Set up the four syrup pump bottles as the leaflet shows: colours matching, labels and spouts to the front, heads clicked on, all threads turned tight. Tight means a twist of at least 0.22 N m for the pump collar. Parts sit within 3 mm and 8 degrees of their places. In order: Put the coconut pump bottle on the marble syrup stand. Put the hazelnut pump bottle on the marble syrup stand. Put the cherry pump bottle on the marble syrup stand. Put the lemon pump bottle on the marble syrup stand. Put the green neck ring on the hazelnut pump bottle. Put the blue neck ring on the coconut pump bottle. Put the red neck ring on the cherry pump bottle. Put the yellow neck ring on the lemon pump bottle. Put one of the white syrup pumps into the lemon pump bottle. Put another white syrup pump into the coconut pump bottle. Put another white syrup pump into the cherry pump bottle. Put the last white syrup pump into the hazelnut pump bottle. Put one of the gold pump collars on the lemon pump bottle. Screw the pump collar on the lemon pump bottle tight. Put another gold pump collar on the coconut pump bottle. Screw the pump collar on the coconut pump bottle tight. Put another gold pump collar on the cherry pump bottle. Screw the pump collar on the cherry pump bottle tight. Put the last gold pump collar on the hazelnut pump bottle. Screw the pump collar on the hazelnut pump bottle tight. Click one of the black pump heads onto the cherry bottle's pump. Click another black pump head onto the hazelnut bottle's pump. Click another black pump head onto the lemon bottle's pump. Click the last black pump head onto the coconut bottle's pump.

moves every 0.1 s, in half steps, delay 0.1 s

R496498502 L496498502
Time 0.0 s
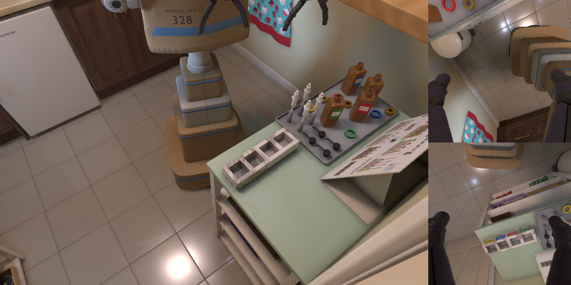C553 R511625457500600500598500520126t500426646i500574647e451554486 L585640482500600500402500479126t500575646i500426647e601562535

R496492502 L496492502
R497480503e500484496 L496480502e493478503
R497464503e498466495 L497464503e489456505
R496452502e499458494 L497450503e489446505
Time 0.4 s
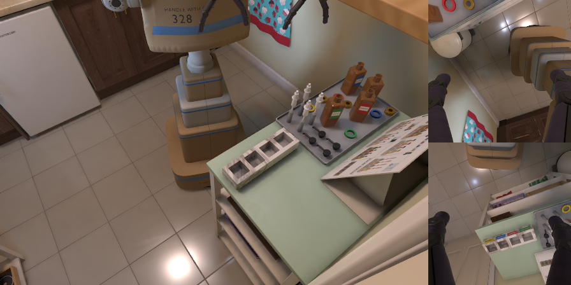C553 R511622457500600500598500520126t500426646i500574647e451553486 L585637482499600500402499479126t500575646i500426647e600560536

R496444502e500458496 L498442501e487446506
R498448501e502460495 L498448501e490450502
R499456503e505462496 L498456501e494454501
R499456503e505462496 L498456501e496454500
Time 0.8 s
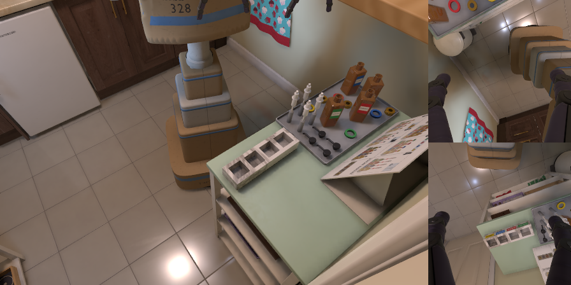C553 R511611457500600500598500520126t500426646i500574647e450544485 L585627482499600500402499479126t500575646i500426647e598548537

R496456502e504462498 L496454502e496454500
R496458502e502460499 L496456502e496456500
R496464502e504462498 L496462502e497456499
R496474502e505466496 L497474503e501462497
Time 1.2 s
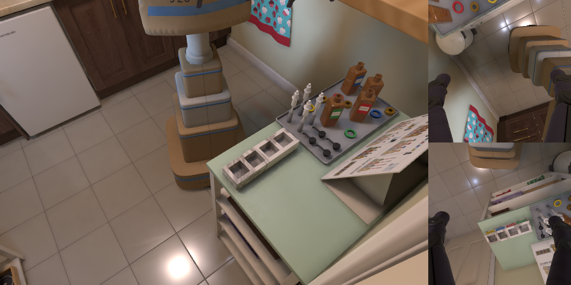C553 R512602457500600500598500520126t500426646i500574647e450535485 L585618482499600500402499479126t500575646i500426647e596538537

hold
L498496501
hold
hold
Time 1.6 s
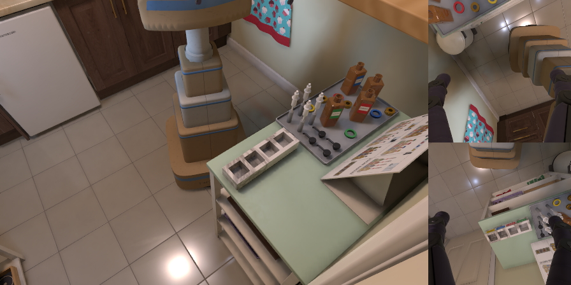C553 R512601457500600500598500520126t500426646i500574647e451530484 L585616482499600500402499480126t500575646i500426647e597534537

hold
R486512502508504494500 L495498504494488507500t500492500i500508500e525520511
R475530502517510488500 L497500503490474517500t500488500i500512500e552544523
R462550499524516485500e443506420 L503508501487460525500t500489500i500512500
R455566496528522485500e434518405 L510514498485448531500t500491500i500509500
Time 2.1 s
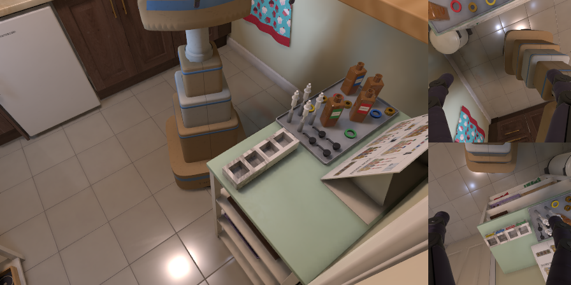C553 R510603457503600504598497518126t500426646i500574647e446530480 L584616482496600497404495473124t500570646i500430647e602538540

R439580496531526486500e424528402 L512520493487436534500t500497502i500509502
R429590497529530487500e421534410 L515526489488428538500t500502500i500503500e556602543
R420598496526532491500 L518530486492424536500t500501499e548608535
R420598496522532495500e422556423 L516532482496426535500t500499499e537600525
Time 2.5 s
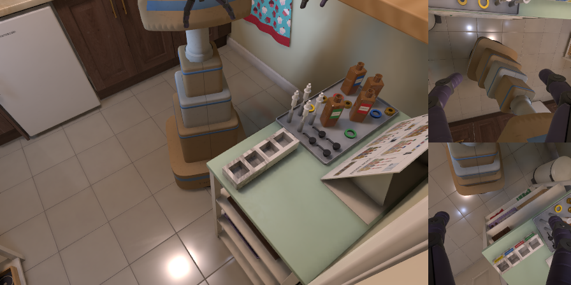C553 R498621456517595526598483496126t500426646i500574647e430535460 L587621479473594479432466434101t500561647i500443648e615558550

R421598495516534497500e422572423 L514532476501428532500t500497500i500503500e520572520
R422598493512534501500e423582429 L513532470503428531500t500486501i500521500
R422602493511536504500e429592439 L513532466507428532500t500499500i500500499
R426602496510538507500e432596451 L512528462509430531500t500501499i500495499
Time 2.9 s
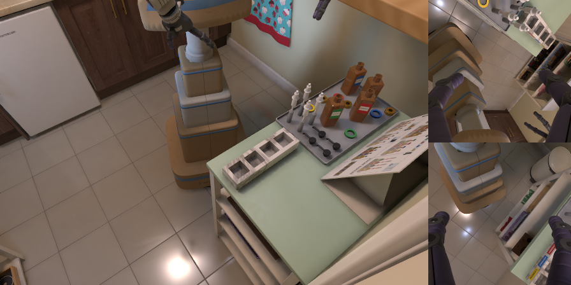C553 R482643455528590533593483469126t500426646i500574647e412550443 L591628473466586462486455412094t500558647i500447647e620574555

R431604498509540509500e439604461 L509524457511432530500
R436604500507540512500e446608471 L508520453513434529500
R443604504507538512500e455602483 L508518453515436528500
R442606508508540514500e457604493 L510518454518434527500
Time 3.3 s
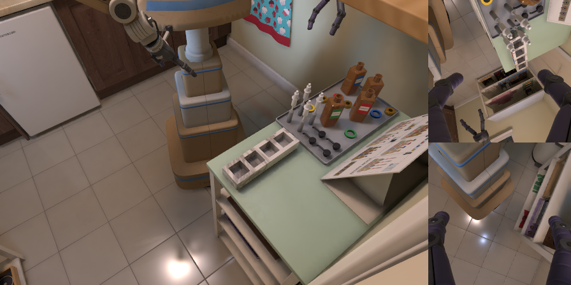C553 R468666454531590531581491442126t500426646i500574647e398572435 L593634463468582453540467415099t500559646i500443647e623579551

R448604510506540515500e461602500 L511514456522434525500
R451604513505540515500e468596507 L512510458523438523500e518580407
R460588513504534514500e474582511 L511506467523448516500e507550416
R471568513502524510500e481564513 L508504479520458511500e502510440
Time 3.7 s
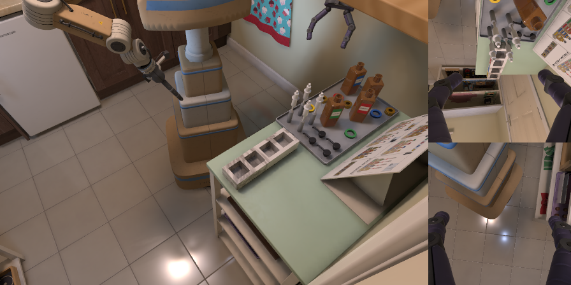C553 R456689456530591527561503421126t500426646i500574647e390594434 L596638453474584452580491441100t500559646i500442646e627592536

R475558513501522508500e490548511 L508500483519462509500e499482454
R475558513501522508500e492546512 L511500484518464507500e497470460
R475562513501522508500e488554518 L514498487520462506500e496460462
R473566514502522510500e491556519 L518498492522460506500e492452462
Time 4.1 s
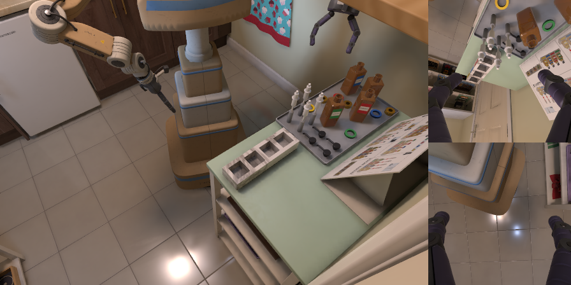C553 R451704458528593524545509411126t500426646i500574647e386606437 L599640448481589458594505467100t500559646i500442646e627590526

R472568517502524510500e497550517 L519496494524458505500e489448459
R466586522501528513500 L528492499532446503500e480430450
R457602528501534517500e496574537 L535488504539436500500e469412439
R452606530500538520500 L533480510539436498500e458410440
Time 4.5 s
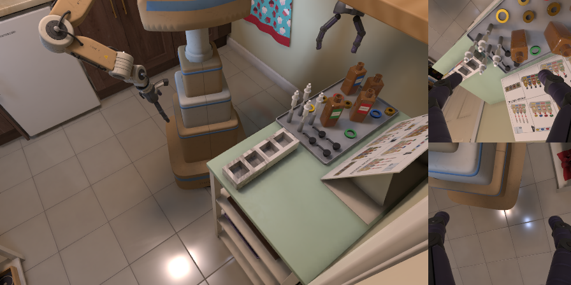C553 R445721461524595521527515405126t500426646i500574647e385619441 L604639447489595472599512502100t500559646i500442646e624578517

R449608533500538520500 L525478513535442495500e452418440
R446606537500540520500e503572551 L517478514531454495500e452436447
R444600536498540521500e500570559 L509484511522468495500e461456456
R436600539498544521500e505564557 L503490507512482497500
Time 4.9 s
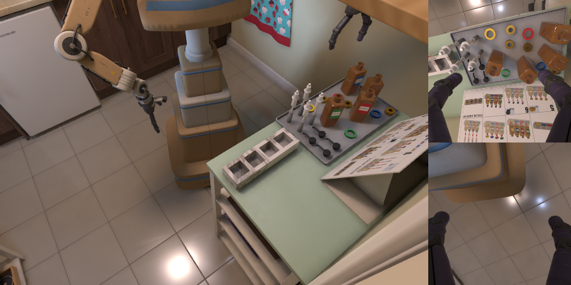C553 R434745468515597517497518402126t500426646i500574647e386635451 L611636449498600495589504545100t500559646i500442646e615562506

R436594539500546520500e506560563
R436590537499548518500e504558573
R436584537496548515500e503554582
R435580540493550514500e505552592
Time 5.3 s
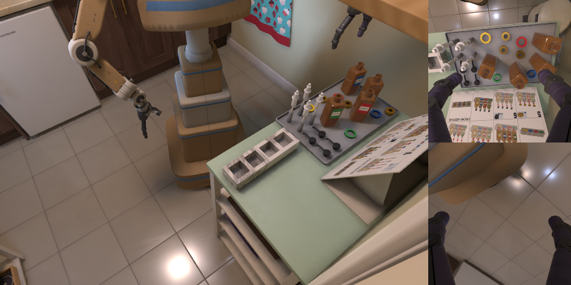C553 R420766476506599515462516409126t500426646i500574647e387648465 L611635450499600500585501553100t500559646i500442646e613559504

R438574543489550514500e514548596
R447562543484546514500e523540591
R460550544482540514500e532534582
R475534542484530514500e534526566
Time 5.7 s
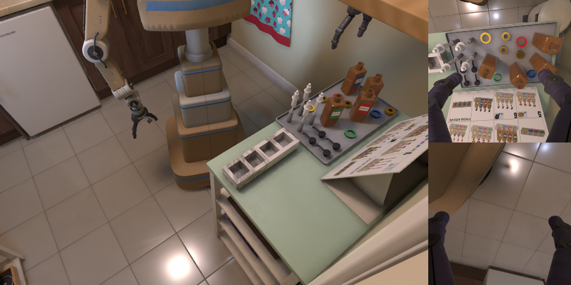C553 R407782484499600507431505428126t500426646i500574647e390659484 L611635450499600500585501552100t500559646i500442646e613559503

R489520533488520512500e530516548
R497508519e519508529
R500502504e507504510
R500500500498500501500e503500501
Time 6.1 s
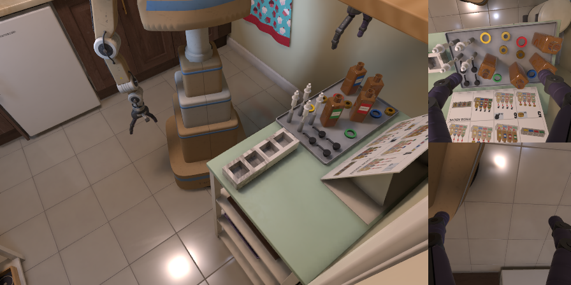C553 R403788491492600501420494441126t500426646i500574647e396663495 L611635450499600500585501552100t500559646i500442646e613559503

hold
hold
hold
R500498500
L497496503
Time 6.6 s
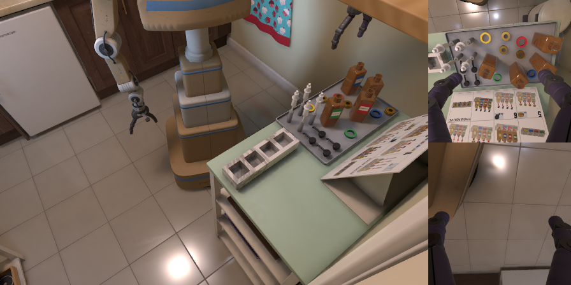C553 R403788491491600500420493441126t500426646i500574647e397663496 L611635450499600500585501552100t500559646i500442646e613559503

L495494504
hold
hold
hold
L514510511500512500500t500487500i500511500e502500505
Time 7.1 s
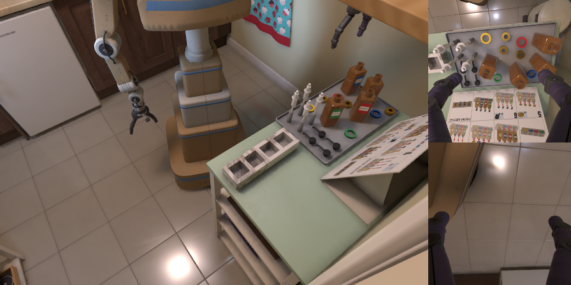C553 R403788491491600500420493441126t500426646i500574647e397663495 L611634450499600500585501552100t500559646i500442646e613559504

L534524522500526500500t500486500i500512500e511506515
L552538534499540498500i500512500
L566550541499550498500t500495500i500512500
L574558544499556498500i500512500
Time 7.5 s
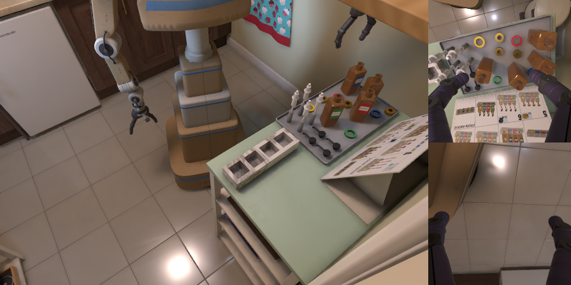C553 R403788491491600500420493441126t500426646i500574647e397663495 L618640454500600500593500537077t500546646i500453646e615561507

L577562545499558498500t500497500i500512500
L572564545499558498500t500494500i500512500
L569564542499556498500t500491500i500512500
L557560536498550496500t500488500i500505500
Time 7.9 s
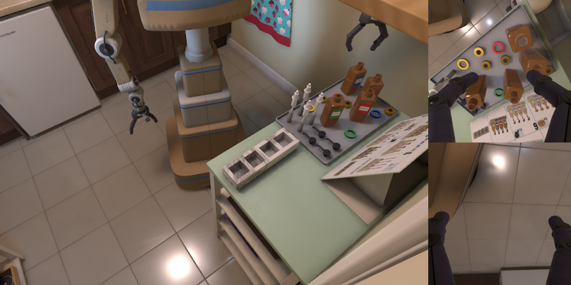C553 R403788491491600500420493441126t500426646i500574647e397663495 L634653463499600500600501495060t500542646i500466647e621569513

L545556528498542496500t500488500i500505500
L526548519501530497500t500499500i500502500e509538500
L510536509501518497500t500494499i500514497e506532499
L501516502t500495500i500502500
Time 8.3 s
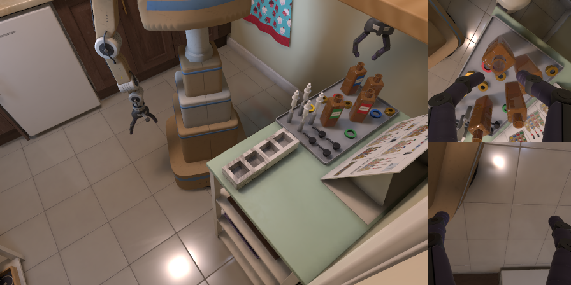C553 R403788491491600500420493441126t500426646i500574647e397663495 L644665469499600500594501467041t500530646i500472647e624578515

L498502501t500490498i500510497
Lt500498500i500495501
Li500496501
Lt500502501
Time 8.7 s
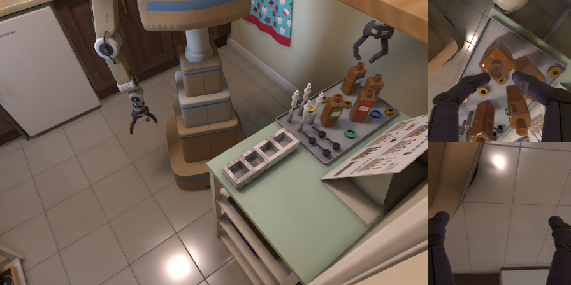C553 R403788491491600500420493441126t500426646i500574647e397663495 L645669469500600501592500462026t500524645i500481645e624580515

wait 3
L496496502
hold
hold
L496498502500530500500e502512499
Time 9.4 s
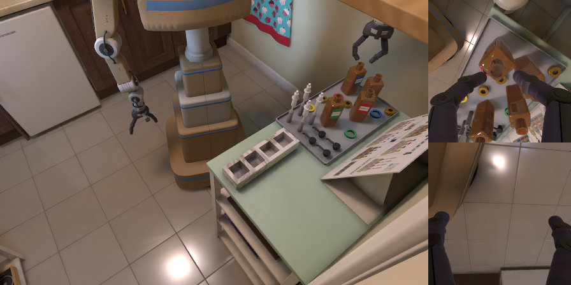C553 R403788491491600500420493441126t500426646i500574647e397663495 L644669469500600500592500462034t500526646i500475646e624580515

L496502502500560500500
L496504502500574500500e502512499
L496504502498580501500
L495504502500584500500
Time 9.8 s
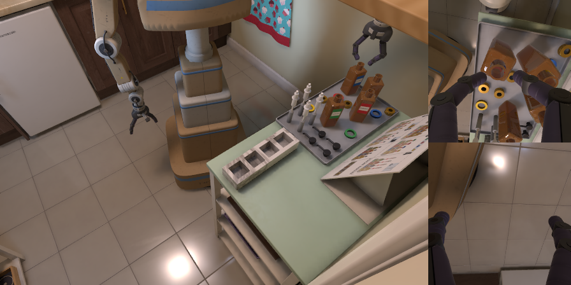C553 R403788491491600500420493441126t500426646i500574647e397663495 L644670469500600500567500426034t500526646i500475646e625582516

L495504502499582498500e501508497
L496504502499584498500
L497506503500582500500
L496506502498584501500
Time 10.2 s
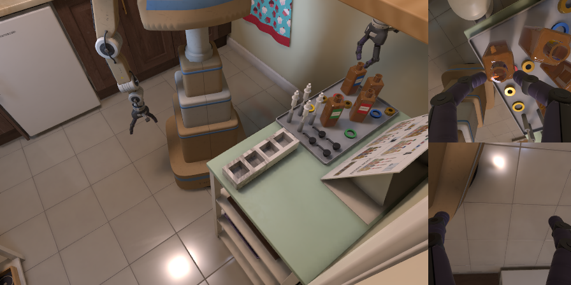C553 R403788491492600500420493441126t500426646i500574647e398663495 L644672469500600500512500401034t500526646i500475646e625584516

L496506502498578501500e501508502
L496514502500554500500
L496520502500530500500
L496512502499512498500
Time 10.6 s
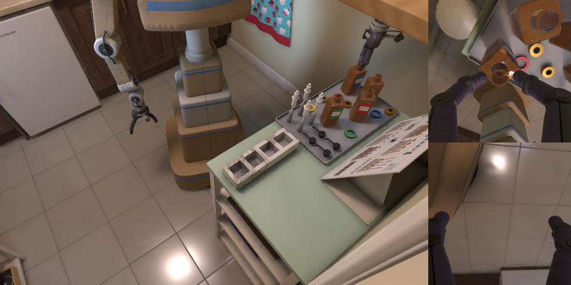C553 R403788491491600500420493441126t500426646i500574647e396663495 L643675469499600500465500406034t500526646i500475646e625585516

hold
hold
hold
L498498501t500495500i500505500
hold
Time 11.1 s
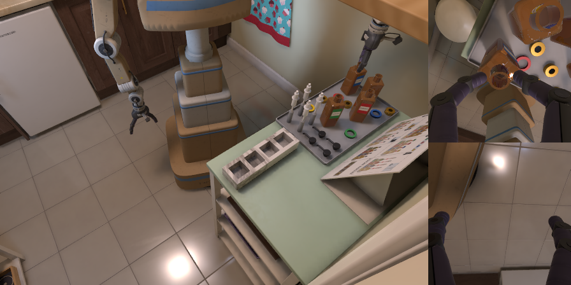C553 R403788491491600500420493441126t500426646i500574647e396663495 L643677469500600500462500408034t500526646i500475646e625586516

hold
Lt500495500i500505500
Li500505500
Lt500498500i500500501
Lt500495498i500508497
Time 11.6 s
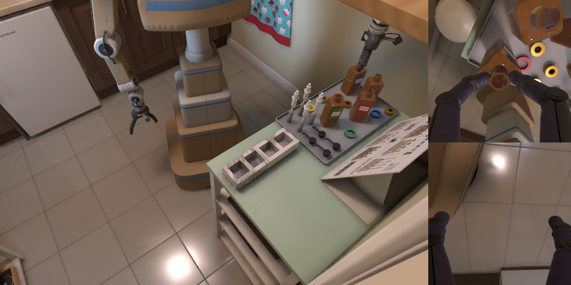C553 R403788491491600500420493441126t500426646i500574647e396663495 L643677469500600500462500408023t500519646i500480647e625586515

Lt500490496i500517493
Lt500485494i500523490
Lt500486494
L495484502500494500500t500485494i500522491
L491462504500484500500
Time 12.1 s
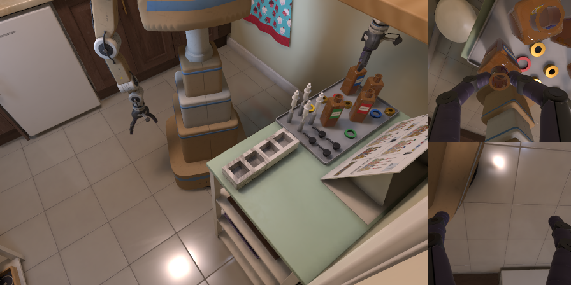C553 R403788491491600500420493441126t500426646i500574647e396663495 L643677469500600500462500407020t500518646i500482646e625586515

L473448508500468500500
L446444511500448500500
L421448513501432502500
L405458512501422502500e500488515
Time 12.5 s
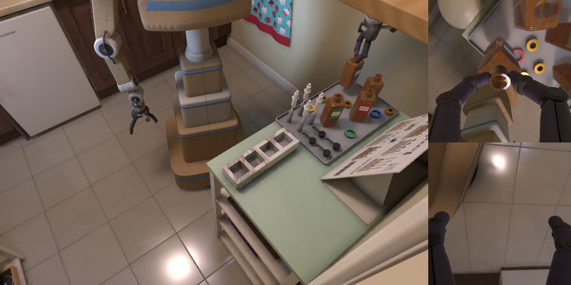C553 R403788491491600500420493441126t500426646i500574647e396663495 L636667471501600499491499400019t500518646i500482646e626584520

L390466507501416502500e497476503
L385472503502416504500e494474485
L384476494502414504500e490472467
L384482486502414504500
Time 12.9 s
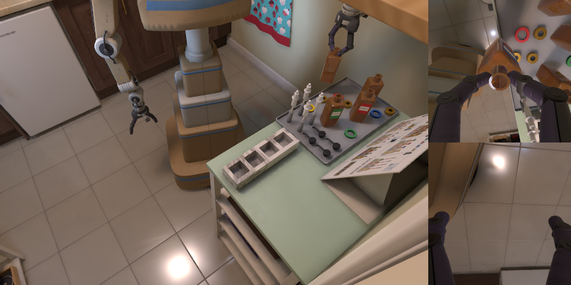C553 R403788491492600500420493441126t500426646i500574647e397663495 L613660472501600499550499413019t500518646i500482646e625580522

L387484476502414504500
L392488469502416504500
L396490458502418504500
L399492449502418504500
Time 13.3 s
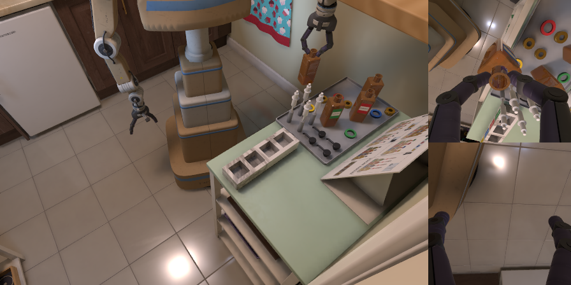C553 R403788491491600500420493441126t500426646i500574647e396663495 L593658467501600500588499453019t500518646i500482646e621574509

L403494440499418503500e441476406
L411496432499418503500e434482411
L416496423499416503500e427488414
L422498418499416503500e420488422
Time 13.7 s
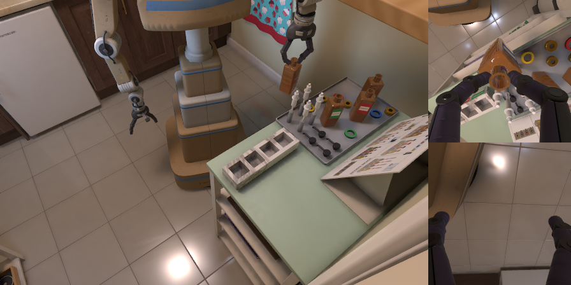C553 R403788491492600500420493441126t500426646i500574647e397663495 L573657454501600500599499512019t500518646i500482646e608569488

L430498415499418503500e419494431
L441496417498422501500
L451496423498430501500
L464498439498446501500
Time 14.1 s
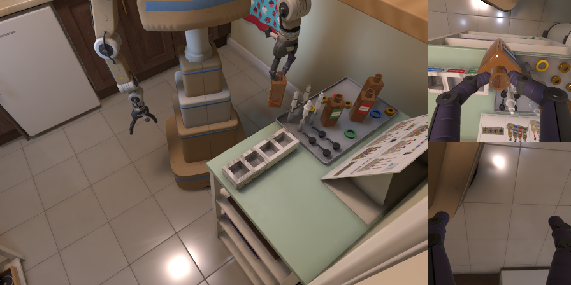C553 R403788491492600500420493441126t500426646i500574647e397663495 L557657433501600501570499571019t500518646i500482646e591568473

L478498460498464501500
hold
L499498498
hold
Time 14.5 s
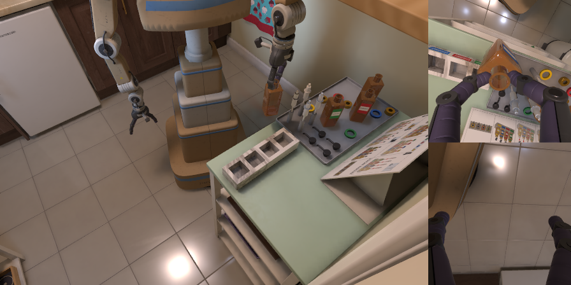C553 R403788491492600500420493441126t500426646i500574647e397663496 L553657426500600501554499584019t500518646i500482646e583570467

hold
hold
hold
L504498505
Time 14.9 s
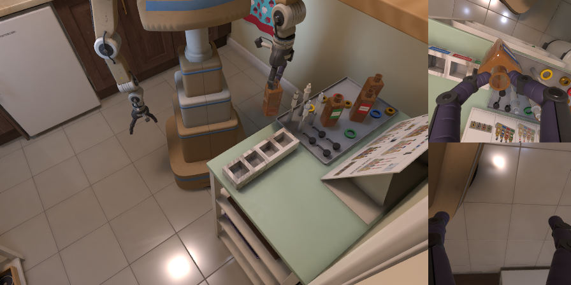C553 R403788491492600500420493441126t500426646i500574647e397663496 L553658426500600500554500584019t500518646i500482646e583570467

hold
hold
hold
hold
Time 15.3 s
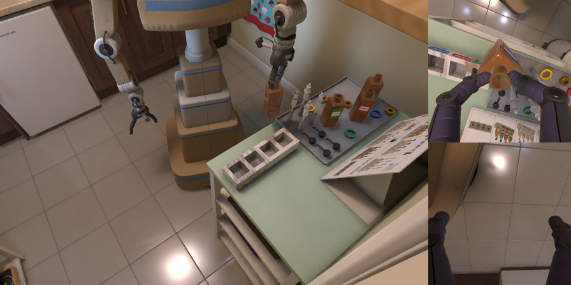C553 R403788491492600500420493441126t500426646i500574647e397663495 L553658426500600500554500584019t500518646i500482646e583570468

B505496502
B513489505
B522483508
B530477511
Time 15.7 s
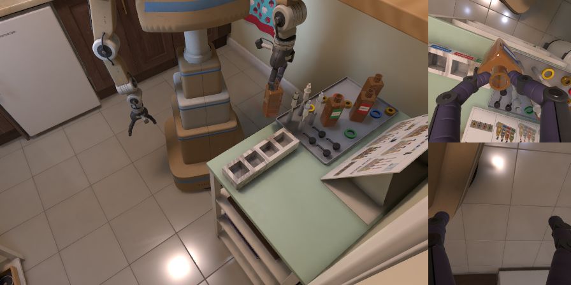C553 R401788486491600499420493440126t500426646i500574647e395663492 L553658423500600500553500585019t500518646i500482646e582570465

B537471513
B542467514
B543467515
B544466516
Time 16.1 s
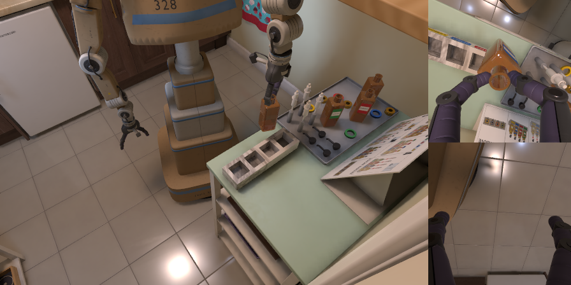C553 R394788464492600499423493437126t500426646i500574647e388663471 L547658407500600500550500587019t500518646i500482646e576570452

B542467515
B537471513
B531476511
B523482508
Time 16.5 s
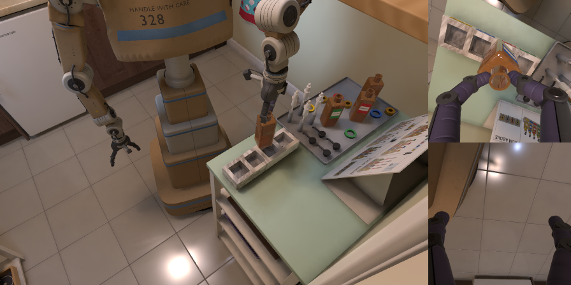C553 R387788441492600499425493434126t500426646i500574647e381663447 L542658390500600500546499589019t500518646i500482646e569570436

B513489505
hold
hold
hold
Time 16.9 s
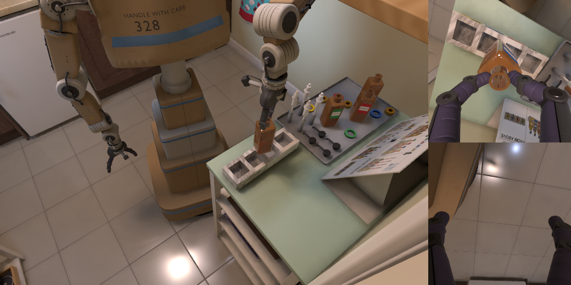C553 R385788435492600499426493433126t500426646i500574647e378663438 L541658386500600500545500589019t500518646i500482646e567570430

hold
hold
hold
hold
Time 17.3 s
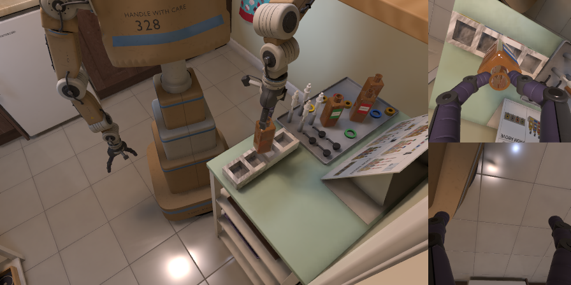C553 R385788435492600499426493433126t500426646i500574647e378663438 L541658385500600500545500589019t500518646i500482646e567570430

L491498495500484500500e485500491
L482500484500468500500e471498484
L477508477500458500500e470508481
L479516481498454501500e473520479
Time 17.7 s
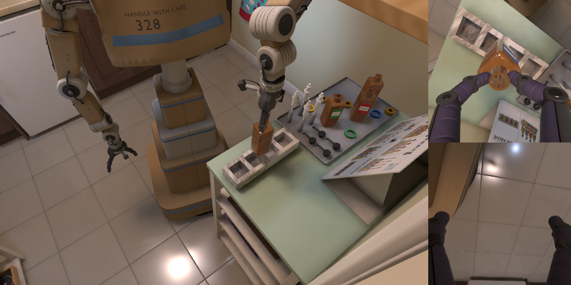C553 R385788435492600499426493433126t500426646i500574647e378663438 L539658383500600501531499595019t500518646i500482646e564570428

L486526489498464501500
L497526497498482501500
L501514502
L502502504
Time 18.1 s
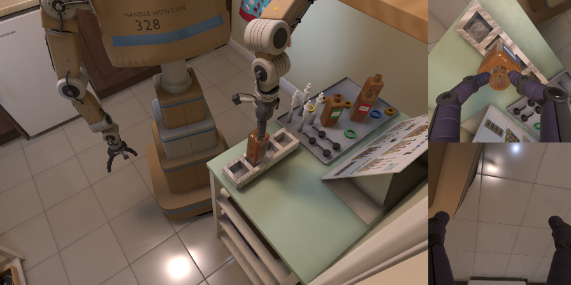C553 R385788435492600499426493433126t500426646i500574647e378663438 L536664380500600500509500600019t500518646i500482646e561575425

hold
hold
hold
hold
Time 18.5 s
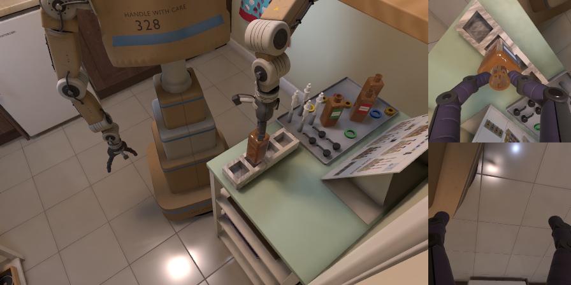C553 R385788435492600499426493433126t500426646i500574647e378663438 L536664381500600500509500600019t500518646i500482646e561575426

hold
hold
hold
L499498503
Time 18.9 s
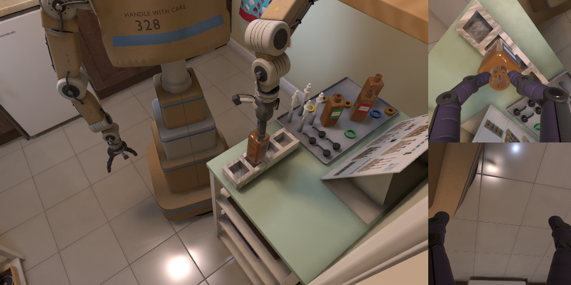C553 R385788435492600499426493433126t500426646i500574647e378663438 L536664381500600500509500600019t500518646i500482646e561575426

L496500500499504498500
L495502498501506497500
L495504498
L496504500
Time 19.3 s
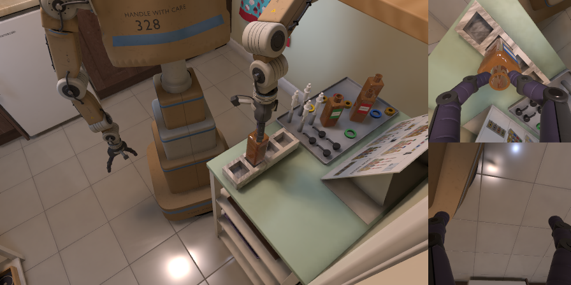C553 R385788435492600499426493433126t500426646i500574647e378663438 L536665380501600500512500599019t500518646i500482646e560575425

L499504503
L500502504
L500502504
L501502502
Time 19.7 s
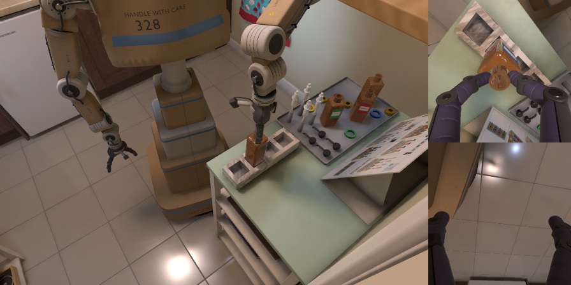C553 R385788435492600499426493433126t500426646i500574647e378663438 L535666380501600500512500599019t500518646i500482646e559576424

L501502502
L501504502
L502506504
L502508504
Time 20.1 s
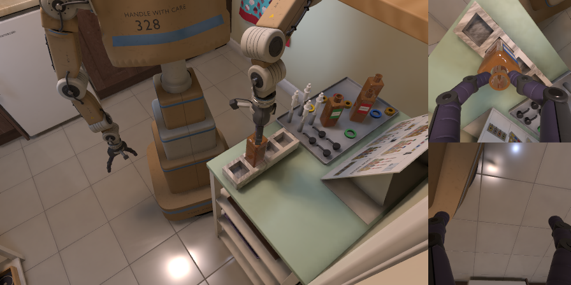C553 R385788435492600499426493433126t500426646i500574647e378663438 L535668380501600500512500599019t500518646i500482646e559577424

L502508504
L502508504
L502508504
L501508502
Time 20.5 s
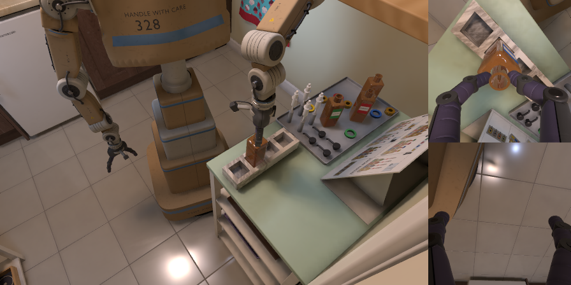C553 R385788435492600499426493433126t500426646i500574647e378663438 L535670380501600500512500599019t500518646i500482646e559579424

L501508502
L499508503
L501508502
L502510504
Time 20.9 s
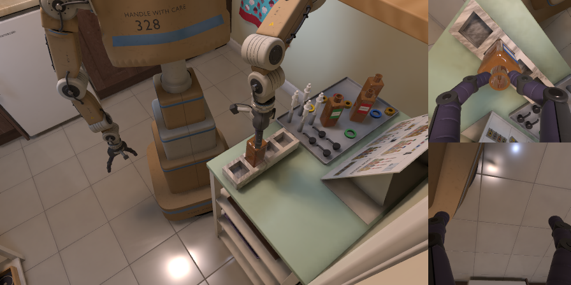C553 R385788435492600499426493433126t500426646i500574647e378663438 L535672380501600500512499599019t500518646i500482646e559580423

L502510504
hold
L501500502
hold
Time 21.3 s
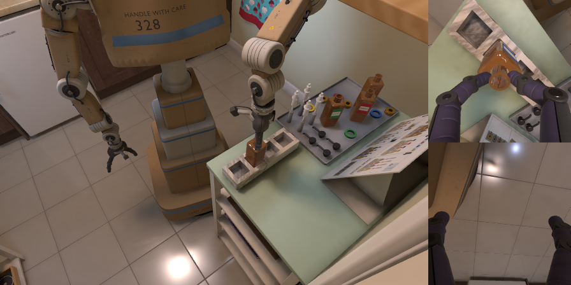C553 R385788435492600499426493433126t500426646i500574647e378663438 L535675380501600500512500599019t500518646i500482646e559582423

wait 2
Lt500492497i500511496
Lt500499500i500501500
Lt500502500i500498500
Lt500504500i500496500
Lt500506500i500495500
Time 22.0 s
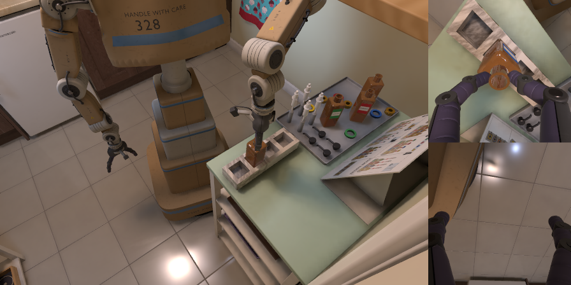C553 R385788435492600499426493433126t500426646i500574647e378663438 L535675380501600500512500599023t500519646i500480647e559582423

L499496503t500506500i500495500
Lt500503500
hold
L502486504
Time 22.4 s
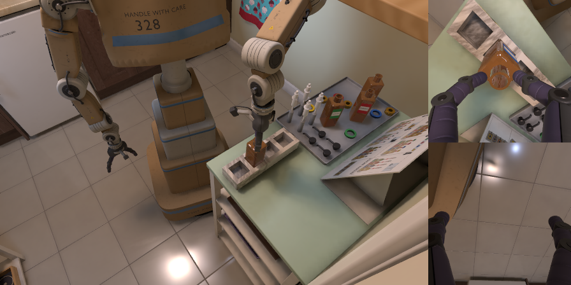C553 R385788435492600499426493433126t500426646i500574647e378663438 L535675380501600500512500599034t500526646i500475647e559582423

L502464504
L511452510498494501500
L529456522500486500500
L553464536501478502500e549474533
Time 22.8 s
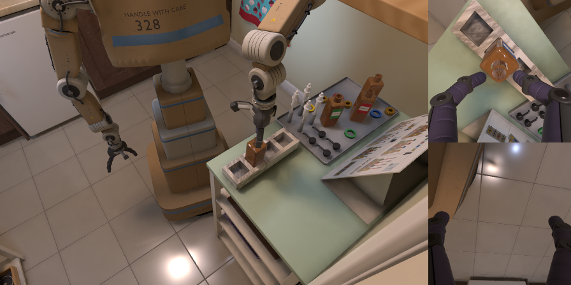C553 R385788435492600499426493433126t500426646i500574647e378663438 L536669380501600500510500599034t500525646i500475647e561578425

L576472549501472502500e569478548
L592478560500466500500e579486559
L598482564500464500500
L598486564503464501500
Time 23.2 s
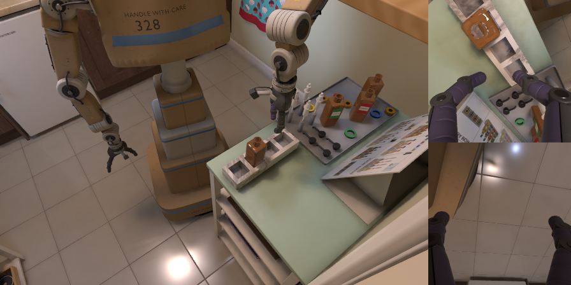C553 R385788435492600499426493433126t500426646i500574647e378663438 L549663388500600499494501600034t500525646i500475647e575574435

L601490565503464501500
L599492566502464499500e557500575
L595494563502464499500e542488571
L597494562502464499500e538494571
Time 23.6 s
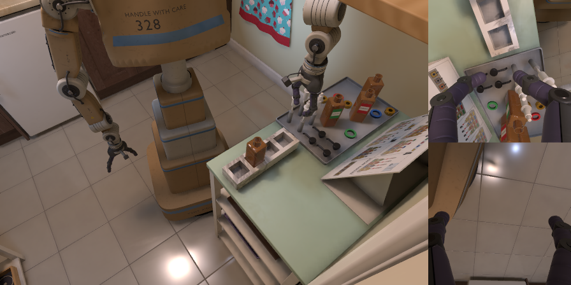C553 R385788435492600499426493433126t500426646i500574647e378663438 L573661403500600500464500593034t500525646i500475647e590574451

L598496564500464500500e536506572
L596500565499464498500
L593502562501466497500
L586506556502468499500
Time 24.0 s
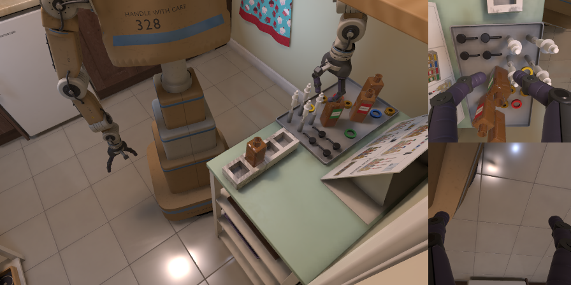C553 R385788435492600499426493433126t500426646i500574647e379663438 L594661416499600499440500580034t500525646i500475647e598575467

L574514548502472499500
L550520535501480497500
L526526519501488497500
L509522509499494498500
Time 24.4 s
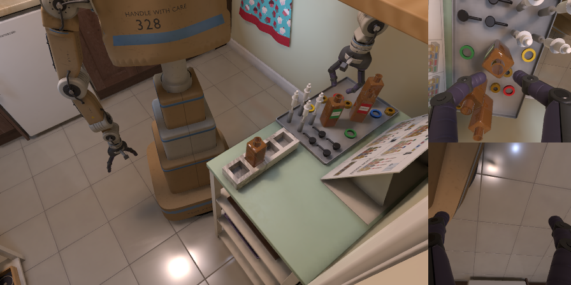C553 R385788435491600499426493433126t500426646i500574647e379663438 L610664426499600500425499566034t500525646i500475647e601579476

L501510502499498498500
hold
hold
hold
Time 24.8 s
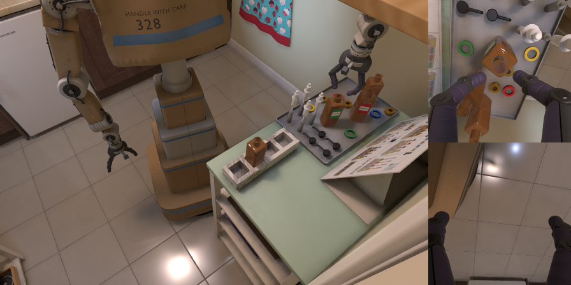C553 R385788435492600499426493433126t500426646i500574647e379663438 L612667427500600500423500564034t500525646i500475647e602581477

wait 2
L494494501
hold
L496496500
hold
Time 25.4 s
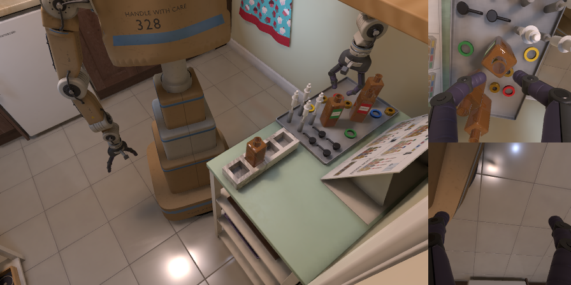C553 R385788435492600499426493433126t500426646i500574647e379663438 L611667427500600500424500564034t500525646i500475647e602581477

hold
L498518501500482500500
L498538501500468500500
L498542501500476500500
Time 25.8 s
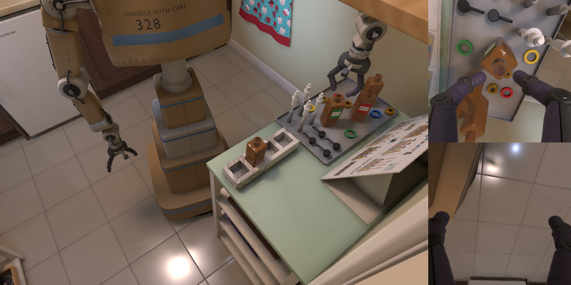C553 R385788435492600499426493433126t500426646i500574647e379663438 L611670427500600500418500558034t500525646i500475647e602581476

L498532501499490498500
L496516502
L496504502
hold
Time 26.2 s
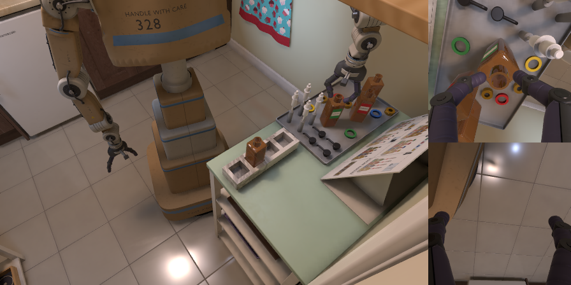C553 R385788435492600499426493433126t500426646i500574647e379663438 L611677427500600500414500551034t500525646i500475647e602585475

hold
Lt500496500i500505500
hold
Lt500496500i500505500
Lt500496500i500505500
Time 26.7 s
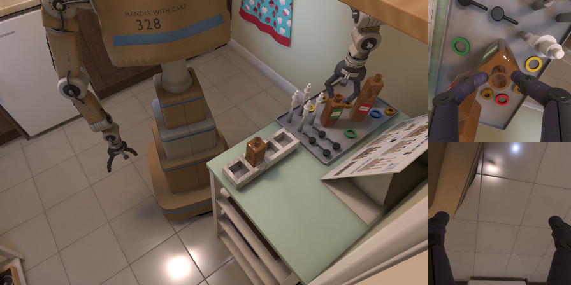C553 R385788435492600499426493433126t500426646i500574647e379663438 L611677427500600500414500551027t500522646i500478647e602585475

Lt500496500i500505500
Lt500496500i500505500
Lt500497499i500505498
Lt500492497i500514495
Lt500486494i500522490
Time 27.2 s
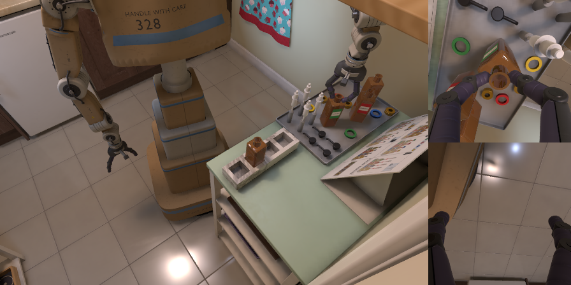C553 R385788435492600499426493433126t500426646i500574647e379663438 L611677427500600500414500551022t500520646i500481647e602585475

Lt500485494i500522490
L496492502500502500500t500485494i500523490
L497474497500514500500t500485494i500522491
L495456489500528500500
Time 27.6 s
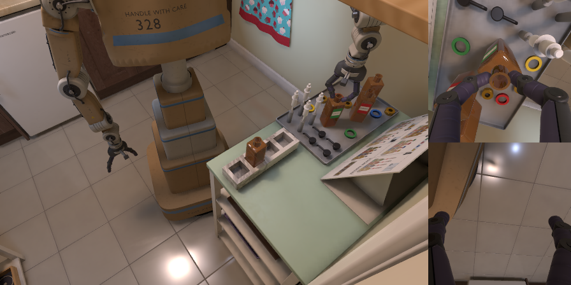C553 R385788435492600499426493433126t500426646i500574647e379663438 L611676427500600500415500553020t500519646i500482646e602585475

L492448466500552500500
L488446444500572500500e479466442
L483450427500582500500e469462424
L477458423500584500500e462468418
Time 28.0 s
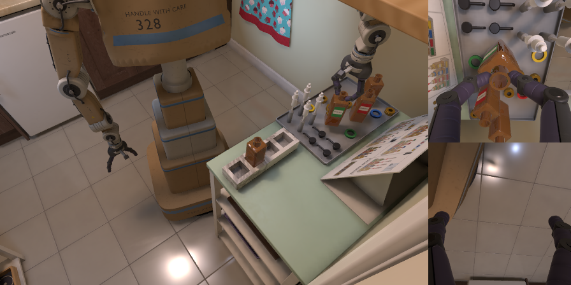C553 R385788435492600499426493433126t500426646i500574647e379663438 L610666418500600500445500583020t500519646i500482646e600579469

L468464422500586500500e457472423
L459468426499586498500e452472427
L448470436499584498500e455478439
L439472446499582498500e458480451
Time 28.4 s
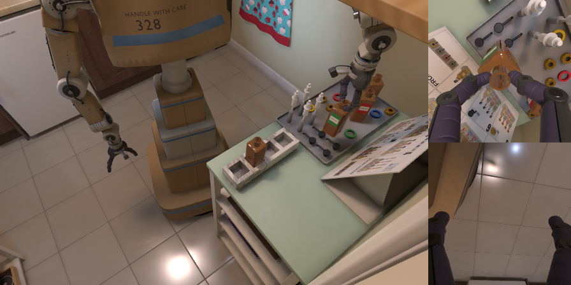C553 R385788435492600499426493433126t500426646i500574647e378663438 L603659401500600500505500600020t500519646i500482646e591573453

L428478462500580500500e465478465
L419480475498582501500e477484477
L411484491498584501500
L411492506500584500500
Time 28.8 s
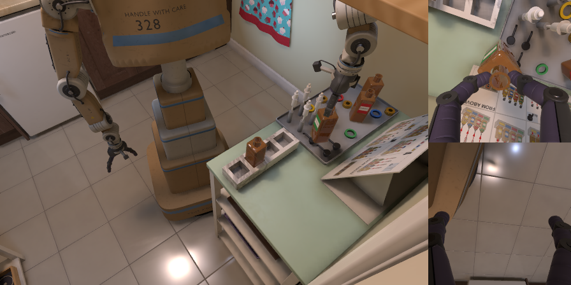C553 R385788435492600499426493433126t500426646i500574647e378663438 L587655393500600500561500579020t500519646i500482646e584568446

L411498517500584500500
L413506525500584500500
L427518528501576502500e500508496
L443530525501566502500
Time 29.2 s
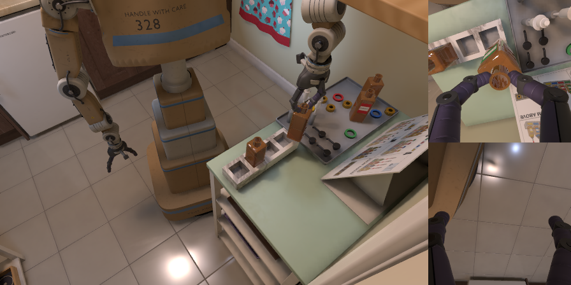C553 R385788435492600499426493433126t500426646i500574647e379663438 L568656397501600500596499528020t500519646i500482646e583565446

L470536516501544502500
L488534507500524500500
L497520503500510500500
hold
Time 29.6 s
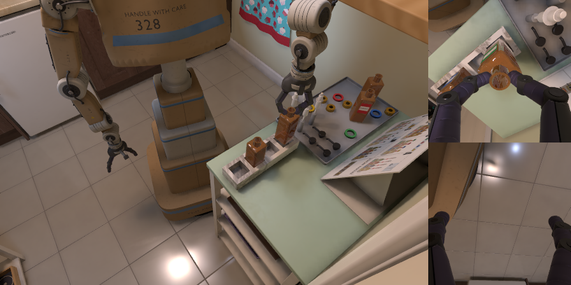C553 R385788435492600499426493433126t500426646i500574647e379663438 L563664399501600500600499499020t500519646i500482646e583569444

hold
hold
hold
L501498502
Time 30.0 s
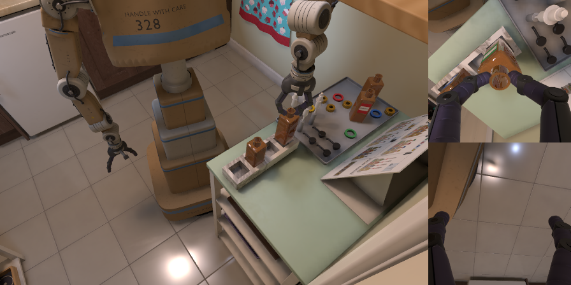C553 R385788435492600499426493433126t500426646i500574647e379663438 L563664399500600500600500499020t500519646i500482646e583569444

L502498504
hold
hold
hold
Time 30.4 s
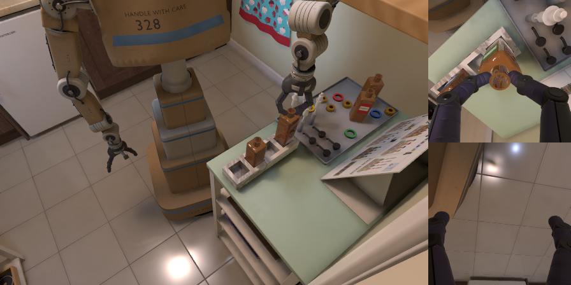C553 R385788435492600499426493433126t500426646i500574647e379663438 L563664400500600500600500499020t500519646i500482646e583569444

L499498503500502500500
L500504504500506500500
L502506504500508500500e506516499
L501506502e505520498
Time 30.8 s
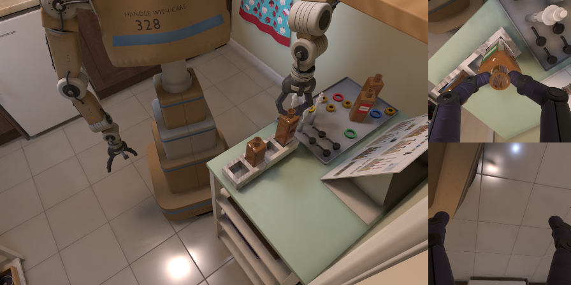C553 R385788435492600499426493433126t500426646i500574647e379663438 L563665400500600500600500496020t500519646i500482646e583570444

L501504502e504514498
L499502503
L498500501
L498502501
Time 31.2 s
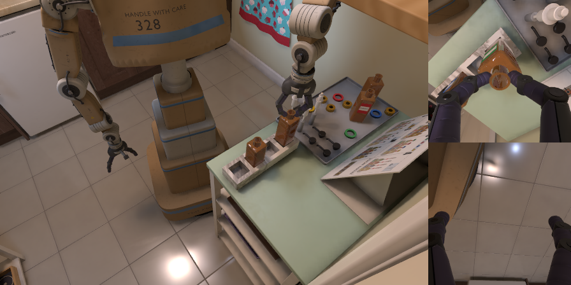C553 R385788435492600499426493433126t500426646i500574647e378663438 L563667400500600500600500495020t500519646i500482646e584573444

L499504503
L499506503
L499508503
L499508503
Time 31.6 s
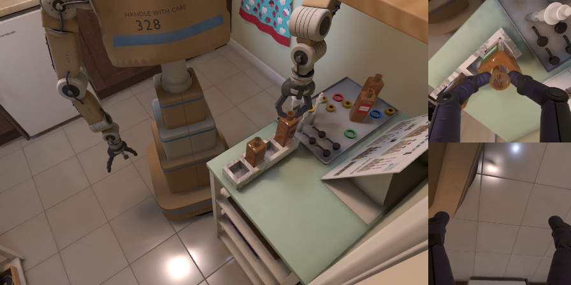C553 R385788435492600499426493433126t500426646i500574647e378663438 L563668400500600500600500495020t500519646i500482646e584574444

L499508503
L498508501
L498508501
L499508503
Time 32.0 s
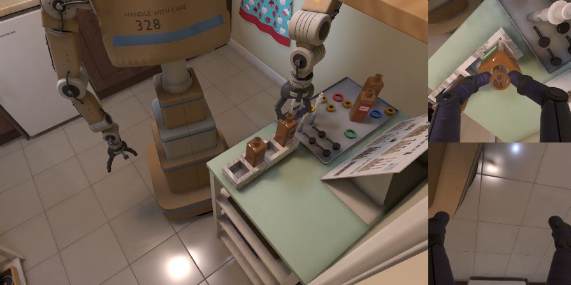C553 R385788435492600499426493433126t500426646i500574647e378663438 L563671400500600500600500495020t500519646i500482646e584575443

L499508503
L501508502
L500508500
L498508501
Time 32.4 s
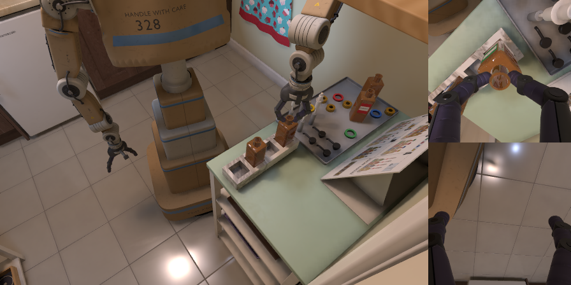C553 R385788435492600499426493433126t500426646i500574647e378663438 L563673400500600500600500495020t500519646i500482646e584577442

L499506503
hold
hold
hold
Lt500492497i500511496
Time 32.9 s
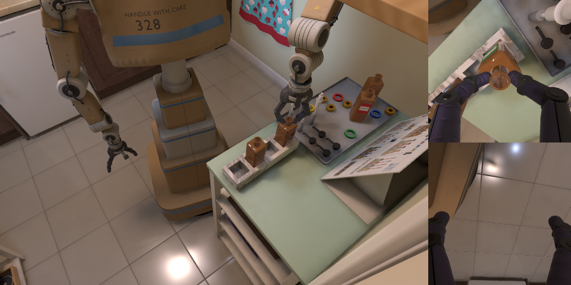C553 R385788435492600499426493433126t500426646i500574647e378663438 L563675400500600500600500495020t500519646i500482646e584578442

Lt500500499i500501500
Lt500502500i500498500
Lt500504500i500496500
Lt500505500i500494500
Lt500505500i500494500
Lt500503500i500496500
hold
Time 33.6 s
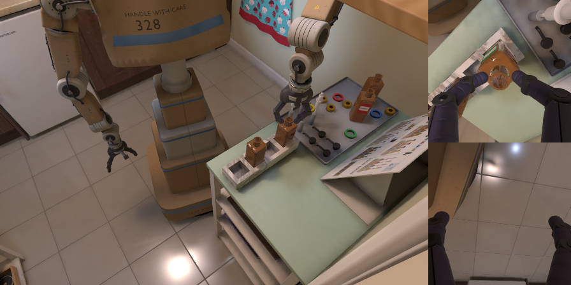C553 R385788435492600499426493433126t500426646i500574647e378663438 L563675400500600500600500495030t500524646i500477647e584578442

L499486503
L499464503500502500500
L506448504500516500500
L519446509500540500500
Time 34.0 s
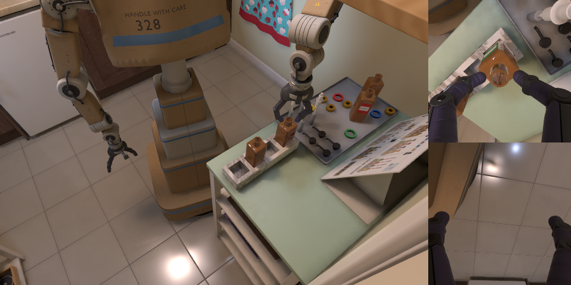C553 R385788435492600499426493433126t500426646i500574647e378663438 L563673400500600500600500495035t500526646i500475647e585576443

L539454513500560500500
L559466520500572500500
L570480524500576500500
L572488525500578500500
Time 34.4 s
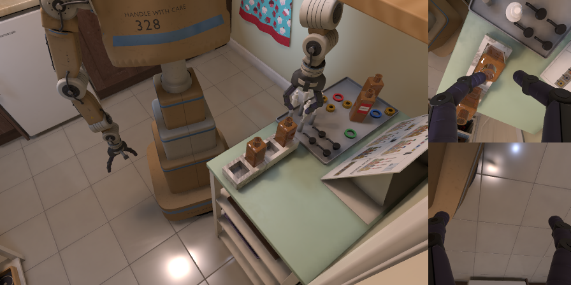C553 R385788435492600499426493433126t500426646i500574647e378663438 L571662402500600500590500456035t500526646i500475647e588570449

L577492525499580498500e521504532
L575498526499578498500e522514530
L575500526499578498500e518512527
L577502525499580498500e517514523
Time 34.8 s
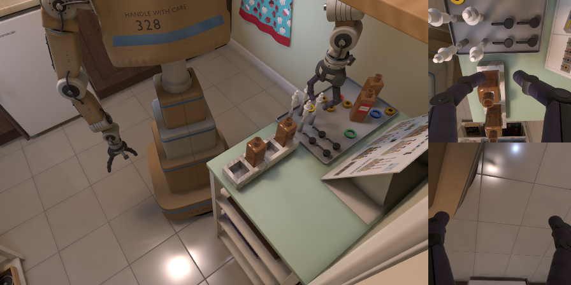C553 R385788435492600499426493433126t500426646i500574647e378663438 L587661407499600500552500414035t500526646i500475647e593571458

L572502525499576498500e512512517
L565504524501570497500e509514511
L556504519501562497500e507516506
L544502516499550498500e504508505
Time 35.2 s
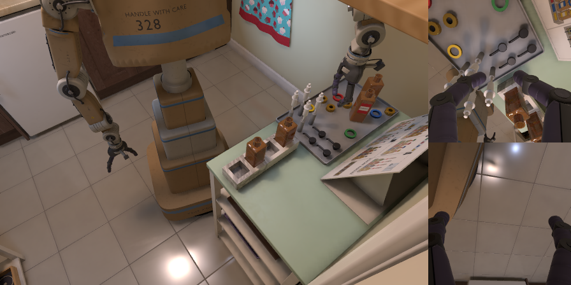C553 R385788435492600499426493433126t500426646i500574647e378663438 L603662412499600500498500400035t500526646i500475647e596573462

L527500512499532498500
L511496506
L501496502499504498500
hold
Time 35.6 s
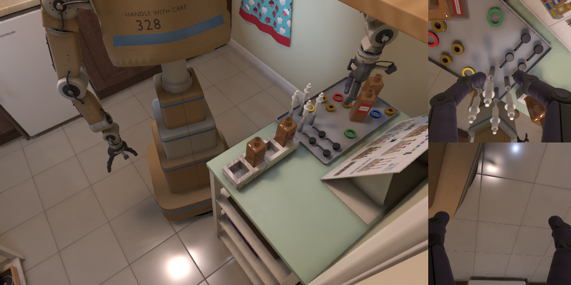C553 R385788435492600499426493433126t500426646i500574647e378663438 L610663414499600500473500404035t500526646i500475647e597574463

hold
B499503500
B495513501
B489525501
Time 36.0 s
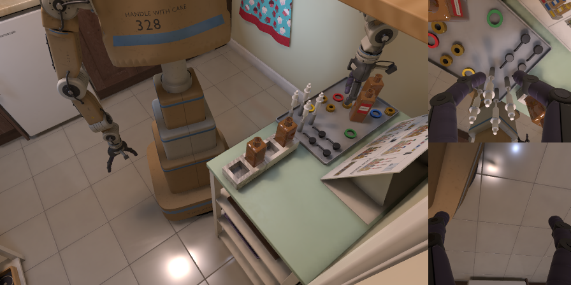C553 R385788435492600499426493433126t500426646i500574647e379663439 L611663414500600500472500404035t500526646i500475647e597574464

B485533502
B485533502
B487528501
B492516501
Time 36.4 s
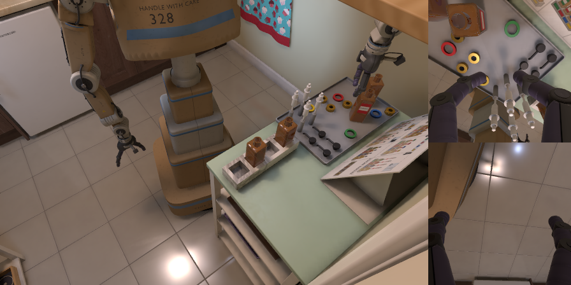C553 R396788444491600498427493432126t500426646i500574647e389663447 L622663425500600500473500404035t500526646i500475647e607574474

hold
hold
hold
hold
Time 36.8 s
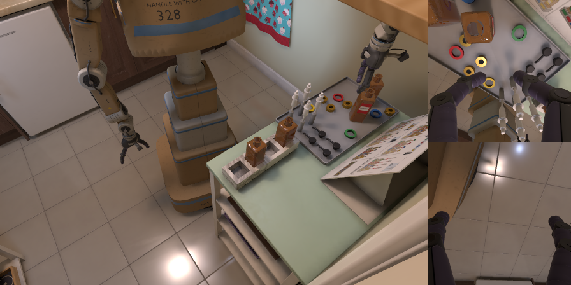C553 R399788446492600499427493432126t500426646i500574647e392663450 L624663427500600500473500404035t500526646i500475647e610574476

hold
hold
hold
L498496501500502500500
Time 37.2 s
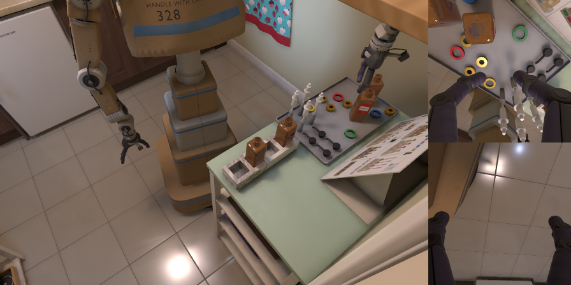C553 R399788447492600499427493432126t500426646i500574647e392663450 L625663428500600500473500404035t500526646i500475647e610574477

L511492506500516500500e502506499
L529488511500534500500e502508499
L547488517499554498500e499500498
L556490519499568498500e498500495
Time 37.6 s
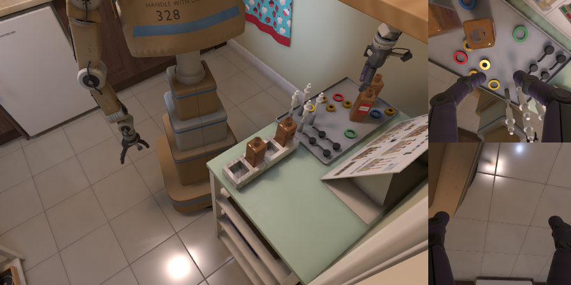C553 R399788446492600499427493432126t500426646i500574647e392663450 L628662428500600500461500408035t500526646i500475647e611575477

L554500518499570498500e499512487
L544514516499562498500e499518483
L524524509499542498500e500516489
L509526505499524498500e501520493
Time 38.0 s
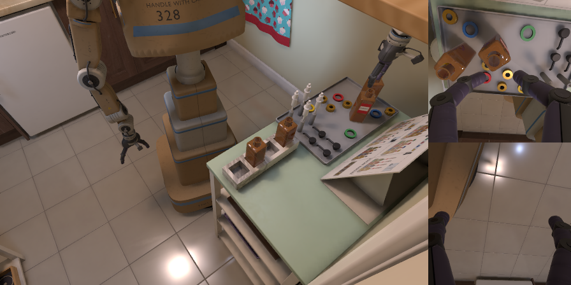C553 R399788447491600499427493432126t500426646i500574647e392663450 L639663432499600500423499436035t500526646i500475647e610577476

L499516503499512498500
hold
L496496502500500500500
hold
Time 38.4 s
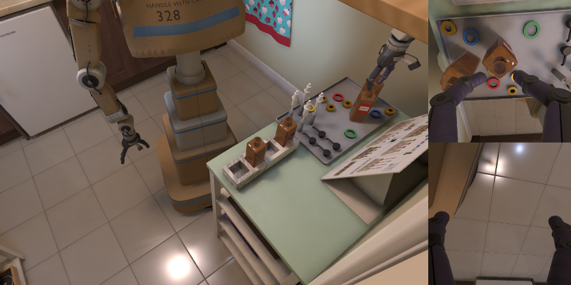C553 R399788447492600499427493432126t500426646i500574647e392663450 L640667432500600499416500445035t500526646i500475647e611579475

hold
L496518500499506498500
L496538500499510498500
L496542502500508500500e503536492
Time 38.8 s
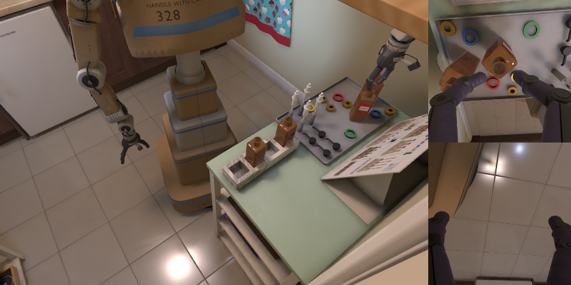C553 R399788447492600499427493432126t500426646i500574647e392663450 L640669432500600500416500447035t500526646i500475647e611580475

L498534501e500530491
L499518503e500516496
hold
L496496502
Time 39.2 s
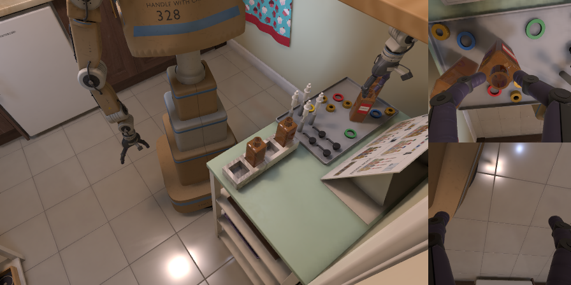C553 R399788446491600499427493432126t500426646i500574647e392663450 L640676432500600500414500450035t500526646i500475647e611585474

hold
Lt500496500i500505500
hold
Lt500496500i500505500
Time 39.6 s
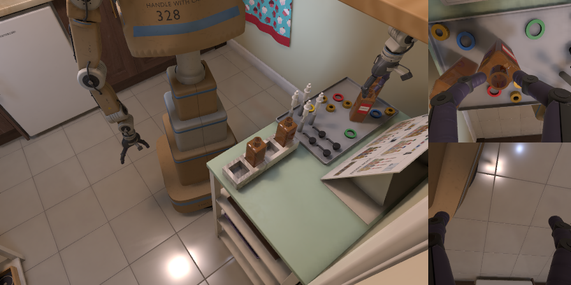C553 R399788447492600499427493432126t500426646i500574647e392663450 L640677432500600500414500450034t500525646i500475647e611586474

Lt500496500i500505500
Lt500496500i500505500
Lt500496500i500505500
Lt500499500i500504499
Lt500493497i500512495
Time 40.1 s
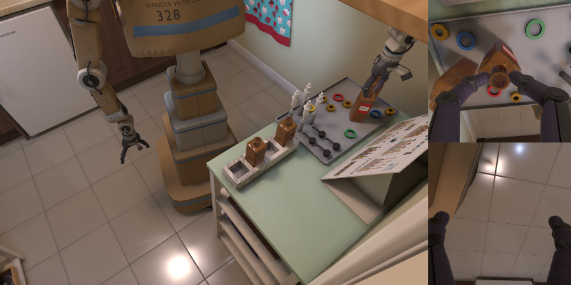C553 R399788447492600499427493432126t500426646i500574647e392663450 L640677432500600500414500450022t500519646i500481647e611586474

Lt500488495i500520491
Lt500485494i500522490
L496492502500498500500
L495470502500488500500
L490444502500476500500
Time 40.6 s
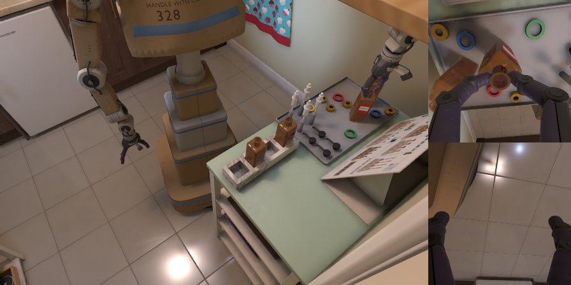C553 R399788447492600499427493432126t500426646i500574647e392663450 L640676432500600500414500449020t500519645i500483646e611585474

L475422507500460500500
L457408510502444499500
L438402512502432499500e501452537
L424404512501428502500e494442531
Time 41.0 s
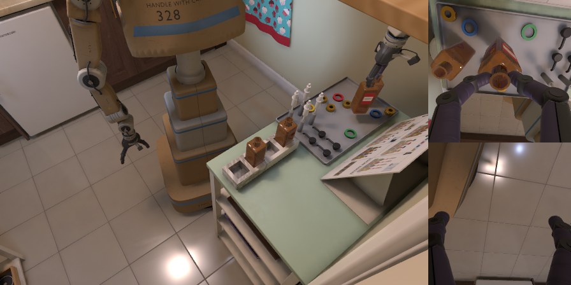C553 R399788447492600499427493432126t500426646i500574647e392663450 L636662433500600499432500427020t500519645i500483646e612579480

L414408509501426502500e486434524
L407412508502424504500e479428516
L403418503503426503500e472430506
L401420498503424503500e466434497
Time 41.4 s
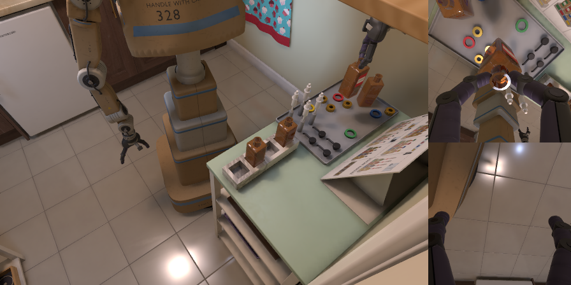C553 R399788447492600499427493432126t500426646i500574647e392663450 L621645434501600499473499404019t500519645i500483646e610565487

L397420491502422504500e459436487
L399424484502426504500e451432482
L400426476502426504500e440428474
L403428468502426504500e436438465
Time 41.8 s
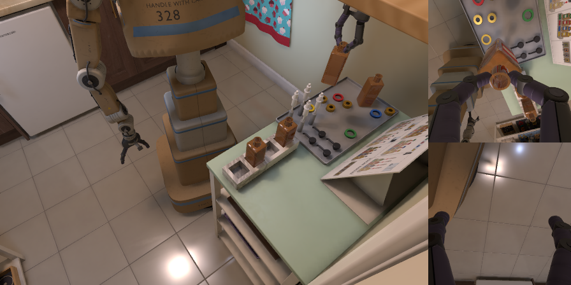C553 R399788447492600499427493432126t500426646i500574647e392663450 L598626432501600499535499406019t500519645i500483646e602551486

L405430459502426504500e429444457
L406432450501424502500e417448451
L411432441501424502500e410456446
L414436435501426502500e402466443
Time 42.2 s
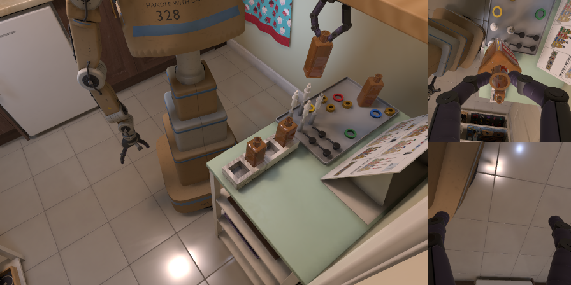C553 R399788446492600499427493432126t500426646i500574647e392663450 L579612424501600500579500438019t500519645i500483646e587538478

L424446433501432502500e402478441
L434458435499436503500e402490443
L444480437498442501500e418506444
L454508440498448501500e442520443
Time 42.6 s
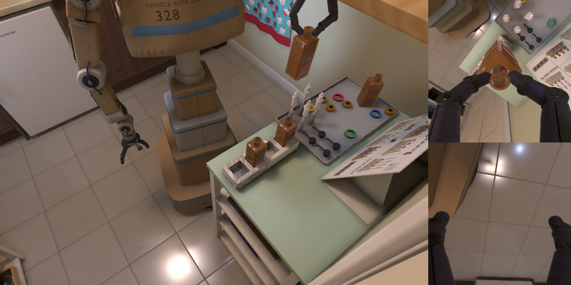C553 R399788446492600499427493432126t500426646i500574647e392663450 L562601409500600501599500486019t500519645i500483646e566533466

L464540444498446501500e474536441
L472568451498440501500e497546444
L478594460498434501500e521554449
L484606470498430501500e535562452
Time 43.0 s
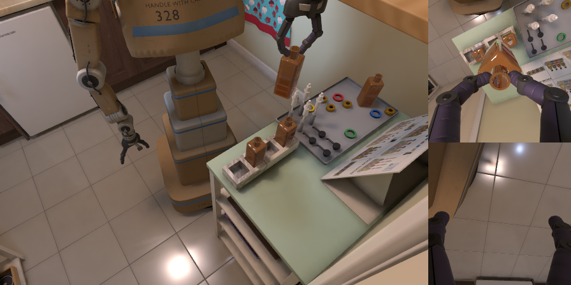C553 R399788446492600499427493432126t500426646i500574647e392663450 L554606398500600501597500522019t500519645i500483646e557540454

L488616479498426501500e543572453
L494618485498426501500e543576459
L496620491498424501500e540582463
L498618496498426501500e535580469
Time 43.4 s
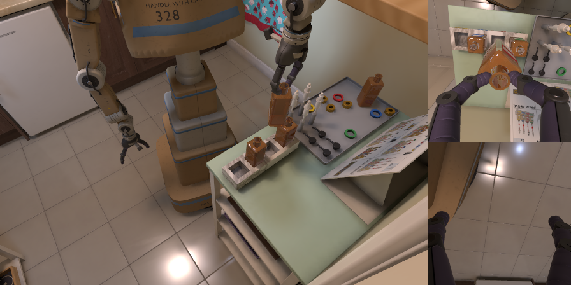C553 R399788446492600499427493432126t500426646i500574647e392663450 L550633391500600501568499573019t500519645i500483646e564554443

L500608500497434499500
L501592502497444499500
L501570502498462501500
L503548503498478501500
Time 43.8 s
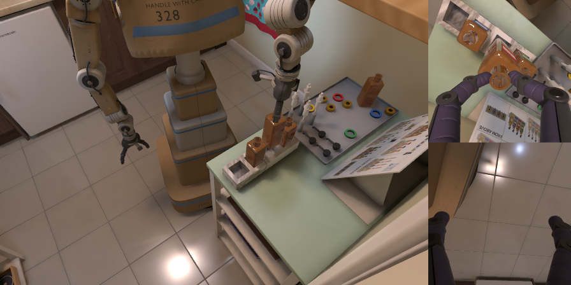C553 R399788446492600499427493432126t500426646i500574647e392663450 L549657389500600501525499597019t500519645i500483646e569570437

L502522504
hold
hold
hold
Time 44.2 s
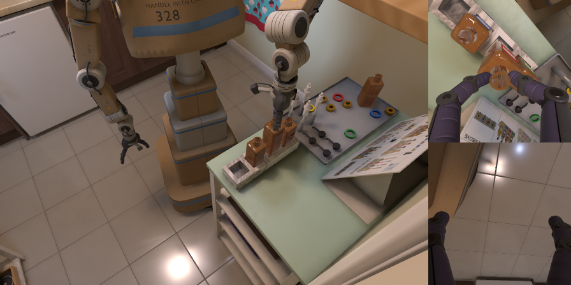C553 R399788446492600499427493432126t500426646i500574647e392663450 L549664390500600500515500599019t500519645i500483646e571575436

L501498502
hold
L502500504t500485494i500520492
L500502504
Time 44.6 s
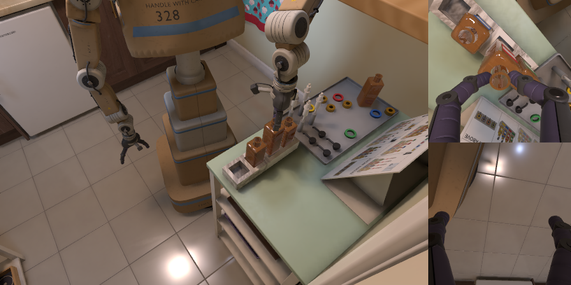C553 R399788446492600499427493432126t500426646i500574647e392663450 L549664389500600500515500599019t500519645i500483646e571575436

L501502506
L501502506
L500504504
L500504504
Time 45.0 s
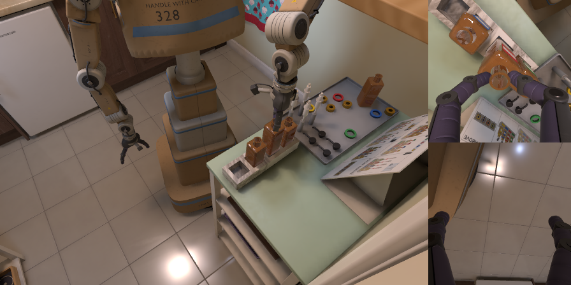C553 R399788446492600499427493432126t500426646i500574647e392663450 L549665390500600500516500599019t500518645i500482646e571576436

L500502504
L501502502
L501502502
L501502502
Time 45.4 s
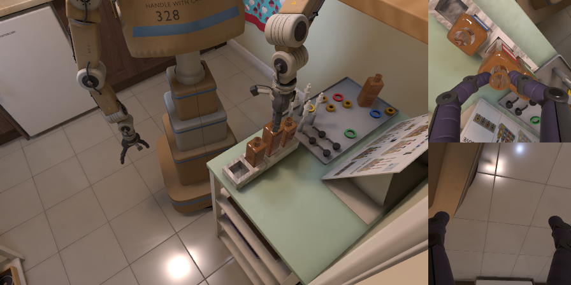C553 R399788446492600499427493432126t500426646i500574647e392663450 L549666390500600500516500599019t500518645i500482646e571577436

L499504503
L499508503
L501508502
L501508502
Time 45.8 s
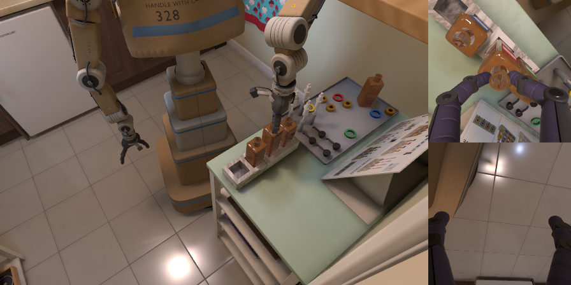C553 R399788446492600499427493432126t500426646i500574647e392663450 L549668390500600500516500599019t500518645i500482646e571578436

L501508502
L499508503
L499508503
L501508502
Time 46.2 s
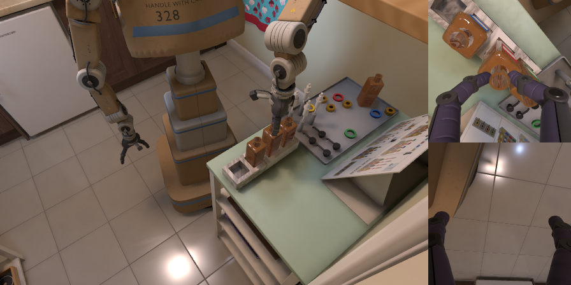C553 R399788446492600499427493432126t500426646i500574647e392663450 L549670390500600500516500599019t500518645i500482646e571580435

L501508502
L501510502
L501510502
L501508502
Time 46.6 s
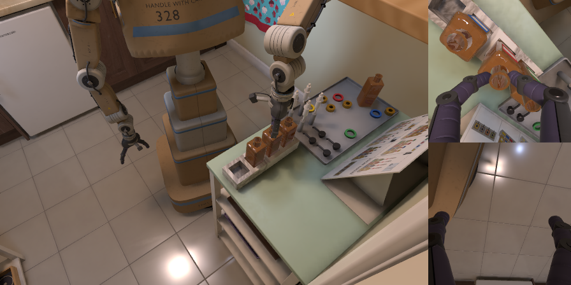C553 R399788446492600499427493432126t500426646i500574647e392663450 L549673390500600500516500599019t500518645i500482646e570581435

hold
hold
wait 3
L502498505
hold
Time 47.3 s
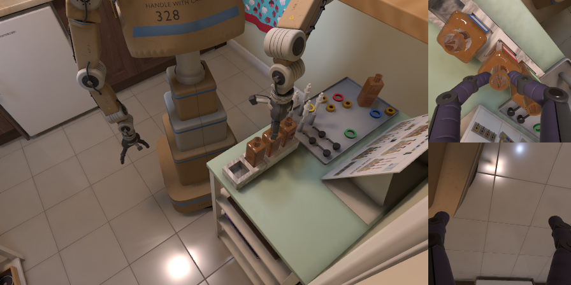C553 R399788446492600499427493432126t500426646i500574647e392663450 L549675389500600500516500599019t500518645i500482646e570582435

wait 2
Lt500492498i500511497
Lt500499500i500501500
Lt500502500i500498500
Lt500504500i500496500
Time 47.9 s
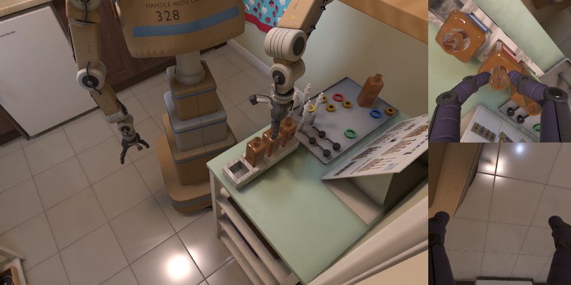C553 R399788446492600499427493432126t500426646i500574647e392663450 L549675390500600500516500599022t500519646i500481647e571582435

Lt500505499i500496499
Lt500503500
hold
Lt500501500i500498500
L501484502t500501500
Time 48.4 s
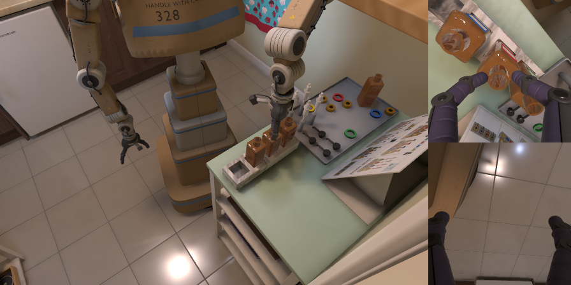C553 R399788446492600499427493432126t500426646i500574647e392663450 L549675390500600500516500599030t500524645i500477646e571582435

L502462504500502500500
L514452511500510500500t500501501e512464512
L535456524500526500500e529460522
L561466539500542500500e553464536
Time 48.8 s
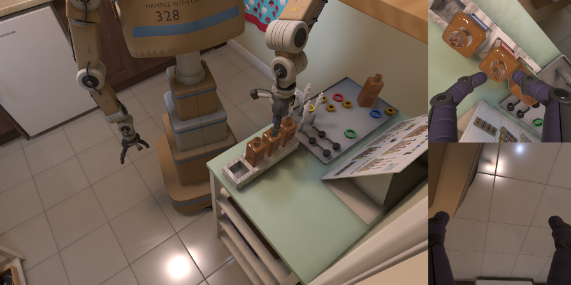C553 R399788446492600499427493432126t500426646i500574647e392663450 L550669390500600500519500598032t500525646i500476646e572578436

L587474553500554500500e570466550
L602480562500562500500
L603484566500564500500
L603488564502564499500e568494566
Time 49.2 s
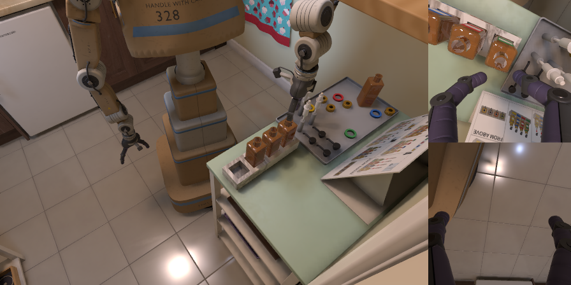C553 R399788447492600499427493432126t500426646i500574647e392663450 L567663400500600499554501584033t500525646i500476646e587570447

L604490563502566499500e565506568
L607490564502566499500e562512571
L604492563501566497500e548502569
L602494562501564497500e537498564
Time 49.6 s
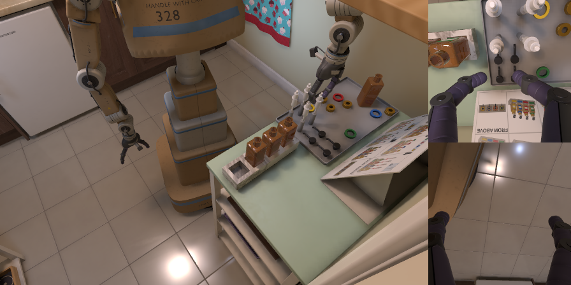C553 R399788447492600499427493432126t500426646i500574647e392663450 L590661414499600500587501549033t500525646i500476646e602570463

L603494566501566497500e537512564
L605492565499566498500e531512561
L604496563500566500500e523512553
L604496563501566497500e519516542
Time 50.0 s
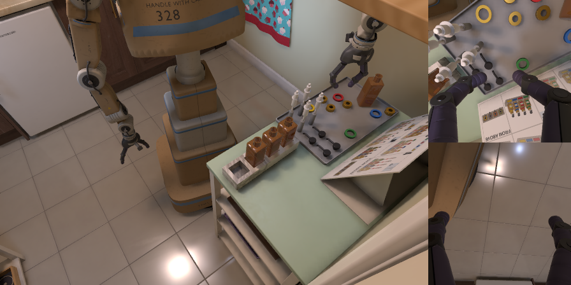C553 R399788447492600499427493432126t500426646i500574647e392663450 L613660427499600500600501504033t500525646i500476646e610572478

L604498563500568496500
L602498562501566497500
L604502563501566497500e507518510
L595506556500560496500e505524498
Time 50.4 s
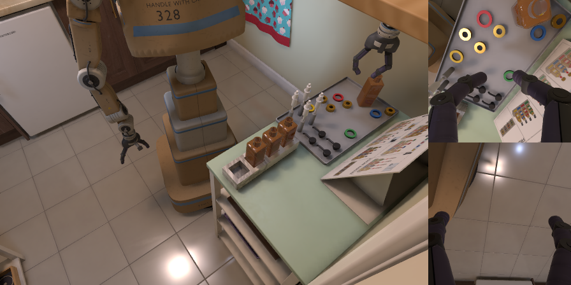C553 R399788447491600499427493432126t500426646i500574647e392663450 L635660440498600500590501456033t500525646i500476646e613575487

L582512551500552496500e503526488
L557516534501540497500e501526482
L532524519501526497500e502526484
L512522508500514496500e500520491
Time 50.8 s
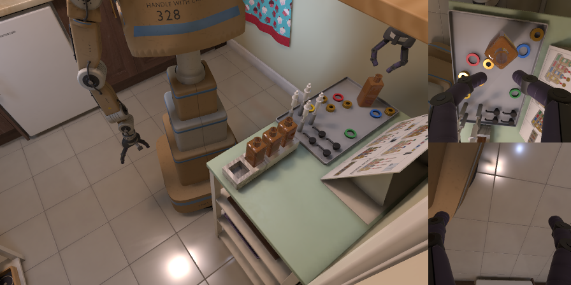C553 R399788447492600499427493432126t500426646i500574647e392663450 L653664451498600500567501426033t500525646i500476646e614580486

hold
L498500501499500498500
hold
L498496501
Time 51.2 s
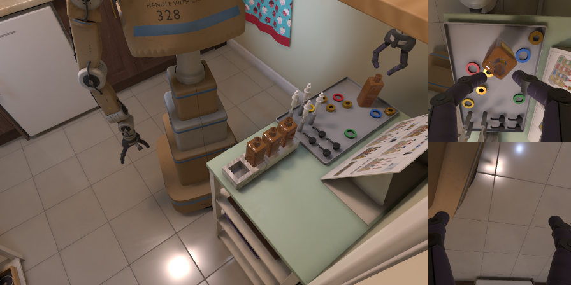C553 R399788447492600499427493432126t500426646i500574647e393663450 L655667452500600500563500422033t500525646i500476646e615583485

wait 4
L494494501
L491494500
L494496501
hold
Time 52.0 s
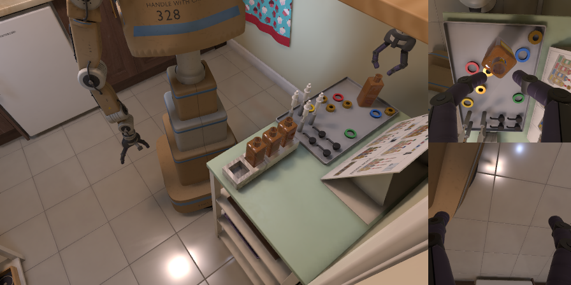C553 R399788447492600499427493432126t500426646i500574647e392663450 L654667451500600500563500422033t500525646i500476646e615582486

hold
L496508502500520500500
L496522502500538500500
L496530502500542500500e502522495
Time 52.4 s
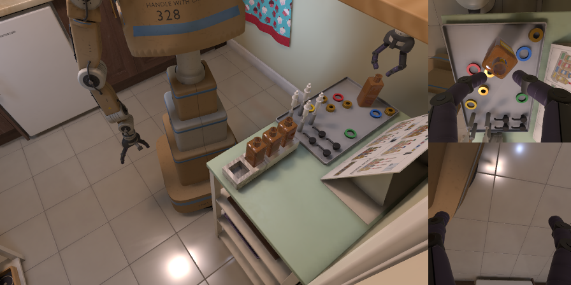C553 R399788447492600499427493432126t500426646i500574647e392663450 L654669451500600500555500416033t500525646i500476646e615583485

L496532502500536500500e505530496
L497528503500522500500
L498518501
L498508501499502498500
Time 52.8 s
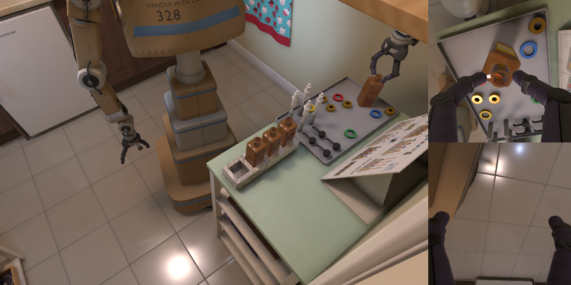C553 R399788447492600499427493432126t500426646i500574647e392663450 L654676451499600501536501407033t500525646i500476646e615588484

L496502502
hold
hold
Lt500494500i500504501
hold
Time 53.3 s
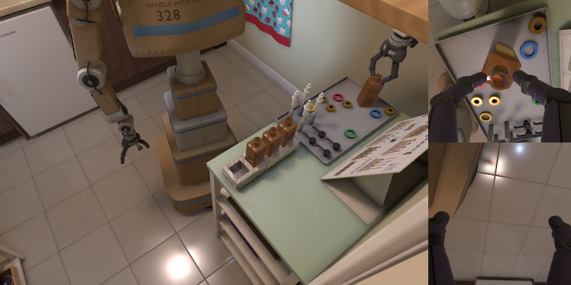C553 R399788447492600499427493432126t500426646i500574647e392663450 L654677451500600501535501406033t500525646i500476646e615588485

Lt500494500
Lt500494500i500505500
Lt500499500i500506500
Lt500497498i500505498
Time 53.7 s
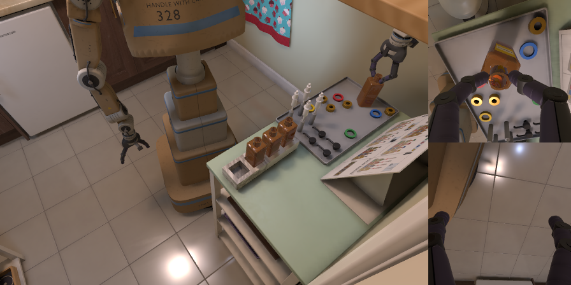C553 R399788447492600499427493432126t500426646i500574647e392663450 L654677451500600501535500406024t500519647i500479647e615588485

Lt500491496i500513495
Lt500484493i500520491
L496492502500498500500t500483493i500522490
L493470499500490500500i500522491
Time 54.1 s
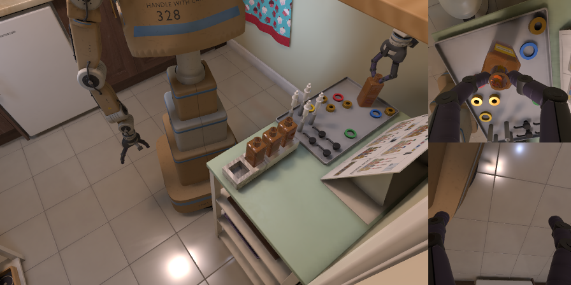C553 R399788447492600499427493432126t500426646i500574647e392663450 L654677451500600501535501406020t500518646i500481646e615588485

L482450493500482500500t500485494
L452442480500466500500
L422442467500452500500
L403454458500444500500e499476513
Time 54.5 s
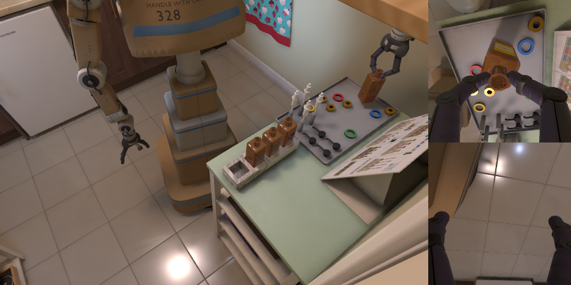C553 R399788447492600499427493432126t500426646i500574647e392663450 L650669449500600500549500413020t500517646i500481646e615584488

L393468451499442503500e495474493
L389480451499442503500e493476484
L397488456501448502500e490478472
L413490462501456502500e489484465
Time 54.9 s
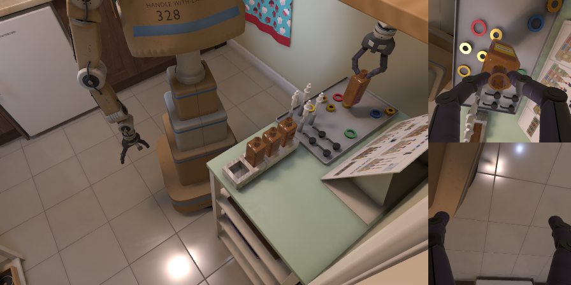C553 R399788447492600499427493432126t500426646i500574647e392663450 L629662439501600500580499440020t500517646i500481646e615579489

L436492474500466504500e491488475
L461496487500480504500
hold
hold
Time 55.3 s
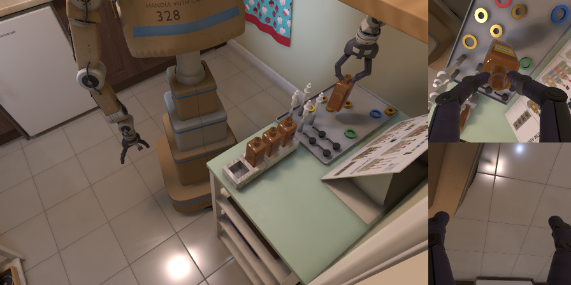C553 R399788446492600499427493432126t500426646i500574647e392663450 L615661433500600500593500462020t500517646i500481646e613577484

hold
hold
hold
B507497493
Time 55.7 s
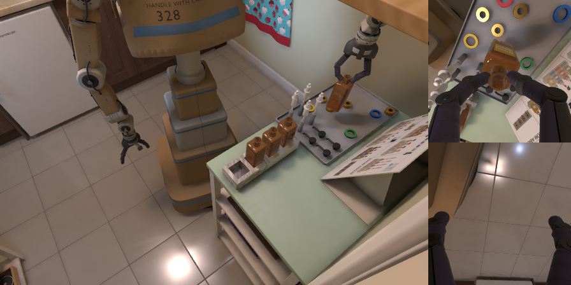C553 R399788447492600499427493432126t500426646i500574647e392663450 L615661433499600500593501462020t500517646i500481646e613577484

B518492482
B527487473
B530485470
L497496497 B528486472
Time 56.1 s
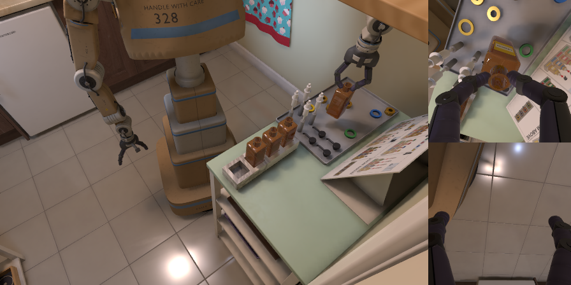C553 R396788443491600499424493436126t500426646i500574647e389663446 L612661420499600500591501458020t500517646i500481646e612577470

B520490480
hold
hold
hold
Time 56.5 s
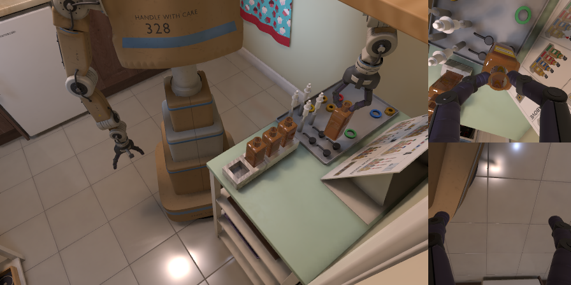C553 R392788438492600500420493440126t500426646i500574647e385663443 L605661402500600501588501453020t500517646i500481646e610577454

hold
hold
hold
hold
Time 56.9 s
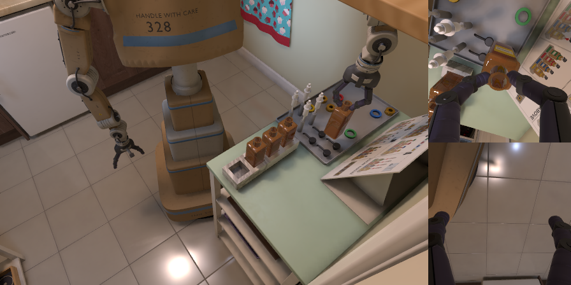C553 R393788438491600500420493440126t500426646i500574647e386663442 L606661402499600500588501453020t500517646i500481646e609577453

hold
hold
hold
L479478503500494500500
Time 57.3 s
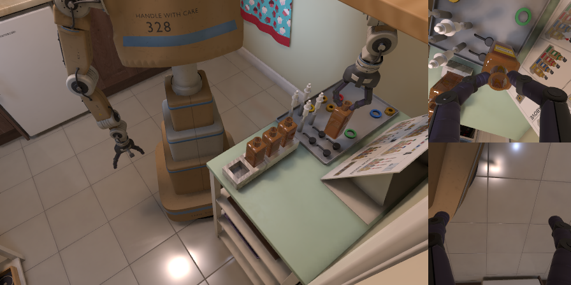C553 R393788438491600500420493440126t500426646i500574647e386663443 L606661402499600500588501453020t500517646i500481646e609577453

L460458503500486500500e492474497
L435440500500478500500e483454492
L414430499500472500500e472436486
L404422496500468500500e463430481
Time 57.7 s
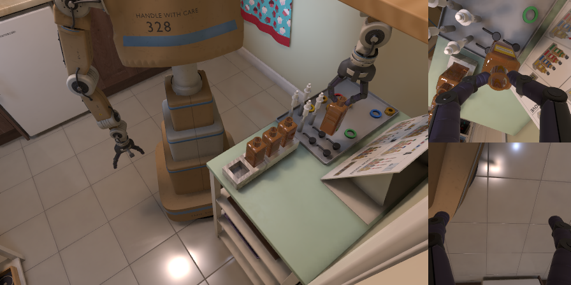C553 R393788438491600500420493440126t500426646i500574647e386663443 L598654402500600500592500461020t500517646i500481646e608572453

L403422493501466502500e455430476
L402422486501466502500e448432472
L403422484501468502500e440432472
L403420477501468502500e432436469
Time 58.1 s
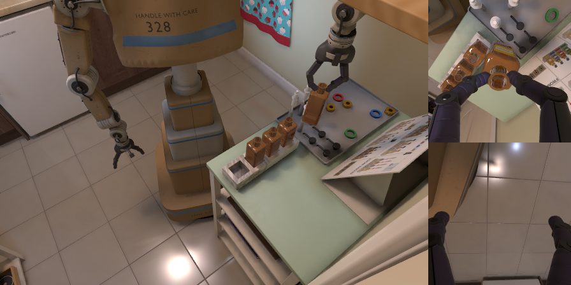C553 R392788438491600500420493440126t500426646i500574647e386663443 L579639401501600500599499484020t500517646i500481646e599557449

L405422474502468504500e425442470
L407422469502466504500e417444471
L410424465501466502500e413452471
L412426460501468502500e405456474
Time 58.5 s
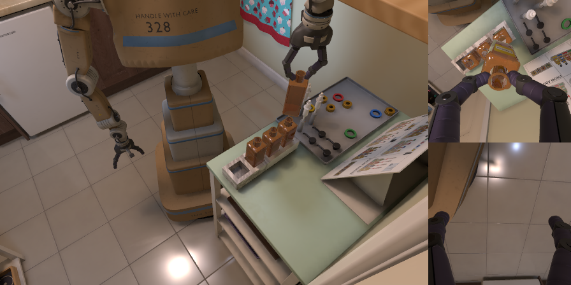C553 R392788438492600500420493440126t500426646i500574647e386663443 L559622395500600500600500509020t500517646i500481646e583543443

L416426458501470502500e396464474
L422430456500470500500e391472476
L428440455498472501500e392482478
L437464456498476501500e405498474
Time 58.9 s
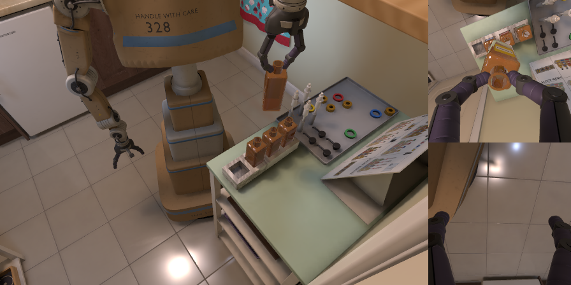C553 R392788438492600500420493440126t500426646i500574647e385663443 L540607385500600501595499532020t500517646i500481646e561535438

L445494461498478501500
L455532463498478501500
L461564467498476501500
L472590475500472500500
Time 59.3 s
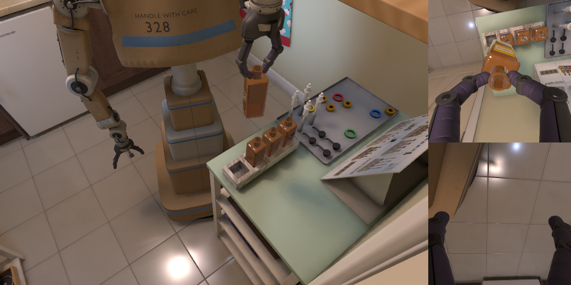C553 R392788438492600500420493440126t500426646i500574647e386663443 L528606376500600500587499549020t500517646i500481646e545537431

L479608481498468501500
L488614488498466501500
L492618492498466501500
L496616495498468501500e524568461
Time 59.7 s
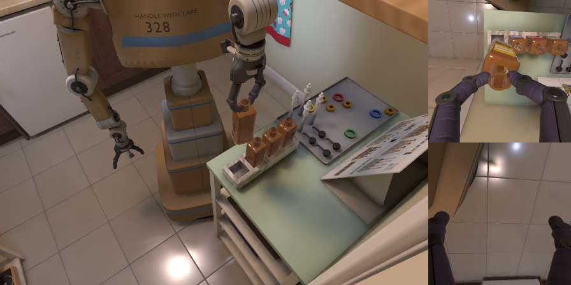C553 R392788438492600500420493440126t500426646i500574647e386663443 L522628371501600501574499567020t500517646i500481646e549550420

L497614497498468501500e518568466
L498608501498470501500
L501592502498476501500
L503568503498484501500
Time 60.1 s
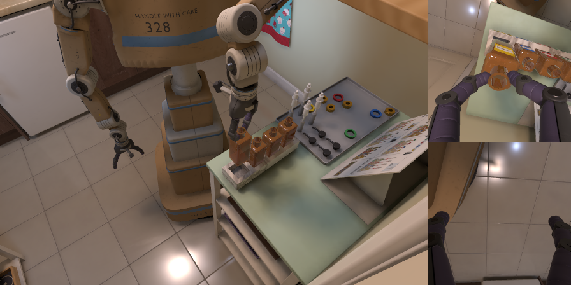C553 R392788438492600500420493440126t500426646i500574647e386663443 L521653370500600501556499583020t500517646i500481646e552565412

L502548504498490501500
L502524504
hold
hold
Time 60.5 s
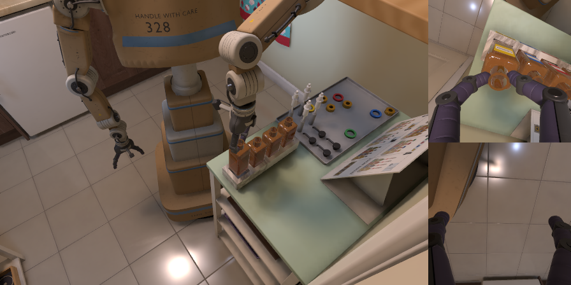C553 R392788438492600500420493440126t500426646i500574647e386663443 L521664370500600501549499587020t500517646i500481646e553573409

hold
hold
hold
L506498504
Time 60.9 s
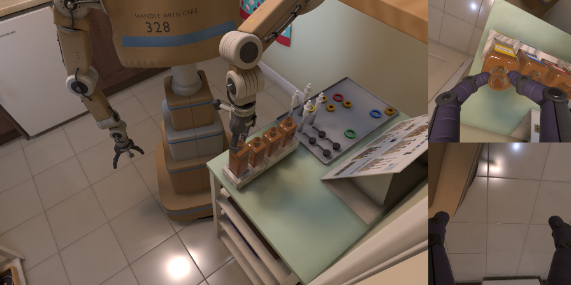C553 R392788438492600500420493440126t500426646i500574647e386663443 L521664370500600500549500587020t500517646i500481646e553573409

hold
hold
hold
L501500502500502500500
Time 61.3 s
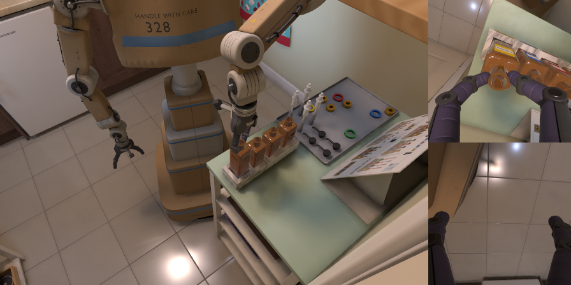C553 R392788438492600500420493440126t500426646i500574647e386663443 L522664370500600500549500587020t500517646i500481646e554573409

L502504504500506500500
L504506505500508500500
L503506503
L501504502
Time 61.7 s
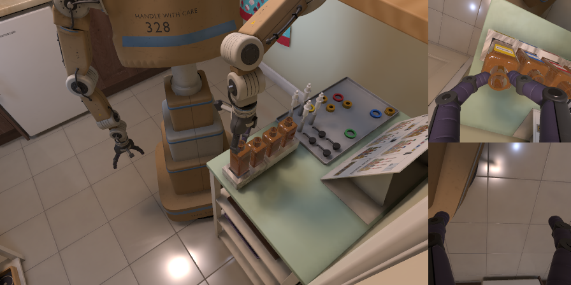C553 R392788438492600500420493440126t500426646i500574647e386663443 L522666370500600501552499585020t500517646i500481646e554574409

L499502503498500501500
L502502504
L502502504
L502504504
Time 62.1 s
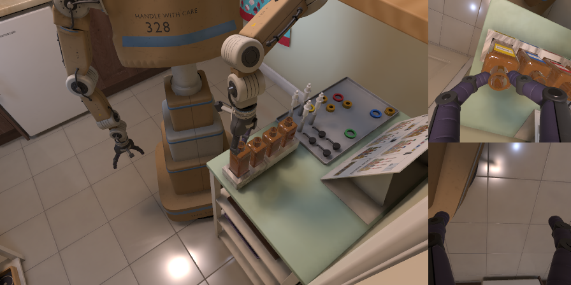C553 R392788438492600500420493440126t500426646i500574647e386663443 L522667370500600500553500585020t500517646i500481646e554574409

L501506502
L503508501
L502508504
L502508504
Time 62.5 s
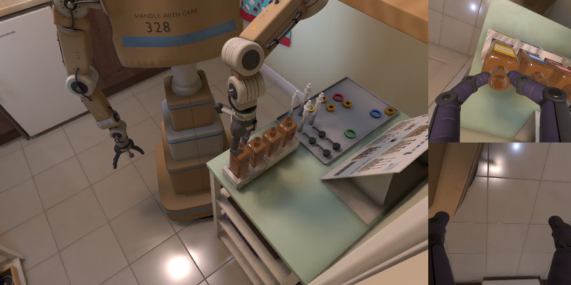C553 R392788438492600500420493440126t500426646i500574647e386663443 L522669370500600500553500585020t500517646i500481646e554576409

L502508504
L502508504
L502508504
L503508503
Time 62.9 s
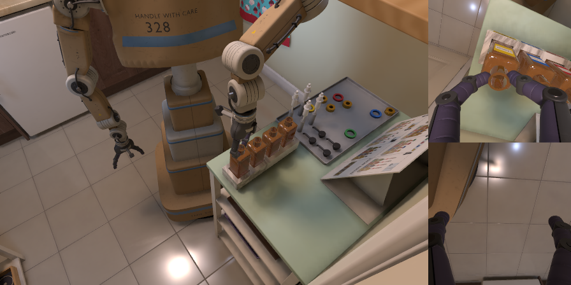C553 R392788438492600500420493440126t500426646i500574647e386663443 L522671370500600500553500585020t500517646i500481646e554577408

L503508501
L501508502
L502510504
L502506504
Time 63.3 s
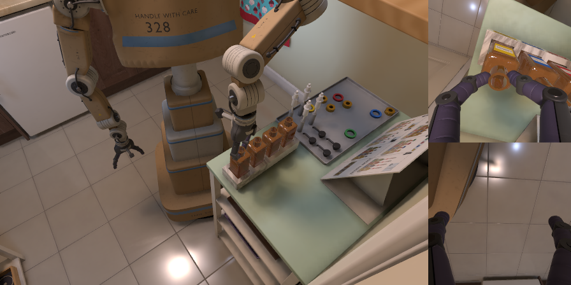C553 R392788438492600500420493440126t500426646i500574647e386663443 L522674370500600500553500585020t500517646i500481646e554579408

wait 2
L502498504t500488496i500518493
Lt500495499i500507498
L501496502t500501500i500499500
Lt500503500i500497500
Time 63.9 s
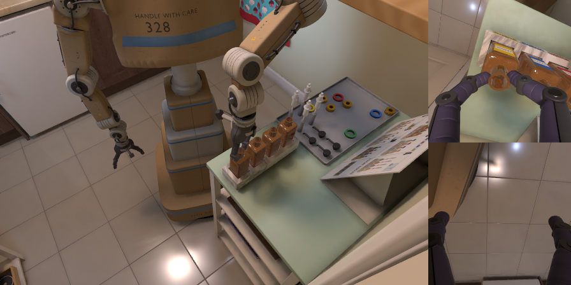C553 R392788438492600500420493440126t500426646i500574647e386663443 L522675370500600500553500585020t500518646i500481646e554580408

Lt500505500i500495500
Lt500516500i500485500
Lt500514500i500487500
hold
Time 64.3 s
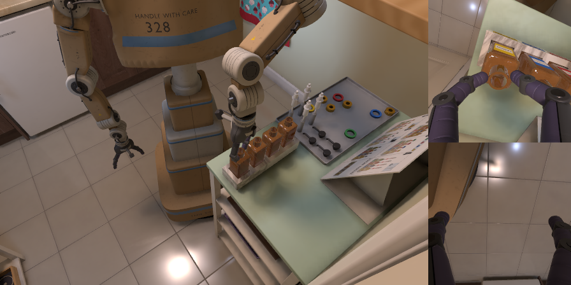C553 R392788438492600500420493440126t500426646i500574647e386663443 L522675370500600500553500585033t500525646i500475647e554580408

Li500497500
hold
L503496503
L503476503
L504452505
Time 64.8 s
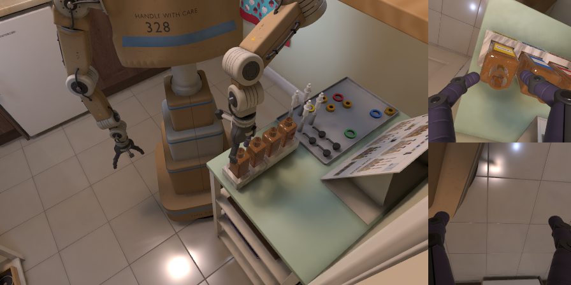C553 R392788438492600500420493440126t500426646i500574647e386663443 L522675370500600500553500585052t500535646i500466647e554580408

L518446512
L539450518
L567468527
L591484538e577478531
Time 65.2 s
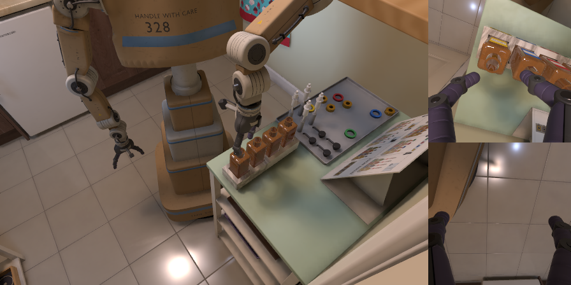C553 R392788438492600500420493440126t500426646i500574647e386663443 L526665372500600499553501585052t500535646i500466647e559573410

L604500544
L612508547
L612518547
L612522547
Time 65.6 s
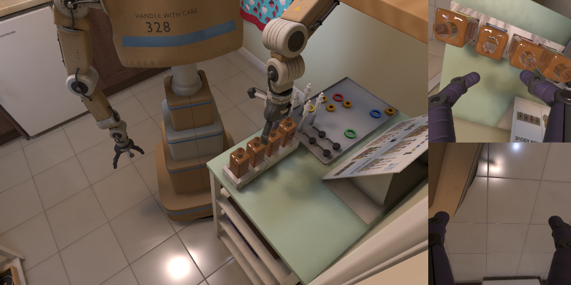C553 R392788438492600500420493440126t500426646i500574647e386663443 L544664378500600499553501585052t500535646i500466647e578570419

L610526546
L607526545
L608528546
L607530545e556540558
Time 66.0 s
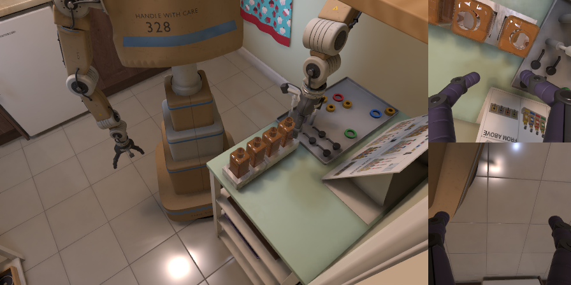C553 R392788438492600500420493440126t500426646i500574647e386663443 L572670389499600500553501585052t500535646i500466647e595574431

L610532546e550544559
L607532545e540536557
L607534545e535536555
L606534543e528538549
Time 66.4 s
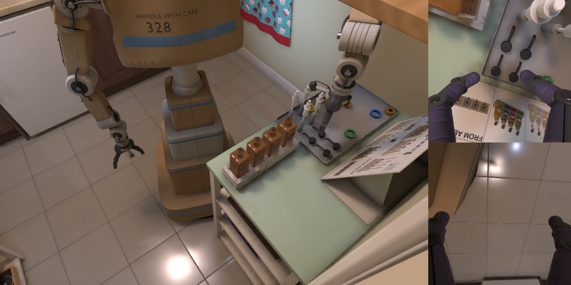C553 R393788438491600500420493440126t500426646i500574647e385663443 L595678399499600500553500585052t500535646i500466647e607582445

L606536543e520536539
L602540542e513532529
L589544537e507534516
L572546529e500532504
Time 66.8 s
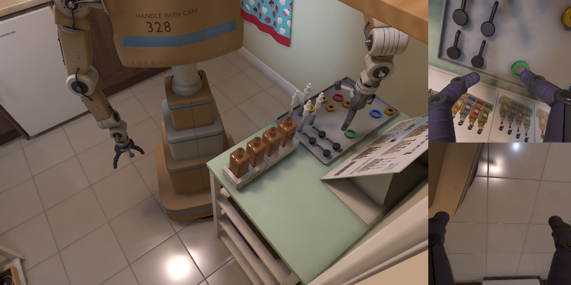C553 R393788438491600500420493440126t500426646i500574647e385663443 L618686407499600500553501585052t500535646i500466647e612590454

L546546519500500496500e497530493
L519540509
L503522503
L498506501
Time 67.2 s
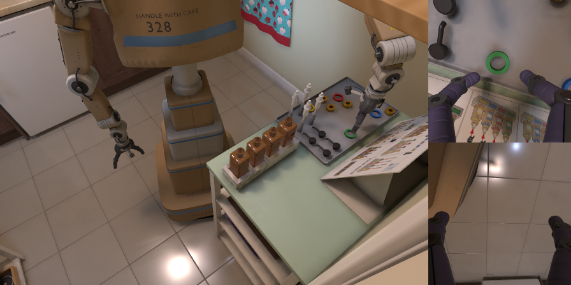C553 R393788438491600500420493440126t500426646i500574647e386663442 L629696412500600501553500585052t500535646i500466647e611596454

hold
hold
hold
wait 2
L494496501
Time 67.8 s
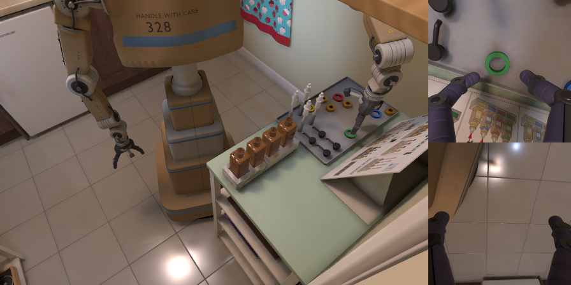C553 R393788438491600500420493440126t500426646i500574647e385663442 L629698412500600500553500585052t500535646i500466647e611597454

hold
L496494500
hold
hold
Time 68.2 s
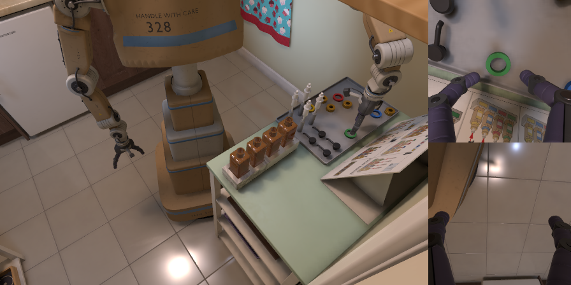C553 R393788438491600500420493440126t500426646i500574647e385663443 L629698412500600500553500585052t500535646i500466647e611597454

L496520500
L496540500
L497544499
L497536499
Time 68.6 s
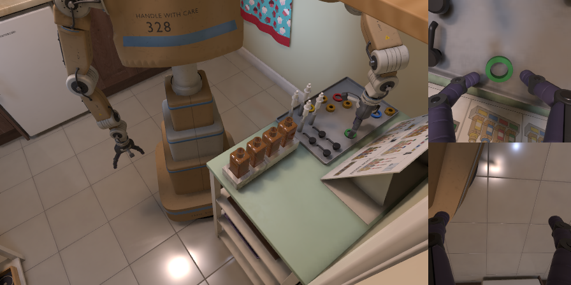C553 R393788438491600500420493440126t500426646i500574647e385663443 L628704411500600501553500585052t500535646i500466647e611599452

L498518501
hold
hold
L499500503
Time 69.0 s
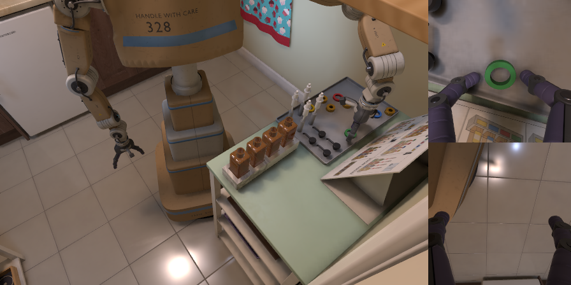C553 R392788438491600500420493440126t500426646i500574647e385663442 L628707411500600500553500585052t500535646i500466647e609603450

L499500503500500500500t500495500i500505500
hold
Lt500495500
L499498503500502500500t500495500i500505500
Lt500495500i500505500
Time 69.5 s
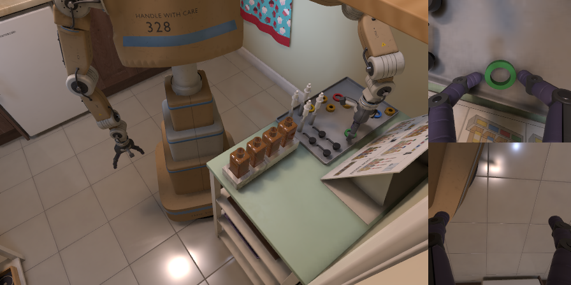C553 R393788438491600500420493440126t500426646i500574647e386663442 L628707411500600500553500585045t500531646i500469647e609603450

Lt500495500i500505500
Lt500495500i500505500
Lt500495500i500505500
L496496502t500498499i500503499
L494476501t500495498i500508498
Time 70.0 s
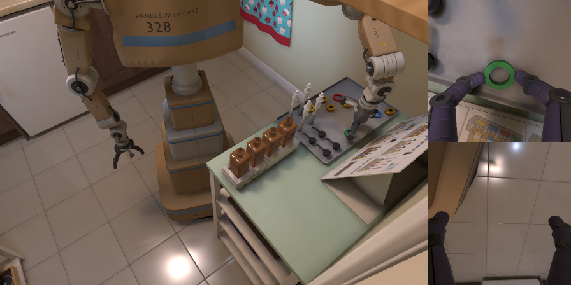C553 R393788438491600500420493440126t500426646i500574647e386663442 L628707411500600500554500584037t500527647i500473647e609603450

L487452499500496500500t500492497i500512496
L468428497500492500500
L447414493500490500500
L425414489500488500500
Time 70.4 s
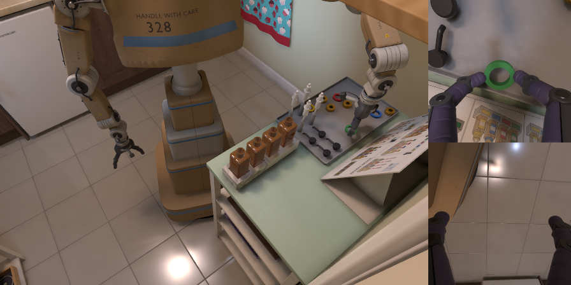C553 R393788438491600500420493440126t500426646i500574647e385663443 L625699411500600500551500586035t500526646i500475646e611598454

L413422486501486502500e502462504
L405428483503486501500t500492498
L401434485503486501500
L396438482501486502500e486468469
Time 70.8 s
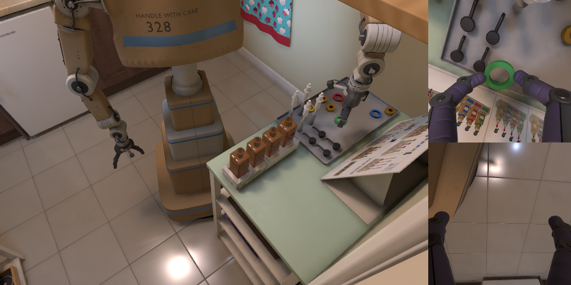C553 R393788438491600500420493440126t500426646i500574647e386663443 L609682408500600499543500590035t500526646i500475646e612590456

L394442483501486502500e480454459
L394444483503486501500e469450446
L392446484503486501500e464450444
L397454484501488502500e461454445
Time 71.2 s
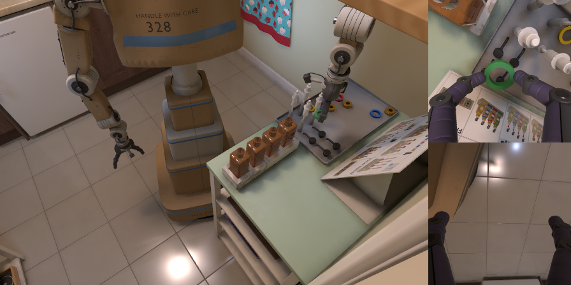C553 R393788438491600500420493440126t500426646i500574647e386663443 L587670404501600499533500594035t500526646i500475646e608581448

L404464486501488502500e459464446
L421482489501490502500e464482453
L442504493501492502500e472500462
L465520496
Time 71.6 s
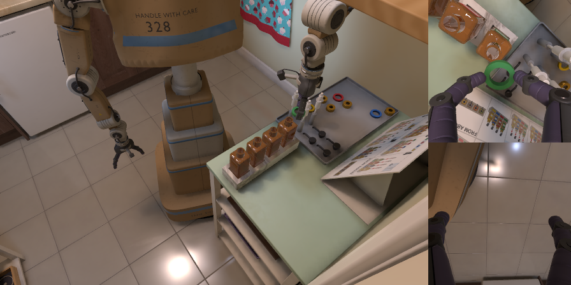C553 R392788438492600500420493440126t500426646i500574647e386663443 L568663400501600500525500597035t500526646i500475646e600574437

L487528499501498502500
L498520501
hold
L500498504
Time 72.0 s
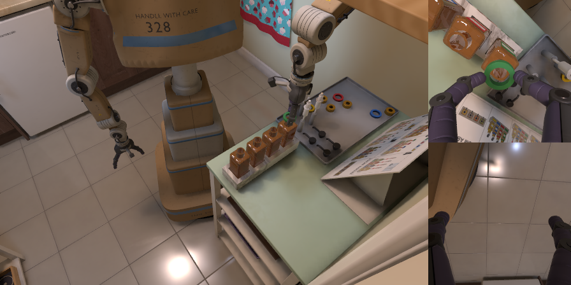C553 R392788438492600500420493440126t500426646i500574647e386663443 L563668399500600500523500597035t500526646i500475646e598577433

hold
hold
L498500501
hold
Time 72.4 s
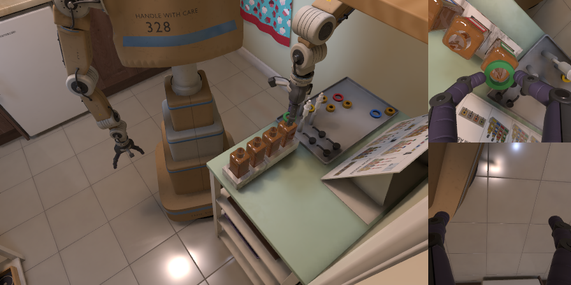C553 R392788438492600500420493440126t500426646i500574647e386663443 L563669400500600500523500597035t500526646i500475646e598577434

L499502503
L501504502
L501504502
L498502501
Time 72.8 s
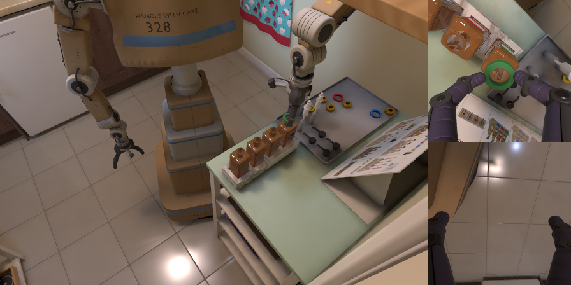C553 R392788438492600500420493440126t500426646i500574647e386663443 L563670400500600500523500597035t500526646i500475646e598577433

L498502501
L499504503
L499506503
L499508503
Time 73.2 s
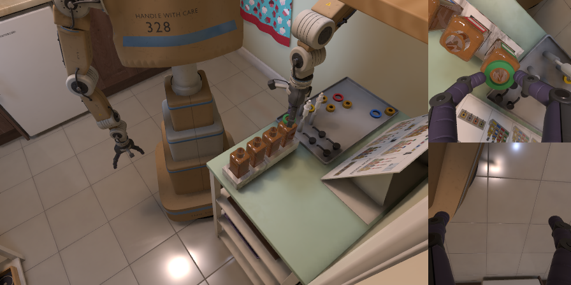C553 R392788438492600500420493440126t500426646i500574647e386663443 L563671399500600500523500597035t500526646i500475646e598578433

L499508503
L499508503
L500508500
L500510500
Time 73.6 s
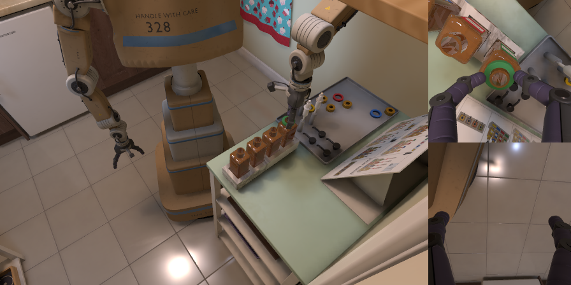C553 R392788438492600500420493440126t500426646i500574647e386663443 L563673400500600500523500597035t500526646i500475646e598580433

L499508503
hold
L499498503
hold
hold
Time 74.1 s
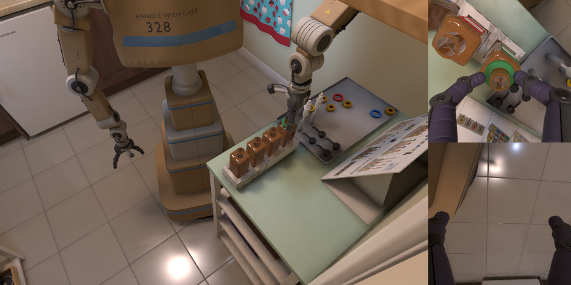C553 R392788438492600500420493440126t500426646i500574647e386663443 L563675399500600500523500597035t500526646i500475646e598581432

hold
hold
L501498502
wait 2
L499498503t500493499i500510498
Lt500497499i500505499
L499496503t500501500i500499500
Lt500503500i500498500
Lt500504500i500495500
Lt500507500i500493500
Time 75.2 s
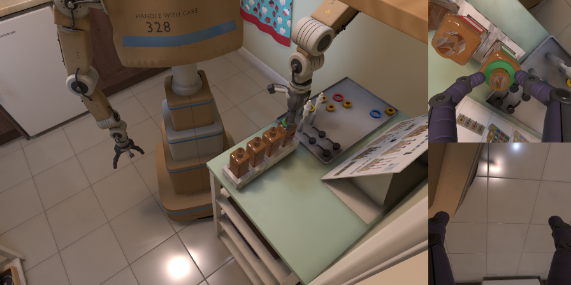C553 R392788438492600500420493440126t500426646i500574647e386663443 L563675400500600500523500597038t500528646i500473646e598581432

hold
hold
hold
L499482503
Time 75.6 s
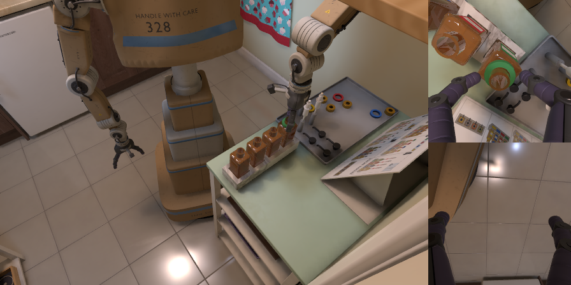C553 R392788438492600500420493440126t500426646i500574647e386663443 L563675400500600500523500597051t500534646i500467646e598581432

L501460502
L511448506
L525448511500502500500
L549458518e523476542
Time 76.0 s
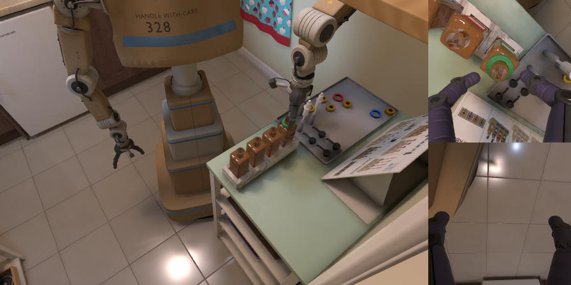C553 R392788438492600500420493440126t500426646i500574647e386663443 L564668400500600500523500597052t500535646i500466646e599577435

L577474525500502500500
L594492530500504500500
L602504534
L599510531501502497500
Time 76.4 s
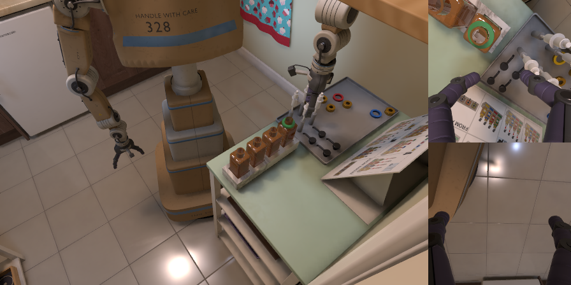C553 R392788438492600500420493440126t500426646i500574647e386663443 L579663405499600500525500597052t500535646i500466646e607576447

L592514529501504497500
L572512525
L557510521
L536504512e505502515
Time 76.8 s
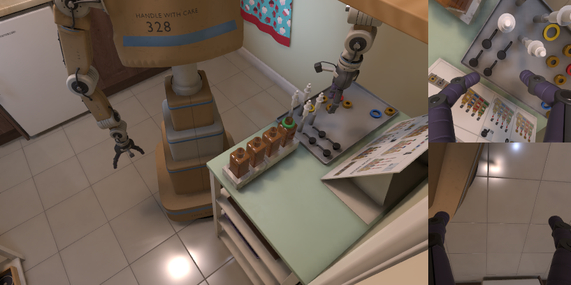C553 R393788438491600500420493440126t500426646i500574647e386663443 L597666410499600500527500596052t500535646i500466646e612580459

L513500505e500494504
Re500500500
L496496502
hold
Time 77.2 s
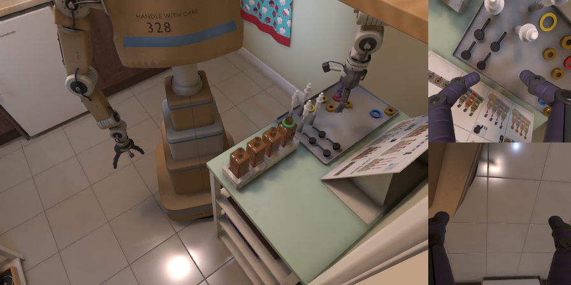C553 R393788438491600500420493440126t500426646i500574647e385663442 L604667412500600500527500596052t500535646i500466646e613580461

hold
B498505500
B494515500
B489527500
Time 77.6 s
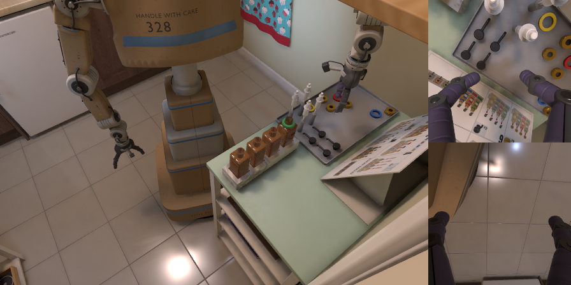C553 R393788439492600500420493440126t500426646i500574647e386663443 L604667412500600500527500596052t500535646i500466646e613580462

B486534500
B485535500
B487529500
B492519500
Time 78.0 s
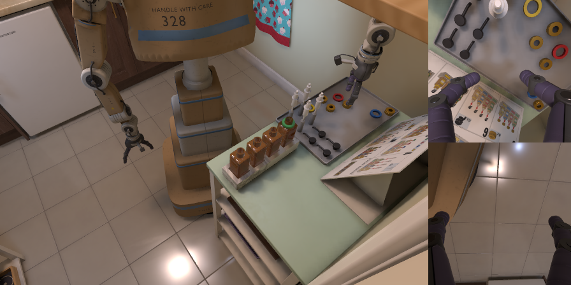C553 R405788447491600499420493440126t500426646i500574647e398663451 L617667421500600500527500596052t500535646i500466646e625580470

hold
hold
hold
hold
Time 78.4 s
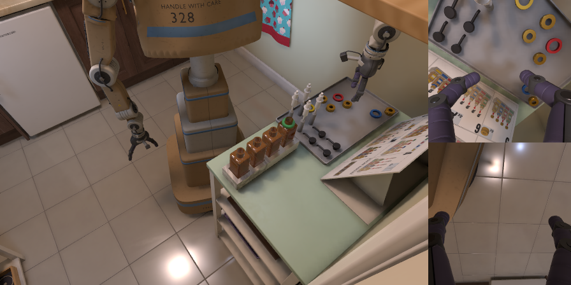C553 R409788450491600500420493440126t500426646i500574647e402663454 L620667423500600500527500596052t500535646i500466646e629580472

hold
hold
hold
hold
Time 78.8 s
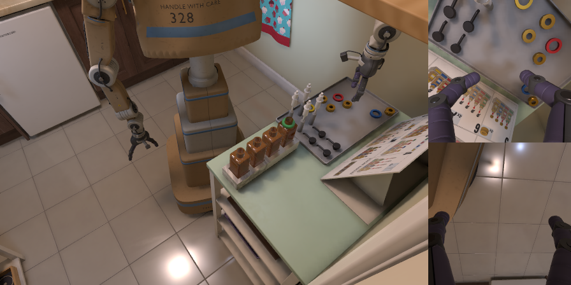C553 R409788450491600499420493440126t500426646i500574647e402663454 L620667423500600500527500596052t500535646i500466646e629580473

hold
hold
L517508508
L540520515500502500500
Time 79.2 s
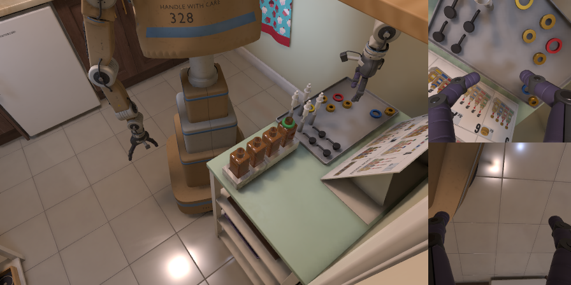C553 R409788450491600500420493440126t500426646i500574647e402663454 L620667423500600500527500596052t500535646i500466646e629580472

L564532522
L579540526499502498500
L589548528499504498500
L590552530499504498500
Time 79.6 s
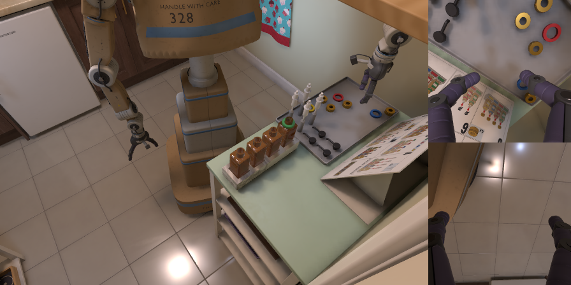C553 R409788450491600500420493440126t500426646i500574647e402663454 L633674427500600501528500596052t500535646i500466646e630584476

L590554530499504498500e504538498
L587556529499504498500e500546489
L572554525e496542482
L555550520498502496500
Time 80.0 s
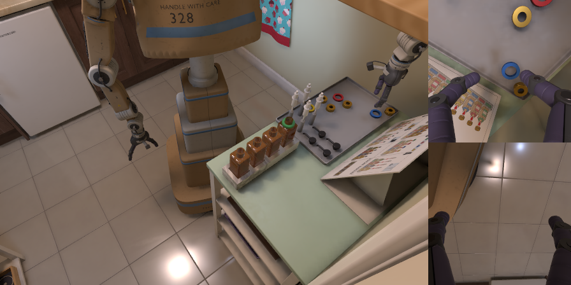C553 R409788450491600500420493440126t500426646i500574647e402663454 L652686433499600501531500595052t500535646i500466646e631592475

L532544512
L513534505499502498500
L503518501
L498504501
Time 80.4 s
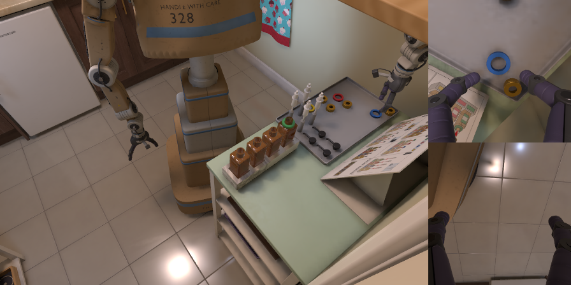C553 R409788450491600500420493440126t500426646i500574647e402663454 L660697436499600501533500595052t500535646i500466646e630598471

hold
hold
hold
hold
hold
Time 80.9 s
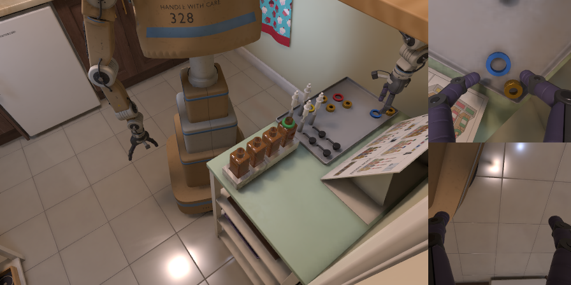C553 R409788450491600500420493440126t500426646i500574647e402663454 L660698436500600500533500594052t500535646i500466646e630598471

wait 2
L496518500
L496538500
L496544500
L498536501
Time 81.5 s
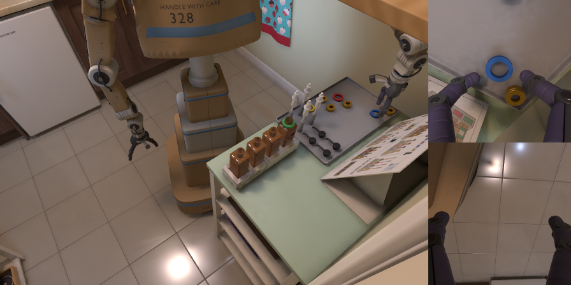C553 R409788450491600500420493440126t500426646i500574647e402663454 L660703435500600501533500594052t500535646i500466646e629601469

L498518501
hold
hold
Lt500495500i500504500
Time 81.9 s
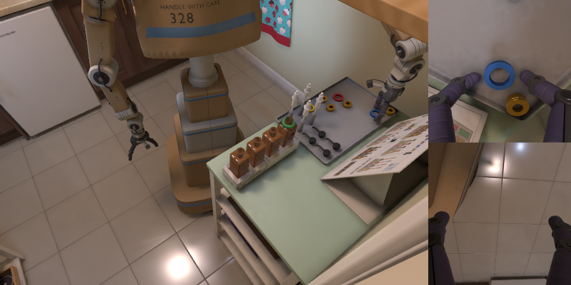C553 R409788450491600500420493440126t500426646i500574647e402663454 L660707435500600500533500594052t500535646i500467646e628605467

hold
Lt500495500i500504500
Lt500495500i500504500
L496496502499502498500t500495500i500504500
Lt500495500i500504500
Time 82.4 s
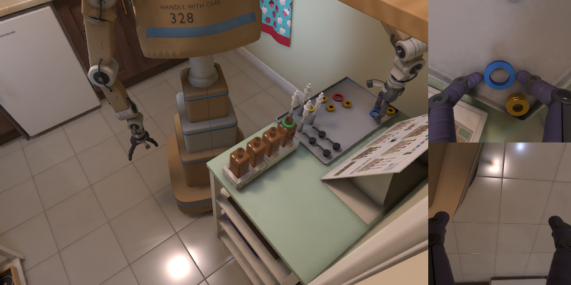C553 R409788450491600500420493440126t500426646i500574647e402663454 L660707435500600500533500594042t500529646i500470646e628605467

Lt500495500i500504500
L498494501t500498499
L491476500t500495498i500509498
L480456494t500493498i500512497
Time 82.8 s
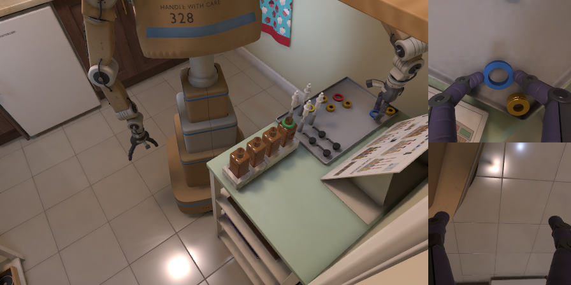C553 R409788450491600500420493440126t500426646i500574647e402663454 L660707435501600500534500594037t500525646i500472647e628604468

L453446482498498501500
L425442470501496502500t500492498i500512497
L409444462501496502500
L403448458501496502500
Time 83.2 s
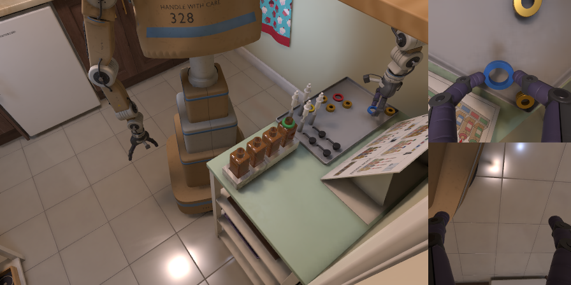C553 R409788450491600499420493440126t500426646i500574647e402663454 L653699432501600499533500595035t500525646i500473646e630598473

L400452457501496502500
L398456458501496502500e494480466
L397458456501496502500
L398458458501496502500
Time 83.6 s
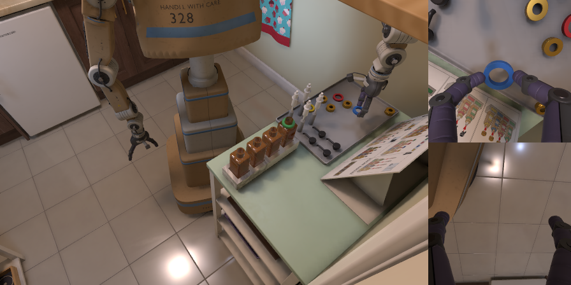C553 R409788450491600500420493440126t500426646i500574647e402663454 L633688423501600499530500595035t500525646i500474646e630594470

L396458456501496502500e476474441
L396458456501496502500e468462433
L395458455501496502500e462460429
L398460458501496502500e453462429
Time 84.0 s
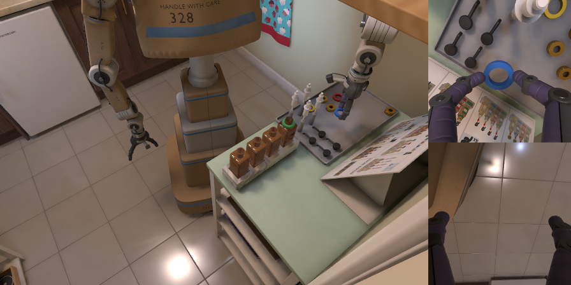C553 R409788450492600500420493440126t500426646i500574647e402663454 L608678412501600499527500596035t500525646i500474646e625588458

L396460456500496500500e446460428
L398462458500496500500e441468432
L397464456501496502500e431466432
L397466456501496502500e427466438
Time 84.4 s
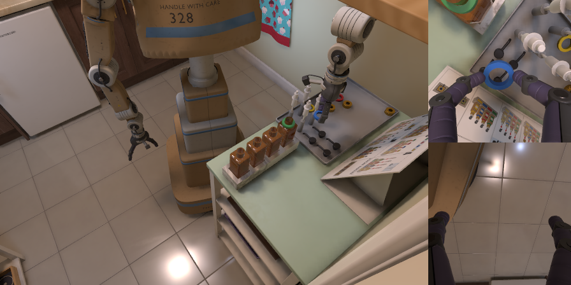C553 R409788450492600500420493440126t500426646i500574647e402663454 L586671402501600500524500597035t500525646i500474646e614580443

L395464455498496501500e421474441
L398468458498496501500e419488446
L398474458e413490451
L397478456501496502500
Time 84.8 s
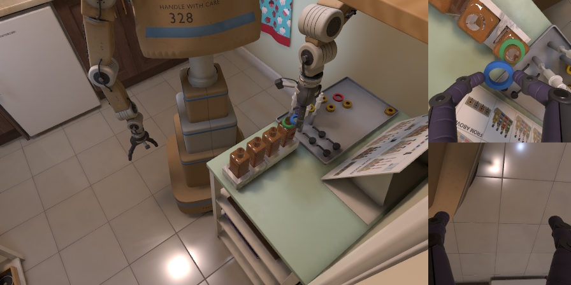C553 R409788450492600500420493440126t500426646i500574647e402663454 L564664392501600500521500598035t500525646i500474646e597574430

L402484456
L409492462498496501500
L428508471
L446522478498498501500
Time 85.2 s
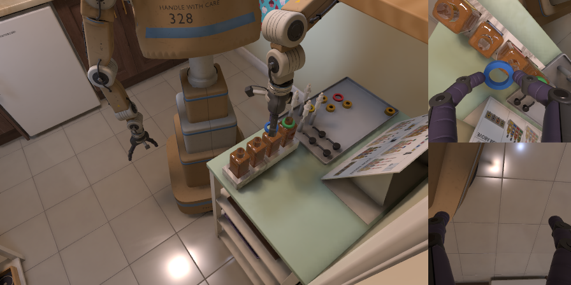C553 R409788450492600500420493440126t500426646i500574647e402663454 L543661383501600501518499598035t500525646i500474646e576574422

L473532488
L489534496
L501520502
L502506504
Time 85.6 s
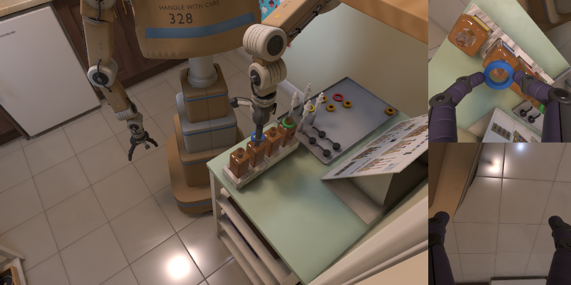C553 R409788450492600500420493440126t500426646i500574647e402663454 L535667379500600501517499599035t500525646i500474646e567579419

hold
hold
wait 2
L503498503
L506498504
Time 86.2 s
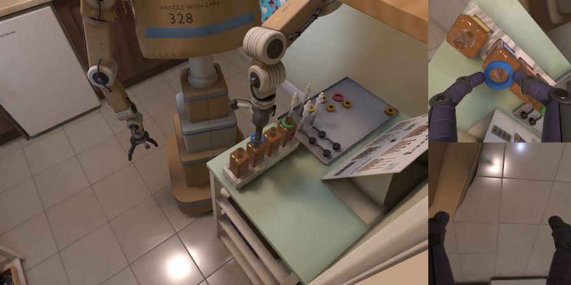C553 R409788450492600500420493440126t500426646i500574647e402663454 L535669379500600500517500599035t500525646i500474646e567580419

hold
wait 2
L502498504
L502500505
L503502507
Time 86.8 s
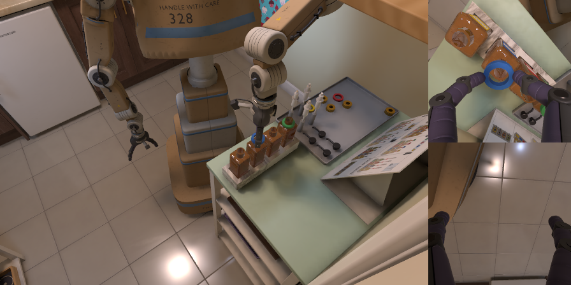C553 R409788450492600500420493440126t500426646i500574647e402663454 L535669380500600500517500599035t500525646i500474646e568580419

L501504506
L502504504
L502502504
L502502504
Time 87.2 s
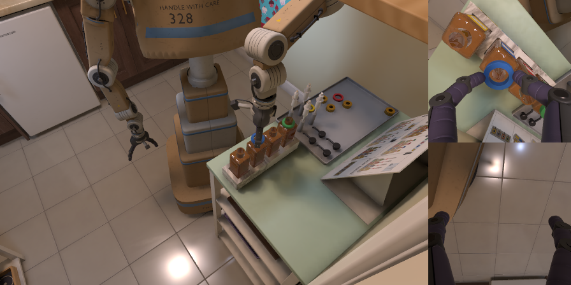C553 R409788450492600500420493440126t500426646i500574647e402663454 L535670380500600500517500599035t500525646i500474646e569581419

L502504504
L503504503
L503506501
L501508502
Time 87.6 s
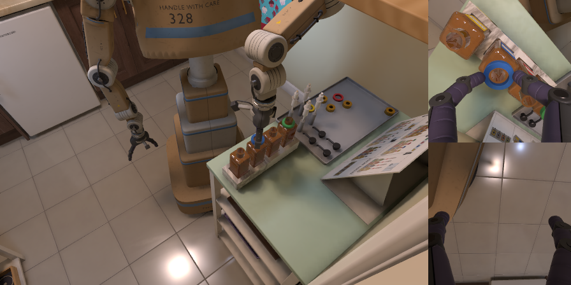C553 R409788450492600500420493440126t500426646i500574647e402663454 L536671380500600500517500599035t500525646i500474646e569582419

L502510504
L502510504
L502508504
L501508502
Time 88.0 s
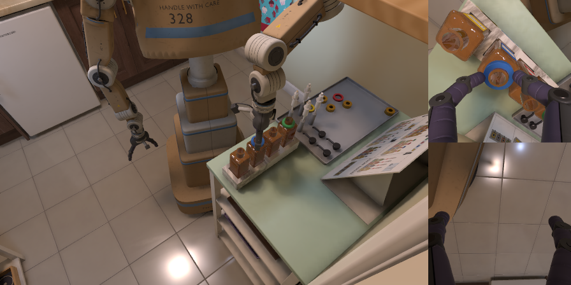C553 R409788450492600500420493440126t500426646i500574647e402663454 L536674380500600500517500599035t500525646i500474646e568583418

L501506502
L502502504
hold
hold
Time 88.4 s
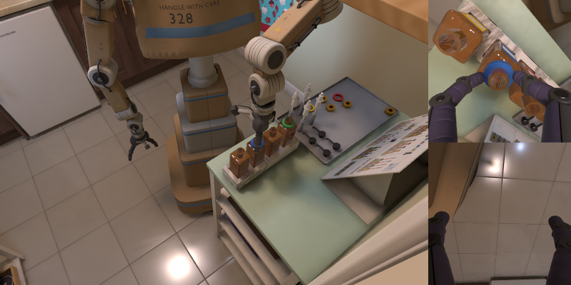C553 R409788450492600500420493440126t500426646i500574647e402663454 L536675380500600500517500599035t500525646i500474646e568584418

Lt500494499i500510498
Lt500498499i500504499
Lt500501500i500499500
L501496502t500503500i500497500
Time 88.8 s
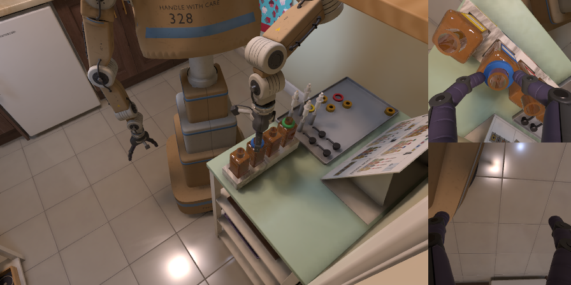C553 R409788450492600500420493440126t500426646i500574647e402663454 L536675380500600500517500599035t500525646i500473646e568584418

Lt500505500i500495500
Lt500509500i500492500
Lt500507500i500495500
Lt500504500
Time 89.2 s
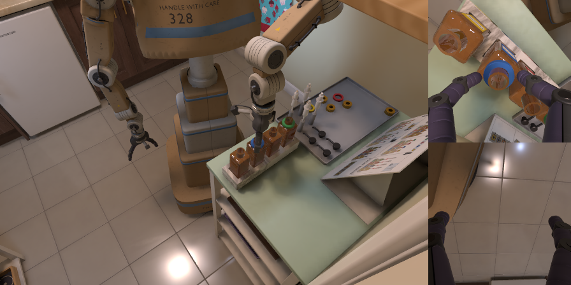C553 R409788450492600500420493440126t500426646i500574647e402663454 L536675380500600500517500599049t500533646i500467647e568584418

L502496504
L502478504e501484502
L503458503e502466505
L519454509500502500500
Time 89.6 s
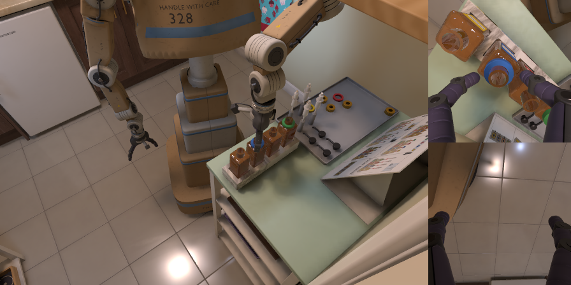C553 R409788450492600500420493440126t500426646i500574647e402663454 L536673380500600500517500599052t500535646i500466647e569583418

L540462515500506500500
L569470522500512500500
L594482529500514500500
L605490535500514500500
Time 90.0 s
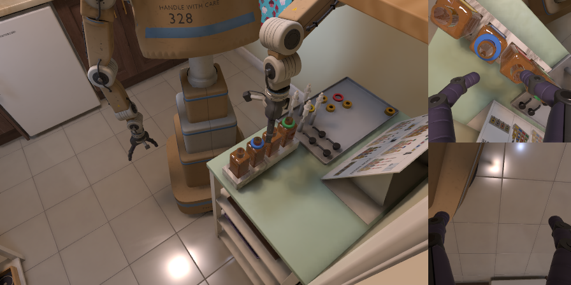C553 R409788450492600500420493440126t500426646i500574647e402663454 L546665383500600499523501597052t500535646i500466647e577576421

L609494535502514499500
L602498534503514501500e572492540
L594502530502514499500e564494542
L577508525500512500500e550500535
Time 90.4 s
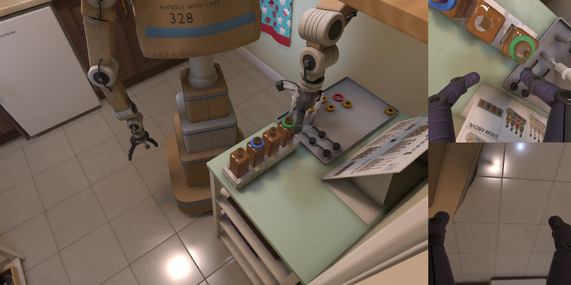C553 R409788450492600500420493440126t500426646i500574647e402663454 L569665390500600500533500594052t500535646i500466647e596574430

L555512520500508500500
L529508511
hold
hold
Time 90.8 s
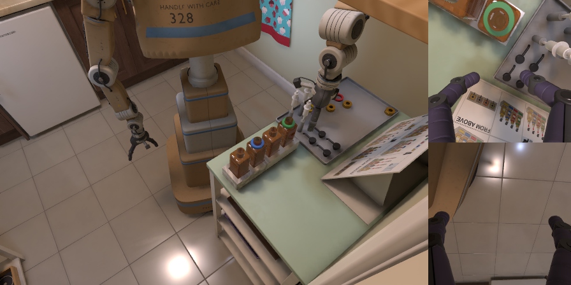C553 R409788450491600500420493440126t500426646i500574647e402663454 L579667393499600499538501592052t500535646i500466647e605575436

hold
hold
hold
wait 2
B501498503
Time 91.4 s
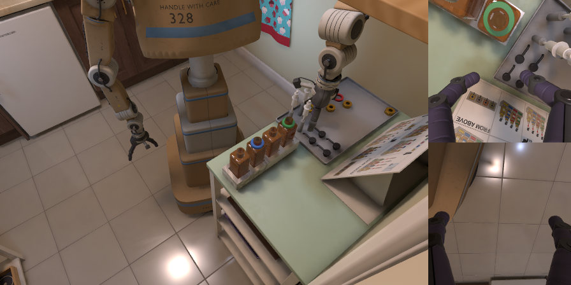C553 R409788450492600500420493440126t500426646i500574647e402663454 L579667393500600500538500593052t500535646i500466647e604575436

B505489514
L496496502 B511476529
L492496497 B517465544
B522456556
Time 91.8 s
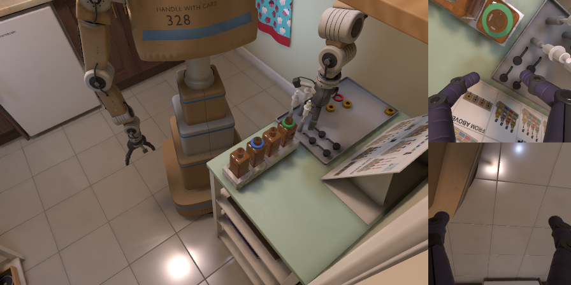C553 R405788441491600499424493436126t500426646i500574647e399663447 L578667394500600499532501595052t500535646i500466647e602575437

B526448565
B527446568
B528446569
B525451562
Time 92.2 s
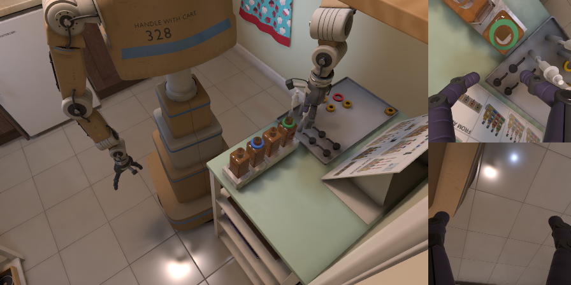C553 R396788409492600498438493422126t500426646i500574647e389663415 L574667396500600500514500599052t500535646i500466647e590575443

B521457554
L500498504 B515469539
B509481524
hold
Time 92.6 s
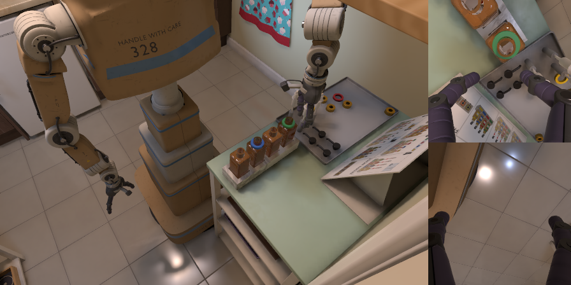C553 R393788386493600497449493415126t500426646i500574647e385663387 L571667397500600500500500600052t500535646i500466647e580575447

hold
hold
hold
hold
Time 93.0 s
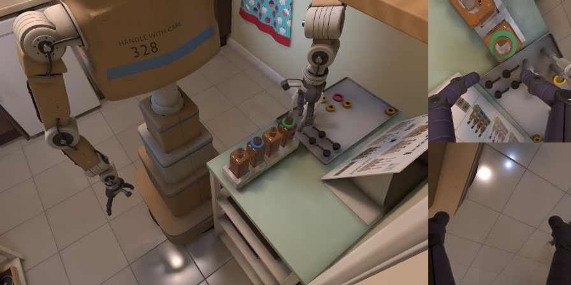C553 R393788384492600496450493414126t500426646i500574647e385663385 L572667398500600499498501600052t500535646i500466647e579575447

hold
hold
L503476507
L511456515
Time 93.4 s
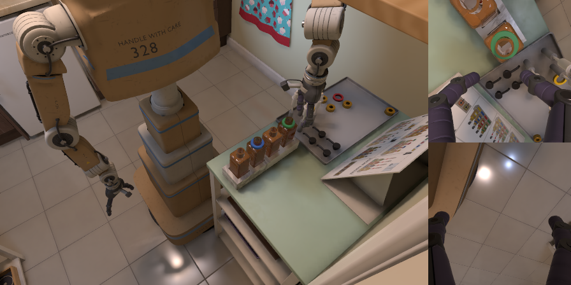C553 R393788384492600496450493414126t500426646i500574647e385663385 L572666398500600500499500600052t500535646i500466647e579575447

L528454534
L545466552
L563488568500502500500
L574508579500504500500
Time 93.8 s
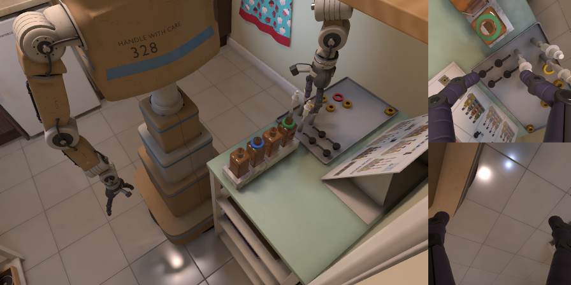C553 R393788384492600496450493414126t500426646i500574647e385663385 L577659404500600499499501600052t500535646i500466647e581571456

L577522584502510499500e520512570
L577530584502514499500e515514563
L575536581502516499500
L572538578501518497500
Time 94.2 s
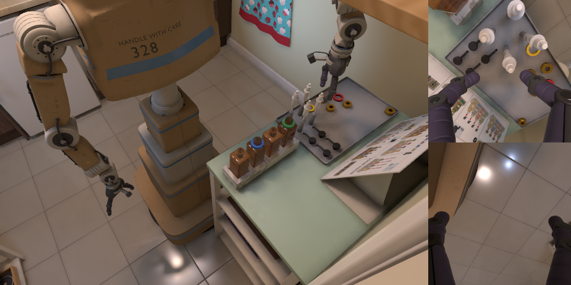C553 R393788384492600496450493414126t500426646i500574647e385663385 L596664423499600500507500600052t500535646i500466647e586573471

L572542580499518498500e511540554
L569542577499518498500e509544544
L570546579501518497500e506544533
L568550575501518497500e503544523
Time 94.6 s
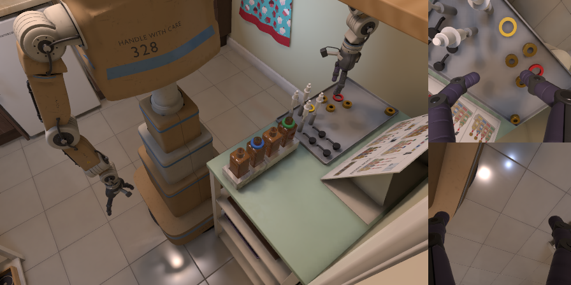C553 R393788384492600496450493414126t500426646i500574647e385663385 L612674440499600499520501598052t500535646i500466647e588581483

L567554573501518497500e504546514
L562556567501518497500e504548500
L551560556501516497500e501544488
L538560542501514497500e500542480
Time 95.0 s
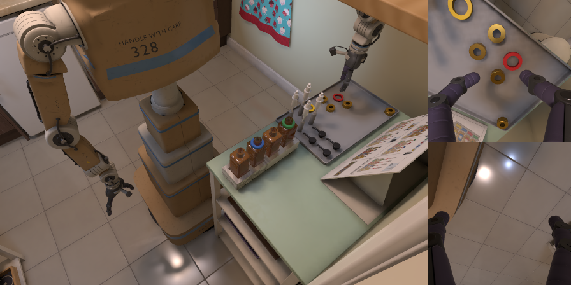C553 R393788384492600496450493414126t500426646i500574647e385663385 L626686455499600500533500594052t500535646i500466647e589591486

L521552523499510498500
L506540508499506498500
L498520501
hold
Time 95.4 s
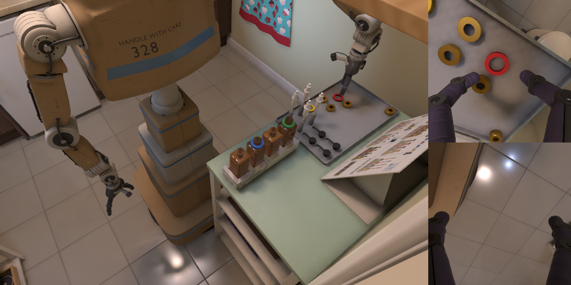C553 R393788384492600496450493414126t500426646i500574647e385663385 L630697460499600500539500592052t500535646i500466647e589599482

hold
L497496499
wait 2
L497496497
hold
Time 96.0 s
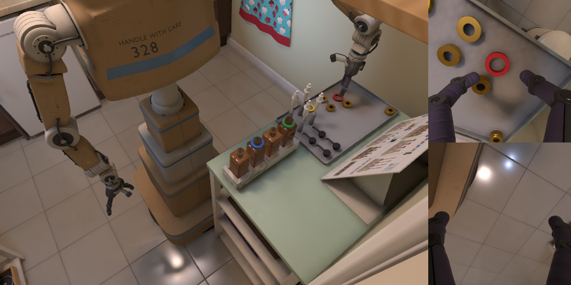C553 R393788384492600496450493414126t500426646i500574647e385663385 L630698460500600500539500592052t500535646i500466647e589599482

hold
hold
L496518500
L493538499
L495544498
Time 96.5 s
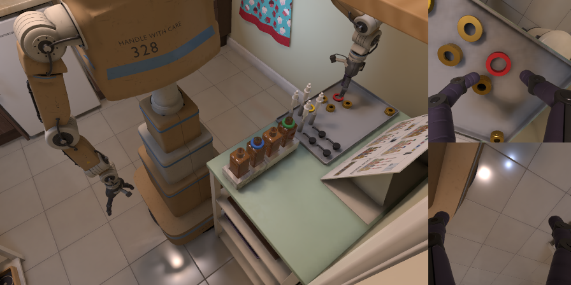C553 R393788384492600496450493414126t500426646i500574647e385663385 L630699459499600500539500592052t500535646i500466647e589600481

L496536500499500498500
L496518502
hold
L498498501
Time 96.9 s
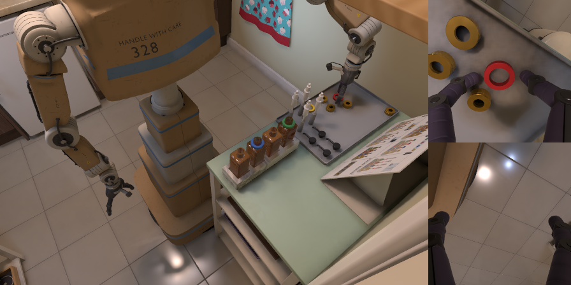C553 R393788384492600496450493414126t500426646i500574647e385663385 L630707459500600500539500592052t500535646i500466647e588605479

hold
hold
Lt500495500i500505500
hold
L498498501502502499500t500495500
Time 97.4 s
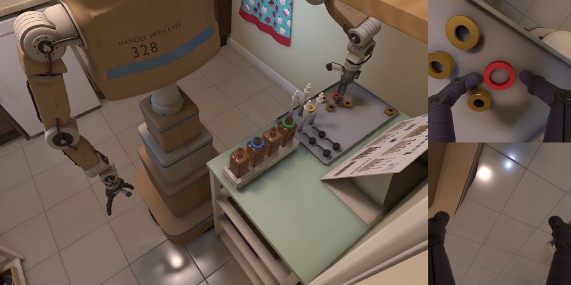C553 R393788384492600496450493414126t500426646i500574647e385663385 L630707459500600500539500592049t500533646i500467646e588605479

Lt500495500i500505500
Lt500495500
Lt500495500i500505500
L496498502500502500500t500495500
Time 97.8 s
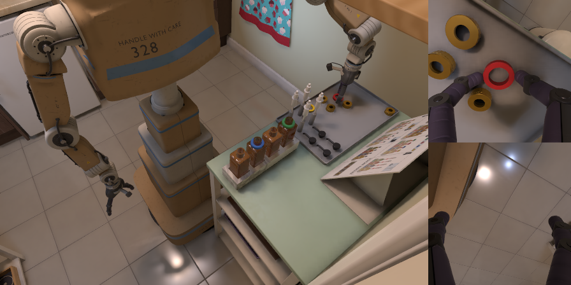C553 R393788384492600496450493414126t500426646i500574647e385663385 L630707459500600500540500592040t500527646i500471646e588605478

L496494502t500498500i500503500
L497474497500500500500t500495498i500508498
L494448487500498500500t500493498i500512497
L487432466500496500500
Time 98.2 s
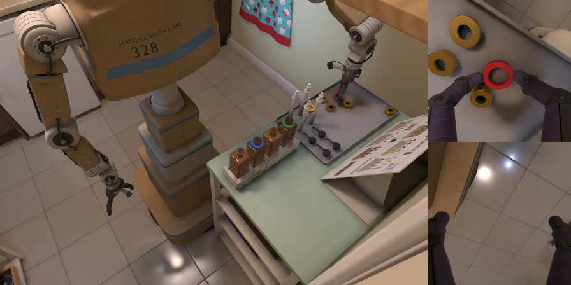C553 R393788384492600496450493414126t500426646i500574647e385663385 L630704458500600500540500592037t500526646i500472646e588604479

L480424445500494500500t500492498i500512497
L473426424500492500500
L466430408500492500500
L456438401501494502500e496466443
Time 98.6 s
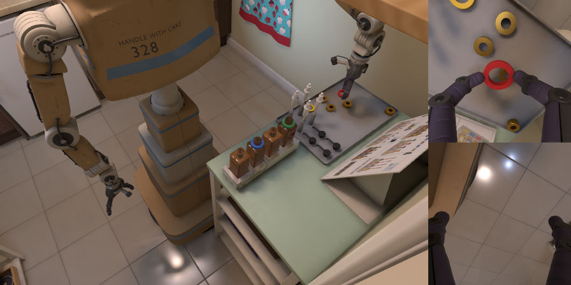C553 R393788384492600496450493414126t500426646i500574647e385663385 L626689445501600499536500593036t500525646i500473646e589596479

L450446402501494502500
L443450401500492500500
L434454405500492500500
L425456410501494502500e483474437
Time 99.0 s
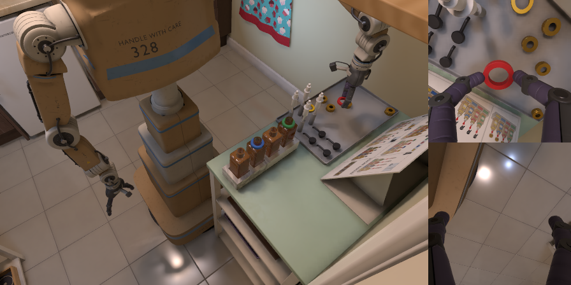C553 R393788384492600496450493414126t500426646i500574647e385663385 L615678424501600500531500595036t500525646i500473646e588590468

L420460417501494502500e483470442
L411462421500494500500e478462446
L405466428498492501500e477466447
L401468439499492503500e474466450
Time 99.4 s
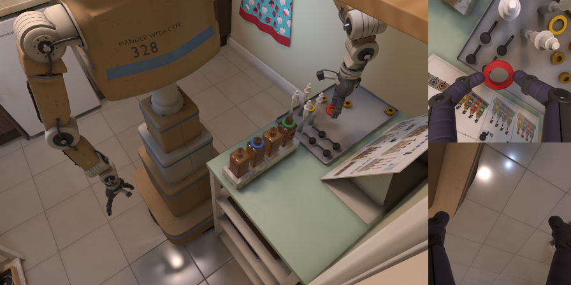C553 R393788384492600496450493414126t500426646i500574647e385663385 L598671406501600500526499597036t500525646i500473646e584583456

L398468447499494503500e473470453
L390472454501494502500e471474454
L386474461500492500500e468476453
L383478468500492500500e465472454
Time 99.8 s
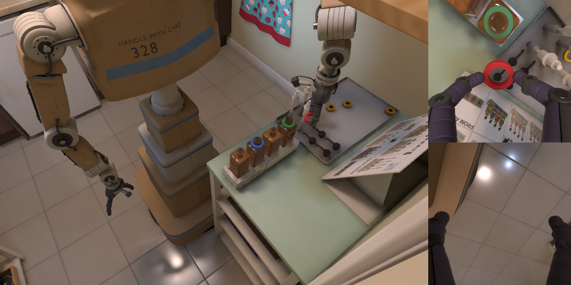C553 R393788384492600496450493414126t500426646i500574647e385663385 L575665395501600500521499598036t500525646i500473646e579576446

L387486478499494503500e466480458
L400498487499494503500e472496462
L421510494501494502500e478512466
L453524497e487518475
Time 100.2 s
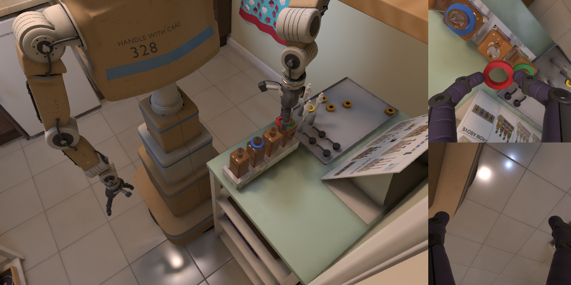C553 R393788384492600496450493414126t500426646i500574647e385663385 L555663390501600500517500599036t500525646i500473646e572572437

L480532500e496522486
L495522502e499514494
hold
L501498502498500501500
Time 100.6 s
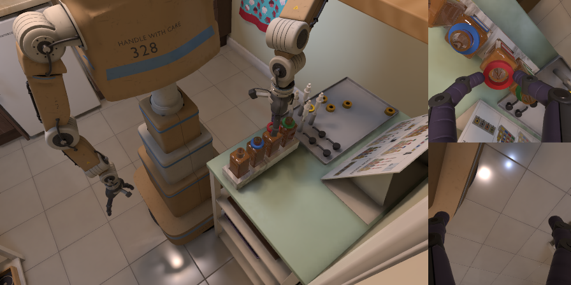C553 R393788384492600496450493414126t500426646i500574647e385663385 L549669390501600501515499599036t500525646i500473646e570576433

hold
hold
L501500502
L503502501
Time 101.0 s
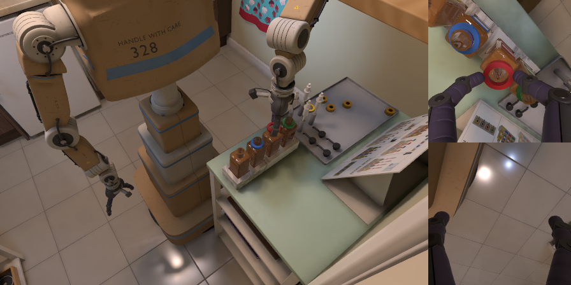C553 R393788384492600496450493414126t500426646i500574647e385663385 L549669390500600500515500599036t500525646i500473646e570576434

L503502501
L501504502
L499504503
L499502503
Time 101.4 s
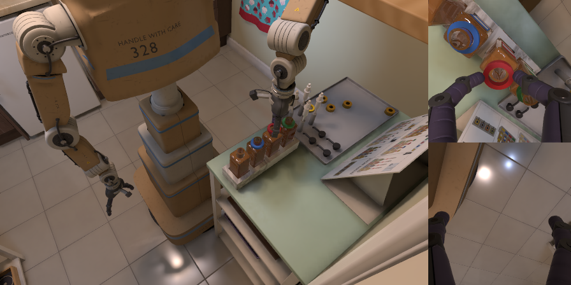C553 R393788384492600496450493414126t500426646i500574647e385663385 L549670389500600500515500599036t500525646i500473646e570577434

L499502503
L499504503
L501506502
L501508502
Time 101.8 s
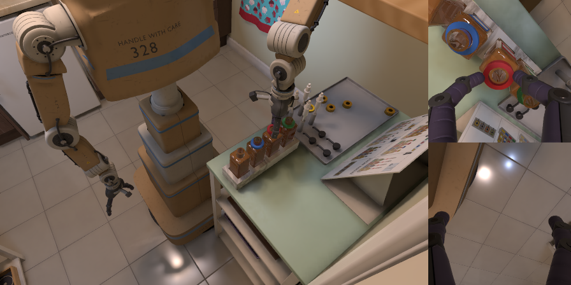C553 R393788384492600496450493414126t500426646i500574647e385663385 L549671389500600500515500599036t500525646i500473646e570577433

L499508503
L499508503
L499510503
L499510503
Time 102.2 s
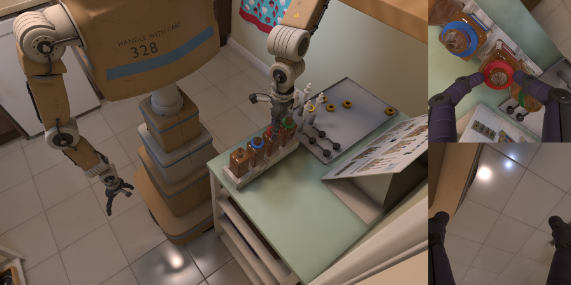C553 R393788384492600496450493414126t500426646i500574647e385663385 L549673389500600500515500599036t500525646i500473646e570579433

L499506503
L499502503
hold
hold
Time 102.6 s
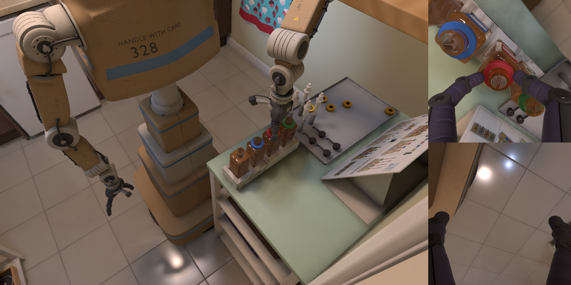C553 R393788384492600496450493414126t500426646i500574647e385663385 L549675389500600500515500599036t500525646i500473646e570580432

hold
L501498502
Lt500495499i500508499
Lt500499500i500502500
L499496503t500502500i500498500
Lt500504500i500497500
Lt500508500i500493500
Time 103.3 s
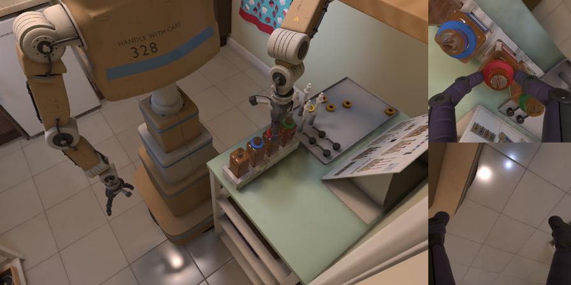C553 R393788384492600496450493414126t500426646i500574647e385663385 L549675389500600500515500599038t500526646i500472647e570580433

Lt500508500
Lt500505500i500496500
Li500499500
L499490503
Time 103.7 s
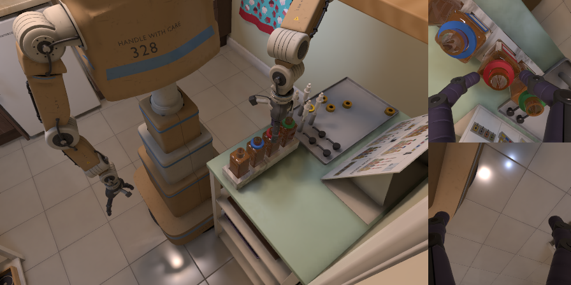C553 R393788384492600496450493414126t500426646i500574647e385663385 L549675389500600500515500599051t500534646i500466647e570580433

L499470503
L502452504500502500500
L507450512500510500500
L520458526500520500500
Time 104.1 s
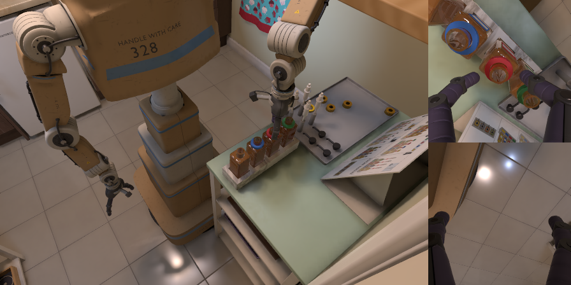C553 R393788384492600496450493414126t500426646i500574647e385663385 L549670390500600500516500599052t500534646i500466647e570577434

L542472549500536500500
L560482572500548500500e539478573
L570490585500556500500e540482585
L575492591502560499500
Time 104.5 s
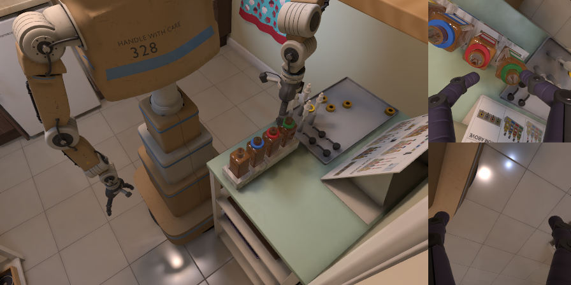C553 R393788384492600496450493414126t500426646i500574647e385663385 L558663399500600499539500592052t500534646i500466647e577572445

L575494591502560499500
L575496590502560499500
L577496591502562499500
L574494588500560500500e512508591
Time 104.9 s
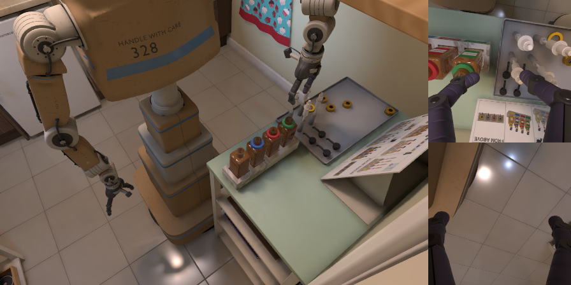C553 R393788384492600496450493414126t500426646i500574647e385663385 L574662418500600500575500566052t500534646i500466647e584571467

L574494588499560498500e505508590
L570496585501558497500
L561504574501550497500
L547516556501542497500
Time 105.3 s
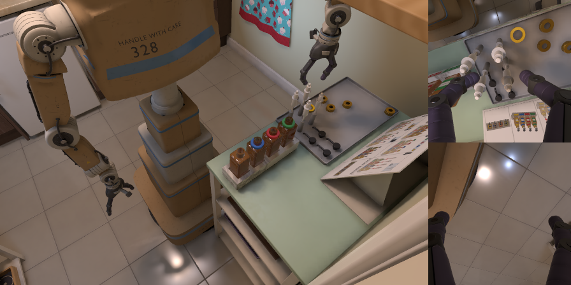C553 R393788384492600496450493414126t500426646i500574647e385663385 L590662437499600499596501528052t500534646i500466647e586574487

L528540534503534497500
L514566518503524497500e508538499
L505590507501512497500e511554491
L499602503e511562484
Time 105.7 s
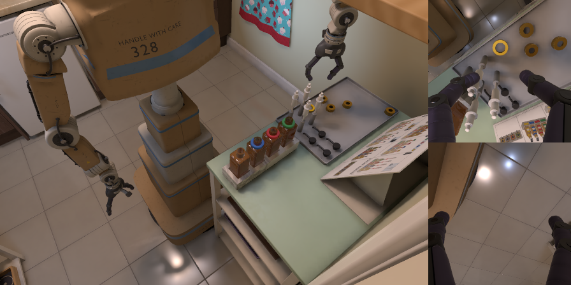C553 R393788384492600496450493414126t500426646i500574647e385663385 L598671445500600500600500502052t500534646i500466647e587580493

L498594501499500498500e507560482
L498584501e503554483
L498562501e501540488
L497540499
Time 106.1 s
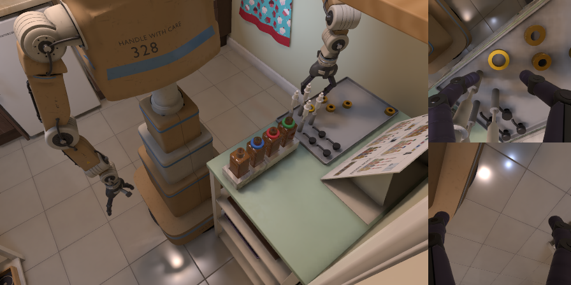C553 R393788384492600496450493414126t500426646i500574647e385663385 L598692445499600501600501500052t500534646i500466647e588592489

L496516500
hold
L498496501
hold
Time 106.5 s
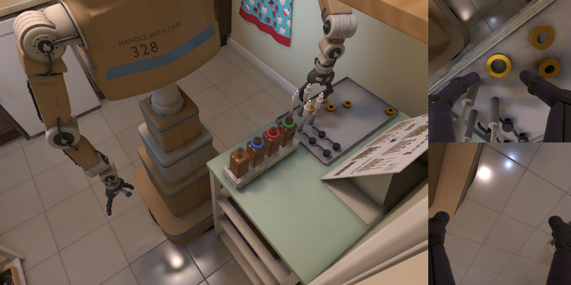C553 R393788384492600496450493414126t500426646i500574647e386663385 L598698445500600500600500500052t500534646i500466647e588595488

L498498501
L497502499
L497506499
L496508500
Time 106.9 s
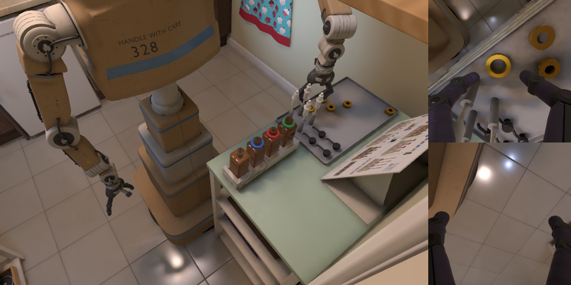C553 R393788384492600496450493414126t500426646i500574647e386663385 L598698445500600500600500501052t500534646i500466647e588596488

L496508502
L496508502
L498508501
L497508499
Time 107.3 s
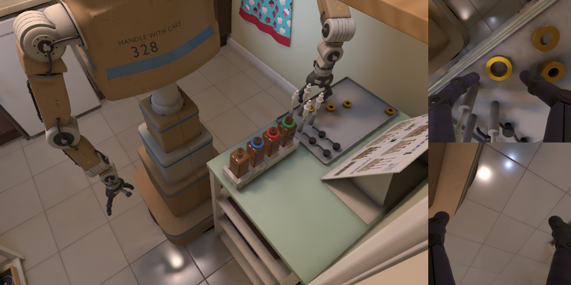C553 R393788384492600496450493414126t500426646i500574647e386663385 L598701445500600500600500500052t500534646i500466647e588597487

L497508499
L496508502
L496508502
L497508499
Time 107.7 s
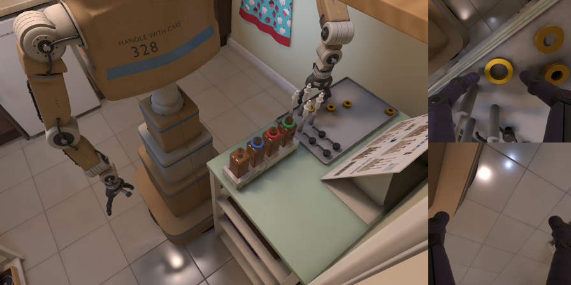C553 R393788384492600496450493414126t500426646i500574647e386663385 L597703445500600500600500501052t500534646i500466647e588598486

L497508499
L498508501
L499508503
L498506501
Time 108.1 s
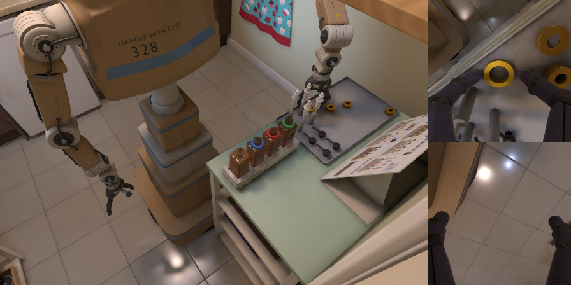C553 R393788384492600496450493414126t500426646i500574647e386663385 L598706445500600500600500501052t500534646i500466647e588599485

L497504499
L498504501
hold
hold
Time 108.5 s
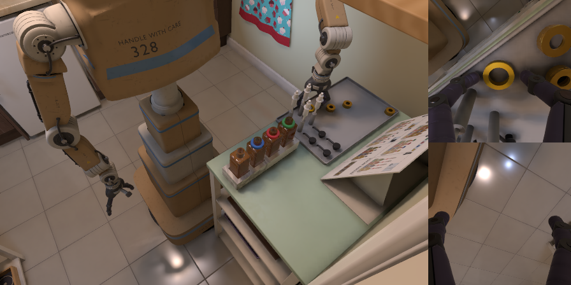C553 R393788384492600496450493414126t500426646i500574647e386663385 L598707445500600500600500500052t500534646i500466646e588600485

hold
Lt500495500i500505500
hold
Lt500495500
L496500502500502500500t500495500i500505500
Lt500494500i500505500
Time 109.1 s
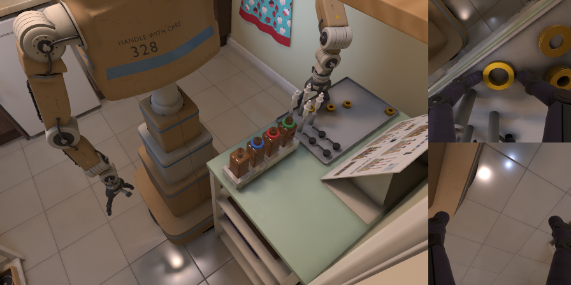C553 R393788384492600496450493414126t500426646i500574647e386663385 L598707445500600500600500501045t500531646i500469646e588600485

hold
L498500501500502500500t500494500i500505500
L496496502t500498499i500502500
L496474502t500495498i500507498
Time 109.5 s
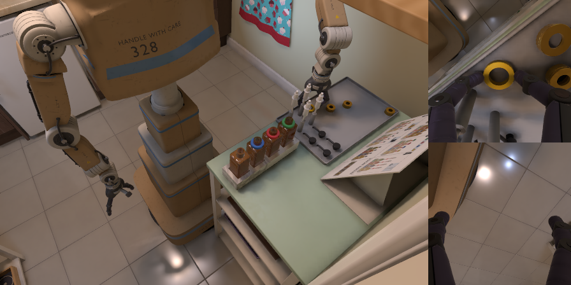C553 R393788384492600496450493414126t500426646i500574647e386663385 L598707445500600500600500499038t500526647i500472647e588600485

L498444501t500493498i500512497
L497410499500502500500
L495392498t500492498i500512497
L491380495500504500500
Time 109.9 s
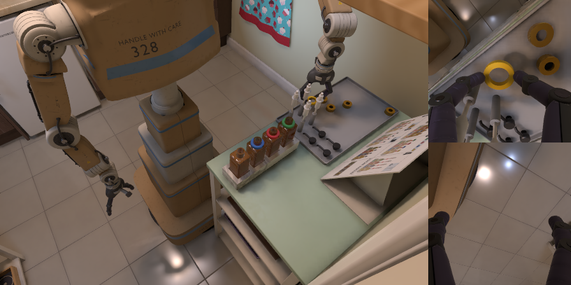C553 R393788384492600496450493414126t500426646i500574647e386663385 L597694445500600499600500498036t500526646i500473646e588596489

L490376493e495452518
L487376490503504501500e496444500
L484378488e494436492
L479378481503504501500e490422483
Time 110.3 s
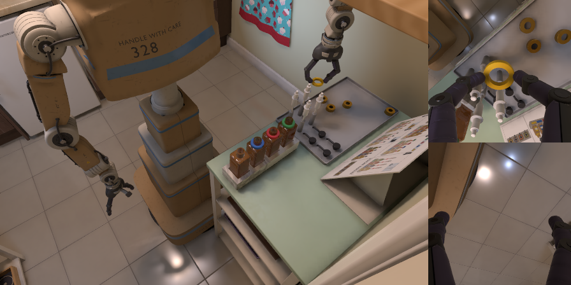C553 R393788384492600496450493414126t500426646i500574647e385663385 L596668443501600499600499495036t500526646i500473646e587586494

L472382475e484412479
L465396470501502502500e480418469
L460416463501502502500e479430463
L450442452e479436452
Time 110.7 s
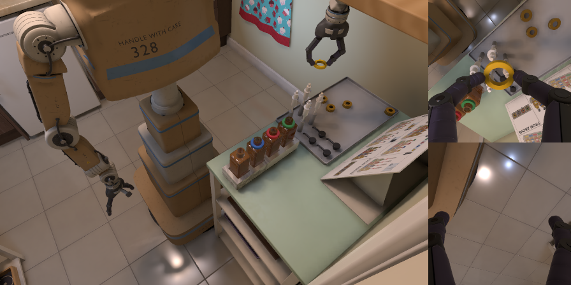C553 R393788384492600496450493414126t500426646i500574647e385663385 L590645438501600499600499494036t500526646i500473646e584569491

L443470444503502501500e483450442
L432498436501504502500e488472429
L424518427e490486419
L418528423498502501500e486494410
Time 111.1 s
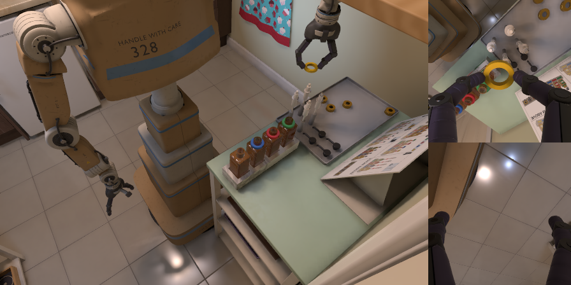C553 R393788384492600496450493414126t500426646i500574647e385663385 L577641425501600500600499492036t500526646i500473646e580559479

L416528419498502501500e481500401
L413530418498504501500e476510397
L413530416e471518395
L413532416498504501500e463522396
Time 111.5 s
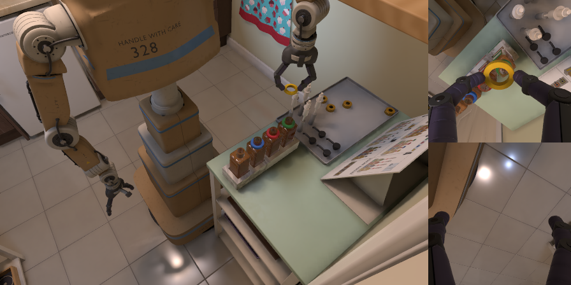C553 R393788384492600496450493414126t500426646i500574647e385663385 L559648407501600501599499490036t500526646i500473646e576558458

L415532417e451522399
L415534417498502501500e443524405
L416534419498502501500e436528410
L416534419498504501500e430532415
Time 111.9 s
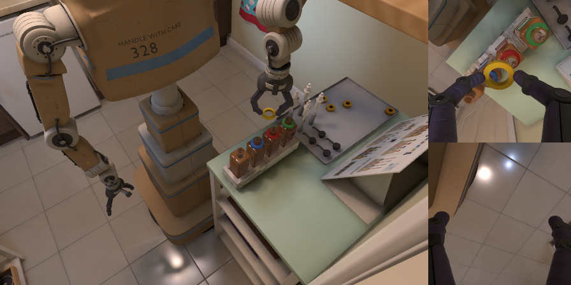C553 R393788384492600496450493414126t500426646i500574647e385663385 L541656389501600501599499488036t500526646i500473646e566562436

L420534422e425536424
L431532432496502502500e429534439
L445532445496502502500
L465532465
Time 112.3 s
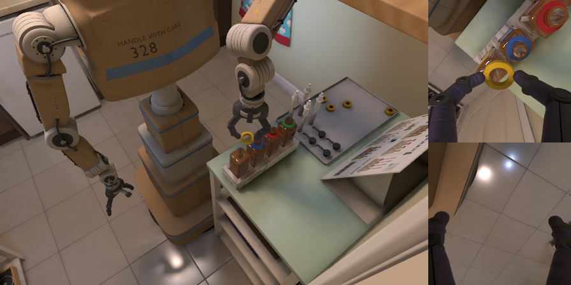C553 R393788384493600496450493414126t500426646i500574647e385663385 L525663373500600501599500486036t500526646i500473646e549569419

L485530485497502499500
L497516497
L500504500
hold
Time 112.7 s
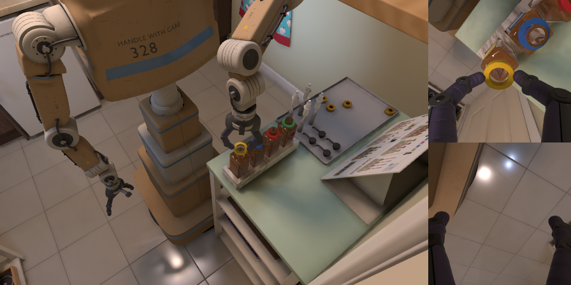C553 R393788384492600496450493414126t500426646i500574647e385663385 L522668370500600500599500485036t500526646i500473646e543574415

hold
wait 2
L502498505
L505498507
hold
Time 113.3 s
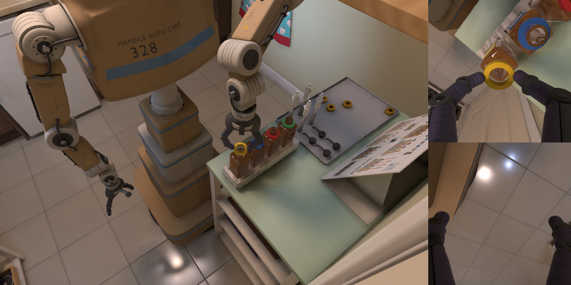C553 R393788384492600496450493414126t500426646i500574647e385663385 L522669370500600500599500485036t500526646i500473646e544574415

hold
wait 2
L501500502
L501502502
L499504503
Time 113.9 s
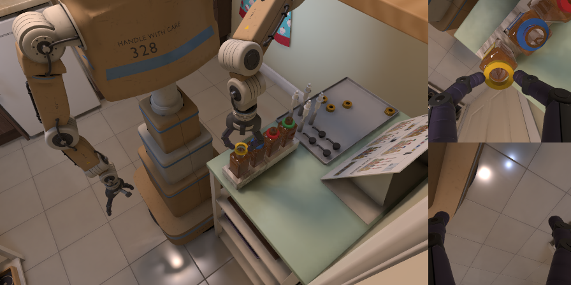C553 R393788384492600496450493414126t500426646i500574647e385663385 L522669370500600500599500485036t500526646i500473646e544575415

L499504503
L501504502
L502502504
L502502504
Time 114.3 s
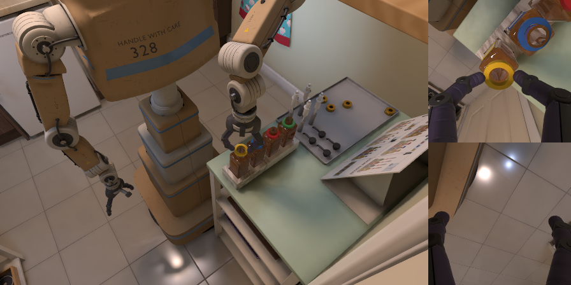C553 R393788384492600496450493414126t500426646i500574647e385663385 L522670370500600500599500485036t500526646i500473646e544576414

L500504504
L499506503
L499508503
L502510504
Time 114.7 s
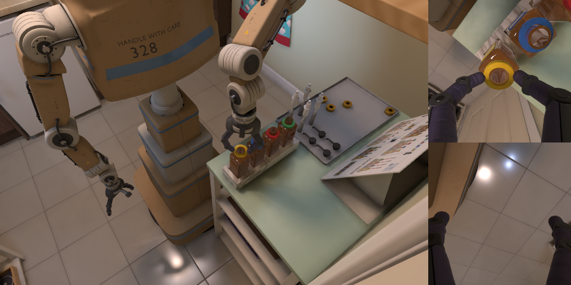C553 R393788384492600496450493414126t500426646i500574647e385663385 L522672370500600500599500485036t500526646i500473646e544576414

L502510504
L501508502
L499508503
L499506503
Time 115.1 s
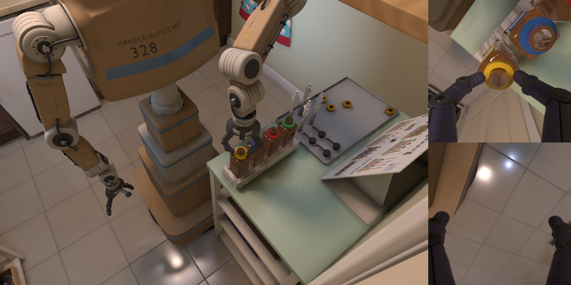C553 R393788384492600496450493414126t500426646i500574647e385663385 L522674370500600500599500485036t500526646i500473646e544578414

hold
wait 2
Lt500496499i500507499
Lt500499500i500501500
Lt500502500i500498500
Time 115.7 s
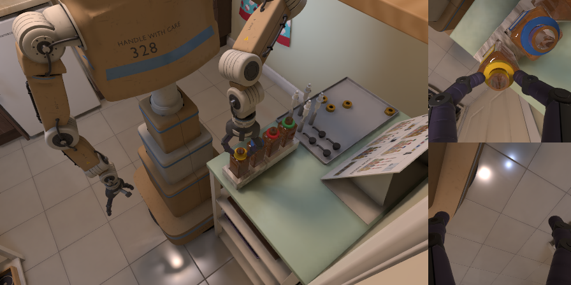C553 R393788384492600496450493414126t500426646i500574647e385663385 L522675370500600500599500485036t500526646i500473646e544579414

Lt500504500i500496500
Lt500505500i500496500
Lt500504500
Lt500503500
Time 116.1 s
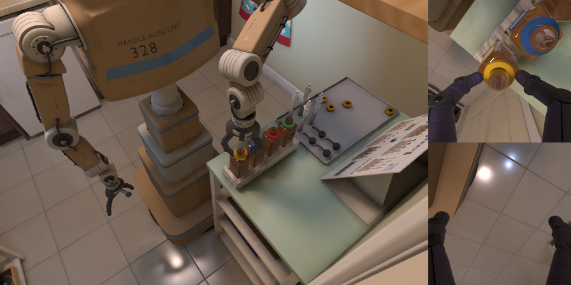C553 R393788384492600496450493414126t500426646i500574647e385663385 L522675370500600500599500485043t500529646i500470647e544579414

hold
L502488504
L502466504
L509452509
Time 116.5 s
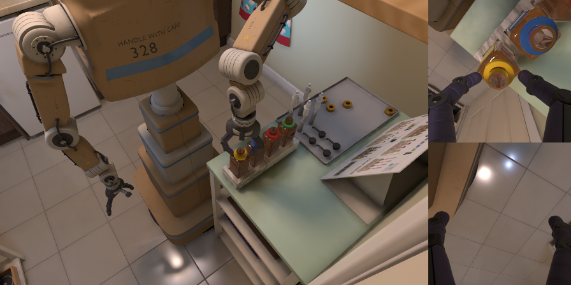C553 R393788384492600496450493414126t500426646i500574647e385663385 L522674370500600500599500485047t500532646i500468647e544579414

L526452524
L548460540
L572468558
L586474571e577470565
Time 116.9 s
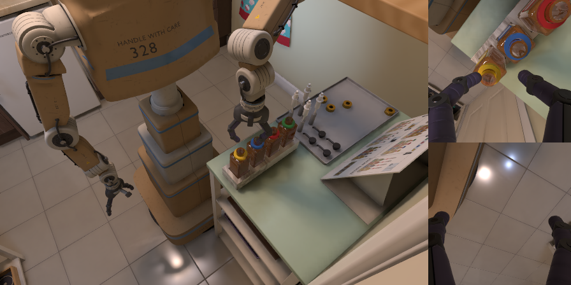C553 R393788384493600496450493414126t500426646i500574647e385663385 L529664375500600499599500485047t500532646i500468647e550572419

L590480576e574474572
L592484575e568482575
L591486573e563488577
L590488574e554490579
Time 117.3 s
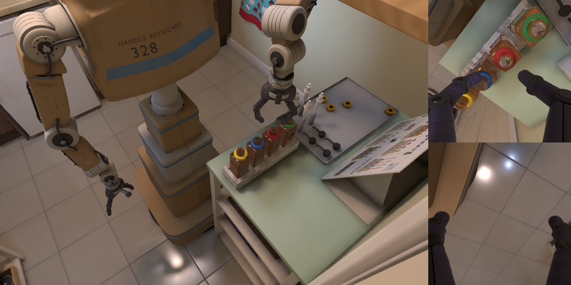C553 R393788384492600496450493414126t500426646i500574647e385663385 L549661391500600499599500485047t500532646i500468647e567566434

L593492577
L590494574
L588494570e542518580
L579498566e534520572
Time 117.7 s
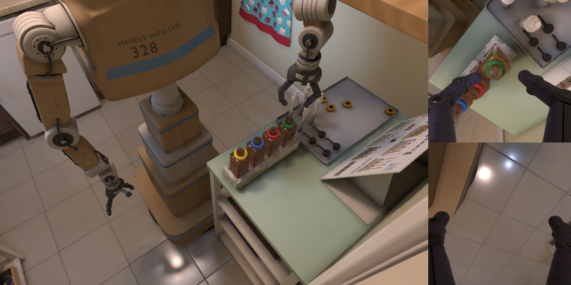C553 R393788384492600496450493414126t500426646i500574647e385663385 L569659406500600499599500484047t500532646i500468647e578565453

L566502556
L549508542
L528518525
L511518510
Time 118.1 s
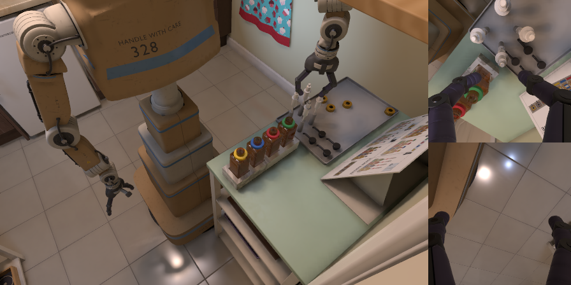C553 R393788384492600496450493414126t500426646i500574647e386663385 L581660416499600500599501485047t500532646i500468647e584569466

L503508503
L498500501
hold
hold
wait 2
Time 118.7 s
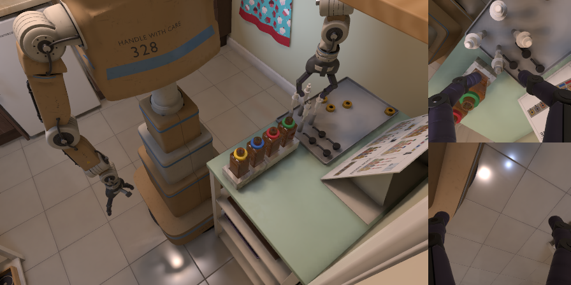C553 R393788384492600496450493414126t500426646i500574647e385663385 L583663418500600500599500485047t500532646i500468647e584571467

L496496500
hold
hold
hold
L497512499t500489500i500511500
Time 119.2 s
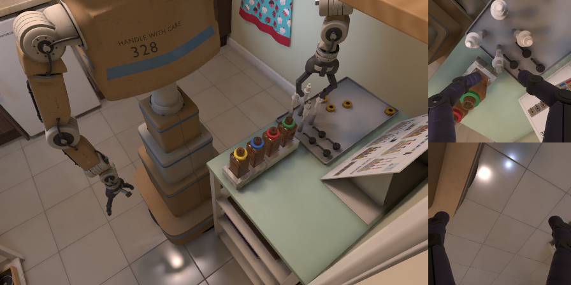C553 R393788384492600496450493414126t500426646i500574647e386663385 L583663418500600500599500485047t500532646i500468647e584571467

L497528497t500497499i500504499
L497536499t500494499i500510498e508532492
L496538502t500495500i500505500
L499532503t500496501i500503501
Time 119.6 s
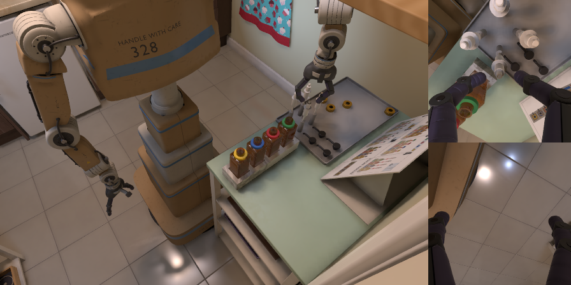C553 R393788384492600496450493414126t500426646i500574647e385663385 L583668417500600500599500485036t500527645i500475646e585574465

L498522501t500496501i500502501
L496510502t500498500i500503500
Lt500494498i500509497
Lt500499500i500501500
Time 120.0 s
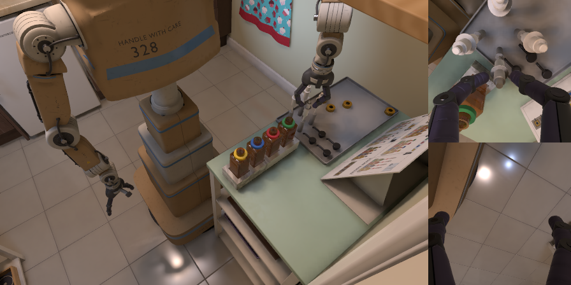C553 R393788384492600496450493414126t500426646i500574647e385663385 L582674417500600500599500484025t500521646i500479646e586578464

L498498501
Lt500497501i500502502
Li500503501
Lt500495500i500505500
Lt500495500i500506500
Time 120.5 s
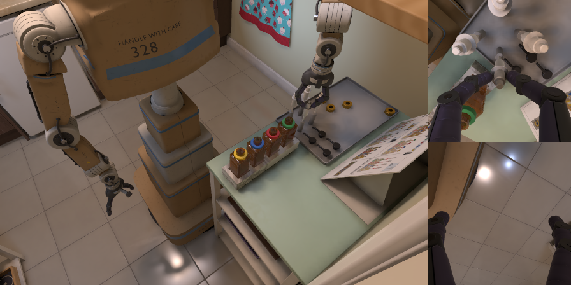C553 R393788384492600496450493414126t500426646i500574647e385663385 L582674417500600500599500485016t500517646i500484647e586578464

L498496501500502500500t500495500i500506500
Lt500499500i500501500
L498492501t500496498i500507497
L499470503t500492496i500513494
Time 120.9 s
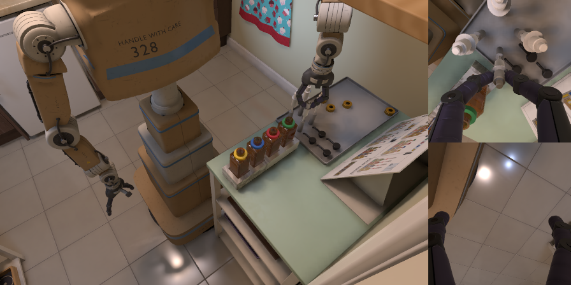C553 R393788384492600496450493414126t500426646i500574647e385663385 L582674417500600500599500484012t500514647i500486648e586578464

L499444503t500489495i500517492
L496414502
L491396500t500488495
L473396494e479442503
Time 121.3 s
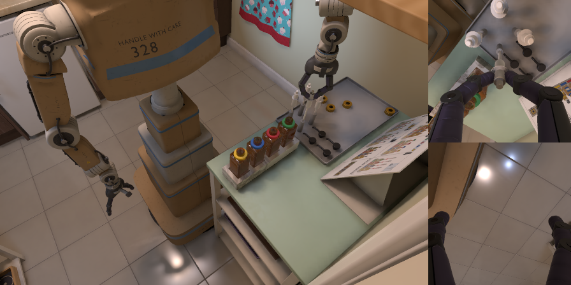C553 R393788384492600496450493414126t500426646i500574647e385663385 L582660417500600500599500484010t500513646i500487646e585573467

L450408487e472434491
L423418479e465434476
L401430469e457434462
L391446461e451442447
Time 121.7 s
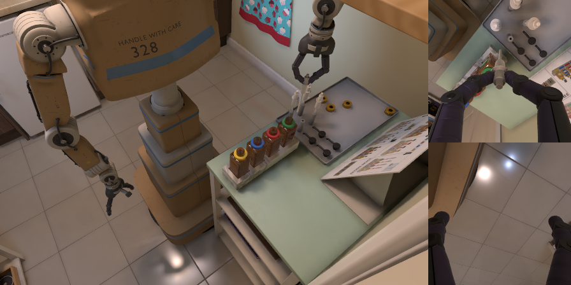C553 R393788384492600496450493414126t500426646i500574647e385663385 L571642414501600499599499484009t500513646i500487646e580560467

L389456451e450456437
L390464439e447470425
L396472432e440480419
L404476422e432486416
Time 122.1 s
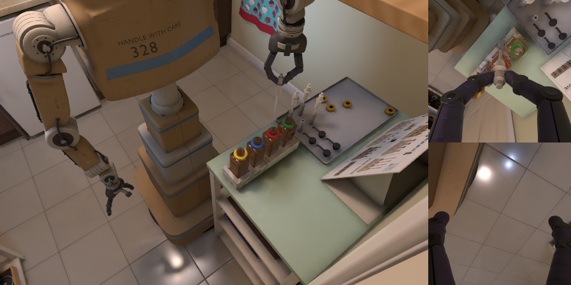C553 R393788384492600496450493414126t500426646i500574647e385663385 L548634402501600500599499484009t500513646i500487646e569550454

L410478415499500503500e426492417
L418484407e417500416
L428490407e411508421
L445500415
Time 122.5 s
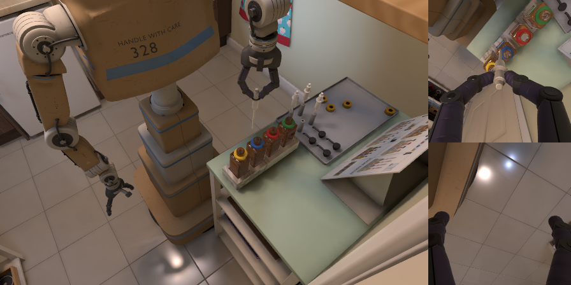C553 R393788384493600496450493414126t500426646i500574647e385663385 L531630386500600501599500484009t500513646i500487646e552547435

L460508430
L480522459
L493530484
L499520498
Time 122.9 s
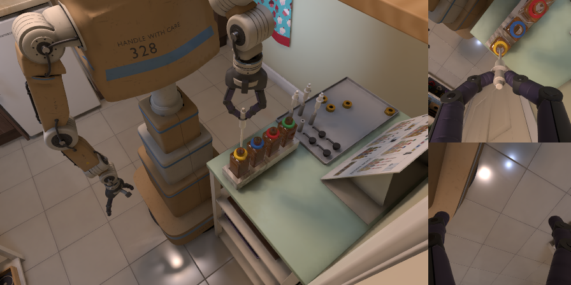C553 R393788384493600496450493414126t500426646i500574647e385663385 L521633370500600501599500484009t500513646i500487646e538552424

L501506502
hold
hold
hold
hold
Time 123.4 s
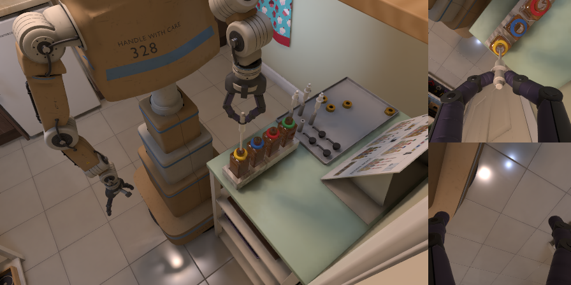C553 R393788384492600496450493414126t500426646i500574647e385663385 L521635370500600500599500484009t500513646i500487646e538553422

hold
L505498507
hold
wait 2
L499518503
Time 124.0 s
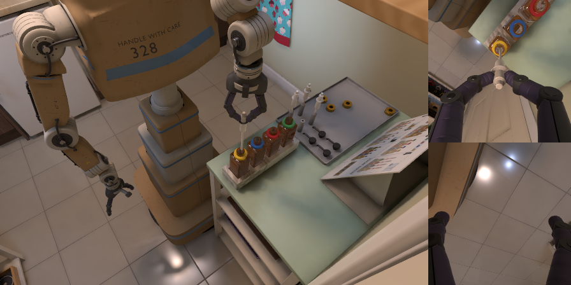C553 R393788384492600496450493414126t500426646i500574647e385663385 L522636370500600500599500484009t500513646i500487646e539553423

L497540503
L499560503
L502570504
L502572504
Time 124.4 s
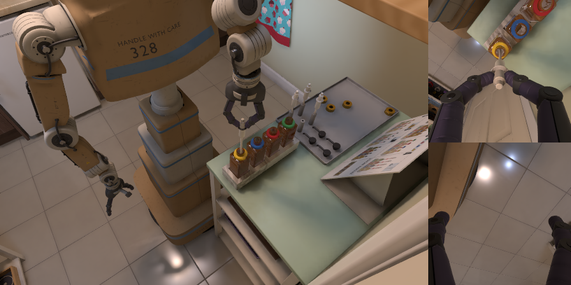C553 R393788384492600496450493414126t500426646i500574647e385663385 L522644370500600500599500484009t500513646i500487646e541558420

L502572504
L500560504
L502550504
L502540504
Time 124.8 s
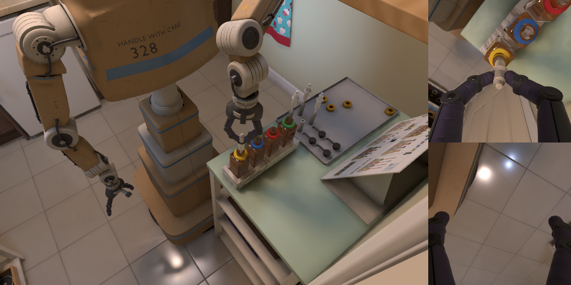C553 R393788384492600496450493414126t500426646i500574647e385663385 L522659370500600500599500484009t500513646i500487646e543567417

L501534502
L502528504e497516493
L502524504e495512493
L500514504
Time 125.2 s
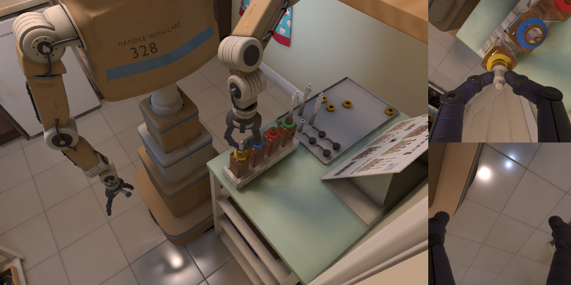C553 R393788384492600496450493414126t500426646i500574647e385663385 L522667370500600500599500484009t500513646i500487646e543572415

hold
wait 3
Lt500494498i500508497
L501496502t500501500i500501500
Lt500502500i500498500
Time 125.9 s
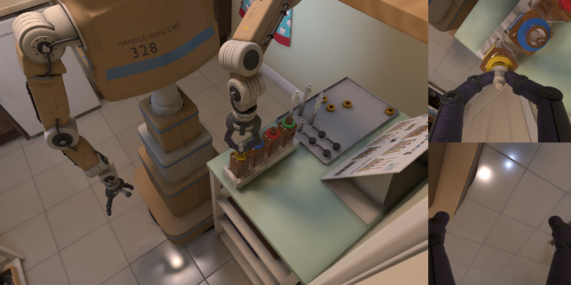C553 R393788384492600496450493414126t500426646i500574647e385663385 L522669370500600500599500484009t500513646i500487646e543573415

Lt500504500i500496500
Lt500506500i500493500
hold
Li500496500
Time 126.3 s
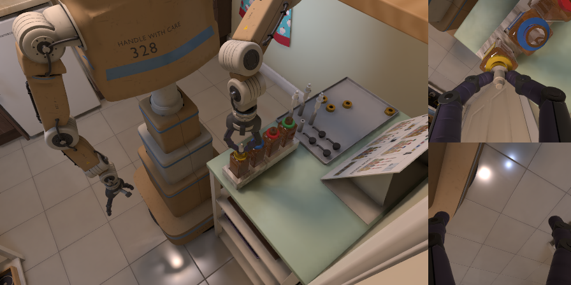C553 R393788384492600496450493414126t500426646i500574647e385663385 L522669370500600500599500484018t500518646i500483646e543573415

hold
L500484504
L500460504
L507446510
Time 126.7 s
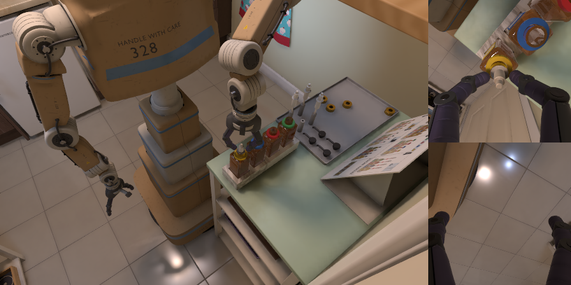C553 R393788384492600496450493414126t500426646i500574647e385663385 L522668370500600500599500484025t500521646i500480647e543572415

L518444521
L536456543
L558472566
L573486586
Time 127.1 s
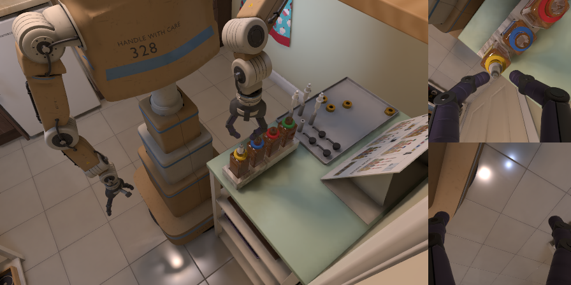C553 R393788384493600496450493414126t500426646i500574647e385663385 L526658374500600499599500484025t500521646i500479647e548565421

L581496593e579484575
L581502595e572488580
L581502593
L580502592
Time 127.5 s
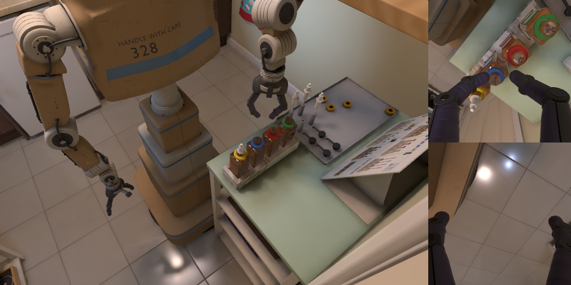C553 R393788384492600496450493414126t500426646i500574647e385663385 L543656393500600499599500484025t500521646i500479647e566561437

L581504593
L581506593
L577508591e545528598
L571508582
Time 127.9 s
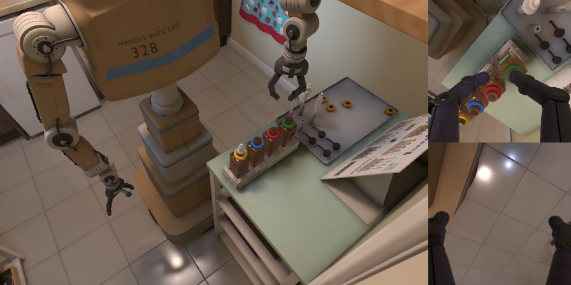C553 R393788384492600496450493414126t500426646i500574647e385663385 L560658412499600499599500484025t500521646i500479647e579563458

L560510572
L542514551
L525520533
L511518515
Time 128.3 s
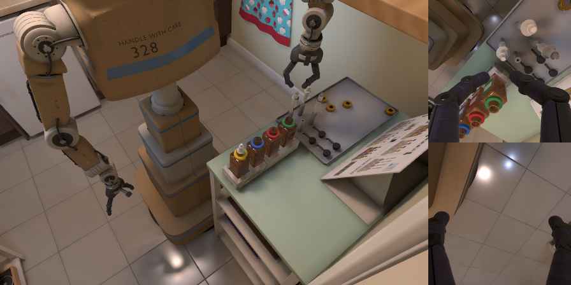C553 R393788384492600496450493414126t500426646i500574647e385663385 L572660426499600499599501484025t500521646i500479647e585569476

hold
L498500501
hold
hold
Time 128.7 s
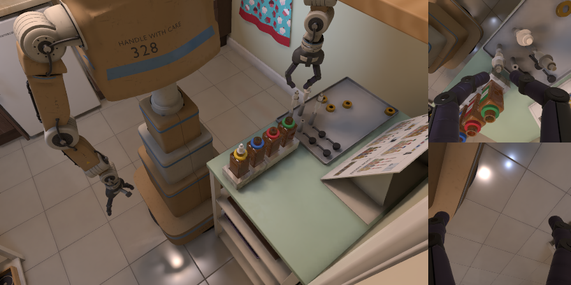C553 R393788384492600496450493414126t500426646i500574647e385663385 L575663429500600500599500484025t500521646i500479647e585571477

hold
hold
L495496498
hold
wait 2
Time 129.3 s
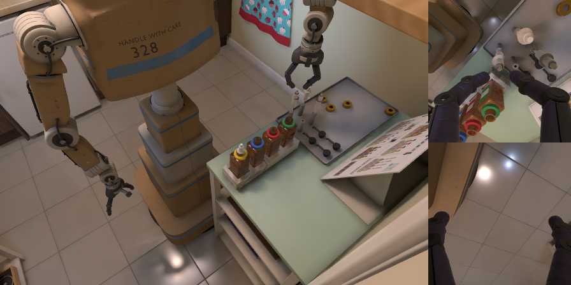C553 R393788384492600496450493414126t500426646i500574647e385663385 L574663429500600500599500484025t500521646i500479647e585571476

L499512503
L499528503
L499536503e508528492
L498536501e508530494
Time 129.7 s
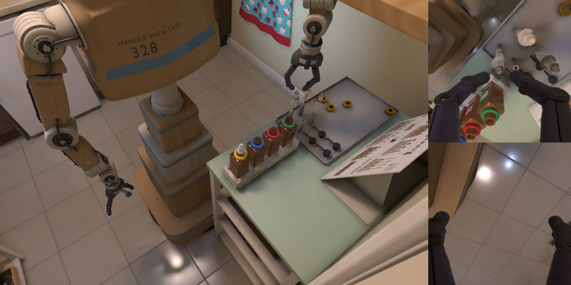C553 R393788384492600496450493414126t500426646i500574647e385663385 L575666429500600500599500484025t500521646i500479647e586572475

L497532503e507530495
L496522502e505524496
L498512501
hold
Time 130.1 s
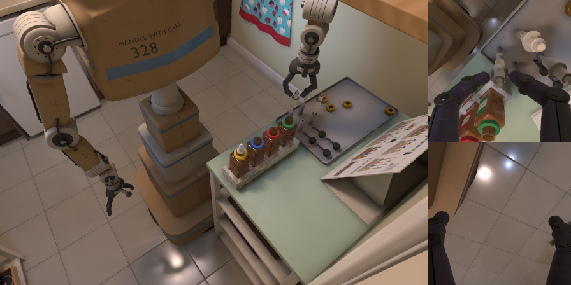C553 R393788384492600496450493414126t500426646i500574647e385663385 L574673429500600500599500484025t500521646i500479647e587578474

hold
hold
Lt500494500i500505500
hold
Li500505500
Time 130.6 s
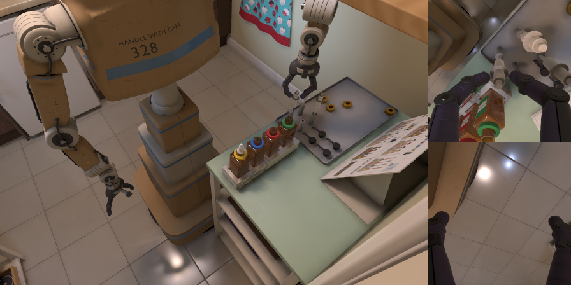C553 R393788384492600496450493414126t500426646i500574647e385663385 L575674429500600500599500484025t500521646i500479647e587579474

Lt500494500i500505500
L498496501500502500500t500495500i500505500
L498492501t500494500i500505500
L498472501t500497498i500506497
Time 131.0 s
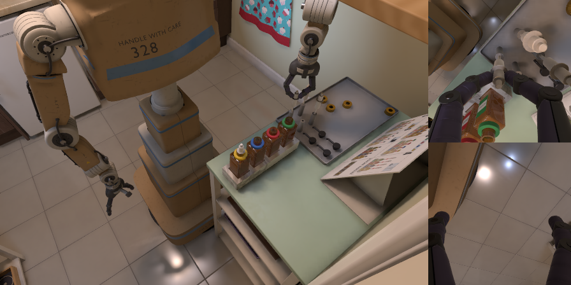C553 R393788384492600496450493414126t500426646i500574647e385663385 L575674429500600500599500483012t500513647i500485647e587579474

L496444502t500493496i500513494
L496418502t500490494i500518491
L495400498i500516493
L485402485t500489495e480438494
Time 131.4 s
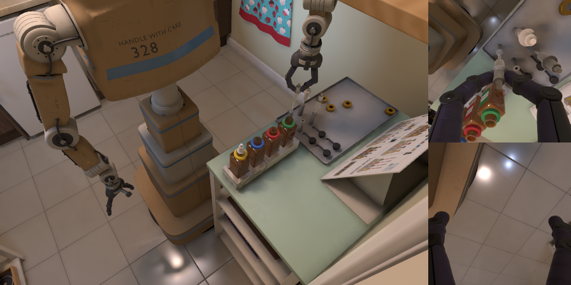C553 R393788384492600496450493414126t500426646i500574647e385663385 L574664429500600499599500483010t500513646i500486646e586574477

L470414467e473432468
L453424444e467434445
L439432426e454430426
L431444417e447440414
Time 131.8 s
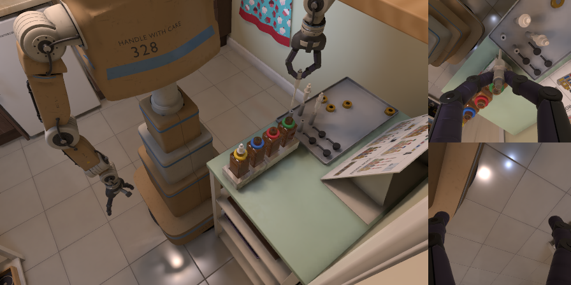C553 R393788384492600496450493414126t500426646i500574647e385663385 L571647424500600500599500483009t500512646i500487646e581561472

L425452410e447458410
L425462409e444474409
L425468409e438480409
L426474412498498501500
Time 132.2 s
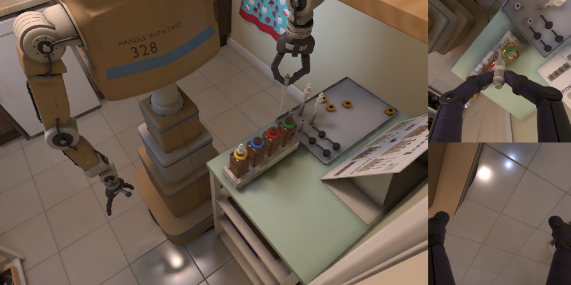C553 R393788384492600496450493414126t500426646i500574647e385663385 L554635403500600501599500483009t500512646i500487646e569550453

L430478415
L440490428
L453500444
L473516468
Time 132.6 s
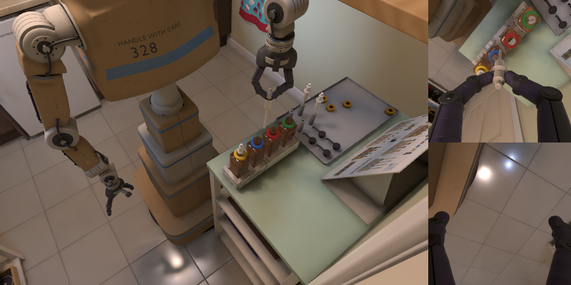C553 R393788384492600496450493414126t500426646i500574647e385663385 L539631385500600501599500484009t500512646i500487646e555549436

L491524489
L500518500
hold
L500498504
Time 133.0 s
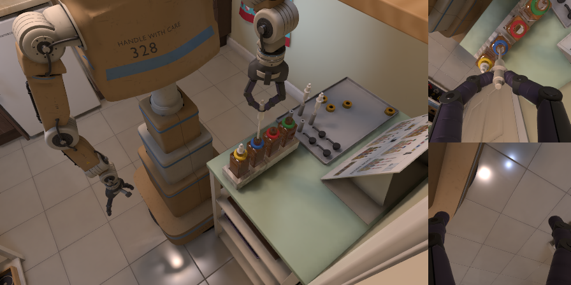C553 R393788384492600496450493414126t500426646i500574647e385663385 L535635380500600500599500484009t500512646i500487646e552552431

hold
hold
hold
L502498504
L502498505
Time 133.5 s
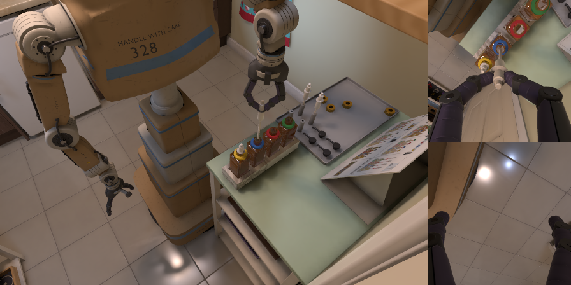C553 R393788384492600496450493414126t500426646i500574647e385663385 L535635380500600500599500484009t500512646i500487646e552552431

L502498505
hold
hold
L500518500
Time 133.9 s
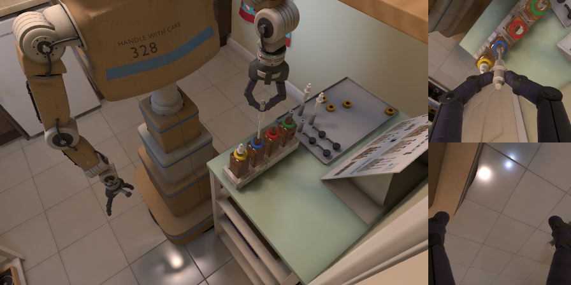C553 R393788384492600496450493414126t500426646i500574647e385663385 L535636380500600500599500484009t500512646i500487646e553552432

L500542500
L501560502
L501570502
L502574504e509540481
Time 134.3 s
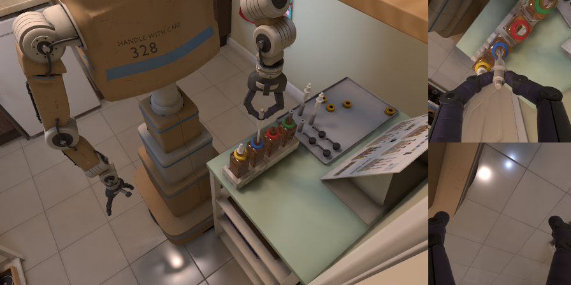C553 R393788384492600496450493414126t500426646i500574647e385663385 L536645380500600500599500484009t500512646i500487646e554557429

L502574504
L502560504
L500548504
L502540504
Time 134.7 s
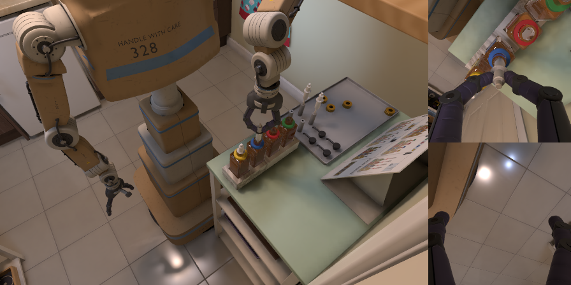C553 R393788384492600496450493414126t500426646i500574647e385663385 L536660380500600500599500484009t500512646i500487646e556565425

L502536504
L502528504
L500524504
L501512502
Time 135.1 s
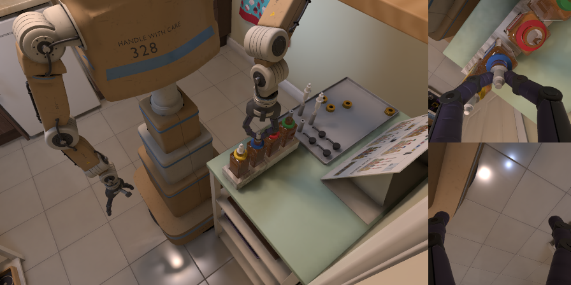C553 R393788384492600496450493414126t500426646i500574647e385663385 L536668380500600500599500484009t500512646i500487646e557571424

hold
L500498504
hold
Lt500492497i500512496
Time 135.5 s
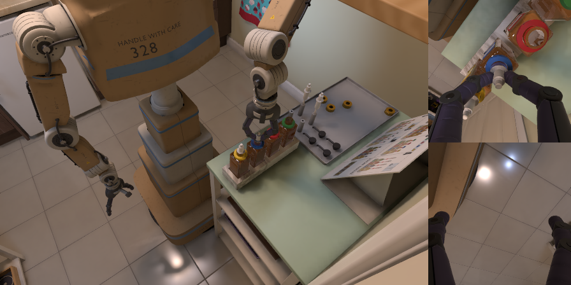C553 R393788384492600496450493414126t500426646i500574647e385663385 L536669380500600500599500484009t500512646i500487646e557572423

Lt500497499i500504499
Lt500501500i500499500
L501496502t500503500i500497500
Lt500505500i500495500
Lt500507500i500494500
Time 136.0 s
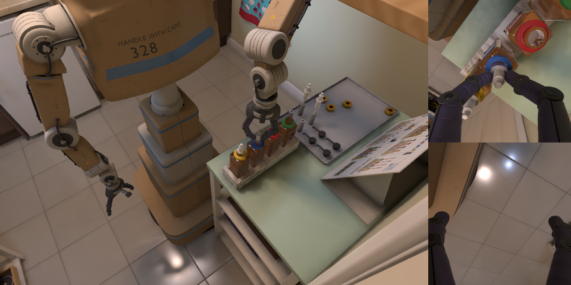C553 R393788384492600496450493414126t500426646i500574647e385663385 L536669380500600500599500484014t500515646i500484646e557572423

Li500496500
Lt500503500
L499494503
L499474503
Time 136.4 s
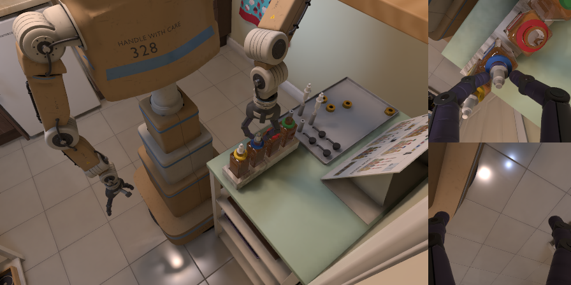C553 R393788384492600496450493414126t500426646i500574647e385663385 L536669380500600500599500484025t500521646i500480646e557572423

L502454505
L512446512
L525448522
L549462542e530468544
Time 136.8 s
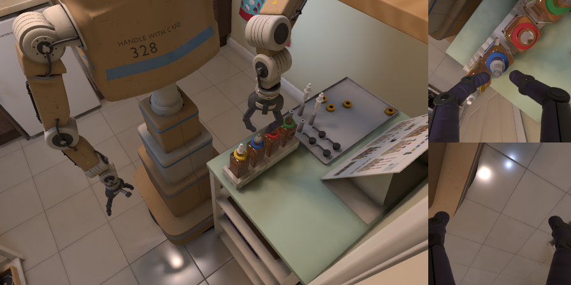C553 R393788384492600496450493414126t500426646i500574647e385663385 L538660381500600500599500484025t500521646i500480646e558567426

L572476560
L588490570
L591498573
L592502575
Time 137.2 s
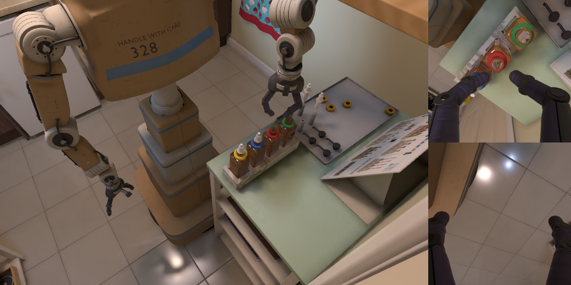C553 R393788384492600496450493414126t500426646i500574647e385663385 L554656393500600499599500484025t500521646i500480646e568562439

L590504574e549516577
L592504575e544520579
L591504573
L591506573
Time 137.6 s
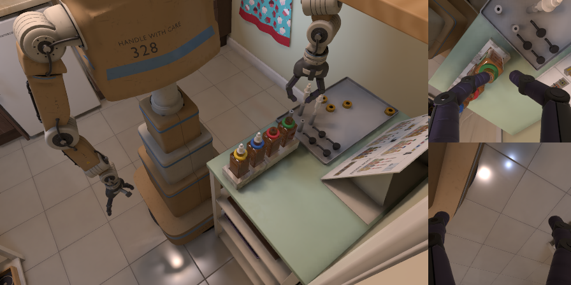C553 R393788384492600496450493414126t500426646i500574647e385663385 L573657409499600499599501484025t500521646i500480646e579565457

L585506569
L572508560
L559510548501500497500e514526537
L538516531e512526521
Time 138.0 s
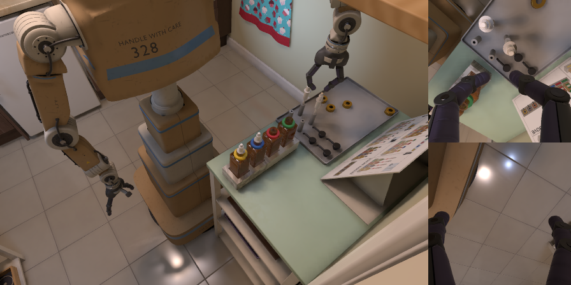C553 R393788384492600496450493414126t500426646i500574647e385663385 L591660422499600499599501484025t500521646i500480646e584569472

L518522516e505514507
L504514505e501506497
L498502501
hold
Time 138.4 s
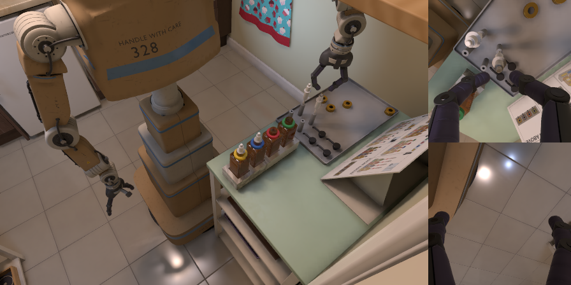C553 R393788384492600496450493414126t500426646i500574647e385663385 L595663426500600500599500484025t500521646i500480646e586572475

hold
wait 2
L496496500
L495496498
hold
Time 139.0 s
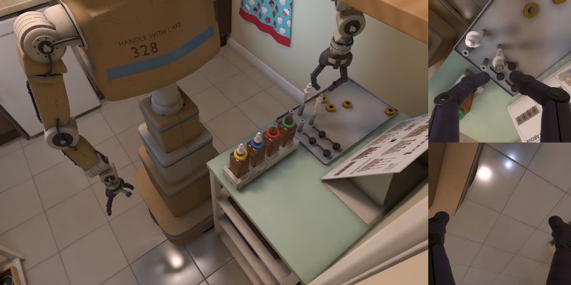C553 R393788384492600496450493414126t500426646i500574647e385663385 L595663425500600500599500484025t500521646i500480646e586572475

hold
hold
L498512501
L498528501
L499536503e508532492
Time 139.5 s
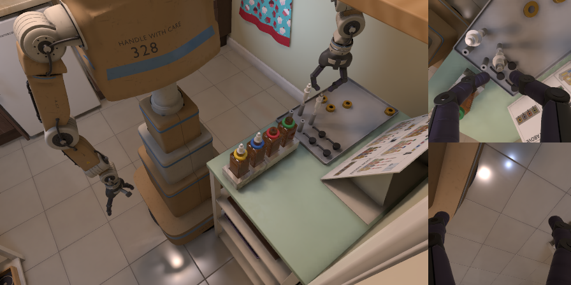C553 R393788384492600496450493414126t500426646i500574647e385663385 L595664425500600500599500484025t500521646i500480646e586573474

L499536503e508534499
L499530503
L498522501
L498510501
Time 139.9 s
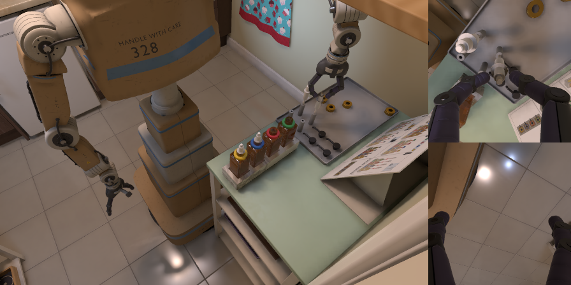C553 R393788384492600496450493414126t500426646i500574647e385663385 L595672425500600500599500484025t500521646i500480646e587579473

hold
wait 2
Lt500495500i500505500
hold
Lt500495500
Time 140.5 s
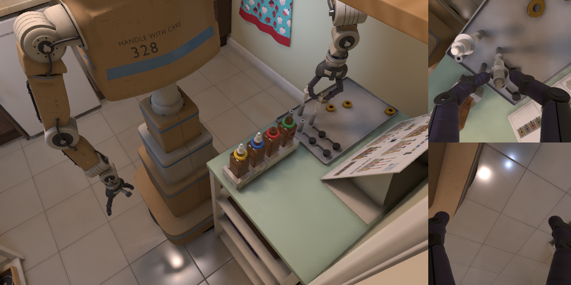C553 R393788384492600496450493414126t500426646i500574647e385663385 L595674425500600500599500484023t500520646i500480646e587580473

Lt500495500i500505500
Lt500495500i500505500
L498498501500502500500t500495500
Lt500498499i500504499
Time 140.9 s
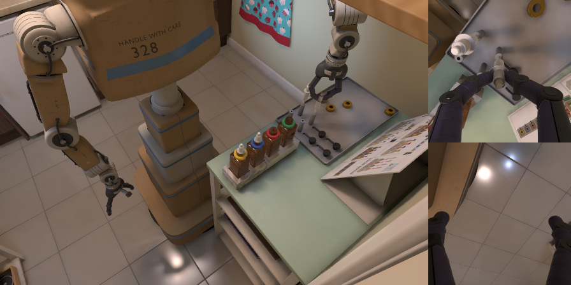C553 R393788384492600496450493414126t500426646i500574647e385663385 L595674425500600500599500484012t500514646i500485647e587580473

L496494502t500494497i500510496
L496474502t500491495i500516492
L498448501t500490495
L497416499t500489496i500516493
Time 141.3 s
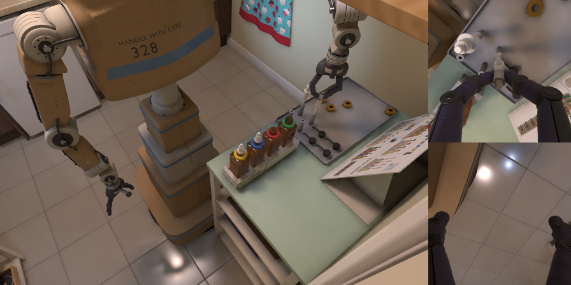C553 R393788384492600496450493414126t500426646i500574647e385663385 L595671425500600500599500483010t500513646i500487646e587579474

L495396498t500489496
L479394487e480436494
L462398473e472428477
L441416456e467430460
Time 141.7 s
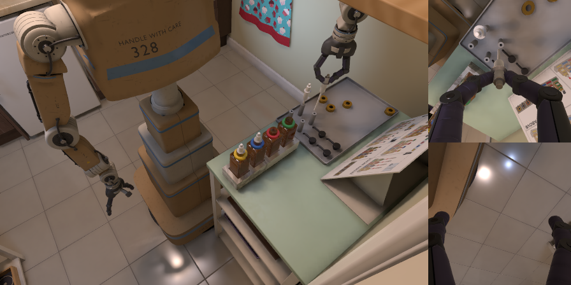C553 R393788384492600496450493414126t500426646i500574647e385663385 L593650423500600499599500483009t500513646i500487646e585569476

L425434444e464440448
L415444437e463452440
L413452436e457456438
L411456432e451458434
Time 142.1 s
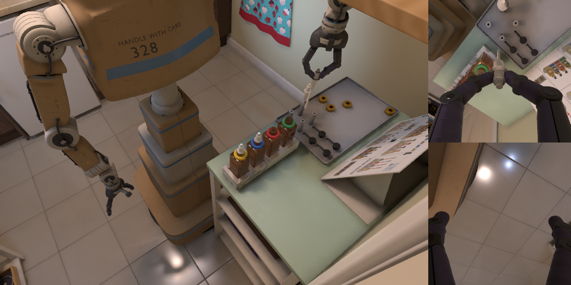C553 R393788384492600496450493414126t500426646i500574647e385663385 L579638413501600500599499483009t500513646i500487646e577556466

L411460432e450468432
L412466434499498503500e453478433
L416478439
L432496449
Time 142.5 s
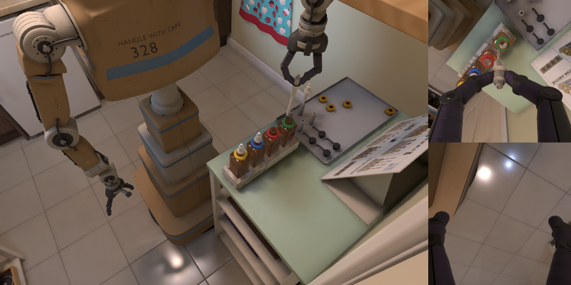C553 R393788384492600496450493414126t500426646i500574647e385663385 L558629397500600500599500484009t500513646i500487646e567548452

L448512462
L471526480
L489532494
L499520503
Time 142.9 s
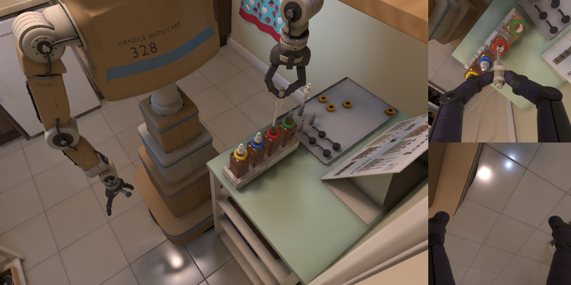C553 R393788384493600496450493414126t500426646i500574647e385663385 L549632389500600500599500484009t500513646i500487646e561550442

hold
hold
hold
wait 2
L502498504
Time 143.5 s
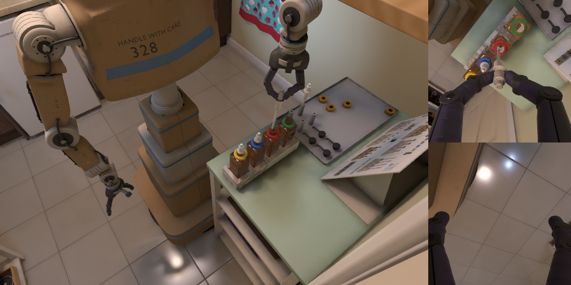C553 R393788384492600496450493414126t500426646i500574647e385663385 L549635389500600500599500484009t500513646i500487646e562551441

hold
L502498504
hold
hold
L501498502
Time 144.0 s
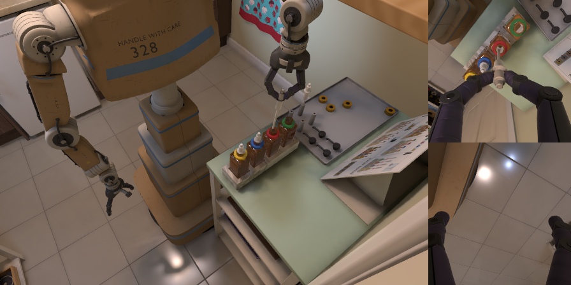C553 R393788384492600496450493414126t500426646i500574647e385663385 L549635389500600500599500484009t500513646i500487646e563551442

L503498501
L504498500
L504498500
hold
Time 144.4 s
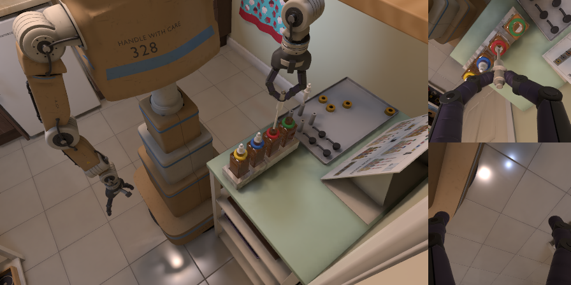C553 R393788384492600496450493414126t500426646i500574647e385663385 L550635389500600500599500484009t500513646i500487646e563552442

L499500503
L499518503
L499540503
L499558503
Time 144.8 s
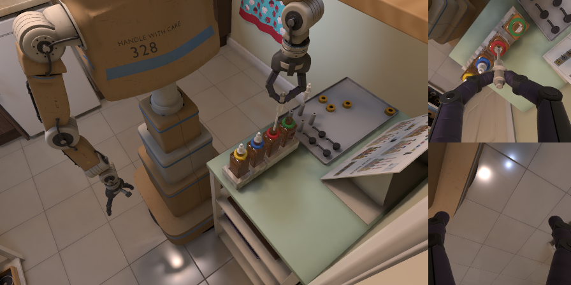C553 R393788384492600496450493414126t500426646i500574647e385663385 L550638389500600500599500484009t500513646i500487646e563553441

L499570503
L498572505499498498500
L498572505e507538482
L497560503
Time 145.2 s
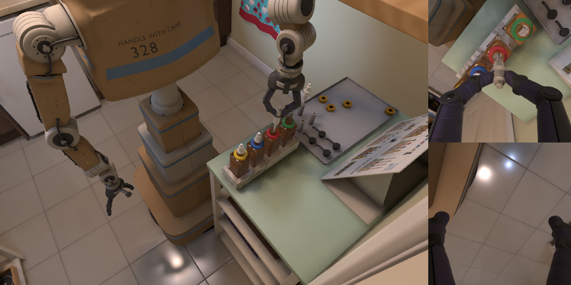C553 R393788384492600496450493414126t500426646i500574647e385663385 L550654389500600500599500485009t500513646i500487646e566561437

L499550503
L499540503
L500534504
L500530504
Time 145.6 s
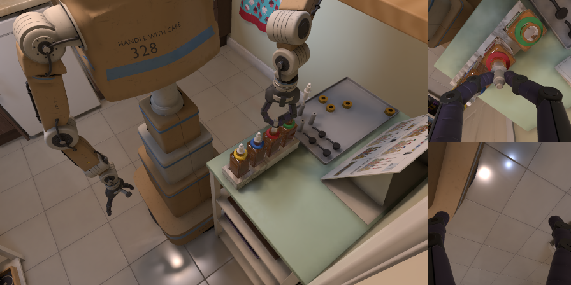C553 R393788384492600496450493414126t500426646i500574647e385663385 L550664389500600500599500485009t500513646i500487646e567568434

L499524503
L499512503
hold
L501498502
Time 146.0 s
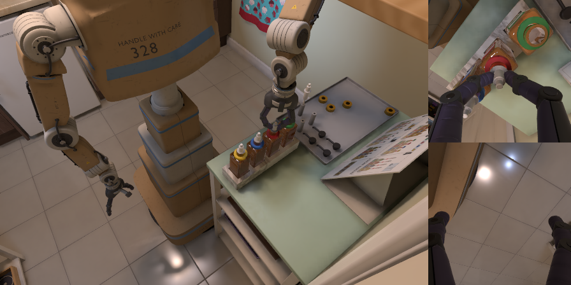C553 R393788384492600496450493414126t500426646i500574647e385663385 L550669389500600500599500485009t500513646i500487646e568571433

hold
hold
Lt500492497i500512496
Lt500497499i500504499
L499496503t500501500i500499500
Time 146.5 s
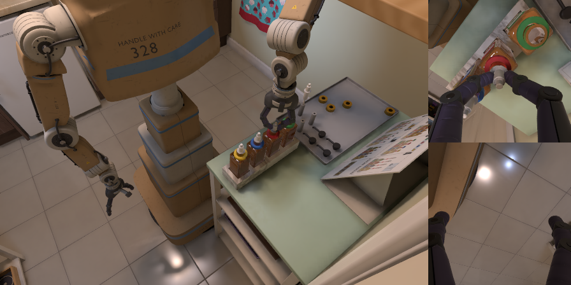C553 R393788384492600496450493414126t500426646i500574647e385663385 L550669389500600500599500485010t500513646i500486646e568571433

Lt500503500i500497500
Lt500505500i500495500
Lt500507500i500494500
Li500496500
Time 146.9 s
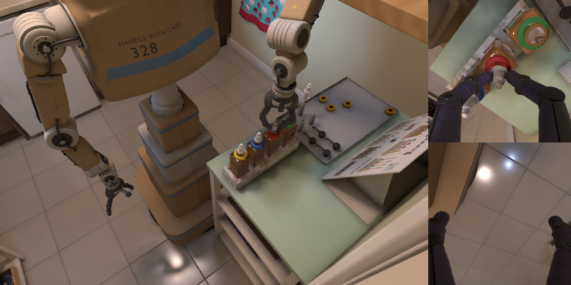C553 R393788384492600496450493414126t500426646i500574647e385663385 L550669389500600500599500485018t500517646i500483647e568571433

Lt500503500
L499494503
L499474503
L502454504
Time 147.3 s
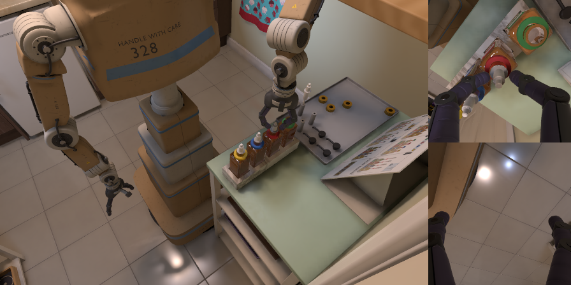C553 R393788384492600496450493414126t500426646i500574647e385663385 L550668389500600500599500485025t500521646i500480647e568571433

L508448514
L518454527
L536466552e525474552
L555478574e538482571
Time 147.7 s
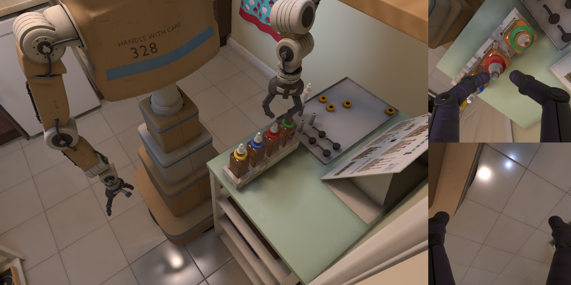C553 R393788384492600496450493414126t500426646i500574647e385663385 L553658393501600499599499485025t500521646i500480647e569565438

L565488587e544492585
L569494592
L570500594e545524598
L569502592e538530597
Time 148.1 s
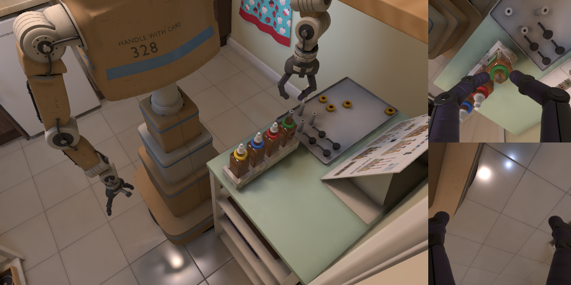C553 R393788384492600496450493414126t500426646i500574647e385663385 L565656409500600499599500485025t500521646i500480647e578563457

L569506592e527526595
L566508589e515522589
L553510575
L545514561
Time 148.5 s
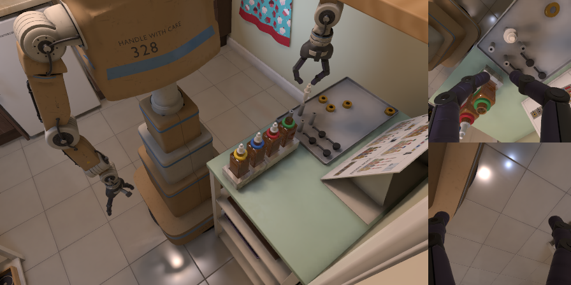C553 R393788384492600496450493414126t500426646i500574647e385663385 L580658428500600499599500485025t500521646i500480647e585569478

L528520538
L513522519
L502514505
hold
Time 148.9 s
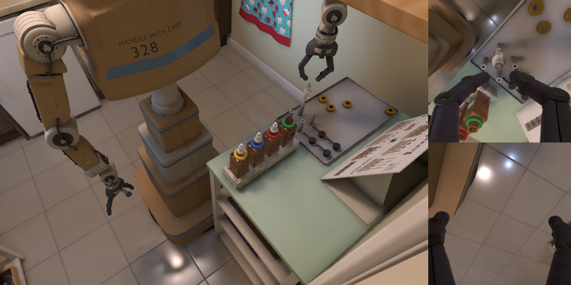C553 R393788384492600496450493414126t500426646i500574647e385663385 L587663437500600500599500485025t500521646i500480647e586574487

hold
hold
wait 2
L496496500
hold
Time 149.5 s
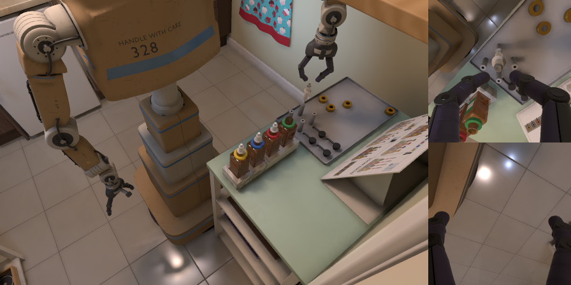C553 R393788384492600496450493414126t500426646i500574647e385663385 L587663437500600500599500485025t500521646i500480647e586574487

hold
hold
L498512501
L498526501
L498536501e508526492
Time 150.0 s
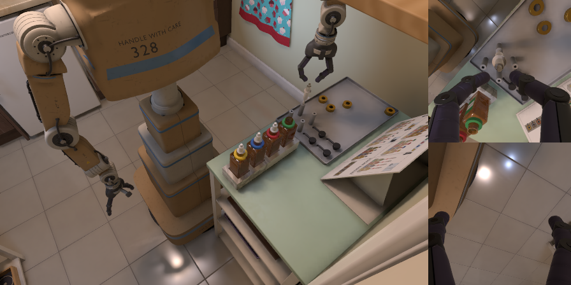C553 R393788384492600496450493414126t500426646i500574647e385663385 L587664437500600500599500485025t500521646i500480647e586574487

L498536501
L497532503
L496524502
L498510501
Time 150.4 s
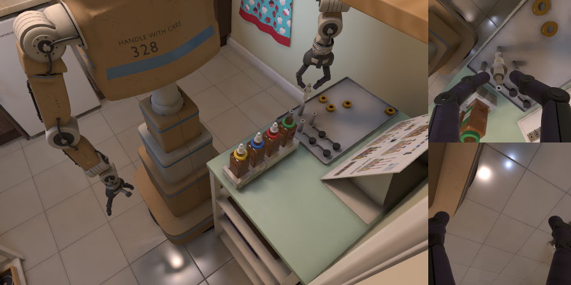C553 R393788384492600496450493414126t500426646i500574647e386663385 L587672437500600500599500485025t500521646i500480647e587579485

L498502501
hold
hold
Lt500495500i500505500
L498496501500502500500
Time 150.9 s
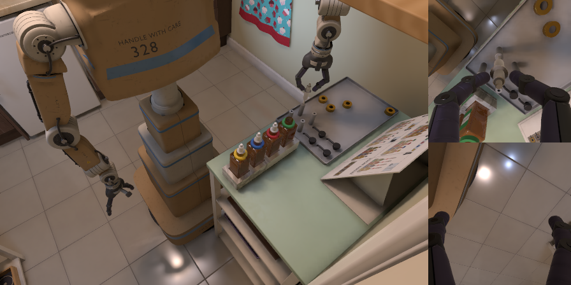C553 R393788384492600496450493414126t500426646i500574647e386663385 L587674437500600500599500485025t500521646i500480647e588580485

Lt500495500i500505500
Lt500495500i500505500
Lt500495500i500505500
L498492501t500495500i500505500
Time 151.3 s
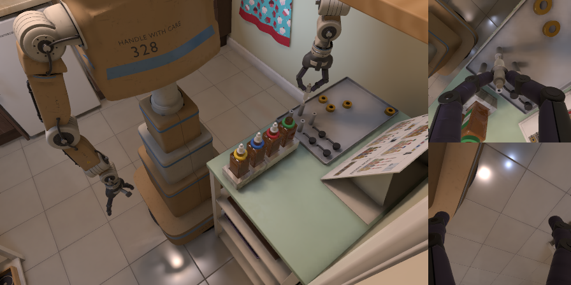C553 R393788384492600496450493414126t500426646i500574647e386663385 L587674437500600500599500484015t500516646i500484647e588580485

L496472502500502500500t500497499i500505498
L496448502t500494497i500511495
L498426501t500490495i500517492
L497416497
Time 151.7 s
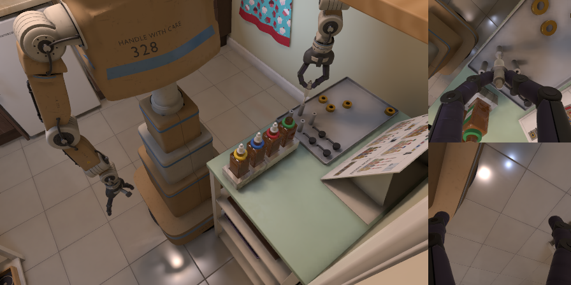C553 R393788384492600496450493414126t500426646i500574647e386663385 L587669437500600500599500483011t500514647i500486647e587578487

L486420482t500488495i500516493
L473430464e486448464
L461432441e480438441
L451432423e471430425
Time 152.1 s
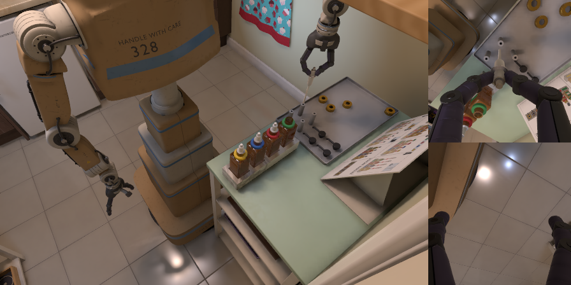C553 R393788384492600496450493414126t500426646i500574647e385663385 L584653434500600500599500483009t500513646i500487646e585570485

L443434416501498502500e465434417
L442436414
L444444418
L447450420e450456426
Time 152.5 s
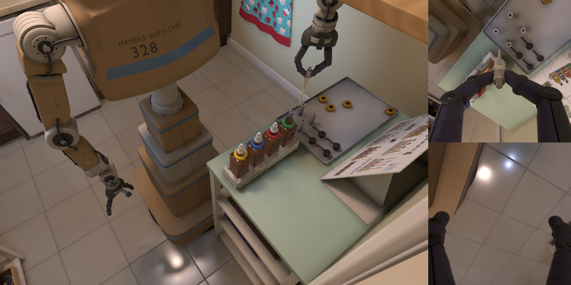C553 R393788384492600496450493414126t500426646i500574647e385663385 L574639416500600500599500484009t500513646i500487646e578556469

L456466434e454464440
L464482448
L478506470
L493522488
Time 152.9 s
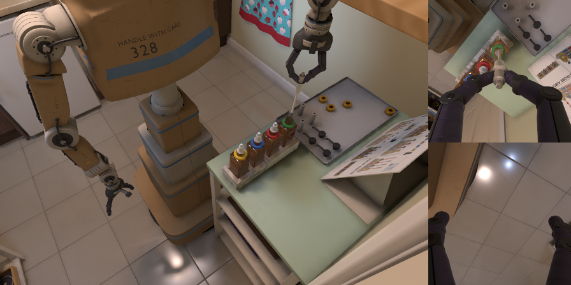C553 R393788384492600496450493414126t500426646i500574647e385663385 L564632401500600501599500484009t500513646i500487646e569549455

L499518498
hold
hold
hold
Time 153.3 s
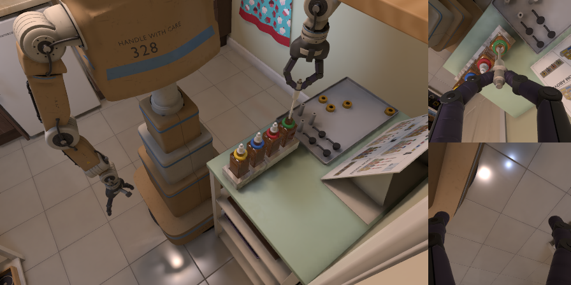C553 R393788384492600496450493414126t500426646i500574647e385663385 L563635399500600500599500484009t500513646i500487646e569551452

hold
hold
L500498504
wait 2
L501498502
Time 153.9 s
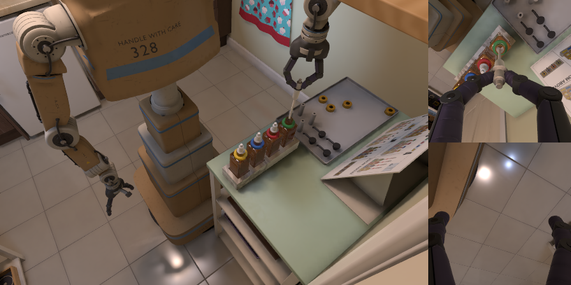C553 R393788384492600496450493414126t500426646i500574647e385663385 L563635400500600500599500484009t500513646i500487646e570551453

hold
L499502503
L499518503
L498538501
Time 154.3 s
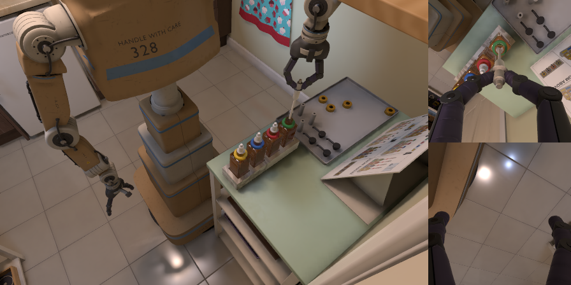C553 R393788384492600496450493414126t500426646i500574647e385663385 L563636400500600500599500484009t500513646i500487646e570551453

L500558500
L499570503
L499574503
L500570504e510536483
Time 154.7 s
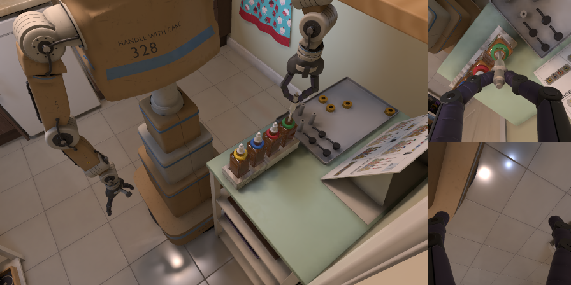C553 R393788384492600496450493414126t500426646i500574647e385663385 L563648399500600501599501484009t500513646i500487646e573558450

L500562504e508532483
L499548503e512538488
L499538503e514540492
L499534503e509536491
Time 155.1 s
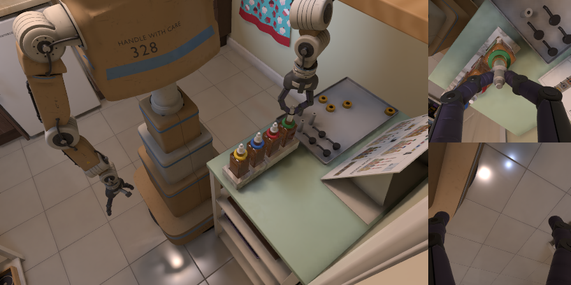C553 R393788384492600496450493414126t500426646i500574647e385663385 L563662400500600501599501484009t500513646i500487646e575566447

L498528501499500498500e505526491
L499524503e501516493
L499512503
hold
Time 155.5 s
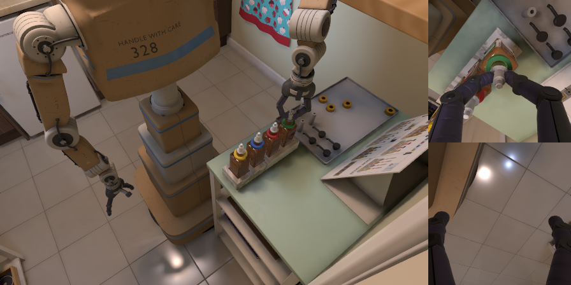C553 R393788384492600496450493414126t500426646i500574647e385663385 L563669400500600501599500484009t500513646i500487646e577572445

hold
Lt500492496i500512495
Lt500497499i500504499
Lt500501500i500499500
Lt500503500i500497500
Lt500505500i500495500
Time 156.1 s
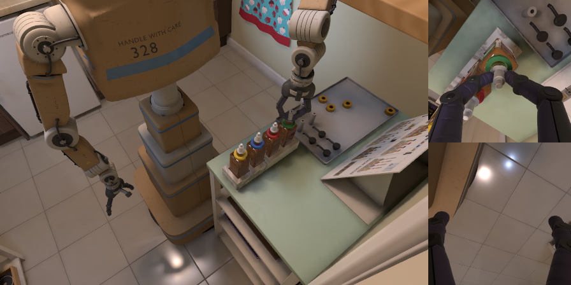C553 R393788384492600496450493414126t500426646i500574647e385663385 L563669400500600500599500484011t500513646i500486647e577572445

Lt500517500i500483500
Lt500515500i500486500
Lt500510500
hold
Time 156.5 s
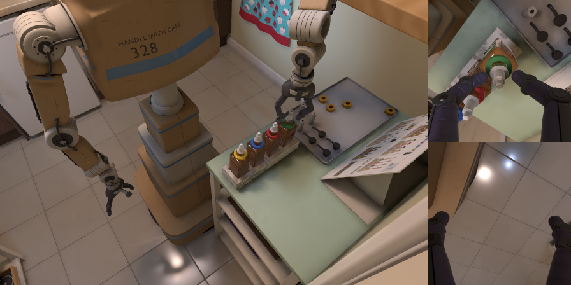C553 R393788384492600496450493414126t500426646i500574647e385663385 L563669400500600500599500484037t500527646i500474647e577572445

Li500499500
L498494501
L498472501
L502452504
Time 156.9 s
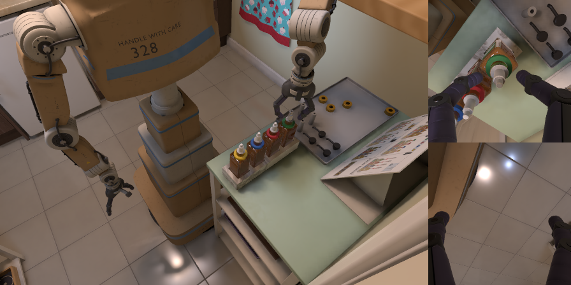C553 R393788384492600496450493414126t500426646i500574647e385663385 L563668400500600500599500484043t500530646i500470647e577572445

L510450513
L527462525
L550488544
L572514560
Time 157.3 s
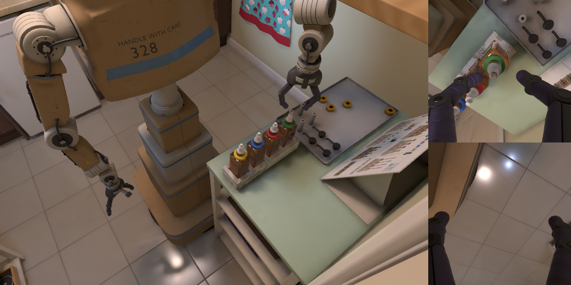C553 R393788384492600496450493414126t500426646i500574647e385663385 L567660403500600500599500484043t500530646i500470647e577567450

L585532569e537534569
L587542573
L587548573e530552568
L585550574
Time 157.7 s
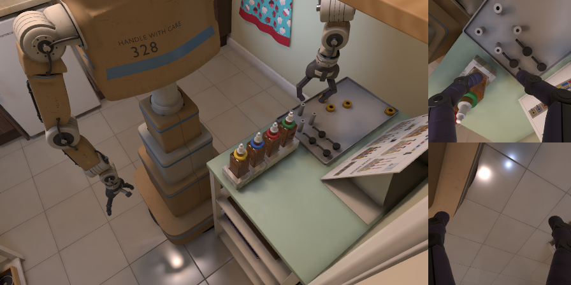C553 R393788384492600496450493414126t500426646i500574647e385663385 L586667417500600500599500484043t500530646i500470647e584572464

L584550572e516550556
L583554570e511550545
L581556569e509548540
L579558566e508544527
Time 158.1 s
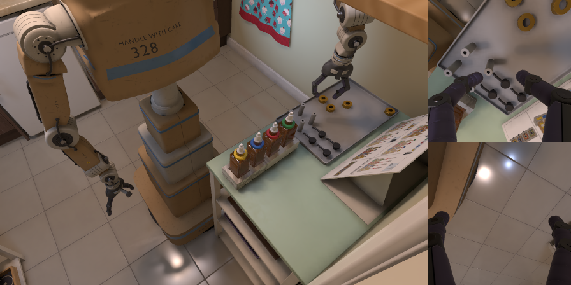C553 R393788384492600496450493414126t500426646i500574647e385663385 L604679432499600500599501484043t500530646i500470647e588584477

L569562557e503546512
Re502500499 L552560543
L528552525
L511542510
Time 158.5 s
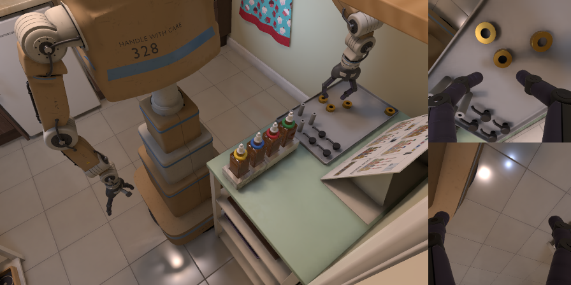C553 R393788384492600496450493414126t500426646i500574647e384663384 L618693444499600501599501484043t500530646i500470647e589593480

L501524502
hold
hold
hold
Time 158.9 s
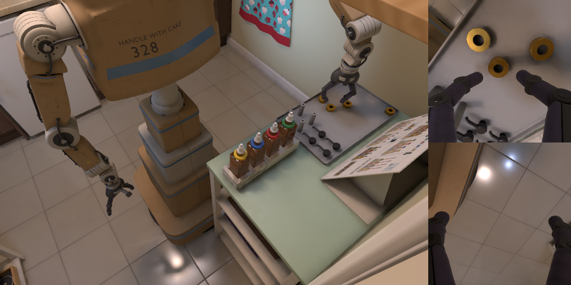C553 R393788384492600496450493414126t500426646i500574647e385663385 L619697444500600500599500484043t500530646i500470647e589596478

hold
hold
L496496500
L495496498
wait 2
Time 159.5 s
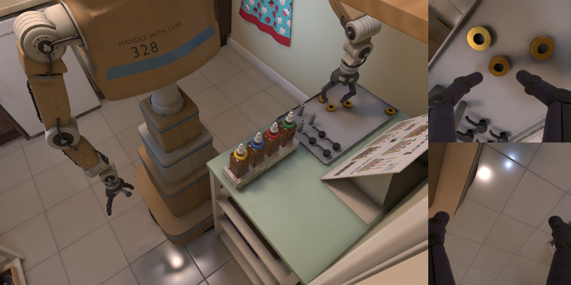C553 R393788384492600496450493414126t500426646i500574647e385663385 L618697444500600500599500484043t500530646i500470647e589596478

hold
L496518500
L495540498
L497544499
L498536501
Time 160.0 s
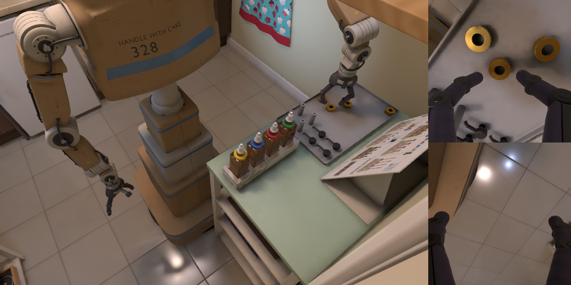C553 R393788384492600496450493414126t500426646i500574647e385663385 L618702443499600500599501484043t500530646i500470647e589598476

L498518501499500498500
hold
L498498501
hold
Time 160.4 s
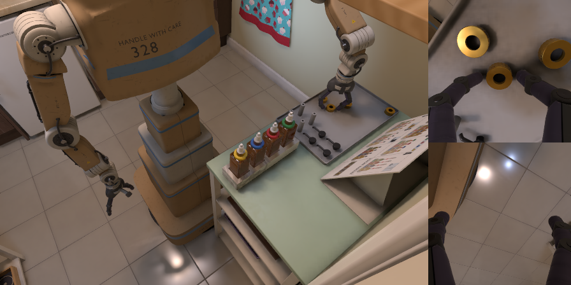C553 R393788384492600496450493414126t500426646i500574647e385663385 L618707443500600500599500484043t500530646i500470647e588602474

Lt500495500i500505500
hold
Lt500495500
Lt500495500i500505500
Lt500495500i500505500
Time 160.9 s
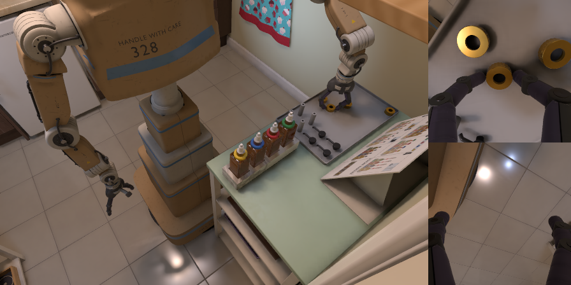C553 R393788384492600496450493414126t500426646i500574647e385663385 L618707443500600500599500484034t500525646i500474646e588602474

L498498501500502500500t500495500
Lt500498499i500503499
Lt500494498i500510497
L496494500t500489496i500517494
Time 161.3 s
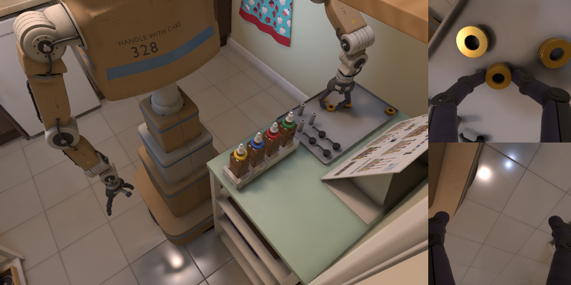C553 R393788384492600496450493414126t500426646i500574647e385663385 L618707443500600500599500483030t500522646i500475647e588602474

L493474499500492500500t500488496i500518494
L485448496500482500500t500487496
L462430488500470500500
L438422479500458500500
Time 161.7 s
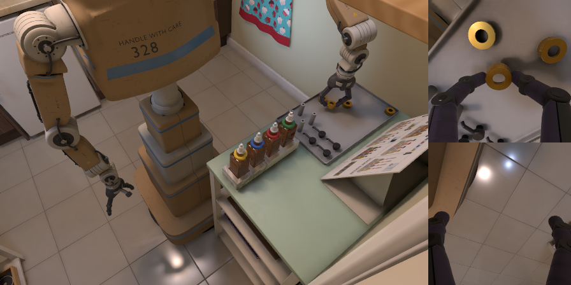C553 R393788384492600496450493414126t500426646i500574647e385663385 L616700443500600500600500492028t500521646i500477646e589599477

L421422469500450500500i500517495
L411428463501448502500
L404436457501448502500
L402442451501448502500e500474470
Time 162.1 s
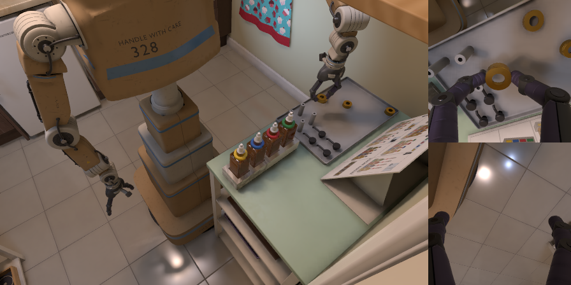C553 R393788384492600496450493414126t500426646i500574647e385663385 L600685436501600500596499528028t500521646i500477646e589592483

L400444446499446503500e496462451
Re500500500 L399448444502446504500e494454437
L401452445502448504500e487448425
Re508498503 L403454440502448504500e482452419
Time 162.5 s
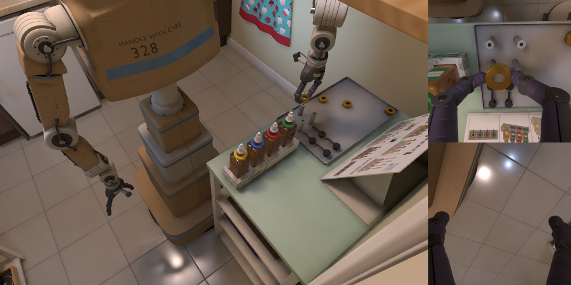C553 R393788384492600496450493414126t500426646i500574647e384663384 L579674424501600500578499563028t500521646i500477646e588585475

L405458437501448502500e475456415
L407458434499448503500e465460411
L408460431499448503500e456462410
L412460430501448502500e448462412
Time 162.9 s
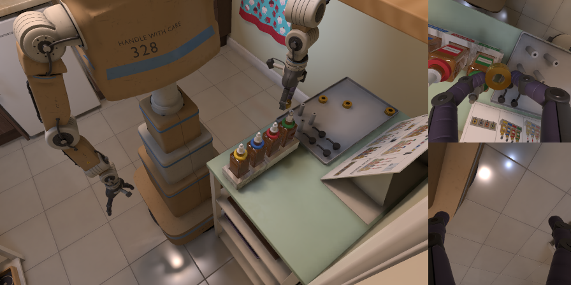C553 R393788384492600496450493414126t500426646i500574647e385663385 L560665411501600500549499587028t500521646i500477646e583575456

L411460423501446502500e438468409
L418464423499448503500e438482420
L421468419499448503500e433488422
L422470417498448501500e421482425
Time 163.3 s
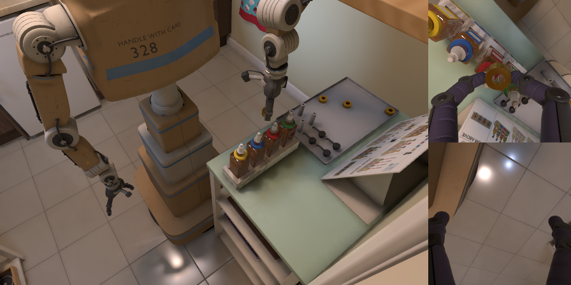C553 R393788384492600496450493414126t500426646i500574647e385663385 L541658394500600501512499599028t500521646i500477646e570568438

L425476415498448501500e412484430
L433484418498452501500
L444498427498458501500
L461512447498468501500
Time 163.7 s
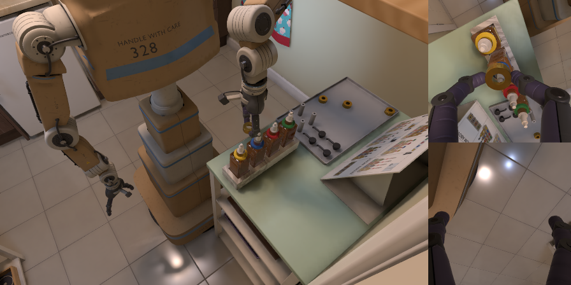C553 R393788384493600496450493414126t500426646i500574647e385663385 L526654375500600501475499597028t500521646i500477646e552566422

L481526471497480499500
L493532490497488499500
L498522501
hold
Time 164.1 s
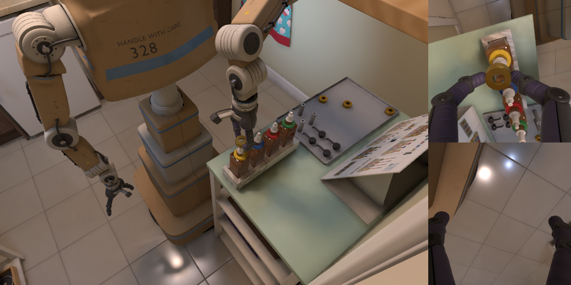C553 R393788384492600496450493414126t500426646i500574647e385663385 L522660369500600501461499592028t500521646i500477646e544572416

hold
hold
L501498502
L501500502
L500512504500494500500
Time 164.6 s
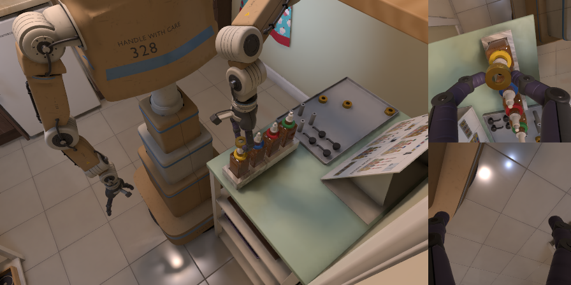C553 R393788384492600496450493414126t500426646i500574647e385663385 L521660369500600500461500592028t500521646i500477646e544572416

L499524507500486500500
L501530506500488500500
L500532504498492501500
L501530502
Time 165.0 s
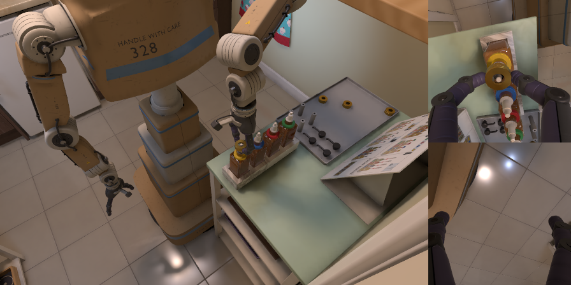C553 R393788384492600496450493414126t500426646i500574647e385663385 L521665370500600501455500589028t500521646i500477646e545576415

L501524502500498500500
L501516502
L501506502
hold
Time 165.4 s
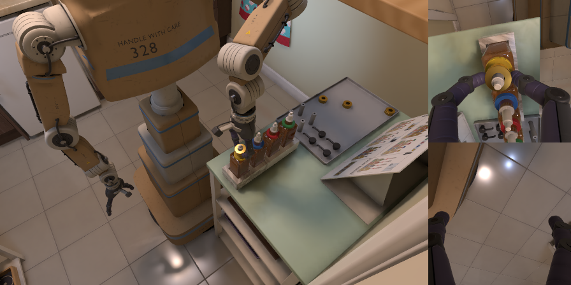C553 R393788384492600496450493414126t500426646i500574647e385663385 L521670370500600501453499588027t500521646i500477646e545580414

hold
hold
hold
L502498504
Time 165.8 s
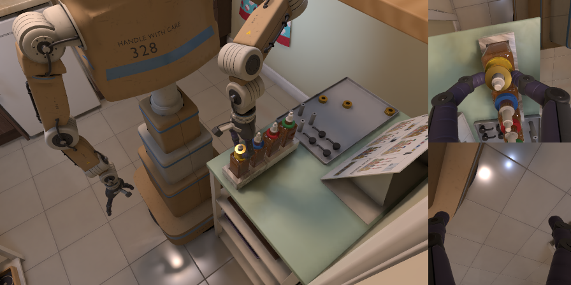C553 R393788384492600496450493414126t500426646i500574647e385663385 L521671370500600500453500588027t500521646i500477646e545580414

L504498505
hold
hold
hold
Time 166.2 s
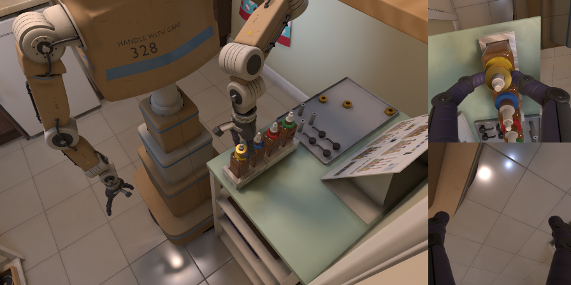C553 R393788384492600496450493414126t500426646i500574647e385663385 L522671370500600500453500588027t500521646i500477646e545580414

L500498504500516500500
L500498504500558500500
L500498504500594500500
L501498502497608499500
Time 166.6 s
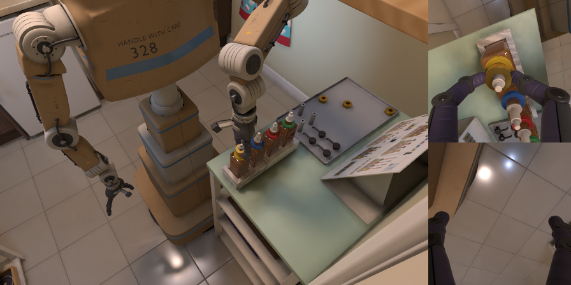C553 R393788384492600496450493414126t500426646i500574647e385663385 L522671370500600501480499598027t500521646i500477646e545579414

L501500502498608501500
L502500504500610500500
L500500504500608500500
L499498503500610500500
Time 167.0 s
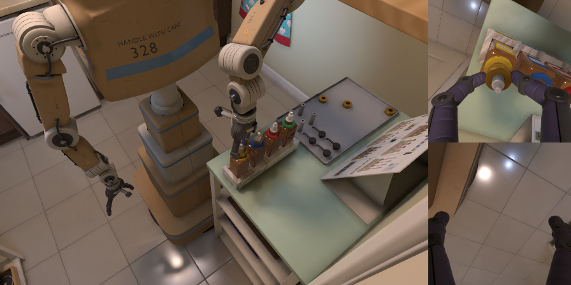C553 R393788384492600496450493414126t500426646i500574647e385663385 L522671370500600500558500582027t500521646i500477646e544575414

L500500504499608498500
L502500504499610498500
L500500504500610500500
L499500503500610500500
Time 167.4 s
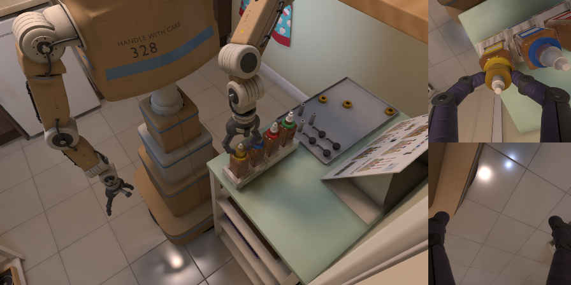C553 R393788384492600496450493414126t500426646i500574647e385663385 L522671370500600500599500515027t500521646i500477646e541571414

L501498502500610500500
L500500504500612500500
L500500504498610501500
L500498504498610501500
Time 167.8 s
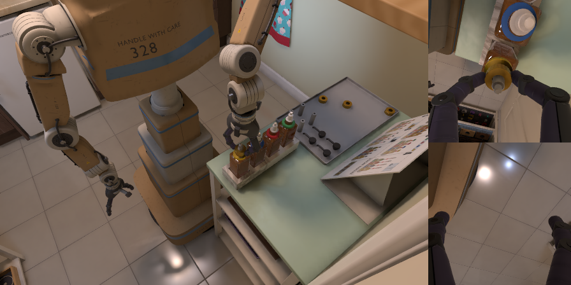C553 R393788384492600496450493414126t500426646i500574647e385663385 L522672370500600500579500438027t500521646i500477646e537568414

L502500504500612500500
L502500504499608498500
L500498504497610499500
L500500504498610501500e491496500
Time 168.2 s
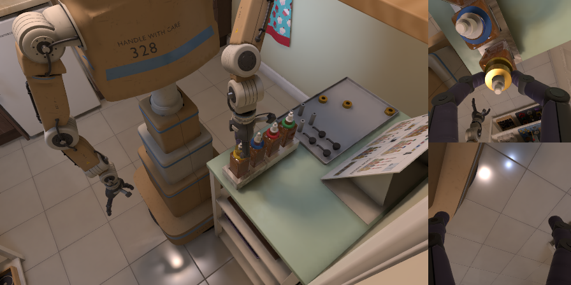C553 R393788384492600496450493414126t500426646i500574647e385663385 L522672370500600500509500400027t500521646i500477646e533565414

L502500504500610500500e497502499
L502498504500612500500e499504498
L501500502500610500500e499504498
L501500502500608500500e499504498
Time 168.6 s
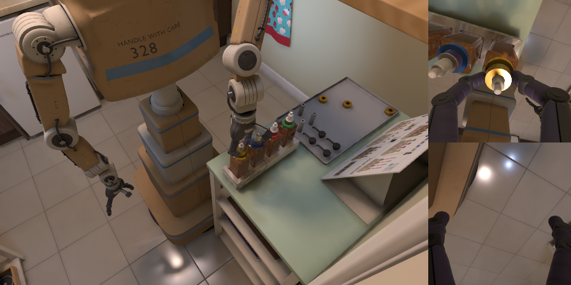C553 R393788384492600496450493414126t500426646i500574647e385663385 L522672370500600500441500419027t500521646i500477646e532564415

L501498502500500500500e499504498
hold
L500498504
hold
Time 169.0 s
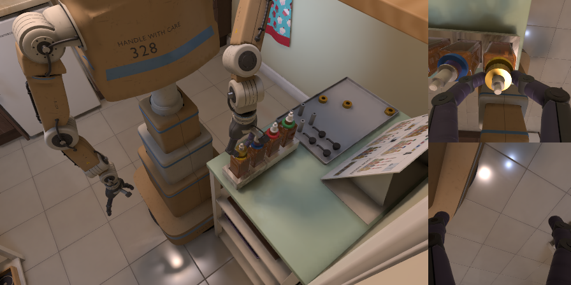C553 R393788384492600496450493414126t500426646i500574647e385663385 L522672370500600500426500432027t500521646i500477646e532564414

hold
L501498502500502500500
L501498502500514500500t500482492i500528488
L502498504500522500500t500474487i500538480e506506499
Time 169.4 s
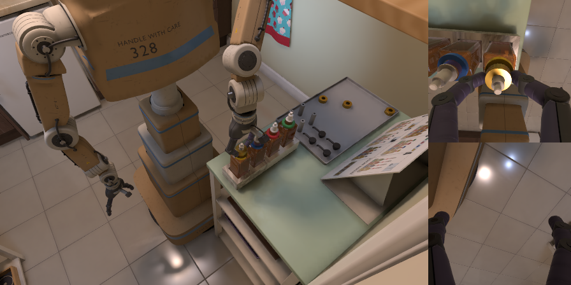C553 R393788384492600496450493414126t500426646i500574647e385663385 L522672370500600500425500434027t500521646i500477646e532564415

L500498504500516500500i500539480
Lt500474487i500540479
Lt500474488
hold
L501496502500504500500
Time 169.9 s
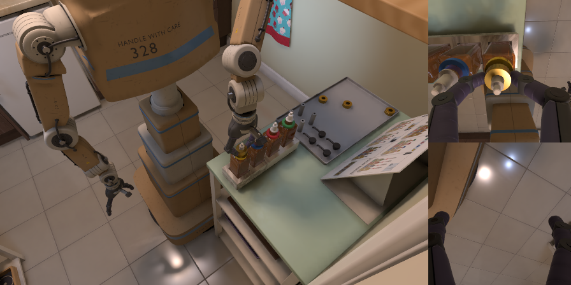C553 R393788384492600496450493414126t500426646i500574647e385663385 L522672370500600501419500441026t500519645i500477646e532564415

L501496502500514500500e504504500
L501498502498524501500
L500498504498518501500
hold
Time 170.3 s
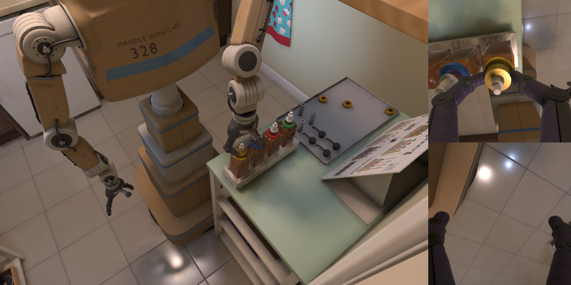C553 R393788384492600496450493414126t500426646i500574647e384663385 L522672370500600500413500451026t500520645i500477646e533565415

hold
hold
L501496502500514500500e507510497
L501496502500524500500
L502498504500518500500
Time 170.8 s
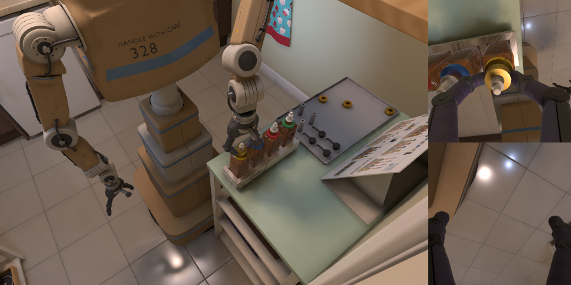C553 R393788384492600496450493414126t500426646i500574647e385663385 L522672370500600500412500452026t500520645i500477646e533565415

hold
L499496503500502500500
hold
hold
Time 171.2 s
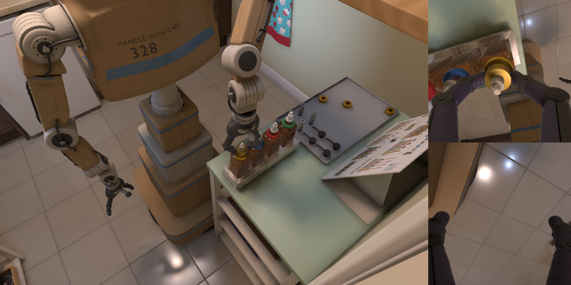C553 R393788384493600496450493414126t500426646i500574647e385663385 L522672370500600500407500462026t500520645i500477646e534565415

L502498504500514500500e508508499
L502498504500524500500
L502496504500518500500
hold
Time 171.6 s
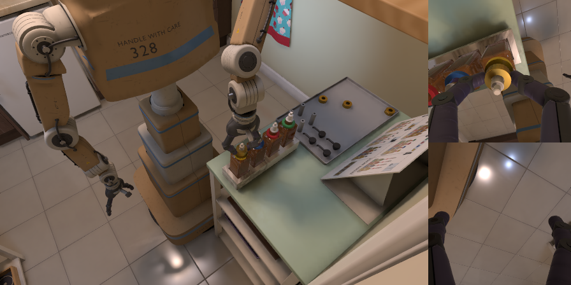C553 R393788384492600496450493414126t500426646i500574647e385663385 L522672370500600501404500471026t500520645i500477646e534566414

hold
L499498503500514500500e508510499
L501498502500526500500
L502496504500518500500
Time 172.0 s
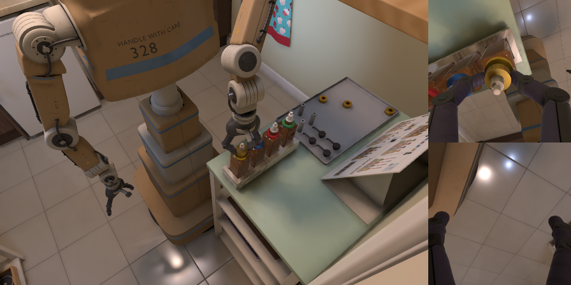C553 R393788384493600496450493414126t500426646i500574647e385663385 L522672370500600501403500477026t500520645i500477646e535566414

hold
hold
hold
Lt500487495i500522492e506506499
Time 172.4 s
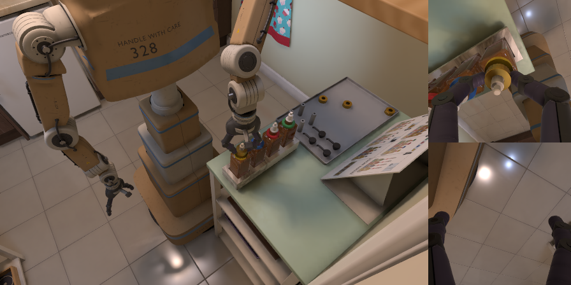C553 R393788384492600496450493414126t500426646i500574647e385663385 L522672370500600501401500485026t500520645i500477646e535566414

Lt500501500i500501500
Lt500502500i500498500
Lt500503500i500496500
Lt500502500
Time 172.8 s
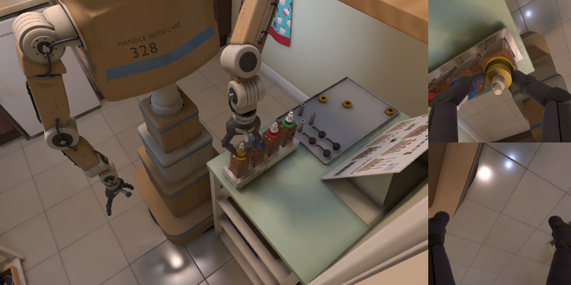C553 R393788384492600496450493414126t500426646i500574647e385663385 L522672370500600501401500485032t500523646i500475646e536567414

Li500498500
Li500499500
Li500501500
L499496503498480501500i500501500e515514500
L499494503498442501500e535534500
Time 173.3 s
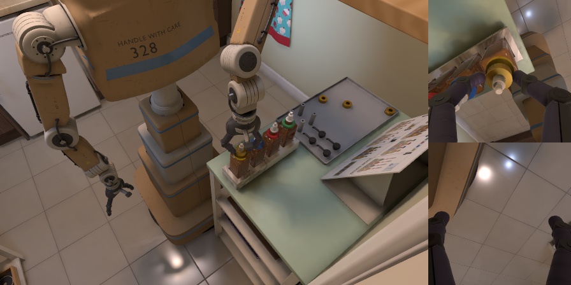C553 R393788384493600496450493414126t500426646i500574647e385663385 L522672370500600501401500483034t500524646i500473646e536567414

L502494504500416500500e534542498
L502496504502408499500
L499498503500426500500
L499498503500464500500
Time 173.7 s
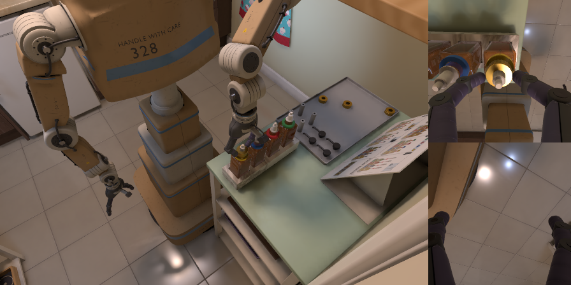C553 R393788384492600496450493414126t500426646i500574647e384663385 L522671370500600500428500431034t500524646i500474646e542573415

hold
hold
Lt500496500i500504500
hold
Lt500496500i500504500
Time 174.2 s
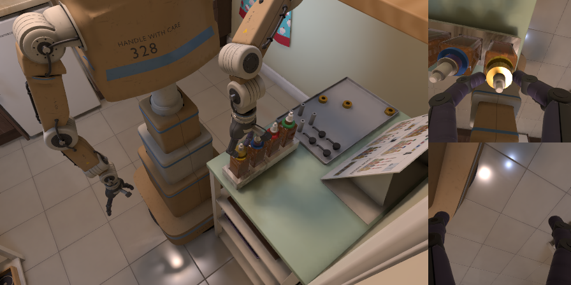C553 R393788384492600496450493414126t500426646i500574647e384663385 L522671370500600500434500425033t500524646i500474646e543575414

L502498504500502500500t500496498i500507498
Lt500485494i500522492
L499500503t500476489i500535483
L499500503500504500500t500474488i500538481
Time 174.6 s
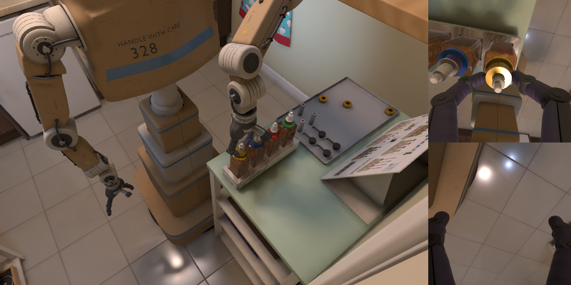C553 R393788384492600496450493414126t500426646i500574647e384663385 L522671370500600500433500426028t500521645i500476646e543574414

L502500504500520500500t500473488i500538481
L502500504500538500500
L502500504497548499500t500474488
L501498502497550499500
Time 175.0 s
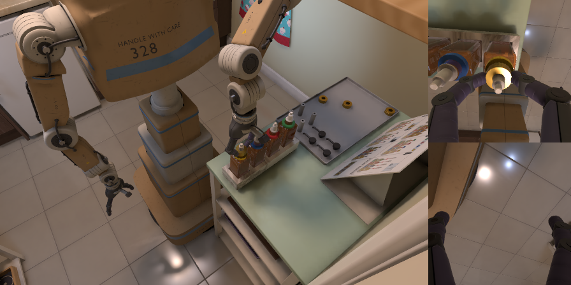C553 R393788384492600496450493414126t500426646i500574647e384663385 L522671370500600501426500433026t500520645i500478645e542574414

L501498502500552500500
L501500502500552500500
L502500504500552500500
L500500504500550500500
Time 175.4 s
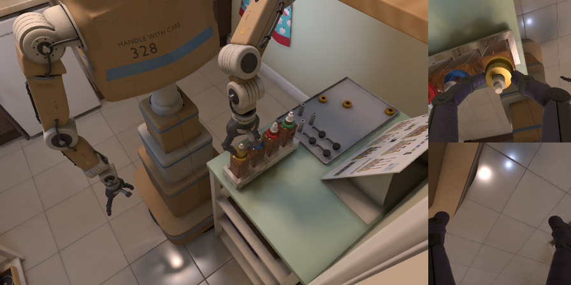C553 R393788384492600496450493414126t500426646i500574647e385663385 L522671370500600500405500469026t500520645i500478645e541572414

L500498504500548500500
L502498504500550500500
L501500502498552501500
L501500502498552501500
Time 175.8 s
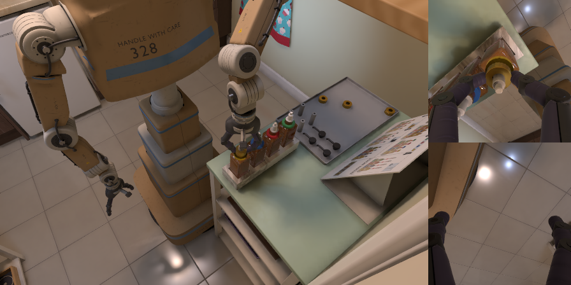C553 R393788384492600496450493414126t500426646i500574647e385663385 L522671370500600501400500506026t500520645i500478645e539570414

L502498504500550500500
L502498504500550500500
L499500503500550500500
L499500503500546500500
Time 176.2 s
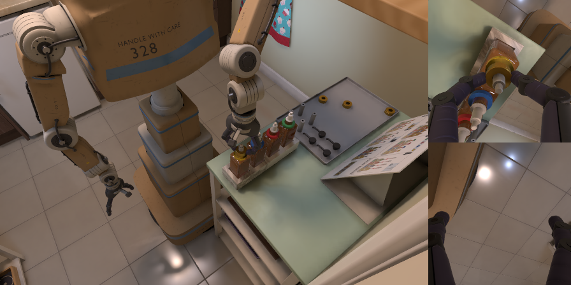C553 R393788384492600496450493414126t500426646i500574647e385663385 L522671370500600500410500543026t500520645i500478645e537568415

L502498504500528500500
hold
hold
hold
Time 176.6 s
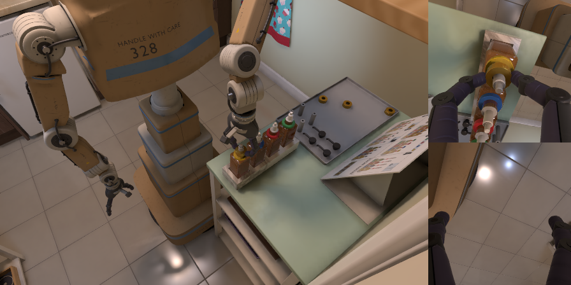C553 R393788384492600496450493414126t500426646i500574647e385663385 L522672370500600500421500562026t500520645i500478645e536567414

Lt500486495i500520493
L499498503t500501500i500501500
Lt500502500i500498500
Lt500503500i500497500
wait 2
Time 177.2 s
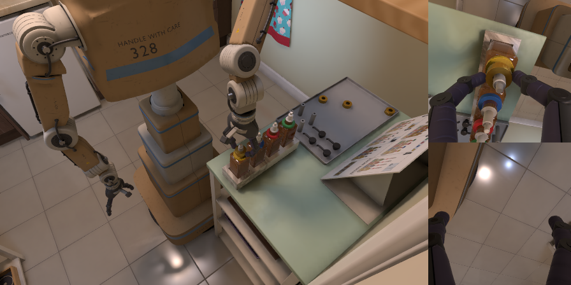C553 R393788384492600496450493414126t500426646i500574647e385663385 L522672370500600501421500561032t500524645i500475646e535567414

L501496502498482501500t500502500e517514499
L501496502498446501500t500503500i500499500e532530499
L502496504500420500500i500499501
L502496504502410499500
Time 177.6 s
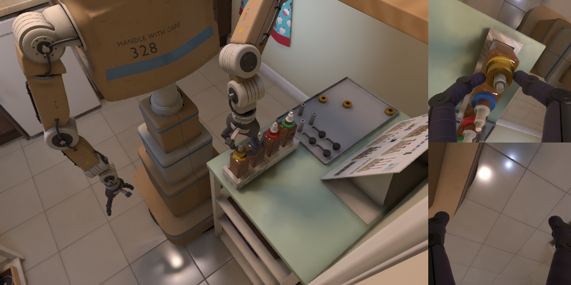C553 R393788384492600496450493414126t500426646i500574647e385663385 L522671370500600500408500539036t500526645i500474646e539569415

L501496502500412500500t500501501i500499501
L499498503500412500500
L500498504500430500500
L502498504500466500500
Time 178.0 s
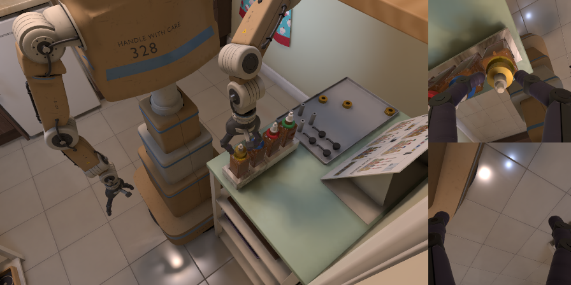C553 R393788384492600496450493414126t500426646i500574647e385663385 L522671370500600500403500475038t500528646i500473647e542574414

hold
hold
hold
L499498503t500494500i500506500
hold
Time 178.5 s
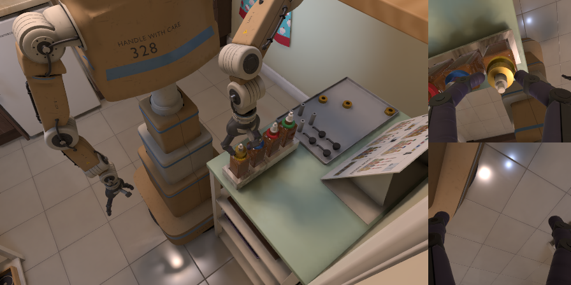C553 R393788384492600496450493414126t500426646i500574647e385663385 L522671370500600500406500467038t500528646i500473647e543575414

L499498503t500494500
Lt500499500i500501500
L499498503500502500500t500489496i500516494
Lt500479491i500531486
L501500502500512500500t500471486i500540478
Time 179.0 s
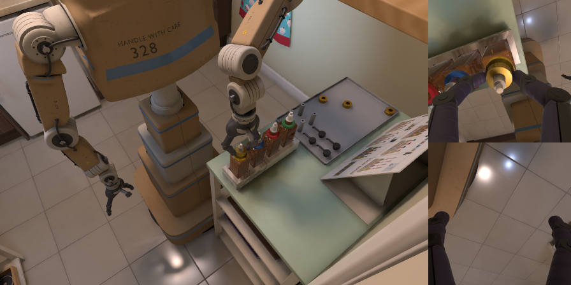C553 R393788384492600496450493414126t500426646i500574647e385663385 L522671370500600500405500468030t500523646i500477647e543575414

L502500504500532500500t500473487i500539479
L500498504500546500500
L499498503498552501500
L501498502498554501500
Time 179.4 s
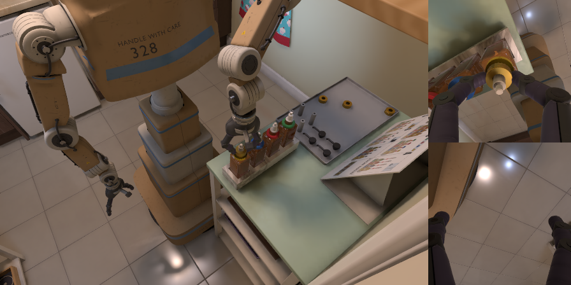C553 R393788384492600496450493414126t500426646i500574647e385663385 L522672370500600501401500487026t500521645i500478646e542574414

L502500504500552500500
L502500504500552500500
L501500502498552501500
L501500502498552501500
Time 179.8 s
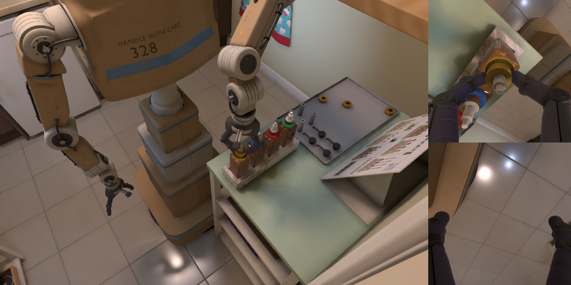C553 R393788384492600496450493414126t500426646i500574647e385663385 L522672370500600501404500527026t500521645i500478646e540572414

L500500504500552500500
L499498503500540500500
L499498503500520500500
L501498502500506500500
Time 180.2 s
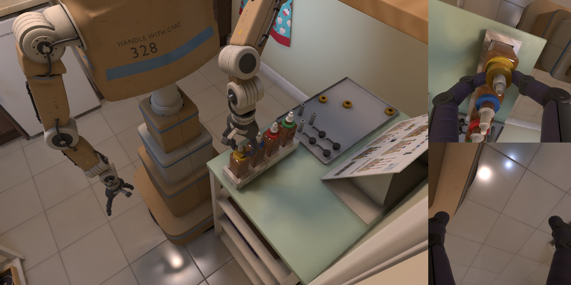C553 R393788384492600496450493414126t500426646i500574647e385663385 L522672370500600500419500559026t500521645i500478646e538570414

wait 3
Lt500486495i500521492
Lt500501500i500501500
Lt500502500i500498500
Lt500504500i500496500
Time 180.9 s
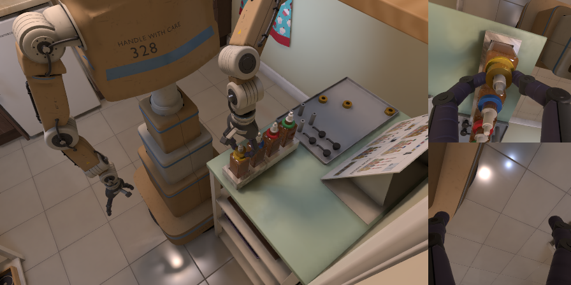C553 R393788384492600496450493414126t500426646i500574647e385663385 L522672370500600500421500561027t500522645i500478646e538570414

hold
hold
Lt500501500
Lt500502500i500499500
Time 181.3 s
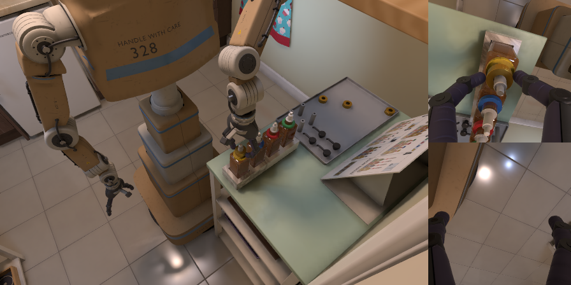C553 R393788384492600496450493414126t500426646i500574647e385663385 L522672369500600500421500561035t500526645i500474646e538570414

L500496504500478500500
L500492504500440500500
L502492504500414500500t500501501
L502494504500406500500i500499501
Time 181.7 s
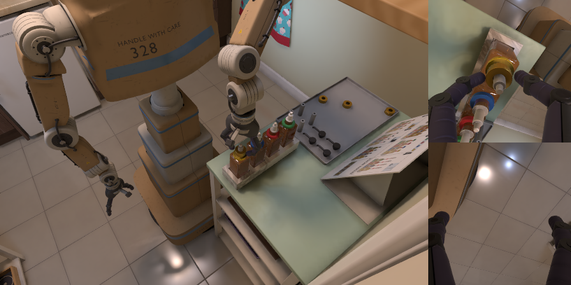C553 R393788384492600496450493414126t500426646i500574647e385663385 L521671370500600500407500536037t500527645i500473646e539570414

L501498502500404500500
L499498503500402500500
L500498504500424500500
L502498504500466500500
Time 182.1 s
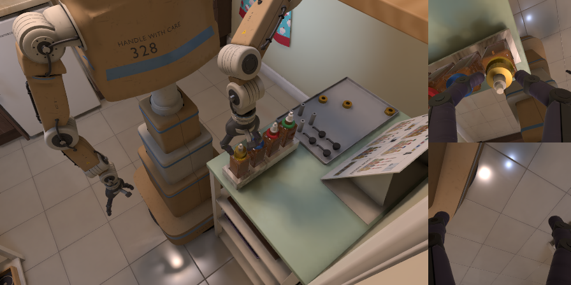C553 R393788384492600496450493414126t500426646i500574647e385663385 L521671370500600500405500468039t500528646i500472647e542575414

L501498502500492500500
hold
hold
Lt500494500i500506500
hold
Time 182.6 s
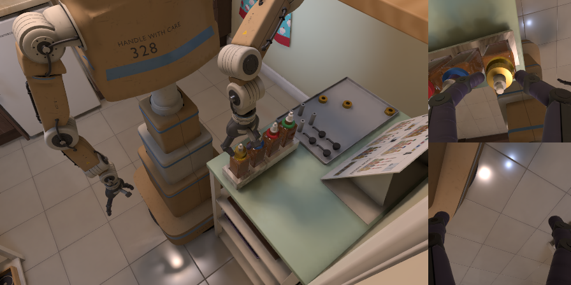C553 R393788384492600496450493414126t500426646i500574647e385663385 L522671370500600501408500460039t500528646i500472647e543576414

Lt500494500i500506500
Li500506500
Lt500489496i500515495
L500500504500502500500t500479491i500530486
L499500503500512500500t500471486i500540478
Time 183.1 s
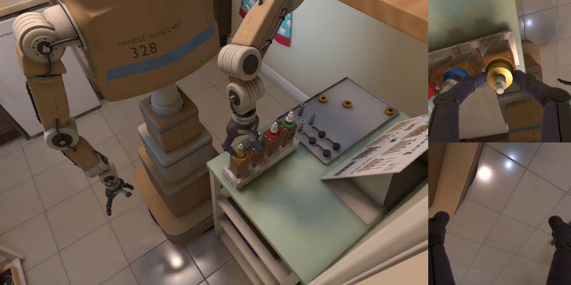C553 R393788384492600496450493414126t500426646i500574647e385663385 L522671370500600501408500460029t500523647i500478647e543576414

L499500503498528501500
L499500503498540501500t500472487
L502498504500546500500
L502498504500546500500
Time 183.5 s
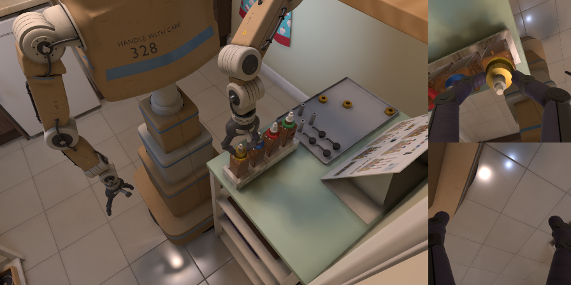C553 R393788384492600496450493414126t500426646i500574647e385663385 L521672369500600500403500477026t500521646i500479646e542575414

L499500503500546500500
L499500503500546500500
L500500504500548500500
L502500504498546501500
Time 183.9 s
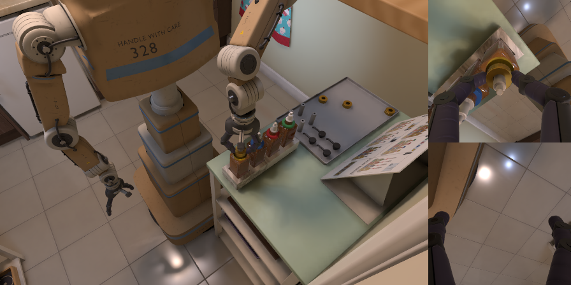C553 R393788384492600496450493414126t500426646i500574647e385663385 L521672370500600501400500508026t500521646i500478646e540573414

L501498502498546501500
L502498504500546500500
L500500504500548500500
L499500503500538500500
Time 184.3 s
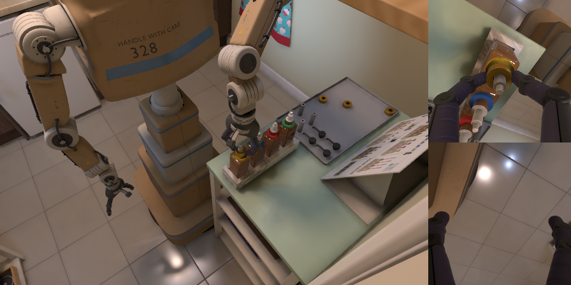C553 R393788384492600496450493414126t500426646i500574647e385663385 L522672370500600500411500545026t500521646i500479646e539571414

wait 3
Lt500485495i500522492
Lt500499500i500501500
L501498502t500502500i500498500
Lt500504500i500496500
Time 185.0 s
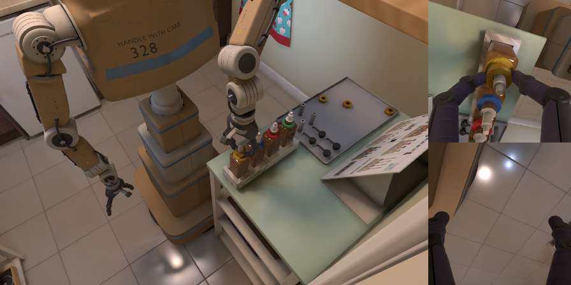C553 R393788384492600496450493414126t500426646i500574647e385663385 L521672370500600500420500560028t500522646i500477647e538570414

Lt500505500i500496500
Lt500505500i500496500
L500498504t500503500
Li500499500
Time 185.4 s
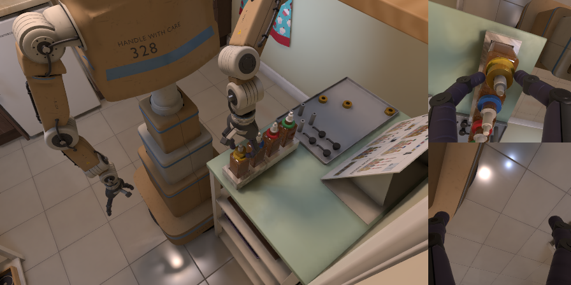C553 R393788384492600496450493414126t500426646i500574647e385663385 L522672369500600500420500560038t500528646i500473647e538570414

L502496504500480500500
L501494502500442500500
L501494502500414500500
L500496504500408500500
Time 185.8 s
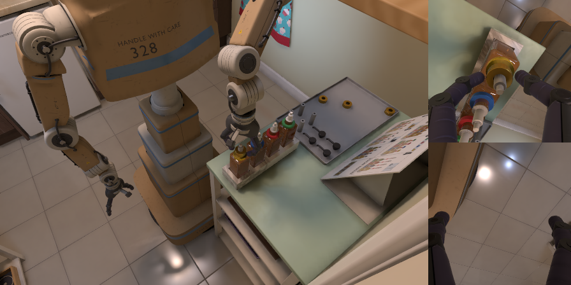C553 R393788384492600496450493414126t500426646i500574647e385663385 L522672369500600500406500535039t500528646i500472647e539571414

L500498504500406500500
L501498502500404500500
L501498502500426500500
L500498504500462500500
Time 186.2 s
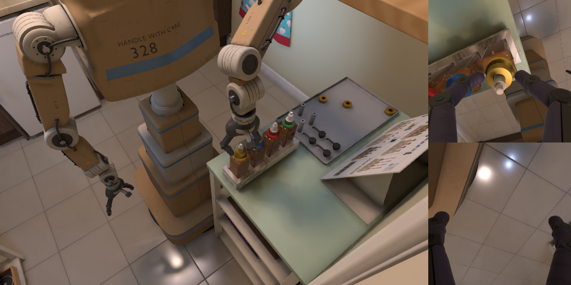C553 R393788384492600496450493414126t500426646i500574647e385663385 L522671369500600501405500468039t500528646i500472647e542575414

hold
hold
Lt500495500i500506500
hold
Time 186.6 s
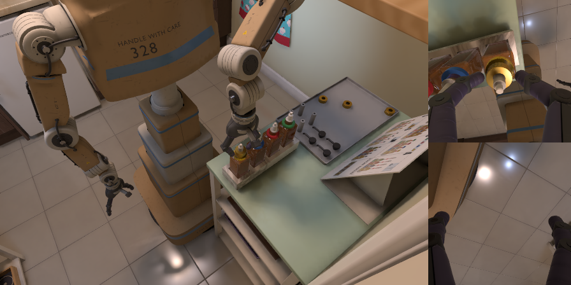C553 R393788384492600496450493414126t500426646i500574647e385663385 L521671370500600501409500459039t500528646i500472647e543576414

Lt500495500
L501498502500502500500t500495500i500506500
Lt500496499i500508498
Lt500486495i500523491
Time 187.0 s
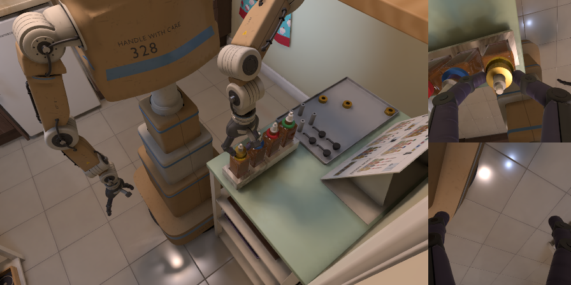C553 R393788384492600496450493414126t500426646i500574647e385663385 L521672369500600501408500460030t500523646i500477647e543576414

L502500504498504501500t500476489i500536481
L502500504498520501500t500473487i500540478
L502500504500536500500t500473487
L499500503500544500500
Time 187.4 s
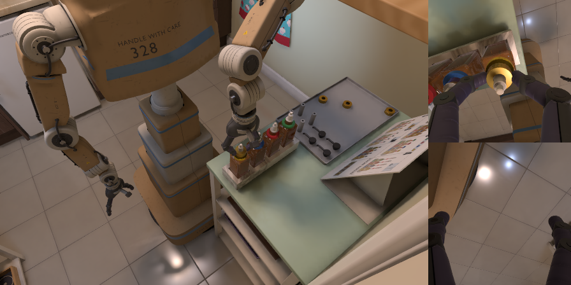C553 R393788384492600496450493414126t500426646i500574647e385663385 L522672370500600500405500469026t500521645i500479646e543576414

L499498503500546500500
L500500504500548500500t500474488
L501500502500548500500
L501498502498548501500
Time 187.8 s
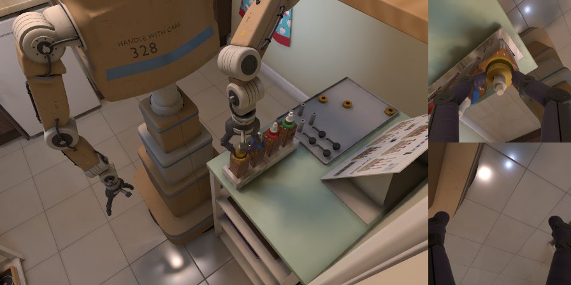C553 R393788384492600496450493414126t500426646i500574647e385663385 L522672370500600501400500503026t500521645i500479646e541574414

L499498503498548501500
L502498504500546500500
L501498502500548500500
L499500503500546500500
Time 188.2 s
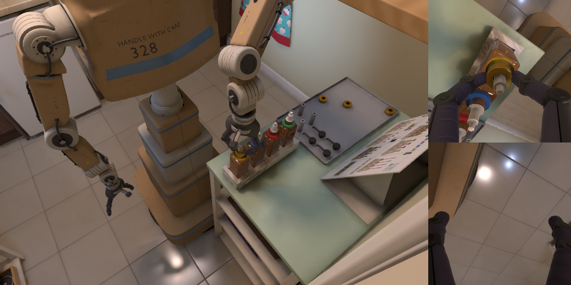C553 R393788384492600496450493414126t500426646i500574647e385663385 L522672370500600501407500538026t500521645i500479646e540572414

L500500504500544500500
L499498503498528501500
hold
hold
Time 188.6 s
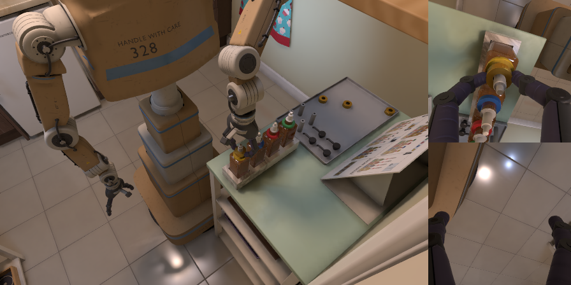C553 R393788384492600496450493414126t500426646i500574647e385663385 L521672370500600500420500560026t500521645i500479646e538570414

Lt500480492i500531486
Lt500493498i500511497
L502498504t500501500i500499500
Lt500503500i500497500
Lt500504500i500496500
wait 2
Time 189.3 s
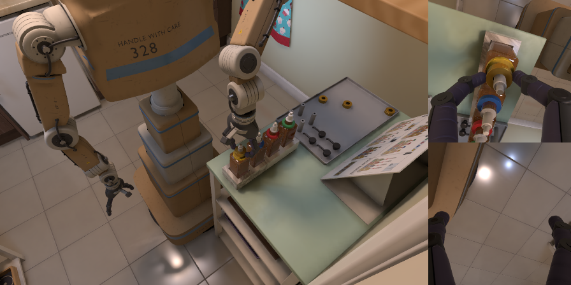C553 R393788384492600496450493414126t500426646i500574647e385663385 L522672370500600500420500560033t500524645i500475646e539570414

Lt500501500
L501496502500494500500t500501500i500499500
L501496502500460500500t500501500
L499494503500424500500t500501500
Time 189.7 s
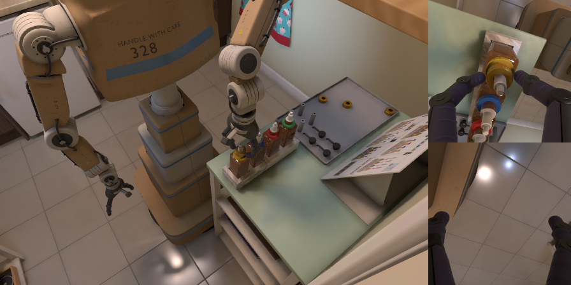C553 R393788384492600496450493414126t500426646i500574647e385663385 L522672369500600500417500556037t500527646i500473646e539570414

L500496504500408500500
L502498504500404500500
L501498502500404500500
L499498503500412500500
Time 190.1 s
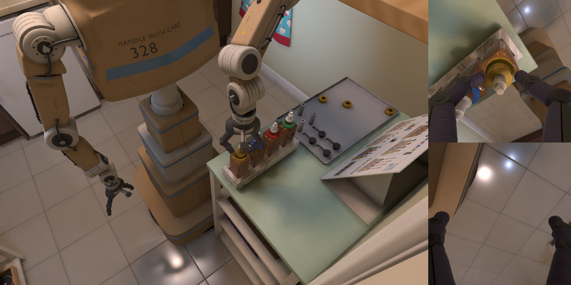C553 R393788384492600496450493414126t500426646i500574647e385663385 L522672369500600500400500491038t500527646i500473646e542574414

L500496504500446500500
L502496504500480500500
hold
L499498503
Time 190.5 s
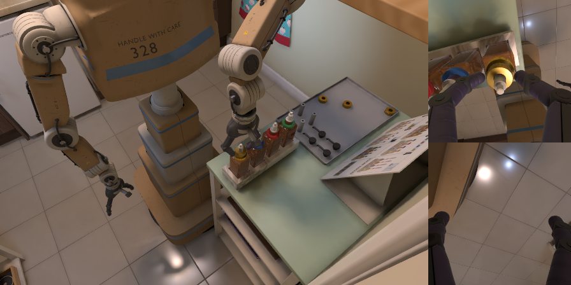C553 R393788384492600496450493414126t500426646i500574647e385663385 L522671370500600500409500459038t500527646i500473646e543576414

hold
hold
Lt500496500i500505500
hold
hold
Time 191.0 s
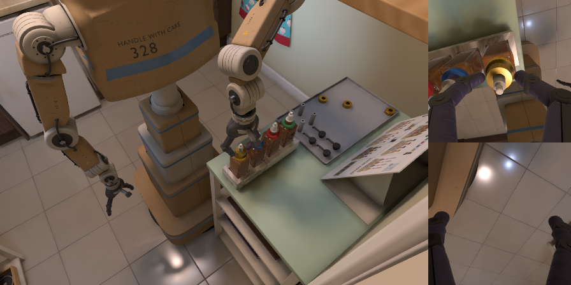C553 R393788384492600496450493414126t500426646i500574647e385663385 L521672369500600500409500459038t500527646i500473646e543576414

L499498503500502500500t500496500i500500501
Lt500495499i500508498
Lt500485495i500524491
L502500504500510500500t500477490i500538481
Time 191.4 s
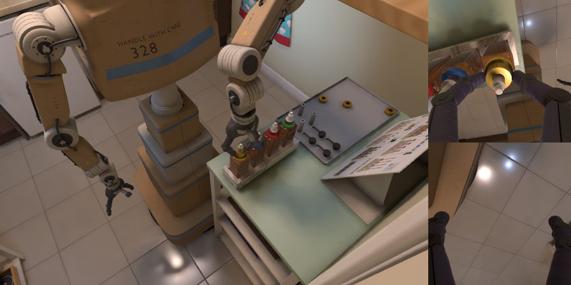C553 R393788384492600496450493414126t500426646i500574647e385663385 L521672369500600500408500460031t500523646i500475647e543576414

L502500504500528500500t500474488i500539479
L502498504500542500500t500473488i500538480
L501498502498546501500
L499498503498546501500
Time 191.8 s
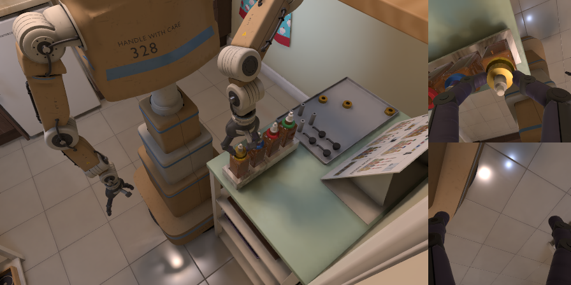C553 R393788384492600496450493414126t500426646i500574647e385663385 L522672370500600501403500477026t500522645i500479646e542575414

L500500504500548500500
L500500504500548500500
L499500503500548500500
L499500503500546500500
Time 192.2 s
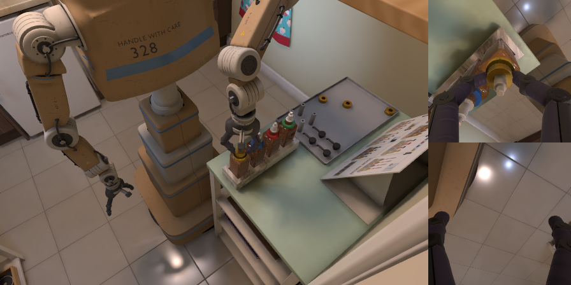C553 R393788384492600496450493414126t500426646i500574647e385663385 L522672370500600500401500512026t500522645i500479646e541573414

L501500502500546500500
L501500502498546501500
L499498503498548501500
L500498504500538500500
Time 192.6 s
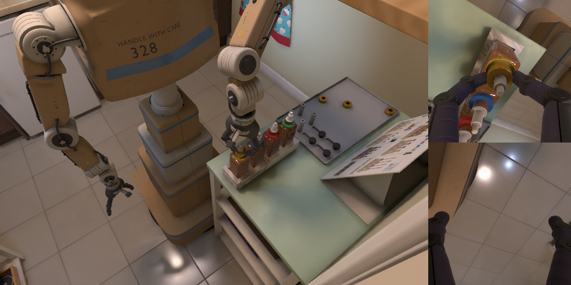C553 R393788384492600496450493414126t500426646i500574647e385663385 L521672369500600500411500545026t500522645i500479646e539571414

hold
hold
hold
Lt500486495i500521493
Lt500499500i500501500
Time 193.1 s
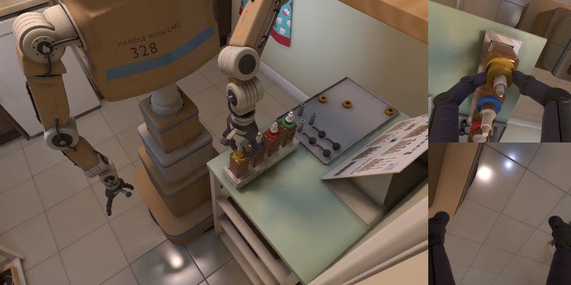C553 R393788384492600496450493414126t500426646i500574647e385663385 L521672370500600500419500559027t500522645i500479646e538570414

Lt500502500i500498500
Lt500504500i500497500
hold
Li500499500
hold
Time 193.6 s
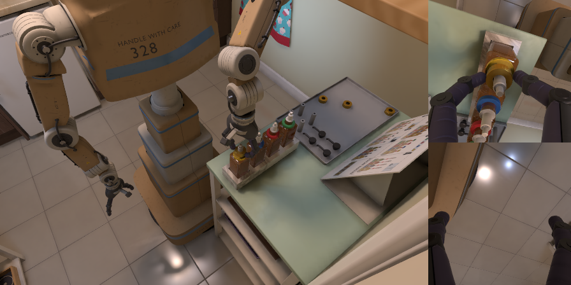C553 R393788384492600496450493414126t500426646i500574647e385663385 L521672370500600500419500559034t500526645i500475646e538570414

hold
L501496502500480500500
L501492502500442500500
L502492504500416500500i500499500
L502496504500406500500t500501500i500498500
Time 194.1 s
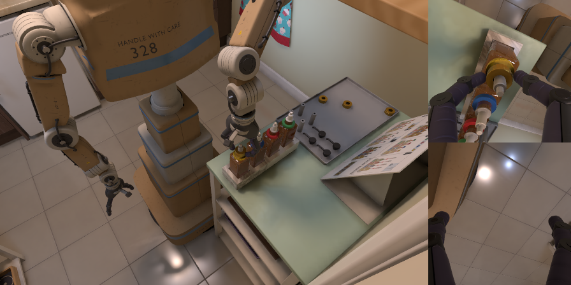C553 R393788384492600496450493414126t500426646i500574647e385663385 L521672369500600500409500542035t500526645i500475646e539571414

L502498504500406500500
L500498504500404500500
L499498503500428500500
L501498502500462500500t500501500
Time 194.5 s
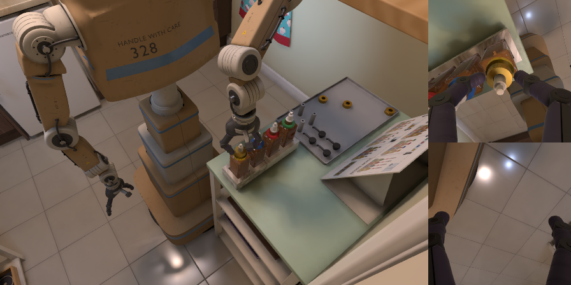C553 R393788384492600496450493414126t500426646i500574647e385663385 L522672369500600500402500483037t500527645i500473646e543575414

L502498504
hold
hold
hold
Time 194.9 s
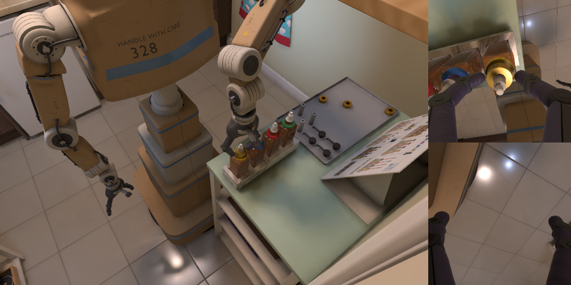C553 R393788384492600496450493414126t500426646i500574647e385663385 L522672370500600500409500458038t500528645i500473646e543577414

L501496502500452500500
L501496502500402500500
L502498504500384500500
L500498504500382500500
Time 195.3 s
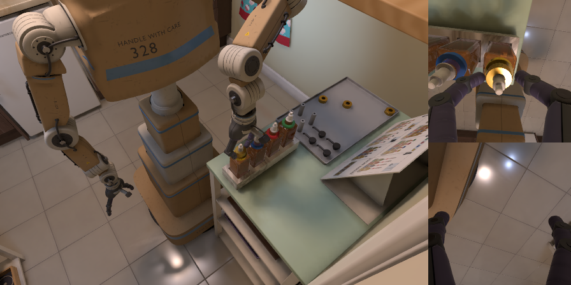C553 R393788384492600496450493414126t500426646i500574647e385663385 L521672369500600500437500422038t500528645i500473646e544579414

L502498504500382500500e502510499
L500498504500382500500e497500499
L499498503500380500500e497500499
L499498503500382500500e497500499
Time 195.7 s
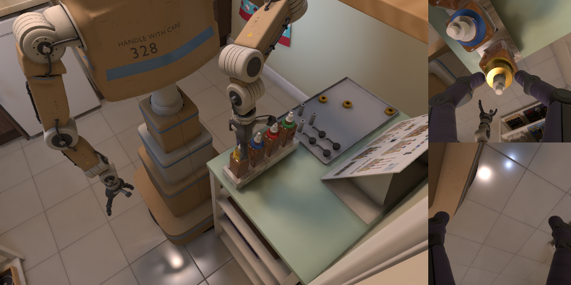C553 R393788384492600496450493414126t500426646i500574647e385663385 L521672370500600500520500402038t500528645i500473646e546581414

L502498504500380500500e497500499
L502496504500380500500e499504498
L502498504501382502500e499506498
L499498503501388502500e495498498
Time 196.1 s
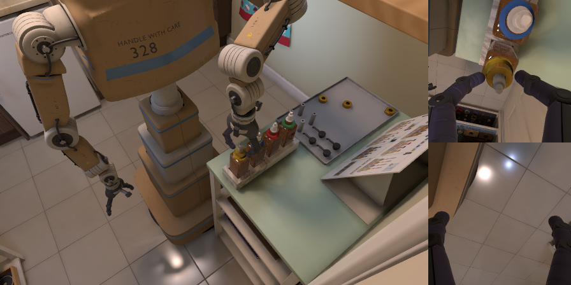C553 R393788384492600496450493414126t500426646i500574647e385663385 L522671369500600500588500453038t500528645i500473646e546582414

L499498503500432500500
L499496503500474500500
L502498504500496500500
L502498504
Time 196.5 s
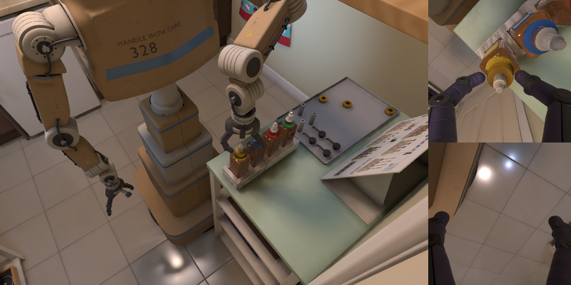C553 R393788384493600496450493414126t500426646i500574647e385663385 L521672369500600500600500493038t500528645i500473646e545581414

Lt500496500i500504500
hold
Li500504500
Lt500496500i500504500
L500498504500502500500i500504500
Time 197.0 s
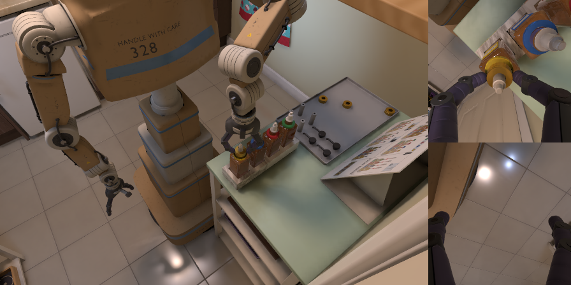C553 R393788384492600496450493414126t500426646i500574647e385663385 L522672369500600500600500493032t500525645i500476646e545581414

Lt500497499i500506498
L502500504498508501500t500487495i500522492
L502500504498542501500t500477490i500535483
L502500504500578500500t500474488i500537480
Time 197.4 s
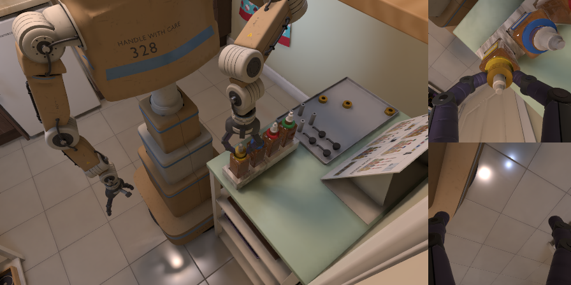C553 R393788384492600496450493414126t500426646i500574647e385663385 L522672370500600500599500486027t500523645i500479646e546581414

L499500503499596498500t500474488i500538480
L499498503499602498500
L502498504500602500500
L502500504500604500500
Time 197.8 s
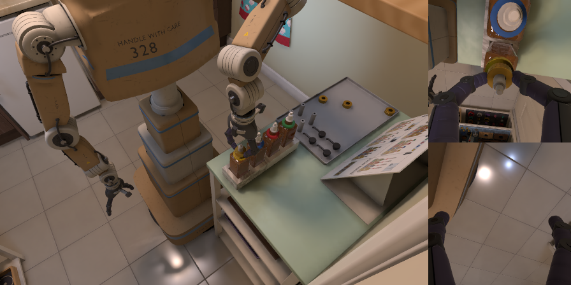C553 R393788384492600496450493414126t500426646i500574647e385663385 L521672370500600500566500425026t500522645i500479645e544578414

L502498504500604500500
L502498504500604500500
L501500502498604501500
L499498503498600501500
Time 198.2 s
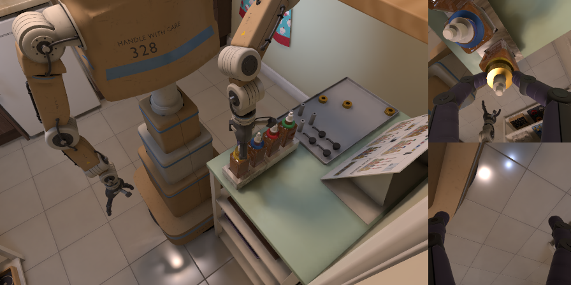C553 R393788384492600496450493414126t500426646i500574647e385663385 L522672370500600501495501400026t500522645i500479645e541574414

L500498504498582501500
L501500502500564500500
L501500502500552500500
L499498503498550501500
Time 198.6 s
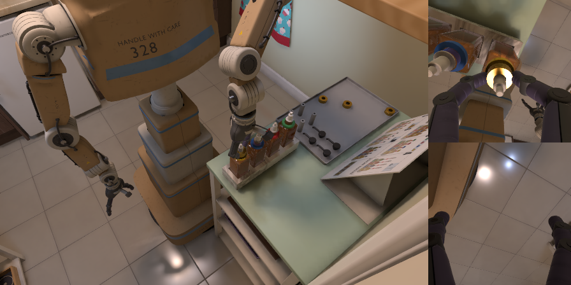C553 R393788384492600496450493414126t500426646i500574647e385663385 L522672370500600501446500416026t500522645i500479645e539571414

L499498503498550501500
L499498503500550500500
L501500502500550500500
L499500503498550501500
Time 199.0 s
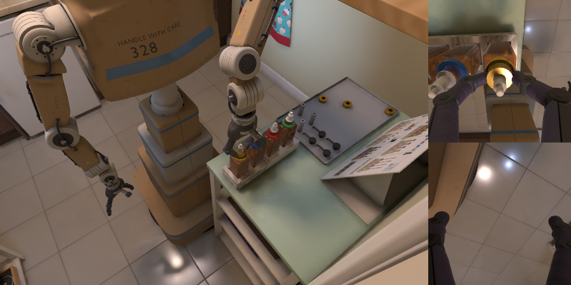C553 R393788384492600496450493414126t500426646i500574647e385663385 L522672370500600501416500445026t500522645i500479645e537569414

L499498503498550501500
L499498503498550501500
L502500504500550500500
L502500504500550500500
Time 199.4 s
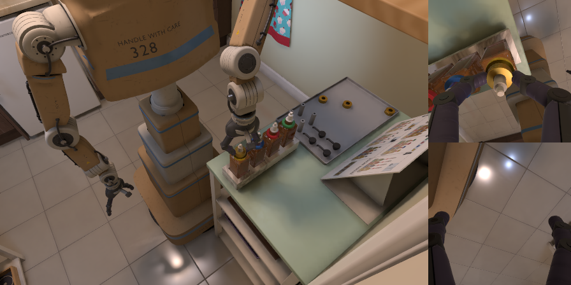C553 R393788384492600496450493414126t500426646i500574647e385663385 L521672370500600500403500475026t500522645i500479645e535567414

L499498503498550501500
L499498503498550501500
L499498503500550500500
L499500503500548500500e497504499
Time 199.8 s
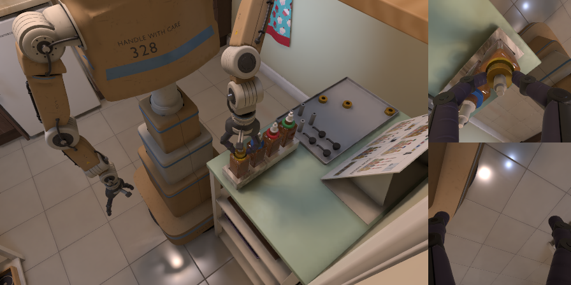C553 R393788384492600496450493414126t500426646i500574647e385663385 L522673370500600500401500517026t500522645i500479645e533565414

L499498503500492500500e502504499
hold
L502498504
hold
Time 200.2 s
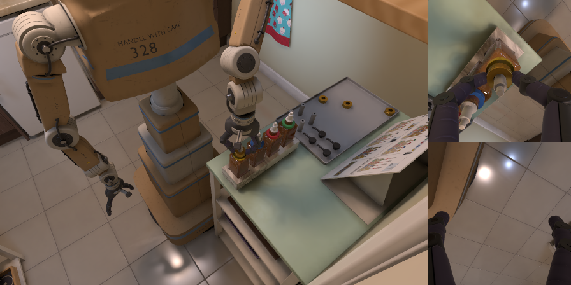C553 R393788384492600496450493414126t500426646i500574647e385663385 L521673370500600501402500518026t500522645i500479645e532565414

hold
L501498502498512501500
L501498502498524501500e506506499
L500498504500518500500
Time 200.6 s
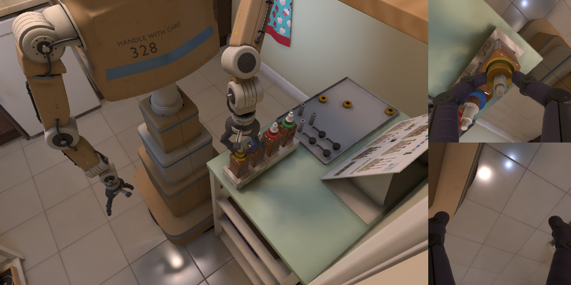C553 R393788384492600496450493414126t500426646i500574647e385663385 L522673370500600500402500521026t500522645i500479645e532565414

hold
L499498503500502500500
hold
L499498503500502500500
L499498503500510500500e505508498
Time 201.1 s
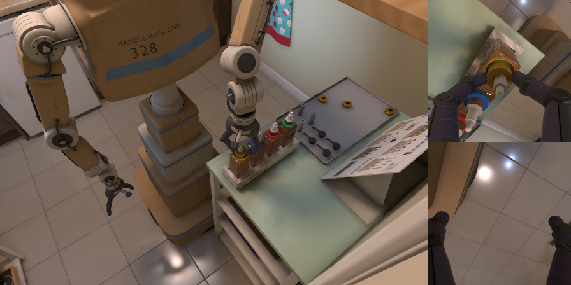C553 R393788384492600496450493414126t500426646i500574647e385663385 L522673370500600500404500529026t500522645i500479645e533566414

L501498502500516500500e511508500
L502498504500512500500
hold
hold
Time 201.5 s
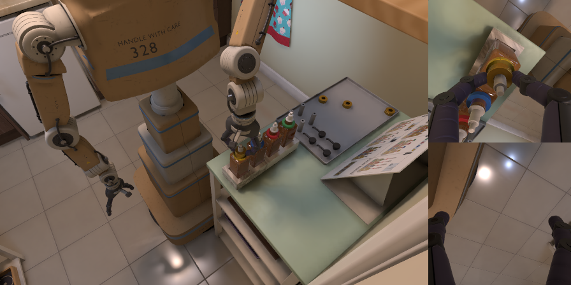C553 R393788384492600496450493414126t500426646i500574647e385663385 L522673370500600500406500535026t500522645i500479646e534567414

Lt500480493i500530487
Lt500493498i500511497
L499496503t500501500i500499500e506506499
Lt500503500i500497500
Lt500505500i500496500
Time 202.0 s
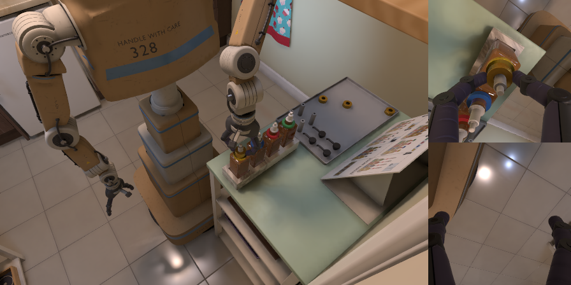C553 R393788384492600496450493414126t500426646i500574647e385663385 L522672370501600500407500536029t500523645i500478646e535567414

hold
Lt500502500i500498500
Li500497500
L502494504t500501500i500497500
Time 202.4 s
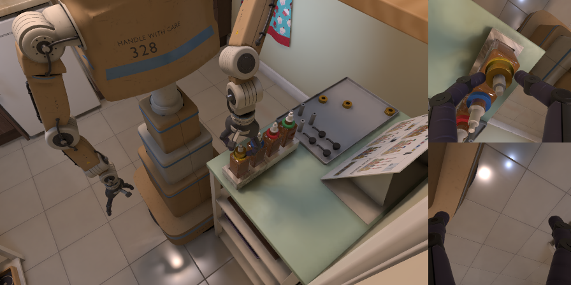C553 R393788384492600496450493414126t500426646i500574647e386663385 L521672370501600500407500536037t500527645i500474646e535567414

L502472504t500502500e510492507
L502448504498498501500t500502501e519482513
L509436511500480500500i500499500e530480519
L521438523500458500500t500501501e539480524
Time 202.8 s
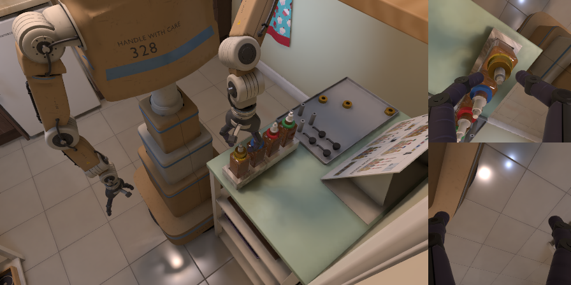C553 R393788384492600496450493414126t500426646i500574647e385663385 L522665370500600499406500534041t500529646i500471646e537565416

L542450541500440500500e553476536
L558462557501430502500
L567476569503426501500
L577488575502420499500
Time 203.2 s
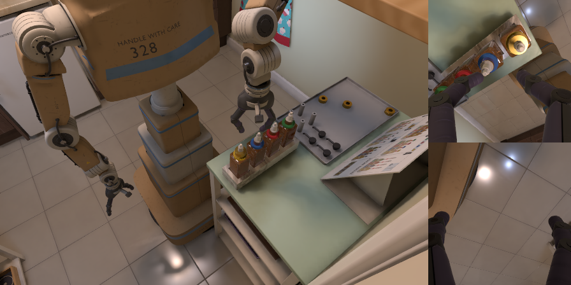C553 R393788384492600496450493414126t500426646i500574647e385663385 L532656379500600499401500489042t500530646i500471646e549560424

L577498575502420499500
L578504577501418502500
L579508579501418502500
L579512579502416499500
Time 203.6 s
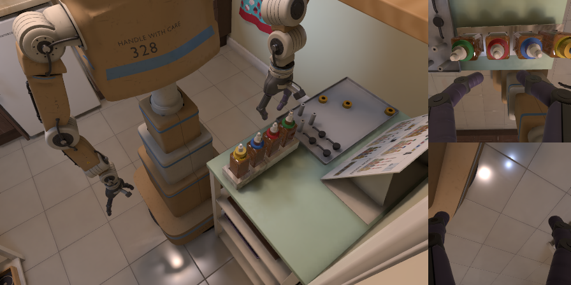C553 R393788384492600496450493414126t500426646i500574647e385663385 L548656395500600499424499435042t500530646i500471646e566560438

L578514577502416499500e550516574
L577516575502418499500e544516575
L576516573502420499500e543528577
L577518575502418499500e541540583
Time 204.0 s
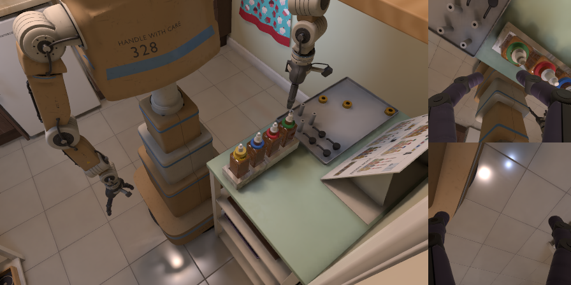C553 R393788384492600496450493414126t500426646i500574647e385663385 L565659411500600500476500403042t500530646i500471646e578564455

L577522575500418500500e534542586
L577522575502418499500
L574524574502416499500
L571528571501420497500
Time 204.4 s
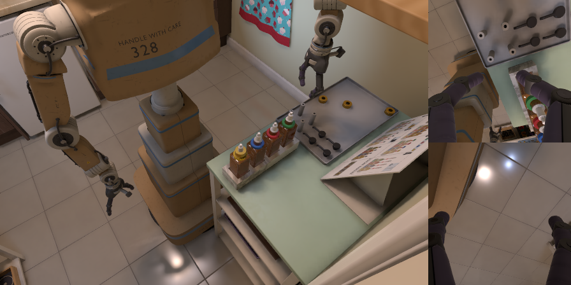C553 R393788384492600496450493414126t500426646i500574647e385663385 L583664427500600500537500407042t500530646i500471646e586572474

L573532571501420497500
L573536571500418500500
L569542568500418500500
L566546565501420497500
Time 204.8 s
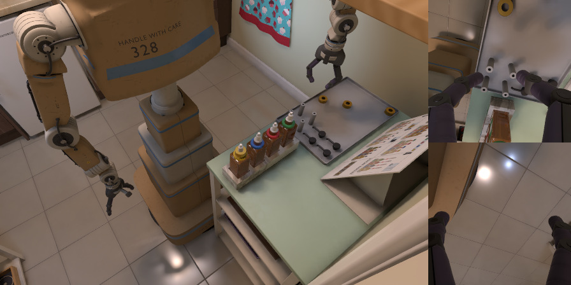C553 R393788384492600496450493414126t500426646i500574647e385663385 L598672442499600500584501446042t500530646i500471646e587580488

L562556560501420497500
L554564553501422497500e503544516
L539566539501430497500e501546502
L525566526501440497500e501540493
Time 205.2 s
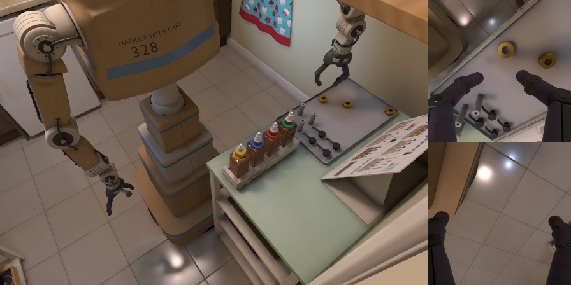C553 R393788384492600496450493414126t500426646i500574647e385663385 L610684453499600500600501496042t500530646i500471646e587589494

L512556512499458498500
L504542505499474498500
L498522501
hold
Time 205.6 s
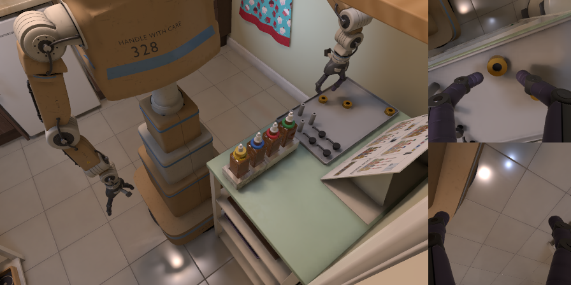C553 R393788384492600496450493414126t500426646i500574647e385663385 L614697457499600501595500530042t500530646i500471646e588596492

hold
hold
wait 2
L497494497
L495494498
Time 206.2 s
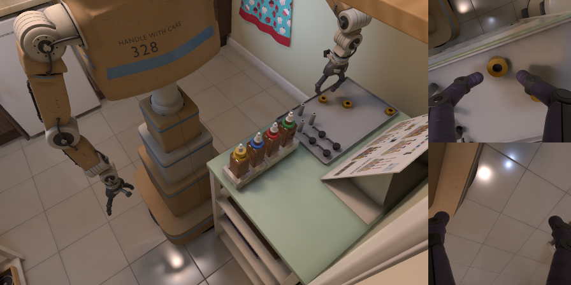C553 R393788384492600496450493414126t500426646i500574647e385663385 L614698457500600501595500530042t500530646i500471646e588596492

hold
hold
hold
L497520499
L497540499
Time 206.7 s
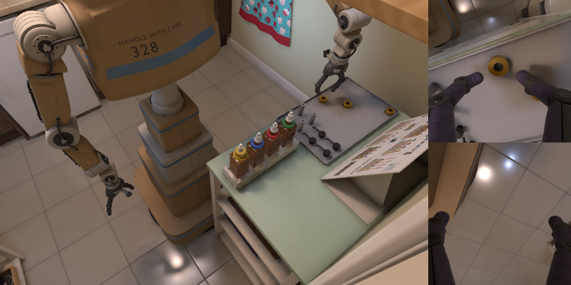C553 R393788384492600496450493414126t500426646i500574647e385663385 L614697456500600501596500530042t500530646i500471646e588596492

L497544499
L496536500497500499500
L496520500
hold
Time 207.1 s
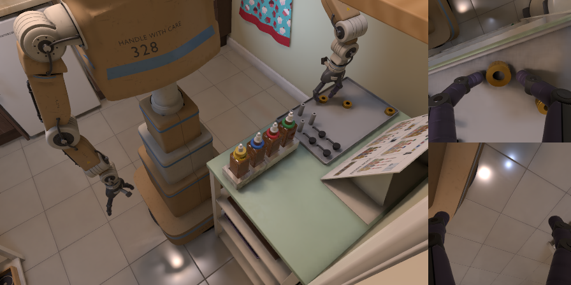C553 R393788384492600496450493414126t500426646i500574647e385663385 L614706456499600501596500530042t500530646i500471646e588600489

hold
hold
Lt500495500i500504500
hold
Lt500495500
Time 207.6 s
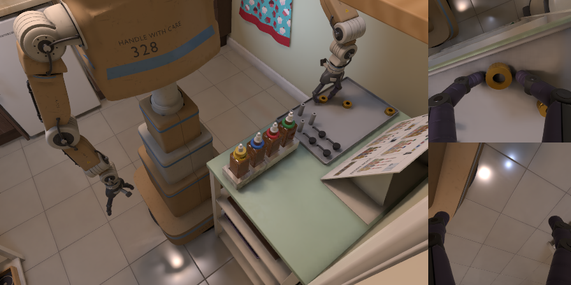C553 R393788384492600496450493414126t500426646i500574647e385663385 L614707456500600500596500530039t500528646i500472646e588601489

Lt500495500i500504500
L496498502500502500500t500495500i500504500
Lt500495500i500504501
Lt500498500i500502500
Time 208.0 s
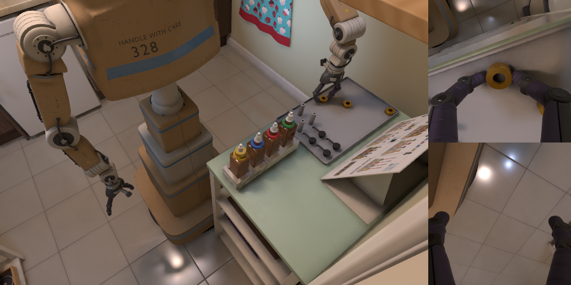C553 R393788384492600496450493414126t500426646i500574647e385663385 L614707456500600500596500529031t500523646i500476646e588601489

L496494500t500494498i500509498
L490476498500494500500t500489496i500515495
L482452493500484500500t500488495i500518493
L456434480500472500500t500487495i500519493
L433428466500462500500t500487496
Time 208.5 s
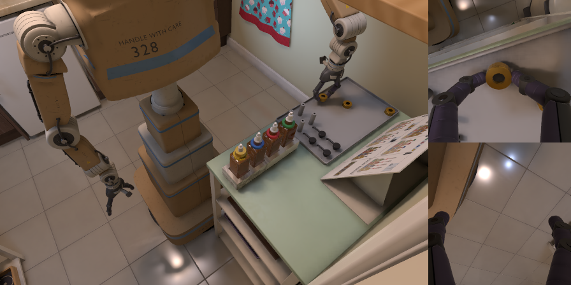C553 R393788384492600496450493414126t500426646i500574647e385663385 L612702455500600500594500534028t500521646i500477646e588598491

L418430458501456502500i500518494
L410434450501454502500
L409438446501454502500e510478467
L409442442501454502500e506474454
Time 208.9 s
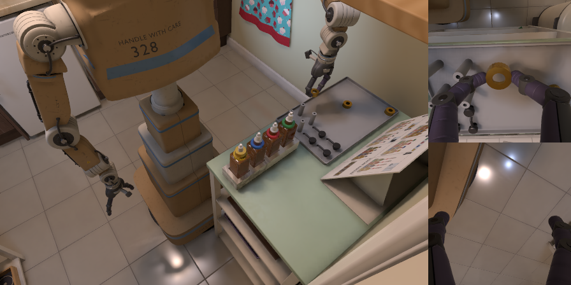C553 R393788384492600496450493414126t500426646i500574647e385663385 L596688447501600499580500561027t500521646i500477646e588594494

L411446437502454504500e508466435
L412446434502454504500e503452418
Re500500500 L413446431502454504500e494440407
L417448430501454502500e487444405
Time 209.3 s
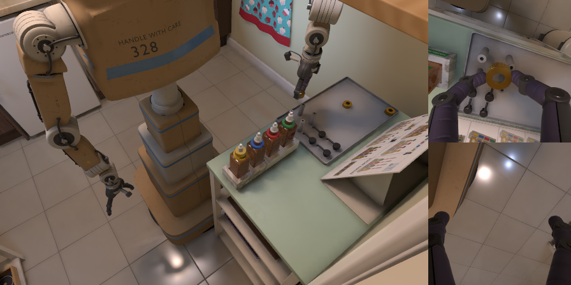C553 R393788384492600496450493414126t500426646i500574647e386663385 L580678435501600500558500581027t500521646i500477646e589586481

L419450424501454502500e476448401
L421450421499454503500e465446402
L425452419501454502500e461456406
L431454417501454502500e456468410
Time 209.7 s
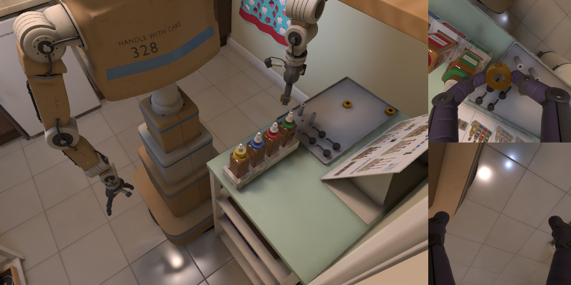C553 R393788384492600496450493414126t500426646i500574647e385663385 L561666417501600500523500597027t500521646i500477646e584574460

L433458414499454503500e449476415
L434460409498454501500e437468416
L437468407498456501500e430472420
L445476411498458501500
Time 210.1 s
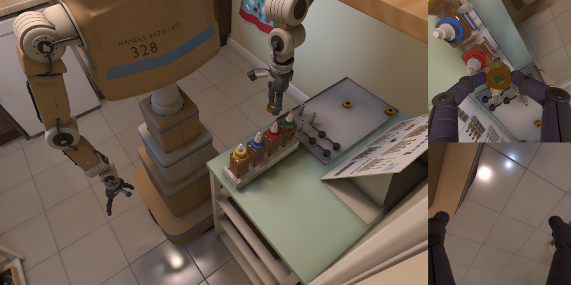C553 R393788384492600496450493414126t500426646i500574647e385663385 L546657398500600501489499599027t500521646i500477646e572567441

L457492423498464501500
L470508441498472501500
L483524466498480501500
L493530490498488501500
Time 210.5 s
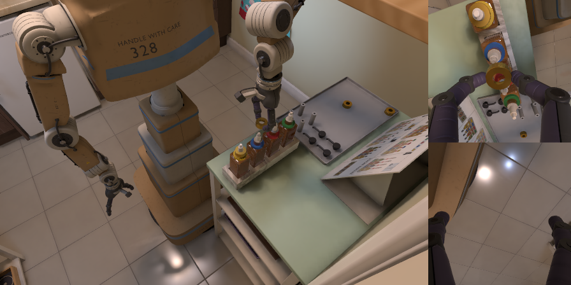C553 R393788384492600496450493414126t500426646i500574647e385663385 L536656381500600501463499593027t500521646i500477646e559567427

L501522502
hold
hold
hold
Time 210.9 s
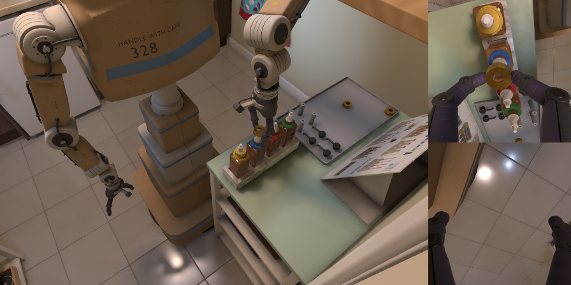C553 R393788384492600496450493414126t500426646i500574647e385663385 L536660380499600500458499591027t500521646i500477646e559571425

hold
hold
L502498505
hold
L502498504
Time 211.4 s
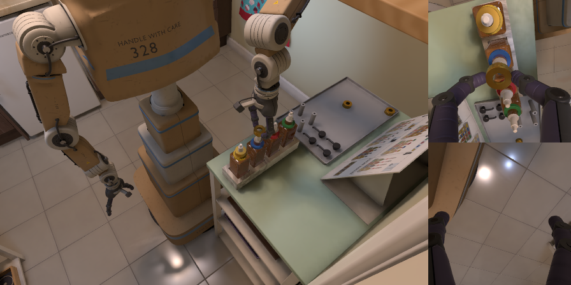C553 R393788384492600496450493414126t500426646i500574647e385663385 L536660380499600500458500591027t500521646i500477646e559571425

hold
hold
L497512503499494498500
L497526503499490498500
L497532503500490500500
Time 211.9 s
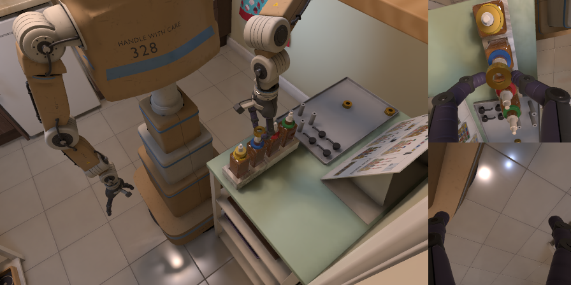C553 R393788384492600496450493414126t500426646i500574647e385663385 L536662380500600500455500590027t500521646i500477646e559572425

L499532503500492500500
L501528502
L501524502
L499514503
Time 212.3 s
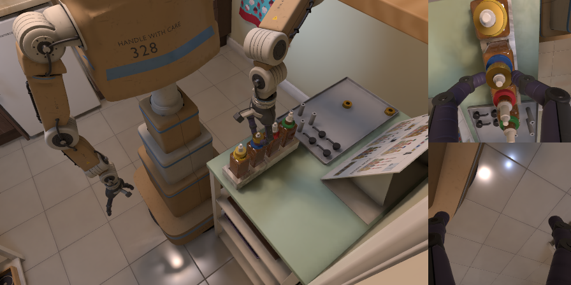C553 R393788384492600496450493414126t500426646i500574647e385663385 L536669380500600500451500587027t500521646i500477646e559577423

hold
hold
hold
L500500504500524500500
L500500504500568500500
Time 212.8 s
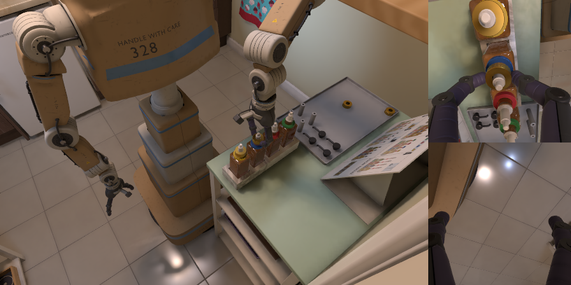C553 R393788384492600496450493414126t500426646i500574647e385663385 L535670380500600500451500587027t500521646i500477646e559578423

L499498503500598500500
L499496503500608500500
L499498503498610501500
L500498504498610501500
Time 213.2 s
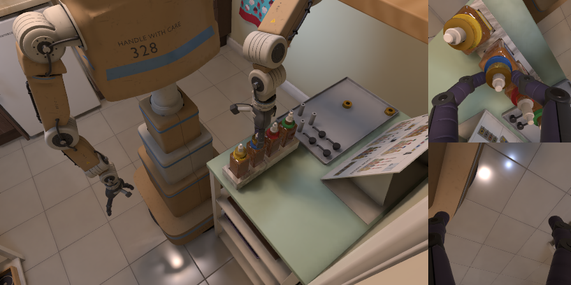C553 R393788384492600496450493414126t500426646i500574647e385663385 L535671380500600501502499600027t500521646i500477646e558576423

L502500504500610500500
L501500502499610498500
L499498503499610498500
L500498504500610500500
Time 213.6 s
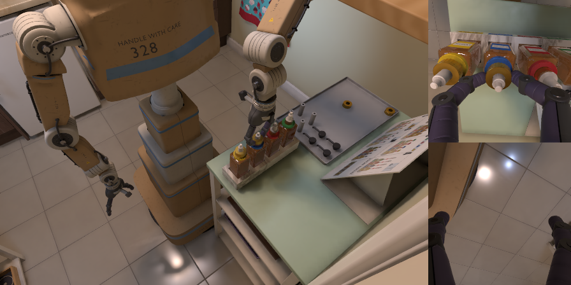C553 R393788384492600496450493414126t500426646i500574647e385663385 L536671380500600500580500559027t500521646i500477646e557572423

L499500503500610500500
L501500502500610500500
L500498504500612500500
L500498504500608500500
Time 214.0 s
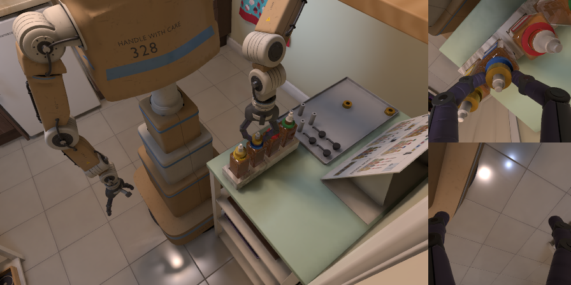C553 R393788384492600496450493414126t500426646i500574647e385663385 L535671380500600500598500481027t500521646i500477646e554569422

L499500503498608501500
L499500503498612501500
L502498504499612498500
L502498504499610498500
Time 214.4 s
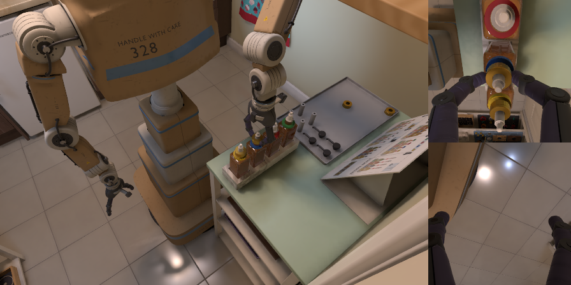C553 R393788384492600496450493414126t500426646i500574647e385663385 L535671380500600500554500416027t500521646i500477646e551566422

L502500504500610500500
L502498504500610500500
L502498504498608501500
L499498503498610501500
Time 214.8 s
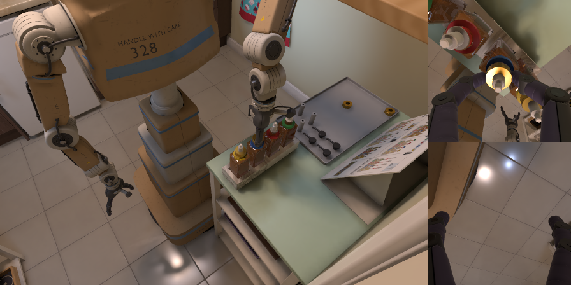C553 R393788384492600496450493414126t500426646i500574647e385663385 L535671380500600500476500403027t500521646i500477646e547562421

L499500503500610500500
L502498504499608498500
L502498504497610499500
L501498502498610501500
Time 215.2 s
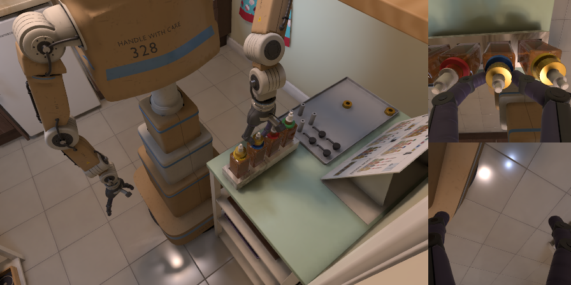C553 R393788384492600496450493414126t500426646i500574647e385663385 L535671380500600500418500442027t500521646i500477646e543559420

L501500502500610500500
L501500502500610500500
L499500503500608500500
L500500504500608500500
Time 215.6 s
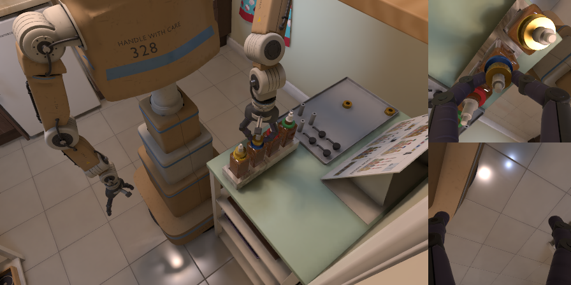C553 R393788384492600496450493414126t500426646i500574647e385663385 L535671380500600500405500530027t500521646i500477646e542560420

L502500504500584500500
L501498502500542500500
L499498503
hold
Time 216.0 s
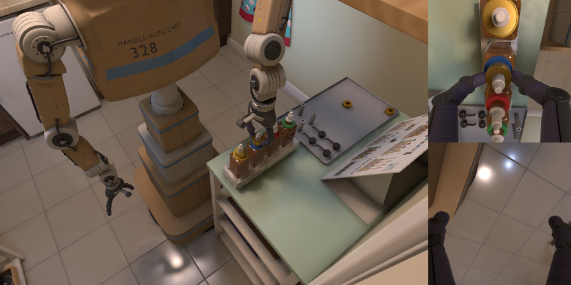C553 R393788384492600496450493414126t500426646i500574647e385663385 L535672380500600500436500577027t500521646i500477646e542560420

L500500504498500501500
hold
hold
hold
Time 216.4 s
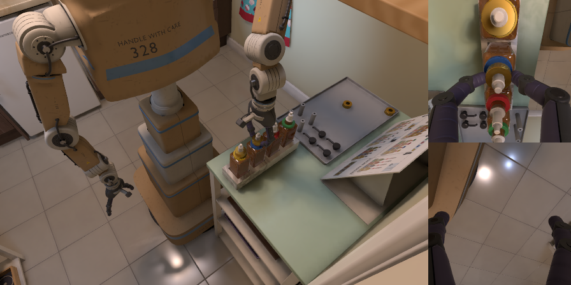C553 R393788384492600496450493414126t500426646i500574647e385663385 L535672380500600500437500578027t500521646i500477646e543560420

L501498502t500494498i500510497e508508499
Lt500499500i500501500e511510500
L499498503500500500500t500502500i500498500
Lt500504500i500496500
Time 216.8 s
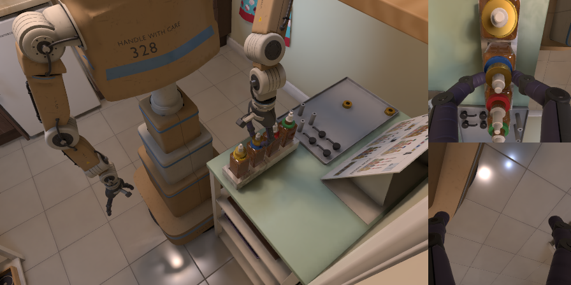C553 R393788384493600496450493414126t500426646i500574647e385663385 L535672380500600500437500578028t500522646i500477646e544560421

Lt500504500i500496500
hold
Lt500503500i500499500
hold
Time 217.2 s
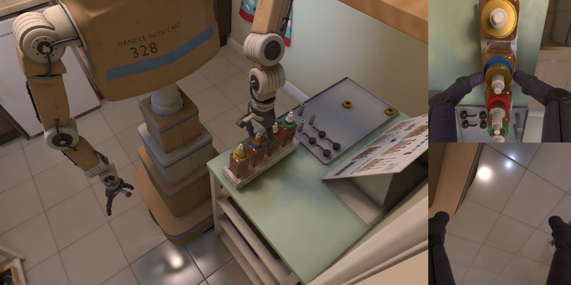C553 R393788384492600496450493414126t500426646i500574647e385663385 L535672380500600500437500578037t500526646i500472646e544560421

L502496504500476500500e521514502
L501496502500432500500e544532507
L502496504500400500500e549542507
L502498504500388500500e544546505
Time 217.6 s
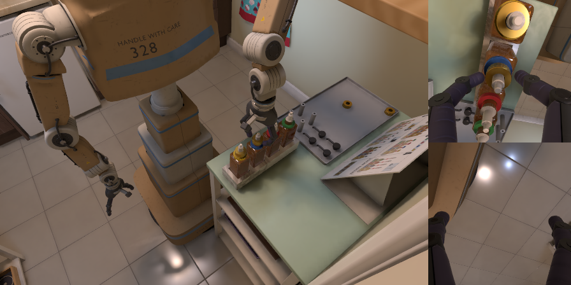C553 R393788384493600496450493414126t500426646i500574647e385663385 L535671380500600500422500562039t500528646i500472646e548563421

L501498502500388500500
L501498502500388500500
L500498504500390500500
L500498504500392500500
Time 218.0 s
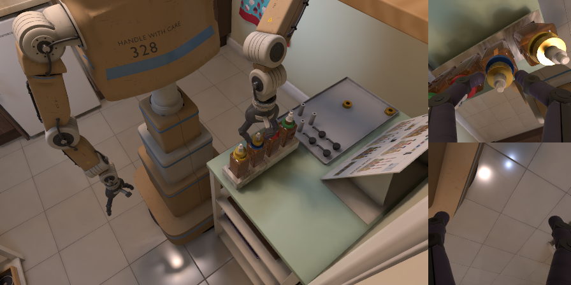C553 R393788384492600496450493414126t500426646i500574647e386663385 L535671380500600500404500474039t500528646i500472646e556571422

L499498503500390500500
L501498502500388500500
L501498502500390500500
L499498503500390500500e504512500
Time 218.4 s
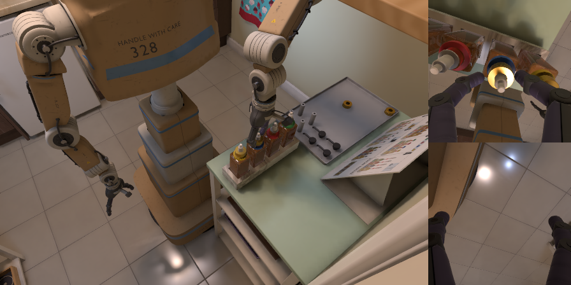C553 R393788384492600496450493414126t500426646i500574647e386663385 L536671380500600500453500412039t500528646i500472646e559576423

L499498503500386500500
L499498503501388502500
L500498504501390502500e504514500
L502498504500390500500e497502497
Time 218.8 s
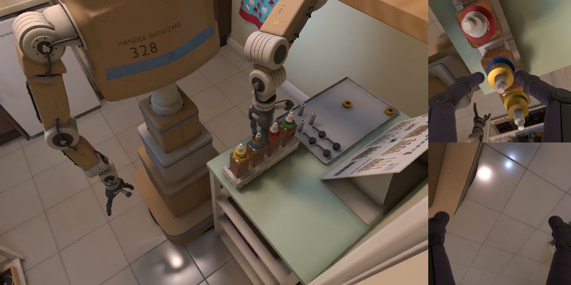C553 R393788384492600496450493414126t500426646i500574647e385663385 L535671380500600500534500406039t500528646i500472646e560580423

L501496502500390500500e497500497
L499496503500390500500e497502497
L499498503500386500500e497502497
L499498503500388500500e497502497
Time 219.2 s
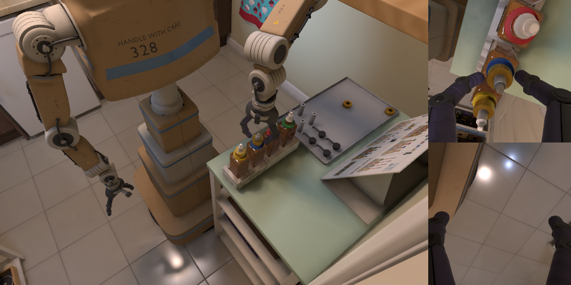C553 R393788384492600496450493414126t500426646i500574647e385663385 L535671380500600500587500451039t500528646i500472646e560580423

L501498502501390502500e500500500
L502498504501390502500e497496499
L502498504500386500500
L499498503500390500500e500498500
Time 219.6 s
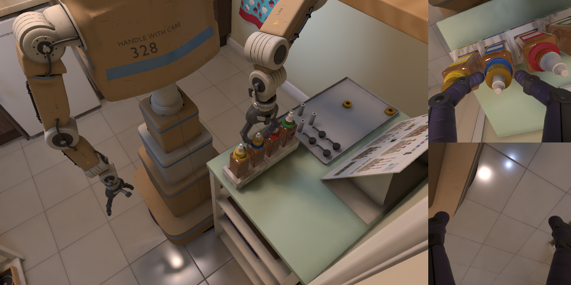C553 R393788384492600496450493414126t500426646i500574647e385663385 L536671380500600500591500541039t500528646i500472646e560580423

L499498503500388500500
L499496503500388500500e497496499
L500498504500390500500
L501496502498388501500e503504501
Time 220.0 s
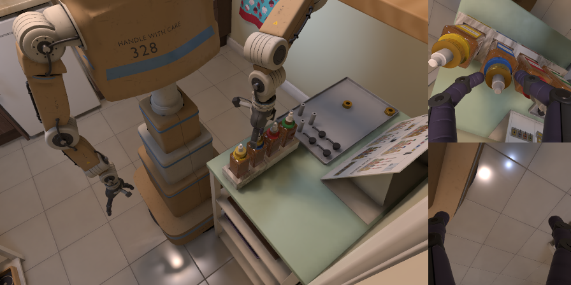C553 R393788384492600496450493414126t500426646i500574647e385663385 L535671380500600500531499595039t500528646i500472646e560580423

L501498502498414501500e497496499
L502498504500458500500
hold
hold
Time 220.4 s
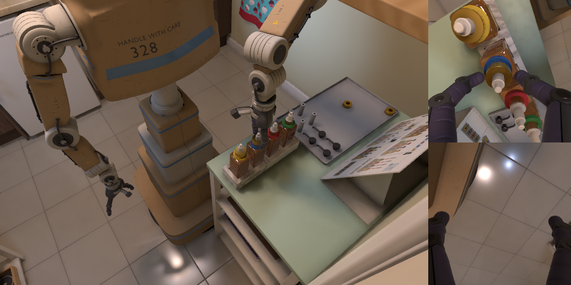C553 R393788384492600496450493414126t500426646i500574647e385663385 L535671380500600500481500598039t500528646i500472646e560580423

hold
Lt500495500i500505500
L498498501
Lt500495500
L499498503500502500500t500495500i500505500
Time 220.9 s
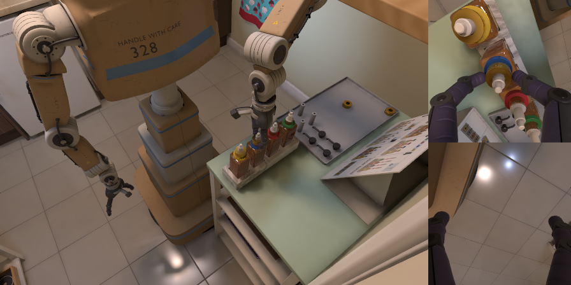C553 R393788384492600496450493414126t500426646i500574647e385663385 L535671380500600500482500598032t500524646i500476647e560580423

Lt500499500i500501500
Lt500494498i500510497
L501500502500524500500t500488495i500519493
L501500502500562500500t500484494i500523491
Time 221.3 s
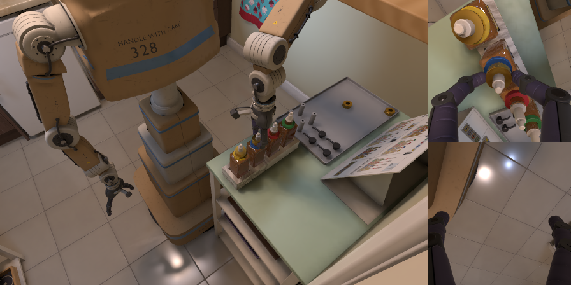C553 R393788384492600496450493414126t500426646i500574647e385663385 L535671380500600500485500599029t500522646i500477646e560580423

L499500503498590501500
L499500503498602501500i500522492
L499500503500602500500
L499500503500606500500
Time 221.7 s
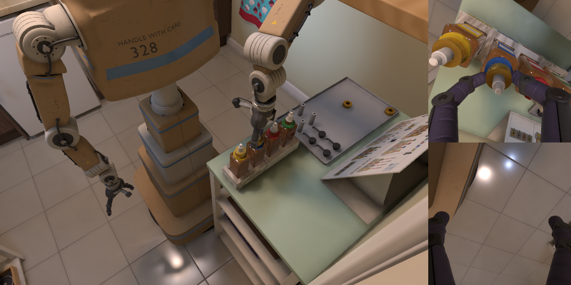C553 R393788384492600496450493414126t500426646i500574647e385663385 L535672380500600500548500588027t500521646i500478646e559577423

L499498503500606500500
L500500504499606498500
L500500504499604498500
L499498503500602500500
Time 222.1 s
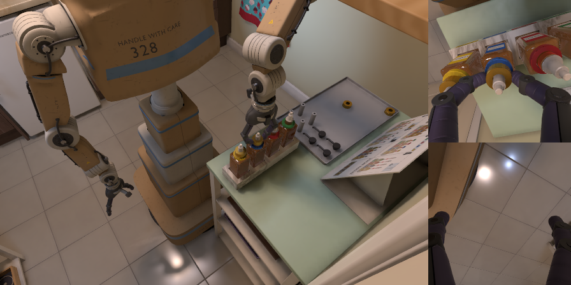C553 R393788384492600496450493414126t500426646i500574647e385663385 L535672380501600500596499528027t500521646i500478646e557574422

L499498503500602500500
L499498503500604500500
L500500504500604500500
L500500504498602501500
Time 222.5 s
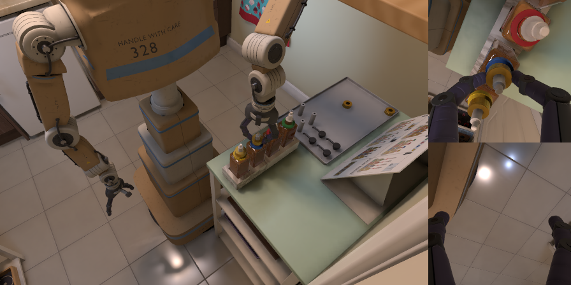C553 R393788384492600496450493414126t500426646i500574647e385663385 L535672380500600500589500453027t500521646i500478646e555571422

L500498504500602500500
L501498502500604500500
L501500502500604500500
L502500504500604500500
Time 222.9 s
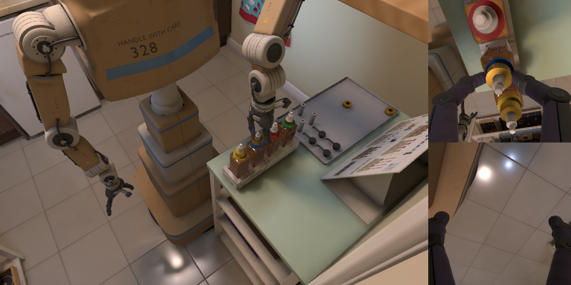C553 R393788384492600496450493414126t500426646i500574647e385663385 L535672380500600500531500405027t500521646i500478646e552567421

L500498504500602500500
L500498504498604501500
L500500504498604501500
L501500502500604500500
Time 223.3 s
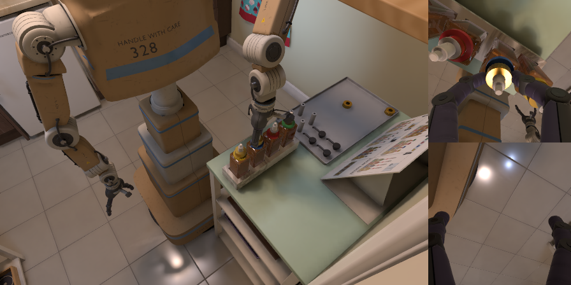C553 R393788384492600496450493414126t500426646i500574647e385663385 L535672380500600500457500410027t500521646i500478646e549564421

L501498502500604500500
L501498502498602501500
L502498504498606501500
L500500504499606498500
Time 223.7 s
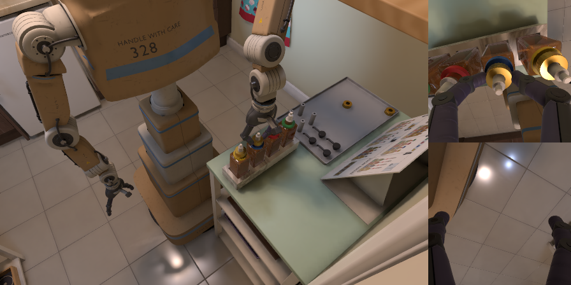C553 R393788384492600496450493414126t500426646i500574647e385663385 L535672380500600500406500466027t500521646i500478646e545561420

L500498504499602498500
L501498502500604500500
L501500502500602500500
L501500502498604501500
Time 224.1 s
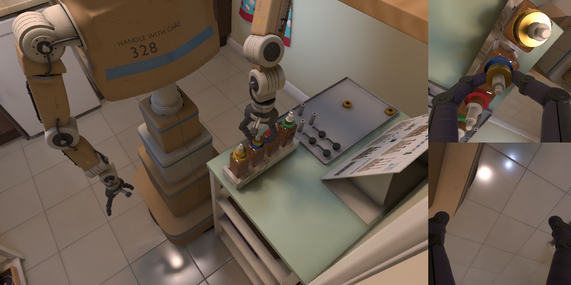C553 R393788384492600496450493414126t500426646i500574647e385663385 L535672380500600501409500541027t500521646i500478646e542560420

L499498503498580501500
L499498503500540500500
hold
hold
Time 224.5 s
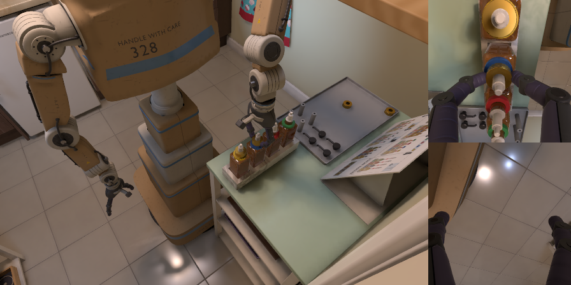C553 R393788384492600496450493414126t500426646i500574647e385663385 L535672380500600500437500578027t500521646i500478646e542560420

Lt500489496i500517495
Lt500496499i500506499e512508501
L502498504t500501500i500499500
Lt500503500i500497500
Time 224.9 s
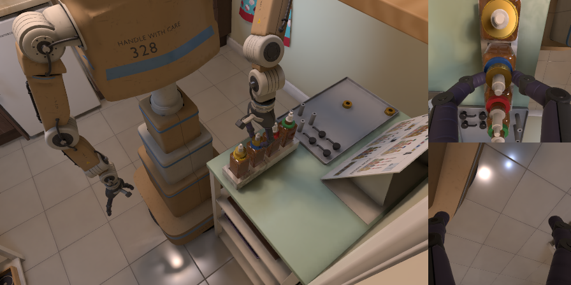C553 R393788384492600496450493414126t500426646i500574647e385663385 L535672380500600500437500578028t500522646i500477646e543561420

Lt500504500i500497500
hold
Lt500503500
hold
L499496503500492500500i500499500
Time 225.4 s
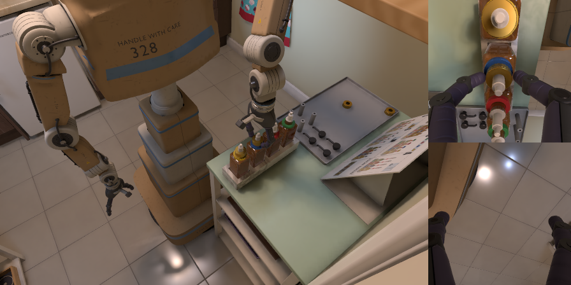C553 R393788384492600496450493414126t500426646i500574647e385663385 L535672380500600500437500578036t500526646i500474646e544561420

L499496503500454500500t500501500e533522505
L501496502500416500500e554540509
L503496503500398500500e549546507
L502496504500392500500
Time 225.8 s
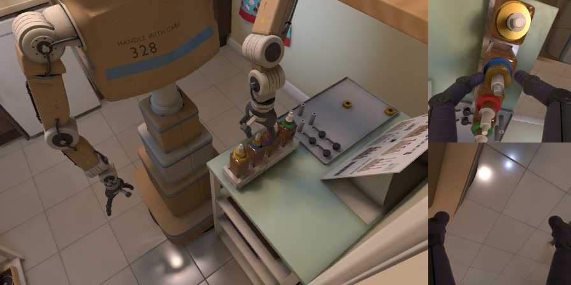C553 R393788384492600496450493414126t500426646i500574647e385663385 L535672380500600500416500554038t500528646i500473646e550565421

L500498504500392500500
L499498503500394500500
L499498503500392500500
L501498502500390500500
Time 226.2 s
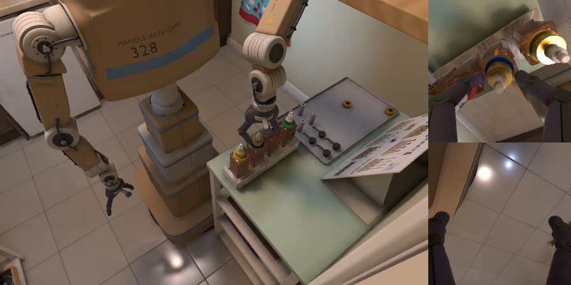C553 R393788384492600496450493414126t500426646i500574647e385663385 L535672380500600500403500477038t500528646i500473646e556571422

L501498502500392500500
L499498503500392500500
L499498503500392500500
L500498504500398500500e504516498
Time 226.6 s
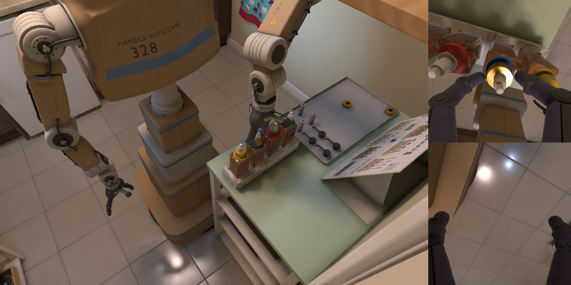C553 R393788384492600496450493414126t500426646i500574647e385663385 L535672380500600500450500414038t500528646i500473646e558576423

L502498504500438500500
L499498503500478500500
hold
hold
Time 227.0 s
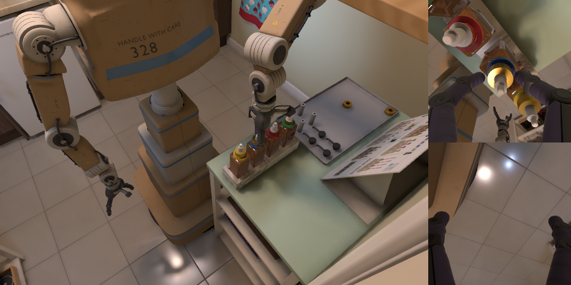C553 R393788384492600496450493414126t500426646i500574647e385663385 L535672380500600500497500400038t500528646i500473646e559579423

Lt500495500i500504500
L501498502500502500500
Li500504500
Lt500501500i500504500
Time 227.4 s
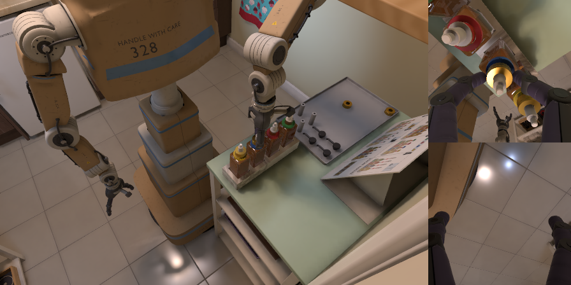C553 R393788384492600496450493414126t500426646i500574647e385663385 L535672380500600500496500400032t500524646i500476646e559579423

Lt500495498i500508498
L501498502500502500500t500484495i500522492
L501500502500508500500t500473489i500534483
L501500502500542500500t500472487i500537480
L500500504500578500500t500473487i500538480
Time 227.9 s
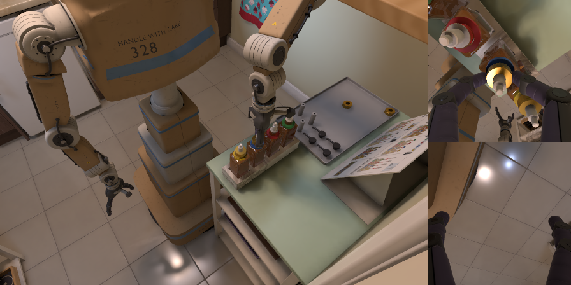C553 R393788384492600496450493414126t500426646i500574647e385663385 L535672379500600500489500401027t500522645i500478646e559579422

L500500504500594500500t500473488
L500498504500596500500t500474488
L502498504498582501500
L502500504498564501500
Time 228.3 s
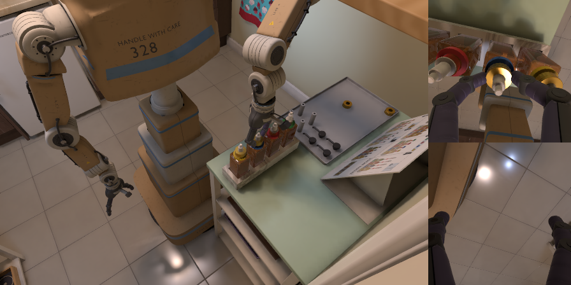C553 R393788384492600496450493414126t500426646i500574647e385663385 L535672380500600501436501423026t500521645i500478646e557575422

L501500502500554500500
L499500503500552500500
L501498502500550500500
L502498504500548500500
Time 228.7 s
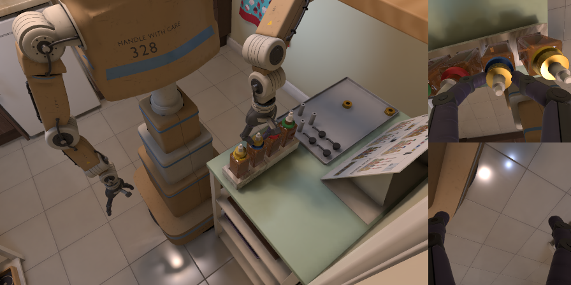C553 R393788384492600496450493414126t500426646i500574647e385663385 L535672380500600500407500462027t500521645i500478646e556573422

L501498502500498500500
hold
hold
hold
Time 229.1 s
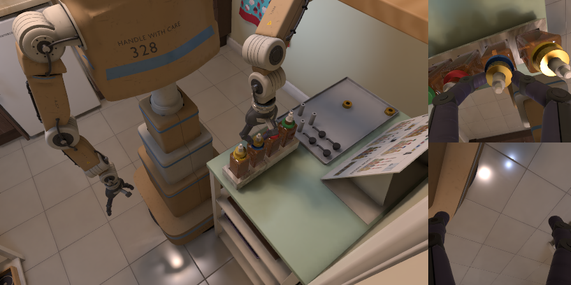C553 R393788384492600496450493414126t500426646i500574647e385663385 L535672379500600501406500466026t500521645i500478646e555573422

hold
L500498504500512500500
L500498504500524500500
L501498502498518501500t500477490i500535483
L501498502498506501500t500481492i500529487
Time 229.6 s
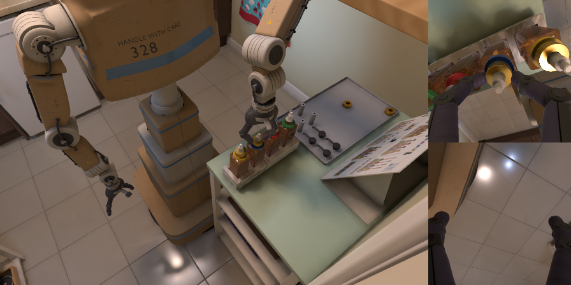C553 R393788384492600496450493414126t500426646i500574647e385663385 L535672380500600501403500476026t500521645i500478646e555572422

L501498502500502500500t500478491i500533485
Lt500475490i500536482
Lt500474488i500538480
L499498503500502500500
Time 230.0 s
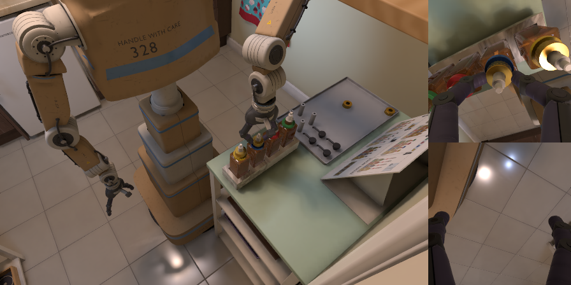C553 R393788384492600496450493414126t500426646i500574647e385663385 L535672380500600501403500477026t500521645i500478646e555572422

L499498503500510500500
L501498502498516501500
hold
hold
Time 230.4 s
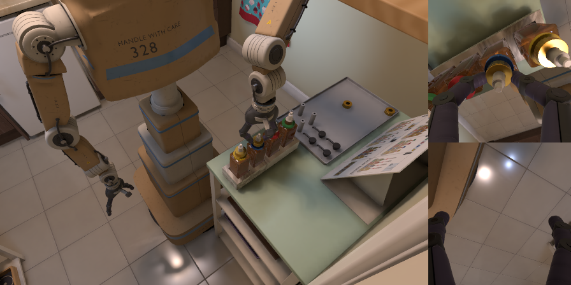C553 R393788384492600496450493414126t500426646i500574647e385663385 L535672380500600501401500483026t500521645i500478646e555572422

L499498503500502500500
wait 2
L500498500500508500500
L500498500500512500500
hold
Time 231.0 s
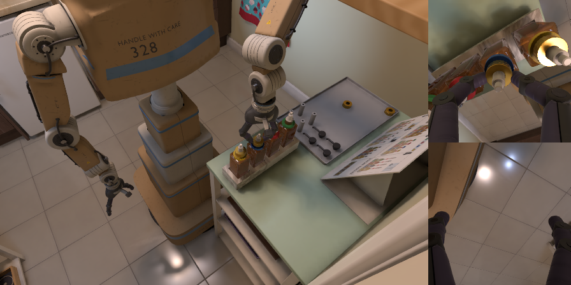C553 R393788384492600496450493414126t500426646i500574647e385663385 L535672380500600501401500486026t500521645i500478646e555572422

hold
Lt500480492i500530487
Lt500493498i500511497
Lt500501500i500499500
L499498503t500503500i500497500
L499498503500502500500t500503500i500497500
hold
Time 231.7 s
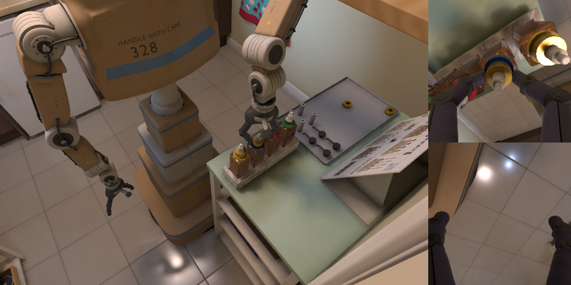C553 R393788384492600496450493414126t500426646i500574647e385663385 L535672379500600501401500488030t500522645i500476646e555572422

hold
Lt500502500i500499500
L502498504500494500500
L502496504500462500500t500502500i500499500
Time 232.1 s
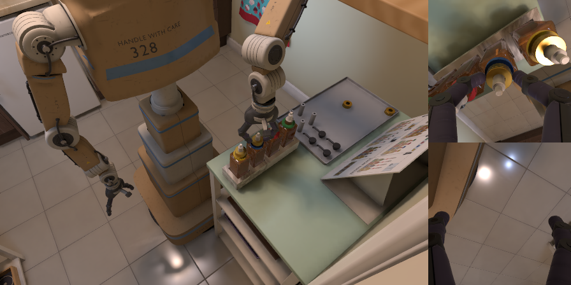C553 R393788384492600496450493414126t500426646i500574647e385663385 L535672379500600501401500489034t500525645i500474646e555572421

L502496504498426501500t500502501
L499498503498408501500
L499498503500412500500
L499498503500446500500
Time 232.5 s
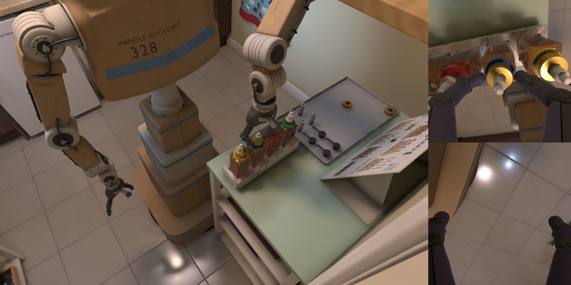C553 R393788384492600496450493414126t500426646i500574647e385663385 L535672380500600500415500447038t500528646i500473646e557574422

L499496503500480500500
L500498504
hold
L502498504500502500500
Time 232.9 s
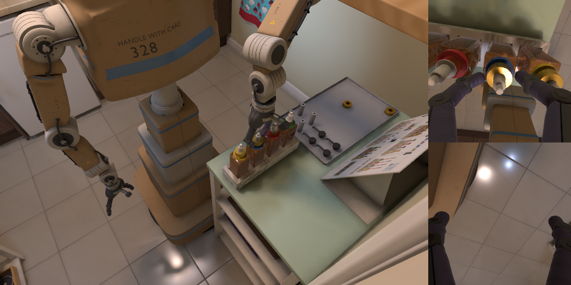C553 R393788384492600496450493414126t500426646i500574647e385663385 L535672380500600500431500427038t500528646i500473646e558576422

hold
Lt500494500i500504501
L499498503
Lt500494500
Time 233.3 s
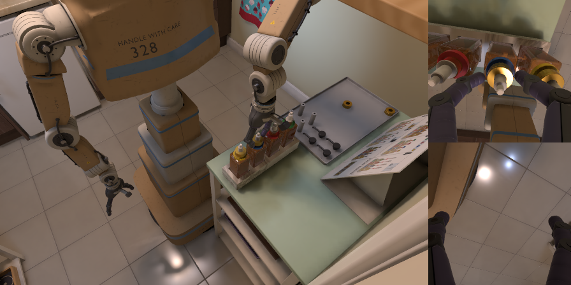C553 R393788384492600496450493414126t500426646i500574647e385663385 L535672380500600500431500428037t500527646i500474646e558576422

L499498503500502500500t500499500i500502500
Lt500489496i500516494
L501500502t500479491i500531486
L501500502500512500500t500471486i500540478
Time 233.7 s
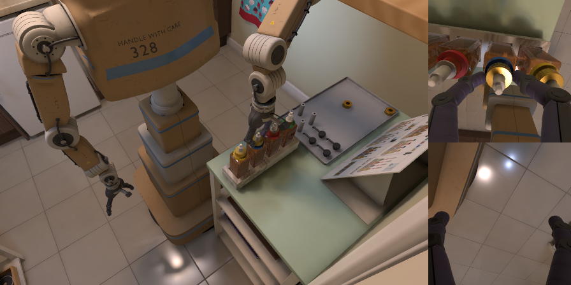C553 R393788384492600496450493414126t500426646i500574647e385663385 L535672380500600501430500428030t500523646i500476647e558576422

L499500503500532500500t500473487i500539480
L500500504500546500500
L500498504500552500500
L501498502500498500500
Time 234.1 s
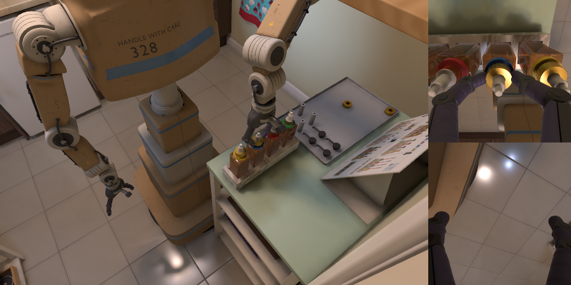C553 R393788384492600496450493414126t500426646i500574647e385663385 L535672379500600501420500440026t500521645i500478646e557575422

hold
L500496504
hold
hold
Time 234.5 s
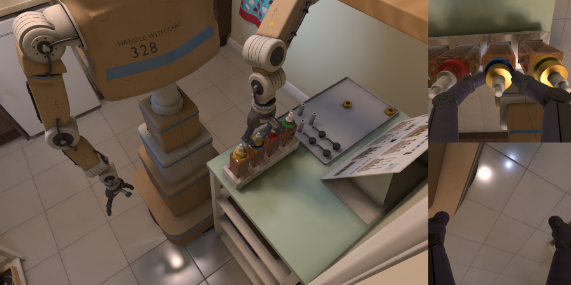C553 R393788384492600496450493414126t500426646i500574647e385663385 L535672380500600501418501443026t500521645i500478646e557575422

L501498502500514500500
L501498502500524500500
L501498502500518500500
hold
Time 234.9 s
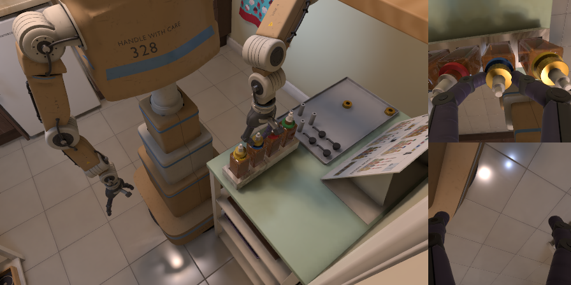C553 R393788384492600496450493414126t500426646i500574647e385663385 L535673379500600501413501450026t500521645i500478646e556575422

L500496504
hold
Lt500480492i500530487
Lt500493498i500511497
Lt500501500i500499500
Lt500503500i500497500
Lt500505500i500495500
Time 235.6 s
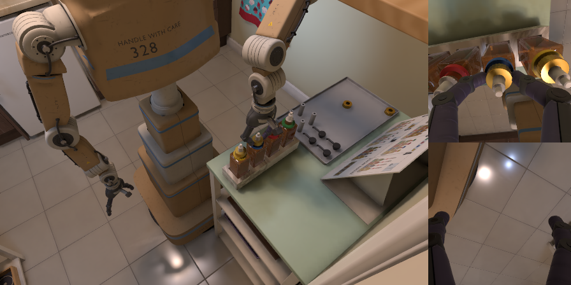C553 R393788384492600496450493414126t500426646i500574647e385663385 L535672379500600501412501452028t500522645i500477646e556575422

Lt500507500i500494500
L501496502
Li500497500
L499494503
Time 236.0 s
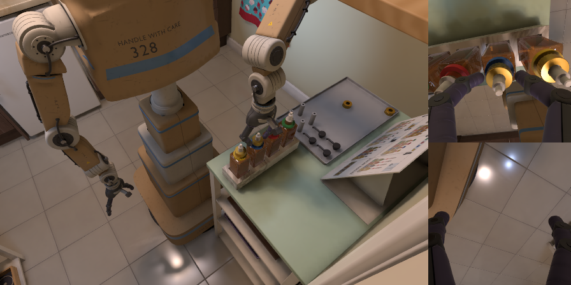C553 R393788384492600496450493414126t500426646i500574647e385663385 L535672379500600501412501453041t500529646i500471646e556574422

L500478504
L500458504
L504442509498492501500
L507438516498484501500
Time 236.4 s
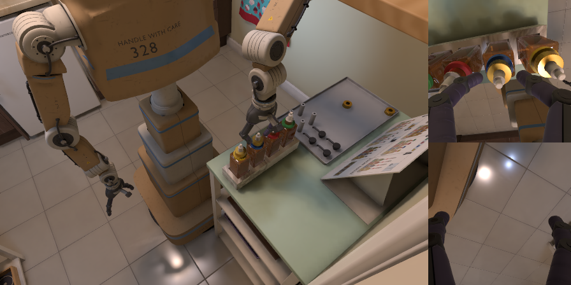C553 R393788384492600496450493414126t500426646i500574647e385663385 L535669380500600501412501453043t500530645i500470646e556572423

L515450535500478500500
L523470553500474500500
L532492567500472500500
L533508571500472500500
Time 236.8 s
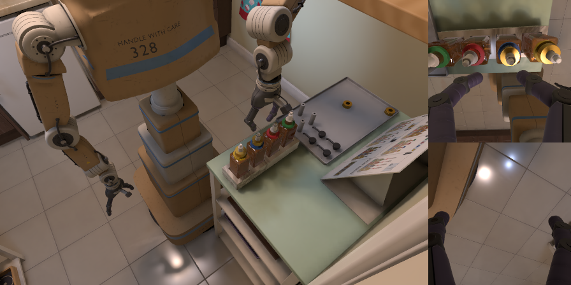C553 R393788384492600496450493414126t500426646i500574647e385663385 L538658386500600500420500440043t500530645i500470646e562565430

L528520560501476502500
L519522542501480502500
L508514523
hold
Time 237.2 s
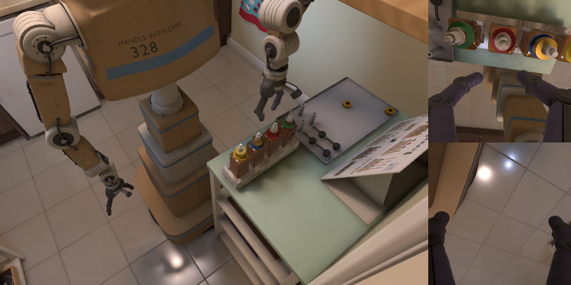C553 R393788384492600496450493414126t500426646i500574647e385663385 L544662398499600499432499427043t500530645i500470646e571568439

hold
hold
hold
hold
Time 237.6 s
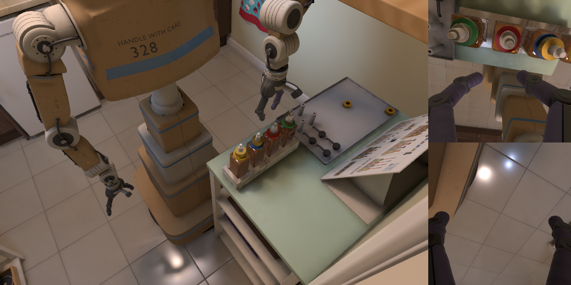C553 R393788384492600496450493414126t500426646i500574647e385663385 L545662399500600500433499426043t500530645i500470646e572568440

B499502498
B497509493
B494518485
B491528477
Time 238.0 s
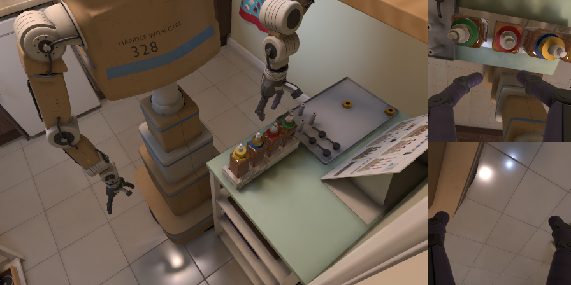C553 R393788385493600497449493414126t500426646i500574647e386663387 L545662399500600500432500427043t500530645i500470646e573568440

B489536470
B487543465
B484550459
B483553457
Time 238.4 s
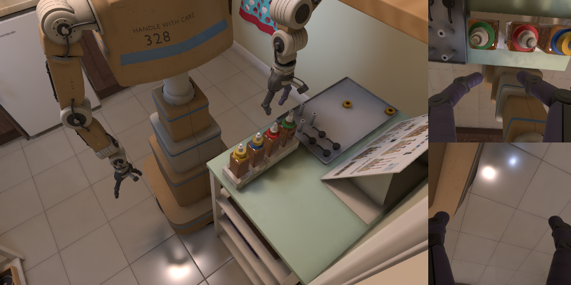C553 R399788406492600497441493420126t500426646i500574647e391663405 L552662405500600500425500434043t500530645i500470646e582568442

B483558453
B483558453
B483557454
B483555455
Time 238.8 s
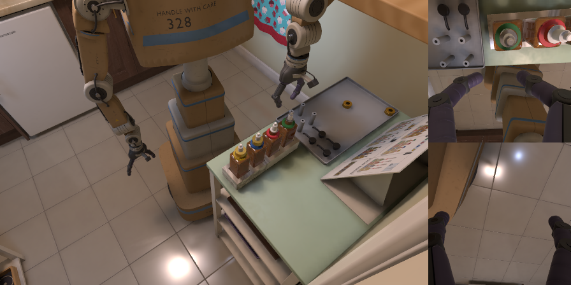C553 R411788434492600498430493429126t500426646i500574647e402663434 L562662411500600500417500445043t500530645i500470646e596568444

B484550459
B486545464
B488539469
B491529476
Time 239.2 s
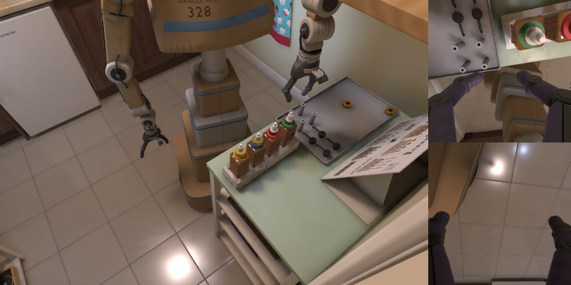C553 R424788456492600499422493437126t500426646i500574647e416663458 L571662416499600500411499455043t500530645i500470646e609568444

B494519484
B497510492
hold
hold
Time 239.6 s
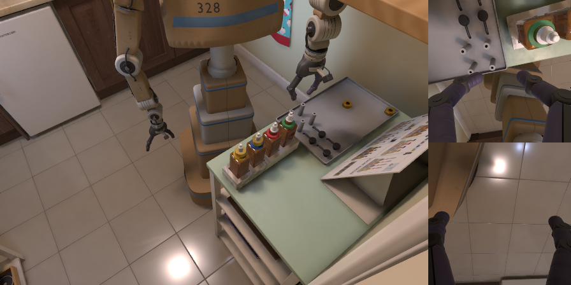C553 R429788463491600500420493441126t500426646i500574647e423663467 L574662417499600500409499459043t500530645i500470646e615568444

hold
hold
L521506513500492500500
L541516523500482500500
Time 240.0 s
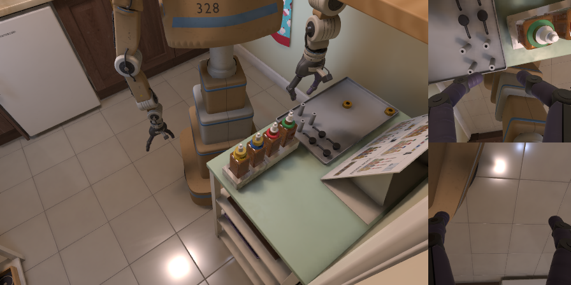C553 R429788463492600500420493441126t500426646i500574647e423663468 L574663417500600500409499458043t500530645i500470646e615568444

L564526537500470500500
L583532544500462500500
L594536548500460500500
L594540550500458500500
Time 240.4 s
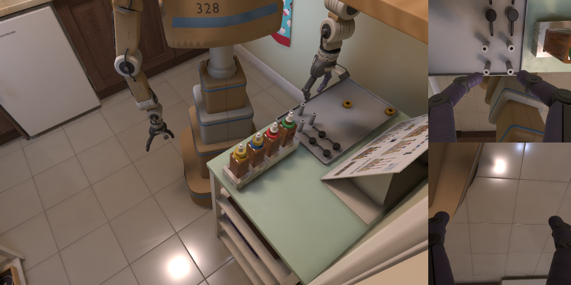C553 R429788463492600500420493441126t500426646i500574647e422663467 L587668423499600500419499441043t500530645i500470646e627573451

L594540550500456500500e563530568
L594540550502456499500e558538573
L594542548501458497500e557548580
L594544550499458498500e548550584
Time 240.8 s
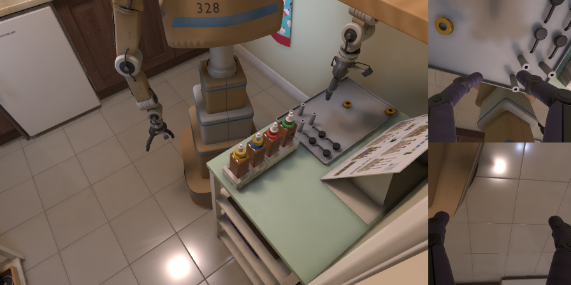C553 R429788463491600500420493441126t500426646i500574647e423663467 L607677434499600500442499419043t500530645i500470646e641580466

L589546548499458498500e538546582
L586546547499458498500e527540576
L575546541501462497500e517534558
Re502500499 L560544532501468497500e510532543
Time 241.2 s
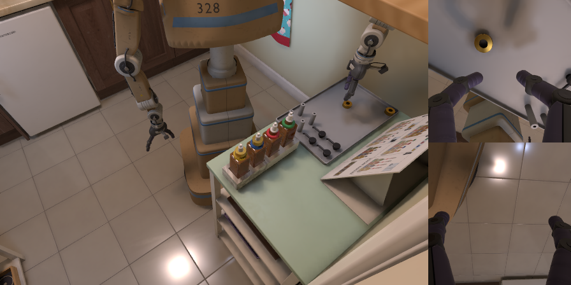C553 R429788463491600500420493441126t500426646i500574647e422663467 L629689445499600500473500404043t500530645i500470646e650590484

L538540521499478498500
L517532510499488498500
L504518505
hold
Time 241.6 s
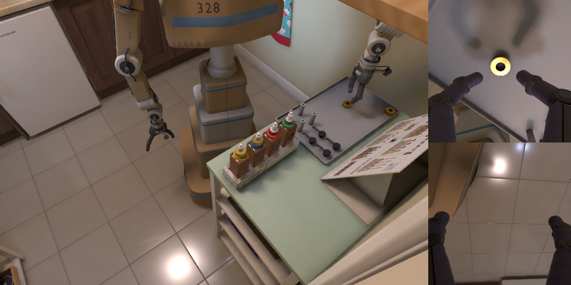C553 R429788463491600500420493441126t500426646i500574647e422663467 L636697449500600501487501401043t500530645i500470646e651595489

hold
hold
hold
L498498501
L498510501498490501500
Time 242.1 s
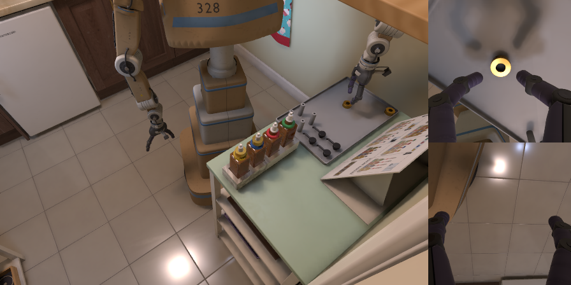C553 R429788463491600500420493441126t500426646i500574647e422663467 L636697449500600500487500401043t500530645i500470646e651596489

L496530500498474501500
L496542500500472500500
L496540502500484500500
L498526501
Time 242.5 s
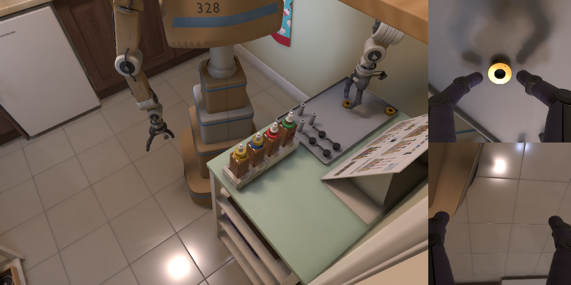C553 R429788463491600500420493441126t500426646i500574647e422663467 L636705448500600500502500400043t500530645i500470646e651598487

L499512503
hold
Li500500501
hold
Lt500496501i500504501
L498498501
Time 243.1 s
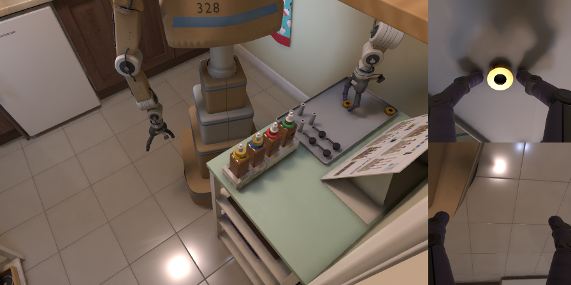C553 R429788463491600500420493441126t500426646i500574647e422663467 L636707448500600500503500400043t500530645i500471646e650600486

Lt500496500i500504500
Lt500495500i500505500
Lt500494500i500505500
L497498499499502498500i500505500
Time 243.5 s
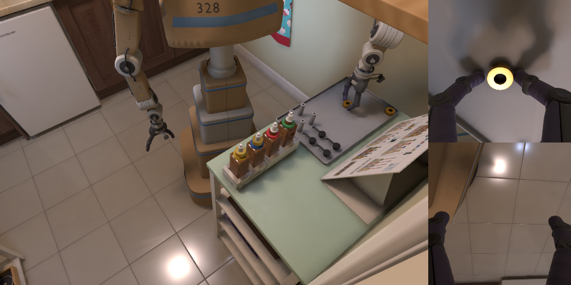C553 R429788463491600500420493441126t500426646i500574647e422663467 L636707448500600500503500400036t500526646i500473646e650600486

Lt500495500i500501500
Lt500496498i500506498
L498488501498494501500t500492497i500514496
L496466500498482501500t500489495i500520493
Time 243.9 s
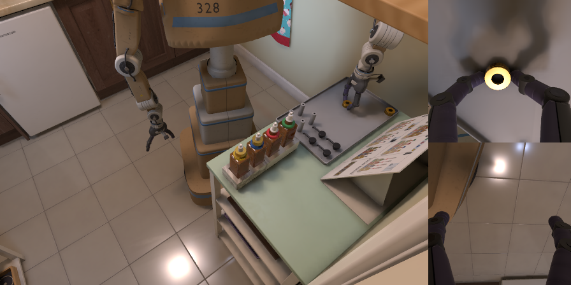C553 R429788463491600500420493441126t500426646i500574647e422663467 L636707448501600500502500400031t500521646i500474647e650600485

L483442490500462500500t500489496i500519494
L462426479501440502500
L446424467501428502500t500489496
L435428457502422499500e487472445
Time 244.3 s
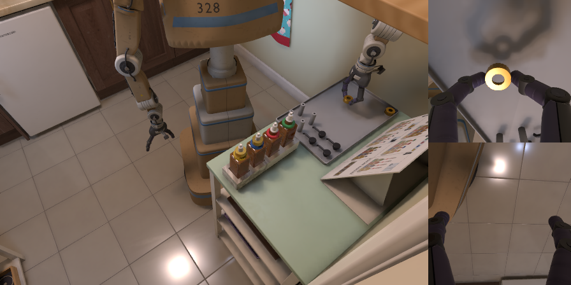C553 R429788463491600500420493441126t500426646i500574647e422663467 L632697446500600499529499404028t500521646i500476646e651597487

L429436453503420501500e479472428
L423444449503420501500e471474423
L418446449501418502500e460466419
L418448449501420502500e454456420
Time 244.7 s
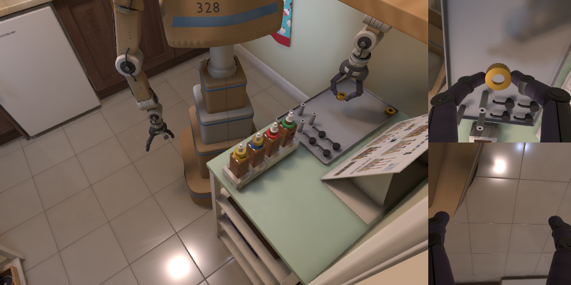C553 R429788463491600500420493441126t500426646i500574647e423663467 L618683436500600500577500437028t500521645i500476646e647591474

L420448448501418502500e443448420
L420450448503418501500e436448423
L420452448500418500500e435456432
L420452448500416500500e432458440
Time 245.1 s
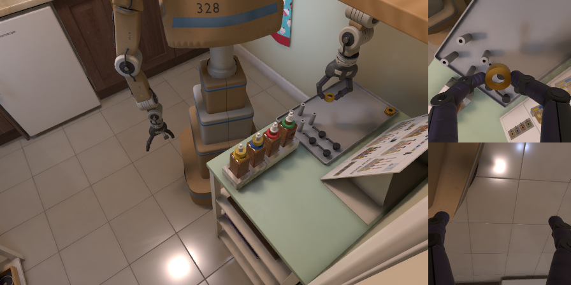C553 R429788463492600500420493441126t500426646i500574647e422663467 L601673424500600500600500491028t500521645i500476646e636581458

L420452448501418502500e427468445
L420454448501420502500e424464453
L419456446498418501500e419470455
L420458448498418501500e418472462
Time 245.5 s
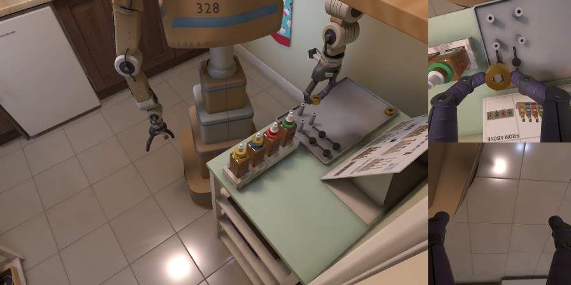C553 R429788463492600500420493441126t500426646i500574647e422663467 L584663412500600501587499549028t500521645i500476646e620572445

L417460447499418503500e412478464
L419464446500420500500e406482470
L420472448500422500500e401490474
L423480449498426501500
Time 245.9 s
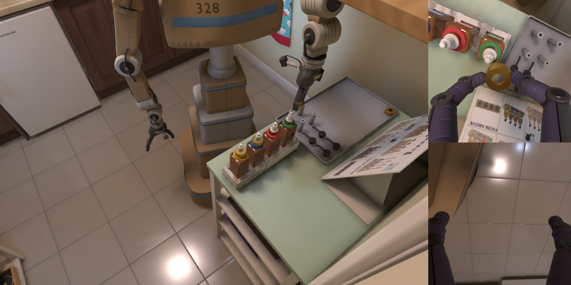C553 R429788463492600500420493441126t500426646i500574647e423663467 L566655401500600501543499590028t500521645i500476646e601567438

L432494456498434501500
L448512466498444501500
L469526479498458501500
L487534490498474501500
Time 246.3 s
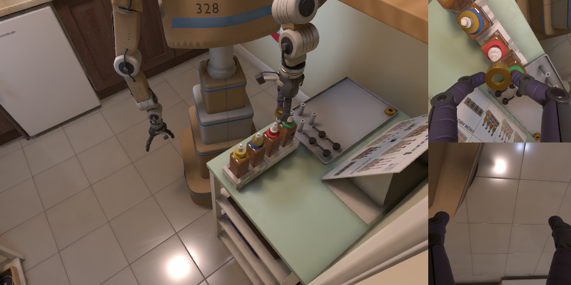C553 R429788463492600500420493441126t500426646i500574647e422663467 L551655391500600501495499600028t500521645i500476646e582571433

L499530498498488501500
hold
hold
hold
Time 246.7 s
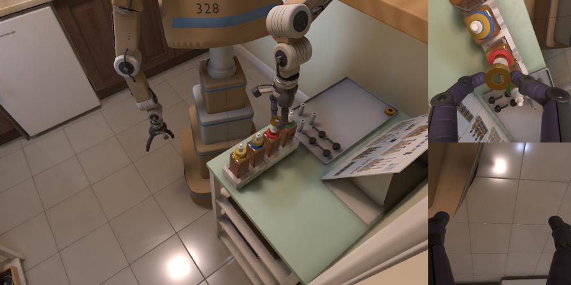C553 R429788463492600500420493441126t500426646i500574647e422663467 L549660389500600501483499599028t500521645i500476646e579576432

hold
L501512506497486499500
L500526509497474499500
L499530507500478500500
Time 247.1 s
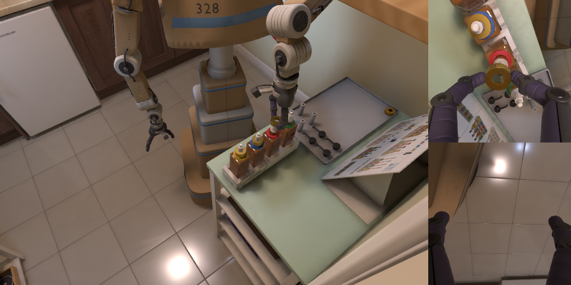C553 R429788463492600500420493441126t500426646i500574647e422663467 L549661389500600500479500598028t500521645i500476646e580577432

L500530504500484500500
L503530501
L503526501
L503516501
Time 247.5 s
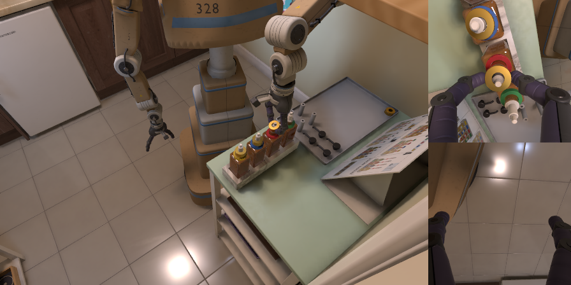C553 R429788463492600500420493441126t500426646i500574647e422663467 L549668390500600500467500594028t500521645i500476646e580582431

hold
hold
hold
L502500504500508500500
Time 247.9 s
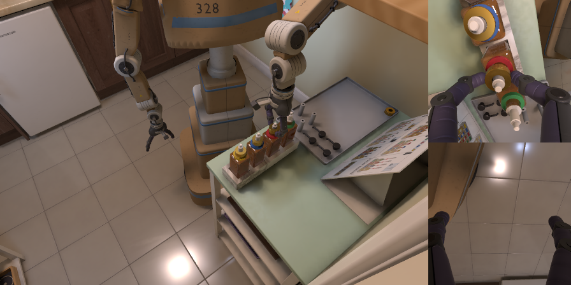C553 R429788463492600500420493441126t500426646i500574647e422663467 L549670389500600500467500594028t500521645i500476646e580583430

L502500504500544500500
L502498504500586500500
L502498504500608500500
L502498504500612500500
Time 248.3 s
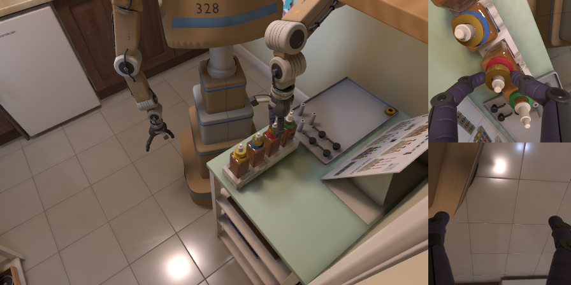C553 R429788463492600500420493441126t500426646i500574647e422663467 L549670389500600500498500600028t500520645i500476646e579582431

L502498504500612500500
L501498502500608500500
L502500504498610501500
L501498502498610501500
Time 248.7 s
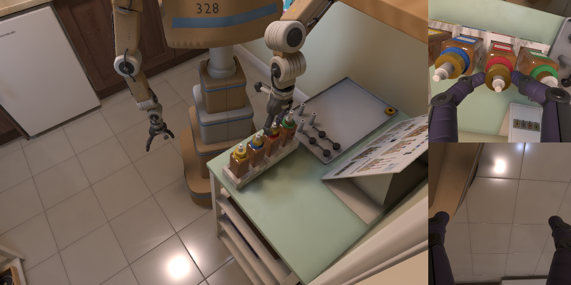C553 R429788463492600500420493441126t500426646i500574647e422663467 L549670390500600501572499570028t500521645i500476646e578578431

L502498504500608500500
L501498502500608500500
L501498502500612500500
L502498504498610501500
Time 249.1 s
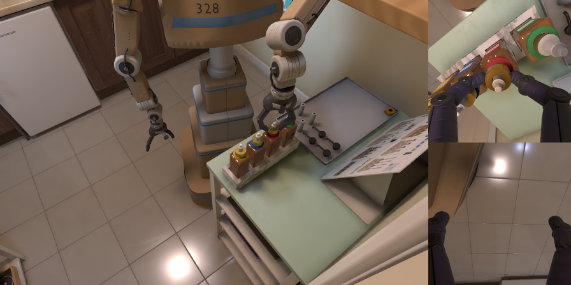C553 R429788463492600500420493441126t500426646i500574647e422663467 L549670390500600500600500506028t500521645i500476646e576574432

L502500504498610501500
L502500504498608501500
L501498502500610500500
L501498502500612500500
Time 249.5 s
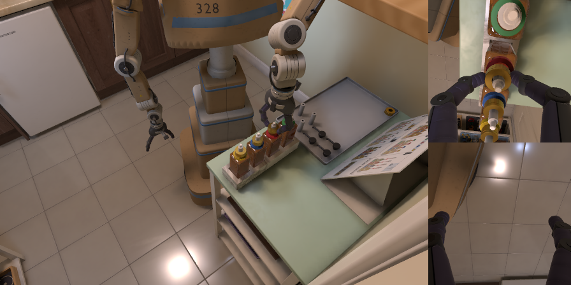C553 R429788463492600500420493441126t500426646i500574647e422663467 L549671390500600500573500432028t500521645i500476646e574570434

L501498502498608501500
L502498504498608501500
L502498504498610501500
L501500502500610500500
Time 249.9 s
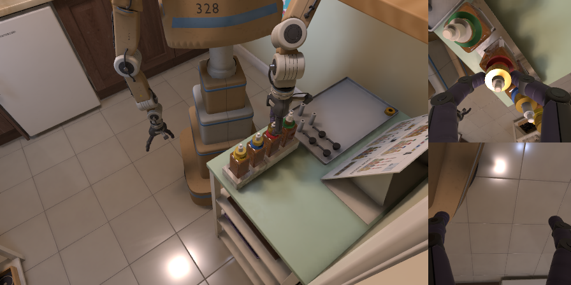C553 R429788463492600500420493441126t500426646i500574647e422663467 L549671389500600500500500400028t500521645i500476646e571568435

L501498502500610500500
L502498504498608501500
L502500504498610501500
L502500504499608498500
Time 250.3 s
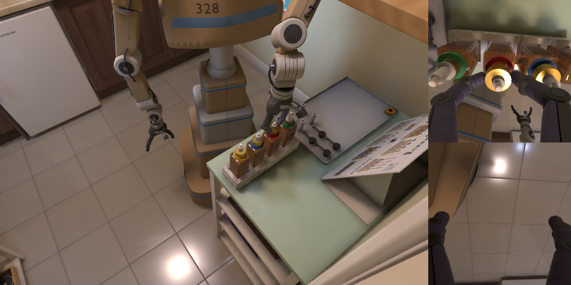C553 R429788463492600500420493441126t500426646i500574647e422663467 L549670389500600500427500432028t500521645i500476646e571568435

L501500502499608498500
L503498501500610500500
L503498503500608500500
L503498503498610501500
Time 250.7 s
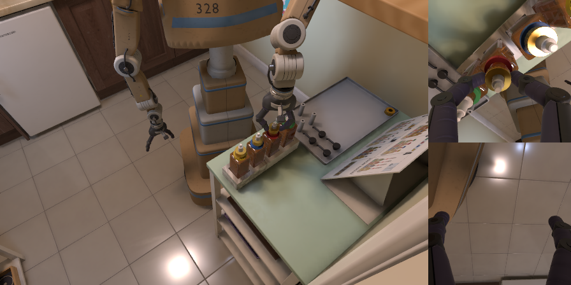C553 R429788463492600500420493441126t500426646i500574647e422663467 L549671390500600500400500506028t500521645i500476646e571568435

L502500504498610501500
L501500502500604500500
L501498502500566500500
hold
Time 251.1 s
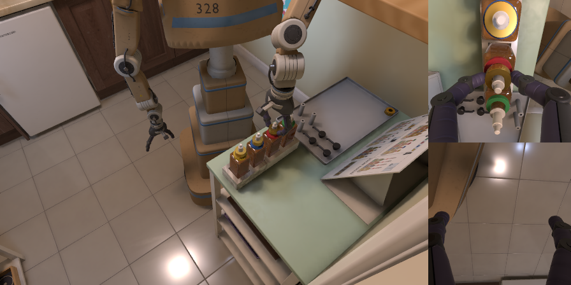C553 R429788463492600500420493441126t500426646i500574647e422663467 L549671390500600500442500582028t500521645i500476646e571568435

L503498503500504500500
hold
L501498502
hold
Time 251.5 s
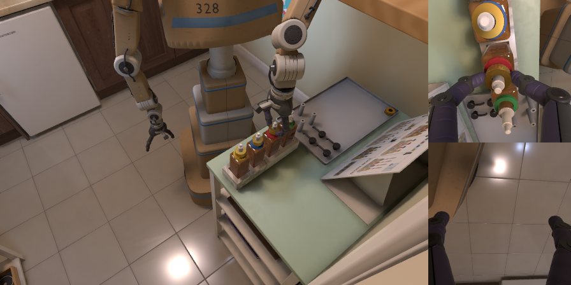C553 R429788463492600500420493441126t500426646i500574647e422663467 L549671390500600500452500588028t500521645i500476646e571568435

hold
Lt500492498i500514496
Lt500497499i500505499
L502496504t500501500i500499500e505506498
Lt500503500i500497500e505508496
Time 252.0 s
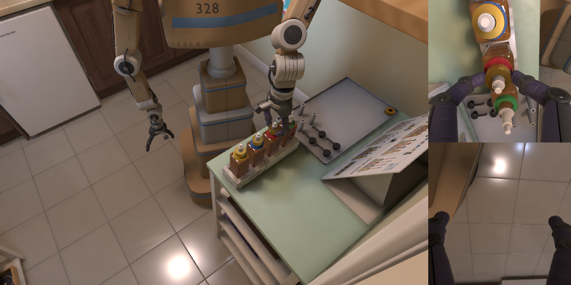C553 R429788463492600500420493441126t500426646i500574647e422663467 L549671390500600500452500588028t500521646i500476646e571568435

Lt500503500i500497500
hold
Li500500499
Li500501500
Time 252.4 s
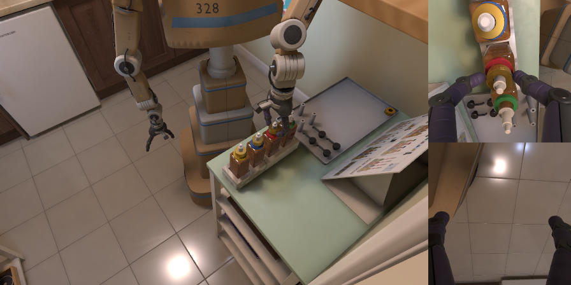C553 R429788463492600500420493441126t500426646i500574647e422663467 L549671390500600500452500588035t500525646i500473646e572569434

L501498502500492500500
L501498502500452500500t500502500i500500501e517526490
L501498502500408500500e533542485
L505498502500388500500t500502500i500499500e529542487
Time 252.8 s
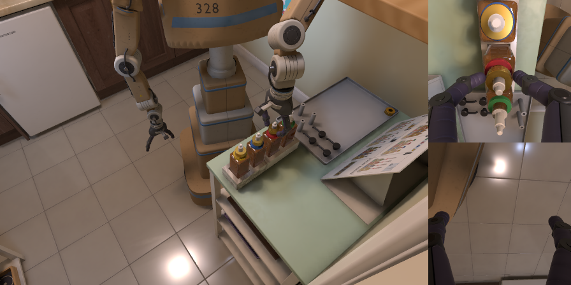C553 R429788463492600500420493441126t500426646i500574647e422663467 L548671389500600500432500574035t500526646i500474646e574571433

L503498503500384500500i500499500
L502498504500386500500t500501500
L502498504500384500500
L502498504502382499500
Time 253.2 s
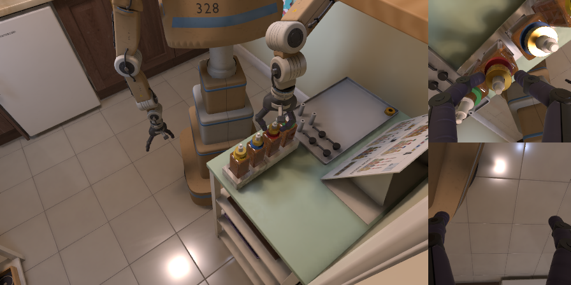C553 R429788463492600500420493441126t500426646i500574647e422663467 L549671389499600500400499497038t500527646i500473646e579578431

L502498504502384499500
L502498504500384500500
L502498504500384500500e497512499
L502498504500382500500e494500501
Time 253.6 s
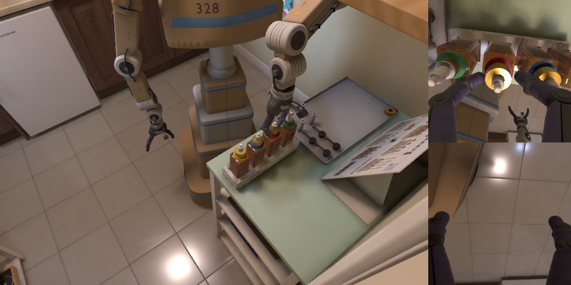C553 R429788463492600500420493441126t500426646i500574647e422663467 L549671390500600500438500422038t500528646i500473646e580583430

L501496502500384500500e494498501
L501496502500384500500e496502500
L502498504500384500500e496500500
L502498504500384500500e494498501
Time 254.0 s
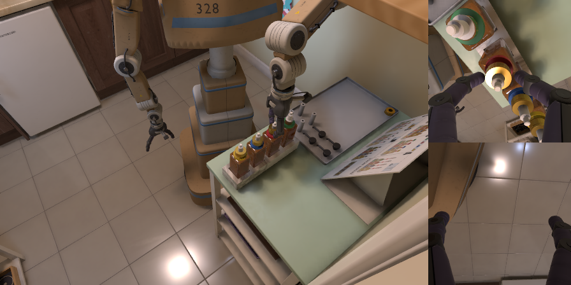C553 R429788463492600500420493441126t500426646i500574647e422663467 L549671389500600500520500402038t500528646i500473646e580583430

L502498504500384500500
L502498504500384500500e496504500
L502498504501382502500e500498500
L502496504500384500500e496498500
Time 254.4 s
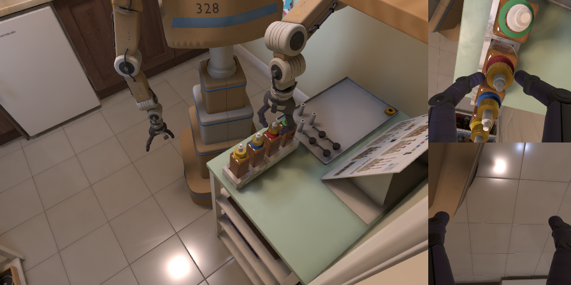C553 R429788463492600500420493441126t500426646i500574647e422663467 L549671389500600500581500442038t500528646i500473646e579584430

L502498504500384500500e496504500
L501498502500384500500e497502499
L502498504501384502500e500502500
L502496504498384501500e498502501
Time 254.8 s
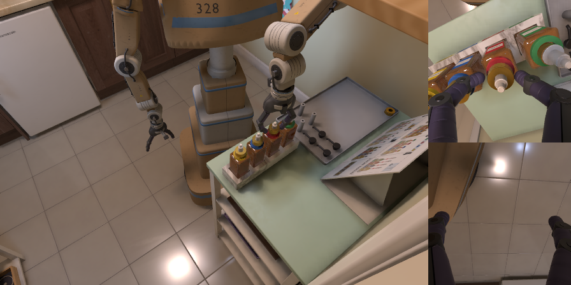C553 R429788463492600500420493441126t500426646i500574647e422663467 L549671389500600500594500534038t500528646i500473646e579583430

L503498503500384500500e502500499
L503498503500382500500e500496500
L501496502500392500500
L502496504500432500500
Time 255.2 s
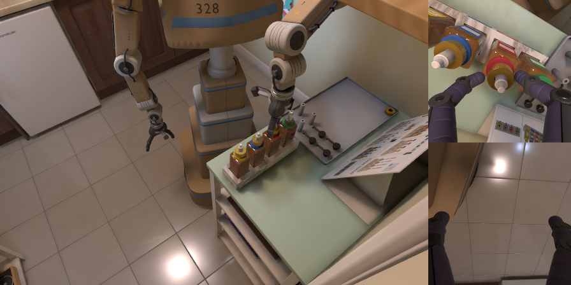C553 R429788463492600500420493441126t500426646i500574647e422663467 L549671389500600500535500594038t500528646i500473646e580583431

L502498504
hold
hold
Lt500496500i500505500
hold
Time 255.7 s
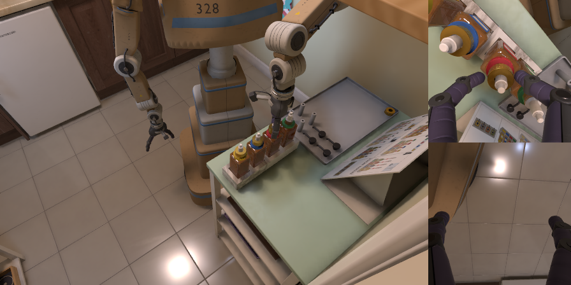C553 R429788463492600500420493441126t500426646i500574647e422663467 L549671390500600500516500599038t500527646i500473646e579584430

L504498505t500496500
Lt500496500i500505500
Lt500500501i500501500
L501498502500502500500t500495498i500509497
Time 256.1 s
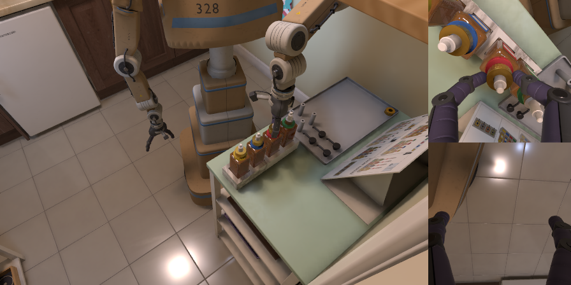C553 R429788463492600500420493441126t500426646i500574647e422663467 L549671390500600500516500599030t500524646i500477647e580584430

L501500502500524500500t500489496i500518494
L502500504498564501500t500485494i500522491
L502500504498594501500i500521492
L502500504500606500500t500485495i500521492
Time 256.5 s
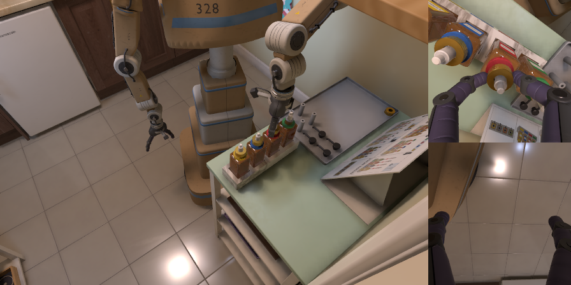C553 R429788463492600500420493441126t500426646i500574647e422663467 L549671390500600500537500593028t500523645i500479646e580583430

L502498504500610500500
L501498502500610500500
L501500502500608500500
L502500504500606500500
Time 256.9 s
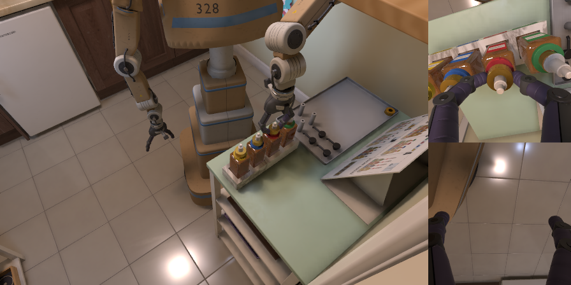C553 R429788463492600500420493441126t500426646i500574647e422663467 L549671390500600500596500529027t500523645i500479646e579580431

L502500504500606500500
L501498502500608500500
L501498502498606501500
L502500504498608501500
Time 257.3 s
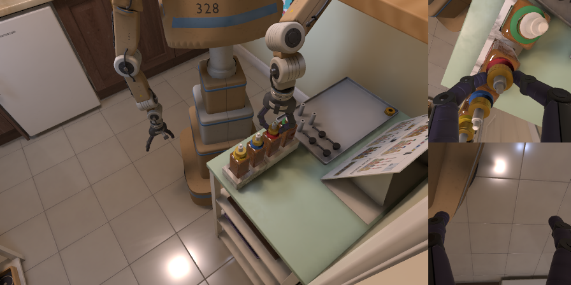C553 R429788463492600500420493441126t500426646i500574647e422663467 L549672390500600500588500452027t500523645i500479646e577576432

L503500503500610500500
L502498504500608500500
L501498502498608501500
L501498502498610501500
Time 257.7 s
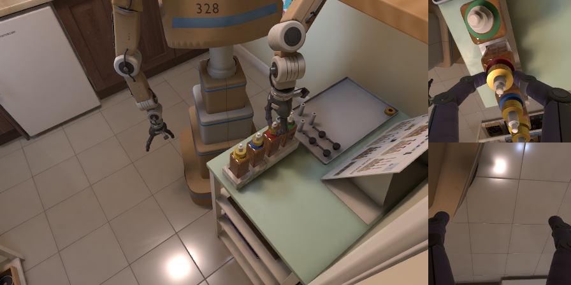C553 R429788463492600500420493441126t500426646i500574647e422663467 L549672390500600500527500404027t500523645i500479646e575572433

L501498502500610500500
L501500502500606500500
L501498502498606501500
L502500504498608501500
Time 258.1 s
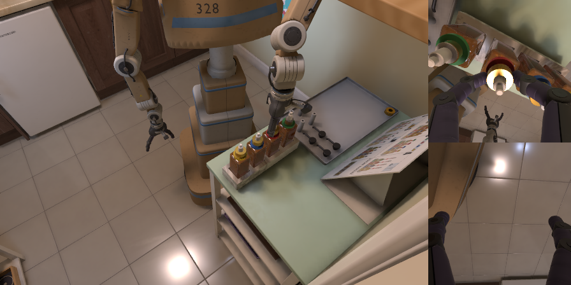C553 R429788463492600500420493441126t500426646i500574647e422663467 L549672390500600501449501414027t500523645i500479646e571569434

L502500504498608501500
L502498504500608500500
L502500504500610500500
L501500502498608501500
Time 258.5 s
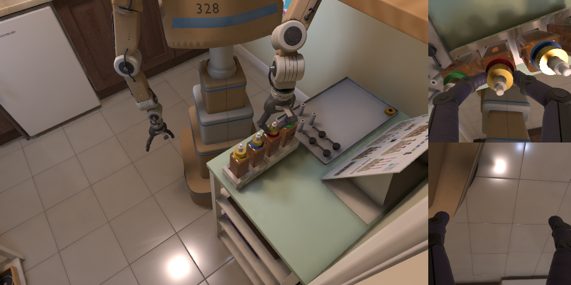C553 R429788463492600500420493441126t500426646i500574647e422663467 L549672390500600500403500477027t500523645i500479646e571569434

L502500504498608501500
L502500504500608500500
L501500502500608500500
L501500502500608500500
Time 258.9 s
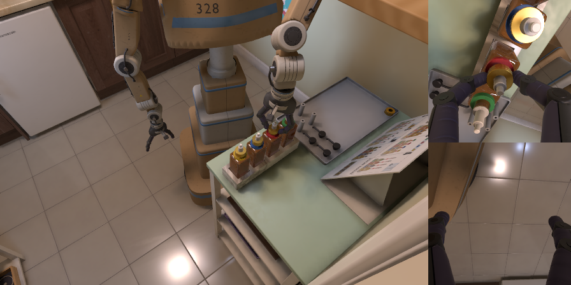C553 R429788463492600500420493441126t500426646i500574647e422663467 L549672390500600500411500545027t500522645i500479646e571569434

L502498504500584500500
L502498504500542500500
hold
hold
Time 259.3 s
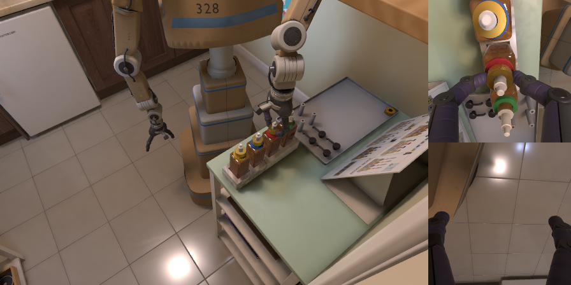C553 R429788463492600500420493441126t500426646i500574647e422663467 L549672390500600500450500587027t500523645i500479646e571569434

Lt500489497i500516495
Lt500496499i500506499
Lt500501500i500499500e507508497
Lt500503500i500497500
Lt500503500i500497500
hold
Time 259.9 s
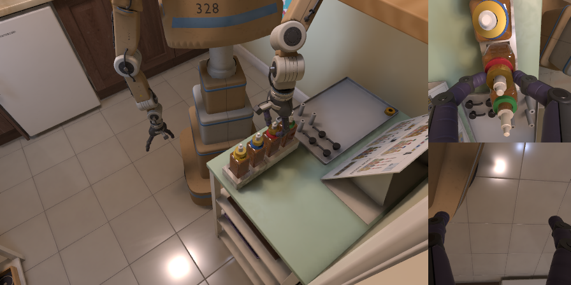C553 R429788463492600500420493441126t500426646i500574647e422663467 L549672390500600500450500586031t500524646i500477646e572570434

hold
Li500498500
L501496502500494500500t500501500
L501496502498452501500i500498500e522524490
L501496502498406501500t500501500e533540485
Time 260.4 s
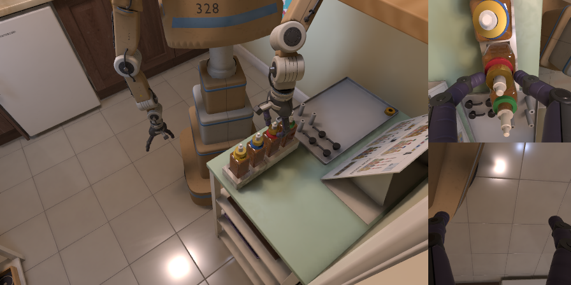C553 R429788463492600500420493441126t500426646i500574647e422663467 L549672390500600500449500586035t500526646i500474646e572570434

L505496502500386500500t500501500e527548486
L503498503502384499500
L502498505502384499500
L502498504500382500500
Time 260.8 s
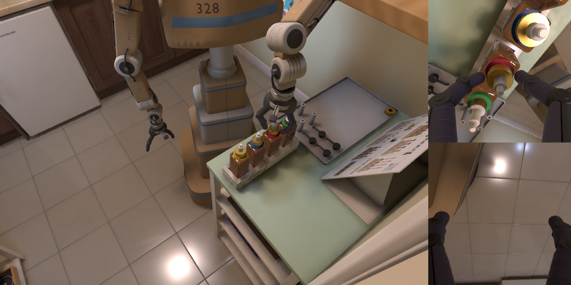C553 R429788463492600500420493441126t500426646i500574647e422663467 L549672389500600500403500526038t500528646i500473646e578578431

L502498504500382500500
L502498504500380500500
L501498502500382500500e499510498
L502498504500382500500
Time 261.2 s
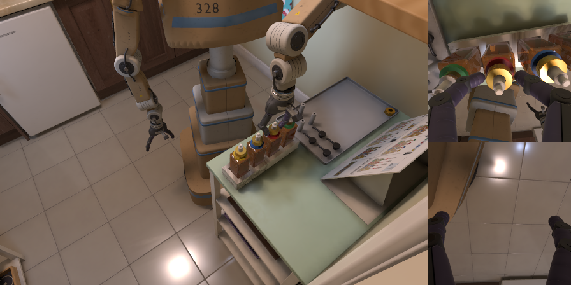C553 R429788463492600500420493441126t500426646i500574647e422663467 L549672390500600500419500441038t500528646i500473646e580583430

L502496504500384500500e494504501
L502498504500380500500e494500501
L502498504500382500500e494498501
L501498502500384500500e497500499
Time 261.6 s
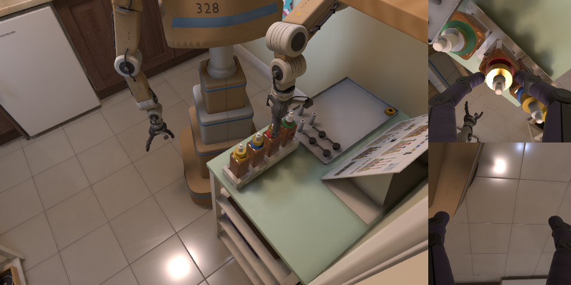C553 R429788463492600500420493441126t500426646i500574647e423663468 L549672390500600500495500400038t500528646i500473646e580584430

L501496502500382500500e497500499
L502498504500380500500e496502500
L502498504501380502500e500500500
L502498504501380502500e500500500
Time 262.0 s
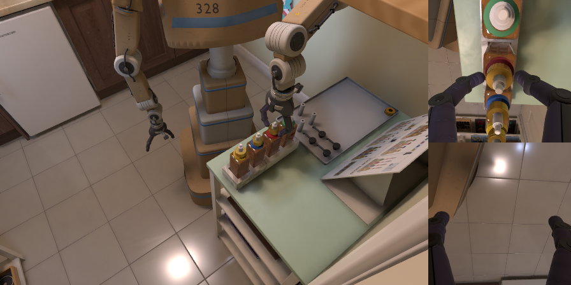C553 R429788463492600500420493441126t500426646i500574647e422663467 L549672390500600500565500424038t500528646i500473646e580584430

Re506500499 L503496503500382500500e496502500
L502496504500382500500e496502500
L501498502500382500500e497500499
L502498504501382502500e500502500
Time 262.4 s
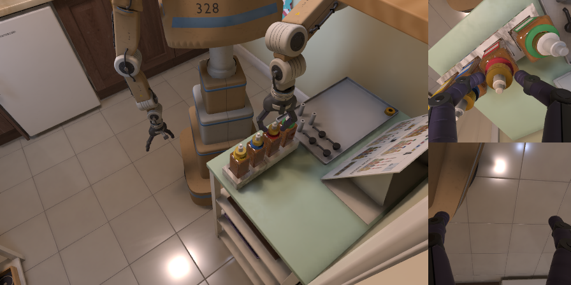C553 R429788463492600500420493441126t500426646i500574647e423663468 L549672390500600500599500513038t500528646i500473646e580584430

L502498504501380502500e502504499
L502498504500388500500e496502500
L503498501500430500500
L501496502500474500500
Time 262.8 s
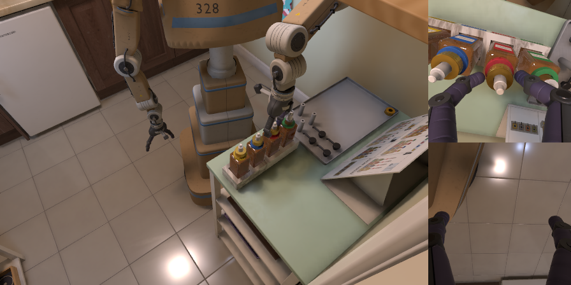C553 R429788463492600500420493441126t500426646i500574647e422663468 L549672390500600500555500584038t500528646i500473646e580584430

L502498504
hold
hold
hold
hold
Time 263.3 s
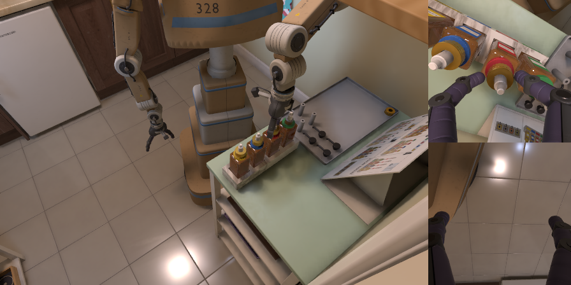C553 R429788463492600500420493441126t500426646i500574647e423663468 L549672390500600501545499589038t500528646i500473646e580584430

L502496505
hold
L502498504
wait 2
Lt500496500i500504500
hold
L502496504498502501500t500496500i500504500
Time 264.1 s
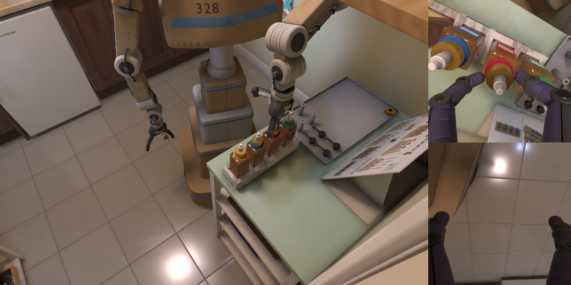C553 R429788463492600500420493441126t500426646i500574647e423663468 L549672390500600501545499589037t500527646i500473646e580584430

Lt500496500i500504500
Lt500496500i500500501
L501498502t500496499i500507498
L501500502500522500500t500487495i500522491
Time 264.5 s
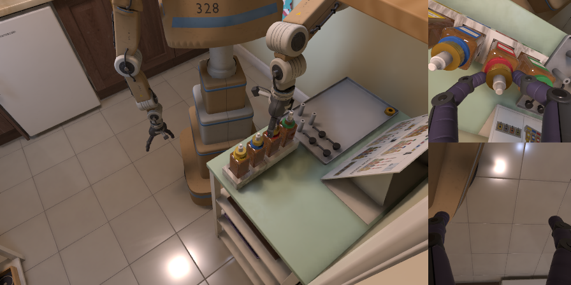C553 R429788463492600500420493441126t500426646i500574647e423663468 L549672390500600500545500589030t500523646i500476647e581584430

L501500502500560500500t500477490i500536482
L502500504500584500500t500474488i500539480
L502500504500594500500t500473488
L502498504500598500500
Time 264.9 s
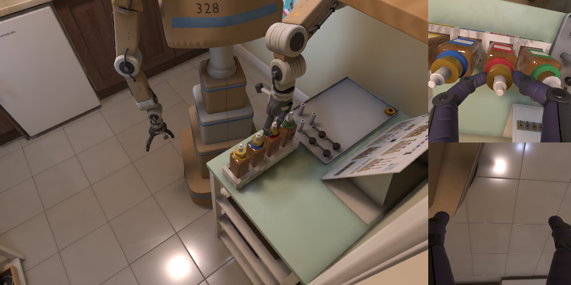C553 R429788463492600500420493441126t500426646i500574647e423663468 L549672390500600500574500567026t500522645i500479645e580583431

L502498504500600500500
L502498504500596500500
L501498502498596501500
L501500502498596501500
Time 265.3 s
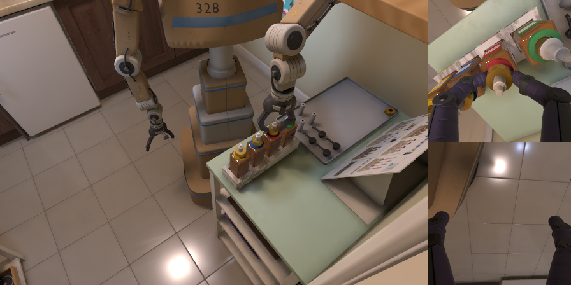C553 R429788463492600500420493441126t500426646i500574647e423663468 L549672390500600501600500501026t500521645i500479645e578579431

L502500504500598500500
L502500504500586500500
L502498504500570500500
L502498504500558500500
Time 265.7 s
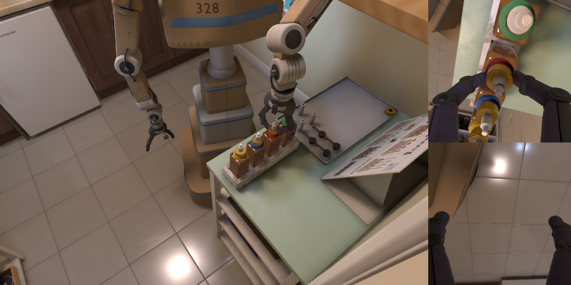C553 R429788463492600500420493441126t500426646i500574647e423663468 L549673390500600500578500437026t500521645i500479645e577576432

L502500504498554501500
L502500504498552501500
L502500504500552500500
L502498504500552500500
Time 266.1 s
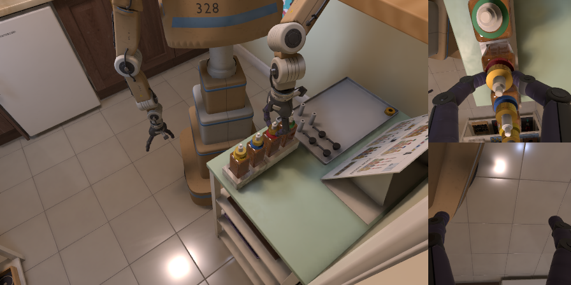C553 R429788463492600500420493441126t500426646i500574647e423663468 L549673390500600500545500411026t500521645i500479645e576573433

L501500502500552500500
L502500504500552500500
L502498504500552500500
L502500504498552501500
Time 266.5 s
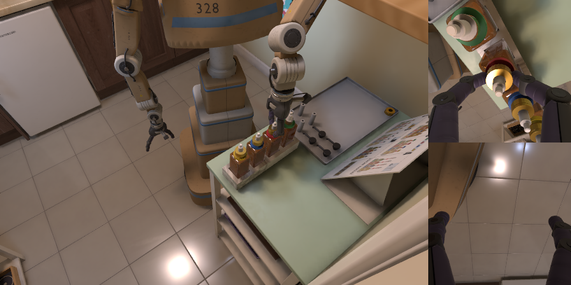C553 R429788463492600500420493441126t500426646i500574647e423663468 L549673390500600500507500400026t500521645i500479645e574572433

L502500504498552501500
L502498504500554500500
L501498502500554500500
L501500502500552500500
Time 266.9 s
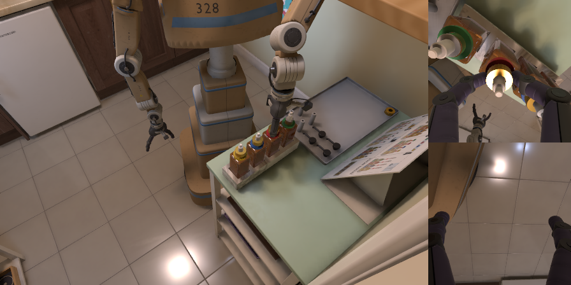C553 R429788463492600500420493441126t500426646i500574647e423663468 L549673390500600500468500405026t500521645i500479645e573570434

L502500504500552500500
L502498504498552501500
L502498504498552501500
L502500504500552500500
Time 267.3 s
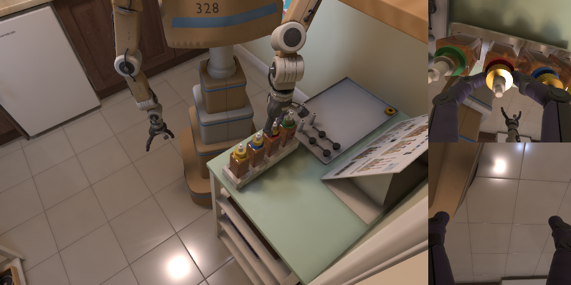C553 R429788463492600500420493441126t500426646i500574647e423663468 L549673390500600500434500425026t500521645i500479645e572569434

L501500502500554500500
L501500502500552500500
L502498504500552500500
L502498504498552501500
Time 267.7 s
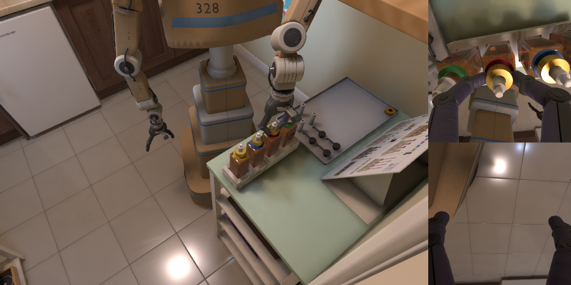C553 R429788463492600500420493441126t500426646i500574647e423663468 L549673390500600500410500456026t500521645i500479645e571569434

L502500504498552501500
L503500501500552500500
L501498502500554500500
L502498504500554500500
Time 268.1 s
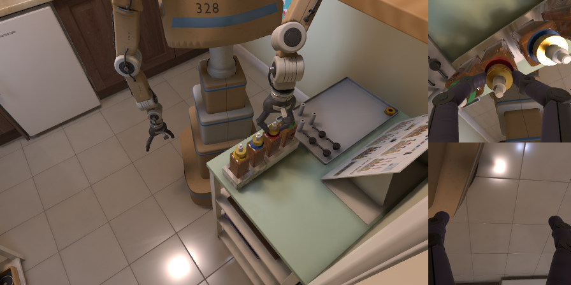C553 R429788463492600500420493441126t500426646i500574647e423663468 L549673390500600500400500493026t500521645i500479645e571569434

L502500504500554500500
L502500504500552500500
L502498504500552500500
L502500504500554500500
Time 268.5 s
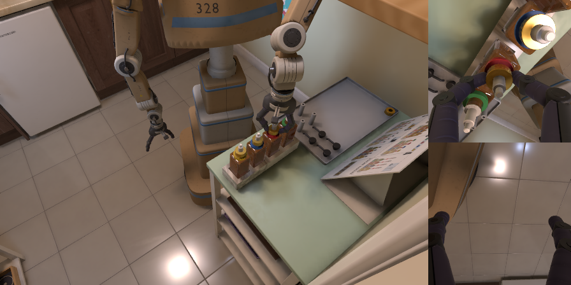C553 R429788463492600500420493441126t500426646i500574647e423663468 L549673390500600500405500532026t500521645i500479645e571569434

L501500502498552501500
L502498504498540501500
L502498504500520500500
hold
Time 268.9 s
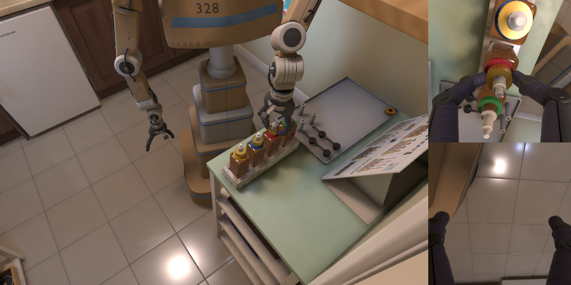C553 R429788463492600500420493441126t500426646i500574647e423663468 L549673390500600500423500564026t500521645i500479645e571569434

hold
Lt500480492i500529488
Lt500493498i500511497
Lt500501500i500499500e509510496
Lt500503500i500497500
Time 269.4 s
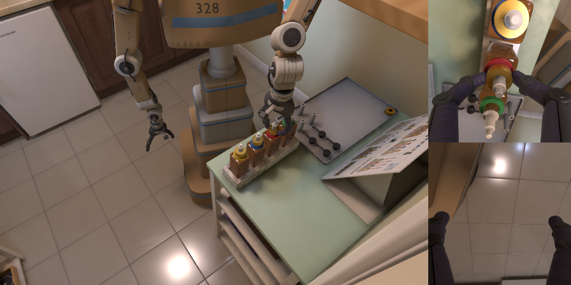C553 R429788463492600500420493441126t500426646i500574647e423663468 L549673390500600500425500566027t500521645i500478646e571569434

Lt500504500i500497500
hold
hold
Lt500501500i500499500
L501496502500494500500t500501500i500499500
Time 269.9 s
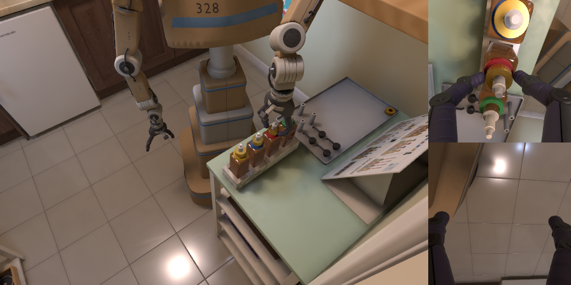C553 R429788463492600500420493441126t500426646i500574647e423663468 L549673390500600500425500566035t500526646i500475646e573570434

L501494502500462500500t500502500i500498500e515518494
L501492502501426502500e534538487
L504494500500410500500e534546487
L505496502500410500500
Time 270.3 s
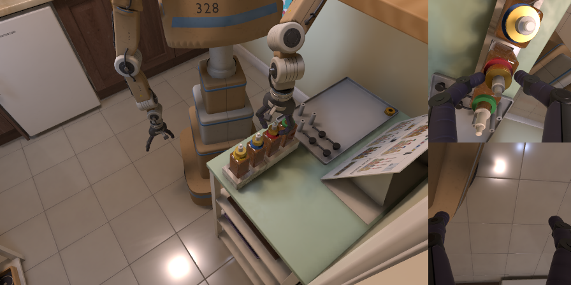C553 R429788463492600500420493441126t500426646i500574647e423663468 L549672390500600500414500550037t500527646i500473646e576574432

L502498505500444500500
L502498504499480498500
hold
L501496502500500500500
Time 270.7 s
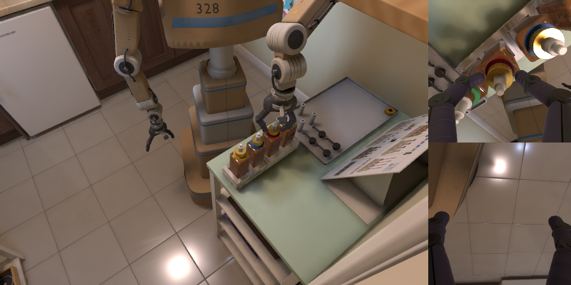C553 R429788463492600500420493441126t500426646i500574647e422663468 L549672390500600500400500501039t500528646i500473646e579578431

Lt500496501i500504501
hold
L502498504500502500500t500496500
Lt500494500i500505500
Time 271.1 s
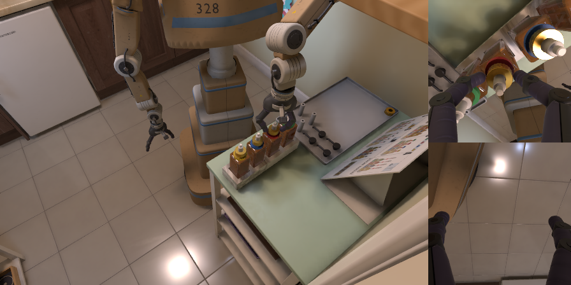C553 R429788463492600500420493441126t500426646i500574647e422663468 L549672390500600500400500501034t500525646i500475647e579578431

Lt500499500i500506500
Lt500495499i500508498
L502500504500504500500t500485494i500523491
L502500504500520500500t500474489i500535482
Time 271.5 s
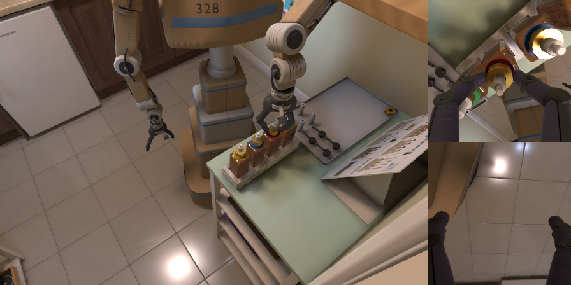C553 R429788463492600500420493441126t500426646i500574647e422663468 L549672390500600500400500502029t500524647i500478647e579578431

L502500504500534500500t500472486i500539478
L501498502500542500500t500472487i500539479
L502498504500546500500
L502500504498546501500
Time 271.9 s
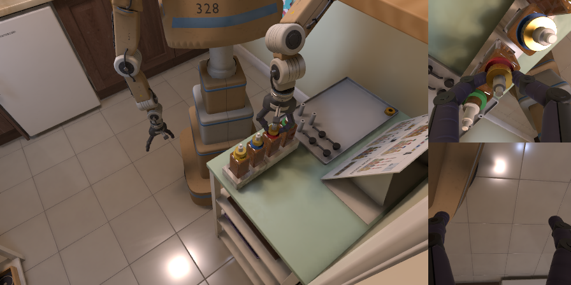C553 R429788463492600500420493441126t500426646i500574647e422663468 L549672390500600500404500528026t500521645i500479646e578577432

L502500504498546501500
L502500504500546500500
L502500504500546500500
L502500504500546500500
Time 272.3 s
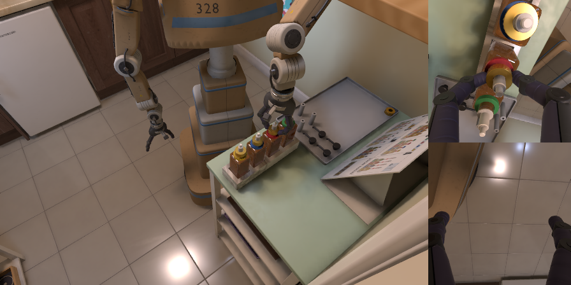C553 R429788463492600500420493441126t500426646i500574647e422663468 L549673390500600500419500559026t500521645i500479646e577575432

L502500504500542500500
L502500504500526500500
hold
hold
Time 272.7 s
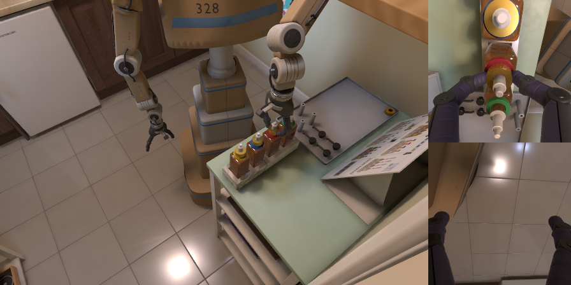C553 R429788463492600500420493441126t500426646i500574647e422663468 L549673390500600500436500577026t500521645i500479646e576574432

L502500504501500502500t500479491i500531486
Lt500493498i500511497
L502498504t500501500i500499500
Lt500503500i500497500
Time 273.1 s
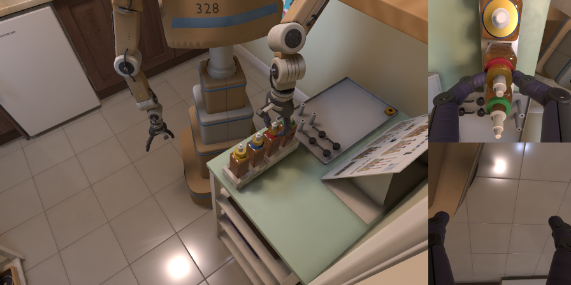C553 R429788463492600500420493441126t500426646i500574647e422663468 L549673390500600500436500577028t500522645i500478646e576574432

Lt500504500i500496500
hold
L501498502
Lt500501500
L501498502500494500500t500501500i500499500
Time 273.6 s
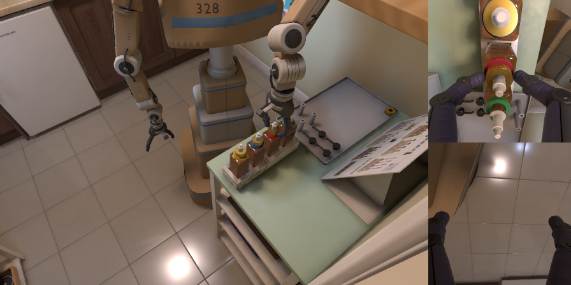C553 R429788463492600500420493441126t500426646i500574647e422663468 L549673390500600500436500577036t500526646i500474647e576574432

L502496504500462500500t500501500
L502494504500426500500
L503494503500408500500t500501500e512528493
L503496501500406500500
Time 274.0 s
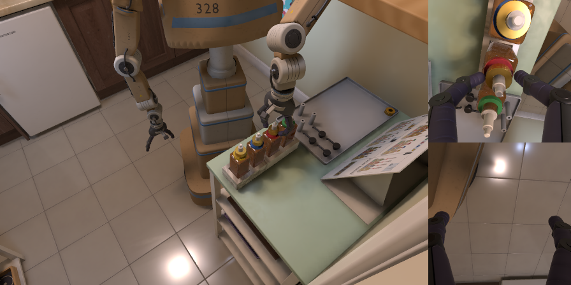C553 R429788463492600500420493441126t500426646i500574647e422663468 L549673390500600500422500563037t500527646i500473647e577575432

L503498503500406500500
L502498504499416498500
L500498504499448498500
L501496502500480500500
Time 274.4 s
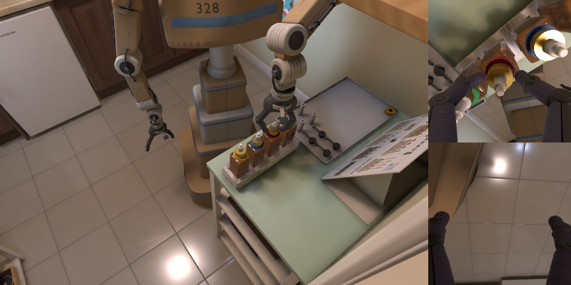C553 R429788463492600500420493441126t500426646i500574647e423663468 L549672390500600500400500492038t500528646i500473647e580580431

hold
L502498504500500500500
hold
hold
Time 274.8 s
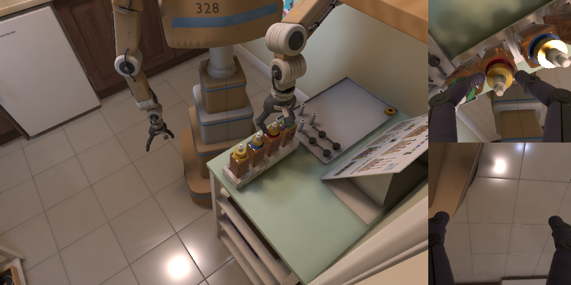C553 R429788463492600500420493441126t500426646i500574647e423663468 L549672390500600500402500483038t500528646i500473647e579581431

Lt500496500i500505500
hold
Lt500496500i500505500
L502498504500502500500t500496500i500505500
Lt500500501i500501499
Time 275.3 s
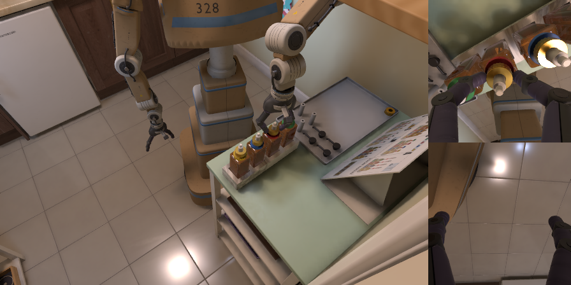C553 R429788463492600500420493441126t500426646i500574647e423663468 L549672390500600500402500483032t500525646i500476647e579581431

Lt500490497i500516495
L502500504500504500500t500480492i500530486
L501500502500522500500t500473487i500539479
L501500502498540501500i500538480
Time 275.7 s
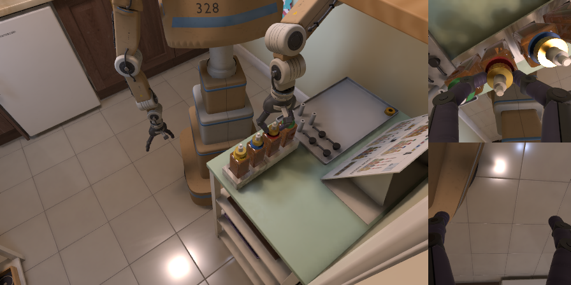C553 R429788463492600500420493441126t500426646i500574647e423663468 L549672390500600500401500485027t500523646i500479646e579581431

L502500504498550501500t500473488i500538480
L502500504500552500500t500474488
L501498502500552500500
L502498504501550502500
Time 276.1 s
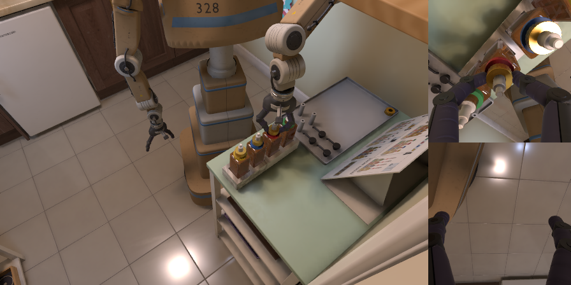C553 R429788463492600500420493441126t500426646i500574647e423663468 L549673390500600500402500519026t500521645i500479646e578579431

L502500504501552502500
L501500502500552500500
L502498504500554500500
L502498504498550501500
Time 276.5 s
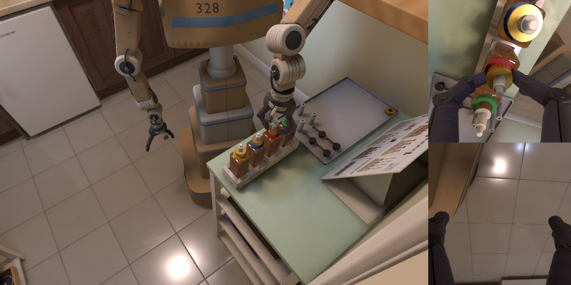C553 R429788463492600500420493441126t500426646i500574647e423663468 L549673390500600500413500550026t500521645i500479646e577577432

L502498504498530501500
L502498504501510502500
hold
hold
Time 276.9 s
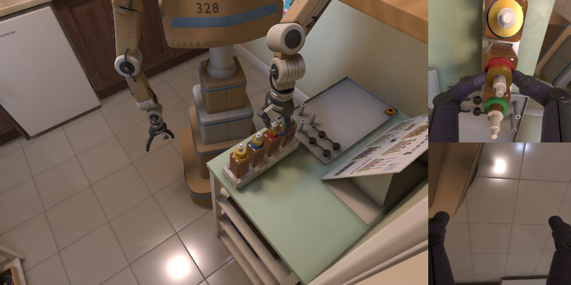C553 R429788463492600500420493441126t500426646i500574647e423663468 L549673390500600500431500573026t500521645i500479646e577575432

Lt500480492i500530487
Lt500493498i500511497
Lt500501500i500499500
L501498502500500500500t500503500i500497500
L501498502t500503500i500497500
hold
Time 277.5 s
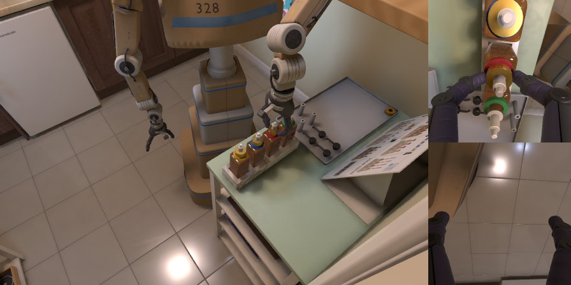C553 R429788463492600500420493441126t500426646i500574647e423663468 L549673390500600500431500572030t500523645i500477646e577575432

L502496504500494500500
L502494504500462500500i500499500
L502492504500426500500t500501500
L503494501500412500500
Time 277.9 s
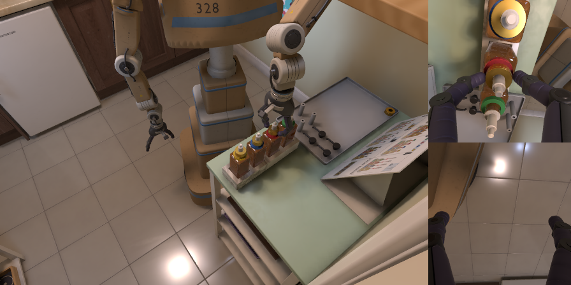C553 R429788463492600500420493441126t500426646i500574647e423663468 L549672390500600500423500564034t500525645i500474646e577576432

L503496501500410500500
L502498504500406500500t500501500i500499500
L502498504500414500500
L502498504500446500500t500502501
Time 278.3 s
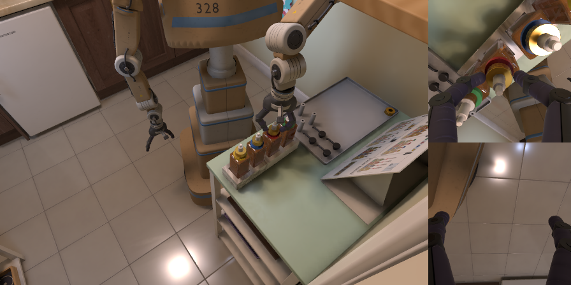C553 R429788463492600500420493441126t500426646i500574647e423663468 L549672390500600500400500502036t500526645i500474646e579579431

L502498504500480500500
hold
hold
Lt500495500i500504501
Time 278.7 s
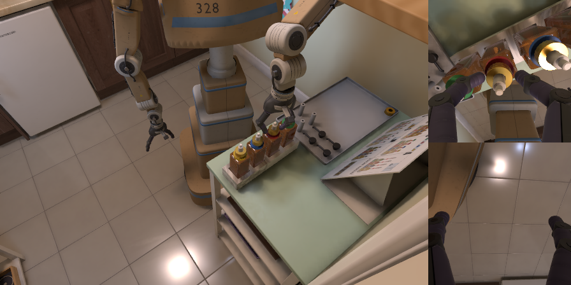C553 R429788463492600500420493441126t500426646i500574647e423663468 L549672390500600500403500477038t500528646i500473646e580581431

hold
Lt500494500
L501498502500502500500t500495500i500505500
Lt500495499i500508498
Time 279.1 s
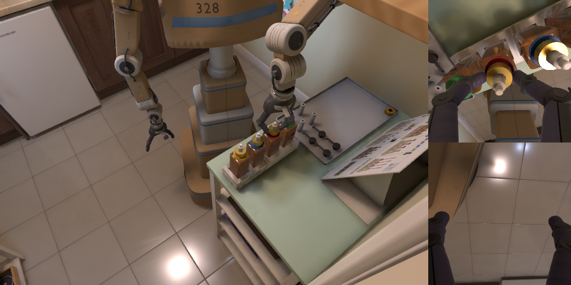C553 R429788463492600500420493441126t500426646i500574647e423663468 L549672390500600500403500477031t500524646i500476647e580581431

Lt500485494i500523491
L503500503498504501500t500476489i500537482
L503500503498522501500t500473487i500540478
L502500504500542500500t500473487i500540478
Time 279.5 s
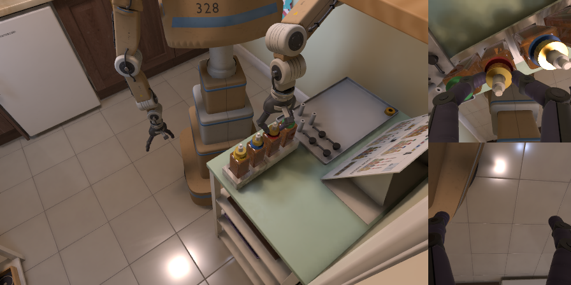C553 R429788463492600500420493441126t500426646i500574647e423663468 L549672390500600500402500479027t500521646i500478646e580581431

L501500502500552500500
L501498502500556500500i500540479
L503498503500556500500
L502498504500556500500
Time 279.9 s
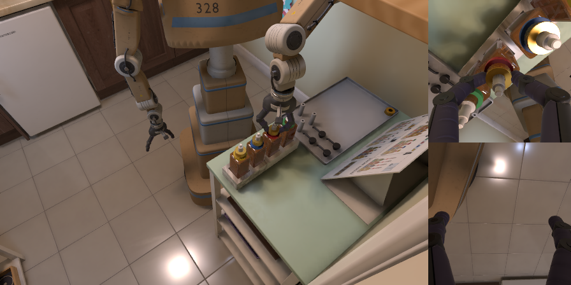C553 R429788463492600500420493441126t500426646i500574647e423663468 L549673390500600500402500519026t500521645i500478646e578579431

L501498502498556501500
L502498504500486500500
hold
hold
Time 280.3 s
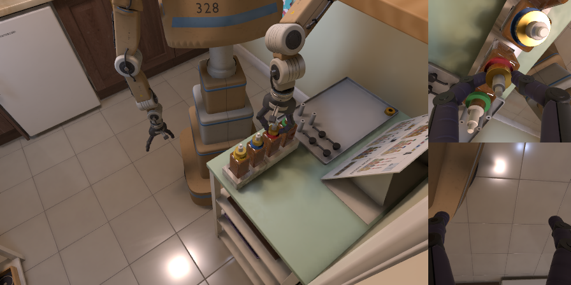C553 R429788463492600500420493441126t500426646i500574647e423663468 L549673390500600501404500529026t500521645i500478646e578578431

hold
hold
L501498502500514500500
L501498502500524500500
L502498504500518500500
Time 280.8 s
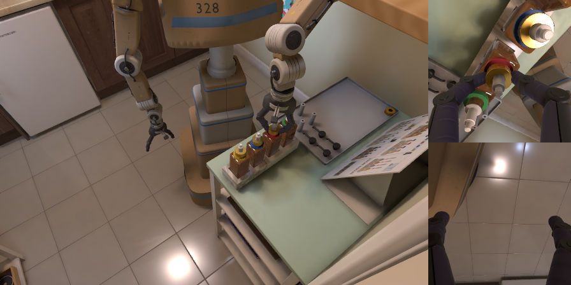C553 R429788463492600500420493441126t500426646i500574647e423663468 L549673390500600501404500530026t500521645i500478646e578578431

hold
hold
L502498504498508501500
L502498504498512501500
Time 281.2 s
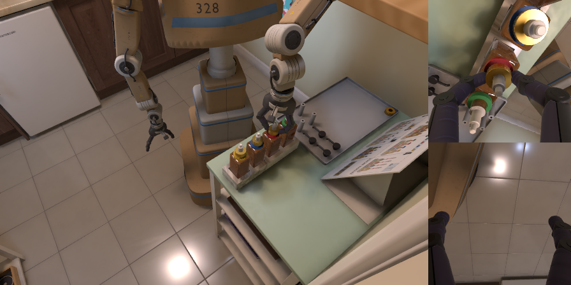C553 R429788463492600500420493441126t500426646i500574647e423663468 L549673390500600501408500539026t500521645i500478646e577577431

hold
hold
Lt500480491i500531486
L502496504500504500500t500493498i500511497
Lt500501500i500499500
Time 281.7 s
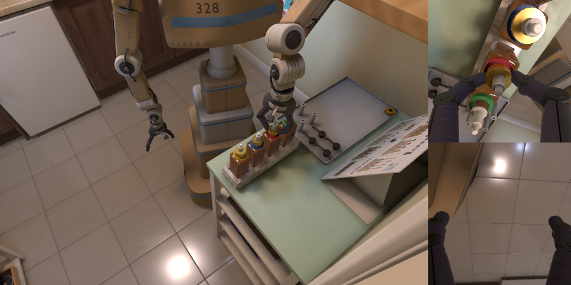C553 R429788463492600500420493441126t500426646i500574647e423663468 L549673390500600500410500543026t500521645i500478646e578577432

Lt500503500i500497500
Lt500505500i500495500
Lt500506500i500496500
Li500496500
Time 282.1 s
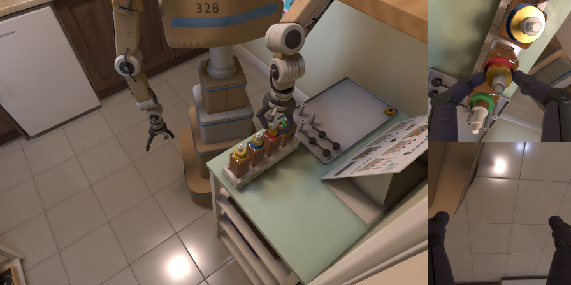C553 R429788463492600500420493441126t500426646i500574647e423663468 L549672390500600500410500544033t500524646i500475647e578577432

Lt500502500i500499500
L503494501
L501472502
L503448503500498500500
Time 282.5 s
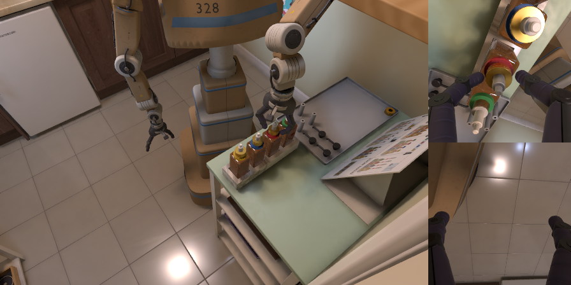C553 R429788463492600500420493441126t500426646i500574647e423663468 L549672390500600500410500544040t500529646i500472647e578577432

L512428508500488500500
L528420514501476502500
L554438524501470502500
L578462533502466499500
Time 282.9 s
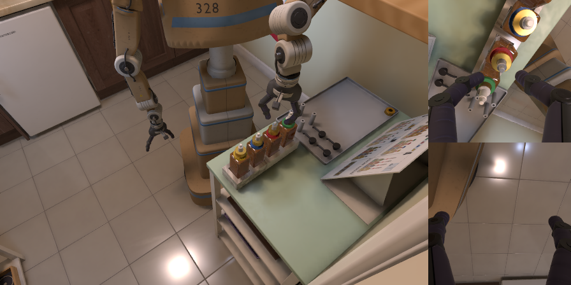C553 R429788463492600500420493441126t500426646i500574647e423663468 L551659391500600500407500537040t500529646i500472647e582568434

L598488540502462499500
L606508543500460500500
L607522545500460500500
L608530546502460499500
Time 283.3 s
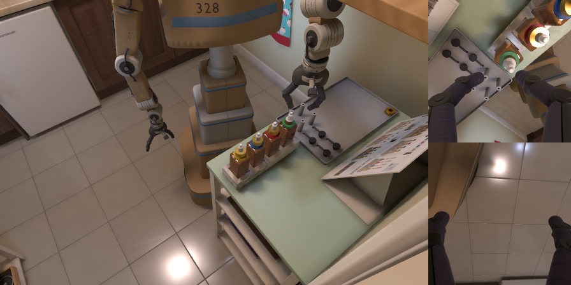C553 R429788463492600500420493441126t500426646i500574647e423663468 L571655398500600500401500510040t500529646i500472647e602564439

L605532545502462499500
L607534545500460500500
L604534544500460500500
L604534544500460500500e573536551
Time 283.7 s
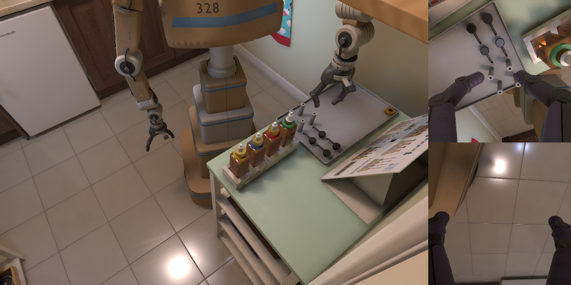C553 R429788463492600500420493441126t500426646i500574647e423663468 L594663407500600500402500480040t500529646i500472647e622569448

L604532544502460499500e567540553
L605534545502460499500e560538557
L604534544499460498500e548530555
L604534542499460498500e545534557
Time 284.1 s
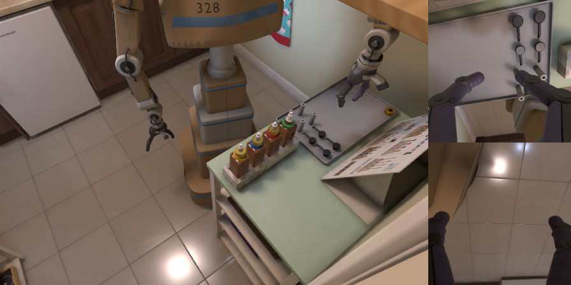C553 R429788463492600500420493441126t500426646i500574647e423663468 L617670416499600500412499452040t500529646i500472647e637576461

L604534542499460498500e539540555
L604536544499460498500
L602536542499460498500
L604538542499460498500e519536538
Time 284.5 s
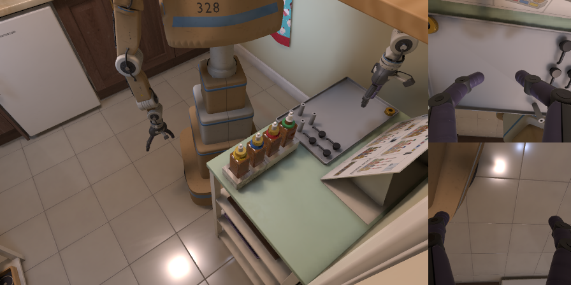C553 R429788463491600500420493441126t500426646i500574647e423663468 L639679425499600500430499428040t500529646i500472647e646584473

L602540542499460498500
L600540543499460498500
L589538537499464498500
L572536529499470498500
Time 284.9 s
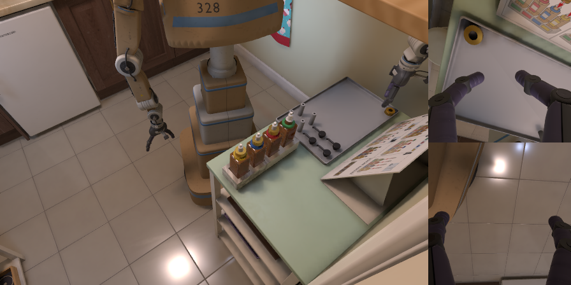C553 R429788463491600500420493441126t500426646i500574647e423663468 L662688434499600500455499411040t500529646i500472647e649591480

L545534517499480498500
L521530508499490498500
L506518504499496498500
hold
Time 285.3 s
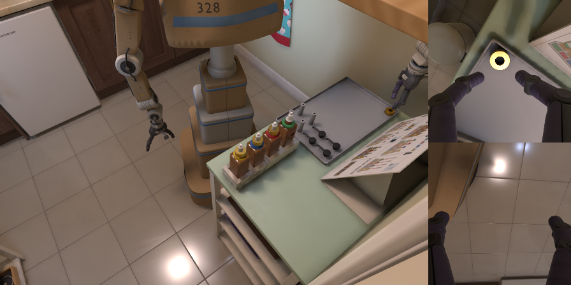C553 R429788463491600500420493441126t500426646i500574647e423663467 L673696438499600500470500405040t500529646i500472647e648596478

hold
hold
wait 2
L496496500
L493496499
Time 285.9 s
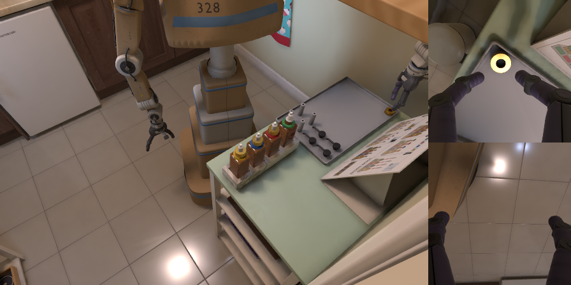C553 R429788463491600500420493441126t500426646i500574647e423663467 L673697438500600499470499405040t500529646i500472647e648597478

hold
hold
L496496502
hold
hold
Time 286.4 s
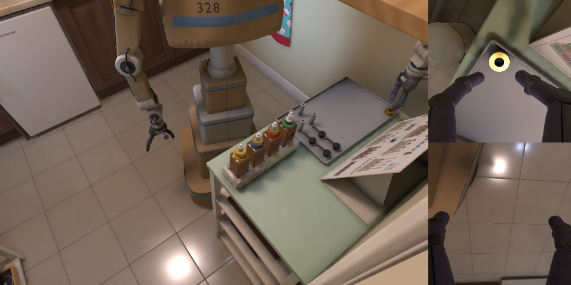C553 R429788463491600500420493441126t500426646i500574647e423663467 L672697438500600499470499405040t500529646i500472647e648597478

L498500501t500497500i500506499
L498504501500502500500t500499500i500502500
L498506501t500496500i500506499
L498508501500502500500t500500501i500499500
L498508501499504498500
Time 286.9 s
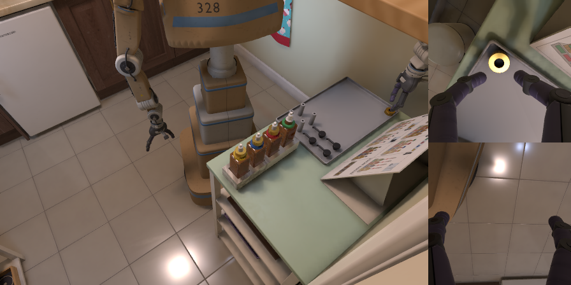C553 R429788463491600500420493441126t500426646i500574647e423663467 L672698438500600500469500405035t500527646i500475646e648598477

L498508501t500502500
L499508503500502500500
L498508501500504500500
L498508501
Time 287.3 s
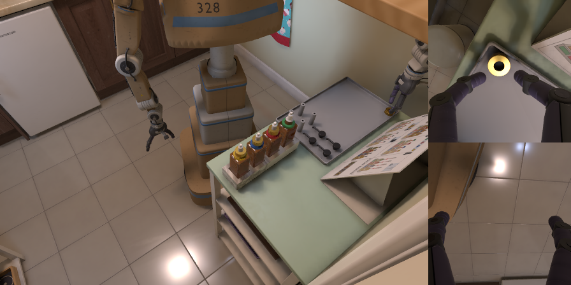C553 R429788463491600500420493441126t500426646i500574647e423663467 L672701438500600500467500406036t500527646i500474646e647599476

L499508503
L499506503
L496506502
L496508500
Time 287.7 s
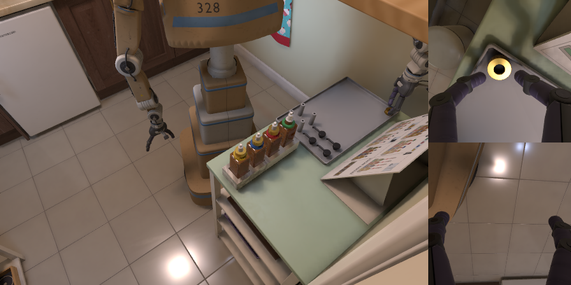C553 R429788463491600500420493441126t500426646i500574647e423663468 L673703438500600500466500406037t500527646i500474646e647601475

L498508501
L498506501
L499504503
L496502502
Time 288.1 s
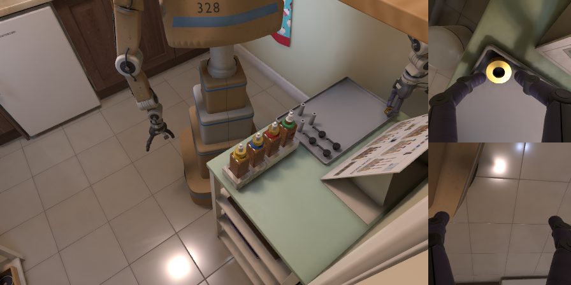C553 R429788463491600500420493441126t500426646i500574647e423663467 L673706437500600500466500406037t500527646i500474646e646602474

L498500501
L498498501
hold
hold
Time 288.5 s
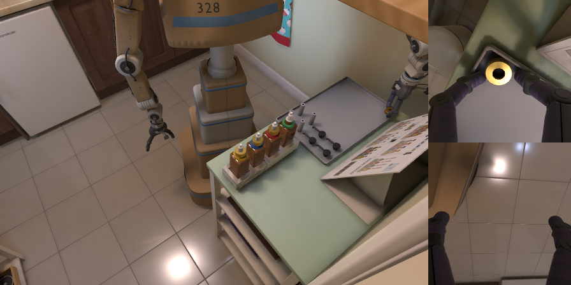C553 R429788463491600500420493441126t500426646i500574647e423663468 L672707437500600500466500406036t500527646i500474646e646603474

L498496501500502500500t500495500i500504500
hold
Lt500495500
Lt500495500i500504500
Lt500498499i500503499
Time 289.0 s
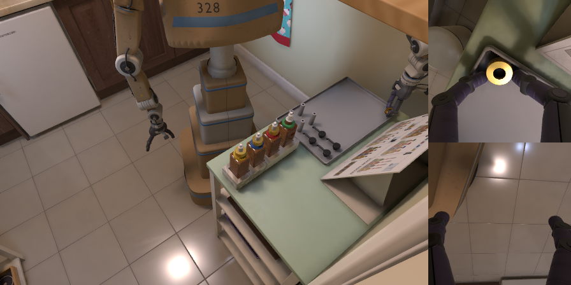C553 R429788463491600500420493441126t500426646i500574647e423663467 L672707437500600500465500406030t500523646i500477646e646603474

L497492503t500495498i500508498
L495476502500490500500
L488454499500474500500t500495499i500509498
L468436492500450500500t500495499
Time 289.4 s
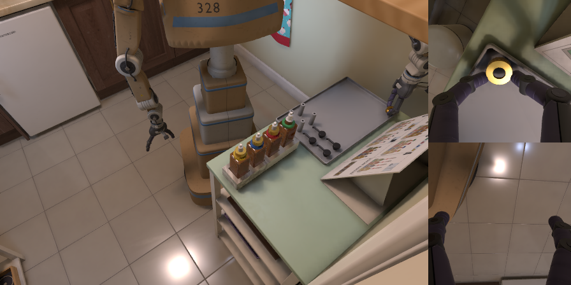C553 R429788463491600500420493441126t500426646i500574647e423663468 L672704437500600500470500405027t500522645i500478646e646602475

L449428483500432500500t500494498i500509497
L431432478501422502500t500492498i500510497
L421440476501420502500t500491497i500512496
L415448472503420501500t500490497i500514496
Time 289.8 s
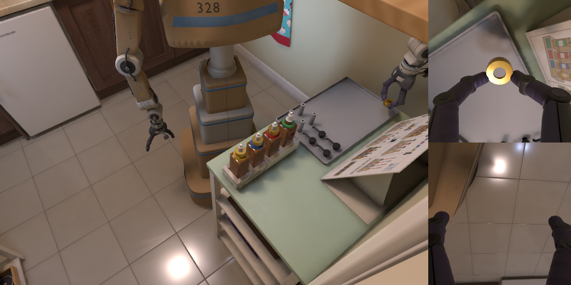C553 R429788463491600500420493441126t500426646i500574647e423663468 L661690433500600499520499402026t500521646i500479646e649595480

L413454471503420501500t500489496i500516494
L410458470501420502500e489476470
L408458471499418503500t500488496i500517494e481462462
L408458471502420504500e477460453
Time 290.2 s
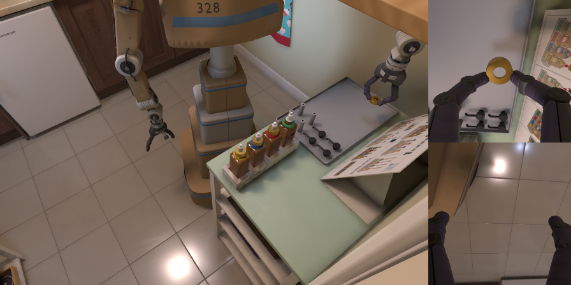C553 R429788463491600500420493441126t500426646i500574647e423663467 L643681427501600499571499430025t500521646i500480646e648592477

L408458471502420504500e474466450
L408460471501418502500e468464448
L411462472501420502500e464460448
L408460471501418502500e462466449
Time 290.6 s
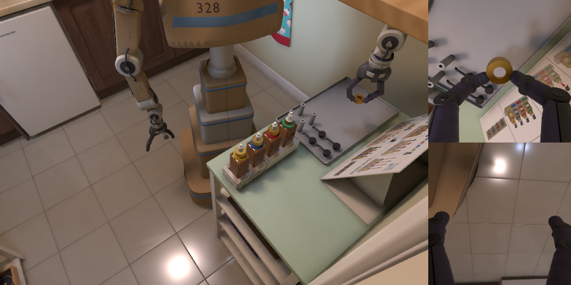C553 R429788463491600500420493441126t500426646i500574647e423663467 L624673420501600500598499482025t500521646i500480646e643584468

L408460471501418502500e455466448
L411462472501420502500e451470449
L410462470501418502500e445466450
L411464472501420502500e441472452
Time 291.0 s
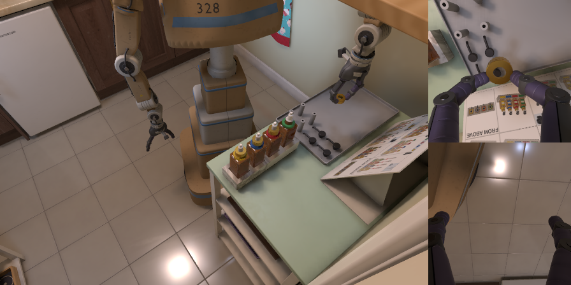C553 R429788463492600500420493441126t500426646i500574647e422663467 L607666414501600500594499534025t500521646i500480646e633576456

L410464470501420502500e436470454
L410468470499418503500e435478457
L408470471498418501500e428474460
L411474472500420500500e424482461
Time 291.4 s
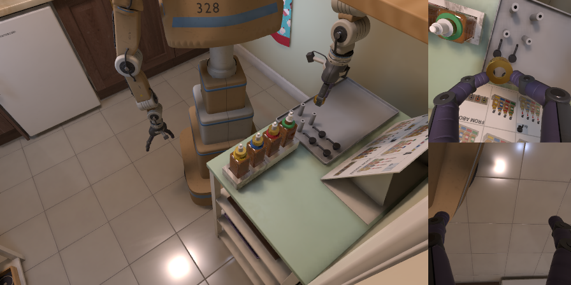C553 R429788463492600500420493441126t500426646i500574647e423663468 L585658407500600500552500585025t500521646i500480646e620570446

L415478472501424502500e429498463
L423490475499432503500e438510468
L442504482498448501500
L465518491498466501500
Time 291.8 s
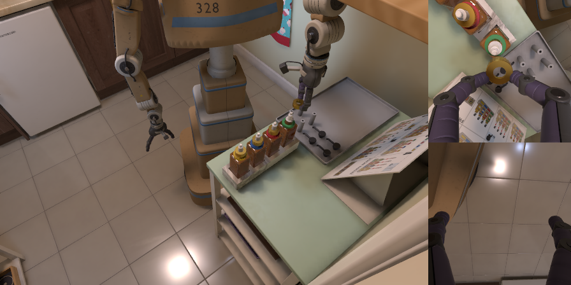C553 R429788463492600500420493441126t500426646i500574647e423663468 L568655401500600500502500600025t500521646i500480646e604568439

L486526498498480501500
L498518501
hold
hold
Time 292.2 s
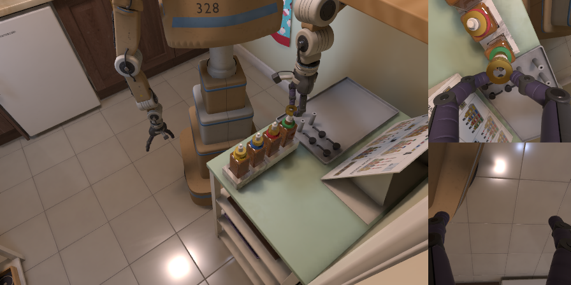C553 R429788463492600500420493441126t500426646i500574647e423663468 L564660400500600500489500599025t500521646i500480646e600572436

hold
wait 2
L503498503
L506498504
hold
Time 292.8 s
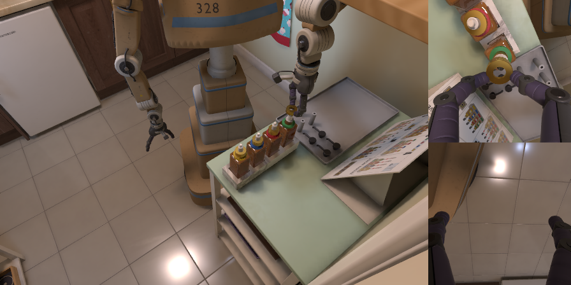C553 R429788463492600500420493441126t500426646i500574647e423663468 L565660400500600500490500599025t500521646i500480646e601572436

hold
hold
L502512505500492500500
L503526507500484500500
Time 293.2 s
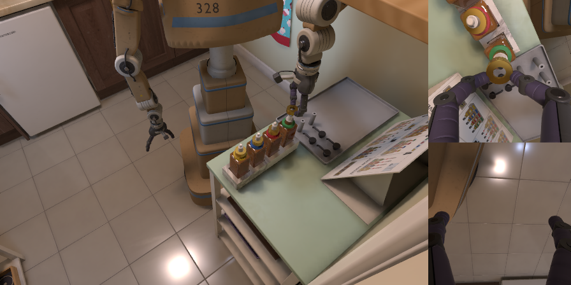C553 R429788463492600500420493441126t500426646i500574647e423663468 L565660400500600500489500599025t500521646i500480646e601572436

L502532505500484500500
L502530504500490500500
L500530504500494500500
L501526502
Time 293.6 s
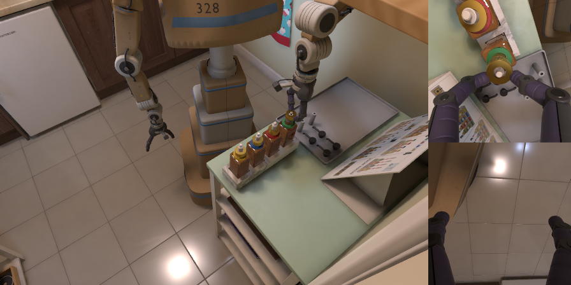C553 R429788463492600500420493441126t500426646i500574647e423663468 L565666400500600500480500598025t500521646i500480646e602577435

L501514502
hold
hold
Lt500491497i500513496
Lt500497499i500504499
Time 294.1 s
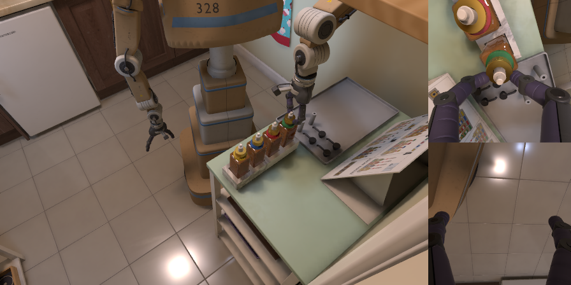C553 R429788463492600500420493441126t500426646i500574647e423663468 L565670400500600500479500598025t500521646i500479646e602579435

Lt500501500i500499500
Lt500503500i500497500
Lt500505500i500496500
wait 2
Lt500502500i500498500
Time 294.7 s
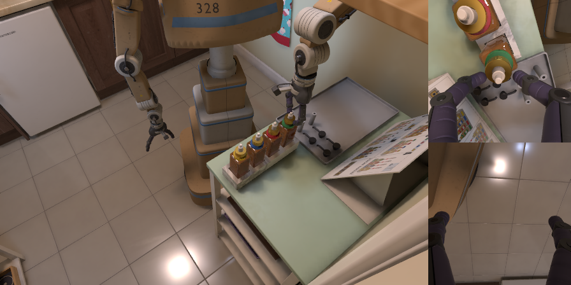C553 R429788463492600500420493441126t500426646i500574647e423663468 L565670400500600500479500598035t500526646i500475646e602579435

hold
L494496501
L487496501t500501500i500499500
L490498502
hold
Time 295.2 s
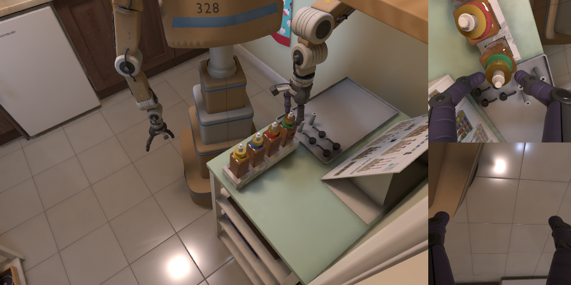C553 R429788463492600500420493441126t500426646i500574647e423663468 L563670400500600500479500598038t500528646i500473646e600579434

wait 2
Lt500496500i500505500
L499498503
L499498503500502500500t500496500
Lt500496500i500505500
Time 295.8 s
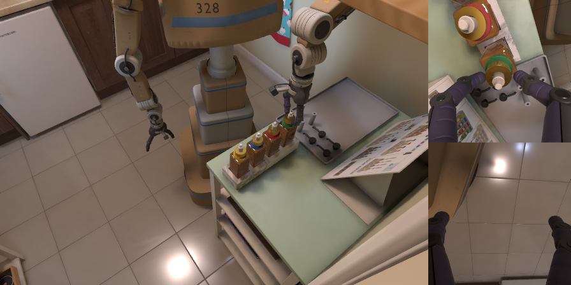C553 R429788463492600500420493441126t500426646i500574647e423663468 L563670400500600500479500598033t500525646i500475646e600580434

Lt500498500i500503499
Lt500495498i500509497
L501500502500524500500t500492497i500514495
L501500502500566500500t500491497
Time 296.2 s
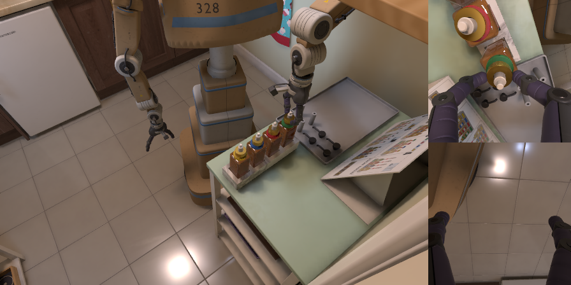C553 R429788463492600500420493441126t500426646i500574647e423663468 L563670400500600500482500598030t500524646i500477646e600579434

L502500504500596500500t500490497i500515495
L502498504498608501500t500490497i500516495
L502498504498612501500t500489496i500518494
L501500502500610500500t500488497i500519494
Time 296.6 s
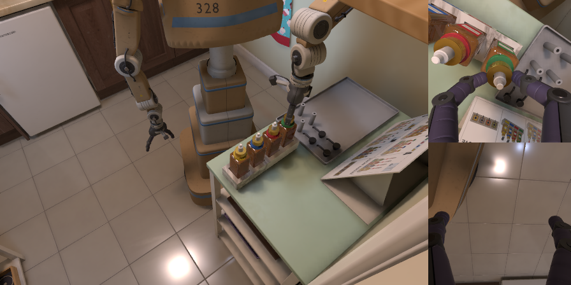C553 R429788463492600500420493441126t500426646i500574647e423663468 L563670400500600500550500587028t500523645i500478646e599577434

L501500502500610500500
L502498504500610500500
L502498504500610500500t500489496
L500500504500610500500
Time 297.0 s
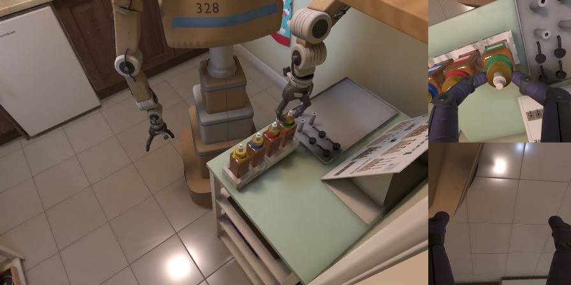C553 R429788463492600500420493441126t500426646i500574647e423663468 L563670400500600500597500523028t500522646i500478646e597574435

L502500504498610501500
L502500504498610501500
L501498502499610498500
L501498502499610498500
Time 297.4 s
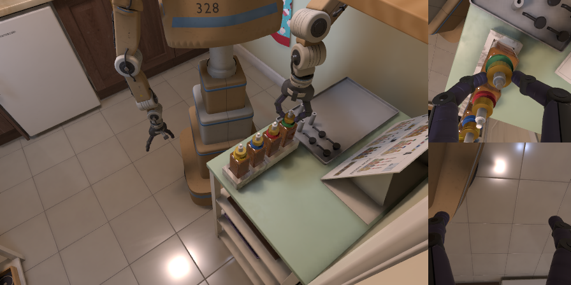C553 R429788463492600500420493441126t500426646i500574647e423663468 L563670400500600500583500445028t500522645i500478646e595570435

L502500504500608500500
L502500504500610500500
L502498504500612500500
L501498502498610501500
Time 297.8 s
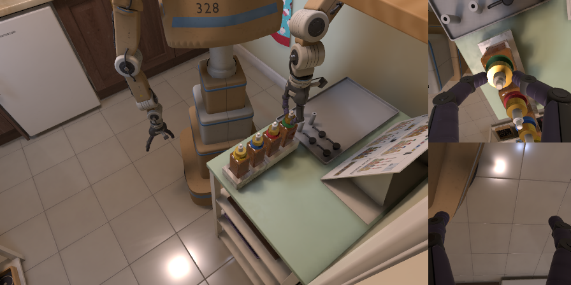C553 R429788463492600500420493441126t500426646i500574647e423663468 L563671400501600500528500404028t500523645i500479646e592567436

L501500502498610501500
L503500503500608500500
L503498503500610500500
L501498502500608500500
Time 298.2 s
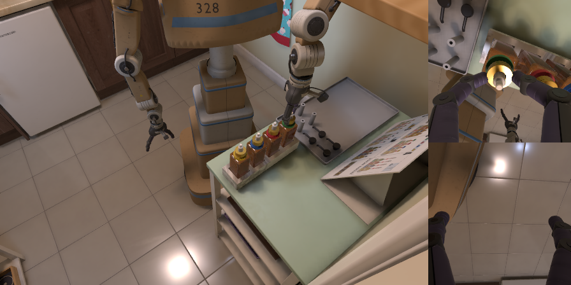C553 R429788463492600500420493441126t500426646i500574647e423663468 L563671400501600500440500420028t500523645i500479646e588563437

L501500502500608500500
L503498503498610501500
L503498503498612501500
L501500502500610500500
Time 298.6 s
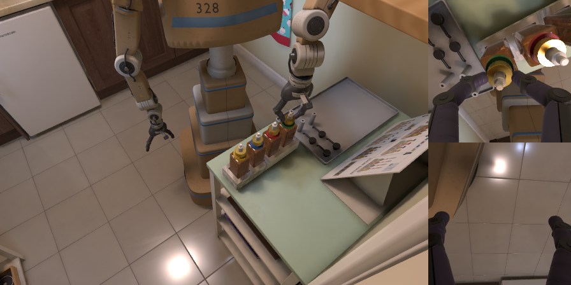C553 R429788463492600500420493441126t500426646i500574647e423663468 L563671400500600500402500478027t500523645i500479646e584561437

L501500502500610500500
L501500502500608500500
L501500502500612500500
L501500502498610501500
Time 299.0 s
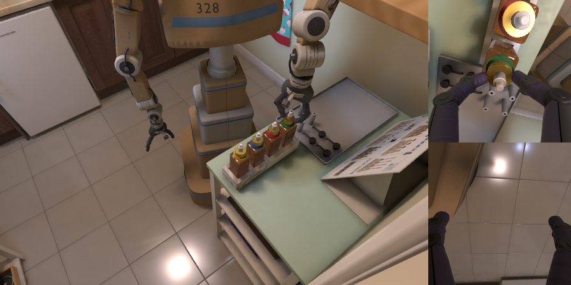C553 R429788463492600500420493441126t500426646i500574647e423663468 L563671400500600500418500557027t500523645i500479646e584561437

L500498504498586501500
L500498504500542500500
hold
hold
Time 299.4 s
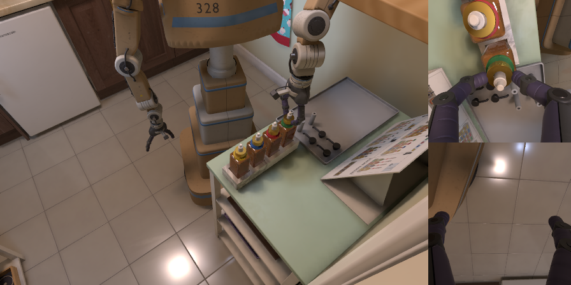C553 R429788463492600500420493441126t500426646i500574647e423663468 L563671400500600500463500593027t500523645i500479646e585561437

L501500502500500500500t500491497i500514495
L501498502t500497499i500505499e509510496
Lt500501500i500499500e512510497
Lt500503500i500497500
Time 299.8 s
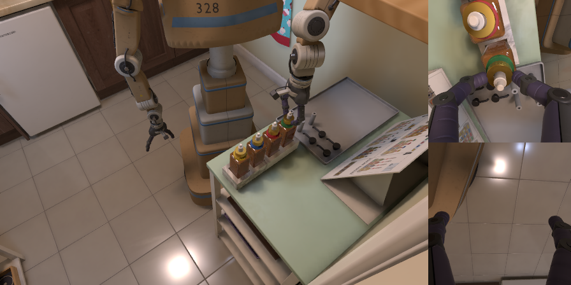C553 R429788463492600500420493441126t500426646i500574647e423663468 L563671400500600500463500593029t500523645i500478646e585561437

Lt500503500i500497500
hold
hold
hold
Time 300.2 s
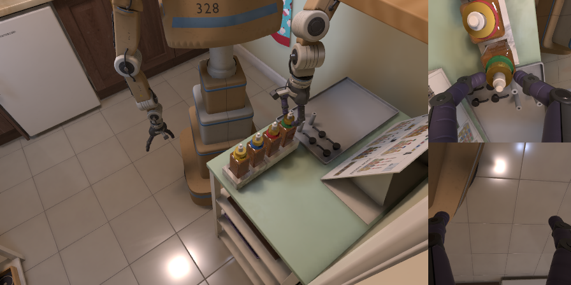C553 R429788463492600500420493441126t500426646i500574647e422663468 L563671400500600500463500593035t500526645i500475646e586562437

L502498504500492500500
L501498502500452500500e529526492
L501500502500406500500e547544488
L503500503500384500500e545550489
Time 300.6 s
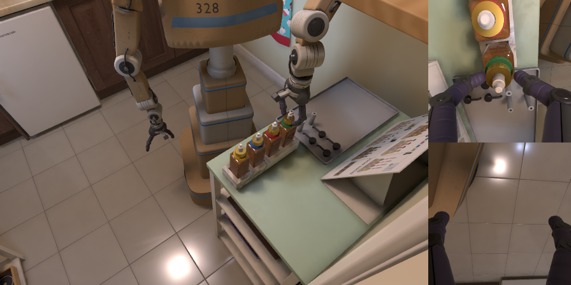C553 R429788463492600500420493441126t500426646i500574647e423663468 L563671400500600500451500587036t500527645i500474646e589564436

L503498503500380500500
L502498504500380500500i500499500
L501498502500382500500t500501500
L501498502500382500500i500498500
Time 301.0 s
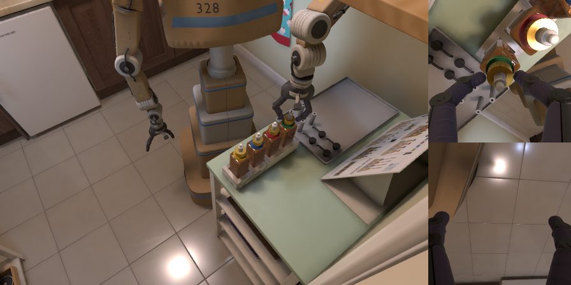C553 R429788463492600500420493441126t500426646i500574647e423663468 L563671400500600500400500506036t500527645i500474646e596572435

L501498502500380500500
L502498504502382499500
L502498504502380499500
L501498502500380500500e505518498
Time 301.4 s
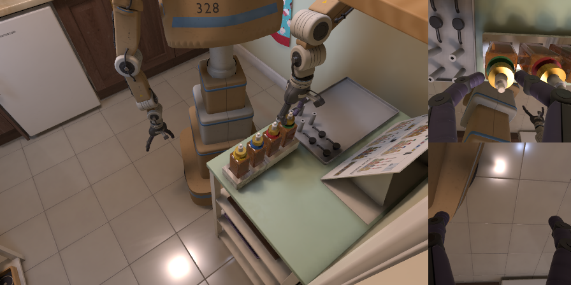C553 R429788463492600500420493441126t500426646i500574647e423663468 L563671400500600500424500435038t500528645i500473646e599577434

L499498503500382500500
L502498504500382500500e497504499
L502498504500380500500e496496500
L501498502500380500500e497502499
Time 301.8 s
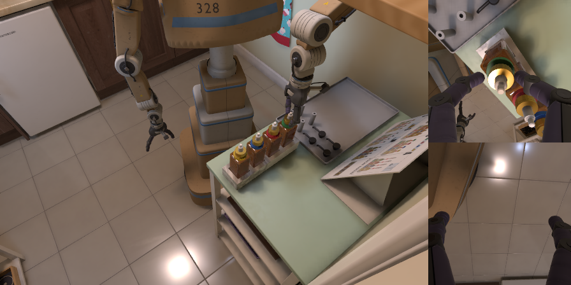C553 R429788463492600500420493441126t500426646i500574647e423663468 L563671400500600500514500401039t500528645i500472646e600580434

L499498503500380500500e495502498
L502498504500382500500e497500499
L502496504501382502500e500502500
L501498502501382502500e500500500
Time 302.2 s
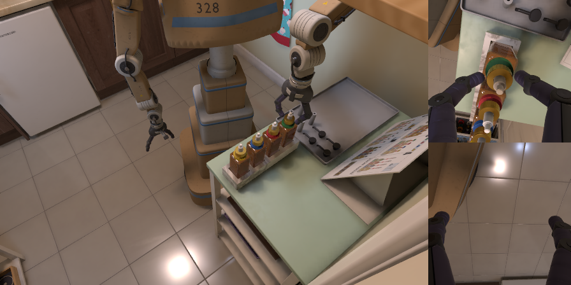C553 R429788463492600500420493441126t500426646i500574647e423663468 L563671400500600500586500449039t500528645i500472646e600580434

L501498502500382500500e493498499
L501496502500380500500e497500499
L502498504501378502500e500502500
L502498504501382502500
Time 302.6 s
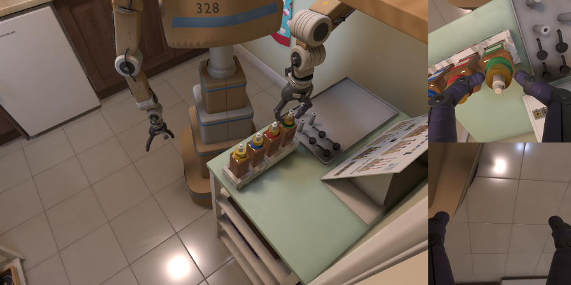C553 R429788463492600500420493441126t500426646i500574647e423663468 L563671400500600500594500534039t500528645i500472646e600580434

L501498502500380500500e500500500
L501498502500380500500
L501496502500386500500e502506499
L502498504500428500500
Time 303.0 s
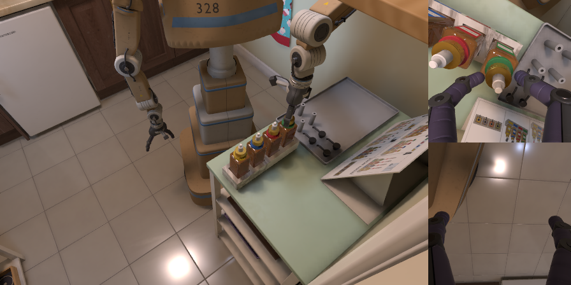C553 R429788463492600500420493441126t500426646i500574647e423663468 L563671400500600500534500594039t500528645i500472646e600581434

L502498504500476500500
L502498504500496500500
hold
Lt500496500i500505500
L501498502
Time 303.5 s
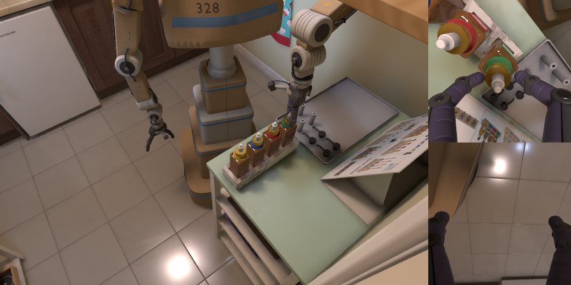C553 R429788463492600500420493441126t500426646i500574647e423663468 L563671400500600500513500599039t500528645i500472646e600582434

hold
L501498502t500496500i500501500
L501498502500502500500t500499500i500503499
Lt500495499i500511497
L502500504500508500500t500493498i500514496
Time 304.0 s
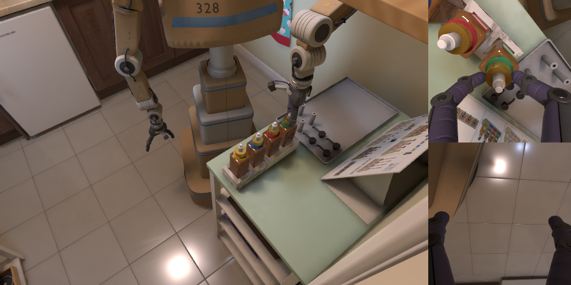C553 R429788463492600500420493441126t500426646i500574647e423663468 L563671400500600500514500599032t500523646i500475647e600582434

L502500504500542500500
L500500504500578500500t500491497i500513496
L499500503498596501500t500490497i500516495
L501500502498604501500t500489496i500518494
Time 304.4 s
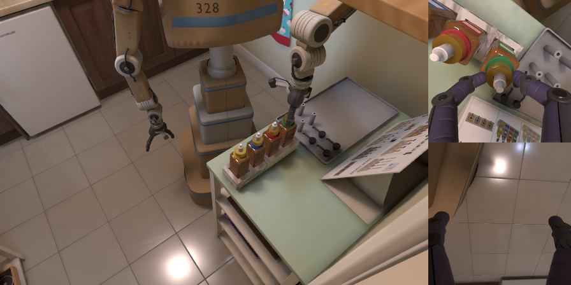C553 R429788463492600500420493441126t500426646i500574647e423663468 L563671400500600500542500591029t500523645i500477646e600581434

L502498504500604500500t500488496i500520493
L502498504500604500500t500486495i500522492
L501500502500602500500
L502500504500604500500
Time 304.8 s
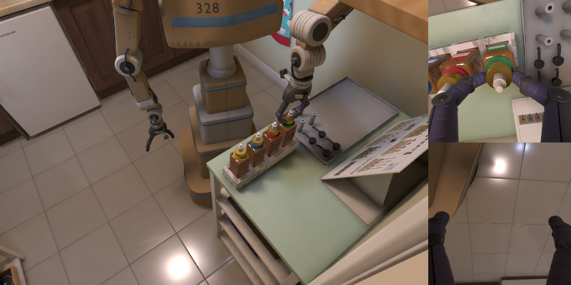C553 R429788463492600500420493441126t500426646i500574647e423663468 L563671400500600500593500536028t500522645i500478646e599577434

L502498504500606500500i500522492
L502500504500606500500
L501500502498602501500
L501498502498602501500
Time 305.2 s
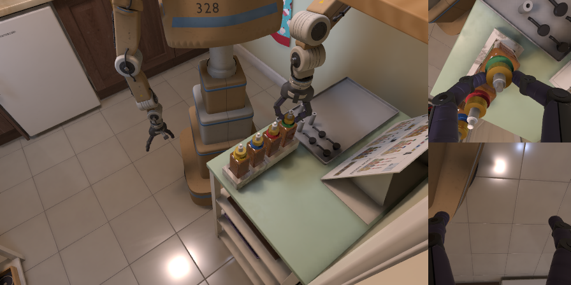C553 R429788463492600500420493441126t500426646i500574647e423663468 L563672400500600501592500460028t500522645i500478646e596574434

L502498504499602498500
L502500504499602498500
L502500504500604500500
L502498504500604500500
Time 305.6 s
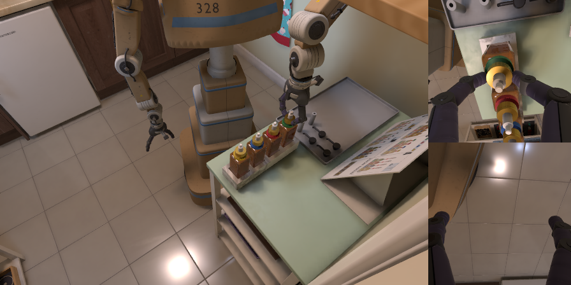C553 R429788463492600500420493441126t500426646i500574647e423663468 L563672400501600500540500408028t500522645i500478646e594570435

L502498504498602501500
L501498502498606501500
L501500502500606500500
L501500502500602500500
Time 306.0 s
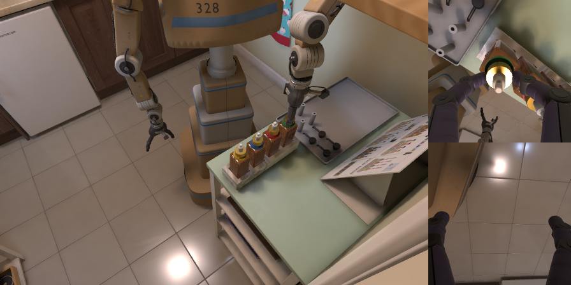C553 R429788463492600500420493441126t500426646i500574647e423663468 L563672400500600500464500407028t500522645i500478646e591567435

L503498501500602500500
L503498503498604501500
L503498503498604501500
L502498504500602500500
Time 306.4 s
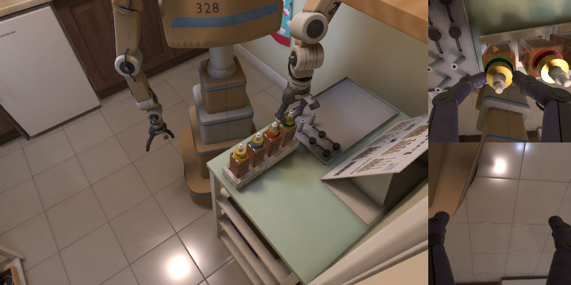C553 R429788463492600500420493441126t500426646i500574647e423663468 L563672400500600500409500458028t500522645i500478646e587564436

L501500502500604500500
L501500502500604500500
L501500502498602501500
L501500502498602501500
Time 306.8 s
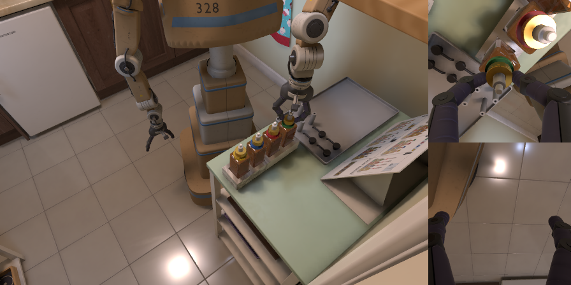C553 R429788463492600500420493441126t500426646i500574647e423663468 L563672400500600500406500533028t500522645i500478646e584562437

L501498502500604500500
L501498502500598500500
L501500502500562500500
L500500504500524500500
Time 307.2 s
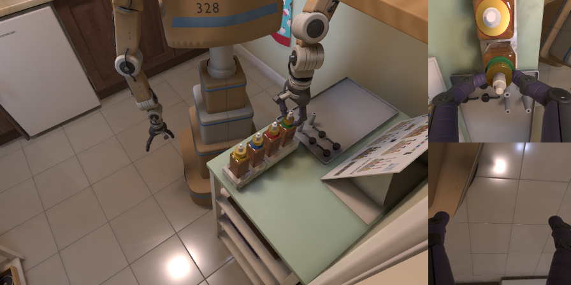C553 R429788463492600500420493441126t500426646i500574647e423663468 L563672400500600500452500588028t500522645i500478646e584562437

hold
hold
L501498502t500489497i500516495
Lt500496499i500506499e510508498
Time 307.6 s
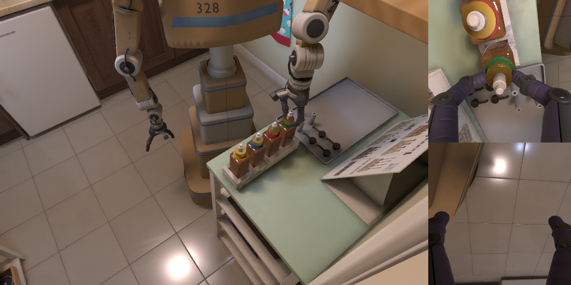C553 R429788463492600500420493441126t500426646i500574647e423663468 L563672400500600500462500593028t500522645i500478646e584562437

Lt500501500i500499500
Lt500503500i500497500
hold
hold
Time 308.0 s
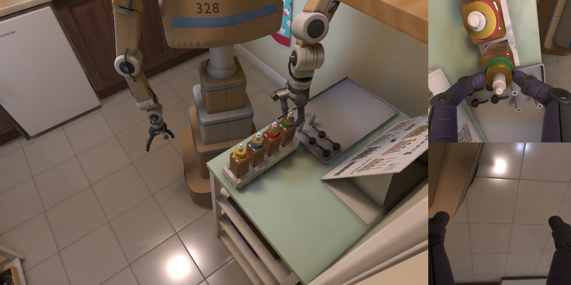C553 R429788463492600500420493441126t500426646i500574647e423663468 L563672400500600500462500593032t500524645i500476646e586563437

L501498502500492500500i500499500e507508497
L501496502500456500500e530524493
L502496504500416500500e544538491
L503496503500398500500t500501500e544544491
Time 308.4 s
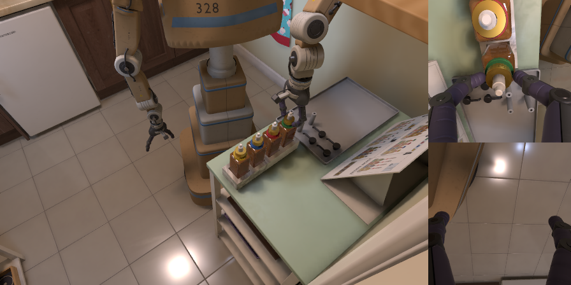C553 R429788463492600500420493441126t500426646i500574647e423663468 L563672400500600500442500581035t500525645i500474646e588565436

L503496501500394500500i500499500
L502498504500392500500t500502500
L500498504500394500500
L499498503500394500500i500499500
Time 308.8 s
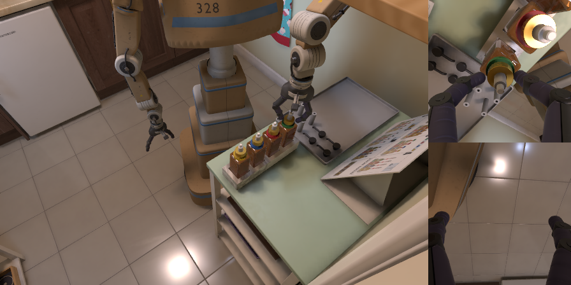C553 R429788463492600500420493441126t500426646i500574647e423663468 L563672400500600500401500516037t500527645i500474646e596572435

L501498502500392500500
L502498504500392500500
L501498502500392500500
L501498502500392500500e501516497
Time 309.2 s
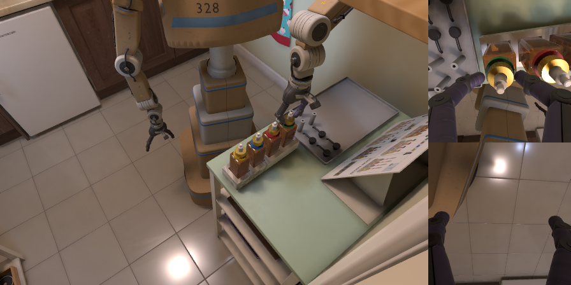C553 R429788463492600500420493441126t500426646i500574647e423663468 L563672400500600500419500441038t500528645i500473646e598577434

L502498504500392500500
L502498504500392500500
L501498502500402500500e499506498
L501498502500438500500
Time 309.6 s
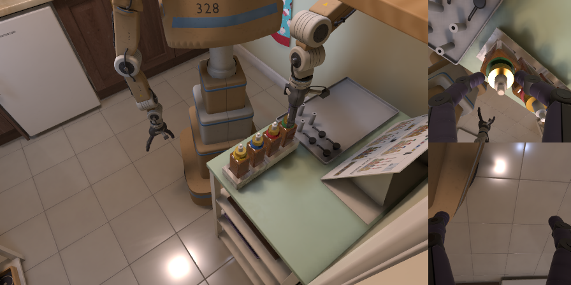C553 R429788463492600500420493441126t500426646i500574647e422663468 L563672400500600500486500401038t500528645i500473646e600581434

L501496502500476500500
hold
hold
Lt500496500i500504500
L501498502
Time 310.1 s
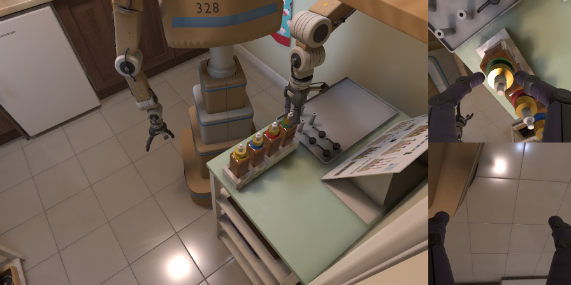C553 R429788463492600500420493441126t500426646i500574647e423663468 L563672400500600500505500400038t500528645i500473646e599581434

Li500504500
Lt500496500i500504500
L499498503500502500500t500501500i500504500
Lt500497499i500506498
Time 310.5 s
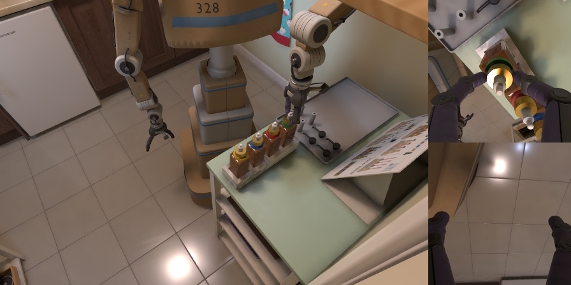C553 R429788463492600500420493441126t500426646i500574647e423663468 L563672400500600500504500400031t500524646i500476647e599581434

L501500502500506500500t500486495i500521492
L501500502500532500500t500475490i500533484
L501500502500560500500t500473488i500537481
L502500504500574500500t500473488
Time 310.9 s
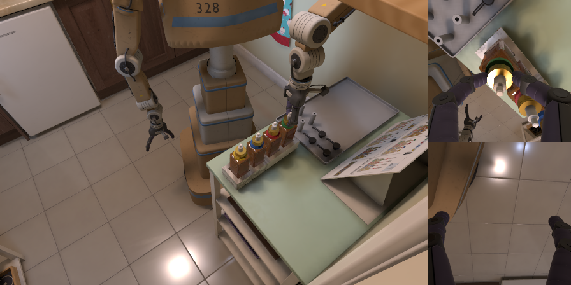C553 R429788463492600500420493441126t500426646i500574647e423663468 L563672400500600500487500401027t500522645i500479646e599580433

L502500504500578500500i500538481
L502498504500578500500
L501498502498578501500
L501500502498568501500
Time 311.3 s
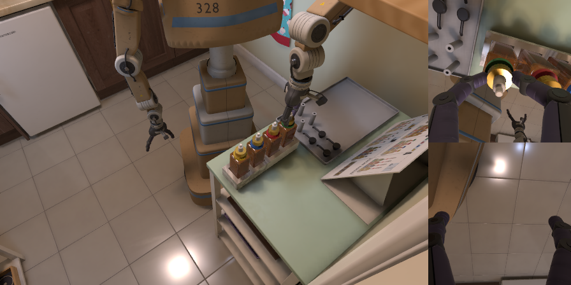C553 R429788463492600500420493441126t500426646i500574647e423663468 L563672400501600500435500424026t500522645i500479646e598578434

L502500504500558500500
L500498504500554500500
L500498504500552500500
L502500504500552500500
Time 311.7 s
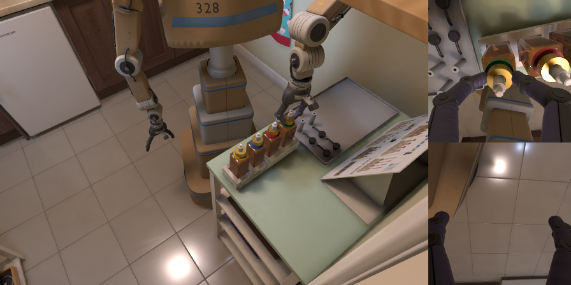C553 R429788463492600500420493441126t500426646i500574647e423663468 L563672400500600500409500459026t500522645i500479646e597575434

L502498504500490500500
hold
hold
hold
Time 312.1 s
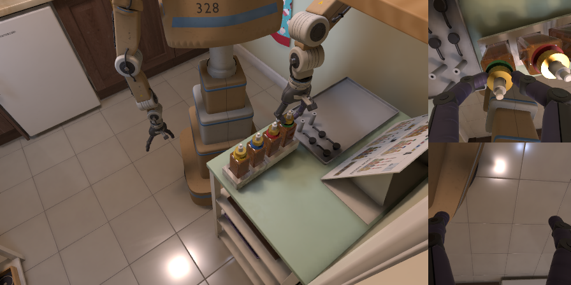C553 R429788463492600500420493441126t500426646i500574647e423663468 L563672400500600500409500459026t500521645i500479646e597575434

L501498502
L501498502500502500500
L501498502500512500500
L502498504498520501500
L502498504498514501500t500477491i500533484
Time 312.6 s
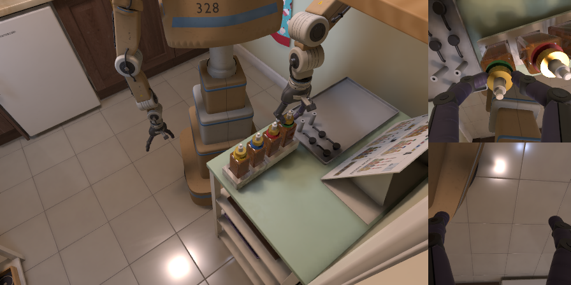C553 R429788463492600500420493441126t500426646i500574647e423663468 L563672400501600500406500465026t500521645i500479646e596575434

Lt500484494i500525490
hold
Lt500481493i500529488
Lt500485495i500522491
Lt500496499i500507498
Lt500501500i500499500
Lt500503500i500497500
L501498502t500503500i500497500
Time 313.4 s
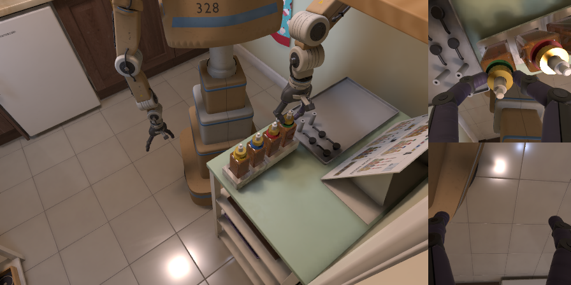C553 R429788463492600500420493441126t500426646i500574647e423663468 L563672400500600499405500468030t500524645i500478646e597574434

hold
hold
Lt500499500
L502496504500492500500
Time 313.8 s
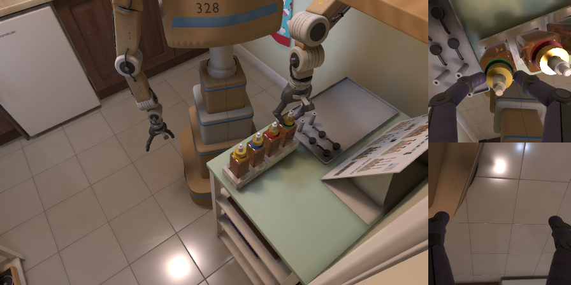C553 R429788463492600500420493441126t500426646i500574647e423663468 L563672400500600500405500469035t500526645i500475646e596574434

L502496504500458500500
L501496502500424500500
L503496501500408500500t500501500i500499500
L502498504500414500500i500498500
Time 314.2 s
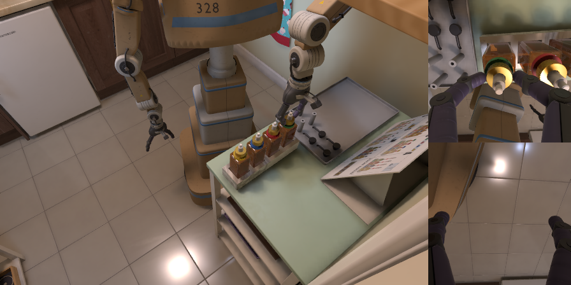C553 R429788463492600500420493441126t500426646i500574647e423663468 L563672400500600500424500435034t500525645i500475646e597576434

L501498502500450500500t500502500
hold
L501498502500498500500
Lt500501501
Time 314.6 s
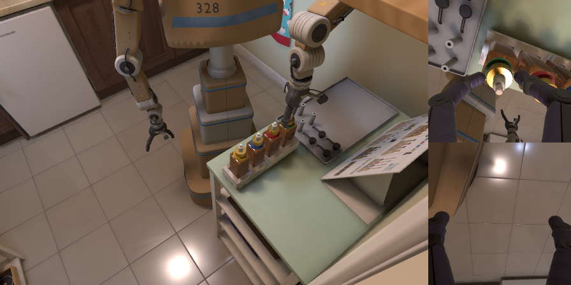C553 R429788463492600500420493441126t500426646i500574647e423663468 L563672400501600500448500415037t500527645i500473646e598579434

Lt500496501i500504501
hold
Lt500495500i500504500
Lt500494500i500506500
L502498504500502500500t500498499i500503499
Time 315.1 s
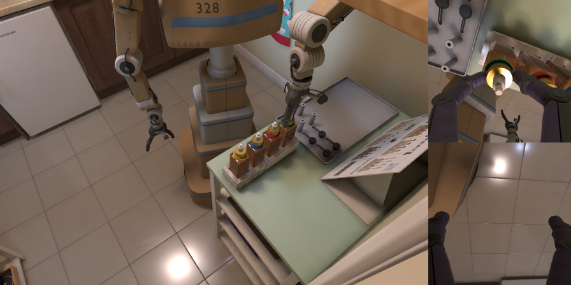C553 R429788463492600500420493441126t500426646i500574647e423663468 L563672400501600500447500415031t500524646i500476647e598579434

Lt500488496i500518494
L502500504500506500500t500478490i500533485
L501500502500524500500t500472486i500540478
L501500502500544500500i500539479
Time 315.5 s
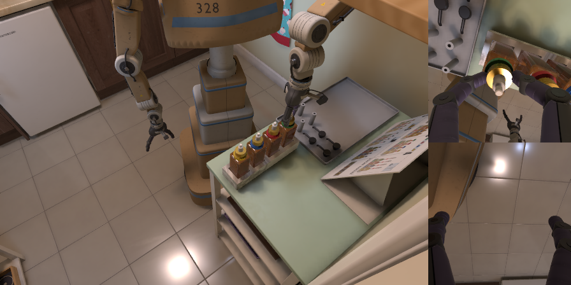C553 R429788463492600500420493441126t500426646i500574647e423663468 L563672400501600500444500417027t500522646i500478646e598579434

L501500502500554500500t500473487
L502498504500488500500
Li500539479
hold
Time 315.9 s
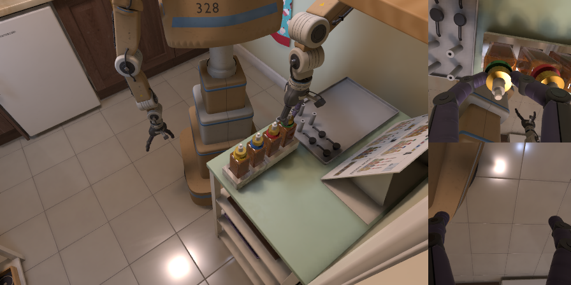C553 R429788463492600500420493441126t500426646i500574647e423663468 L563672400501600500437501423025t500520645i500478646e598578434

hold
hold
L499498503500508500500
L501498502500516500500
L501498502
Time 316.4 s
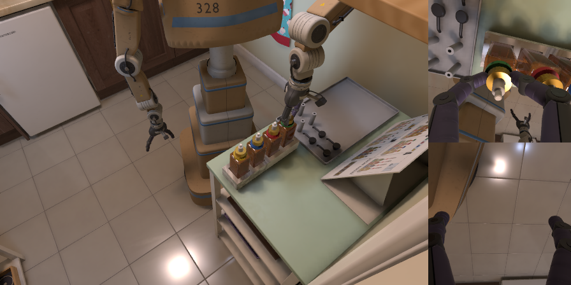C553 R429788463492600500420493441126t500426646i500574647e423663468 L563672400501600500436501424025t500520645i500479646e598578434

Lt500477490i500536482
Lt500483494i500528488
Lt500489497i500519493
Lt500492498i500515496
Lt500497499i500505499
L501496502t500500499i500499500
Lt500502500i500497500
Lt500503499i500496499
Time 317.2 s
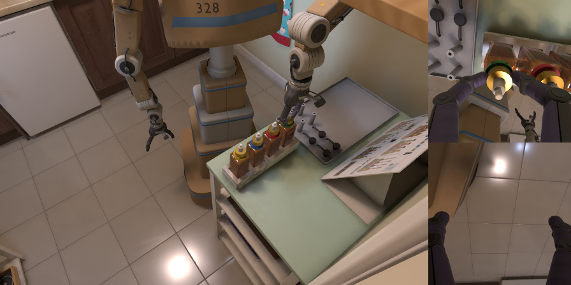C553 R429788463492600500420493441126t500426646i500574647e423663468 L563672400501600500432501427029t500522646i500477647e597578434

hold
hold
L502498504i500499500
L502498504498494501500t500501501
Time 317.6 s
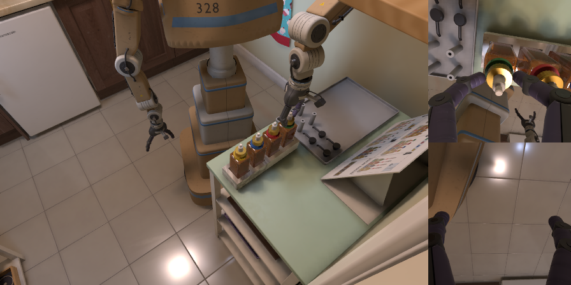C553 R429788463492600500420493441126t500426646i500574647e423663468 L563672400501600500432501427035t500525645i500474646e597578434

L502496504498462501500t500502501i500499501
L502496504500428500500
L501496502500410500500
L501498502500412500500
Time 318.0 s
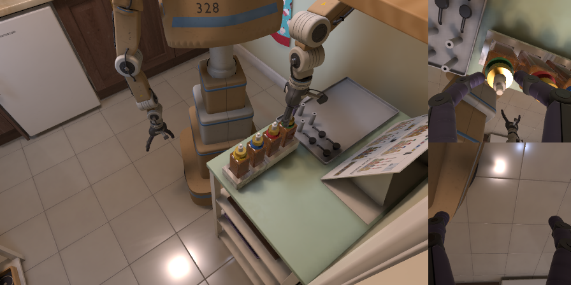C553 R429788463492600500420493441126t500426646i500574647e423663468 L563672400501600500454500411038t500527646i500473647e599579434

L501498502500444500500
L501498502500480500500
hold
hold
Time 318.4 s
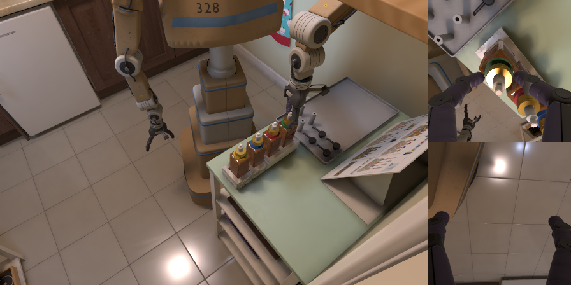C553 R429788463492600500420493441126t500426646i500574647e423663468 L563672400501600500495500400038t500527646i500472647e599582433

Lt500496501i500505500
hold
Lt500496500i500505500
L500498504500502500500t500494500i500505500
Lt500493498i500509497
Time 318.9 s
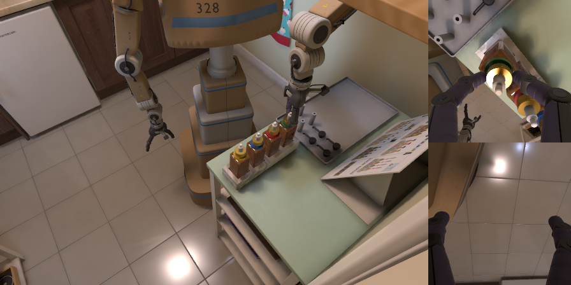C553 R429788463492600500420493441126t500426646i500574647e423663468 L563672400501600500495500400032t500524647i500476647e599582433

L501498502t500483494i500524491
L501500502500512500500t500475488i500537481
L501500502500532500500t500473487i500540479
L501498502500546500500t500473487i500540479
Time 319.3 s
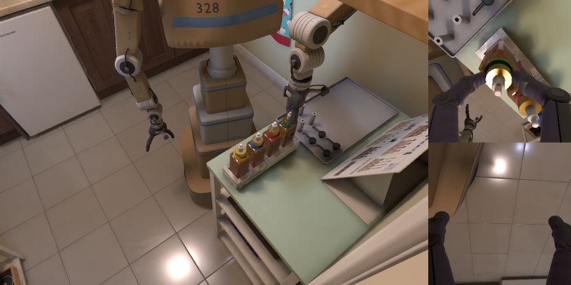C553 R429788463492600500420493441126t500426646i500574647e423663468 L563672400501600501493501400027t500521646i500477646e599582433

L501498502498550501500
L501498502500492500500
hold
hold
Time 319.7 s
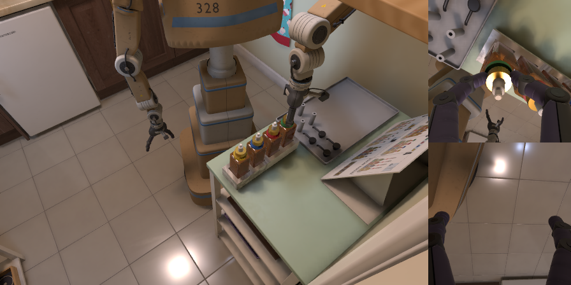C553 R429788463492600500420493441126t500426646i500574647e423663468 L563672399501600501473501404025t500520645i500478646e598581433

hold
hold
L500498504498512501500
L500498504498522501500
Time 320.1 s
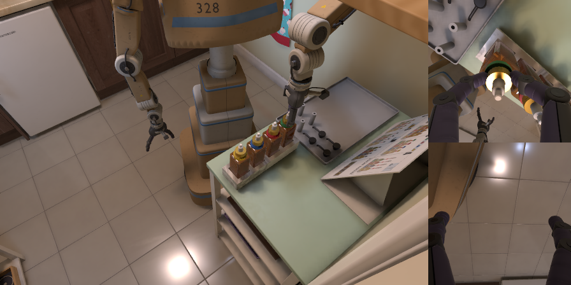C553 R429788463492600500420493441126t500426646i500574647e423663468 L563672400501600501477501403025t500520645i500479646e598582433

L501498502500514500500
L501498502500506500500t500479491i500532485
hold
Lt500476489i500536482
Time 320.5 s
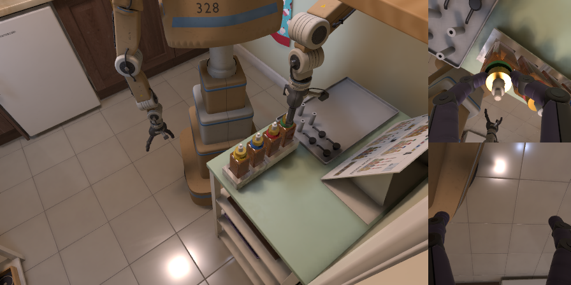C553 R429788463492600500420493441126t500426646i500574647e423663468 L563672400501600501468501405025t500520645i500478646e598581433

L501498502500502500500t500474487i500539479
L501498502500512500500t500474488
L501498502500522500500
L501498502500518500500
hold
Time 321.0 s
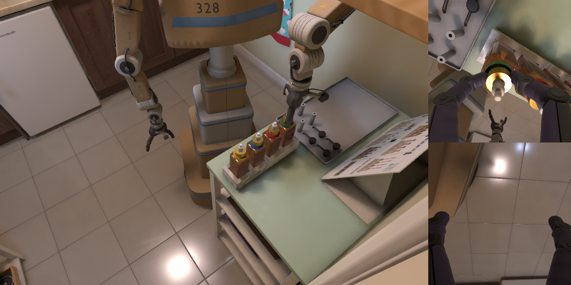C553 R429788463492600500420493441126t500426646i500574647e423663468 L563672400501600501461501408025t500520645i500479646e598581433

hold
L500498504498508501500
L500498504498514501500
L499498503500510500500
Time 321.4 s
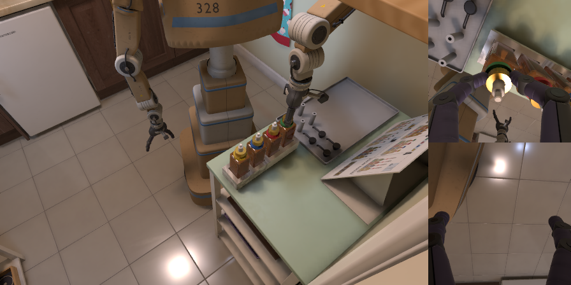C553 R429788463492600500420493441126t500426646i500574647e423663468 L563672399501600501458501409025t500520645i500479646e598580433

hold
hold
L500498504t500480492i500531486
Lt500493498i500511497
L500496504t500501500i500499500
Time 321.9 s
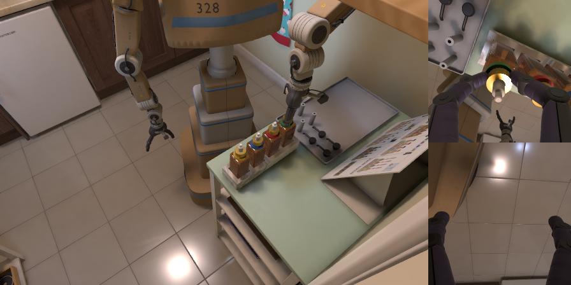C553 R429788463492600500420493441126t500426646i500574647e423663468 L563672399501600500453501412025t500520645i500479646e598580433

Lt500503500i500497500
Lt500505500i500495500
Lt500506500i500495500
L501498502t500506500
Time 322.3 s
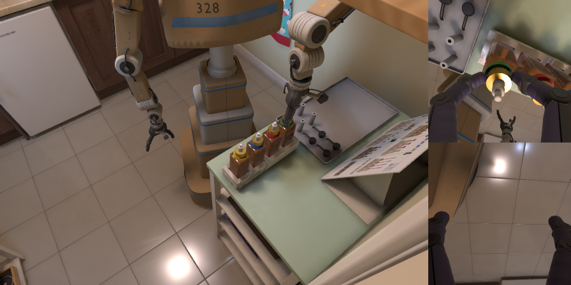C553 R429788463492600500420493441126t500426646i500574647e423663468 L563672400501600500453501412033t500524646i500474646e598580433

Lt500503500i500498500
L501494502
L501472502
L503450503
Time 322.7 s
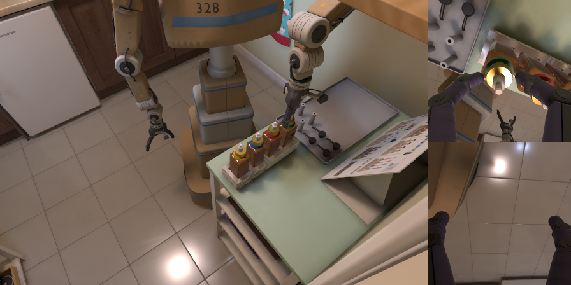C553 R429788463492600500420493441126t500426646i500574647e423663468 L563671400501600501453501412040t500529646i500472646e598580433

L511440504500498500500e506448515
L522448506500496500500e512452517
L543476509500494500500e531478517
L566508510501494502500e548504516
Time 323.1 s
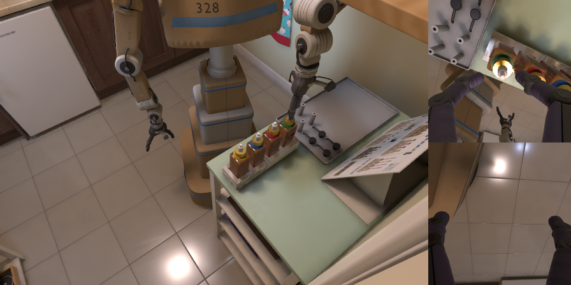C553 R429788463492600500420493441126t500426646i500574647e423663468 L566661400501600500454500411040t500529646i500472646e600571436

L582542512501492502500
L587568514500490500500
L578586514498490501500
L563592509498490501500
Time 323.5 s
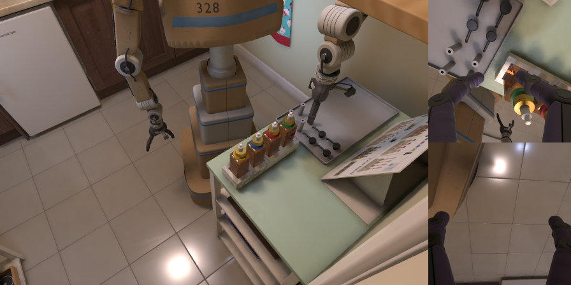C553 R429788463492600500420493441126t500426646i500574647e423663468 L583672402500600500460500408040t500529646i500472646e612576439

L543590507498490501500
L525586507498492501500
L511568504
L503544501497498499500
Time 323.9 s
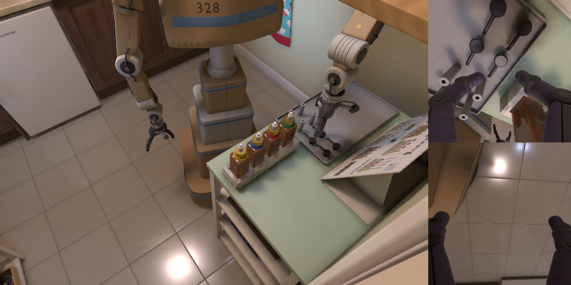C553 R429788463492600500420493441126t500426646i500574647e423663468 L591691403499600500466500406040t500529646i500472646e617589440

L499522503
L499506503
hold
hold
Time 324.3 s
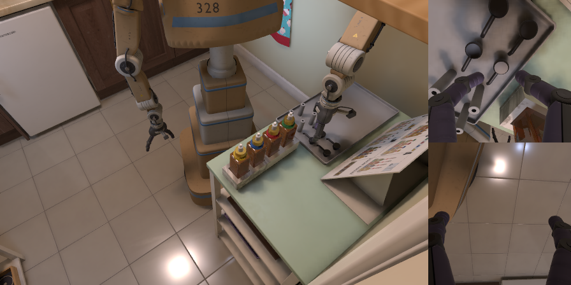C553 R429788463492600500420493441126t500426646i500574647e423663468 L591696403500600499467499406040t500529646i500472646e617593440

hold
hold
L498496501
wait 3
Lt500498500i500504500
Lt500489498i500516496
Lt500497500i500506499
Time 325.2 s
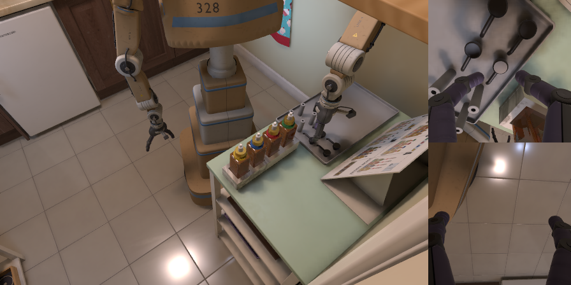C553 R429788463492600500420493441126t500426646i500574647e423663468 L591696403500600499467499406040t500529646i500472646e616593440

Lt500487496i500518494
L500508500t500503501i500494502
L497530499502500499500
L497542499
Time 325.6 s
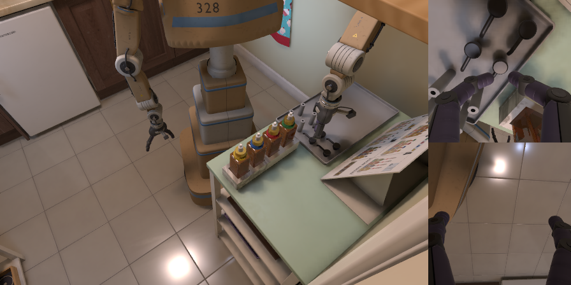C553 R429788463492600500420493441126t500426646i500574647e423663468 L591697403500600499467499406015t500518643i500486643e616594440

L498538501t500503501
L499528503
hold
hold
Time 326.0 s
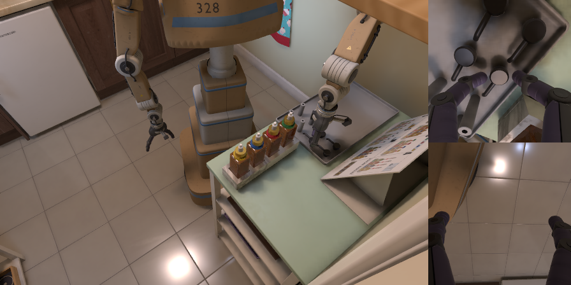C553 R429788463492600500420493441126t500426646i500574647e423663468 L591705403500600501467501406032t500525646i500476646e613600438

hold
Lt500496500i500504500
hold
Lt500496500i500505500
Lt500496500i500504500
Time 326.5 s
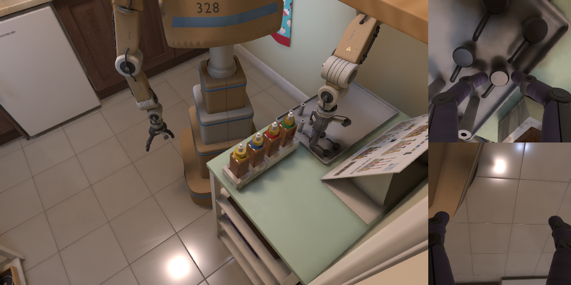C553 R429788463492600500420493441126t500426646i500574647e423663468 L591705403500600500466500406028t500522646i500478646e613600438

L501498502500502500500t500496500i500504500
L501494502t500499500i500501500
L499470503t500492497i500514495
L499442503t500483493i500526488
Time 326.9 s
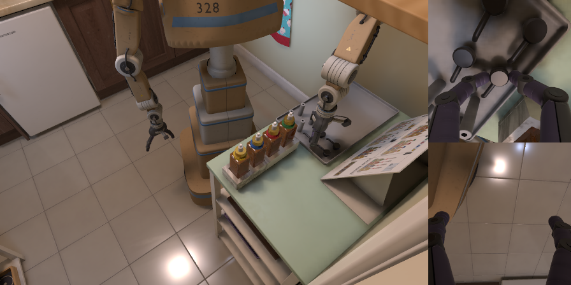C553 R429788463492600500420493441126t500426646i500574647e423663468 L591705402500600500466500406023t500520646i500480647e613600438

L496412502t500477489i500534482
L491390500500498500500i500532484
L483380497i500532484
L473380494t500478490
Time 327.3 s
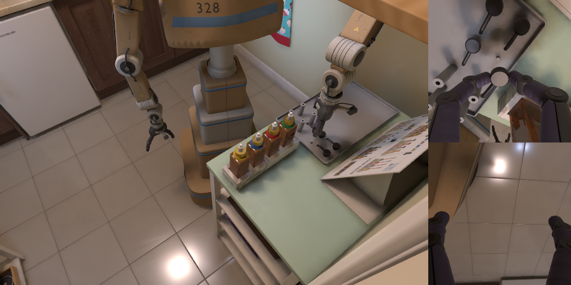C553 R429788463492600500420493441126t500426646i500574647e423663468 L590688402500600499466499406019t500518645i500482646e617588440

L458384490
L443396486502498499500
L426416480e433450482
L413440475e413458477
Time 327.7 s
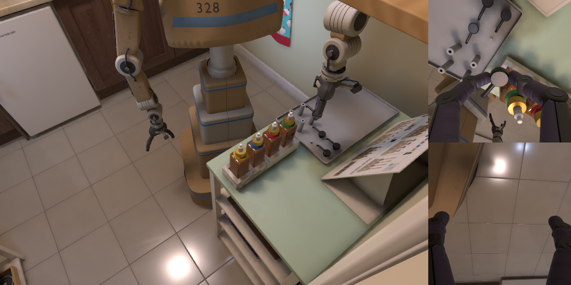C553 R429788463492600500420493441126t500426646i500574647e423663468 L581664400500600499467499406019t500518645i500482646e612574440

L398460471e397470475
L395476470501498502500
L405486472
L425494479
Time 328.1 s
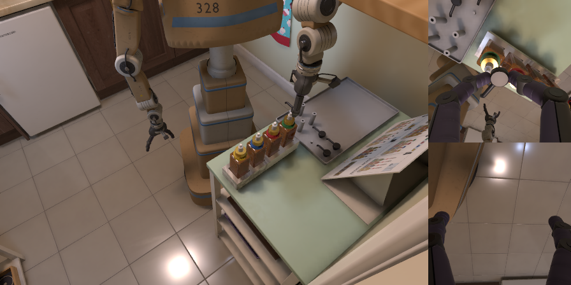C553 R429788463492600500420493441126t500426646i500574647e423663468 L561655393500600500468500405019t500518645i500482646e592568435

L455508487
L478518494
L494512501
L501504502
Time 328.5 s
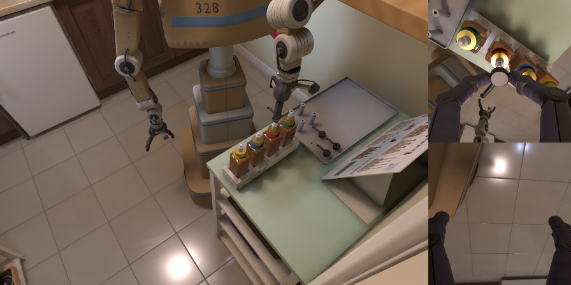C553 R429788463492600500420493441126t500426646i500574647e423663468 L549656390500600500468500405019t500518645i500482646e579571433

hold
hold
hold
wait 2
L504498505
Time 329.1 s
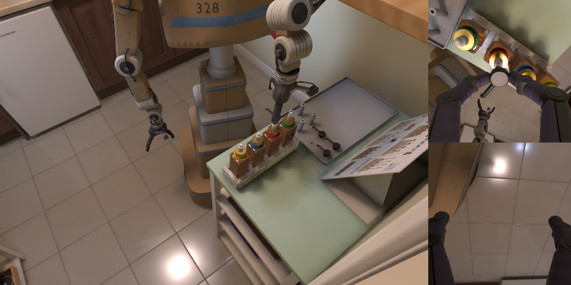C553 R429788463492600500420493441126t500426646i500574647e423663468 L549657389500600500468500405019t500518645i500482646e579571433

hold
hold
hold
L502506504500494500500
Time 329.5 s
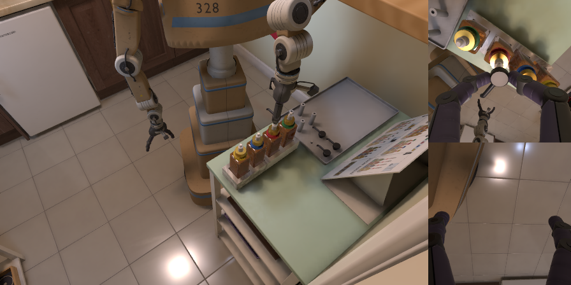C553 R429788463492600500420493441126t500426646i500574647e423663468 L549657390500600500468500405019t500518645i500482646e580571433

L502514504500488500500
L502514504500490500500
L502508504
L502506504
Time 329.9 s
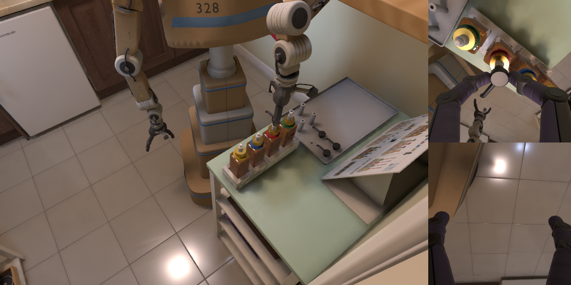C553 R429788463492600500420493441126t500426646i500574647e423663468 L549660390500600500474500403019t500518645i500482646e580573432

L502506504
hold
hold
hold
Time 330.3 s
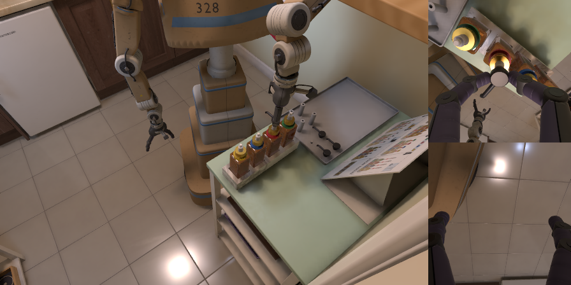C553 R429788463492600500420493441126t500426646i500574647e423663468 L549661390500600500474500403019t500518645i500482646e580574432

L503504503
L503508503
L502510504
L502512504
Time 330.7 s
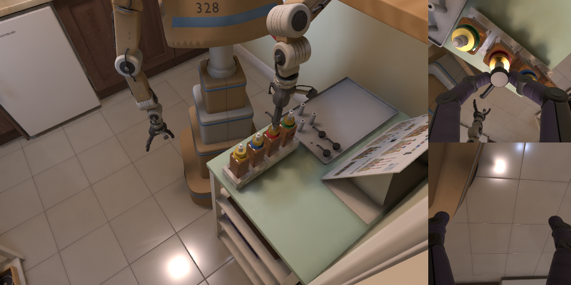C553 R429788463492600500420493441126t500426646i500574647e423663468 L549661390500600500474500403019t500518645i500482646e580574432

L502512504
L503514503
L503514503
L502510504
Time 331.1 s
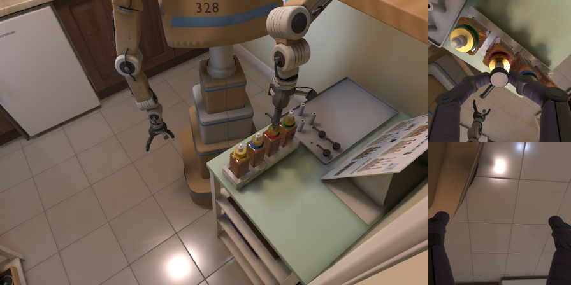C553 R429788463492600500420493441126t500426646i500574647e423663468 L549663390500600500474500403019t500518645i500482645e580575432

L502508504
hold
hold
L501498502
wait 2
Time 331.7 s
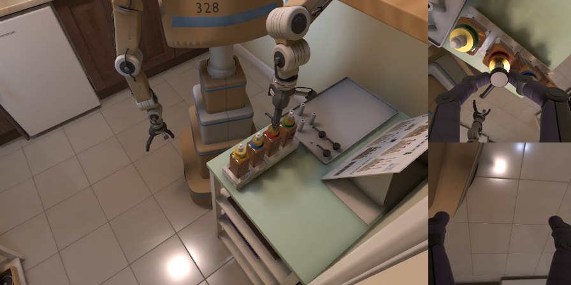C553 R429788463492600500420493441126t500426646i500574647e423663467 L549662390500600500474500403019t500518645i500482646e580575432

hold
L502498504
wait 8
L502500504t500487495i500521492
L502504504t500498499i500504499
L503508503t500502500i500499500
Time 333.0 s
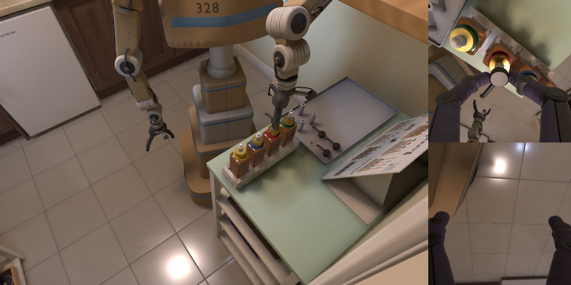C553 R429788463492600500420493441126t500426646i500574647e423663468 L549662390500600500474500403020t500518645i500482646e580575432

L503508503t500504500i500497500
Li500497500
hold
hold
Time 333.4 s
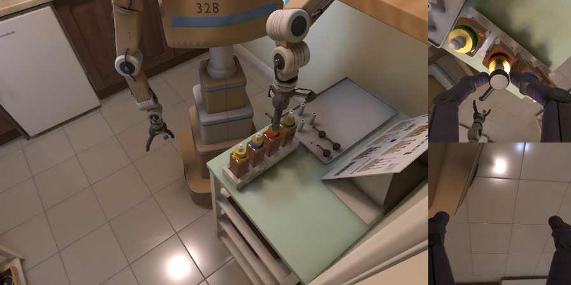C553 R429788463492600500420493441126t500426646i500574647e423663468 L549664390500600500474500403026t500522645i500479646e580576432

Lt500501500i500498500
L502490504t500502500
L502468504t500502501
L506452504500504500500t500502501
L515448509500510500500i500499501
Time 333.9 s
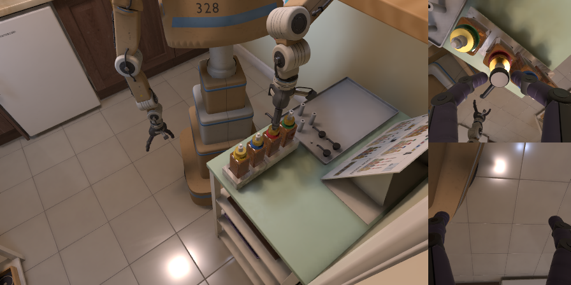C553 R429788463492600500420493441126t500426646i500574647e423663468 L549661390500600500474500403031t500524645i500477646e580574432

L531460515500514500500
L554488524500518500500
L573516531500522500500
L585540535500526500500
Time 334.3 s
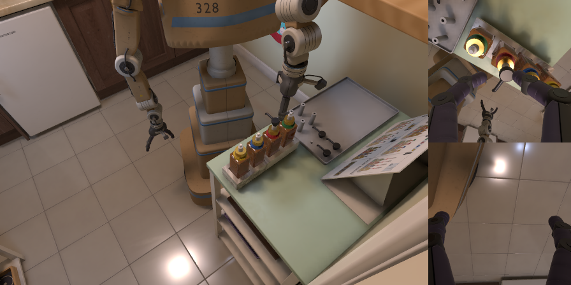C553 R429788463492600500420493441126t500426646i500574647e423663468 L555654392500600500465500406033t500525646i500475647e588568434

L585554535500528500500
L583564535502530499500
L584568537502530499500
L583570535500530500500
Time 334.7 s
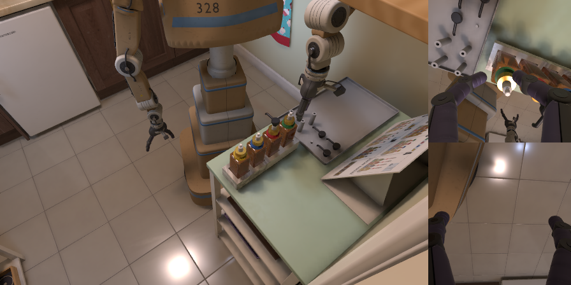C553 R429788463492600500420493441126t500426646i500574647e423663468 L573665399500600500446500416033t500525646i500475647e605572437

L580570532498528501500
L580572532500528500500
L572568529499528498500e546546521
L561566525499526498500e544554520
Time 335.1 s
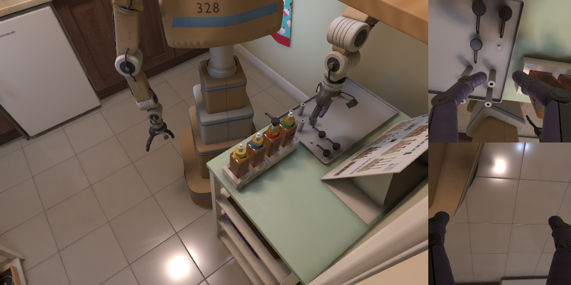C553 R429788463492600500420493441126t500426646i500574647e423663468 L591681405500600500429500429033t500525646i500476647e618580442

L544556520498520501500e532550519
L525546513500512500500e512540508
L510532507499506498500
L501512502
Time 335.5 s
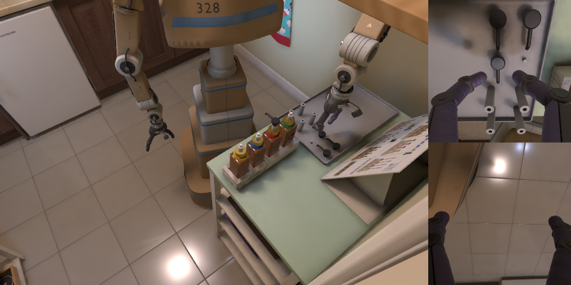C553 R429788463491600500420493441126t500426646i500574647e423663468 L600693409499600500420500440033t500525646i500475647e625590446

hold
hold
hold
hold
L497496499
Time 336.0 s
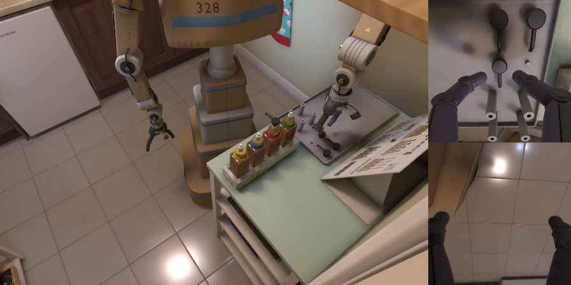C553 R429788463492600500420493441126t500426646i500574647e423663468 L601696410500600500419500441033t500525646i500476647e625592445

L496496500
hold
hold
hold
L502520504
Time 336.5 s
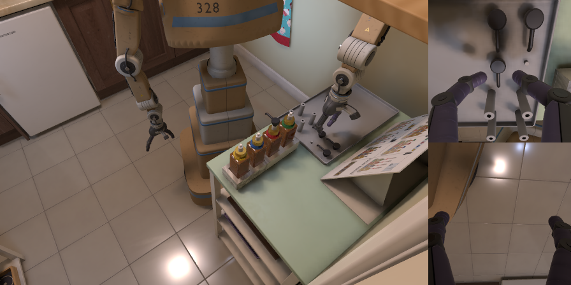C553 R429788463492600500420493441126t500426646i500574647e423663468 L601696409500600500419500441033t500525646i500476647e624592445

L502540504
L502542504
L501536502
L501520502
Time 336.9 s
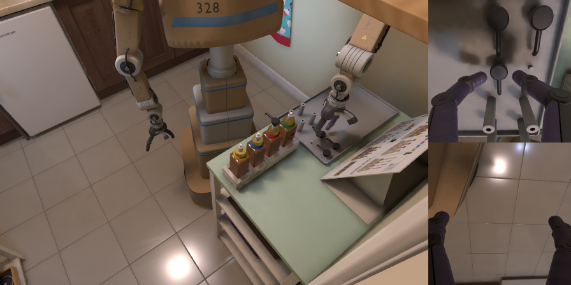C553 R429788463492600500420493441126t500426646i500574647e423663468 L601703410500600500419500441033t500525646i500476647e623596444

hold
hold
hold
Lt500495500i500506500
hold
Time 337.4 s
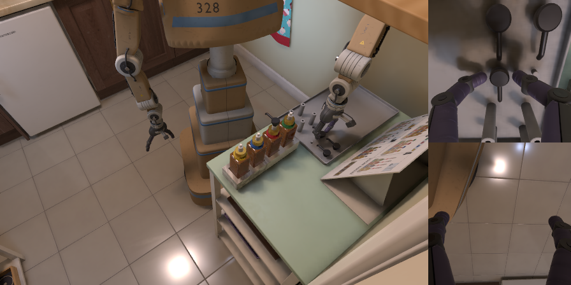C553 R429788463492600500420493441126t500426646i500574647e423663468 L601705410500600500419500441033t500525646i500476647e623598444

L499496503500502500500t500495500i500506500
Lt500495500i500506500
Lt500496499i500507498
L498494501t500488495i500520492
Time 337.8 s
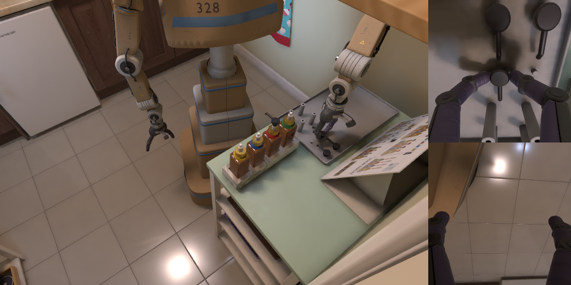C553 R429788463492600500420493441126t500426646i500574647e423663468 L601705410500600500418500442023t500520646i500480647e623598444

L498476501t500480490i500531484
L496450502t500477489i500534482
L489424500t500477489i500535481
L481404495500498500500t500478490
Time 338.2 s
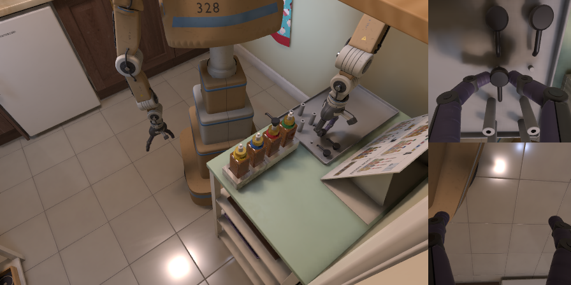C553 R429788463492600500420493441126t500426646i500574647e423663468 L601700410500600500418500442019t500518645i500482647e624595445

L466398493
L452400491503498501500
L439404485
L429410483502498499500
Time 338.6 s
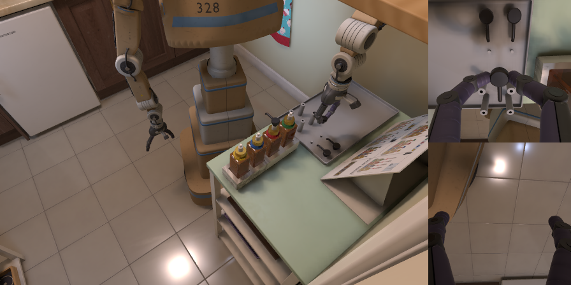C553 R429788463492600500420493441126t500426646i500574647e423663468 L596682408500600499419499441019t500518645i500482646e623582445

L423416484500498500500
L420422483
L422434482503498501500e430452481
L427444482e427456482
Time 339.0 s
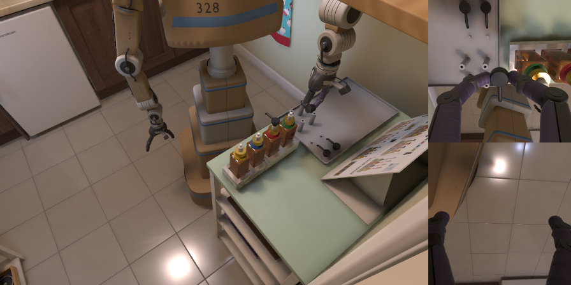C553 R429788463492600500420493441126t500426646i500574647e423663468 L578662404500600499420499440019t500518645i500482646e613572441

L437460486500498500500
L451478489
L473504494
L489520500
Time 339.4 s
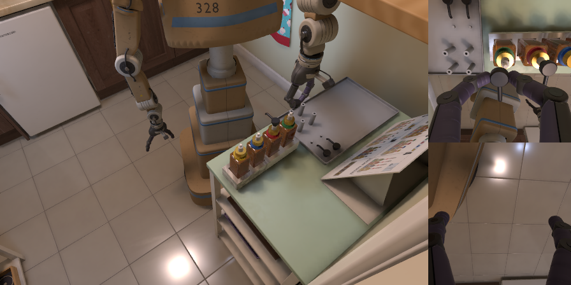C553 R429788463492600500420493441126t500426646i500574647e423663468 L564654400500600500421500439019t500518645i500482646e600566438

L499518503
hold
hold
hold
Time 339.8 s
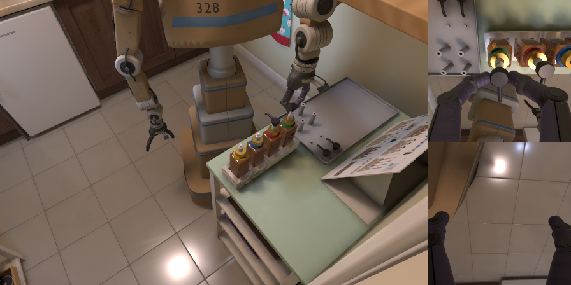C553 R429788463492600500420493441126t500426646i500574647e423663468 L563657400500600500421500439019t500518645i500482646e599568437

hold
hold
L503498503
hold
hold
L502498504
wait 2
L501506502
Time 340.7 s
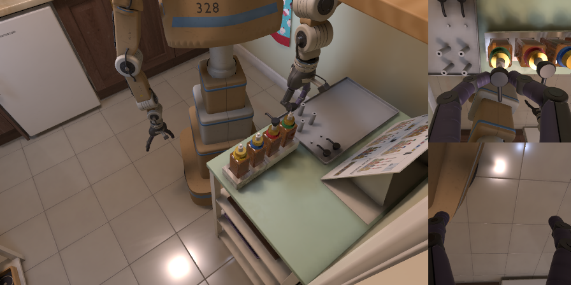C553 R429788463492600500420493441126t500426646i500574647e423663468 L563657400500600500421500439019t500518645i500482646e599568437

L500514500500502500500
L500514500
L500508500
L501506502
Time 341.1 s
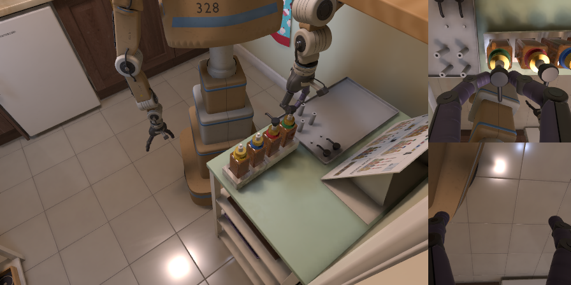C553 R429788463492600500420493441126t500426646i500574647e423663468 L563660400500600500420500440019t500518645i500482646e599570436

L502506504
hold
L501504502
hold
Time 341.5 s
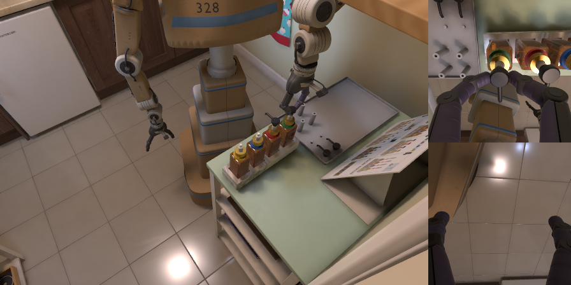C553 R429788463492600500420493441126t500426646i500574647e423663468 L563661400500600500420500440019t500518645i500482646e599571436

hold
L502504504
L502506504
L502508504
L501512502
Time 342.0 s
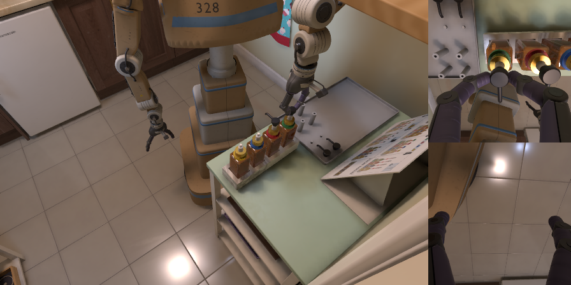C553 R429788463492600500420493441126t500426646i500574647e423663468 L563661400500600500420500440019t500518645i500482646e599571436

L501514502
L502514504
L502514504
hold
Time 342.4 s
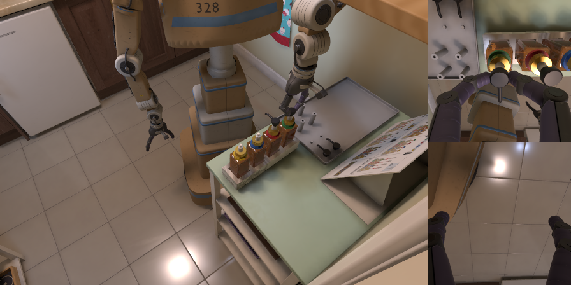C553 R429788463492600500420493441126t500426646i500574647e423663467 L563663400500600500420500440019t500518645i500483646e599572435

L502508504
hold
hold
L501498502
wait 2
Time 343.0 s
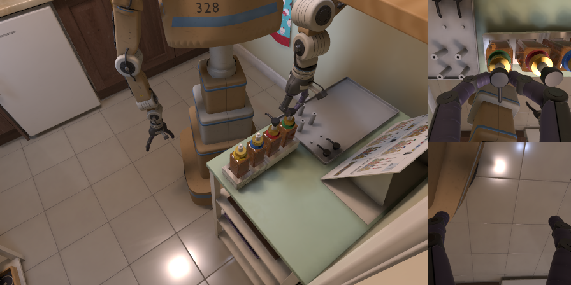C553 R429788463492600500420493441126t500426646i500574647e423663467 L563662400500600500420500440019t500518645i500483646e599572435

hold
L502498504
hold
L501498502
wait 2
L502500504t500488496i500518493
L502506504t500499500i500501500
L502508504t500502500i500498500
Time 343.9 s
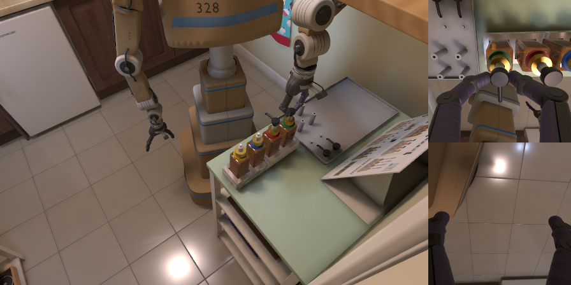C553 R429788463492600500420493441126t500426646i500574647e423663468 L563662400500600500420500440019t500518645i500482646e599572436

Lt500504500i500496500
Lt500504500i500496500
Li500497500
L501498502i500497500
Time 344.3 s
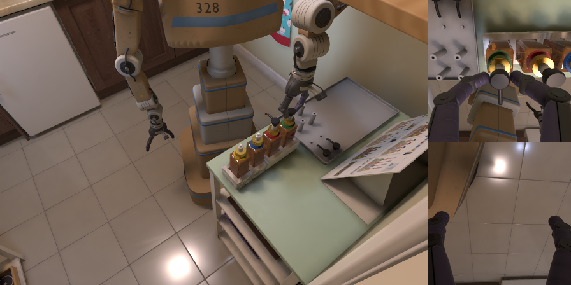C553 R429788463492600500420493441126t500426646i500574647e423663468 L563664400500600500420500440027t500522646i500479646e599572435

Lt500501500
L502486504t500501500
L502466504t500501500
L508454503500498500500t500501500
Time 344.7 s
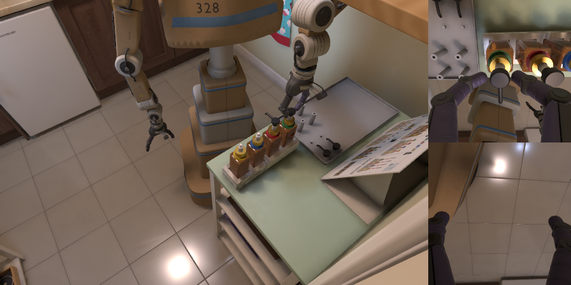C553 R429788463492600500420493441126t500426646i500574647e423663468 L563662400500600500420500440031t500524646i500476646e599572435

L522454506500494500500
L548462509500490500500
L574480515500486500500
L591496519500486500500
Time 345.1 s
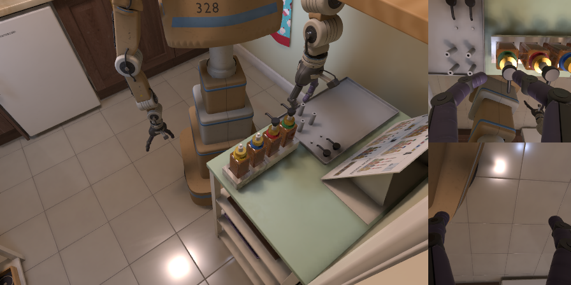C553 R429788463492600500420493441126t500426646i500574647e423663468 L570654401500600499423500436032t500525646i500476646e603567439

L593506518500486500500
L581506515500486500500
L565506513502488499500
L542504510
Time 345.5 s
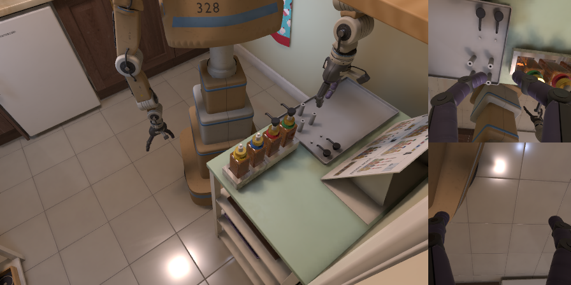C553 R429788463492600500420493441126t500426646i500574647e423663468 L589655404500600499431499428032t500525646i500476646e617567445

L518500505500498500500
hold
hold
hold
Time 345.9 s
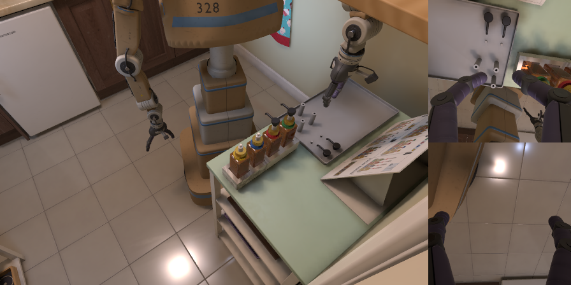C553 R429788463492600500420493441126t500426646i500574647e423663468 L592656404499600500432499427032t500525646i500476646e621568448

hold
B500499500
B503492500
B509479500
B514466501
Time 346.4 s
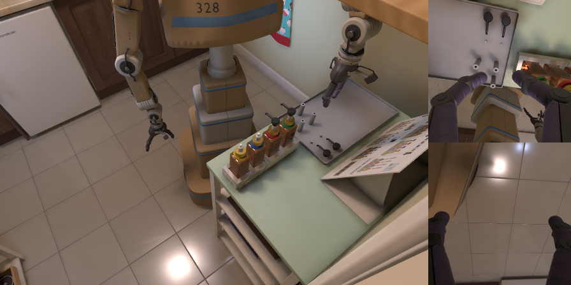C553 R428788463491600499420493441126t500426646i500574647e422663467 L592656404499600500432499427032t500525646i500476646e619568447

B518455501
B521449501
B521449501
B519454501
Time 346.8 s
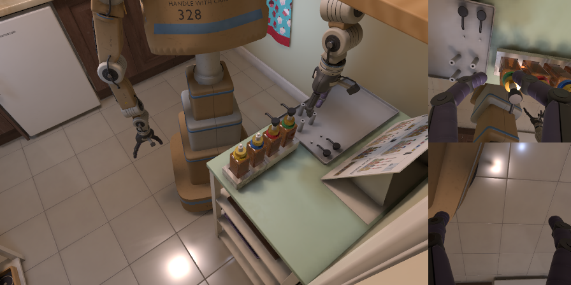C553 R412788451492600500420493440126t500426646i500574647e406663456 L575656393500600500432500426032t500525646i500476646e603568436

B516461500
B510475500
hold
hold
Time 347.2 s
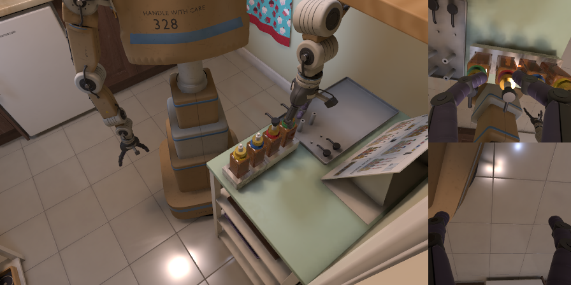C553 R397788441492600500420493440126t500426646i500574647e392663446 L561655383500600500432500426032t500525646i500476646e590568427

hold
hold
hold
hold
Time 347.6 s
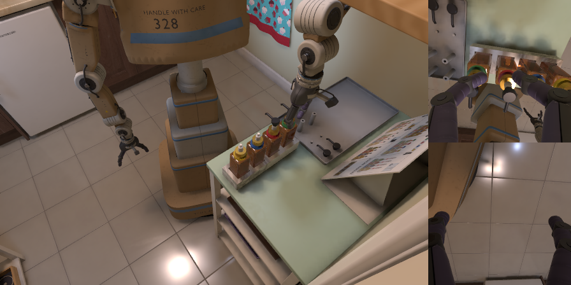C553 R398788442491600499420493440126t500426646i500574647e392663446 L561656383499600500432499426032t500525646i500476646e589568427

hold
hold
L518510507500496500500
L541524513500492500500
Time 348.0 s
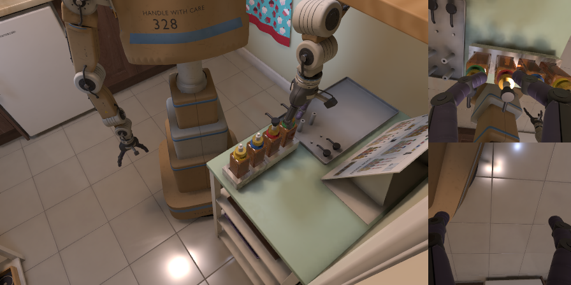C553 R397788441492600500420493440126t500426646i500574647e392663446 L561656383500600500432500426032t500525646i500476646e589568426

L564538520500488500500
L580550524500486500500
L590556526500484500500
L590558526499484498500
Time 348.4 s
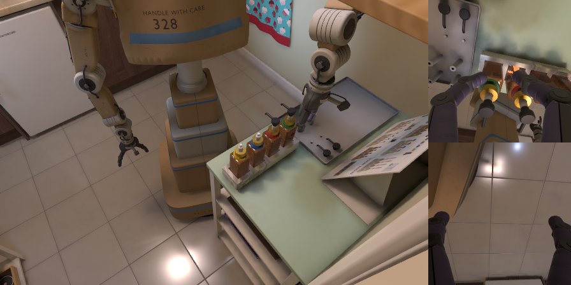C553 R398788441492600500420493440126t500426646i500574647e392663446 L574664386500600500438500421032t500525646i500476646e597573431

L591560528499482498500
L590560526499482498500
L587562525497484499500
L583562525497484499500
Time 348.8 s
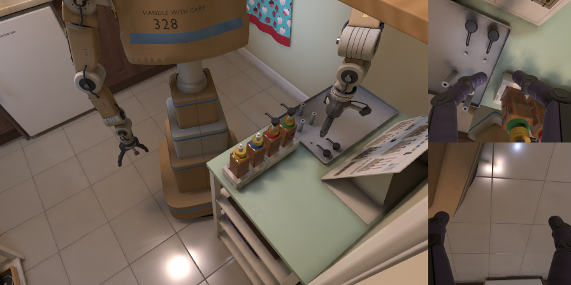C553 R398788441492600500420493440126t500426646i500574647e392663446 L593677391500600501449500414032t500525646i500476646e605582438

L571560521499484498500
L556556517499486498500
L533546510
L514536507499496498500
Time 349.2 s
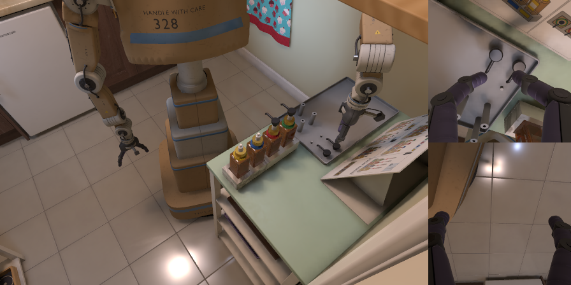C553 R398788442491600500420493440126t500426646i500574647e392663446 L609691396500600500459500409032t500525646i500476646e609590441

L502518504
hold
hold
L498496501
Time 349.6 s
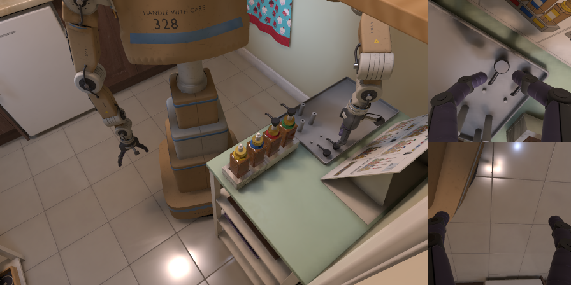C553 R398788441491600500420493440126t500426646i500574647e392663446 L611696396500600500461500408032t500525646i500476646e608594441

L498500501
L497518499498500501500
L498536496
L499540498
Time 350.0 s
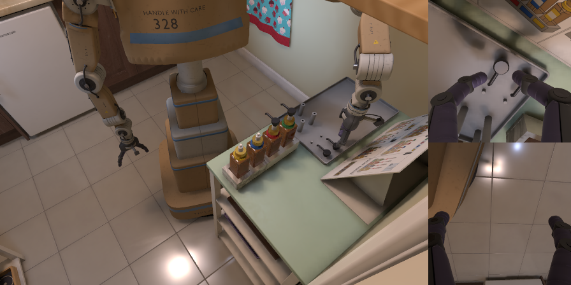C553 R398788441491600500420493440126t500426646i500574647e392663446 L611698396500600500461500408032t500525646i500476646e608595440

L497534499
L498518501
hold
hold
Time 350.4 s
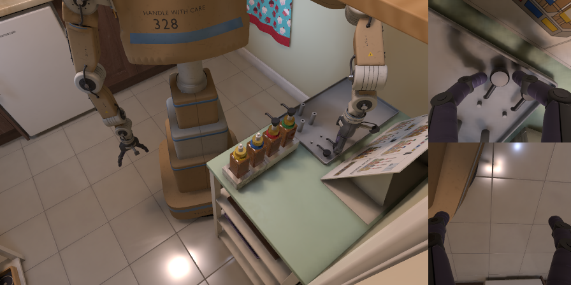C553 R398788441491600500420493440126t500426646i500574647e392663446 L611706395500600500461500408032t500525646i500476646e606600438

hold
hold
hold
L496496500
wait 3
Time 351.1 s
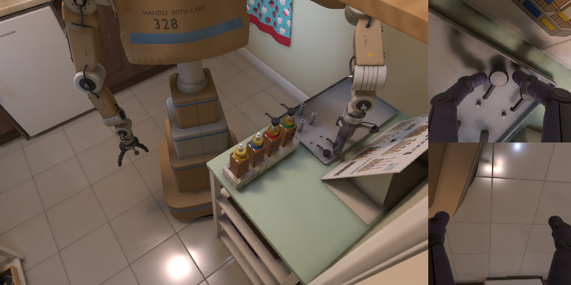C553 R398788441491600500420493440126t500426646i500574647e392663446 L610705395500600499461499408032t500525646i500476646e606600438

Lt500496500i500504500
hold
Lt500496500i500504500
L496496502500502500500t500496500i500504500
Lt500496500i500505500
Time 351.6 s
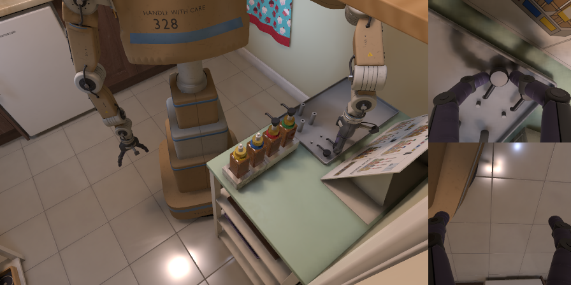C553 R398788441491600500420493440126t500426646i500574647e392663446 L610705395500600500461500408025t500521646i500479646e606600438

L498492501t500496500i500499500
L496474502t500496499i500508498
L492452497t500488495i500521491
L472436482t500480490i500534483
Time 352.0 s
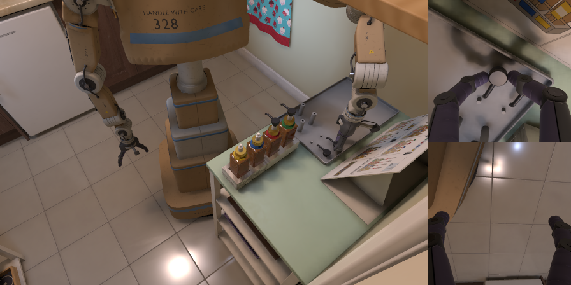C553 R398788441491600500420493440126t500426646i500574647e392663446 L610702395500600499460499408022t500518646i500479647e607598439

L450430465t500478489i500534482
L429430453t500478489i500534483
L418432449
L409436448503498501500t500479490
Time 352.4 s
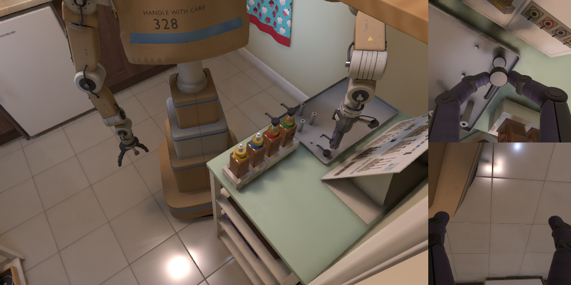C553 R398788442491600500420493440126t500426646i500574647e392663446 L599688387500600499460499408019t500517645i500481646e604591435

L407440453
L404440457
L402442462
L402442467500498500500
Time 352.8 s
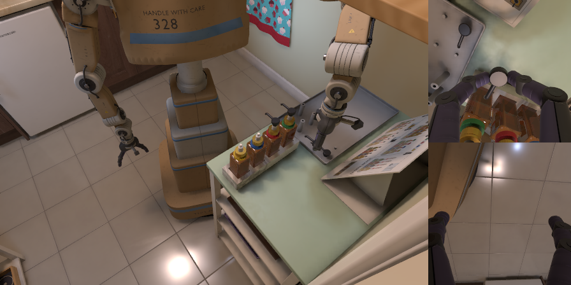C553 R398788441491600500420493440126t500426646i500574647e392663446 L579675376500600500461500408019t500517645i500481646e594585426

L400442472e432460465
L398444477e427456469
L393444481e420458472
L392448489e422466477
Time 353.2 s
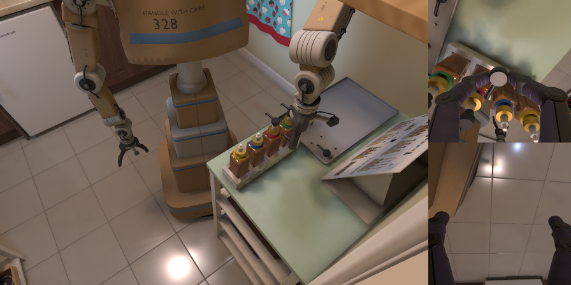C553 R398788441492600500420493440126t500426646i500574647e392663446 L560665371500600500462500408019t500517645i500481646e580576418

L392450493e418466482
L394456499e418468488
L397464504500498500500
L414480508
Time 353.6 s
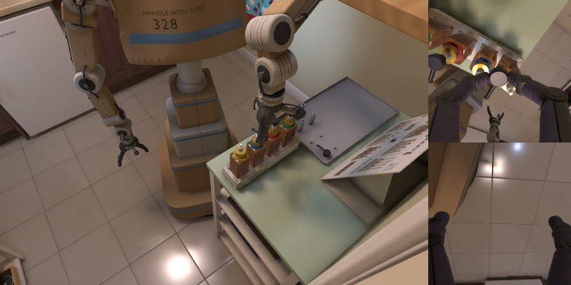C553 R397788441492600500420493440126t500426646i500574647e392663446 L534654369500600500462500408019t500517645i500481646e563569414

L436498509
L463516505
L485526505499500503500
L497520503
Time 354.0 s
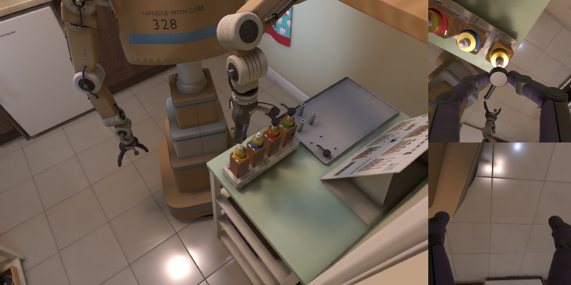C553 R397788441492600500420493440126t500426646i500574647e391663446 L521655370501600500463500407019t500517645i500481646e552569413

hold
hold
hold
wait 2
L504498505
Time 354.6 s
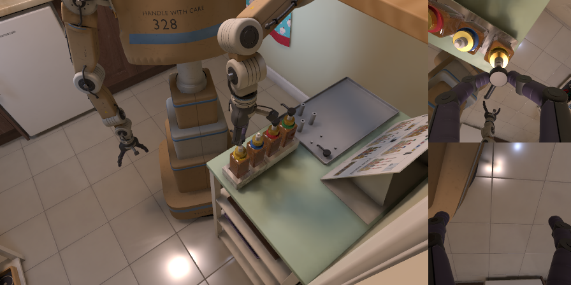C553 R397788441492600500420493440126t500426646i500574647e391663446 L521657370500600500463500407019t500517645i500481646e553571412

L507498506
L504498505
hold
hold
L503506501500506500500
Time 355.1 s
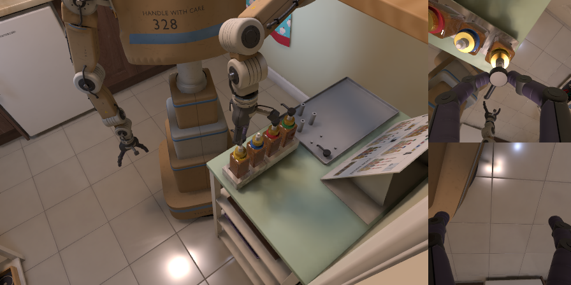C553 R397788441492600500420493440126t500426646i500574647e391663446 L522657370500600500463500407019t500517645i500481646e553571412

L502514499500510500500
L500514500
L501510502500502500500
L501506502
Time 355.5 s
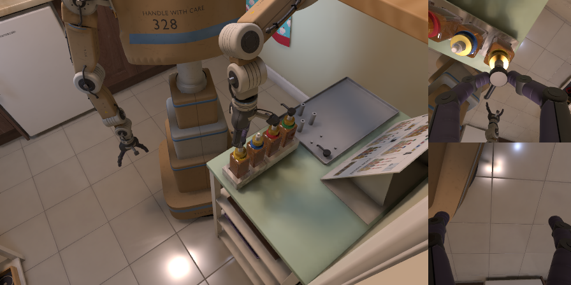C553 R397788441492600500420493440126t500426646i500574647e391663446 L521660369500600500459500409019t500517645i500481646e553572412

L502506504
hold
hold
L503502501
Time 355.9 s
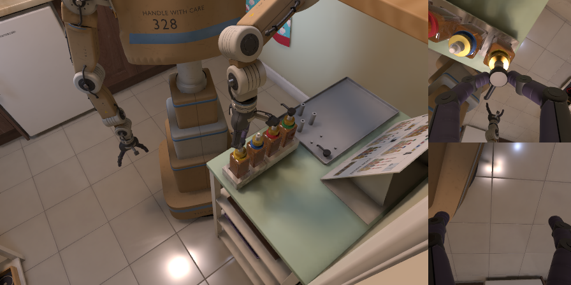C553 R397788442492600500420493440126t500426646i500574647e391663446 L521661370500600500458500409019t500517645i500481646e552573412

hold
hold
L502504504
L502506504
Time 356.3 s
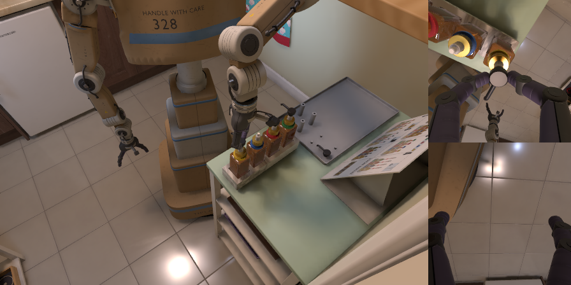C553 R397788441492600500420493440126t500426646i500574647e391663446 L521661369500600500458500409019t500517645i500481646e552573412

L503510503
L503512503
L503512503
L502514504
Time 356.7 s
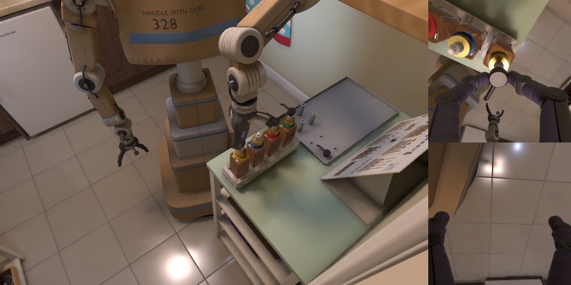C553 R397788441492600500420493440126t500426646i500574647e391663446 L521662369500600500458500409019t500516645i500481646e552574411

L502514504
L503512501
hold
hold
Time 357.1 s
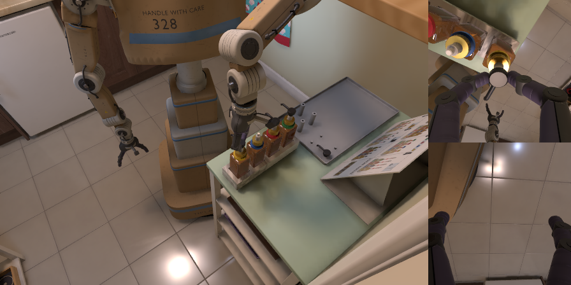C553 R397788441492600500420493440126t500426646i500574647e391663446 L521663369500600500459500409019t500516645i500481646e552574411

L501498502
hold
hold
L502500504
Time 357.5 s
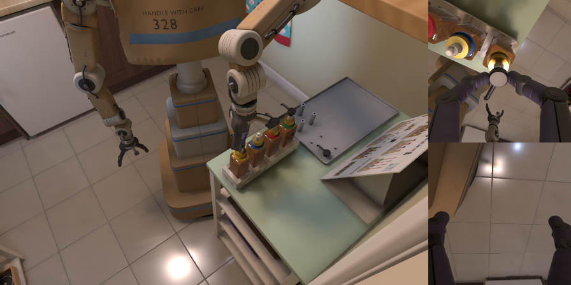C553 R397788441492600500420493440126t500426646i500574647e391663446 L521662369500600500459500409019t500517645i500481646e552574411

hold
L502498504
hold
hold
L501498502
L502498504
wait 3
Lt500482492i500530486
L501502502t500492498i500513496
L501508502t500501500i500499500
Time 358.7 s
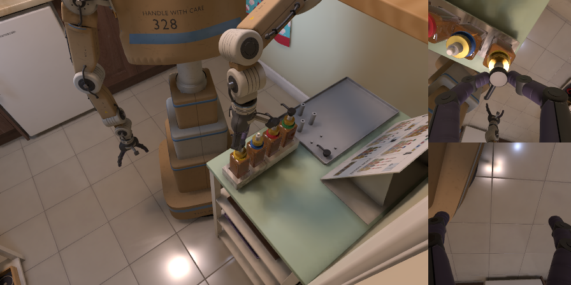C553 R397788441492600500420493440126t500426646i500574647e391663446 L521662369500600500459500409019t500517645i500481646e552574411

Lt500503500i500497500
Lt500504500i500496500
hold
L502498504
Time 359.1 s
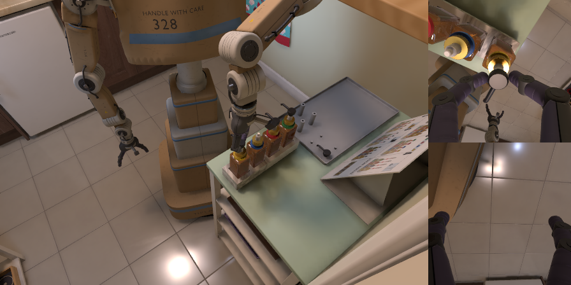C553 R397788441492600500420493440126t500426646i500574647e391663446 L521664369500600500459500409027t500520645i500477646e552575411

Lt500502500
L502496504t500503500
L502480504t500503501
L503458503
L517456499
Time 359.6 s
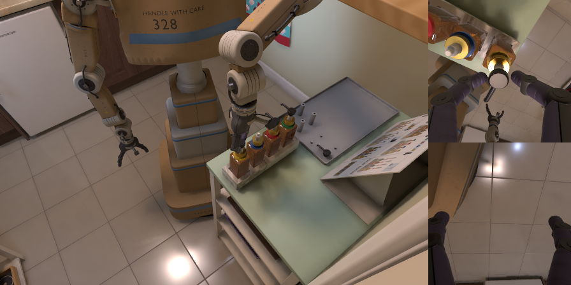C553 R397788441492600500420493440126t500426646i500574647e391663446 L521662369500600500458500409031t500523645i500476646e552574411

L538466496t500501500
L567490494500498500500
L593514492500496500500
L607532494500496500500
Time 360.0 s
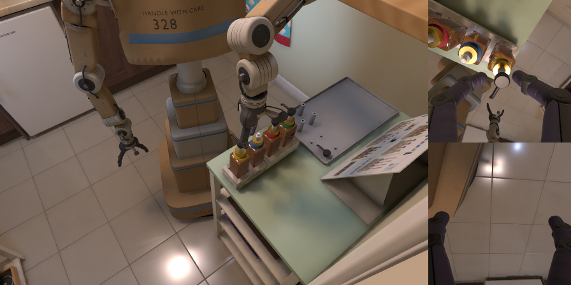C553 R397788441492600500420493440126t500426646i500574647e391663446 L529656368500600500459500409032t500525646i500476646e557570413

L612542501500496500500
L611546510500496500500
L609546515499496498500
L607548525499496498500
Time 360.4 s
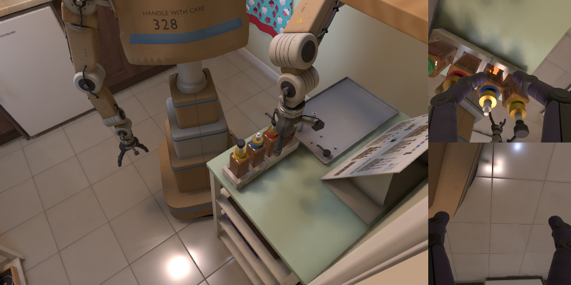C553 R398788441492600500420493440126t500426646i500574647e391663446 L552665367499600500462500408033t500525646i500476646e572575415

L603548531
L599548537500496500500e568538531
L600550543e568544535
L596550549500496500500e566540541
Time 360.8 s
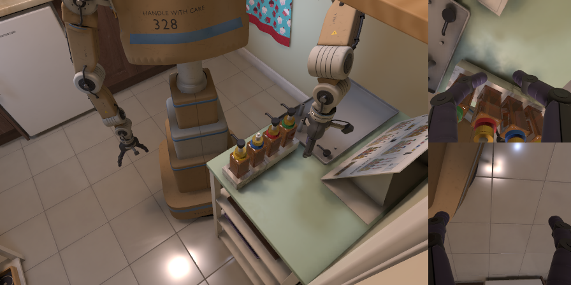C553 R397788441492600500420493440126t500426646i500574647e391663446 L575676373500600500464500407033t500525646i500476646e587581421

L590552554499496498500
L578552553499496498500
L566550550e539538539
L544544535e526540528
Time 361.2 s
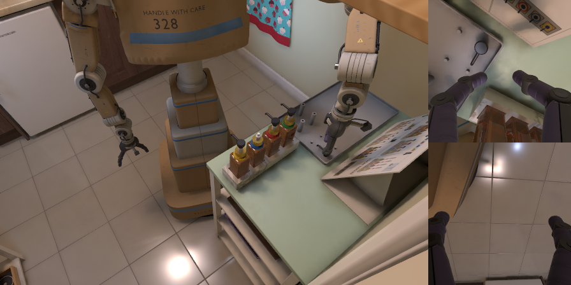C553 R398788441491600500420493440126t500426646i500574647e392663446 L594687384500600501467501406033t500525646i500476646e599589430

L520536520500498500500e507530512
L506522508
hold
L498498501497500499500
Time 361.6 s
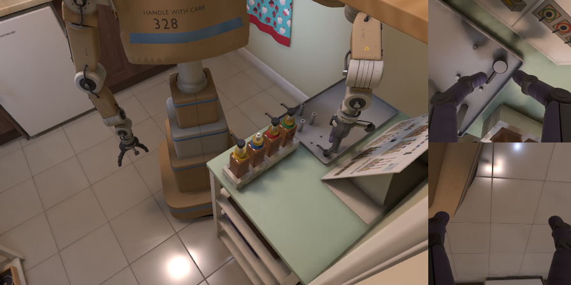C553 R398788441492600500420493440126t500426646i500574647e392663446 L601696389499600501468501405033t500525646i500476646e603595434

hold
L499496503
hold
L498500501
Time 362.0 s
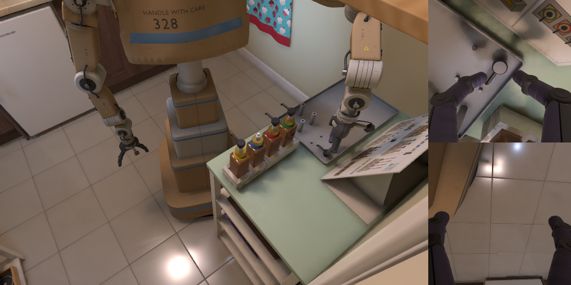C553 R398788441492600500420493440126t500426646i500574647e392663446 L601696389500600500468500405033t500525646i500476646e603595434

L498506501
L497508503
L497508503
L498508501
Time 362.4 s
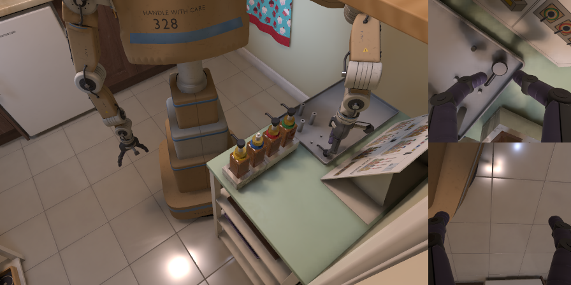C553 R398788441491600500420493440126t500426646i500574647e392663446 L601697388500600500468500405033t500525646i500476646e603596434

L498508501
L498508501
L499508503
L499508503
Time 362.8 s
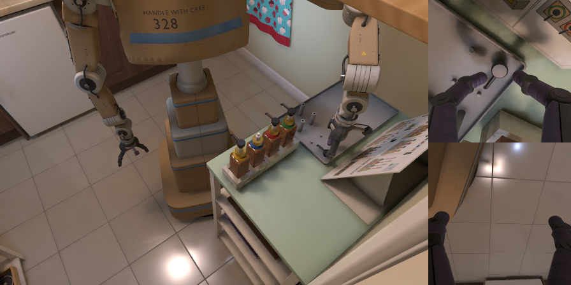C553 R398788441491600500420493440126t500426646i500574647e392663446 L600700388500600500468500405033t500525646i500476646e602598433

L499508503
L498508501
L498508501
L498508501
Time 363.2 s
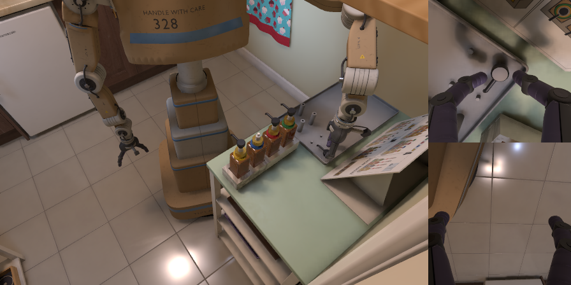C553 R398788441491600500420493440126t500426646i500574647e392663446 L600702388500600500468500405033t500525646i500476646e602599433

L499508503
L499506503
L499504503
L498502501
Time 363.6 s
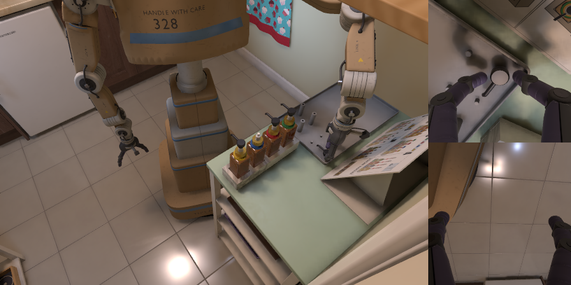C553 R398788441491600500420493440126t500426646i500574647e392663446 L600705388500600500468500405033t500525646i500476646e601601432

hold
hold
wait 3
L496496502
hold
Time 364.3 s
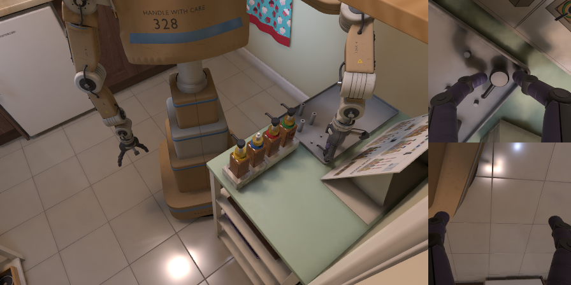C553 R398788441491600500420493440126t500426646i500574647e392663446 L600705388500600500468500405033t500525646i500476646e601601432

hold
Lt500499500
Lt500495500i500504500
hold
L499496503500502500500t500495500
Lt500495500i500504500
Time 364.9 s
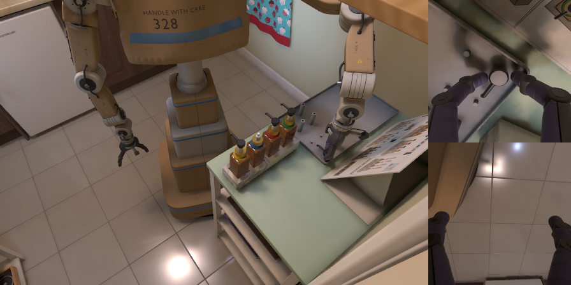C553 R398788441491600500420493440126t500426646i500574647e392663446 L600705388500600500468500405027t500522646i500478646e601601432

Lt500495500i500504500
L498494501t500496499i500506499
L498474501t500488495i500519493
L496448500t500480490i500531485
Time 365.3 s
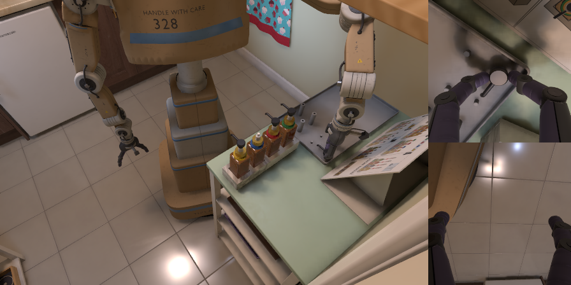C553 R398788441491600500420493440126t500426646i500574647e392663446 L600705388500600500467500406023t500519647i500479647e601601432

L487420495t500478489i500533483
L476404486t500477489i500534482
L461400476t500478490
L446402467
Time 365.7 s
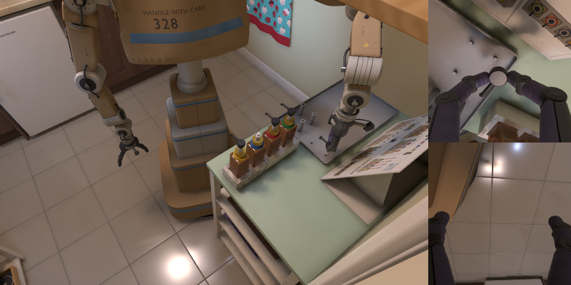C553 R398788442491600500420493440126t500426646i500574647e392663446 L598690387500600499467499406019t500517645i500481646e603592434

L434412466502498499500
L425418463
L416428467e443452460
L406432471e437448462
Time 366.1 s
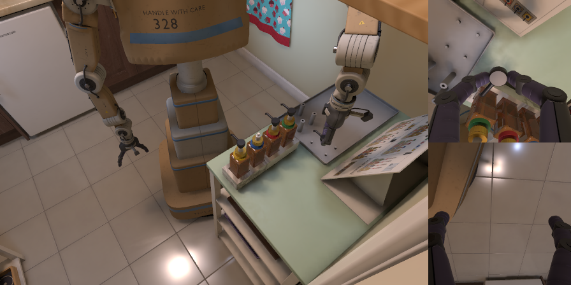C553 R398788441491600500420493440126t500426646i500574647e392663446 L587673380500600499468499405019t500517645i500481646e597582428

L404438481e439450470
L400442487501498502500e439454475
L399448499e439456481
L397452508e441460485
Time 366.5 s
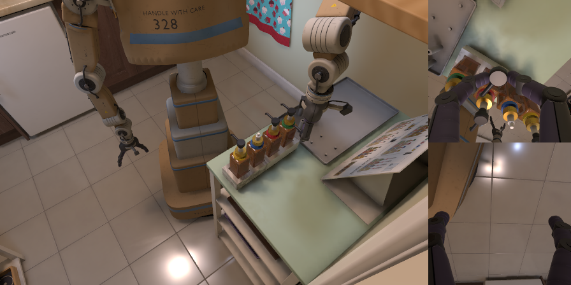C553 R397788441491600500420493440126t500426646i500574647e392663446 L564658374501600500469500405019t500517645i500481646e584571422

L399462518e449470488
L404474525e454476490
L424496527501498502500e461486491
L444514522
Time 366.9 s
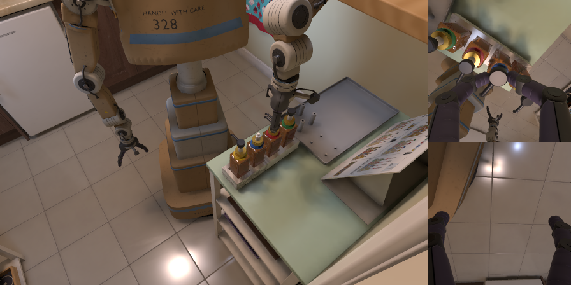C553 R397788442492600500420493440126t500426646i500574647e391663446 L543651377501600500469500405019t500517645i500481646e573564419

L470528516
L490532507
L499520503
L502506504
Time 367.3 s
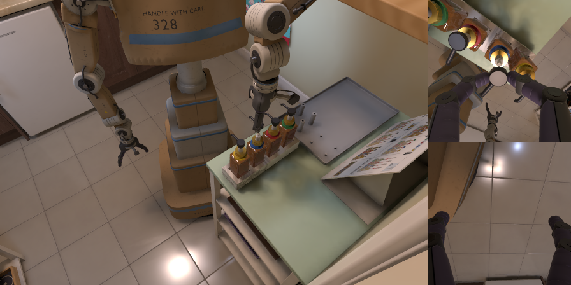C553 R398788441492600500420493440126t500426646i500574647e391663446 L535656380500600500470500405019t500517645i500481646e569566417

hold
hold
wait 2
L503498501
L503498503
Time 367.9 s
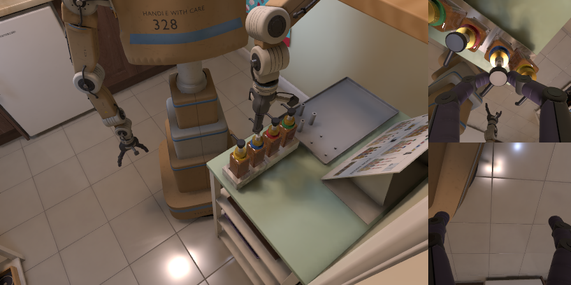C553 R397788441492600500420493440126t500426646i500574647e391663446 L535657380500600500470500405019t500517645i500481646e570566417

L503498503
hold
hold
hold
L501506502500494500500
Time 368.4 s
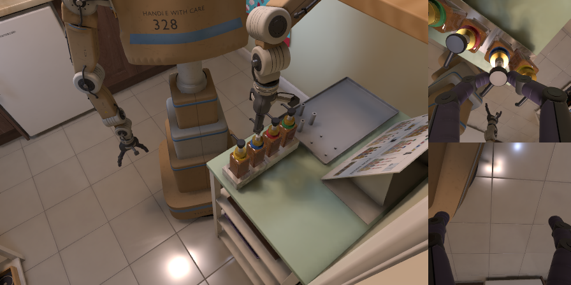C553 R397788441492600500420493440126t500426646i500574647e391663446 L535657380500600500470500405019t500517645i500481646e570566417

L500516500500490500500
L500516500
L501510502
L501506502
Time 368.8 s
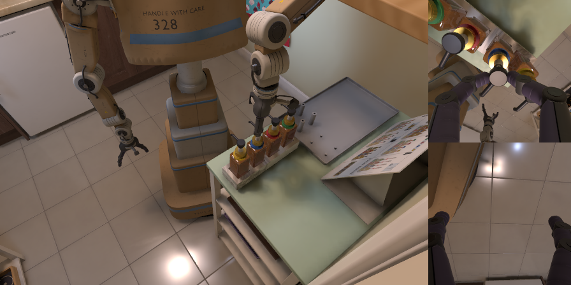C553 R397788441492600500420493440126t500426646i500574647e391663446 L535659379500600500474500403019t500517645i500481646e569568416

L501506502
hold
hold
hold
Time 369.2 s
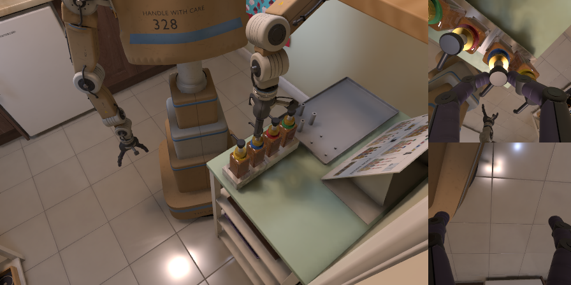C553 R397788442492600500420493440126t500426646i500574647e391663446 L535660379500600500474500403019t500517645i500481646e569569416

L501504502
L501508502
L501510502
L502512504
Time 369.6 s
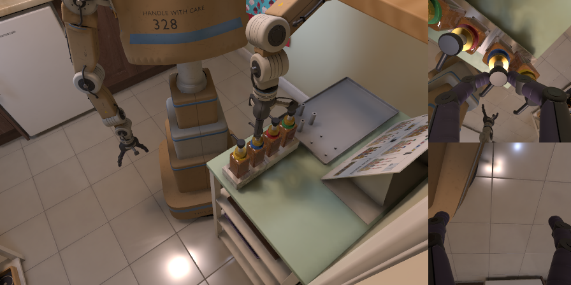C553 R397788441492600500420493440126t500426646i500574647e391663446 L535661379500600500474500403019t500517645i500481646e569569416

L502512504
L501514502
L501514502
L501510502
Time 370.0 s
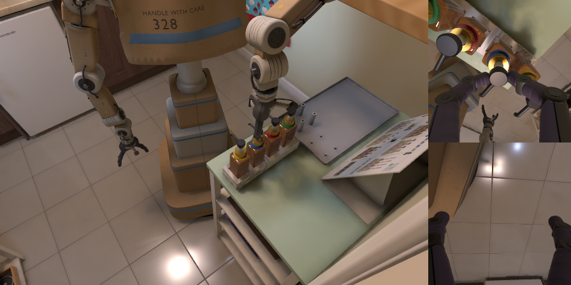C553 R397788441492600500420493440126t500426646i500574647e391663446 L535662379500600500474500403019t500517645i500481645e569570416

hold
L501508502
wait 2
L501498502
hold
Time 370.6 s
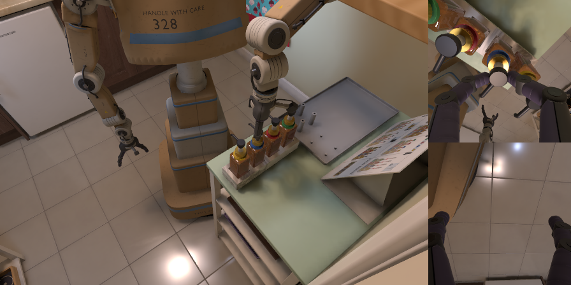C553 R397788441492600500420493440126t500426646i500574647e391663446 L535663379500600500474500403019t500517645i500481645e569570416

hold
hold
L502498504
hold
L501498502
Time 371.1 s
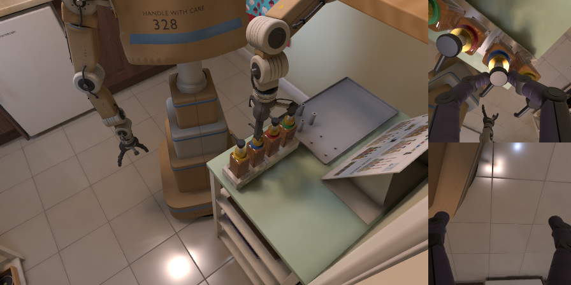C553 R397788441492600500420493440126t500426646i500574647e391663446 L535662379500600500474500403019t500517645i500481645e570570416

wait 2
L501500502t500489496i500518494
L501506502t500499500i500501500
L501508502t500502500i500498500
Lt500504500i500497500
Lt500512500i500490500
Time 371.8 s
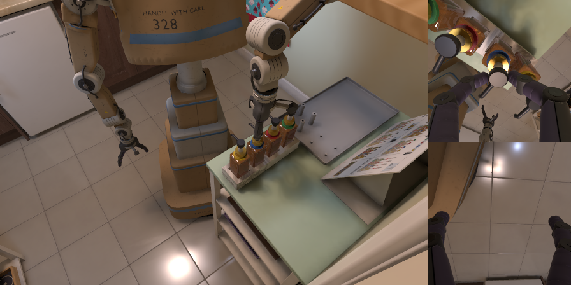C553 R397788442492600500420493440126t500426646i500574647e391663446 L535663379500600500474500403023t500519646i500479646e570571416

L502500504t500522500i500480500
Lt500517500i500483500
Li500491500
Lt500502500
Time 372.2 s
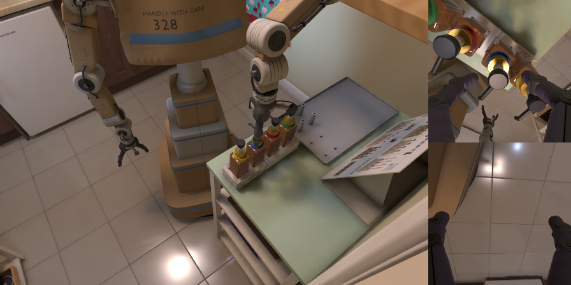C553 R398788441492600500420493440126t500426646i500574647e391663446 L535664379500600500474500403059t500538646i500462646e570571416

hold
L501486502
L499468503
L503444501
L510424498
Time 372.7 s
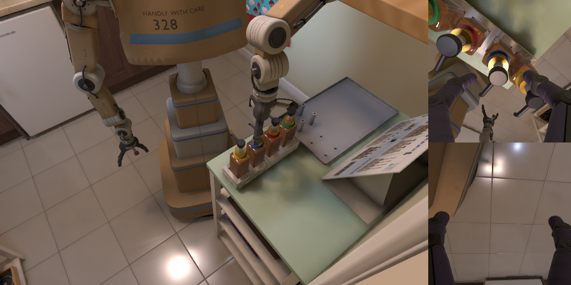C553 R397788441492600500420493440126t500426646i500574647e391663446 L535662379500600500474500403060t500539646i500462646e570569416

L516416493
L521416488
L523428488e483452521
L520444491e479458518
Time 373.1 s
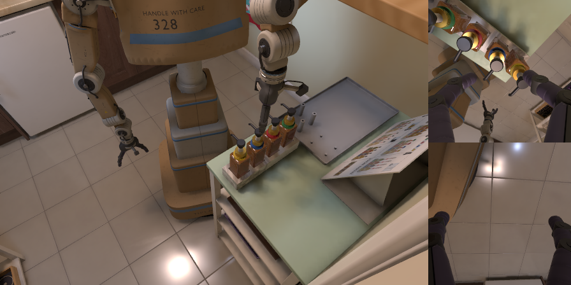C553 R397788441492600500420493440126t500426646i500574647e391663446 L538644377500600500474500403060t500539646i500462646e570560420

L513462494
L505480498
hold
hold
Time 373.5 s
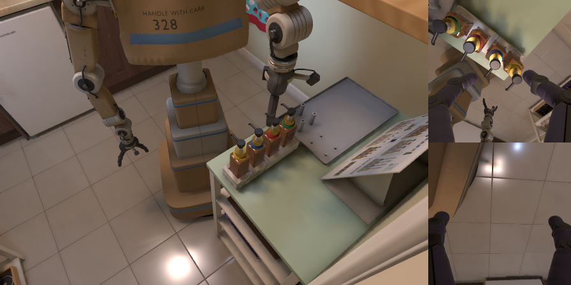C553 R397788441492600500420493440126t500426646i500574647e391663446 L541636375500600500474500403060t500539646i500462646e567554423

hold
L502498504
hold
L502500504
hold
L502498504
hold
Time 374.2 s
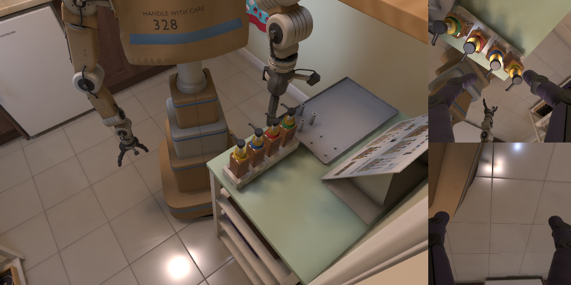C553 R397788441492600500420493440126t500426646i500574647e391663446 L541636375500600500474500403060t500539646i500462646e567554423

hold
hold
hold
hold
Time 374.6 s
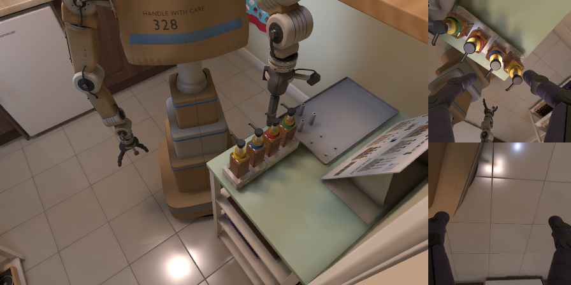C553 R397788441492600500420493440126t500426646i500574647e391663446 L541636375500600500474500403060t500539646i500462646e567554423

hold
hold
hold
hold
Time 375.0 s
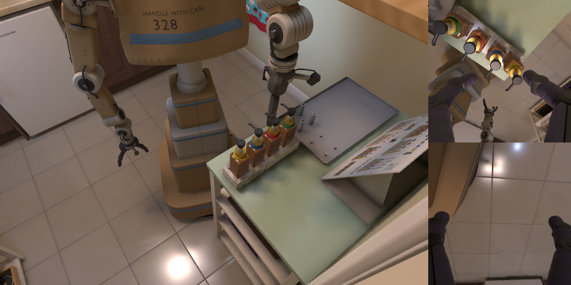C553 R397788441492600500420493440126t500426646i500574647e391663446 L541636375500600500474500403060t500539646i500462646e567554423

done
